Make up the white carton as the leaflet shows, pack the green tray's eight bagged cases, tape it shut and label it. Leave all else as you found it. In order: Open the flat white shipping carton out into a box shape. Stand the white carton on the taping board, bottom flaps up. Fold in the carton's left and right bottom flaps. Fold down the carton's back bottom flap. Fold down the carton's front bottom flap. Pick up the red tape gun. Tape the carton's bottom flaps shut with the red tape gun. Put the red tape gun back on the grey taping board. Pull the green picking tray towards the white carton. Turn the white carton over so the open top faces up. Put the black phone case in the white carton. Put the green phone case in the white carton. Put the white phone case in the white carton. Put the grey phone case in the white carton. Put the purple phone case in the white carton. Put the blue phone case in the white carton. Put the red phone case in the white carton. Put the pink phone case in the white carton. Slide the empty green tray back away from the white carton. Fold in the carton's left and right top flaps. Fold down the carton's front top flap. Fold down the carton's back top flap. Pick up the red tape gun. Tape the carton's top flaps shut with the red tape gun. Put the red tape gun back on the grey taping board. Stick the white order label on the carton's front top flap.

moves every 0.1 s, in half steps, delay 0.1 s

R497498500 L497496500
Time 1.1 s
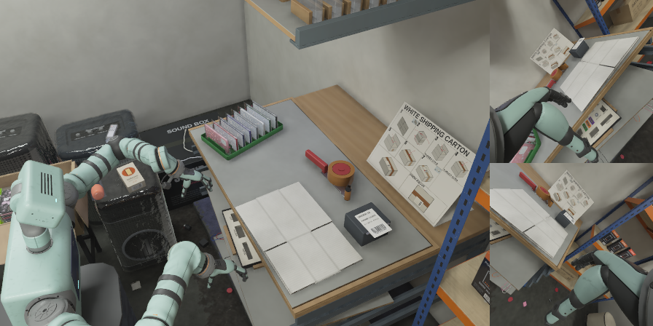C542 R467772424500600500596500529081t513490603i518589604m503590605e422726346 L437779522500600500404500471081t513510603i518411604m503411605e362758564

B503499500
B511498500
R502498499 B523496500
B534494501
B542492501
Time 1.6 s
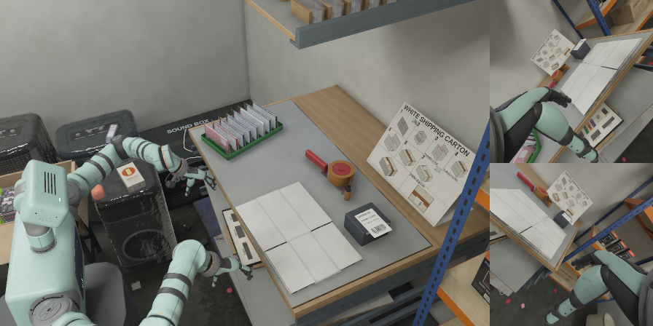C542 R475771426500600500596500529081t513490603i518589604m503590605e432726347 L445778523500600500404500471081t513510603i518411604m503411605e371758565

B549491501
B554490501
B556489501
B555490501
B553490501
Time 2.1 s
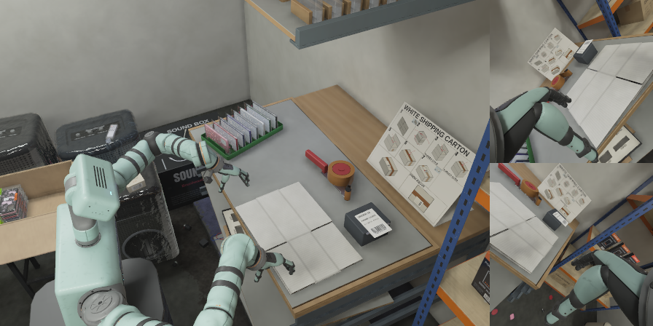C542 R504772429500600500596500530081t513490603i518589604m503590605e456726350 L473779527500600500405500470081t513510603i518411604m503411605e395758568

L494496499 B549491501
B542492500
B534494500
B524496501
B512498500
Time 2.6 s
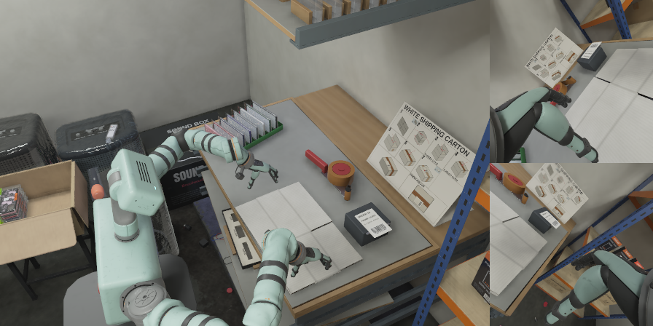C542 R528773432499600500595501530081t513490603i518589604m503590605e482726353 L497779530499600500405499470081t513510603i518411604m503411605e420758571

hold
hold
hold
hold
hold
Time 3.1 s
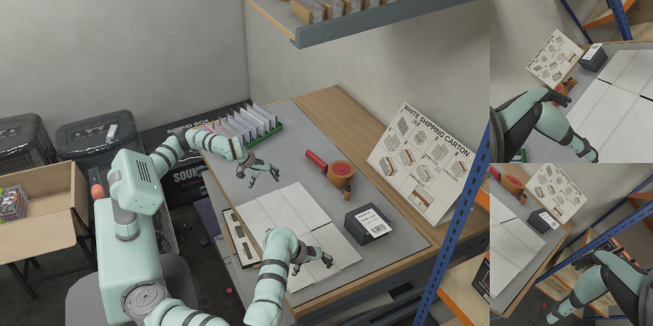C542 R528772432500600500595500530081t513490603i518589604m503590605e485726353 L497779530500600500405500470081t513510603i518411604m503411605e423758571

hold
hold
hold
R500512507t500502501i500498501m500497500 L490510510500496503500t500498501i500502501m500503500
R509534516501498502500t500505501i500495501m500495500 L488528524499494508500t500495501i500503501m500502500
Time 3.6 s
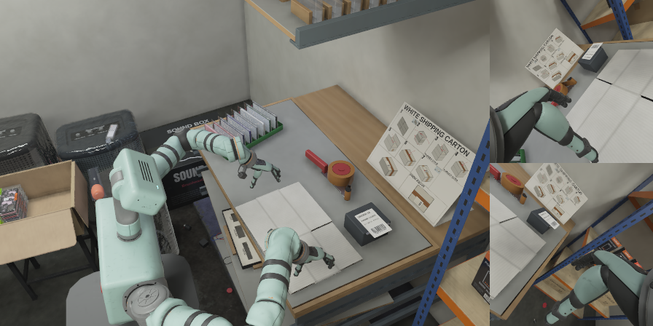C542 R529773433500600500595500530081t513490603i518589604m503589605e485726354 L497780531499600500405499469081t513510603i518411604m503411605e422758572

R518556527501496504500m500495500 L486548541497490515500t500483504i500511503m500506501
R524572535501496504500t500506500i500495500m500495500 L480562553496486518500t500496501i500502501m500501500
R525578536502496503500t500505500i500496500m500495500 L475568557496484518500t500502500m500501500
R522580536502494503500t500505501m500498500 L474568555497486520500i500496499
R522580536504494505500t500517501i500489501m500494500 L472566556497486520500t500505499
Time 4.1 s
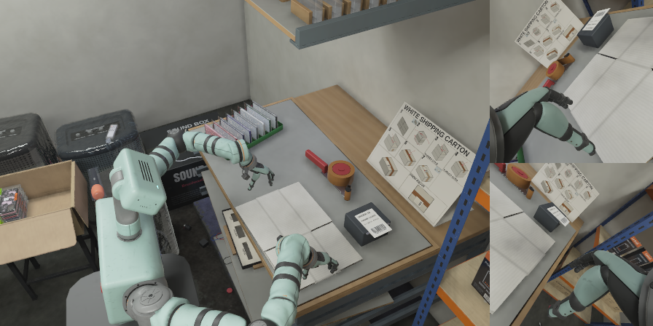C542 R536794442495600501594504534071t513498604i518581605m503582605e493736363 L492798545482598495411482458078t513505605i518415606m503414605e414763574

R523580537504496505500t500501500i500499500m500498500 L475566557497484520500
R525580536502496503500 L477562553497486520500
R524576535502496503500t500492499m500501500 L481554545498488517500e492526499
R518560527504496502500 L487534530499492508500
R511540517 L492514513501496504500
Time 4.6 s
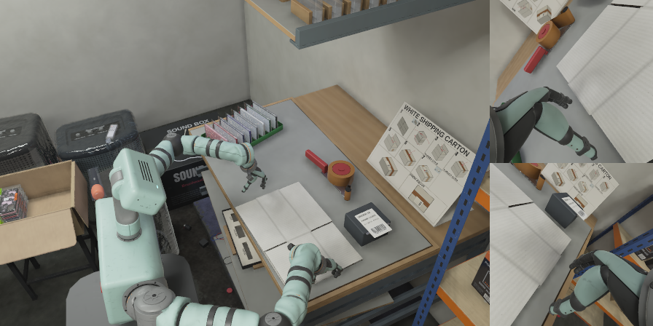C542 R542815453490599503592508538068t513499605i518580605m503580605e499750374 L486814558468594489421467449081t513507604i518414605m503414605e410768575

R503518508
R500504500500500500500
L498496497
hold
hold
hold
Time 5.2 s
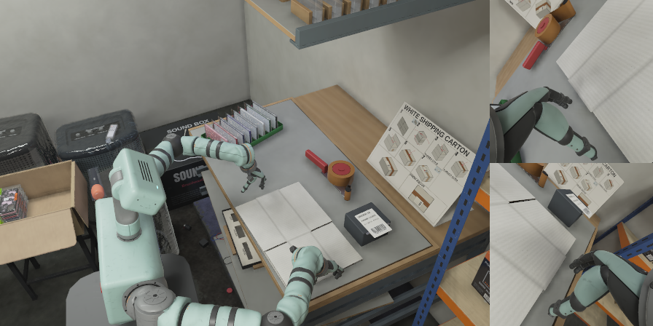C542 R543818454490599503592508538069t513499604i518580605m503580605e499752376 L485814558467594489421467448081t513507604i518414605m503414605e410768575

R498494497 L498494497
R496494495
L498494497
hold
R499496498
hold
R497502500t500498500i500502500m500502500 L499502498t500501500i500499500m500498500
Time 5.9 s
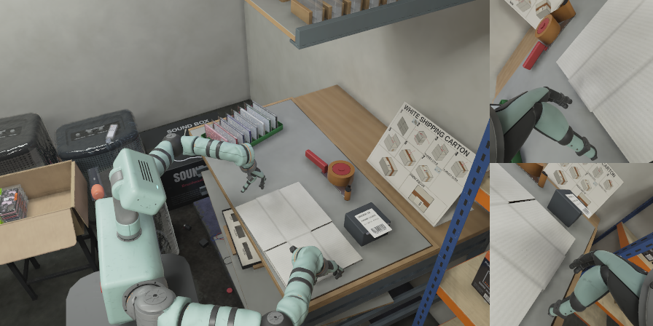C542 R543817453490599503592508538069t513499604i518580605m503580605e499752375 L485814558467594489421467448081t513507604i518414605m503414605e410768575

R497512500 L500512497
R500522500 L502522499t500501500
R501530502 L502530499
R498528504 L502528496
R496514505 L502516493
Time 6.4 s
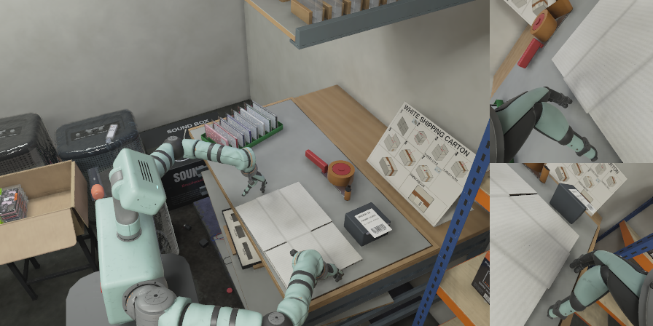C542 R543823454490599503592508538072t513497604i518582605m503582605e499755377 L486820558467594489421467448081t512508604i518414605m503412605e410771574

R496502505 L503504490
R493500508 L503500488
R493500510 L505500486
R493498510 L505500484
R494498509 L505498484
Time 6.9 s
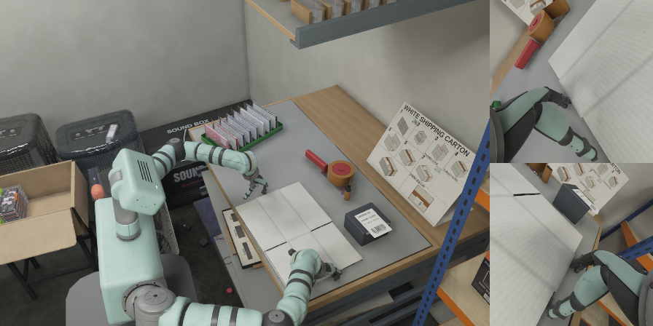C542 R542825456491600503592507538073t513497604i518582605m503582605e500756379 L487822556468594490421467448081t512508604i518414605m502413605e412772573

R495498506 L505496486i500498500m502499500
R494498505 L504488489i502498500m502499500
L501474492497502500500
R495498504501496502500i503498500 L500460493i503499500
R495498504504496505500 L500450493i504499500
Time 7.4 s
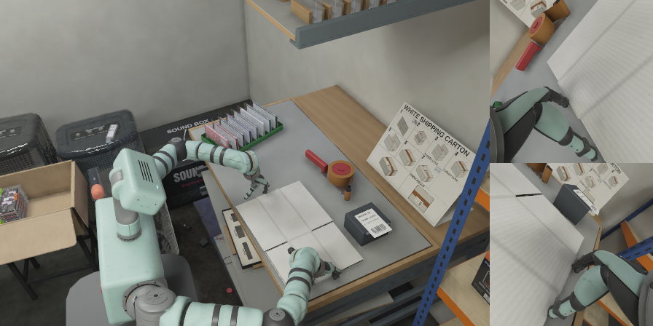C542 R542825457491600503592508537073t513497604i514583605m503582605e500756380 L488817554468594489422467447081t512508604i514413605m504412605e414770573

R496496505508498511500i505498501m501500501 L501442492496504498500i504499500m500501500
R496492505516500521500i506498501 L503438490i505500500
R495490506522502526500 L503438488498506497500
R494492509523502527500i507497501 L505440484496506495500
R492492513525502529500i508496501m502499500 L505442481i506500501
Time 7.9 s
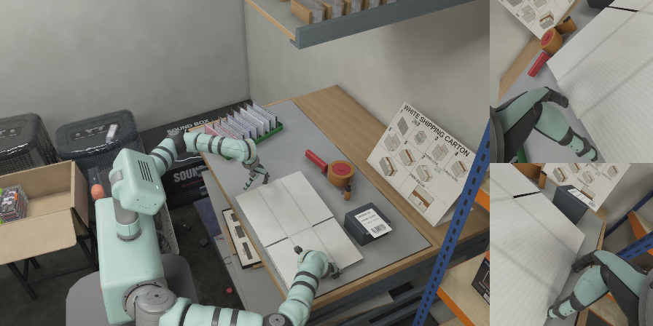C542 R542823458474595517592519536074t513497604i514584604m503582605e499759377 L489802553470595488420468449081t512508604i513412604m503412605e414762574

R491492517526502531500 L506444478496506498500i508501501
R489492521526504528500i509493502 L507446477494508499500i510501501
R484492525526504528500i510492503 L509448473493508498500i511502502m501500500
R482490529527502529500i512489503 L510452470i513502502
R480490533527502529500i513487503 L510456467493510498500i515503502e527494489
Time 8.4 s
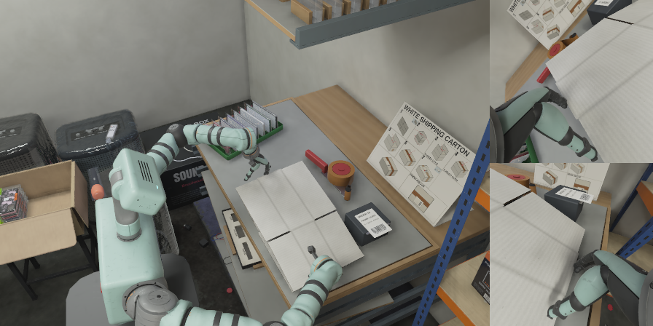C542 R540821463453579540587536533074t513497604i517584605m504582605e498765376 L491788548471595487419469451081t512508604i515412604m503412605e418755574

R487490522523506527500i508489501m500500501 L511458472i511503501
R487490522523508527500i505493501m499500500 L510462470496506498500
R487490525520510530500 L511464464496506498500
R483490531514510532500 L516466458494506499500i505498499
R488490527507506530500i502498501 L521474449493506498500i502496499
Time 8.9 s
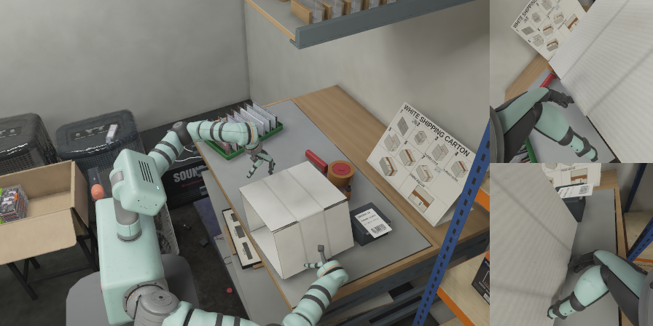C542 R537818469439555558578553532070t513497604i523577606m504581605e498772380 L495778540473595485416469455081t512508604i524417606m503412605e424750571

R497492512503502528500i501500500 L527484437492504496500i500495498
R503490500500502523500i500501500 L526500438488502491500i499494498
R504492495498500514500i499501499 L516522455482500483500i498495498
R505490496497498510500i498501499 L503538478477498480500i498495498e480568510
R508482497496500508500i495503499 L493546498473496478500i498495498
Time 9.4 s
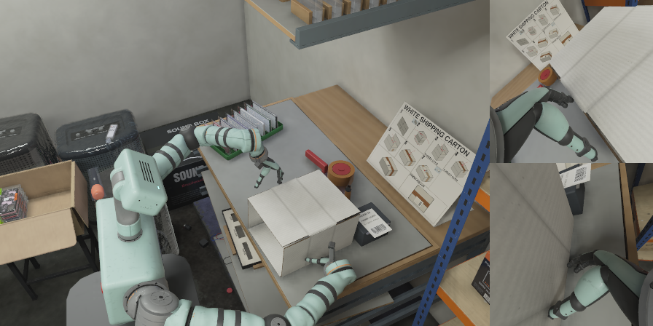C542 R538817470431543558567567531070t511497604i523578606m504581605e499771387 L501781527484595472413473459081t512508604i522414605m503412605e428757569

R509474498494500509500 L489550508470496477500
R508470497494500512500t502500500i496503500 L488552514472496476500i499495498
R508462497492500513500 L490552513472496476500i498495498
R506458501494500515500 L488552511472496476500
R499462506494500512500 L490544507477496480500i498497499
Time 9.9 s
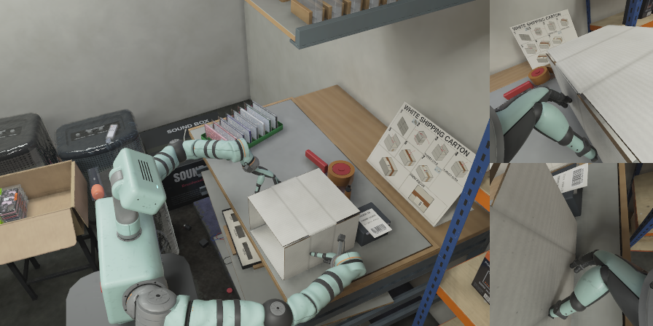C542 R541809470426538556560575527072t512497604i517582605m504581605e500766393 L500794529504586450409482462081t512508604i519412605m503412605e414773573

R493472508494500509500 L494532502483498485500
R493480508496500505500i501498500 L498518497490498493500
R493490508 L500506493496500498500i501500500
R490496507t499500500i502495501 L501502492i502502501
Ri503494501
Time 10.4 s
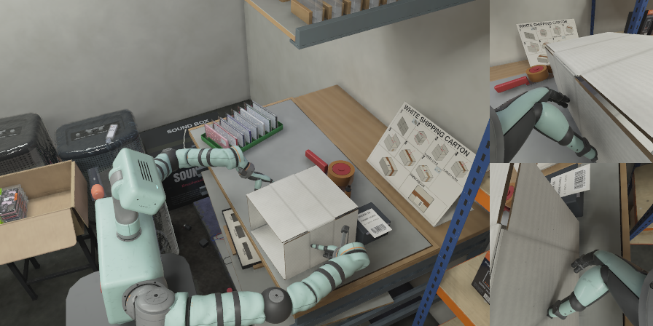C542 R541804472425536555556580523074t513497604i515585604m504581605e500762399 L499800529514579441409487461081t512508604i515408603m503412605e404784572

Ri503493501 Li503504502
Ri503492502 Li503505502
Ri504492502 Li503506502
Rt501501500i504492502 Li504507503
R491486504503498498500i504492502 L500488493
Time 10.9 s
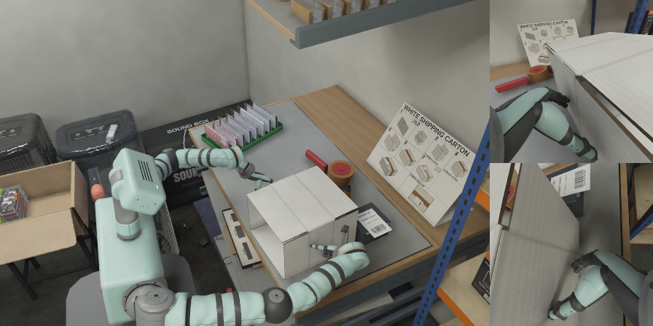C542 R541804472425536555556580523074t512496604i516584605m504581605e500762399 L499800530514580441409487461081t512509604i515409603m503412605e404784572

R491470504504498495500t502502501i504492502 L498472491i505507503
R490444503507498490500t503503501i504492502 L497446492i505506502e518478504
R488420504511496482500t504504501 L496422491500502500500
R487424502513496475500t505505501 L494426489i506503501
R487446502514498469500i503493501 L492444489
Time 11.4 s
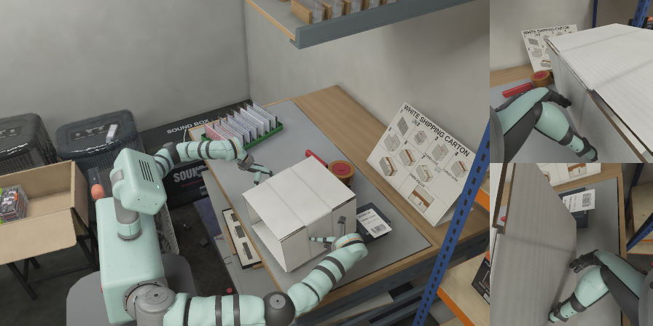C542 R540789472430543556566570529075t510494604i518582606m504581605e501755389 L499786529514580442409487460081t512509604i514418606m503412605e407775574

R488466504516498468500t506506502 L493466490i507498500
R486478505516496468500t507507502 L496480491i508497500
R486484505515496466500t508507502i501493501 L496486491499502498500i508496499
R486486505516498465500t508507501i501493500 L493488490i509498500
R486486505516498465500t508507501 L493486490i509499500
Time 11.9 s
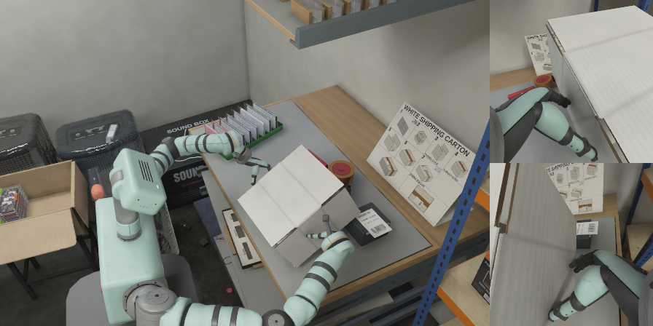C542 R540784473445556562583541538073t511496604i518580606m504581605e499756376 L497781529516580442410487459081t512508604i515413605m503412605e406772575

R486486505515496466500t508507501 L493486490498504501500i509500500
R486486505515496466500i502496501 L493488490498502501500i510502501
R486486505516498465500 L496488491
R486488505516498465500t507506501i502497501 L496490491i510503501
R485492507516498465500 L494492489i510505502
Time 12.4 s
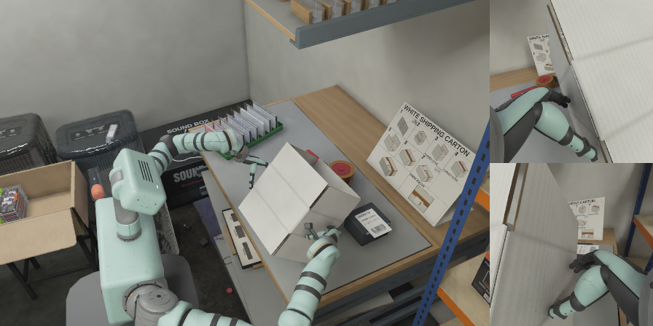C542 R539781473463563569590506542070t512498605i518580606m504581605e497759368 L496779529516580442411487457081t512508604i517409603m503412605e406769576

R485496507516498465500t507505501 L494496489498504501500
R485498507515498466500i502497501 L494498489500504503500i510508503
R486500508515498466500t508504501 L494500492i509509503
R486502508516498465500 L494504492i509509503
R483506508516498465500t508503500i502497500 L494508489498506501500
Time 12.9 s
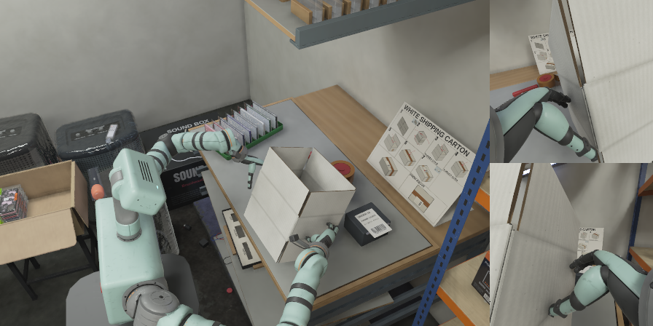C542 R538782473484562577587471541070t512499605i517581606m504581605e494766362 L494779529516580442411485456081t512508604i518411604m503412605e404769576

R483510508516498465500 L494510489i509508502
R484516509516500465500t508502500i503498500 L496516491498504501500
R484522509516500468500 L496522491
R486530508512498476500 L497528490498506501500i508505501
R486534508508498484500 L497534490e504534492
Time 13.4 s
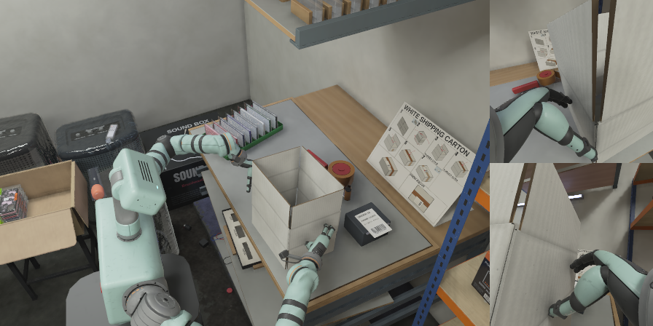C542 R537786473500554584575444536070t512498604i517581605m504581605e489782362 L493784529515580442412484455081t512509604i518415605m503412605e403770576

R489532508t508502501i504498501 L499532488i508503501
R492524509t508501501i504499501e489534516 L499524488
R489512508e492522513 L500512490
Rt509500500i504498500e497510510 Li508504501
Rt509499500
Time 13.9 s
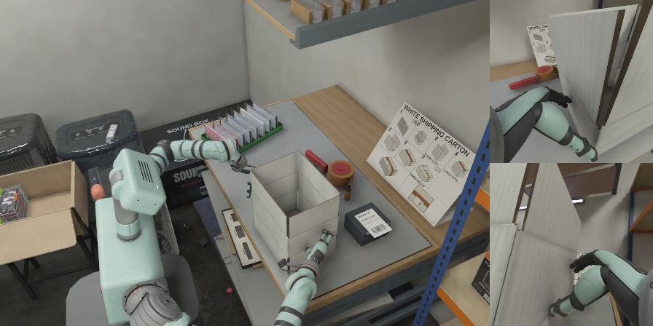C542 R537793473503553585572440534069t512499605i517581606m504581605e486791363 L493790529515580442412484455081t512509604i518412605m503412605e401776575

Ri504499500
R493498508t509497500i504501501m500502500 Lt500501500
R495498504t509497500i504502501 L498502494t500502499i508503501m500498500
R497494500t509496499 L494500499
R503480488502498499500t508495499i503503500 L490488510500506500500i506503501
R508460474504496499500i502502499 L486468521502506496500
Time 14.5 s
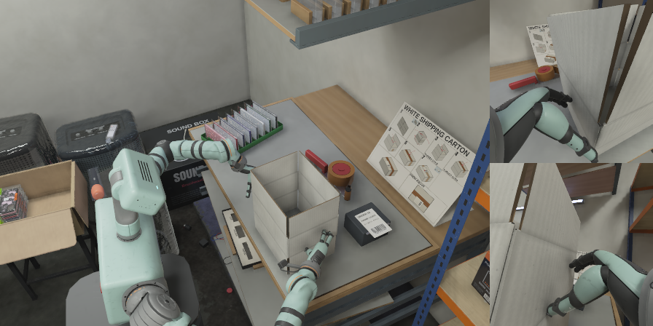C542 R538793472503552585572440535074t518497605i520582606m504583605e486789362 L492791530515580441411484456081t512511603i523414605m503411605e400775576

R507432472506492498500t497498500i501501499 L487438520504508492500i501499500
R504408479506490498500t493503500i498501499m500499500 L493410510504508489500i495497499
R502398489506490498500t492509500i497496500m500493500 L500398503506508488500i494496499e516460505
R499398496506490498500t495513500i497490500m500488500 L503396500508508487500i494497499e524462502
R499406498508484497500t498511500i498487500m500488500 L503396500509508486500i496497499e523460500
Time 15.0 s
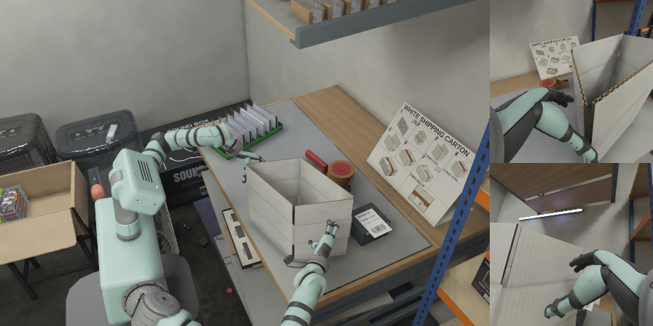C542 R540771468497548588569437537069t514499605i519582605m504580605e492762356 L491770534518581444408494462081t512511603i521413605m503410605e400764578

R498418497512480496500t499511500i499489500m500488500 L503396500508508484500e526464498
R498442494512474496500t500510500i500489500m500495500 L504412499510510480500
R499468496508468497500t500504500i500495500m500495500 L506432498515512476500
R500482497499468498500t500503500i500495500m500496500 L509456498516514475500
R500486497490470503500i500498500m500498500 L509478498518516474500
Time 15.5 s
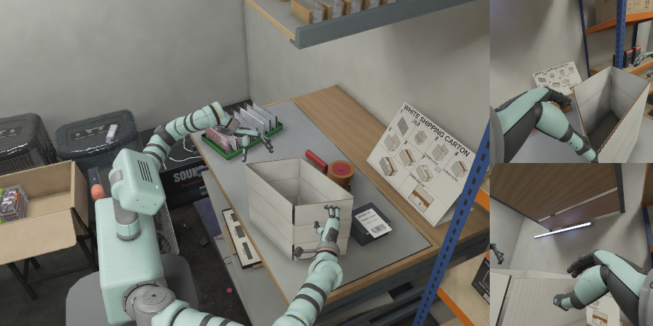C542 R540755467477540589557432546042t513512605i518566605m504567605e494740362 L493747534528583451405516472081t512511603i518411604m503410605e405759577

R498486497480478507500t501512498i500491499m500496499 L509490498519518475500
R498484497473486511500t500502500i500499500m500499500 L509494498520518477500
R499484496467494513500 L509496496520518477500
R500486497468500514500 L511498494521518479500
R500488497468504514500 L514498495522520483500
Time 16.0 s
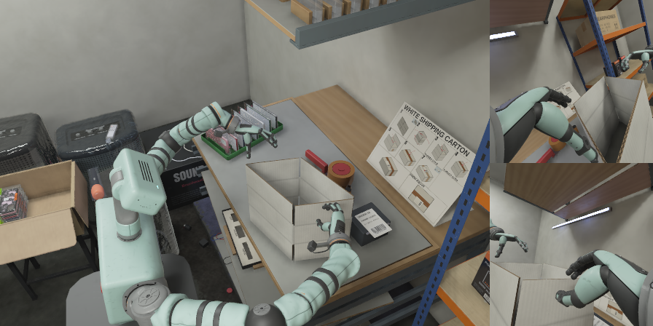C542 R540752466460556573554450568035t513516605i518563605m504564605e493726370 L497745534539584462409540494081t512511603i518411604m503410605e409767576

R502492496468506514500 L516500495525522486500
R500496497469506516500 L516502495524522489500
R502500499471506517500 L518502494524524492500e536512485
R500500497475506514500 L520500493522526496500e541504484
R499500498483506508500 L518500491521526501500e539492485
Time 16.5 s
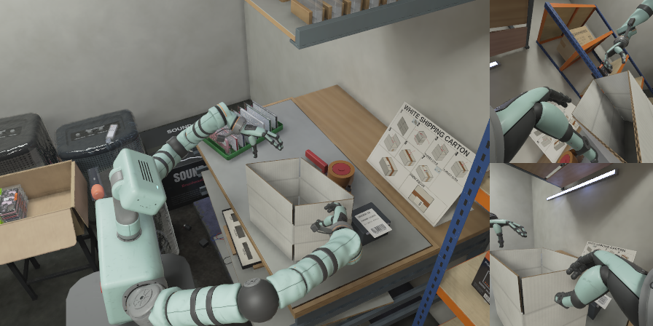C542 R541752465454568556563480575036t513515605i518564605m504564605e490715378 L502747534541587472415548524081t512511603i518411604m503410605e417770572

R499500498492504503500 L518502491520526507500
L520500490517528509500
L521500491514528512500
L521500491512526516500
L518498491507526520500
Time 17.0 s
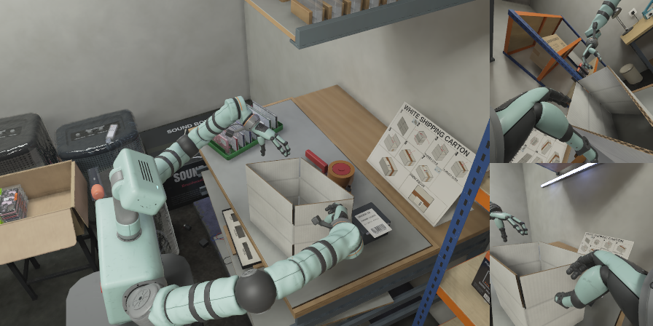C542 R541753465453570554565486575036t513515605i518564605m504564605e489714379 L508748532528593477422536551081t512511603i518411604m503410605e426764569

L517498489506526521500
R496496498 L514498492503522518500
L508498494502516513500
L502498496502508506500
hold
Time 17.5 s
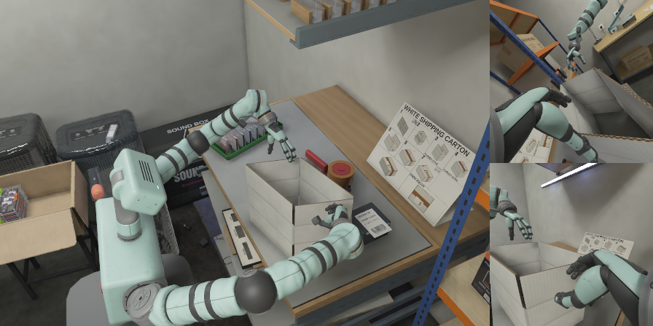C542 R541753465453570554565486575036t513515605i518564605m504564605e489714379 L512749530506597478431520570081t512511603i518411604m503410605e438755562

L497496500500500500500
hold
hold
hold
hold
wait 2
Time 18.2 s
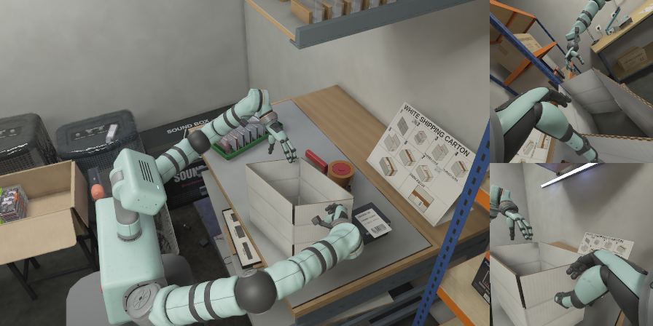C542 R541753465453570554565486575036t513515605i518564605m504564605e489714379 L512749530505597478431519570081t512511603i518411604m503410605e438754562

hold
R505498504498494501500 L496496501500494500500
R516498508498488501500 L491496502500488500500
R528498517500482500500 L489498506500482500500
R534498522499478498500 L488498507500478500500
R529498518499482498500 L489498506500482500500
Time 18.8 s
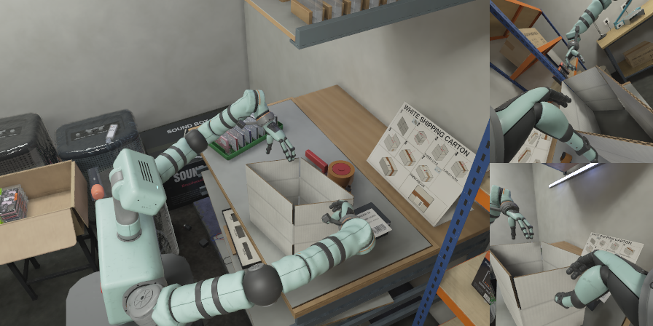C542 R547753468446571546554487583036t513515605i518564605m504564605e495723392 L510749531508597479423519560081t512511603i518411604m503410605e434755565

R517498509500488500500 L491498504500486500500
R506500501500494500500
hold
hold
hold
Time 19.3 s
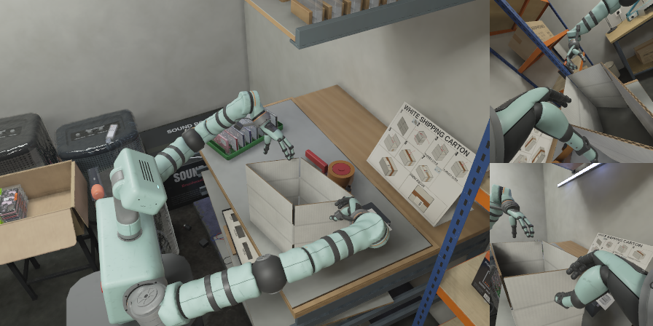C542 R550753469444571543549487586036t513515605i518564605m504564605e497731402 L509749532509597480419519555081t512511603i518411604m503410605e432756566

hold
L497498500
R493498498
hold
R492496496
hold
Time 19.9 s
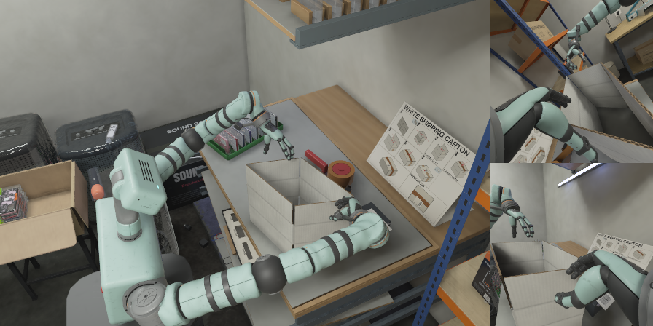C542 R550753469444571543549487586036t513515605i518564605m504564605e497730401 L509749532509597480419519555081t512511603i518411604m503410605e432756566

hold
hold
R495508496t500498500i500502500m500502500 L499506498
R494516499 L498516497
R494522502502500499500 L498524491
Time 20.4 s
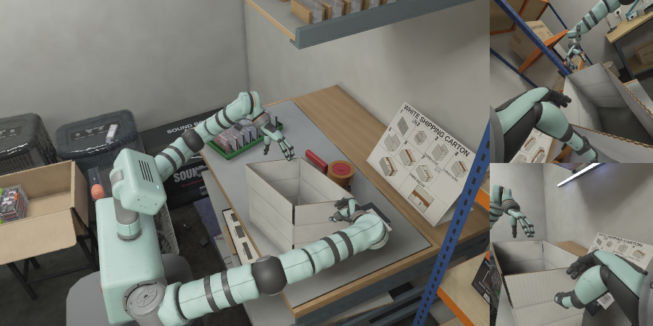C542 R550755469444571543549487586039t513514605i518565605m504565605e497731400 L509751532509597480419519555081t512511603i518411604m503410605e431757567

R493524508 L499526486
R494514515 L500516480
R493502523 L499504473
R492496526 L501500472
R491496524501500502500 L502498476
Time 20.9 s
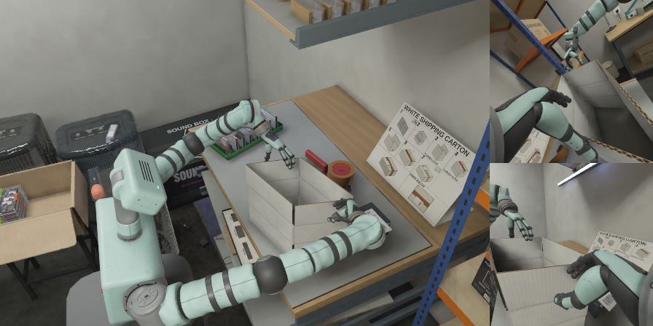C542 R549759474444571543549487586040t513513605i518565605m504566605e497733403 L510755527509598480419519555081t512511603i518411604m503410605e431760566

R491498524 L503496478
R491498524 L504496479
R485500527 L507500477
R479504531 L511502472
R469512536 L519506465
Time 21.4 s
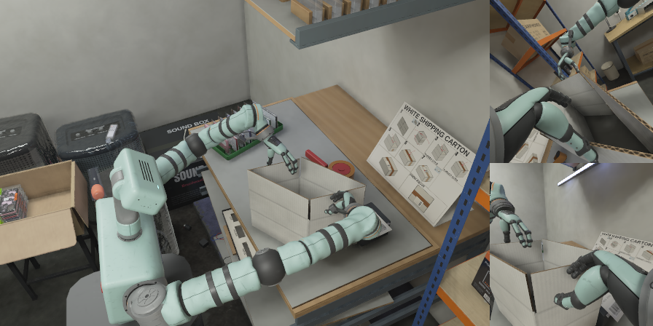C542 R547759483444570543549487586039t513513605i517564605m504566605e496736411 L512756521509598480419519555081t512513602i518411604m503410605e435760564

R459522539 L532514463t501497501
R453536534i500503500 L542524466t501493503e541516464
R452548526i501504500 L548536471501500502500t501488505e540522460
R456558518i501505501 L551548478505500506500t500485505
R463564511i501505501m499503501 L551558484507498510500t500483506
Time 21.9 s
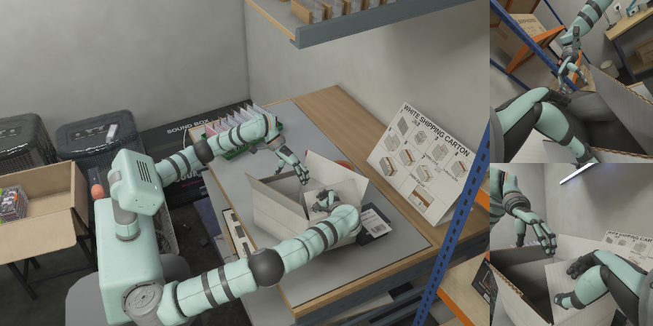C542 R538767490444570545550485585038t513513605i518563605m504563604e496730406 L522761513507598481419516556081t512520599i518411604m503410605e442762557

R475556504 L546564490508498511500
R484538499i499500500m498507503 L536564495508500511500
R490524500i499498500m498507503 L525552496506500508500t506488504
R493516500m498508503 L513538498505498506500
Rt497499500 L506522498t507489503
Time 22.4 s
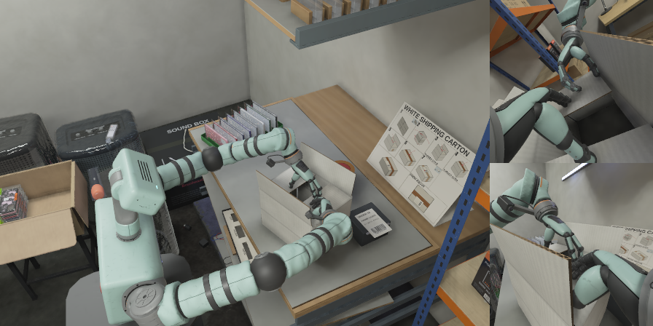C542 R533777491443570543549487586041t514514605i518566606m503567606e497731403 L531778513495599489418502557081t511512602i518411604m504409605e451764547

Rm500501500 Lt505490503
Rm501498499
Rm501497499 L497502500
Lt502495502m499502501
Lt502496501
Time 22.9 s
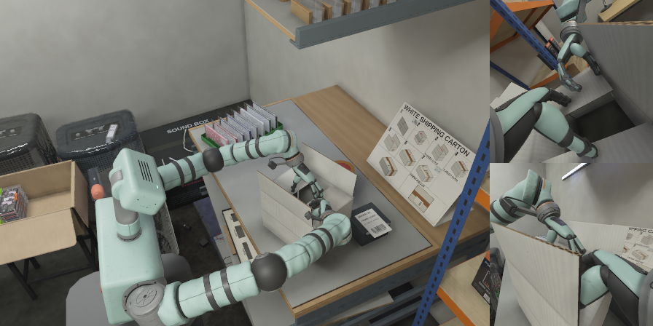C542 R533777491443570543549487586040t512513605i517566606m503567606e497731403 L532778513495599490417502556081t514507604i518411604m504409605e451764547

R500498497 Lt501497501m498502501
Lt501498500
R500496497 Lt501499500m498503500
Lt501499500
Rt500499500 Lt501500500
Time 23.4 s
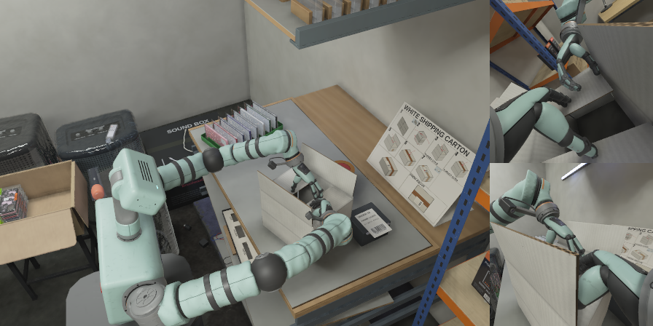C542 R534777491444570543549487586041t512513605i517566606m503566605e497731403 L532778512495599490417502556081t514507604i518411604m503411605e451764547

Rt501500500 Lm500502501
R496498498 Lt500499500
Lt499500500
hold
R495498496502502499500 L493502498500502500500
R487498492502504499500 L490502493500504500500
R475496487500508500500 L482502486501508502500m501501500
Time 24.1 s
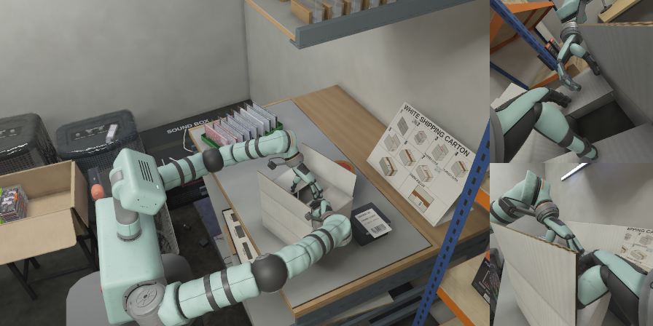C542 R533777490445570545551486585040t513513605i517566606m503566605e497730401 L531778512496599489418503557081t513508604i518411604m502411606e450765548

R464496479500514500500 L474502482501514502500t500500499
R458498474500516500500e485456461 L470502477500516500500
R457496473500516500500e485462461 L469502476500516500500m501501500
R456496476500516500500e490478457 L469502479498516501500
R457498477498514501500e492488456 L470502477498516501500t500499500m501501500
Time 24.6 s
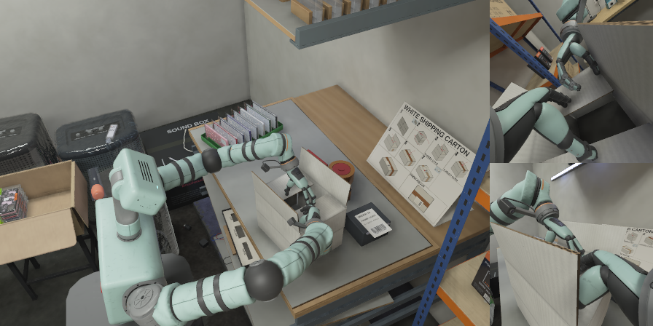C542 R522777484452570553563486576040t513513605i517566606m503566605e493719388 L524779506494599490427502568081t513508603i518411604m503411605e449767549

R461498479498512501500e491488464 L474502479501516502500t500498500
R469498483500510500500e494494472 L478502484501514502500
R479498489500508500500 L484500489500508500500t500497501
hold
L496502501
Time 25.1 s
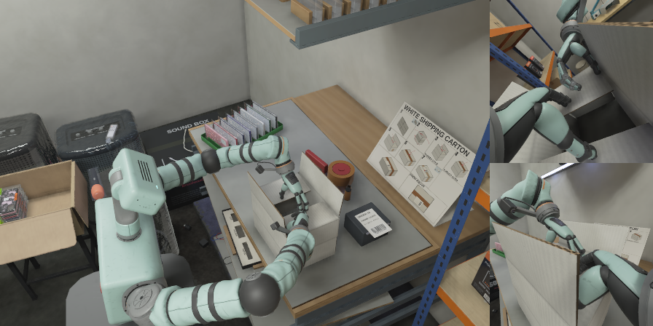C542 R516777480457570557570486570040t513513605i517566606m503566605e491717380 L520778502494599491434502575081t513507603i518411604m504410605e448767549

Lt501499500m500502501
hold
hold
Lm499502501
hold
R498498501 Lm499503501
hold
hold
R497496500
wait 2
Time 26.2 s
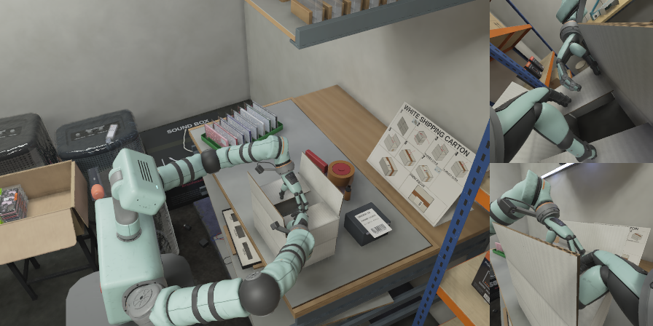C542 R516777481456570556569486571040t513513605i517566606m503566605e491717380 L519779502493599491434502575081t513507603i518411604m503411605e448767549

hold
Lt502499500m499504500
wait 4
Lm500501501
hold
hold
hold
Lm500500501
Lm500500501
Lm500499500
Lt501500500
hold
Lm500499499
hold
hold
hold
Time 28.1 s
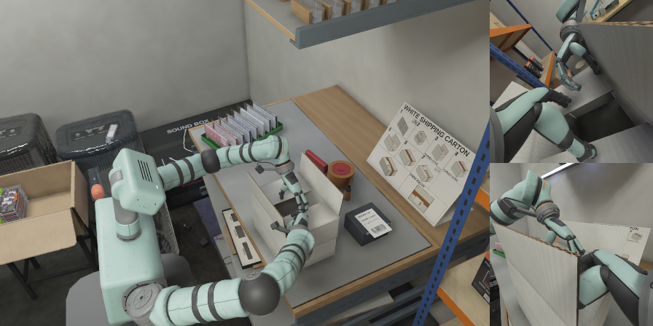C542 R516777481456570556569486571040t513513605i517566606m503566605e491717380 L519779502493599491434502575081t513506603i518411604m503411605e448767549

Lm500498500
hold
hold
hold
hold
hold
hold
Lt500499500
hold
Lm501498500
hold
hold
hold
Lm500499500
hold
hold
hold
hold
hold
hold
hold
Lm499500500
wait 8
L496490501497496500500m500501500
L494476502495492496500
L494462505492490493500
L492454509491490492500
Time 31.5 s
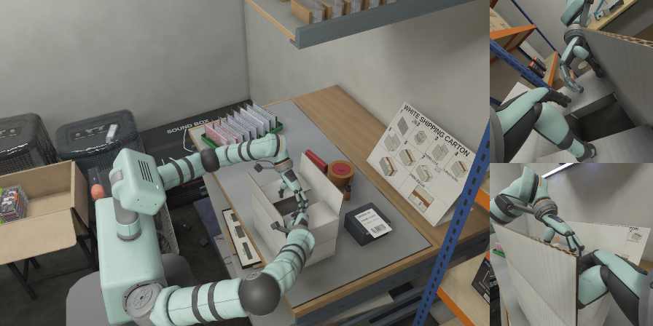C542 R516777481456570556569486571040t514513605i517566606m503566605e491717380 L519774502496599488430506572081t513506603i518411604m503411605e447766551

Rt498500500 L502458516492494493500
L516468521494498495500
L530488520498500497500
Rt498499500 L538506517503500500500t499500500
L534524509505500504500
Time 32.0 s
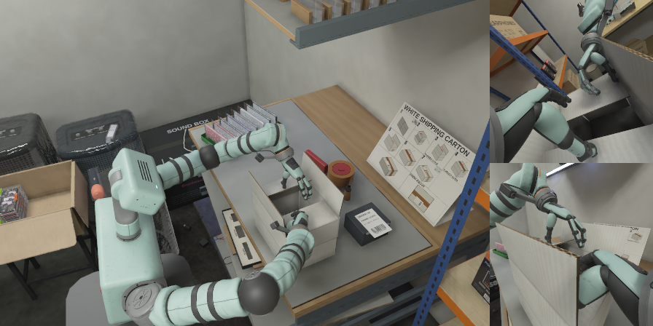C542 R516777481456570556569486571039t514515605i517566606m503566605e491717380 L525769507500599484429511569081t515506603i518411604m503411605e449763550

Rt497497500 L527536502508500507500
R497498500 L516540498508500507500
R497492500 L508536497506500505500t497500500
R498476497t496496500 L503524500505500504500
R499456496t497496499 L500510500t497499500
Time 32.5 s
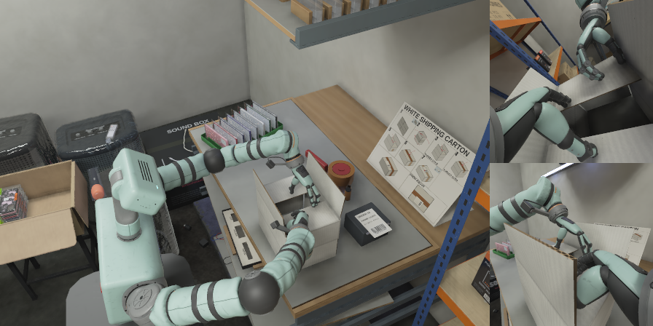C542 R516774481456570556569486571040t511513605i517566606m503566605e490715380 L530778508493599490428502570081t515507603i518411604m504411605e452764545

R499430496 L499504498t497499500
R498408494t501499500 Lt497499500m500499500
R491400494498498501500t502501501
R478402497497498502500
R453420498496498505500t502502500
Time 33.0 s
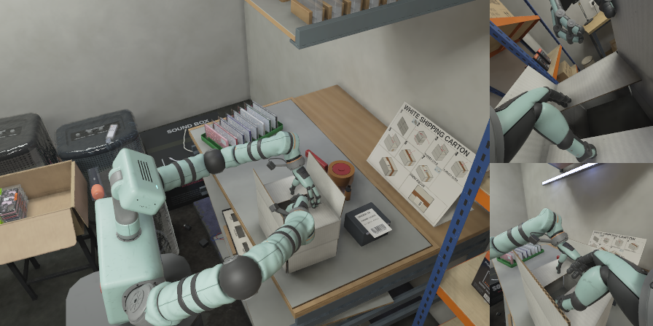C542 R515754479456570556569487571042t511512605i517566606m503566605e482702381 L530779508494599490428502570081t513506603i518411604m503411605e452764545

R428444497496494511500
R411470495494492515500
R405494494494492515500
R420524498494494512500
R443544501494494509500 Lm501500501
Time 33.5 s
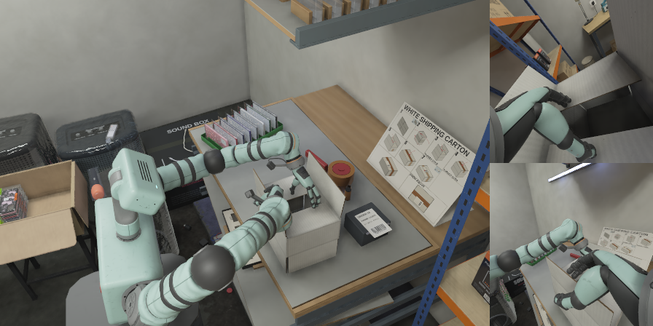C542 R491746478445567549566499575040t513513604i517566606m503566605e469690379 L529779508494599490428502570081t513506603i518411604m503410605e452764545

R480540507496496508500
R515526513
R533510517
R537500519
R539504521 L496500498
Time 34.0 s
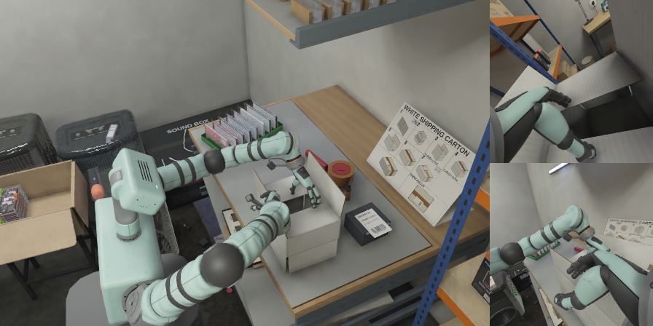C542 R494753482441566547564503576040t513513604i517566606m503566605e474694384 L530779508494599490428502570081t513506603i518411604m504410606e452764545

R540510520
R542522516500500497500 Lm500500499
R544534512502500496500 Lt501500500
R548542504504502495500 Lt502500500
R552548493506502491500m498502500 Lt503500500m500501500
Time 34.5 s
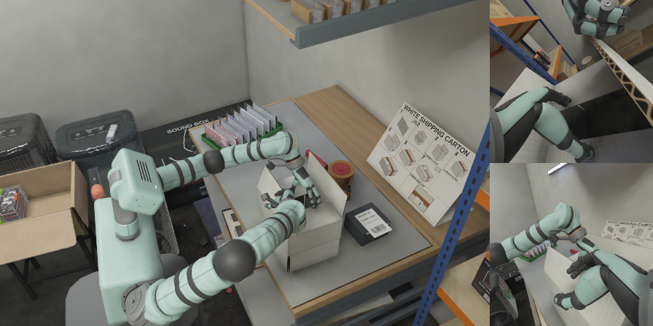C542 R506759486444567548564499577040t513513604i517566606m505565605e482701390 L530779508494599490428502570081t511506603i518411604m504409605e452764545

R549552485506502488500m498502500
R541558481505502486500m498502500 Lt503501500
R527558482506502488500m497503500 L496498498t503501500m500502501
R516554485504500492500 L497496500500500500500m500502501
R510540490502500496500 L497486500
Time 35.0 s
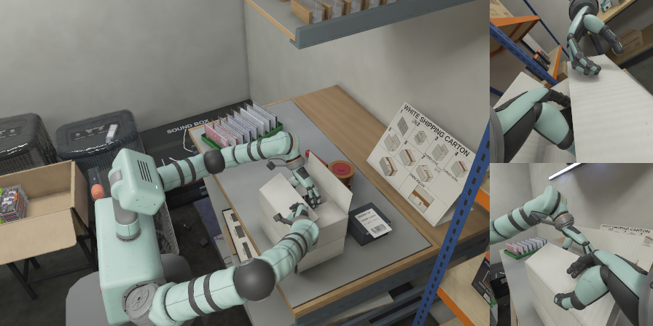C542 R516772483452570552563486576040t513513604i517566606m505566604e490714385 L530779508494599491428502570081t513504603i518411604m503409605e452764545

R504530495499502498500m497501502 L497470500t502502500m500503501
R503528498m494500503 L500440500
L503412500t505504500
Rm493499503 L506396501504498499500m500499500
L506394505508498497500t499504500
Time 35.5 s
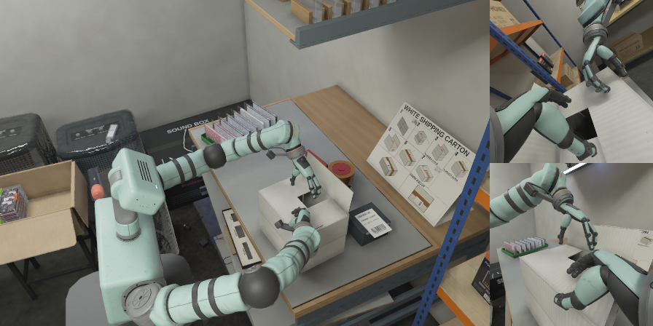C542 R517776483453570553563485576041t513513604i517566606m504567605e492717384 L530762508494599491428502570081t516506603i518411604m503412606e455752543

L515404513512498493500t497504500
Rm496498501 L529420525520498490500
Rm497497500 L543450533526496488500
Rm497497500 L549482538531494484500
Rm497497500 L550512542532494483500
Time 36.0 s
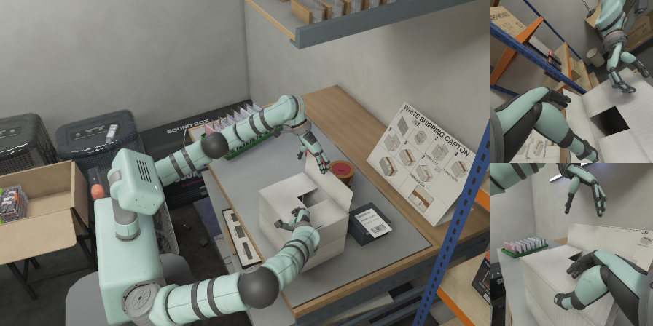C542 R517775482453570553563485576041t513513604i517566606m503567606e492717384 L538744515502600508427496568081t513510603i518411604m503411606e458735532

Rm497497500 L546534540531496484500
L529552528523496487500
L510558513514498492500
R499508498m498497500 L482534496506500495500
L456504478
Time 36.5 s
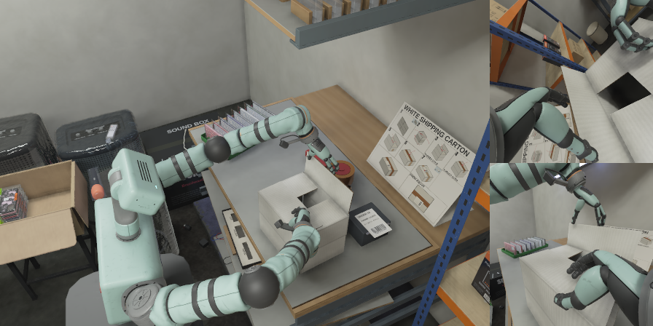C542 R517775482453570553563485576040t513513604i517566606m503566605e492717384 L545755523512595528424491564081t513510603i516409604m503411606e458741535

L441498472501500502500
L436502468499500506500i502502501
L437512470493502510500i503503501
Rm497504502 L441524472484504515500
Rm497505502 L447536477475506517500i504503501
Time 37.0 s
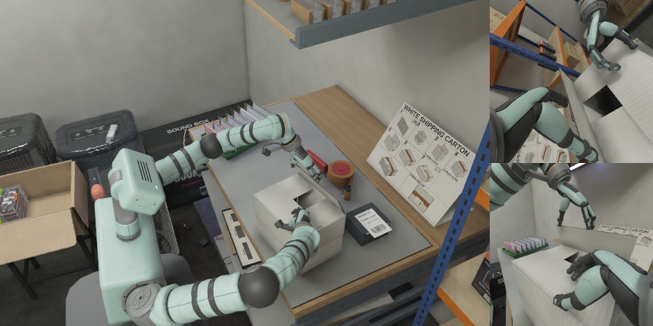C542 R517775482453570553563485576040t513511605i517566606m503561604e491716384 L528758515507597523424490565081t513510603i516409603m503411606e451748547

Rt499503500m498506502 L454546482469508516500
Rt499504500m498507503 L463554488467508515500i504505502
Rm498508503 L472560493468506514500
Rt499505500m497509503 L484554495474504512500i505507503
Rm497510503 L492540499482502509500m501501500
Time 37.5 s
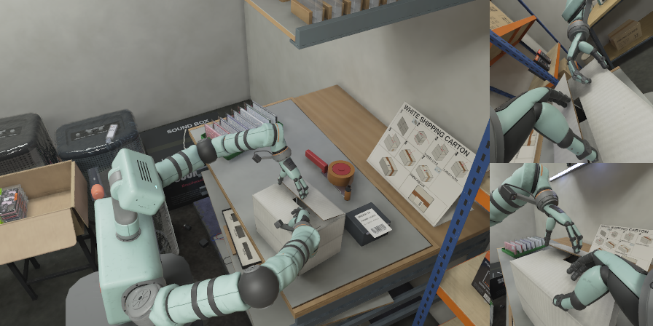C542 R517775482453570553563485576040t513511605i517566606m503562604e491716384 L519771511497600497428500569081t513510603i518410604m502409605e446759554

L497524500489502506500m502502500
Rm498509502 Li499499499
Li498497499m502503500
Rm498508502
Rt500499500 Li498498499m502503501
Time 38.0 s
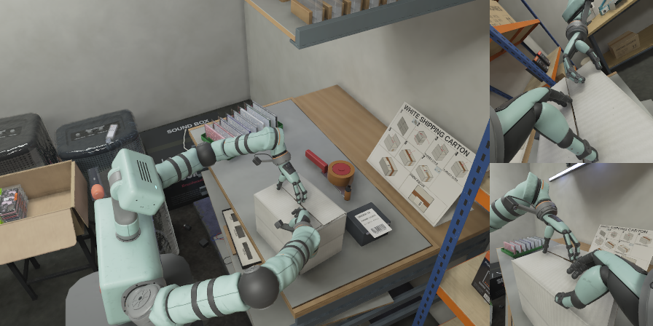C542 R517775482453570553564485576038t512515605i517566606m503566605e491716384 L518775510494599490428503569081t513510603i519412605m503409604e444764555

Rt500498500 Lm502504501
hold
hold
Lm501504501
Lm501504502
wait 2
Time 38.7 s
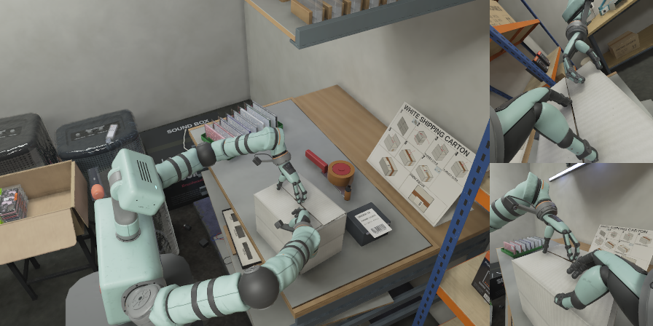C542 R517775482453570553564485576040t512513605i517566606m503566605e491716384 L518775510494599490428502570081t513510603i517415605m504410605e444764555

Lm500504501
Rm499506503
hold
hold
hold
Lm500502500
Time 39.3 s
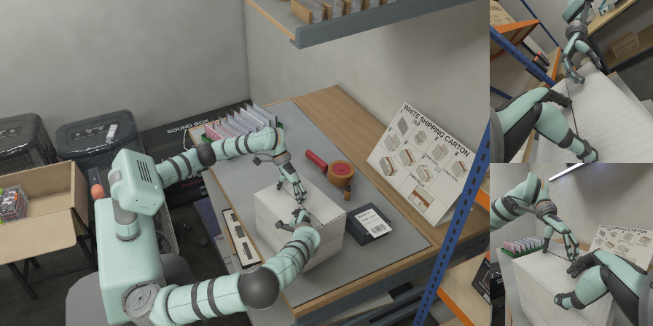C542 R517775482453570553564485576041t512513605i517566606m504567606e491716384 L518775510494599490428502570081t513510603i517415605m504412606e444764555

hold
Rm497504501 Lm500501500
hold
hold
Lm501500500
Rm498503501
hold
hold
Rm497502501
hold
Lm500500501
hold
Rm498501501 Lm500499500
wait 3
Rm498500501
hold
hold
Lm500499500
hold
Rm499500501
Rm499499501
Lm500498500
hold
hold
Rm498499501
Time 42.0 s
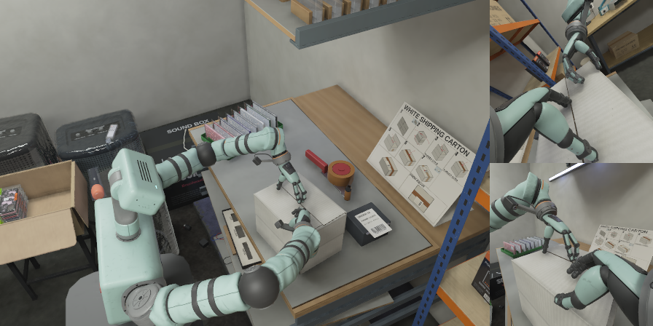C542 R517776482453570553564485576040t512513605i517566606m504566605e491717384 L518775510494599490428502570081t513510603i517413605m504410605e444764555

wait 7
Lm499499500
hold
Rm497499501
hold
hold
hold
Lm500500501
Rm498498501
hold
Lm499501500
Rm498498500
hold
hold
hold
Rm499498501 Lm499501500
hold
hold
hold
R497502500t500499500i500501500m498499501 L501494502
R497492500t500498500i500502500m498501501 L501484502
R497470500m498501500 L500464500
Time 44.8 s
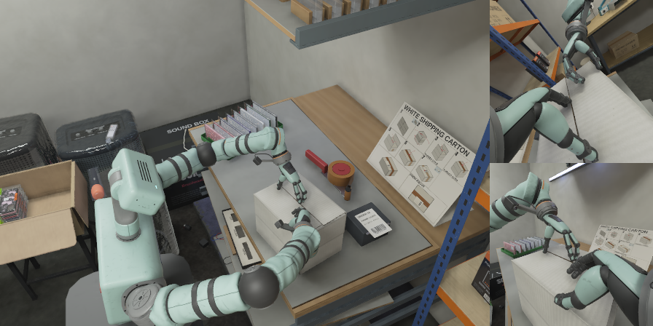C542 R517775482453571553564486576040t512513605i517566606m503565606e491716384 L519774511494599490428502570081t513510603i517413605m504410605e445763555

R496444498m499502500 L497442500
R496418498m500503500 L496420498
R496406498m501502500 L496412498
R496420498 L496428498m501500500
R496444498 L497452500
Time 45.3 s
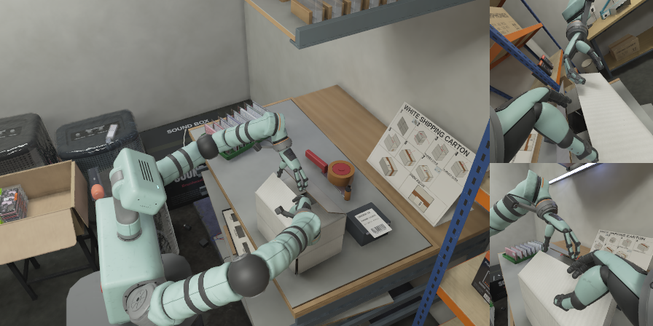C542 R517757482453571553564486576043t512512605i518567606m502568606e483703385 L519756511493599490428502570081t513510603i517413605m503411605e447749552

R497472500 L500476500
Rm501500500
R500498500
hold
hold
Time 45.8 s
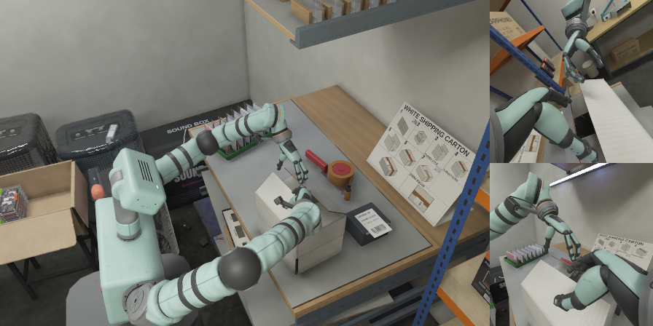C542 R517752482452571552564487576044t512511605i518567606m504568606e482701386 L519752511493599490428502570081t513510603i517413605m503411605e448747552

hold
R496498498 L494498499
R496498498
hold
hold
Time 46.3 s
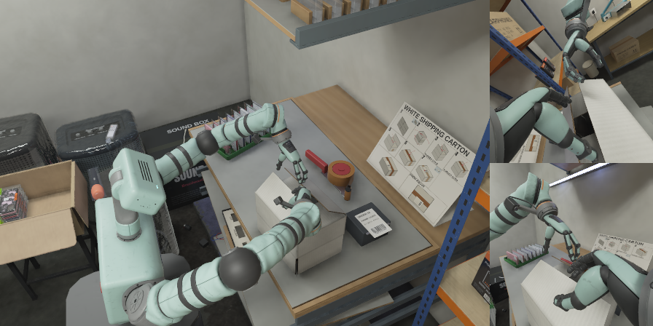C542 R517752482452571552564487576044t512511605i518567606m504568606e481701385 L519752511493599490428502570081t513510603i517413605m503411605e447747552

hold
B500500498
B500501490
B499503477
B499504464
B499505453
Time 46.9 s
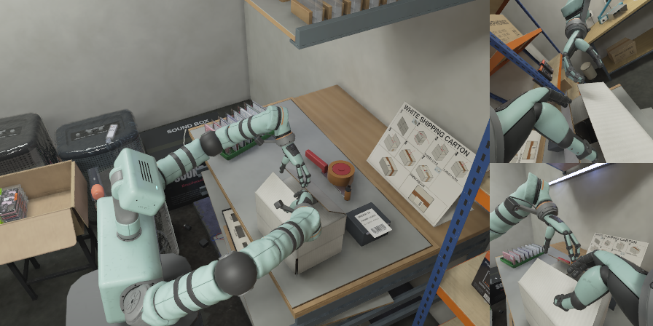C542 R518752475456571555569487571044t512511605i518567606m504568606e477701380 L522752503493599491433502574081t513510603i517413605m503411605e454747549

B498506444
B498507436
B498508430
B498508427
B498508427
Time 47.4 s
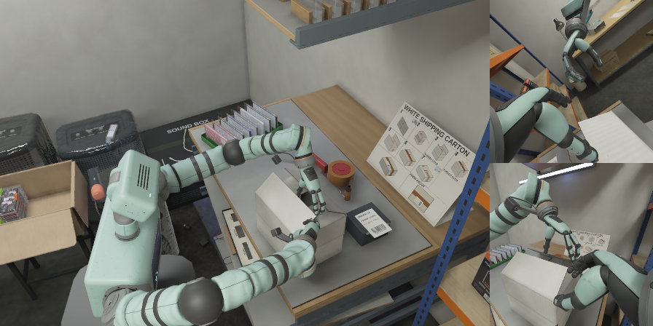C542 R521752445471571565584486552044t512511605i518567606m504568606e457701364 L532752471491599493454502589081t513510603i517413605m503411605e477747533

B498507430
B498507434
B498507441
B498506450
B499504461
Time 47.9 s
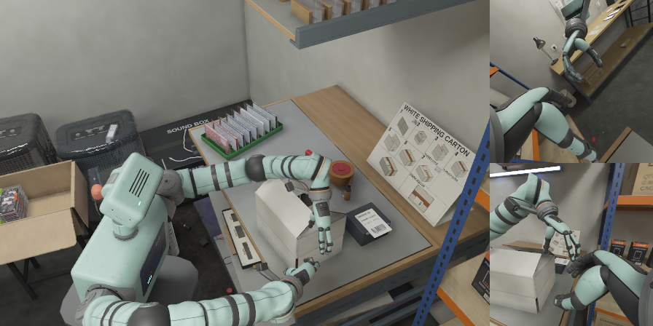C542 R516752418487571570594486532044t512511605i518567606m504568606e438701355 L533752442489599495475502597081t513510603i517413605m503411605e492747516

B499502474
B500501487
hold
hold
hold
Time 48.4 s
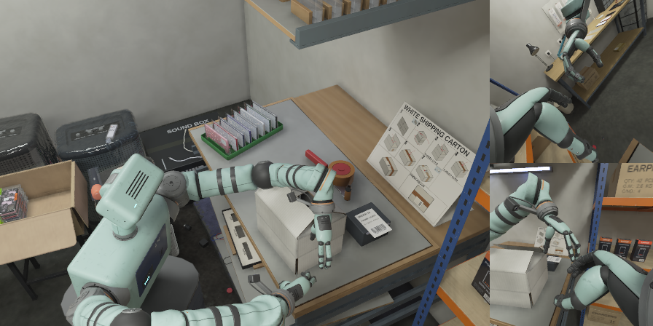C542 R514752410491571570596487525044t512511605i518567606m504568606e430701352 L532752433489599496482502598081t513510603i517413605m503411605e498747507

hold
hold
hold
hold
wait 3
R496498498 L498496504t500499501i500501500
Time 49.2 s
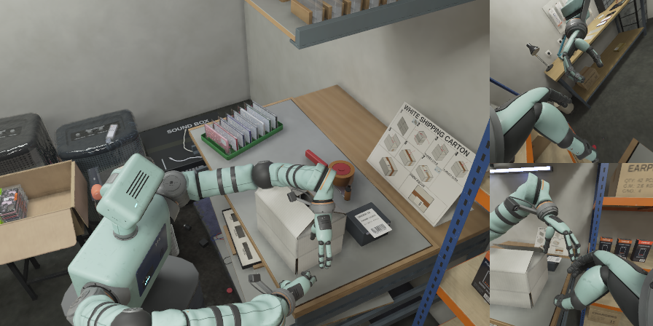C542 R514752411491571570596487525044t512511605i518567606m504568606e430701352 L532752433489599496481502598081t513510603i517413605m503411605e498747508

R490506480 L500496520504494499500t500489501i500506500m500506500
R486516458 L500494540510486500500t500484501i500511500m500512500
R479526433499502498500 L503492563517480499500t500488501m500512500
R475536414 L506490581523476500500t500492501i500510500m500512500
R471540406 L506490591524472499500t500497499i500510500m500512500
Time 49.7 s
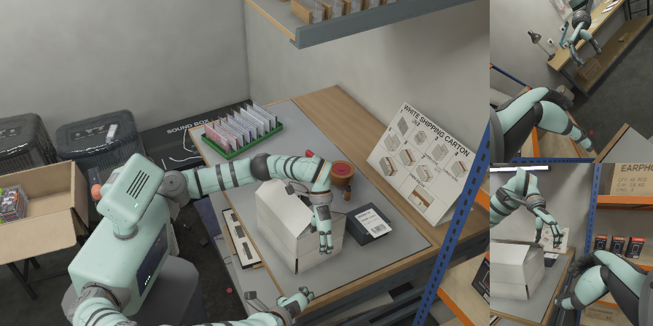C542 R510758397493571570596486524044t512511605i518567606m504568606e425705343 L534751447489599506467490594059t513496607i517425605m503423605e496743517

R470540405498502501500 L506490594523470497500t500499498i500505500m500510500
R471540406 L507492595522472496500t500495499i500504500m500505500
R473540408497502500500 L510492598522472496500t500499500i500503500
R473540408 L511492600521470494500t501485499i500513499m500506499
R473540408 L508492600520470493500t500498500i500502500m500501500
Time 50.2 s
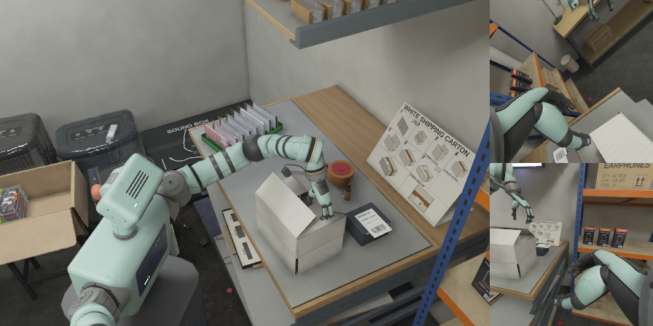C542 R503770370494572569596486523044t512511605i518567606m504568606e417713331 L536750475489597524442474577045t513491605i517435605m504433605e489736533

R473540408499502498500 L508494600520470493500t500497500
R473538408 L510494603518470491500
R475536414498502501500 L509496604517472489500
R477532427 L507500605517470489500
R485520454 L509506604514470489500
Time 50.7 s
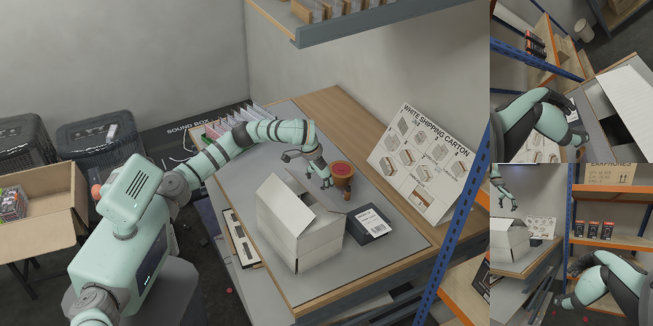C542 R496781345495572569597486522044t512511605i518567606m504568606e413723324 L539749504488593536420470552042t513488605i517434605m503433605e479733547

R493506480 L509512604513472488500
L509516604512472489500
R498496501 L508520602510470487500
R498496501499500498500 L508522602509470486500
L506522601508472487500
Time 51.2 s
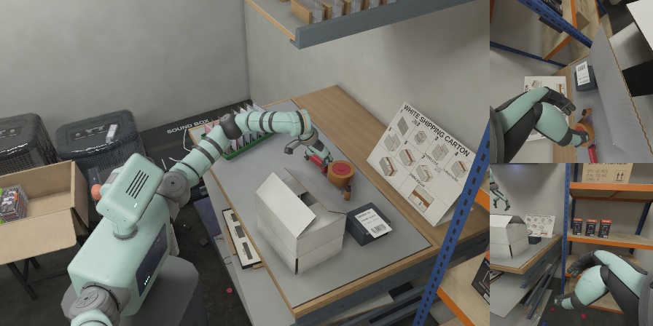C542 R496783343495572569597486522044t512511605i518567606m504568606e413724324 L542754530488590541407475526042t513488605i517434605m503433605e470734556

L506528601506472488500
L507534598505472486500
L507538595502472486500
L507540595500472487500
L506542596500472487500
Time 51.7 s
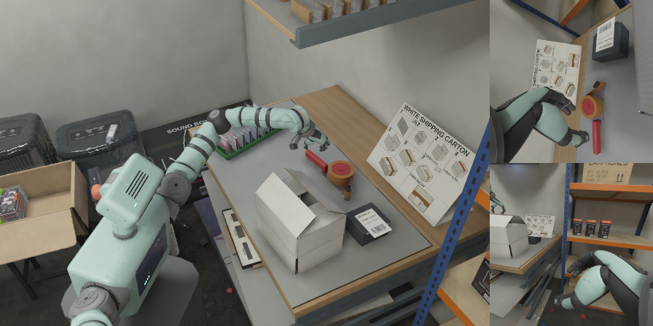C542 R496782343495573569597486522044t512511605i518567606m504568606e413724324 L544765561487590541401487496042t513488605i517434605m503433605e457734565

L506546594499472488500
L505552589496474488500
L505558586496474488500
L505564582496476491500
L505570576496476491500
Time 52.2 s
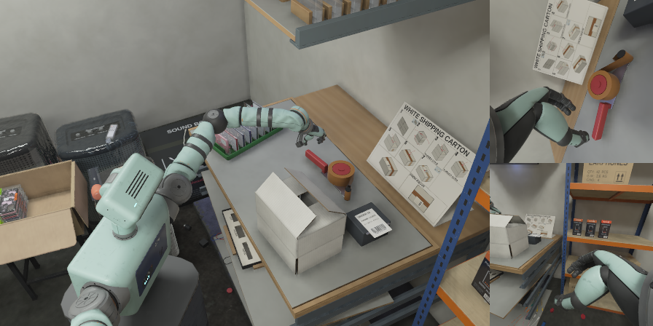C542 R496782343495573568597486522044t512511605i518567606m504568606e413724324 L546780584486593535404496473042t513488605i517434605m503433605e455735566

L504572575493476490500
R497498500 L505574572491478492500
L505574572492478493500
L503570570492476493500
L504558558492480493500
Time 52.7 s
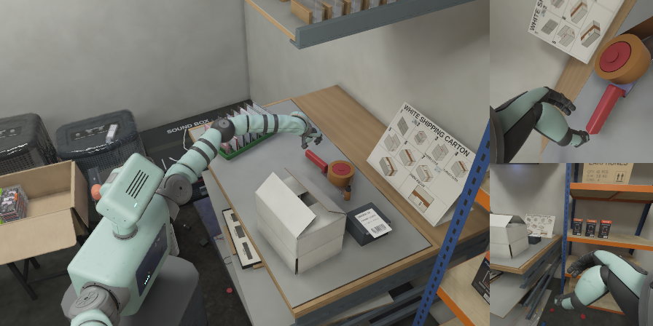C542 R496783343495573568597486522044t512511605i518567606m504568606e413724324 L548802607486596524413500451042t513488605i517434605m503433605e463748565

L502542539494488495500
L501520517496494498500
hold
hold
hold
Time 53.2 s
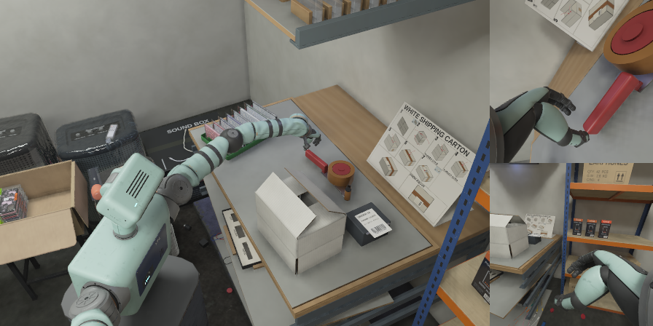C542 R496783343495573568597486522044t512511605i518567606m504568606e413724324 L548808613486597520416499445042t513488605i517434605m503433605e467754562

hold
hold
L498498497
R499498498 L498496494
hold
hold
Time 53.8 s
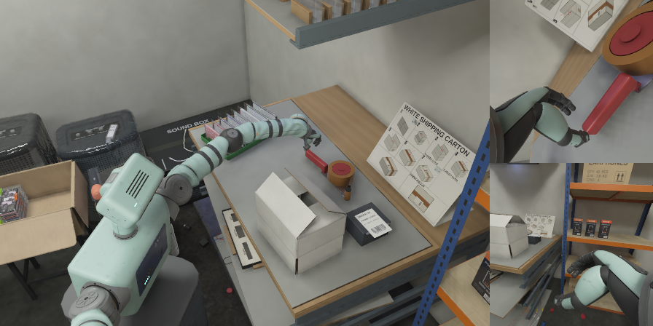C542 R496783343495573568597486522044t512511605i518567606m504568606e413724324 L548808612487597520416500445042t513488605i517434605m503433605e467754562

L497496500
hold
L497502500
L496514501
L492528503502500499500
L491542504
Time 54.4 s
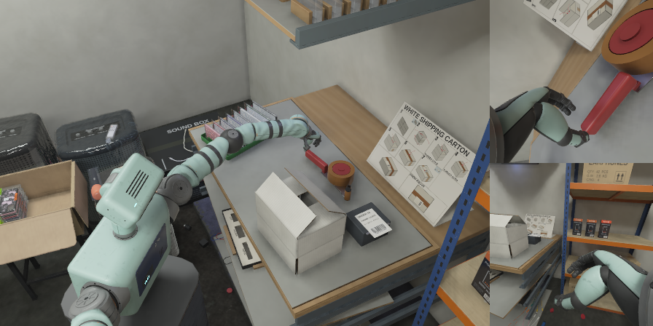C542 R496783343495573568597486522044t512511605i518567606m504568606e413724324 L548811612487597520416500445042t513488605i517434605m503433605e467756562

L489544506t500495500i500505500m500505500
L491532504500498500500
L496518501i500505500m500505500
L497504500t500495500i500505500m500505500
Lt500495500i500505500m500505500
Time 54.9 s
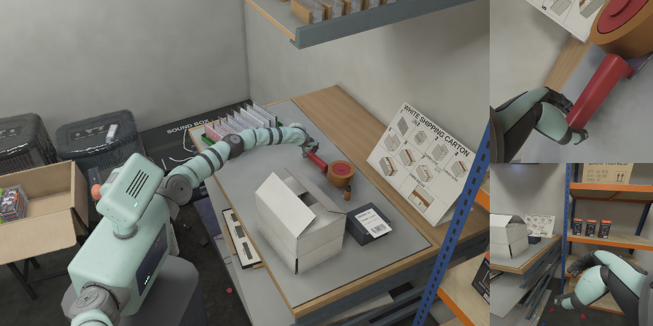C542 R496783343495573568597486522044t512511605i518567606m504568606e413724324 L547821614487597520417500445033t513484605i517439605m504438605e468761561

Lt500495500i500505500m500505500
Lt500494500i501505500m500505500
Lt500494500i501505500m500505500
Lt500495500i500506500m500505500
Lt500498500i500501500m500501500
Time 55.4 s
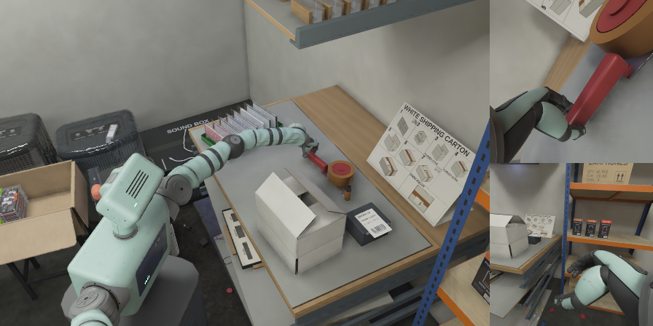C542 R496783343495573568597486522044t512511605i518567606m504568606e413724324 L547821614487597520417500445020t513477605i518445606m504445606e468761561

Lt501483495i499510497m500505498
Lt503469486i499519492m500509495
Lt505460477i499526487m500514493
Lt505462478
Lt505461479i499527487m501515494
L496494498
hold
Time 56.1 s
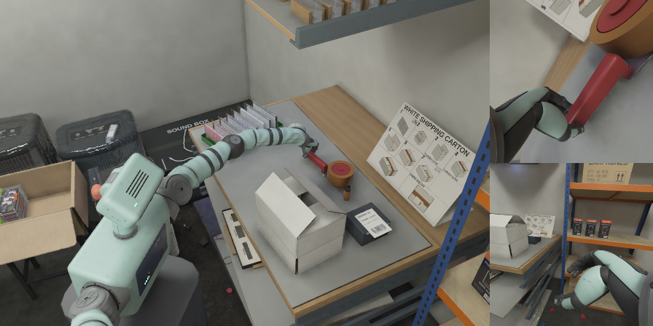C542 R496783343495573568597486522044t512511605i518567606m504568606e413724324 L547821614487597520417500445016t512475604i517447605m503446605e468761561

hold
hold
hold
hold
hold
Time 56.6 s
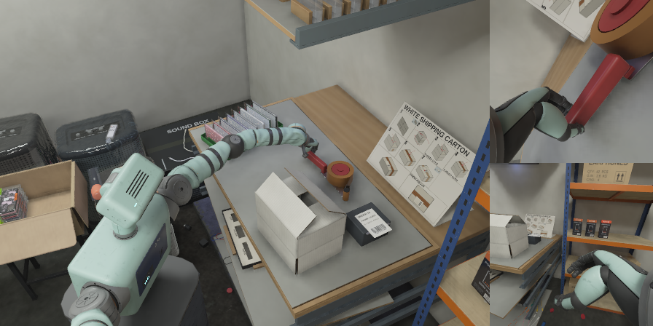C542 R496783343495573568597486522044t512511605i518567606m504568606e413724324 L547821614487597520417500445016t512475605i517447605m503446605e468761561

L493474498498498497500
L486450498494496495500
L479428496490494493500
L473410491487492490500
L472402483486488488500
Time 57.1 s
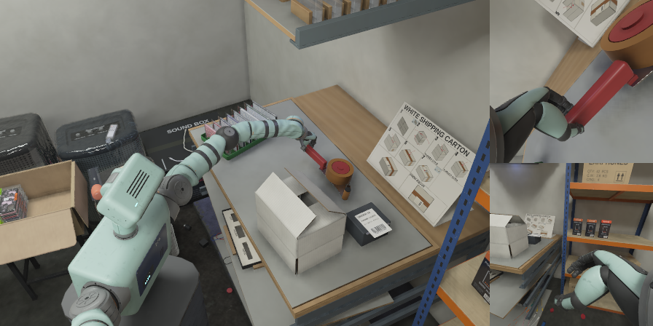C542 R496783343495573568597486522044t512511605i518567606m504568606e413724324 L544807613491599513419500441016t512474605i517447606m503446605e460750566

R496494501t501497500i500502500m500502500 L475404477483486488500
R498480511507502502500t501492500i500508500m500508500 L477406470482486486500
R501464524515506503500t500486500i500513500m500513500 L482406463483486485500
R502446542522508503500t500483499i500517499m500517499 L488410458483484485500
R501430554526508505500t500484498i500512499m500515499 L495412454482484483500t507461478i499527486m501513495
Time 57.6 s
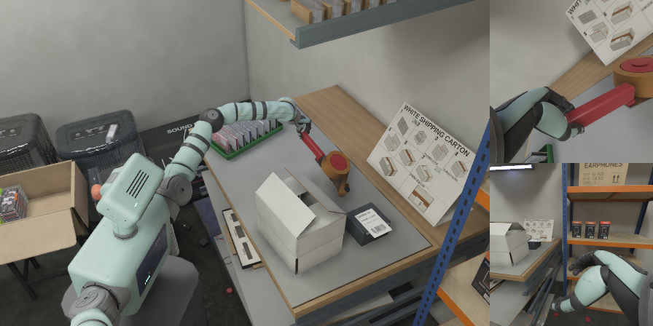C542 R497775349496565576598486517068t513499605i518580606m504580606e411722324 L539783603502600499428500430015t512475605i517447606m503447604e450733568

R502424556529508505500i500509498e484488499 L502414450484486482500
R502424556531508504500t500495499m500505500 L513420448483488481500
R502424556531508504500 L527426447483492481500m500511498
R502426556531508504500 L541432448481496479500
R502426556531508504500 L551442448481500479500
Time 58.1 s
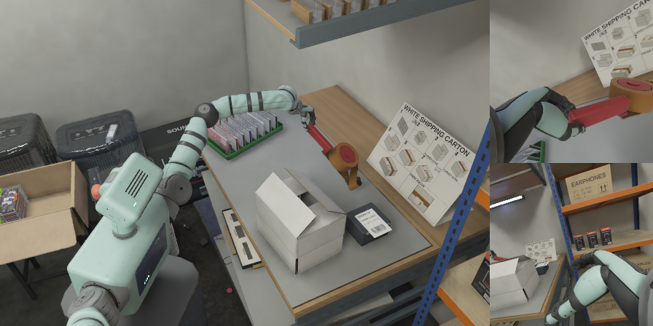C542 R499754366500541591599488505081t513489603i518589604m504590605e406718324 L546763589518597485435500424015t514475605i519447606m504448603e449730567

R504426558529510505500 L556452448483500481500
R502424559529510505500 L554460449487500482500
R501424557531508504500 L548464454491500484500
R500424556531508504500 L527460467494502489500
R500426556531510504500 L506450475
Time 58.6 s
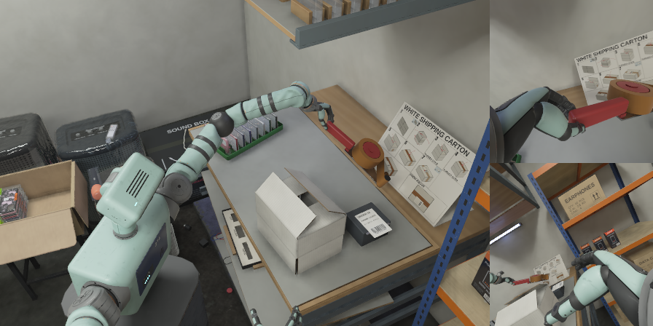C542 R501735381506517598600493495081t513489603i518589604m504590605e404715325 L560755577527593476435500424015t514475605i519447606m504448603e460737564

R499426558530510503500 L490432470498508494500t504460477i498528485m500509498
R500426560528508504500e516494508 L483418461499512496500
R500432563528508504500e524498509 L481414452502514496500
R504444565524508502500 L480414445502516496500e512478483
R505466556515504503500e536508508 L479414443500518497500m500509500
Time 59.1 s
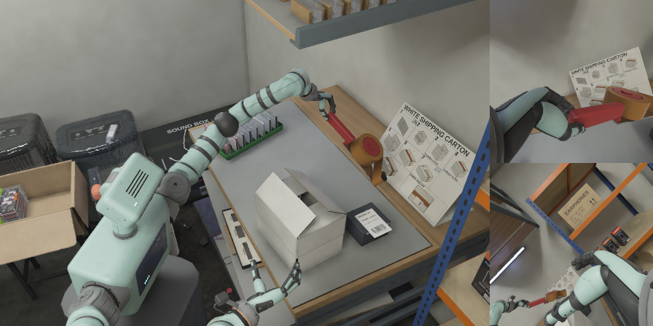C542 R502715399515491598599500485081t513489603i518589604m504590605e406713327 L557736567526593475428501430015t514475605i517447606m503448602e465735560

R503486543508502501500e531500511 L479414443500518497500
R498494524 L476414443499518496500
L475414444499518496500
R494496499 L475412444500516497500
L476414443500516497500
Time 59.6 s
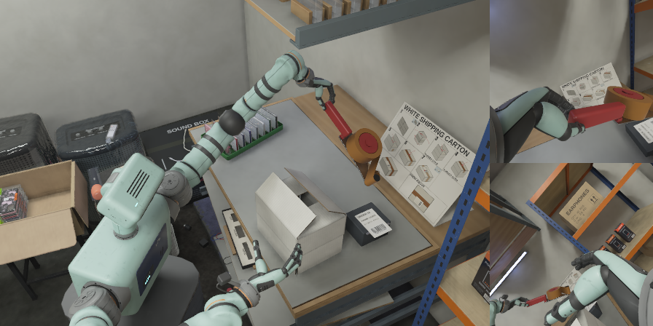C542 R503712408516486598599502484081t513489603i518589604m504590605e412714329 L552711551521594473417503445015t514475605i517447606m503448603e472725550

L479416443500518497500
L479416443500518497500
L476416443500518497500
L474420439502518496500
L471430432502520496500
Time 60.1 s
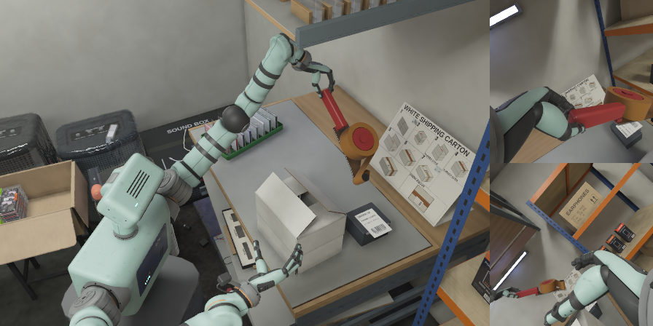C542 R503712407516486598599502484081t513489603i518589604m504590605e412714329 L546689535516595473408504460015t514475605i517447606m503448603e475709533

L470442425500522497500t503460477i500529484m501508499
L467460417500524497500
L465478411500526497500
L465490411500528497500
L464496409502530499500e505510504
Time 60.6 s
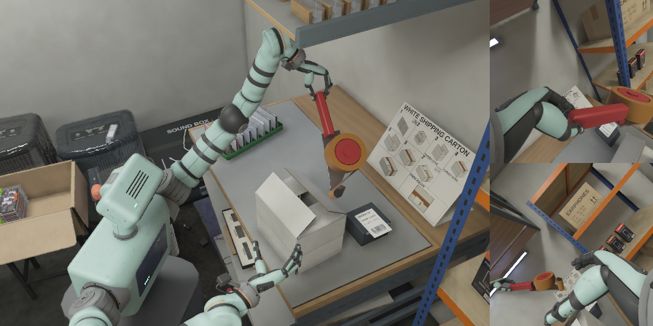C542 R503712407516486598599502484081t513489603i518589604m504590605e412714329 L538681511510596474402506484016t510475604i517447606m503446604e476705526

R496496501 L463496408502530499500e501504502
L461496406500530500500t509462478m500512497e501498494
L461496406501530502500e499496486
L463496408501528502500t513463479m500515496e507496472
L464496407498528501500e510498467
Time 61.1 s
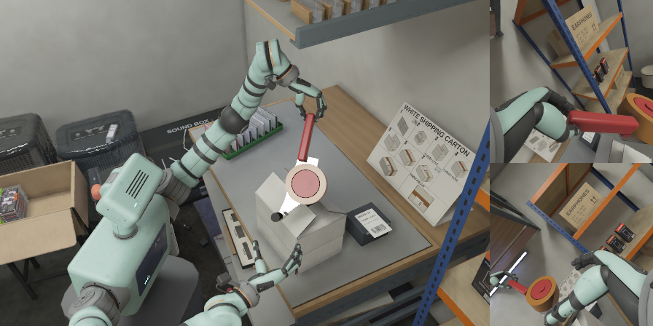C542 R503712407516486598599502484081t513489603i518589604m504590605e412714329 L529681485503597478401506512015t505473603i517447606m503444605e476703523

L464498407498530501500
L465500408501530502500t514463479
L464502409501528502500
L464508409501528502500
L465516411501528502500
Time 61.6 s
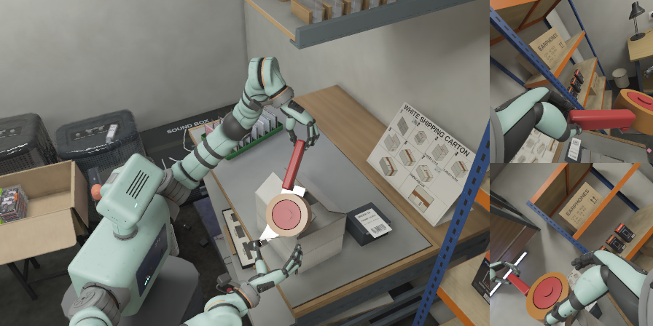C542 R503712407516486598599502484081t513489603i518589604m504590605e412714329 L520683459497598482408504539016t510474604i517447606m503445604e479702512

L466524413501528502500t511462478m501512498
L467528417500526503500e521524459
L468534419500526503500m500508499e524532456
L469538420500526500500
L468538421500526500500
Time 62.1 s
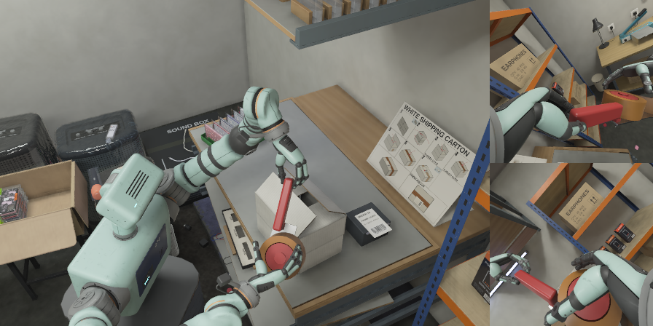C542 R503712407516486598599502484081t513489603i518589604m504590605e412714329 L512692437493599487420502559015t517475605i517446606m503449604e483706502

L467536424501524502500t502461478m501505500
L473528438500520503500
L480518457498514501500
L490506480t500461478i500530483
L496498498497502502500
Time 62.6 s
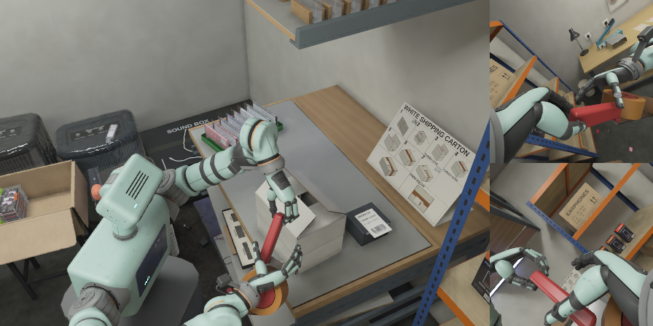C542 R503712407516486598599502484081t513489603i518589604m504590605e412714329 L506701420491599492432500573015t517475605i517446606m504449605e486711491

hold
L498494507494500502500
L498494504
Lm500509498
hold
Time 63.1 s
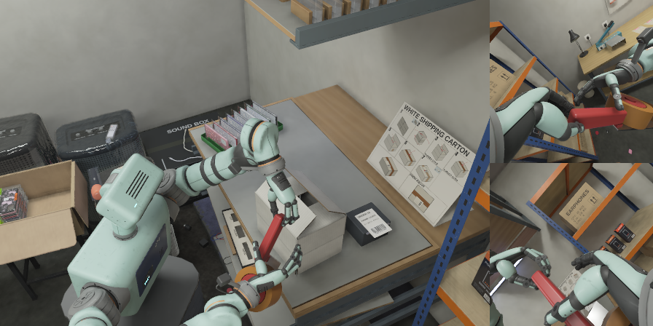C542 R503712407516486598599502484081t513489603i518589604m504590605e412714329 L506701420490599490432500573015t512474604i517446606m504446605e486711491

hold
L496494505
R495496506 L496496508
L496496508
R496498505
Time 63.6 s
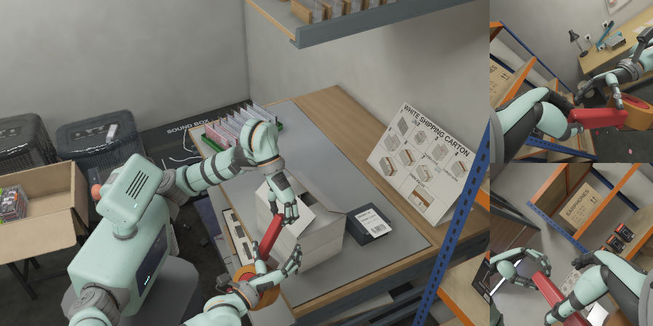C542 R503711407516486598599502484081t513489603i518589604m504590605e412714329 L506701420490599490432500573015t512474604i517446606m503446605e486712492

hold
hold
hold
hold
hold
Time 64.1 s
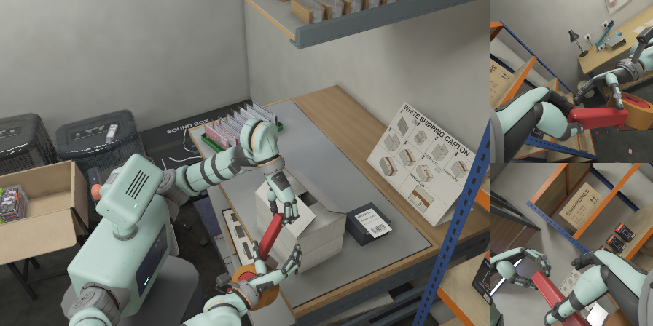C542 R503712407516486598599502484081t513489603i518589604m504590605e412714329 L506701420490599490432500573015t512474604i517446606m503446605e486712492

hold
hold
hold
hold
hold
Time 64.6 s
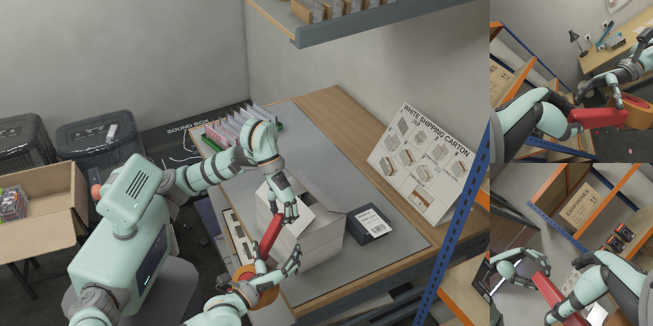C542 R503712407516486598599502484081t513489603i518589604m504590605e412714329 L506701420490599490432500573015t512474604i517446606m503446605e486712492

hold
hold
hold
hold
hold
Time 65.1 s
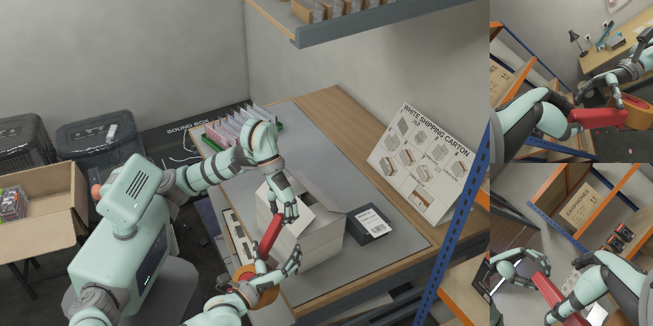C542 R503712407516486598599502484081t513489603i518589604m504590605e412714329 L506701420490599490432500573015t512474604i517446606m503446605e486712492

Lt506462479
hold
hold
hold
hold
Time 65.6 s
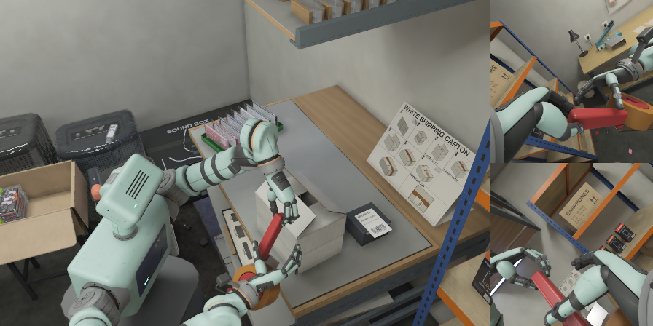C542 R503712407516486598599502484081t513489603i518589604m504590605e412714329 L506701420490599490432500573015t512474604i517446606m503446605e486712492

hold
hold
hold
hold
hold
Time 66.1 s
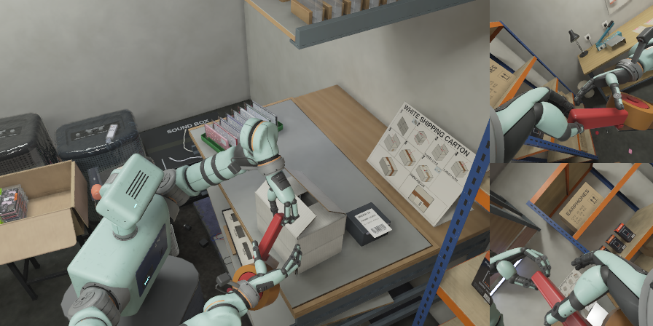C542 R503712407516486598599502484081t513489603i518589604m504590605e412714329 L506701420490599490432500573015t512474604i517446606m503446605e486712492

hold
hold
hold
hold
hold
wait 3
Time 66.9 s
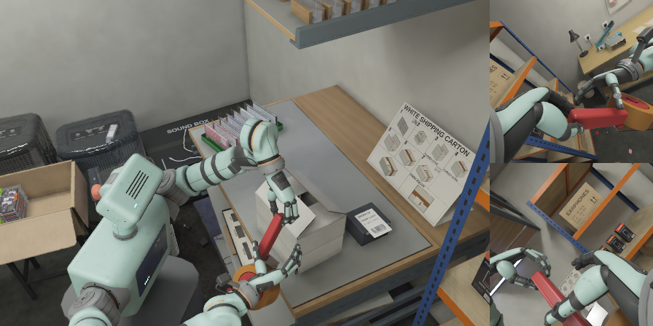C542 R503712407516486598599502484081t513489603i518589604m504590605e412714329 L506701420490599490432500573015t512474604i517446606m503446605e486712492

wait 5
Lt507462479i499531482
hold
hold
hold
hold
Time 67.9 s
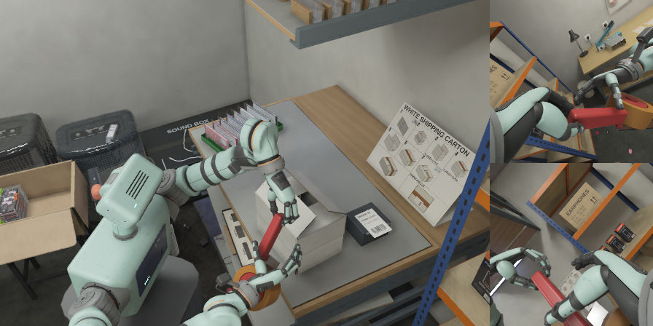C542 R503712407516486598599502484081t513489603i518589604m504590605e412714329 L506701420490599490432500573015t513474604i517446606m503447605e486712492

hold
hold
hold
hold
hold
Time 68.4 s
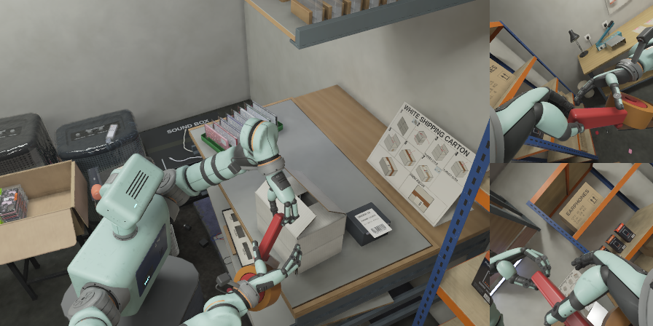C542 R503712407516486598599502484081t513489603i518589604m504590605e412714329 L506701420490599490432500573015t513474604i517446606m503447605e486712492

hold
hold
hold
hold
hold
L497494502502500499500
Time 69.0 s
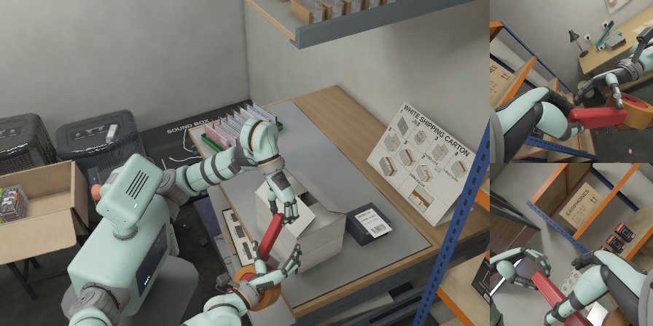C542 R503712407516486598599502484081t513489603i518589604m504590605e412714329 L506701420490599490432500573015t513474604i517446606m503447605e486712492

L496494501507500492500
L494494499510502487500
R496496505 L493494500513502485500
R497498512501498502500 L493494500517502482500
R499500521 L494496499518502481500
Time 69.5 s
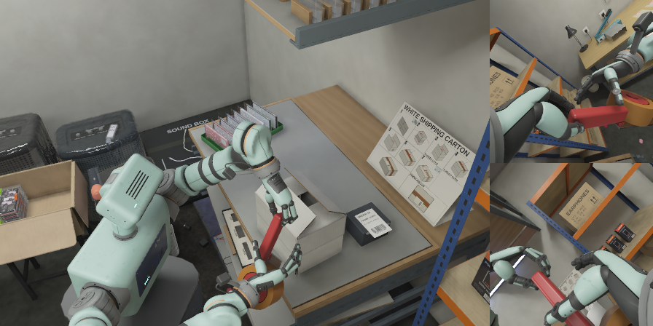C542 R503712408516485598599503484081t513489603i518589604m504590605e412713329 L506701420504600504433500574015t513474604i517446606m503446605e484708489

R501502537501498502500 L496496501517502482500
R502504552502498503500 L494494502517502482500
R502506559502498503500 L494496502517502482500
R502504559502496503500 L494496502515502483500e494498479
R504504558502496503500 L496494501512500489500
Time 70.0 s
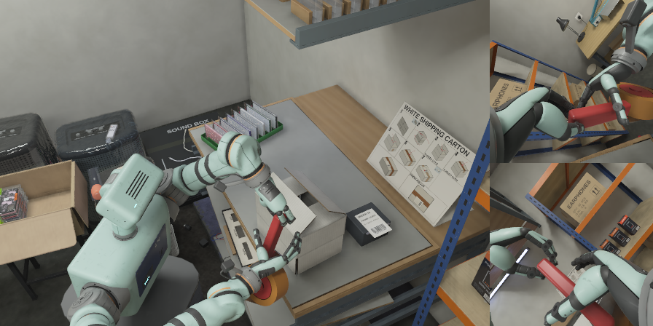C542 R504713421513484598599506487081t513489603i518589604m504590605e419709336 L506701420522595522434498575015t513474604i517446606m503446606e481706485

R503506553502498503500 L496494501507500492500
R501504544503498500500 Lt505463480
R498502534503498500500 L495496504500500500500
R497500520
Lt509462480
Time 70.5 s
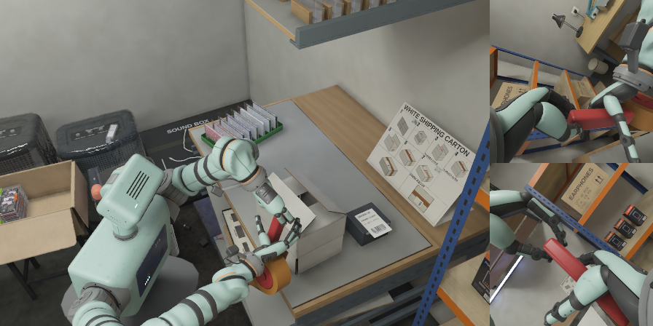C542 R505715430512482598599507489081t513489603i518589604m504590605e425706342 L506701421525593526434497575016t509474604i518447606m503445606e480705484

hold
R497496502
Lt511462479m500512496
Rt502500500i500501500
Rt520514502i501509497m500505499
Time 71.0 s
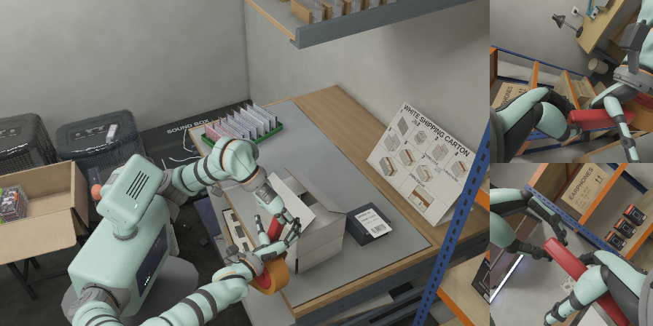C542 R505715430512482598599507489081t513489603i518589604m504590605e425706342 L506701420525593526434497575016t509475604i518448606m503446606e480705484

Rt544539495i502517491m500513497
Rt549564479i504526482m500528490
Rt528579462i504524481m500529486
Rt497571461m500521487 Lt512462479m501510497
Rt480555470m500511491 Lt507465480i499530486m502518493
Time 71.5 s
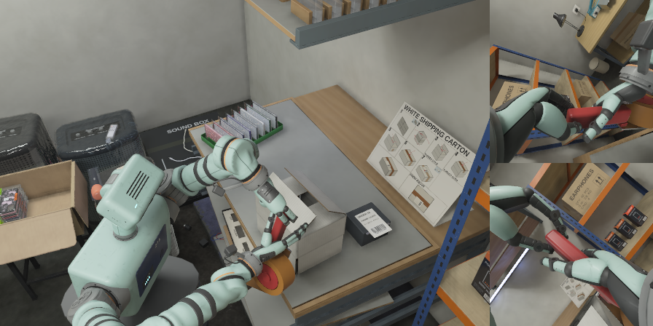C542 R504715431513482597599504488061t572546583i522618584m503621593e424704343 L507701420525593526433497574015t510466602i517438607m502438607e480705483

R508494497500496507500t481540478i501501498m500504496
Rt485529486i499471517m500489508 Lt508473484i499537485m502525491
Rt483517497i496430509m500441515
Rt469512505i495419477m501412487
Rt458505507i496443455m501424458
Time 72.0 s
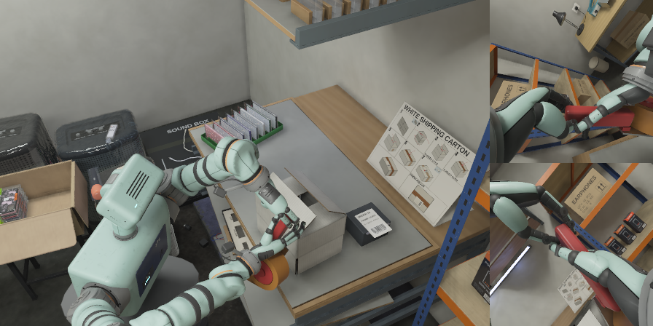C542 R504716431515484598599502485000t564553583i519556594m503572605e424703345 L507701420525593527433497574015t509464601i517436607m503436607e480705483

Rt465504503m501461453
Rt476504499
Rt484504498i499498480m500499490 Lt508467479i499532486m501520493
Rt489505496i500499480m500500491 Lt508464477i499529487m501516494
Rt492507494i500499479m500500490 L494502502501502502500t505475488i499517494m500509497
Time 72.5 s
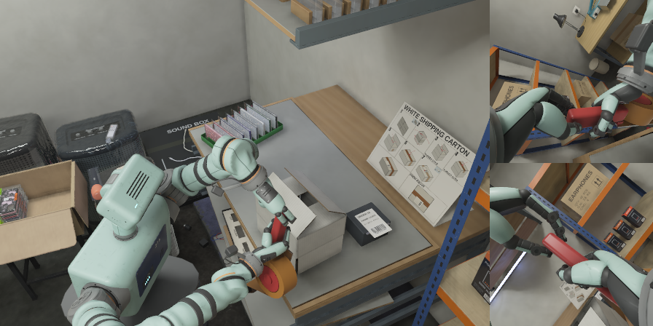C542 R505716430513481597599507488000t532548589i517537569m504534564e425705343 L506701420526593525434498575016t510472604i519444606m503443605e480705484

Ri500500479m501500489 Lt500494498i499502499m500501500
Rt495508493i500501478m501501488 Lt499499500i499498500m500498501
Rt496507494i501502477m501501488 Lt500499499i500497500m500497501
Rt496508494i501503476m501501487 Lt500500499i500497500m500496501
Rt496509494 Lt500500499i500496500m500496500
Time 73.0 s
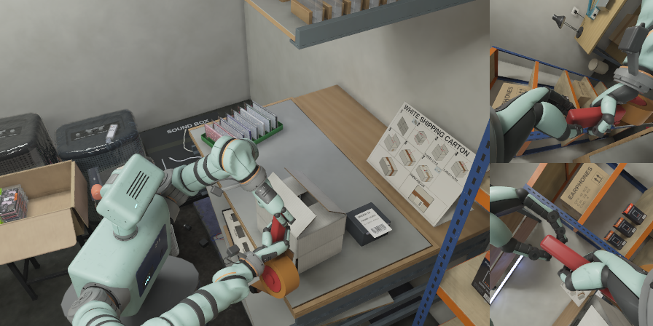C542 R505715430512481597599508490000t534550585i517536567m504533562e425706342 L506701420525593526434497575021t510475604i517442606m503441606e480705484

Ri501503476m502502486 Lt501508500i500494500m500493500
Ri501503475 Lt502514500i500492500m500490500
Rt496510494m502503485 Lt503515500i500495499m500493500
Ri501503474m502503485 Lt502508500m500498499
Rm502504484 Lt501502500m500502499
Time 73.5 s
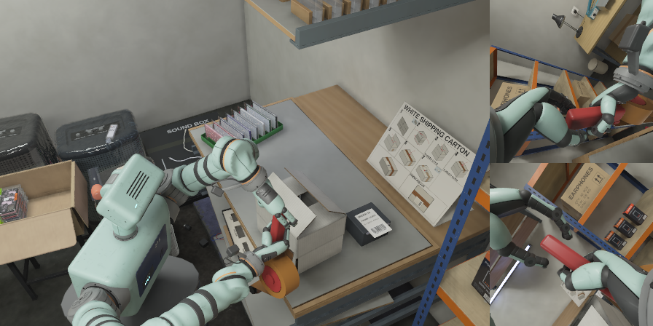C542 R505715430512481597599508490000t534550585i517535567m504533561e425706342 L506701420525593526434497575043t512489604i517434605m503432605e480705484

Rt496511494 Lm500503500
Rt496512494m502504483 Lt500498500
Rt496513494
Rt496514493
Rm501504483
Rt495515493
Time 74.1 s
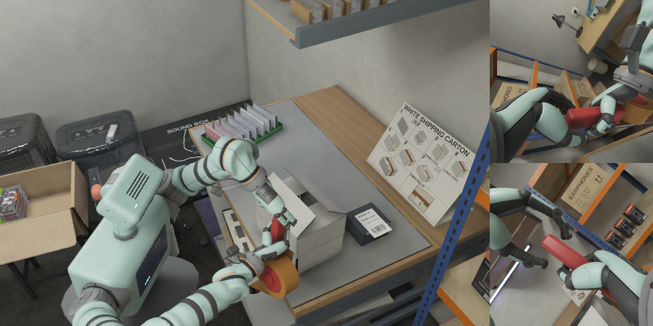C542 R505715430512481597599507489000t536550586i517535567m505532560e425706342 L506701420525593526434497575040t512487604i517434605m503435605e480705484

Rm501504482
Rt495516492
hold
Rt494517490
Rm502504482
Rt493517490m502504481
hold
Rt492517490
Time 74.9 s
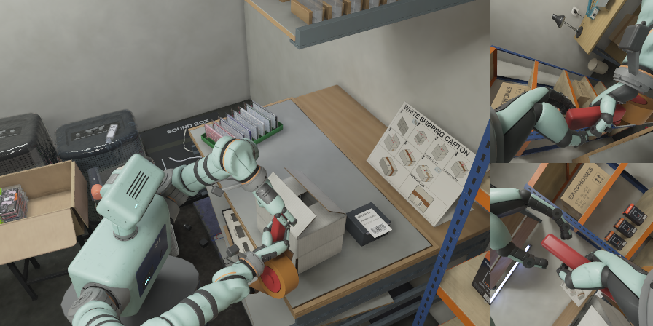C542 R505715430512481597599507489000t536550586i517536567m504532560e425706342 L506701420525593526434497575040t512487604i517434605m503435605e480705484

Rm501504481
Ri500503475m501504480
hold
Rt492517489
hold
hold
hold
hold
Rt492516490
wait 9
Rt492515491
Ri499503475
hold
hold
hold
Ri500503475
Rm502504480
hold
L497494502
R497498502t493515492 L497486502
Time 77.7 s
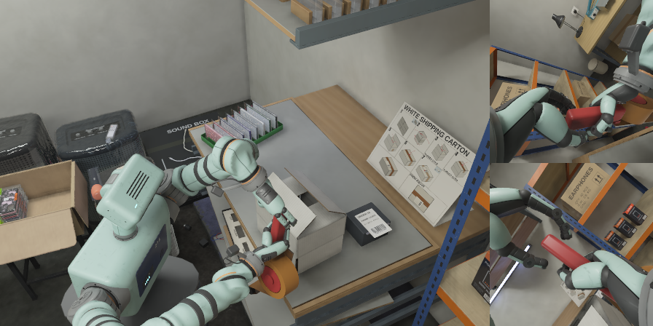C542 R505715430512481597599507489000t535550586i517536567m505532560e425706342 L506701420525593526434497575040t512487604i517434605m503435605e480705484

R495504504 L498468504
R495508504 L499456506
R497508502 L499456506
R497504502t492515491 L498466504
L498482504
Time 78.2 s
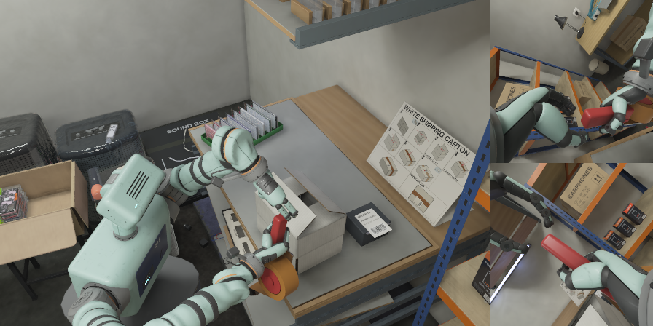C542 R505718430512481597599508489000t536550587i517536567m505532560e426707342 L507693421525593526434497575040t512487604i517434605m503435605e475700480

hold
R498496504i501503475
R498496504496500501500t493514492
hold
R495496504497500500500
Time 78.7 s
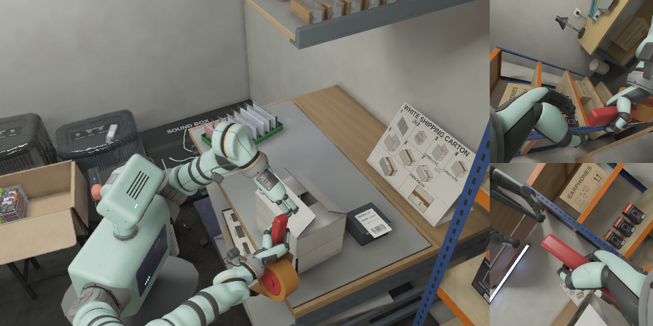C542 R505718430512482598599508489000t535550587i517535567m505532560e426707342 L507691421525593526434497575040t512487604i517434605m503435605e474700480

Ri500503475
hold
B499500502
B497499510
B492497521
Rt493513493 B487496534
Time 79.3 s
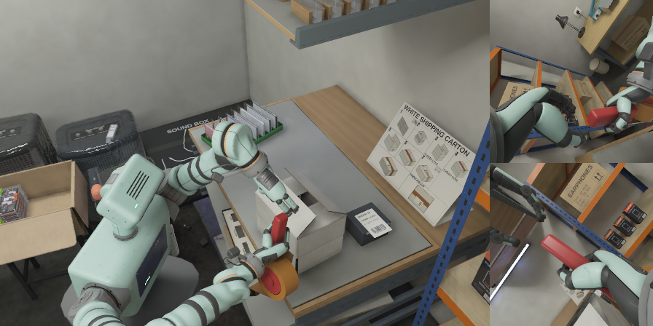C542 R505718433510482598599508492000t535550587i517535566m505532560e427707344 L507692423524593526433497574040t512487604i517434605m503435605e472700483

B484495546
B481493555
B477492563
B475492569
B474491572
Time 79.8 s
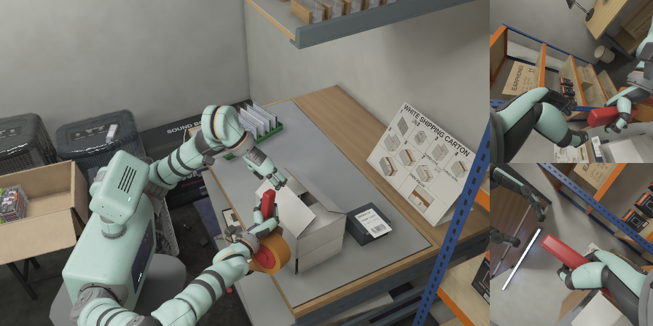C542 R494718457489482598599507512000t535550587i517535566m505532560e438707354 L498692448519593531419497559040t512487604i517434605m503435605e450700500

Rt493513494 B474490573
B475491573
B476492570
B477492564
B479493556
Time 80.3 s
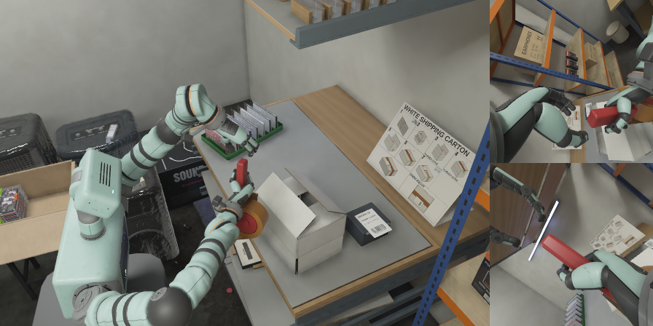C542 R473718485463482591592507539000t536549588i517535566m505532560e448707371 L479691478509593535406497534040t512487604i517434605m503435605e420700514

Rt493513493 B483494547
B487496536
B492497524
B496499512
B501500509
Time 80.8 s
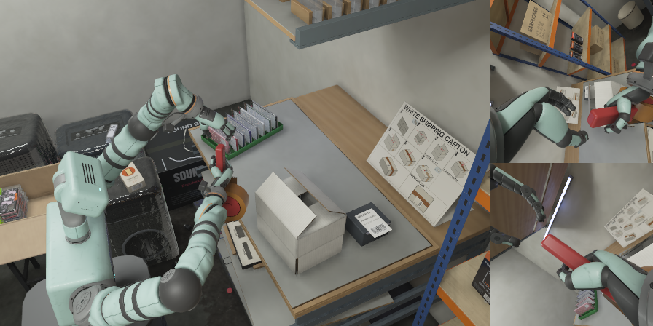C542 R459718496450482585585507552000t536549587i517535566m505532560e450707379 L466691490504593536402497520040t512487604i517434605m503435605e406700517

B505501520
Rt493513494 B509501537
B512501551
R495496506 B513502559
B513503560
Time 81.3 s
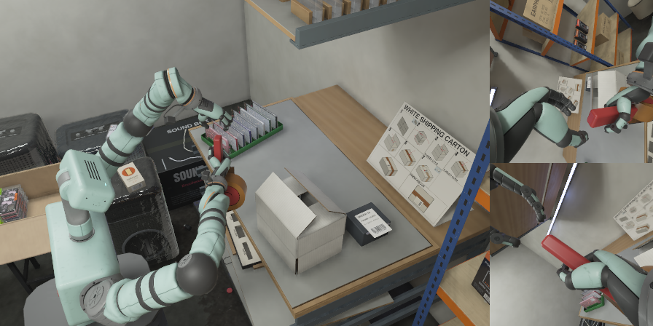C542 R455718512440482578578508562000t536549588i517535566m505532560e463707397 L463692506500593536400497507040t512487604i517434605m503435605e398700527

B513502555
B510501544
B506501528
B503501511
hold
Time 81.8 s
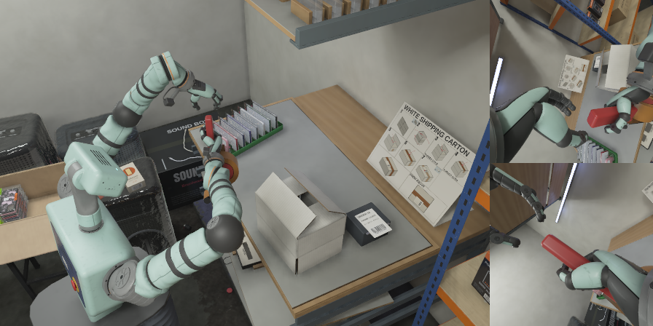C542 R447718531428482567566508574000t536549588i517535566m505532560e472706415 L456692527494593535400497491040t512487604i517434605m503435605e389700535

hold
Ri499503475
hold
hold
Ri500503475
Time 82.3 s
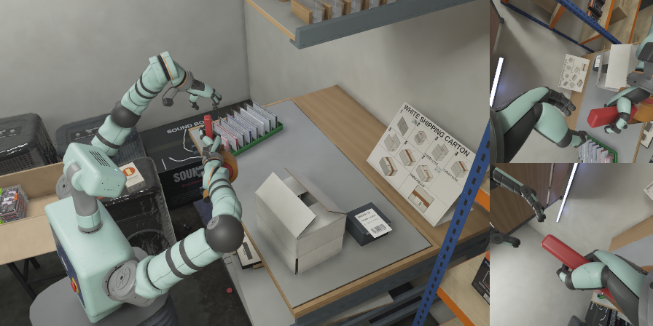C542 R447718530428482567567507574000t536549588i517535566m505532560e472707415 L456691526494593535400497491040t512487604i517434605m503435605e389700535

hold
hold
hold
R514488489500506497500 L507508500493498498500t500504500i500497500m500496500
R536480478499512496500 L520522500485496494500t500509500i500491500m500491500
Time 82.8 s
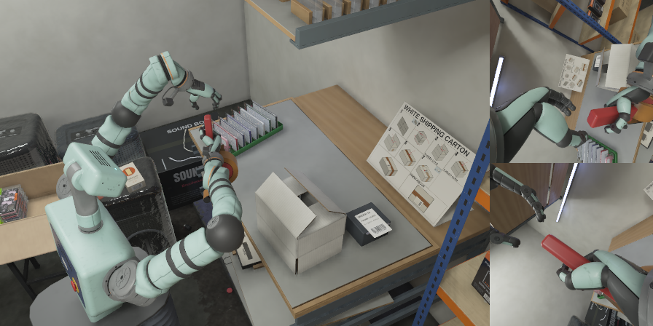C542 R447718530428482567567508574000t536549588i517535566m505532560e472707415 L456691526494593535400497491040t512487604i517434605m503435605e389700535

R558470464501518494500 L532534499479492489500t500515500i500486500m500485500
R573464454502522493500 L540542500473490485500t501517500i500483500m500483500
R579460452502524493500 L543546500469490483500t501516499i500486499m500484500
R579458452502526493500t492514493 L543550500468490484500i500490499
R579458452502526493500 L543548500468490484500
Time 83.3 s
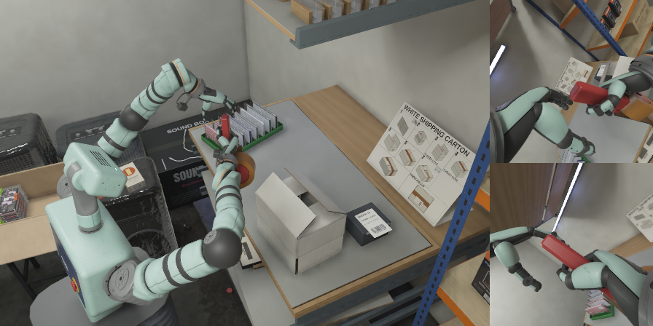C542 R465711521440482578579503561000t536549588i517535566m505532560e471706401 L466702526503599514402505483077t513505604i518415605m503416606e393709541

R579458452501526494500 L543548500468492484500
R579458452501526494500 L543550500469492483500
R579460455502526493500 L542550498469490483500
R579462455502526493500i501503475 L541550501468490484500
R580464454502526493500 L543550500468490484500
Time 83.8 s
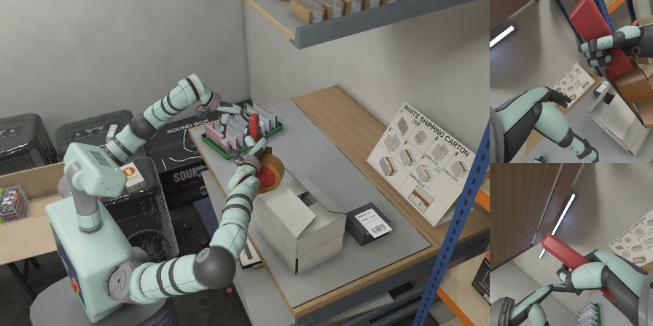C542 R492700507462482591593497538000t536549588i517535566m505532560e467705388 L481718525519596482406513470081t513510603i518411604m503411606e398727550

R580472454502526493500 L543550500469490483500
R582480453502528493500t493514492e503510490 L543550500469490483500
R584484451502528493500e507514492 L543550500468490484500
R584490451502528493500i500503475 L543550500468490484500
R582496453502528493500 L542552498469490483500
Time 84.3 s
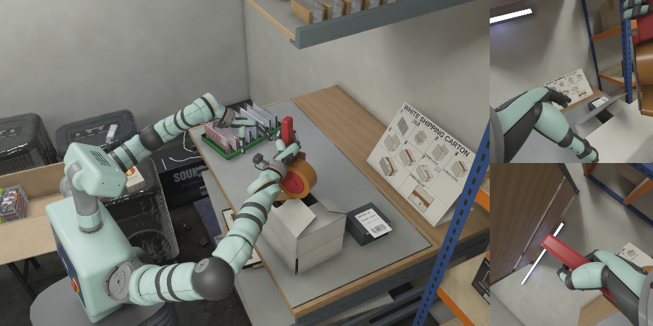C542 R515695495483480596598491516000t536549587i517535566m505532560e467708384 L494731524534585459411516458081t513510603i518411604m503411606e400741552

R582498453502528493500e514516505 L542552498469490483500
R582508455501528494500t493513493 L542552498471490485500
R577522456502526496500 L542554498471490485500
R567546462502522496500 L533556500475492487500
R557566469501520494500 L523554500480494490500
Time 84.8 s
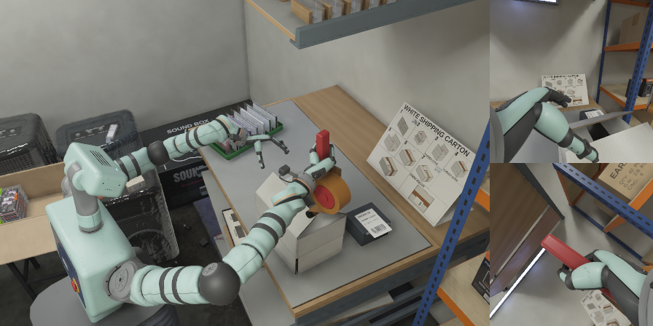C542 R542699480509476597598486488000t536550587i517535566m505532560e471714384 L509748523551562440418514444081t513510603i518411604m503411606e402761550

R541578478502516496500t493513494 L510538500488496494500
R527586489500512497500 L500516500
R512588499499508498500 L494502499
R501584504499504498500 L494498499
R493560508e518520524
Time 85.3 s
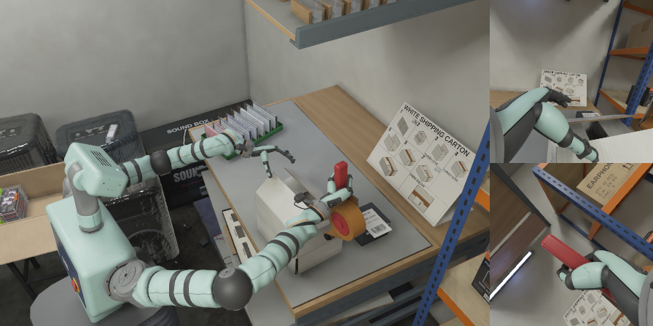C542 R553721476519474595596484476000t536549588i517535566m505531560e476722386 L512755523555555437420513441081t513510603i518411604m503411606e402766549

R492534509e509506518
R494512505
hold
hold
R496494501498502501500
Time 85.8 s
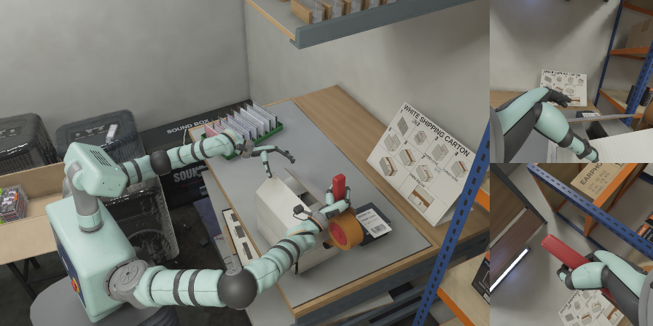C542 R552731477520474595596484476000t536549588i517535566m505531560e478724388 L512755523555555437420513441081t513510603i518411604m503411606e402766549

R496494501
R494494502497500500500
hold
hold
R496492501 L493496500
hold
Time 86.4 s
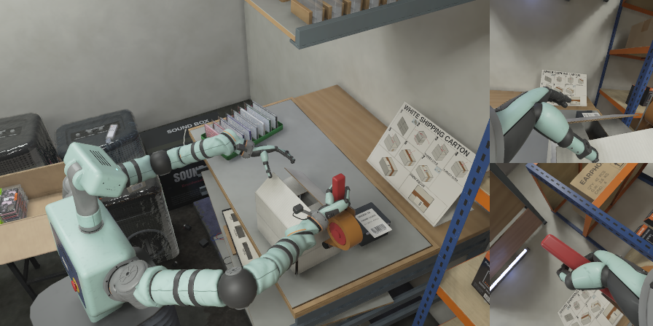C542 R552731477520474595596484475000t536549588i517535566m505531560e478724389 L512755523555555437420513441081t513510603i518411604m503411606e402766549

R494492502 L494496502
hold
R496494501
hold
hold
hold
hold
hold
hold
hold
hold
Rm501504481
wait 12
L497508500
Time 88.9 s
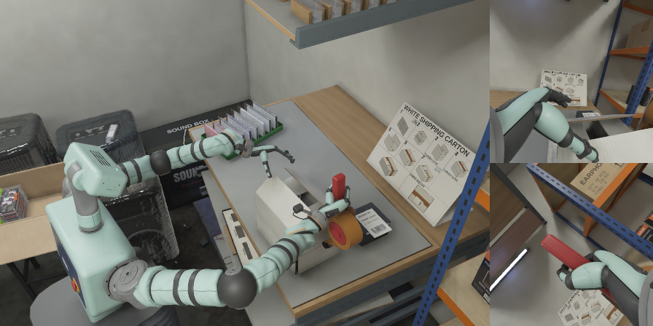C542 R552731477520474595596484475000t536549588i517535566m504532560e478724389 L512755523555555437420513441081t513510603i518411604m503411606e402766549

Rm502504481 L498524501500502500500
Ri499503475 L500542503500504500500
L500554503500506500500
R492494503498500501500 L500556503500506500500
R489494506501500502500i500503475 L500554503
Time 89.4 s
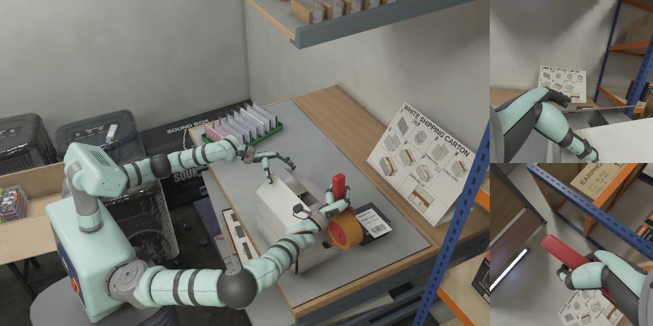C542 R552731477520474595596484475000t536549588i517535566m505532560e478724389 L513765523553556436418513444081t513510603i518411604m503411606e401771548

R484496512505500504500 L498548501500502500500t498501500
R481498517508502507500 L498540501m499498500
R483498518505502506500 L500532500t494504498m498497499
R488496514504500505500 L498524501t493505498
L497514500t492505498
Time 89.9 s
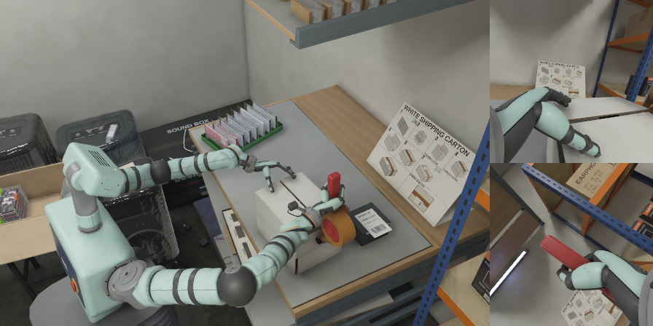C542 R549731480522471593596490474000t535548588i517535567m505532559e478724390 L513776524552555434417513445081t519508604i518411604m506411605e400777547

R495494506 Lt489504498m496498500
Lt487504497
Ri501503475 Lt486504497m495498500
Lt487505497
Lt482504496m495498500
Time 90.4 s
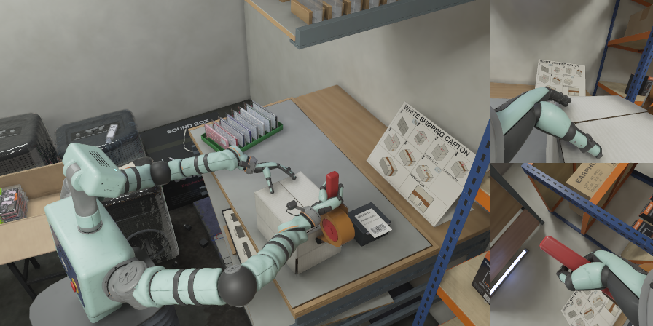C542 R548731481522471593596490474000t535548588i517535566m504532559e478724390 L513776524552555434417513445081t519509604i518411604m505410605e400777547

L498510501t481504496m495498501
R491490512501500502500 Lt480504496m494498501
R486486518500500500500 Lt481505496
R484484525496500498500m502504481 Lt480504496m495499500
R483480531492500496500 Lt483505496
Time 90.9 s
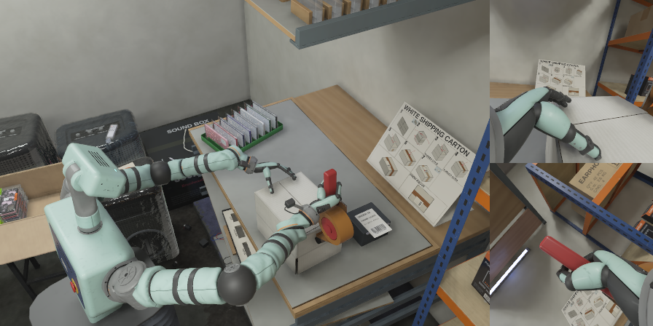C542 R546730483521474594596486474000t535548588i517535566m504532559e478723391 L513776524552555434417512445081t517510604i518411604m503409606e400777547

R481478532490500497500 Lt482505496m496500500
R481478532490500497500
R480480533491500494500
R480486533491500494500
R481488535489500496500
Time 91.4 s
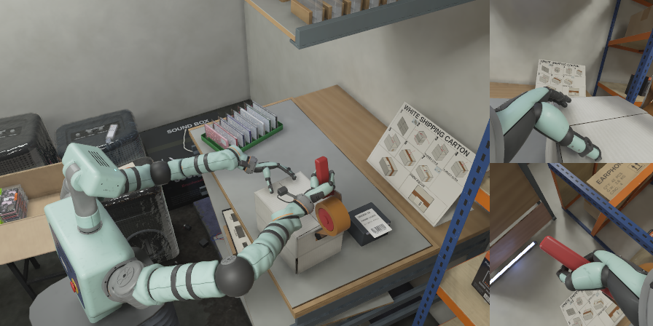C542 R542727490520484597594476477000t535548588i517535566m504532559e477719395 L513776524552555434417512445081t517511603i518411604m503410606e400777547

R481488535488500494500 Lt481505495
R478488534488500494500e501494517 Lt481504495
R480488533489500496500 Lt480504495m497500499
R480488533491500494500
R481488535491500494500 Lt482503496
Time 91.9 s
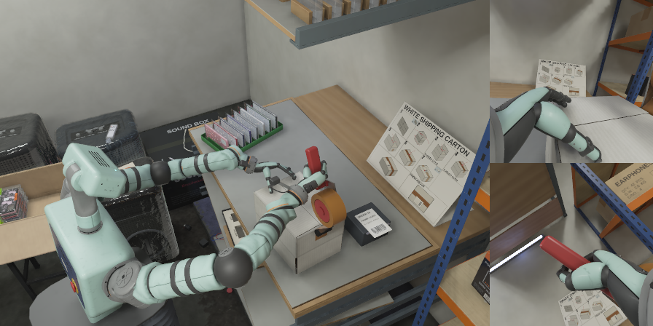C542 R538725497519495598592466480000t535548588i517535566m504532559e477717398 L513776524552555434418512445081t517512603i518411604m503410605e400777547

R481494535491500494500
R480498533491500494500 Lt483502497m497500501
R481502532491498494500 Lt484501497
R481504532491498494500 Lt485501497
R483506531495500496500 Lt484501497
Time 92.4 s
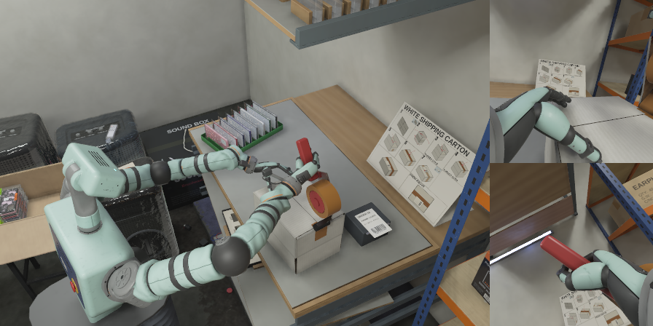C542 R532726506518506598589457486000t535548588i517535566m504532559e476713404 L513776524552555434417512445081t517513603i518411604m503410605e400777547

R483508531499500498500 Lt486501498m498501501
R485506529 L498512501t489501498
R485504529501500502500 Lt489500498
R490500520497500500500 L498504501t485500498
R493498510493500498500 L497494500t487500498m497501500
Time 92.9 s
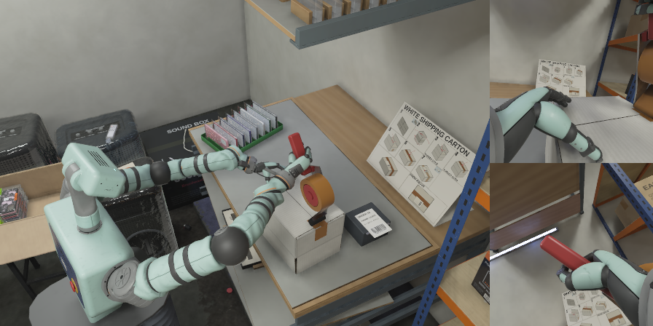C542 R528727514518510598588455488000t535548588i517535566m504532559e475711410 L513776524552555434418512445081t517512602i518411604m503410606e400777547

R497496502496500498500 L487476490t489499499
L472460476t492499499m499501500
L450464455504502495500t499499501m502500500
R492492499 L434480437504500492500t504499502
R493494500499500498500 L429498431505500486500
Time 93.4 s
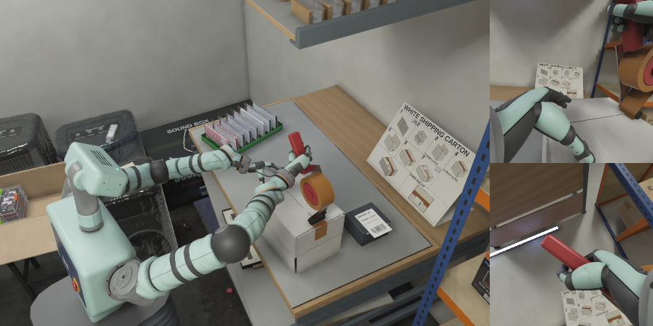C542 R528727514518511598588454489000t535548588i517535566m505532559e475711410 L504770515554555436418516445081t509512602i518411604m502411606e396781550

L432512431507500482500t504499501
R497496500 L449530446507500477500
L467544467508498471500
L482542483507498477500
L494534495505500486500
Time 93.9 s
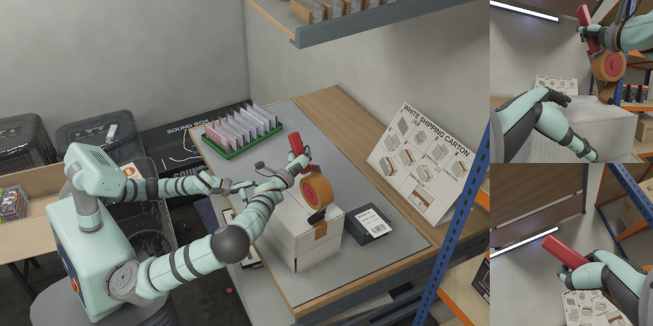C542 R528727514518511598588454488000t535548588i517535566m505532559e475711410 L493778503566547441425537445081t512511603i518411604m503411606e387800545

L496524498
L497518500502500499500
L498512501
Ri500503475 L500508500m497506501
Lm496508501
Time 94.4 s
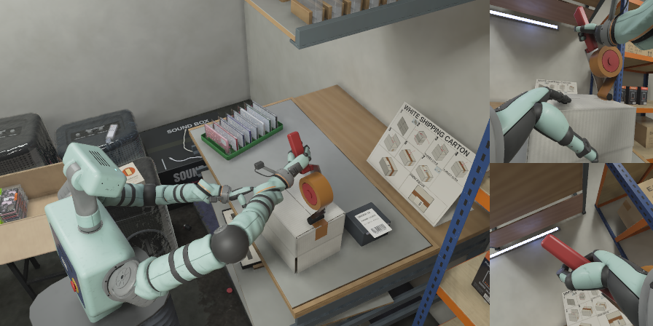C542 R528727514518510598588454488000t535548588i517535566m505532559e475711410 L493782503567546442426541447081t512510603i518411604m507405604e385803544

Lm496509502
Lm495510502
R497496500496500498500 Lm495511503
R497496502499500498500 Lm494513503
R492498509504500502500 L498506501m494514503
R486502518505500504500 L500510500m493515503
R478508534501500502500 L501512502m492516503
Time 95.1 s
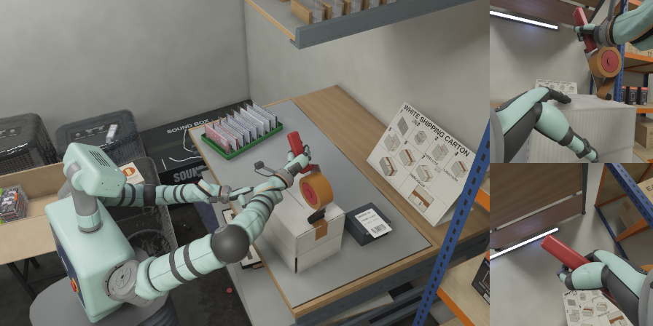C542 R527727515518508598588455487000t535548588i517535566m505532559e475711412 L493782503568545442426542447081t513510603i518411604m508405604e385804543

R474512548499500498500 L501514502m491517503
R473514553496500498500 L502516503m491519503
R471514555496500498500 L504518502m491520503
R470514553499500498500 L504518502m490522503
R470514553499500498500 Lm490523502
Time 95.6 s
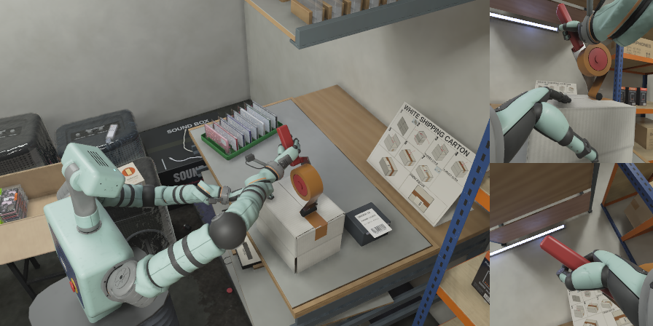C542 R519730528518514597586451491000t535548588i517535566m505532559e473711424 L493783503568545442427543447081t513510603i518411604m508404604e384804543

R472514552497502500500 Lm489525502
R472514552499502498500 Lm489526502
R470514553499500498500 Lm489527502
R470514553500500500500 Lm489528502
R472514552500500500500 Lm489530502
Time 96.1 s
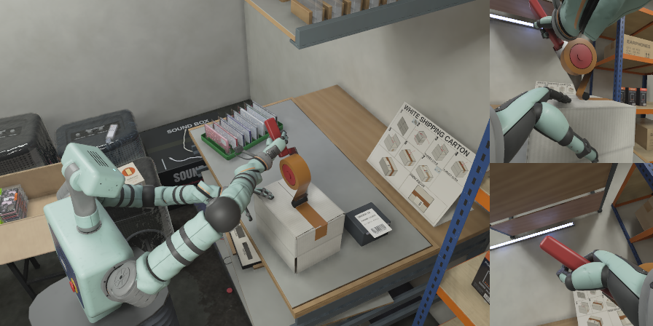C542 R511733542519520596584446494000t535548588i517535566m505532559e469711437 L493783503569544442427544447081t513510603i518411604m508404604e384804543

R472516552499500498500 Lm489531501
R470516553499500498500i501503475 Lm489532501
R472516552500500500500 L504518502m489533501
R472516552500502500500
R473516553500502500500 Lm490533500
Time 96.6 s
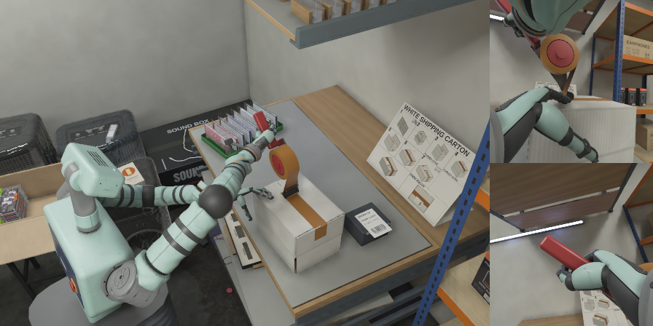C542 R502737556520526594582442498000t535548588i517535566m505532559e463713450 L492782503569544442427545448081t513510603i518411604m507406604e384804543

R471514555503500500500 Lm490534500
R472512552503500500500 Lm490534499
R473510551504500502500 Lm490535499
R474506548504500502500 Lm490535499
R479500539500500500500 Lm490535499
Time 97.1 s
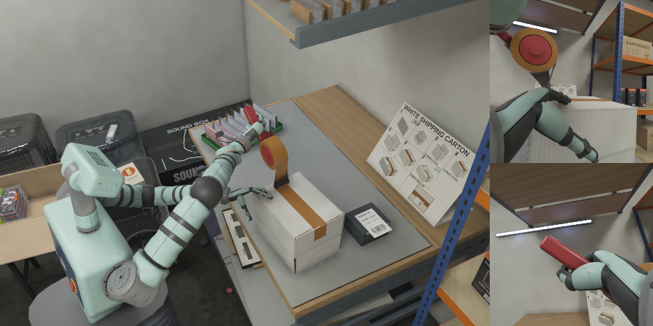C542 R494739570521530593580440501000t535548588i517535566m505532559e456718462 L492782503569544442428545448081t513510603i518411604m507408604e384804543

R484500532497500500500 Lm490535499
R488502527496500498500 Lm490535499
R490508520495500496500 Lm490535498
R494514509492500496500
R498520501489500496500 Lm489535498
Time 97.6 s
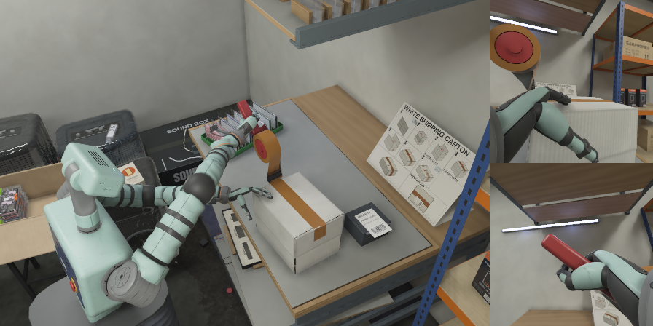C542 R490742578522535591578438505000t535548588i517535566m505531559e451721468 L492782503569544442428545448081t513511603i518411604m507409605e384804543

R504522495487500492500
R505524494487498492500i500503475
R505528494
R510534493
R516538491
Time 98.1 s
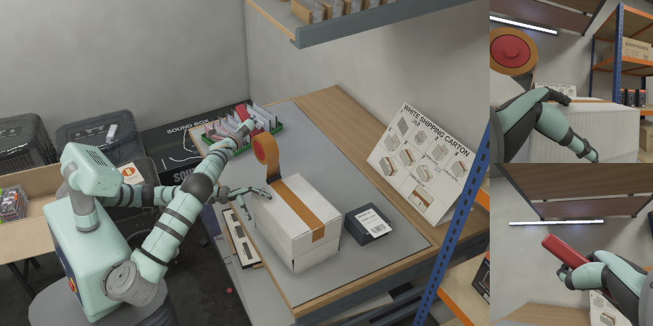C542 R488747578524541588576435510000t536549588i517535566m505531559e451723469 L491781502569543442427545448081t513511603i518411604m507414606e384804543

R520534487504498502500 Lm488528497
R525518481513498508500e520508490 Lm487524497
R531502471524496512500e529500478 Lm487521497
R537484459536496518500t493514493 Lm486520498
R542478453541496521500 Lm485518498
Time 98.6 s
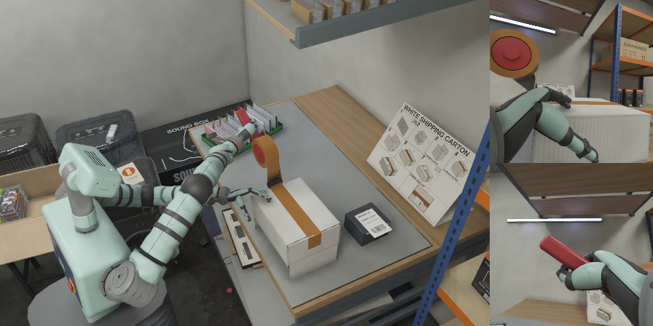C542 R490748574524539589578437507000t535548588i517535566m505532559e453720465 L491781501568543441427545449081t513510603i518411604m508419606e385804543

R544482452541496521500t493514493 Lm484517498
R543494457536496518500 Lm484516498
R535512471527496512500 Lm483515498
Lm483515499
hold
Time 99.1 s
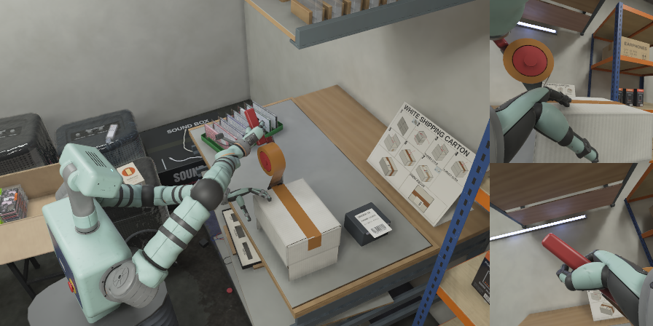C542 R497742565519522596585448495000t535548588i517535566m505531559e461720458 L493782502568544441427545448081t513510603i518410604m508412605e385804544

Lm482519500
hold
R498498504 L502516506
R497498510 L504512505m483521500
R493488520 L502494503
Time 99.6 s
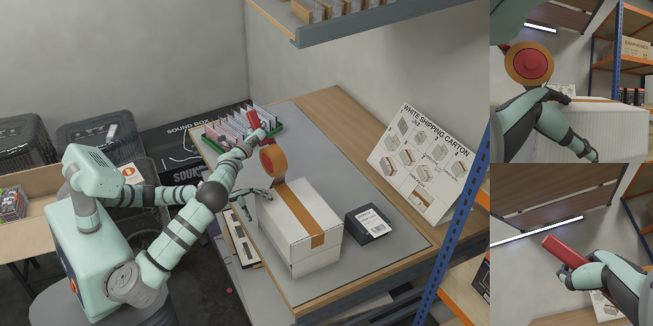C542 R496742566518519596585448494000t535548588i517535566m505531559e461721459 L493782502568544442427544448081t513511603i518410604m507410605e385804544

R489472531 L500472500
R484448535 L499458496494498509500
R482424529 L497448492m494512500e522468506
R485420517m501505481 L495454494m497503500
R488434504 L494474495m503487500
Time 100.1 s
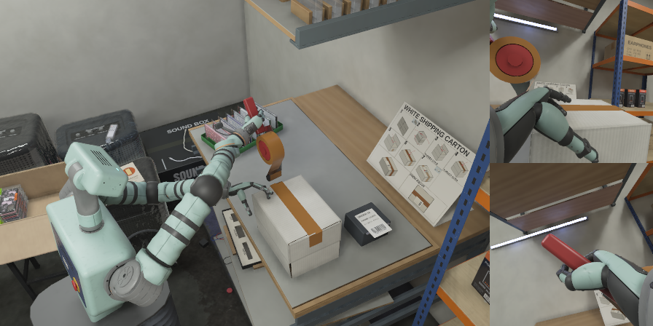C542 R494732575518519597586449494000t535548588i517535566m505531559e455719463 L493773501567546441426540447079t513511603i518410604m494428606e389799544

R493460498 L496492495m506483499
Lm508485499
hold
Lm505497500
hold
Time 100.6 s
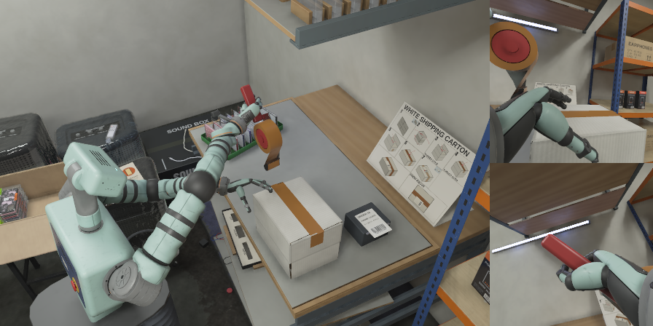C542 R493723576518518597585448494000t535548588i517535566m505531559e452716464 L493770501567546441425539446081t513510603i518410604m501411605e390798545

hold
R498496494
R498498491 L499498496
R500500490i499504476 L501500494
hold
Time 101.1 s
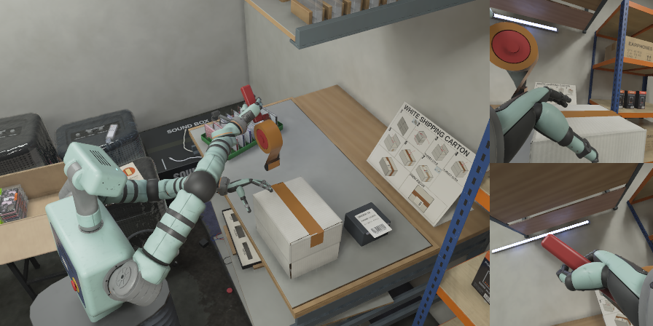C542 R493723575518518597585448494000t535548588i517535566m505531559e452715463 L493770501567546441425539446081t513510603i518410604m504411605e390798544

hold
R498498497t494514493
hold
R501496484499502496500i500503476 L496496501497502500500
R506494465503502490500 L493494508490504500500
R517492439511502484500 L493492518481508502500
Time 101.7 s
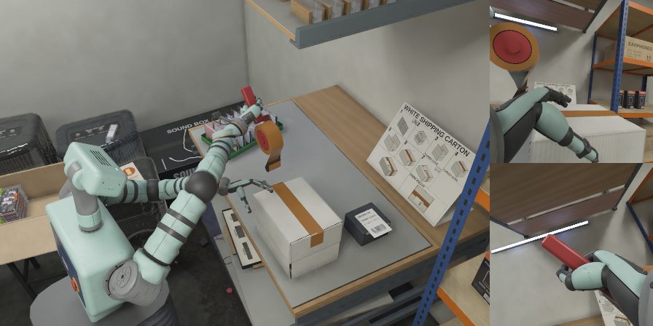C542 R494723574519517597585447493000t536548588i517535566m504531559e453715462 L493770501566545440425539446081t513510603i518410604m504411605e390798544

R525490413516502478500 L494490525474514505500
R529488400517502477500t493514493 L500484533470516507500
R531488396519500478500 L509474538470518507500
R534488396520498480500 L525462546476514508500
R535490398518498484500i501503476e542510436 L546448550486508511500
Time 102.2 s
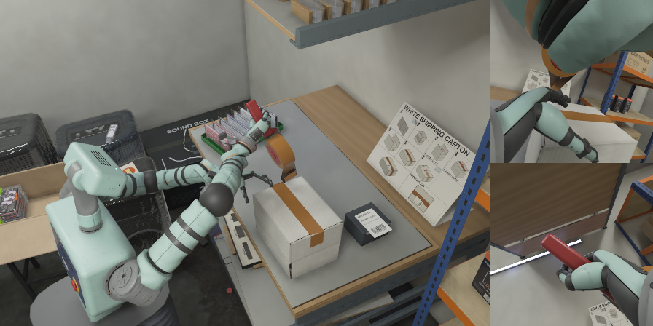C542 R502720548522495597573435480000t535548588i517535566m505531559e469713441 L493766510554530422416520450081t513510603i518410604m504411605e388787555

R536490399518498487500e535510433 L560442545500504513500
R538488398516498491500e532512430 L566444538511496512500
R541488398514496492500e527512429 L557464525516494511500
R544486399513496498500e521512431 L534490509515494506500
R543486402511496502500e515510431 L515506503
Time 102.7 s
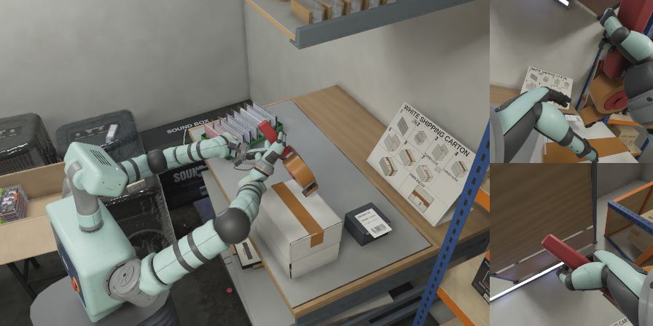C542 R512718524519478596568432471000t535548588i517535566m505531559e476714424 L508754520550537422414513451081t513510603i518410604m504411605e398768554

R544482406511496504500e508506431 L504504502503498500500
R545482408510496510500i500503476e502506430
R547482409508494517500e500512424 L494500499
R548480411506494521500e496514422
R551482411505496524500e490510427
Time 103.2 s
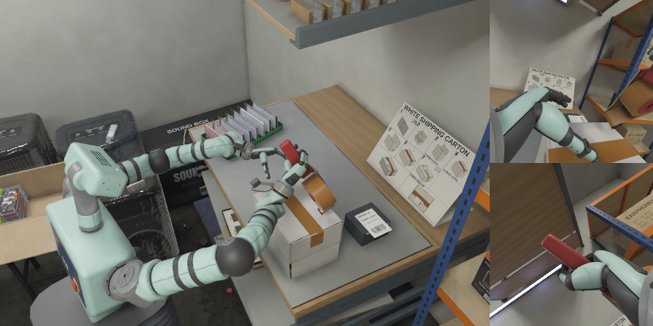C542 R528714494518468593577445467000t535548588i517535566m504531559e477717397 L511755521551541424415514450081t513510603i518410604m504411605e399767552

R550490414503498528500e489516433
R548500421501498532500e486514438
R543512432501496534500e484508452
R539524443498498534500
R531544461496500528500
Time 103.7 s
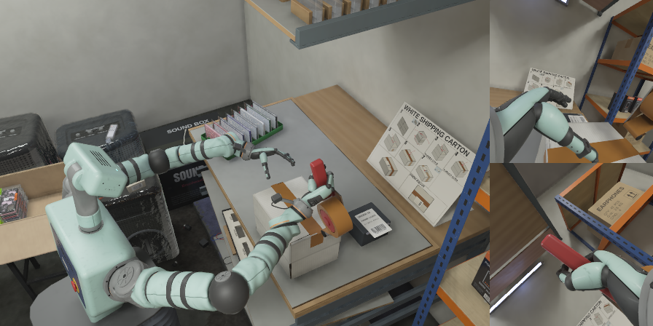C542 R542716472524471592591473468000t535548588i517535566m504531559e472720380 L511756521551541424415514450081t513510603i518410604m504411605e399767552

R515564483497500520500
R502564499498500511500
R495544506498500504500
R495522506
R494504505
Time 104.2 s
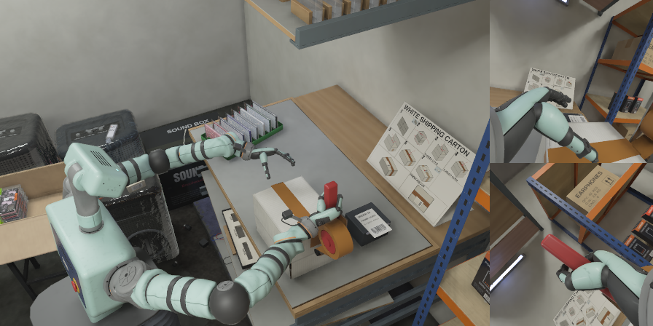C542 R546731469528474593594485468000t535548588i517535566m504531559e474724380 L511756521551541424415514450081t513510603i518410604m504411605e399767552

R494496502
hold
Ri500504476
hold
hold
R494492505498500501500 L494494502
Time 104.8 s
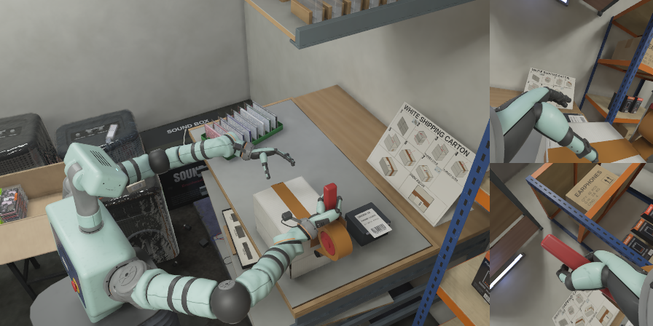C542 R546732469528474593594485468000t535548588i517535566m504531559e474724380 L511756521551541424415514450081t513510603i518410604m504411605e399767552

Rm502505481 L492494503
R494492505497500500500
hold
hold
hold
L494510499
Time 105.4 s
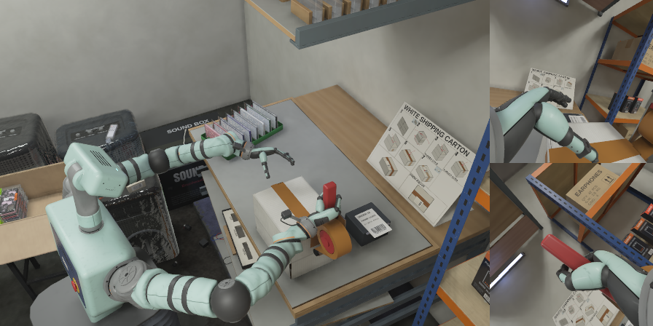C542 R546732470528475593594485468000t535548588i517535566m505531559e474724380 L511755521551541424415514450081t513510603i518410604m504411605e399767552

L494526499
L496542498
L496554498
R495494504500500500500 L494558499
R493494508501500502500 L494554499
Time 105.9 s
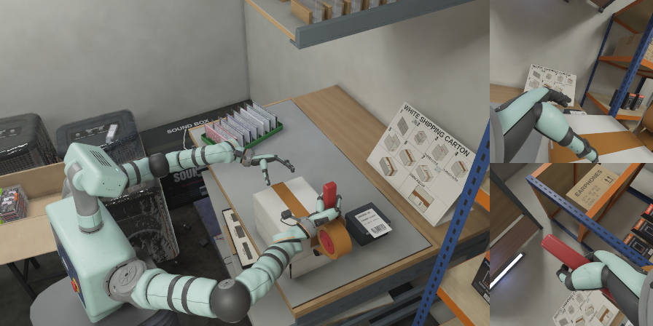C542 R546732470528475593594485468000t535548588i517535566m505531559e474724380 L511765521551541424415514450081t513510603i518410604m504411605e398773552

R488494514504500502500 L496542498
R483494521506500505500 L496532498
R484494522506500505500 L494522499
R488494517505498504500 L494516499
R493494510 L497510500t493499500
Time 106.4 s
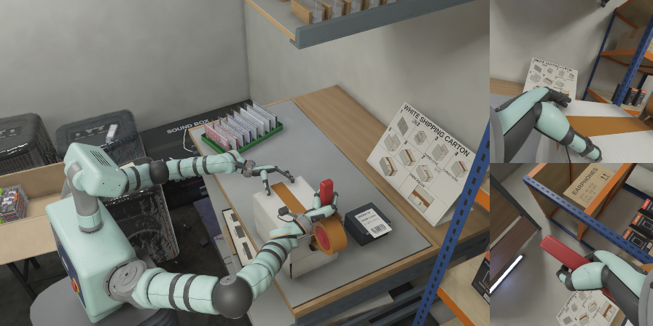C542 R543731474528471591594490468000t535547589i517535566m505531559e476724383 L511777521551540424415513450081t519511603i518410604m504410605e396780550

Rt494514493 Lt490499500
Lt488499500m498501500
R499496506505502504500 Lt486499500m497501500
Lt485498499
Lt484498499m496501500
R496494505 Lt483498499
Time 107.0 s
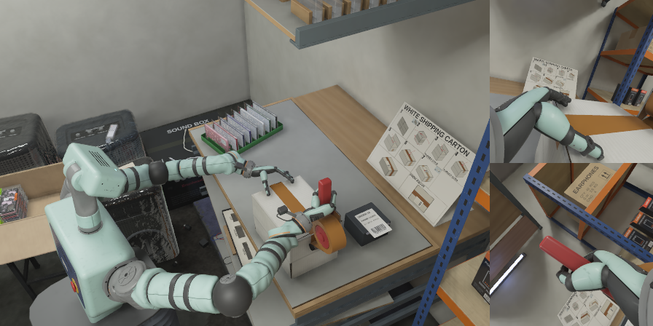C542 R543731475528471592594490468000t534547589i517535566m505531559e476724384 L511777521551540424415513450081t520512603i518410604m505410605e397780550

R495492514504498502500 Lt482497499m496501501
R493488523501496502500i501503476 Lt482497499
R489484531497498500500e504486525 Lt481497499
R485478534493500498500t494514493
R483476533492500496500 Lt481497498
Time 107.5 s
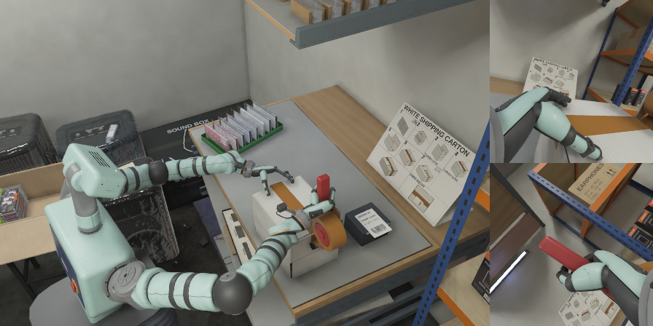C542 R542730479525475594595485471000t534546589i517535566m504531558e476721386 L511776521551540424415513450081t518511603i518410604m503409605e397780550

R483478533492500496500 Lt479497497
R483482533492502496500 Lt478497497m497502500
R483484533490502497500 Lt480497497
R483488533490500497500 Lt482498498m498503500
R482488536489500496500e506500518 Lt484498498m498503501
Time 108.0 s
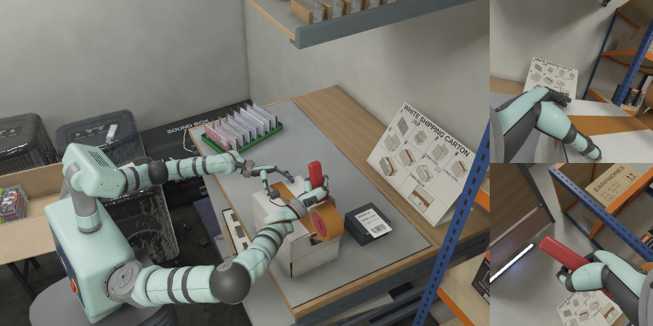C542 R537727486523486596593475474000t534546589i517535566m504531558e475717390 L511776521551540424415512449081t517511603i518410604m503409605e397779550

R482488536489500496500i501504476e505498519 Lt481498498
R481488535489500496500 Lt482497498m498504501
R481488535491500494500 Lt483498498
R481488535492500496500 Lt483498498
R481496535492502496500 Lt484498498
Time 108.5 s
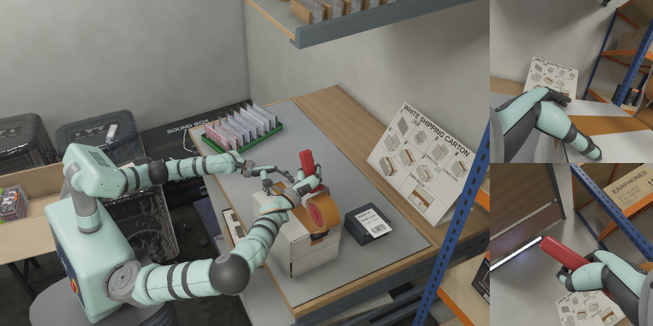C542 R533725494522498598591465479000t534546589i517535566m504531559e475715394 L511776521551540424415513449081t518511603i518410604m503410605e397780550

R483498533492500496500 Lt485498499
R484502535492500496500i502504476 Lt486498499
R484504532492500496500 Lt487498499
R484506532495500496500 Lt488498499m497504501
R485508529 Lt489498499m497505501
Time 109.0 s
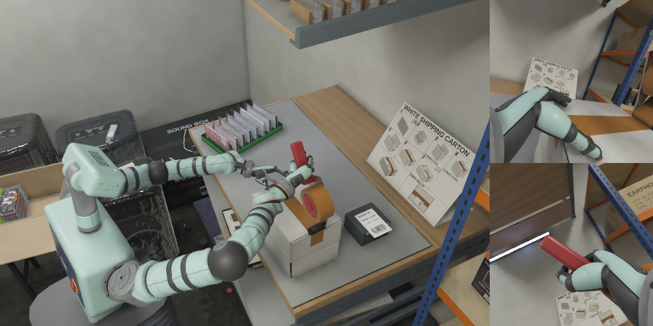C542 R529726503522507597589457483000t534547589i518535566m504531559e475712401 L511776521551540424415513449081t519511603i518410604m504410605e397780550

R486506528i501504476 Lt490498499
R486504528501500502500 L499506498t491498499
R490502520497500500500 L497500500503498500500
R496498511493500498500 L492490499501496502500
L480472490m497505501
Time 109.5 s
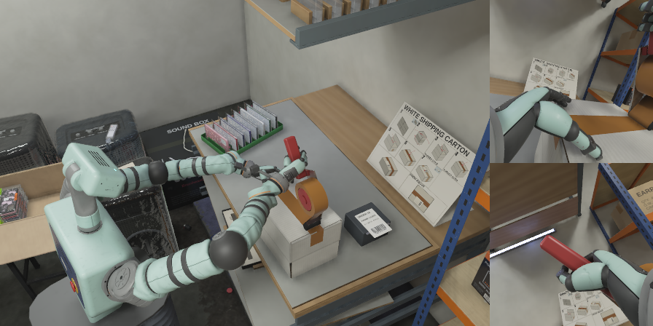C542 R525728510522511597588455485000t534547589i517535565m504531559e474710406 L510776521552540425415513448081t518511602i518410604m503410605e396780551

R494492499 L465458477502498499500t493498500
Ri500504476 L444464457504500495500t501501501m501498500
L428484442506500491500m503496499
L423502435506500485500t502502501
L428516439510500480500t499501500
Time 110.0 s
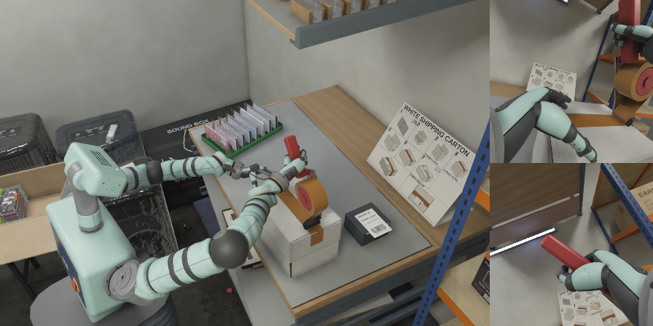C542 R525727510522511597588455485000t534547589i517535565m505531559e474710406 L500770512555541427417517447081t512510603i518410604m502413606e391785554

L448532454513500475500t499500500
L471544475514500472500
Rt495514493 L486542488509502478500t501500500
L494532495506502488500
L497524500
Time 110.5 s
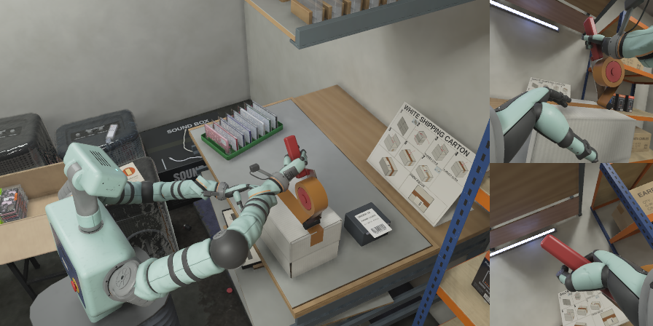C542 R525727510523511597588455485000t535547589i517535565m505531559e474710406 L489780502564535432424541450081t513510603i518410604m504410605e380805547

L498516501
L498512501
Lm497504501
Lm495506502
R498498501496500498500 Lm494508502
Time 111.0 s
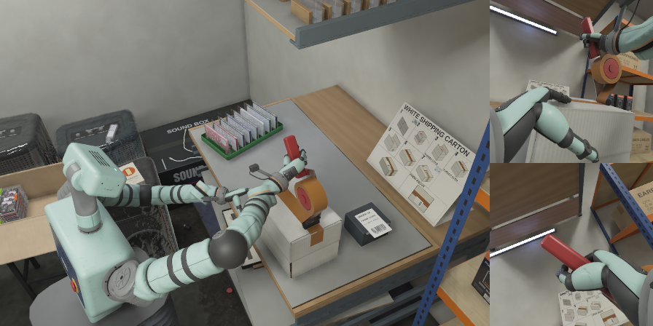C542 R525727510523510597588455484000t535547589i517535565m505531558e474710406 L488783502565535432425544451081t513510603i518410604m508405604e379806546

Lm493509502
Lm492510502
Lm492511503
Lm492512503
Rt493514493 Lm493513503
Lm493514502
Lm493515502
Lm492515502
Lm492516502
Lm492516502
Lm492517502
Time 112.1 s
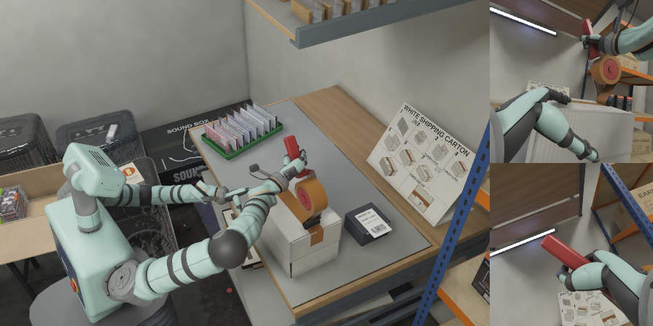C542 R525727510523511597587454485000t535547589i517535565m505531558e474710406 L488782502565534432425545451081t513510603i518410604m506407605e379806546

Lm492518502
Lm491518502
Lm491518502
Lm491519501
hold
Lm491520501
hold
Lm491520501
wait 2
R494500509504500502500 Lm492521501
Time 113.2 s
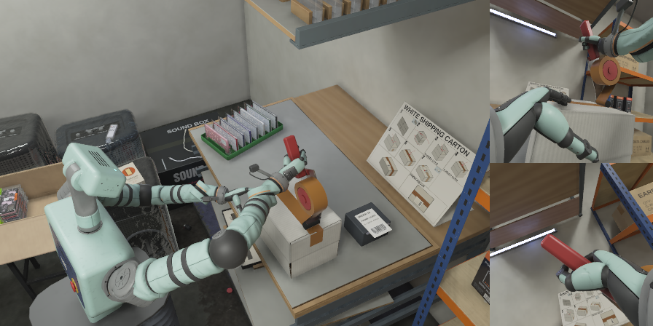C542 R525727510523511597587454485000t535547589i517535565m505531558e474710406 L488782502565534432426546451081t513510603i518410604m504409605e379806546

R489504518508500504500t494514494 L502516503
R481508535503500500500 L502518503m492521501
R476512548499500498500 L502520503
R477514555497500500500t494514493 L504524505m491522501
R475514557497500500500 L505524504
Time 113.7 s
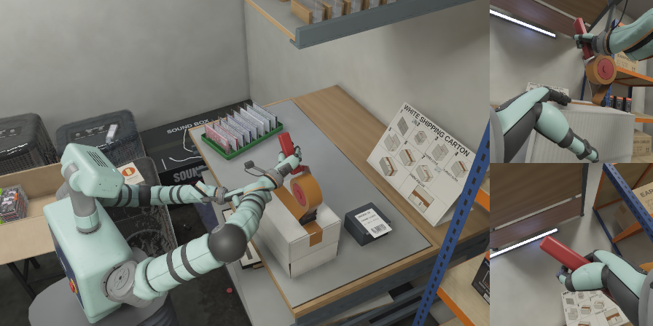C542 R520729518523511597587453485000t535546590i517535566m505531558e474710415 L488782502565533432426547452081t513510603i518410604m505408605e379806546

R474514555499500498500e495502556 L505524504m490523501
R476514554500500500500e495506556 Lm490524501
R474514555500500500500e494508555
R474514555499500498500e492510556 Lm489525501
R474514555500500500500e491512554 Lm489526501
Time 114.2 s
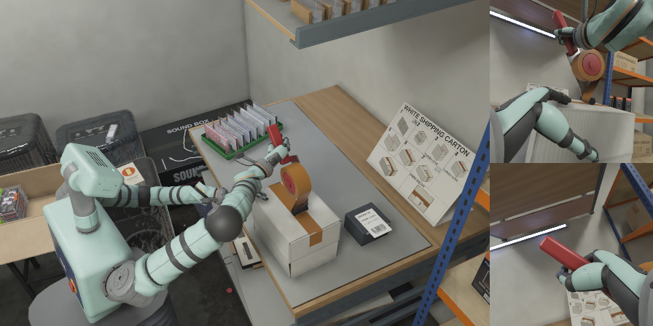C542 R512732532523518596585449490000t534546589i517535566m505531558e471709429 L488783502566533432426548452081t513510603i518410604m507407605e379806546

R476514554500500500500e491514554 Lm489527501
R476514554500500500500e488514557
R474514555502502499500i501504476e486518558 Lm489528500
R474516555502502499500e486520554
R476516554500500500500e483518553 Lm488529500
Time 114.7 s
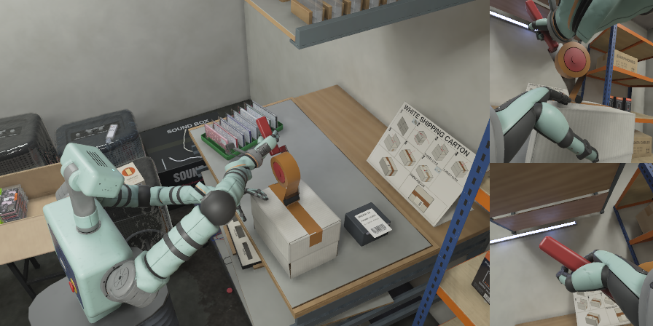C542 R505735547524524594583444493000t534546589i517535566m505531558e466711443 L488782502566533432426548452081t513510603i518410604m506408605e379806546

R476516554500500500500e483522553
R474516555503500500500e482526552 Lm488529500
R474514555503500500500e479526551 Lm488530500
R476512554503500500500e479528551
R476508551504502502500e478528547 Lm488531499
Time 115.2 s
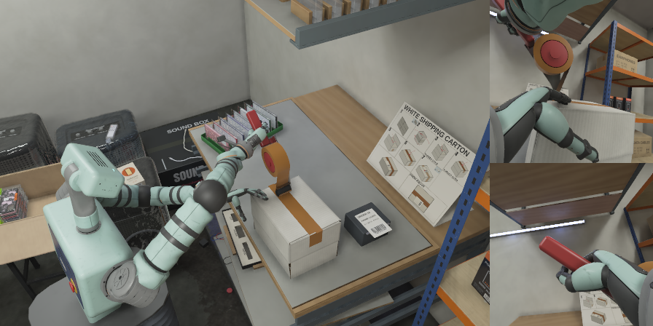C542 R498739560524529592581441497000t534546590i517535566m505531558e461714453 L488782502566533432426548452081t513510603i518410604m506408605e379806546

R476504548504502502500e477528545
R482502539501500502500t495515492e478520537 Lm488531499
R486500531497500500500
R489504526496500498500 Lm488531499
R492508519495500496500i501504476 Lm488532499
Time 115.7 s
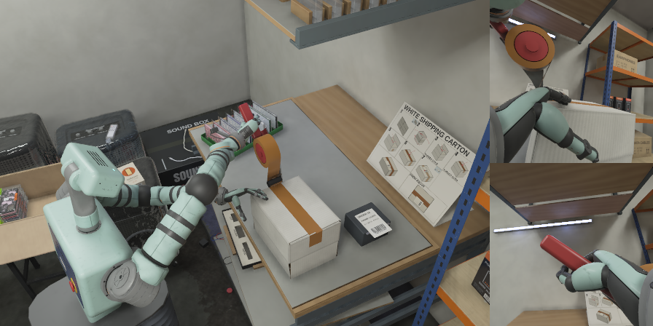C542 R491740573525533591580440500000t535547589i517535565m505531558e453718465 L488782502566533432426548452081t513510603i518410604m506409605e379806546

R496514511492500496500
R500522503490500497500 Lm489532499
R503524498489498496500
R505524494488498494500
R505528494489500496500m502505482 Lm489532498
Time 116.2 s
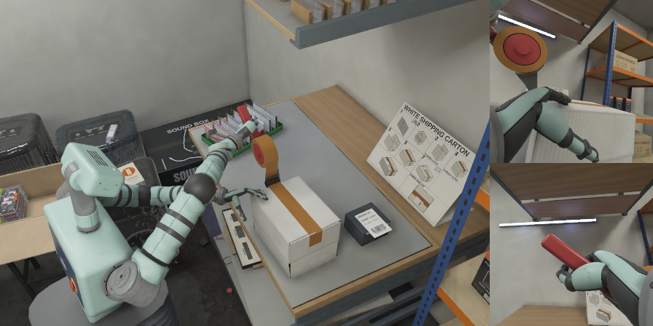C542 R490746575526538589578437504000t535547588i518535565m505531558e452721466 L488782502566533432426548452081t513510603i518410604m506409605e379806546

R504528495493500498500 Lm489532498
R504528495
R504528495 Lm489532498
R506528495
R506524495i500504476
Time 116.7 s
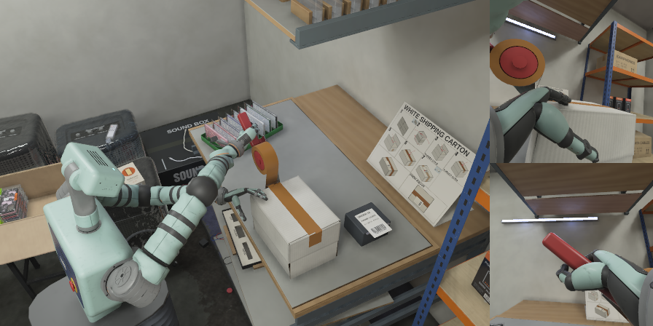C542 R490755575526539588578437505000t536547588i518535565m505531559e454726468 L488782502566533432426548452081t513510603i518410604m506410605e379806546

R508510487501500502500
R513492478508500507500
R521472464516500511500i499504476
R525458453521498511500m501505482
R526456452521498511500 Lm489532498
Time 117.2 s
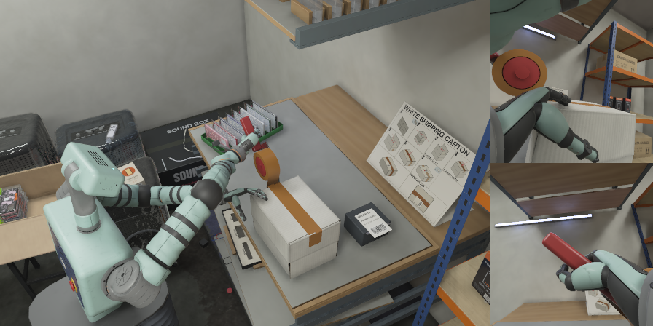C542 R492754571525531592581441498000t536547588i517535565m505531559e457725465 L488782502566533432426548452081t513510603i518410604m506410605e379806546

R526464458517500509500
R518480474509500506500
R510494487
hold
hold
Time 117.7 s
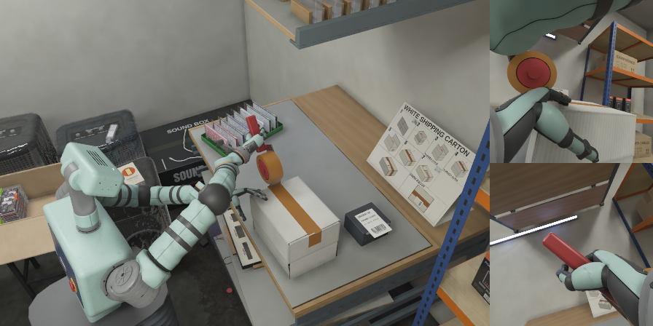C542 R496747564523517596586450488000t536547588i517535565m505530559e463723458 L488782502566533432426548452081t513510603i518410604m506411605e379806546

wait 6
Lm489530498
hold
hold
Rm500505483
hold
hold
hold
hold
hold
Rt493514494m501505483
Lm488529498
hold
hold
hold
R503498498 L506518501
R499494506 L504506499
R491474522m502505483 L500480497
R483448533 L494456495e515476513
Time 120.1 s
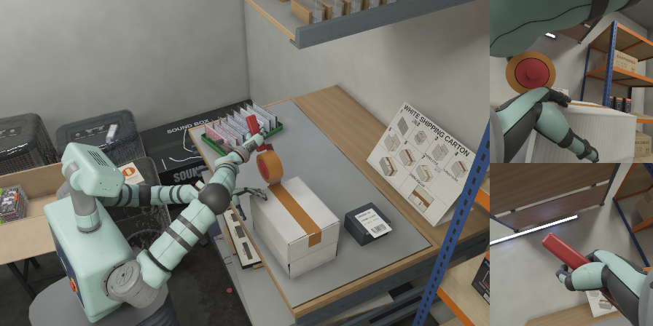C542 R495745566523517596586450488000t535547589i517535565m504531558e461723460 L488779502565534432426546452081t513510603i518410604m499420606e380805547

R479420529 L492452496m494519498e517474515
R482404519i500504476 L492454496m498506499e516476511
R485412507496498498500t493515492 L494468495m501482502
R490434497 Lm504476501
R498466494 Lm506477500
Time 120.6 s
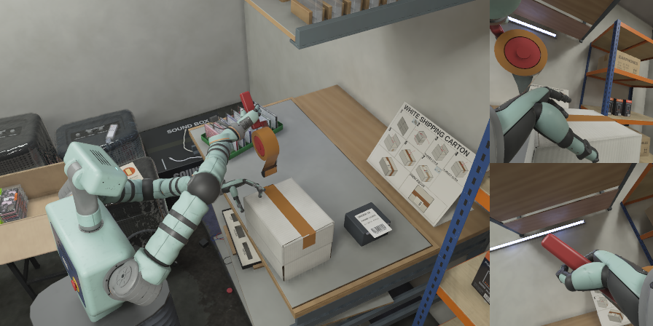C542 R492725572522518596586449490000t535547589i517535565m505531558e455715461 L487771502564535432424543451078t513510603i518410604m495429606e383801549

R500490497
Lm504494499
hold
Ri501504476 Lm502499500
hold
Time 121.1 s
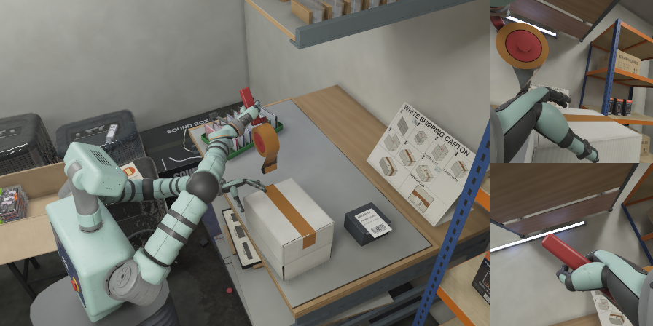C542 R492723572522518596586449490000t535547589i517535565m505531558e454714461 L487771502564535432424542450081t513510603i518410604m503411605e383801549

R500498493
R500500490m501505484 L499498496
L501498494
L499498496
R498496497494500499500
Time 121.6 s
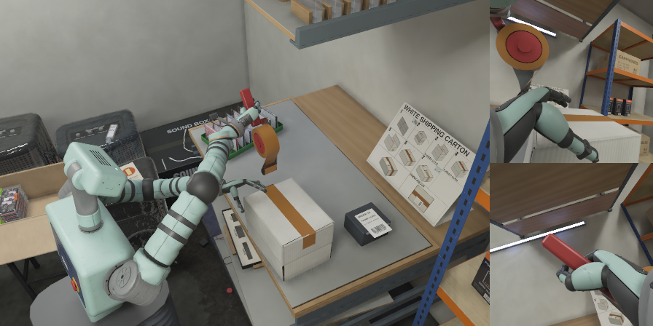C542 R492723571522518596586449490000t535547589i517535565m505531558e454714460 L487771501564535432424542450081t513510603i518410604m504410605e383801548

Ri500504476
hold
hold
hold
Rt494514493
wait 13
R498496494
hold
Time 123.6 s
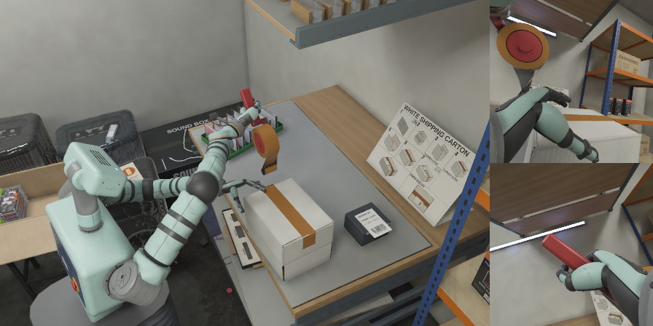C542 R492724571522519596586449491000t535547588i517535565m505531558e454713460 L487771501564535432424542450081t513510603i518410604m504410605e383801548

hold
R498496497
Rt493514494
hold
hold
Rt493514493
hold
hold
hold
hold
hold
hold
Rt494514493i499504476
Rm502506485
hold
hold
Ri500504476
hold
hold
hold
Rm501505484
hold
hold
hold
Ri501504476
hold
hold
hold
hold
hold
hold
hold
Ri500504476
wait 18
Rm501505483
hold
hold
hold
hold
hold
hold
hold
Rm502505483
hold
hold
hold
hold
hold
hold
hold
R492508499493500498500 L495508504499502498500
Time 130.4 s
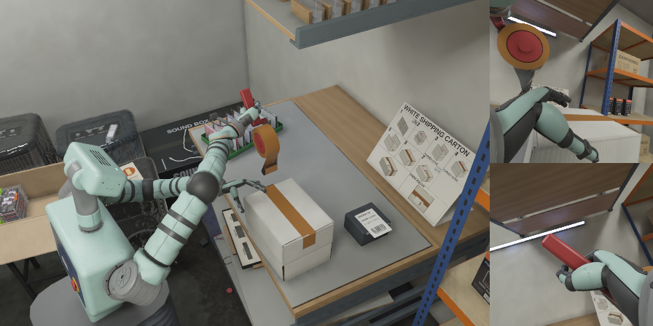C542 R492724571522519596586449491000t535547589i517535565m505531558e454713460 L487771501564535432424542450081t513510603i518410604m504410605e383801548

R484526502489500496500 L492522509499504498500
R478542507484500492500 L491532512500506497500
R473554511482500489500m501505483 L491538512500506497500
R470562510479500489500 L493534508
R469562509477500490500 L497528502500502500500
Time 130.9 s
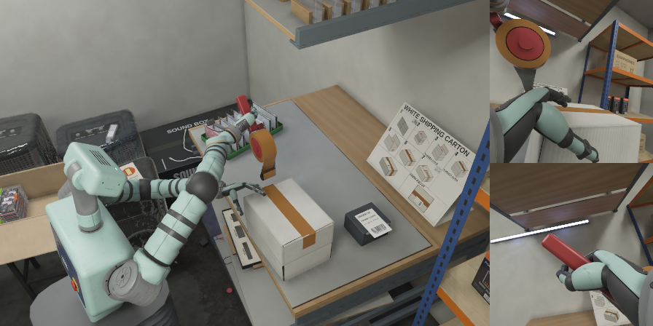C542 R488734573523526594583444495000t535547589i517535565m505531558e453716463 L486778504562534429423544453081t513510603i518410604m504410605e378803551

R469560509479500489500 L498524497
R472560509479498489500e482522526 L498522497
R481552505480498490500e487518520 L500516497m497505502
R489538498481500492500e491510512 L503510498m495508503
R499522488485500494500t493514492e500500500 L503508498m493511503
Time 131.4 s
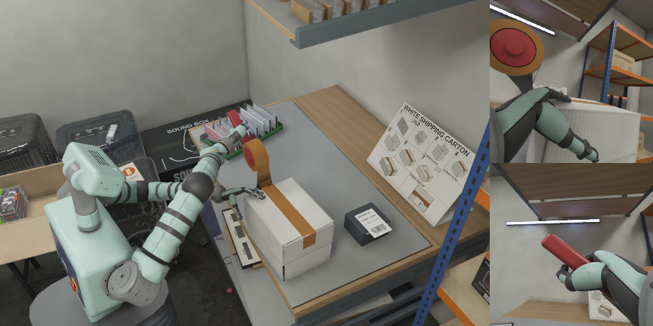C542 R481752576526540588577436506000t535547589i517535565m505531558e450721468 L485784504562533429423545454081t513510603i518411604m510403603e376804551

R507508480489498496500e506492495 Lm492513503
R509498478490498497500e507486490 Lm491516503
R505496484e504490492 Lm491517503
R504496489t494513494e499494498 Lm490518503
Lm490519504
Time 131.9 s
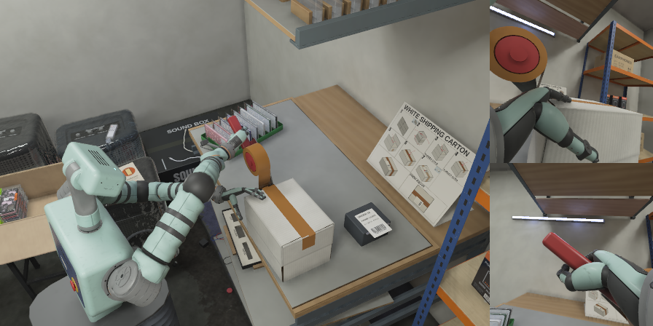C542 R481756573526544586575435511000t534548587i517535565m505531559e451720467 L485784504562533429424546455081t513511603i518411604m510403603e376805551

Lm489521504
Rt494513494 Lm489522503
Lm489523503
Ri499504476 Lm489523502
R502502493 Lm489524502
R502510493 Lm489525502
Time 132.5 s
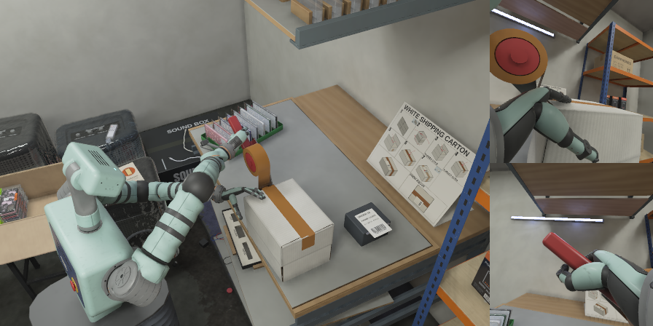C542 R481756573526544586575435510000t535547588i517535565m505531559e451720467 L485783504562532429424547455081t513510603i518411604m508405604e376805551

R504512492496500498500 Lm489526502
R506508488500500500500 Lm489526501
R513488478506498505500 Lm489527501
R519464465516498511500 Lm489527501
R524452456522500513500 Lm488528500
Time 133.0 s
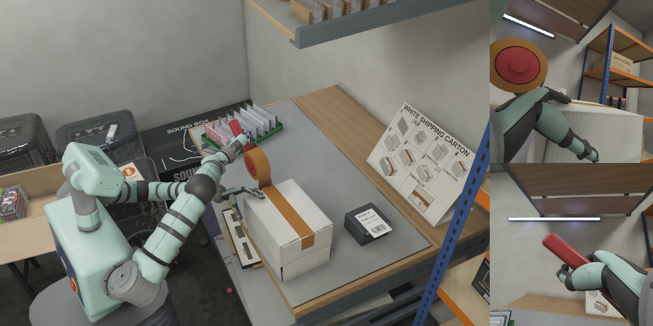C542 R483756571525538589578437505000t535547588i517535565m505531559e455720464 L485783504562532429424547455081t513510603i518411604m507407605e376805551

R526450452524500515500
R526456452521500511500 Lm489529500
R524464456517500509500 Lm489529500
R518478471508498507500i500504477
R509490486 Lm489529499
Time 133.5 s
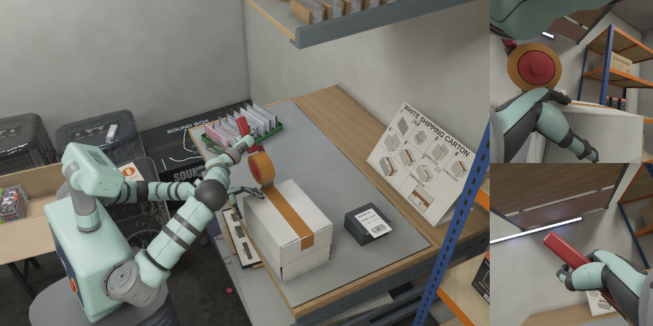C542 R488745560522518596586449490000t535547588i517535565m505531559e462718455 L484782504562532429425548455081t513510603i518411604m506409605e376804551

Lm489529499
hold
hold
Lm488529499
hold
hold
hold
hold
hold
hold
Lm489530498
hold
hold
Rm502505482
hold
Lm489529499
hold
hold
hold
hold
Rm501505482
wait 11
Rm501505483
hold
R503496498 L504516499
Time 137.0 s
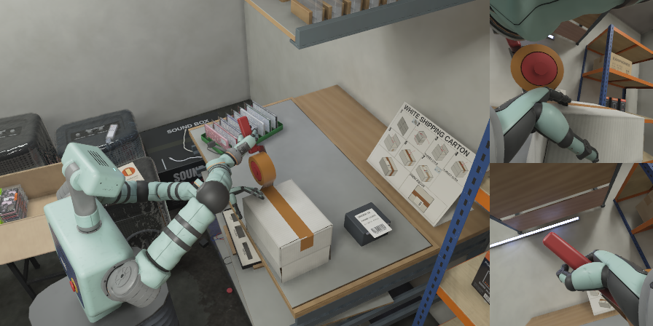C542 R488744560521518596586450490000t535547588i517535565m505531559e462718455 L485782504563532429425548455081t513510603i518411604m506410605e376804551

R500494503 L504510499
R494484512 L502492499m489529499
R487466525 L498468497
R481442532 L498456497m493523498
R481418527496500498500 L496452498m496512499
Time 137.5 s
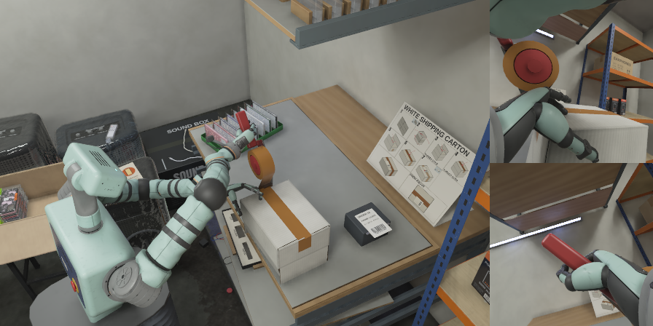C542 R487738565521519596586450491000t535547588i517535565m505531558e458715458 L485776504562534429423545454075t513510603i518411604m495434605e378802552

R482416516 L495460496m499491501
R487432502 Lm503478501
R495456496 Lm505477500
R499482496 Lm506484499
Lm505492499
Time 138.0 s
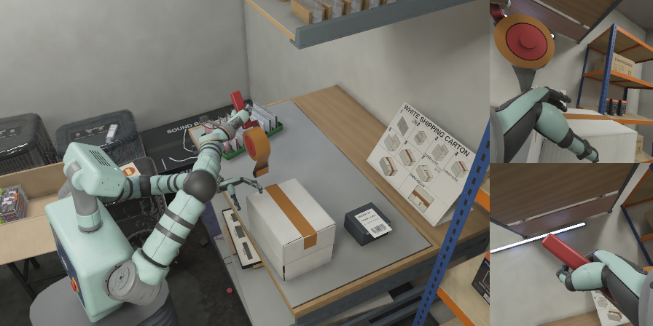C542 R484723568521519596586449491000t535547588i517535565m505531558e453709458 L484771504562534429423544454081t513510603i518411604m500414606e380799553

L499498498m504496499
hold
Lm501499500
hold
hold
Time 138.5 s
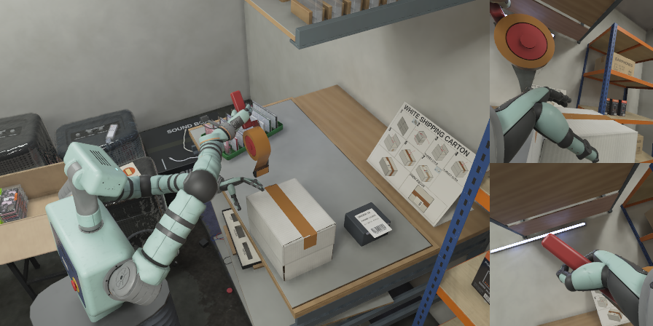C542 R484723568521519596586449491000t535547588i517535565m505531558e453709457 L484771504562534429423544454081t513510603i518411604m503410605e380799553

hold
hold
hold
hold
hold
hold
hold
hold
hold
hold
hold
hold
hold
hold
hold
Ri501504476
hold
hold
hold
hold
hold
hold
hold
Ri500504477
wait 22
Ri499504477 L487494512
L476490531e474482535
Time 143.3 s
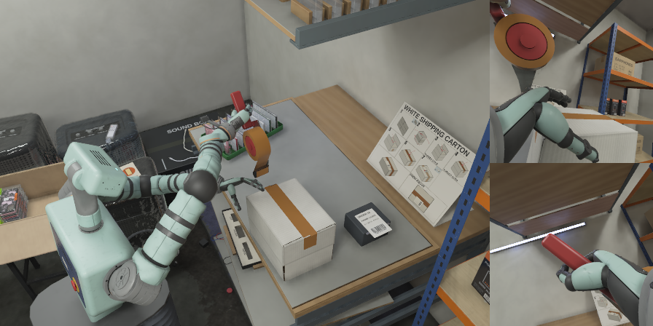C542 R484724568521519596586449491000t535547588i517535565m505531558e453709458 L484771505562534429423543454081t513510603i518411604m503410605e378799554

L463488551e458472550
L453484564e444466558
L449484572
Ri500504476 L447482573
L447482573
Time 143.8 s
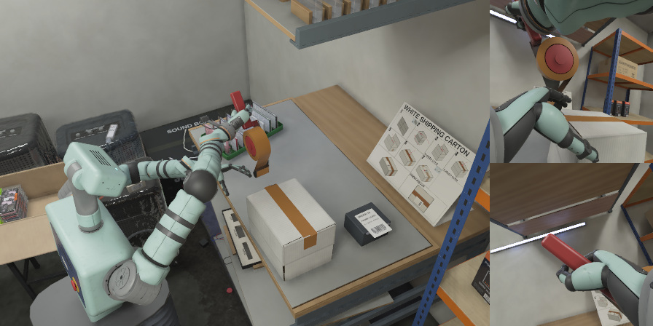C542 R484724568521519596586449491000t535547588i517535565m505531558e453709458 L471768524562534429423543454081t513510603i518411604m503410605e362790569

L449482572
L452480569
L458478560
L469476541
Rm501505484 L481476522
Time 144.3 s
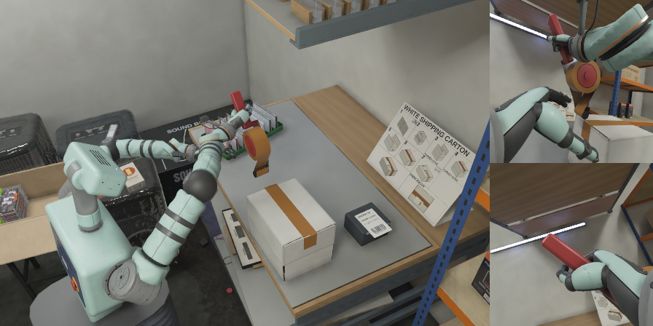C542 R484724569521519596586449491000t535547588i517535565m505531558e454709457 L459763542562533429423544454081t513510603i518411604m503410605e344769579

Ri501504476 L492484506
hold
hold
hold
hold
hold
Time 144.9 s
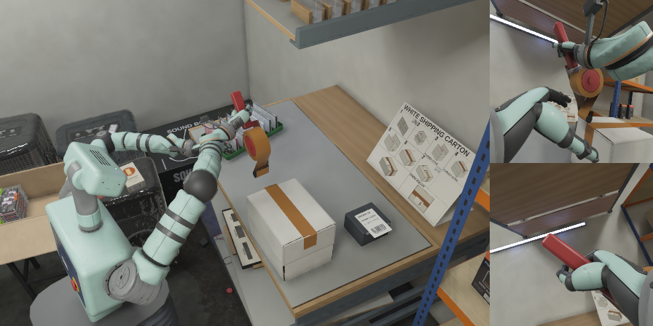C542 R484724568521519596586449491000t535547588i517535565m504531558e453709458 L458761543562534429423543454081t513510603i518411604m503410605e342764580

L498496491
L500496490
Rm502505484
hold
Ri500504477
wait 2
B498500491
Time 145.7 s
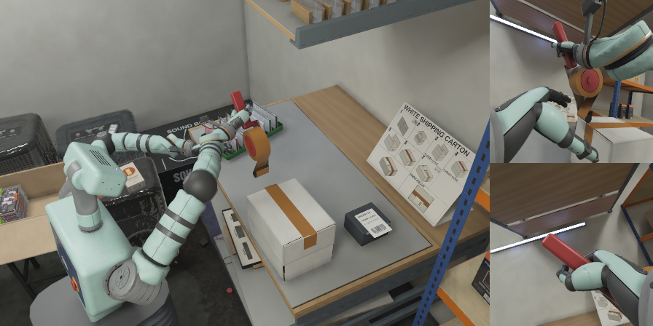C542 R484724568521519596586449491000t535547588i517535565m505531558e453709458 L458761543562534429423543454081t513510603i518411604m503410605e343765580

B494500475
B490499458
B487499446
B486499442
Rm501505484 B487499445
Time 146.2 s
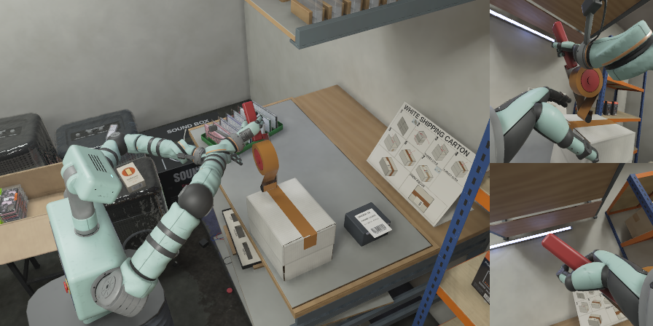C542 R498723543536519591583449477000t535547588i517535565m505531558e450709438 L468761522549534420416543467081t513510603i518411604m503410605e360765578

B490500455
B493500471
B498500487
B503500490
B508501480
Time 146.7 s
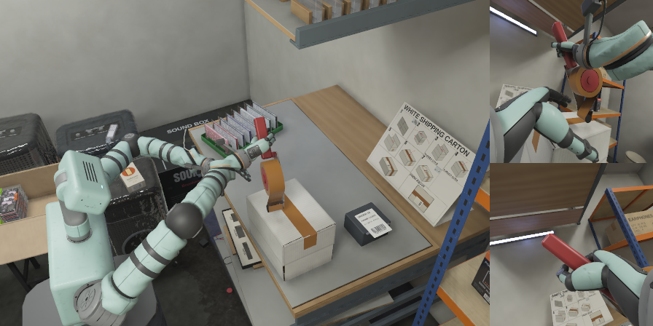C542 R505724527546519587580449469000t535547588i517535565m505531558e447710428 L473761509540534415413544476081t513510603i518411604m503410605e372765575

B513502466
B518503454
B522504443
B525504435
B526503430
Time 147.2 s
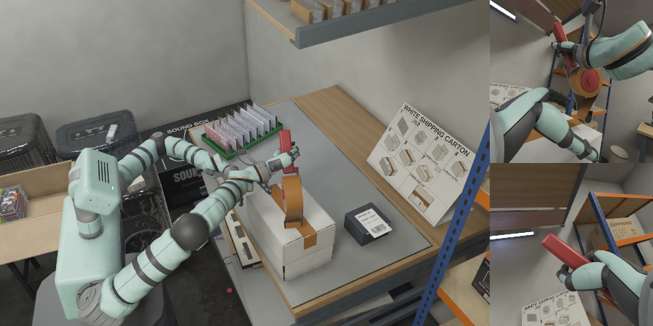C542 R526724505559519578574449456000t535547588i517535565m505531558e451710419 L491761493526534409410543491081t513510603i518411604m503410605e397765575

B527503429
B527504429
B526504432
B523503439
B519502449
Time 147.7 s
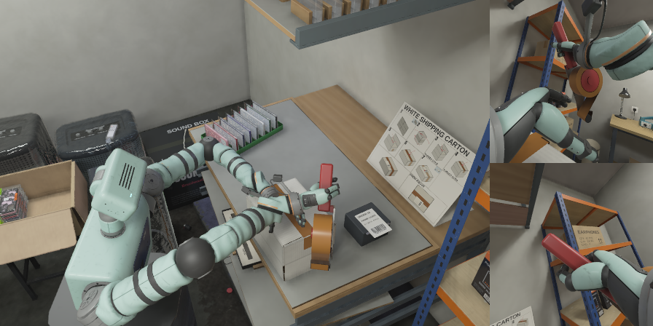C542 R552724459579519558558449436000t535547588i517535565m505531558e454709397 L515761458499534406411543517081t513510603i518411604m503410605e453765562

B515502460
B511502472
B505501485
hold
hold
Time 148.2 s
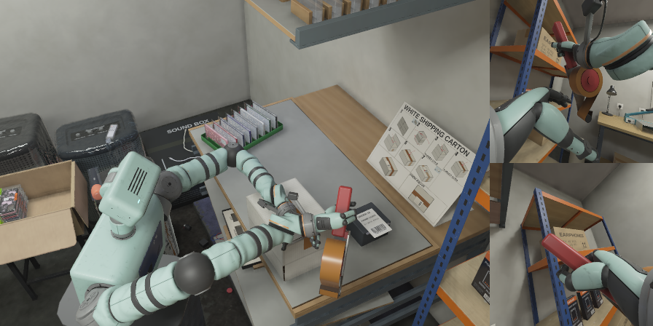C542 R557724443584519550552449431000t535547588i517535565m505531558e454709390 L520761445490534406413543525081t513510603i518411604m503410605e468765555

hold
hold
hold
hold
hold
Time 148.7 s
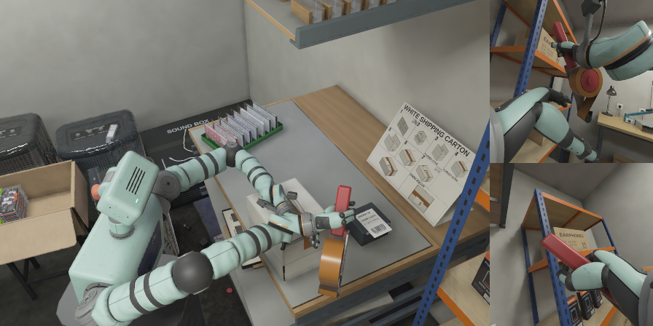C542 R557724444584519550552449431000t535547588i517535565m505531558e454710390 L520761445490534406413543525081t513510603i518411604m503410605e468765555

hold
hold
hold
hold
R485502494502494503500 L489494498501500502500
R472508489508488507500i499504477 L478486504505498504500t499492501i500506501m500503500
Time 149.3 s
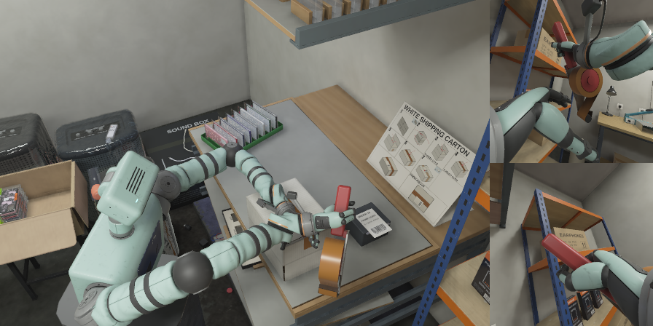C542 R556724444584519551553450431000t535547588i517535565m505531558e454709389 L520761445490534406413543525081t513510603i518411604m503410605e467765555

R457514483512482509500 L457470513512496509500t499487501i500511501m500509500
R446520478517478509500 L435456520518494514500t500484501i500515501m500512500
R440522478521476511500 L429442516524500515500t500487500i500512500m500511500
R440524478520474513500 L438434507527506515500t500489500i500512500m500512500
R443524478518472511500i500504476 L455432494527514515500t500493500i500505500m500512500
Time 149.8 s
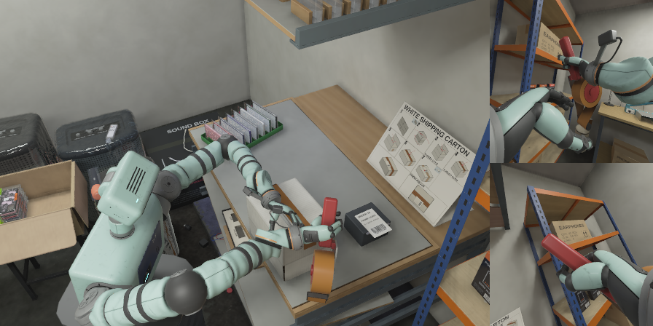C542 R543730440571514569569466436000t535547588i517535565m505531558e451708371 L506751450487547412409529529057t513494604i517427605m503422605e462750561

R446526478520472510500 L474434482526522511500i500505500m500505500
R446526478521474511500 L489436473523526507500m500505500
R444526480520474513500 L501440464519528505500t500496500m500500499
R443526481518472511500 L507442460518530501500t500489499i500506499m500503499
R440524480520472510500i501504476 L513446458517530499500t500498500i500502500m500501500
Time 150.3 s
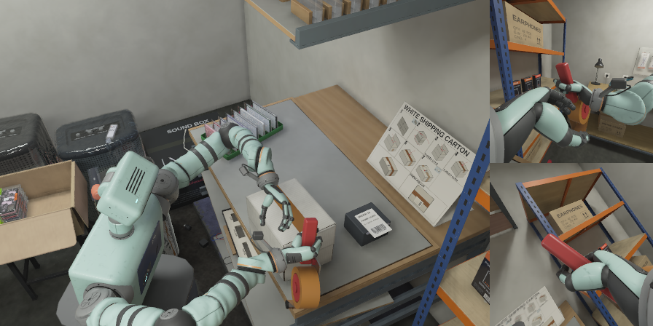C542 R528738435551503586585486450000t535547588i517535565m505531558e446716351 L502735444466563430416513553042t513487604i517433605m503431605e473740547

R441524479520474510500 L519450455517530499500t500503500i500499500m500502500
R443526481520474510500e480546447 L522452453518530497500
R445526481520474510500e478552449 L525454451516530495500t500504500i500498500m500501500
R449522483517476509500e478550454 L527460449515528493500
R462516489512482506500e484538469 L522476446512524493500
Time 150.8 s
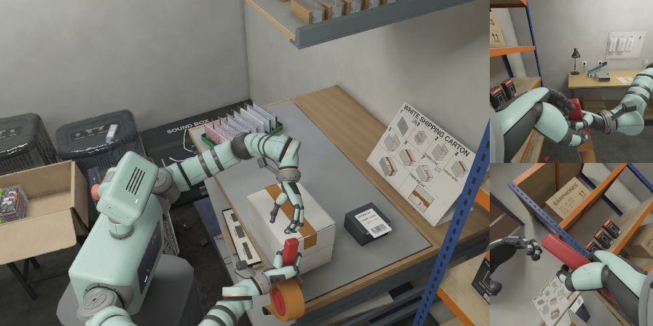C542 R512745430530488595595503470000t535547588i517535565m505531558e440729336 L509722432449574455437503577042t513488604i517433605m503433605e483730519

R476508495505488504500e493520485 L513492445509520496500e510486397
R488500501501494502500e499508496 L506506458505510496500e509506426
Re503502500 L501512474503502498500e504516462
Re504498505 L498506491e501506484
L496500501
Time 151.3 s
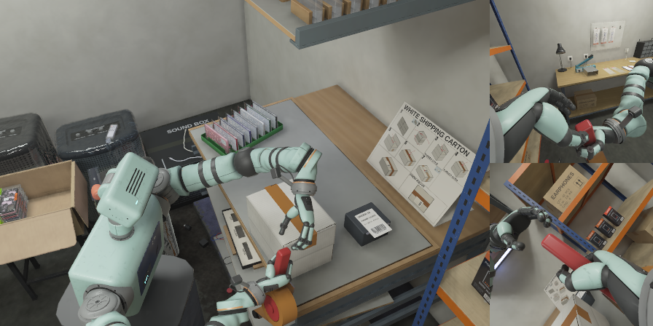C542 R508747428524483596597506477000t535547588i517535565m505531558e439732334 L512722420447578467447500585042t513488604i517433605m503433605e485729503

R497496502 L495498504
hold
hold
hold
Ri500504477 L498498504
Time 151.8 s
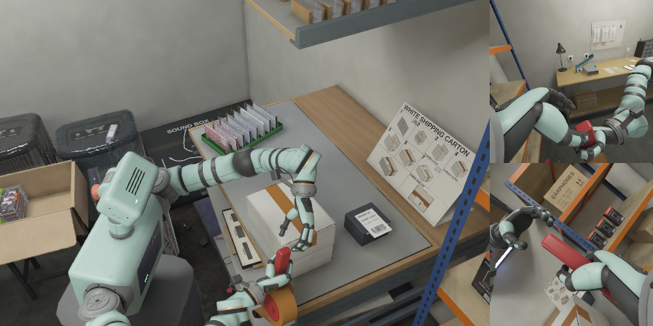C542 R508747428523483596597506477000t535547588i517535565m505531558e439732334 L512723420447578467447500585042t513488604i517433605m503433605e485729503

R499494506 L500498507
hold
hold
R498496501
hold
L494500502
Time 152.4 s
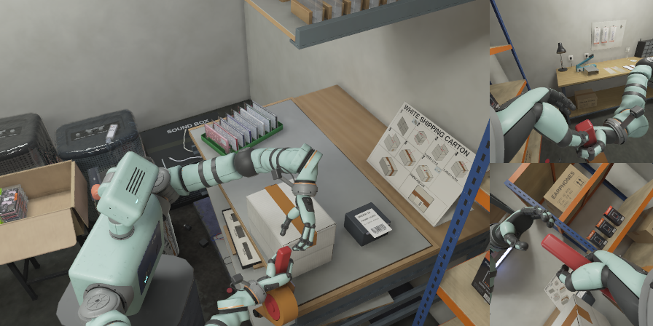C542 R508747429523483596597506477000t535547588i517535565m505531558e439732334 L512723421447578467447500585042t513488604i517433605m503433605e485729503

L492508499
L489520498500502500500
L484534495
L484540492502502499500t500496500i500503500m500503500
Rm502505484 L485532494t500495500i500505500m500505500
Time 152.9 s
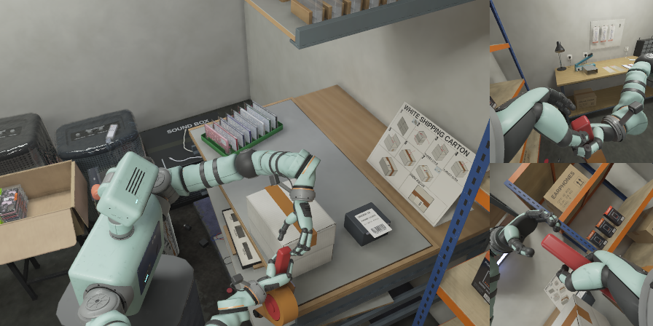C542 R508747429523483596597506477000t535547588i517535565m505531558e439732334 L510728420447578468448499585042t513488604i517433605m503433605e486733505

R496496501499500498500 L488522497t500495500
L492510499t500496500i500505500m500505500
L496500501500502500500t500496500i500505500m500505500
Li500505500
Lt500496500i500505500m500505500
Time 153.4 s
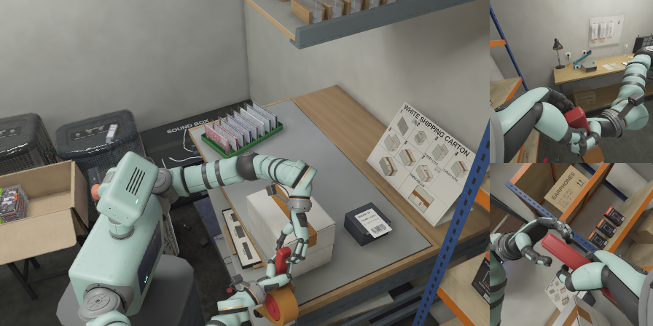C542 R508747428523482596597506477000t535547588i517535565m505531558e439732334 L508734418446578469449499586029t513482604i517441605m503441605e486737506

Lt500496500i500505500m500504500
Lt500496500i500505500m500505500
R498494501498500501500 Lt500496500i501500500m500499500
R498494501 Lt500496500i500499500m500499500
Lt499500500i500501500m500501500
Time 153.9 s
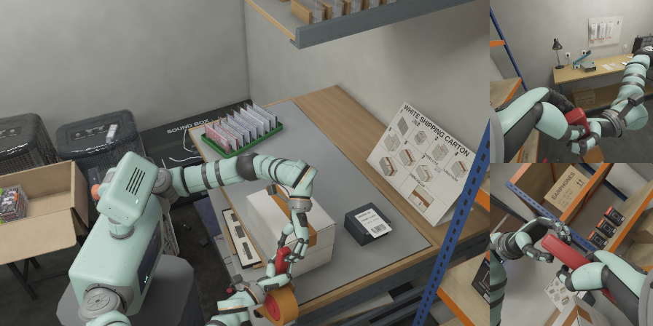C542 R508747429523482596597506477000t535547588i517535565m505531558e439732334 L508734418446578469449499586021t513477604i518444606m503444605e486737506

Lt501486496i499513497m500508498
Rm501505484 Lt503472488i499523491m500513495
Rt494513494 Lt505464480i499528487m501515493
Li499526487
Lt505464481i499527487m501515494
R497498502500500500500t498504498i500501492m500501497
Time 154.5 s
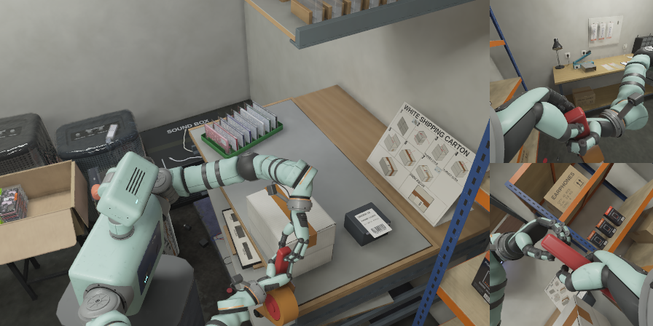C542 R508747429524482596597506477000t534547589i517535565m504531558e439732334 L508734418446579469449499586016t513474604i518446605m504446605e486737506

Rt499499503i500496501m500500501
Rt493482514i500503525m500504520 Lt505464480
Rt487467517i502528539m500528540
Rt480453511i501553532m499546541
Rt487464504i500549515m499553527
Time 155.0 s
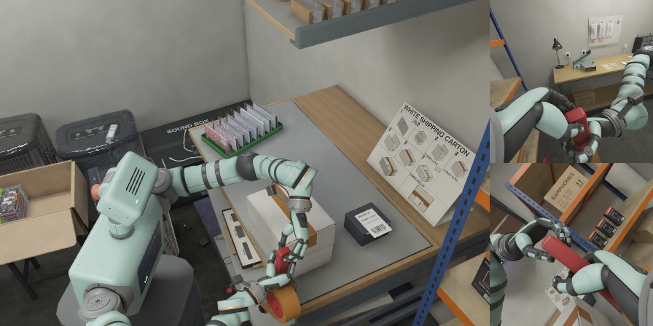C542 R508747429524482595597506477025t525517606i518558604m504551597e439732334 L508734418446579469449499586016t513475604i518447605m504446605e486737507

Rt489473497i500528500m499532508
Rt494487496m500516500
Rt495493498i500504499m500509499
hold
R497496500
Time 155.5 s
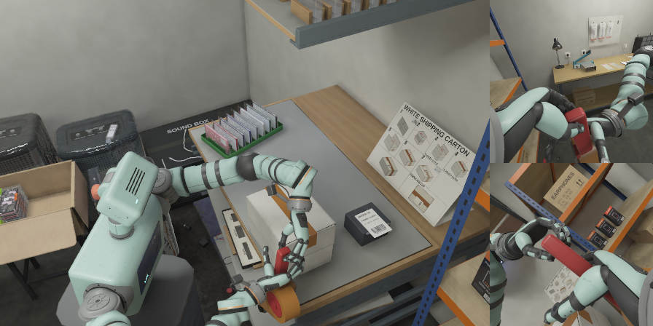C542 R508747429524482596597506477081t513490603i518589604m503588605e439732334 L508734418446579469449499586016t513475604i518447605m504446605e486737506

R497494492
R494492482
R489488466e471494479 L497494502
R485486451 L498492504500498500500
R483482438 L502486513499494498500
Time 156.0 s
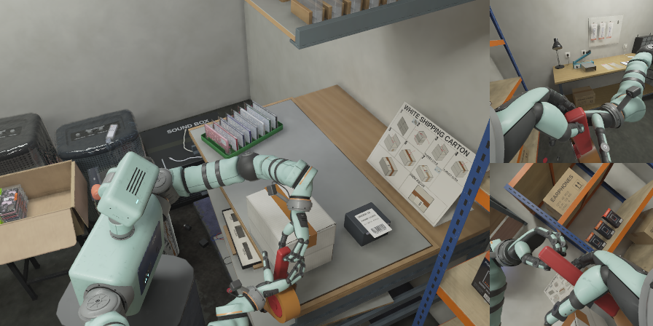C542 R507745421524482596597506477081t512490603i518589604m503590605e433731329 L508734419447579469448499586016t513475604i518447605m504446605e486737507

R483480428 L508478527497492500500
R483482435 L516466543498488501500
R487484450 L522456556498482501500
R490488467 L528448569497478500500
R493492480 L532442579497474500500
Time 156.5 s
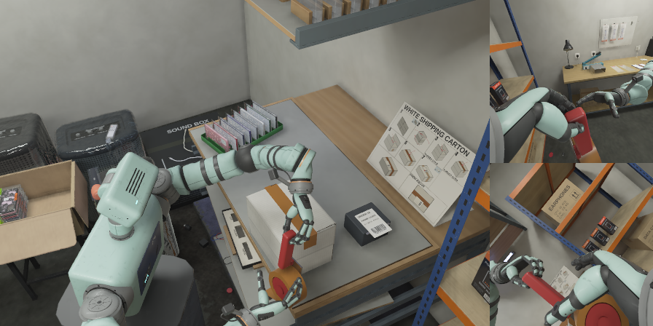C542 R504742404524482596597506477081t512490603i518589604m503590605e418733321 L514725431452578460436500577016t513475604i518447605m504446605e484732516

R497494492 L533440580496474501500
R497494500 L532442579496474501500
L532442579497474500500
L532442579497474500500
L533446580497472500500
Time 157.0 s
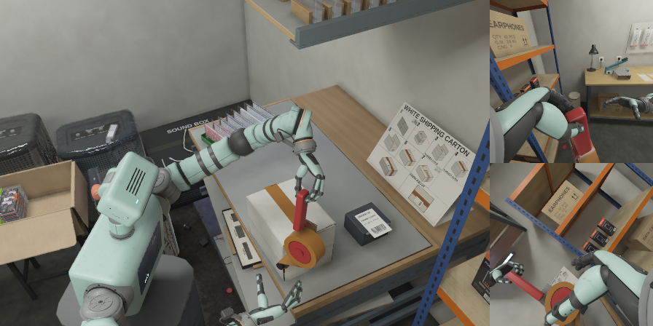C542 R504741403524482596597506477081t512490603i518589604m503590605e417734320 L525709452463576447419502558016t513475604i518447605m504446605e479725526

L533454583497472500500
L534462585497470500500
L537470588497470500500
L538478589497470500500
L538486589496468498500
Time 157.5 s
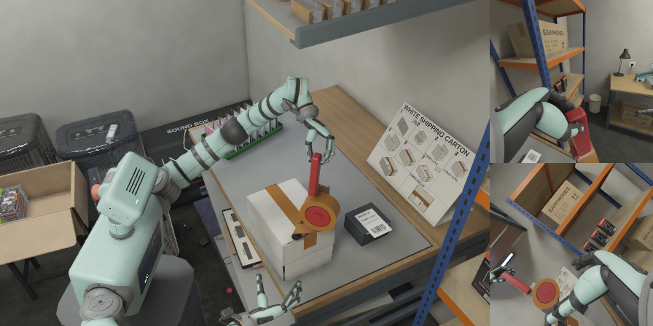C542 R504741403524482596597506477081t512490603i518589604m503590605e417734320 L536701476480575437406502533016t513475604i518447605m504446605e474720533

L536492591496468498500
L536496591497468500500
L538500589497468500500
L537506588497468500500
L535514586497468500500e489504521
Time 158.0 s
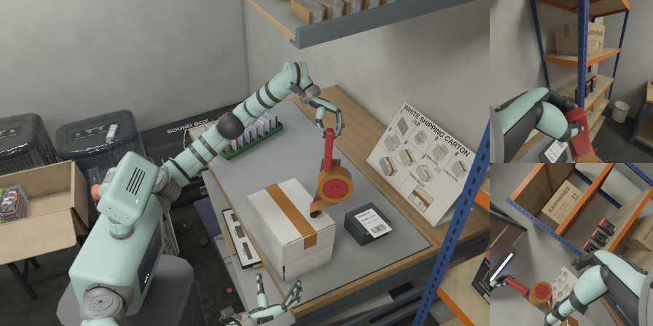C542 R504741403524482596597506477081t512490603i518589604m503590605e417734320 L548702501500573431400503503016t513474604i518447605m504446605e471721540

L536520583497470500500
L535528582497470500500
L533536580499470498500
L531542577499472498500
L530546573496474498500
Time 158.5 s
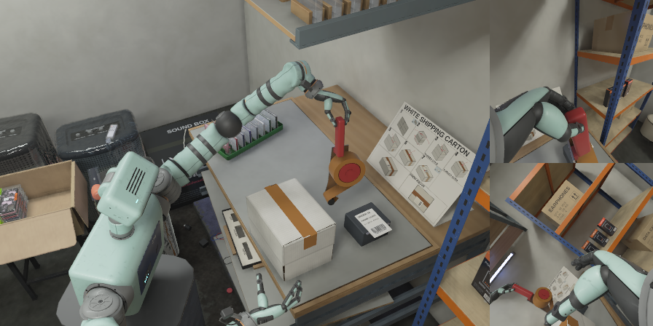C542 R504741403524482596597506477081t512490603i518589604m503590605e417734320 L559712524519571433403502474016t513474604i518447605m504446605e468725547

L530550573496474498500
L529552571497474500500
L529552571497474500500
L529550571499472498500
L528550569499474498500
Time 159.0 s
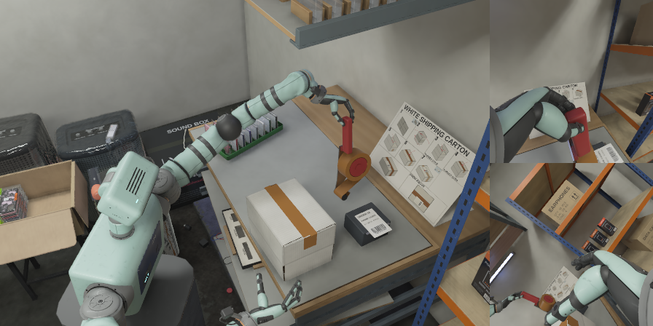C542 R504741403524482596597506477081t512490603i518589604m503590605e417734320 L569726543534570437412501453016t513474604i518447606m504446605e468731551

L525552566497476500500
L519554558497478500500
L510554550499482498500
L497554542499488498500
L485554537500492500500e480524530
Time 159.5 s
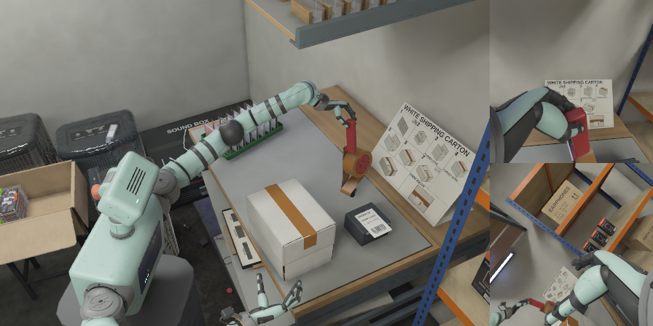C542 R504741403524482596597506477081t512490603i518589604m503590605e417734320 L575744562546569444423500436016t513475604i518447605m504446605e468739553

L474552535
L464548535
L457544540
L454538545
L452534549504500502500
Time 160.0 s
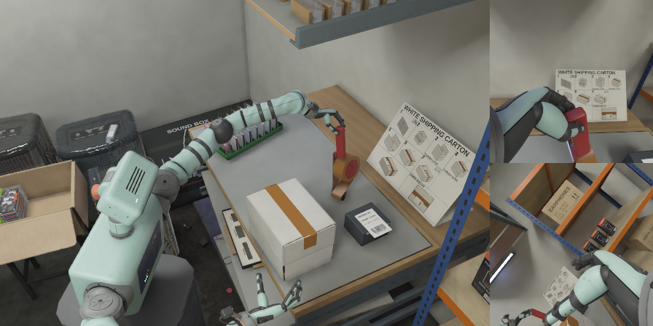C542 R504741404523482596597506477081t512490603i518589604m503590605e417734320 L567758572547569445424500435015t515474604i518446606m504447605e459744563

L452536552506500505500
L453540551510502507500t502465481i498528486
L455542547513502510500
L457544546515500513500
L459548542519500515500t495466482i499530485m500511494
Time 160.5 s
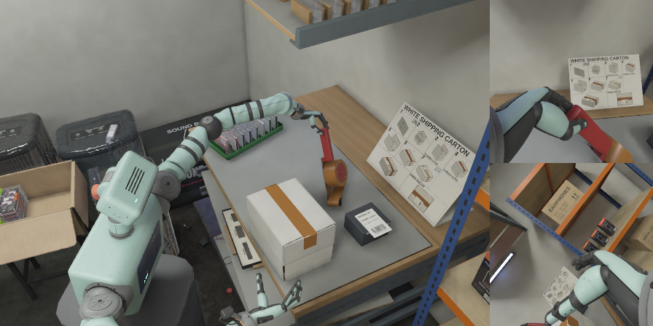C542 R504741403524482596597506477081t512490603i518589604m503590605e417734320 L554772588541577451424499435012t524472603i517445606m504450605e448745571

L462554536522500516500
L467558535522500516500t489469484i500530485
L469562531522502516500
L473570528522500516500t486470485i501530486m501511493
L479574526522500516500t486471485m501514491
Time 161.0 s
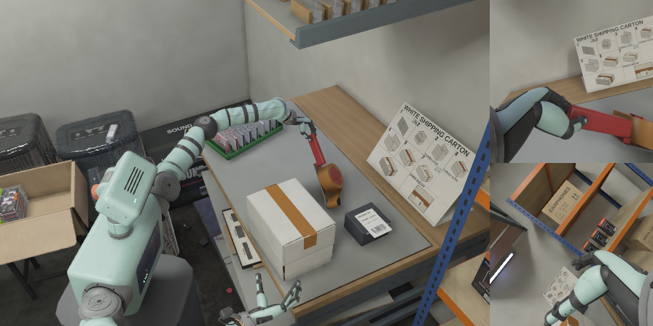C542 R503741403524482596597506477081t512490603i518589604m503590605e417734320 L545787597530588463424499435013t524470602i516443606m503447607e445747572

L481578522525500516500
L483576518525500516500t488472486m501519488e510516497
L485570514525500516500i501533484m501521487e515512493
L490556510522500513500e515516493
L492544509520500510500t498470486i499529486m497521488
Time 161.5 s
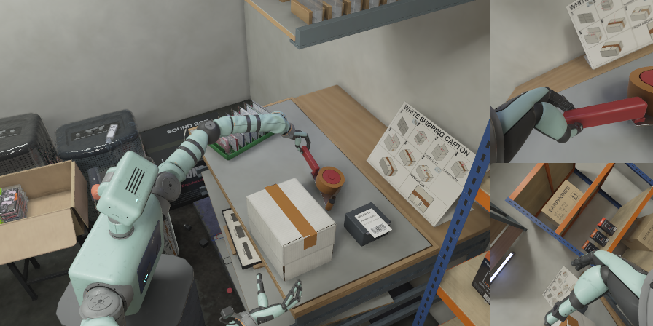C542 R504741404524482596597506477081t512490603i518589604m503590605e417734320 L540809604516596479424498435016t511475604i518448605m509445607e447752572

L492538506516500508500t501465482i498524488m495517490
L495528504512500506500t503462481i498521490m495515491
L494524502509500506500
L496520501508500504500t502467485i498518492m498515492
L497514502508502501500t500485496i499508497m500507497
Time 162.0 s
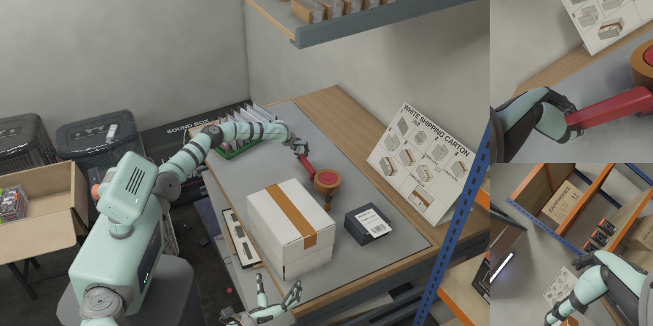C542 R503741403524482596597506477081t512490603i518589604m503590605e417734320 L539819605510599486424499435017t509476604i519450604m505445607e449756571

L497510500507502502500t500501500i500501500m501500500
L497506500t500502500i501500500m501499500
Lt500502500i500499500
Lt500502500i500498500m501498500
Lt500504500i500495500m501495499
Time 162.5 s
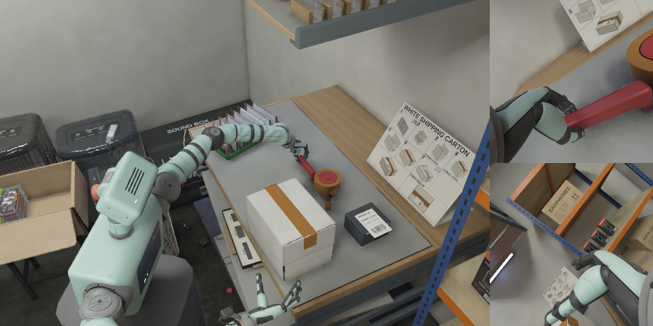C542 R503741403524482596597506477081t512490603i518589604m503590605e417734320 L539821605509599489424499435022t509480604i519448605m506443607e450757570

Lt502507500i500489501m500492499
Lt503505500i499491500m498494498
Lt503502500i499494500m498497499
Li499498500m498500499
hold
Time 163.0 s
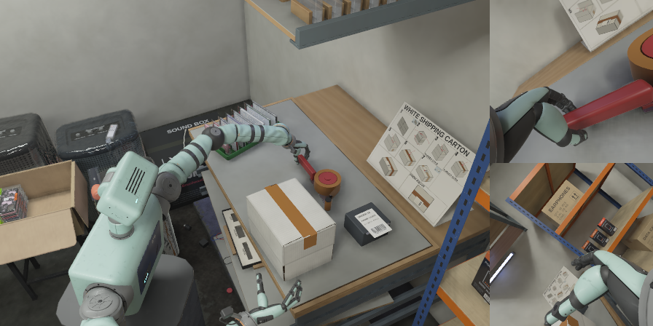C542 R503741403524482596597506477081t512490603i518589604m503590605e417734320 L539821606509599489424500435035t512485604i518437605m504437605e450757570

hold
L498496497
R498498497 L496494495
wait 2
L499496498
hold
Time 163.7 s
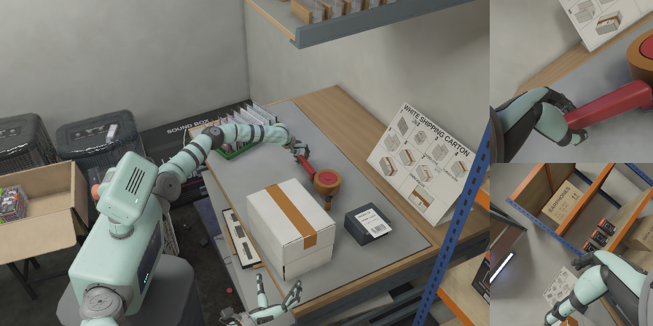C542 R504741403524482596597506477081t512490603i518589604m503590605e417734320 L539821605509599489424500435035t513485604i518437605m504437605e449757571

L498494497t500505500i500495500m500495500
R496496498 L496488498t500510500i500489500m500490500
L496474501t500515500i500484500m500485500
L490452503503500500500t500518500i500482500m500482500
L476442508507504502500
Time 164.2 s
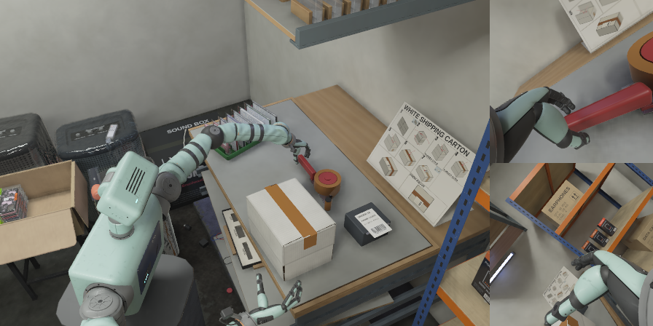C542 R504741403524482596597506477081t512490603i518589604m503590605e417734320 L539819605509599489424500435052t512493604i518428605m504428605e449756571

L456448518512510509500
L437464530517516512500
L425486534521520514500
L419500536522520516500
L418504537523520517500
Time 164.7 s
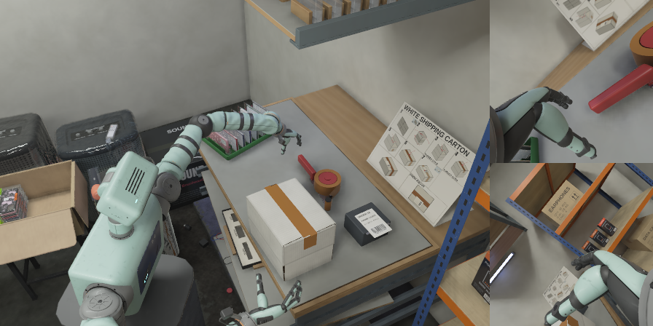C542 R503741403523482596597506477081t512490603i518589604m503590605e417734320 L525809612500600502417501444078t512506604i518415605m504415605e438744575

L418506537525522516500
L418506537524522515500
L417504536522520516500
L417504536523520517500
L424506533522518516500
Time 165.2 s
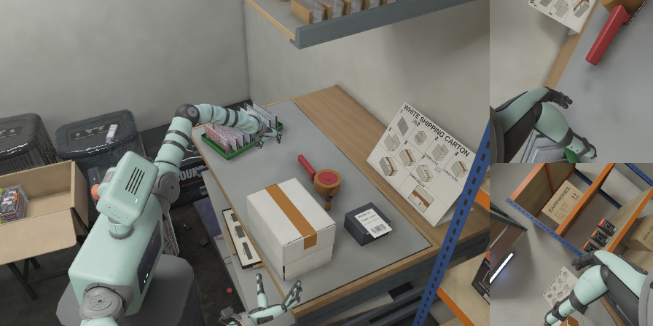C542 R503741403524482596597506477081t512490603i518589604m503590605e417734320 L502811624488596526407499463078t512506604i518415605m504415605e428733575

L441504525517514512500
L462500516510510507500
L482498506
L493498500501500502500
hold
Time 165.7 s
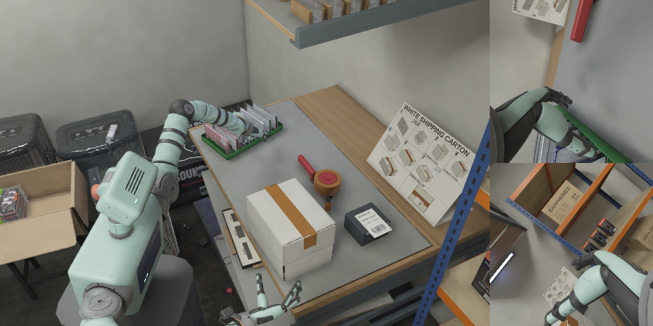C542 R503741403524482596597506477081t512490603i518589604m503590605e417734320 L488813630483590541404494473078t512506604i518415605m504415605e425728574

L499496498
L496498501
L490502507
L484508515
L477516523
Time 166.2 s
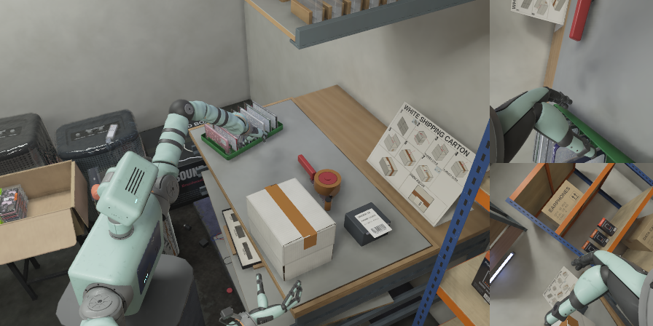C542 R503741403524482596597506477081t512490603i518589604m503590605e417734320 L487814632483590541404494473078t512506604i518415605m504415605e425729574

L477520525
L482524519
L488522511
L494520505
L498516497
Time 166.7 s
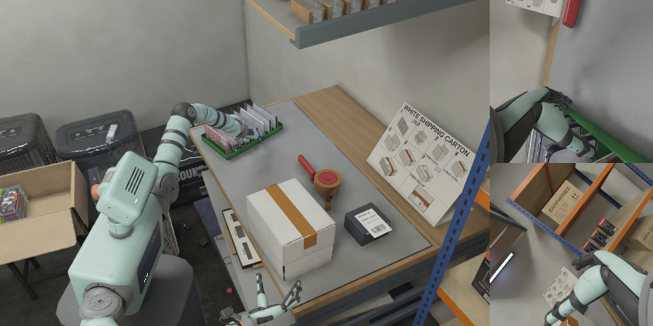C542 R503741403524482596597506477081t512490603i518589604m503590605e417734320 L483821637483590541404494473078t512506604i518415605m504415605e426733576

L500506487
L503500478
L504496469500498500500
L507496460
L510496450t502500500
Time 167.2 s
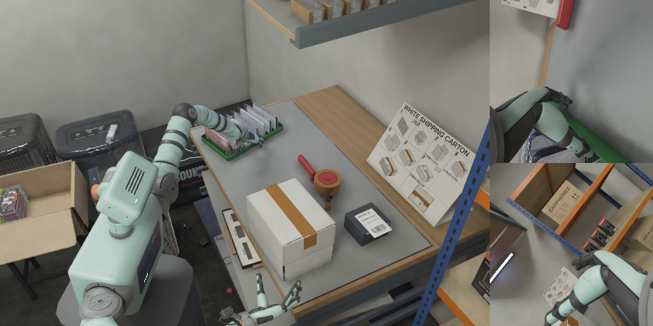C542 R503741403524482596597506477081t512490603i518589604m503590605e417734320 L484823632482590541404493473078t511506604i518415605m504415605e426732575

L508496444500498500500
L508496441t503501500
L507496440
L505496441500498500500
L506496442
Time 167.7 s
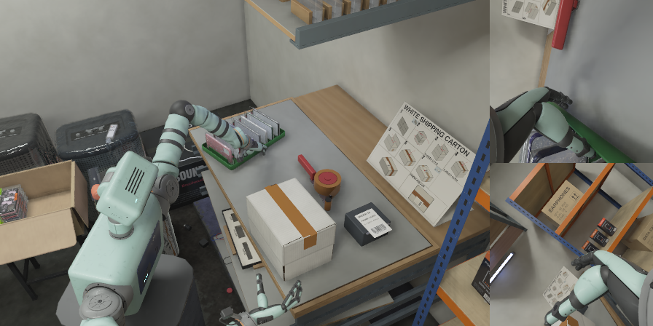C542 R503741403524482596597506477081t512490603i518589604m503590605e417734320 L487823616482589541404494472079t512506604i518415605m504415605e425728574

L508498441499498498500t502500500
L506498442
L508496441500498500500
L508496441
L506498442500498500500
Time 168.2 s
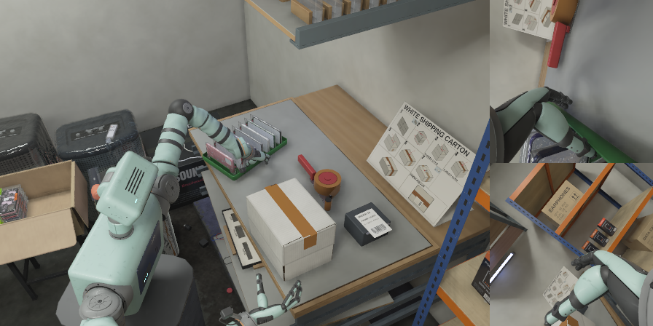C542 R503741403524482596597506477081t512490603i518589604m503590605e417734320 L490823600482589541405494470079t513506604i518415605m504415605e425728574

L508498444
L509496443498498501500
L508496444
L505498451500498500500t502500500
L504498462
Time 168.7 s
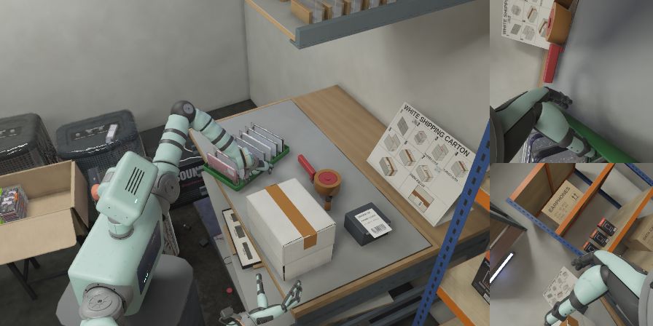C542 R503741403524482596597506477081t512490603i518589604m503590605e417734320 L493823585481590540405493469079t513506604i518415605m504415605e427730574

L502496473499498498500
L501496484
hold
hold
Lt501499500
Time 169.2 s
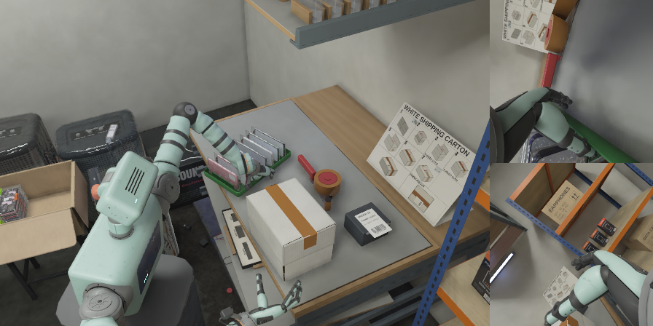C542 R503741403524482596597506477081t512490603i518589604m503590605e417734320 L494823580481590539405494468077t513504604i518415605m504415605e428731575

hold
Lt501498500
L497498500t501498500
Lt501497501
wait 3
L500490500t501500499i500498500m500498500
L500480500
L501456494t501500499
L504430489t499504500
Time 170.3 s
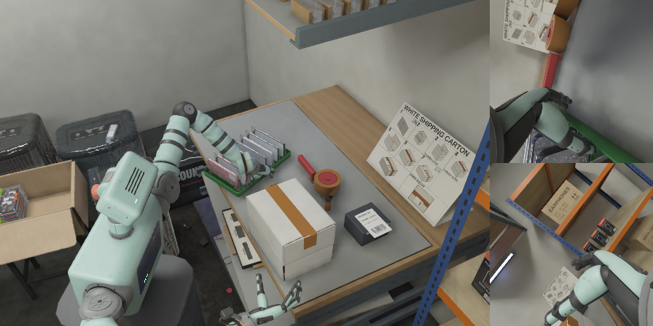C542 R504741403524482596597506477081t512490603i518589604m503590605e417734320 L494820580481590539406494468077t514503604i518413605m504414605e426729574

L508408487t499504500e474470492
L508400487t499504500
L504414492
L500438497
L499466498
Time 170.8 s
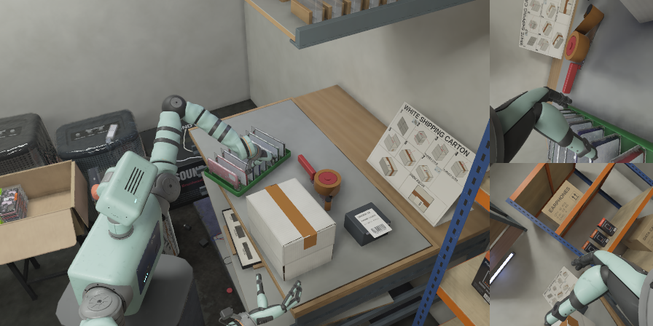C542 R503741403524482596597506477081t512490603i518589604m503590605e417734320 L496797577481590539406494468081t513508604i518413605m504413605e418720571

hold
L498498501
hold
hold
hold
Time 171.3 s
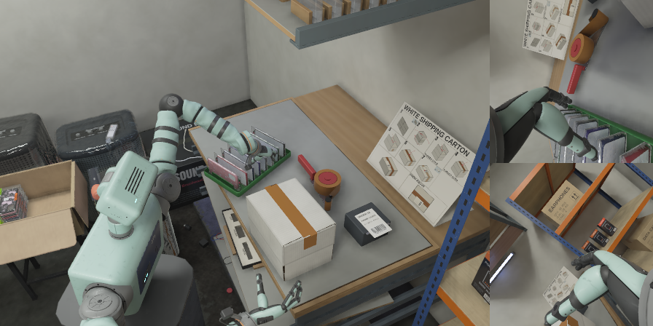C542 R503741403524482596597506477081t512490603i518589604m503590605e417734320 L496795577481590539406494468081t513508604i518413605m504413605e418720571

B500500504
B502499517
L497496500 B504497534
B506496549
B507496558
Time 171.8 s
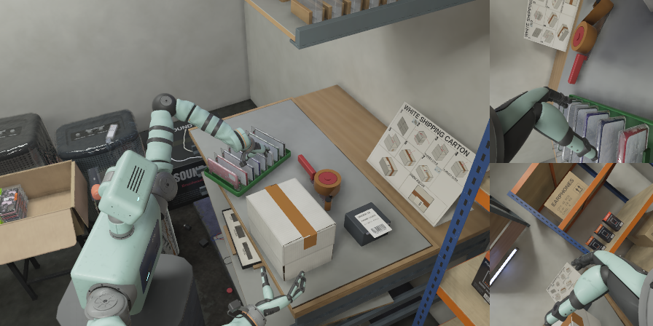C542 R509741414514482597599506487081t512490603i518589604m503590605e431734323 L484795586477590537409494459081t513508604i518413605m504413605e407720573

B507496562
B507496560
B506497552
B504498539
B502498522
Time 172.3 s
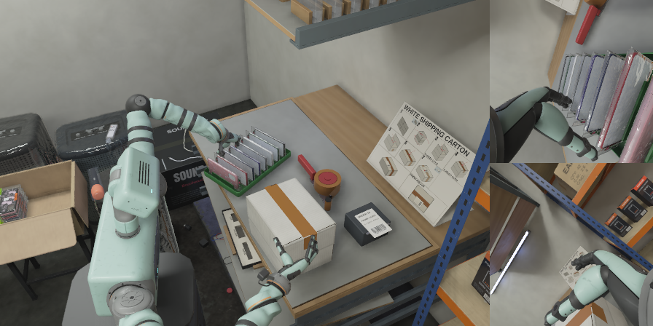C542 R517741438494482598600506507081t512490603i518589604m503590605e459734333 L457795602470590532420494441081t513508604i518413605m504413605e385719572

hold
hold
hold
hold
hold
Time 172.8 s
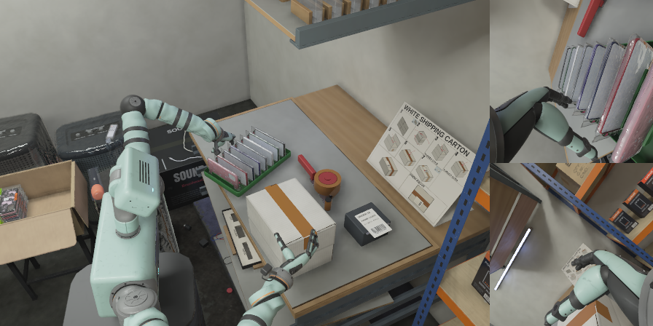C542 R517741439493482598599506509081t512490603i518589604m503590605e460734334 L455795603469590532420494440081t513508604i518413605m504413605e383720572

R500502503492500503500t500504501i500495501m500494500 L508496487493498500500t500493500i500504500m500505500
R502508506485498507500t500510501i500490501m500489500 L515492471485494504500t500487500i500510500m500511500
R506514508477496510500t500512501i500488501m500487500 L526490458478490504500t500487500i500511500m500512500
R510520513472494513500t500513500i500488500m500487500 L534490446471486505500t500488500i500511500m500512500
R509522516469494516500t500512500i500489500m500488500 L538490441468486507500t500495500i500511500m500511500
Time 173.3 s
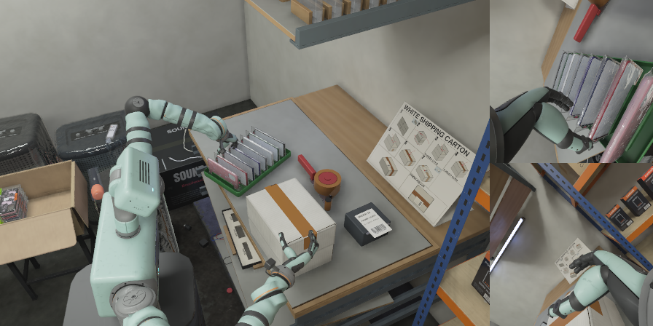C542 R519745441491497600598515510063t513501605i518576606m503577605e461730336 L461794593465593514425481436057t513495604i518425605m504425605e388724576

R509524516468494517500t500505500i500499500m500496500 L538490441468486507500t500495500i500505500m500505500
R512526516469494519500t501512500i500493500m500495500 L536490442469486506500t500495500i500504500m500505500
R512528516472494519500t500503500i500498500m500498500 L536490442469486506500t500495500i500502500m500501500
R512530516472494519500t500504500m500495500 L537492439466486505500t501484498i500510499m500506499
R515532516471492522500t500505500i500497500m500498500 L537492439466486505500t500499500i500502500m500501500
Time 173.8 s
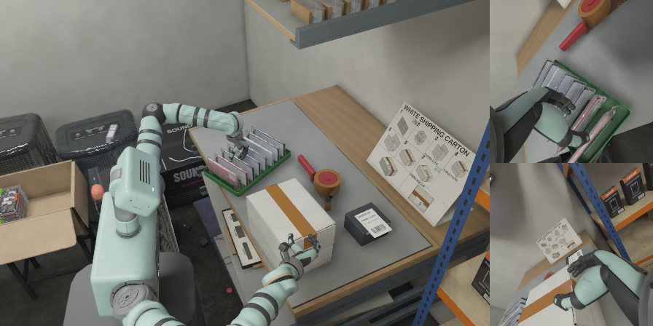C542 R522755446482523596593535509045t513512605i518569606m503569605e465720345 L472792576460589480436457437040t513486604i518434605m504433605e401736581

R516536518474490522500t501519496i500488498m500494499 L536494442469486506500
R517540519475490524500t500502500i500497500m500499500 L535496441469486506500
R517544519477490525500t500495500i500501500 L535498441468486507500
R519546521479488526500 L535500441466486505500
R519550521484484525500 L537500439468486504500
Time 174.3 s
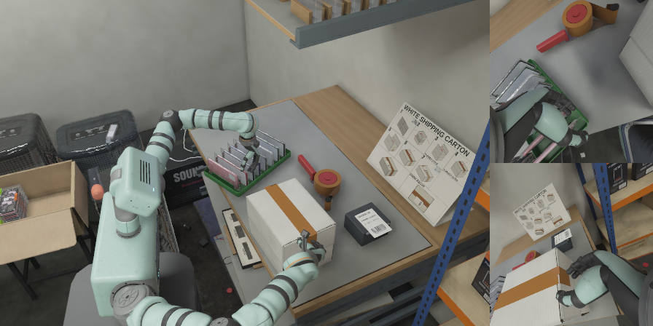C542 R527768452465538585581558507039t513515604i518566605m503566605e475722358 L483791558459575448447434446041t513487604i518434605m504434605e414745581

R520554520485482524500 L537500439469486506500
R523558520488480524500e546544570 L534502439469484506500
R523560520492480526500 L534502439468484504500
R523562520495478524500 L535502441466486505500
R519562518499478521500 L534502442469486506500
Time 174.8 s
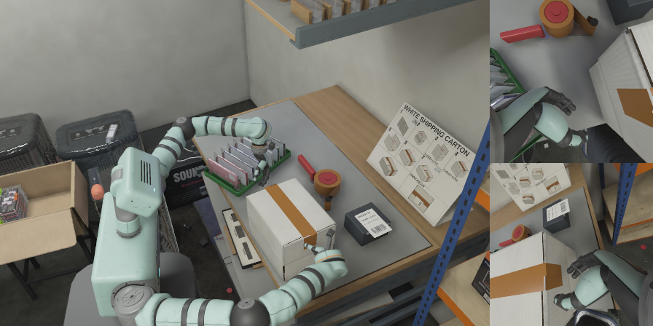C542 R533783457442536573564576514041t513512604i518566605m503566605e485732372 L493792543464556425457419460041t513488604i518434605m504434605e423751579

R514548512501482514500 L526502452475488504500
R506528505500490507500 L516500465481492502500
R498510501500496503500 L505498481
L498496491
hold
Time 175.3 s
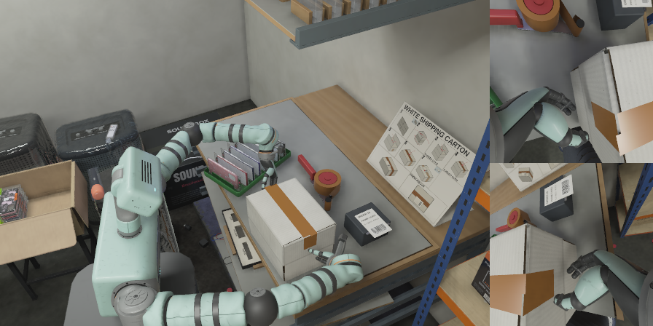C542 R535793460430529565554582521042t513512604i518566605m503566605e490746388 L499792533469540414462412472041t513488604i518434605m504434605e429757577

hold
R495498506t500498500i500502500m500502500 L503498490t500502500i500498500m500498500
R488498517 L507498482
R484496522 L509496476
R484496522 L509496473500498500500
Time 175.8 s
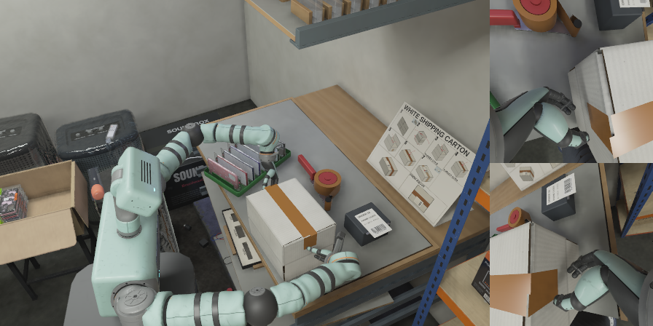C542 R534793463430529565554582521044t513511604i518568605m503568605e490745388 L500793531469540414462412472044t513489604i518432605m504432605e430757576

R487496515 L507496480
R490494507502500499500 L502494486
R489486506502500496500 L500484490502500496500
R488476507504498492500 L498476491504502492500t505500501
R485470507508498481500 L494468492507502482500
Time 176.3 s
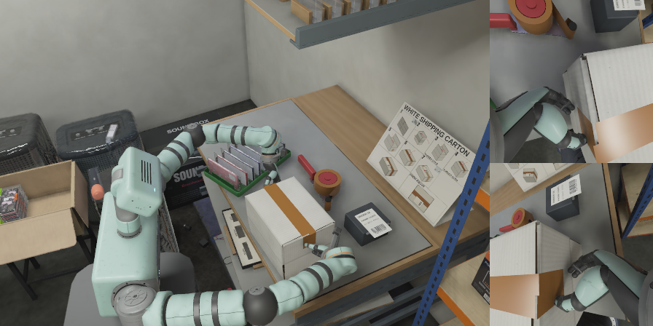C542 R533790466431531566557579522044t511512604i517569605m503568605e490743387 L502790528470543415460413470045t508489604i516431605m504432605e432756576

R482466506512498473500t502499501i502499500 L491462492512502473500t507501501
R479464506513498470500t503498501 L490462493515504471500t508502500i502501500
R479470506513498468500i502498500e489476466 L491466494514504469500t509502500
R480474507513500468500t504498500 L491472494514504469500t510502500i503502500
R480478507513500468500 L491476494516504468500t510502501
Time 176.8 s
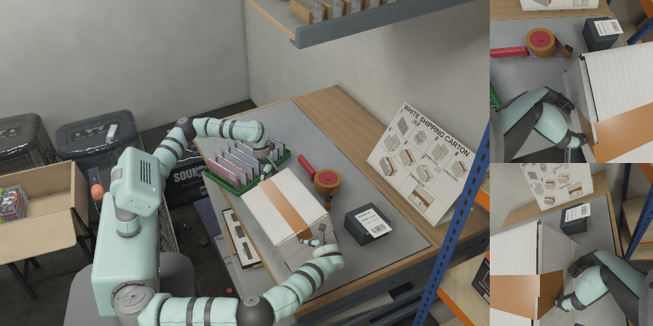C542 R530784466440541569575560529045t511511605i517568605m503568605e487737378 L500783529480560422440430461045t509488604i516431605m504432605e425752578

R480484507513498468500t505499500 L492482496516504468500t511502501i503502500
R480486507513498468500i502499501 L492486496514502469500t511502500i503502500
R482490509512500466500t506499501 L491490494514502469500t511501500
R480496510512500466500 L491494494516502468500t512501500
R480500510512500466500i502499500 L494498495516502468500t512500500
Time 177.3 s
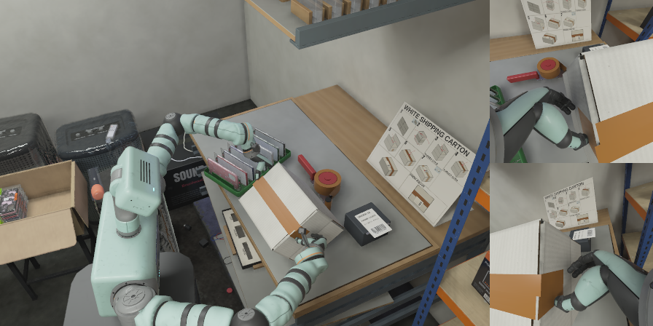C542 R527781467457551575590526534045t511511605i517568606m503568605e484735367 L498781531500576435421461454046t510490604i518432605m504432605e412746581

R481504512512500466500t506499500 L494502495516504468500i503501501
R481510512512500466500 L494508495514504469500
R482514513512500466500t507499500i503500500 L495512496513502468500t513500501
R482518513512502466500 L495516496513502468500i502501500
R482520513510502467500 L495520496514502469500t513500500
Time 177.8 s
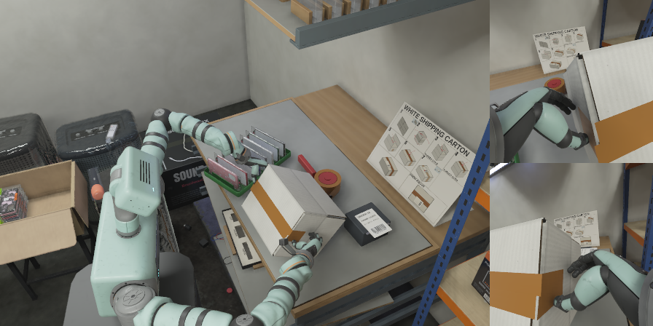C542 R525784468476554581594492534045t512510604i518568605m503568605e483734365 L498784533523582447412494452045t511490605i518433606m504432605e402741582

R484524515510500467500e511516517 L495524496516502468500i502500500
R487530515512502466500e514534515 L495528496515502466500
R488536514512502466500 L498532494513502468500t514499500
R489538516509502466500 L499536496513502468500
R488540517509504466500i501500501 L498540497513504468500t514499500
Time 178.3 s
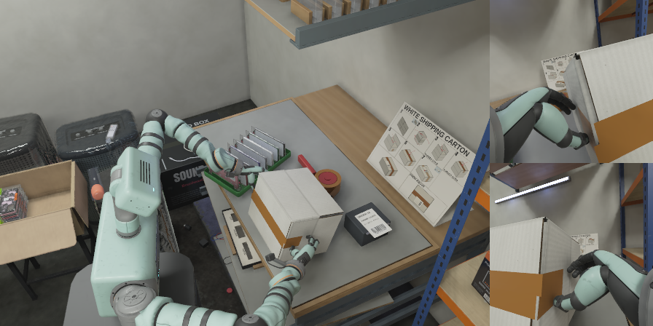C542 R525793470495551586587460529045t512510604i518568605m503568605e486742367 L498793535547578459415528455046t512490605i518432605m504432605e398746583

R488542517510502467500t507500500e509536516 L499540498513502470500i502499500e493586508
R489540516509502476500e510560523 L498536497507500477500i502500500
R491536514506502485500e505558514 L498532494503500485500t514498499
R491524512502500493500t507499501e505538514 L500522490501502492500
R493514510e504520512 L500512490i501500500
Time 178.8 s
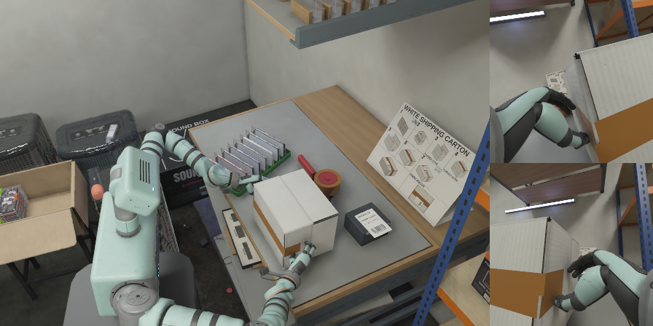C542 R524802471506546589578443524045t512511604i518569606m503568605e487753370 L498802536560572465421546459046t512490604i518432605m504432605e395760583

Rt508498501i502499500 L500506490i501500500
hold
R493502510500498500500
Rt509497500i502498500 Lt513501500i501502500
Rt509496500i502497500
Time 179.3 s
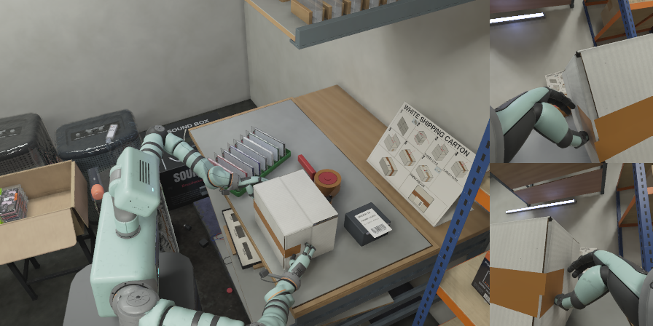C542 R524803471506545589578442524044t512513605i518570606m503568605e487755370 L498803536560572464421546460045t513488604i518430605m504432605e395763583

Rt509494500i501498500m500502500 L502502493t514503501i500501501m500498500
R493500508t509493500 L500502497t514504501
R495500504 L498502501498498501500
R499500498499500508500t508492500 L498502504496498505500t512505500i500500499
R501498494497500515500 L498500507492498513500
R501496492494500525500i499501500 L496496505490498523500t507505499i499499499
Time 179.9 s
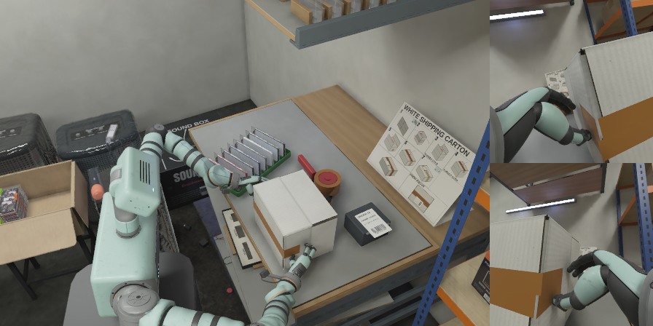C542 R524804470504546589580445525049t516508605i519568606m503570605e487754369 L497804538557573463419542459047t519490605i518431606m504430605e395759583

R503496490493500533500t504498500i499502500 L498494504487498530500
R502496493491502534500t501500500 L499494506484498532500
R502496493491502534500t498502500 L499494508484498532500t496500500
R504496492491500534500t494504500 L497494510484498532500t490498500
R504496492491500534500t494503500i500498500m500497500 L499496508485498534500t489497500i500503500m500503500
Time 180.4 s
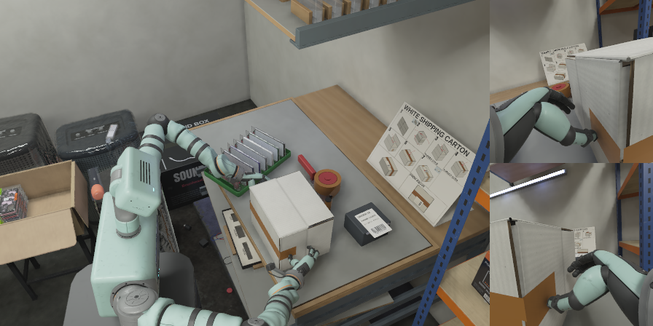C542 R525804469489552585593475528052t518505605i518570606m503570605e487746369 L497804539535581452412512454051t522494604i517431605m504430605e400745582

R504496492491502534500t495505500i500497500 L498496507485500534500t493495500m500504500
R502496493491500534500t498505500 L496496505484500532500t497490500i500507500
R502496493491500534500t499501500i500499500m500500501 L499496506484500532500t499498500i500501500
R503498490491500534500t500509499i500494499m500497499 L500498503485500534500t500492499i500505500m500503499
R501498492491500534500t500502500i500499500m500499500 L498498504485500534500t499501500i500498500m499500500
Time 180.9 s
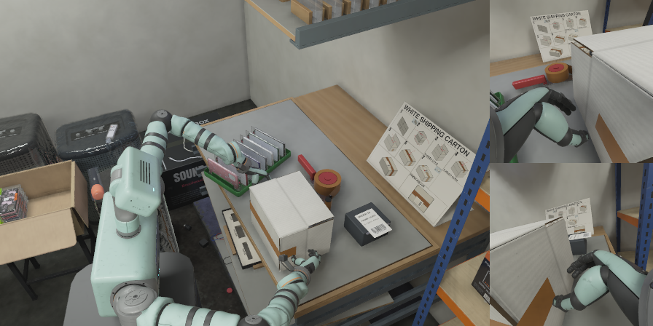C542 R526804467471553580595509528045t513510605i518567606m503568605e486745368 L496804542510580441414477455040t513487604i517435605m504434605e404745582

R502498493491500534500t500506499i500496499m500497499 L500498503484500532500
R500496497491500534500t500498500i500502500m500501500 L500498500484498532500
R499498498491500534500i500502500 L500498497485498534500t500502500m500499500
R498496501491500534500 L502498496485500534500
R498498504491502534500 L502498496484500532500
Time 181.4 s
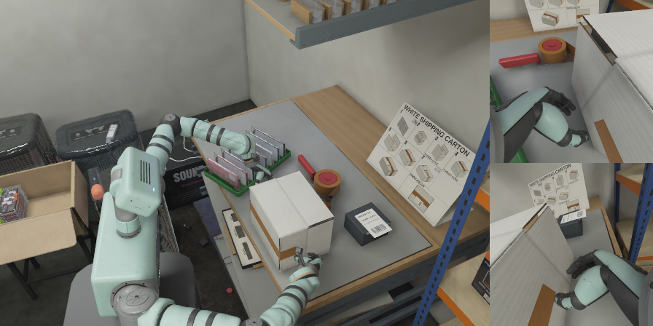C542 R526804466454547576586543526041t513513604i518566605m503566605e487747370 L496804542486569429427445460041t513487604i517434605m503434605e414751581

R498498504493502533500 L504498495486500531500
R496498505493500533500 L502500493487500532500
R496500505491500534500 L502500493487500532500
R496500505493500533500t500498500i500502500m500502500 L504498492486500531500t500502500i500498500m500499500
R493498510494500525500 L505498486490500523500
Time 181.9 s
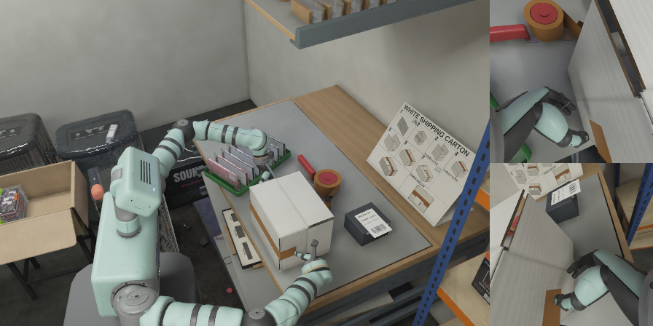C542 R526804468442536573569569521042t513512604i518566605m503567605e489748376 L497804541469553421446422469042t513488604i517434605m503433605e423755579

R489498516495500516500 L506498478495500514500
R489496516497500510500 L504498479498500507500
R491496514 L504496482498498501500
R493492508500500497500 L502490486
R492486506501500494500 L499484488501500494500
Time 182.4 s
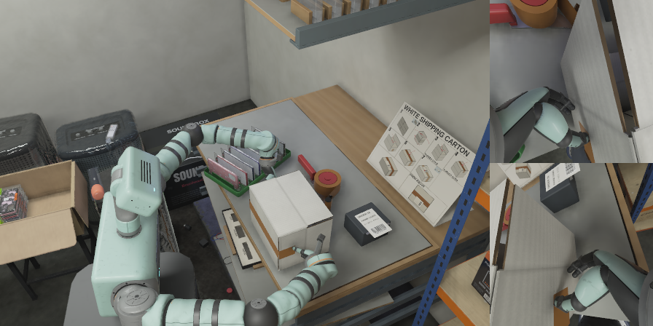C542 R524804472437530572558579518046t509509604i518568605m503568605e490749382 L499804537463543418457414474044t511489604i516431605m503432605e430757576

R493478508505500486500t505502501 L500478490505502486500
R494472505507498477500t506502501 L498472491509502478500t503502501i502502501
R492474503508498471500t507502501 L497470490511502472500t504502501i503503501
R494476505510498467500t508502501 L497472490513502468500t505503501i504503501
R495480506511498464500e496484488 L500476490513502465500t506504500i503504500
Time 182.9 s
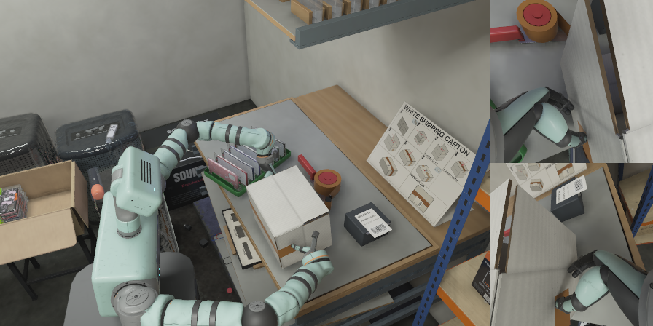C542 R524799472443538573572566523046t509510604i517568605m503568605e489745377 L499798537471556423442425467044t510487604i515430605m503432605e423752579

R498484507511498464500t509502500e496488488 L501482492513502465500i503504500
R496486508511498464500t510502500 L501486492512502466500t506504500i503505500
R498492507511498464500t511503500 L503488490512502466500t506504500i504504500
R498494507511500464500 L503490490513502465500t507504500i504504500
R499496508511500464500t511503501 L502496489513502465500i504504500
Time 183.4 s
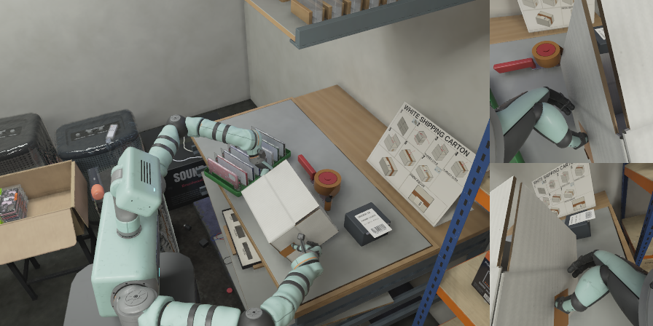C542 R526796472455548576588536530046t510510604i518568605m503568605e487743372 L500796537491573432422452459045t511489604i517431605m503432605e413748581

R499498508511500464500t512503501 L503498490513502465500
R500504510511500464500 L503502490513502465500t506503501
R501508512511502464500t513504500i501500501 L506504491513502465500i503504500
R501510512511502464500t506505500i500497500m500499500 L506508491513502465500t506502501
R503512510511502464500t504511499i500493499m500497500 L504510489513502465500
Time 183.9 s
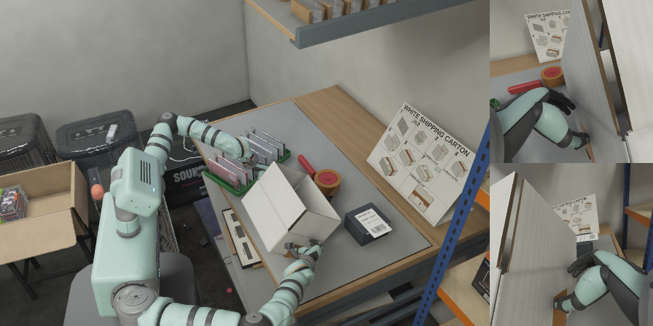C542 R528798473472553580595502532047t510509605i518568606m503568605e487744372 L503798539516581444412485455046t512491605i518432605m503432605e407747582

R503514510511502464500t504516498i500489499m500495500 L504514489515502466500
R503516510511502464500t504517498i500490499m500495500 L507518490515502466500t506501500
R503520510511502464500t504509499i500495500m500498500 L508520491513504465500t506500500
R501526512511502464500t502499500i501501500m500501500 L507522490513504465500t502497500i500501500m500501500
R502528513511502464500t501494501i501504501 L507526490515502466500t501491500i499503500m500503500
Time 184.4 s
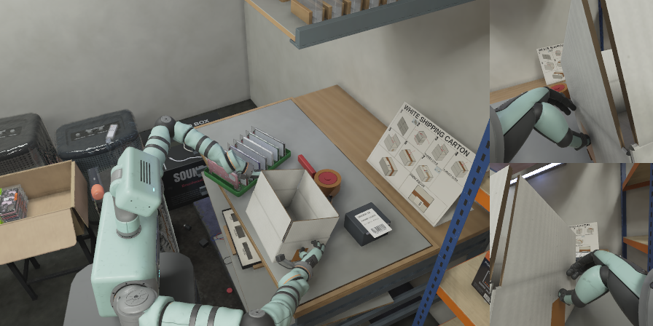C542 R531803474491551585590467529026t512523603i516560604m503564605e489751375 L505803539541580456413520456046t513492605i518435605m503432605e403756583

R504530512511500464500t502492501i501505501m500503500 L508528491515500466500t501486498i499506499m500504499
R503532510509500466500t502492501i501506501 L508530494513502468500t502489499i501505500
R500530510508500474500t502492501 L504530495511502474500t502494499i502502500m501500500
R496530508505500484500 L501530492507500482500t501501500i502500500e489568483
R498526507503500490500t502494501i501502500 L502526493t501504500i502499500m500498500e498544487
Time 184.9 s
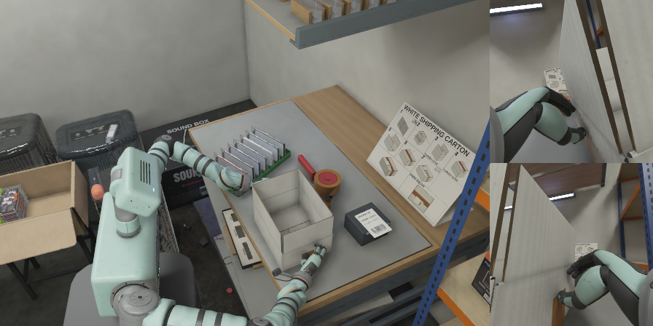C542 R534811476506545589577441524036t511518603i517566605m503567605e488765378 L508811540562571466422548459032t512480604i516436605m504436605e399779580

R498518507m500501500 L502518493t501505501m500498500e501524492
Rt502495501 Lt501505501i501500500e505512496
R494502505 L500502490t501505501i501500501
hold
Rt502495501 L498498491m500499500
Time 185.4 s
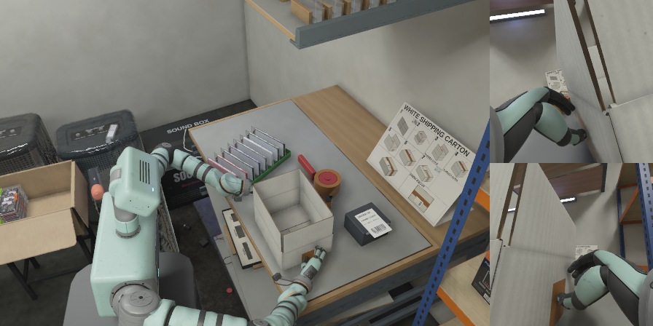C542 R534814476508544590576439523039t510516604i518569605m503568605e488767379 L508814540564570466424550459038t511484604i516433605m504434605e398782579

Lt502504500i501501500
R496498501i500500501 L498494497i501500500m500498501
R499492496t502494501i500501501m500502501 L497488502t502506501i501499500m500498501
R502472486t502494500i500502500 L492472513502502499500t502505500i501497500m500497500
R505452476t501496500m500502500 L491454527503502500500t501504500i501498500
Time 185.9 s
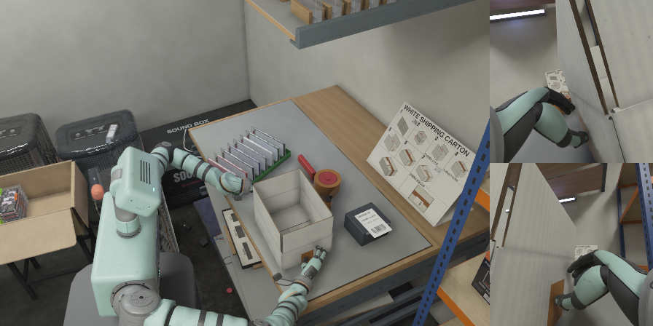C542 R535812475507544590576439524046t512511605i518569606m503569605e488765377 L508812542563570466423550460046t512489605i517431606m504431605e397779580

R505446476 L504446545509502506500
R502454483 L518450559516502511500t500496500i501503500m500503500
R503474490 L530466573520500513500t500494500i500508500m500509500
R499490496 L536480583522498516500i500507500m500510500
R499496498 L533484590522494519500t500495500i500505500m500505500
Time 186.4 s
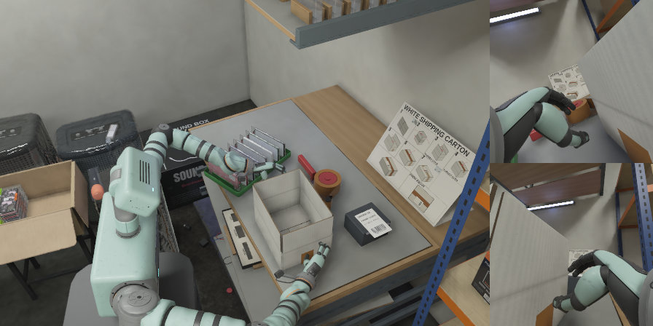C542 R536804471507544590576439524049t512509605i518570605m503570605e488759373 L514803560555580476418547467038t512486604i518436606m504437605e402757583

L527484592520490520500t500496500i500504500m500504500
L519482591517488519500
L512480592516486521500t501500500m499500500
L505482592513482523500t501493499i500506499m500503500
L500482593510480523500t500499500i500501500m500500501
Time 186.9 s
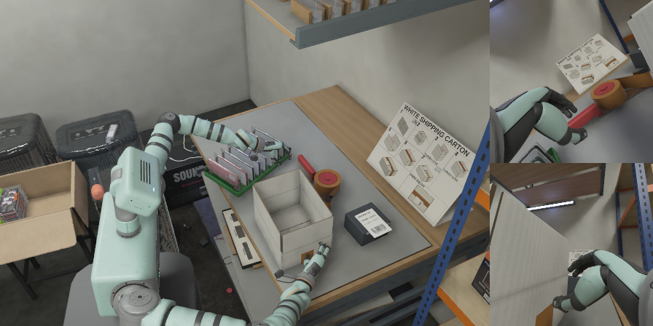C542 R536804471507544590575439524049t512509605i518570605m503570605e488759373 L518800585542591493414537464031t513483604i518440606m503440605e409747582

L493482590507480525500t500496499i500503499m500502499
L488484587502478526500t499501500i500498500m500499500
L482488582499476526500i500498500e531498491
L477492578497476525500
L473498573495476524500
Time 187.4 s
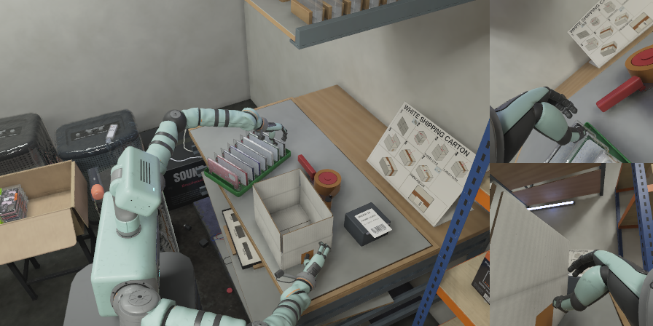C542 R536803471507544590575439524049t512509605i518570605m503570605e488759373 L515796611519598501417517447027t513480604i518441605m503441605e415743580

L472504572494476525500
L469506569492478526500
L469506561491480524500
L472506546492482519500
L479504529495488514500
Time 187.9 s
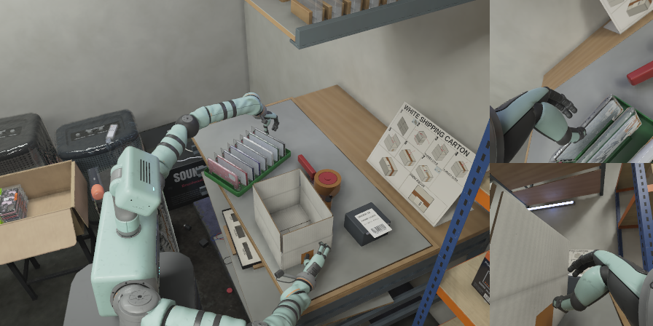C542 R536804471507544590576439524049t512509605i518570605m503570605e488759373 L505798632496600493429493430028t512481604i518441605m503440605e429749576

L488502511499494508500
L494500499
hold
hold
hold
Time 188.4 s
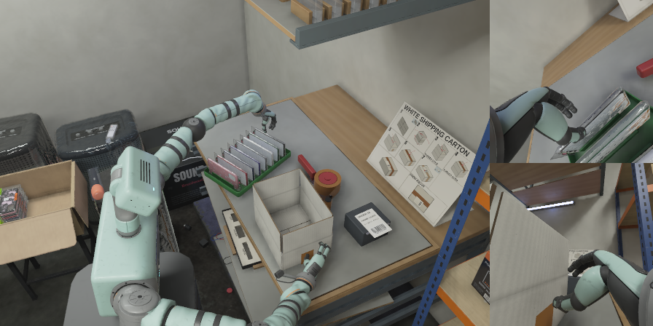C542 R536804471507544590575439524049t512509605i518570605m503570605e488759373 L504799634493599492431489428028t512481604i518441605m504440605e432750575

hold
L496496495
L495496494
hold
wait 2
L498508497
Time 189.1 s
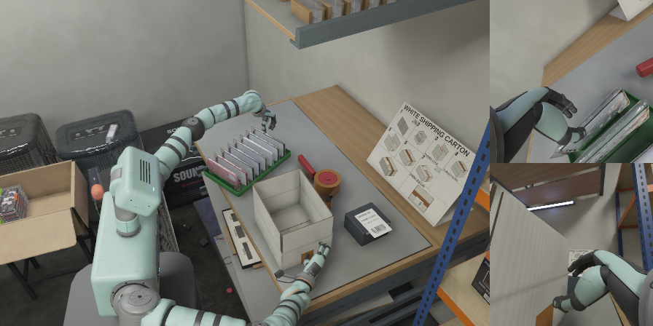C542 R536804471507544590575439524049t512509605i518570605m503570605e488759373 L504799633493599493431489428028t512481604i518441605m503440605e432750575

L498522497
L498534497
L498540497t500498500i500502500m500503500
L496528495t500496500i500504500m500505500
L496512495i500504500
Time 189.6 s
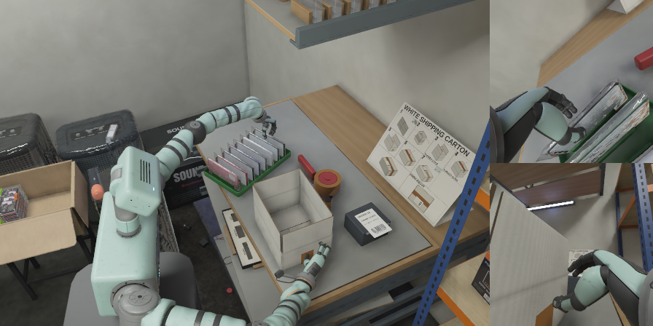C542 R536804471507544590575439524049t512509605i518570605m503570605e488759373 L504808633492599493431489428025t513479604i518442605m504442605e432754575

L496502495500500497500t500497500i500504500m500505500
Lt500497500i500504500m500505500
Li500504500m500505500
Lt500497500i500505500m500505500
Lt500497500i500505500m500505500
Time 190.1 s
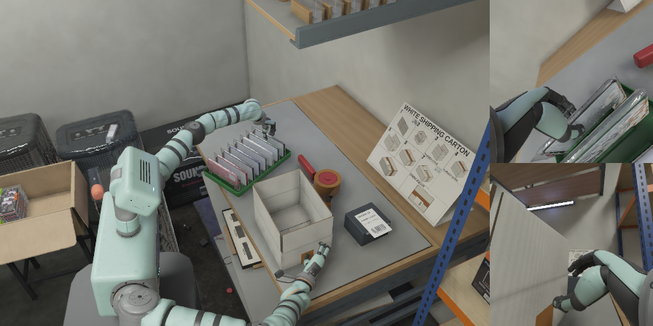C542 R536804471507544590575439524049t512509605i518570605m503570605e488759373 L504809633494600493431490428014t513475604i518448605m504450605e432754575

Lt500497500i500505500m500505500
Lt500501501i500505500m500501500
Li500505500
L498494497t500497499i500501499m500502499
L498490497t501491498i500502499m500504499
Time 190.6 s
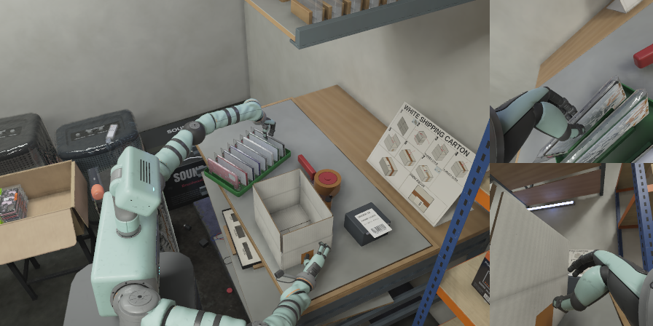C542 R536804471507544590575439524049t512509605i518570605m503570605e488759373 L504809633494600493431490428011t513476605i518453606m503452605e432754575

L498480497t501487496i499504497m500505498
L498456494i499506497
L497432490500500500500t501488497i499507498m500505498
L496416478500502503500t501489497i500507498
L499408463498504504500
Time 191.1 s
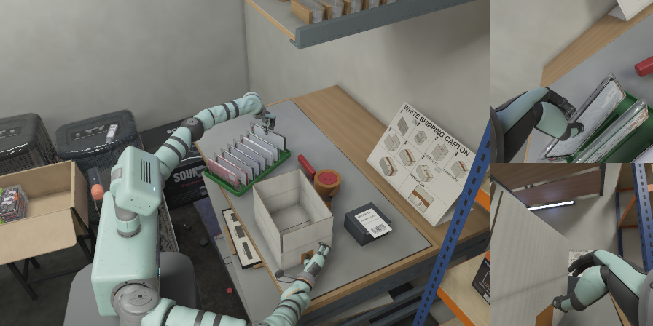C542 R536804471507544590575439524049t512509605i518570605m503570605e488759373 L504796631493599492431489429008t513473604i517452605m503453606e430748576

L500414444498506504500m501505498e484452502
L501426426496508505500
L503438415495510506500
L504448409494512509500
L504452404494512509500
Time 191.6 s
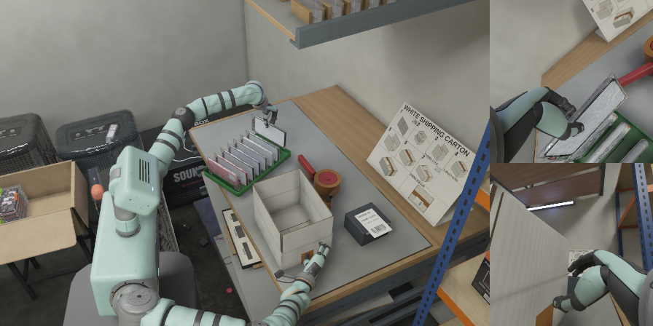C542 R536804471507544590575439524049t512509605i518570605m503570605e488759373 L505777612486599491426483435008t513473604i518453605m504453606e423737577

L505456401493512508500
L503458402493512508500
L503458402493512508500
L505456401494512509500
L508456401494512509500
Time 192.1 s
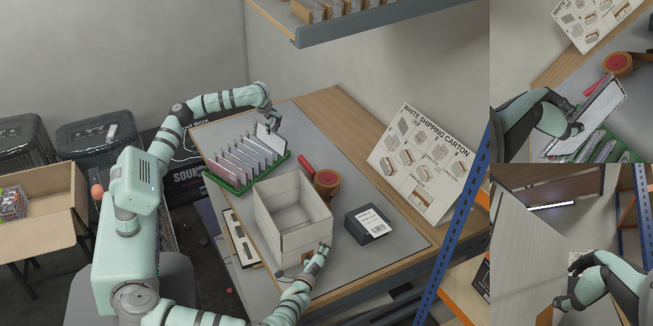C542 R536804471507544590575439524049t512509605i518570605m503570605e488759373 L507766585478597488421475444008t513473604i518453605m504453606e424732575

L508458401493512508500e530478480
L505460401493512508500
L504464399494512509500
L505470398494512509500
L505480398494512509500
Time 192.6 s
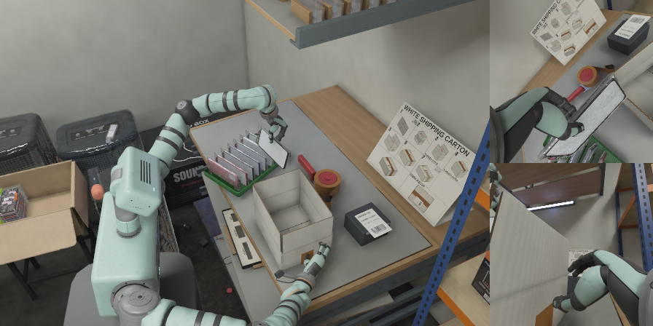C542 R536804471507544590575439524049t512509605i518570605m503570605e488759373 L509757558469594487417466455008t513473604i518453605m504453606e432726570

L504488396494512509500
L506494395493512508500
L506498395493514508500
L504500396494514509500
L504500396494512509500
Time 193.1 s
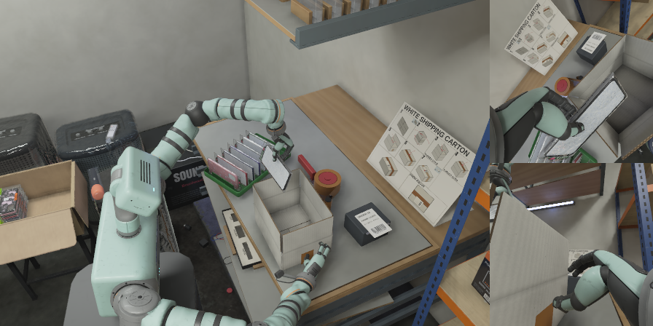C542 R536804471507544590575439524049t512509605i518570605m503570605e488759373 L511756529459590487416457468008t513473604i518453605m504453606e443723561

L504500396493512508500
L504498399495512506500
L502498420496510505500
L500498444496506505500t500490497m500506497
L498498471
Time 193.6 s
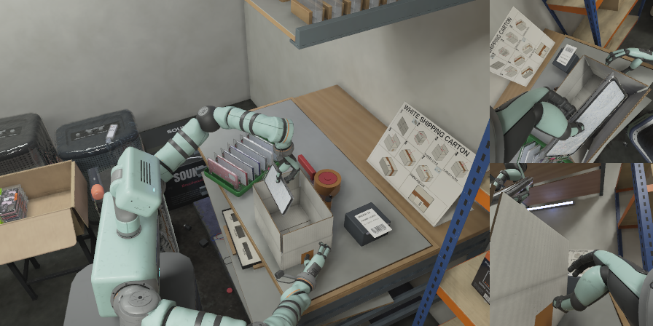C542 R536804471507544590575439524049t512509605i518570605m503570605e488759373 L512756506453587488416451477008t513473604i518453605m504453606e452720551

hold
hold
hold
hold
L499498498
L499510498498500501500
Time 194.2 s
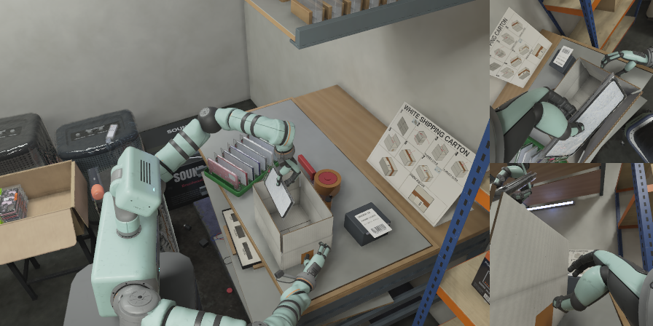C542 R536804471507544590575439524049t512509605i518570605m503570605e488759373 L512756504452587488416450478008t513473604i518453605m504453606e454720548

L498532501498498504500
L498560501498494507500
L501586502497492510500
L501600502496492511500
L500604503496490511500
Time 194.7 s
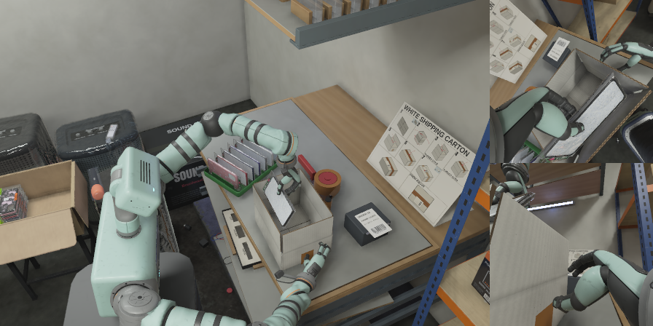C542 R536804471507544590575439524049t512509605i518570605m503570605e488759373 L512773505447583483421444475008t513473604i518453605m504453606e457730551

L498602501497492510500
L497596500498496507500
L496590498
L496584498500498500500
L498572501
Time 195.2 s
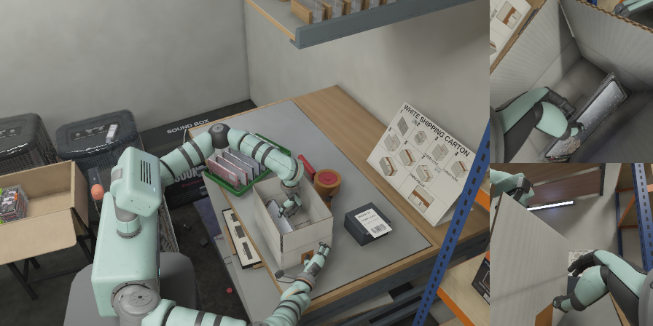C542 R536804471507544590575439524049t512509605i518570605m503570605e488759373 L512801504442579479426438473008t513473604i518453605m504453606e460744552

L504556502
L507548502
L507544502
L504538502502500496500t499495499i500503499m500503499
L498532501504500492500t500501501i500501500m500501500
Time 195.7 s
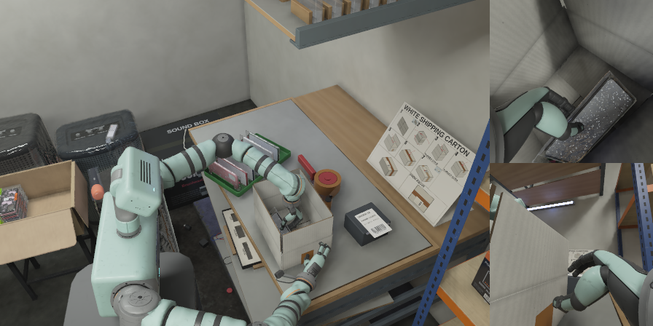C542 R536804471507544590575439524049t512509605i518570605m503570605e488759373 L514816505442579479426439473008t513472604i518452606m504452606e461753550

L496518498505500484500t501502501i500501500m500500499
L494502499507500477500t501503500i500501499m500500498
L496490501509500476500t501504500i499502498m500500498
L498480501507500477500t501505501i499502498m500499498
L504460502505500481500t501511501i499494498m500490498
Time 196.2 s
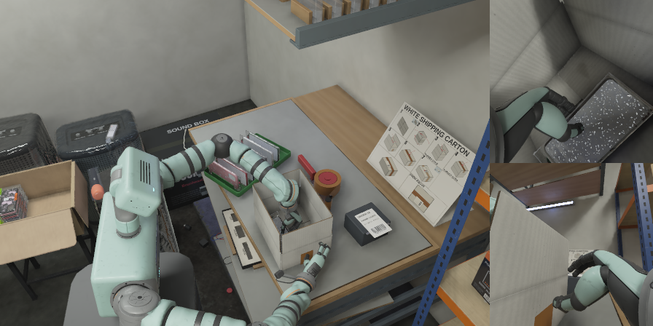C542 R536804471507544590575439524049t512509605i518570605m503570605e488759373 L515819505456588483418453469014t513474603i518447606m503449607e458751554

L508434504506500485500t501512501i500491499m500489498
L511414504504500489500
L512398503503500490500t499501500i500497500m500497500
L512400503502500493500t499497500m500501500
L510414503504500495500t499496500
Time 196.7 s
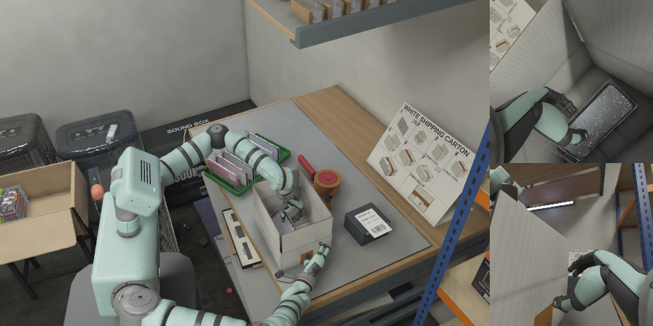C542 R536804471507544590575439524049t512509605i518570605m503570605e488759373 L519798507466593487412464468033t513485604i518439605m503439605e456739555

L505424506t500499500i500499500m500499500
L498428514
L491430532502496499500
L486434558502492496500
L482446579502492496500t500499500
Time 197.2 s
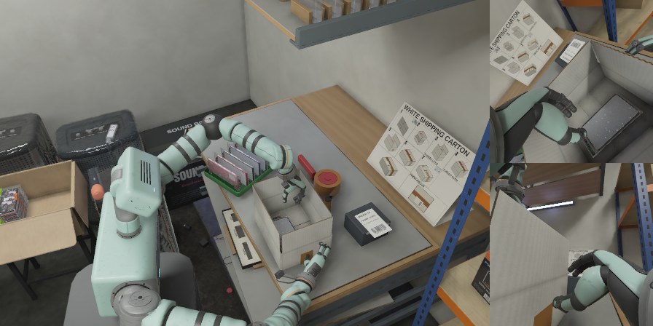C542 R536804471507544590575439524049t512509605i518570605m503570605e488759373 L519780511469594488412466466032t513483604i518439605m503438605e453732556

L479464594504490495500t500494499i500503500m500501500
L479480601504488495500t500499500i500499500m500499500
L478488603504488495500t500496499i500502500m500501500
L478498603505490496500t500501500m500502500
L478510600505490496500t500499500m500501500
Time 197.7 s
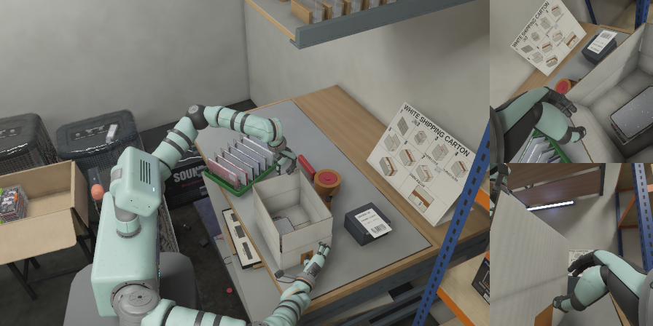C542 R536804471507544590575439524049t512509605i518570605m503570605e488759373 L514771540475596487415472455028t513479604i518439605m503438605e435730569

L478520600505488494500t500495500i500503500m500501500
L480526599505488494500t501490498i500506499m500502499
L478530597504490495500t500502500i500499500m500501500
L478532597504490495500t500505501
L478530597505488496500
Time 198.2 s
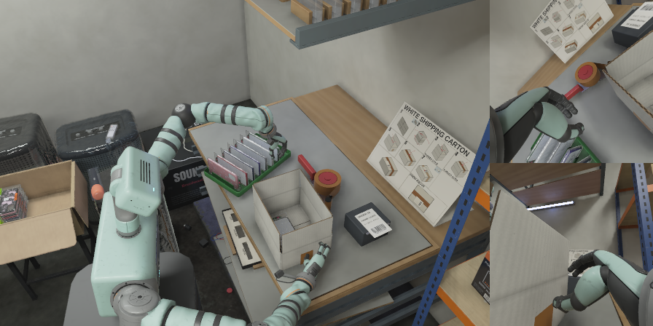C542 R536804471507544590575439524049t512509605i518570605m503570605e488759373 L508779569481598488419478446021t513475603i518443605m503441604e422734576

L478530597505488496500
L480530596505488494500
L479530594505490494500t500501500
L477530595504490495500
L478530597504488495500
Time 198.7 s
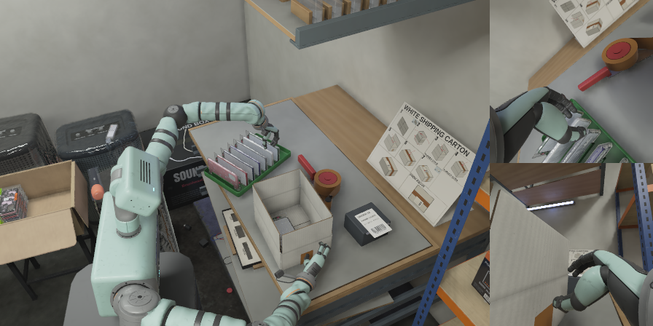C542 R536804471507544590575439524049t512509605i518570605m503570605e488759373 L503787594486599490424483438028t513480605i518440605m503440605e416737579

L480530596505488494500
L480530596505490494500e510514500
L481526585504490495500
L486518564505492496500
L491510537503496498500
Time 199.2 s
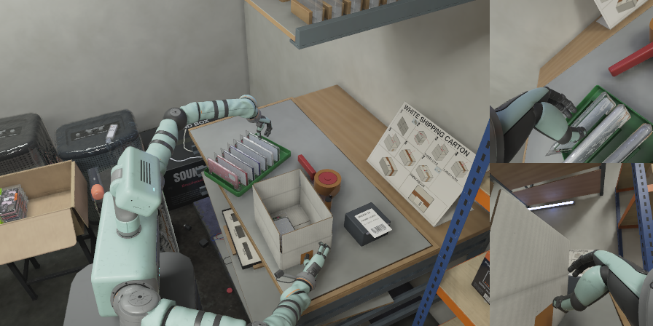C542 R536804471507544590575439524049t512509605i518570605m503570605e488759373 L498797623492599491430489429028t513481604i518440605m503440605e417742580

L494502512
hold
hold
hold
hold
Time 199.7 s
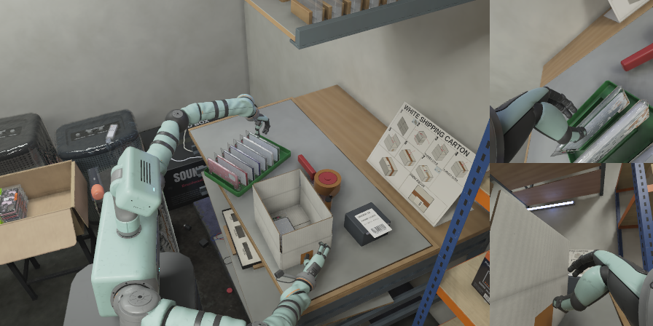C542 R536804471507544590575439524049t512509605i518570605m503570605e488759373 L497799626493599492431490428028t513481604i518440605m503440605e417743580

L500496497
L500494497
L500494497
hold
hold
L498508497
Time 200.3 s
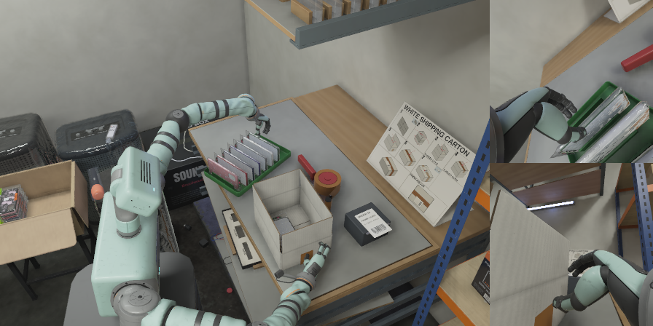C542 R536804471507544590575439524049t512509605i518570605m503570605e488759373 L497799626493599492431490428028t513481604i518440605m503440605e418743580

L498524497
L498536497
L498542497t500497500i500501500m500502500
L498530497t500495500i500504500m500504500
L499512498t500495500
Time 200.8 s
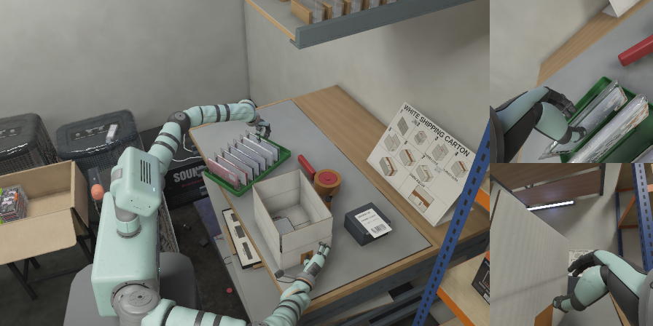C542 R536804471507544590575439524049t512509605i518570605m503570605e488759373 L497808626493599492431490428026t513480604i518441605m503441605e419746580

L498502497t500495500i500504500m500504500
Lt500496500i500504500m500504500
Lt500496500m500504500
Lt500496500i500504500m500504500
Lt500496500i500504500m500504500
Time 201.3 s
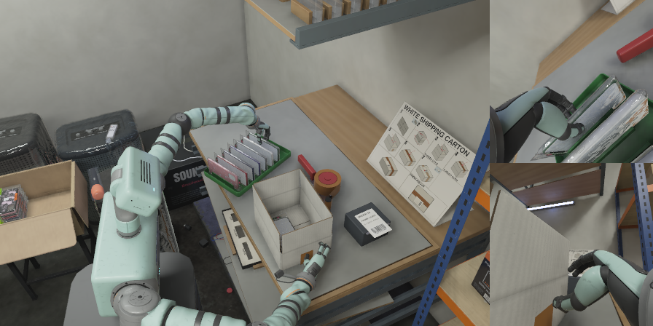C542 R536804471507544590575439524049t512509605i518570605m503570605e488759373 L497809626493599492431490428014t513473605i518447605m503447605e419746580

Lt500496500i500504500m500504500
Lt499500500i500504500m500499500
Lt500498499i499500500m500501500
Lt500493498i500502499m500501499
L499490498t501488496i500504498m500503499
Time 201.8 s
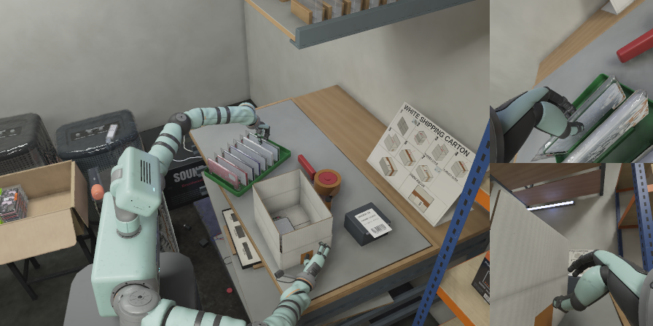C542 R536804471507544590575439524049t512509605i518570605m503570605e488759373 L497809626493599492431490428010t513472605i517449605m503449605e419746580

L498478497t501488496i500506497m500504498
L498454494
L498430491t501490497
L500410477498502501500
L503404460498504504500
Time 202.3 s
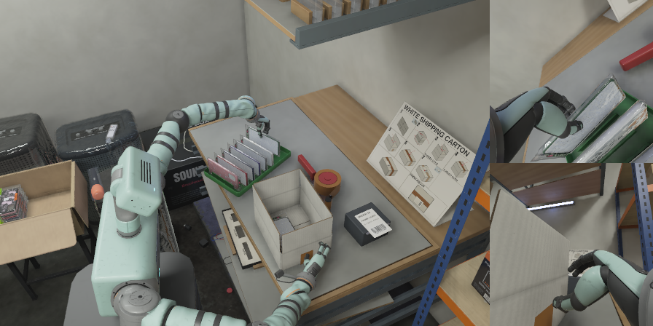C542 R536804471507544590575439524049t512509605i518570605m503570605e488759373 L498795624493599492431489429008t513470604i518449604m503449605e417742580

L504412442499508506500
L507424424496510505500
L509436413495510506500
L511442406494512509500
L512446403494514509500e520478490
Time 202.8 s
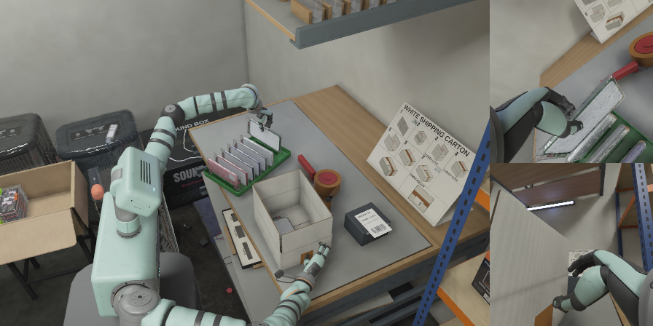C542 R536804471507544590575439524049t512509605i518570605m503570605e488759373 L500776603486599490425483436008t513470604i518449604m503449605e415735579

L510448402494514509500
L510450402494512509500
L510450402494512509500
L512450400494514509500
L511452399494514509500
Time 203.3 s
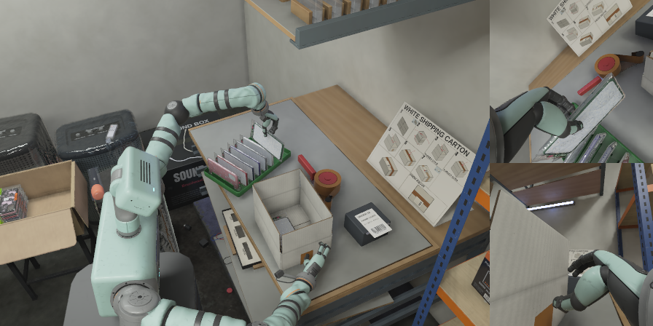C542 R536804471507544590575439524049t512509605i518570605m503570605e488759373 L503763580478597489420475445008t513470604i518449604m503449605e420731576

L510460397493512510500
L510468397493512510500
L511478396493514508500
L512488393493514508500
L512494393494514509500
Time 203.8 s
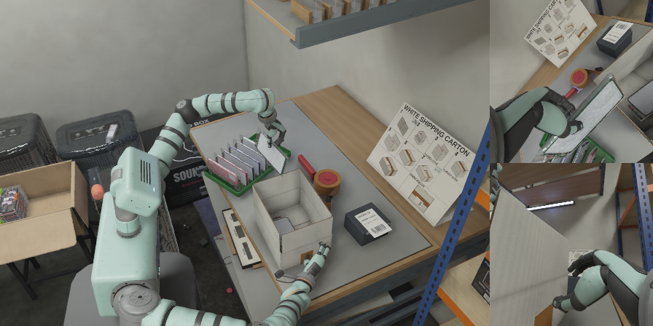C542 R536804471507544590575439524049t512509605i518570605m503570605e488759373 L507755548467593487416464459008t513470604i518449604m503449605e433725568

L512498393494514509500
L510500392493514510500
L510500392494514509500
L512500393494514509500
L511500396493514508500
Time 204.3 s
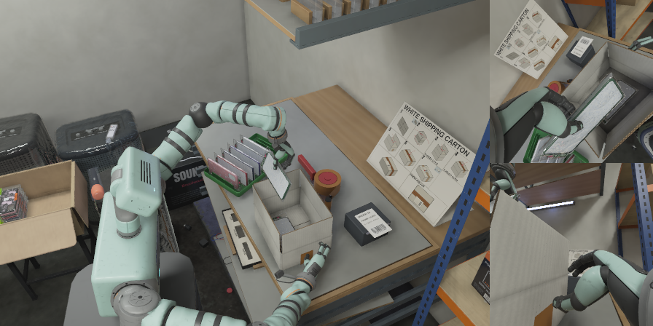C542 R536804471507544590575439524049t512509605i518570605m503570605e488759373 L510756518456589488415454473008t513470604i518449604m503449605e448722556

L507500417495510506500
L504498442496506505500
L500498470497504502500
L498498491
hold
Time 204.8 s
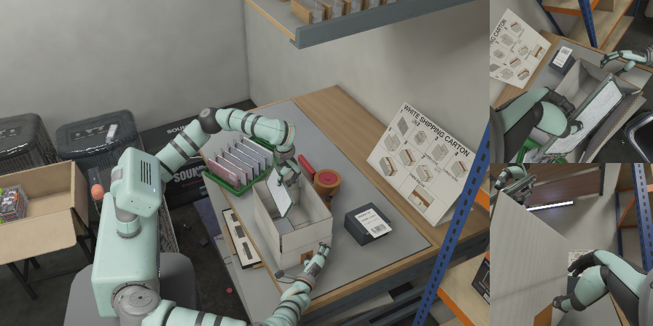C542 R536804471507544590575439524049t512509605i518570605m503570605e488759373 L512756504452587488416450479008t513470604i518449604m503449605e454721548

hold
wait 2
L496498501
L497498502
L497496502
hold
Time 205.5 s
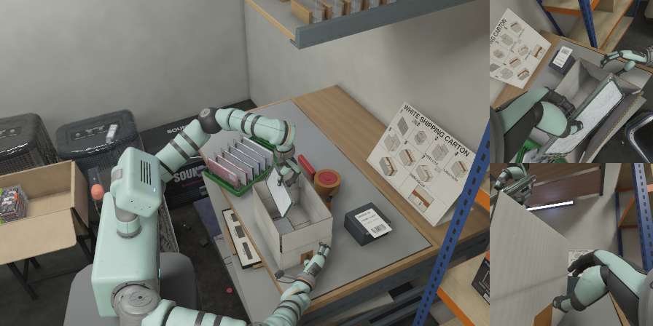C542 R536804471507544590575439524049t512509605i518570605m503570605e488759373 L512757505452587488416450479008t513470604i518449604m503449605e454721549

hold
hold
L499520498500498503500
L499548498499494506500
L500576500497492510500
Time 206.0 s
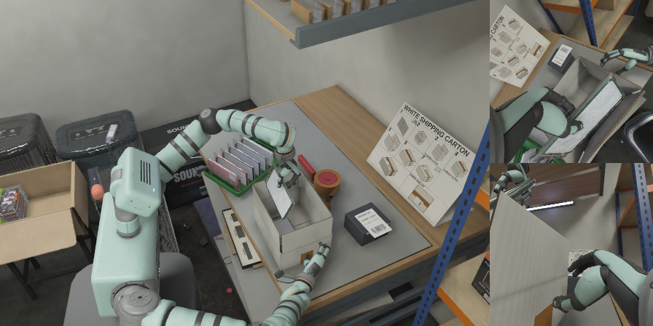C542 R536804471507544590575439524049t512509605i518570605m503570605e488759373 L512762505450586487417448478008t513470604i518449604m503449605e455723549

L501596502494490512500t500491497i500506499m500505499
L500602503495490514500
L498602501497492512500
L497598500498494507500
L496592498
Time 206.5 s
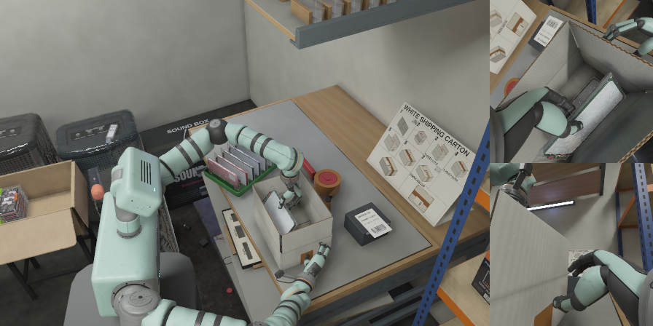C542 R536804471507544590575439524049t512509605i518570605m503570605e488759373 L512790505442579479426438473008t513470604i518449605m503450606e459738551

L496582498
L498570501
L504556502
L508546504
L507542502
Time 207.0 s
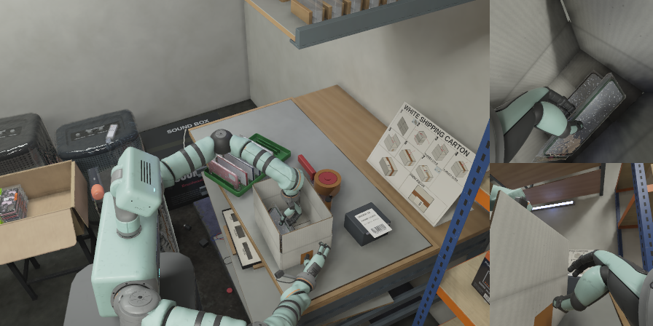C542 R536804471507544590575439524049t512509605i518570605m503570605e488759373 L514810505442579479426438473008t513470604i518450605m503450606e460749551

L503540500500500497500t500493498i499505499m501504498
L500528500503500490500t500498499i500502499m500501499
L496514498507500482500t500501500i500500499m500500499
L496500498509500478500t500503500i500500499m500500499
L497488500507500477500t500504501i500500499m500500499
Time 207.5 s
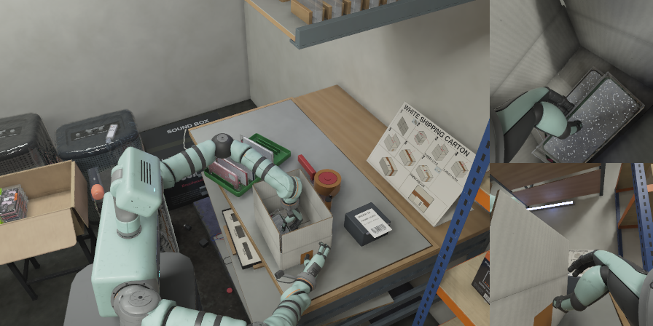C542 R536804471507544590575439524049t512509605i518570605m503570605e488759373 L515816506451585482420448471010t513469603i518446606m503447607e459752553

L501474502507500480500t500505501i500500499m500499499
L505458504507498482500t501509501i500496500m500495499
L508434504505498486500t500512501i500492500m500492499
L511412504504500489500t500509500i500493500m500494499
L512404503503502490500t500504500i500497500m500497500
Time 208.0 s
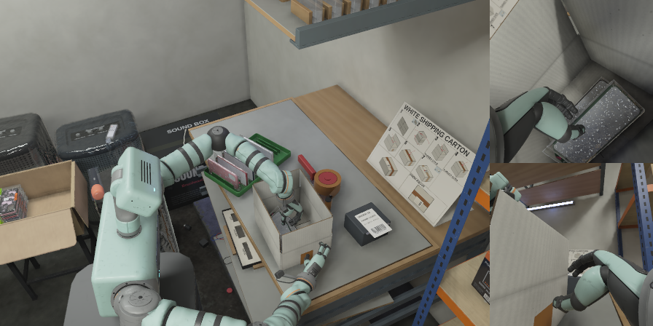C542 R536804471507544590575439524049t512509605i518570605m503570605e488759373 L517803507464592487413462468028t513480604i518440605m503440605e457743555

L514406505502500493500t500502500
L508420507502500496500t500502500i500499500m500499500
L500432507503500498500
L493430523503496498500t500501500
L487426545500494497500
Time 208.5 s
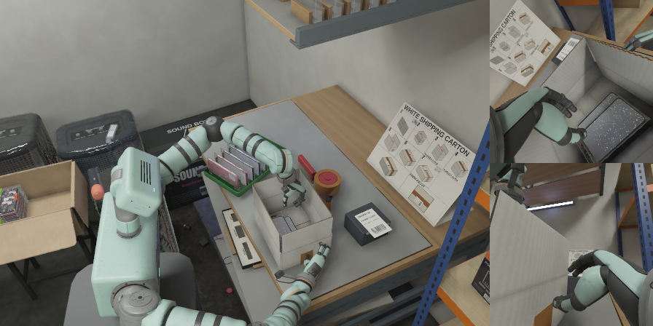C542 R536804471507544590576439524049t512509605i518570605m503570605e488759373 L519781510469594489412467467032t513483604i518438605m503439605e453733556

L479440569502492496500
L472460589504490495500t500498500i500502500m501502500
L471476600504488495500t500496500i499502500m501501500
L472486602505488496500t500498500m500501500
L471498600505488496500t500497500i500501500
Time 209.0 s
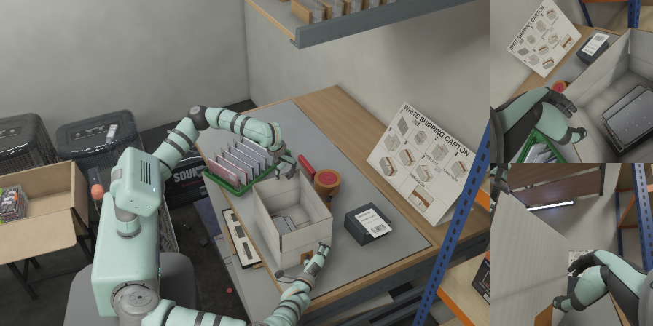C542 R536804471507544590575439524049t512509605i518570605m503570605e488759373 L513771535474596488414472457028t513480604i518440605m504440605e438729567

L471508600504488495500t501494499i500504499m500502500
L472518599504488495500t500501500i500501500m500501500
L471524597504488495500
L472530595506488495500i500498501
L472532595506488495500m500499500
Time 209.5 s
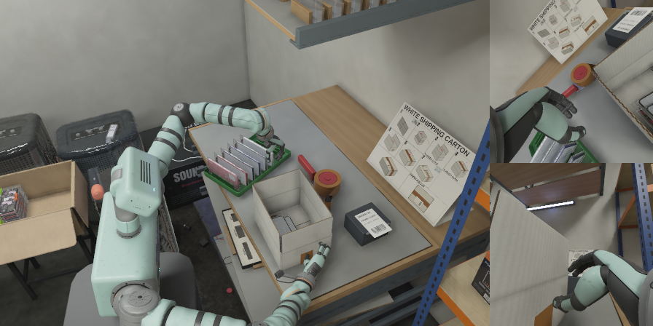C542 R536804471507544590575439524049t512509605i518570605m503570605e488759373 L505778563481597489418478447027t513480604i518441605m503441605e422733576

L472532595504488495500
L472532595504490495500
L473532593505490494500
L473532593505488494500
L473532593504488495500
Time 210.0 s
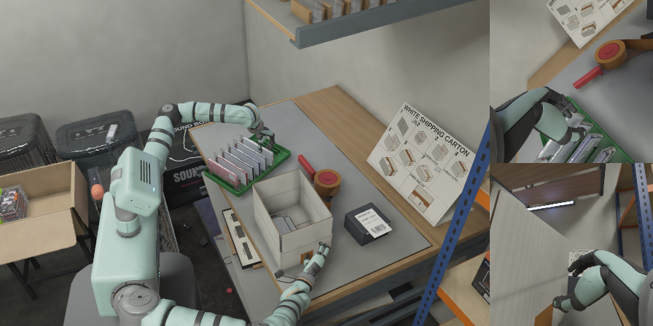C542 R536804471507544590575439524049t512509605i518570605m503570605e488759373 L498788590487599490424484437029t513481604i518440606m503440605e410736580

L472532595504488495500
L472532595505488494500
L473530591505488494500
L477524573505490496500
L485516549503494498500
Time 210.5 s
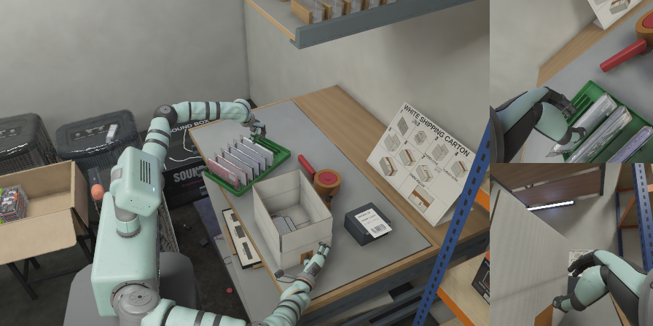C542 R536804471507544590575439524049t512509605i518570605m503570605e488759373 L491797616492599492430489429029t513481604i518440606m503440605e407738581

L493506523
hold
L498496497
hold
hold
hold
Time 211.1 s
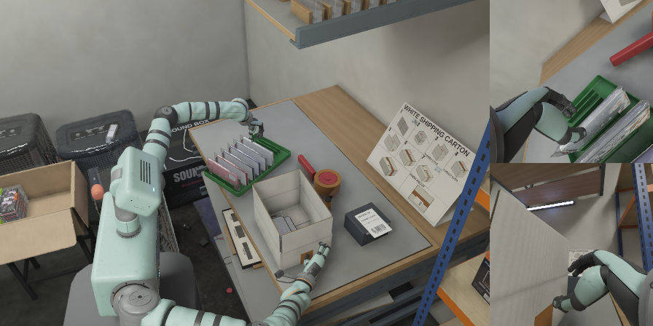C542 R536804471507544590575439524049t512509605i518570605m503570605e488759373 L490799619493599492431490428029t513481604i518440606m503440605e407739581

hold
L499494496
hold
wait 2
L498510497
L499524496
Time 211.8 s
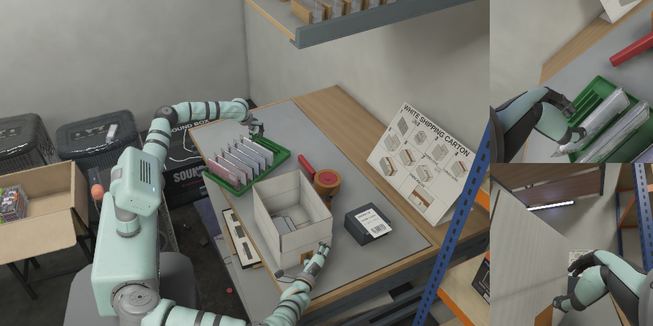C542 R536804471507544590575439524049t512509605i518570605m503570605e488759373 L490800619493599492431490428029t513481604i518440606m503440605e408739581

L499536496502498499500e516508501
L499542498t500498500i500504499m500502500e514508499
L498530497t500495500i500506499m500504500
L498514497i500506500m500504500
L499502498t500496500m500504500
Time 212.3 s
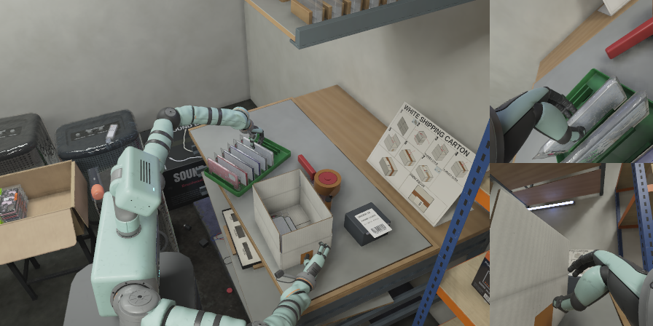C542 R536804471507544590575439524049t512509605i518570605m503570605e488759373 L490809619493600493432490428021t513478604i518445605m503443605e409741581

Lt500496500i500504500m500504500
Li500505500m500504500
Lt500497500i500505500m500504500
L498496497t500497500i500505500m500504500
Lt500496500i500505500m500504500
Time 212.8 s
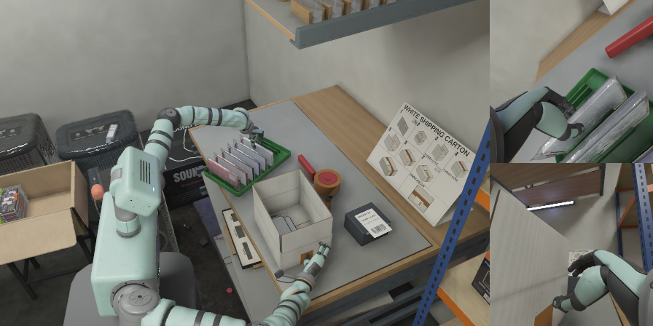C542 R536804471507544590575439524049t512509605i518570605m503570605e488759373 L490809619493600493432490428012t513474604i518450606m503449605e410741581

Lt500501500i500501500m500505500
Lm500505500
Lt500498499i500503499m500500499
L499490498t501491498i500506498m500500499
L498480497t501487497i500508498m500500499
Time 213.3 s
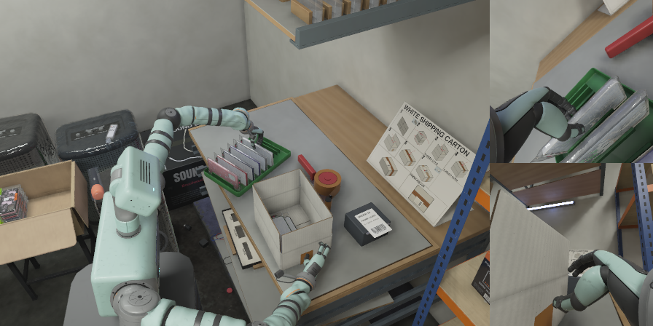C542 R536804471507544590575439524049t512509605i518570605m503570605e488759373 L490809619493600493432490428010t513474604i518452606m503451605e410741581

L498456494t501486496i499508497m500502499
L498432491t501488497i499509497m500503499
L500416480500504503500
L505406466498506504500
L508412448496506505500
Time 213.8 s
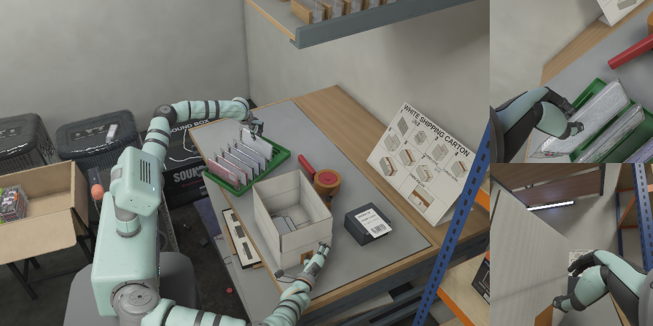C542 R536804471507544590575439524049t512509605i518570605m503570605e488759373 L491791615492599493430489429008t513472605i518452606m503451605e407736580

L511422432496510505500
L513432422496512508500
L515440413494512509500
L517444409494512509500
L517448407494512509500
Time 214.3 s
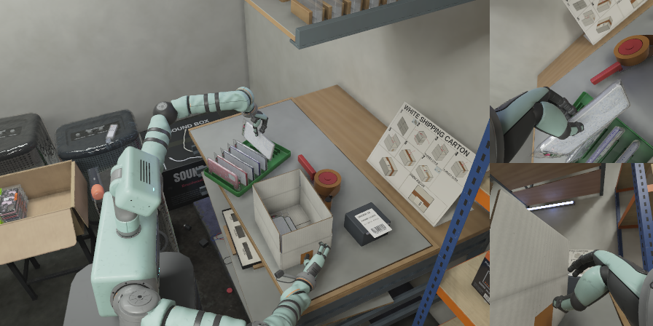C542 R536804471507544590575439524049t512509605i518570605m503570605e488759373 L495774596485598490425482436008t513472605i518453606m503451605e408733579

L517448407494512509500
L515448408494514509500
L515448408493514508500e545482483
L516450405493512508500e547478479
L517458404494514509500e552480476
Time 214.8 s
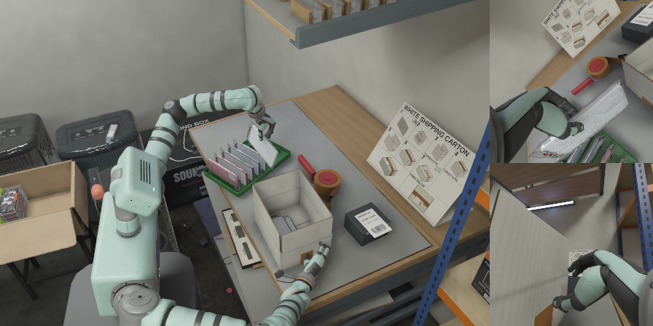C542 R536804471507544590575439524049t512509605i518570605m503570605e488759373 L500759568475596488419472448008t513472605i518453606m503451605e420728575

L516468402494514509500
L516482399494514509500
L517492397494514509500
L517498397494514509500
L517498397494514509500
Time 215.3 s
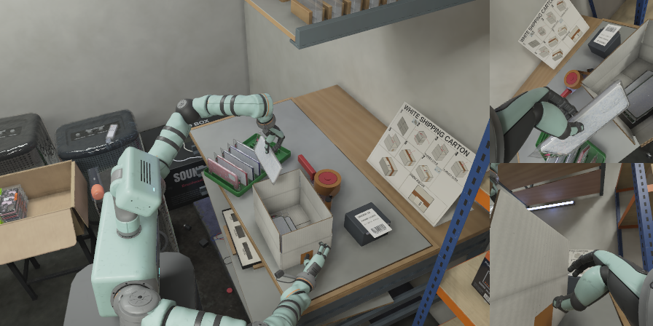C542 R536804471507544590575439524049t512509605i518570605m503570605e488759373 L505756540465593488416463461008t513472605i518453606m503451605e435724567

L517500397493514510500
L517500397492514509500
L518500398493514508500
L518498401496514508500
L512500420495512506500
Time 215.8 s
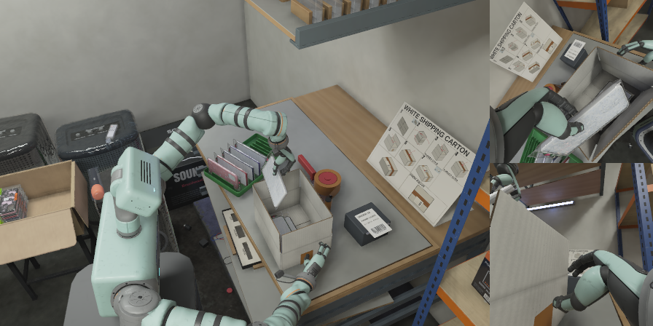C542 R536804471507544590575439524049t512509605i518570605m503570605e488759373 L511756512454588489415453475008t513472605i518453606m503451605e450721553

L508500444495508504500
L501498472
L497496492
hold
hold
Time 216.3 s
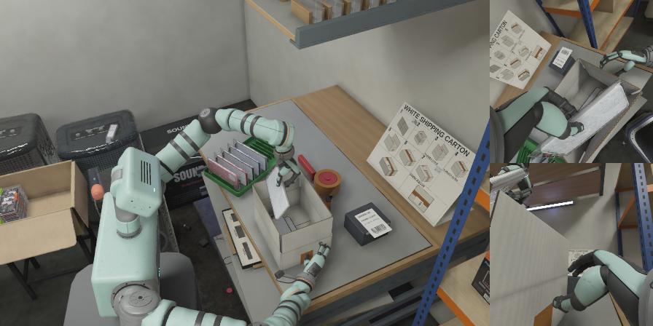C542 R536804471507544590575439524049t512509605i518570605m503570605e488759373 L512756504452587489415451479008t513472605i518453606m503451605e454721549

hold
hold
L498498501
hold
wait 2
L498520501498498504500
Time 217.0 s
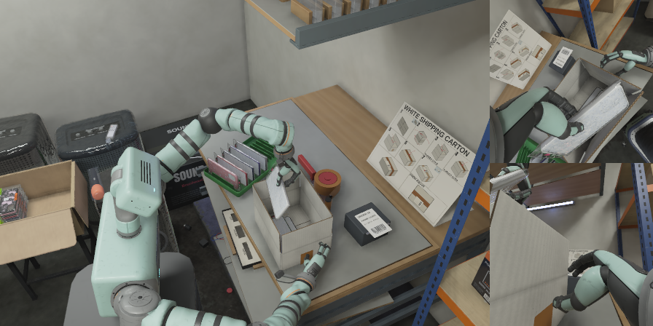C542 R536804471507544590575439524049t512509605i518570605m503570605e488759373 L512757504453587488415451479008t513472605i518453606m503451605e454721549

L498548501499494508500
L501576502497490512500
L503596500495488514500
L501602502495490514500
L498600501496492511500
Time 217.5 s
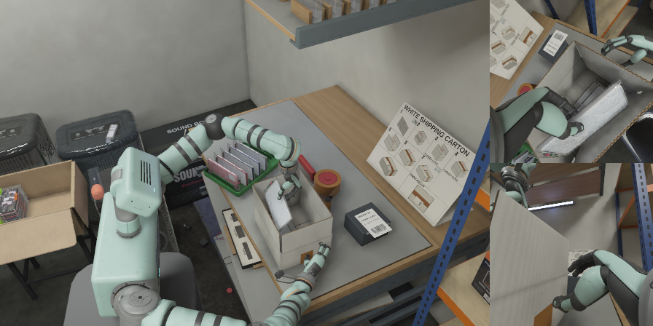C542 R536804471507544590576439524049t512509605i518570605m503570605e488759373 L513779505444581481424441474008t513472605i518453606m503451605e457732551

L497594500
L496588498500498500500
L497574500
L501560502
L507552502
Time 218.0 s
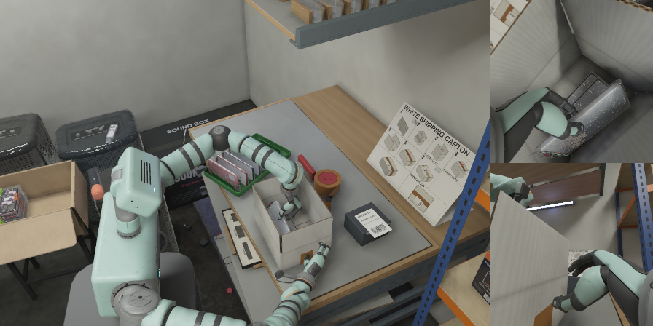C542 R536804471507544590575439524049t512509605i518570605m503570605e488759373 L513803505442579479426439473008t513472605i518453606m503451605e460745552

L508546504t501492497i499507497m500502499
L504540502t501497499i500502499m500501499
L500534500502500493500t500501500i500499500m500499500
L499520498505500486500t500502500i500499500
L497504500507500480500i500499500m500498500
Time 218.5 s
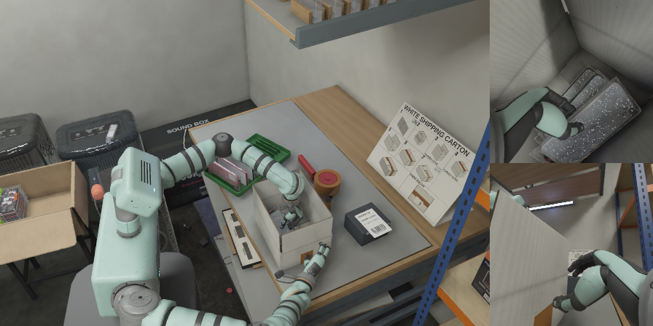C542 R536804471507544590575439524049t512509605i518570605m503570605e488759373 L515813505446582481423443472011t513473604i518450606m503450605e460751552

L497492500507500477500t500503500i500499499m500497499
L500480500509500478500t500506500i500494499m500494499
L504462502507500482500t500510501i500488499m500489500
L507444502505500486500t500508500i500490499m500492500
L512422506505500486500t500503500i500495500m500496500
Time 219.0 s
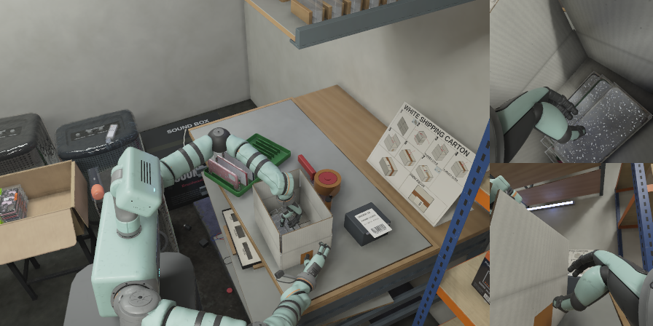C542 R536804471507544590575439524049t512509605i518570605m503570605e488759373 L516806506462591486414460469029t513482605i518440605m503440605e457746555

L516406505504500489500
L514414505502500493500t500501500i500499500m500499500
L508426504502500496500t500501500i500499500
L498428511502498496500
L491426524
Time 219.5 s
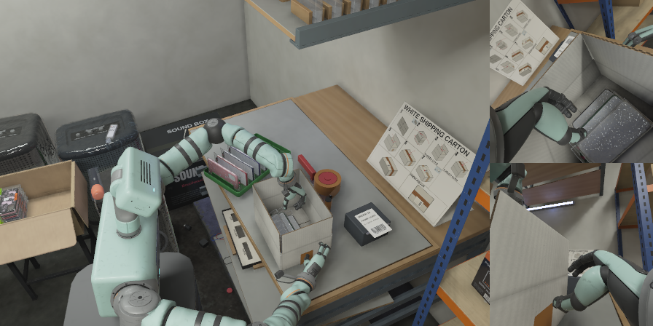C542 R536804471507544590575439524049t512509605i518570605m503570605e488759373 L520784508469594489412467467032t513483604i518439605m503439605e455735555

L480430550502494499500
L472442572502490496500t500498500i500502500m500502500
L467460588504488495500t500496500m501501500
L463478596504488495500t500498500
L462492599504488495500t500497500i500501500
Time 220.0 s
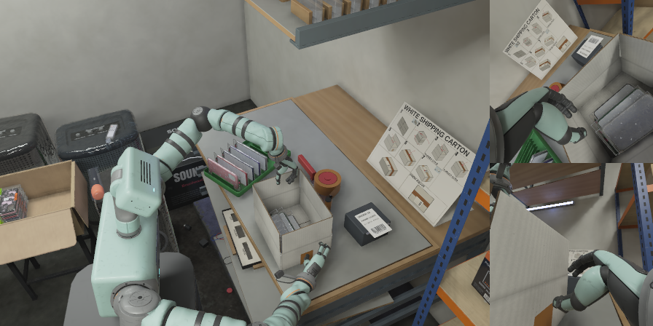C542 R536804471507544590575439524049t512509605i518570605m503570605e488759373 L512772529474596488414471459028t513480604i518440605m504440605e440729566

L464500601506488495500t500501500
L464512598506488495500
L464524595504488495500t500501500
L463530593504488495500
L463532593505486496500
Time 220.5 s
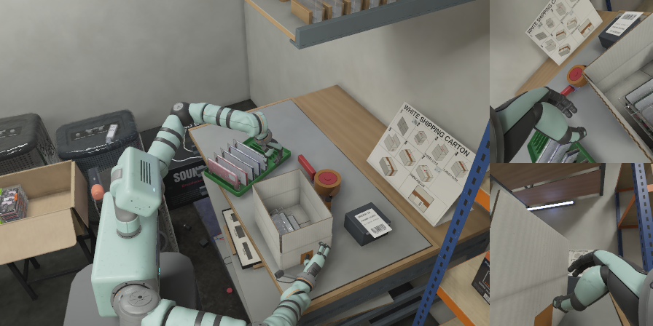C542 R536804471507544590575439524049t512509605i518570605m503570605e488759373 L503777557481597489418478448028t513481604i518441605m504440605e421732576

L465534592505488496500
L466534591505488494500
L466534591505488494500
L465534592504488495500
L465534592504488495500
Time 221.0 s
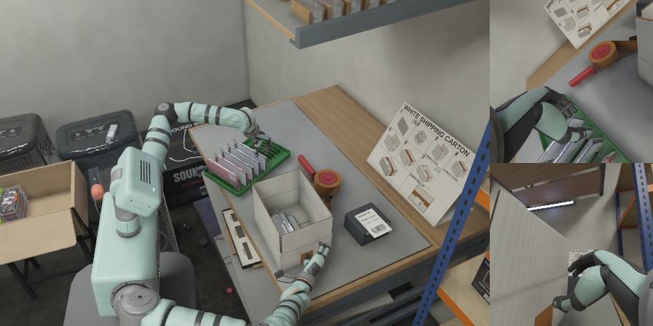C542 R536804471507544590575439524049t512509605i518570605m503570605e488759373 L494786581486599490423483439028t513481604i518441605m504440605e409734579

L465534592505488494500
L466534591505488494500
L467532588505488494500
L472524572505490496500
L479516549503492498500
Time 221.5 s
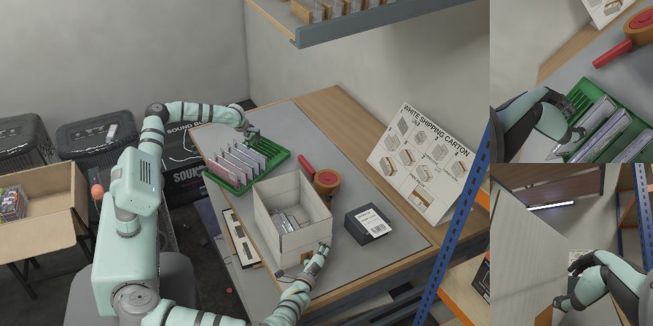C542 R536804471507544590575439524049t512509605i518570605m503570605e488759373 L485797608492599492430489429028t513481604i518441605m504440605e400735580

L488508524
hold
hold
hold
hold
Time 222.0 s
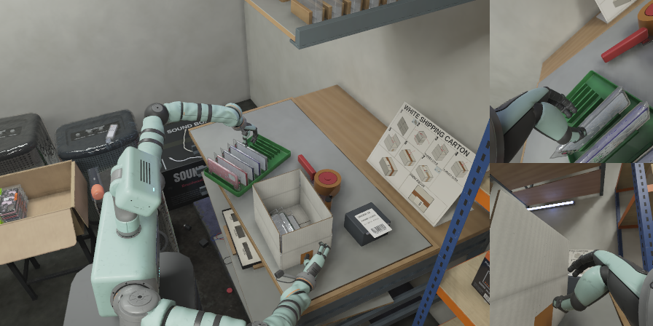C542 R536804471507544590575439524049t512509605i518570605m503570605e488759373 L483799612493600493432490428028t513481604i518441605m504440605e399735580

hold
hold
L499494496
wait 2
L498496497
hold
L498504497
L498516497
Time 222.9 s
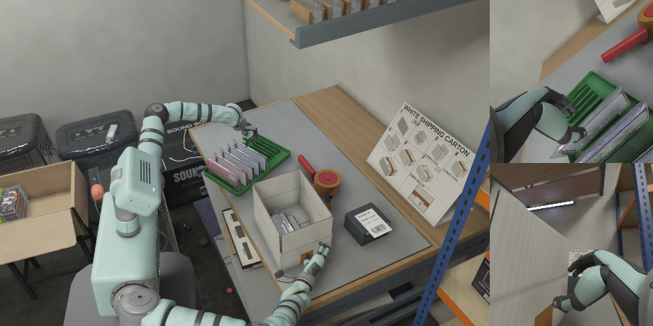C542 R536804471507544590575439524049t512509605i518570605m503570605e488759373 L484799611493600493432490428028t513481604i518441605m504440605e400735580

L499528498
L499540498
L498538497t500495500i500504500m500504500
L498522497
L498508497t500495500i500504500m500504500
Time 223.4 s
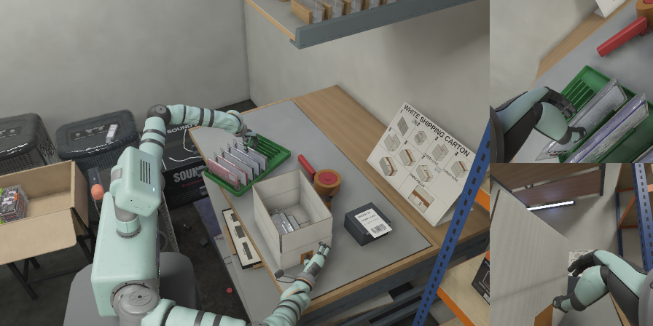C542 R536804471507544590575439524049t512509605i518570605m503570605e488759373 L484808611493599493432490428025t513479604i518442605m504441605e402737581

Lt500496500i500504500m499504500
Lt500496500i500504500m499504500
Lt500496500i500504500m500504500
Lt500496500i500505500m500504500
Lt500496500i500504500m500504500
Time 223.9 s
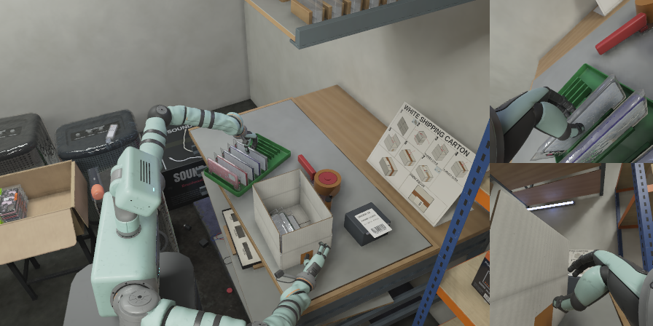C542 R536804471507544590575439524049t512509605i518570605m503570605e488759373 L483809611493600493432490428014t513473604i518448605m503447605e402737581

Lt500496500i500505500m500504500
Lt500501500i500499500m500505500
Lt500496499i500503499m500500499
L499492498t501491497i499505498m500501499
L499486498t501486495i499507497
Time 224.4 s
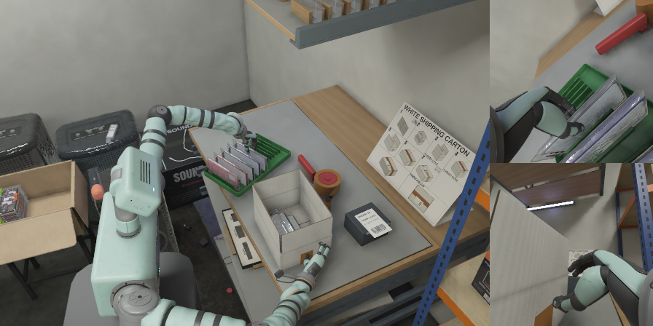C542 R536804471507544590575439524049t512509605i518570605m503570605e488759373 L483809611493600493432490428010t513473605i518450605m503450605e402737581

L498466497t501488496m500503499
L498440494i500508498
L501418484500502500500
L505404471500504503500
L510404454496508505500
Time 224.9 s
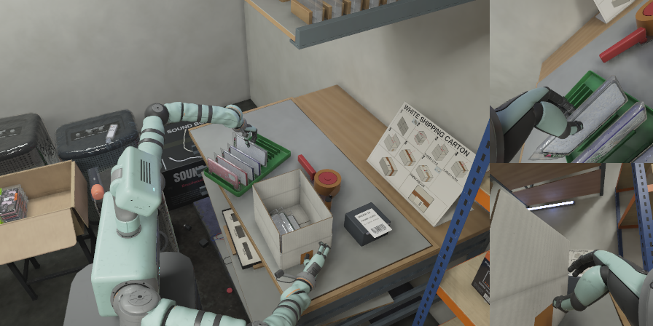C542 R536804471507544590575439524049t512509605i518570605m503570605e488759373 L484795609493600493431490428008t513470604i518450606m503449605e399734580

L516416435495510506500
L521428421496512508500
L522434413496514508500
L524438409494514509500
L523440407494514509500e550488492
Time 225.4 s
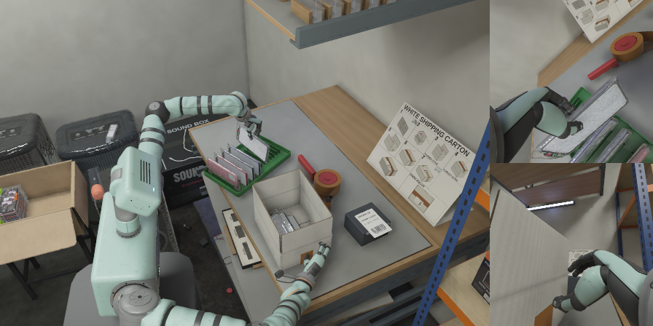C542 R536804471507544590575439524049t512509605i518570605m503570605e488759373 L489774590485598491424483437008t513470604i518450606m503449605e404732579

L523442407494514509500e553486490
L523442407494512509500
L523448405493514510500
L524452403493514510500
L525464401494514509500
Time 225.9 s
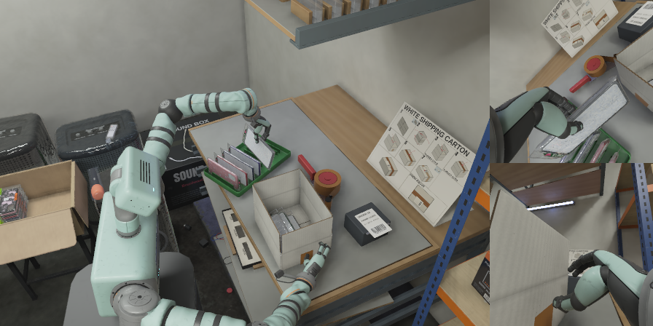C542 R536804471507544590575439524049t512509605i518570605m503570605e488759373 L496759564475596488419472449008t513470604i518450606m503449605e420728575

L525476398494516509500
L526486395493516510500
L526496395493516510500t501490497i499508496m501504498
L524500393494516509500
L526500395494516509500
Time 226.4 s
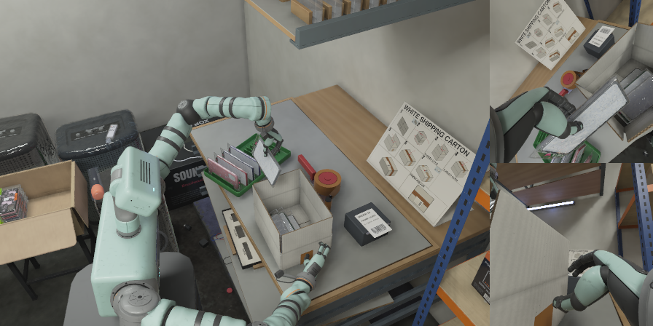C542 R536804471507544590575439524049t512509605i518570605m503570605e488759373 L503756538465593487416462462008t513470604i518451606m503449605e434725568

L527500394493516510500
L526500392493514510500
L521500406493512508500
L514500429495510506500
L507498457497508502500
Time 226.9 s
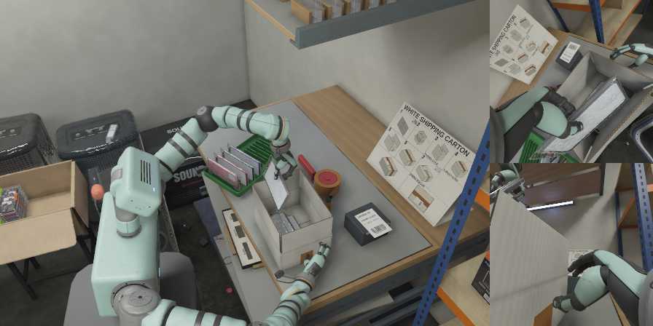C542 R536804471507544590575439524049t512509605i518570605m503570605e488759373 L511756510454588488415452476008t513471604i518451605m504450605e452723553

L502498483
hold
hold
hold
L497496500
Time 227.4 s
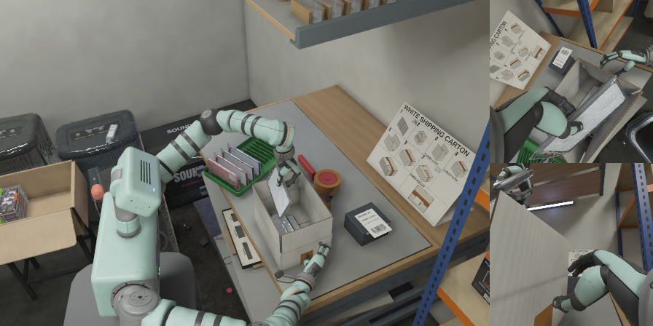C542 R536804471507544590575439524049t512509605i518570605m503570605e488759373 L512757504452587489415451480008t513471604i518451605m504450605e455723549

hold
L496496501
hold
hold
hold
L500518500498496504500
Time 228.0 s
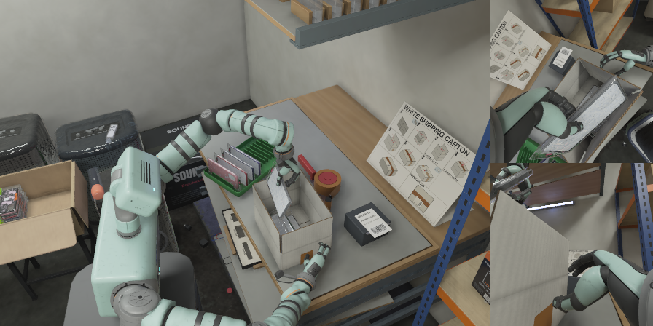C542 R536804471507544590575439524049t512509605i518570605m503570605e488759373 L512757504452587489415451480008t513471604i518451605m504450605e454723549

L501546502497492510500
L501572502497490512500
L501590502495488514500
L501598502495490514500
L498596501497492510500
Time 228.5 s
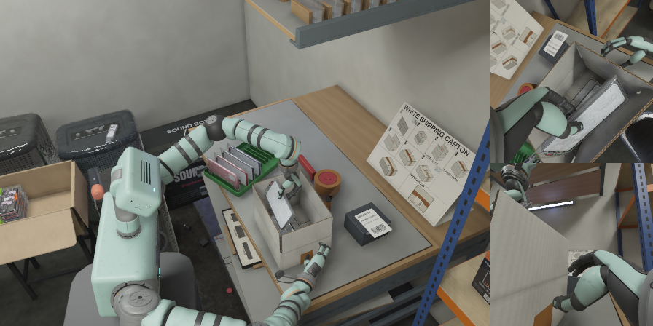C542 R536804471507544590575439524049t512509605i518570605m503570605e488759373 L512775505445581482423442474008t513471604i518451605m504450605e457730550

L496588501
L496580498500498500500
L499568498
L503556500
L507548502
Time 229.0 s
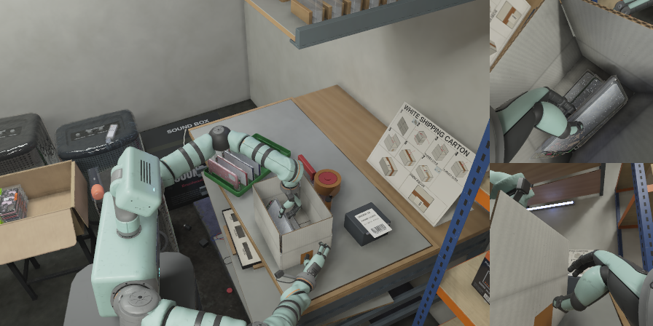C542 R536804471507544590575439524049t512509605i518570605m503570605e488759373 L513800505442579479426439473008t513471604i518451605m504450605e460745552

L508542504t501492498i500505499m500503499
L504538502t500497500i500502500m500501500
L498532501501500494500t500501500i500499500m500499500
L497518500505500486500t500502500
L497504500507500480500t500503500i500499499m500499499
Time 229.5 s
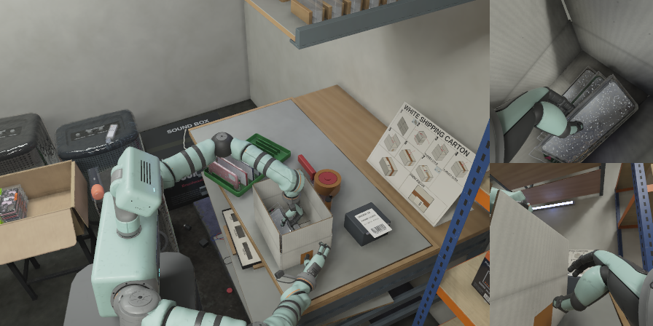C542 R536804471507544590575439524049t512509605i518570605m503570605e488759373 L514810505446582481423443472011t513471604i518448606m504448606e460751552

L497490500507500477500t500504500i500499499m500498499
L500480500509500478500t500507500i500495499m500494499
L504466502507500482500t500510500i500491500m500492500
L507452502505500486500t500507500m500494500
L514432505503500488500i500496501
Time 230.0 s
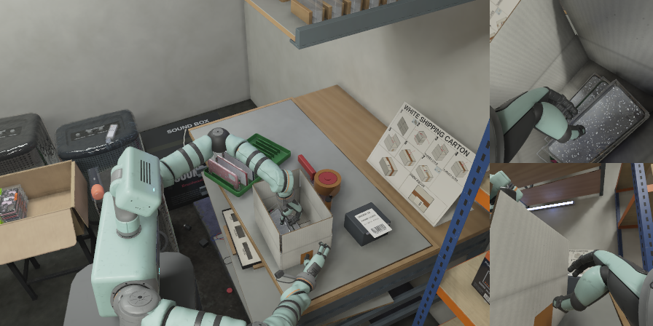C542 R536804471507544590575439524049t512509605i518570605m503570605e488759373 L516804506462592486414460469028t513481604i518441605m504441605e457746555

L516416505504500489500t500502500i500499500m500499500
L514422505504500492500t500502500i500499500m500498500
L506432505
L497432512500498497500
L488428524502496496500
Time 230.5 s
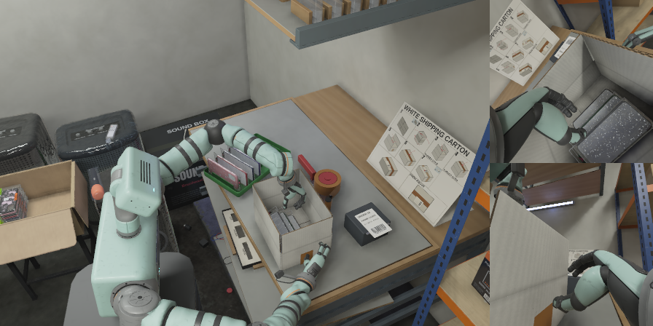C542 R536804471507544590575439524049t512509605i518570605m503570605e488759373 L519784509468594488412466467032t512483604i518439605m504438605e455736555

L475434547502494496500
L465446569503492498500t500498500i500502500m500502500
L459462584505488496500t501496500m500501500
L458478590504488495500t500498500
L457492593504488495500t500497500i500502500
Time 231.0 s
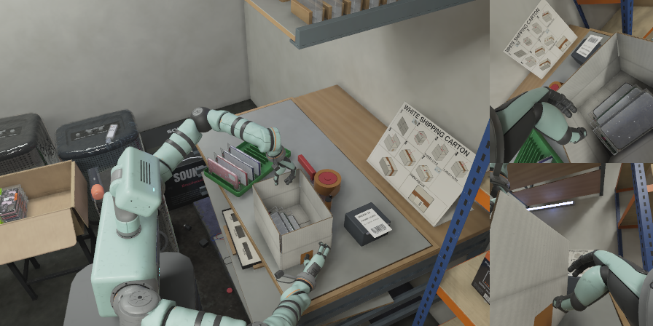C542 R536804471507544590575439524049t512509605i518570605m503570605e488759373 L511771528474596488414472459028t513480604i518440605m504439605e440730566

L457502593505486496500t500501500i500501500m500501500
L458512590505488496500i500499500
L457524588504488495500t500501500i500499500
L457530586504488495500
L457532586505488496500
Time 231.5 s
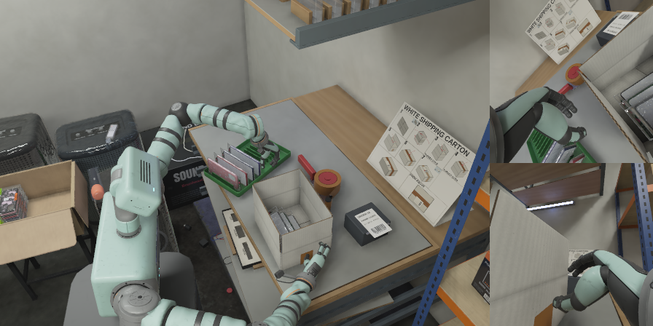C542 R536804471507544590575439524049t512509605i518570605m503570605e488759373 L500776551480597488418477448028t513481604i518440605m504440605e423732575

L460534586505488494500
L460534586505488494500
L459534584504488495500
L459534584504488495500
L459534584504488495500
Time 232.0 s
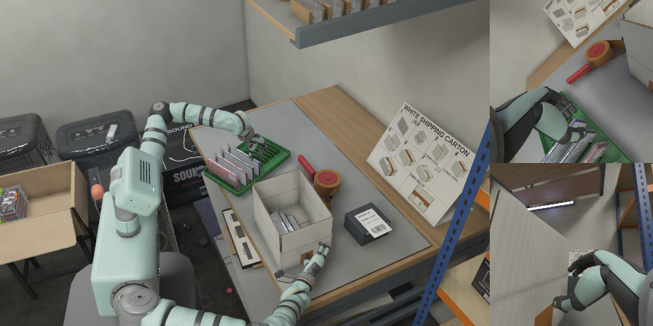C542 R536804471507544590575439524049t512509605i518570605m503570605e488759373 L488788578487599490424484437028t513481604i518440605m504440605e401733580

L459534584505488496500
L459532584506488495500
L461532580505488494500
L467524565504490495500
L477516545503494498500
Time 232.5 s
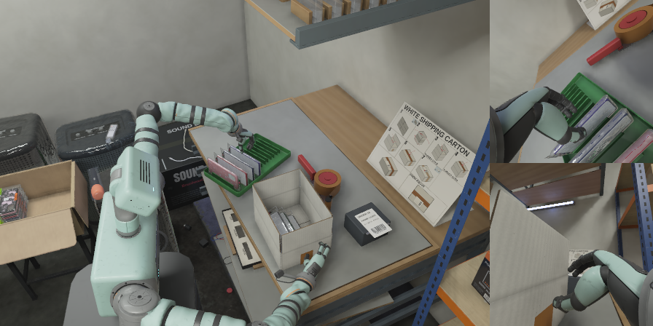C542 R536804471507544590575439524049t512509605i518570605m503570605e488759373 L478797601493599492430489429028t513481604i518440605m504440605e392731579

L487506522502496499500
hold
hold
hold
hold
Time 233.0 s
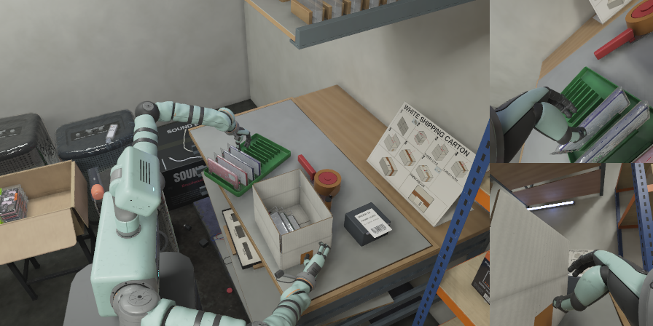C542 R536804471507544590575439524049t512509605i518570605m503570605e488759373 L476799604493600493432490428028t513481604i518440605m504440605e392731579

L499498498
L500504497
L500516497
L499530496
L498540497500502500500
L499536498t500495500i500505500m500504500
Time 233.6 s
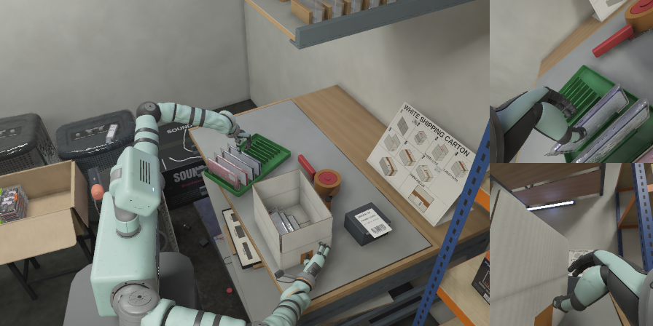C542 R536804471507544590575439524049t512509605i518570605m503570605e488759373 L477804604493599493431490428028t513481604i518440605m504440605e394733580

L499522498
L498508497m500504500
Lt500496500i500505500m500504500
Lt500496500i500505500m500504500
Li500505500m500504500
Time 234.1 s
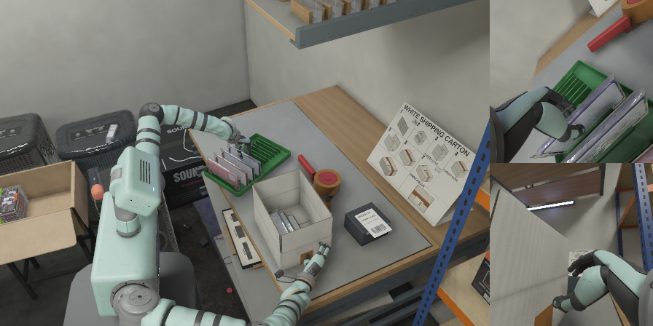C542 R536804471507544590575439524049t512509605i518570605m503570605e488759373 L477809604493599493431490428017t513475604i518446605m504445605e395734580

L499496498t500496500i500505500m500504500
Lt500496500i500505500m500504500
Lt500499500i500501500m500504500
Lt500501500m500504501
Lt500496499i500504499m499500500
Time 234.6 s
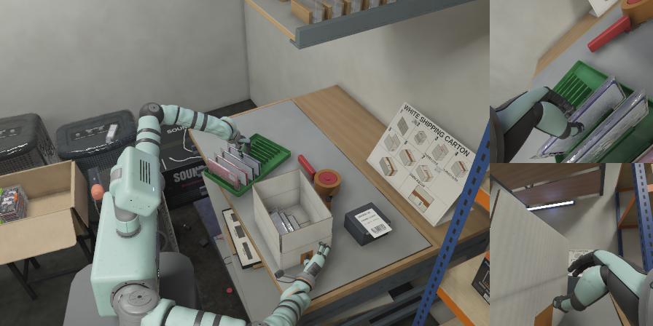C542 R536804471507544590575439524049t512509605i518570605m503570605e488759373 L477809604493599493431490428010t513473605i518450606m504450605e395734580

Lt501491497i499506498m500500499
Lt501486496i499508497m500501498
Li499508497m500502498
Lm500503499
L498496497t501489497i500509497
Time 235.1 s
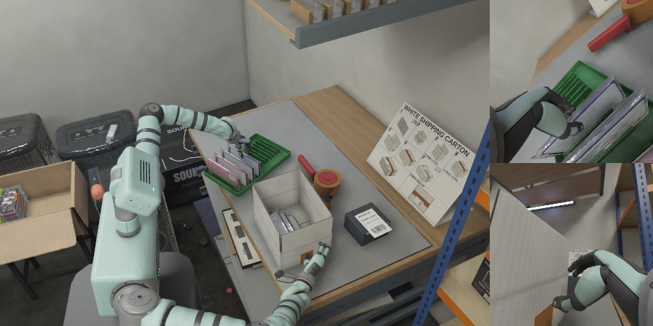C542 R536804471507544590575439524049t512509605i518570605m503570605e488759373 L477809604493599493431490428008t513471604i517451605m503450605e395734580

hold
hold
L499490498
L499480496
L499456496
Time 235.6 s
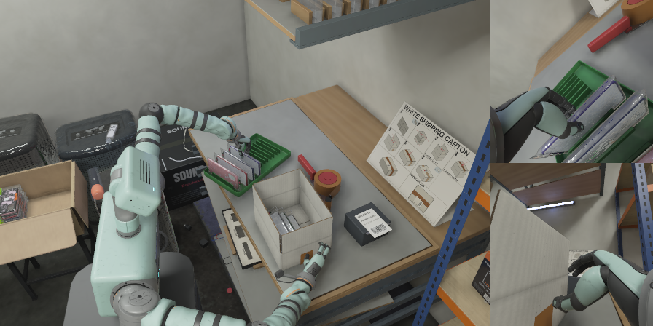C542 R536804471507544590575439524049t512509605i518570605m503570605e488759373 L477808604493599493431490428008t513472605i518451606m503451605e395734580

L500432493
L504412479498502501500
L509404468498506504500
L515410451496508505500
L523422435495510506500
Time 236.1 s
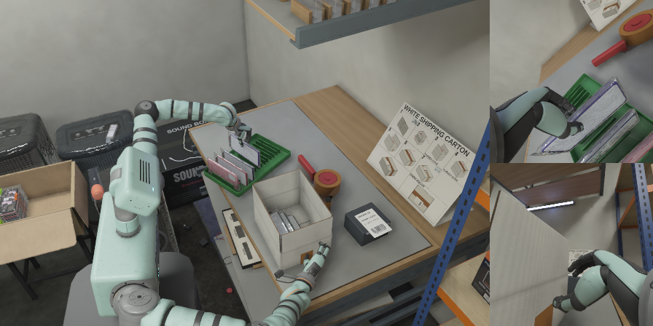C542 R536803471507544590575439524049t512509605i518570605m503570605e488759373 L479786597491599492429487431008t512472605i518452606m503450605e392730579

L527432424496512508500
L528436418496514508500
L527438414494514509500
L527440414494514509500
L529442415494514509500e565494493
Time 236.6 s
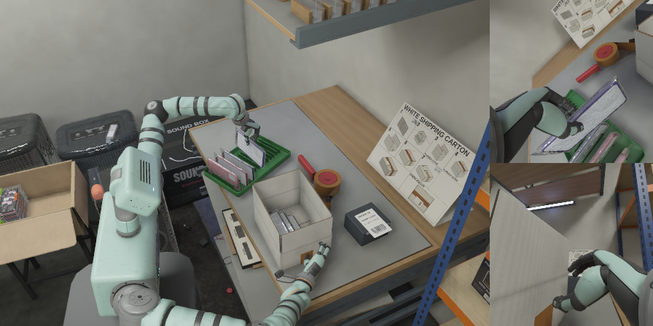C542 R536804471507544590575439524049t512509605i518570605m503570605e488759373 L487769575481598489422479441008t512472605i518452606m503450605e404731579

L527444414494514509500e572492488
L528448411494514509500e575490483
L531456409494514509500
L531468406494514509500
L532480403493516510500
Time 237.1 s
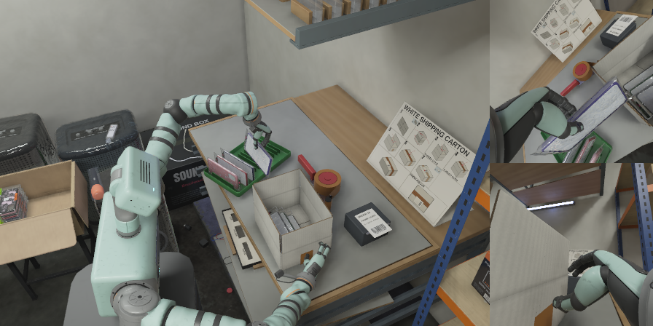C542 R536804471507544590575439524049t512509605i518570605m503570605e488759373 L496756550471595487417468454008t512472605i518452606m503450605e423728574

L532490400493516510500
L534498399493516510500
L534500399494516509500
L534502399494516509500
L532502400493516510500
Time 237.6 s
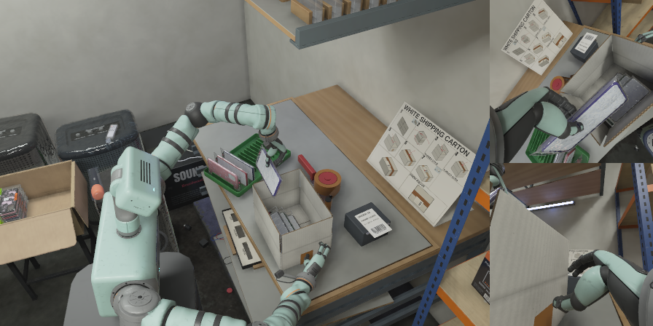C542 R536804471507544590575439524049t512509605i518570605m503570605e488759373 L505756525460591488415458468008t512472605i518452606m503450605e440726565

L530502404493516510500
L523500422495512506500
L516498445495508504500
L507498472
L500498493
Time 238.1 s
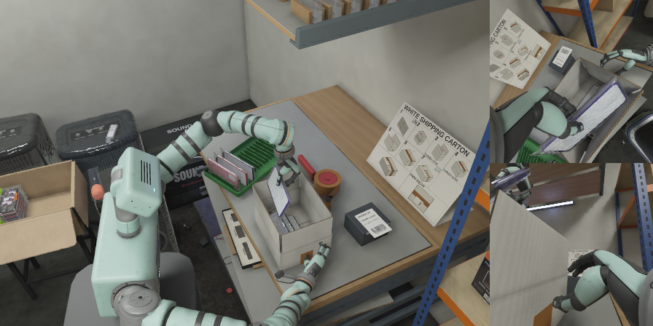C542 R536804471507544590575439524049t512509605i518570605m503570605e488759373 L512757504452587488416450480008t512472605i518452606m503450605e455725549

hold
hold
L497496500
hold
L500508500501500502500
L501532502499496506500
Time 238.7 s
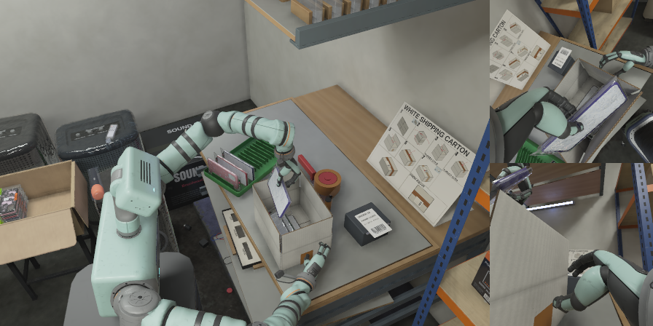C542 R536804471507544590575439524049t512509605i518570605m503570605e488759373 L512757504452587488416450480008t512472605i518452606m503450605e456725549

L504560502497492510500
L506586505495490514500e521556501
L505598504495488514500
L501600502496490511500
L492592499498492507500
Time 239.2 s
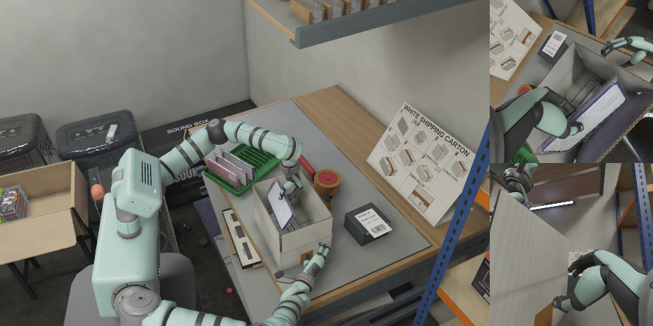C542 R536804471507544590576439524049t512509605i518570605m503570605e488760373 L514776505444581482423442475008t512472605i518452606m503450605e459736550

L481586495
L480576493
L489564496500500500500
L500550500t501494499i499504499m500502499
L507540502500500497500t501500500i500501500m500501500
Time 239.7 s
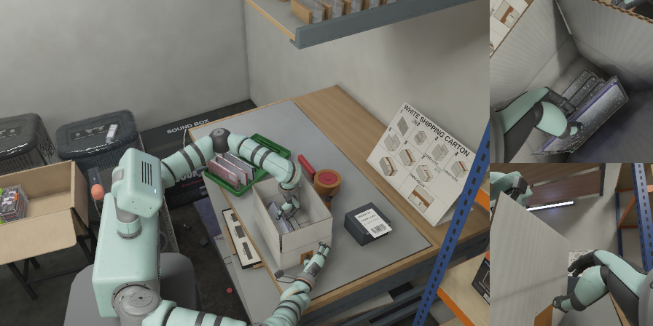C542 R536803471507544590575439524049t512509605i518570605m503570605e488759372 L511800504442579479426439473008t512472605i518452606m503450605e459748553

L507526502503500490500t500501500i500499500m500499500
L501510502505500481500t500502500i500499500m500498500
L500494500509500476500t500503500i500498500m500497500
L500484500509500478500t500503500i500498500m500497500
L504472502505500481500t500509500i500490499m500492500
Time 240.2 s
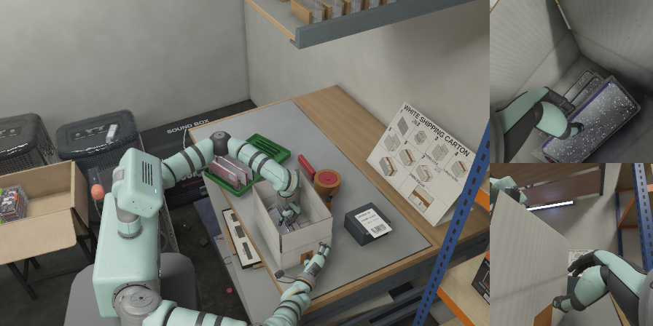C542 R536804471507544590575439524049t512509605i518570605m503570605e488759372 L513806504454587484418451471014t513474605i518449606m503448606e458751555

L511456504505500484500t500507500i500491499
L519442508506500485500i500494500
L527430509506500488500i500498500
L524428509504500492500t500502500i499498500m500498500
L510434507501500494500
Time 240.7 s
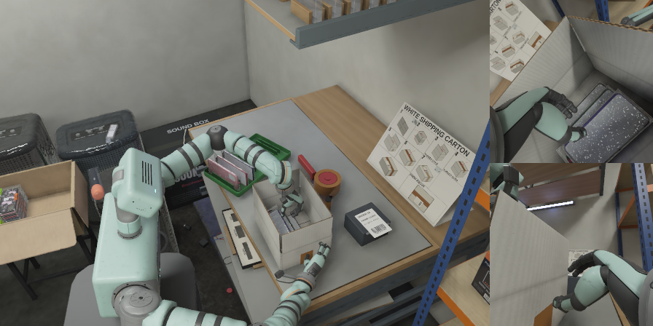C542 R536804471507544590575439524049t512509605i518570605m503570605e488759373 L519792507466593488412464469029t513481605i518440606m503440606e457743555

L493434518500498497500
L479426536503494498500i500499500
L467432555504492495500
L456452574504488495500
L449470584504486495500t500498500i500502500m500501500
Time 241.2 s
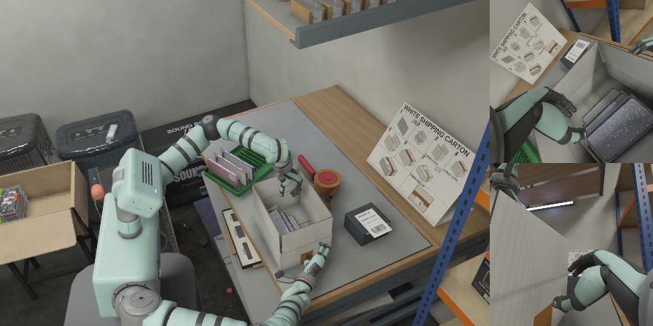C542 R536804471507544590575439524049t512509605i518570605m503570605e488759372 L516775515471595489412468465031t512483605i518438605m503439606e450735560

L446486591504488495500
L446500591505488496500
L448512590505486496500m500501500
L448522587504486495500
L447530586504488495500
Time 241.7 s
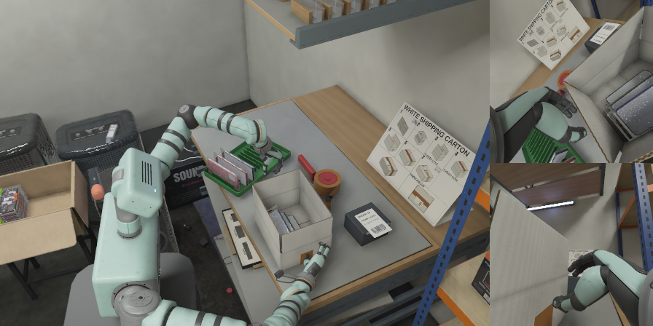C542 R536804471507544590575439524049t512509605i518570605m503570605e488759373 L501774542478597488416475451028t513481605i517440605m503440606e424734576

L449536584505488496500
L451536585505486496500
L451536585505486494500
L450536583505488494500
L450536583504488495500
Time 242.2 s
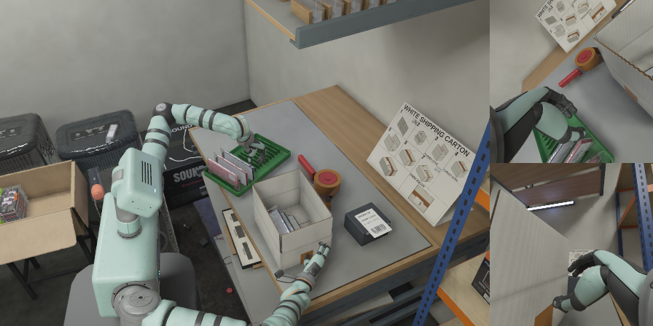C542 R536804471507544590575439524049t512509605i518570605m503570605e488759373 L487785567485598490422482440028t513481605i517440605m503440606e401733580

L449536582504488495500
L450534583505486494500
L450534583505486494500
L456532574505488496500
L465524557503492498500
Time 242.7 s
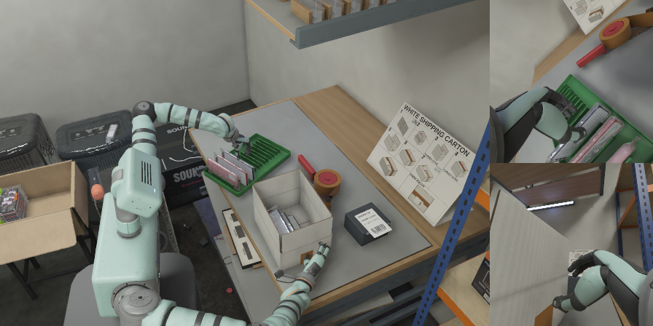C542 R536804471507544590575439524049t512509605i518570605m503570605e488759373 L473796590491599492429488431028t513481605i517440605m503440606e387730577

L477512533503494498500
L490502510
L497498500
hold
hold
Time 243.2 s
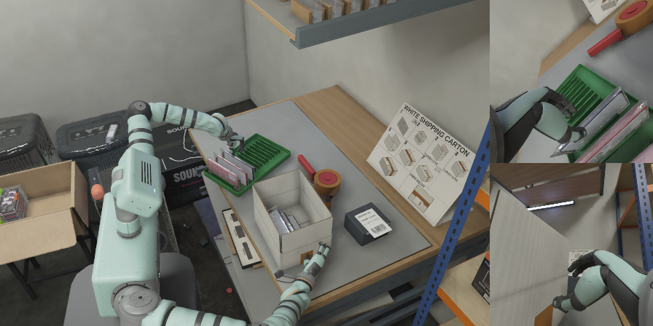C542 R536804471507544590575439524049t512509605i518570605m503570605e488759373 L470799597493600493431490428028t513481605i517440605m503440606e386729577

L498508497
L498522497
L499536498
L499540498t500496500i500503500m500503500
L499530498t500494500i500506500m500506500
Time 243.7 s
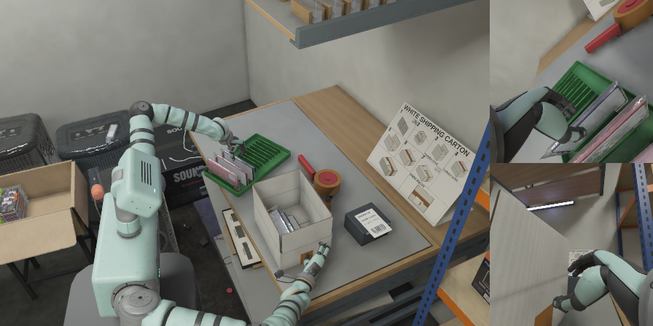C542 R536804471507544590575439524049t512509605i518570605m503570605e488759373 L470807597493599493431490428027t513480605i517441605m503441606e388730578

L498514497
Lt500495500i500506500m500506500
Lt500495500i500506500m500506500
Lt500495500i500506500m500506500
L499496498t500495500i500506500m500506500
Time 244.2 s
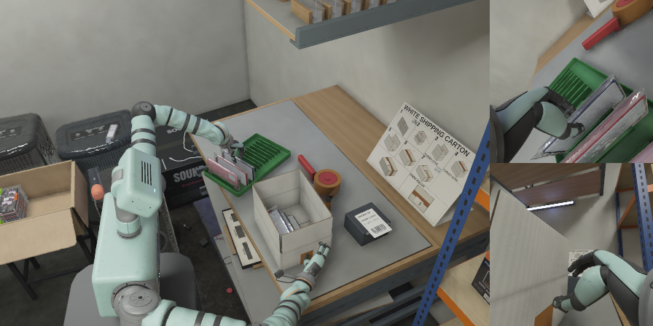C542 R536804471507544590575439524049t512509605i518570605m503570605e488759373 L470809597493600493431490428011t513473605i517450606m503450606e389731578

Lt500498499i500504499m500501499
Lt500494498m500502499
Lt501489496i500505497m500502498
Lt501487495i500506497m500504498
R498496497 Lt501488496i500507497
L499490498
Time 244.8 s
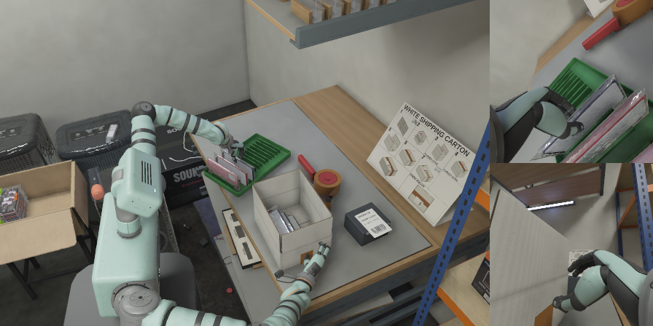C542 R536804471507544590575439524049t512509605i518570605m503570605e488759373 L470809597493600493431490428008t513471604i518451605m503450605e389731578

L499480498
L499458496498500501500
L500434493498502501500
L503414485498504501500
L510406470498504501500
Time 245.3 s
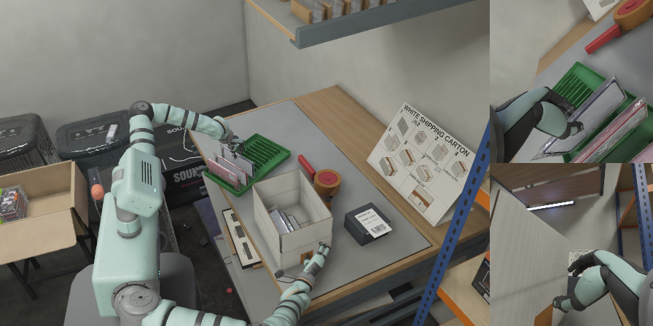C542 R536804471507544590575439524049t512509605i518570605m503570605e488759372 L470798596492599492431489429008t513471604i518451605m503451605e385728577

L518410454498506504500
L526420442496510508500
L530428434494512509500
L533432427494514509500
L533432425496514508500
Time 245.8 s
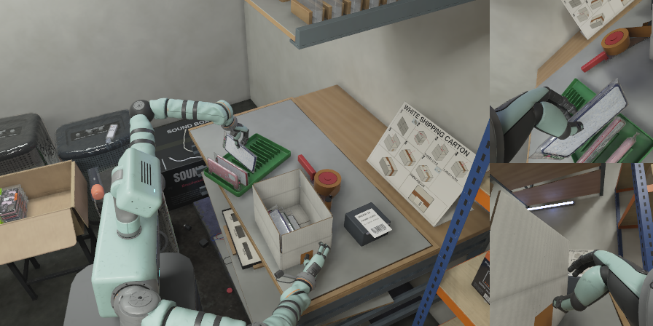C542 R536804471507544590575439524049t512509605i518570605m503570605e488759373 L477776581486598490426483436008t513471604i518451605m503451605e392730578

L532434423496512508500e569508508
L532436423494512509500e575504503
L532440420494514509500
L537452417494514509500
L539460413494514509500
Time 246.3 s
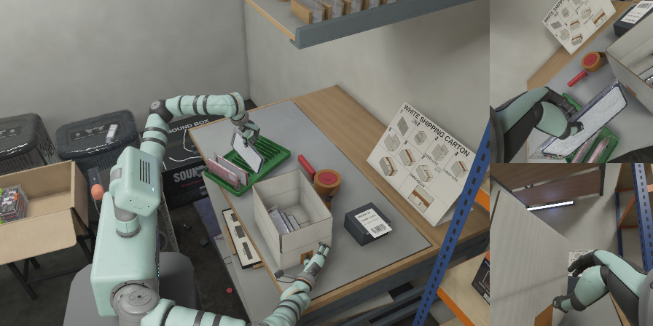C542 R536804471507544590575439524049t512509605i518570605m503570605e488759373 L486759560476596488420473447008t513471604i518451605m503451605e413731578

L539476410494516509500
L540488407493518510500
L540496404493516510500
L540498404494516509500
L540500404494516509500
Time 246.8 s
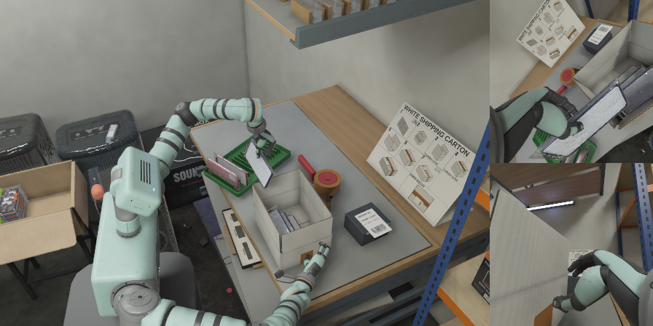C542 R536804471507544590575439524049t512509605i518570605m503570605e488759373 L498756535464593487416462461008t513471604i518451605m503451605e436729568

L540502404493516510500
L540502404493516510500
L538500408494516509500
L530498427495512506500
L520500450495508504500
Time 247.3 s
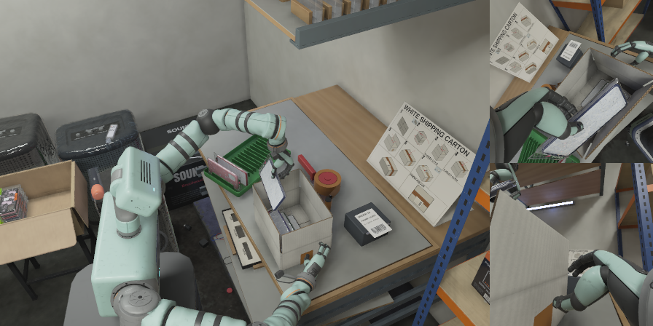C542 R536804471507544590575439524049t512509605i518570605m503570605e488759373 L509756511454588488416452476008t513471604i518451605m503451605e452728554

L508498474
hold
hold
hold
hold
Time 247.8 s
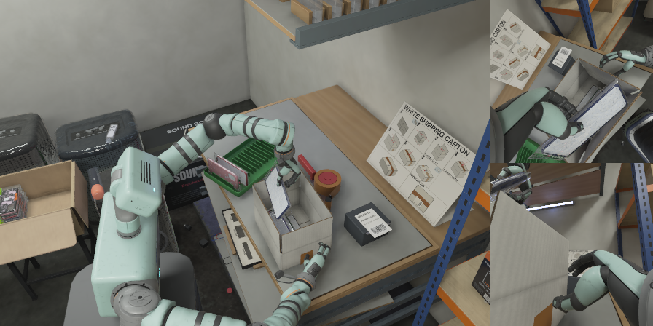C542 R536803471507544590575439524049t512509605i518570605m503570605e488759373 L512756504452587488416450480008t513471604i518451605m503451605e457728549

L499498498500502500500
L500510500500500503500
L501530502499496506500e510524497
L504556502497492510500e514538499
L508582504495488514500e517552499
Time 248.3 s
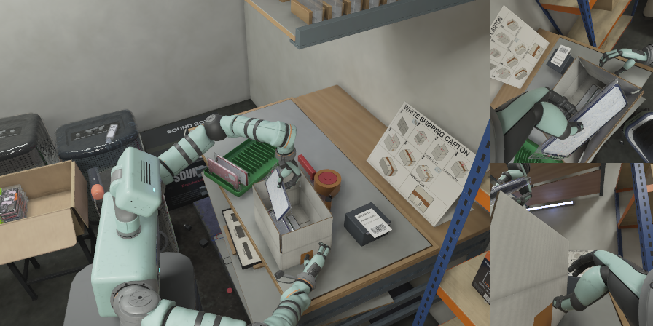C542 R536804471507544590575439524049t512509605i518570605m503570605e488759373 L513762504449585487418447479008t513471604i518451605m503451605e458732549

L505594504495486514500i499508498m501505498e514558502
L498594501496490511500e509558506
L488588497498494507500e503554508
L481582495e500554510
L484570495
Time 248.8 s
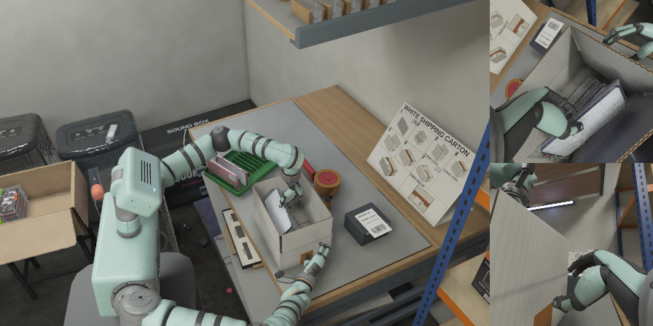C542 R536804471507544590576439524049t512509605i518570605m503570605e488759373 L513785504442579479426438474008t513471604i518451606m504451605e460745551

L492560496500500500500
L502544499t501494499i499504499m500502499
L507536502502500496500t499500500i500501500m500499500
L505524504504500489500t500501500i500499500
L501506502505500481500t500502500i500498500m500498500
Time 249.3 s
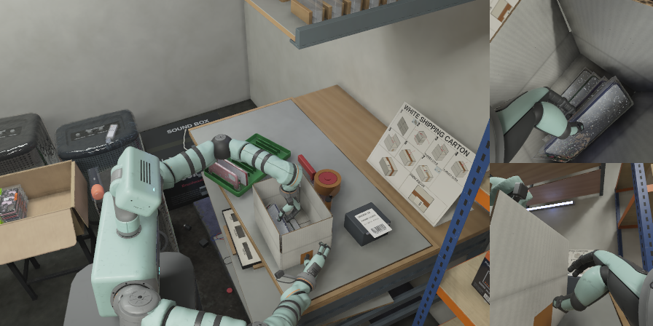C542 R536804471507544590576439524049t512509605i518570605m503570605e488759373 L512802504444580480425440473010t513472605i518450606m504450606e459755553

L500494500507500477500t500502500
L500484500509500478500t500503500i500498500m500498500
L503472500507500482500t500510500i500490499m500492499
L511460504505500484500i500491499
L520448507505500486500t500506500i500493499
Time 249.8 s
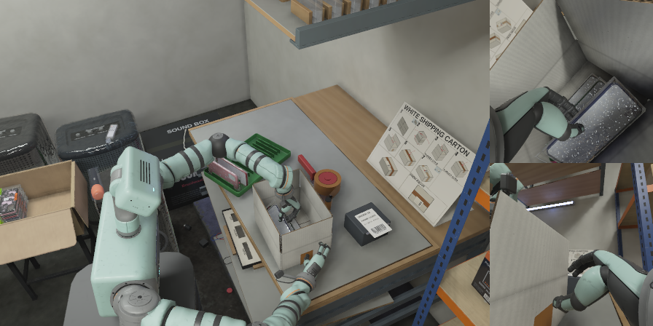C542 R536804471507544590575439524049t512509605i518570605m503570605e488759373 L514799505460590485415457469021t512478605i518444606m504445605e457753556

L527440509505500486500t500501500i500498500
L522438509503500490500t500501500i500498500m500497500
L507438510502500496500
L489434518503498498500
L472428536502494496500e477466520
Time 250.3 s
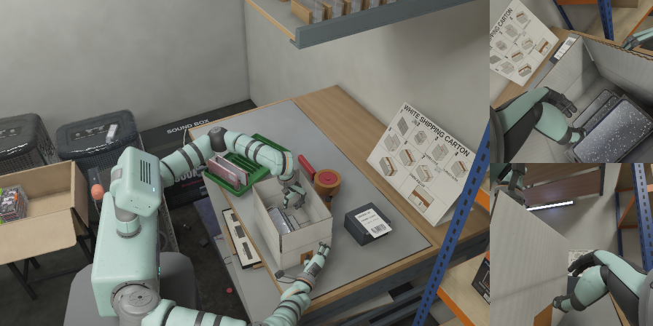C542 R536804471507544590575439524049t512509605i518570605m503570605e488759373 L519783508468594488412466468031t512482604i518439605m504439605e456744556

L458436554502490496500e459474539
L446456571504488495500
L442474582505488496500t500498500
L441482585504486495500t501493499i500503500m500501500
L440496583504486495500t500498500i500501500m500499500
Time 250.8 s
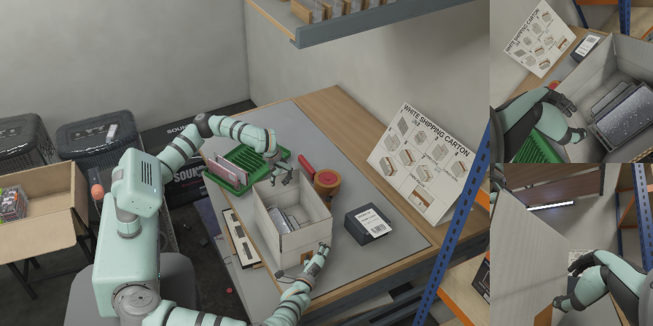C542 R536803471507544590575439524049t512509605i518570605m503570605e488759373 L507771526474596488414471458031t512482604i518438605m504438605e438737570

L439508582505488496500t501495499i500503500m500501500
L441522580505488496500t500502500i500501500m500502500
L442532579504486495500
L443536576504486495500
L444536575505488496500
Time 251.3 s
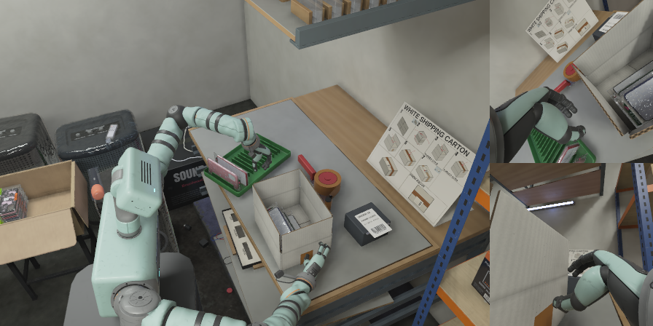C542 R536804471507544590575439524049t512509605i518570605m503570605e488759373 L491777549481598488419478446027t513480604i518441605m504440605e412736579

L444536575505488496500
L444538575504488495500
L444538575505488494500
L444538575505488494500
L444538575504486495500
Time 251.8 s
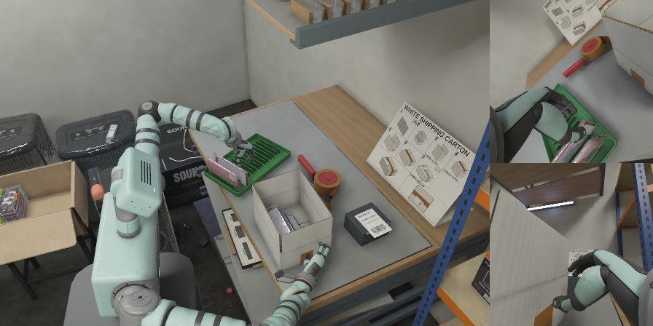C542 R536804471507544590575439524049t512509605i518570605m503570605e488759373 L476789571488599490424484436027t513480604i518441605m504440605e389728577

L446538574504486495500
L451532565504490495500
L462522549503492498500
L477512530503494498500
L490504510
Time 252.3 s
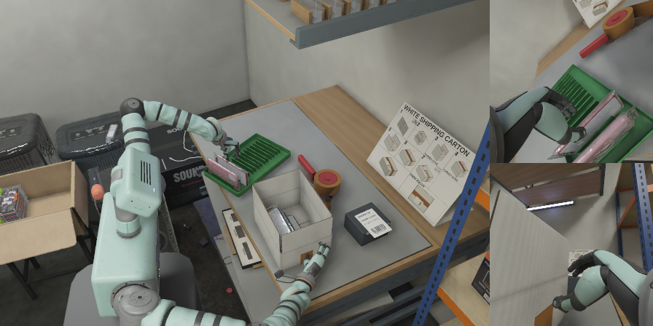C542 R536804471507544590575439524049t512509605i518570605m503570605e488759373 L463798589493599492431489429027t513480604i518441605m504440605e381723573

hold
hold
hold
L499508498
L499524498
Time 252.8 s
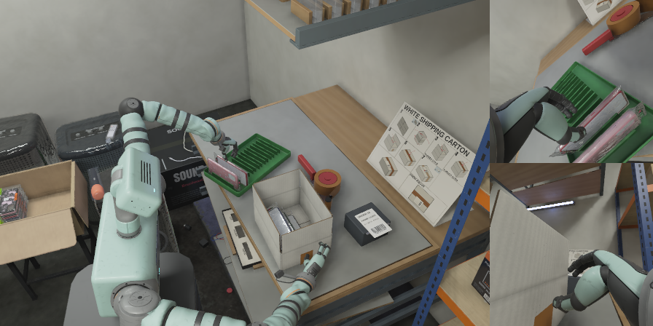C542 R536804471507544590575439524049t512509605i518570605m503570605e488759373 L463800590493599493431490428027t513480604i518441605m504440605e381723573

L499536498
L498540497t500499500i500502500m500502500
L498530497t500496500i500504500m500504500
L499514498i500504500
L499504498i500504500m500504500
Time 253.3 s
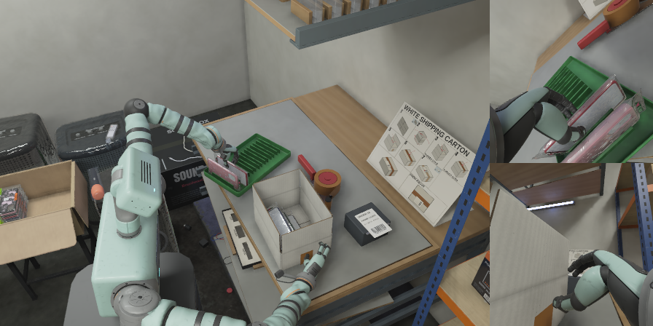C542 R536804471507544590575439524049t512509605i518570605m503570605e488759373 L463809590493599493431490428022t513478604i518444605m504443605e384726575

L498498497t500497500i500504500m500504500
Lt500497500i500504500m500504500
Li500504500m500504500
Lt500497500i500505500m500504500
Lt500497500i500505500m500504500
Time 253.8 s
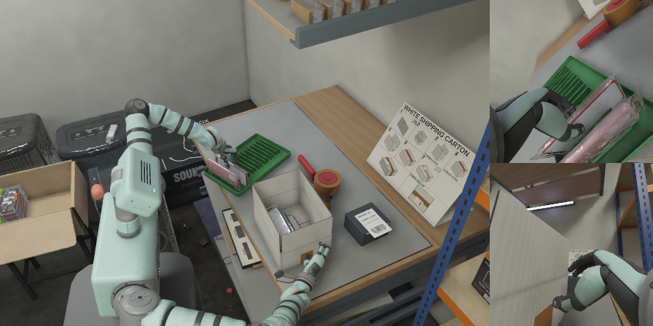C542 R536804471507544590575439524049t512509605i518570605m503570605e488759373 L463809589493599493431490428012t513474604i518450605m504449605e384726575

Lt500497500i500505500m500504500
Lt500501500i500499500m500504500
Lt500498500i500502499m499500500
L499490498t500493498i499504498m500500499
L499480498t501488497i499507498m500501499
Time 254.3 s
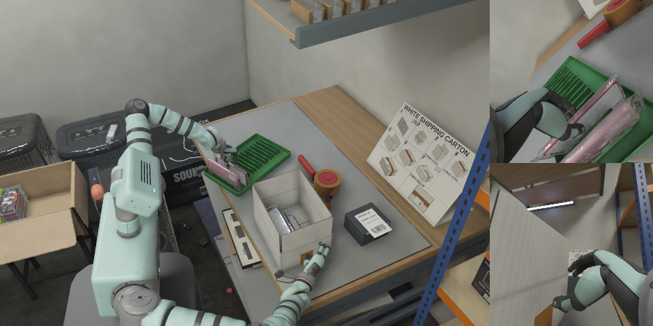C542 R536804471507544590575439524049t512509605i518570605m503570605e488759373 L463809590493599493431490428010t513474605i518452605m503451605e384725575

L499458496i499508498m500503499
L503434490m500504499
L509416483498502501500t501490497i500509497
L518408471498506501500
L528410458500510503500
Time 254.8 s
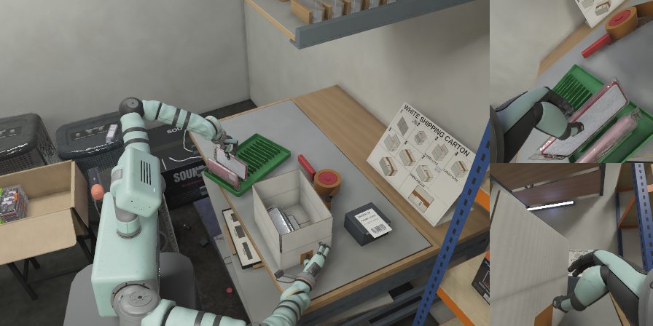C542 R536803471507544590575439524049t512509605i518570605m503570605e488759373 L465791586493599492429489430008t513473604i518453606m503452605e380722572

L538418448500510503500
L544426442498512501500
L546428438498512501500
L546428438498512501500
L546430438498512501500
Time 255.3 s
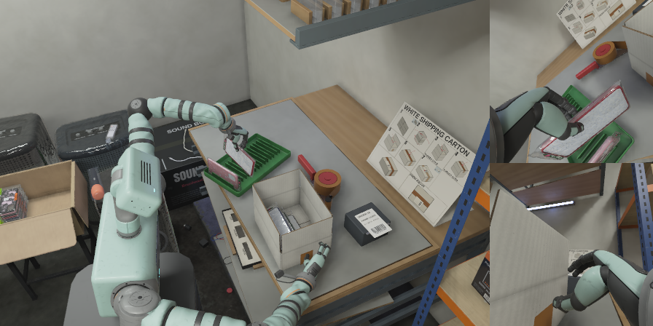C542 R536804471507544590575439524049t512509605i518570605m503570605e488759373 L478770570490599492422487438008t513473604i518453606m503452605e391727577

L546432435500514503500e589534518
L549438432500514503500
L553450427498514501500
L557466424498514501500
L559480420500516503500
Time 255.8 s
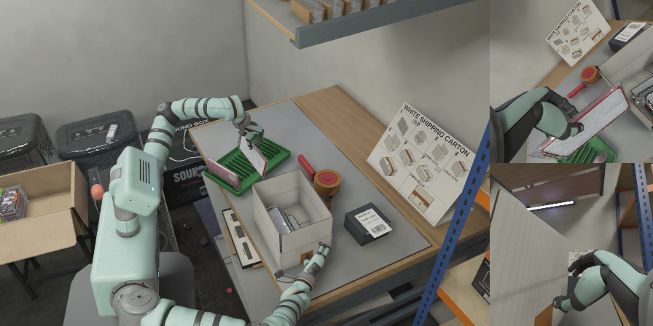C542 R536804471507544590575439524049t512509605i518570605m503570605e488759373 L491756554487599492416485448008t513473604i518453606m503452605e412733579

L560492417500516503500
L560494417498516501500
L560496417498518501500
L560498417498518501500
L560500417498516501500
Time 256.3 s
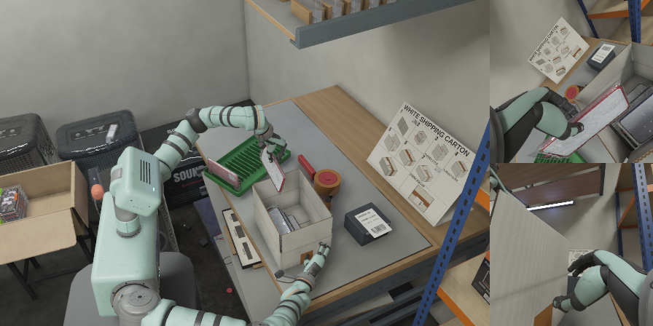C542 R536804471507544590575439524049t512509605i518570605m503570605e488759373 L509755531482598494409481463008t513473604i518453606m503452605e438735569

L561500418498516501500
L558500421497516500500
L546502435497512500500
L532500456499510498500
L514498479
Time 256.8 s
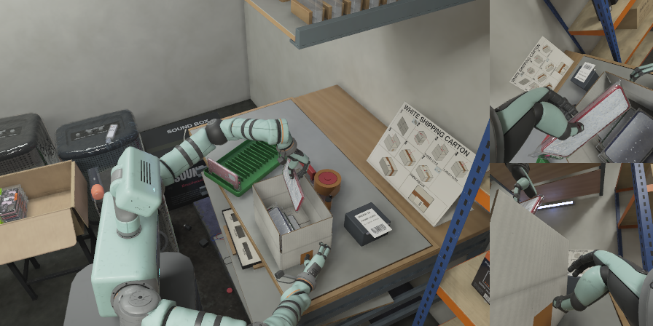C542 R536804471507544590576439524049t512509605i518570605m503570605e488759373 L525755510479598495405479477008t513473604i518453606m503452605e459737551

hold
hold
hold
hold
hold
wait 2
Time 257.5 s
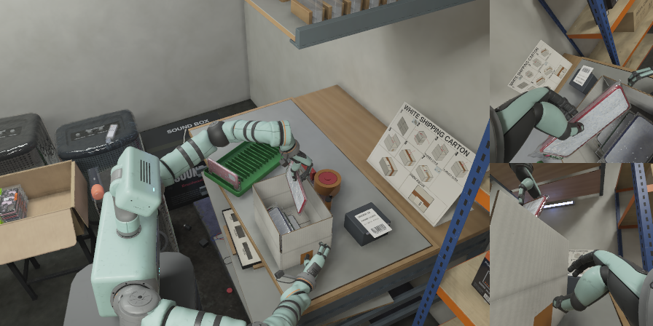C542 R536804471507544590575439524049t512509605i518570605m503570605e488759373 L526756509480598495405480478008t513473604i518453606m503452605e459737550

hold
L498518501500498500500
L498542501500496497500e503538508
L498566501502496496500
L500584500502494496500
L500590500501492494500
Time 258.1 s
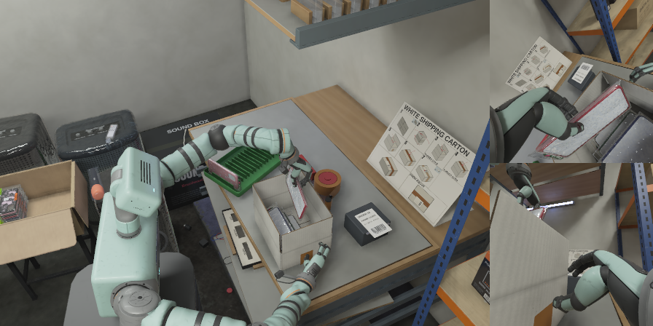C542 R536804471507544590575439524049t512509605i518570605m503570605e488759373 L526768510482598496405482475008t513473604i518453606m503452605e459746553

L497592500502494493500
L498592501502494493500
L500592500501494494500
L502584499501494494500
L503572500501494494500t500492498i499506498
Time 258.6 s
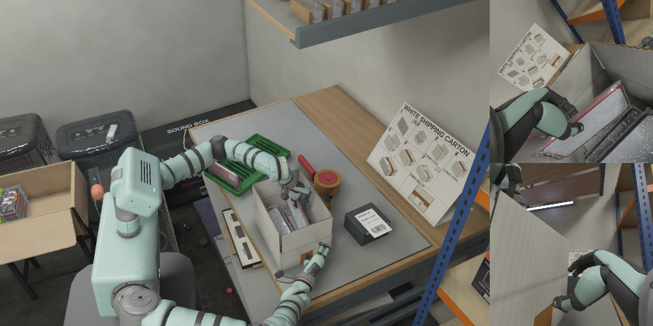C542 R536804471507544590575439524049t512509605i518570605m503570605e488759373 L527794510488599496406488468008t513473604i518453606m503452605e457761556

L501552502t500497499i500502499m500501499
L500528500t500501500i500499500m500499500
L499512498t500501500i500498500m500498500
L497502500500500503500t500502500i500498500m500498500
L493498498497500510500t500502500i500497500m500497500
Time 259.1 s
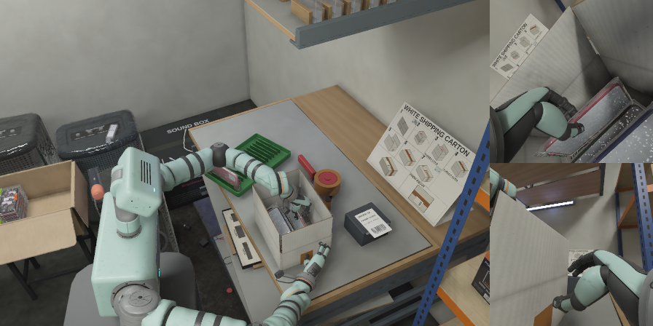C542 R536803471507544590575439524049t512509605i518570605m503570605e488759373 L528805510490599496406489466011t512474604i518451606m503450605e456766556

L492496496493500518500t500506500i500493500m500493500
L489492496491500524500t500504500i500493500m500494500
L485490497491500527500t500502500
L484488495491500527500
L485484494491500527500
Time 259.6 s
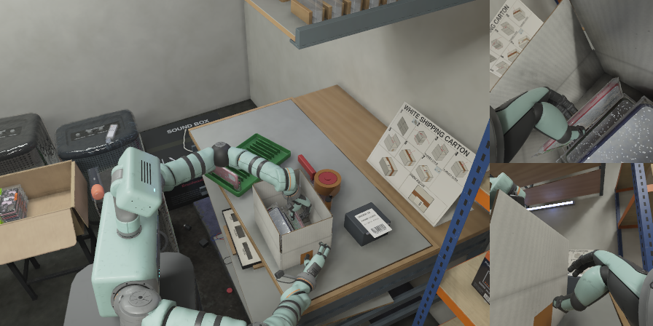C542 R536804471507544590575439524049t512509605i518570605m503570605e488759373 L525804509470595489411468468023t512479604i518444605m503443605e459763553

L489478496493500520500
L493470498497500510500
L497452500502500496500e504486495
L500438500505500486500t500502500i500498500m500498500e498480501
L500438500505500486500i500497500m500497500
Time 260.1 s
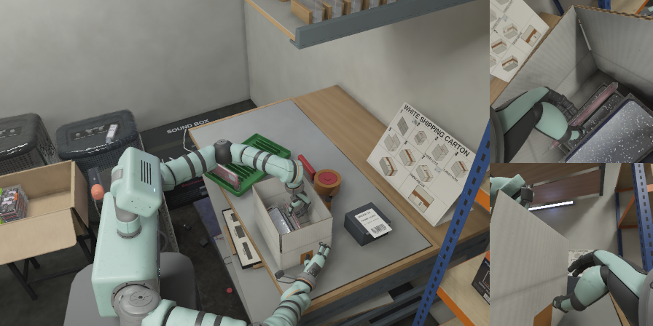C542 R536803471507544590575439524049t512509605i518570605m503570605e488759373 L523795508461591486414459469023t512478604i518443605m503443605e460757552

L498440501504500489500
L489432506505494494500t500502500
L477424510506490498500
L457436520508482501500
L437454530512474503500
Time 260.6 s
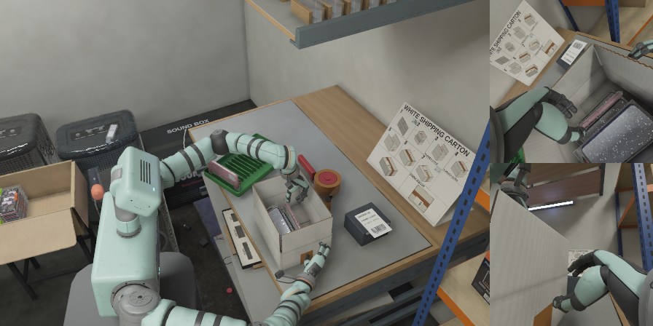C542 R536804471507544590576439524049t512509605i518570605m503570605e488759373 L520777510469594489414467462028t512481604i518441605m503440605e457744555

L425470537516470501500
L420480543516468501500
L416486551517468502500
L414488555516470501500
L415494560514472499500
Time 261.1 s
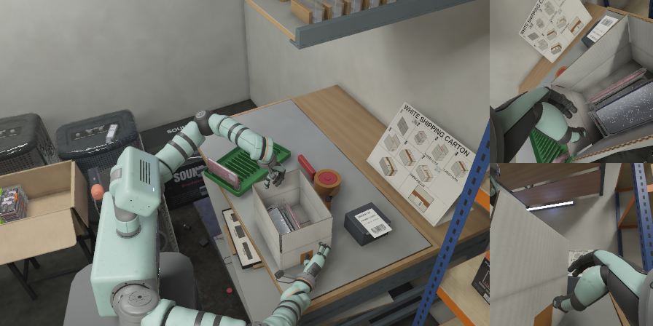C542 R536804471507544590575439524049t512509605i518570605m503570605e488759373 L501771521471596494427474437028t512481604i518440605m503440605e445732563

L417504566514476499500e433492538
L422518569512480499500e427504540
L428530570509484496500e422514539
L432536572506490495500e412516537
L436540574504494495500
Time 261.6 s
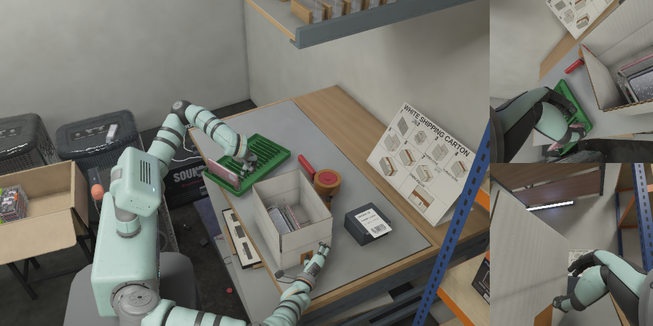C542 R536804471507544590575439524049t512509605i518570605m503570605e488759373 L478776541476597499442485420028t512481604i518440605m503440605e418730577

L440540576502496493500
L445540580501500492500
L451540580498504491500
L455542582494508489500
L460542583493512488500
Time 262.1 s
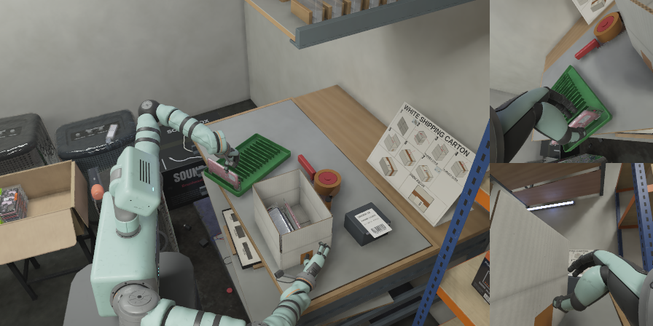C542 R536803471507544590575439524049t512509605i518570605m503570605e488759373 L463789564484599498441489420028t512481604i518440605m503440605e386728577

L465540582492514486500e423494475
L474532568492514489500
L482522546494512492500
L491510522496506495500
L496500505
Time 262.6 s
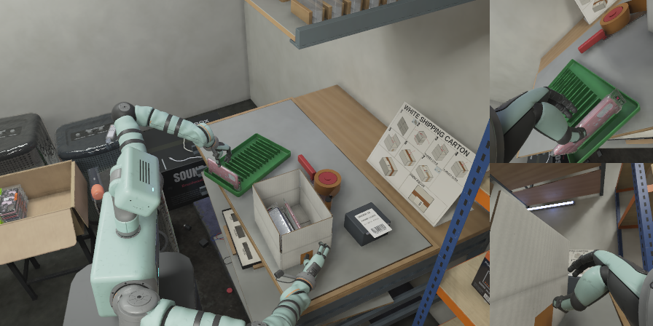C542 R536803471507544590575439524049t512509605i518570605m503570605e488759373 L456798582492599493432490428028t512481604i518440605m503440605e372727573

hold
hold
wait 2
L499496496
hold
hold
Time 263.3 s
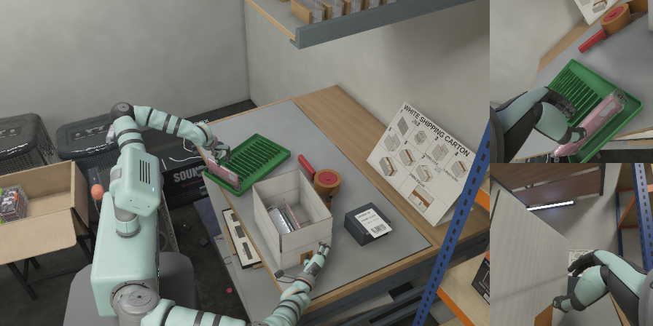C542 R536804471507544590575439524049t512509605i518570605m503570605e488759373 L456799582493599492431490428028t512481604i518440605m503440605e372727572

hold
L498510497
L498524497
L499536498
L499542498t500497500i500503500m500503500
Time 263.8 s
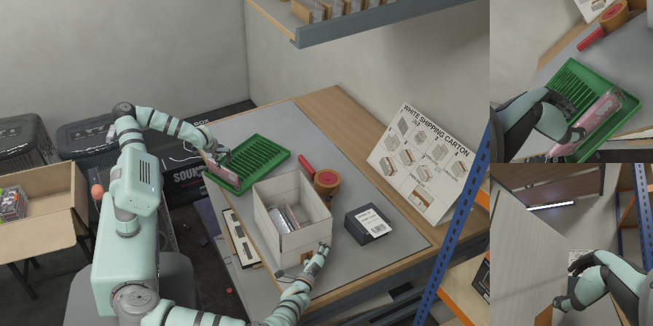C542 R536804471507544590575439524049t512509605i518570605m503570605e488759373 L456804582493599492431490428028t512481604i518440605m503440605e374727573

L499530498t500494500i500506500m500505500
L499512498m500505500
L498502497t500495500i500506500m500505500
Lt500496500i500506500m500505500
Lt500496500i500506500m500505500
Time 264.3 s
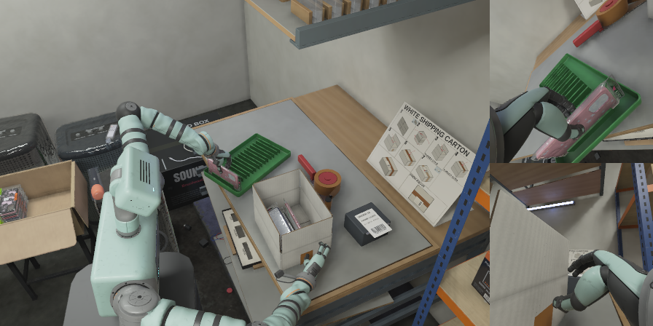C542 R536804471507544590575439524049t512509605i518570605m503570605e488759373 L456809582493599492431490428015t512475604i518448606m503447605e376728574

Lt500496500i500506500m500506500
Lt500495500i500503500m500506500
Lt501500500i500501500m500506500
Lt501495498i499504498m500501499
Lt501490497i499507497m501502498
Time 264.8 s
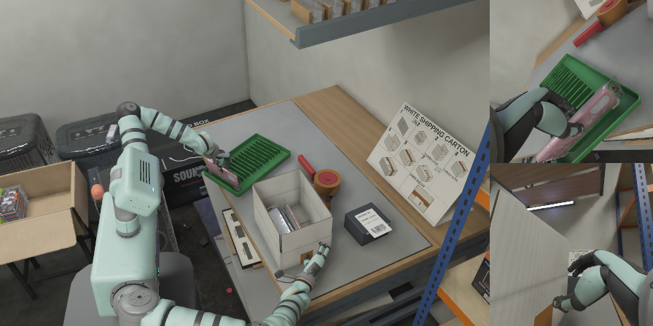C542 R536804471507544590575439524049t512509605i518570605m503570605e488759373 L456809582493599492431490428010t513474605i518452606m503452606e376728574

Lt501486496i499508497
L498492497m500503498
L498480497
L501458494i500509497m500504498
L507436490500502500500
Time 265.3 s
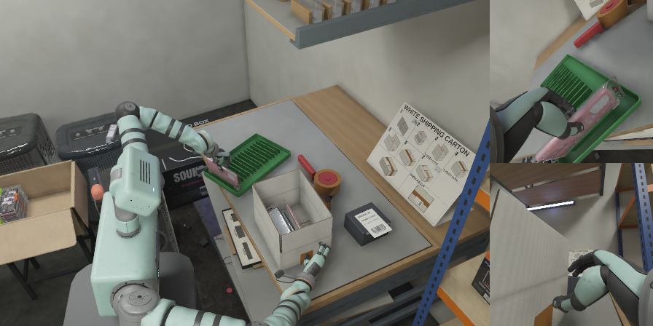C542 R536804471507544590575439524049t512509605i518570605m503570605e488759373 L456805582493599492431490428008t513472605i518452606m503451605e375727573

L517420479500504500500
L527410469501506502500e506506505
L535414461500510503500
L544420452498512501500
L547424446498512501500
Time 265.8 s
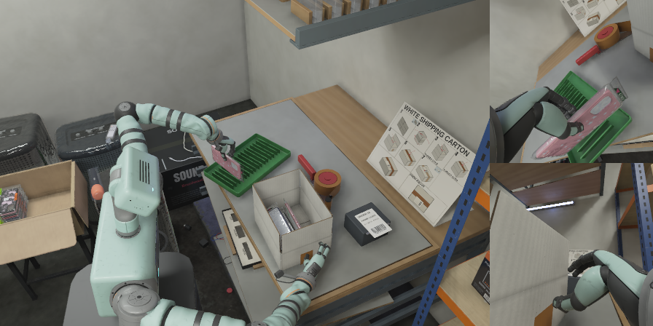C542 R536804471507544590575439524049t512509605i518570605m503570605e488759373 L465783573491599493426489434008t512472605i519452606m504451605e378727575

L549424445498512501500
L549424445498512501500
L548424444498510501500
L548428444500512503500
L552434443500514503500
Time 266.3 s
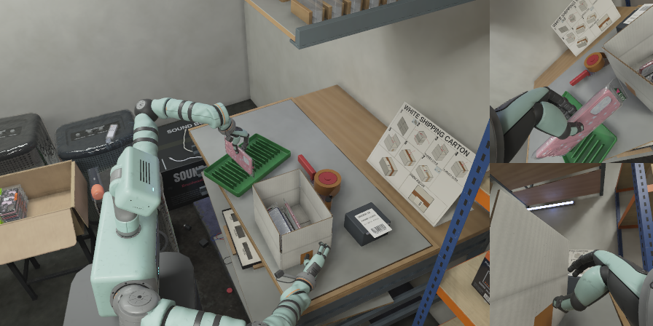C542 R536804471507544590575439524049t512509605i518570605m503570605e488759373 L479762558488599493419486443008t512472605i519452606m504451605e397729578

L557450436498514501500
L562468430498514501500
L564482426498516501500e597494476
L567492423498516501500
L567496423498516501500
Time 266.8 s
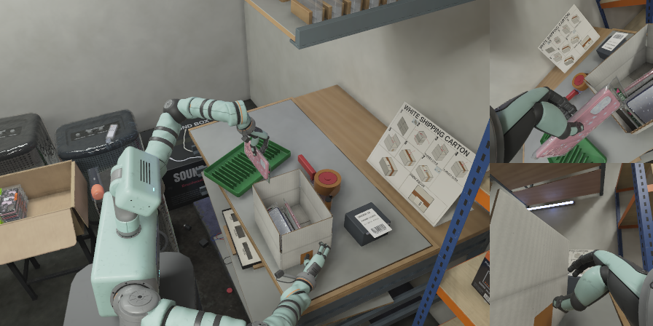C542 R536804471507544590575439524049t512509605i518570605m503570605e488759373 L497755539484599493412483455008t512472605i519452606m504451605e424728574

L567498423498516501500
L567498423498518501500
L567500423498518501500
L567500426498516501500
L564500429499516498500
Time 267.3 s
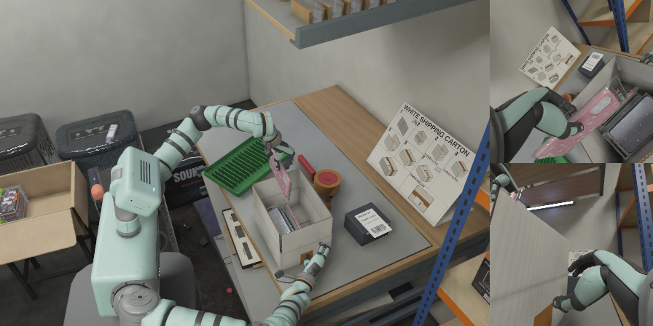C542 R536804471507544590575439524049t512509605i518570605m503570605e488759373 L517755518480598494407479470008t512472605i519452606m504451605e448729559

L551502441499512498500
L535502461499508498500
L517500482
L502498496
hold
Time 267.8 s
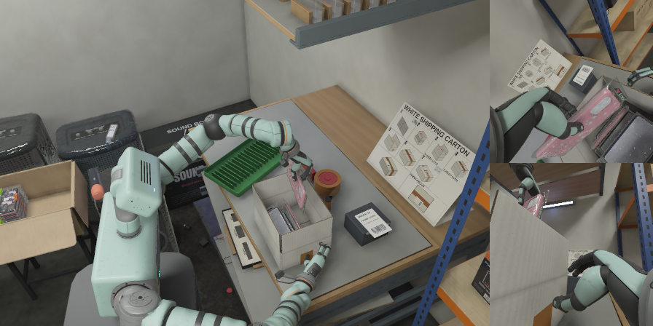C542 R536804471507544590575439524049t512509605i518570605m503570605e488759373 L526755509480598495405479477008t512472605i519452606m504451605e456730551

hold
hold
hold
L498496501
hold
hold
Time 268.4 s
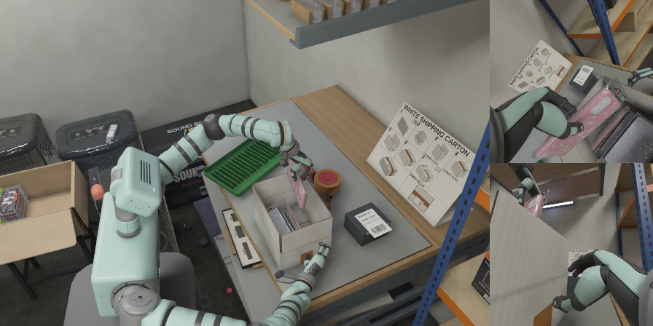C542 R536804471507544590575439524049t512509605i518570605m503570605e488759373 L526755509480598495405480477008t512472605i519452606m504451605e456730551

L497498500
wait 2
L500516500502498499500
L504540502502496496500t502488496
L506566505501492492500
L509584506502490489500
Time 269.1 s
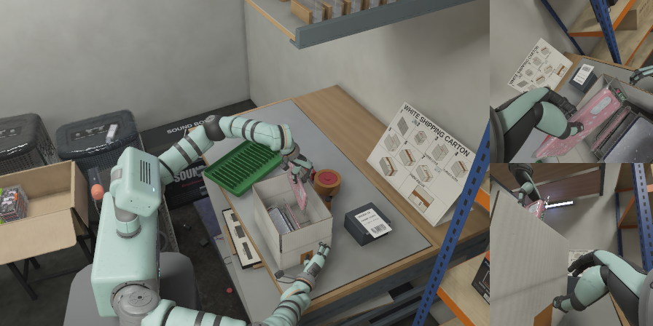C542 R536804471507544590575439524049t512509605i518570605m503570605e488759373 L527762510483598496405482475008t512472605i519452606m504451605e456735553

L509592506504490489500
L510592503503490490500
L508588501502494493500
L507586502502496496500
L504582502
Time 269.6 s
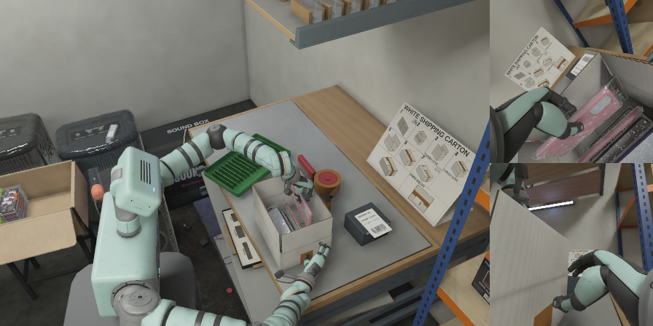C542 R536804471507544590575439524049t512509605i518570605m503570605e488759373 L530789511491600497406490467008t513472604i519452606m504451605e457748556

L504578502
L503562500
L500544500t502491498i499506498m500503499
L498526501t501497499i500502499m500501499
L497514500t500501500i500499500m500499500
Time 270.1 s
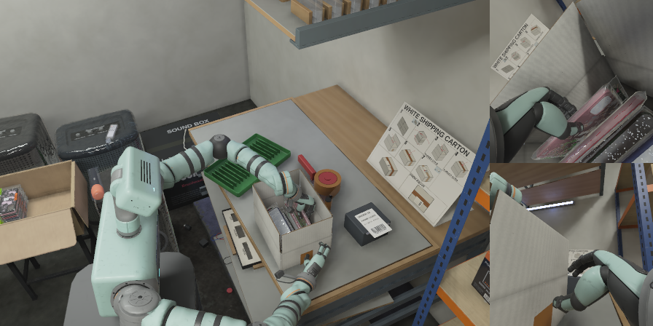C542 R536804471507544590575439524049t512509605i518570605m503570605e488759373 L532806511491600497406491466008t513472604i519452606m504451605e457756555

L497508500t500501500i500498500m500498500
L498496501500500503500t500502500i500497500m500497501
L497472500498500504500t500502500i500497500m500497500
L493452498496500505500t500503500i500497500m500496500
L480450493496500508500t500502500m500496500
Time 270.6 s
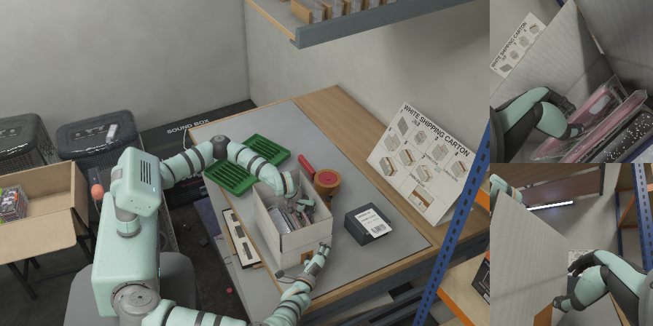C542 R536804471507544590576439524049t512509605i518570605m503570605e488759373 L532803511489599496407489466014t512475605i519449605m504449605e457754555

L467460490499500508500t501500500
L468474487498500507500t500499500i500498500m500499500
L473488491i499498500
L484494495500500503500t500499500i499499500m500501500
hold
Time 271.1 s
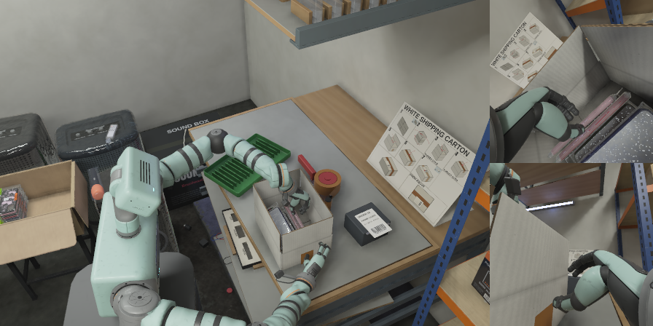C542 R536804471507544590575439524049t512509605i518570605m503570605e488759373 L525796509484599494407483466017t513476605i518446606m503446605e456750557

hold
hold
hold
L498488501498500507500t500503500i500497500m500497500
L500478500495500514500
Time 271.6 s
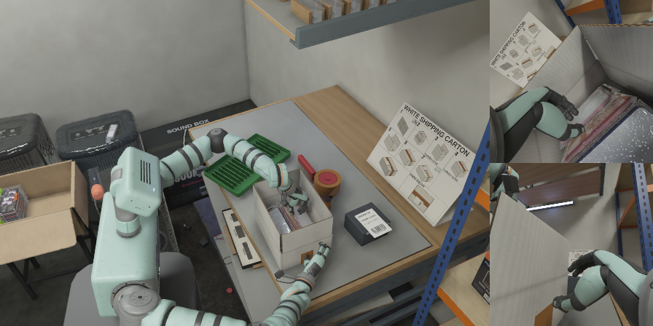C542 R536804471507544590575439524049t512509605i518570605m503570605e488759373 L524796509483598494408482466016t513475605i518446606m503446605e456749556

L506466501493500518500
L515456506493500520500
L524460509494502515500
L531470511498502507500
L527482509
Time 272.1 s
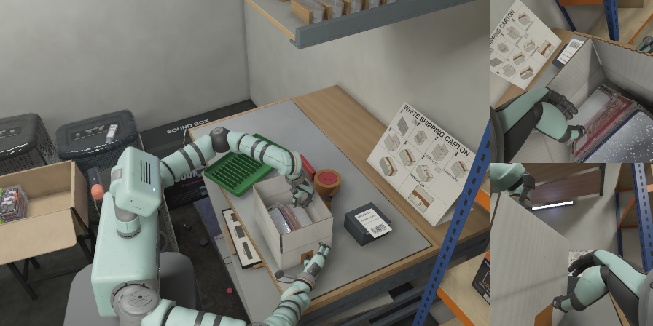C542 R536804471507544590575439524049t512509605i518570605m503570605e488759373 L529787511468594488411466469022t512478605i518443606m503443605e461745550

L518494507
L504498502
L490496497
L484494495
L484494495
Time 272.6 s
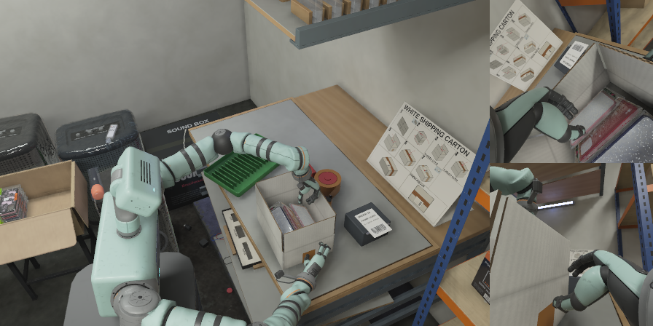C542 R536804471507544590575439524049t512509605i518570605m503570605e488759373 L531786511468594489412466469022t512478605i518443606m503443605e461744550

L488496497
hold
hold
hold
L499490498t500505500i500495500m500495500
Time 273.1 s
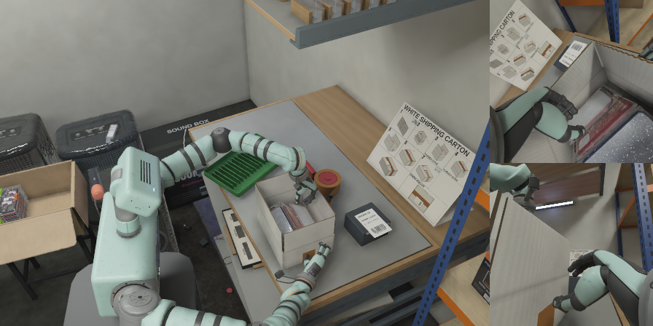C542 R536804471507544590575439524049t512509605i518570605m503570605e488759373 L529786511468594489411466469022t512478605i518443606m503443605e460744550

L497480500t500510500i500490500m500490500
L494462505499500498500t500515500i500485500m500485500
L488446514498500497500t500518500i500482500m500482500
L477446533495500494500t500519500i500482500m500481500
L466454554493500490500t500519499i500483499m500481500
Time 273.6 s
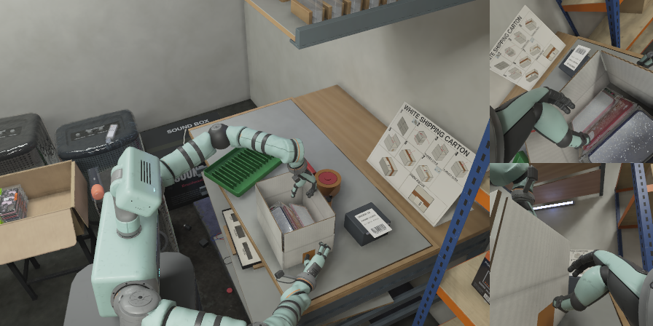C542 R536804471507544590575439524049t512509605i518570605m503570605e488759373 L527776515470595487411468469062t512497605i518423606m503423606e457740554

L458468570492498489500i500488498
L453480576490498487500
L453484576493496488500
L453488576497494490500
L453502571498494491500
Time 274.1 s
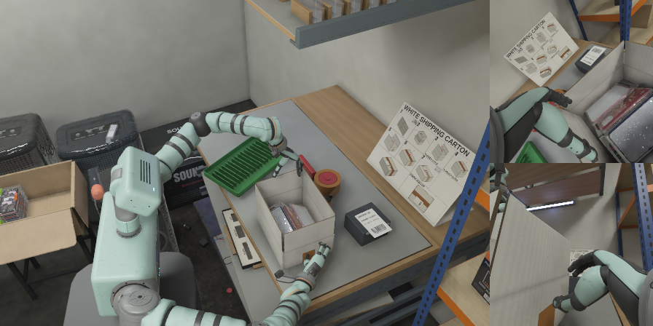C542 R536804471507544590575439524049t512509605i518570605m503570605e488759373 L515771535483596480408477468081t512510603i518414605m503411606e436739571

L454518568502492493500
L457534566505490494500
L460546560506488495500
L463554553510486497500
L463558551514486499500
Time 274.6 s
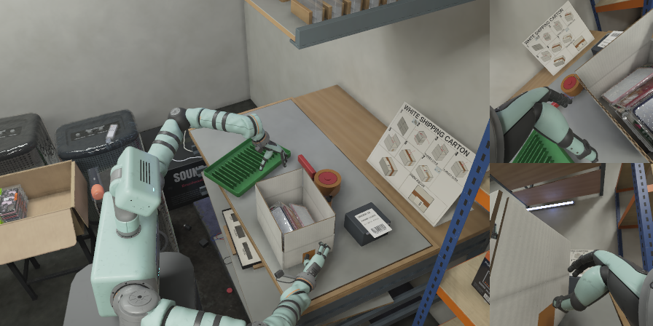C542 R536804471507544590575439524049t512509605i518570605m503570605e488759373 L505780552490598482410483459081t512510603i518414605m503410606e421740578

L464558548517484499500
L466560544520482500500
L468564537522482503500
L473568531522482503500
L478572524522484503500
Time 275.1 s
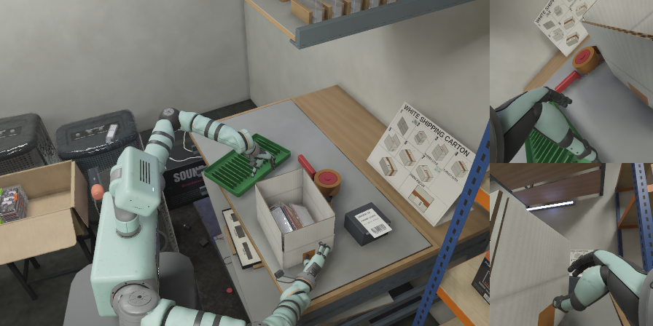C542 R536804471507544590575439524049t512509605i518570605m503570605e488759373 L495801566491600501419493441081t512510603i518414605m503410606e412742581

L482574519522486503500
L485562514517490502500
L489544506511494502500
L494520502
hold
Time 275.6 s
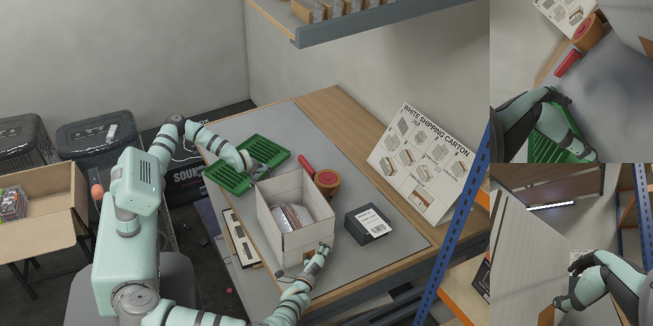C542 R536804471507544590575439524049t512509605i518570605m503570605e488759373 L492816570488598513425500434081t512510603i518414605m503410606e415749581

L498496497
hold
hold
L499496498
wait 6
L496506501
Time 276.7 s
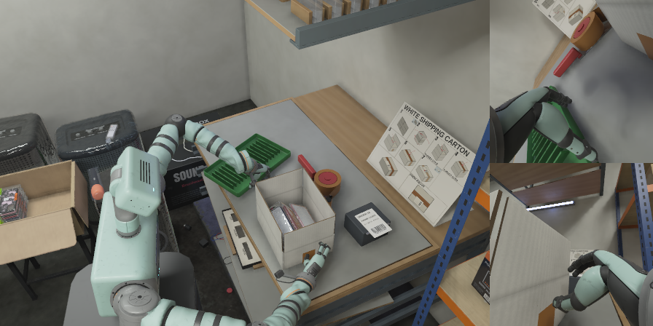C542 R536804471507544590575439524049t512509605i518570605m503570605e488759373 L492816570488598513424500435081t512510603i518413605m503410606e415749581

L492516503
L488524507
L482526513502500499500
L481518517
L481510522503502500500
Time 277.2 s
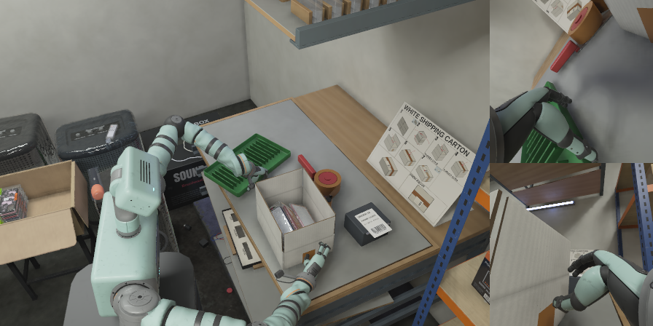C542 R536804471507544590575439524049t512509605i518570605m503570605e488759373 L489822574489598514424500434081t512510603i518413605m503410606e413750582

L481502527505504504500
L478498534505506504500
L479498541506508505500
L479498549508508507500
L479498551508510507500
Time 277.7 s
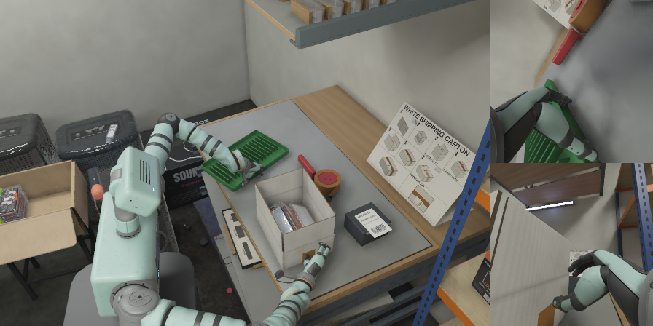C542 R536804471507544590575439524049t512509605i518570605m503570605e488759373 L484823583486597519421500439081t513511603i518412605m504410606e408747582

L479498551508510504500t499500500
L479498551508510504500
L480496550509510506500
L483496553509508506500
L486498554509506506500
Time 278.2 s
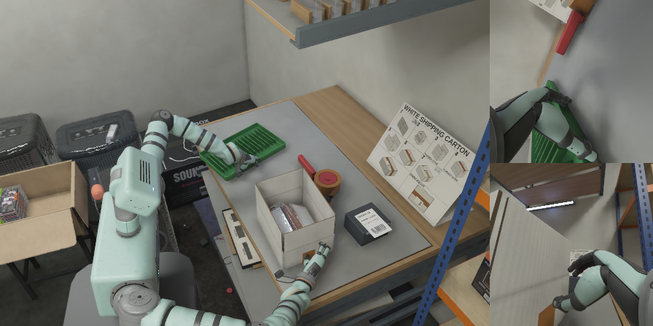C542 R536804471507544590575439524049t512509605i518570605m503570605e488759373 L478823600482594528415500447081t513511603i518412605m504410606e402743582

L491496554509504506500
L494496555509500506500
L496498554511500504500
L496498554511500504500
L496496554508500504500
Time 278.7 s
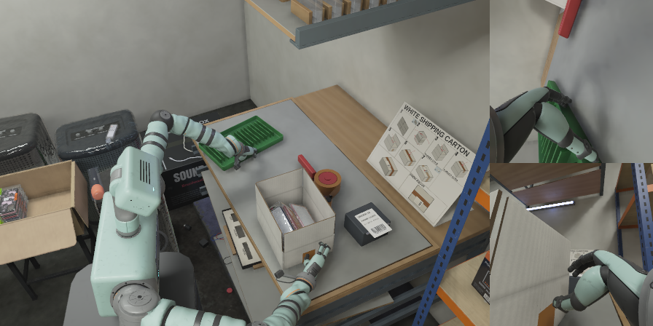C542 R536804471507544590575439524049t512509605i518570605m503570605e488759373 L477824614478591536414500448081t513511603i518412605m504411606e402744582

L496496551508500504500
L495496546508500504500
L495496539508500504500
L495496526507498502500
L497496515
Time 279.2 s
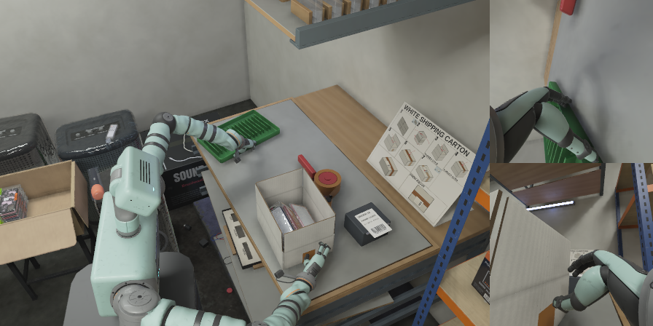C542 R536804471507544590575439524049t512509605i518570605m503570605e488759373 L476824628474587542415500448081t513511603i518412605m504411606e404747583

L498496507503500500500
hold
hold
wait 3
L499494496
hold
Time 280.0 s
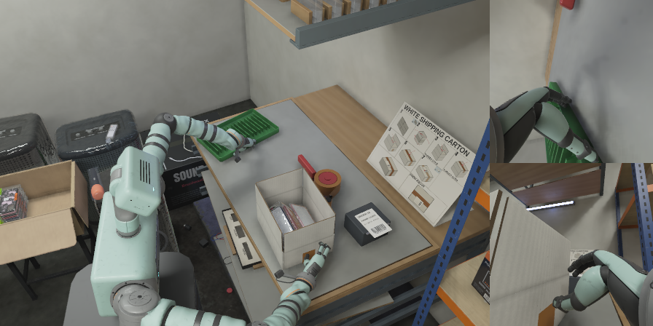C542 R536804471507544590575439524049t512509605i518570605m503570605e488759373 L476824629474586543415500448081t512511603i518412605m503410606e404748583

L498496497
hold
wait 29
R496476495t500505500i500495500m500496500 L502494493
R495450494503496500500m500495500 L506488488
R494426492504492499500t500505500i500495500 L510470477
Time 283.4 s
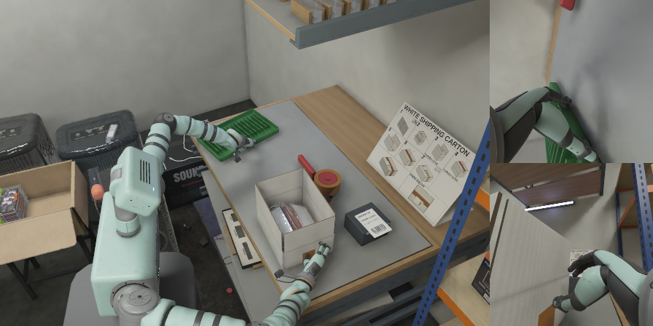C542 R536800471507544590575439524045t512510605i518568605m503568605e488756371 L476823628474586543415500448081t512511603i518412605m503410606e405747583

R492412489505490496500t500504500m500499500e494444482 L517450467499504498500
R488422481503484498500t501515497i500491499m500496499 L523436455494512499500
R486440478501476502500t500502500i500498500m500499500 L525434443492518499500
R488462481494472505500t501511498i500492499m500495499 L526440438489524498500
R493480485484474509500t500493501i500504501m500500501 L524450436487530500500
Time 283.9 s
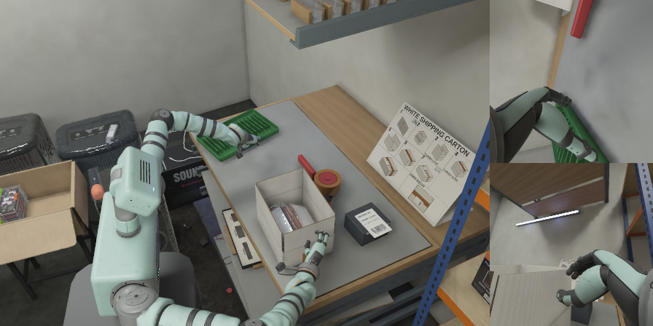C542 R533782467493542591571438534029t513521604i518561605m503564605e485742367 L483809617479588542410499457081t512511603i518412605m503410606e402740582

R497484492478478514500 L524458436484532499500
R499484498475482517500 L523460437484532499500
R501486502473486518500i500502500m500501500 L523460435486532498500
R504486502472488519500 L523460435484532499500
R505486504472490519500 L524458436484532499500
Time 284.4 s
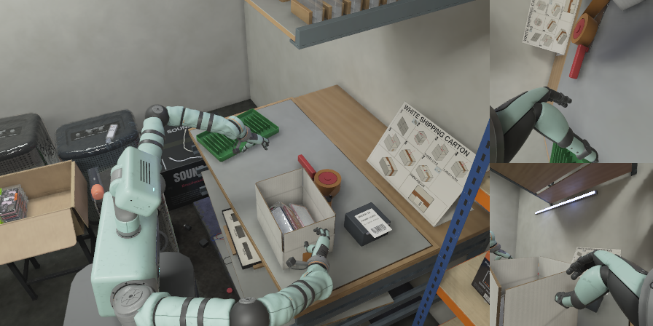C542 R533779466470558576570459559036t513515604i518564606m503564605e484727377 L490799599491594534401496487081t512511603i518412605m503410606e399736581

R505486504473494518500 L524458436485532497500
R504488505475496517500e498478547 L524460436485532497500
R504490505479496516500e498492534 L523460435484532499500
R501492502487498510500e504502522 L525460433484532499500
R500496500e503506508 L526460435484532499500
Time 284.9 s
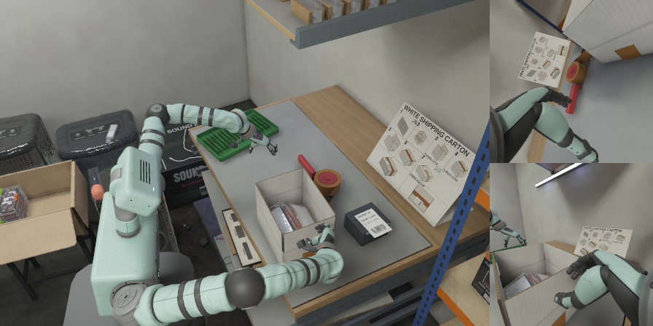C542 R534777467456568559570485570037t513515604i518564605m503564605e483721387 L498788581501598522402497518081t512511603i518412605m503410606e402736581

L524458436486532498500
L524460436486532498500e536508498
R496496498500500500500 L524460436486532498500
L524460436484532499500
L524464436484532499500
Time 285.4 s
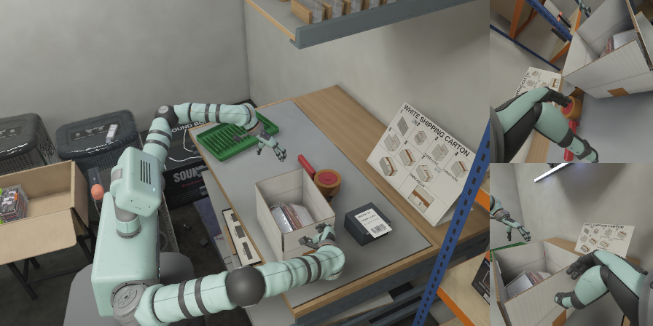C542 R534777467455568558570486570037t513515604i518564605m503564605e483721387 L506778563507600507412503548081t512511603i518412605m503410606e412739580

R498498497 L524470436486532498500
L524478436486530498500
L524486436486530498500
L526494438486532498500
L524498439486530498500
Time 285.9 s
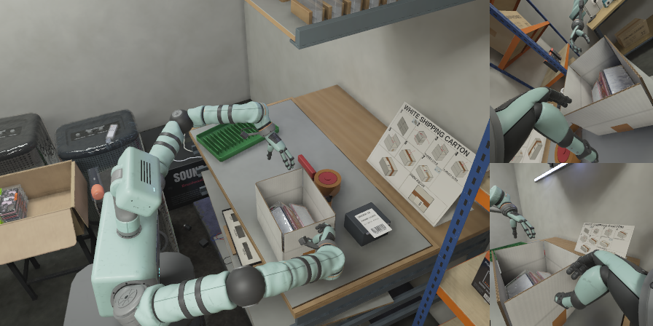C542 R534777467455568558570486570037t513515604i518564605m503564605e483721387 L513772545508599490431512571081t512511603i518412605m503410606e426745577

L518498451489524498500
L511498464492518499500
L504498479
hold
hold
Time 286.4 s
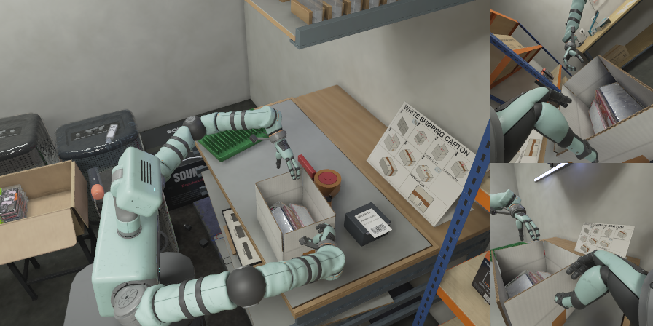C542 R534777467455568558570486570037t513515604i518564605m503564605e483721387 L518772535506598481444519581081t512511603i518412605m503410606e433748574

hold
hold
hold
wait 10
R498506497t500499500i500501500m500501500 L498506497
R497516500t500498500i500502500m500502500 L498516497
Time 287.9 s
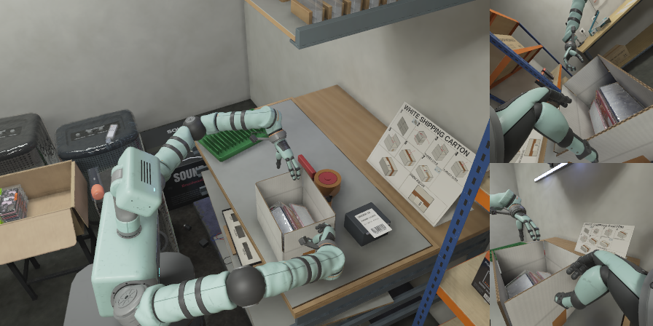C542 R534777467455568558570486570037t513514604i518564605m503564605e483721387 L518773536506598481444519581081t512511603i518412605m503410606e433748574

R495522504 L500524493
R492524509t500499500i500501500 L503526488
R489514516 L505518481
R487502522 L507504472
R487496525 L507498472
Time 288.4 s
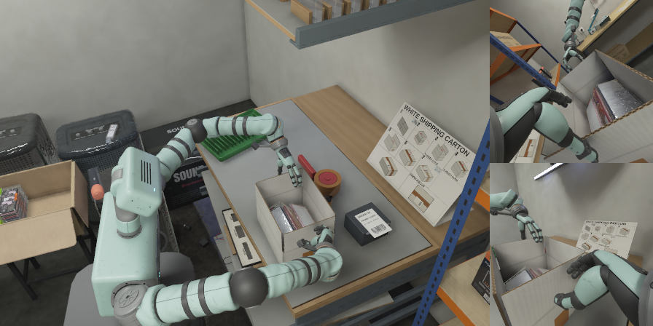C542 R532783471455568558570486570040t513513604i518566605m503566605e485724389 L519779532506598481444519581081t512511603i518412605m503410606e435751574

R488496524 L507496472
R486500528 L507498470t501500500
R484506532 L509502466e520500487
R483516541 L513510458t501498501e523504485
R479528549 L515518451t502495502e533512480
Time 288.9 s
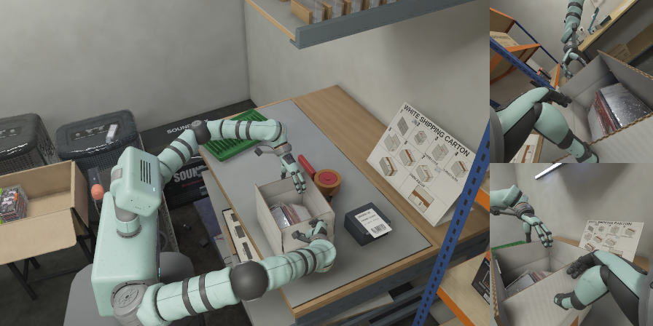C542 R529784480455568558570486570039t513513604i518564605m503566605e485725395 L522780523506598482444519581081t511516601i518412605m503410606e439751571

R481544547i500503500 L520532450503500500500e533518477
R487556540i500503500 L523542455504500502500t504492503
R491558527i500502500 L524552462509500506500t503492503
R495554516i500499500 L521560469513500508500t502492503
R498536507i500499500m499502501 L517562477514500509500
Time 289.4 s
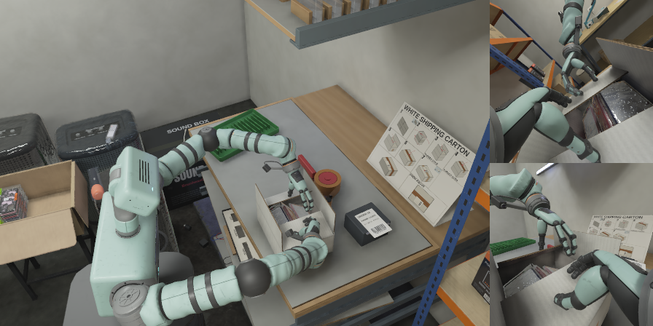C542 R526798490455568558570486570040t513513604i518567605m504564604e488735402 L528793513501599489444510582081t516512603i518412605m503410606e449756564

L512558483512500509500t498493502
R498486497 L506538491508500504500
R496462495m500502501 L502518496t495492503
R492432493m500501500 Lt495491502
R487412492500500503500m500499500 L499506498500500500500
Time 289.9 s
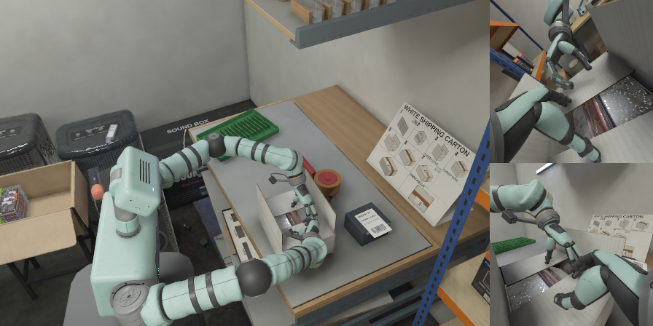C542 R526794490455568558570486570041t513513604i518566605m503567606e487734401 L530801511497600495443502582081t516512603i518412605m504409605e453758560

R472404493499500506500 Lt495492502m500502500
R457408493499500506500m500499500 L500504500t495493502
R438424494498498507500
R424440495497498510500 Lm500504501
R409462496496500511500 Lt496494501
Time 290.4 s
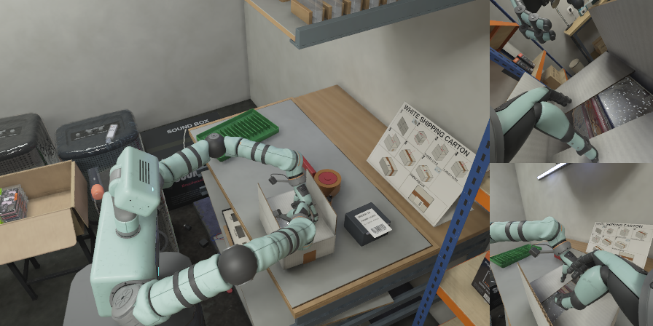C542 R512769488452566557571492570040t513513604i518566605m503566605e478710395 L530801511497600495443502582081t513510603i518412605m503408604e453758560

R401482495497500512500 Lm500505501
R402500494497498512500 Lt496494501m500505501
R414518495496498511500 Lm501506502
R447536500496498508500
R484546505499498506500 Lm501506502
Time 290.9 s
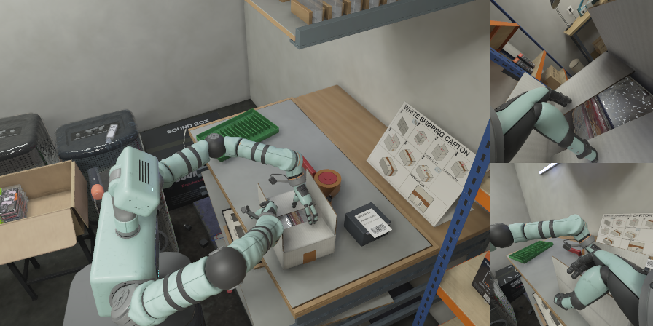C542 R489770488446564555572500570040t513513604i518566605m503566605e474705389 L530801511497600495443502582081t512510603i518412605m503409605e453758560

R514532509 Lm501506502
R534512512 Lt497495502m501507502
R538506514
R541510514
R543518510 Lt497495501
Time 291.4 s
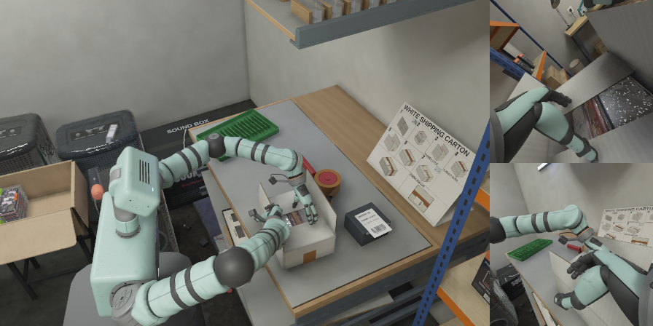C542 R497777491444563555571501571039t513513604i518566605m504564605e478711395 L530801510497600495443502582081t512510604i518412605m504410606e453758560

R545526506500502497500 Lm500506501
R550538500501502494500m499503500
R553546490503502490500 Lt498496501
R548552481503502488500m498503500 Lt498497501
R542556476505502486500m498503500 Lm500505500
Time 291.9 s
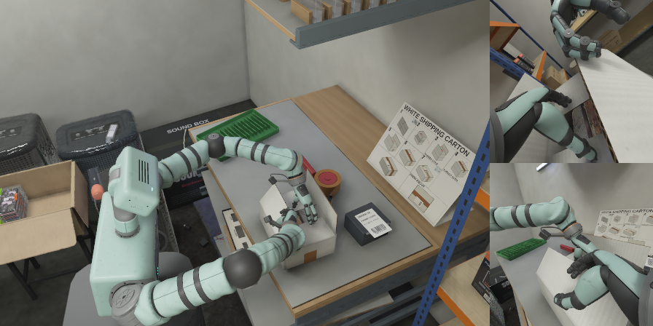C542 R510787491449566556571494571040t513513604i518566605m505565605e484722397 L530801511497600495443502582081t512509604i518412605m503411606e453758560

R532558476506502488500
R521558479504502489500m497502500 L497500500t499498500
R512544486 L498494501
R505526494500502497500 L498482501m501502500
R499514496 L498454501t500499500
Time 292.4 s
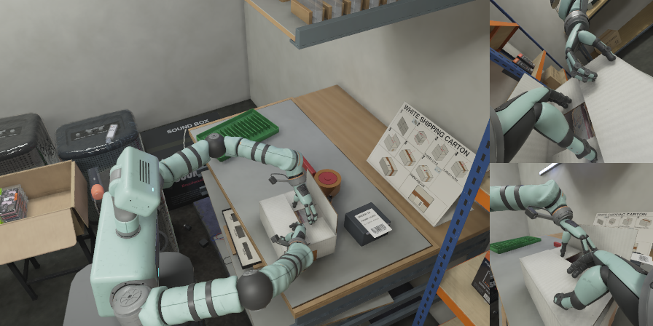C542 R515799487455567559570486570041t515513604i518566605m503567605e488734393 L530801511497600495443502582081t512509603i518412605m503414605e453758560

Rt497500500 L498426501t500501500m500498500
Rt496500500m498498501 L502408503503500498500t501503500m500496500
Rt495499500 L510400507508500497500e508444487
Rt494499500m498497501 L520404513511498494500t501501500m500497500
Rm498497501 L529416518516496488500
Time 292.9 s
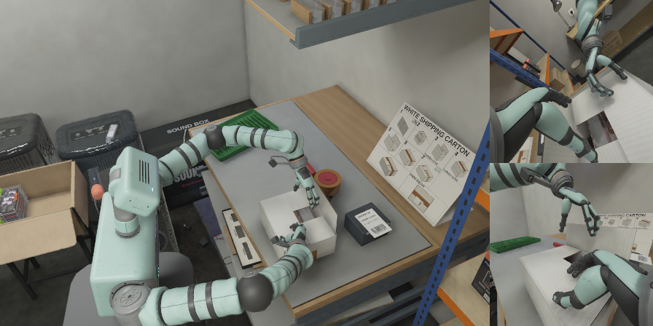C542 R515799487455567559570485570041t516514604i518566605m504568605e488735392 L533776513500600500443499582081t512511603i518412605m504411605e454745558

Rt493499500m498496501 L541442527523496485500
Rt492499500 L547468532527496482500
Rm498496500 L551498534528496481500
Rt491499500m498496500 L548522534528496481500
Rm498495500 L535544526522496483500
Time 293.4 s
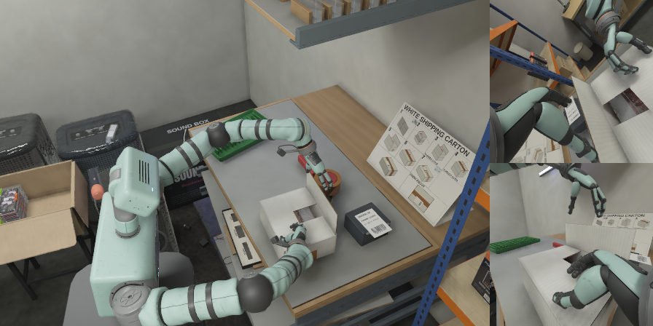C542 R515799487456567559570485569041t516513605i518566605m503567606e488735392 L546770522515596525439489578081t512510603i518412605m504410606e459740552

Rt490499500 L517558515518498487500
Rt489499499 L487538500
Rm498495500 L459512486
Rt489499499m498495500 L441502479e467488535
Rt488499499m499494499 L435504477498500504500
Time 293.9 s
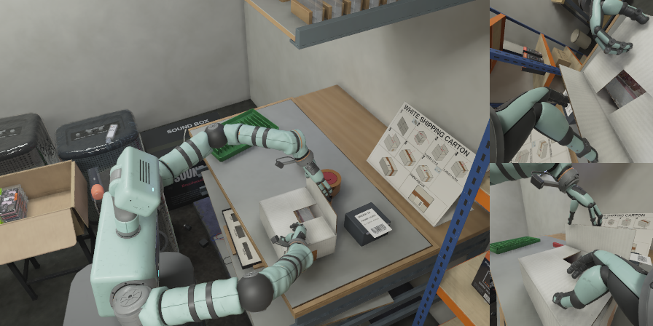C542 R515799487456567559570485569041t515513605i518566605m503567606e488735392 L540778522521592532437487577081t512510603i517412605m504410606e453742559

L436516478491502512500
Rt488500499 L441526479483504518500
L449536483476506521500
Rt487500498 L456544488470508520500i503498500
Rt487501498 L466554491469506519500
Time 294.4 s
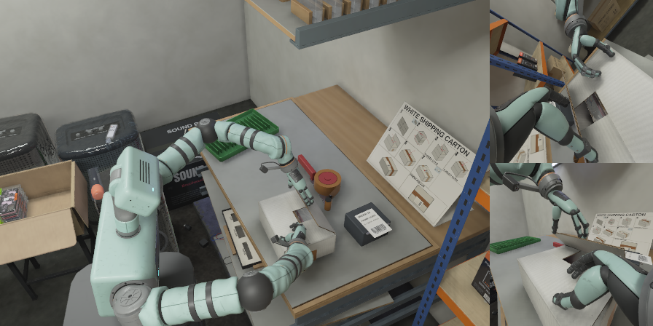C542 R515799487455567559570486570042t515512605i518566605m503566605e488734392 L525787518508599515441492580081t512510603i514411604m504410606e446746566

Rt486501498 L472558493469506519500
L482552493477504515500i505499500
Rt486503499 L492542496484502512500i505500501
L498524497492502506500
R500512497t486503499 Li500501500m502502500
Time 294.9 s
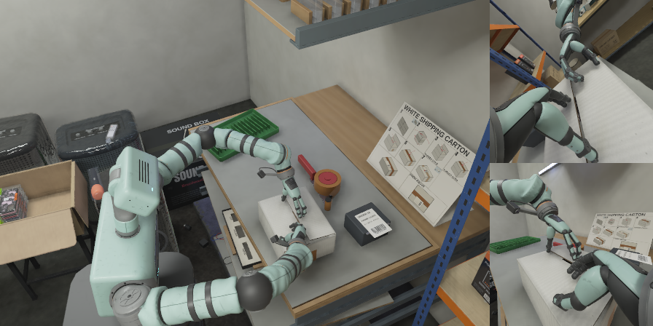C542 R515799487455567559570486570041t514512604i518566605m503565605e488734392 L521799516497600496443502582081t512510603i519410604m502409605e444755568

Rt485503498
Li499499500
R500512497499500498500t485501498i500502500m500498500
R500508497m500499500 L502496499m501502501
R500498497t484500498 L502488499
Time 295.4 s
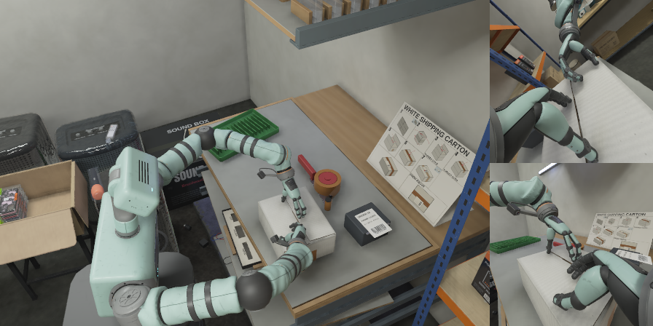C542 R515799487455567559570486570041t514512604i518567605m503565605e488734392 L521798516497600495443502582081t512510603i518411604m503410605e444755568

R500474497m500500499 L502466499m501503501
R500446497m500501500 L500442500
R498420497t498499500m500503500 L499420498
R495406496t510499502m500503501 L495410496m500499500e510456490
R495420496t513499501m500502500 L495426496e506462491
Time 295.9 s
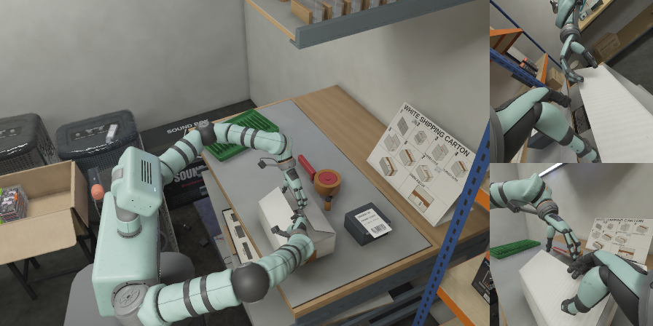C542 R515783487455568558570486570043t502512603i518568605m503566605e483721392 L521782516497600496443502582081t513510603i518411604m504412606e444746567

R496444498t511499501 L496452498
R499470498m500501500 L499476498m499499500
Rt502500500
hold
hold
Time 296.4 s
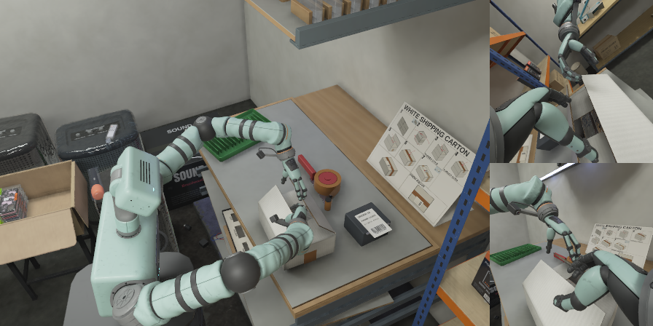C542 R515776487455568558570486570044t513511604i518568605m503567605e481715393 L521776516497600496443502582081t513510603i518411604m503410605e445743567

L498496497
hold
R496496498
R496498498
hold
hold
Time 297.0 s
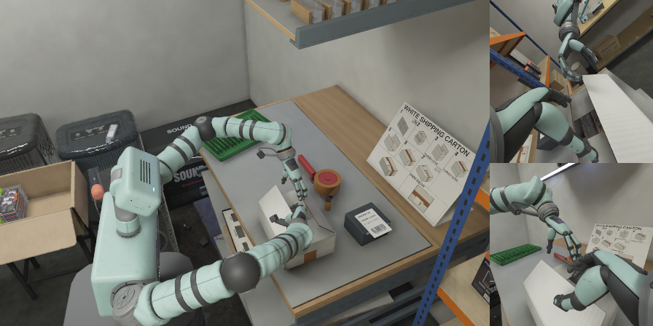C542 R515775487455568558570486570044t513511604i518568605m503567605e481715393 L521776516497600496443502582081t513510603i518411604m503410605e445743567

hold
B501501495
B506504482
B510507467
B512508461
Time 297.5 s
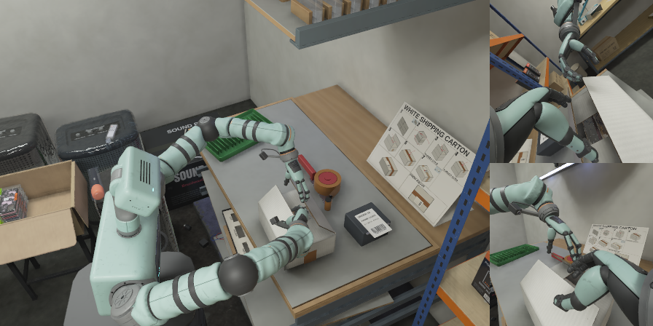C542 R517775484458568560573486567044t513511604i518568605m503567605e480715391 L524775512497600496446502584081t513510603i518411604m503410605e449743566

B510507467
B505504483
hold
hold
hold
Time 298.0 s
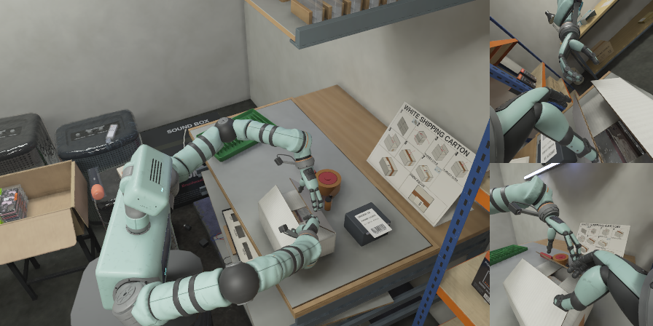C542 R523775476463568563578486561044t513511604i518568605m503567605e478715386 L532776504496600496453502588081t513510603i518411604m503410605e462743564

hold
hold
hold
hold
hold
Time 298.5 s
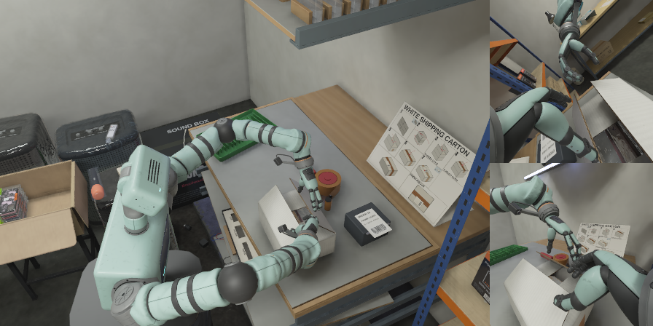C542 R524776476462568563578486561044t513511604i518568605m503567605e479715386 L533776504496600496453501588081t513510603i518411604m503410605e463743563

L495496514500492500500t500498501i500505502m500502500
L499498536498484501500t500493501i500511501m500508500
L502498559498476501500t500488501i500514501m500512500
L503498576498470501500t500488501i500511500m500511500
L502498582498466501500i500510500m500512500
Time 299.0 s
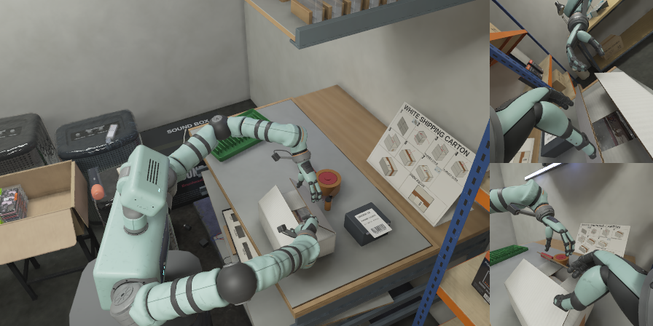C542 R523776476462568563578486561044t513511604i518568605m503567605e479715386 L534776517496600494438502579066t513501605i518424606m503421605e456742569

L500498583498466501500t500494499i500509500m500512500
L501502580497466500500t500497498i500504500m500510500
L501508580498466501500t500493499i500504500m500505500
L502518582498466501500t500499500i500503500
L502526582498464501500t500494500i500506499m500503499
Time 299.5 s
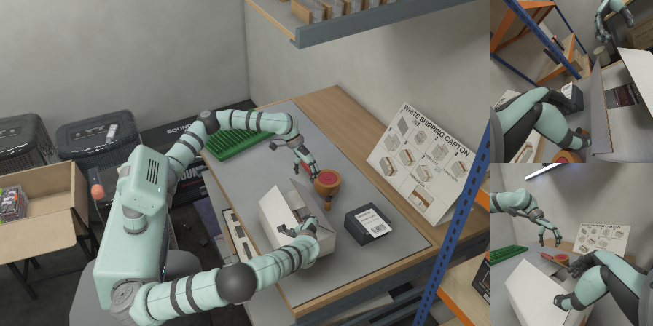C542 R523776476462568563578486561044t513511604i518568605m503567605e479715386 L534779540498599490416503554047t513492605i518433606m503432606e446742575

L501530580498464501500t500497500i500501500m500501500e479500509
L502532582498466501500i500501500m500502500e482500509
L502532582498466501500t500498500i500498500m500499500
L501534580498466501500
L501534580497466500500
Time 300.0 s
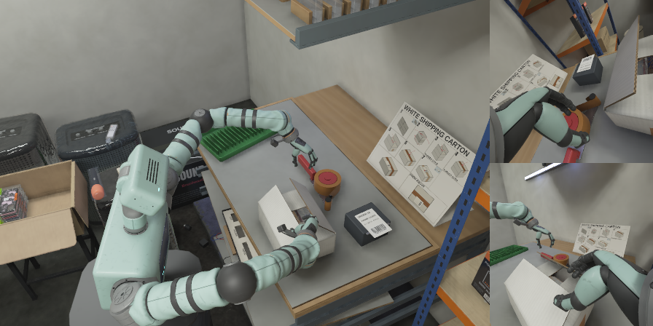C542 R523776476462568563578486561044t513511604i518568605m503567605e479715386 L535788562499599487403503526042t513489605i518435605m503434605e440742578

L502534582498466501500i500499500
L501532580498466501500
L502532579498464501500
L501532580498464501500
L501534580498466501500
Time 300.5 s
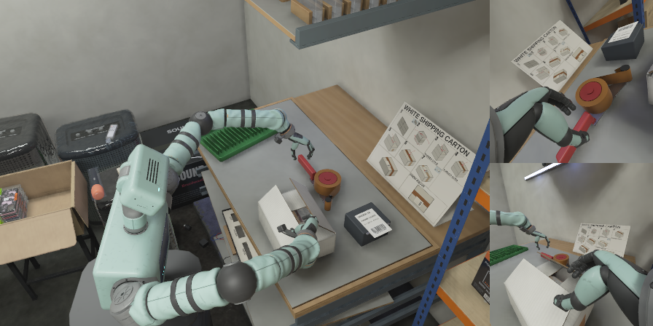C542 R523776476462568563578486561044t513511604i518568605m503567605e479715386 L536799587503599484401501489042t513488605i518434605m503433605e440747579

L502534579500466500500
L503532576500466500500
L502524562500474500500
L499516541500482500500
L499506518500490500500
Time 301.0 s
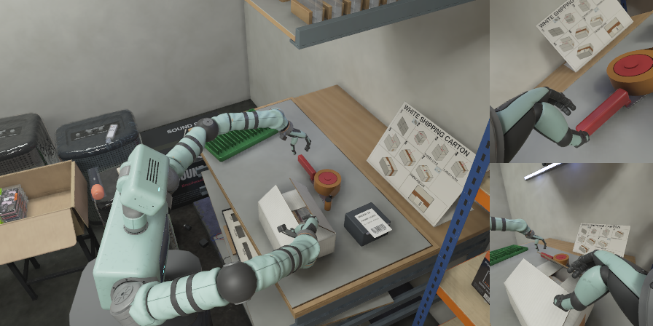C542 R523776476462568563578486561044t513511604i518568605m503567605e479715386 L537808606507598484407500463042t513488605i518434605m503433605e445753577

hold
L498494497
hold
L498496497
L499508496
L499522496e512510493
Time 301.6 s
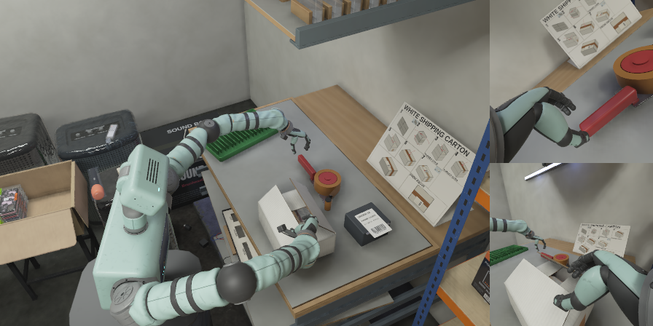C542 R523776476462568563578486561044t513511604i518568605m503567605e479715386 L537809607507598484408500462042t513488605i518434605m503433605e446754577

L501536494
L500544493t500497500i500503500m500503500
L498538494t500495500i500505500m500505500
L498524494
L496510495t500495500i500505500m500505500
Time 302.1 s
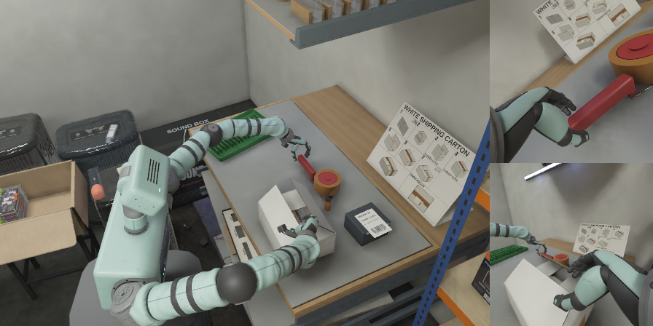C542 R523776476462568563578486561044t513511604i518568605m503567605e479715386 L538820606507598484408500462036t513485605i518437605m503436605e448759575

Lt500496500i500505500m500505500
Lt500496500i500505500m500505500
Lt499495500i500505500m500505500
Lt499495500i500505500m500505500
Lt500495500i500505500m500505500
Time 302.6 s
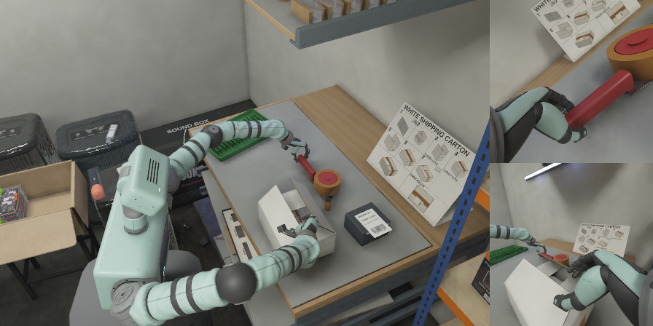C542 R523776476462568563578486561044t513511604i518568605m503567605e479715386 L538821606507598484408500462023t513479605i518444605m503443605e448759575

Lt500495500i500505500m500505500
Lt500499500i500501500m500501500
Lt501484495i499510497m500504498
Lt503469487i499519492m500509496
Lt505461478i499525487m501513493
Lt505463479
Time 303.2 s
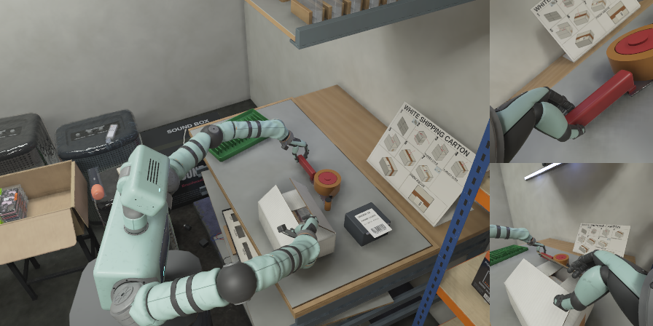C542 R523776476462568563578486561044t513511604i518568605m503567605e479715386 L538821606507598484408500462016t513476604i518447605m503446605e448759575

Lt505462479i498527487m501515493
L498494497
hold
L498492497
L496476498496498498500
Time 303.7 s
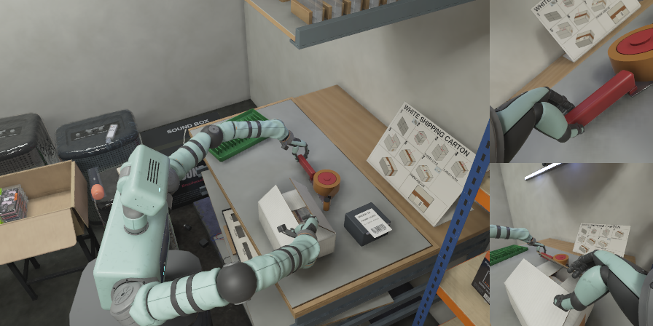C542 R523776476462568563578486561044t513511604i518568605m503567605e479715386 L538821606507598484408500462016t512475604i518448605m504447605e448759575

L496454498492498496500
L493428498485500494500
L494410495481500492500
R496494495 L496402491480498490500
R498490491504502502500t500497500i500503500m500503500 L498402484477498490500
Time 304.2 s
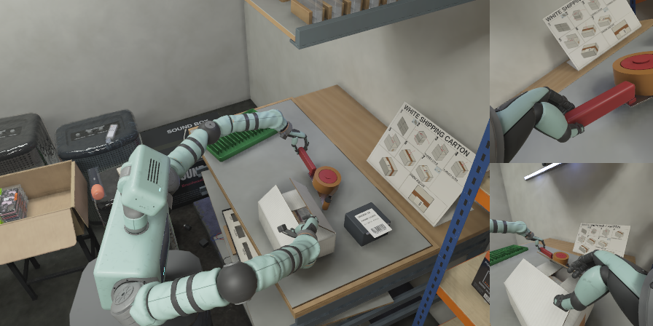C542 R523776476462568563578486561044t513511604i518568605m503567605e478715386 L537805606512595472408500460016t512475604i518447606m504447605e444753577

R500478477512508506500t500491500i500508500m500509500 L501404474476498488500
R504466462518512511500t500486500i500513500m500514500 L503408470476498488500t506463480i498527486m500514495
R505456451522514513500t500483500i500516500m500517500 L507410462476498488500e498476497
R506452445527516515500t500485499i500512500m500515500 L509414456476498488500e503476498
R504450446529518515500i500509499 L512420450476498488500t506462479m501511497e502484496
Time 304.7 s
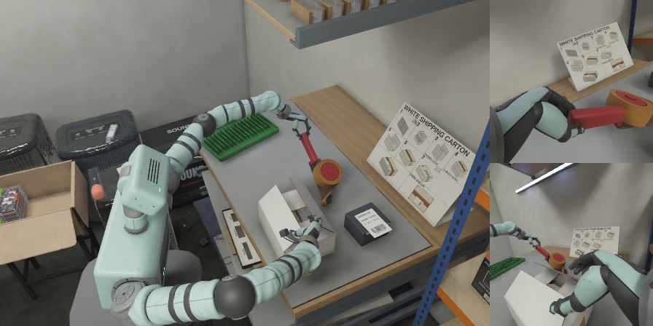C542 R525767468464554576585485551075t512496605i518584606m503583605e476717372 L540780598521586454409500459015t513476604i518447606m503448603e442745578

R506448448529518515500 L516424445480498490500e505486496
R507450447528516517500 L522430436495500496500e514480489
R506450448527516515500 L525438431510500503500e522470483
R504450446528518514500 L529446425519500508500
R504450446529518515500 L532454423524500509500
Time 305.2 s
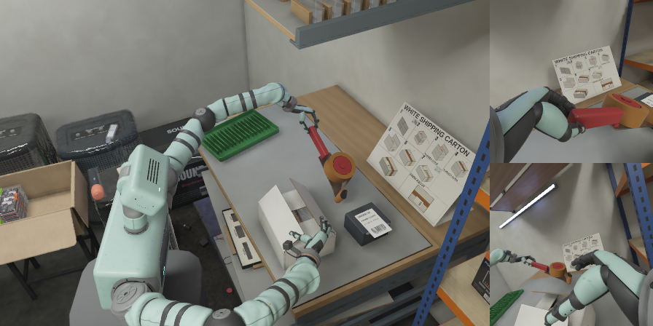C542 R528753455472526592594488532081t512490603i518589604m503590605e470722354 L546763581522585452409499458015t514476604i518447606m504448603e445737575

R506448448529516515500 L532460423527500509500
R504450452527516515500 L528466428526500511500
R502450453527518515500 L517464447518500507500t504461479i498528485m500510498
R501452459528516514500e481514472 L507458467508502501500
R499460483524514512500 L498440474502506499500
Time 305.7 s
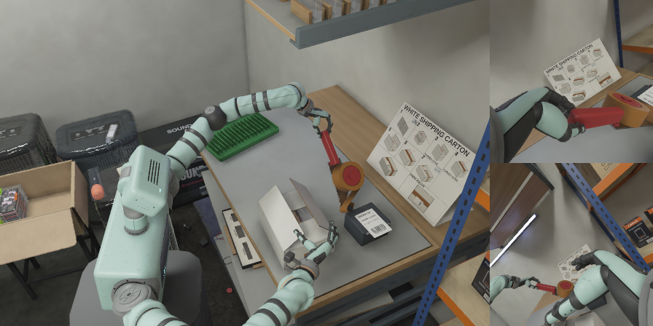C542 R531740442486501599599496514081t512490603i518589604m503590605e464726344 L554755565512595473409500457015t514476604i518447606m504448603e454732567

R498470507517512509500 L491422472499508498500
R497484515510506507500 L489414466499508496500
R497494512 L488410458500510497500
R496498505 L489406456500512497500
L488406451500512497500
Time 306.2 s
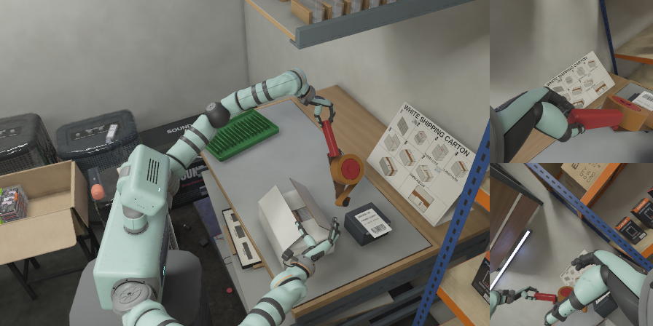C542 R531733443495486599600502506081t512490603i518589604m503590605e464727343 L553733556510596475406501465015t513475604i517447606m504448603e459722558

L485408451500512497500t504462479m500510499
L485412451500514497500
L485420444502516499500
L482432433503518498500
L479452420503520498500
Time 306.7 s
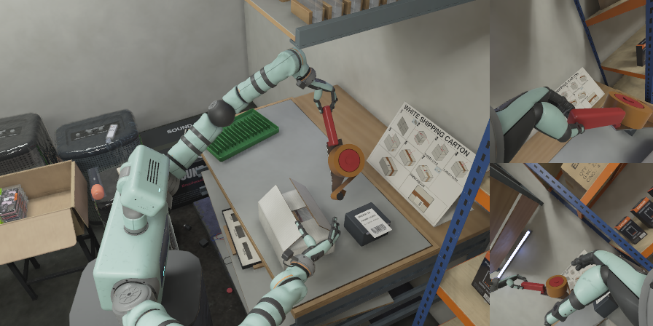C542 R531733443494486599600502506081t512490603i518589604m503590605e464727343 L550710541507597477402502479016t513475604i517447606m504448604e464710543

L478470411503524498500e499486483
L475484408503526498500e500492493
L474492407503526498500e501498494
L474496404503526498500
L474496404503526498500
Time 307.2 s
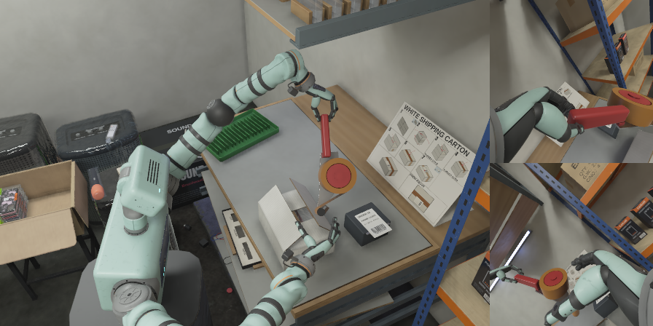C542 R531734442494486599600502506081t512490603i518589604m503590605e464727343 L544705517504598483400504502016t511475604i517447606m504447605e463708541

L476494405504526499500
L476494405503526500500
L476496403502528499500
L476498405502528499500
L476500405503526500500
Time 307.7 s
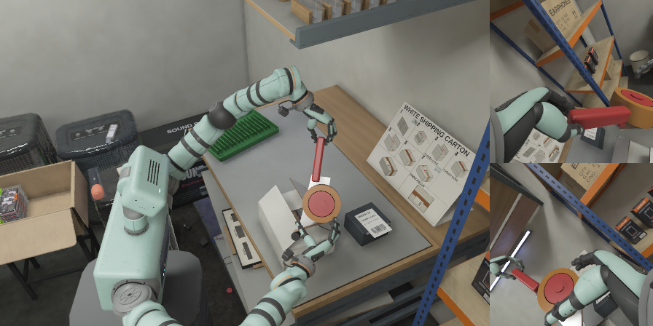C542 R531733442494486599600502506081t512490603i518589604m503590605e464727343 L539705490501599489404504528016t511475604i517447606m504446605e467707533

L475502408504524499500t508462479i499528484m500512496
L476514413504524499500
L477528417503524500500
L480546427500520500500e519516483
L485558441500518500500
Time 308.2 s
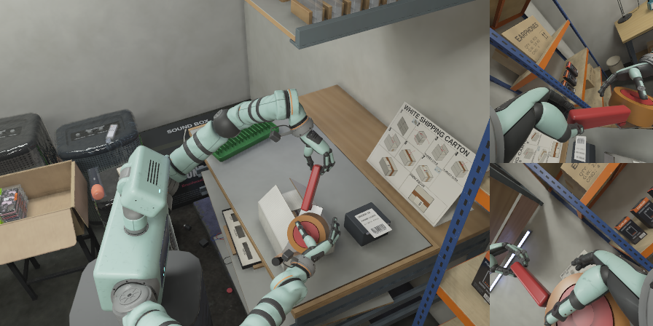C542 R531733442494486599600502506081t512489603i518589604m503590605e464727343 L533711465500600496413502550016t512475604i518447606m504447604e471708524

L487552460500514500500
L491538474498508501500
L493518488
R495496504
hold
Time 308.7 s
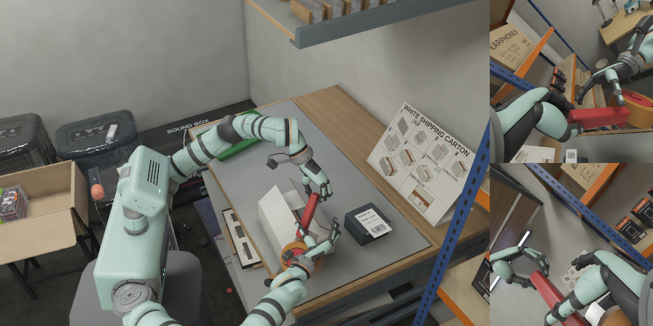C542 R532734442494486599600502506081t512489603i518589604m503590605e464727343 L532723456500600498418501557016t512475604i518447606m504447604e473712524

hold
L497494502497500502500
L497494502
R496498505
R496496505
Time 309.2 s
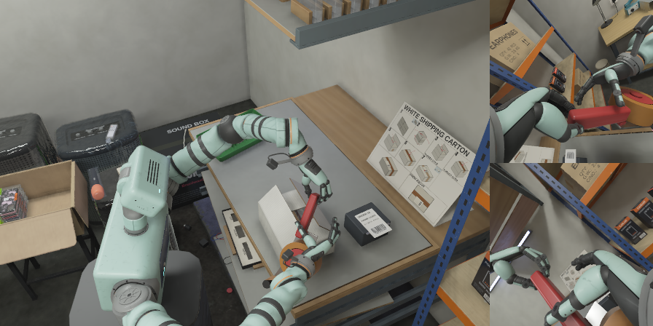C542 R531734442494486599600502506081t512489603i518589604m503590605e464727344 L532723456499600497418501557016t512475604i518447606m504447604e473712524

hold
R495496504 L494494502497500502500
hold
hold
Lt508462479m500511497
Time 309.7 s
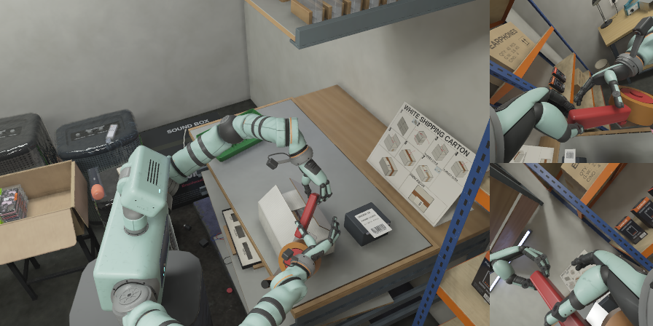C542 R531733443494486599600502506081t512489603i518589604m503590605e464726344 L531723456498600497418500557016t512475604i518447606m504447604e473712524

hold
hold
hold
hold
Li499529484m500509498
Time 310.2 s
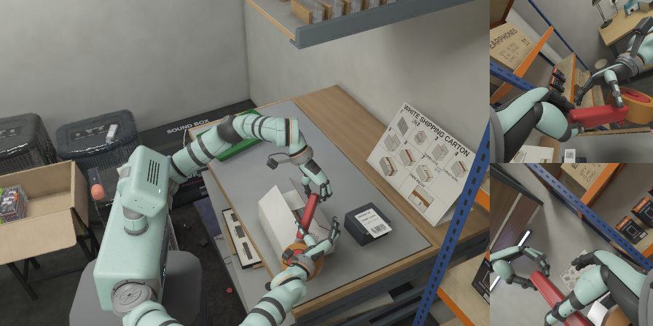C542 R531733443494486599600502506081t512489603i518589604m503590605e464726344 L531723456498600497418500557015t513475604i518447606m503448604e473712524

hold
L497494502502500499500
L496494501506500495500
L496494498513502490500
L496494498518502487500
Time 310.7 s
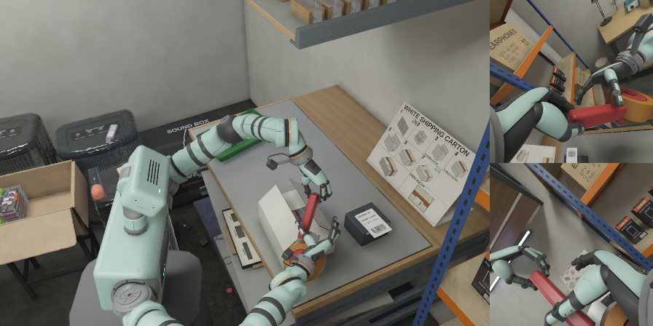C542 R531733443494486599600502506081t512489603i518589604m503590605e464726344 L531723456500600500418500557015t514475604i517447606m503448604e473712523

R494498509 L493494498519500485500
R495498519 L493496498519500485500
R494500535501500502500 L494496499520502487500
R492504549 L493494500520502487500
R488504554501498502500 L493496500519500485500
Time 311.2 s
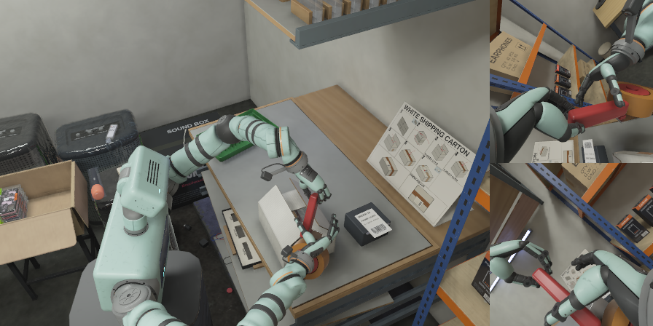C542 R531734448494485599600503506081t512489603i518589604m503590605e468725348 L531723455515596523419499558015t514475604i517447606m503448605e472708518

R488502557 L494496499519500485500t505462479i499529483
R490504556501498502500 L494496499514502489500
R490504553 L496496501508502494500
R491502544501498502500 L496496501503500498500
R491500534 L496494501
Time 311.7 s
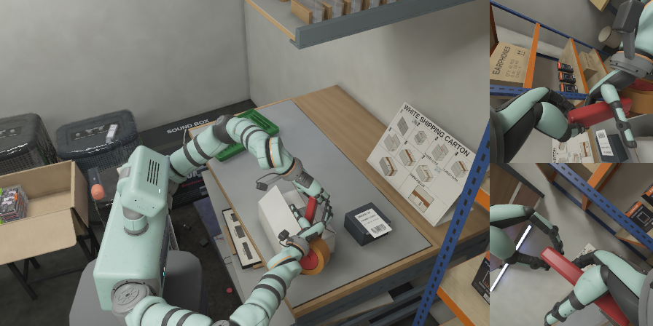C542 R529736463493484598600504508081t512489603i518589604m503590605e474723359 L531723456525590537419498559016t511475604i518448605m503447605e471706516

R493500520
Li498527484m501512496
Rt500501500
hold
hold
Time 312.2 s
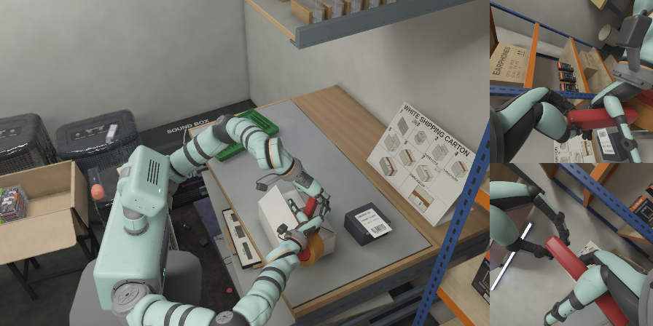C542 R528736466492484598600505509081t513490603i518589604m503590605e475723360 L531723456525589537419498559015t508475604i518448605m504445605e471706516

Rt501499500i500501500 Lt512463480i498527484m500513496
Rt519514503i501507497m500504500
Rt543539495i502517491m501514497
Rt549564480i503523485m501525492
Rt529578464i504523483m501532484 L493496498498500501500t513463480i498528484
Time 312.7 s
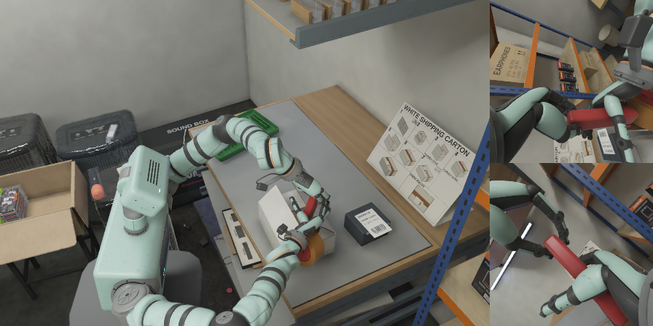C542 R528737466492484598600505508080t540506604i519599600m503598604e475723361 L532722456525589537419499559015t508475604i518448605m504445605e471706516

Rt498571460i503515487m500525484
Rt481554470 Lt507466481i499530486m501518493
Rt481537483m500503497
Rt484527490i499477512m500487510
Rt484516499i497437508m500444518 L484500499t509474485
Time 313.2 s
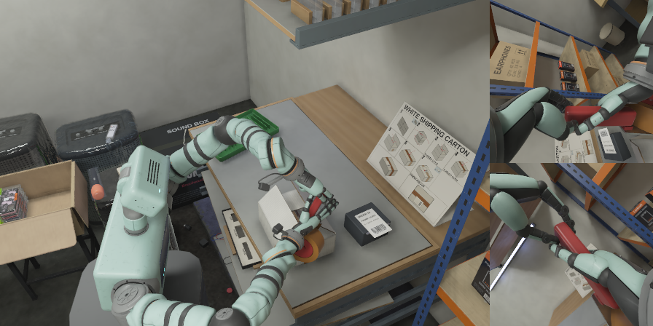C542 R527737467495486599600500505059t576550577i522616586m504627588e475721362 L533722456525589538418498558015t508465601i517438607m503437607e471706515

Rt468515505i495420478m501413492
Rt458508506i496442456m501422457
Rt465506503i498476460
Rt477506497i499496480
Rt486503498i499497482m500500489 Lt508468481i500532486m500519493
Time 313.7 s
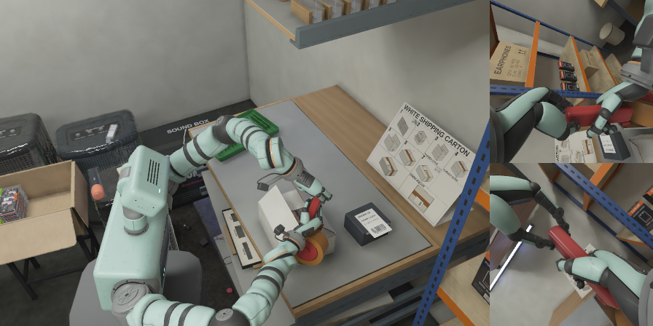C542 R528737466495484599600502506000t538551589i518538571m505533565e475723361 L532722456525589538419499558015t510470603i516442607m504442606e471706516

Rt488503497i499498481m500500491
Rt491504495i500498480m500500490 L493504500501502502500t505475489i500520493m500511497
Rt494505494i500499480m500500489 Lt501493498i499504499m501502500
Rt496505494i500500480m500501489 Lt500498499i499497500m501498501
Ri500501479m501501488 Lt500499499i499496500m501497501
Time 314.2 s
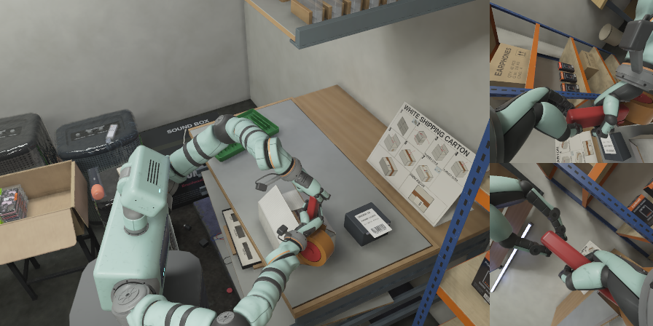C542 R528737466493482598600505508000t531551585i517536568m504533563e475724361 L531722456526589538419499559017t510474604i517445606m503444605e471706516

Rt496505496i501502478m501501487 Lt500499499i499496500m501496501
Rt497506497i501502478m501502487 Lt500500499i499496500m500496500
Rt497506497i501502477m501502486 Lt501506500i500494500m500493500
Rt497507497m501503486 Lt503513501i501492499m500490500
Ri501502476m501503485 Lt504514501i501495499m500494500
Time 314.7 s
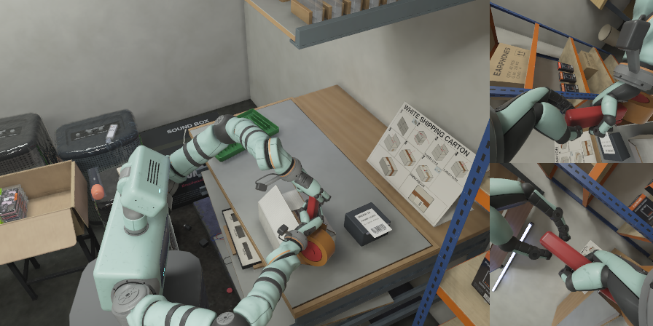C542 R528737466492482598599505509000t532551584i517535567m504533562e475724360 L531723456525589538419498559028t509478603i516438606m504437606e471706516

Rt497508497m502504485 Lt503509501m500498500
Ri501502476m502504484 Lt501503500i501500500m500502500
Rt497509496 Lt500499500
Rt497510496m502504483
hold
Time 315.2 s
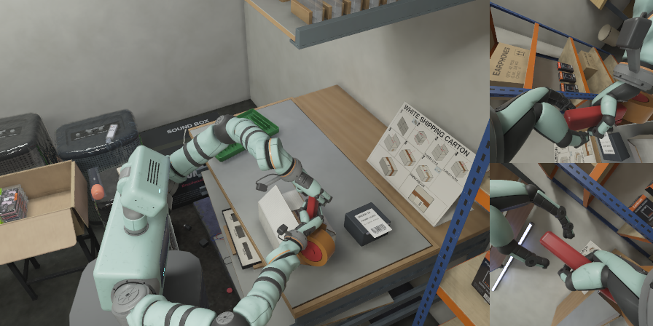C542 R528737466492483598600505509000t534551585i517535566m504532561e475723360 L531723456525589538419498559041t512488604i517434606m504434606e471706516

Rt496511496m502504483
hold
Rt495513495
Rm501504483
Rm501504482
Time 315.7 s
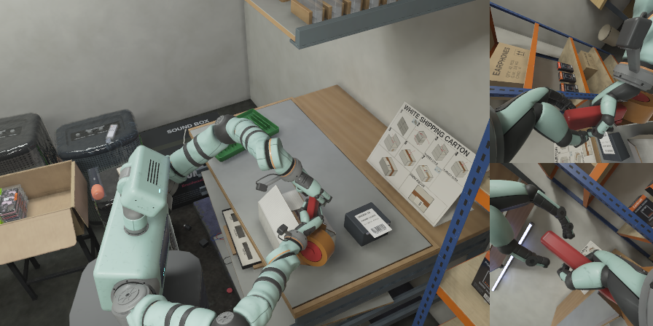C542 R528737466492483598600505509000t536550587i517535566m505532561e475723360 L531723456525589538419498559041t512487604i518434606m504434606e471706516

Rt494514492i500502476
Rt494515491
Rt494516490
Rt494516490m501504481
Rt494516490
hold
Rt493515491
hold
Rm502504480
Rt493515491
hold
hold
Rt493515491
hold
Rm501504480
hold
Rt493515491
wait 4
Rt492514491
hold
Rt493515491
hold
hold
Rt493513493
hold
Rt493514492
hold
hold
Rt494514492
L496494501
L497486502
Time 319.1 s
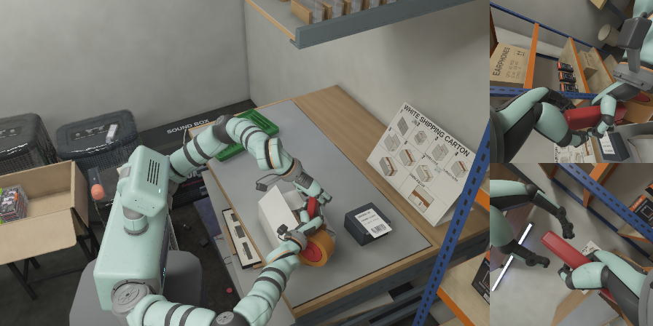C542 R528737466492483598600505509000t535551586i517535566m504531560e475723361 L531723456525589538419498559041t512487604i518434606m504434606e471706516

R497502502 L497468502
R497508502t494513492i499502476 L497456502
R496508501 L496456501
R496504501 L497464500
R496500501t493513493i500502476 L496480501
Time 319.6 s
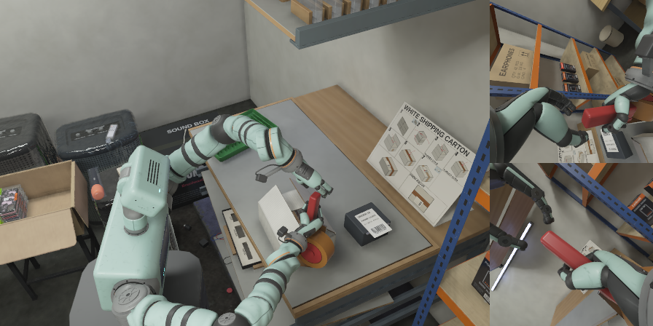C542 R528739466492483598600505509000t535551586i517535566m504531560e476725361 L531713456525589537419498559041t512487604i518434606m504434606e469703512

hold
L498496504
hold
Rt494513493
L496498501
hold
Rt494512493
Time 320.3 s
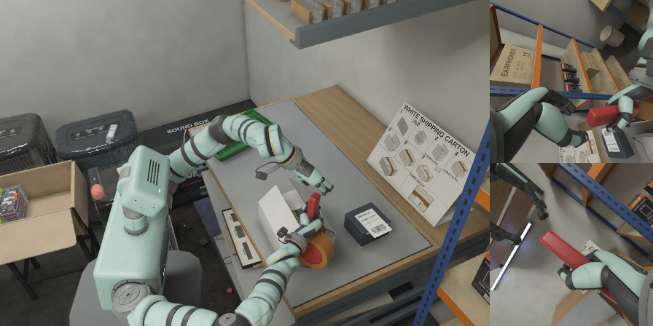C542 R528739466492483598600505509000t535551586i517535566m504531560e476725361 L532713456525589538419498559041t512487604i518434606m504434606e469703512

R496496501
hold
R496496501497500500500t494512494
hold
Rm502504480
R497494502i501502476 B494498503
B482493508
Rt493512494 B468487514
B460484518
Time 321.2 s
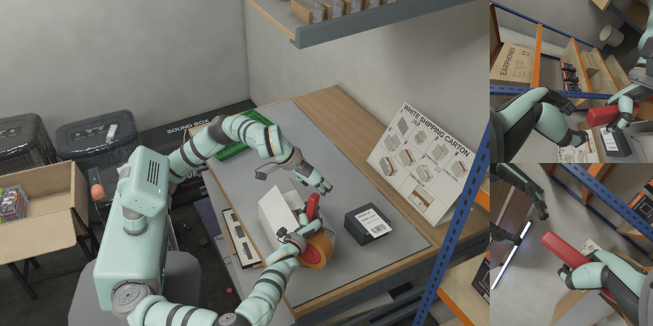C542 R525740467491483598599506510000t535550587i517535566m505531560e470724359 L529714457524590538418497557041t512487604i518434606m504434606e459703511

B460485518
B468488514
Ri500502476 B483493507
B494498507
B497500518
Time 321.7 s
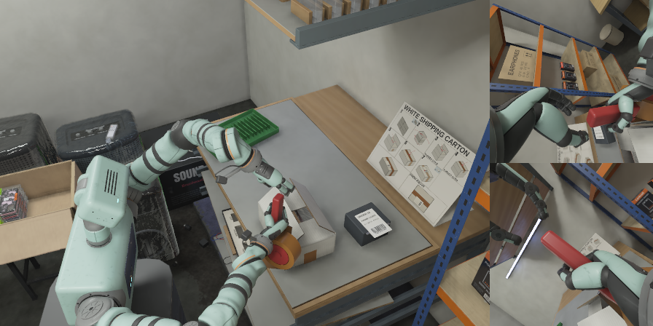C542 R503738465486483597599504515000t535550587i517535566m505531560e461725358 L507712455523589539415499553041t512487604i518434606m504434606e443703508

Rt494512494 B493499535
B488497550
B485497560
Rm501504480 B484497563
B485497560
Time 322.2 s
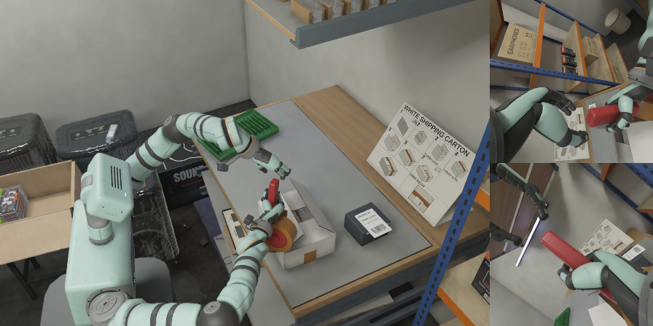C542 R493739487469483594595504532000t535550587i517535566m505531560e468724374 L499712478516589543408498538041t512487604i518434606m504434606e422702519

B487498553
B491498541
B495499524
B499499510
B502499510
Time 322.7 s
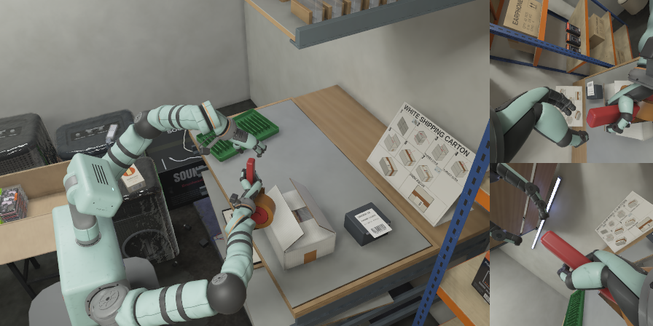C542 R481739504455483588589505546000t535550587i517535566m504531560e473725386 L487713496509589544403498523041t512487604i518434606m504434606e408703523

B504499520
B506499533
B509498544
B511497554
B513497562
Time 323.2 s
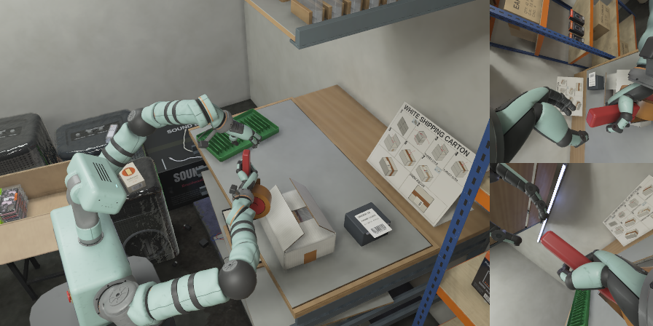C542 R475739518445483582582505556000t535550587i517535566m504531560e483725403 L483713511503589545401498512041t512487604i518434606m504434606e399703530

B514497569
B514497572
B514497573
B515497573
B514497571
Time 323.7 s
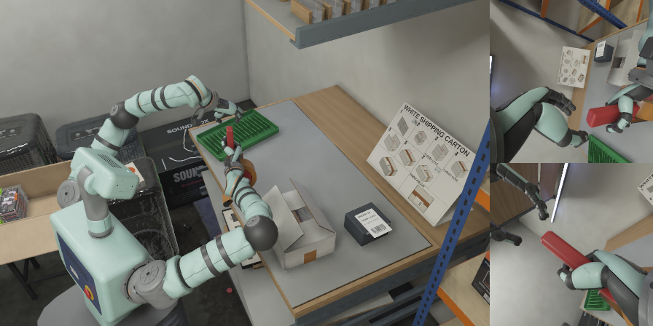C542 R459739545427483566566505575000t535550587i517535566m504531560e493725432 L468713540492589545401498487041t512487604i518434606m504434606e384703537

B513497565
B512497558
B510498549
B507498539
Rm502504480 B505499527
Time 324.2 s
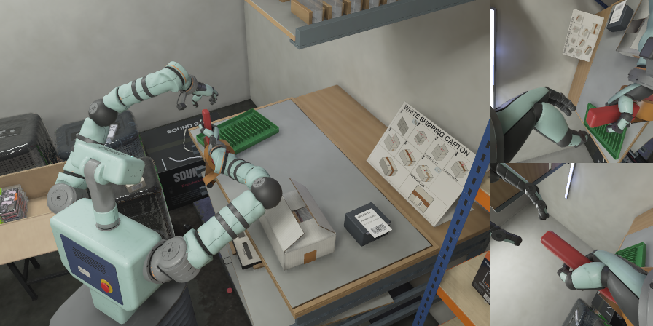C542 R436739569412483545545505589000t535550587i517535566m504531560e497725470 L446713566481589541407498462041t512487604i518434606m504434606e364703542

B503499515
hold
hold
hold
hold
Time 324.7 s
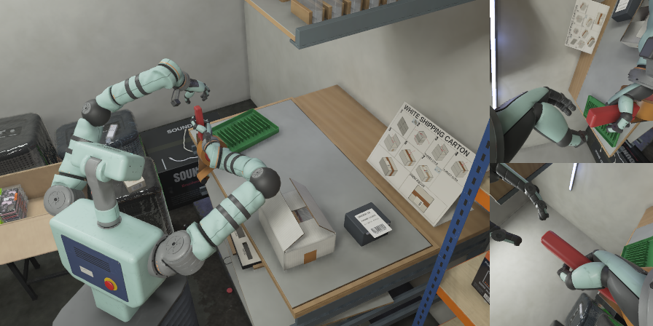C542 R431739571411483542541505591000t535550587i517535566m505531560e497725473 L442713569480589540409498459041t512487604i518434606m504434606e362703542

hold
R517490489503504498500 L508508494495498494500t500502500i500498500m499498500
R540484477506510498500 L523520487492496486500t500508500i500493500m499492500
R563478464510514500500 L541534481486496478500t500513500i500487500m500487500
R580472454513518500500 L553544477481496472500t500517500i500483500m500483500
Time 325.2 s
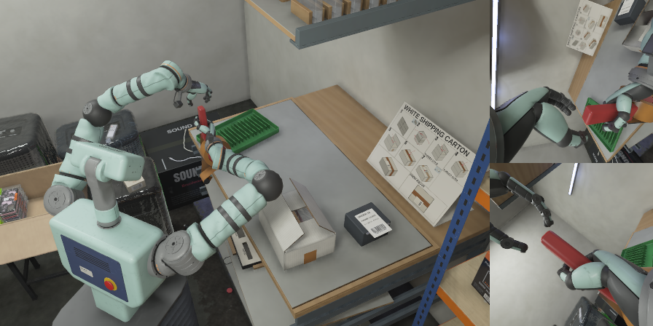C542 R438737568413481546546502589000t535550587i517535566m505531560e501725466 L446717568486592536410503457048t512491604i518430606m503430606e363706544

R588470451513522500500 L558550474478494471500t500517498i500486499m500482499
R587470449513522500500 L557550472478494471500t500512498i500489498
R584470449511522502500m501506482e520500427 L557550472478496471500
R583468447511524502500e514500429 L557552472475498471500m500498500
R580466444510526503500e511504426 L555552470474498472500
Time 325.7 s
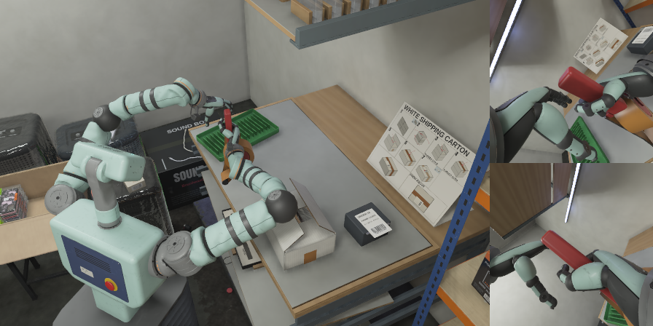C542 R464730555425473560564493576000t534548588i517535564m505529557e508726445 L464732560510598515415517450081t512510603i518411604m503410605e369715548

R579468442507526502500m500506484e506502425 L557552469475498474500
R578468441507526502500e501502426 L559552468475498474500
R577470439505528504500e497502427 L560552467472498473500
R577472436504530502500m500506484 L560552467471500475500
R575474433504532502500t495514493 L559554465472500476500
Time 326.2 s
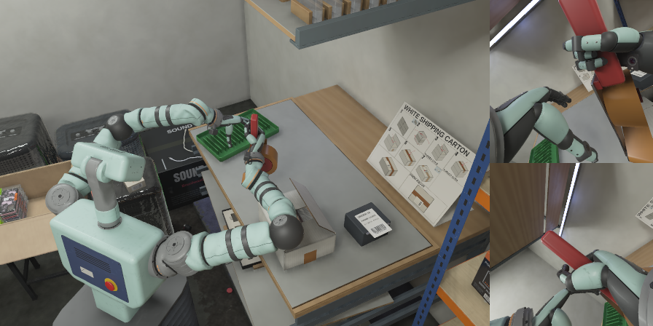C542 R488723539445466576582492556000t534548589i517535564m505529557e509727422 L483747551534593491421523443081t512510603i518411604m503410605e377729550

R572480433502532503500 L559554462471500479500
R569486429500534503500m500507485 L561552461470500480500
R570490427497536502500 L563554460469498479500
R567492426497536502500 L563554457467498480500
R560494427496536501500 L562552456467498483500
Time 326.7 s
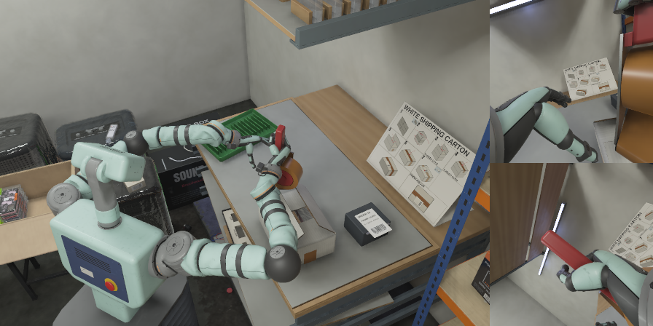C542 R511720520473464589596494527000t534548589i517535564m505530557e503732402 L502763539552578465426521436081t512510603i518411604m503410605e389746544

R557496426494536499500i499503478 L558552458469498486500
R554496429494536499500m499507486 L548556464475498487500
R549494430493536500500e476520458 L534554472480498490500e535536451
R547494429492536499500t494514492 L516536485489498496500e523516465
R542496430490536497500 L504516495e511506479
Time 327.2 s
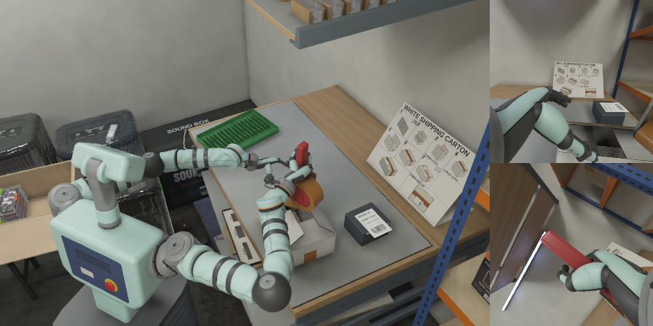C542 R529720500506469595600496492000t534547589i517535564m504530557e496737388 L517778529560561448428512431081t512510603i518411604m503410605e399757532

R539504433490536497500 L496504498e503502490
R538518434490534497500m500507486 L493498498e502502496
R533540437489534496500 Le502502496
R529562443489532496500i500503478
R523578455490526497500m501507487
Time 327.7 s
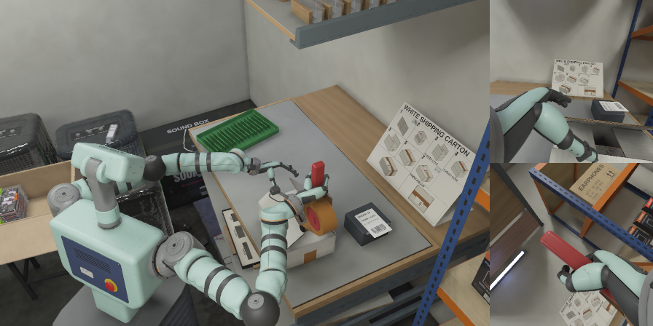C542 R541728481536476590592491461000t533548588i517535564m504530557e489739380 L517779529560561448429512431081t512510603i518411604m503410605e400757531

R516588468493522498500
R508590484493516498500e524500522
R500586500494508499500e535494539 L494496499499500498500
R496562508497504500500e534482542 L493496498
R494536509i501502478e525484533
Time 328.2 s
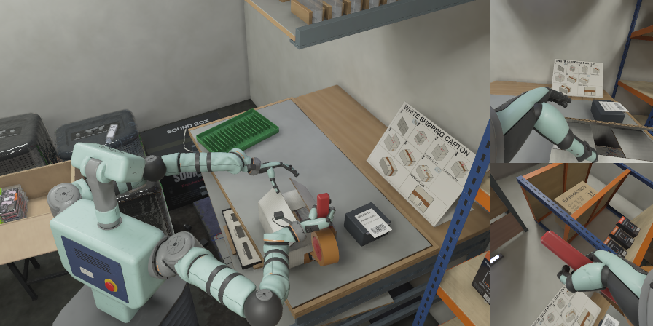C542 R545753475549479585584487448000t533548588i517535564m505530557e495738387 L517779529560561448429512431081t512510603i518411604m503410605e399757531

R494514505e513490518
Rm500507487
hold
R496494498497500502500t496514493
hold
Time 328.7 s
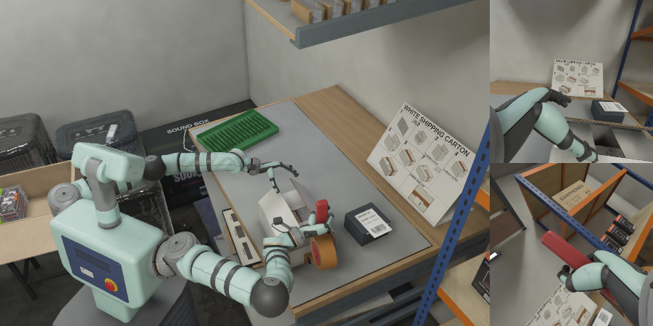C542 R545756476549479584584487448000t533548588i517535564m505530557e497737389 L517779529560560448429512431081t512510603i518411604m503410605e399757531

Ri500503478m500507488
hold
hold
R496494501 L492496499
L489496498
L489496498
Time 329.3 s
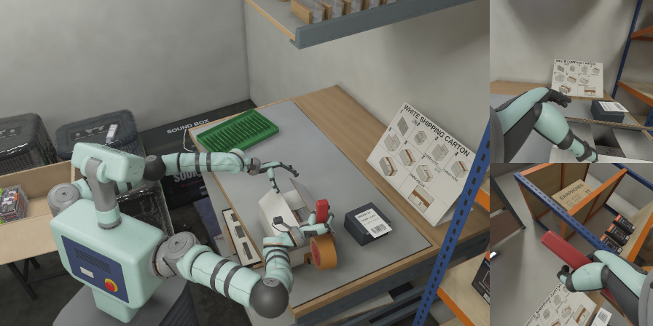C542 R545756476549479584584487448000t533547589i517535564m504530557e497737389 L517780529560561448429512431081t512510603i518411604m503410605e399757532

R496496501
hold
L493496498
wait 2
R496494501
hold
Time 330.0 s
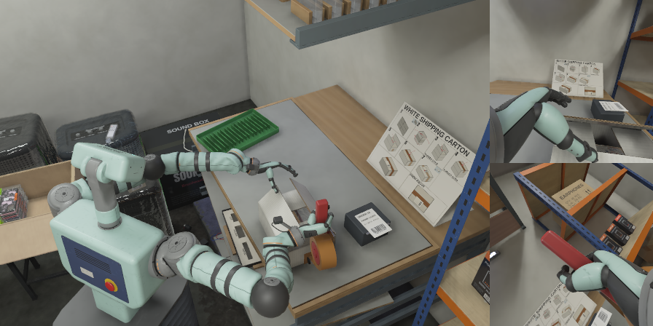C542 R545757476549479584584487448000t533547589i517535564m504530557e497736389 L516780529560560448429512431081t512510603i518411604m503410605e398757533

Rm501507488
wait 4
Ri499503478
hold
Rm500507488
hold
hold
hold
Ri500502478
hold
hold
hold
Rm500507489
hold
hold
L493508498e504500495
L495524496e502502493
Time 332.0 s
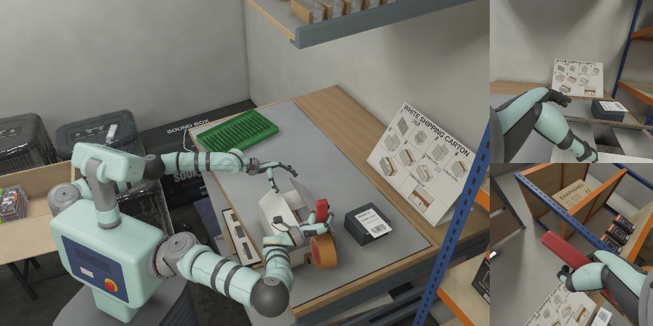C542 R545756476549479584584487448000t533547589i517535564m504530558e497736389 L516781529560560448429512431081t512510603i518411604m503410605e398757533

Ri500502478 L494542495e506510491
L494556495e506518488
R494494502498498501500 L494556495e506524485
R492496506501496502500 L494556495t499501500e507534482
R489494516504494502500t495514493 L494550495501502502500e507536482
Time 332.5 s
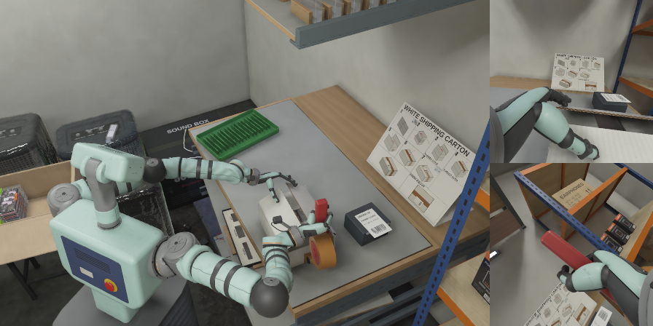C542 R544756477548479585585488449000t533547589i517535564m504530558e497736389 L516795529561560448429513431081t516509603i518411604m505412605e400761530

R485496524505492504500 L495540496t496502499e505532484
R487496522505492504500 L498530497t494502499m497499500e505526484
R489496516504494502500e512490519 L496518495t492503498e503516490
R493496510504496502500i501502478e508492517 L495512494
Lt488501499
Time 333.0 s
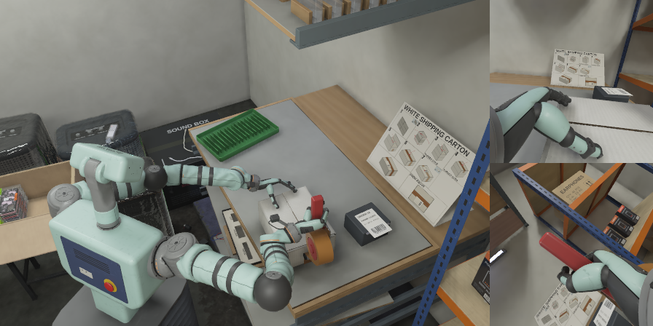C542 R541756481543476587588491454000t532547590i517535564m504531557e499735393 L516800529560560447428512431081t520510603i518411604m506409605e400766529

R498494504 Lm495500501
Rm501506488 Lt486499499m495501501
Lt485498499
Lt484497500m494501501
Lt483496500m494502501
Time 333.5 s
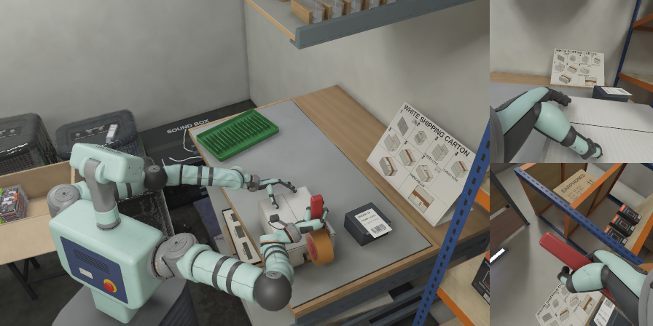C542 R541756481543477587588490454000t532547590i517535564m504531557e499735393 L516800529560560447428512431081t520510603i518411604m505409605e400766529

L499510498t482495500m494502501
Rt497515492 Lt482495499m494502500
Lt481494499m494502500
Lt480494499m494503500
hold
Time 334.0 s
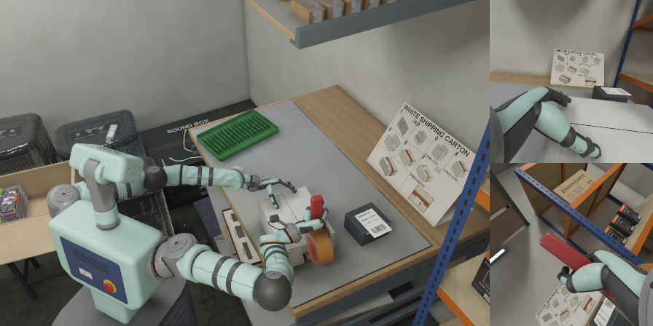C542 R541756481543477587588490454000t532547590i517535564m504531557e499735393 L516800528560560447428511431081t518509603i518411604m504409605e400766528

Lt482494499
Lt483495498m495504501
Rm501506488
Rt497515491 Lm495505501
Lt484496499
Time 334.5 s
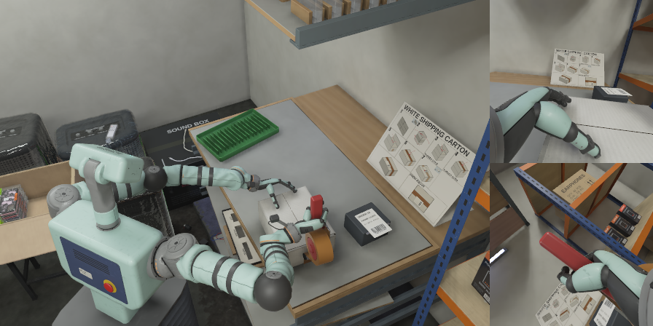C542 R541756481543477587588490454000t532547590i517535564m505531557e499735393 L516800528560560447428512431081t518509603i518411604m503409605e400766528

Lt485496499
Lt486496499m495505501
R499494506 Lt488496499m495506501
R495490514501502502500 Lt489496499
R493484520497502500500 Lt490496499
R489480526494500499500m501506487 Lt491496499
R489480528492500499500t497514493 Lt492496500m495506502
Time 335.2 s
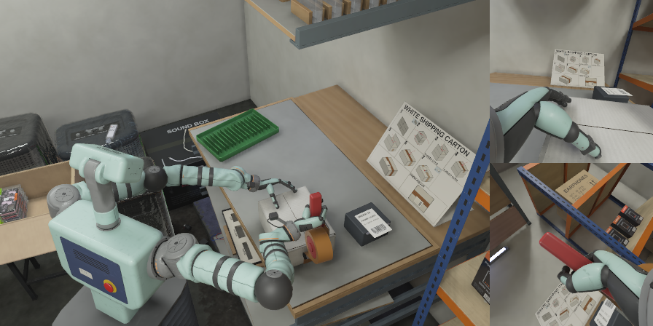C542 R540755484542479588588487455000t532547589i517535564m505531557e500735394 L516800529561560448428512431081t519510602i518411604m504410605e400766528

R490480530492502499500
R490480533490502497500
R488482534489500498500
R488486534489500498500 Lm494507501
R488488534488502497500
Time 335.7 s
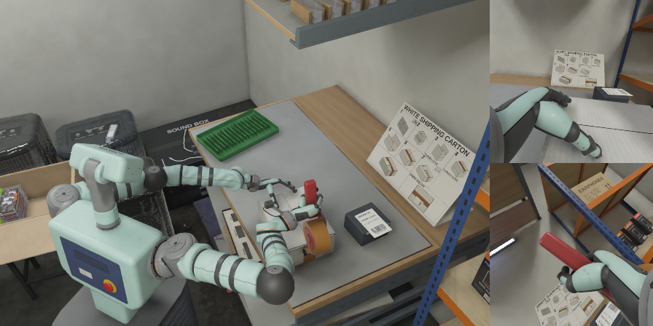C542 R537752492541490591588477458000t532547590i517535564m505531557e502734398 L516800529561560448429513431081t520510602i518411604m504410605e400766528

R488490534488502497500
R488490534488500497500
R488488534489500496500
R488488534490502497500
R488492534492502499500
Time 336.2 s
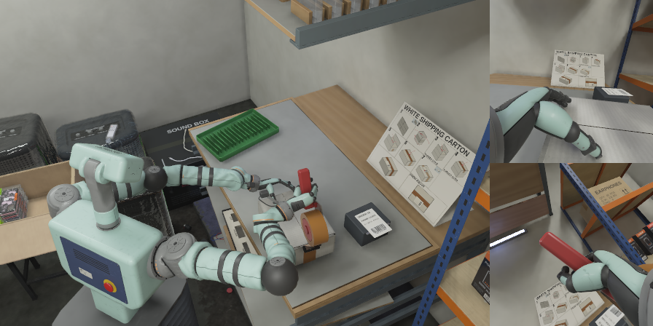C542 R534750500541501591586466462000t532547590i517535564m505531557e505733404 L516800529561560448428513431081t520510602i518411604m504410605e400766528

R488496534492500499500t496515492
R490500533490500497500
R490502533492500496500
R490504533492500496500
R490504533
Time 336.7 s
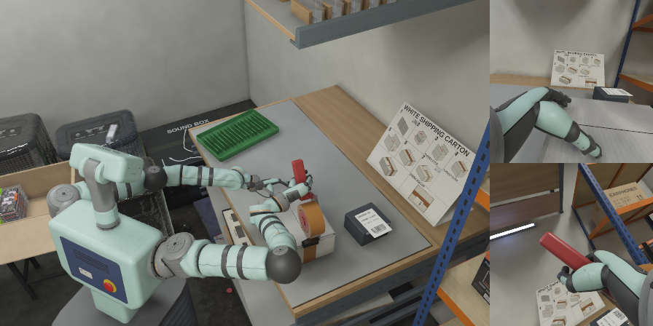C542 R531751509541511591584457467000t532547590i517535564m505530557e508732412 L516800529561560448428513431081t520509602i518411604m504410605e400766528

R489506531
R490506530503502500500 Lm494508501
R492504526503500500500e506494541 L498508497
R496500518500500500500 L498500497
R499496508494500499500i500503478 L495488494501500502500m494509501
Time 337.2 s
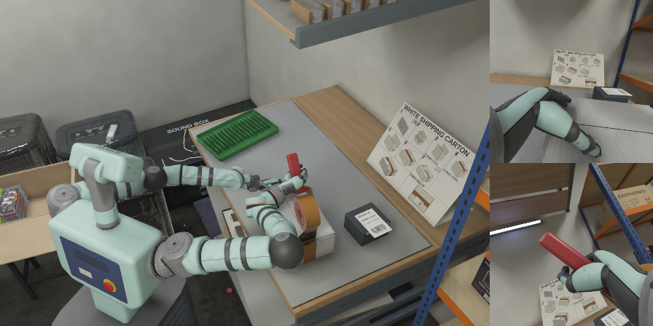C542 R528752516541515590584455469000t532547590i517535564m505530557e509730420 L516800529561560448428513432081t519509602i518411604m503409605e400765528

L482470486e485452534
L461462475e470448553
L441474462502502499500t500502501m503497500e451494565
R492494499 L429486453504504495500t503504501m505494499e443540561
L426498453507508490500t502504500m505493499e440566550
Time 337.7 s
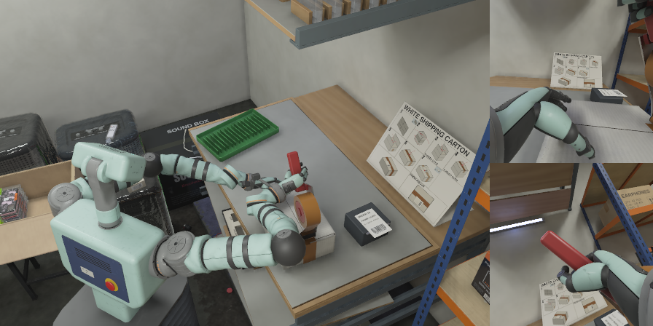C542 R529752517541516590584454470000t532547590i517535564m505530557e509730420 L508794523560561449428515432081t512507603i518411604m499416606e390762543

L424508450511512484500t499502500e439578536
L436524458515512481500t499501500e446584521
L457536477517514479500e458580502
L476542491514512482500e471566492
L489534498509508488500e484542489
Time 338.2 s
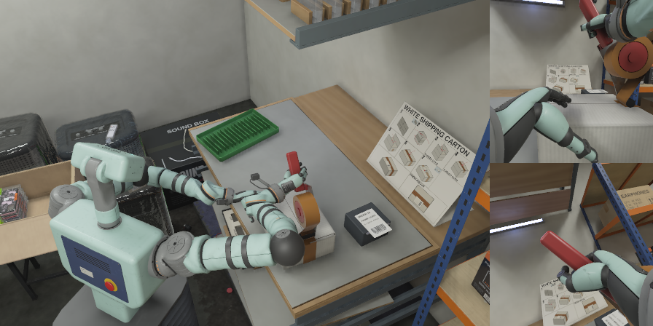C542 R529752517541516590584454470000t532547590i517535564m505530557e509730420 L493800513565558450425535443081t512510603i518411604m503410605e377783547

L494526499e494526489
L497518500e500516493
L500514500m498503501e502508493
Le505502496
Rt496515491 Lm495507502
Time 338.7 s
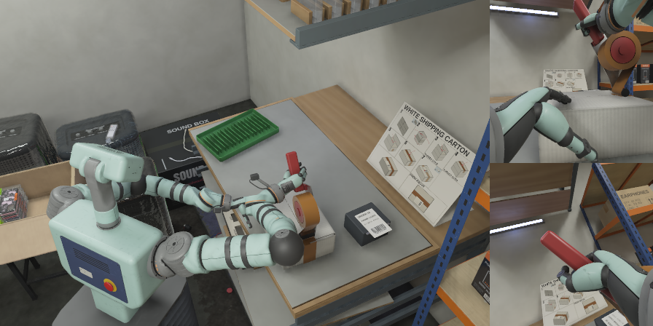C542 R528752517541515590584454470000t533547590i517535564m505530557e509730420 L492805513566557451426540447081t512510603i518411604m508406604e375788545

Rm500506487 Lm494508502
Lm493509503
Lm492510503
Lm492511503
Rt497514493 Lm492512503
Lm492513503
hold
Lm492514503
Lm492515503
L502508499496500505500m492516502
hold
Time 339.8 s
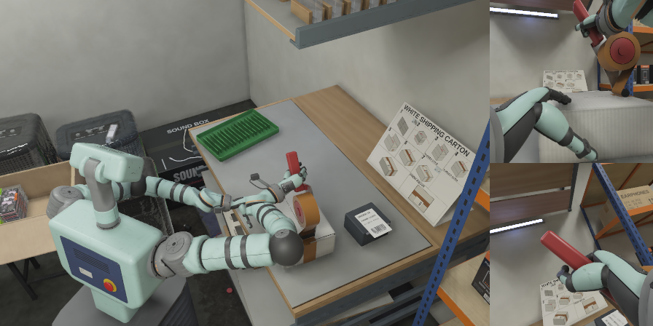C542 R528752517541516590584454470000t533547589i517535564m505530557e509730420 L492805513567556451426542447081t512510603i518411604m507407605e375789545

Lm492517502
Rt495515492m500507488 Lm491518502
hold
Lm491519502
L500510500
Lm491520502
Lm491521502
hold
Lm492522502
Lm492523502
R498500507503502500500
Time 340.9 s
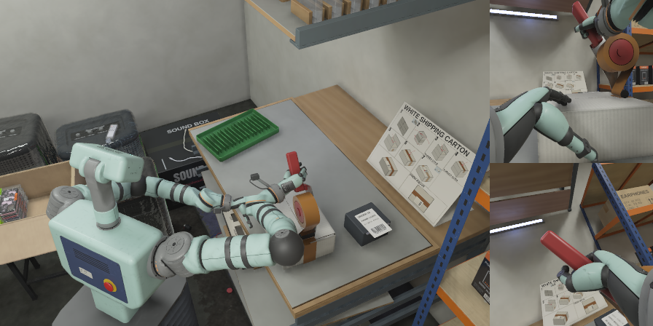C542 R528752517541516590584454470000t533547589i517535564m504530557e509730420 L492804513567556451426543448081t512510603i518411604m504407605e375789545

R493504518508502501500 L498516501m492524501
R488506534 L498518501
R483510551502500499500 L501520502m492526501
R482512559499500498500 L502520503
R482514562500500500500m501506488 L502522503m493528501
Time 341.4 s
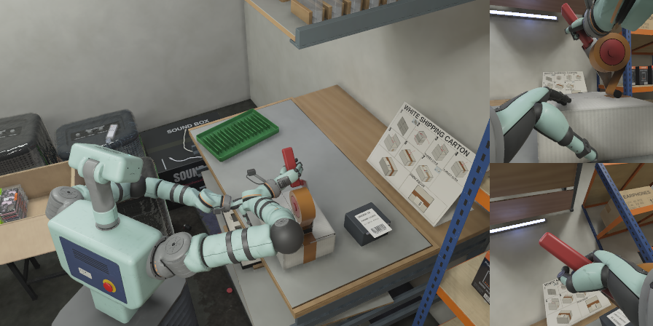C542 R525754527542517589583452470000t532547590i517535564m504531557e511730433 L492805513567555451426543448081t512510603i518411604m504406604e375790544

R483514561500500500500 L501524502m492529501
R483514561500500500500 Lm492530501
R482512559502502499500 Lm491531501
R482512559502500499500 Lm491532501
R482514559502500499500i501502478 Lm491533500
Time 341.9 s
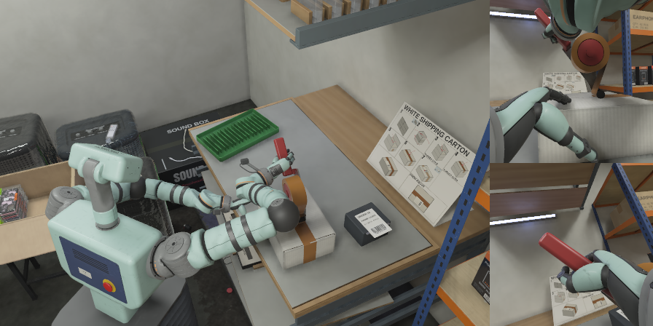C542 R519757543542524587581448474000t532547590i517535564m504531557e509730451 L492805513568555451427544448081t512510603i518411604m506405604e375791544

R483514561502500499500e482512572 Lm491534500
R483514561502500499500e481512567 Lm491535500
R482514559502500499500e480516563 Lm491536500
R482516559503500500500e477520563 Lm491537499
R482516559503500500500e474520562
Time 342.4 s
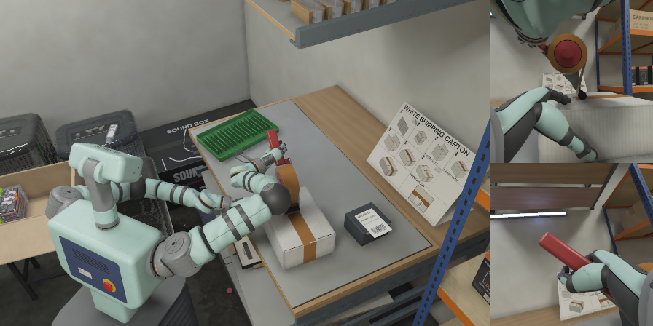C542 R514761559543529585580444479000t532546590i517535564m504531557e504732467 L492805513568555451427544448081t512510603i518411604m506406604e375790544

R482514559503500500500 Lm492538499
R482514559503500500500 Lm492538499
R482512559504500499500 Lm492539498
R482510559507500500500
R484506555506500501500
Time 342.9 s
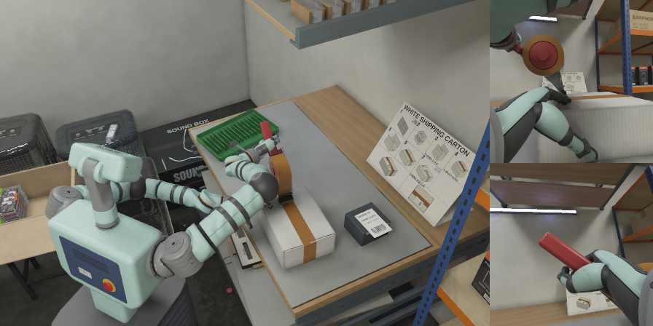C542 R508764575544534583578440482000t532546590i517535564m504531557e495734481 L492805513568555451427544448081t512510603i518411604m505406604e375790544

R486502548501500502500m501506488 Lm491539498
R487500540500500500500
R490500533500500500500
R493506523497500500500t496515492
R495514516493500498500
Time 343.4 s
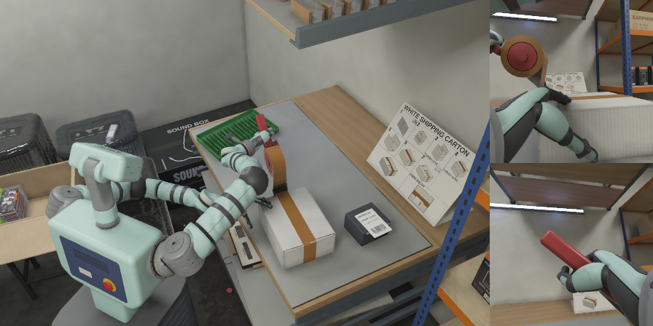C542 R505766585545538581578439485000t533547589i517535564m505530558e489736489 L492805513568555451427544448081t512510603i518411604m506406604e375790544

R497520510490498497500e485500514
R498524501486498495500e482492516
R500524500484498495500e487496512
R500524503481498495500e490502510
R501526502482500496500e491510512
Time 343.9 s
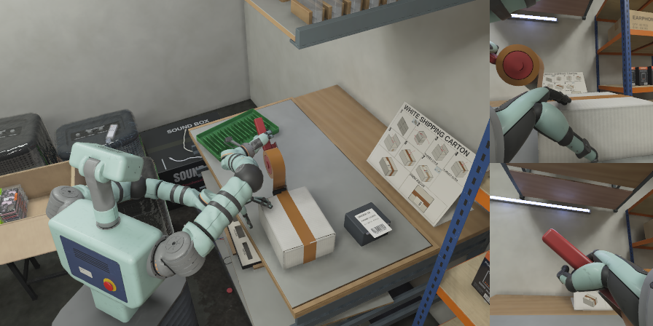C542 R504773588545543578576435492000t533547589i518535564m505530558e485737492 L492805513568555451427544448081t512510603i518411604m505407604e375790544

R500528500486500498500t496514492e493510508
R500528497e494514509
R502528496e496516508
R501526494t495514493e498516507
R504522492e501512502
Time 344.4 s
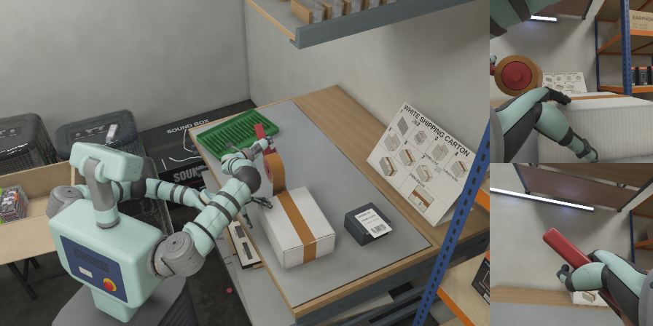C542 R504781588546546576575435494000t534548588i518535564m505530558e484742494 L492805513568555451427544448081t512510603i518411604m505406604e375790544

R508498481504500502500i499503478m499507487e511500492
R512470466518500507500e526484475
R515454453524500509500e535478466
R520450450527500509500t494514493e537480462
R520454450524500509500e535482461
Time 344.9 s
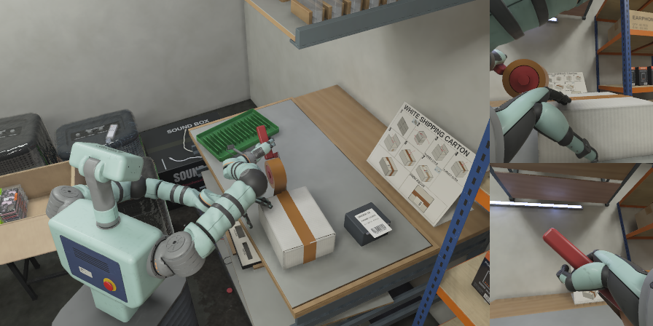C542 R507774580543531585580443480000t534547589i517535564m505530558e491739488 L492805513568555451427544448081t512510603i518411604m505407604e375790544

R518462454520500507500e531486464
R513476468510500503500
hold
Ri499503478
Rm500507488
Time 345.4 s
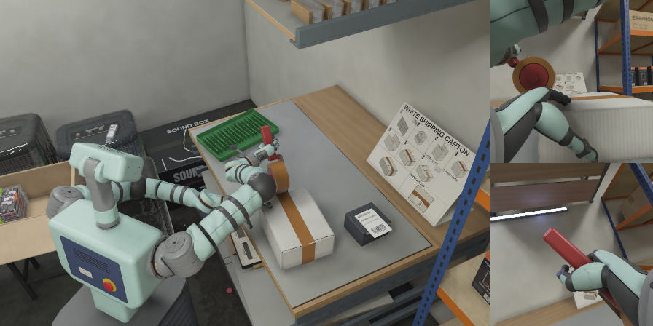C542 R509769574542521588582450473000t534547589i517535564m505530558e495738483 L492805513568555451427544448081t512510603i518411604m506407604e375790544

hold
R502496499 L501518502
R499494506 L500510500
R495478519 L499488498
R489460531 L496464498
R484434532 L493452498m496531496e510442523
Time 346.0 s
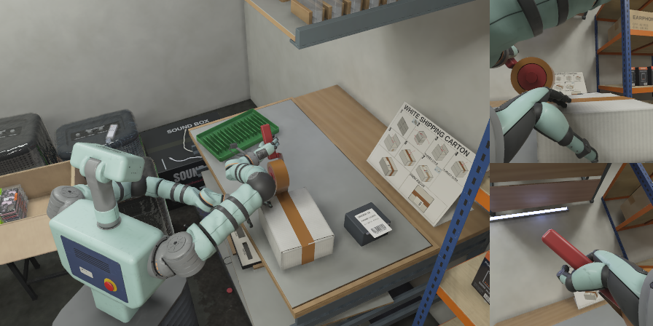C542 R509767578542522588582450473000t533547589i517535564m505530557e492737485 L492801513567556451426543448081t512510603i518411604m497420606e376786546

R485412527 L494450495m500516497e510442520
R485416514 L495460496m500485503
R490434503 L496480495m502475503
R496462498 Lm504474502
Lm505481499
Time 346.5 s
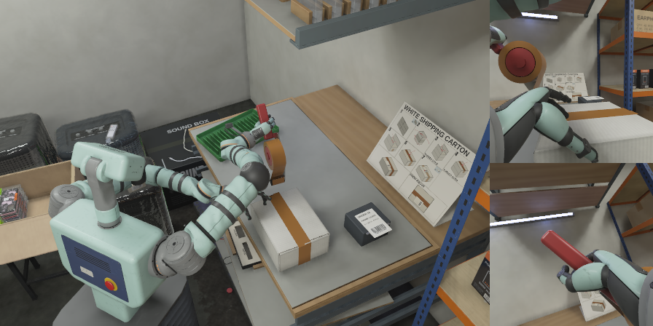C542 R506748583542522588582449474000t533547589i517535564m505530557e489728485 L491793512565557450425539446080t512510603i518411604m498425606e377778549

Lm505489499
hold
hold
Rm500507489
L497498500
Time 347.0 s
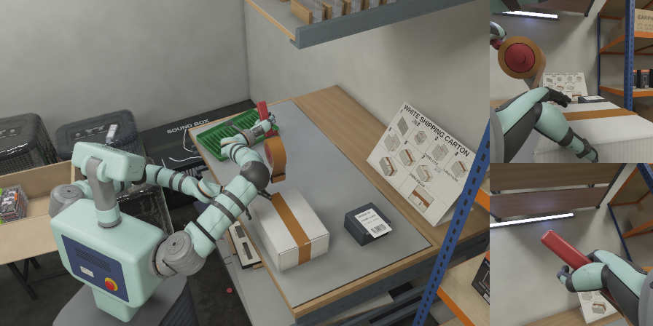C542 R506748584542523588582449474000t533547589i517535564m505530557e490728485 L492793512565557450425539446081t512510603i518411604m504411605e377778549

R495498496
hold
L499498498
hold
hold
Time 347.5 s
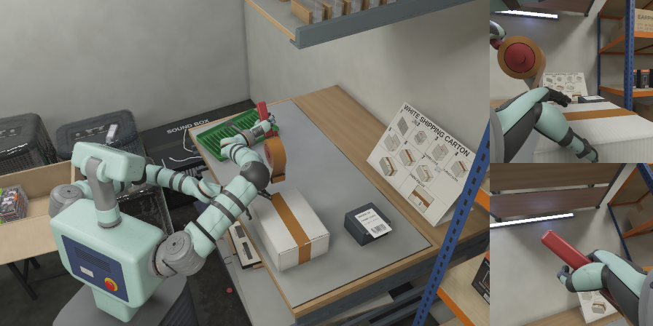C542 R506748583542523588582449474000t533547589i517535564m504530558e490728485 L492793513565557450425539446081t512510603i518411604m504410605e377778549

Ri500503478
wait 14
Ri501502478
hold
hold
hold
hold
Ri500503478
hold
B500500498
Rm501507489 B498501491
B496502479
B494502466
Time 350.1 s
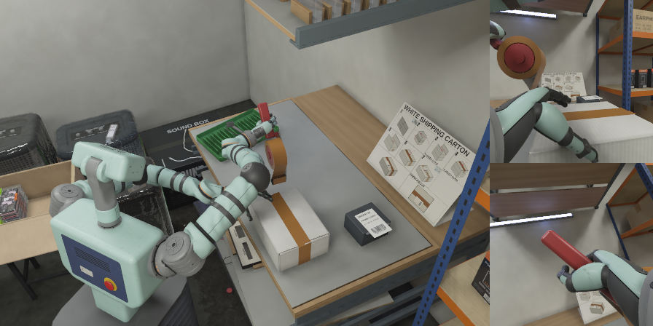C542 R510749579545523587581449472000t533547589i517535564m505530558e490728480 L493793509564557448423539449081t512510603i518411604m504410605e380778549

R497492492 B491503454
B489504445
Rm500507489 B488505437
B488505431
Ri499503478 B487506428
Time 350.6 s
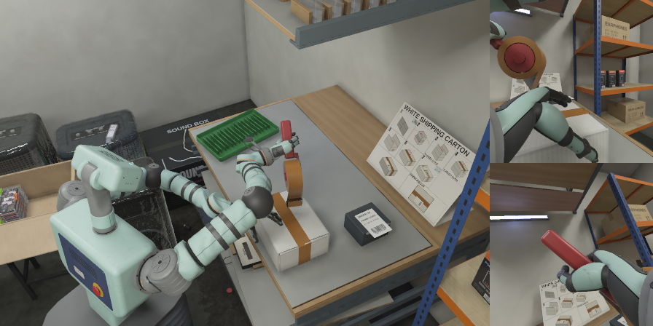C542 R531748542563522575573449454000t533547589i517535564m505530558e490728451 L499793477551557435414539467081t512510603i518411604m504410605e397778542

B486506426
B486505427
B487505431
B488505437
B490504444
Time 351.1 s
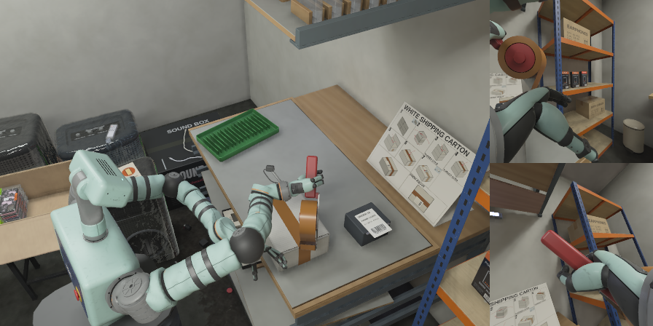C542 R545748492580522555558449436000t533547589i517535564m505530558e481728416 L497793439531557424408539491081t512510603i518411604m504410605e416778528

B492504453
Ri500503478 B493503464
B495502476
B498501488
B501500490
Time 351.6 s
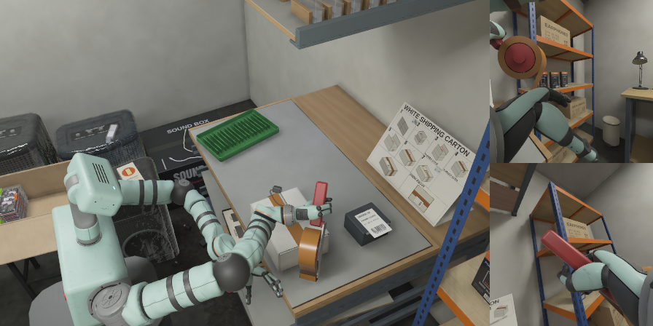C542 R547748470586523545550449430000t533547589i517535564m505530558e474728402 L492793422522557421408539502081t512510603i518411604m504410605e423778521

B503500479
B505500462
B506500449
Rm500507489 B507501444
B507501446
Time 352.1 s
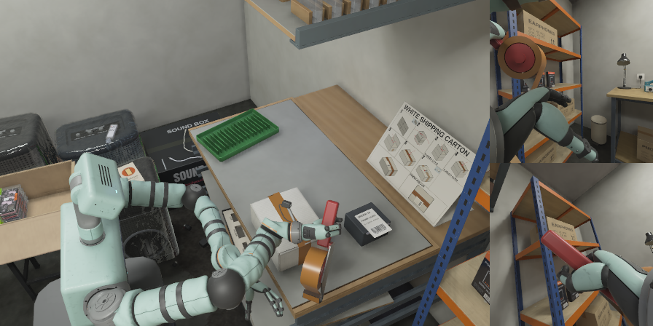C542 R552748447592523533540449424000t533547589i517535564m505530558e471728390 L492793407511557419409539515081t512510603i518411604m504410605e434778515

B506500455
B504500470
B502501487
B504502489
B509504477
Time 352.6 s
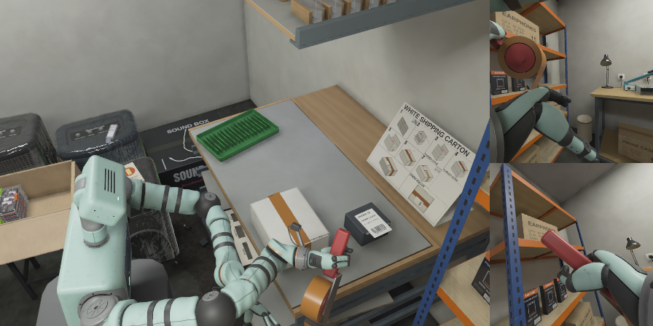C542 R553748423595522521530449419000t533547589i517535564m505530558e465728376 L489793391501557418412539526081t512510603i518411604m504410605e447778505

B516507461
Ri501502478 B522510448
B526511439
B528512434
B528512433
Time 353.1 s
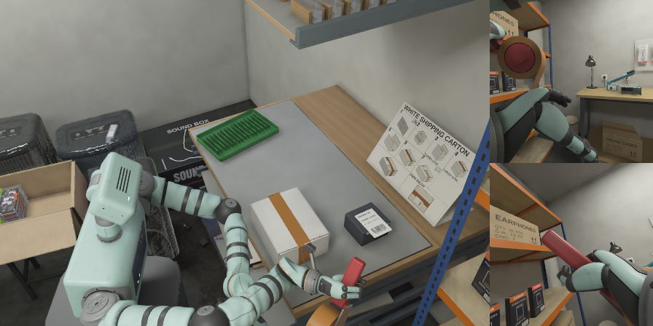C542 R558749396597523504515449415000t533547589i518535564m505530558e463728367 L489794376486557419418539542081t512510603i518411604m504410605e465778496

B527511436
Ri500503478 B524510443
B519508454
B513506468
B506503484
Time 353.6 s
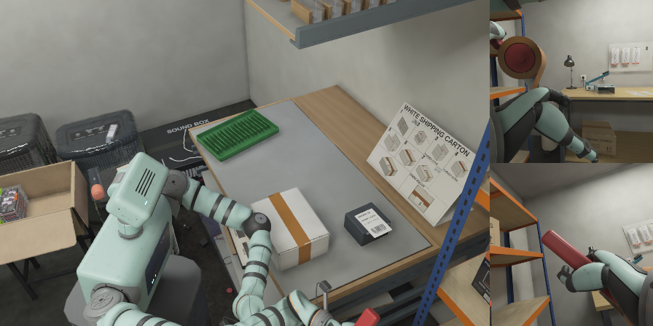C542 R556749361596523482496449414000t533547589i517535564m505530558e456728352 L484794357468557424429539559081t512510603i518411604m504410605e490778478

L494494505
hold
R495494504
Ri500503478
hold
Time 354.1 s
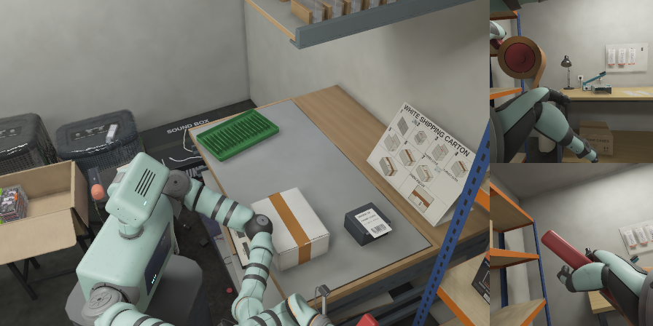C542 R555748361596522481495449414000t533547589i517535564m505530558e456728352 L483793357468557424430539559081t512510603i518411604m504410605e490778477

hold
hold
hold
hold
hold
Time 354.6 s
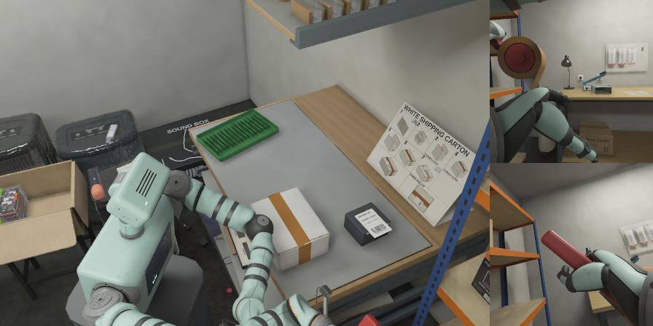C542 R555748361596522481495449414000t533547589i517535564m505530558e456728352 L483793357468557424429539559081t512510603i518411604m504410605e490778477

hold
Ri499503478
hold
hold
hold
hold
hold
Ri500503478
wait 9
Rt496514492
hold
hold
hold
Rt496514493
Ri501502478
hold
hold
hold
hold
Ri500503478
hold
hold
R491494514501494504500
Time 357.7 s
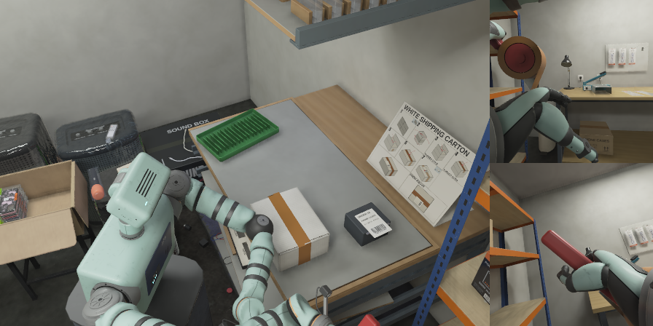C542 R555748361596523481495449414000t533547589i517535564m505530558e456728352 L483793357468557424429539559081t512510603i518411604m504410605e490778477

R482494529504486505500
R474492542509478506500 L498496504
R469490551512470506500 L497492510t500494501i500507501m500503500
R466492558513468508500 L500480530504498502500t500488501i500512501m500509500
R466492558513468508500i500503478 L504468552508494507500t500485501i500515501m500513500
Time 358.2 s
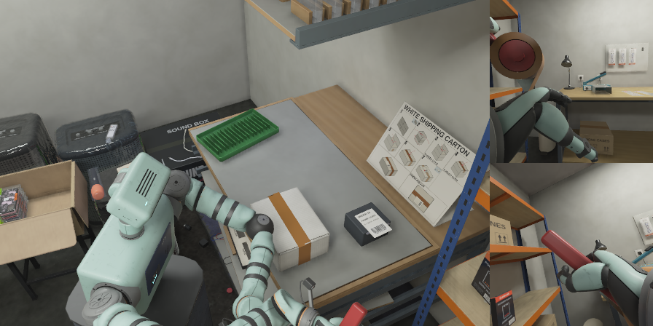C542 R550748371597525502513456411000t533547589i517535564m505530558e451724348 L484793359468557425429538559081t513507604i518415605m504412605e491778478

R468492560510468507500 L509456571510492507500t500488500i500513500m500513500
R469494559510468507500 L511448584510492507500t500489500i500511500m500512500e531438570
R468494557513468508500 L512446589512492509500t500495500i500505500m500511500e526426573
R468492557513466508500 L512444589512492509500t500494500i500504500m500505500e519422574
R468492557512466506500 L511440587512494509500t500499500i500501500
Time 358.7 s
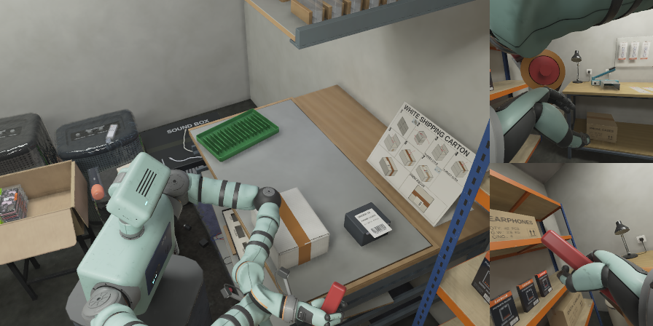C542 R540747389589527538545471416000t533547589i517535564m505530558e444720342 L487779382469562428421526556047t513491605i518432605m504431605e499760499

R467494555510468507500 L513440586512494509500t500491499i500506500m500501500
R470494556510468507500i499503478 L514440585510494507500t500499500i500501500m500502500
R470494556512466506500 L514440585510496507500t500493500i500505500m500503500
R468496557512466506500e492500493 L516438583510496507500t500502500i500498500m500502500
R470494556512468506500e499504498 L516436583509496506500
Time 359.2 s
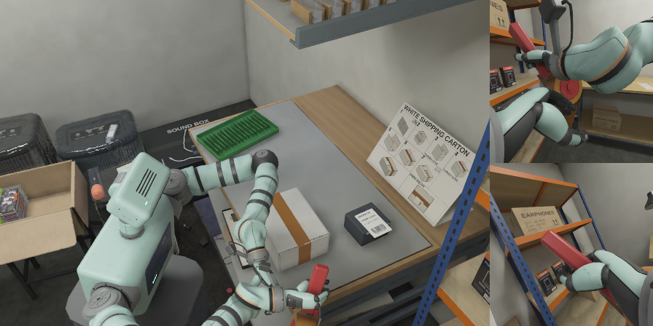C542 R533747404573524564568482429000t533547589i517535564m505530558e441720339 L491765403469567432417516554038t513485604i518436605m504433605e497743517

R470494556512468506500e500508497 L516434581509496506500
R471496557512466506500i500503478e503510498 L518434579509496506500i500499500
R471496557512466506500e507514500 L519432578506496505500
R470494556511468504500m501507489e509518498 L518432577506498505500
R471498555510468507500e511518502 L520430575506498505500
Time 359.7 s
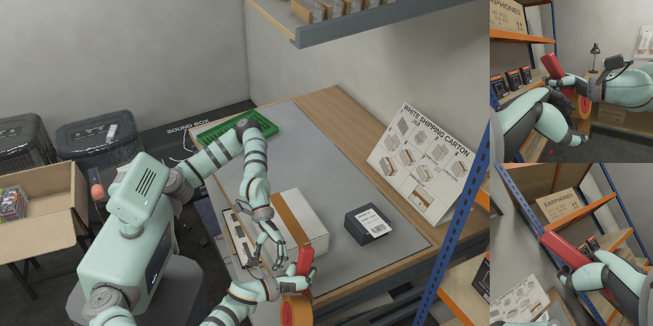C542 R523746422547515587589494454000t533547589i517535564m505530558e441724337 L497746428468570436414506551042t512488604i518433605m504434605e482725541

R472496556512468506500e514520502 L521428574505498504500
R472496556511468504500e520528507 L523428573505500504500
R472496556511466504500t495514493e522532506 L523428570
R472496556514466505500e525542506 L524428567504500502500
R472496556514468505500e527548509 L524430565504500502500
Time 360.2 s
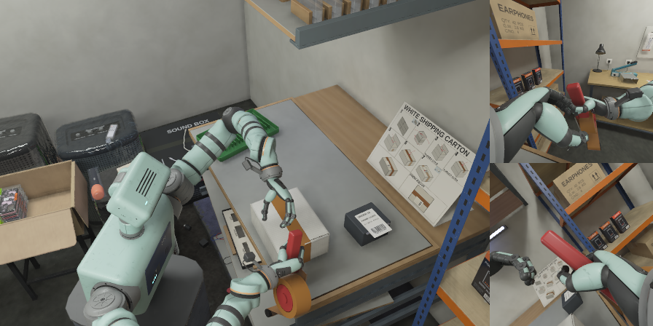C542 R514745439516504599599503483000t533547589i517535564m505530558e447733338 L505727448466572439413502550042t512488604i518433605m504434605e473723551

R472498556511468504500e531550517 L526442551
R472496559511468504500i501502478e533552523 L525456533503502500500
R472498559514468505500e533564523 L519482508
R474496555512470503500m500507488e532562529 L510500490
R479496541510476503500e525550529 L503504488
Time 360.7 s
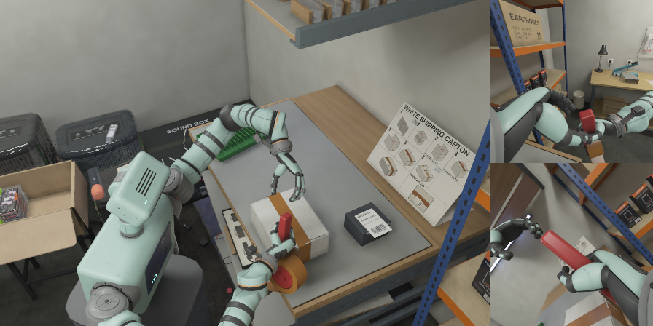C542 R506745455486492599599507514000t532547589i517535564m505530558e455749344 L511719455465572441414500551042t512488604i518433605m504434605e473721551

R482496529507482502500e516536521 L498500494
R487496515e508518511
R494496505e504504505
Ri500503478e501496502
R498496497498500497500e501496502
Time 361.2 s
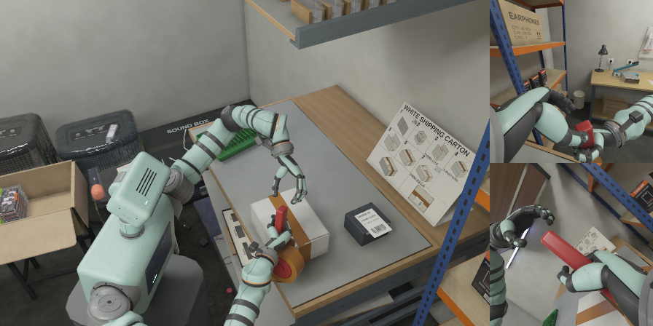C542 R504745460479488597597507522000t532547589i517535564m505530557e457754347 L511719455465572441414500551042t512488604i518433605m504434605e473721550

Re500496500
Re500494500
Re501494502
Rt496515492e501494502
hold
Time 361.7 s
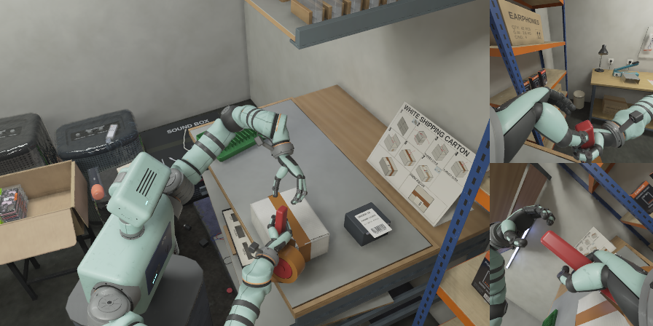C542 R504745459478488597597506522000t532547589i517535564m505530557e457754347 L511720455465572441414500551042t512488604i518433605m504434605e473721550

hold
R497496500
hold
R496496498 L496496495
R496496495 L495496494
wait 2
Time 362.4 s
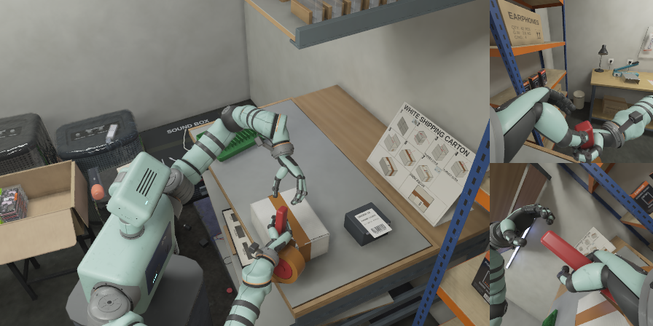C542 R504745459478488597597506522000t532547589i517535564m505530557e457755347 L511720454465572441414500551042t512488604i518433605m504434605e473721550

hold
L494508495
L491520492
Rt497514492 L490532487
L488540484t500497500i500503500m500502500
L489534486t500495500i500505500m500505500
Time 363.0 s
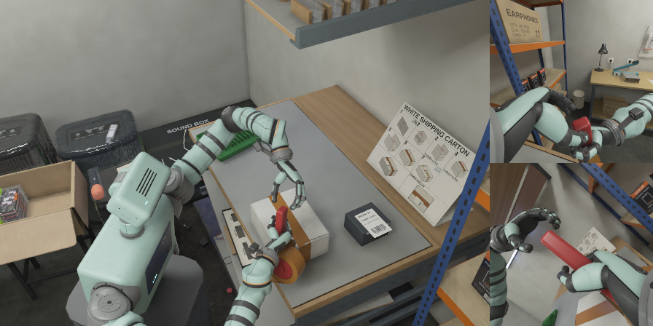C542 R504745459478488597597506522000t533547589i517535564m505530557e457755347 L510726452465572441414500551042t512488604i518433605m504434605e473723551

L490524490500502500500i500505500
L492512493t500496500i500505500m500505500
Lt500496500i500505500m499505500
Li500505500m499505500
Rt496514493m500507488 Lt500496500i500505500m500505500
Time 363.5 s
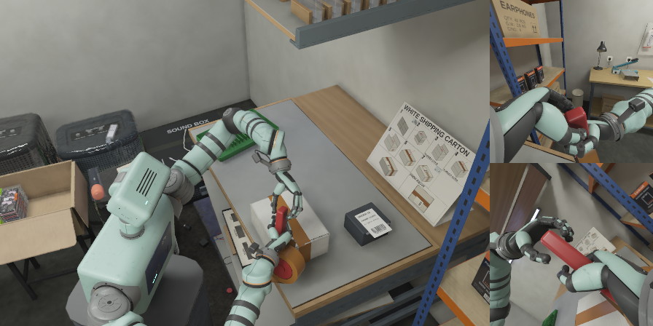C542 R504745459479488597597506522000t533547589i517535564m505530557e457755347 L509731450464572441414500551029t513482604i518441605m503441605e474724551

Lt500496500i500505500m500505500
Ri500503478 Lt500496500i500505500m500505500
Lt500496500i500501500m500499500
Lt500496500
Lt500494499i500506499m500504499
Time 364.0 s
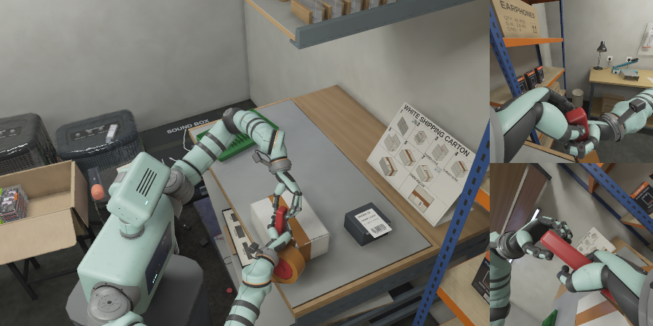C542 R504745459479488597597506522000t533547589i517535564m504530557e457755347 L509731450464572441414500551020t513477604i518445606m503444606e474724551

Rt495515492 Lt502480493i499517494m500510497
Lt504468484i499526488m501515494
Lt505464480i499528486m501515493
Lt505464480
Lm500515494
R497496500500498500500t498508496i500499493m500501498
Rt499503501i500496500m500502500
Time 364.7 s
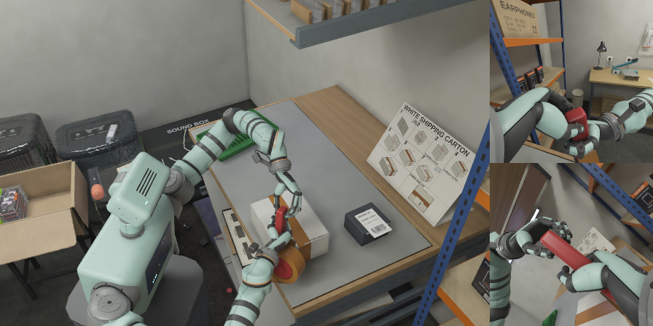C542 R504745459478488597597506522000t532547589i517535564m504530557e457754347 L509731450465572441414500551016t513475604i517447605m503446605e474724551

R498496497499500498500t495486512i500501523m500503516
Rt490465516i501524539m500525539
R496496498t484456512i502547535m499552543
Rt487462504i501550517m499549531
Rt490472498i499534501m499539510
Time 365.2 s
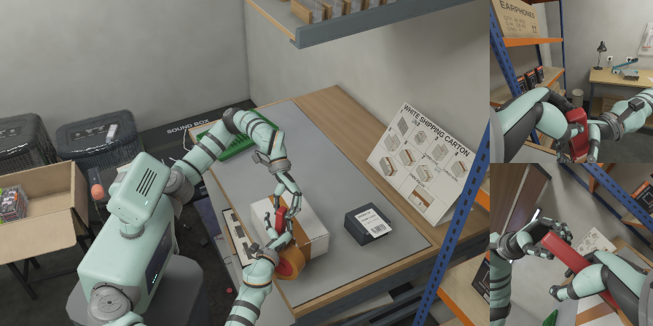C542 R504745459478488597597506523039t522511606i519565606m504560602e457755347 L509731450464572441414500551016t513475604i517447605m503446605e474724551

Rt493485497
Rt495492498i499506499m500510500
Rm500505500
hold
R498494491
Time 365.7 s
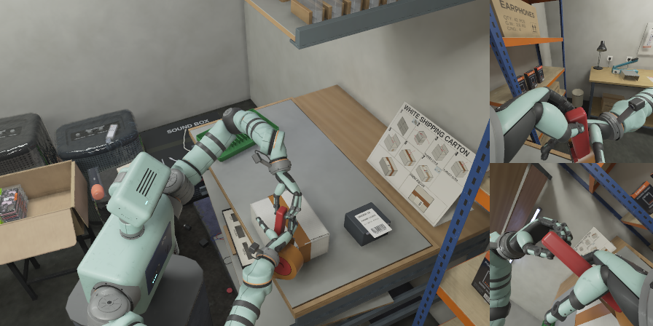C542 R504745459478488597597506523081t513490603i518588605m503589606e457755347 L509731450464572441414500551016t513475604i517447605m503447605e474724551

R501492482
R506488465
R510484450 L497494500
R512482436 L502492509497496500500
R514480426e472516466 L509490521497494500500
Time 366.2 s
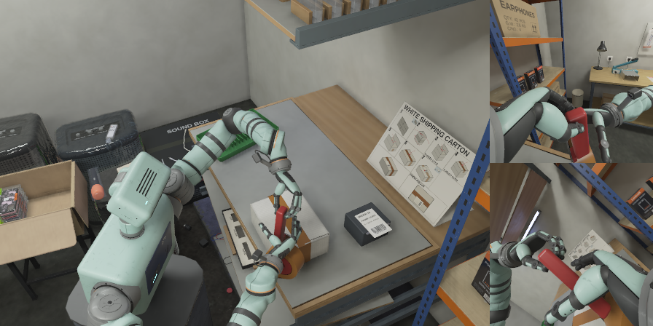C542 R507742448478488597597506523081t513490603i518588605m503590605e452754341 L509731451465572440414500550016t513475604i517447605m503447605e473725552

R513480432e474524472 L518488537499490498500
R512484443 L529484551499484498500
R507488462 L537478568497480500500
R503492478 L542478581497478500500
R499494488 L547478588497476500500
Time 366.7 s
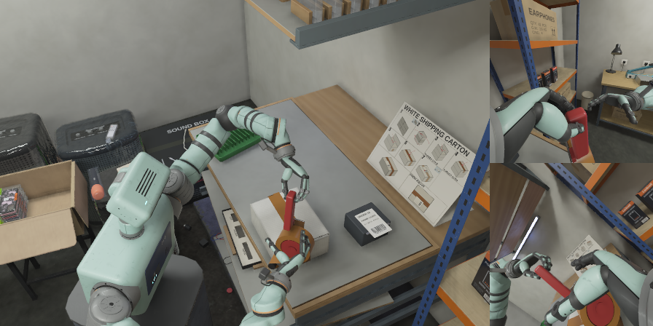C542 R511739434478488597597506523081t513490603i518588605m503590605e447757335 L519727467475571434407501536016t513475604i517447605m503447605e466726559

R498494497 L547480585497474500500t503464480
L547484582496474498500
L546488583496474498500
L547490585497474500500
L547490585497474500500
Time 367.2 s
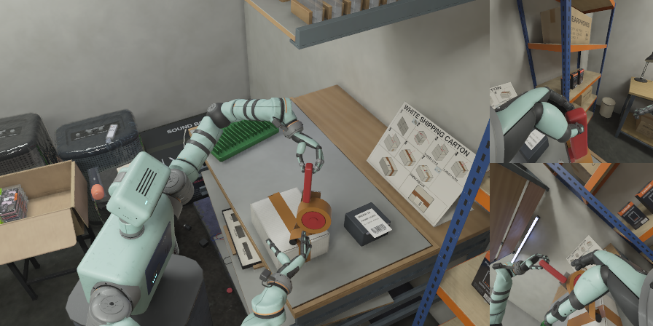C542 R511739434478488597597506523081t513490603i518588605m503590605e447757335 L532724489491569428401502515016t512475604i517447605m503447605e460727564

L546494583497474500500
L545498582499474498500
L547502582498474497500
L547504582496476498500
L546508580497476500500
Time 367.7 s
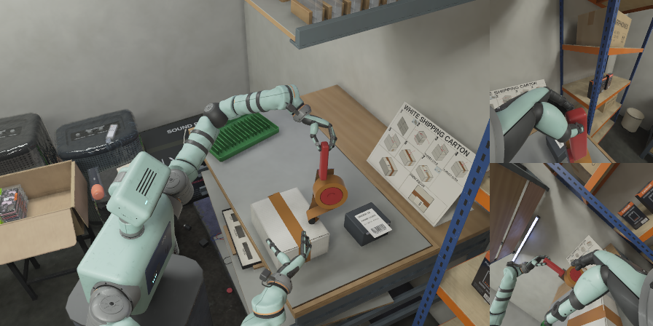C542 R511739434478488597597506523081t513490603i518588605m503590605e447757335 L548725515510566426401502488016t512475604i517447605m503446605e456729566

L545512579499474498500
L545516579498474497500
L546516580496474498500e512502493
L546516580497474500500
L545514579499474498500
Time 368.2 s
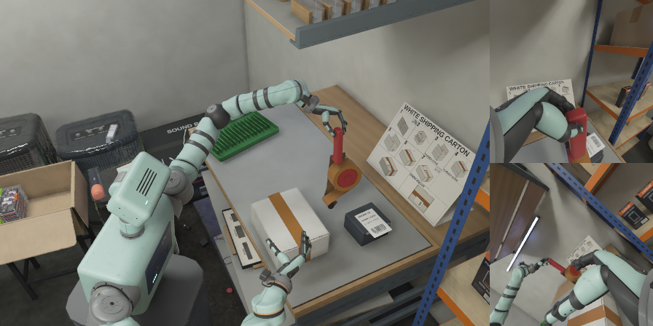C542 R511739434478488597597506523081t513490603i518588605m503590605e447757335 L563731539528565429406501465015t512475604i517447605m503446605e458730565

L547516578498474497500
L547516578498474497500
L547518578497474500500
L545522576497474500500
L541526570498476497500
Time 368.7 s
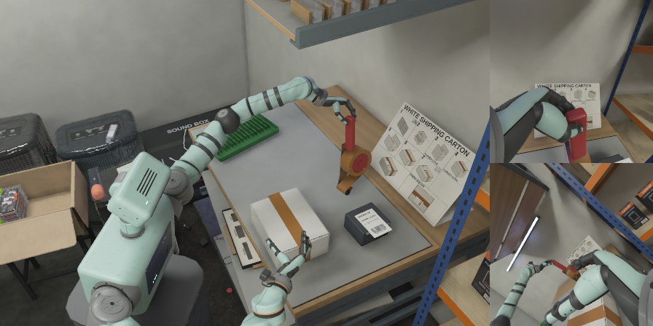C542 R511739434478488597597506523081t513490603i518588605m503590605e447757335 L577738562544563436418500443016t512475604i517447605m503446605e469733560

L532532561499480496500
L517540552499486498500
L502546542499490498500
L485548537
L469548536502496499500
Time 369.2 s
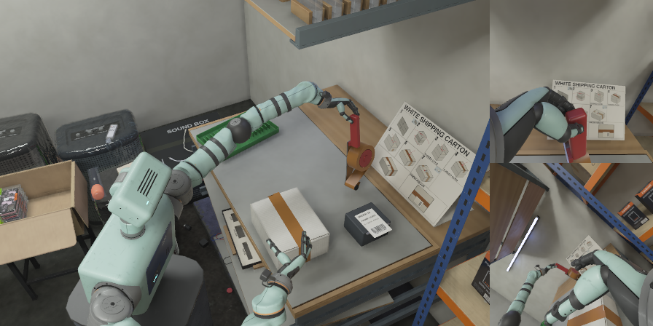C542 R511739434478488597597506523081t513490603i518588605m503590605e447757335 L581751578552561441425500434016t512475604i517447605m503446605e474740557

L459544539
L452538542500500500500
L450536546502502503500
L451536548508500507500
L454538548512500509500t501465481i499528486m501514493e479514516
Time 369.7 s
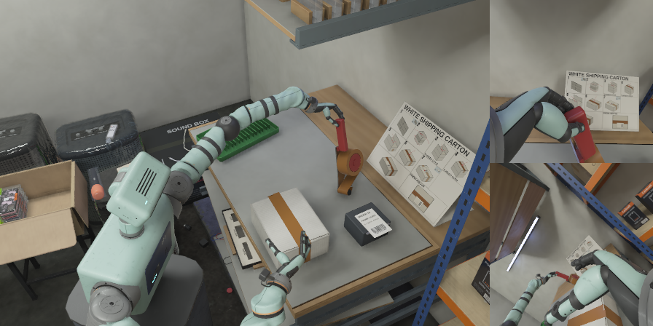C542 R511739434478488597597506523081t513490603i518588605m503590605e447757335 L569763591551564443426500433015t515474604i517446605m503447606e464743566

L454540548515500513500e484520512
L454546545521500517500
L457550543523500517500
L461552537525502519500t496467482i498530485
R498498497 L464556535526502521500
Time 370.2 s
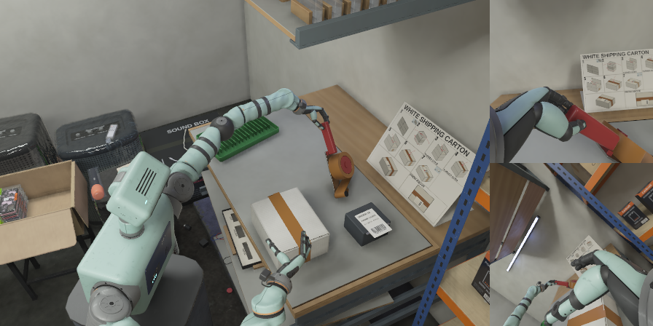C542 R511739434478488597597506523081t513490603i518588605m503590605e447757335 L558776603541578454426500433014t520472603i518444606m502448606e460746569

L469562531526500521500t493468483i498532484m502515491
L471566527526500521500t492469484i499531485
L475568524527500519500
L479574521527500519500t491470485i499531486m501518489
L483574518527502519500
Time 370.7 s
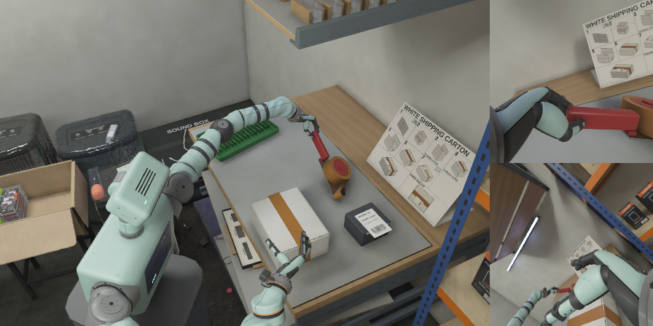C542 R511739434478488597597506523081t513490603i518588605m503590605e447757335 L549797612524593471425498433015t516471602i517443606m505443609e459751570

L488568514529500518500t494471486i499533484m499521487
L490560510525500516500i498531485
L489548506521500514500
L491538504518500511500t502467484i499526487m505522486
L494532505516500508500t505465483i499523489
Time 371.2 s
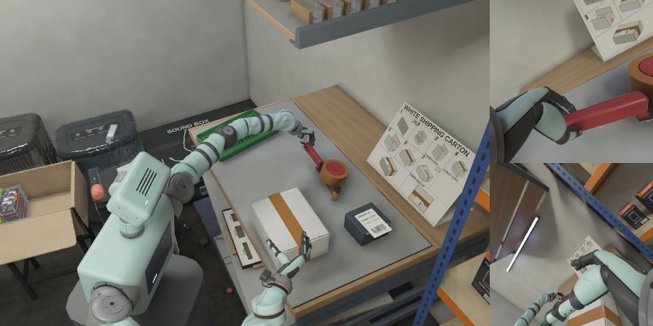C542 R511739434478488597597506523081t513490603i518588605m503590605e447757335 L546814616510599487425499433016t507476604i517450604m500445608e462756569

L495528504513500508500t505463482i499521490m504520487
L497522502511500504500t504466485i499520492m500517490
L497514500510502503500t500483495i499509497m498508496
L496510498508502504500t499500500i499499500m495499501
L496506501t499500499i499498500m499498500
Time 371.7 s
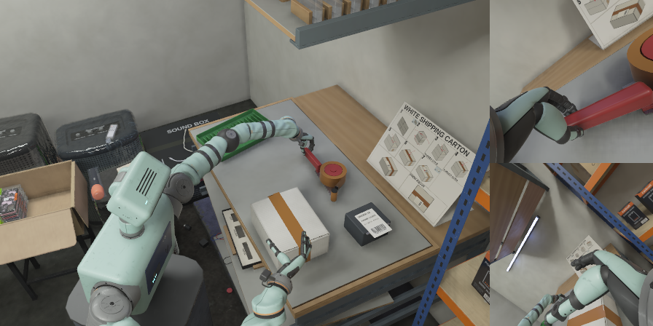C542 R511739434478488597597506523081t513490603i518588605m503590605e447757335 L546820617506600493425500434017t509478604i518451604m504446607e463759568

Lt500501499i499498500m499498500
Lt500501499i499497500m499497499
L499500498t500503500i499496500m500496500
Lt502507501i500489501m500491499
Lt503506501i501491501m500494499
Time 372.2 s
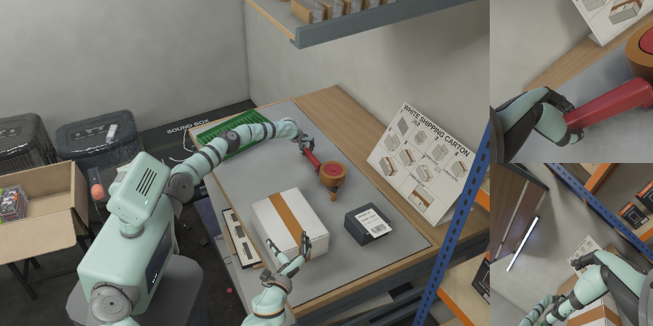C542 R511739434478488597597506523081t513490603i518588605m503590605e447757335 L546822617505600495425500434028t509482604i517444604m504440607e464760567

Lt503502501
Lt503499500m500500499
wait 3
L498494497
hold
hold
L496488498t500501500i500498500m500499500
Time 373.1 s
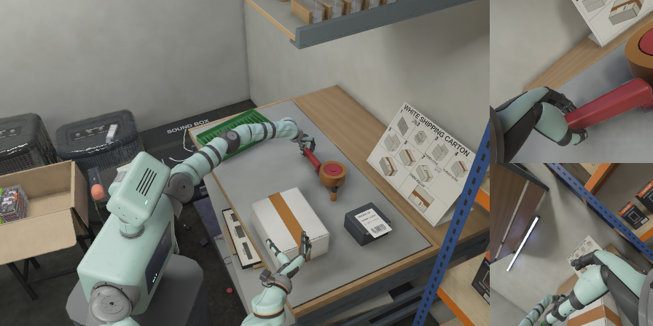C542 R511739434478488597597506523081t513490603i518588605m503590605e447757335 L546821617505600495425500434034t513484604i518438605m504437605e464760567

L495480496t500502500m500498500
L494460495502502499500i500498500
L494442492502504496500
L492442476503510490500
L489454466505516486500
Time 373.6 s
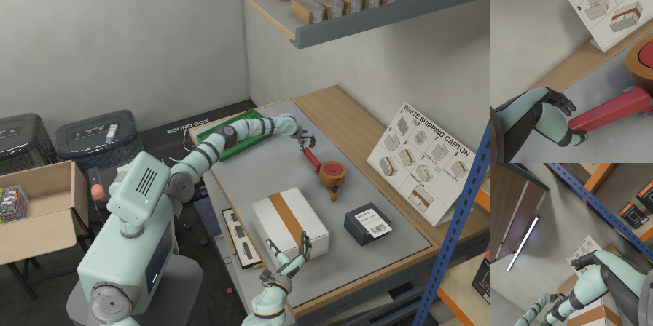C542 R511739434478488597597506523081t513490603i518588605m503590605e447757335 L546812616507600496423503436038t512485604i518436605m503435605e458751570

L491474474503512490500
Le491504504
L500496497e495522504
Le496528505
Le492532506
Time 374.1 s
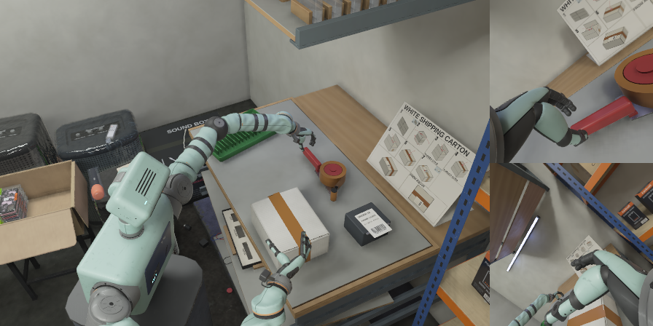C542 R511739434478488597597506523081t513490603i518588605m503590605e447757335 L545808612512599497420508441038t512486604i518436605m503435605e454749572

Le495530506
Re501502502 Le494534505
Le497540502
Le496546501
Le496552498
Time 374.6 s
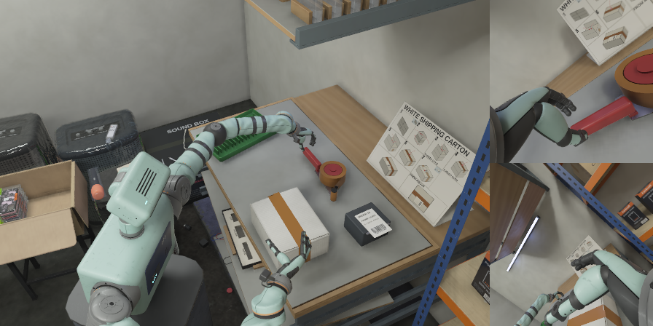C542 R511739434478488597597506523081t513490603i518588605m503590605e447757335 L545808612512599497420508441038t512486604i518436605m503435605e451759574

L498496497e502554496
Le503556490
L496494491502504496500t500496500i500504500m500504500e500554493
L494494472506514488500t501493500m500502500
L489496453508524481500t500499500i500501500m500501500
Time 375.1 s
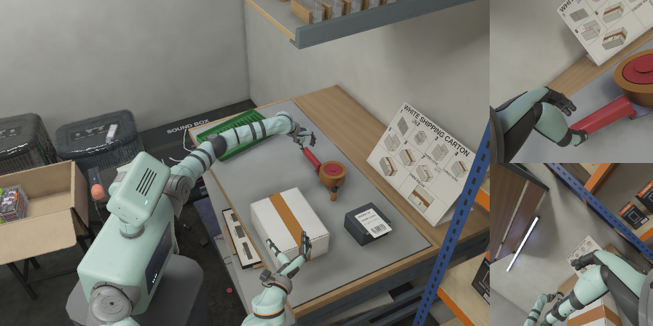C542 R511739434478488597597506523081t513490603i518588605m503590605e447757335 L545808611513599497419509442037t512485604i518436605m503436605e450771573

L486496445509526478500t500497500i500502500m500502500
L488496444506526478500t501486497i500510498m500506499
L490496444506528478500t500501500i500501500m500501500
L490498444507528477500t500503500m500501500
L489498446507528477500m500498500
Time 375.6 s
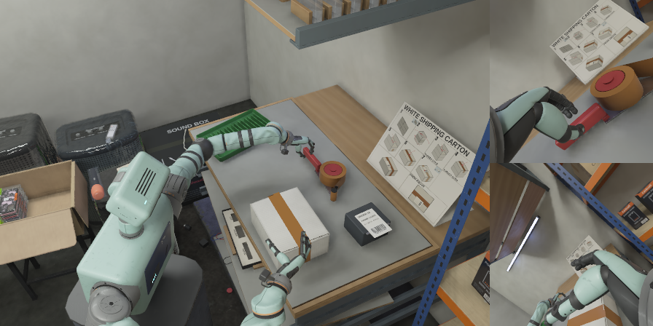C542 R511739434478488597597506523081t513490603i518588605m503590605e447757335 L543808596534594500411532467022t513476603i518443605m504440605e433779577

L487502447506526478500
L490514447507526480500
L494530452505524481500
L502548463503518485500
L512554476503512490500
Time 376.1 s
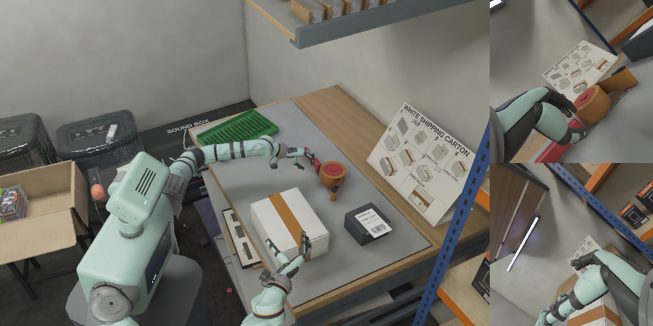C542 R511739434478488597597506523081t513490603i518588605m503590605e447757335 L542813582551586496414550490030t513482604i518440605m504439605e427789574

L519536488502506496500
L522516496
R496496498 L520502497
L522496499
L523494500
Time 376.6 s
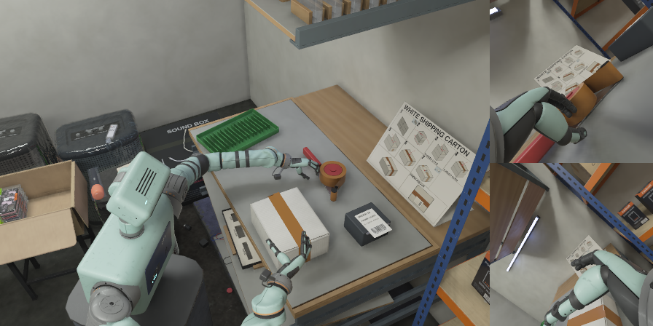C542 R511739434478488597597506523081t513490603i518588605m503590605e447757335 L548821580553584495415553494030t513482604i518440605m504440605e433791572

L523496497
L523496497m500499501
L522496499
L517496499
L509496498
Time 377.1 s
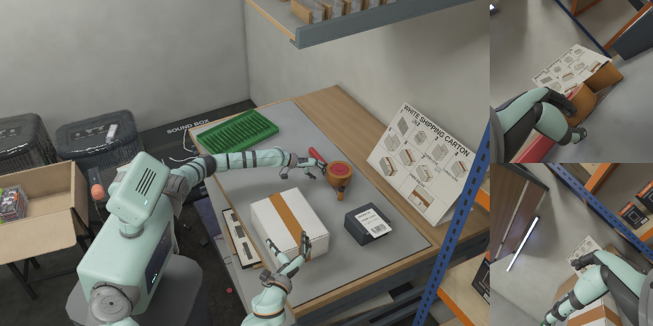C542 R511739434478488597597506523081t513490603i518588605m503590605e447757335 L555821580553584495415553494030t513482604i518440605m504440605e440792570

L502496499
L499496498
hold
hold
L494494499t500502500i500498500m500497500
L489490498
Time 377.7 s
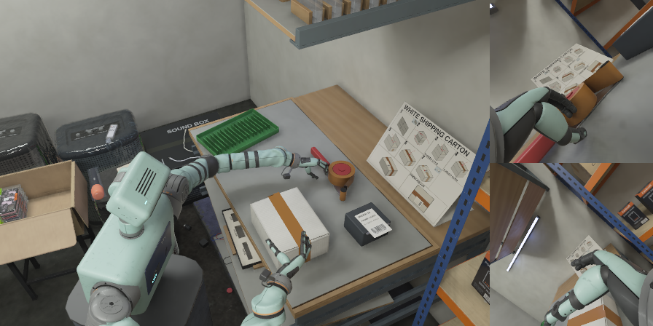C542 R511739434478488597597506523081t513490603i518588605m503590605e447757335 L556821580553585495415553494031t513482604i518439605m504439606e441792570

L480480497
L473468498
L469450499m500501500
L469438499m500501500
L475444497
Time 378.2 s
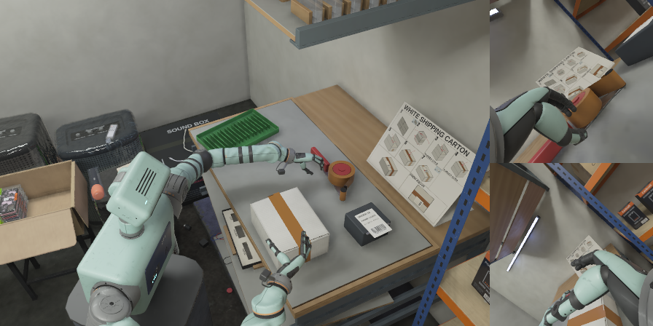C542 R511739434478488597597506523081t513490603i518588605m503590605e447757335 L550813580553585495415553494034t513484604i518438605m504437606e435788573

L483460498
L492478499
hold
hold
hold
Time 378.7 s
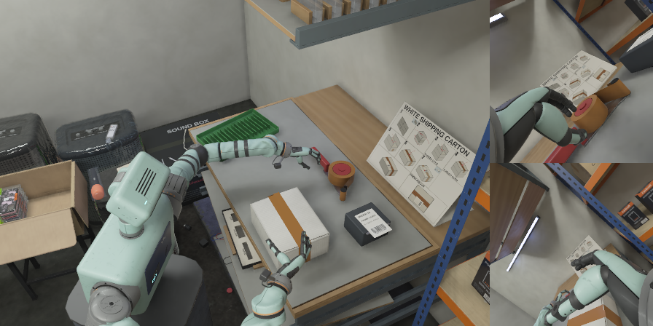C542 R511739434478488597597506523081t513490603i518588605m503590605e447757335 L547806580553585495415553494034t513484604i518438605m504438606e431783576

hold
B500498506
B500496515
B501493526
B502490536
L498494497 B502488546
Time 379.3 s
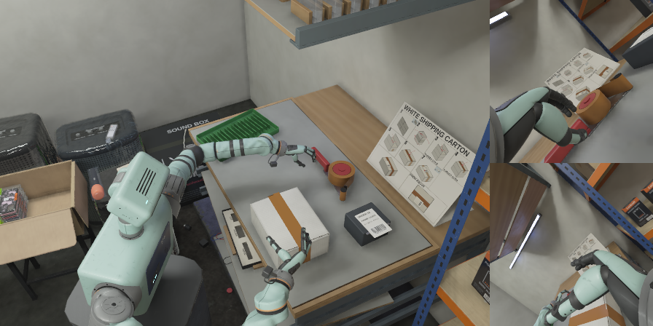C542 R511739439472488595596506529081t513490603i518588605m503590605e455757336 L539806587553585498416553489034t513484604i518438605m504438606e421783576

B502486554
B502483561
B503481567
B503481572
B503480575
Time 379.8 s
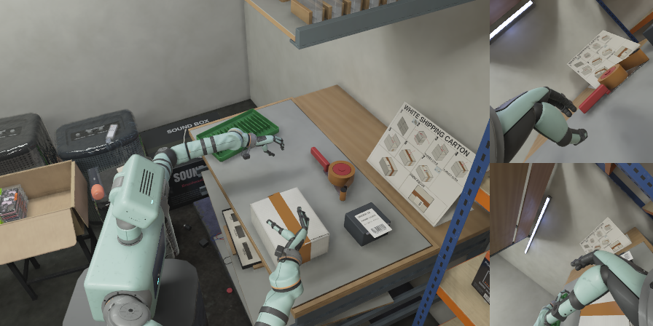C542 R510739458451488586586506550081t513490603i518588605m503590605e481757346 L503806608552584510421553470034t513484604i518438605m504438606e389783570

B503479576
B504479577
B504480575
B503481572
B502482567
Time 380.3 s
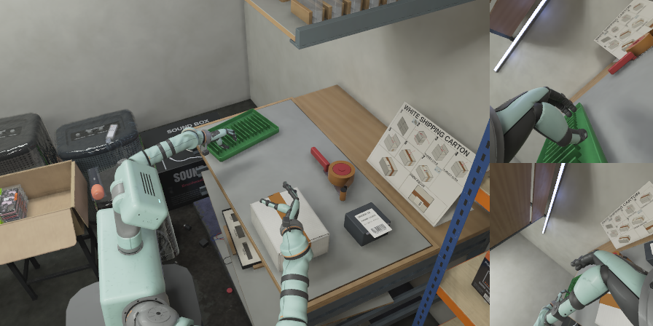C542 R503739481428488568568506573081t513490603i518588605m503590605e507757366 L452806623547585525433553448034t513484604i518438605m504438606e355783553

B502483561
B502485554
B502488546
B502490537
B501493527
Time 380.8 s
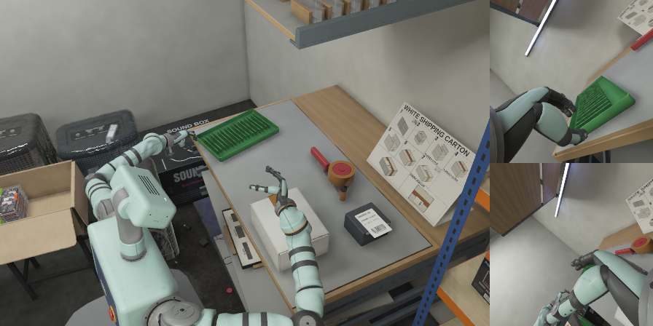C542 R494739496415488551551506586081t513490603i518588605m503590605e521757383 L414806624541584535445553435034t513484604i518438605m504438606e335783536

B500496516
hold
hold
hold
hold
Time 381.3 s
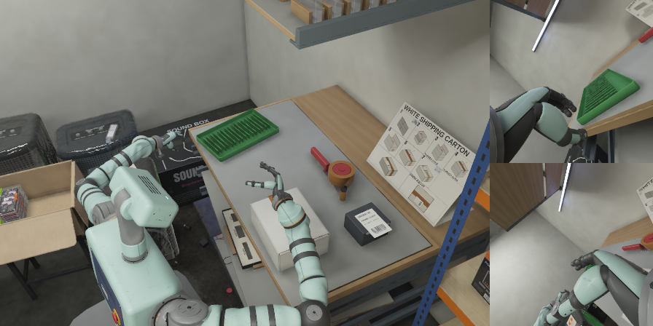C542 R491739499413488548548506588081t513490603i518588605m503590605e523757385 L406806623539585536448553433034t513484604i518438605m504438606e332783534

hold
hold
hold
Rt500502501i500499500
Rt500510501i500494501m500494500
Rt500515501i500489500m500488500
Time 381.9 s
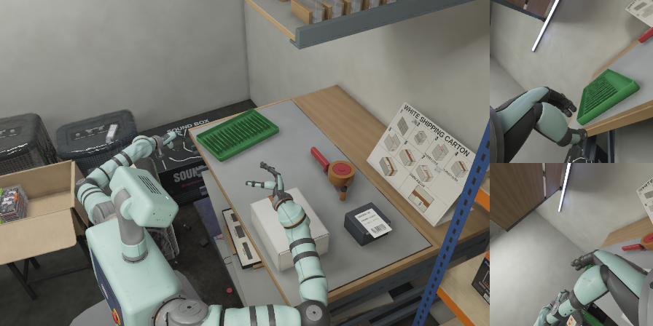C542 R491739499413488548548506588081t513490604i518586605m503590605e523757385 L406806623539585536448553433034t513484604i518438605m504438606e332783534

Rt500511501
Rt500509500m500489499
Ri500494499m500488500
Rt500502498i500489500m500488500
Rt500506499i500487500m500488500
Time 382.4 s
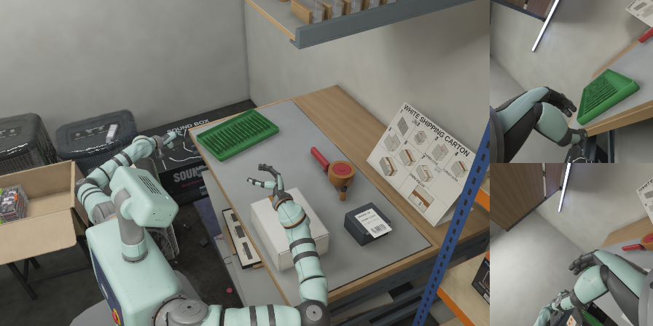C542 R491739499413488548548506588055t513506605i518573605m503572605e523757385 L406806623539585536448553433034t513484604i518438605m504438606e332783534

Rt500511500i500488500m500488500
Rt500511500m500493500
Rt500511500i500495500m500495500
Rt500503500i500497500
Rt501515496i500487497m500492498
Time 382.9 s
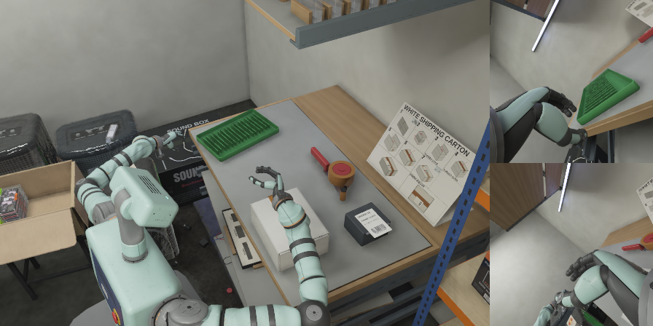C542 R491739499413488548548506588030t513516605i517559605m503559605e523757385 L406806623539585536448553433034t513484604i518438605m504438606e332783534

Rt500503500i500498500m500498500
Rt500509498i500495499m500497499
Rt501517495i500491497m500495498
Rt499498501i500503501m500502501
Rm500503501
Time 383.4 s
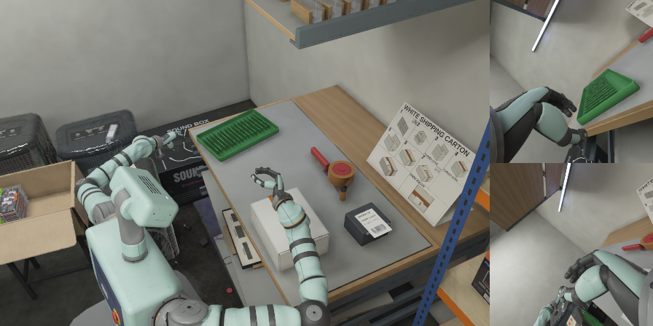C542 R491739499413488548548506588006t513532602i518548603m503553604e523757385 L406806623539585536448553433034t513484604i518438605m504438606e332783534

hold
Rt500494501
hold
hold
R500498497500500503500
R508498497495500516500
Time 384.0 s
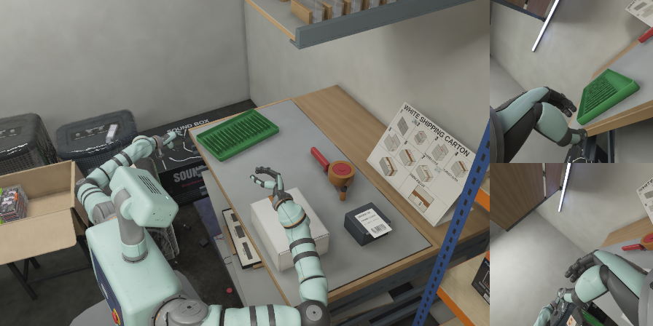C542 R491739499413488548548506588022t513522604i518556606m503557605e523757385 L406806623539585536448553433034t513484604i518438605m504438606e332783534

R520500500486498538500
R536504501479498561500
R551508501471496585500e499512496
R567512502467496605500e499512496
R584518501466494627500e499520496
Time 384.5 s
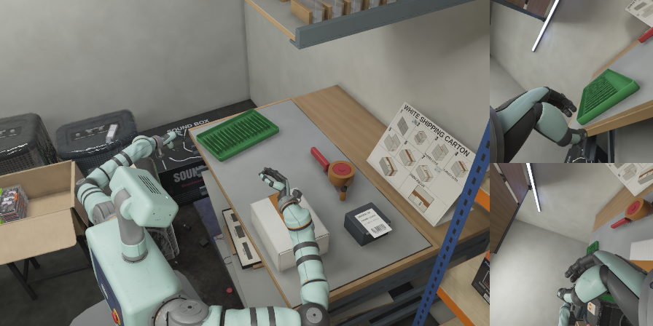C542 R502739500429452552530547583022t513522604i518556606m503557605e523760384 L406806623539585536448553433034t513484604i518438605m504438606e332783534

R601530501466494644500e498526494
R613542497469492657500e497526492
R623558489476492667500e496528491
R627570481487492674500e496528491
R623580474498494675500e494528492
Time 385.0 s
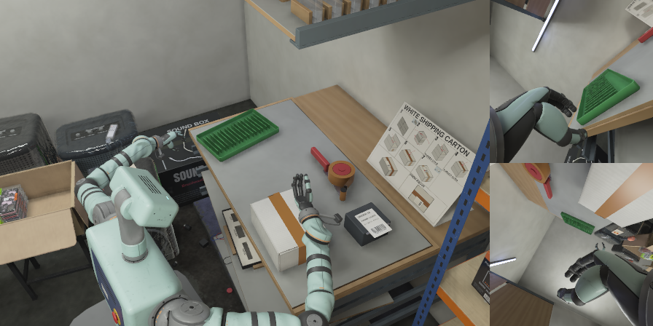C542 R536752500527434570437543565022t513522604i518556606m503557605e522767382 L406806623539585536448553433034t513484604i518438605m504438606e332783534

R616586464508496670500e494530492
R610588456520500661500e494530492
R599586452528504649500e494528492
R585580450533508633500e494524492
R572570450536512613500e494522495
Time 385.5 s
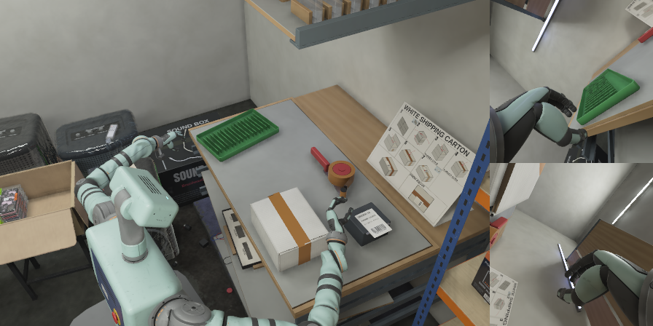C542 R568779490571515569459429557022t513522604i518556606m503557605e520774379 L407806623539585536448553433034t513484604i518438605m504438606e332783534

R559560452536512593500e495518496
R544548459531512570500e496514498
R530532470524510547500e497512500
R517514482513506528500
R506504491
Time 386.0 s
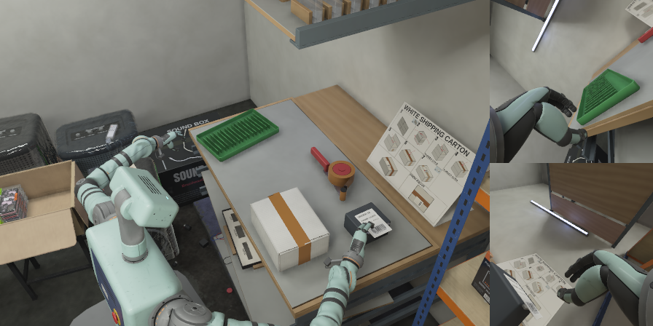C542 R581794480556542571524409534022t513522604i518556606m503557605e519778377 L406806623539585536448553433034t513484604i518438605m504438606e332783534

R499498496500502500500
hold
hold
R494502499499498506500
R493510500500498513500
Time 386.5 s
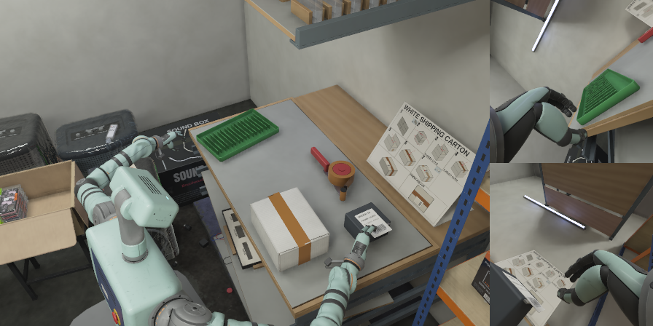C542 R582795480556543571527410534022t513522604i518556606m503557605e519778377 L406806623539585536448553433034t513484604i518438605m504438606e332783534

R494526499498498511500
R497540500
R508544504501502494500
R516544508502504486500
R513536508502502489500
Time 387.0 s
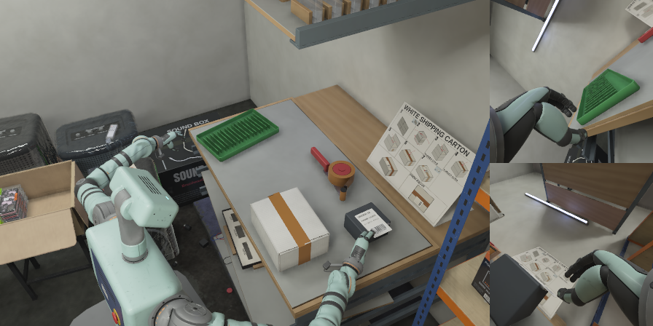C542 R582803481553546571531411534022t513522604i518556606m503557605e518782380 L406806623539585536448553433034t513484604i518438605m504438606e332783534

R508522507
R502508503
hold
hold
R500496497
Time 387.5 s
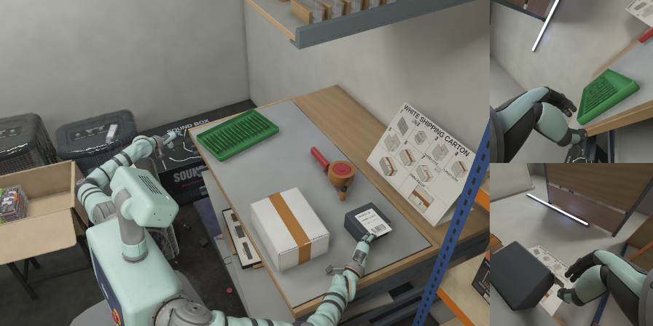C542 R584809483556543571526409533022t513522604i518556606m503557605e517785386 L406806623539585536448553433034t513484604i518438605m504438606e332783534

hold
hold
R505496506
R511496514
R518496524
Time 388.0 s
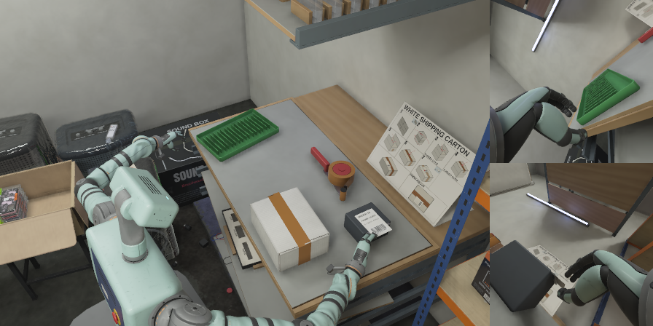C542 R586809485556543571526409533022t513522604i518556606m503557605e516785390 L406806623539585536448553433034t513484604i518438605m504438606e332783534

R523498530t500503500i500496500m500498500
R521498527t500505500i500494500m500495500
R513496518i500494500
R506494505t500504500i500494500m500495500
Rt500504500i500494500m500495500
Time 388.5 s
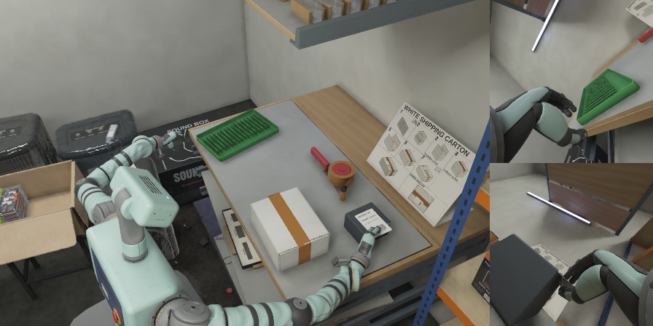C542 R590810491556543571526409533013t513526604i518551606m503553605e514784403 L407806623539585536448553433034t513484604i518438605m504438606e332783534

Rt500504500i500494499m500495500
Rt500504500i500493499m500495500
Rt500504500i500498499m500495500
Rt500504500m500495500
Rt500504500m500495500
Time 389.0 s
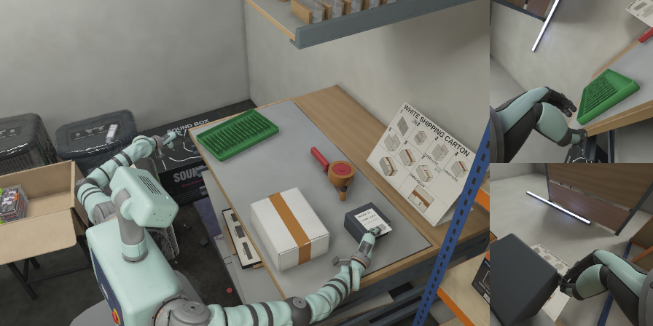C542 R591809491556542571526409533001t513532604i518546606m503546606e514784404 L406806623539585536448553433034t513484604i518438605m504438606e332783534

Rt500504500m500500499
Rt500502499i500497499m500498499
R498498497t500506497i499493497m500496497
Rt501511495i499490496m501493497
Ri499490496
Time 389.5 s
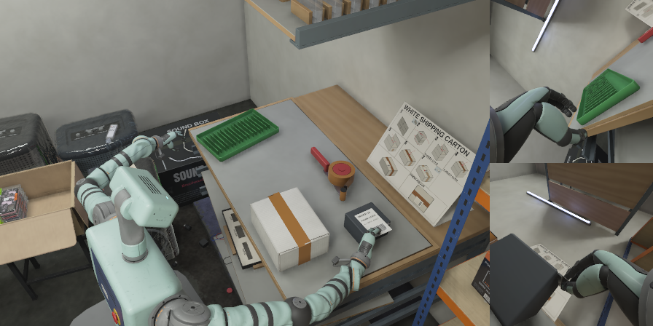C542 R591809491556542571526409533000t513535604i517546605m503545605e514784404 L406806623539585536448553433034t513484604i518438605m504438606e332783534

R498496497
R498490497499500498500
R496482498496500498500
R494472502492500496500
R491462504489500496500
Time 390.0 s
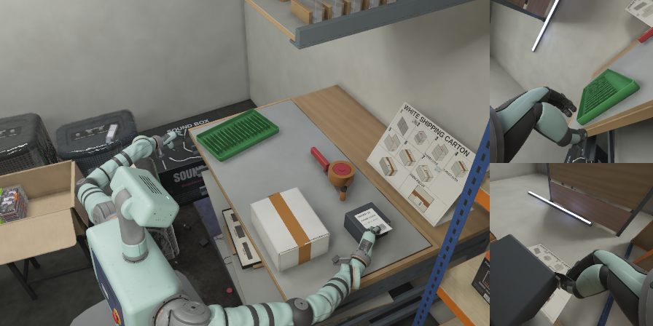C542 R591807492557544569525410536000t513536603i517544605m504544605e515782401 L407806623539585536448553433034t513484604i518438605m504438606e332783534

R489458506488500494500
R490458507490500493500
R493460510492498496500e507478500
R491462512496498498500e507478502
R492460509500500500500
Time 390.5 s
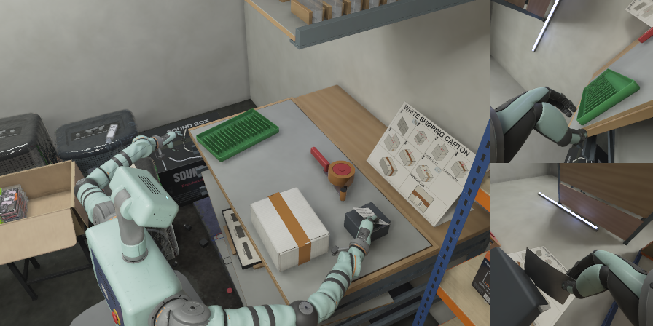C542 R588796495559547566521413544000t513536603i517544605m504544605e518777398 L406806623539585536448553433034t513484604i518438605m504438606e332783534

R493454508504500502500
R492448506511500504500
R494444502515500506500
R496452501512500506500
R496464501508500504500
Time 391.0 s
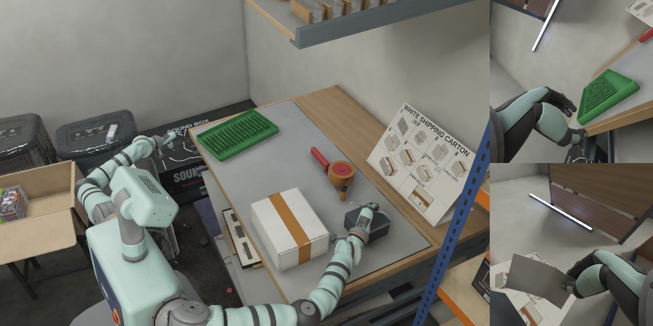C542 R587783498557544570525410537000t513536603i517544605m504544605e519774396 L406806623539585536448553433034t513484604i518438605m504438606e332783534

R497480500506500501500
R498492497
hold
hold
hold
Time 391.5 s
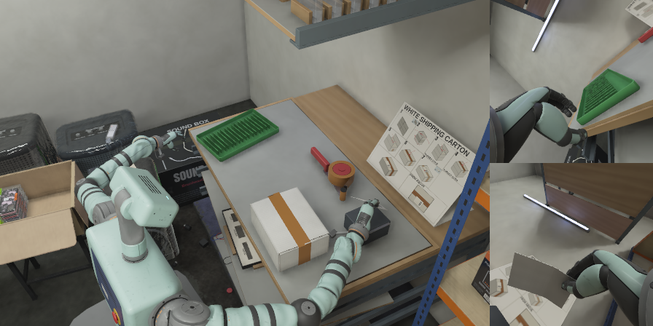C542 R587781498556543571525410535000t513536603i517544605m504544605e519774396 L407806623539585536448553433034t513484604i518438605m504438606e332783534

hold
R476490495502500496500 L514490479498504501500t500495501i500505500m500506500
R448484494506500491500 L531484459496510505500t500490501i500511500m500512500
R423476491506502485500e503510460 L547478439495514506500t500489500i500512500m500513500
R403472491508502481500 L559474422493518508500t500489500i500506500m500506500
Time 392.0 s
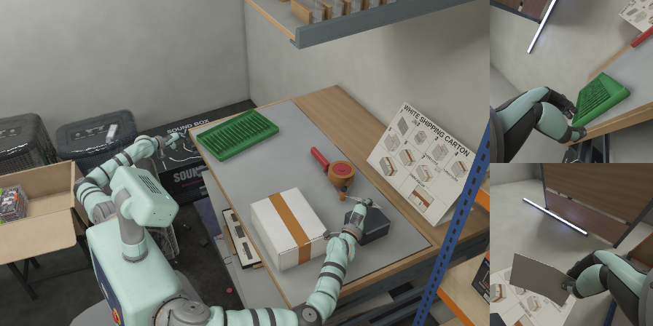C542 R577778497560537571519407532000t513536603i517544605m504544605e519776390 L413804615539587532442550435018t513477605i518446605m504447606e331781534

R393470491510500480500 L564470416492520509500t500495500i500505500m500504500
R394468493510500480500 L567472416492520509500t500498500i500501500
R394470493510500480500 L567472416492520509500t501494498i499506499m500504499
R392472494510498480500 L567472416490520510500t500498500i500502500m500501500
R394472493510498477500 L567472416490520510500i500501500
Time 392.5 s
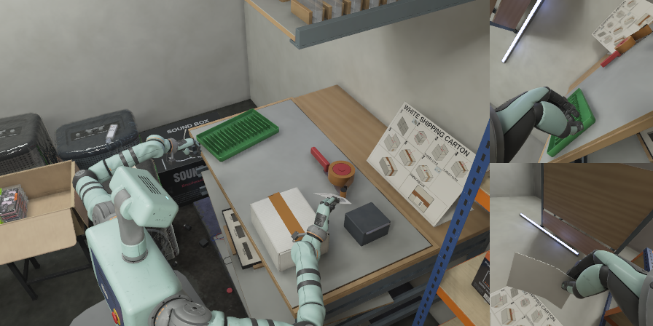C542 R548771495565519573502403524000t513536603i517544605m504544605e518782383 L432797592535592518427539444004t513469604i517453605m504452605e334773538

R394474493510500477500 L567472416492520509500m500499500
R392484494510500480500e486534511 L567472416492522509500e540462530
R394496493510500480500 L566472415492522509500e546462530
R400518494510500480500 L564470416492520509500e550466530
R407544493510500480500 L565470418490520510500e561480531
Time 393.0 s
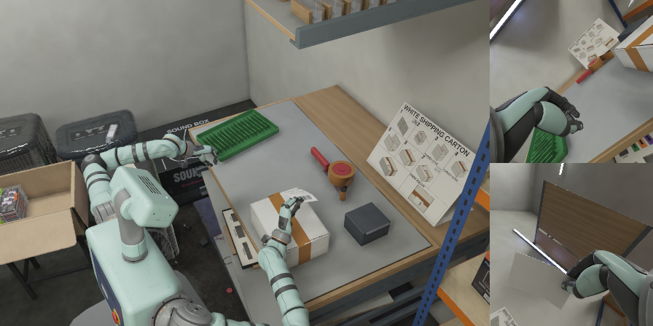C542 R519769494568500574483403516000t513536603i517544605m504544605e513793385 L450791569528596505414528456006t513470605i518452605m504451605e345762546

R418564495508500481500 L567472416490520510500e571500531
R432576497506498485500 L569472415490520507500
R449568496506498491500 L569470415490520507500
R465550497504500492500 L569470415492520509500
R482526496 L567470416492520509500
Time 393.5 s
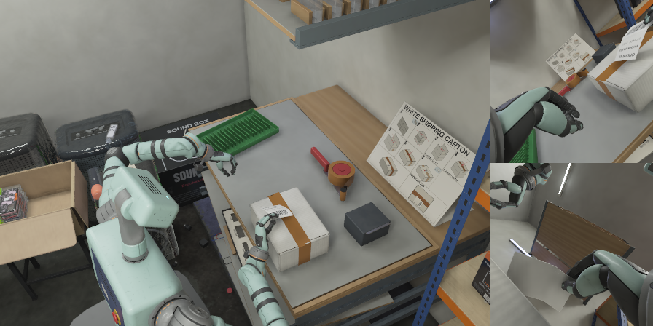C542 R504785493567489573472404511000t513536603i517544605m504544605e504806387 L467785549520598494406517469006t513470605i518452605m504451605e362763553

L567472416492520509500
L567472416492520509500
L567472416490520507500
L567476416490520507500
L564484419492520509500e605502476
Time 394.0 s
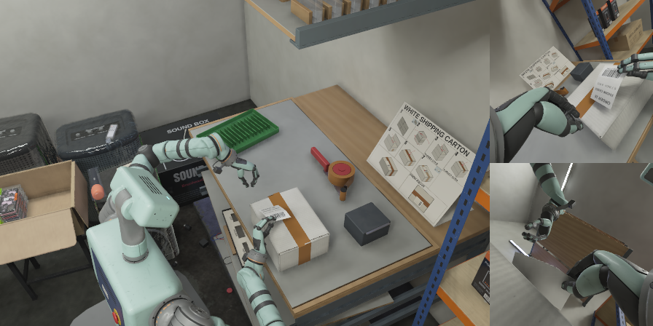C542 R502788493567488573471405510000t513536603i517544605m504544605e502808387 L488777524507598482401506489006t513470605i518452605m504451605e397763553

L554506429495516506500
L542530446495512504500
L523536470
L506530488497502500500
L498516497
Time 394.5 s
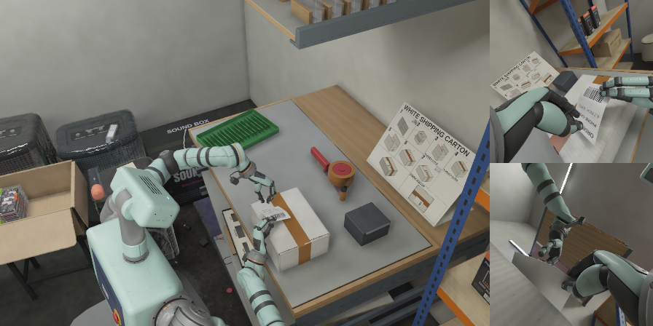C542 R502788492567488573471405510000t513536603i517544605m504544605e502808387 L498784511501597477400501499006t513470605i518452605m504451605e410768549

hold
hold
hold
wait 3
L498498501
hold
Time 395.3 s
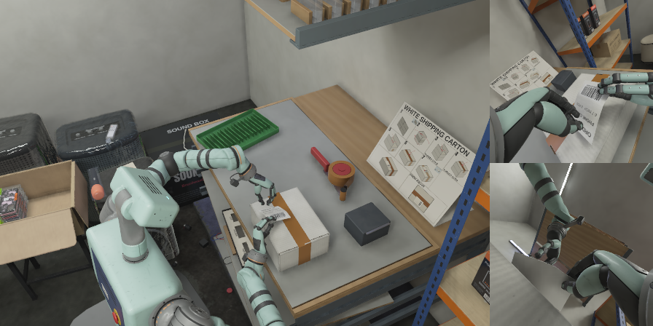C542 R502788493567488573471405510000t513536603i517544605m504544605e502808387 L497785512501597477400501499006t513470605i518452605m504451605e409768549

hold
hold
R498502501 L498510497
R500506503502498499500 L498522497
R500508503500498497500 L497530500
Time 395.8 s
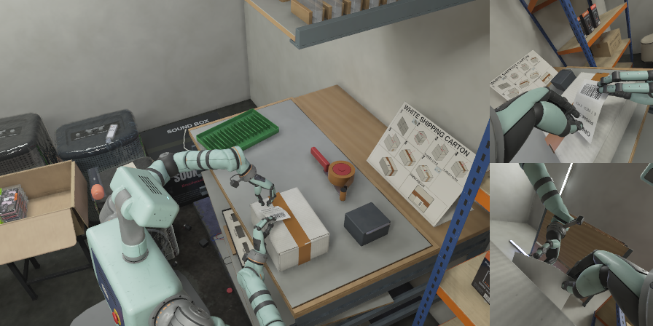C542 R502789493567487573471405510000t513536603i517544605m504544605e502808387 L497788512501597477400501499006t513470605i518452605m504451605e409770548

R499510506 L497534500
R498508504500498497500t501508497m500495497 L498534497
R500506503 L499530496503500500500
R498504501 L499524496
L499520496500500500500
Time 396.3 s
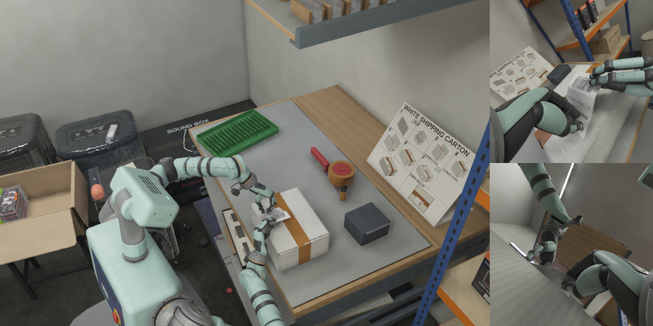C542 R502791495565486574469405509000t513536603i517544605m504544605e501809388 L497797512501598478400501499006t513470605i518452605m504451605e407775548

R499500498 L499518496
Rt501507498i500495498m500496498 L498516497
Rt500502499i500498499m500498499 L498516497
Rt500499500i500501500m500500499
Ri500502500m500501500 Lt500501500m500499502
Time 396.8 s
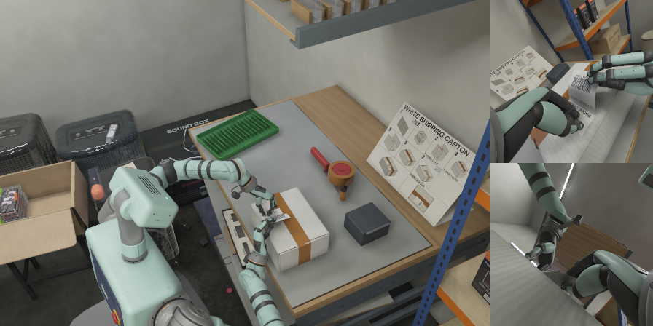C542 R502792494565486574469405509000t513535604i518544605m504545605e501809388 L497799511502598478400502499005t513469605i518452605m504452604e407777547

Rt500498500i500503500m500502500 L499516498
Rt500498500i500503500m500502500
Rt500496500i500504500m500503499 Lm499498503
Rt500495500
Rm500502500
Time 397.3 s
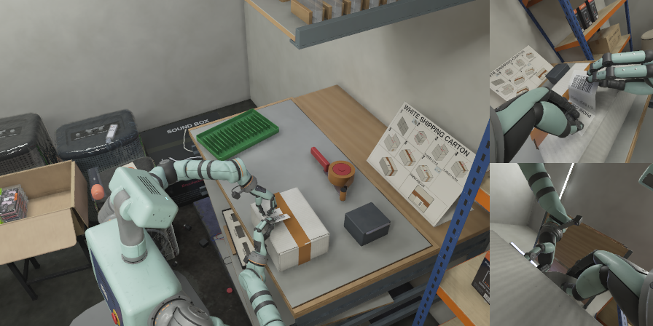C542 R502792494565486574469405509004t513532603i518549605m504548605e501809388 L498799511502598478400502499006t513470605i518452605m503453604e408777547

Rt500496500
R500498500 Lm500496504
R502498493 Lt500500499
R507498482
R511498474 Lm500495504
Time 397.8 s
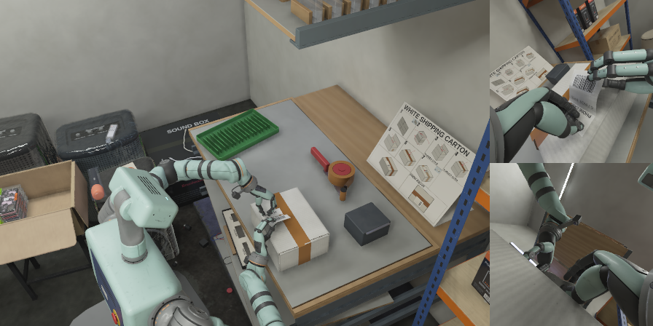C542 R503792492565486574469405509009t514528603i518550605m504549605e501808387 L498799511502598478400502499006t513470604i518452605m504453604e408777547

R513496465t499496500i500504500m500505500e513488468
R515490453t498488501i500510501m500511500e517482457 Lt500500501m499494505
R512480443t499486501 L494512499m499493505
R500454440t499492501 L496502498m499492505
R488434441t500498500i500503500 L498490494
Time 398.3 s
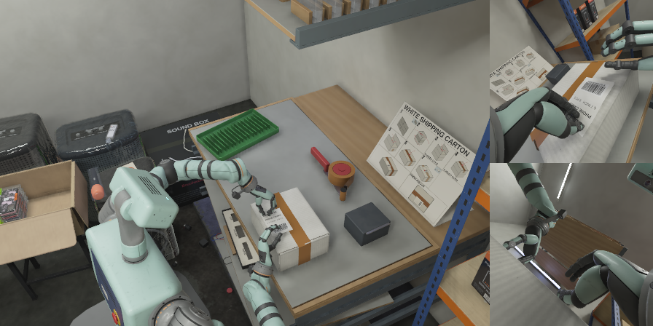C542 R506787479565486574469405510030t512517604i518559605m504559605e505804373 L498799511502598478400501499006t513471605i518452605m503453605e407776547

R484438457 L510482480m500492505
R487454472i500501500 L525482463m500494502
R492476486 L528492458m500502498
R496492495 L525506463m500505496e533514477
L513516480
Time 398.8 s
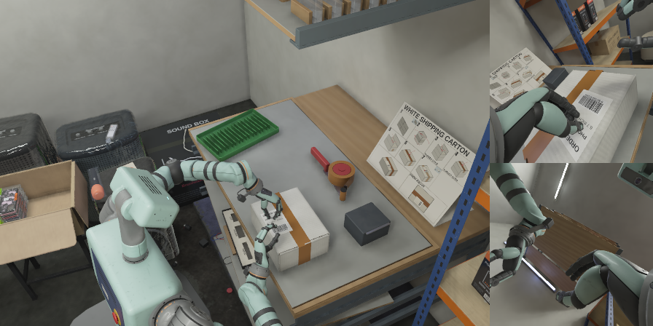C542 R503777472566486574469405510030t513517604i518560605m504560605e506801367 L504797503501598478400500499008t513471605i518452605m503448607e416776544

L501520494
L497516500m500501500
hold
L497504500
L498494497t500499500
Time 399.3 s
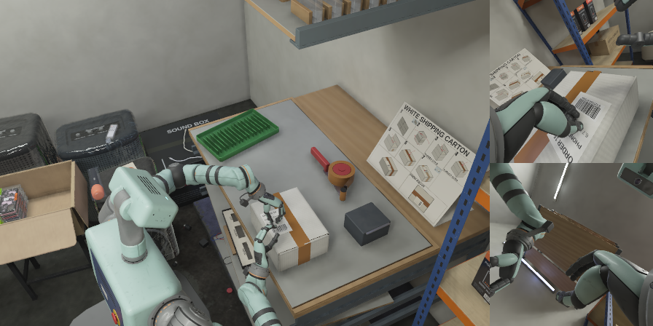C542 R503777472565486574469405509030t513517604i518560605m504560605e506801367 L504799502502598478400501499007t513470605i518452605m503451604e416777543

L501484484
L507478470m501499501
L513488458
L514502456
L509512473
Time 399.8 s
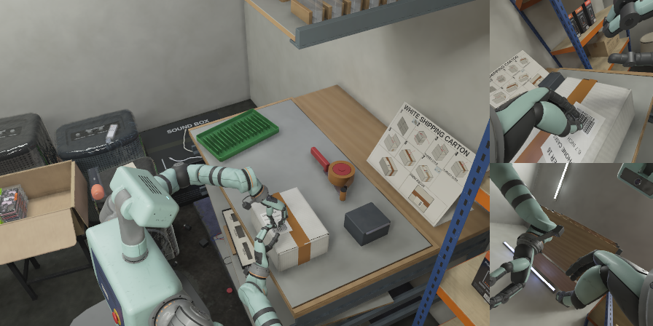C542 R503777472566486574469405509030t513517604i518560605m504560605e506801367 L507797494501598478400501499006t513469605i518452605m504451606e422776540

L501518492
L497516500
L496514501m499500500
L496508501
L496496501t500503500i500497500m499497502
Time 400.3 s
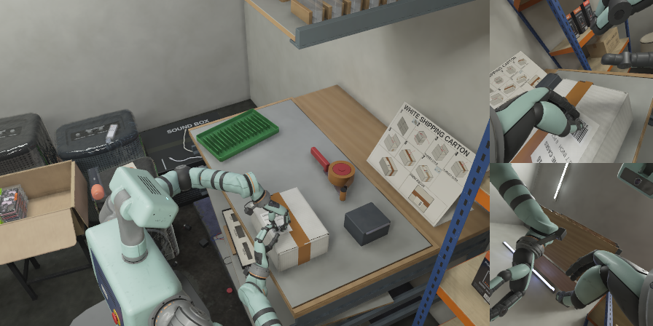C542 R503777472566486574469405509030t513517604i518560605m504560605e506801367 L508799493502598478400501499005t513469605i518452605m504451604e423777539

L492470499t500510500i500492500m499490502
L486440495t500513500i500488500m499485501
L482416489t500510500m500490500
L478404484
L479408486m501500500
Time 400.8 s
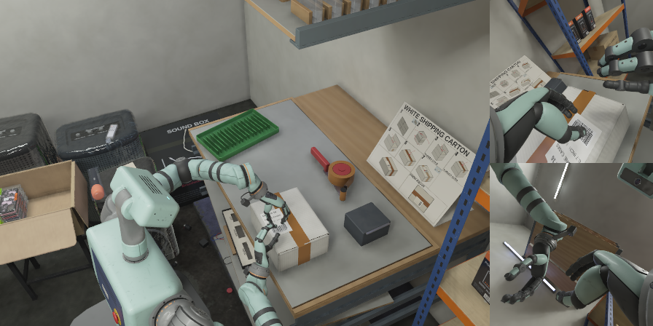C542 R503777472565486574469405509030t513517604i518560605m504560605e506801367 L505782491501598478400501499029t513481605i518440605m503439606e424765541

L483422491
L488454494e506478498
hold
hold
hold
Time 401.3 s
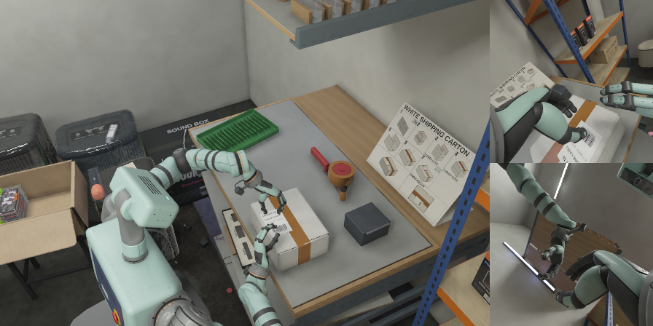C542 R503777472566486574469405509030t513517604i518560605m504560605e506801367 L503772490501598478400501499030t513482605i518439605m504439606e425759541

R500494490t500497500i500503500m499504500 L492494506t500502500i500498500m500498500
R505490481t500492500i500509500m499509500e509482483 L485492514t500508500i500493500m500493500
R511488472t500486500i500514500m500514500 L476488521t500513500i500487500m500487500
R513486465t500483500i500517500m500517500 L471486527t500517500i500484500m500484500
R514484462t500481500i500518500m500518500 L470486530t500519500i500482500m500482500
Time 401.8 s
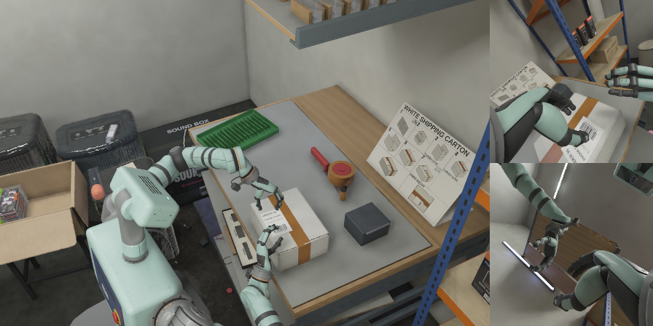C542 R506775466565486574469405509055t512506604i518573606m503573605e508796361 L498770494501598478400501499053t512493605i518428606m504428606e420758545

R517484462t500484499i500515499m500517500 L470484530t500518498i500484499m500483499
R517484462i500510498m500511500 L470484530i500489498m500488499
R515484461 L470486530
R514484462 L470486530
R515486463 L470484530
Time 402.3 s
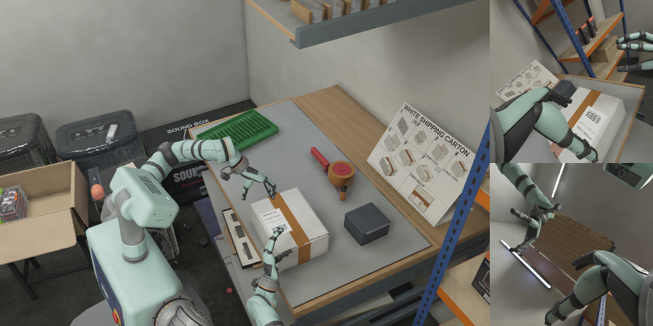C542 R511772457565486574469405510081t512490603i518589604m503589605e508790351 L491767502501597478400501499081t512510603i518414605m504411605e412756549

R517486462 L470484530
R517484462e500460467 L470486530
R514484462e499458468 L470484530
R515486463 L471484527
R513488470 L474486522
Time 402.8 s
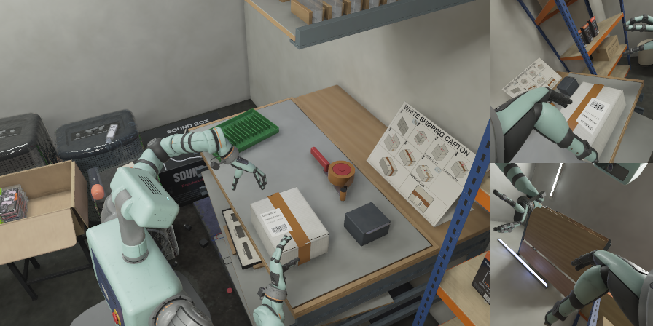C542 R516768445565486574469405510081t512490603i518589604m503590605e507777339 L483763511501597478400501499081t512511603i518414605m504411605e401754553

R507490480 L482492516
R502492489 L492494509
L497496502
hold
hold
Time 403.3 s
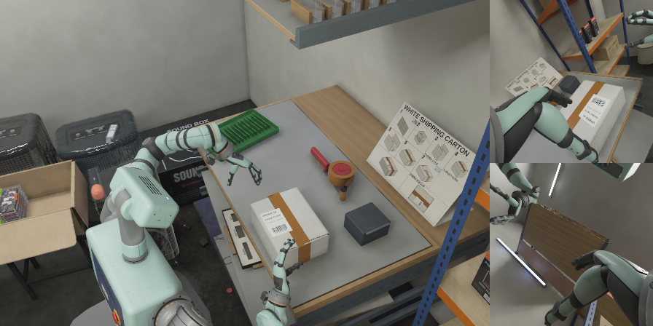C542 R517767443565486574469405509081t512490603i518589604m503590605e506774337 L480762514501597478400501499081t512511603i518414605m504411605e398754553

hold
hold
hold
hold
hold
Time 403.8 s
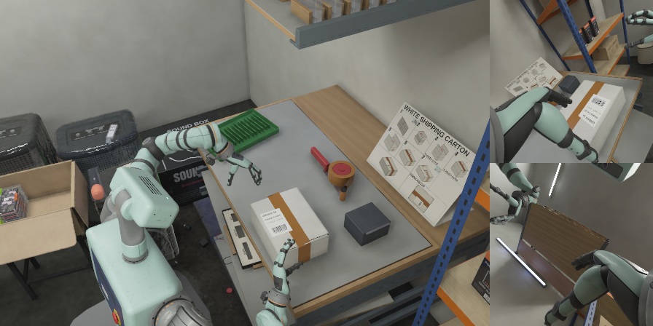C542 R517767442566486574469405509081t512490603i518589604m503590605e506774337 L480762514501598478400501499081t512511603i518414605m504411605e398753553

hold
hold
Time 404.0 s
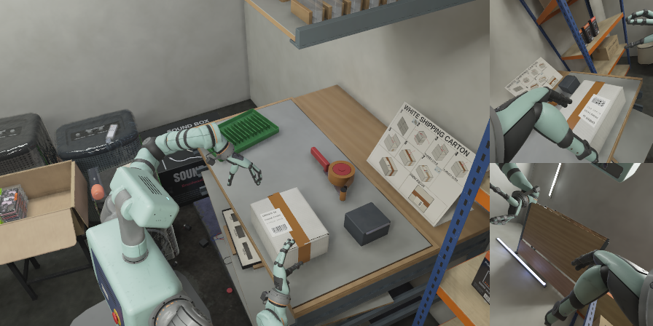C542 R517767443566486574469405509081t512490603i518589604m503590605e506774337 L480762514501598478400501499081t512511603i518414605m504411605e398753553

hold
hold
hold
hold
hold
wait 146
done
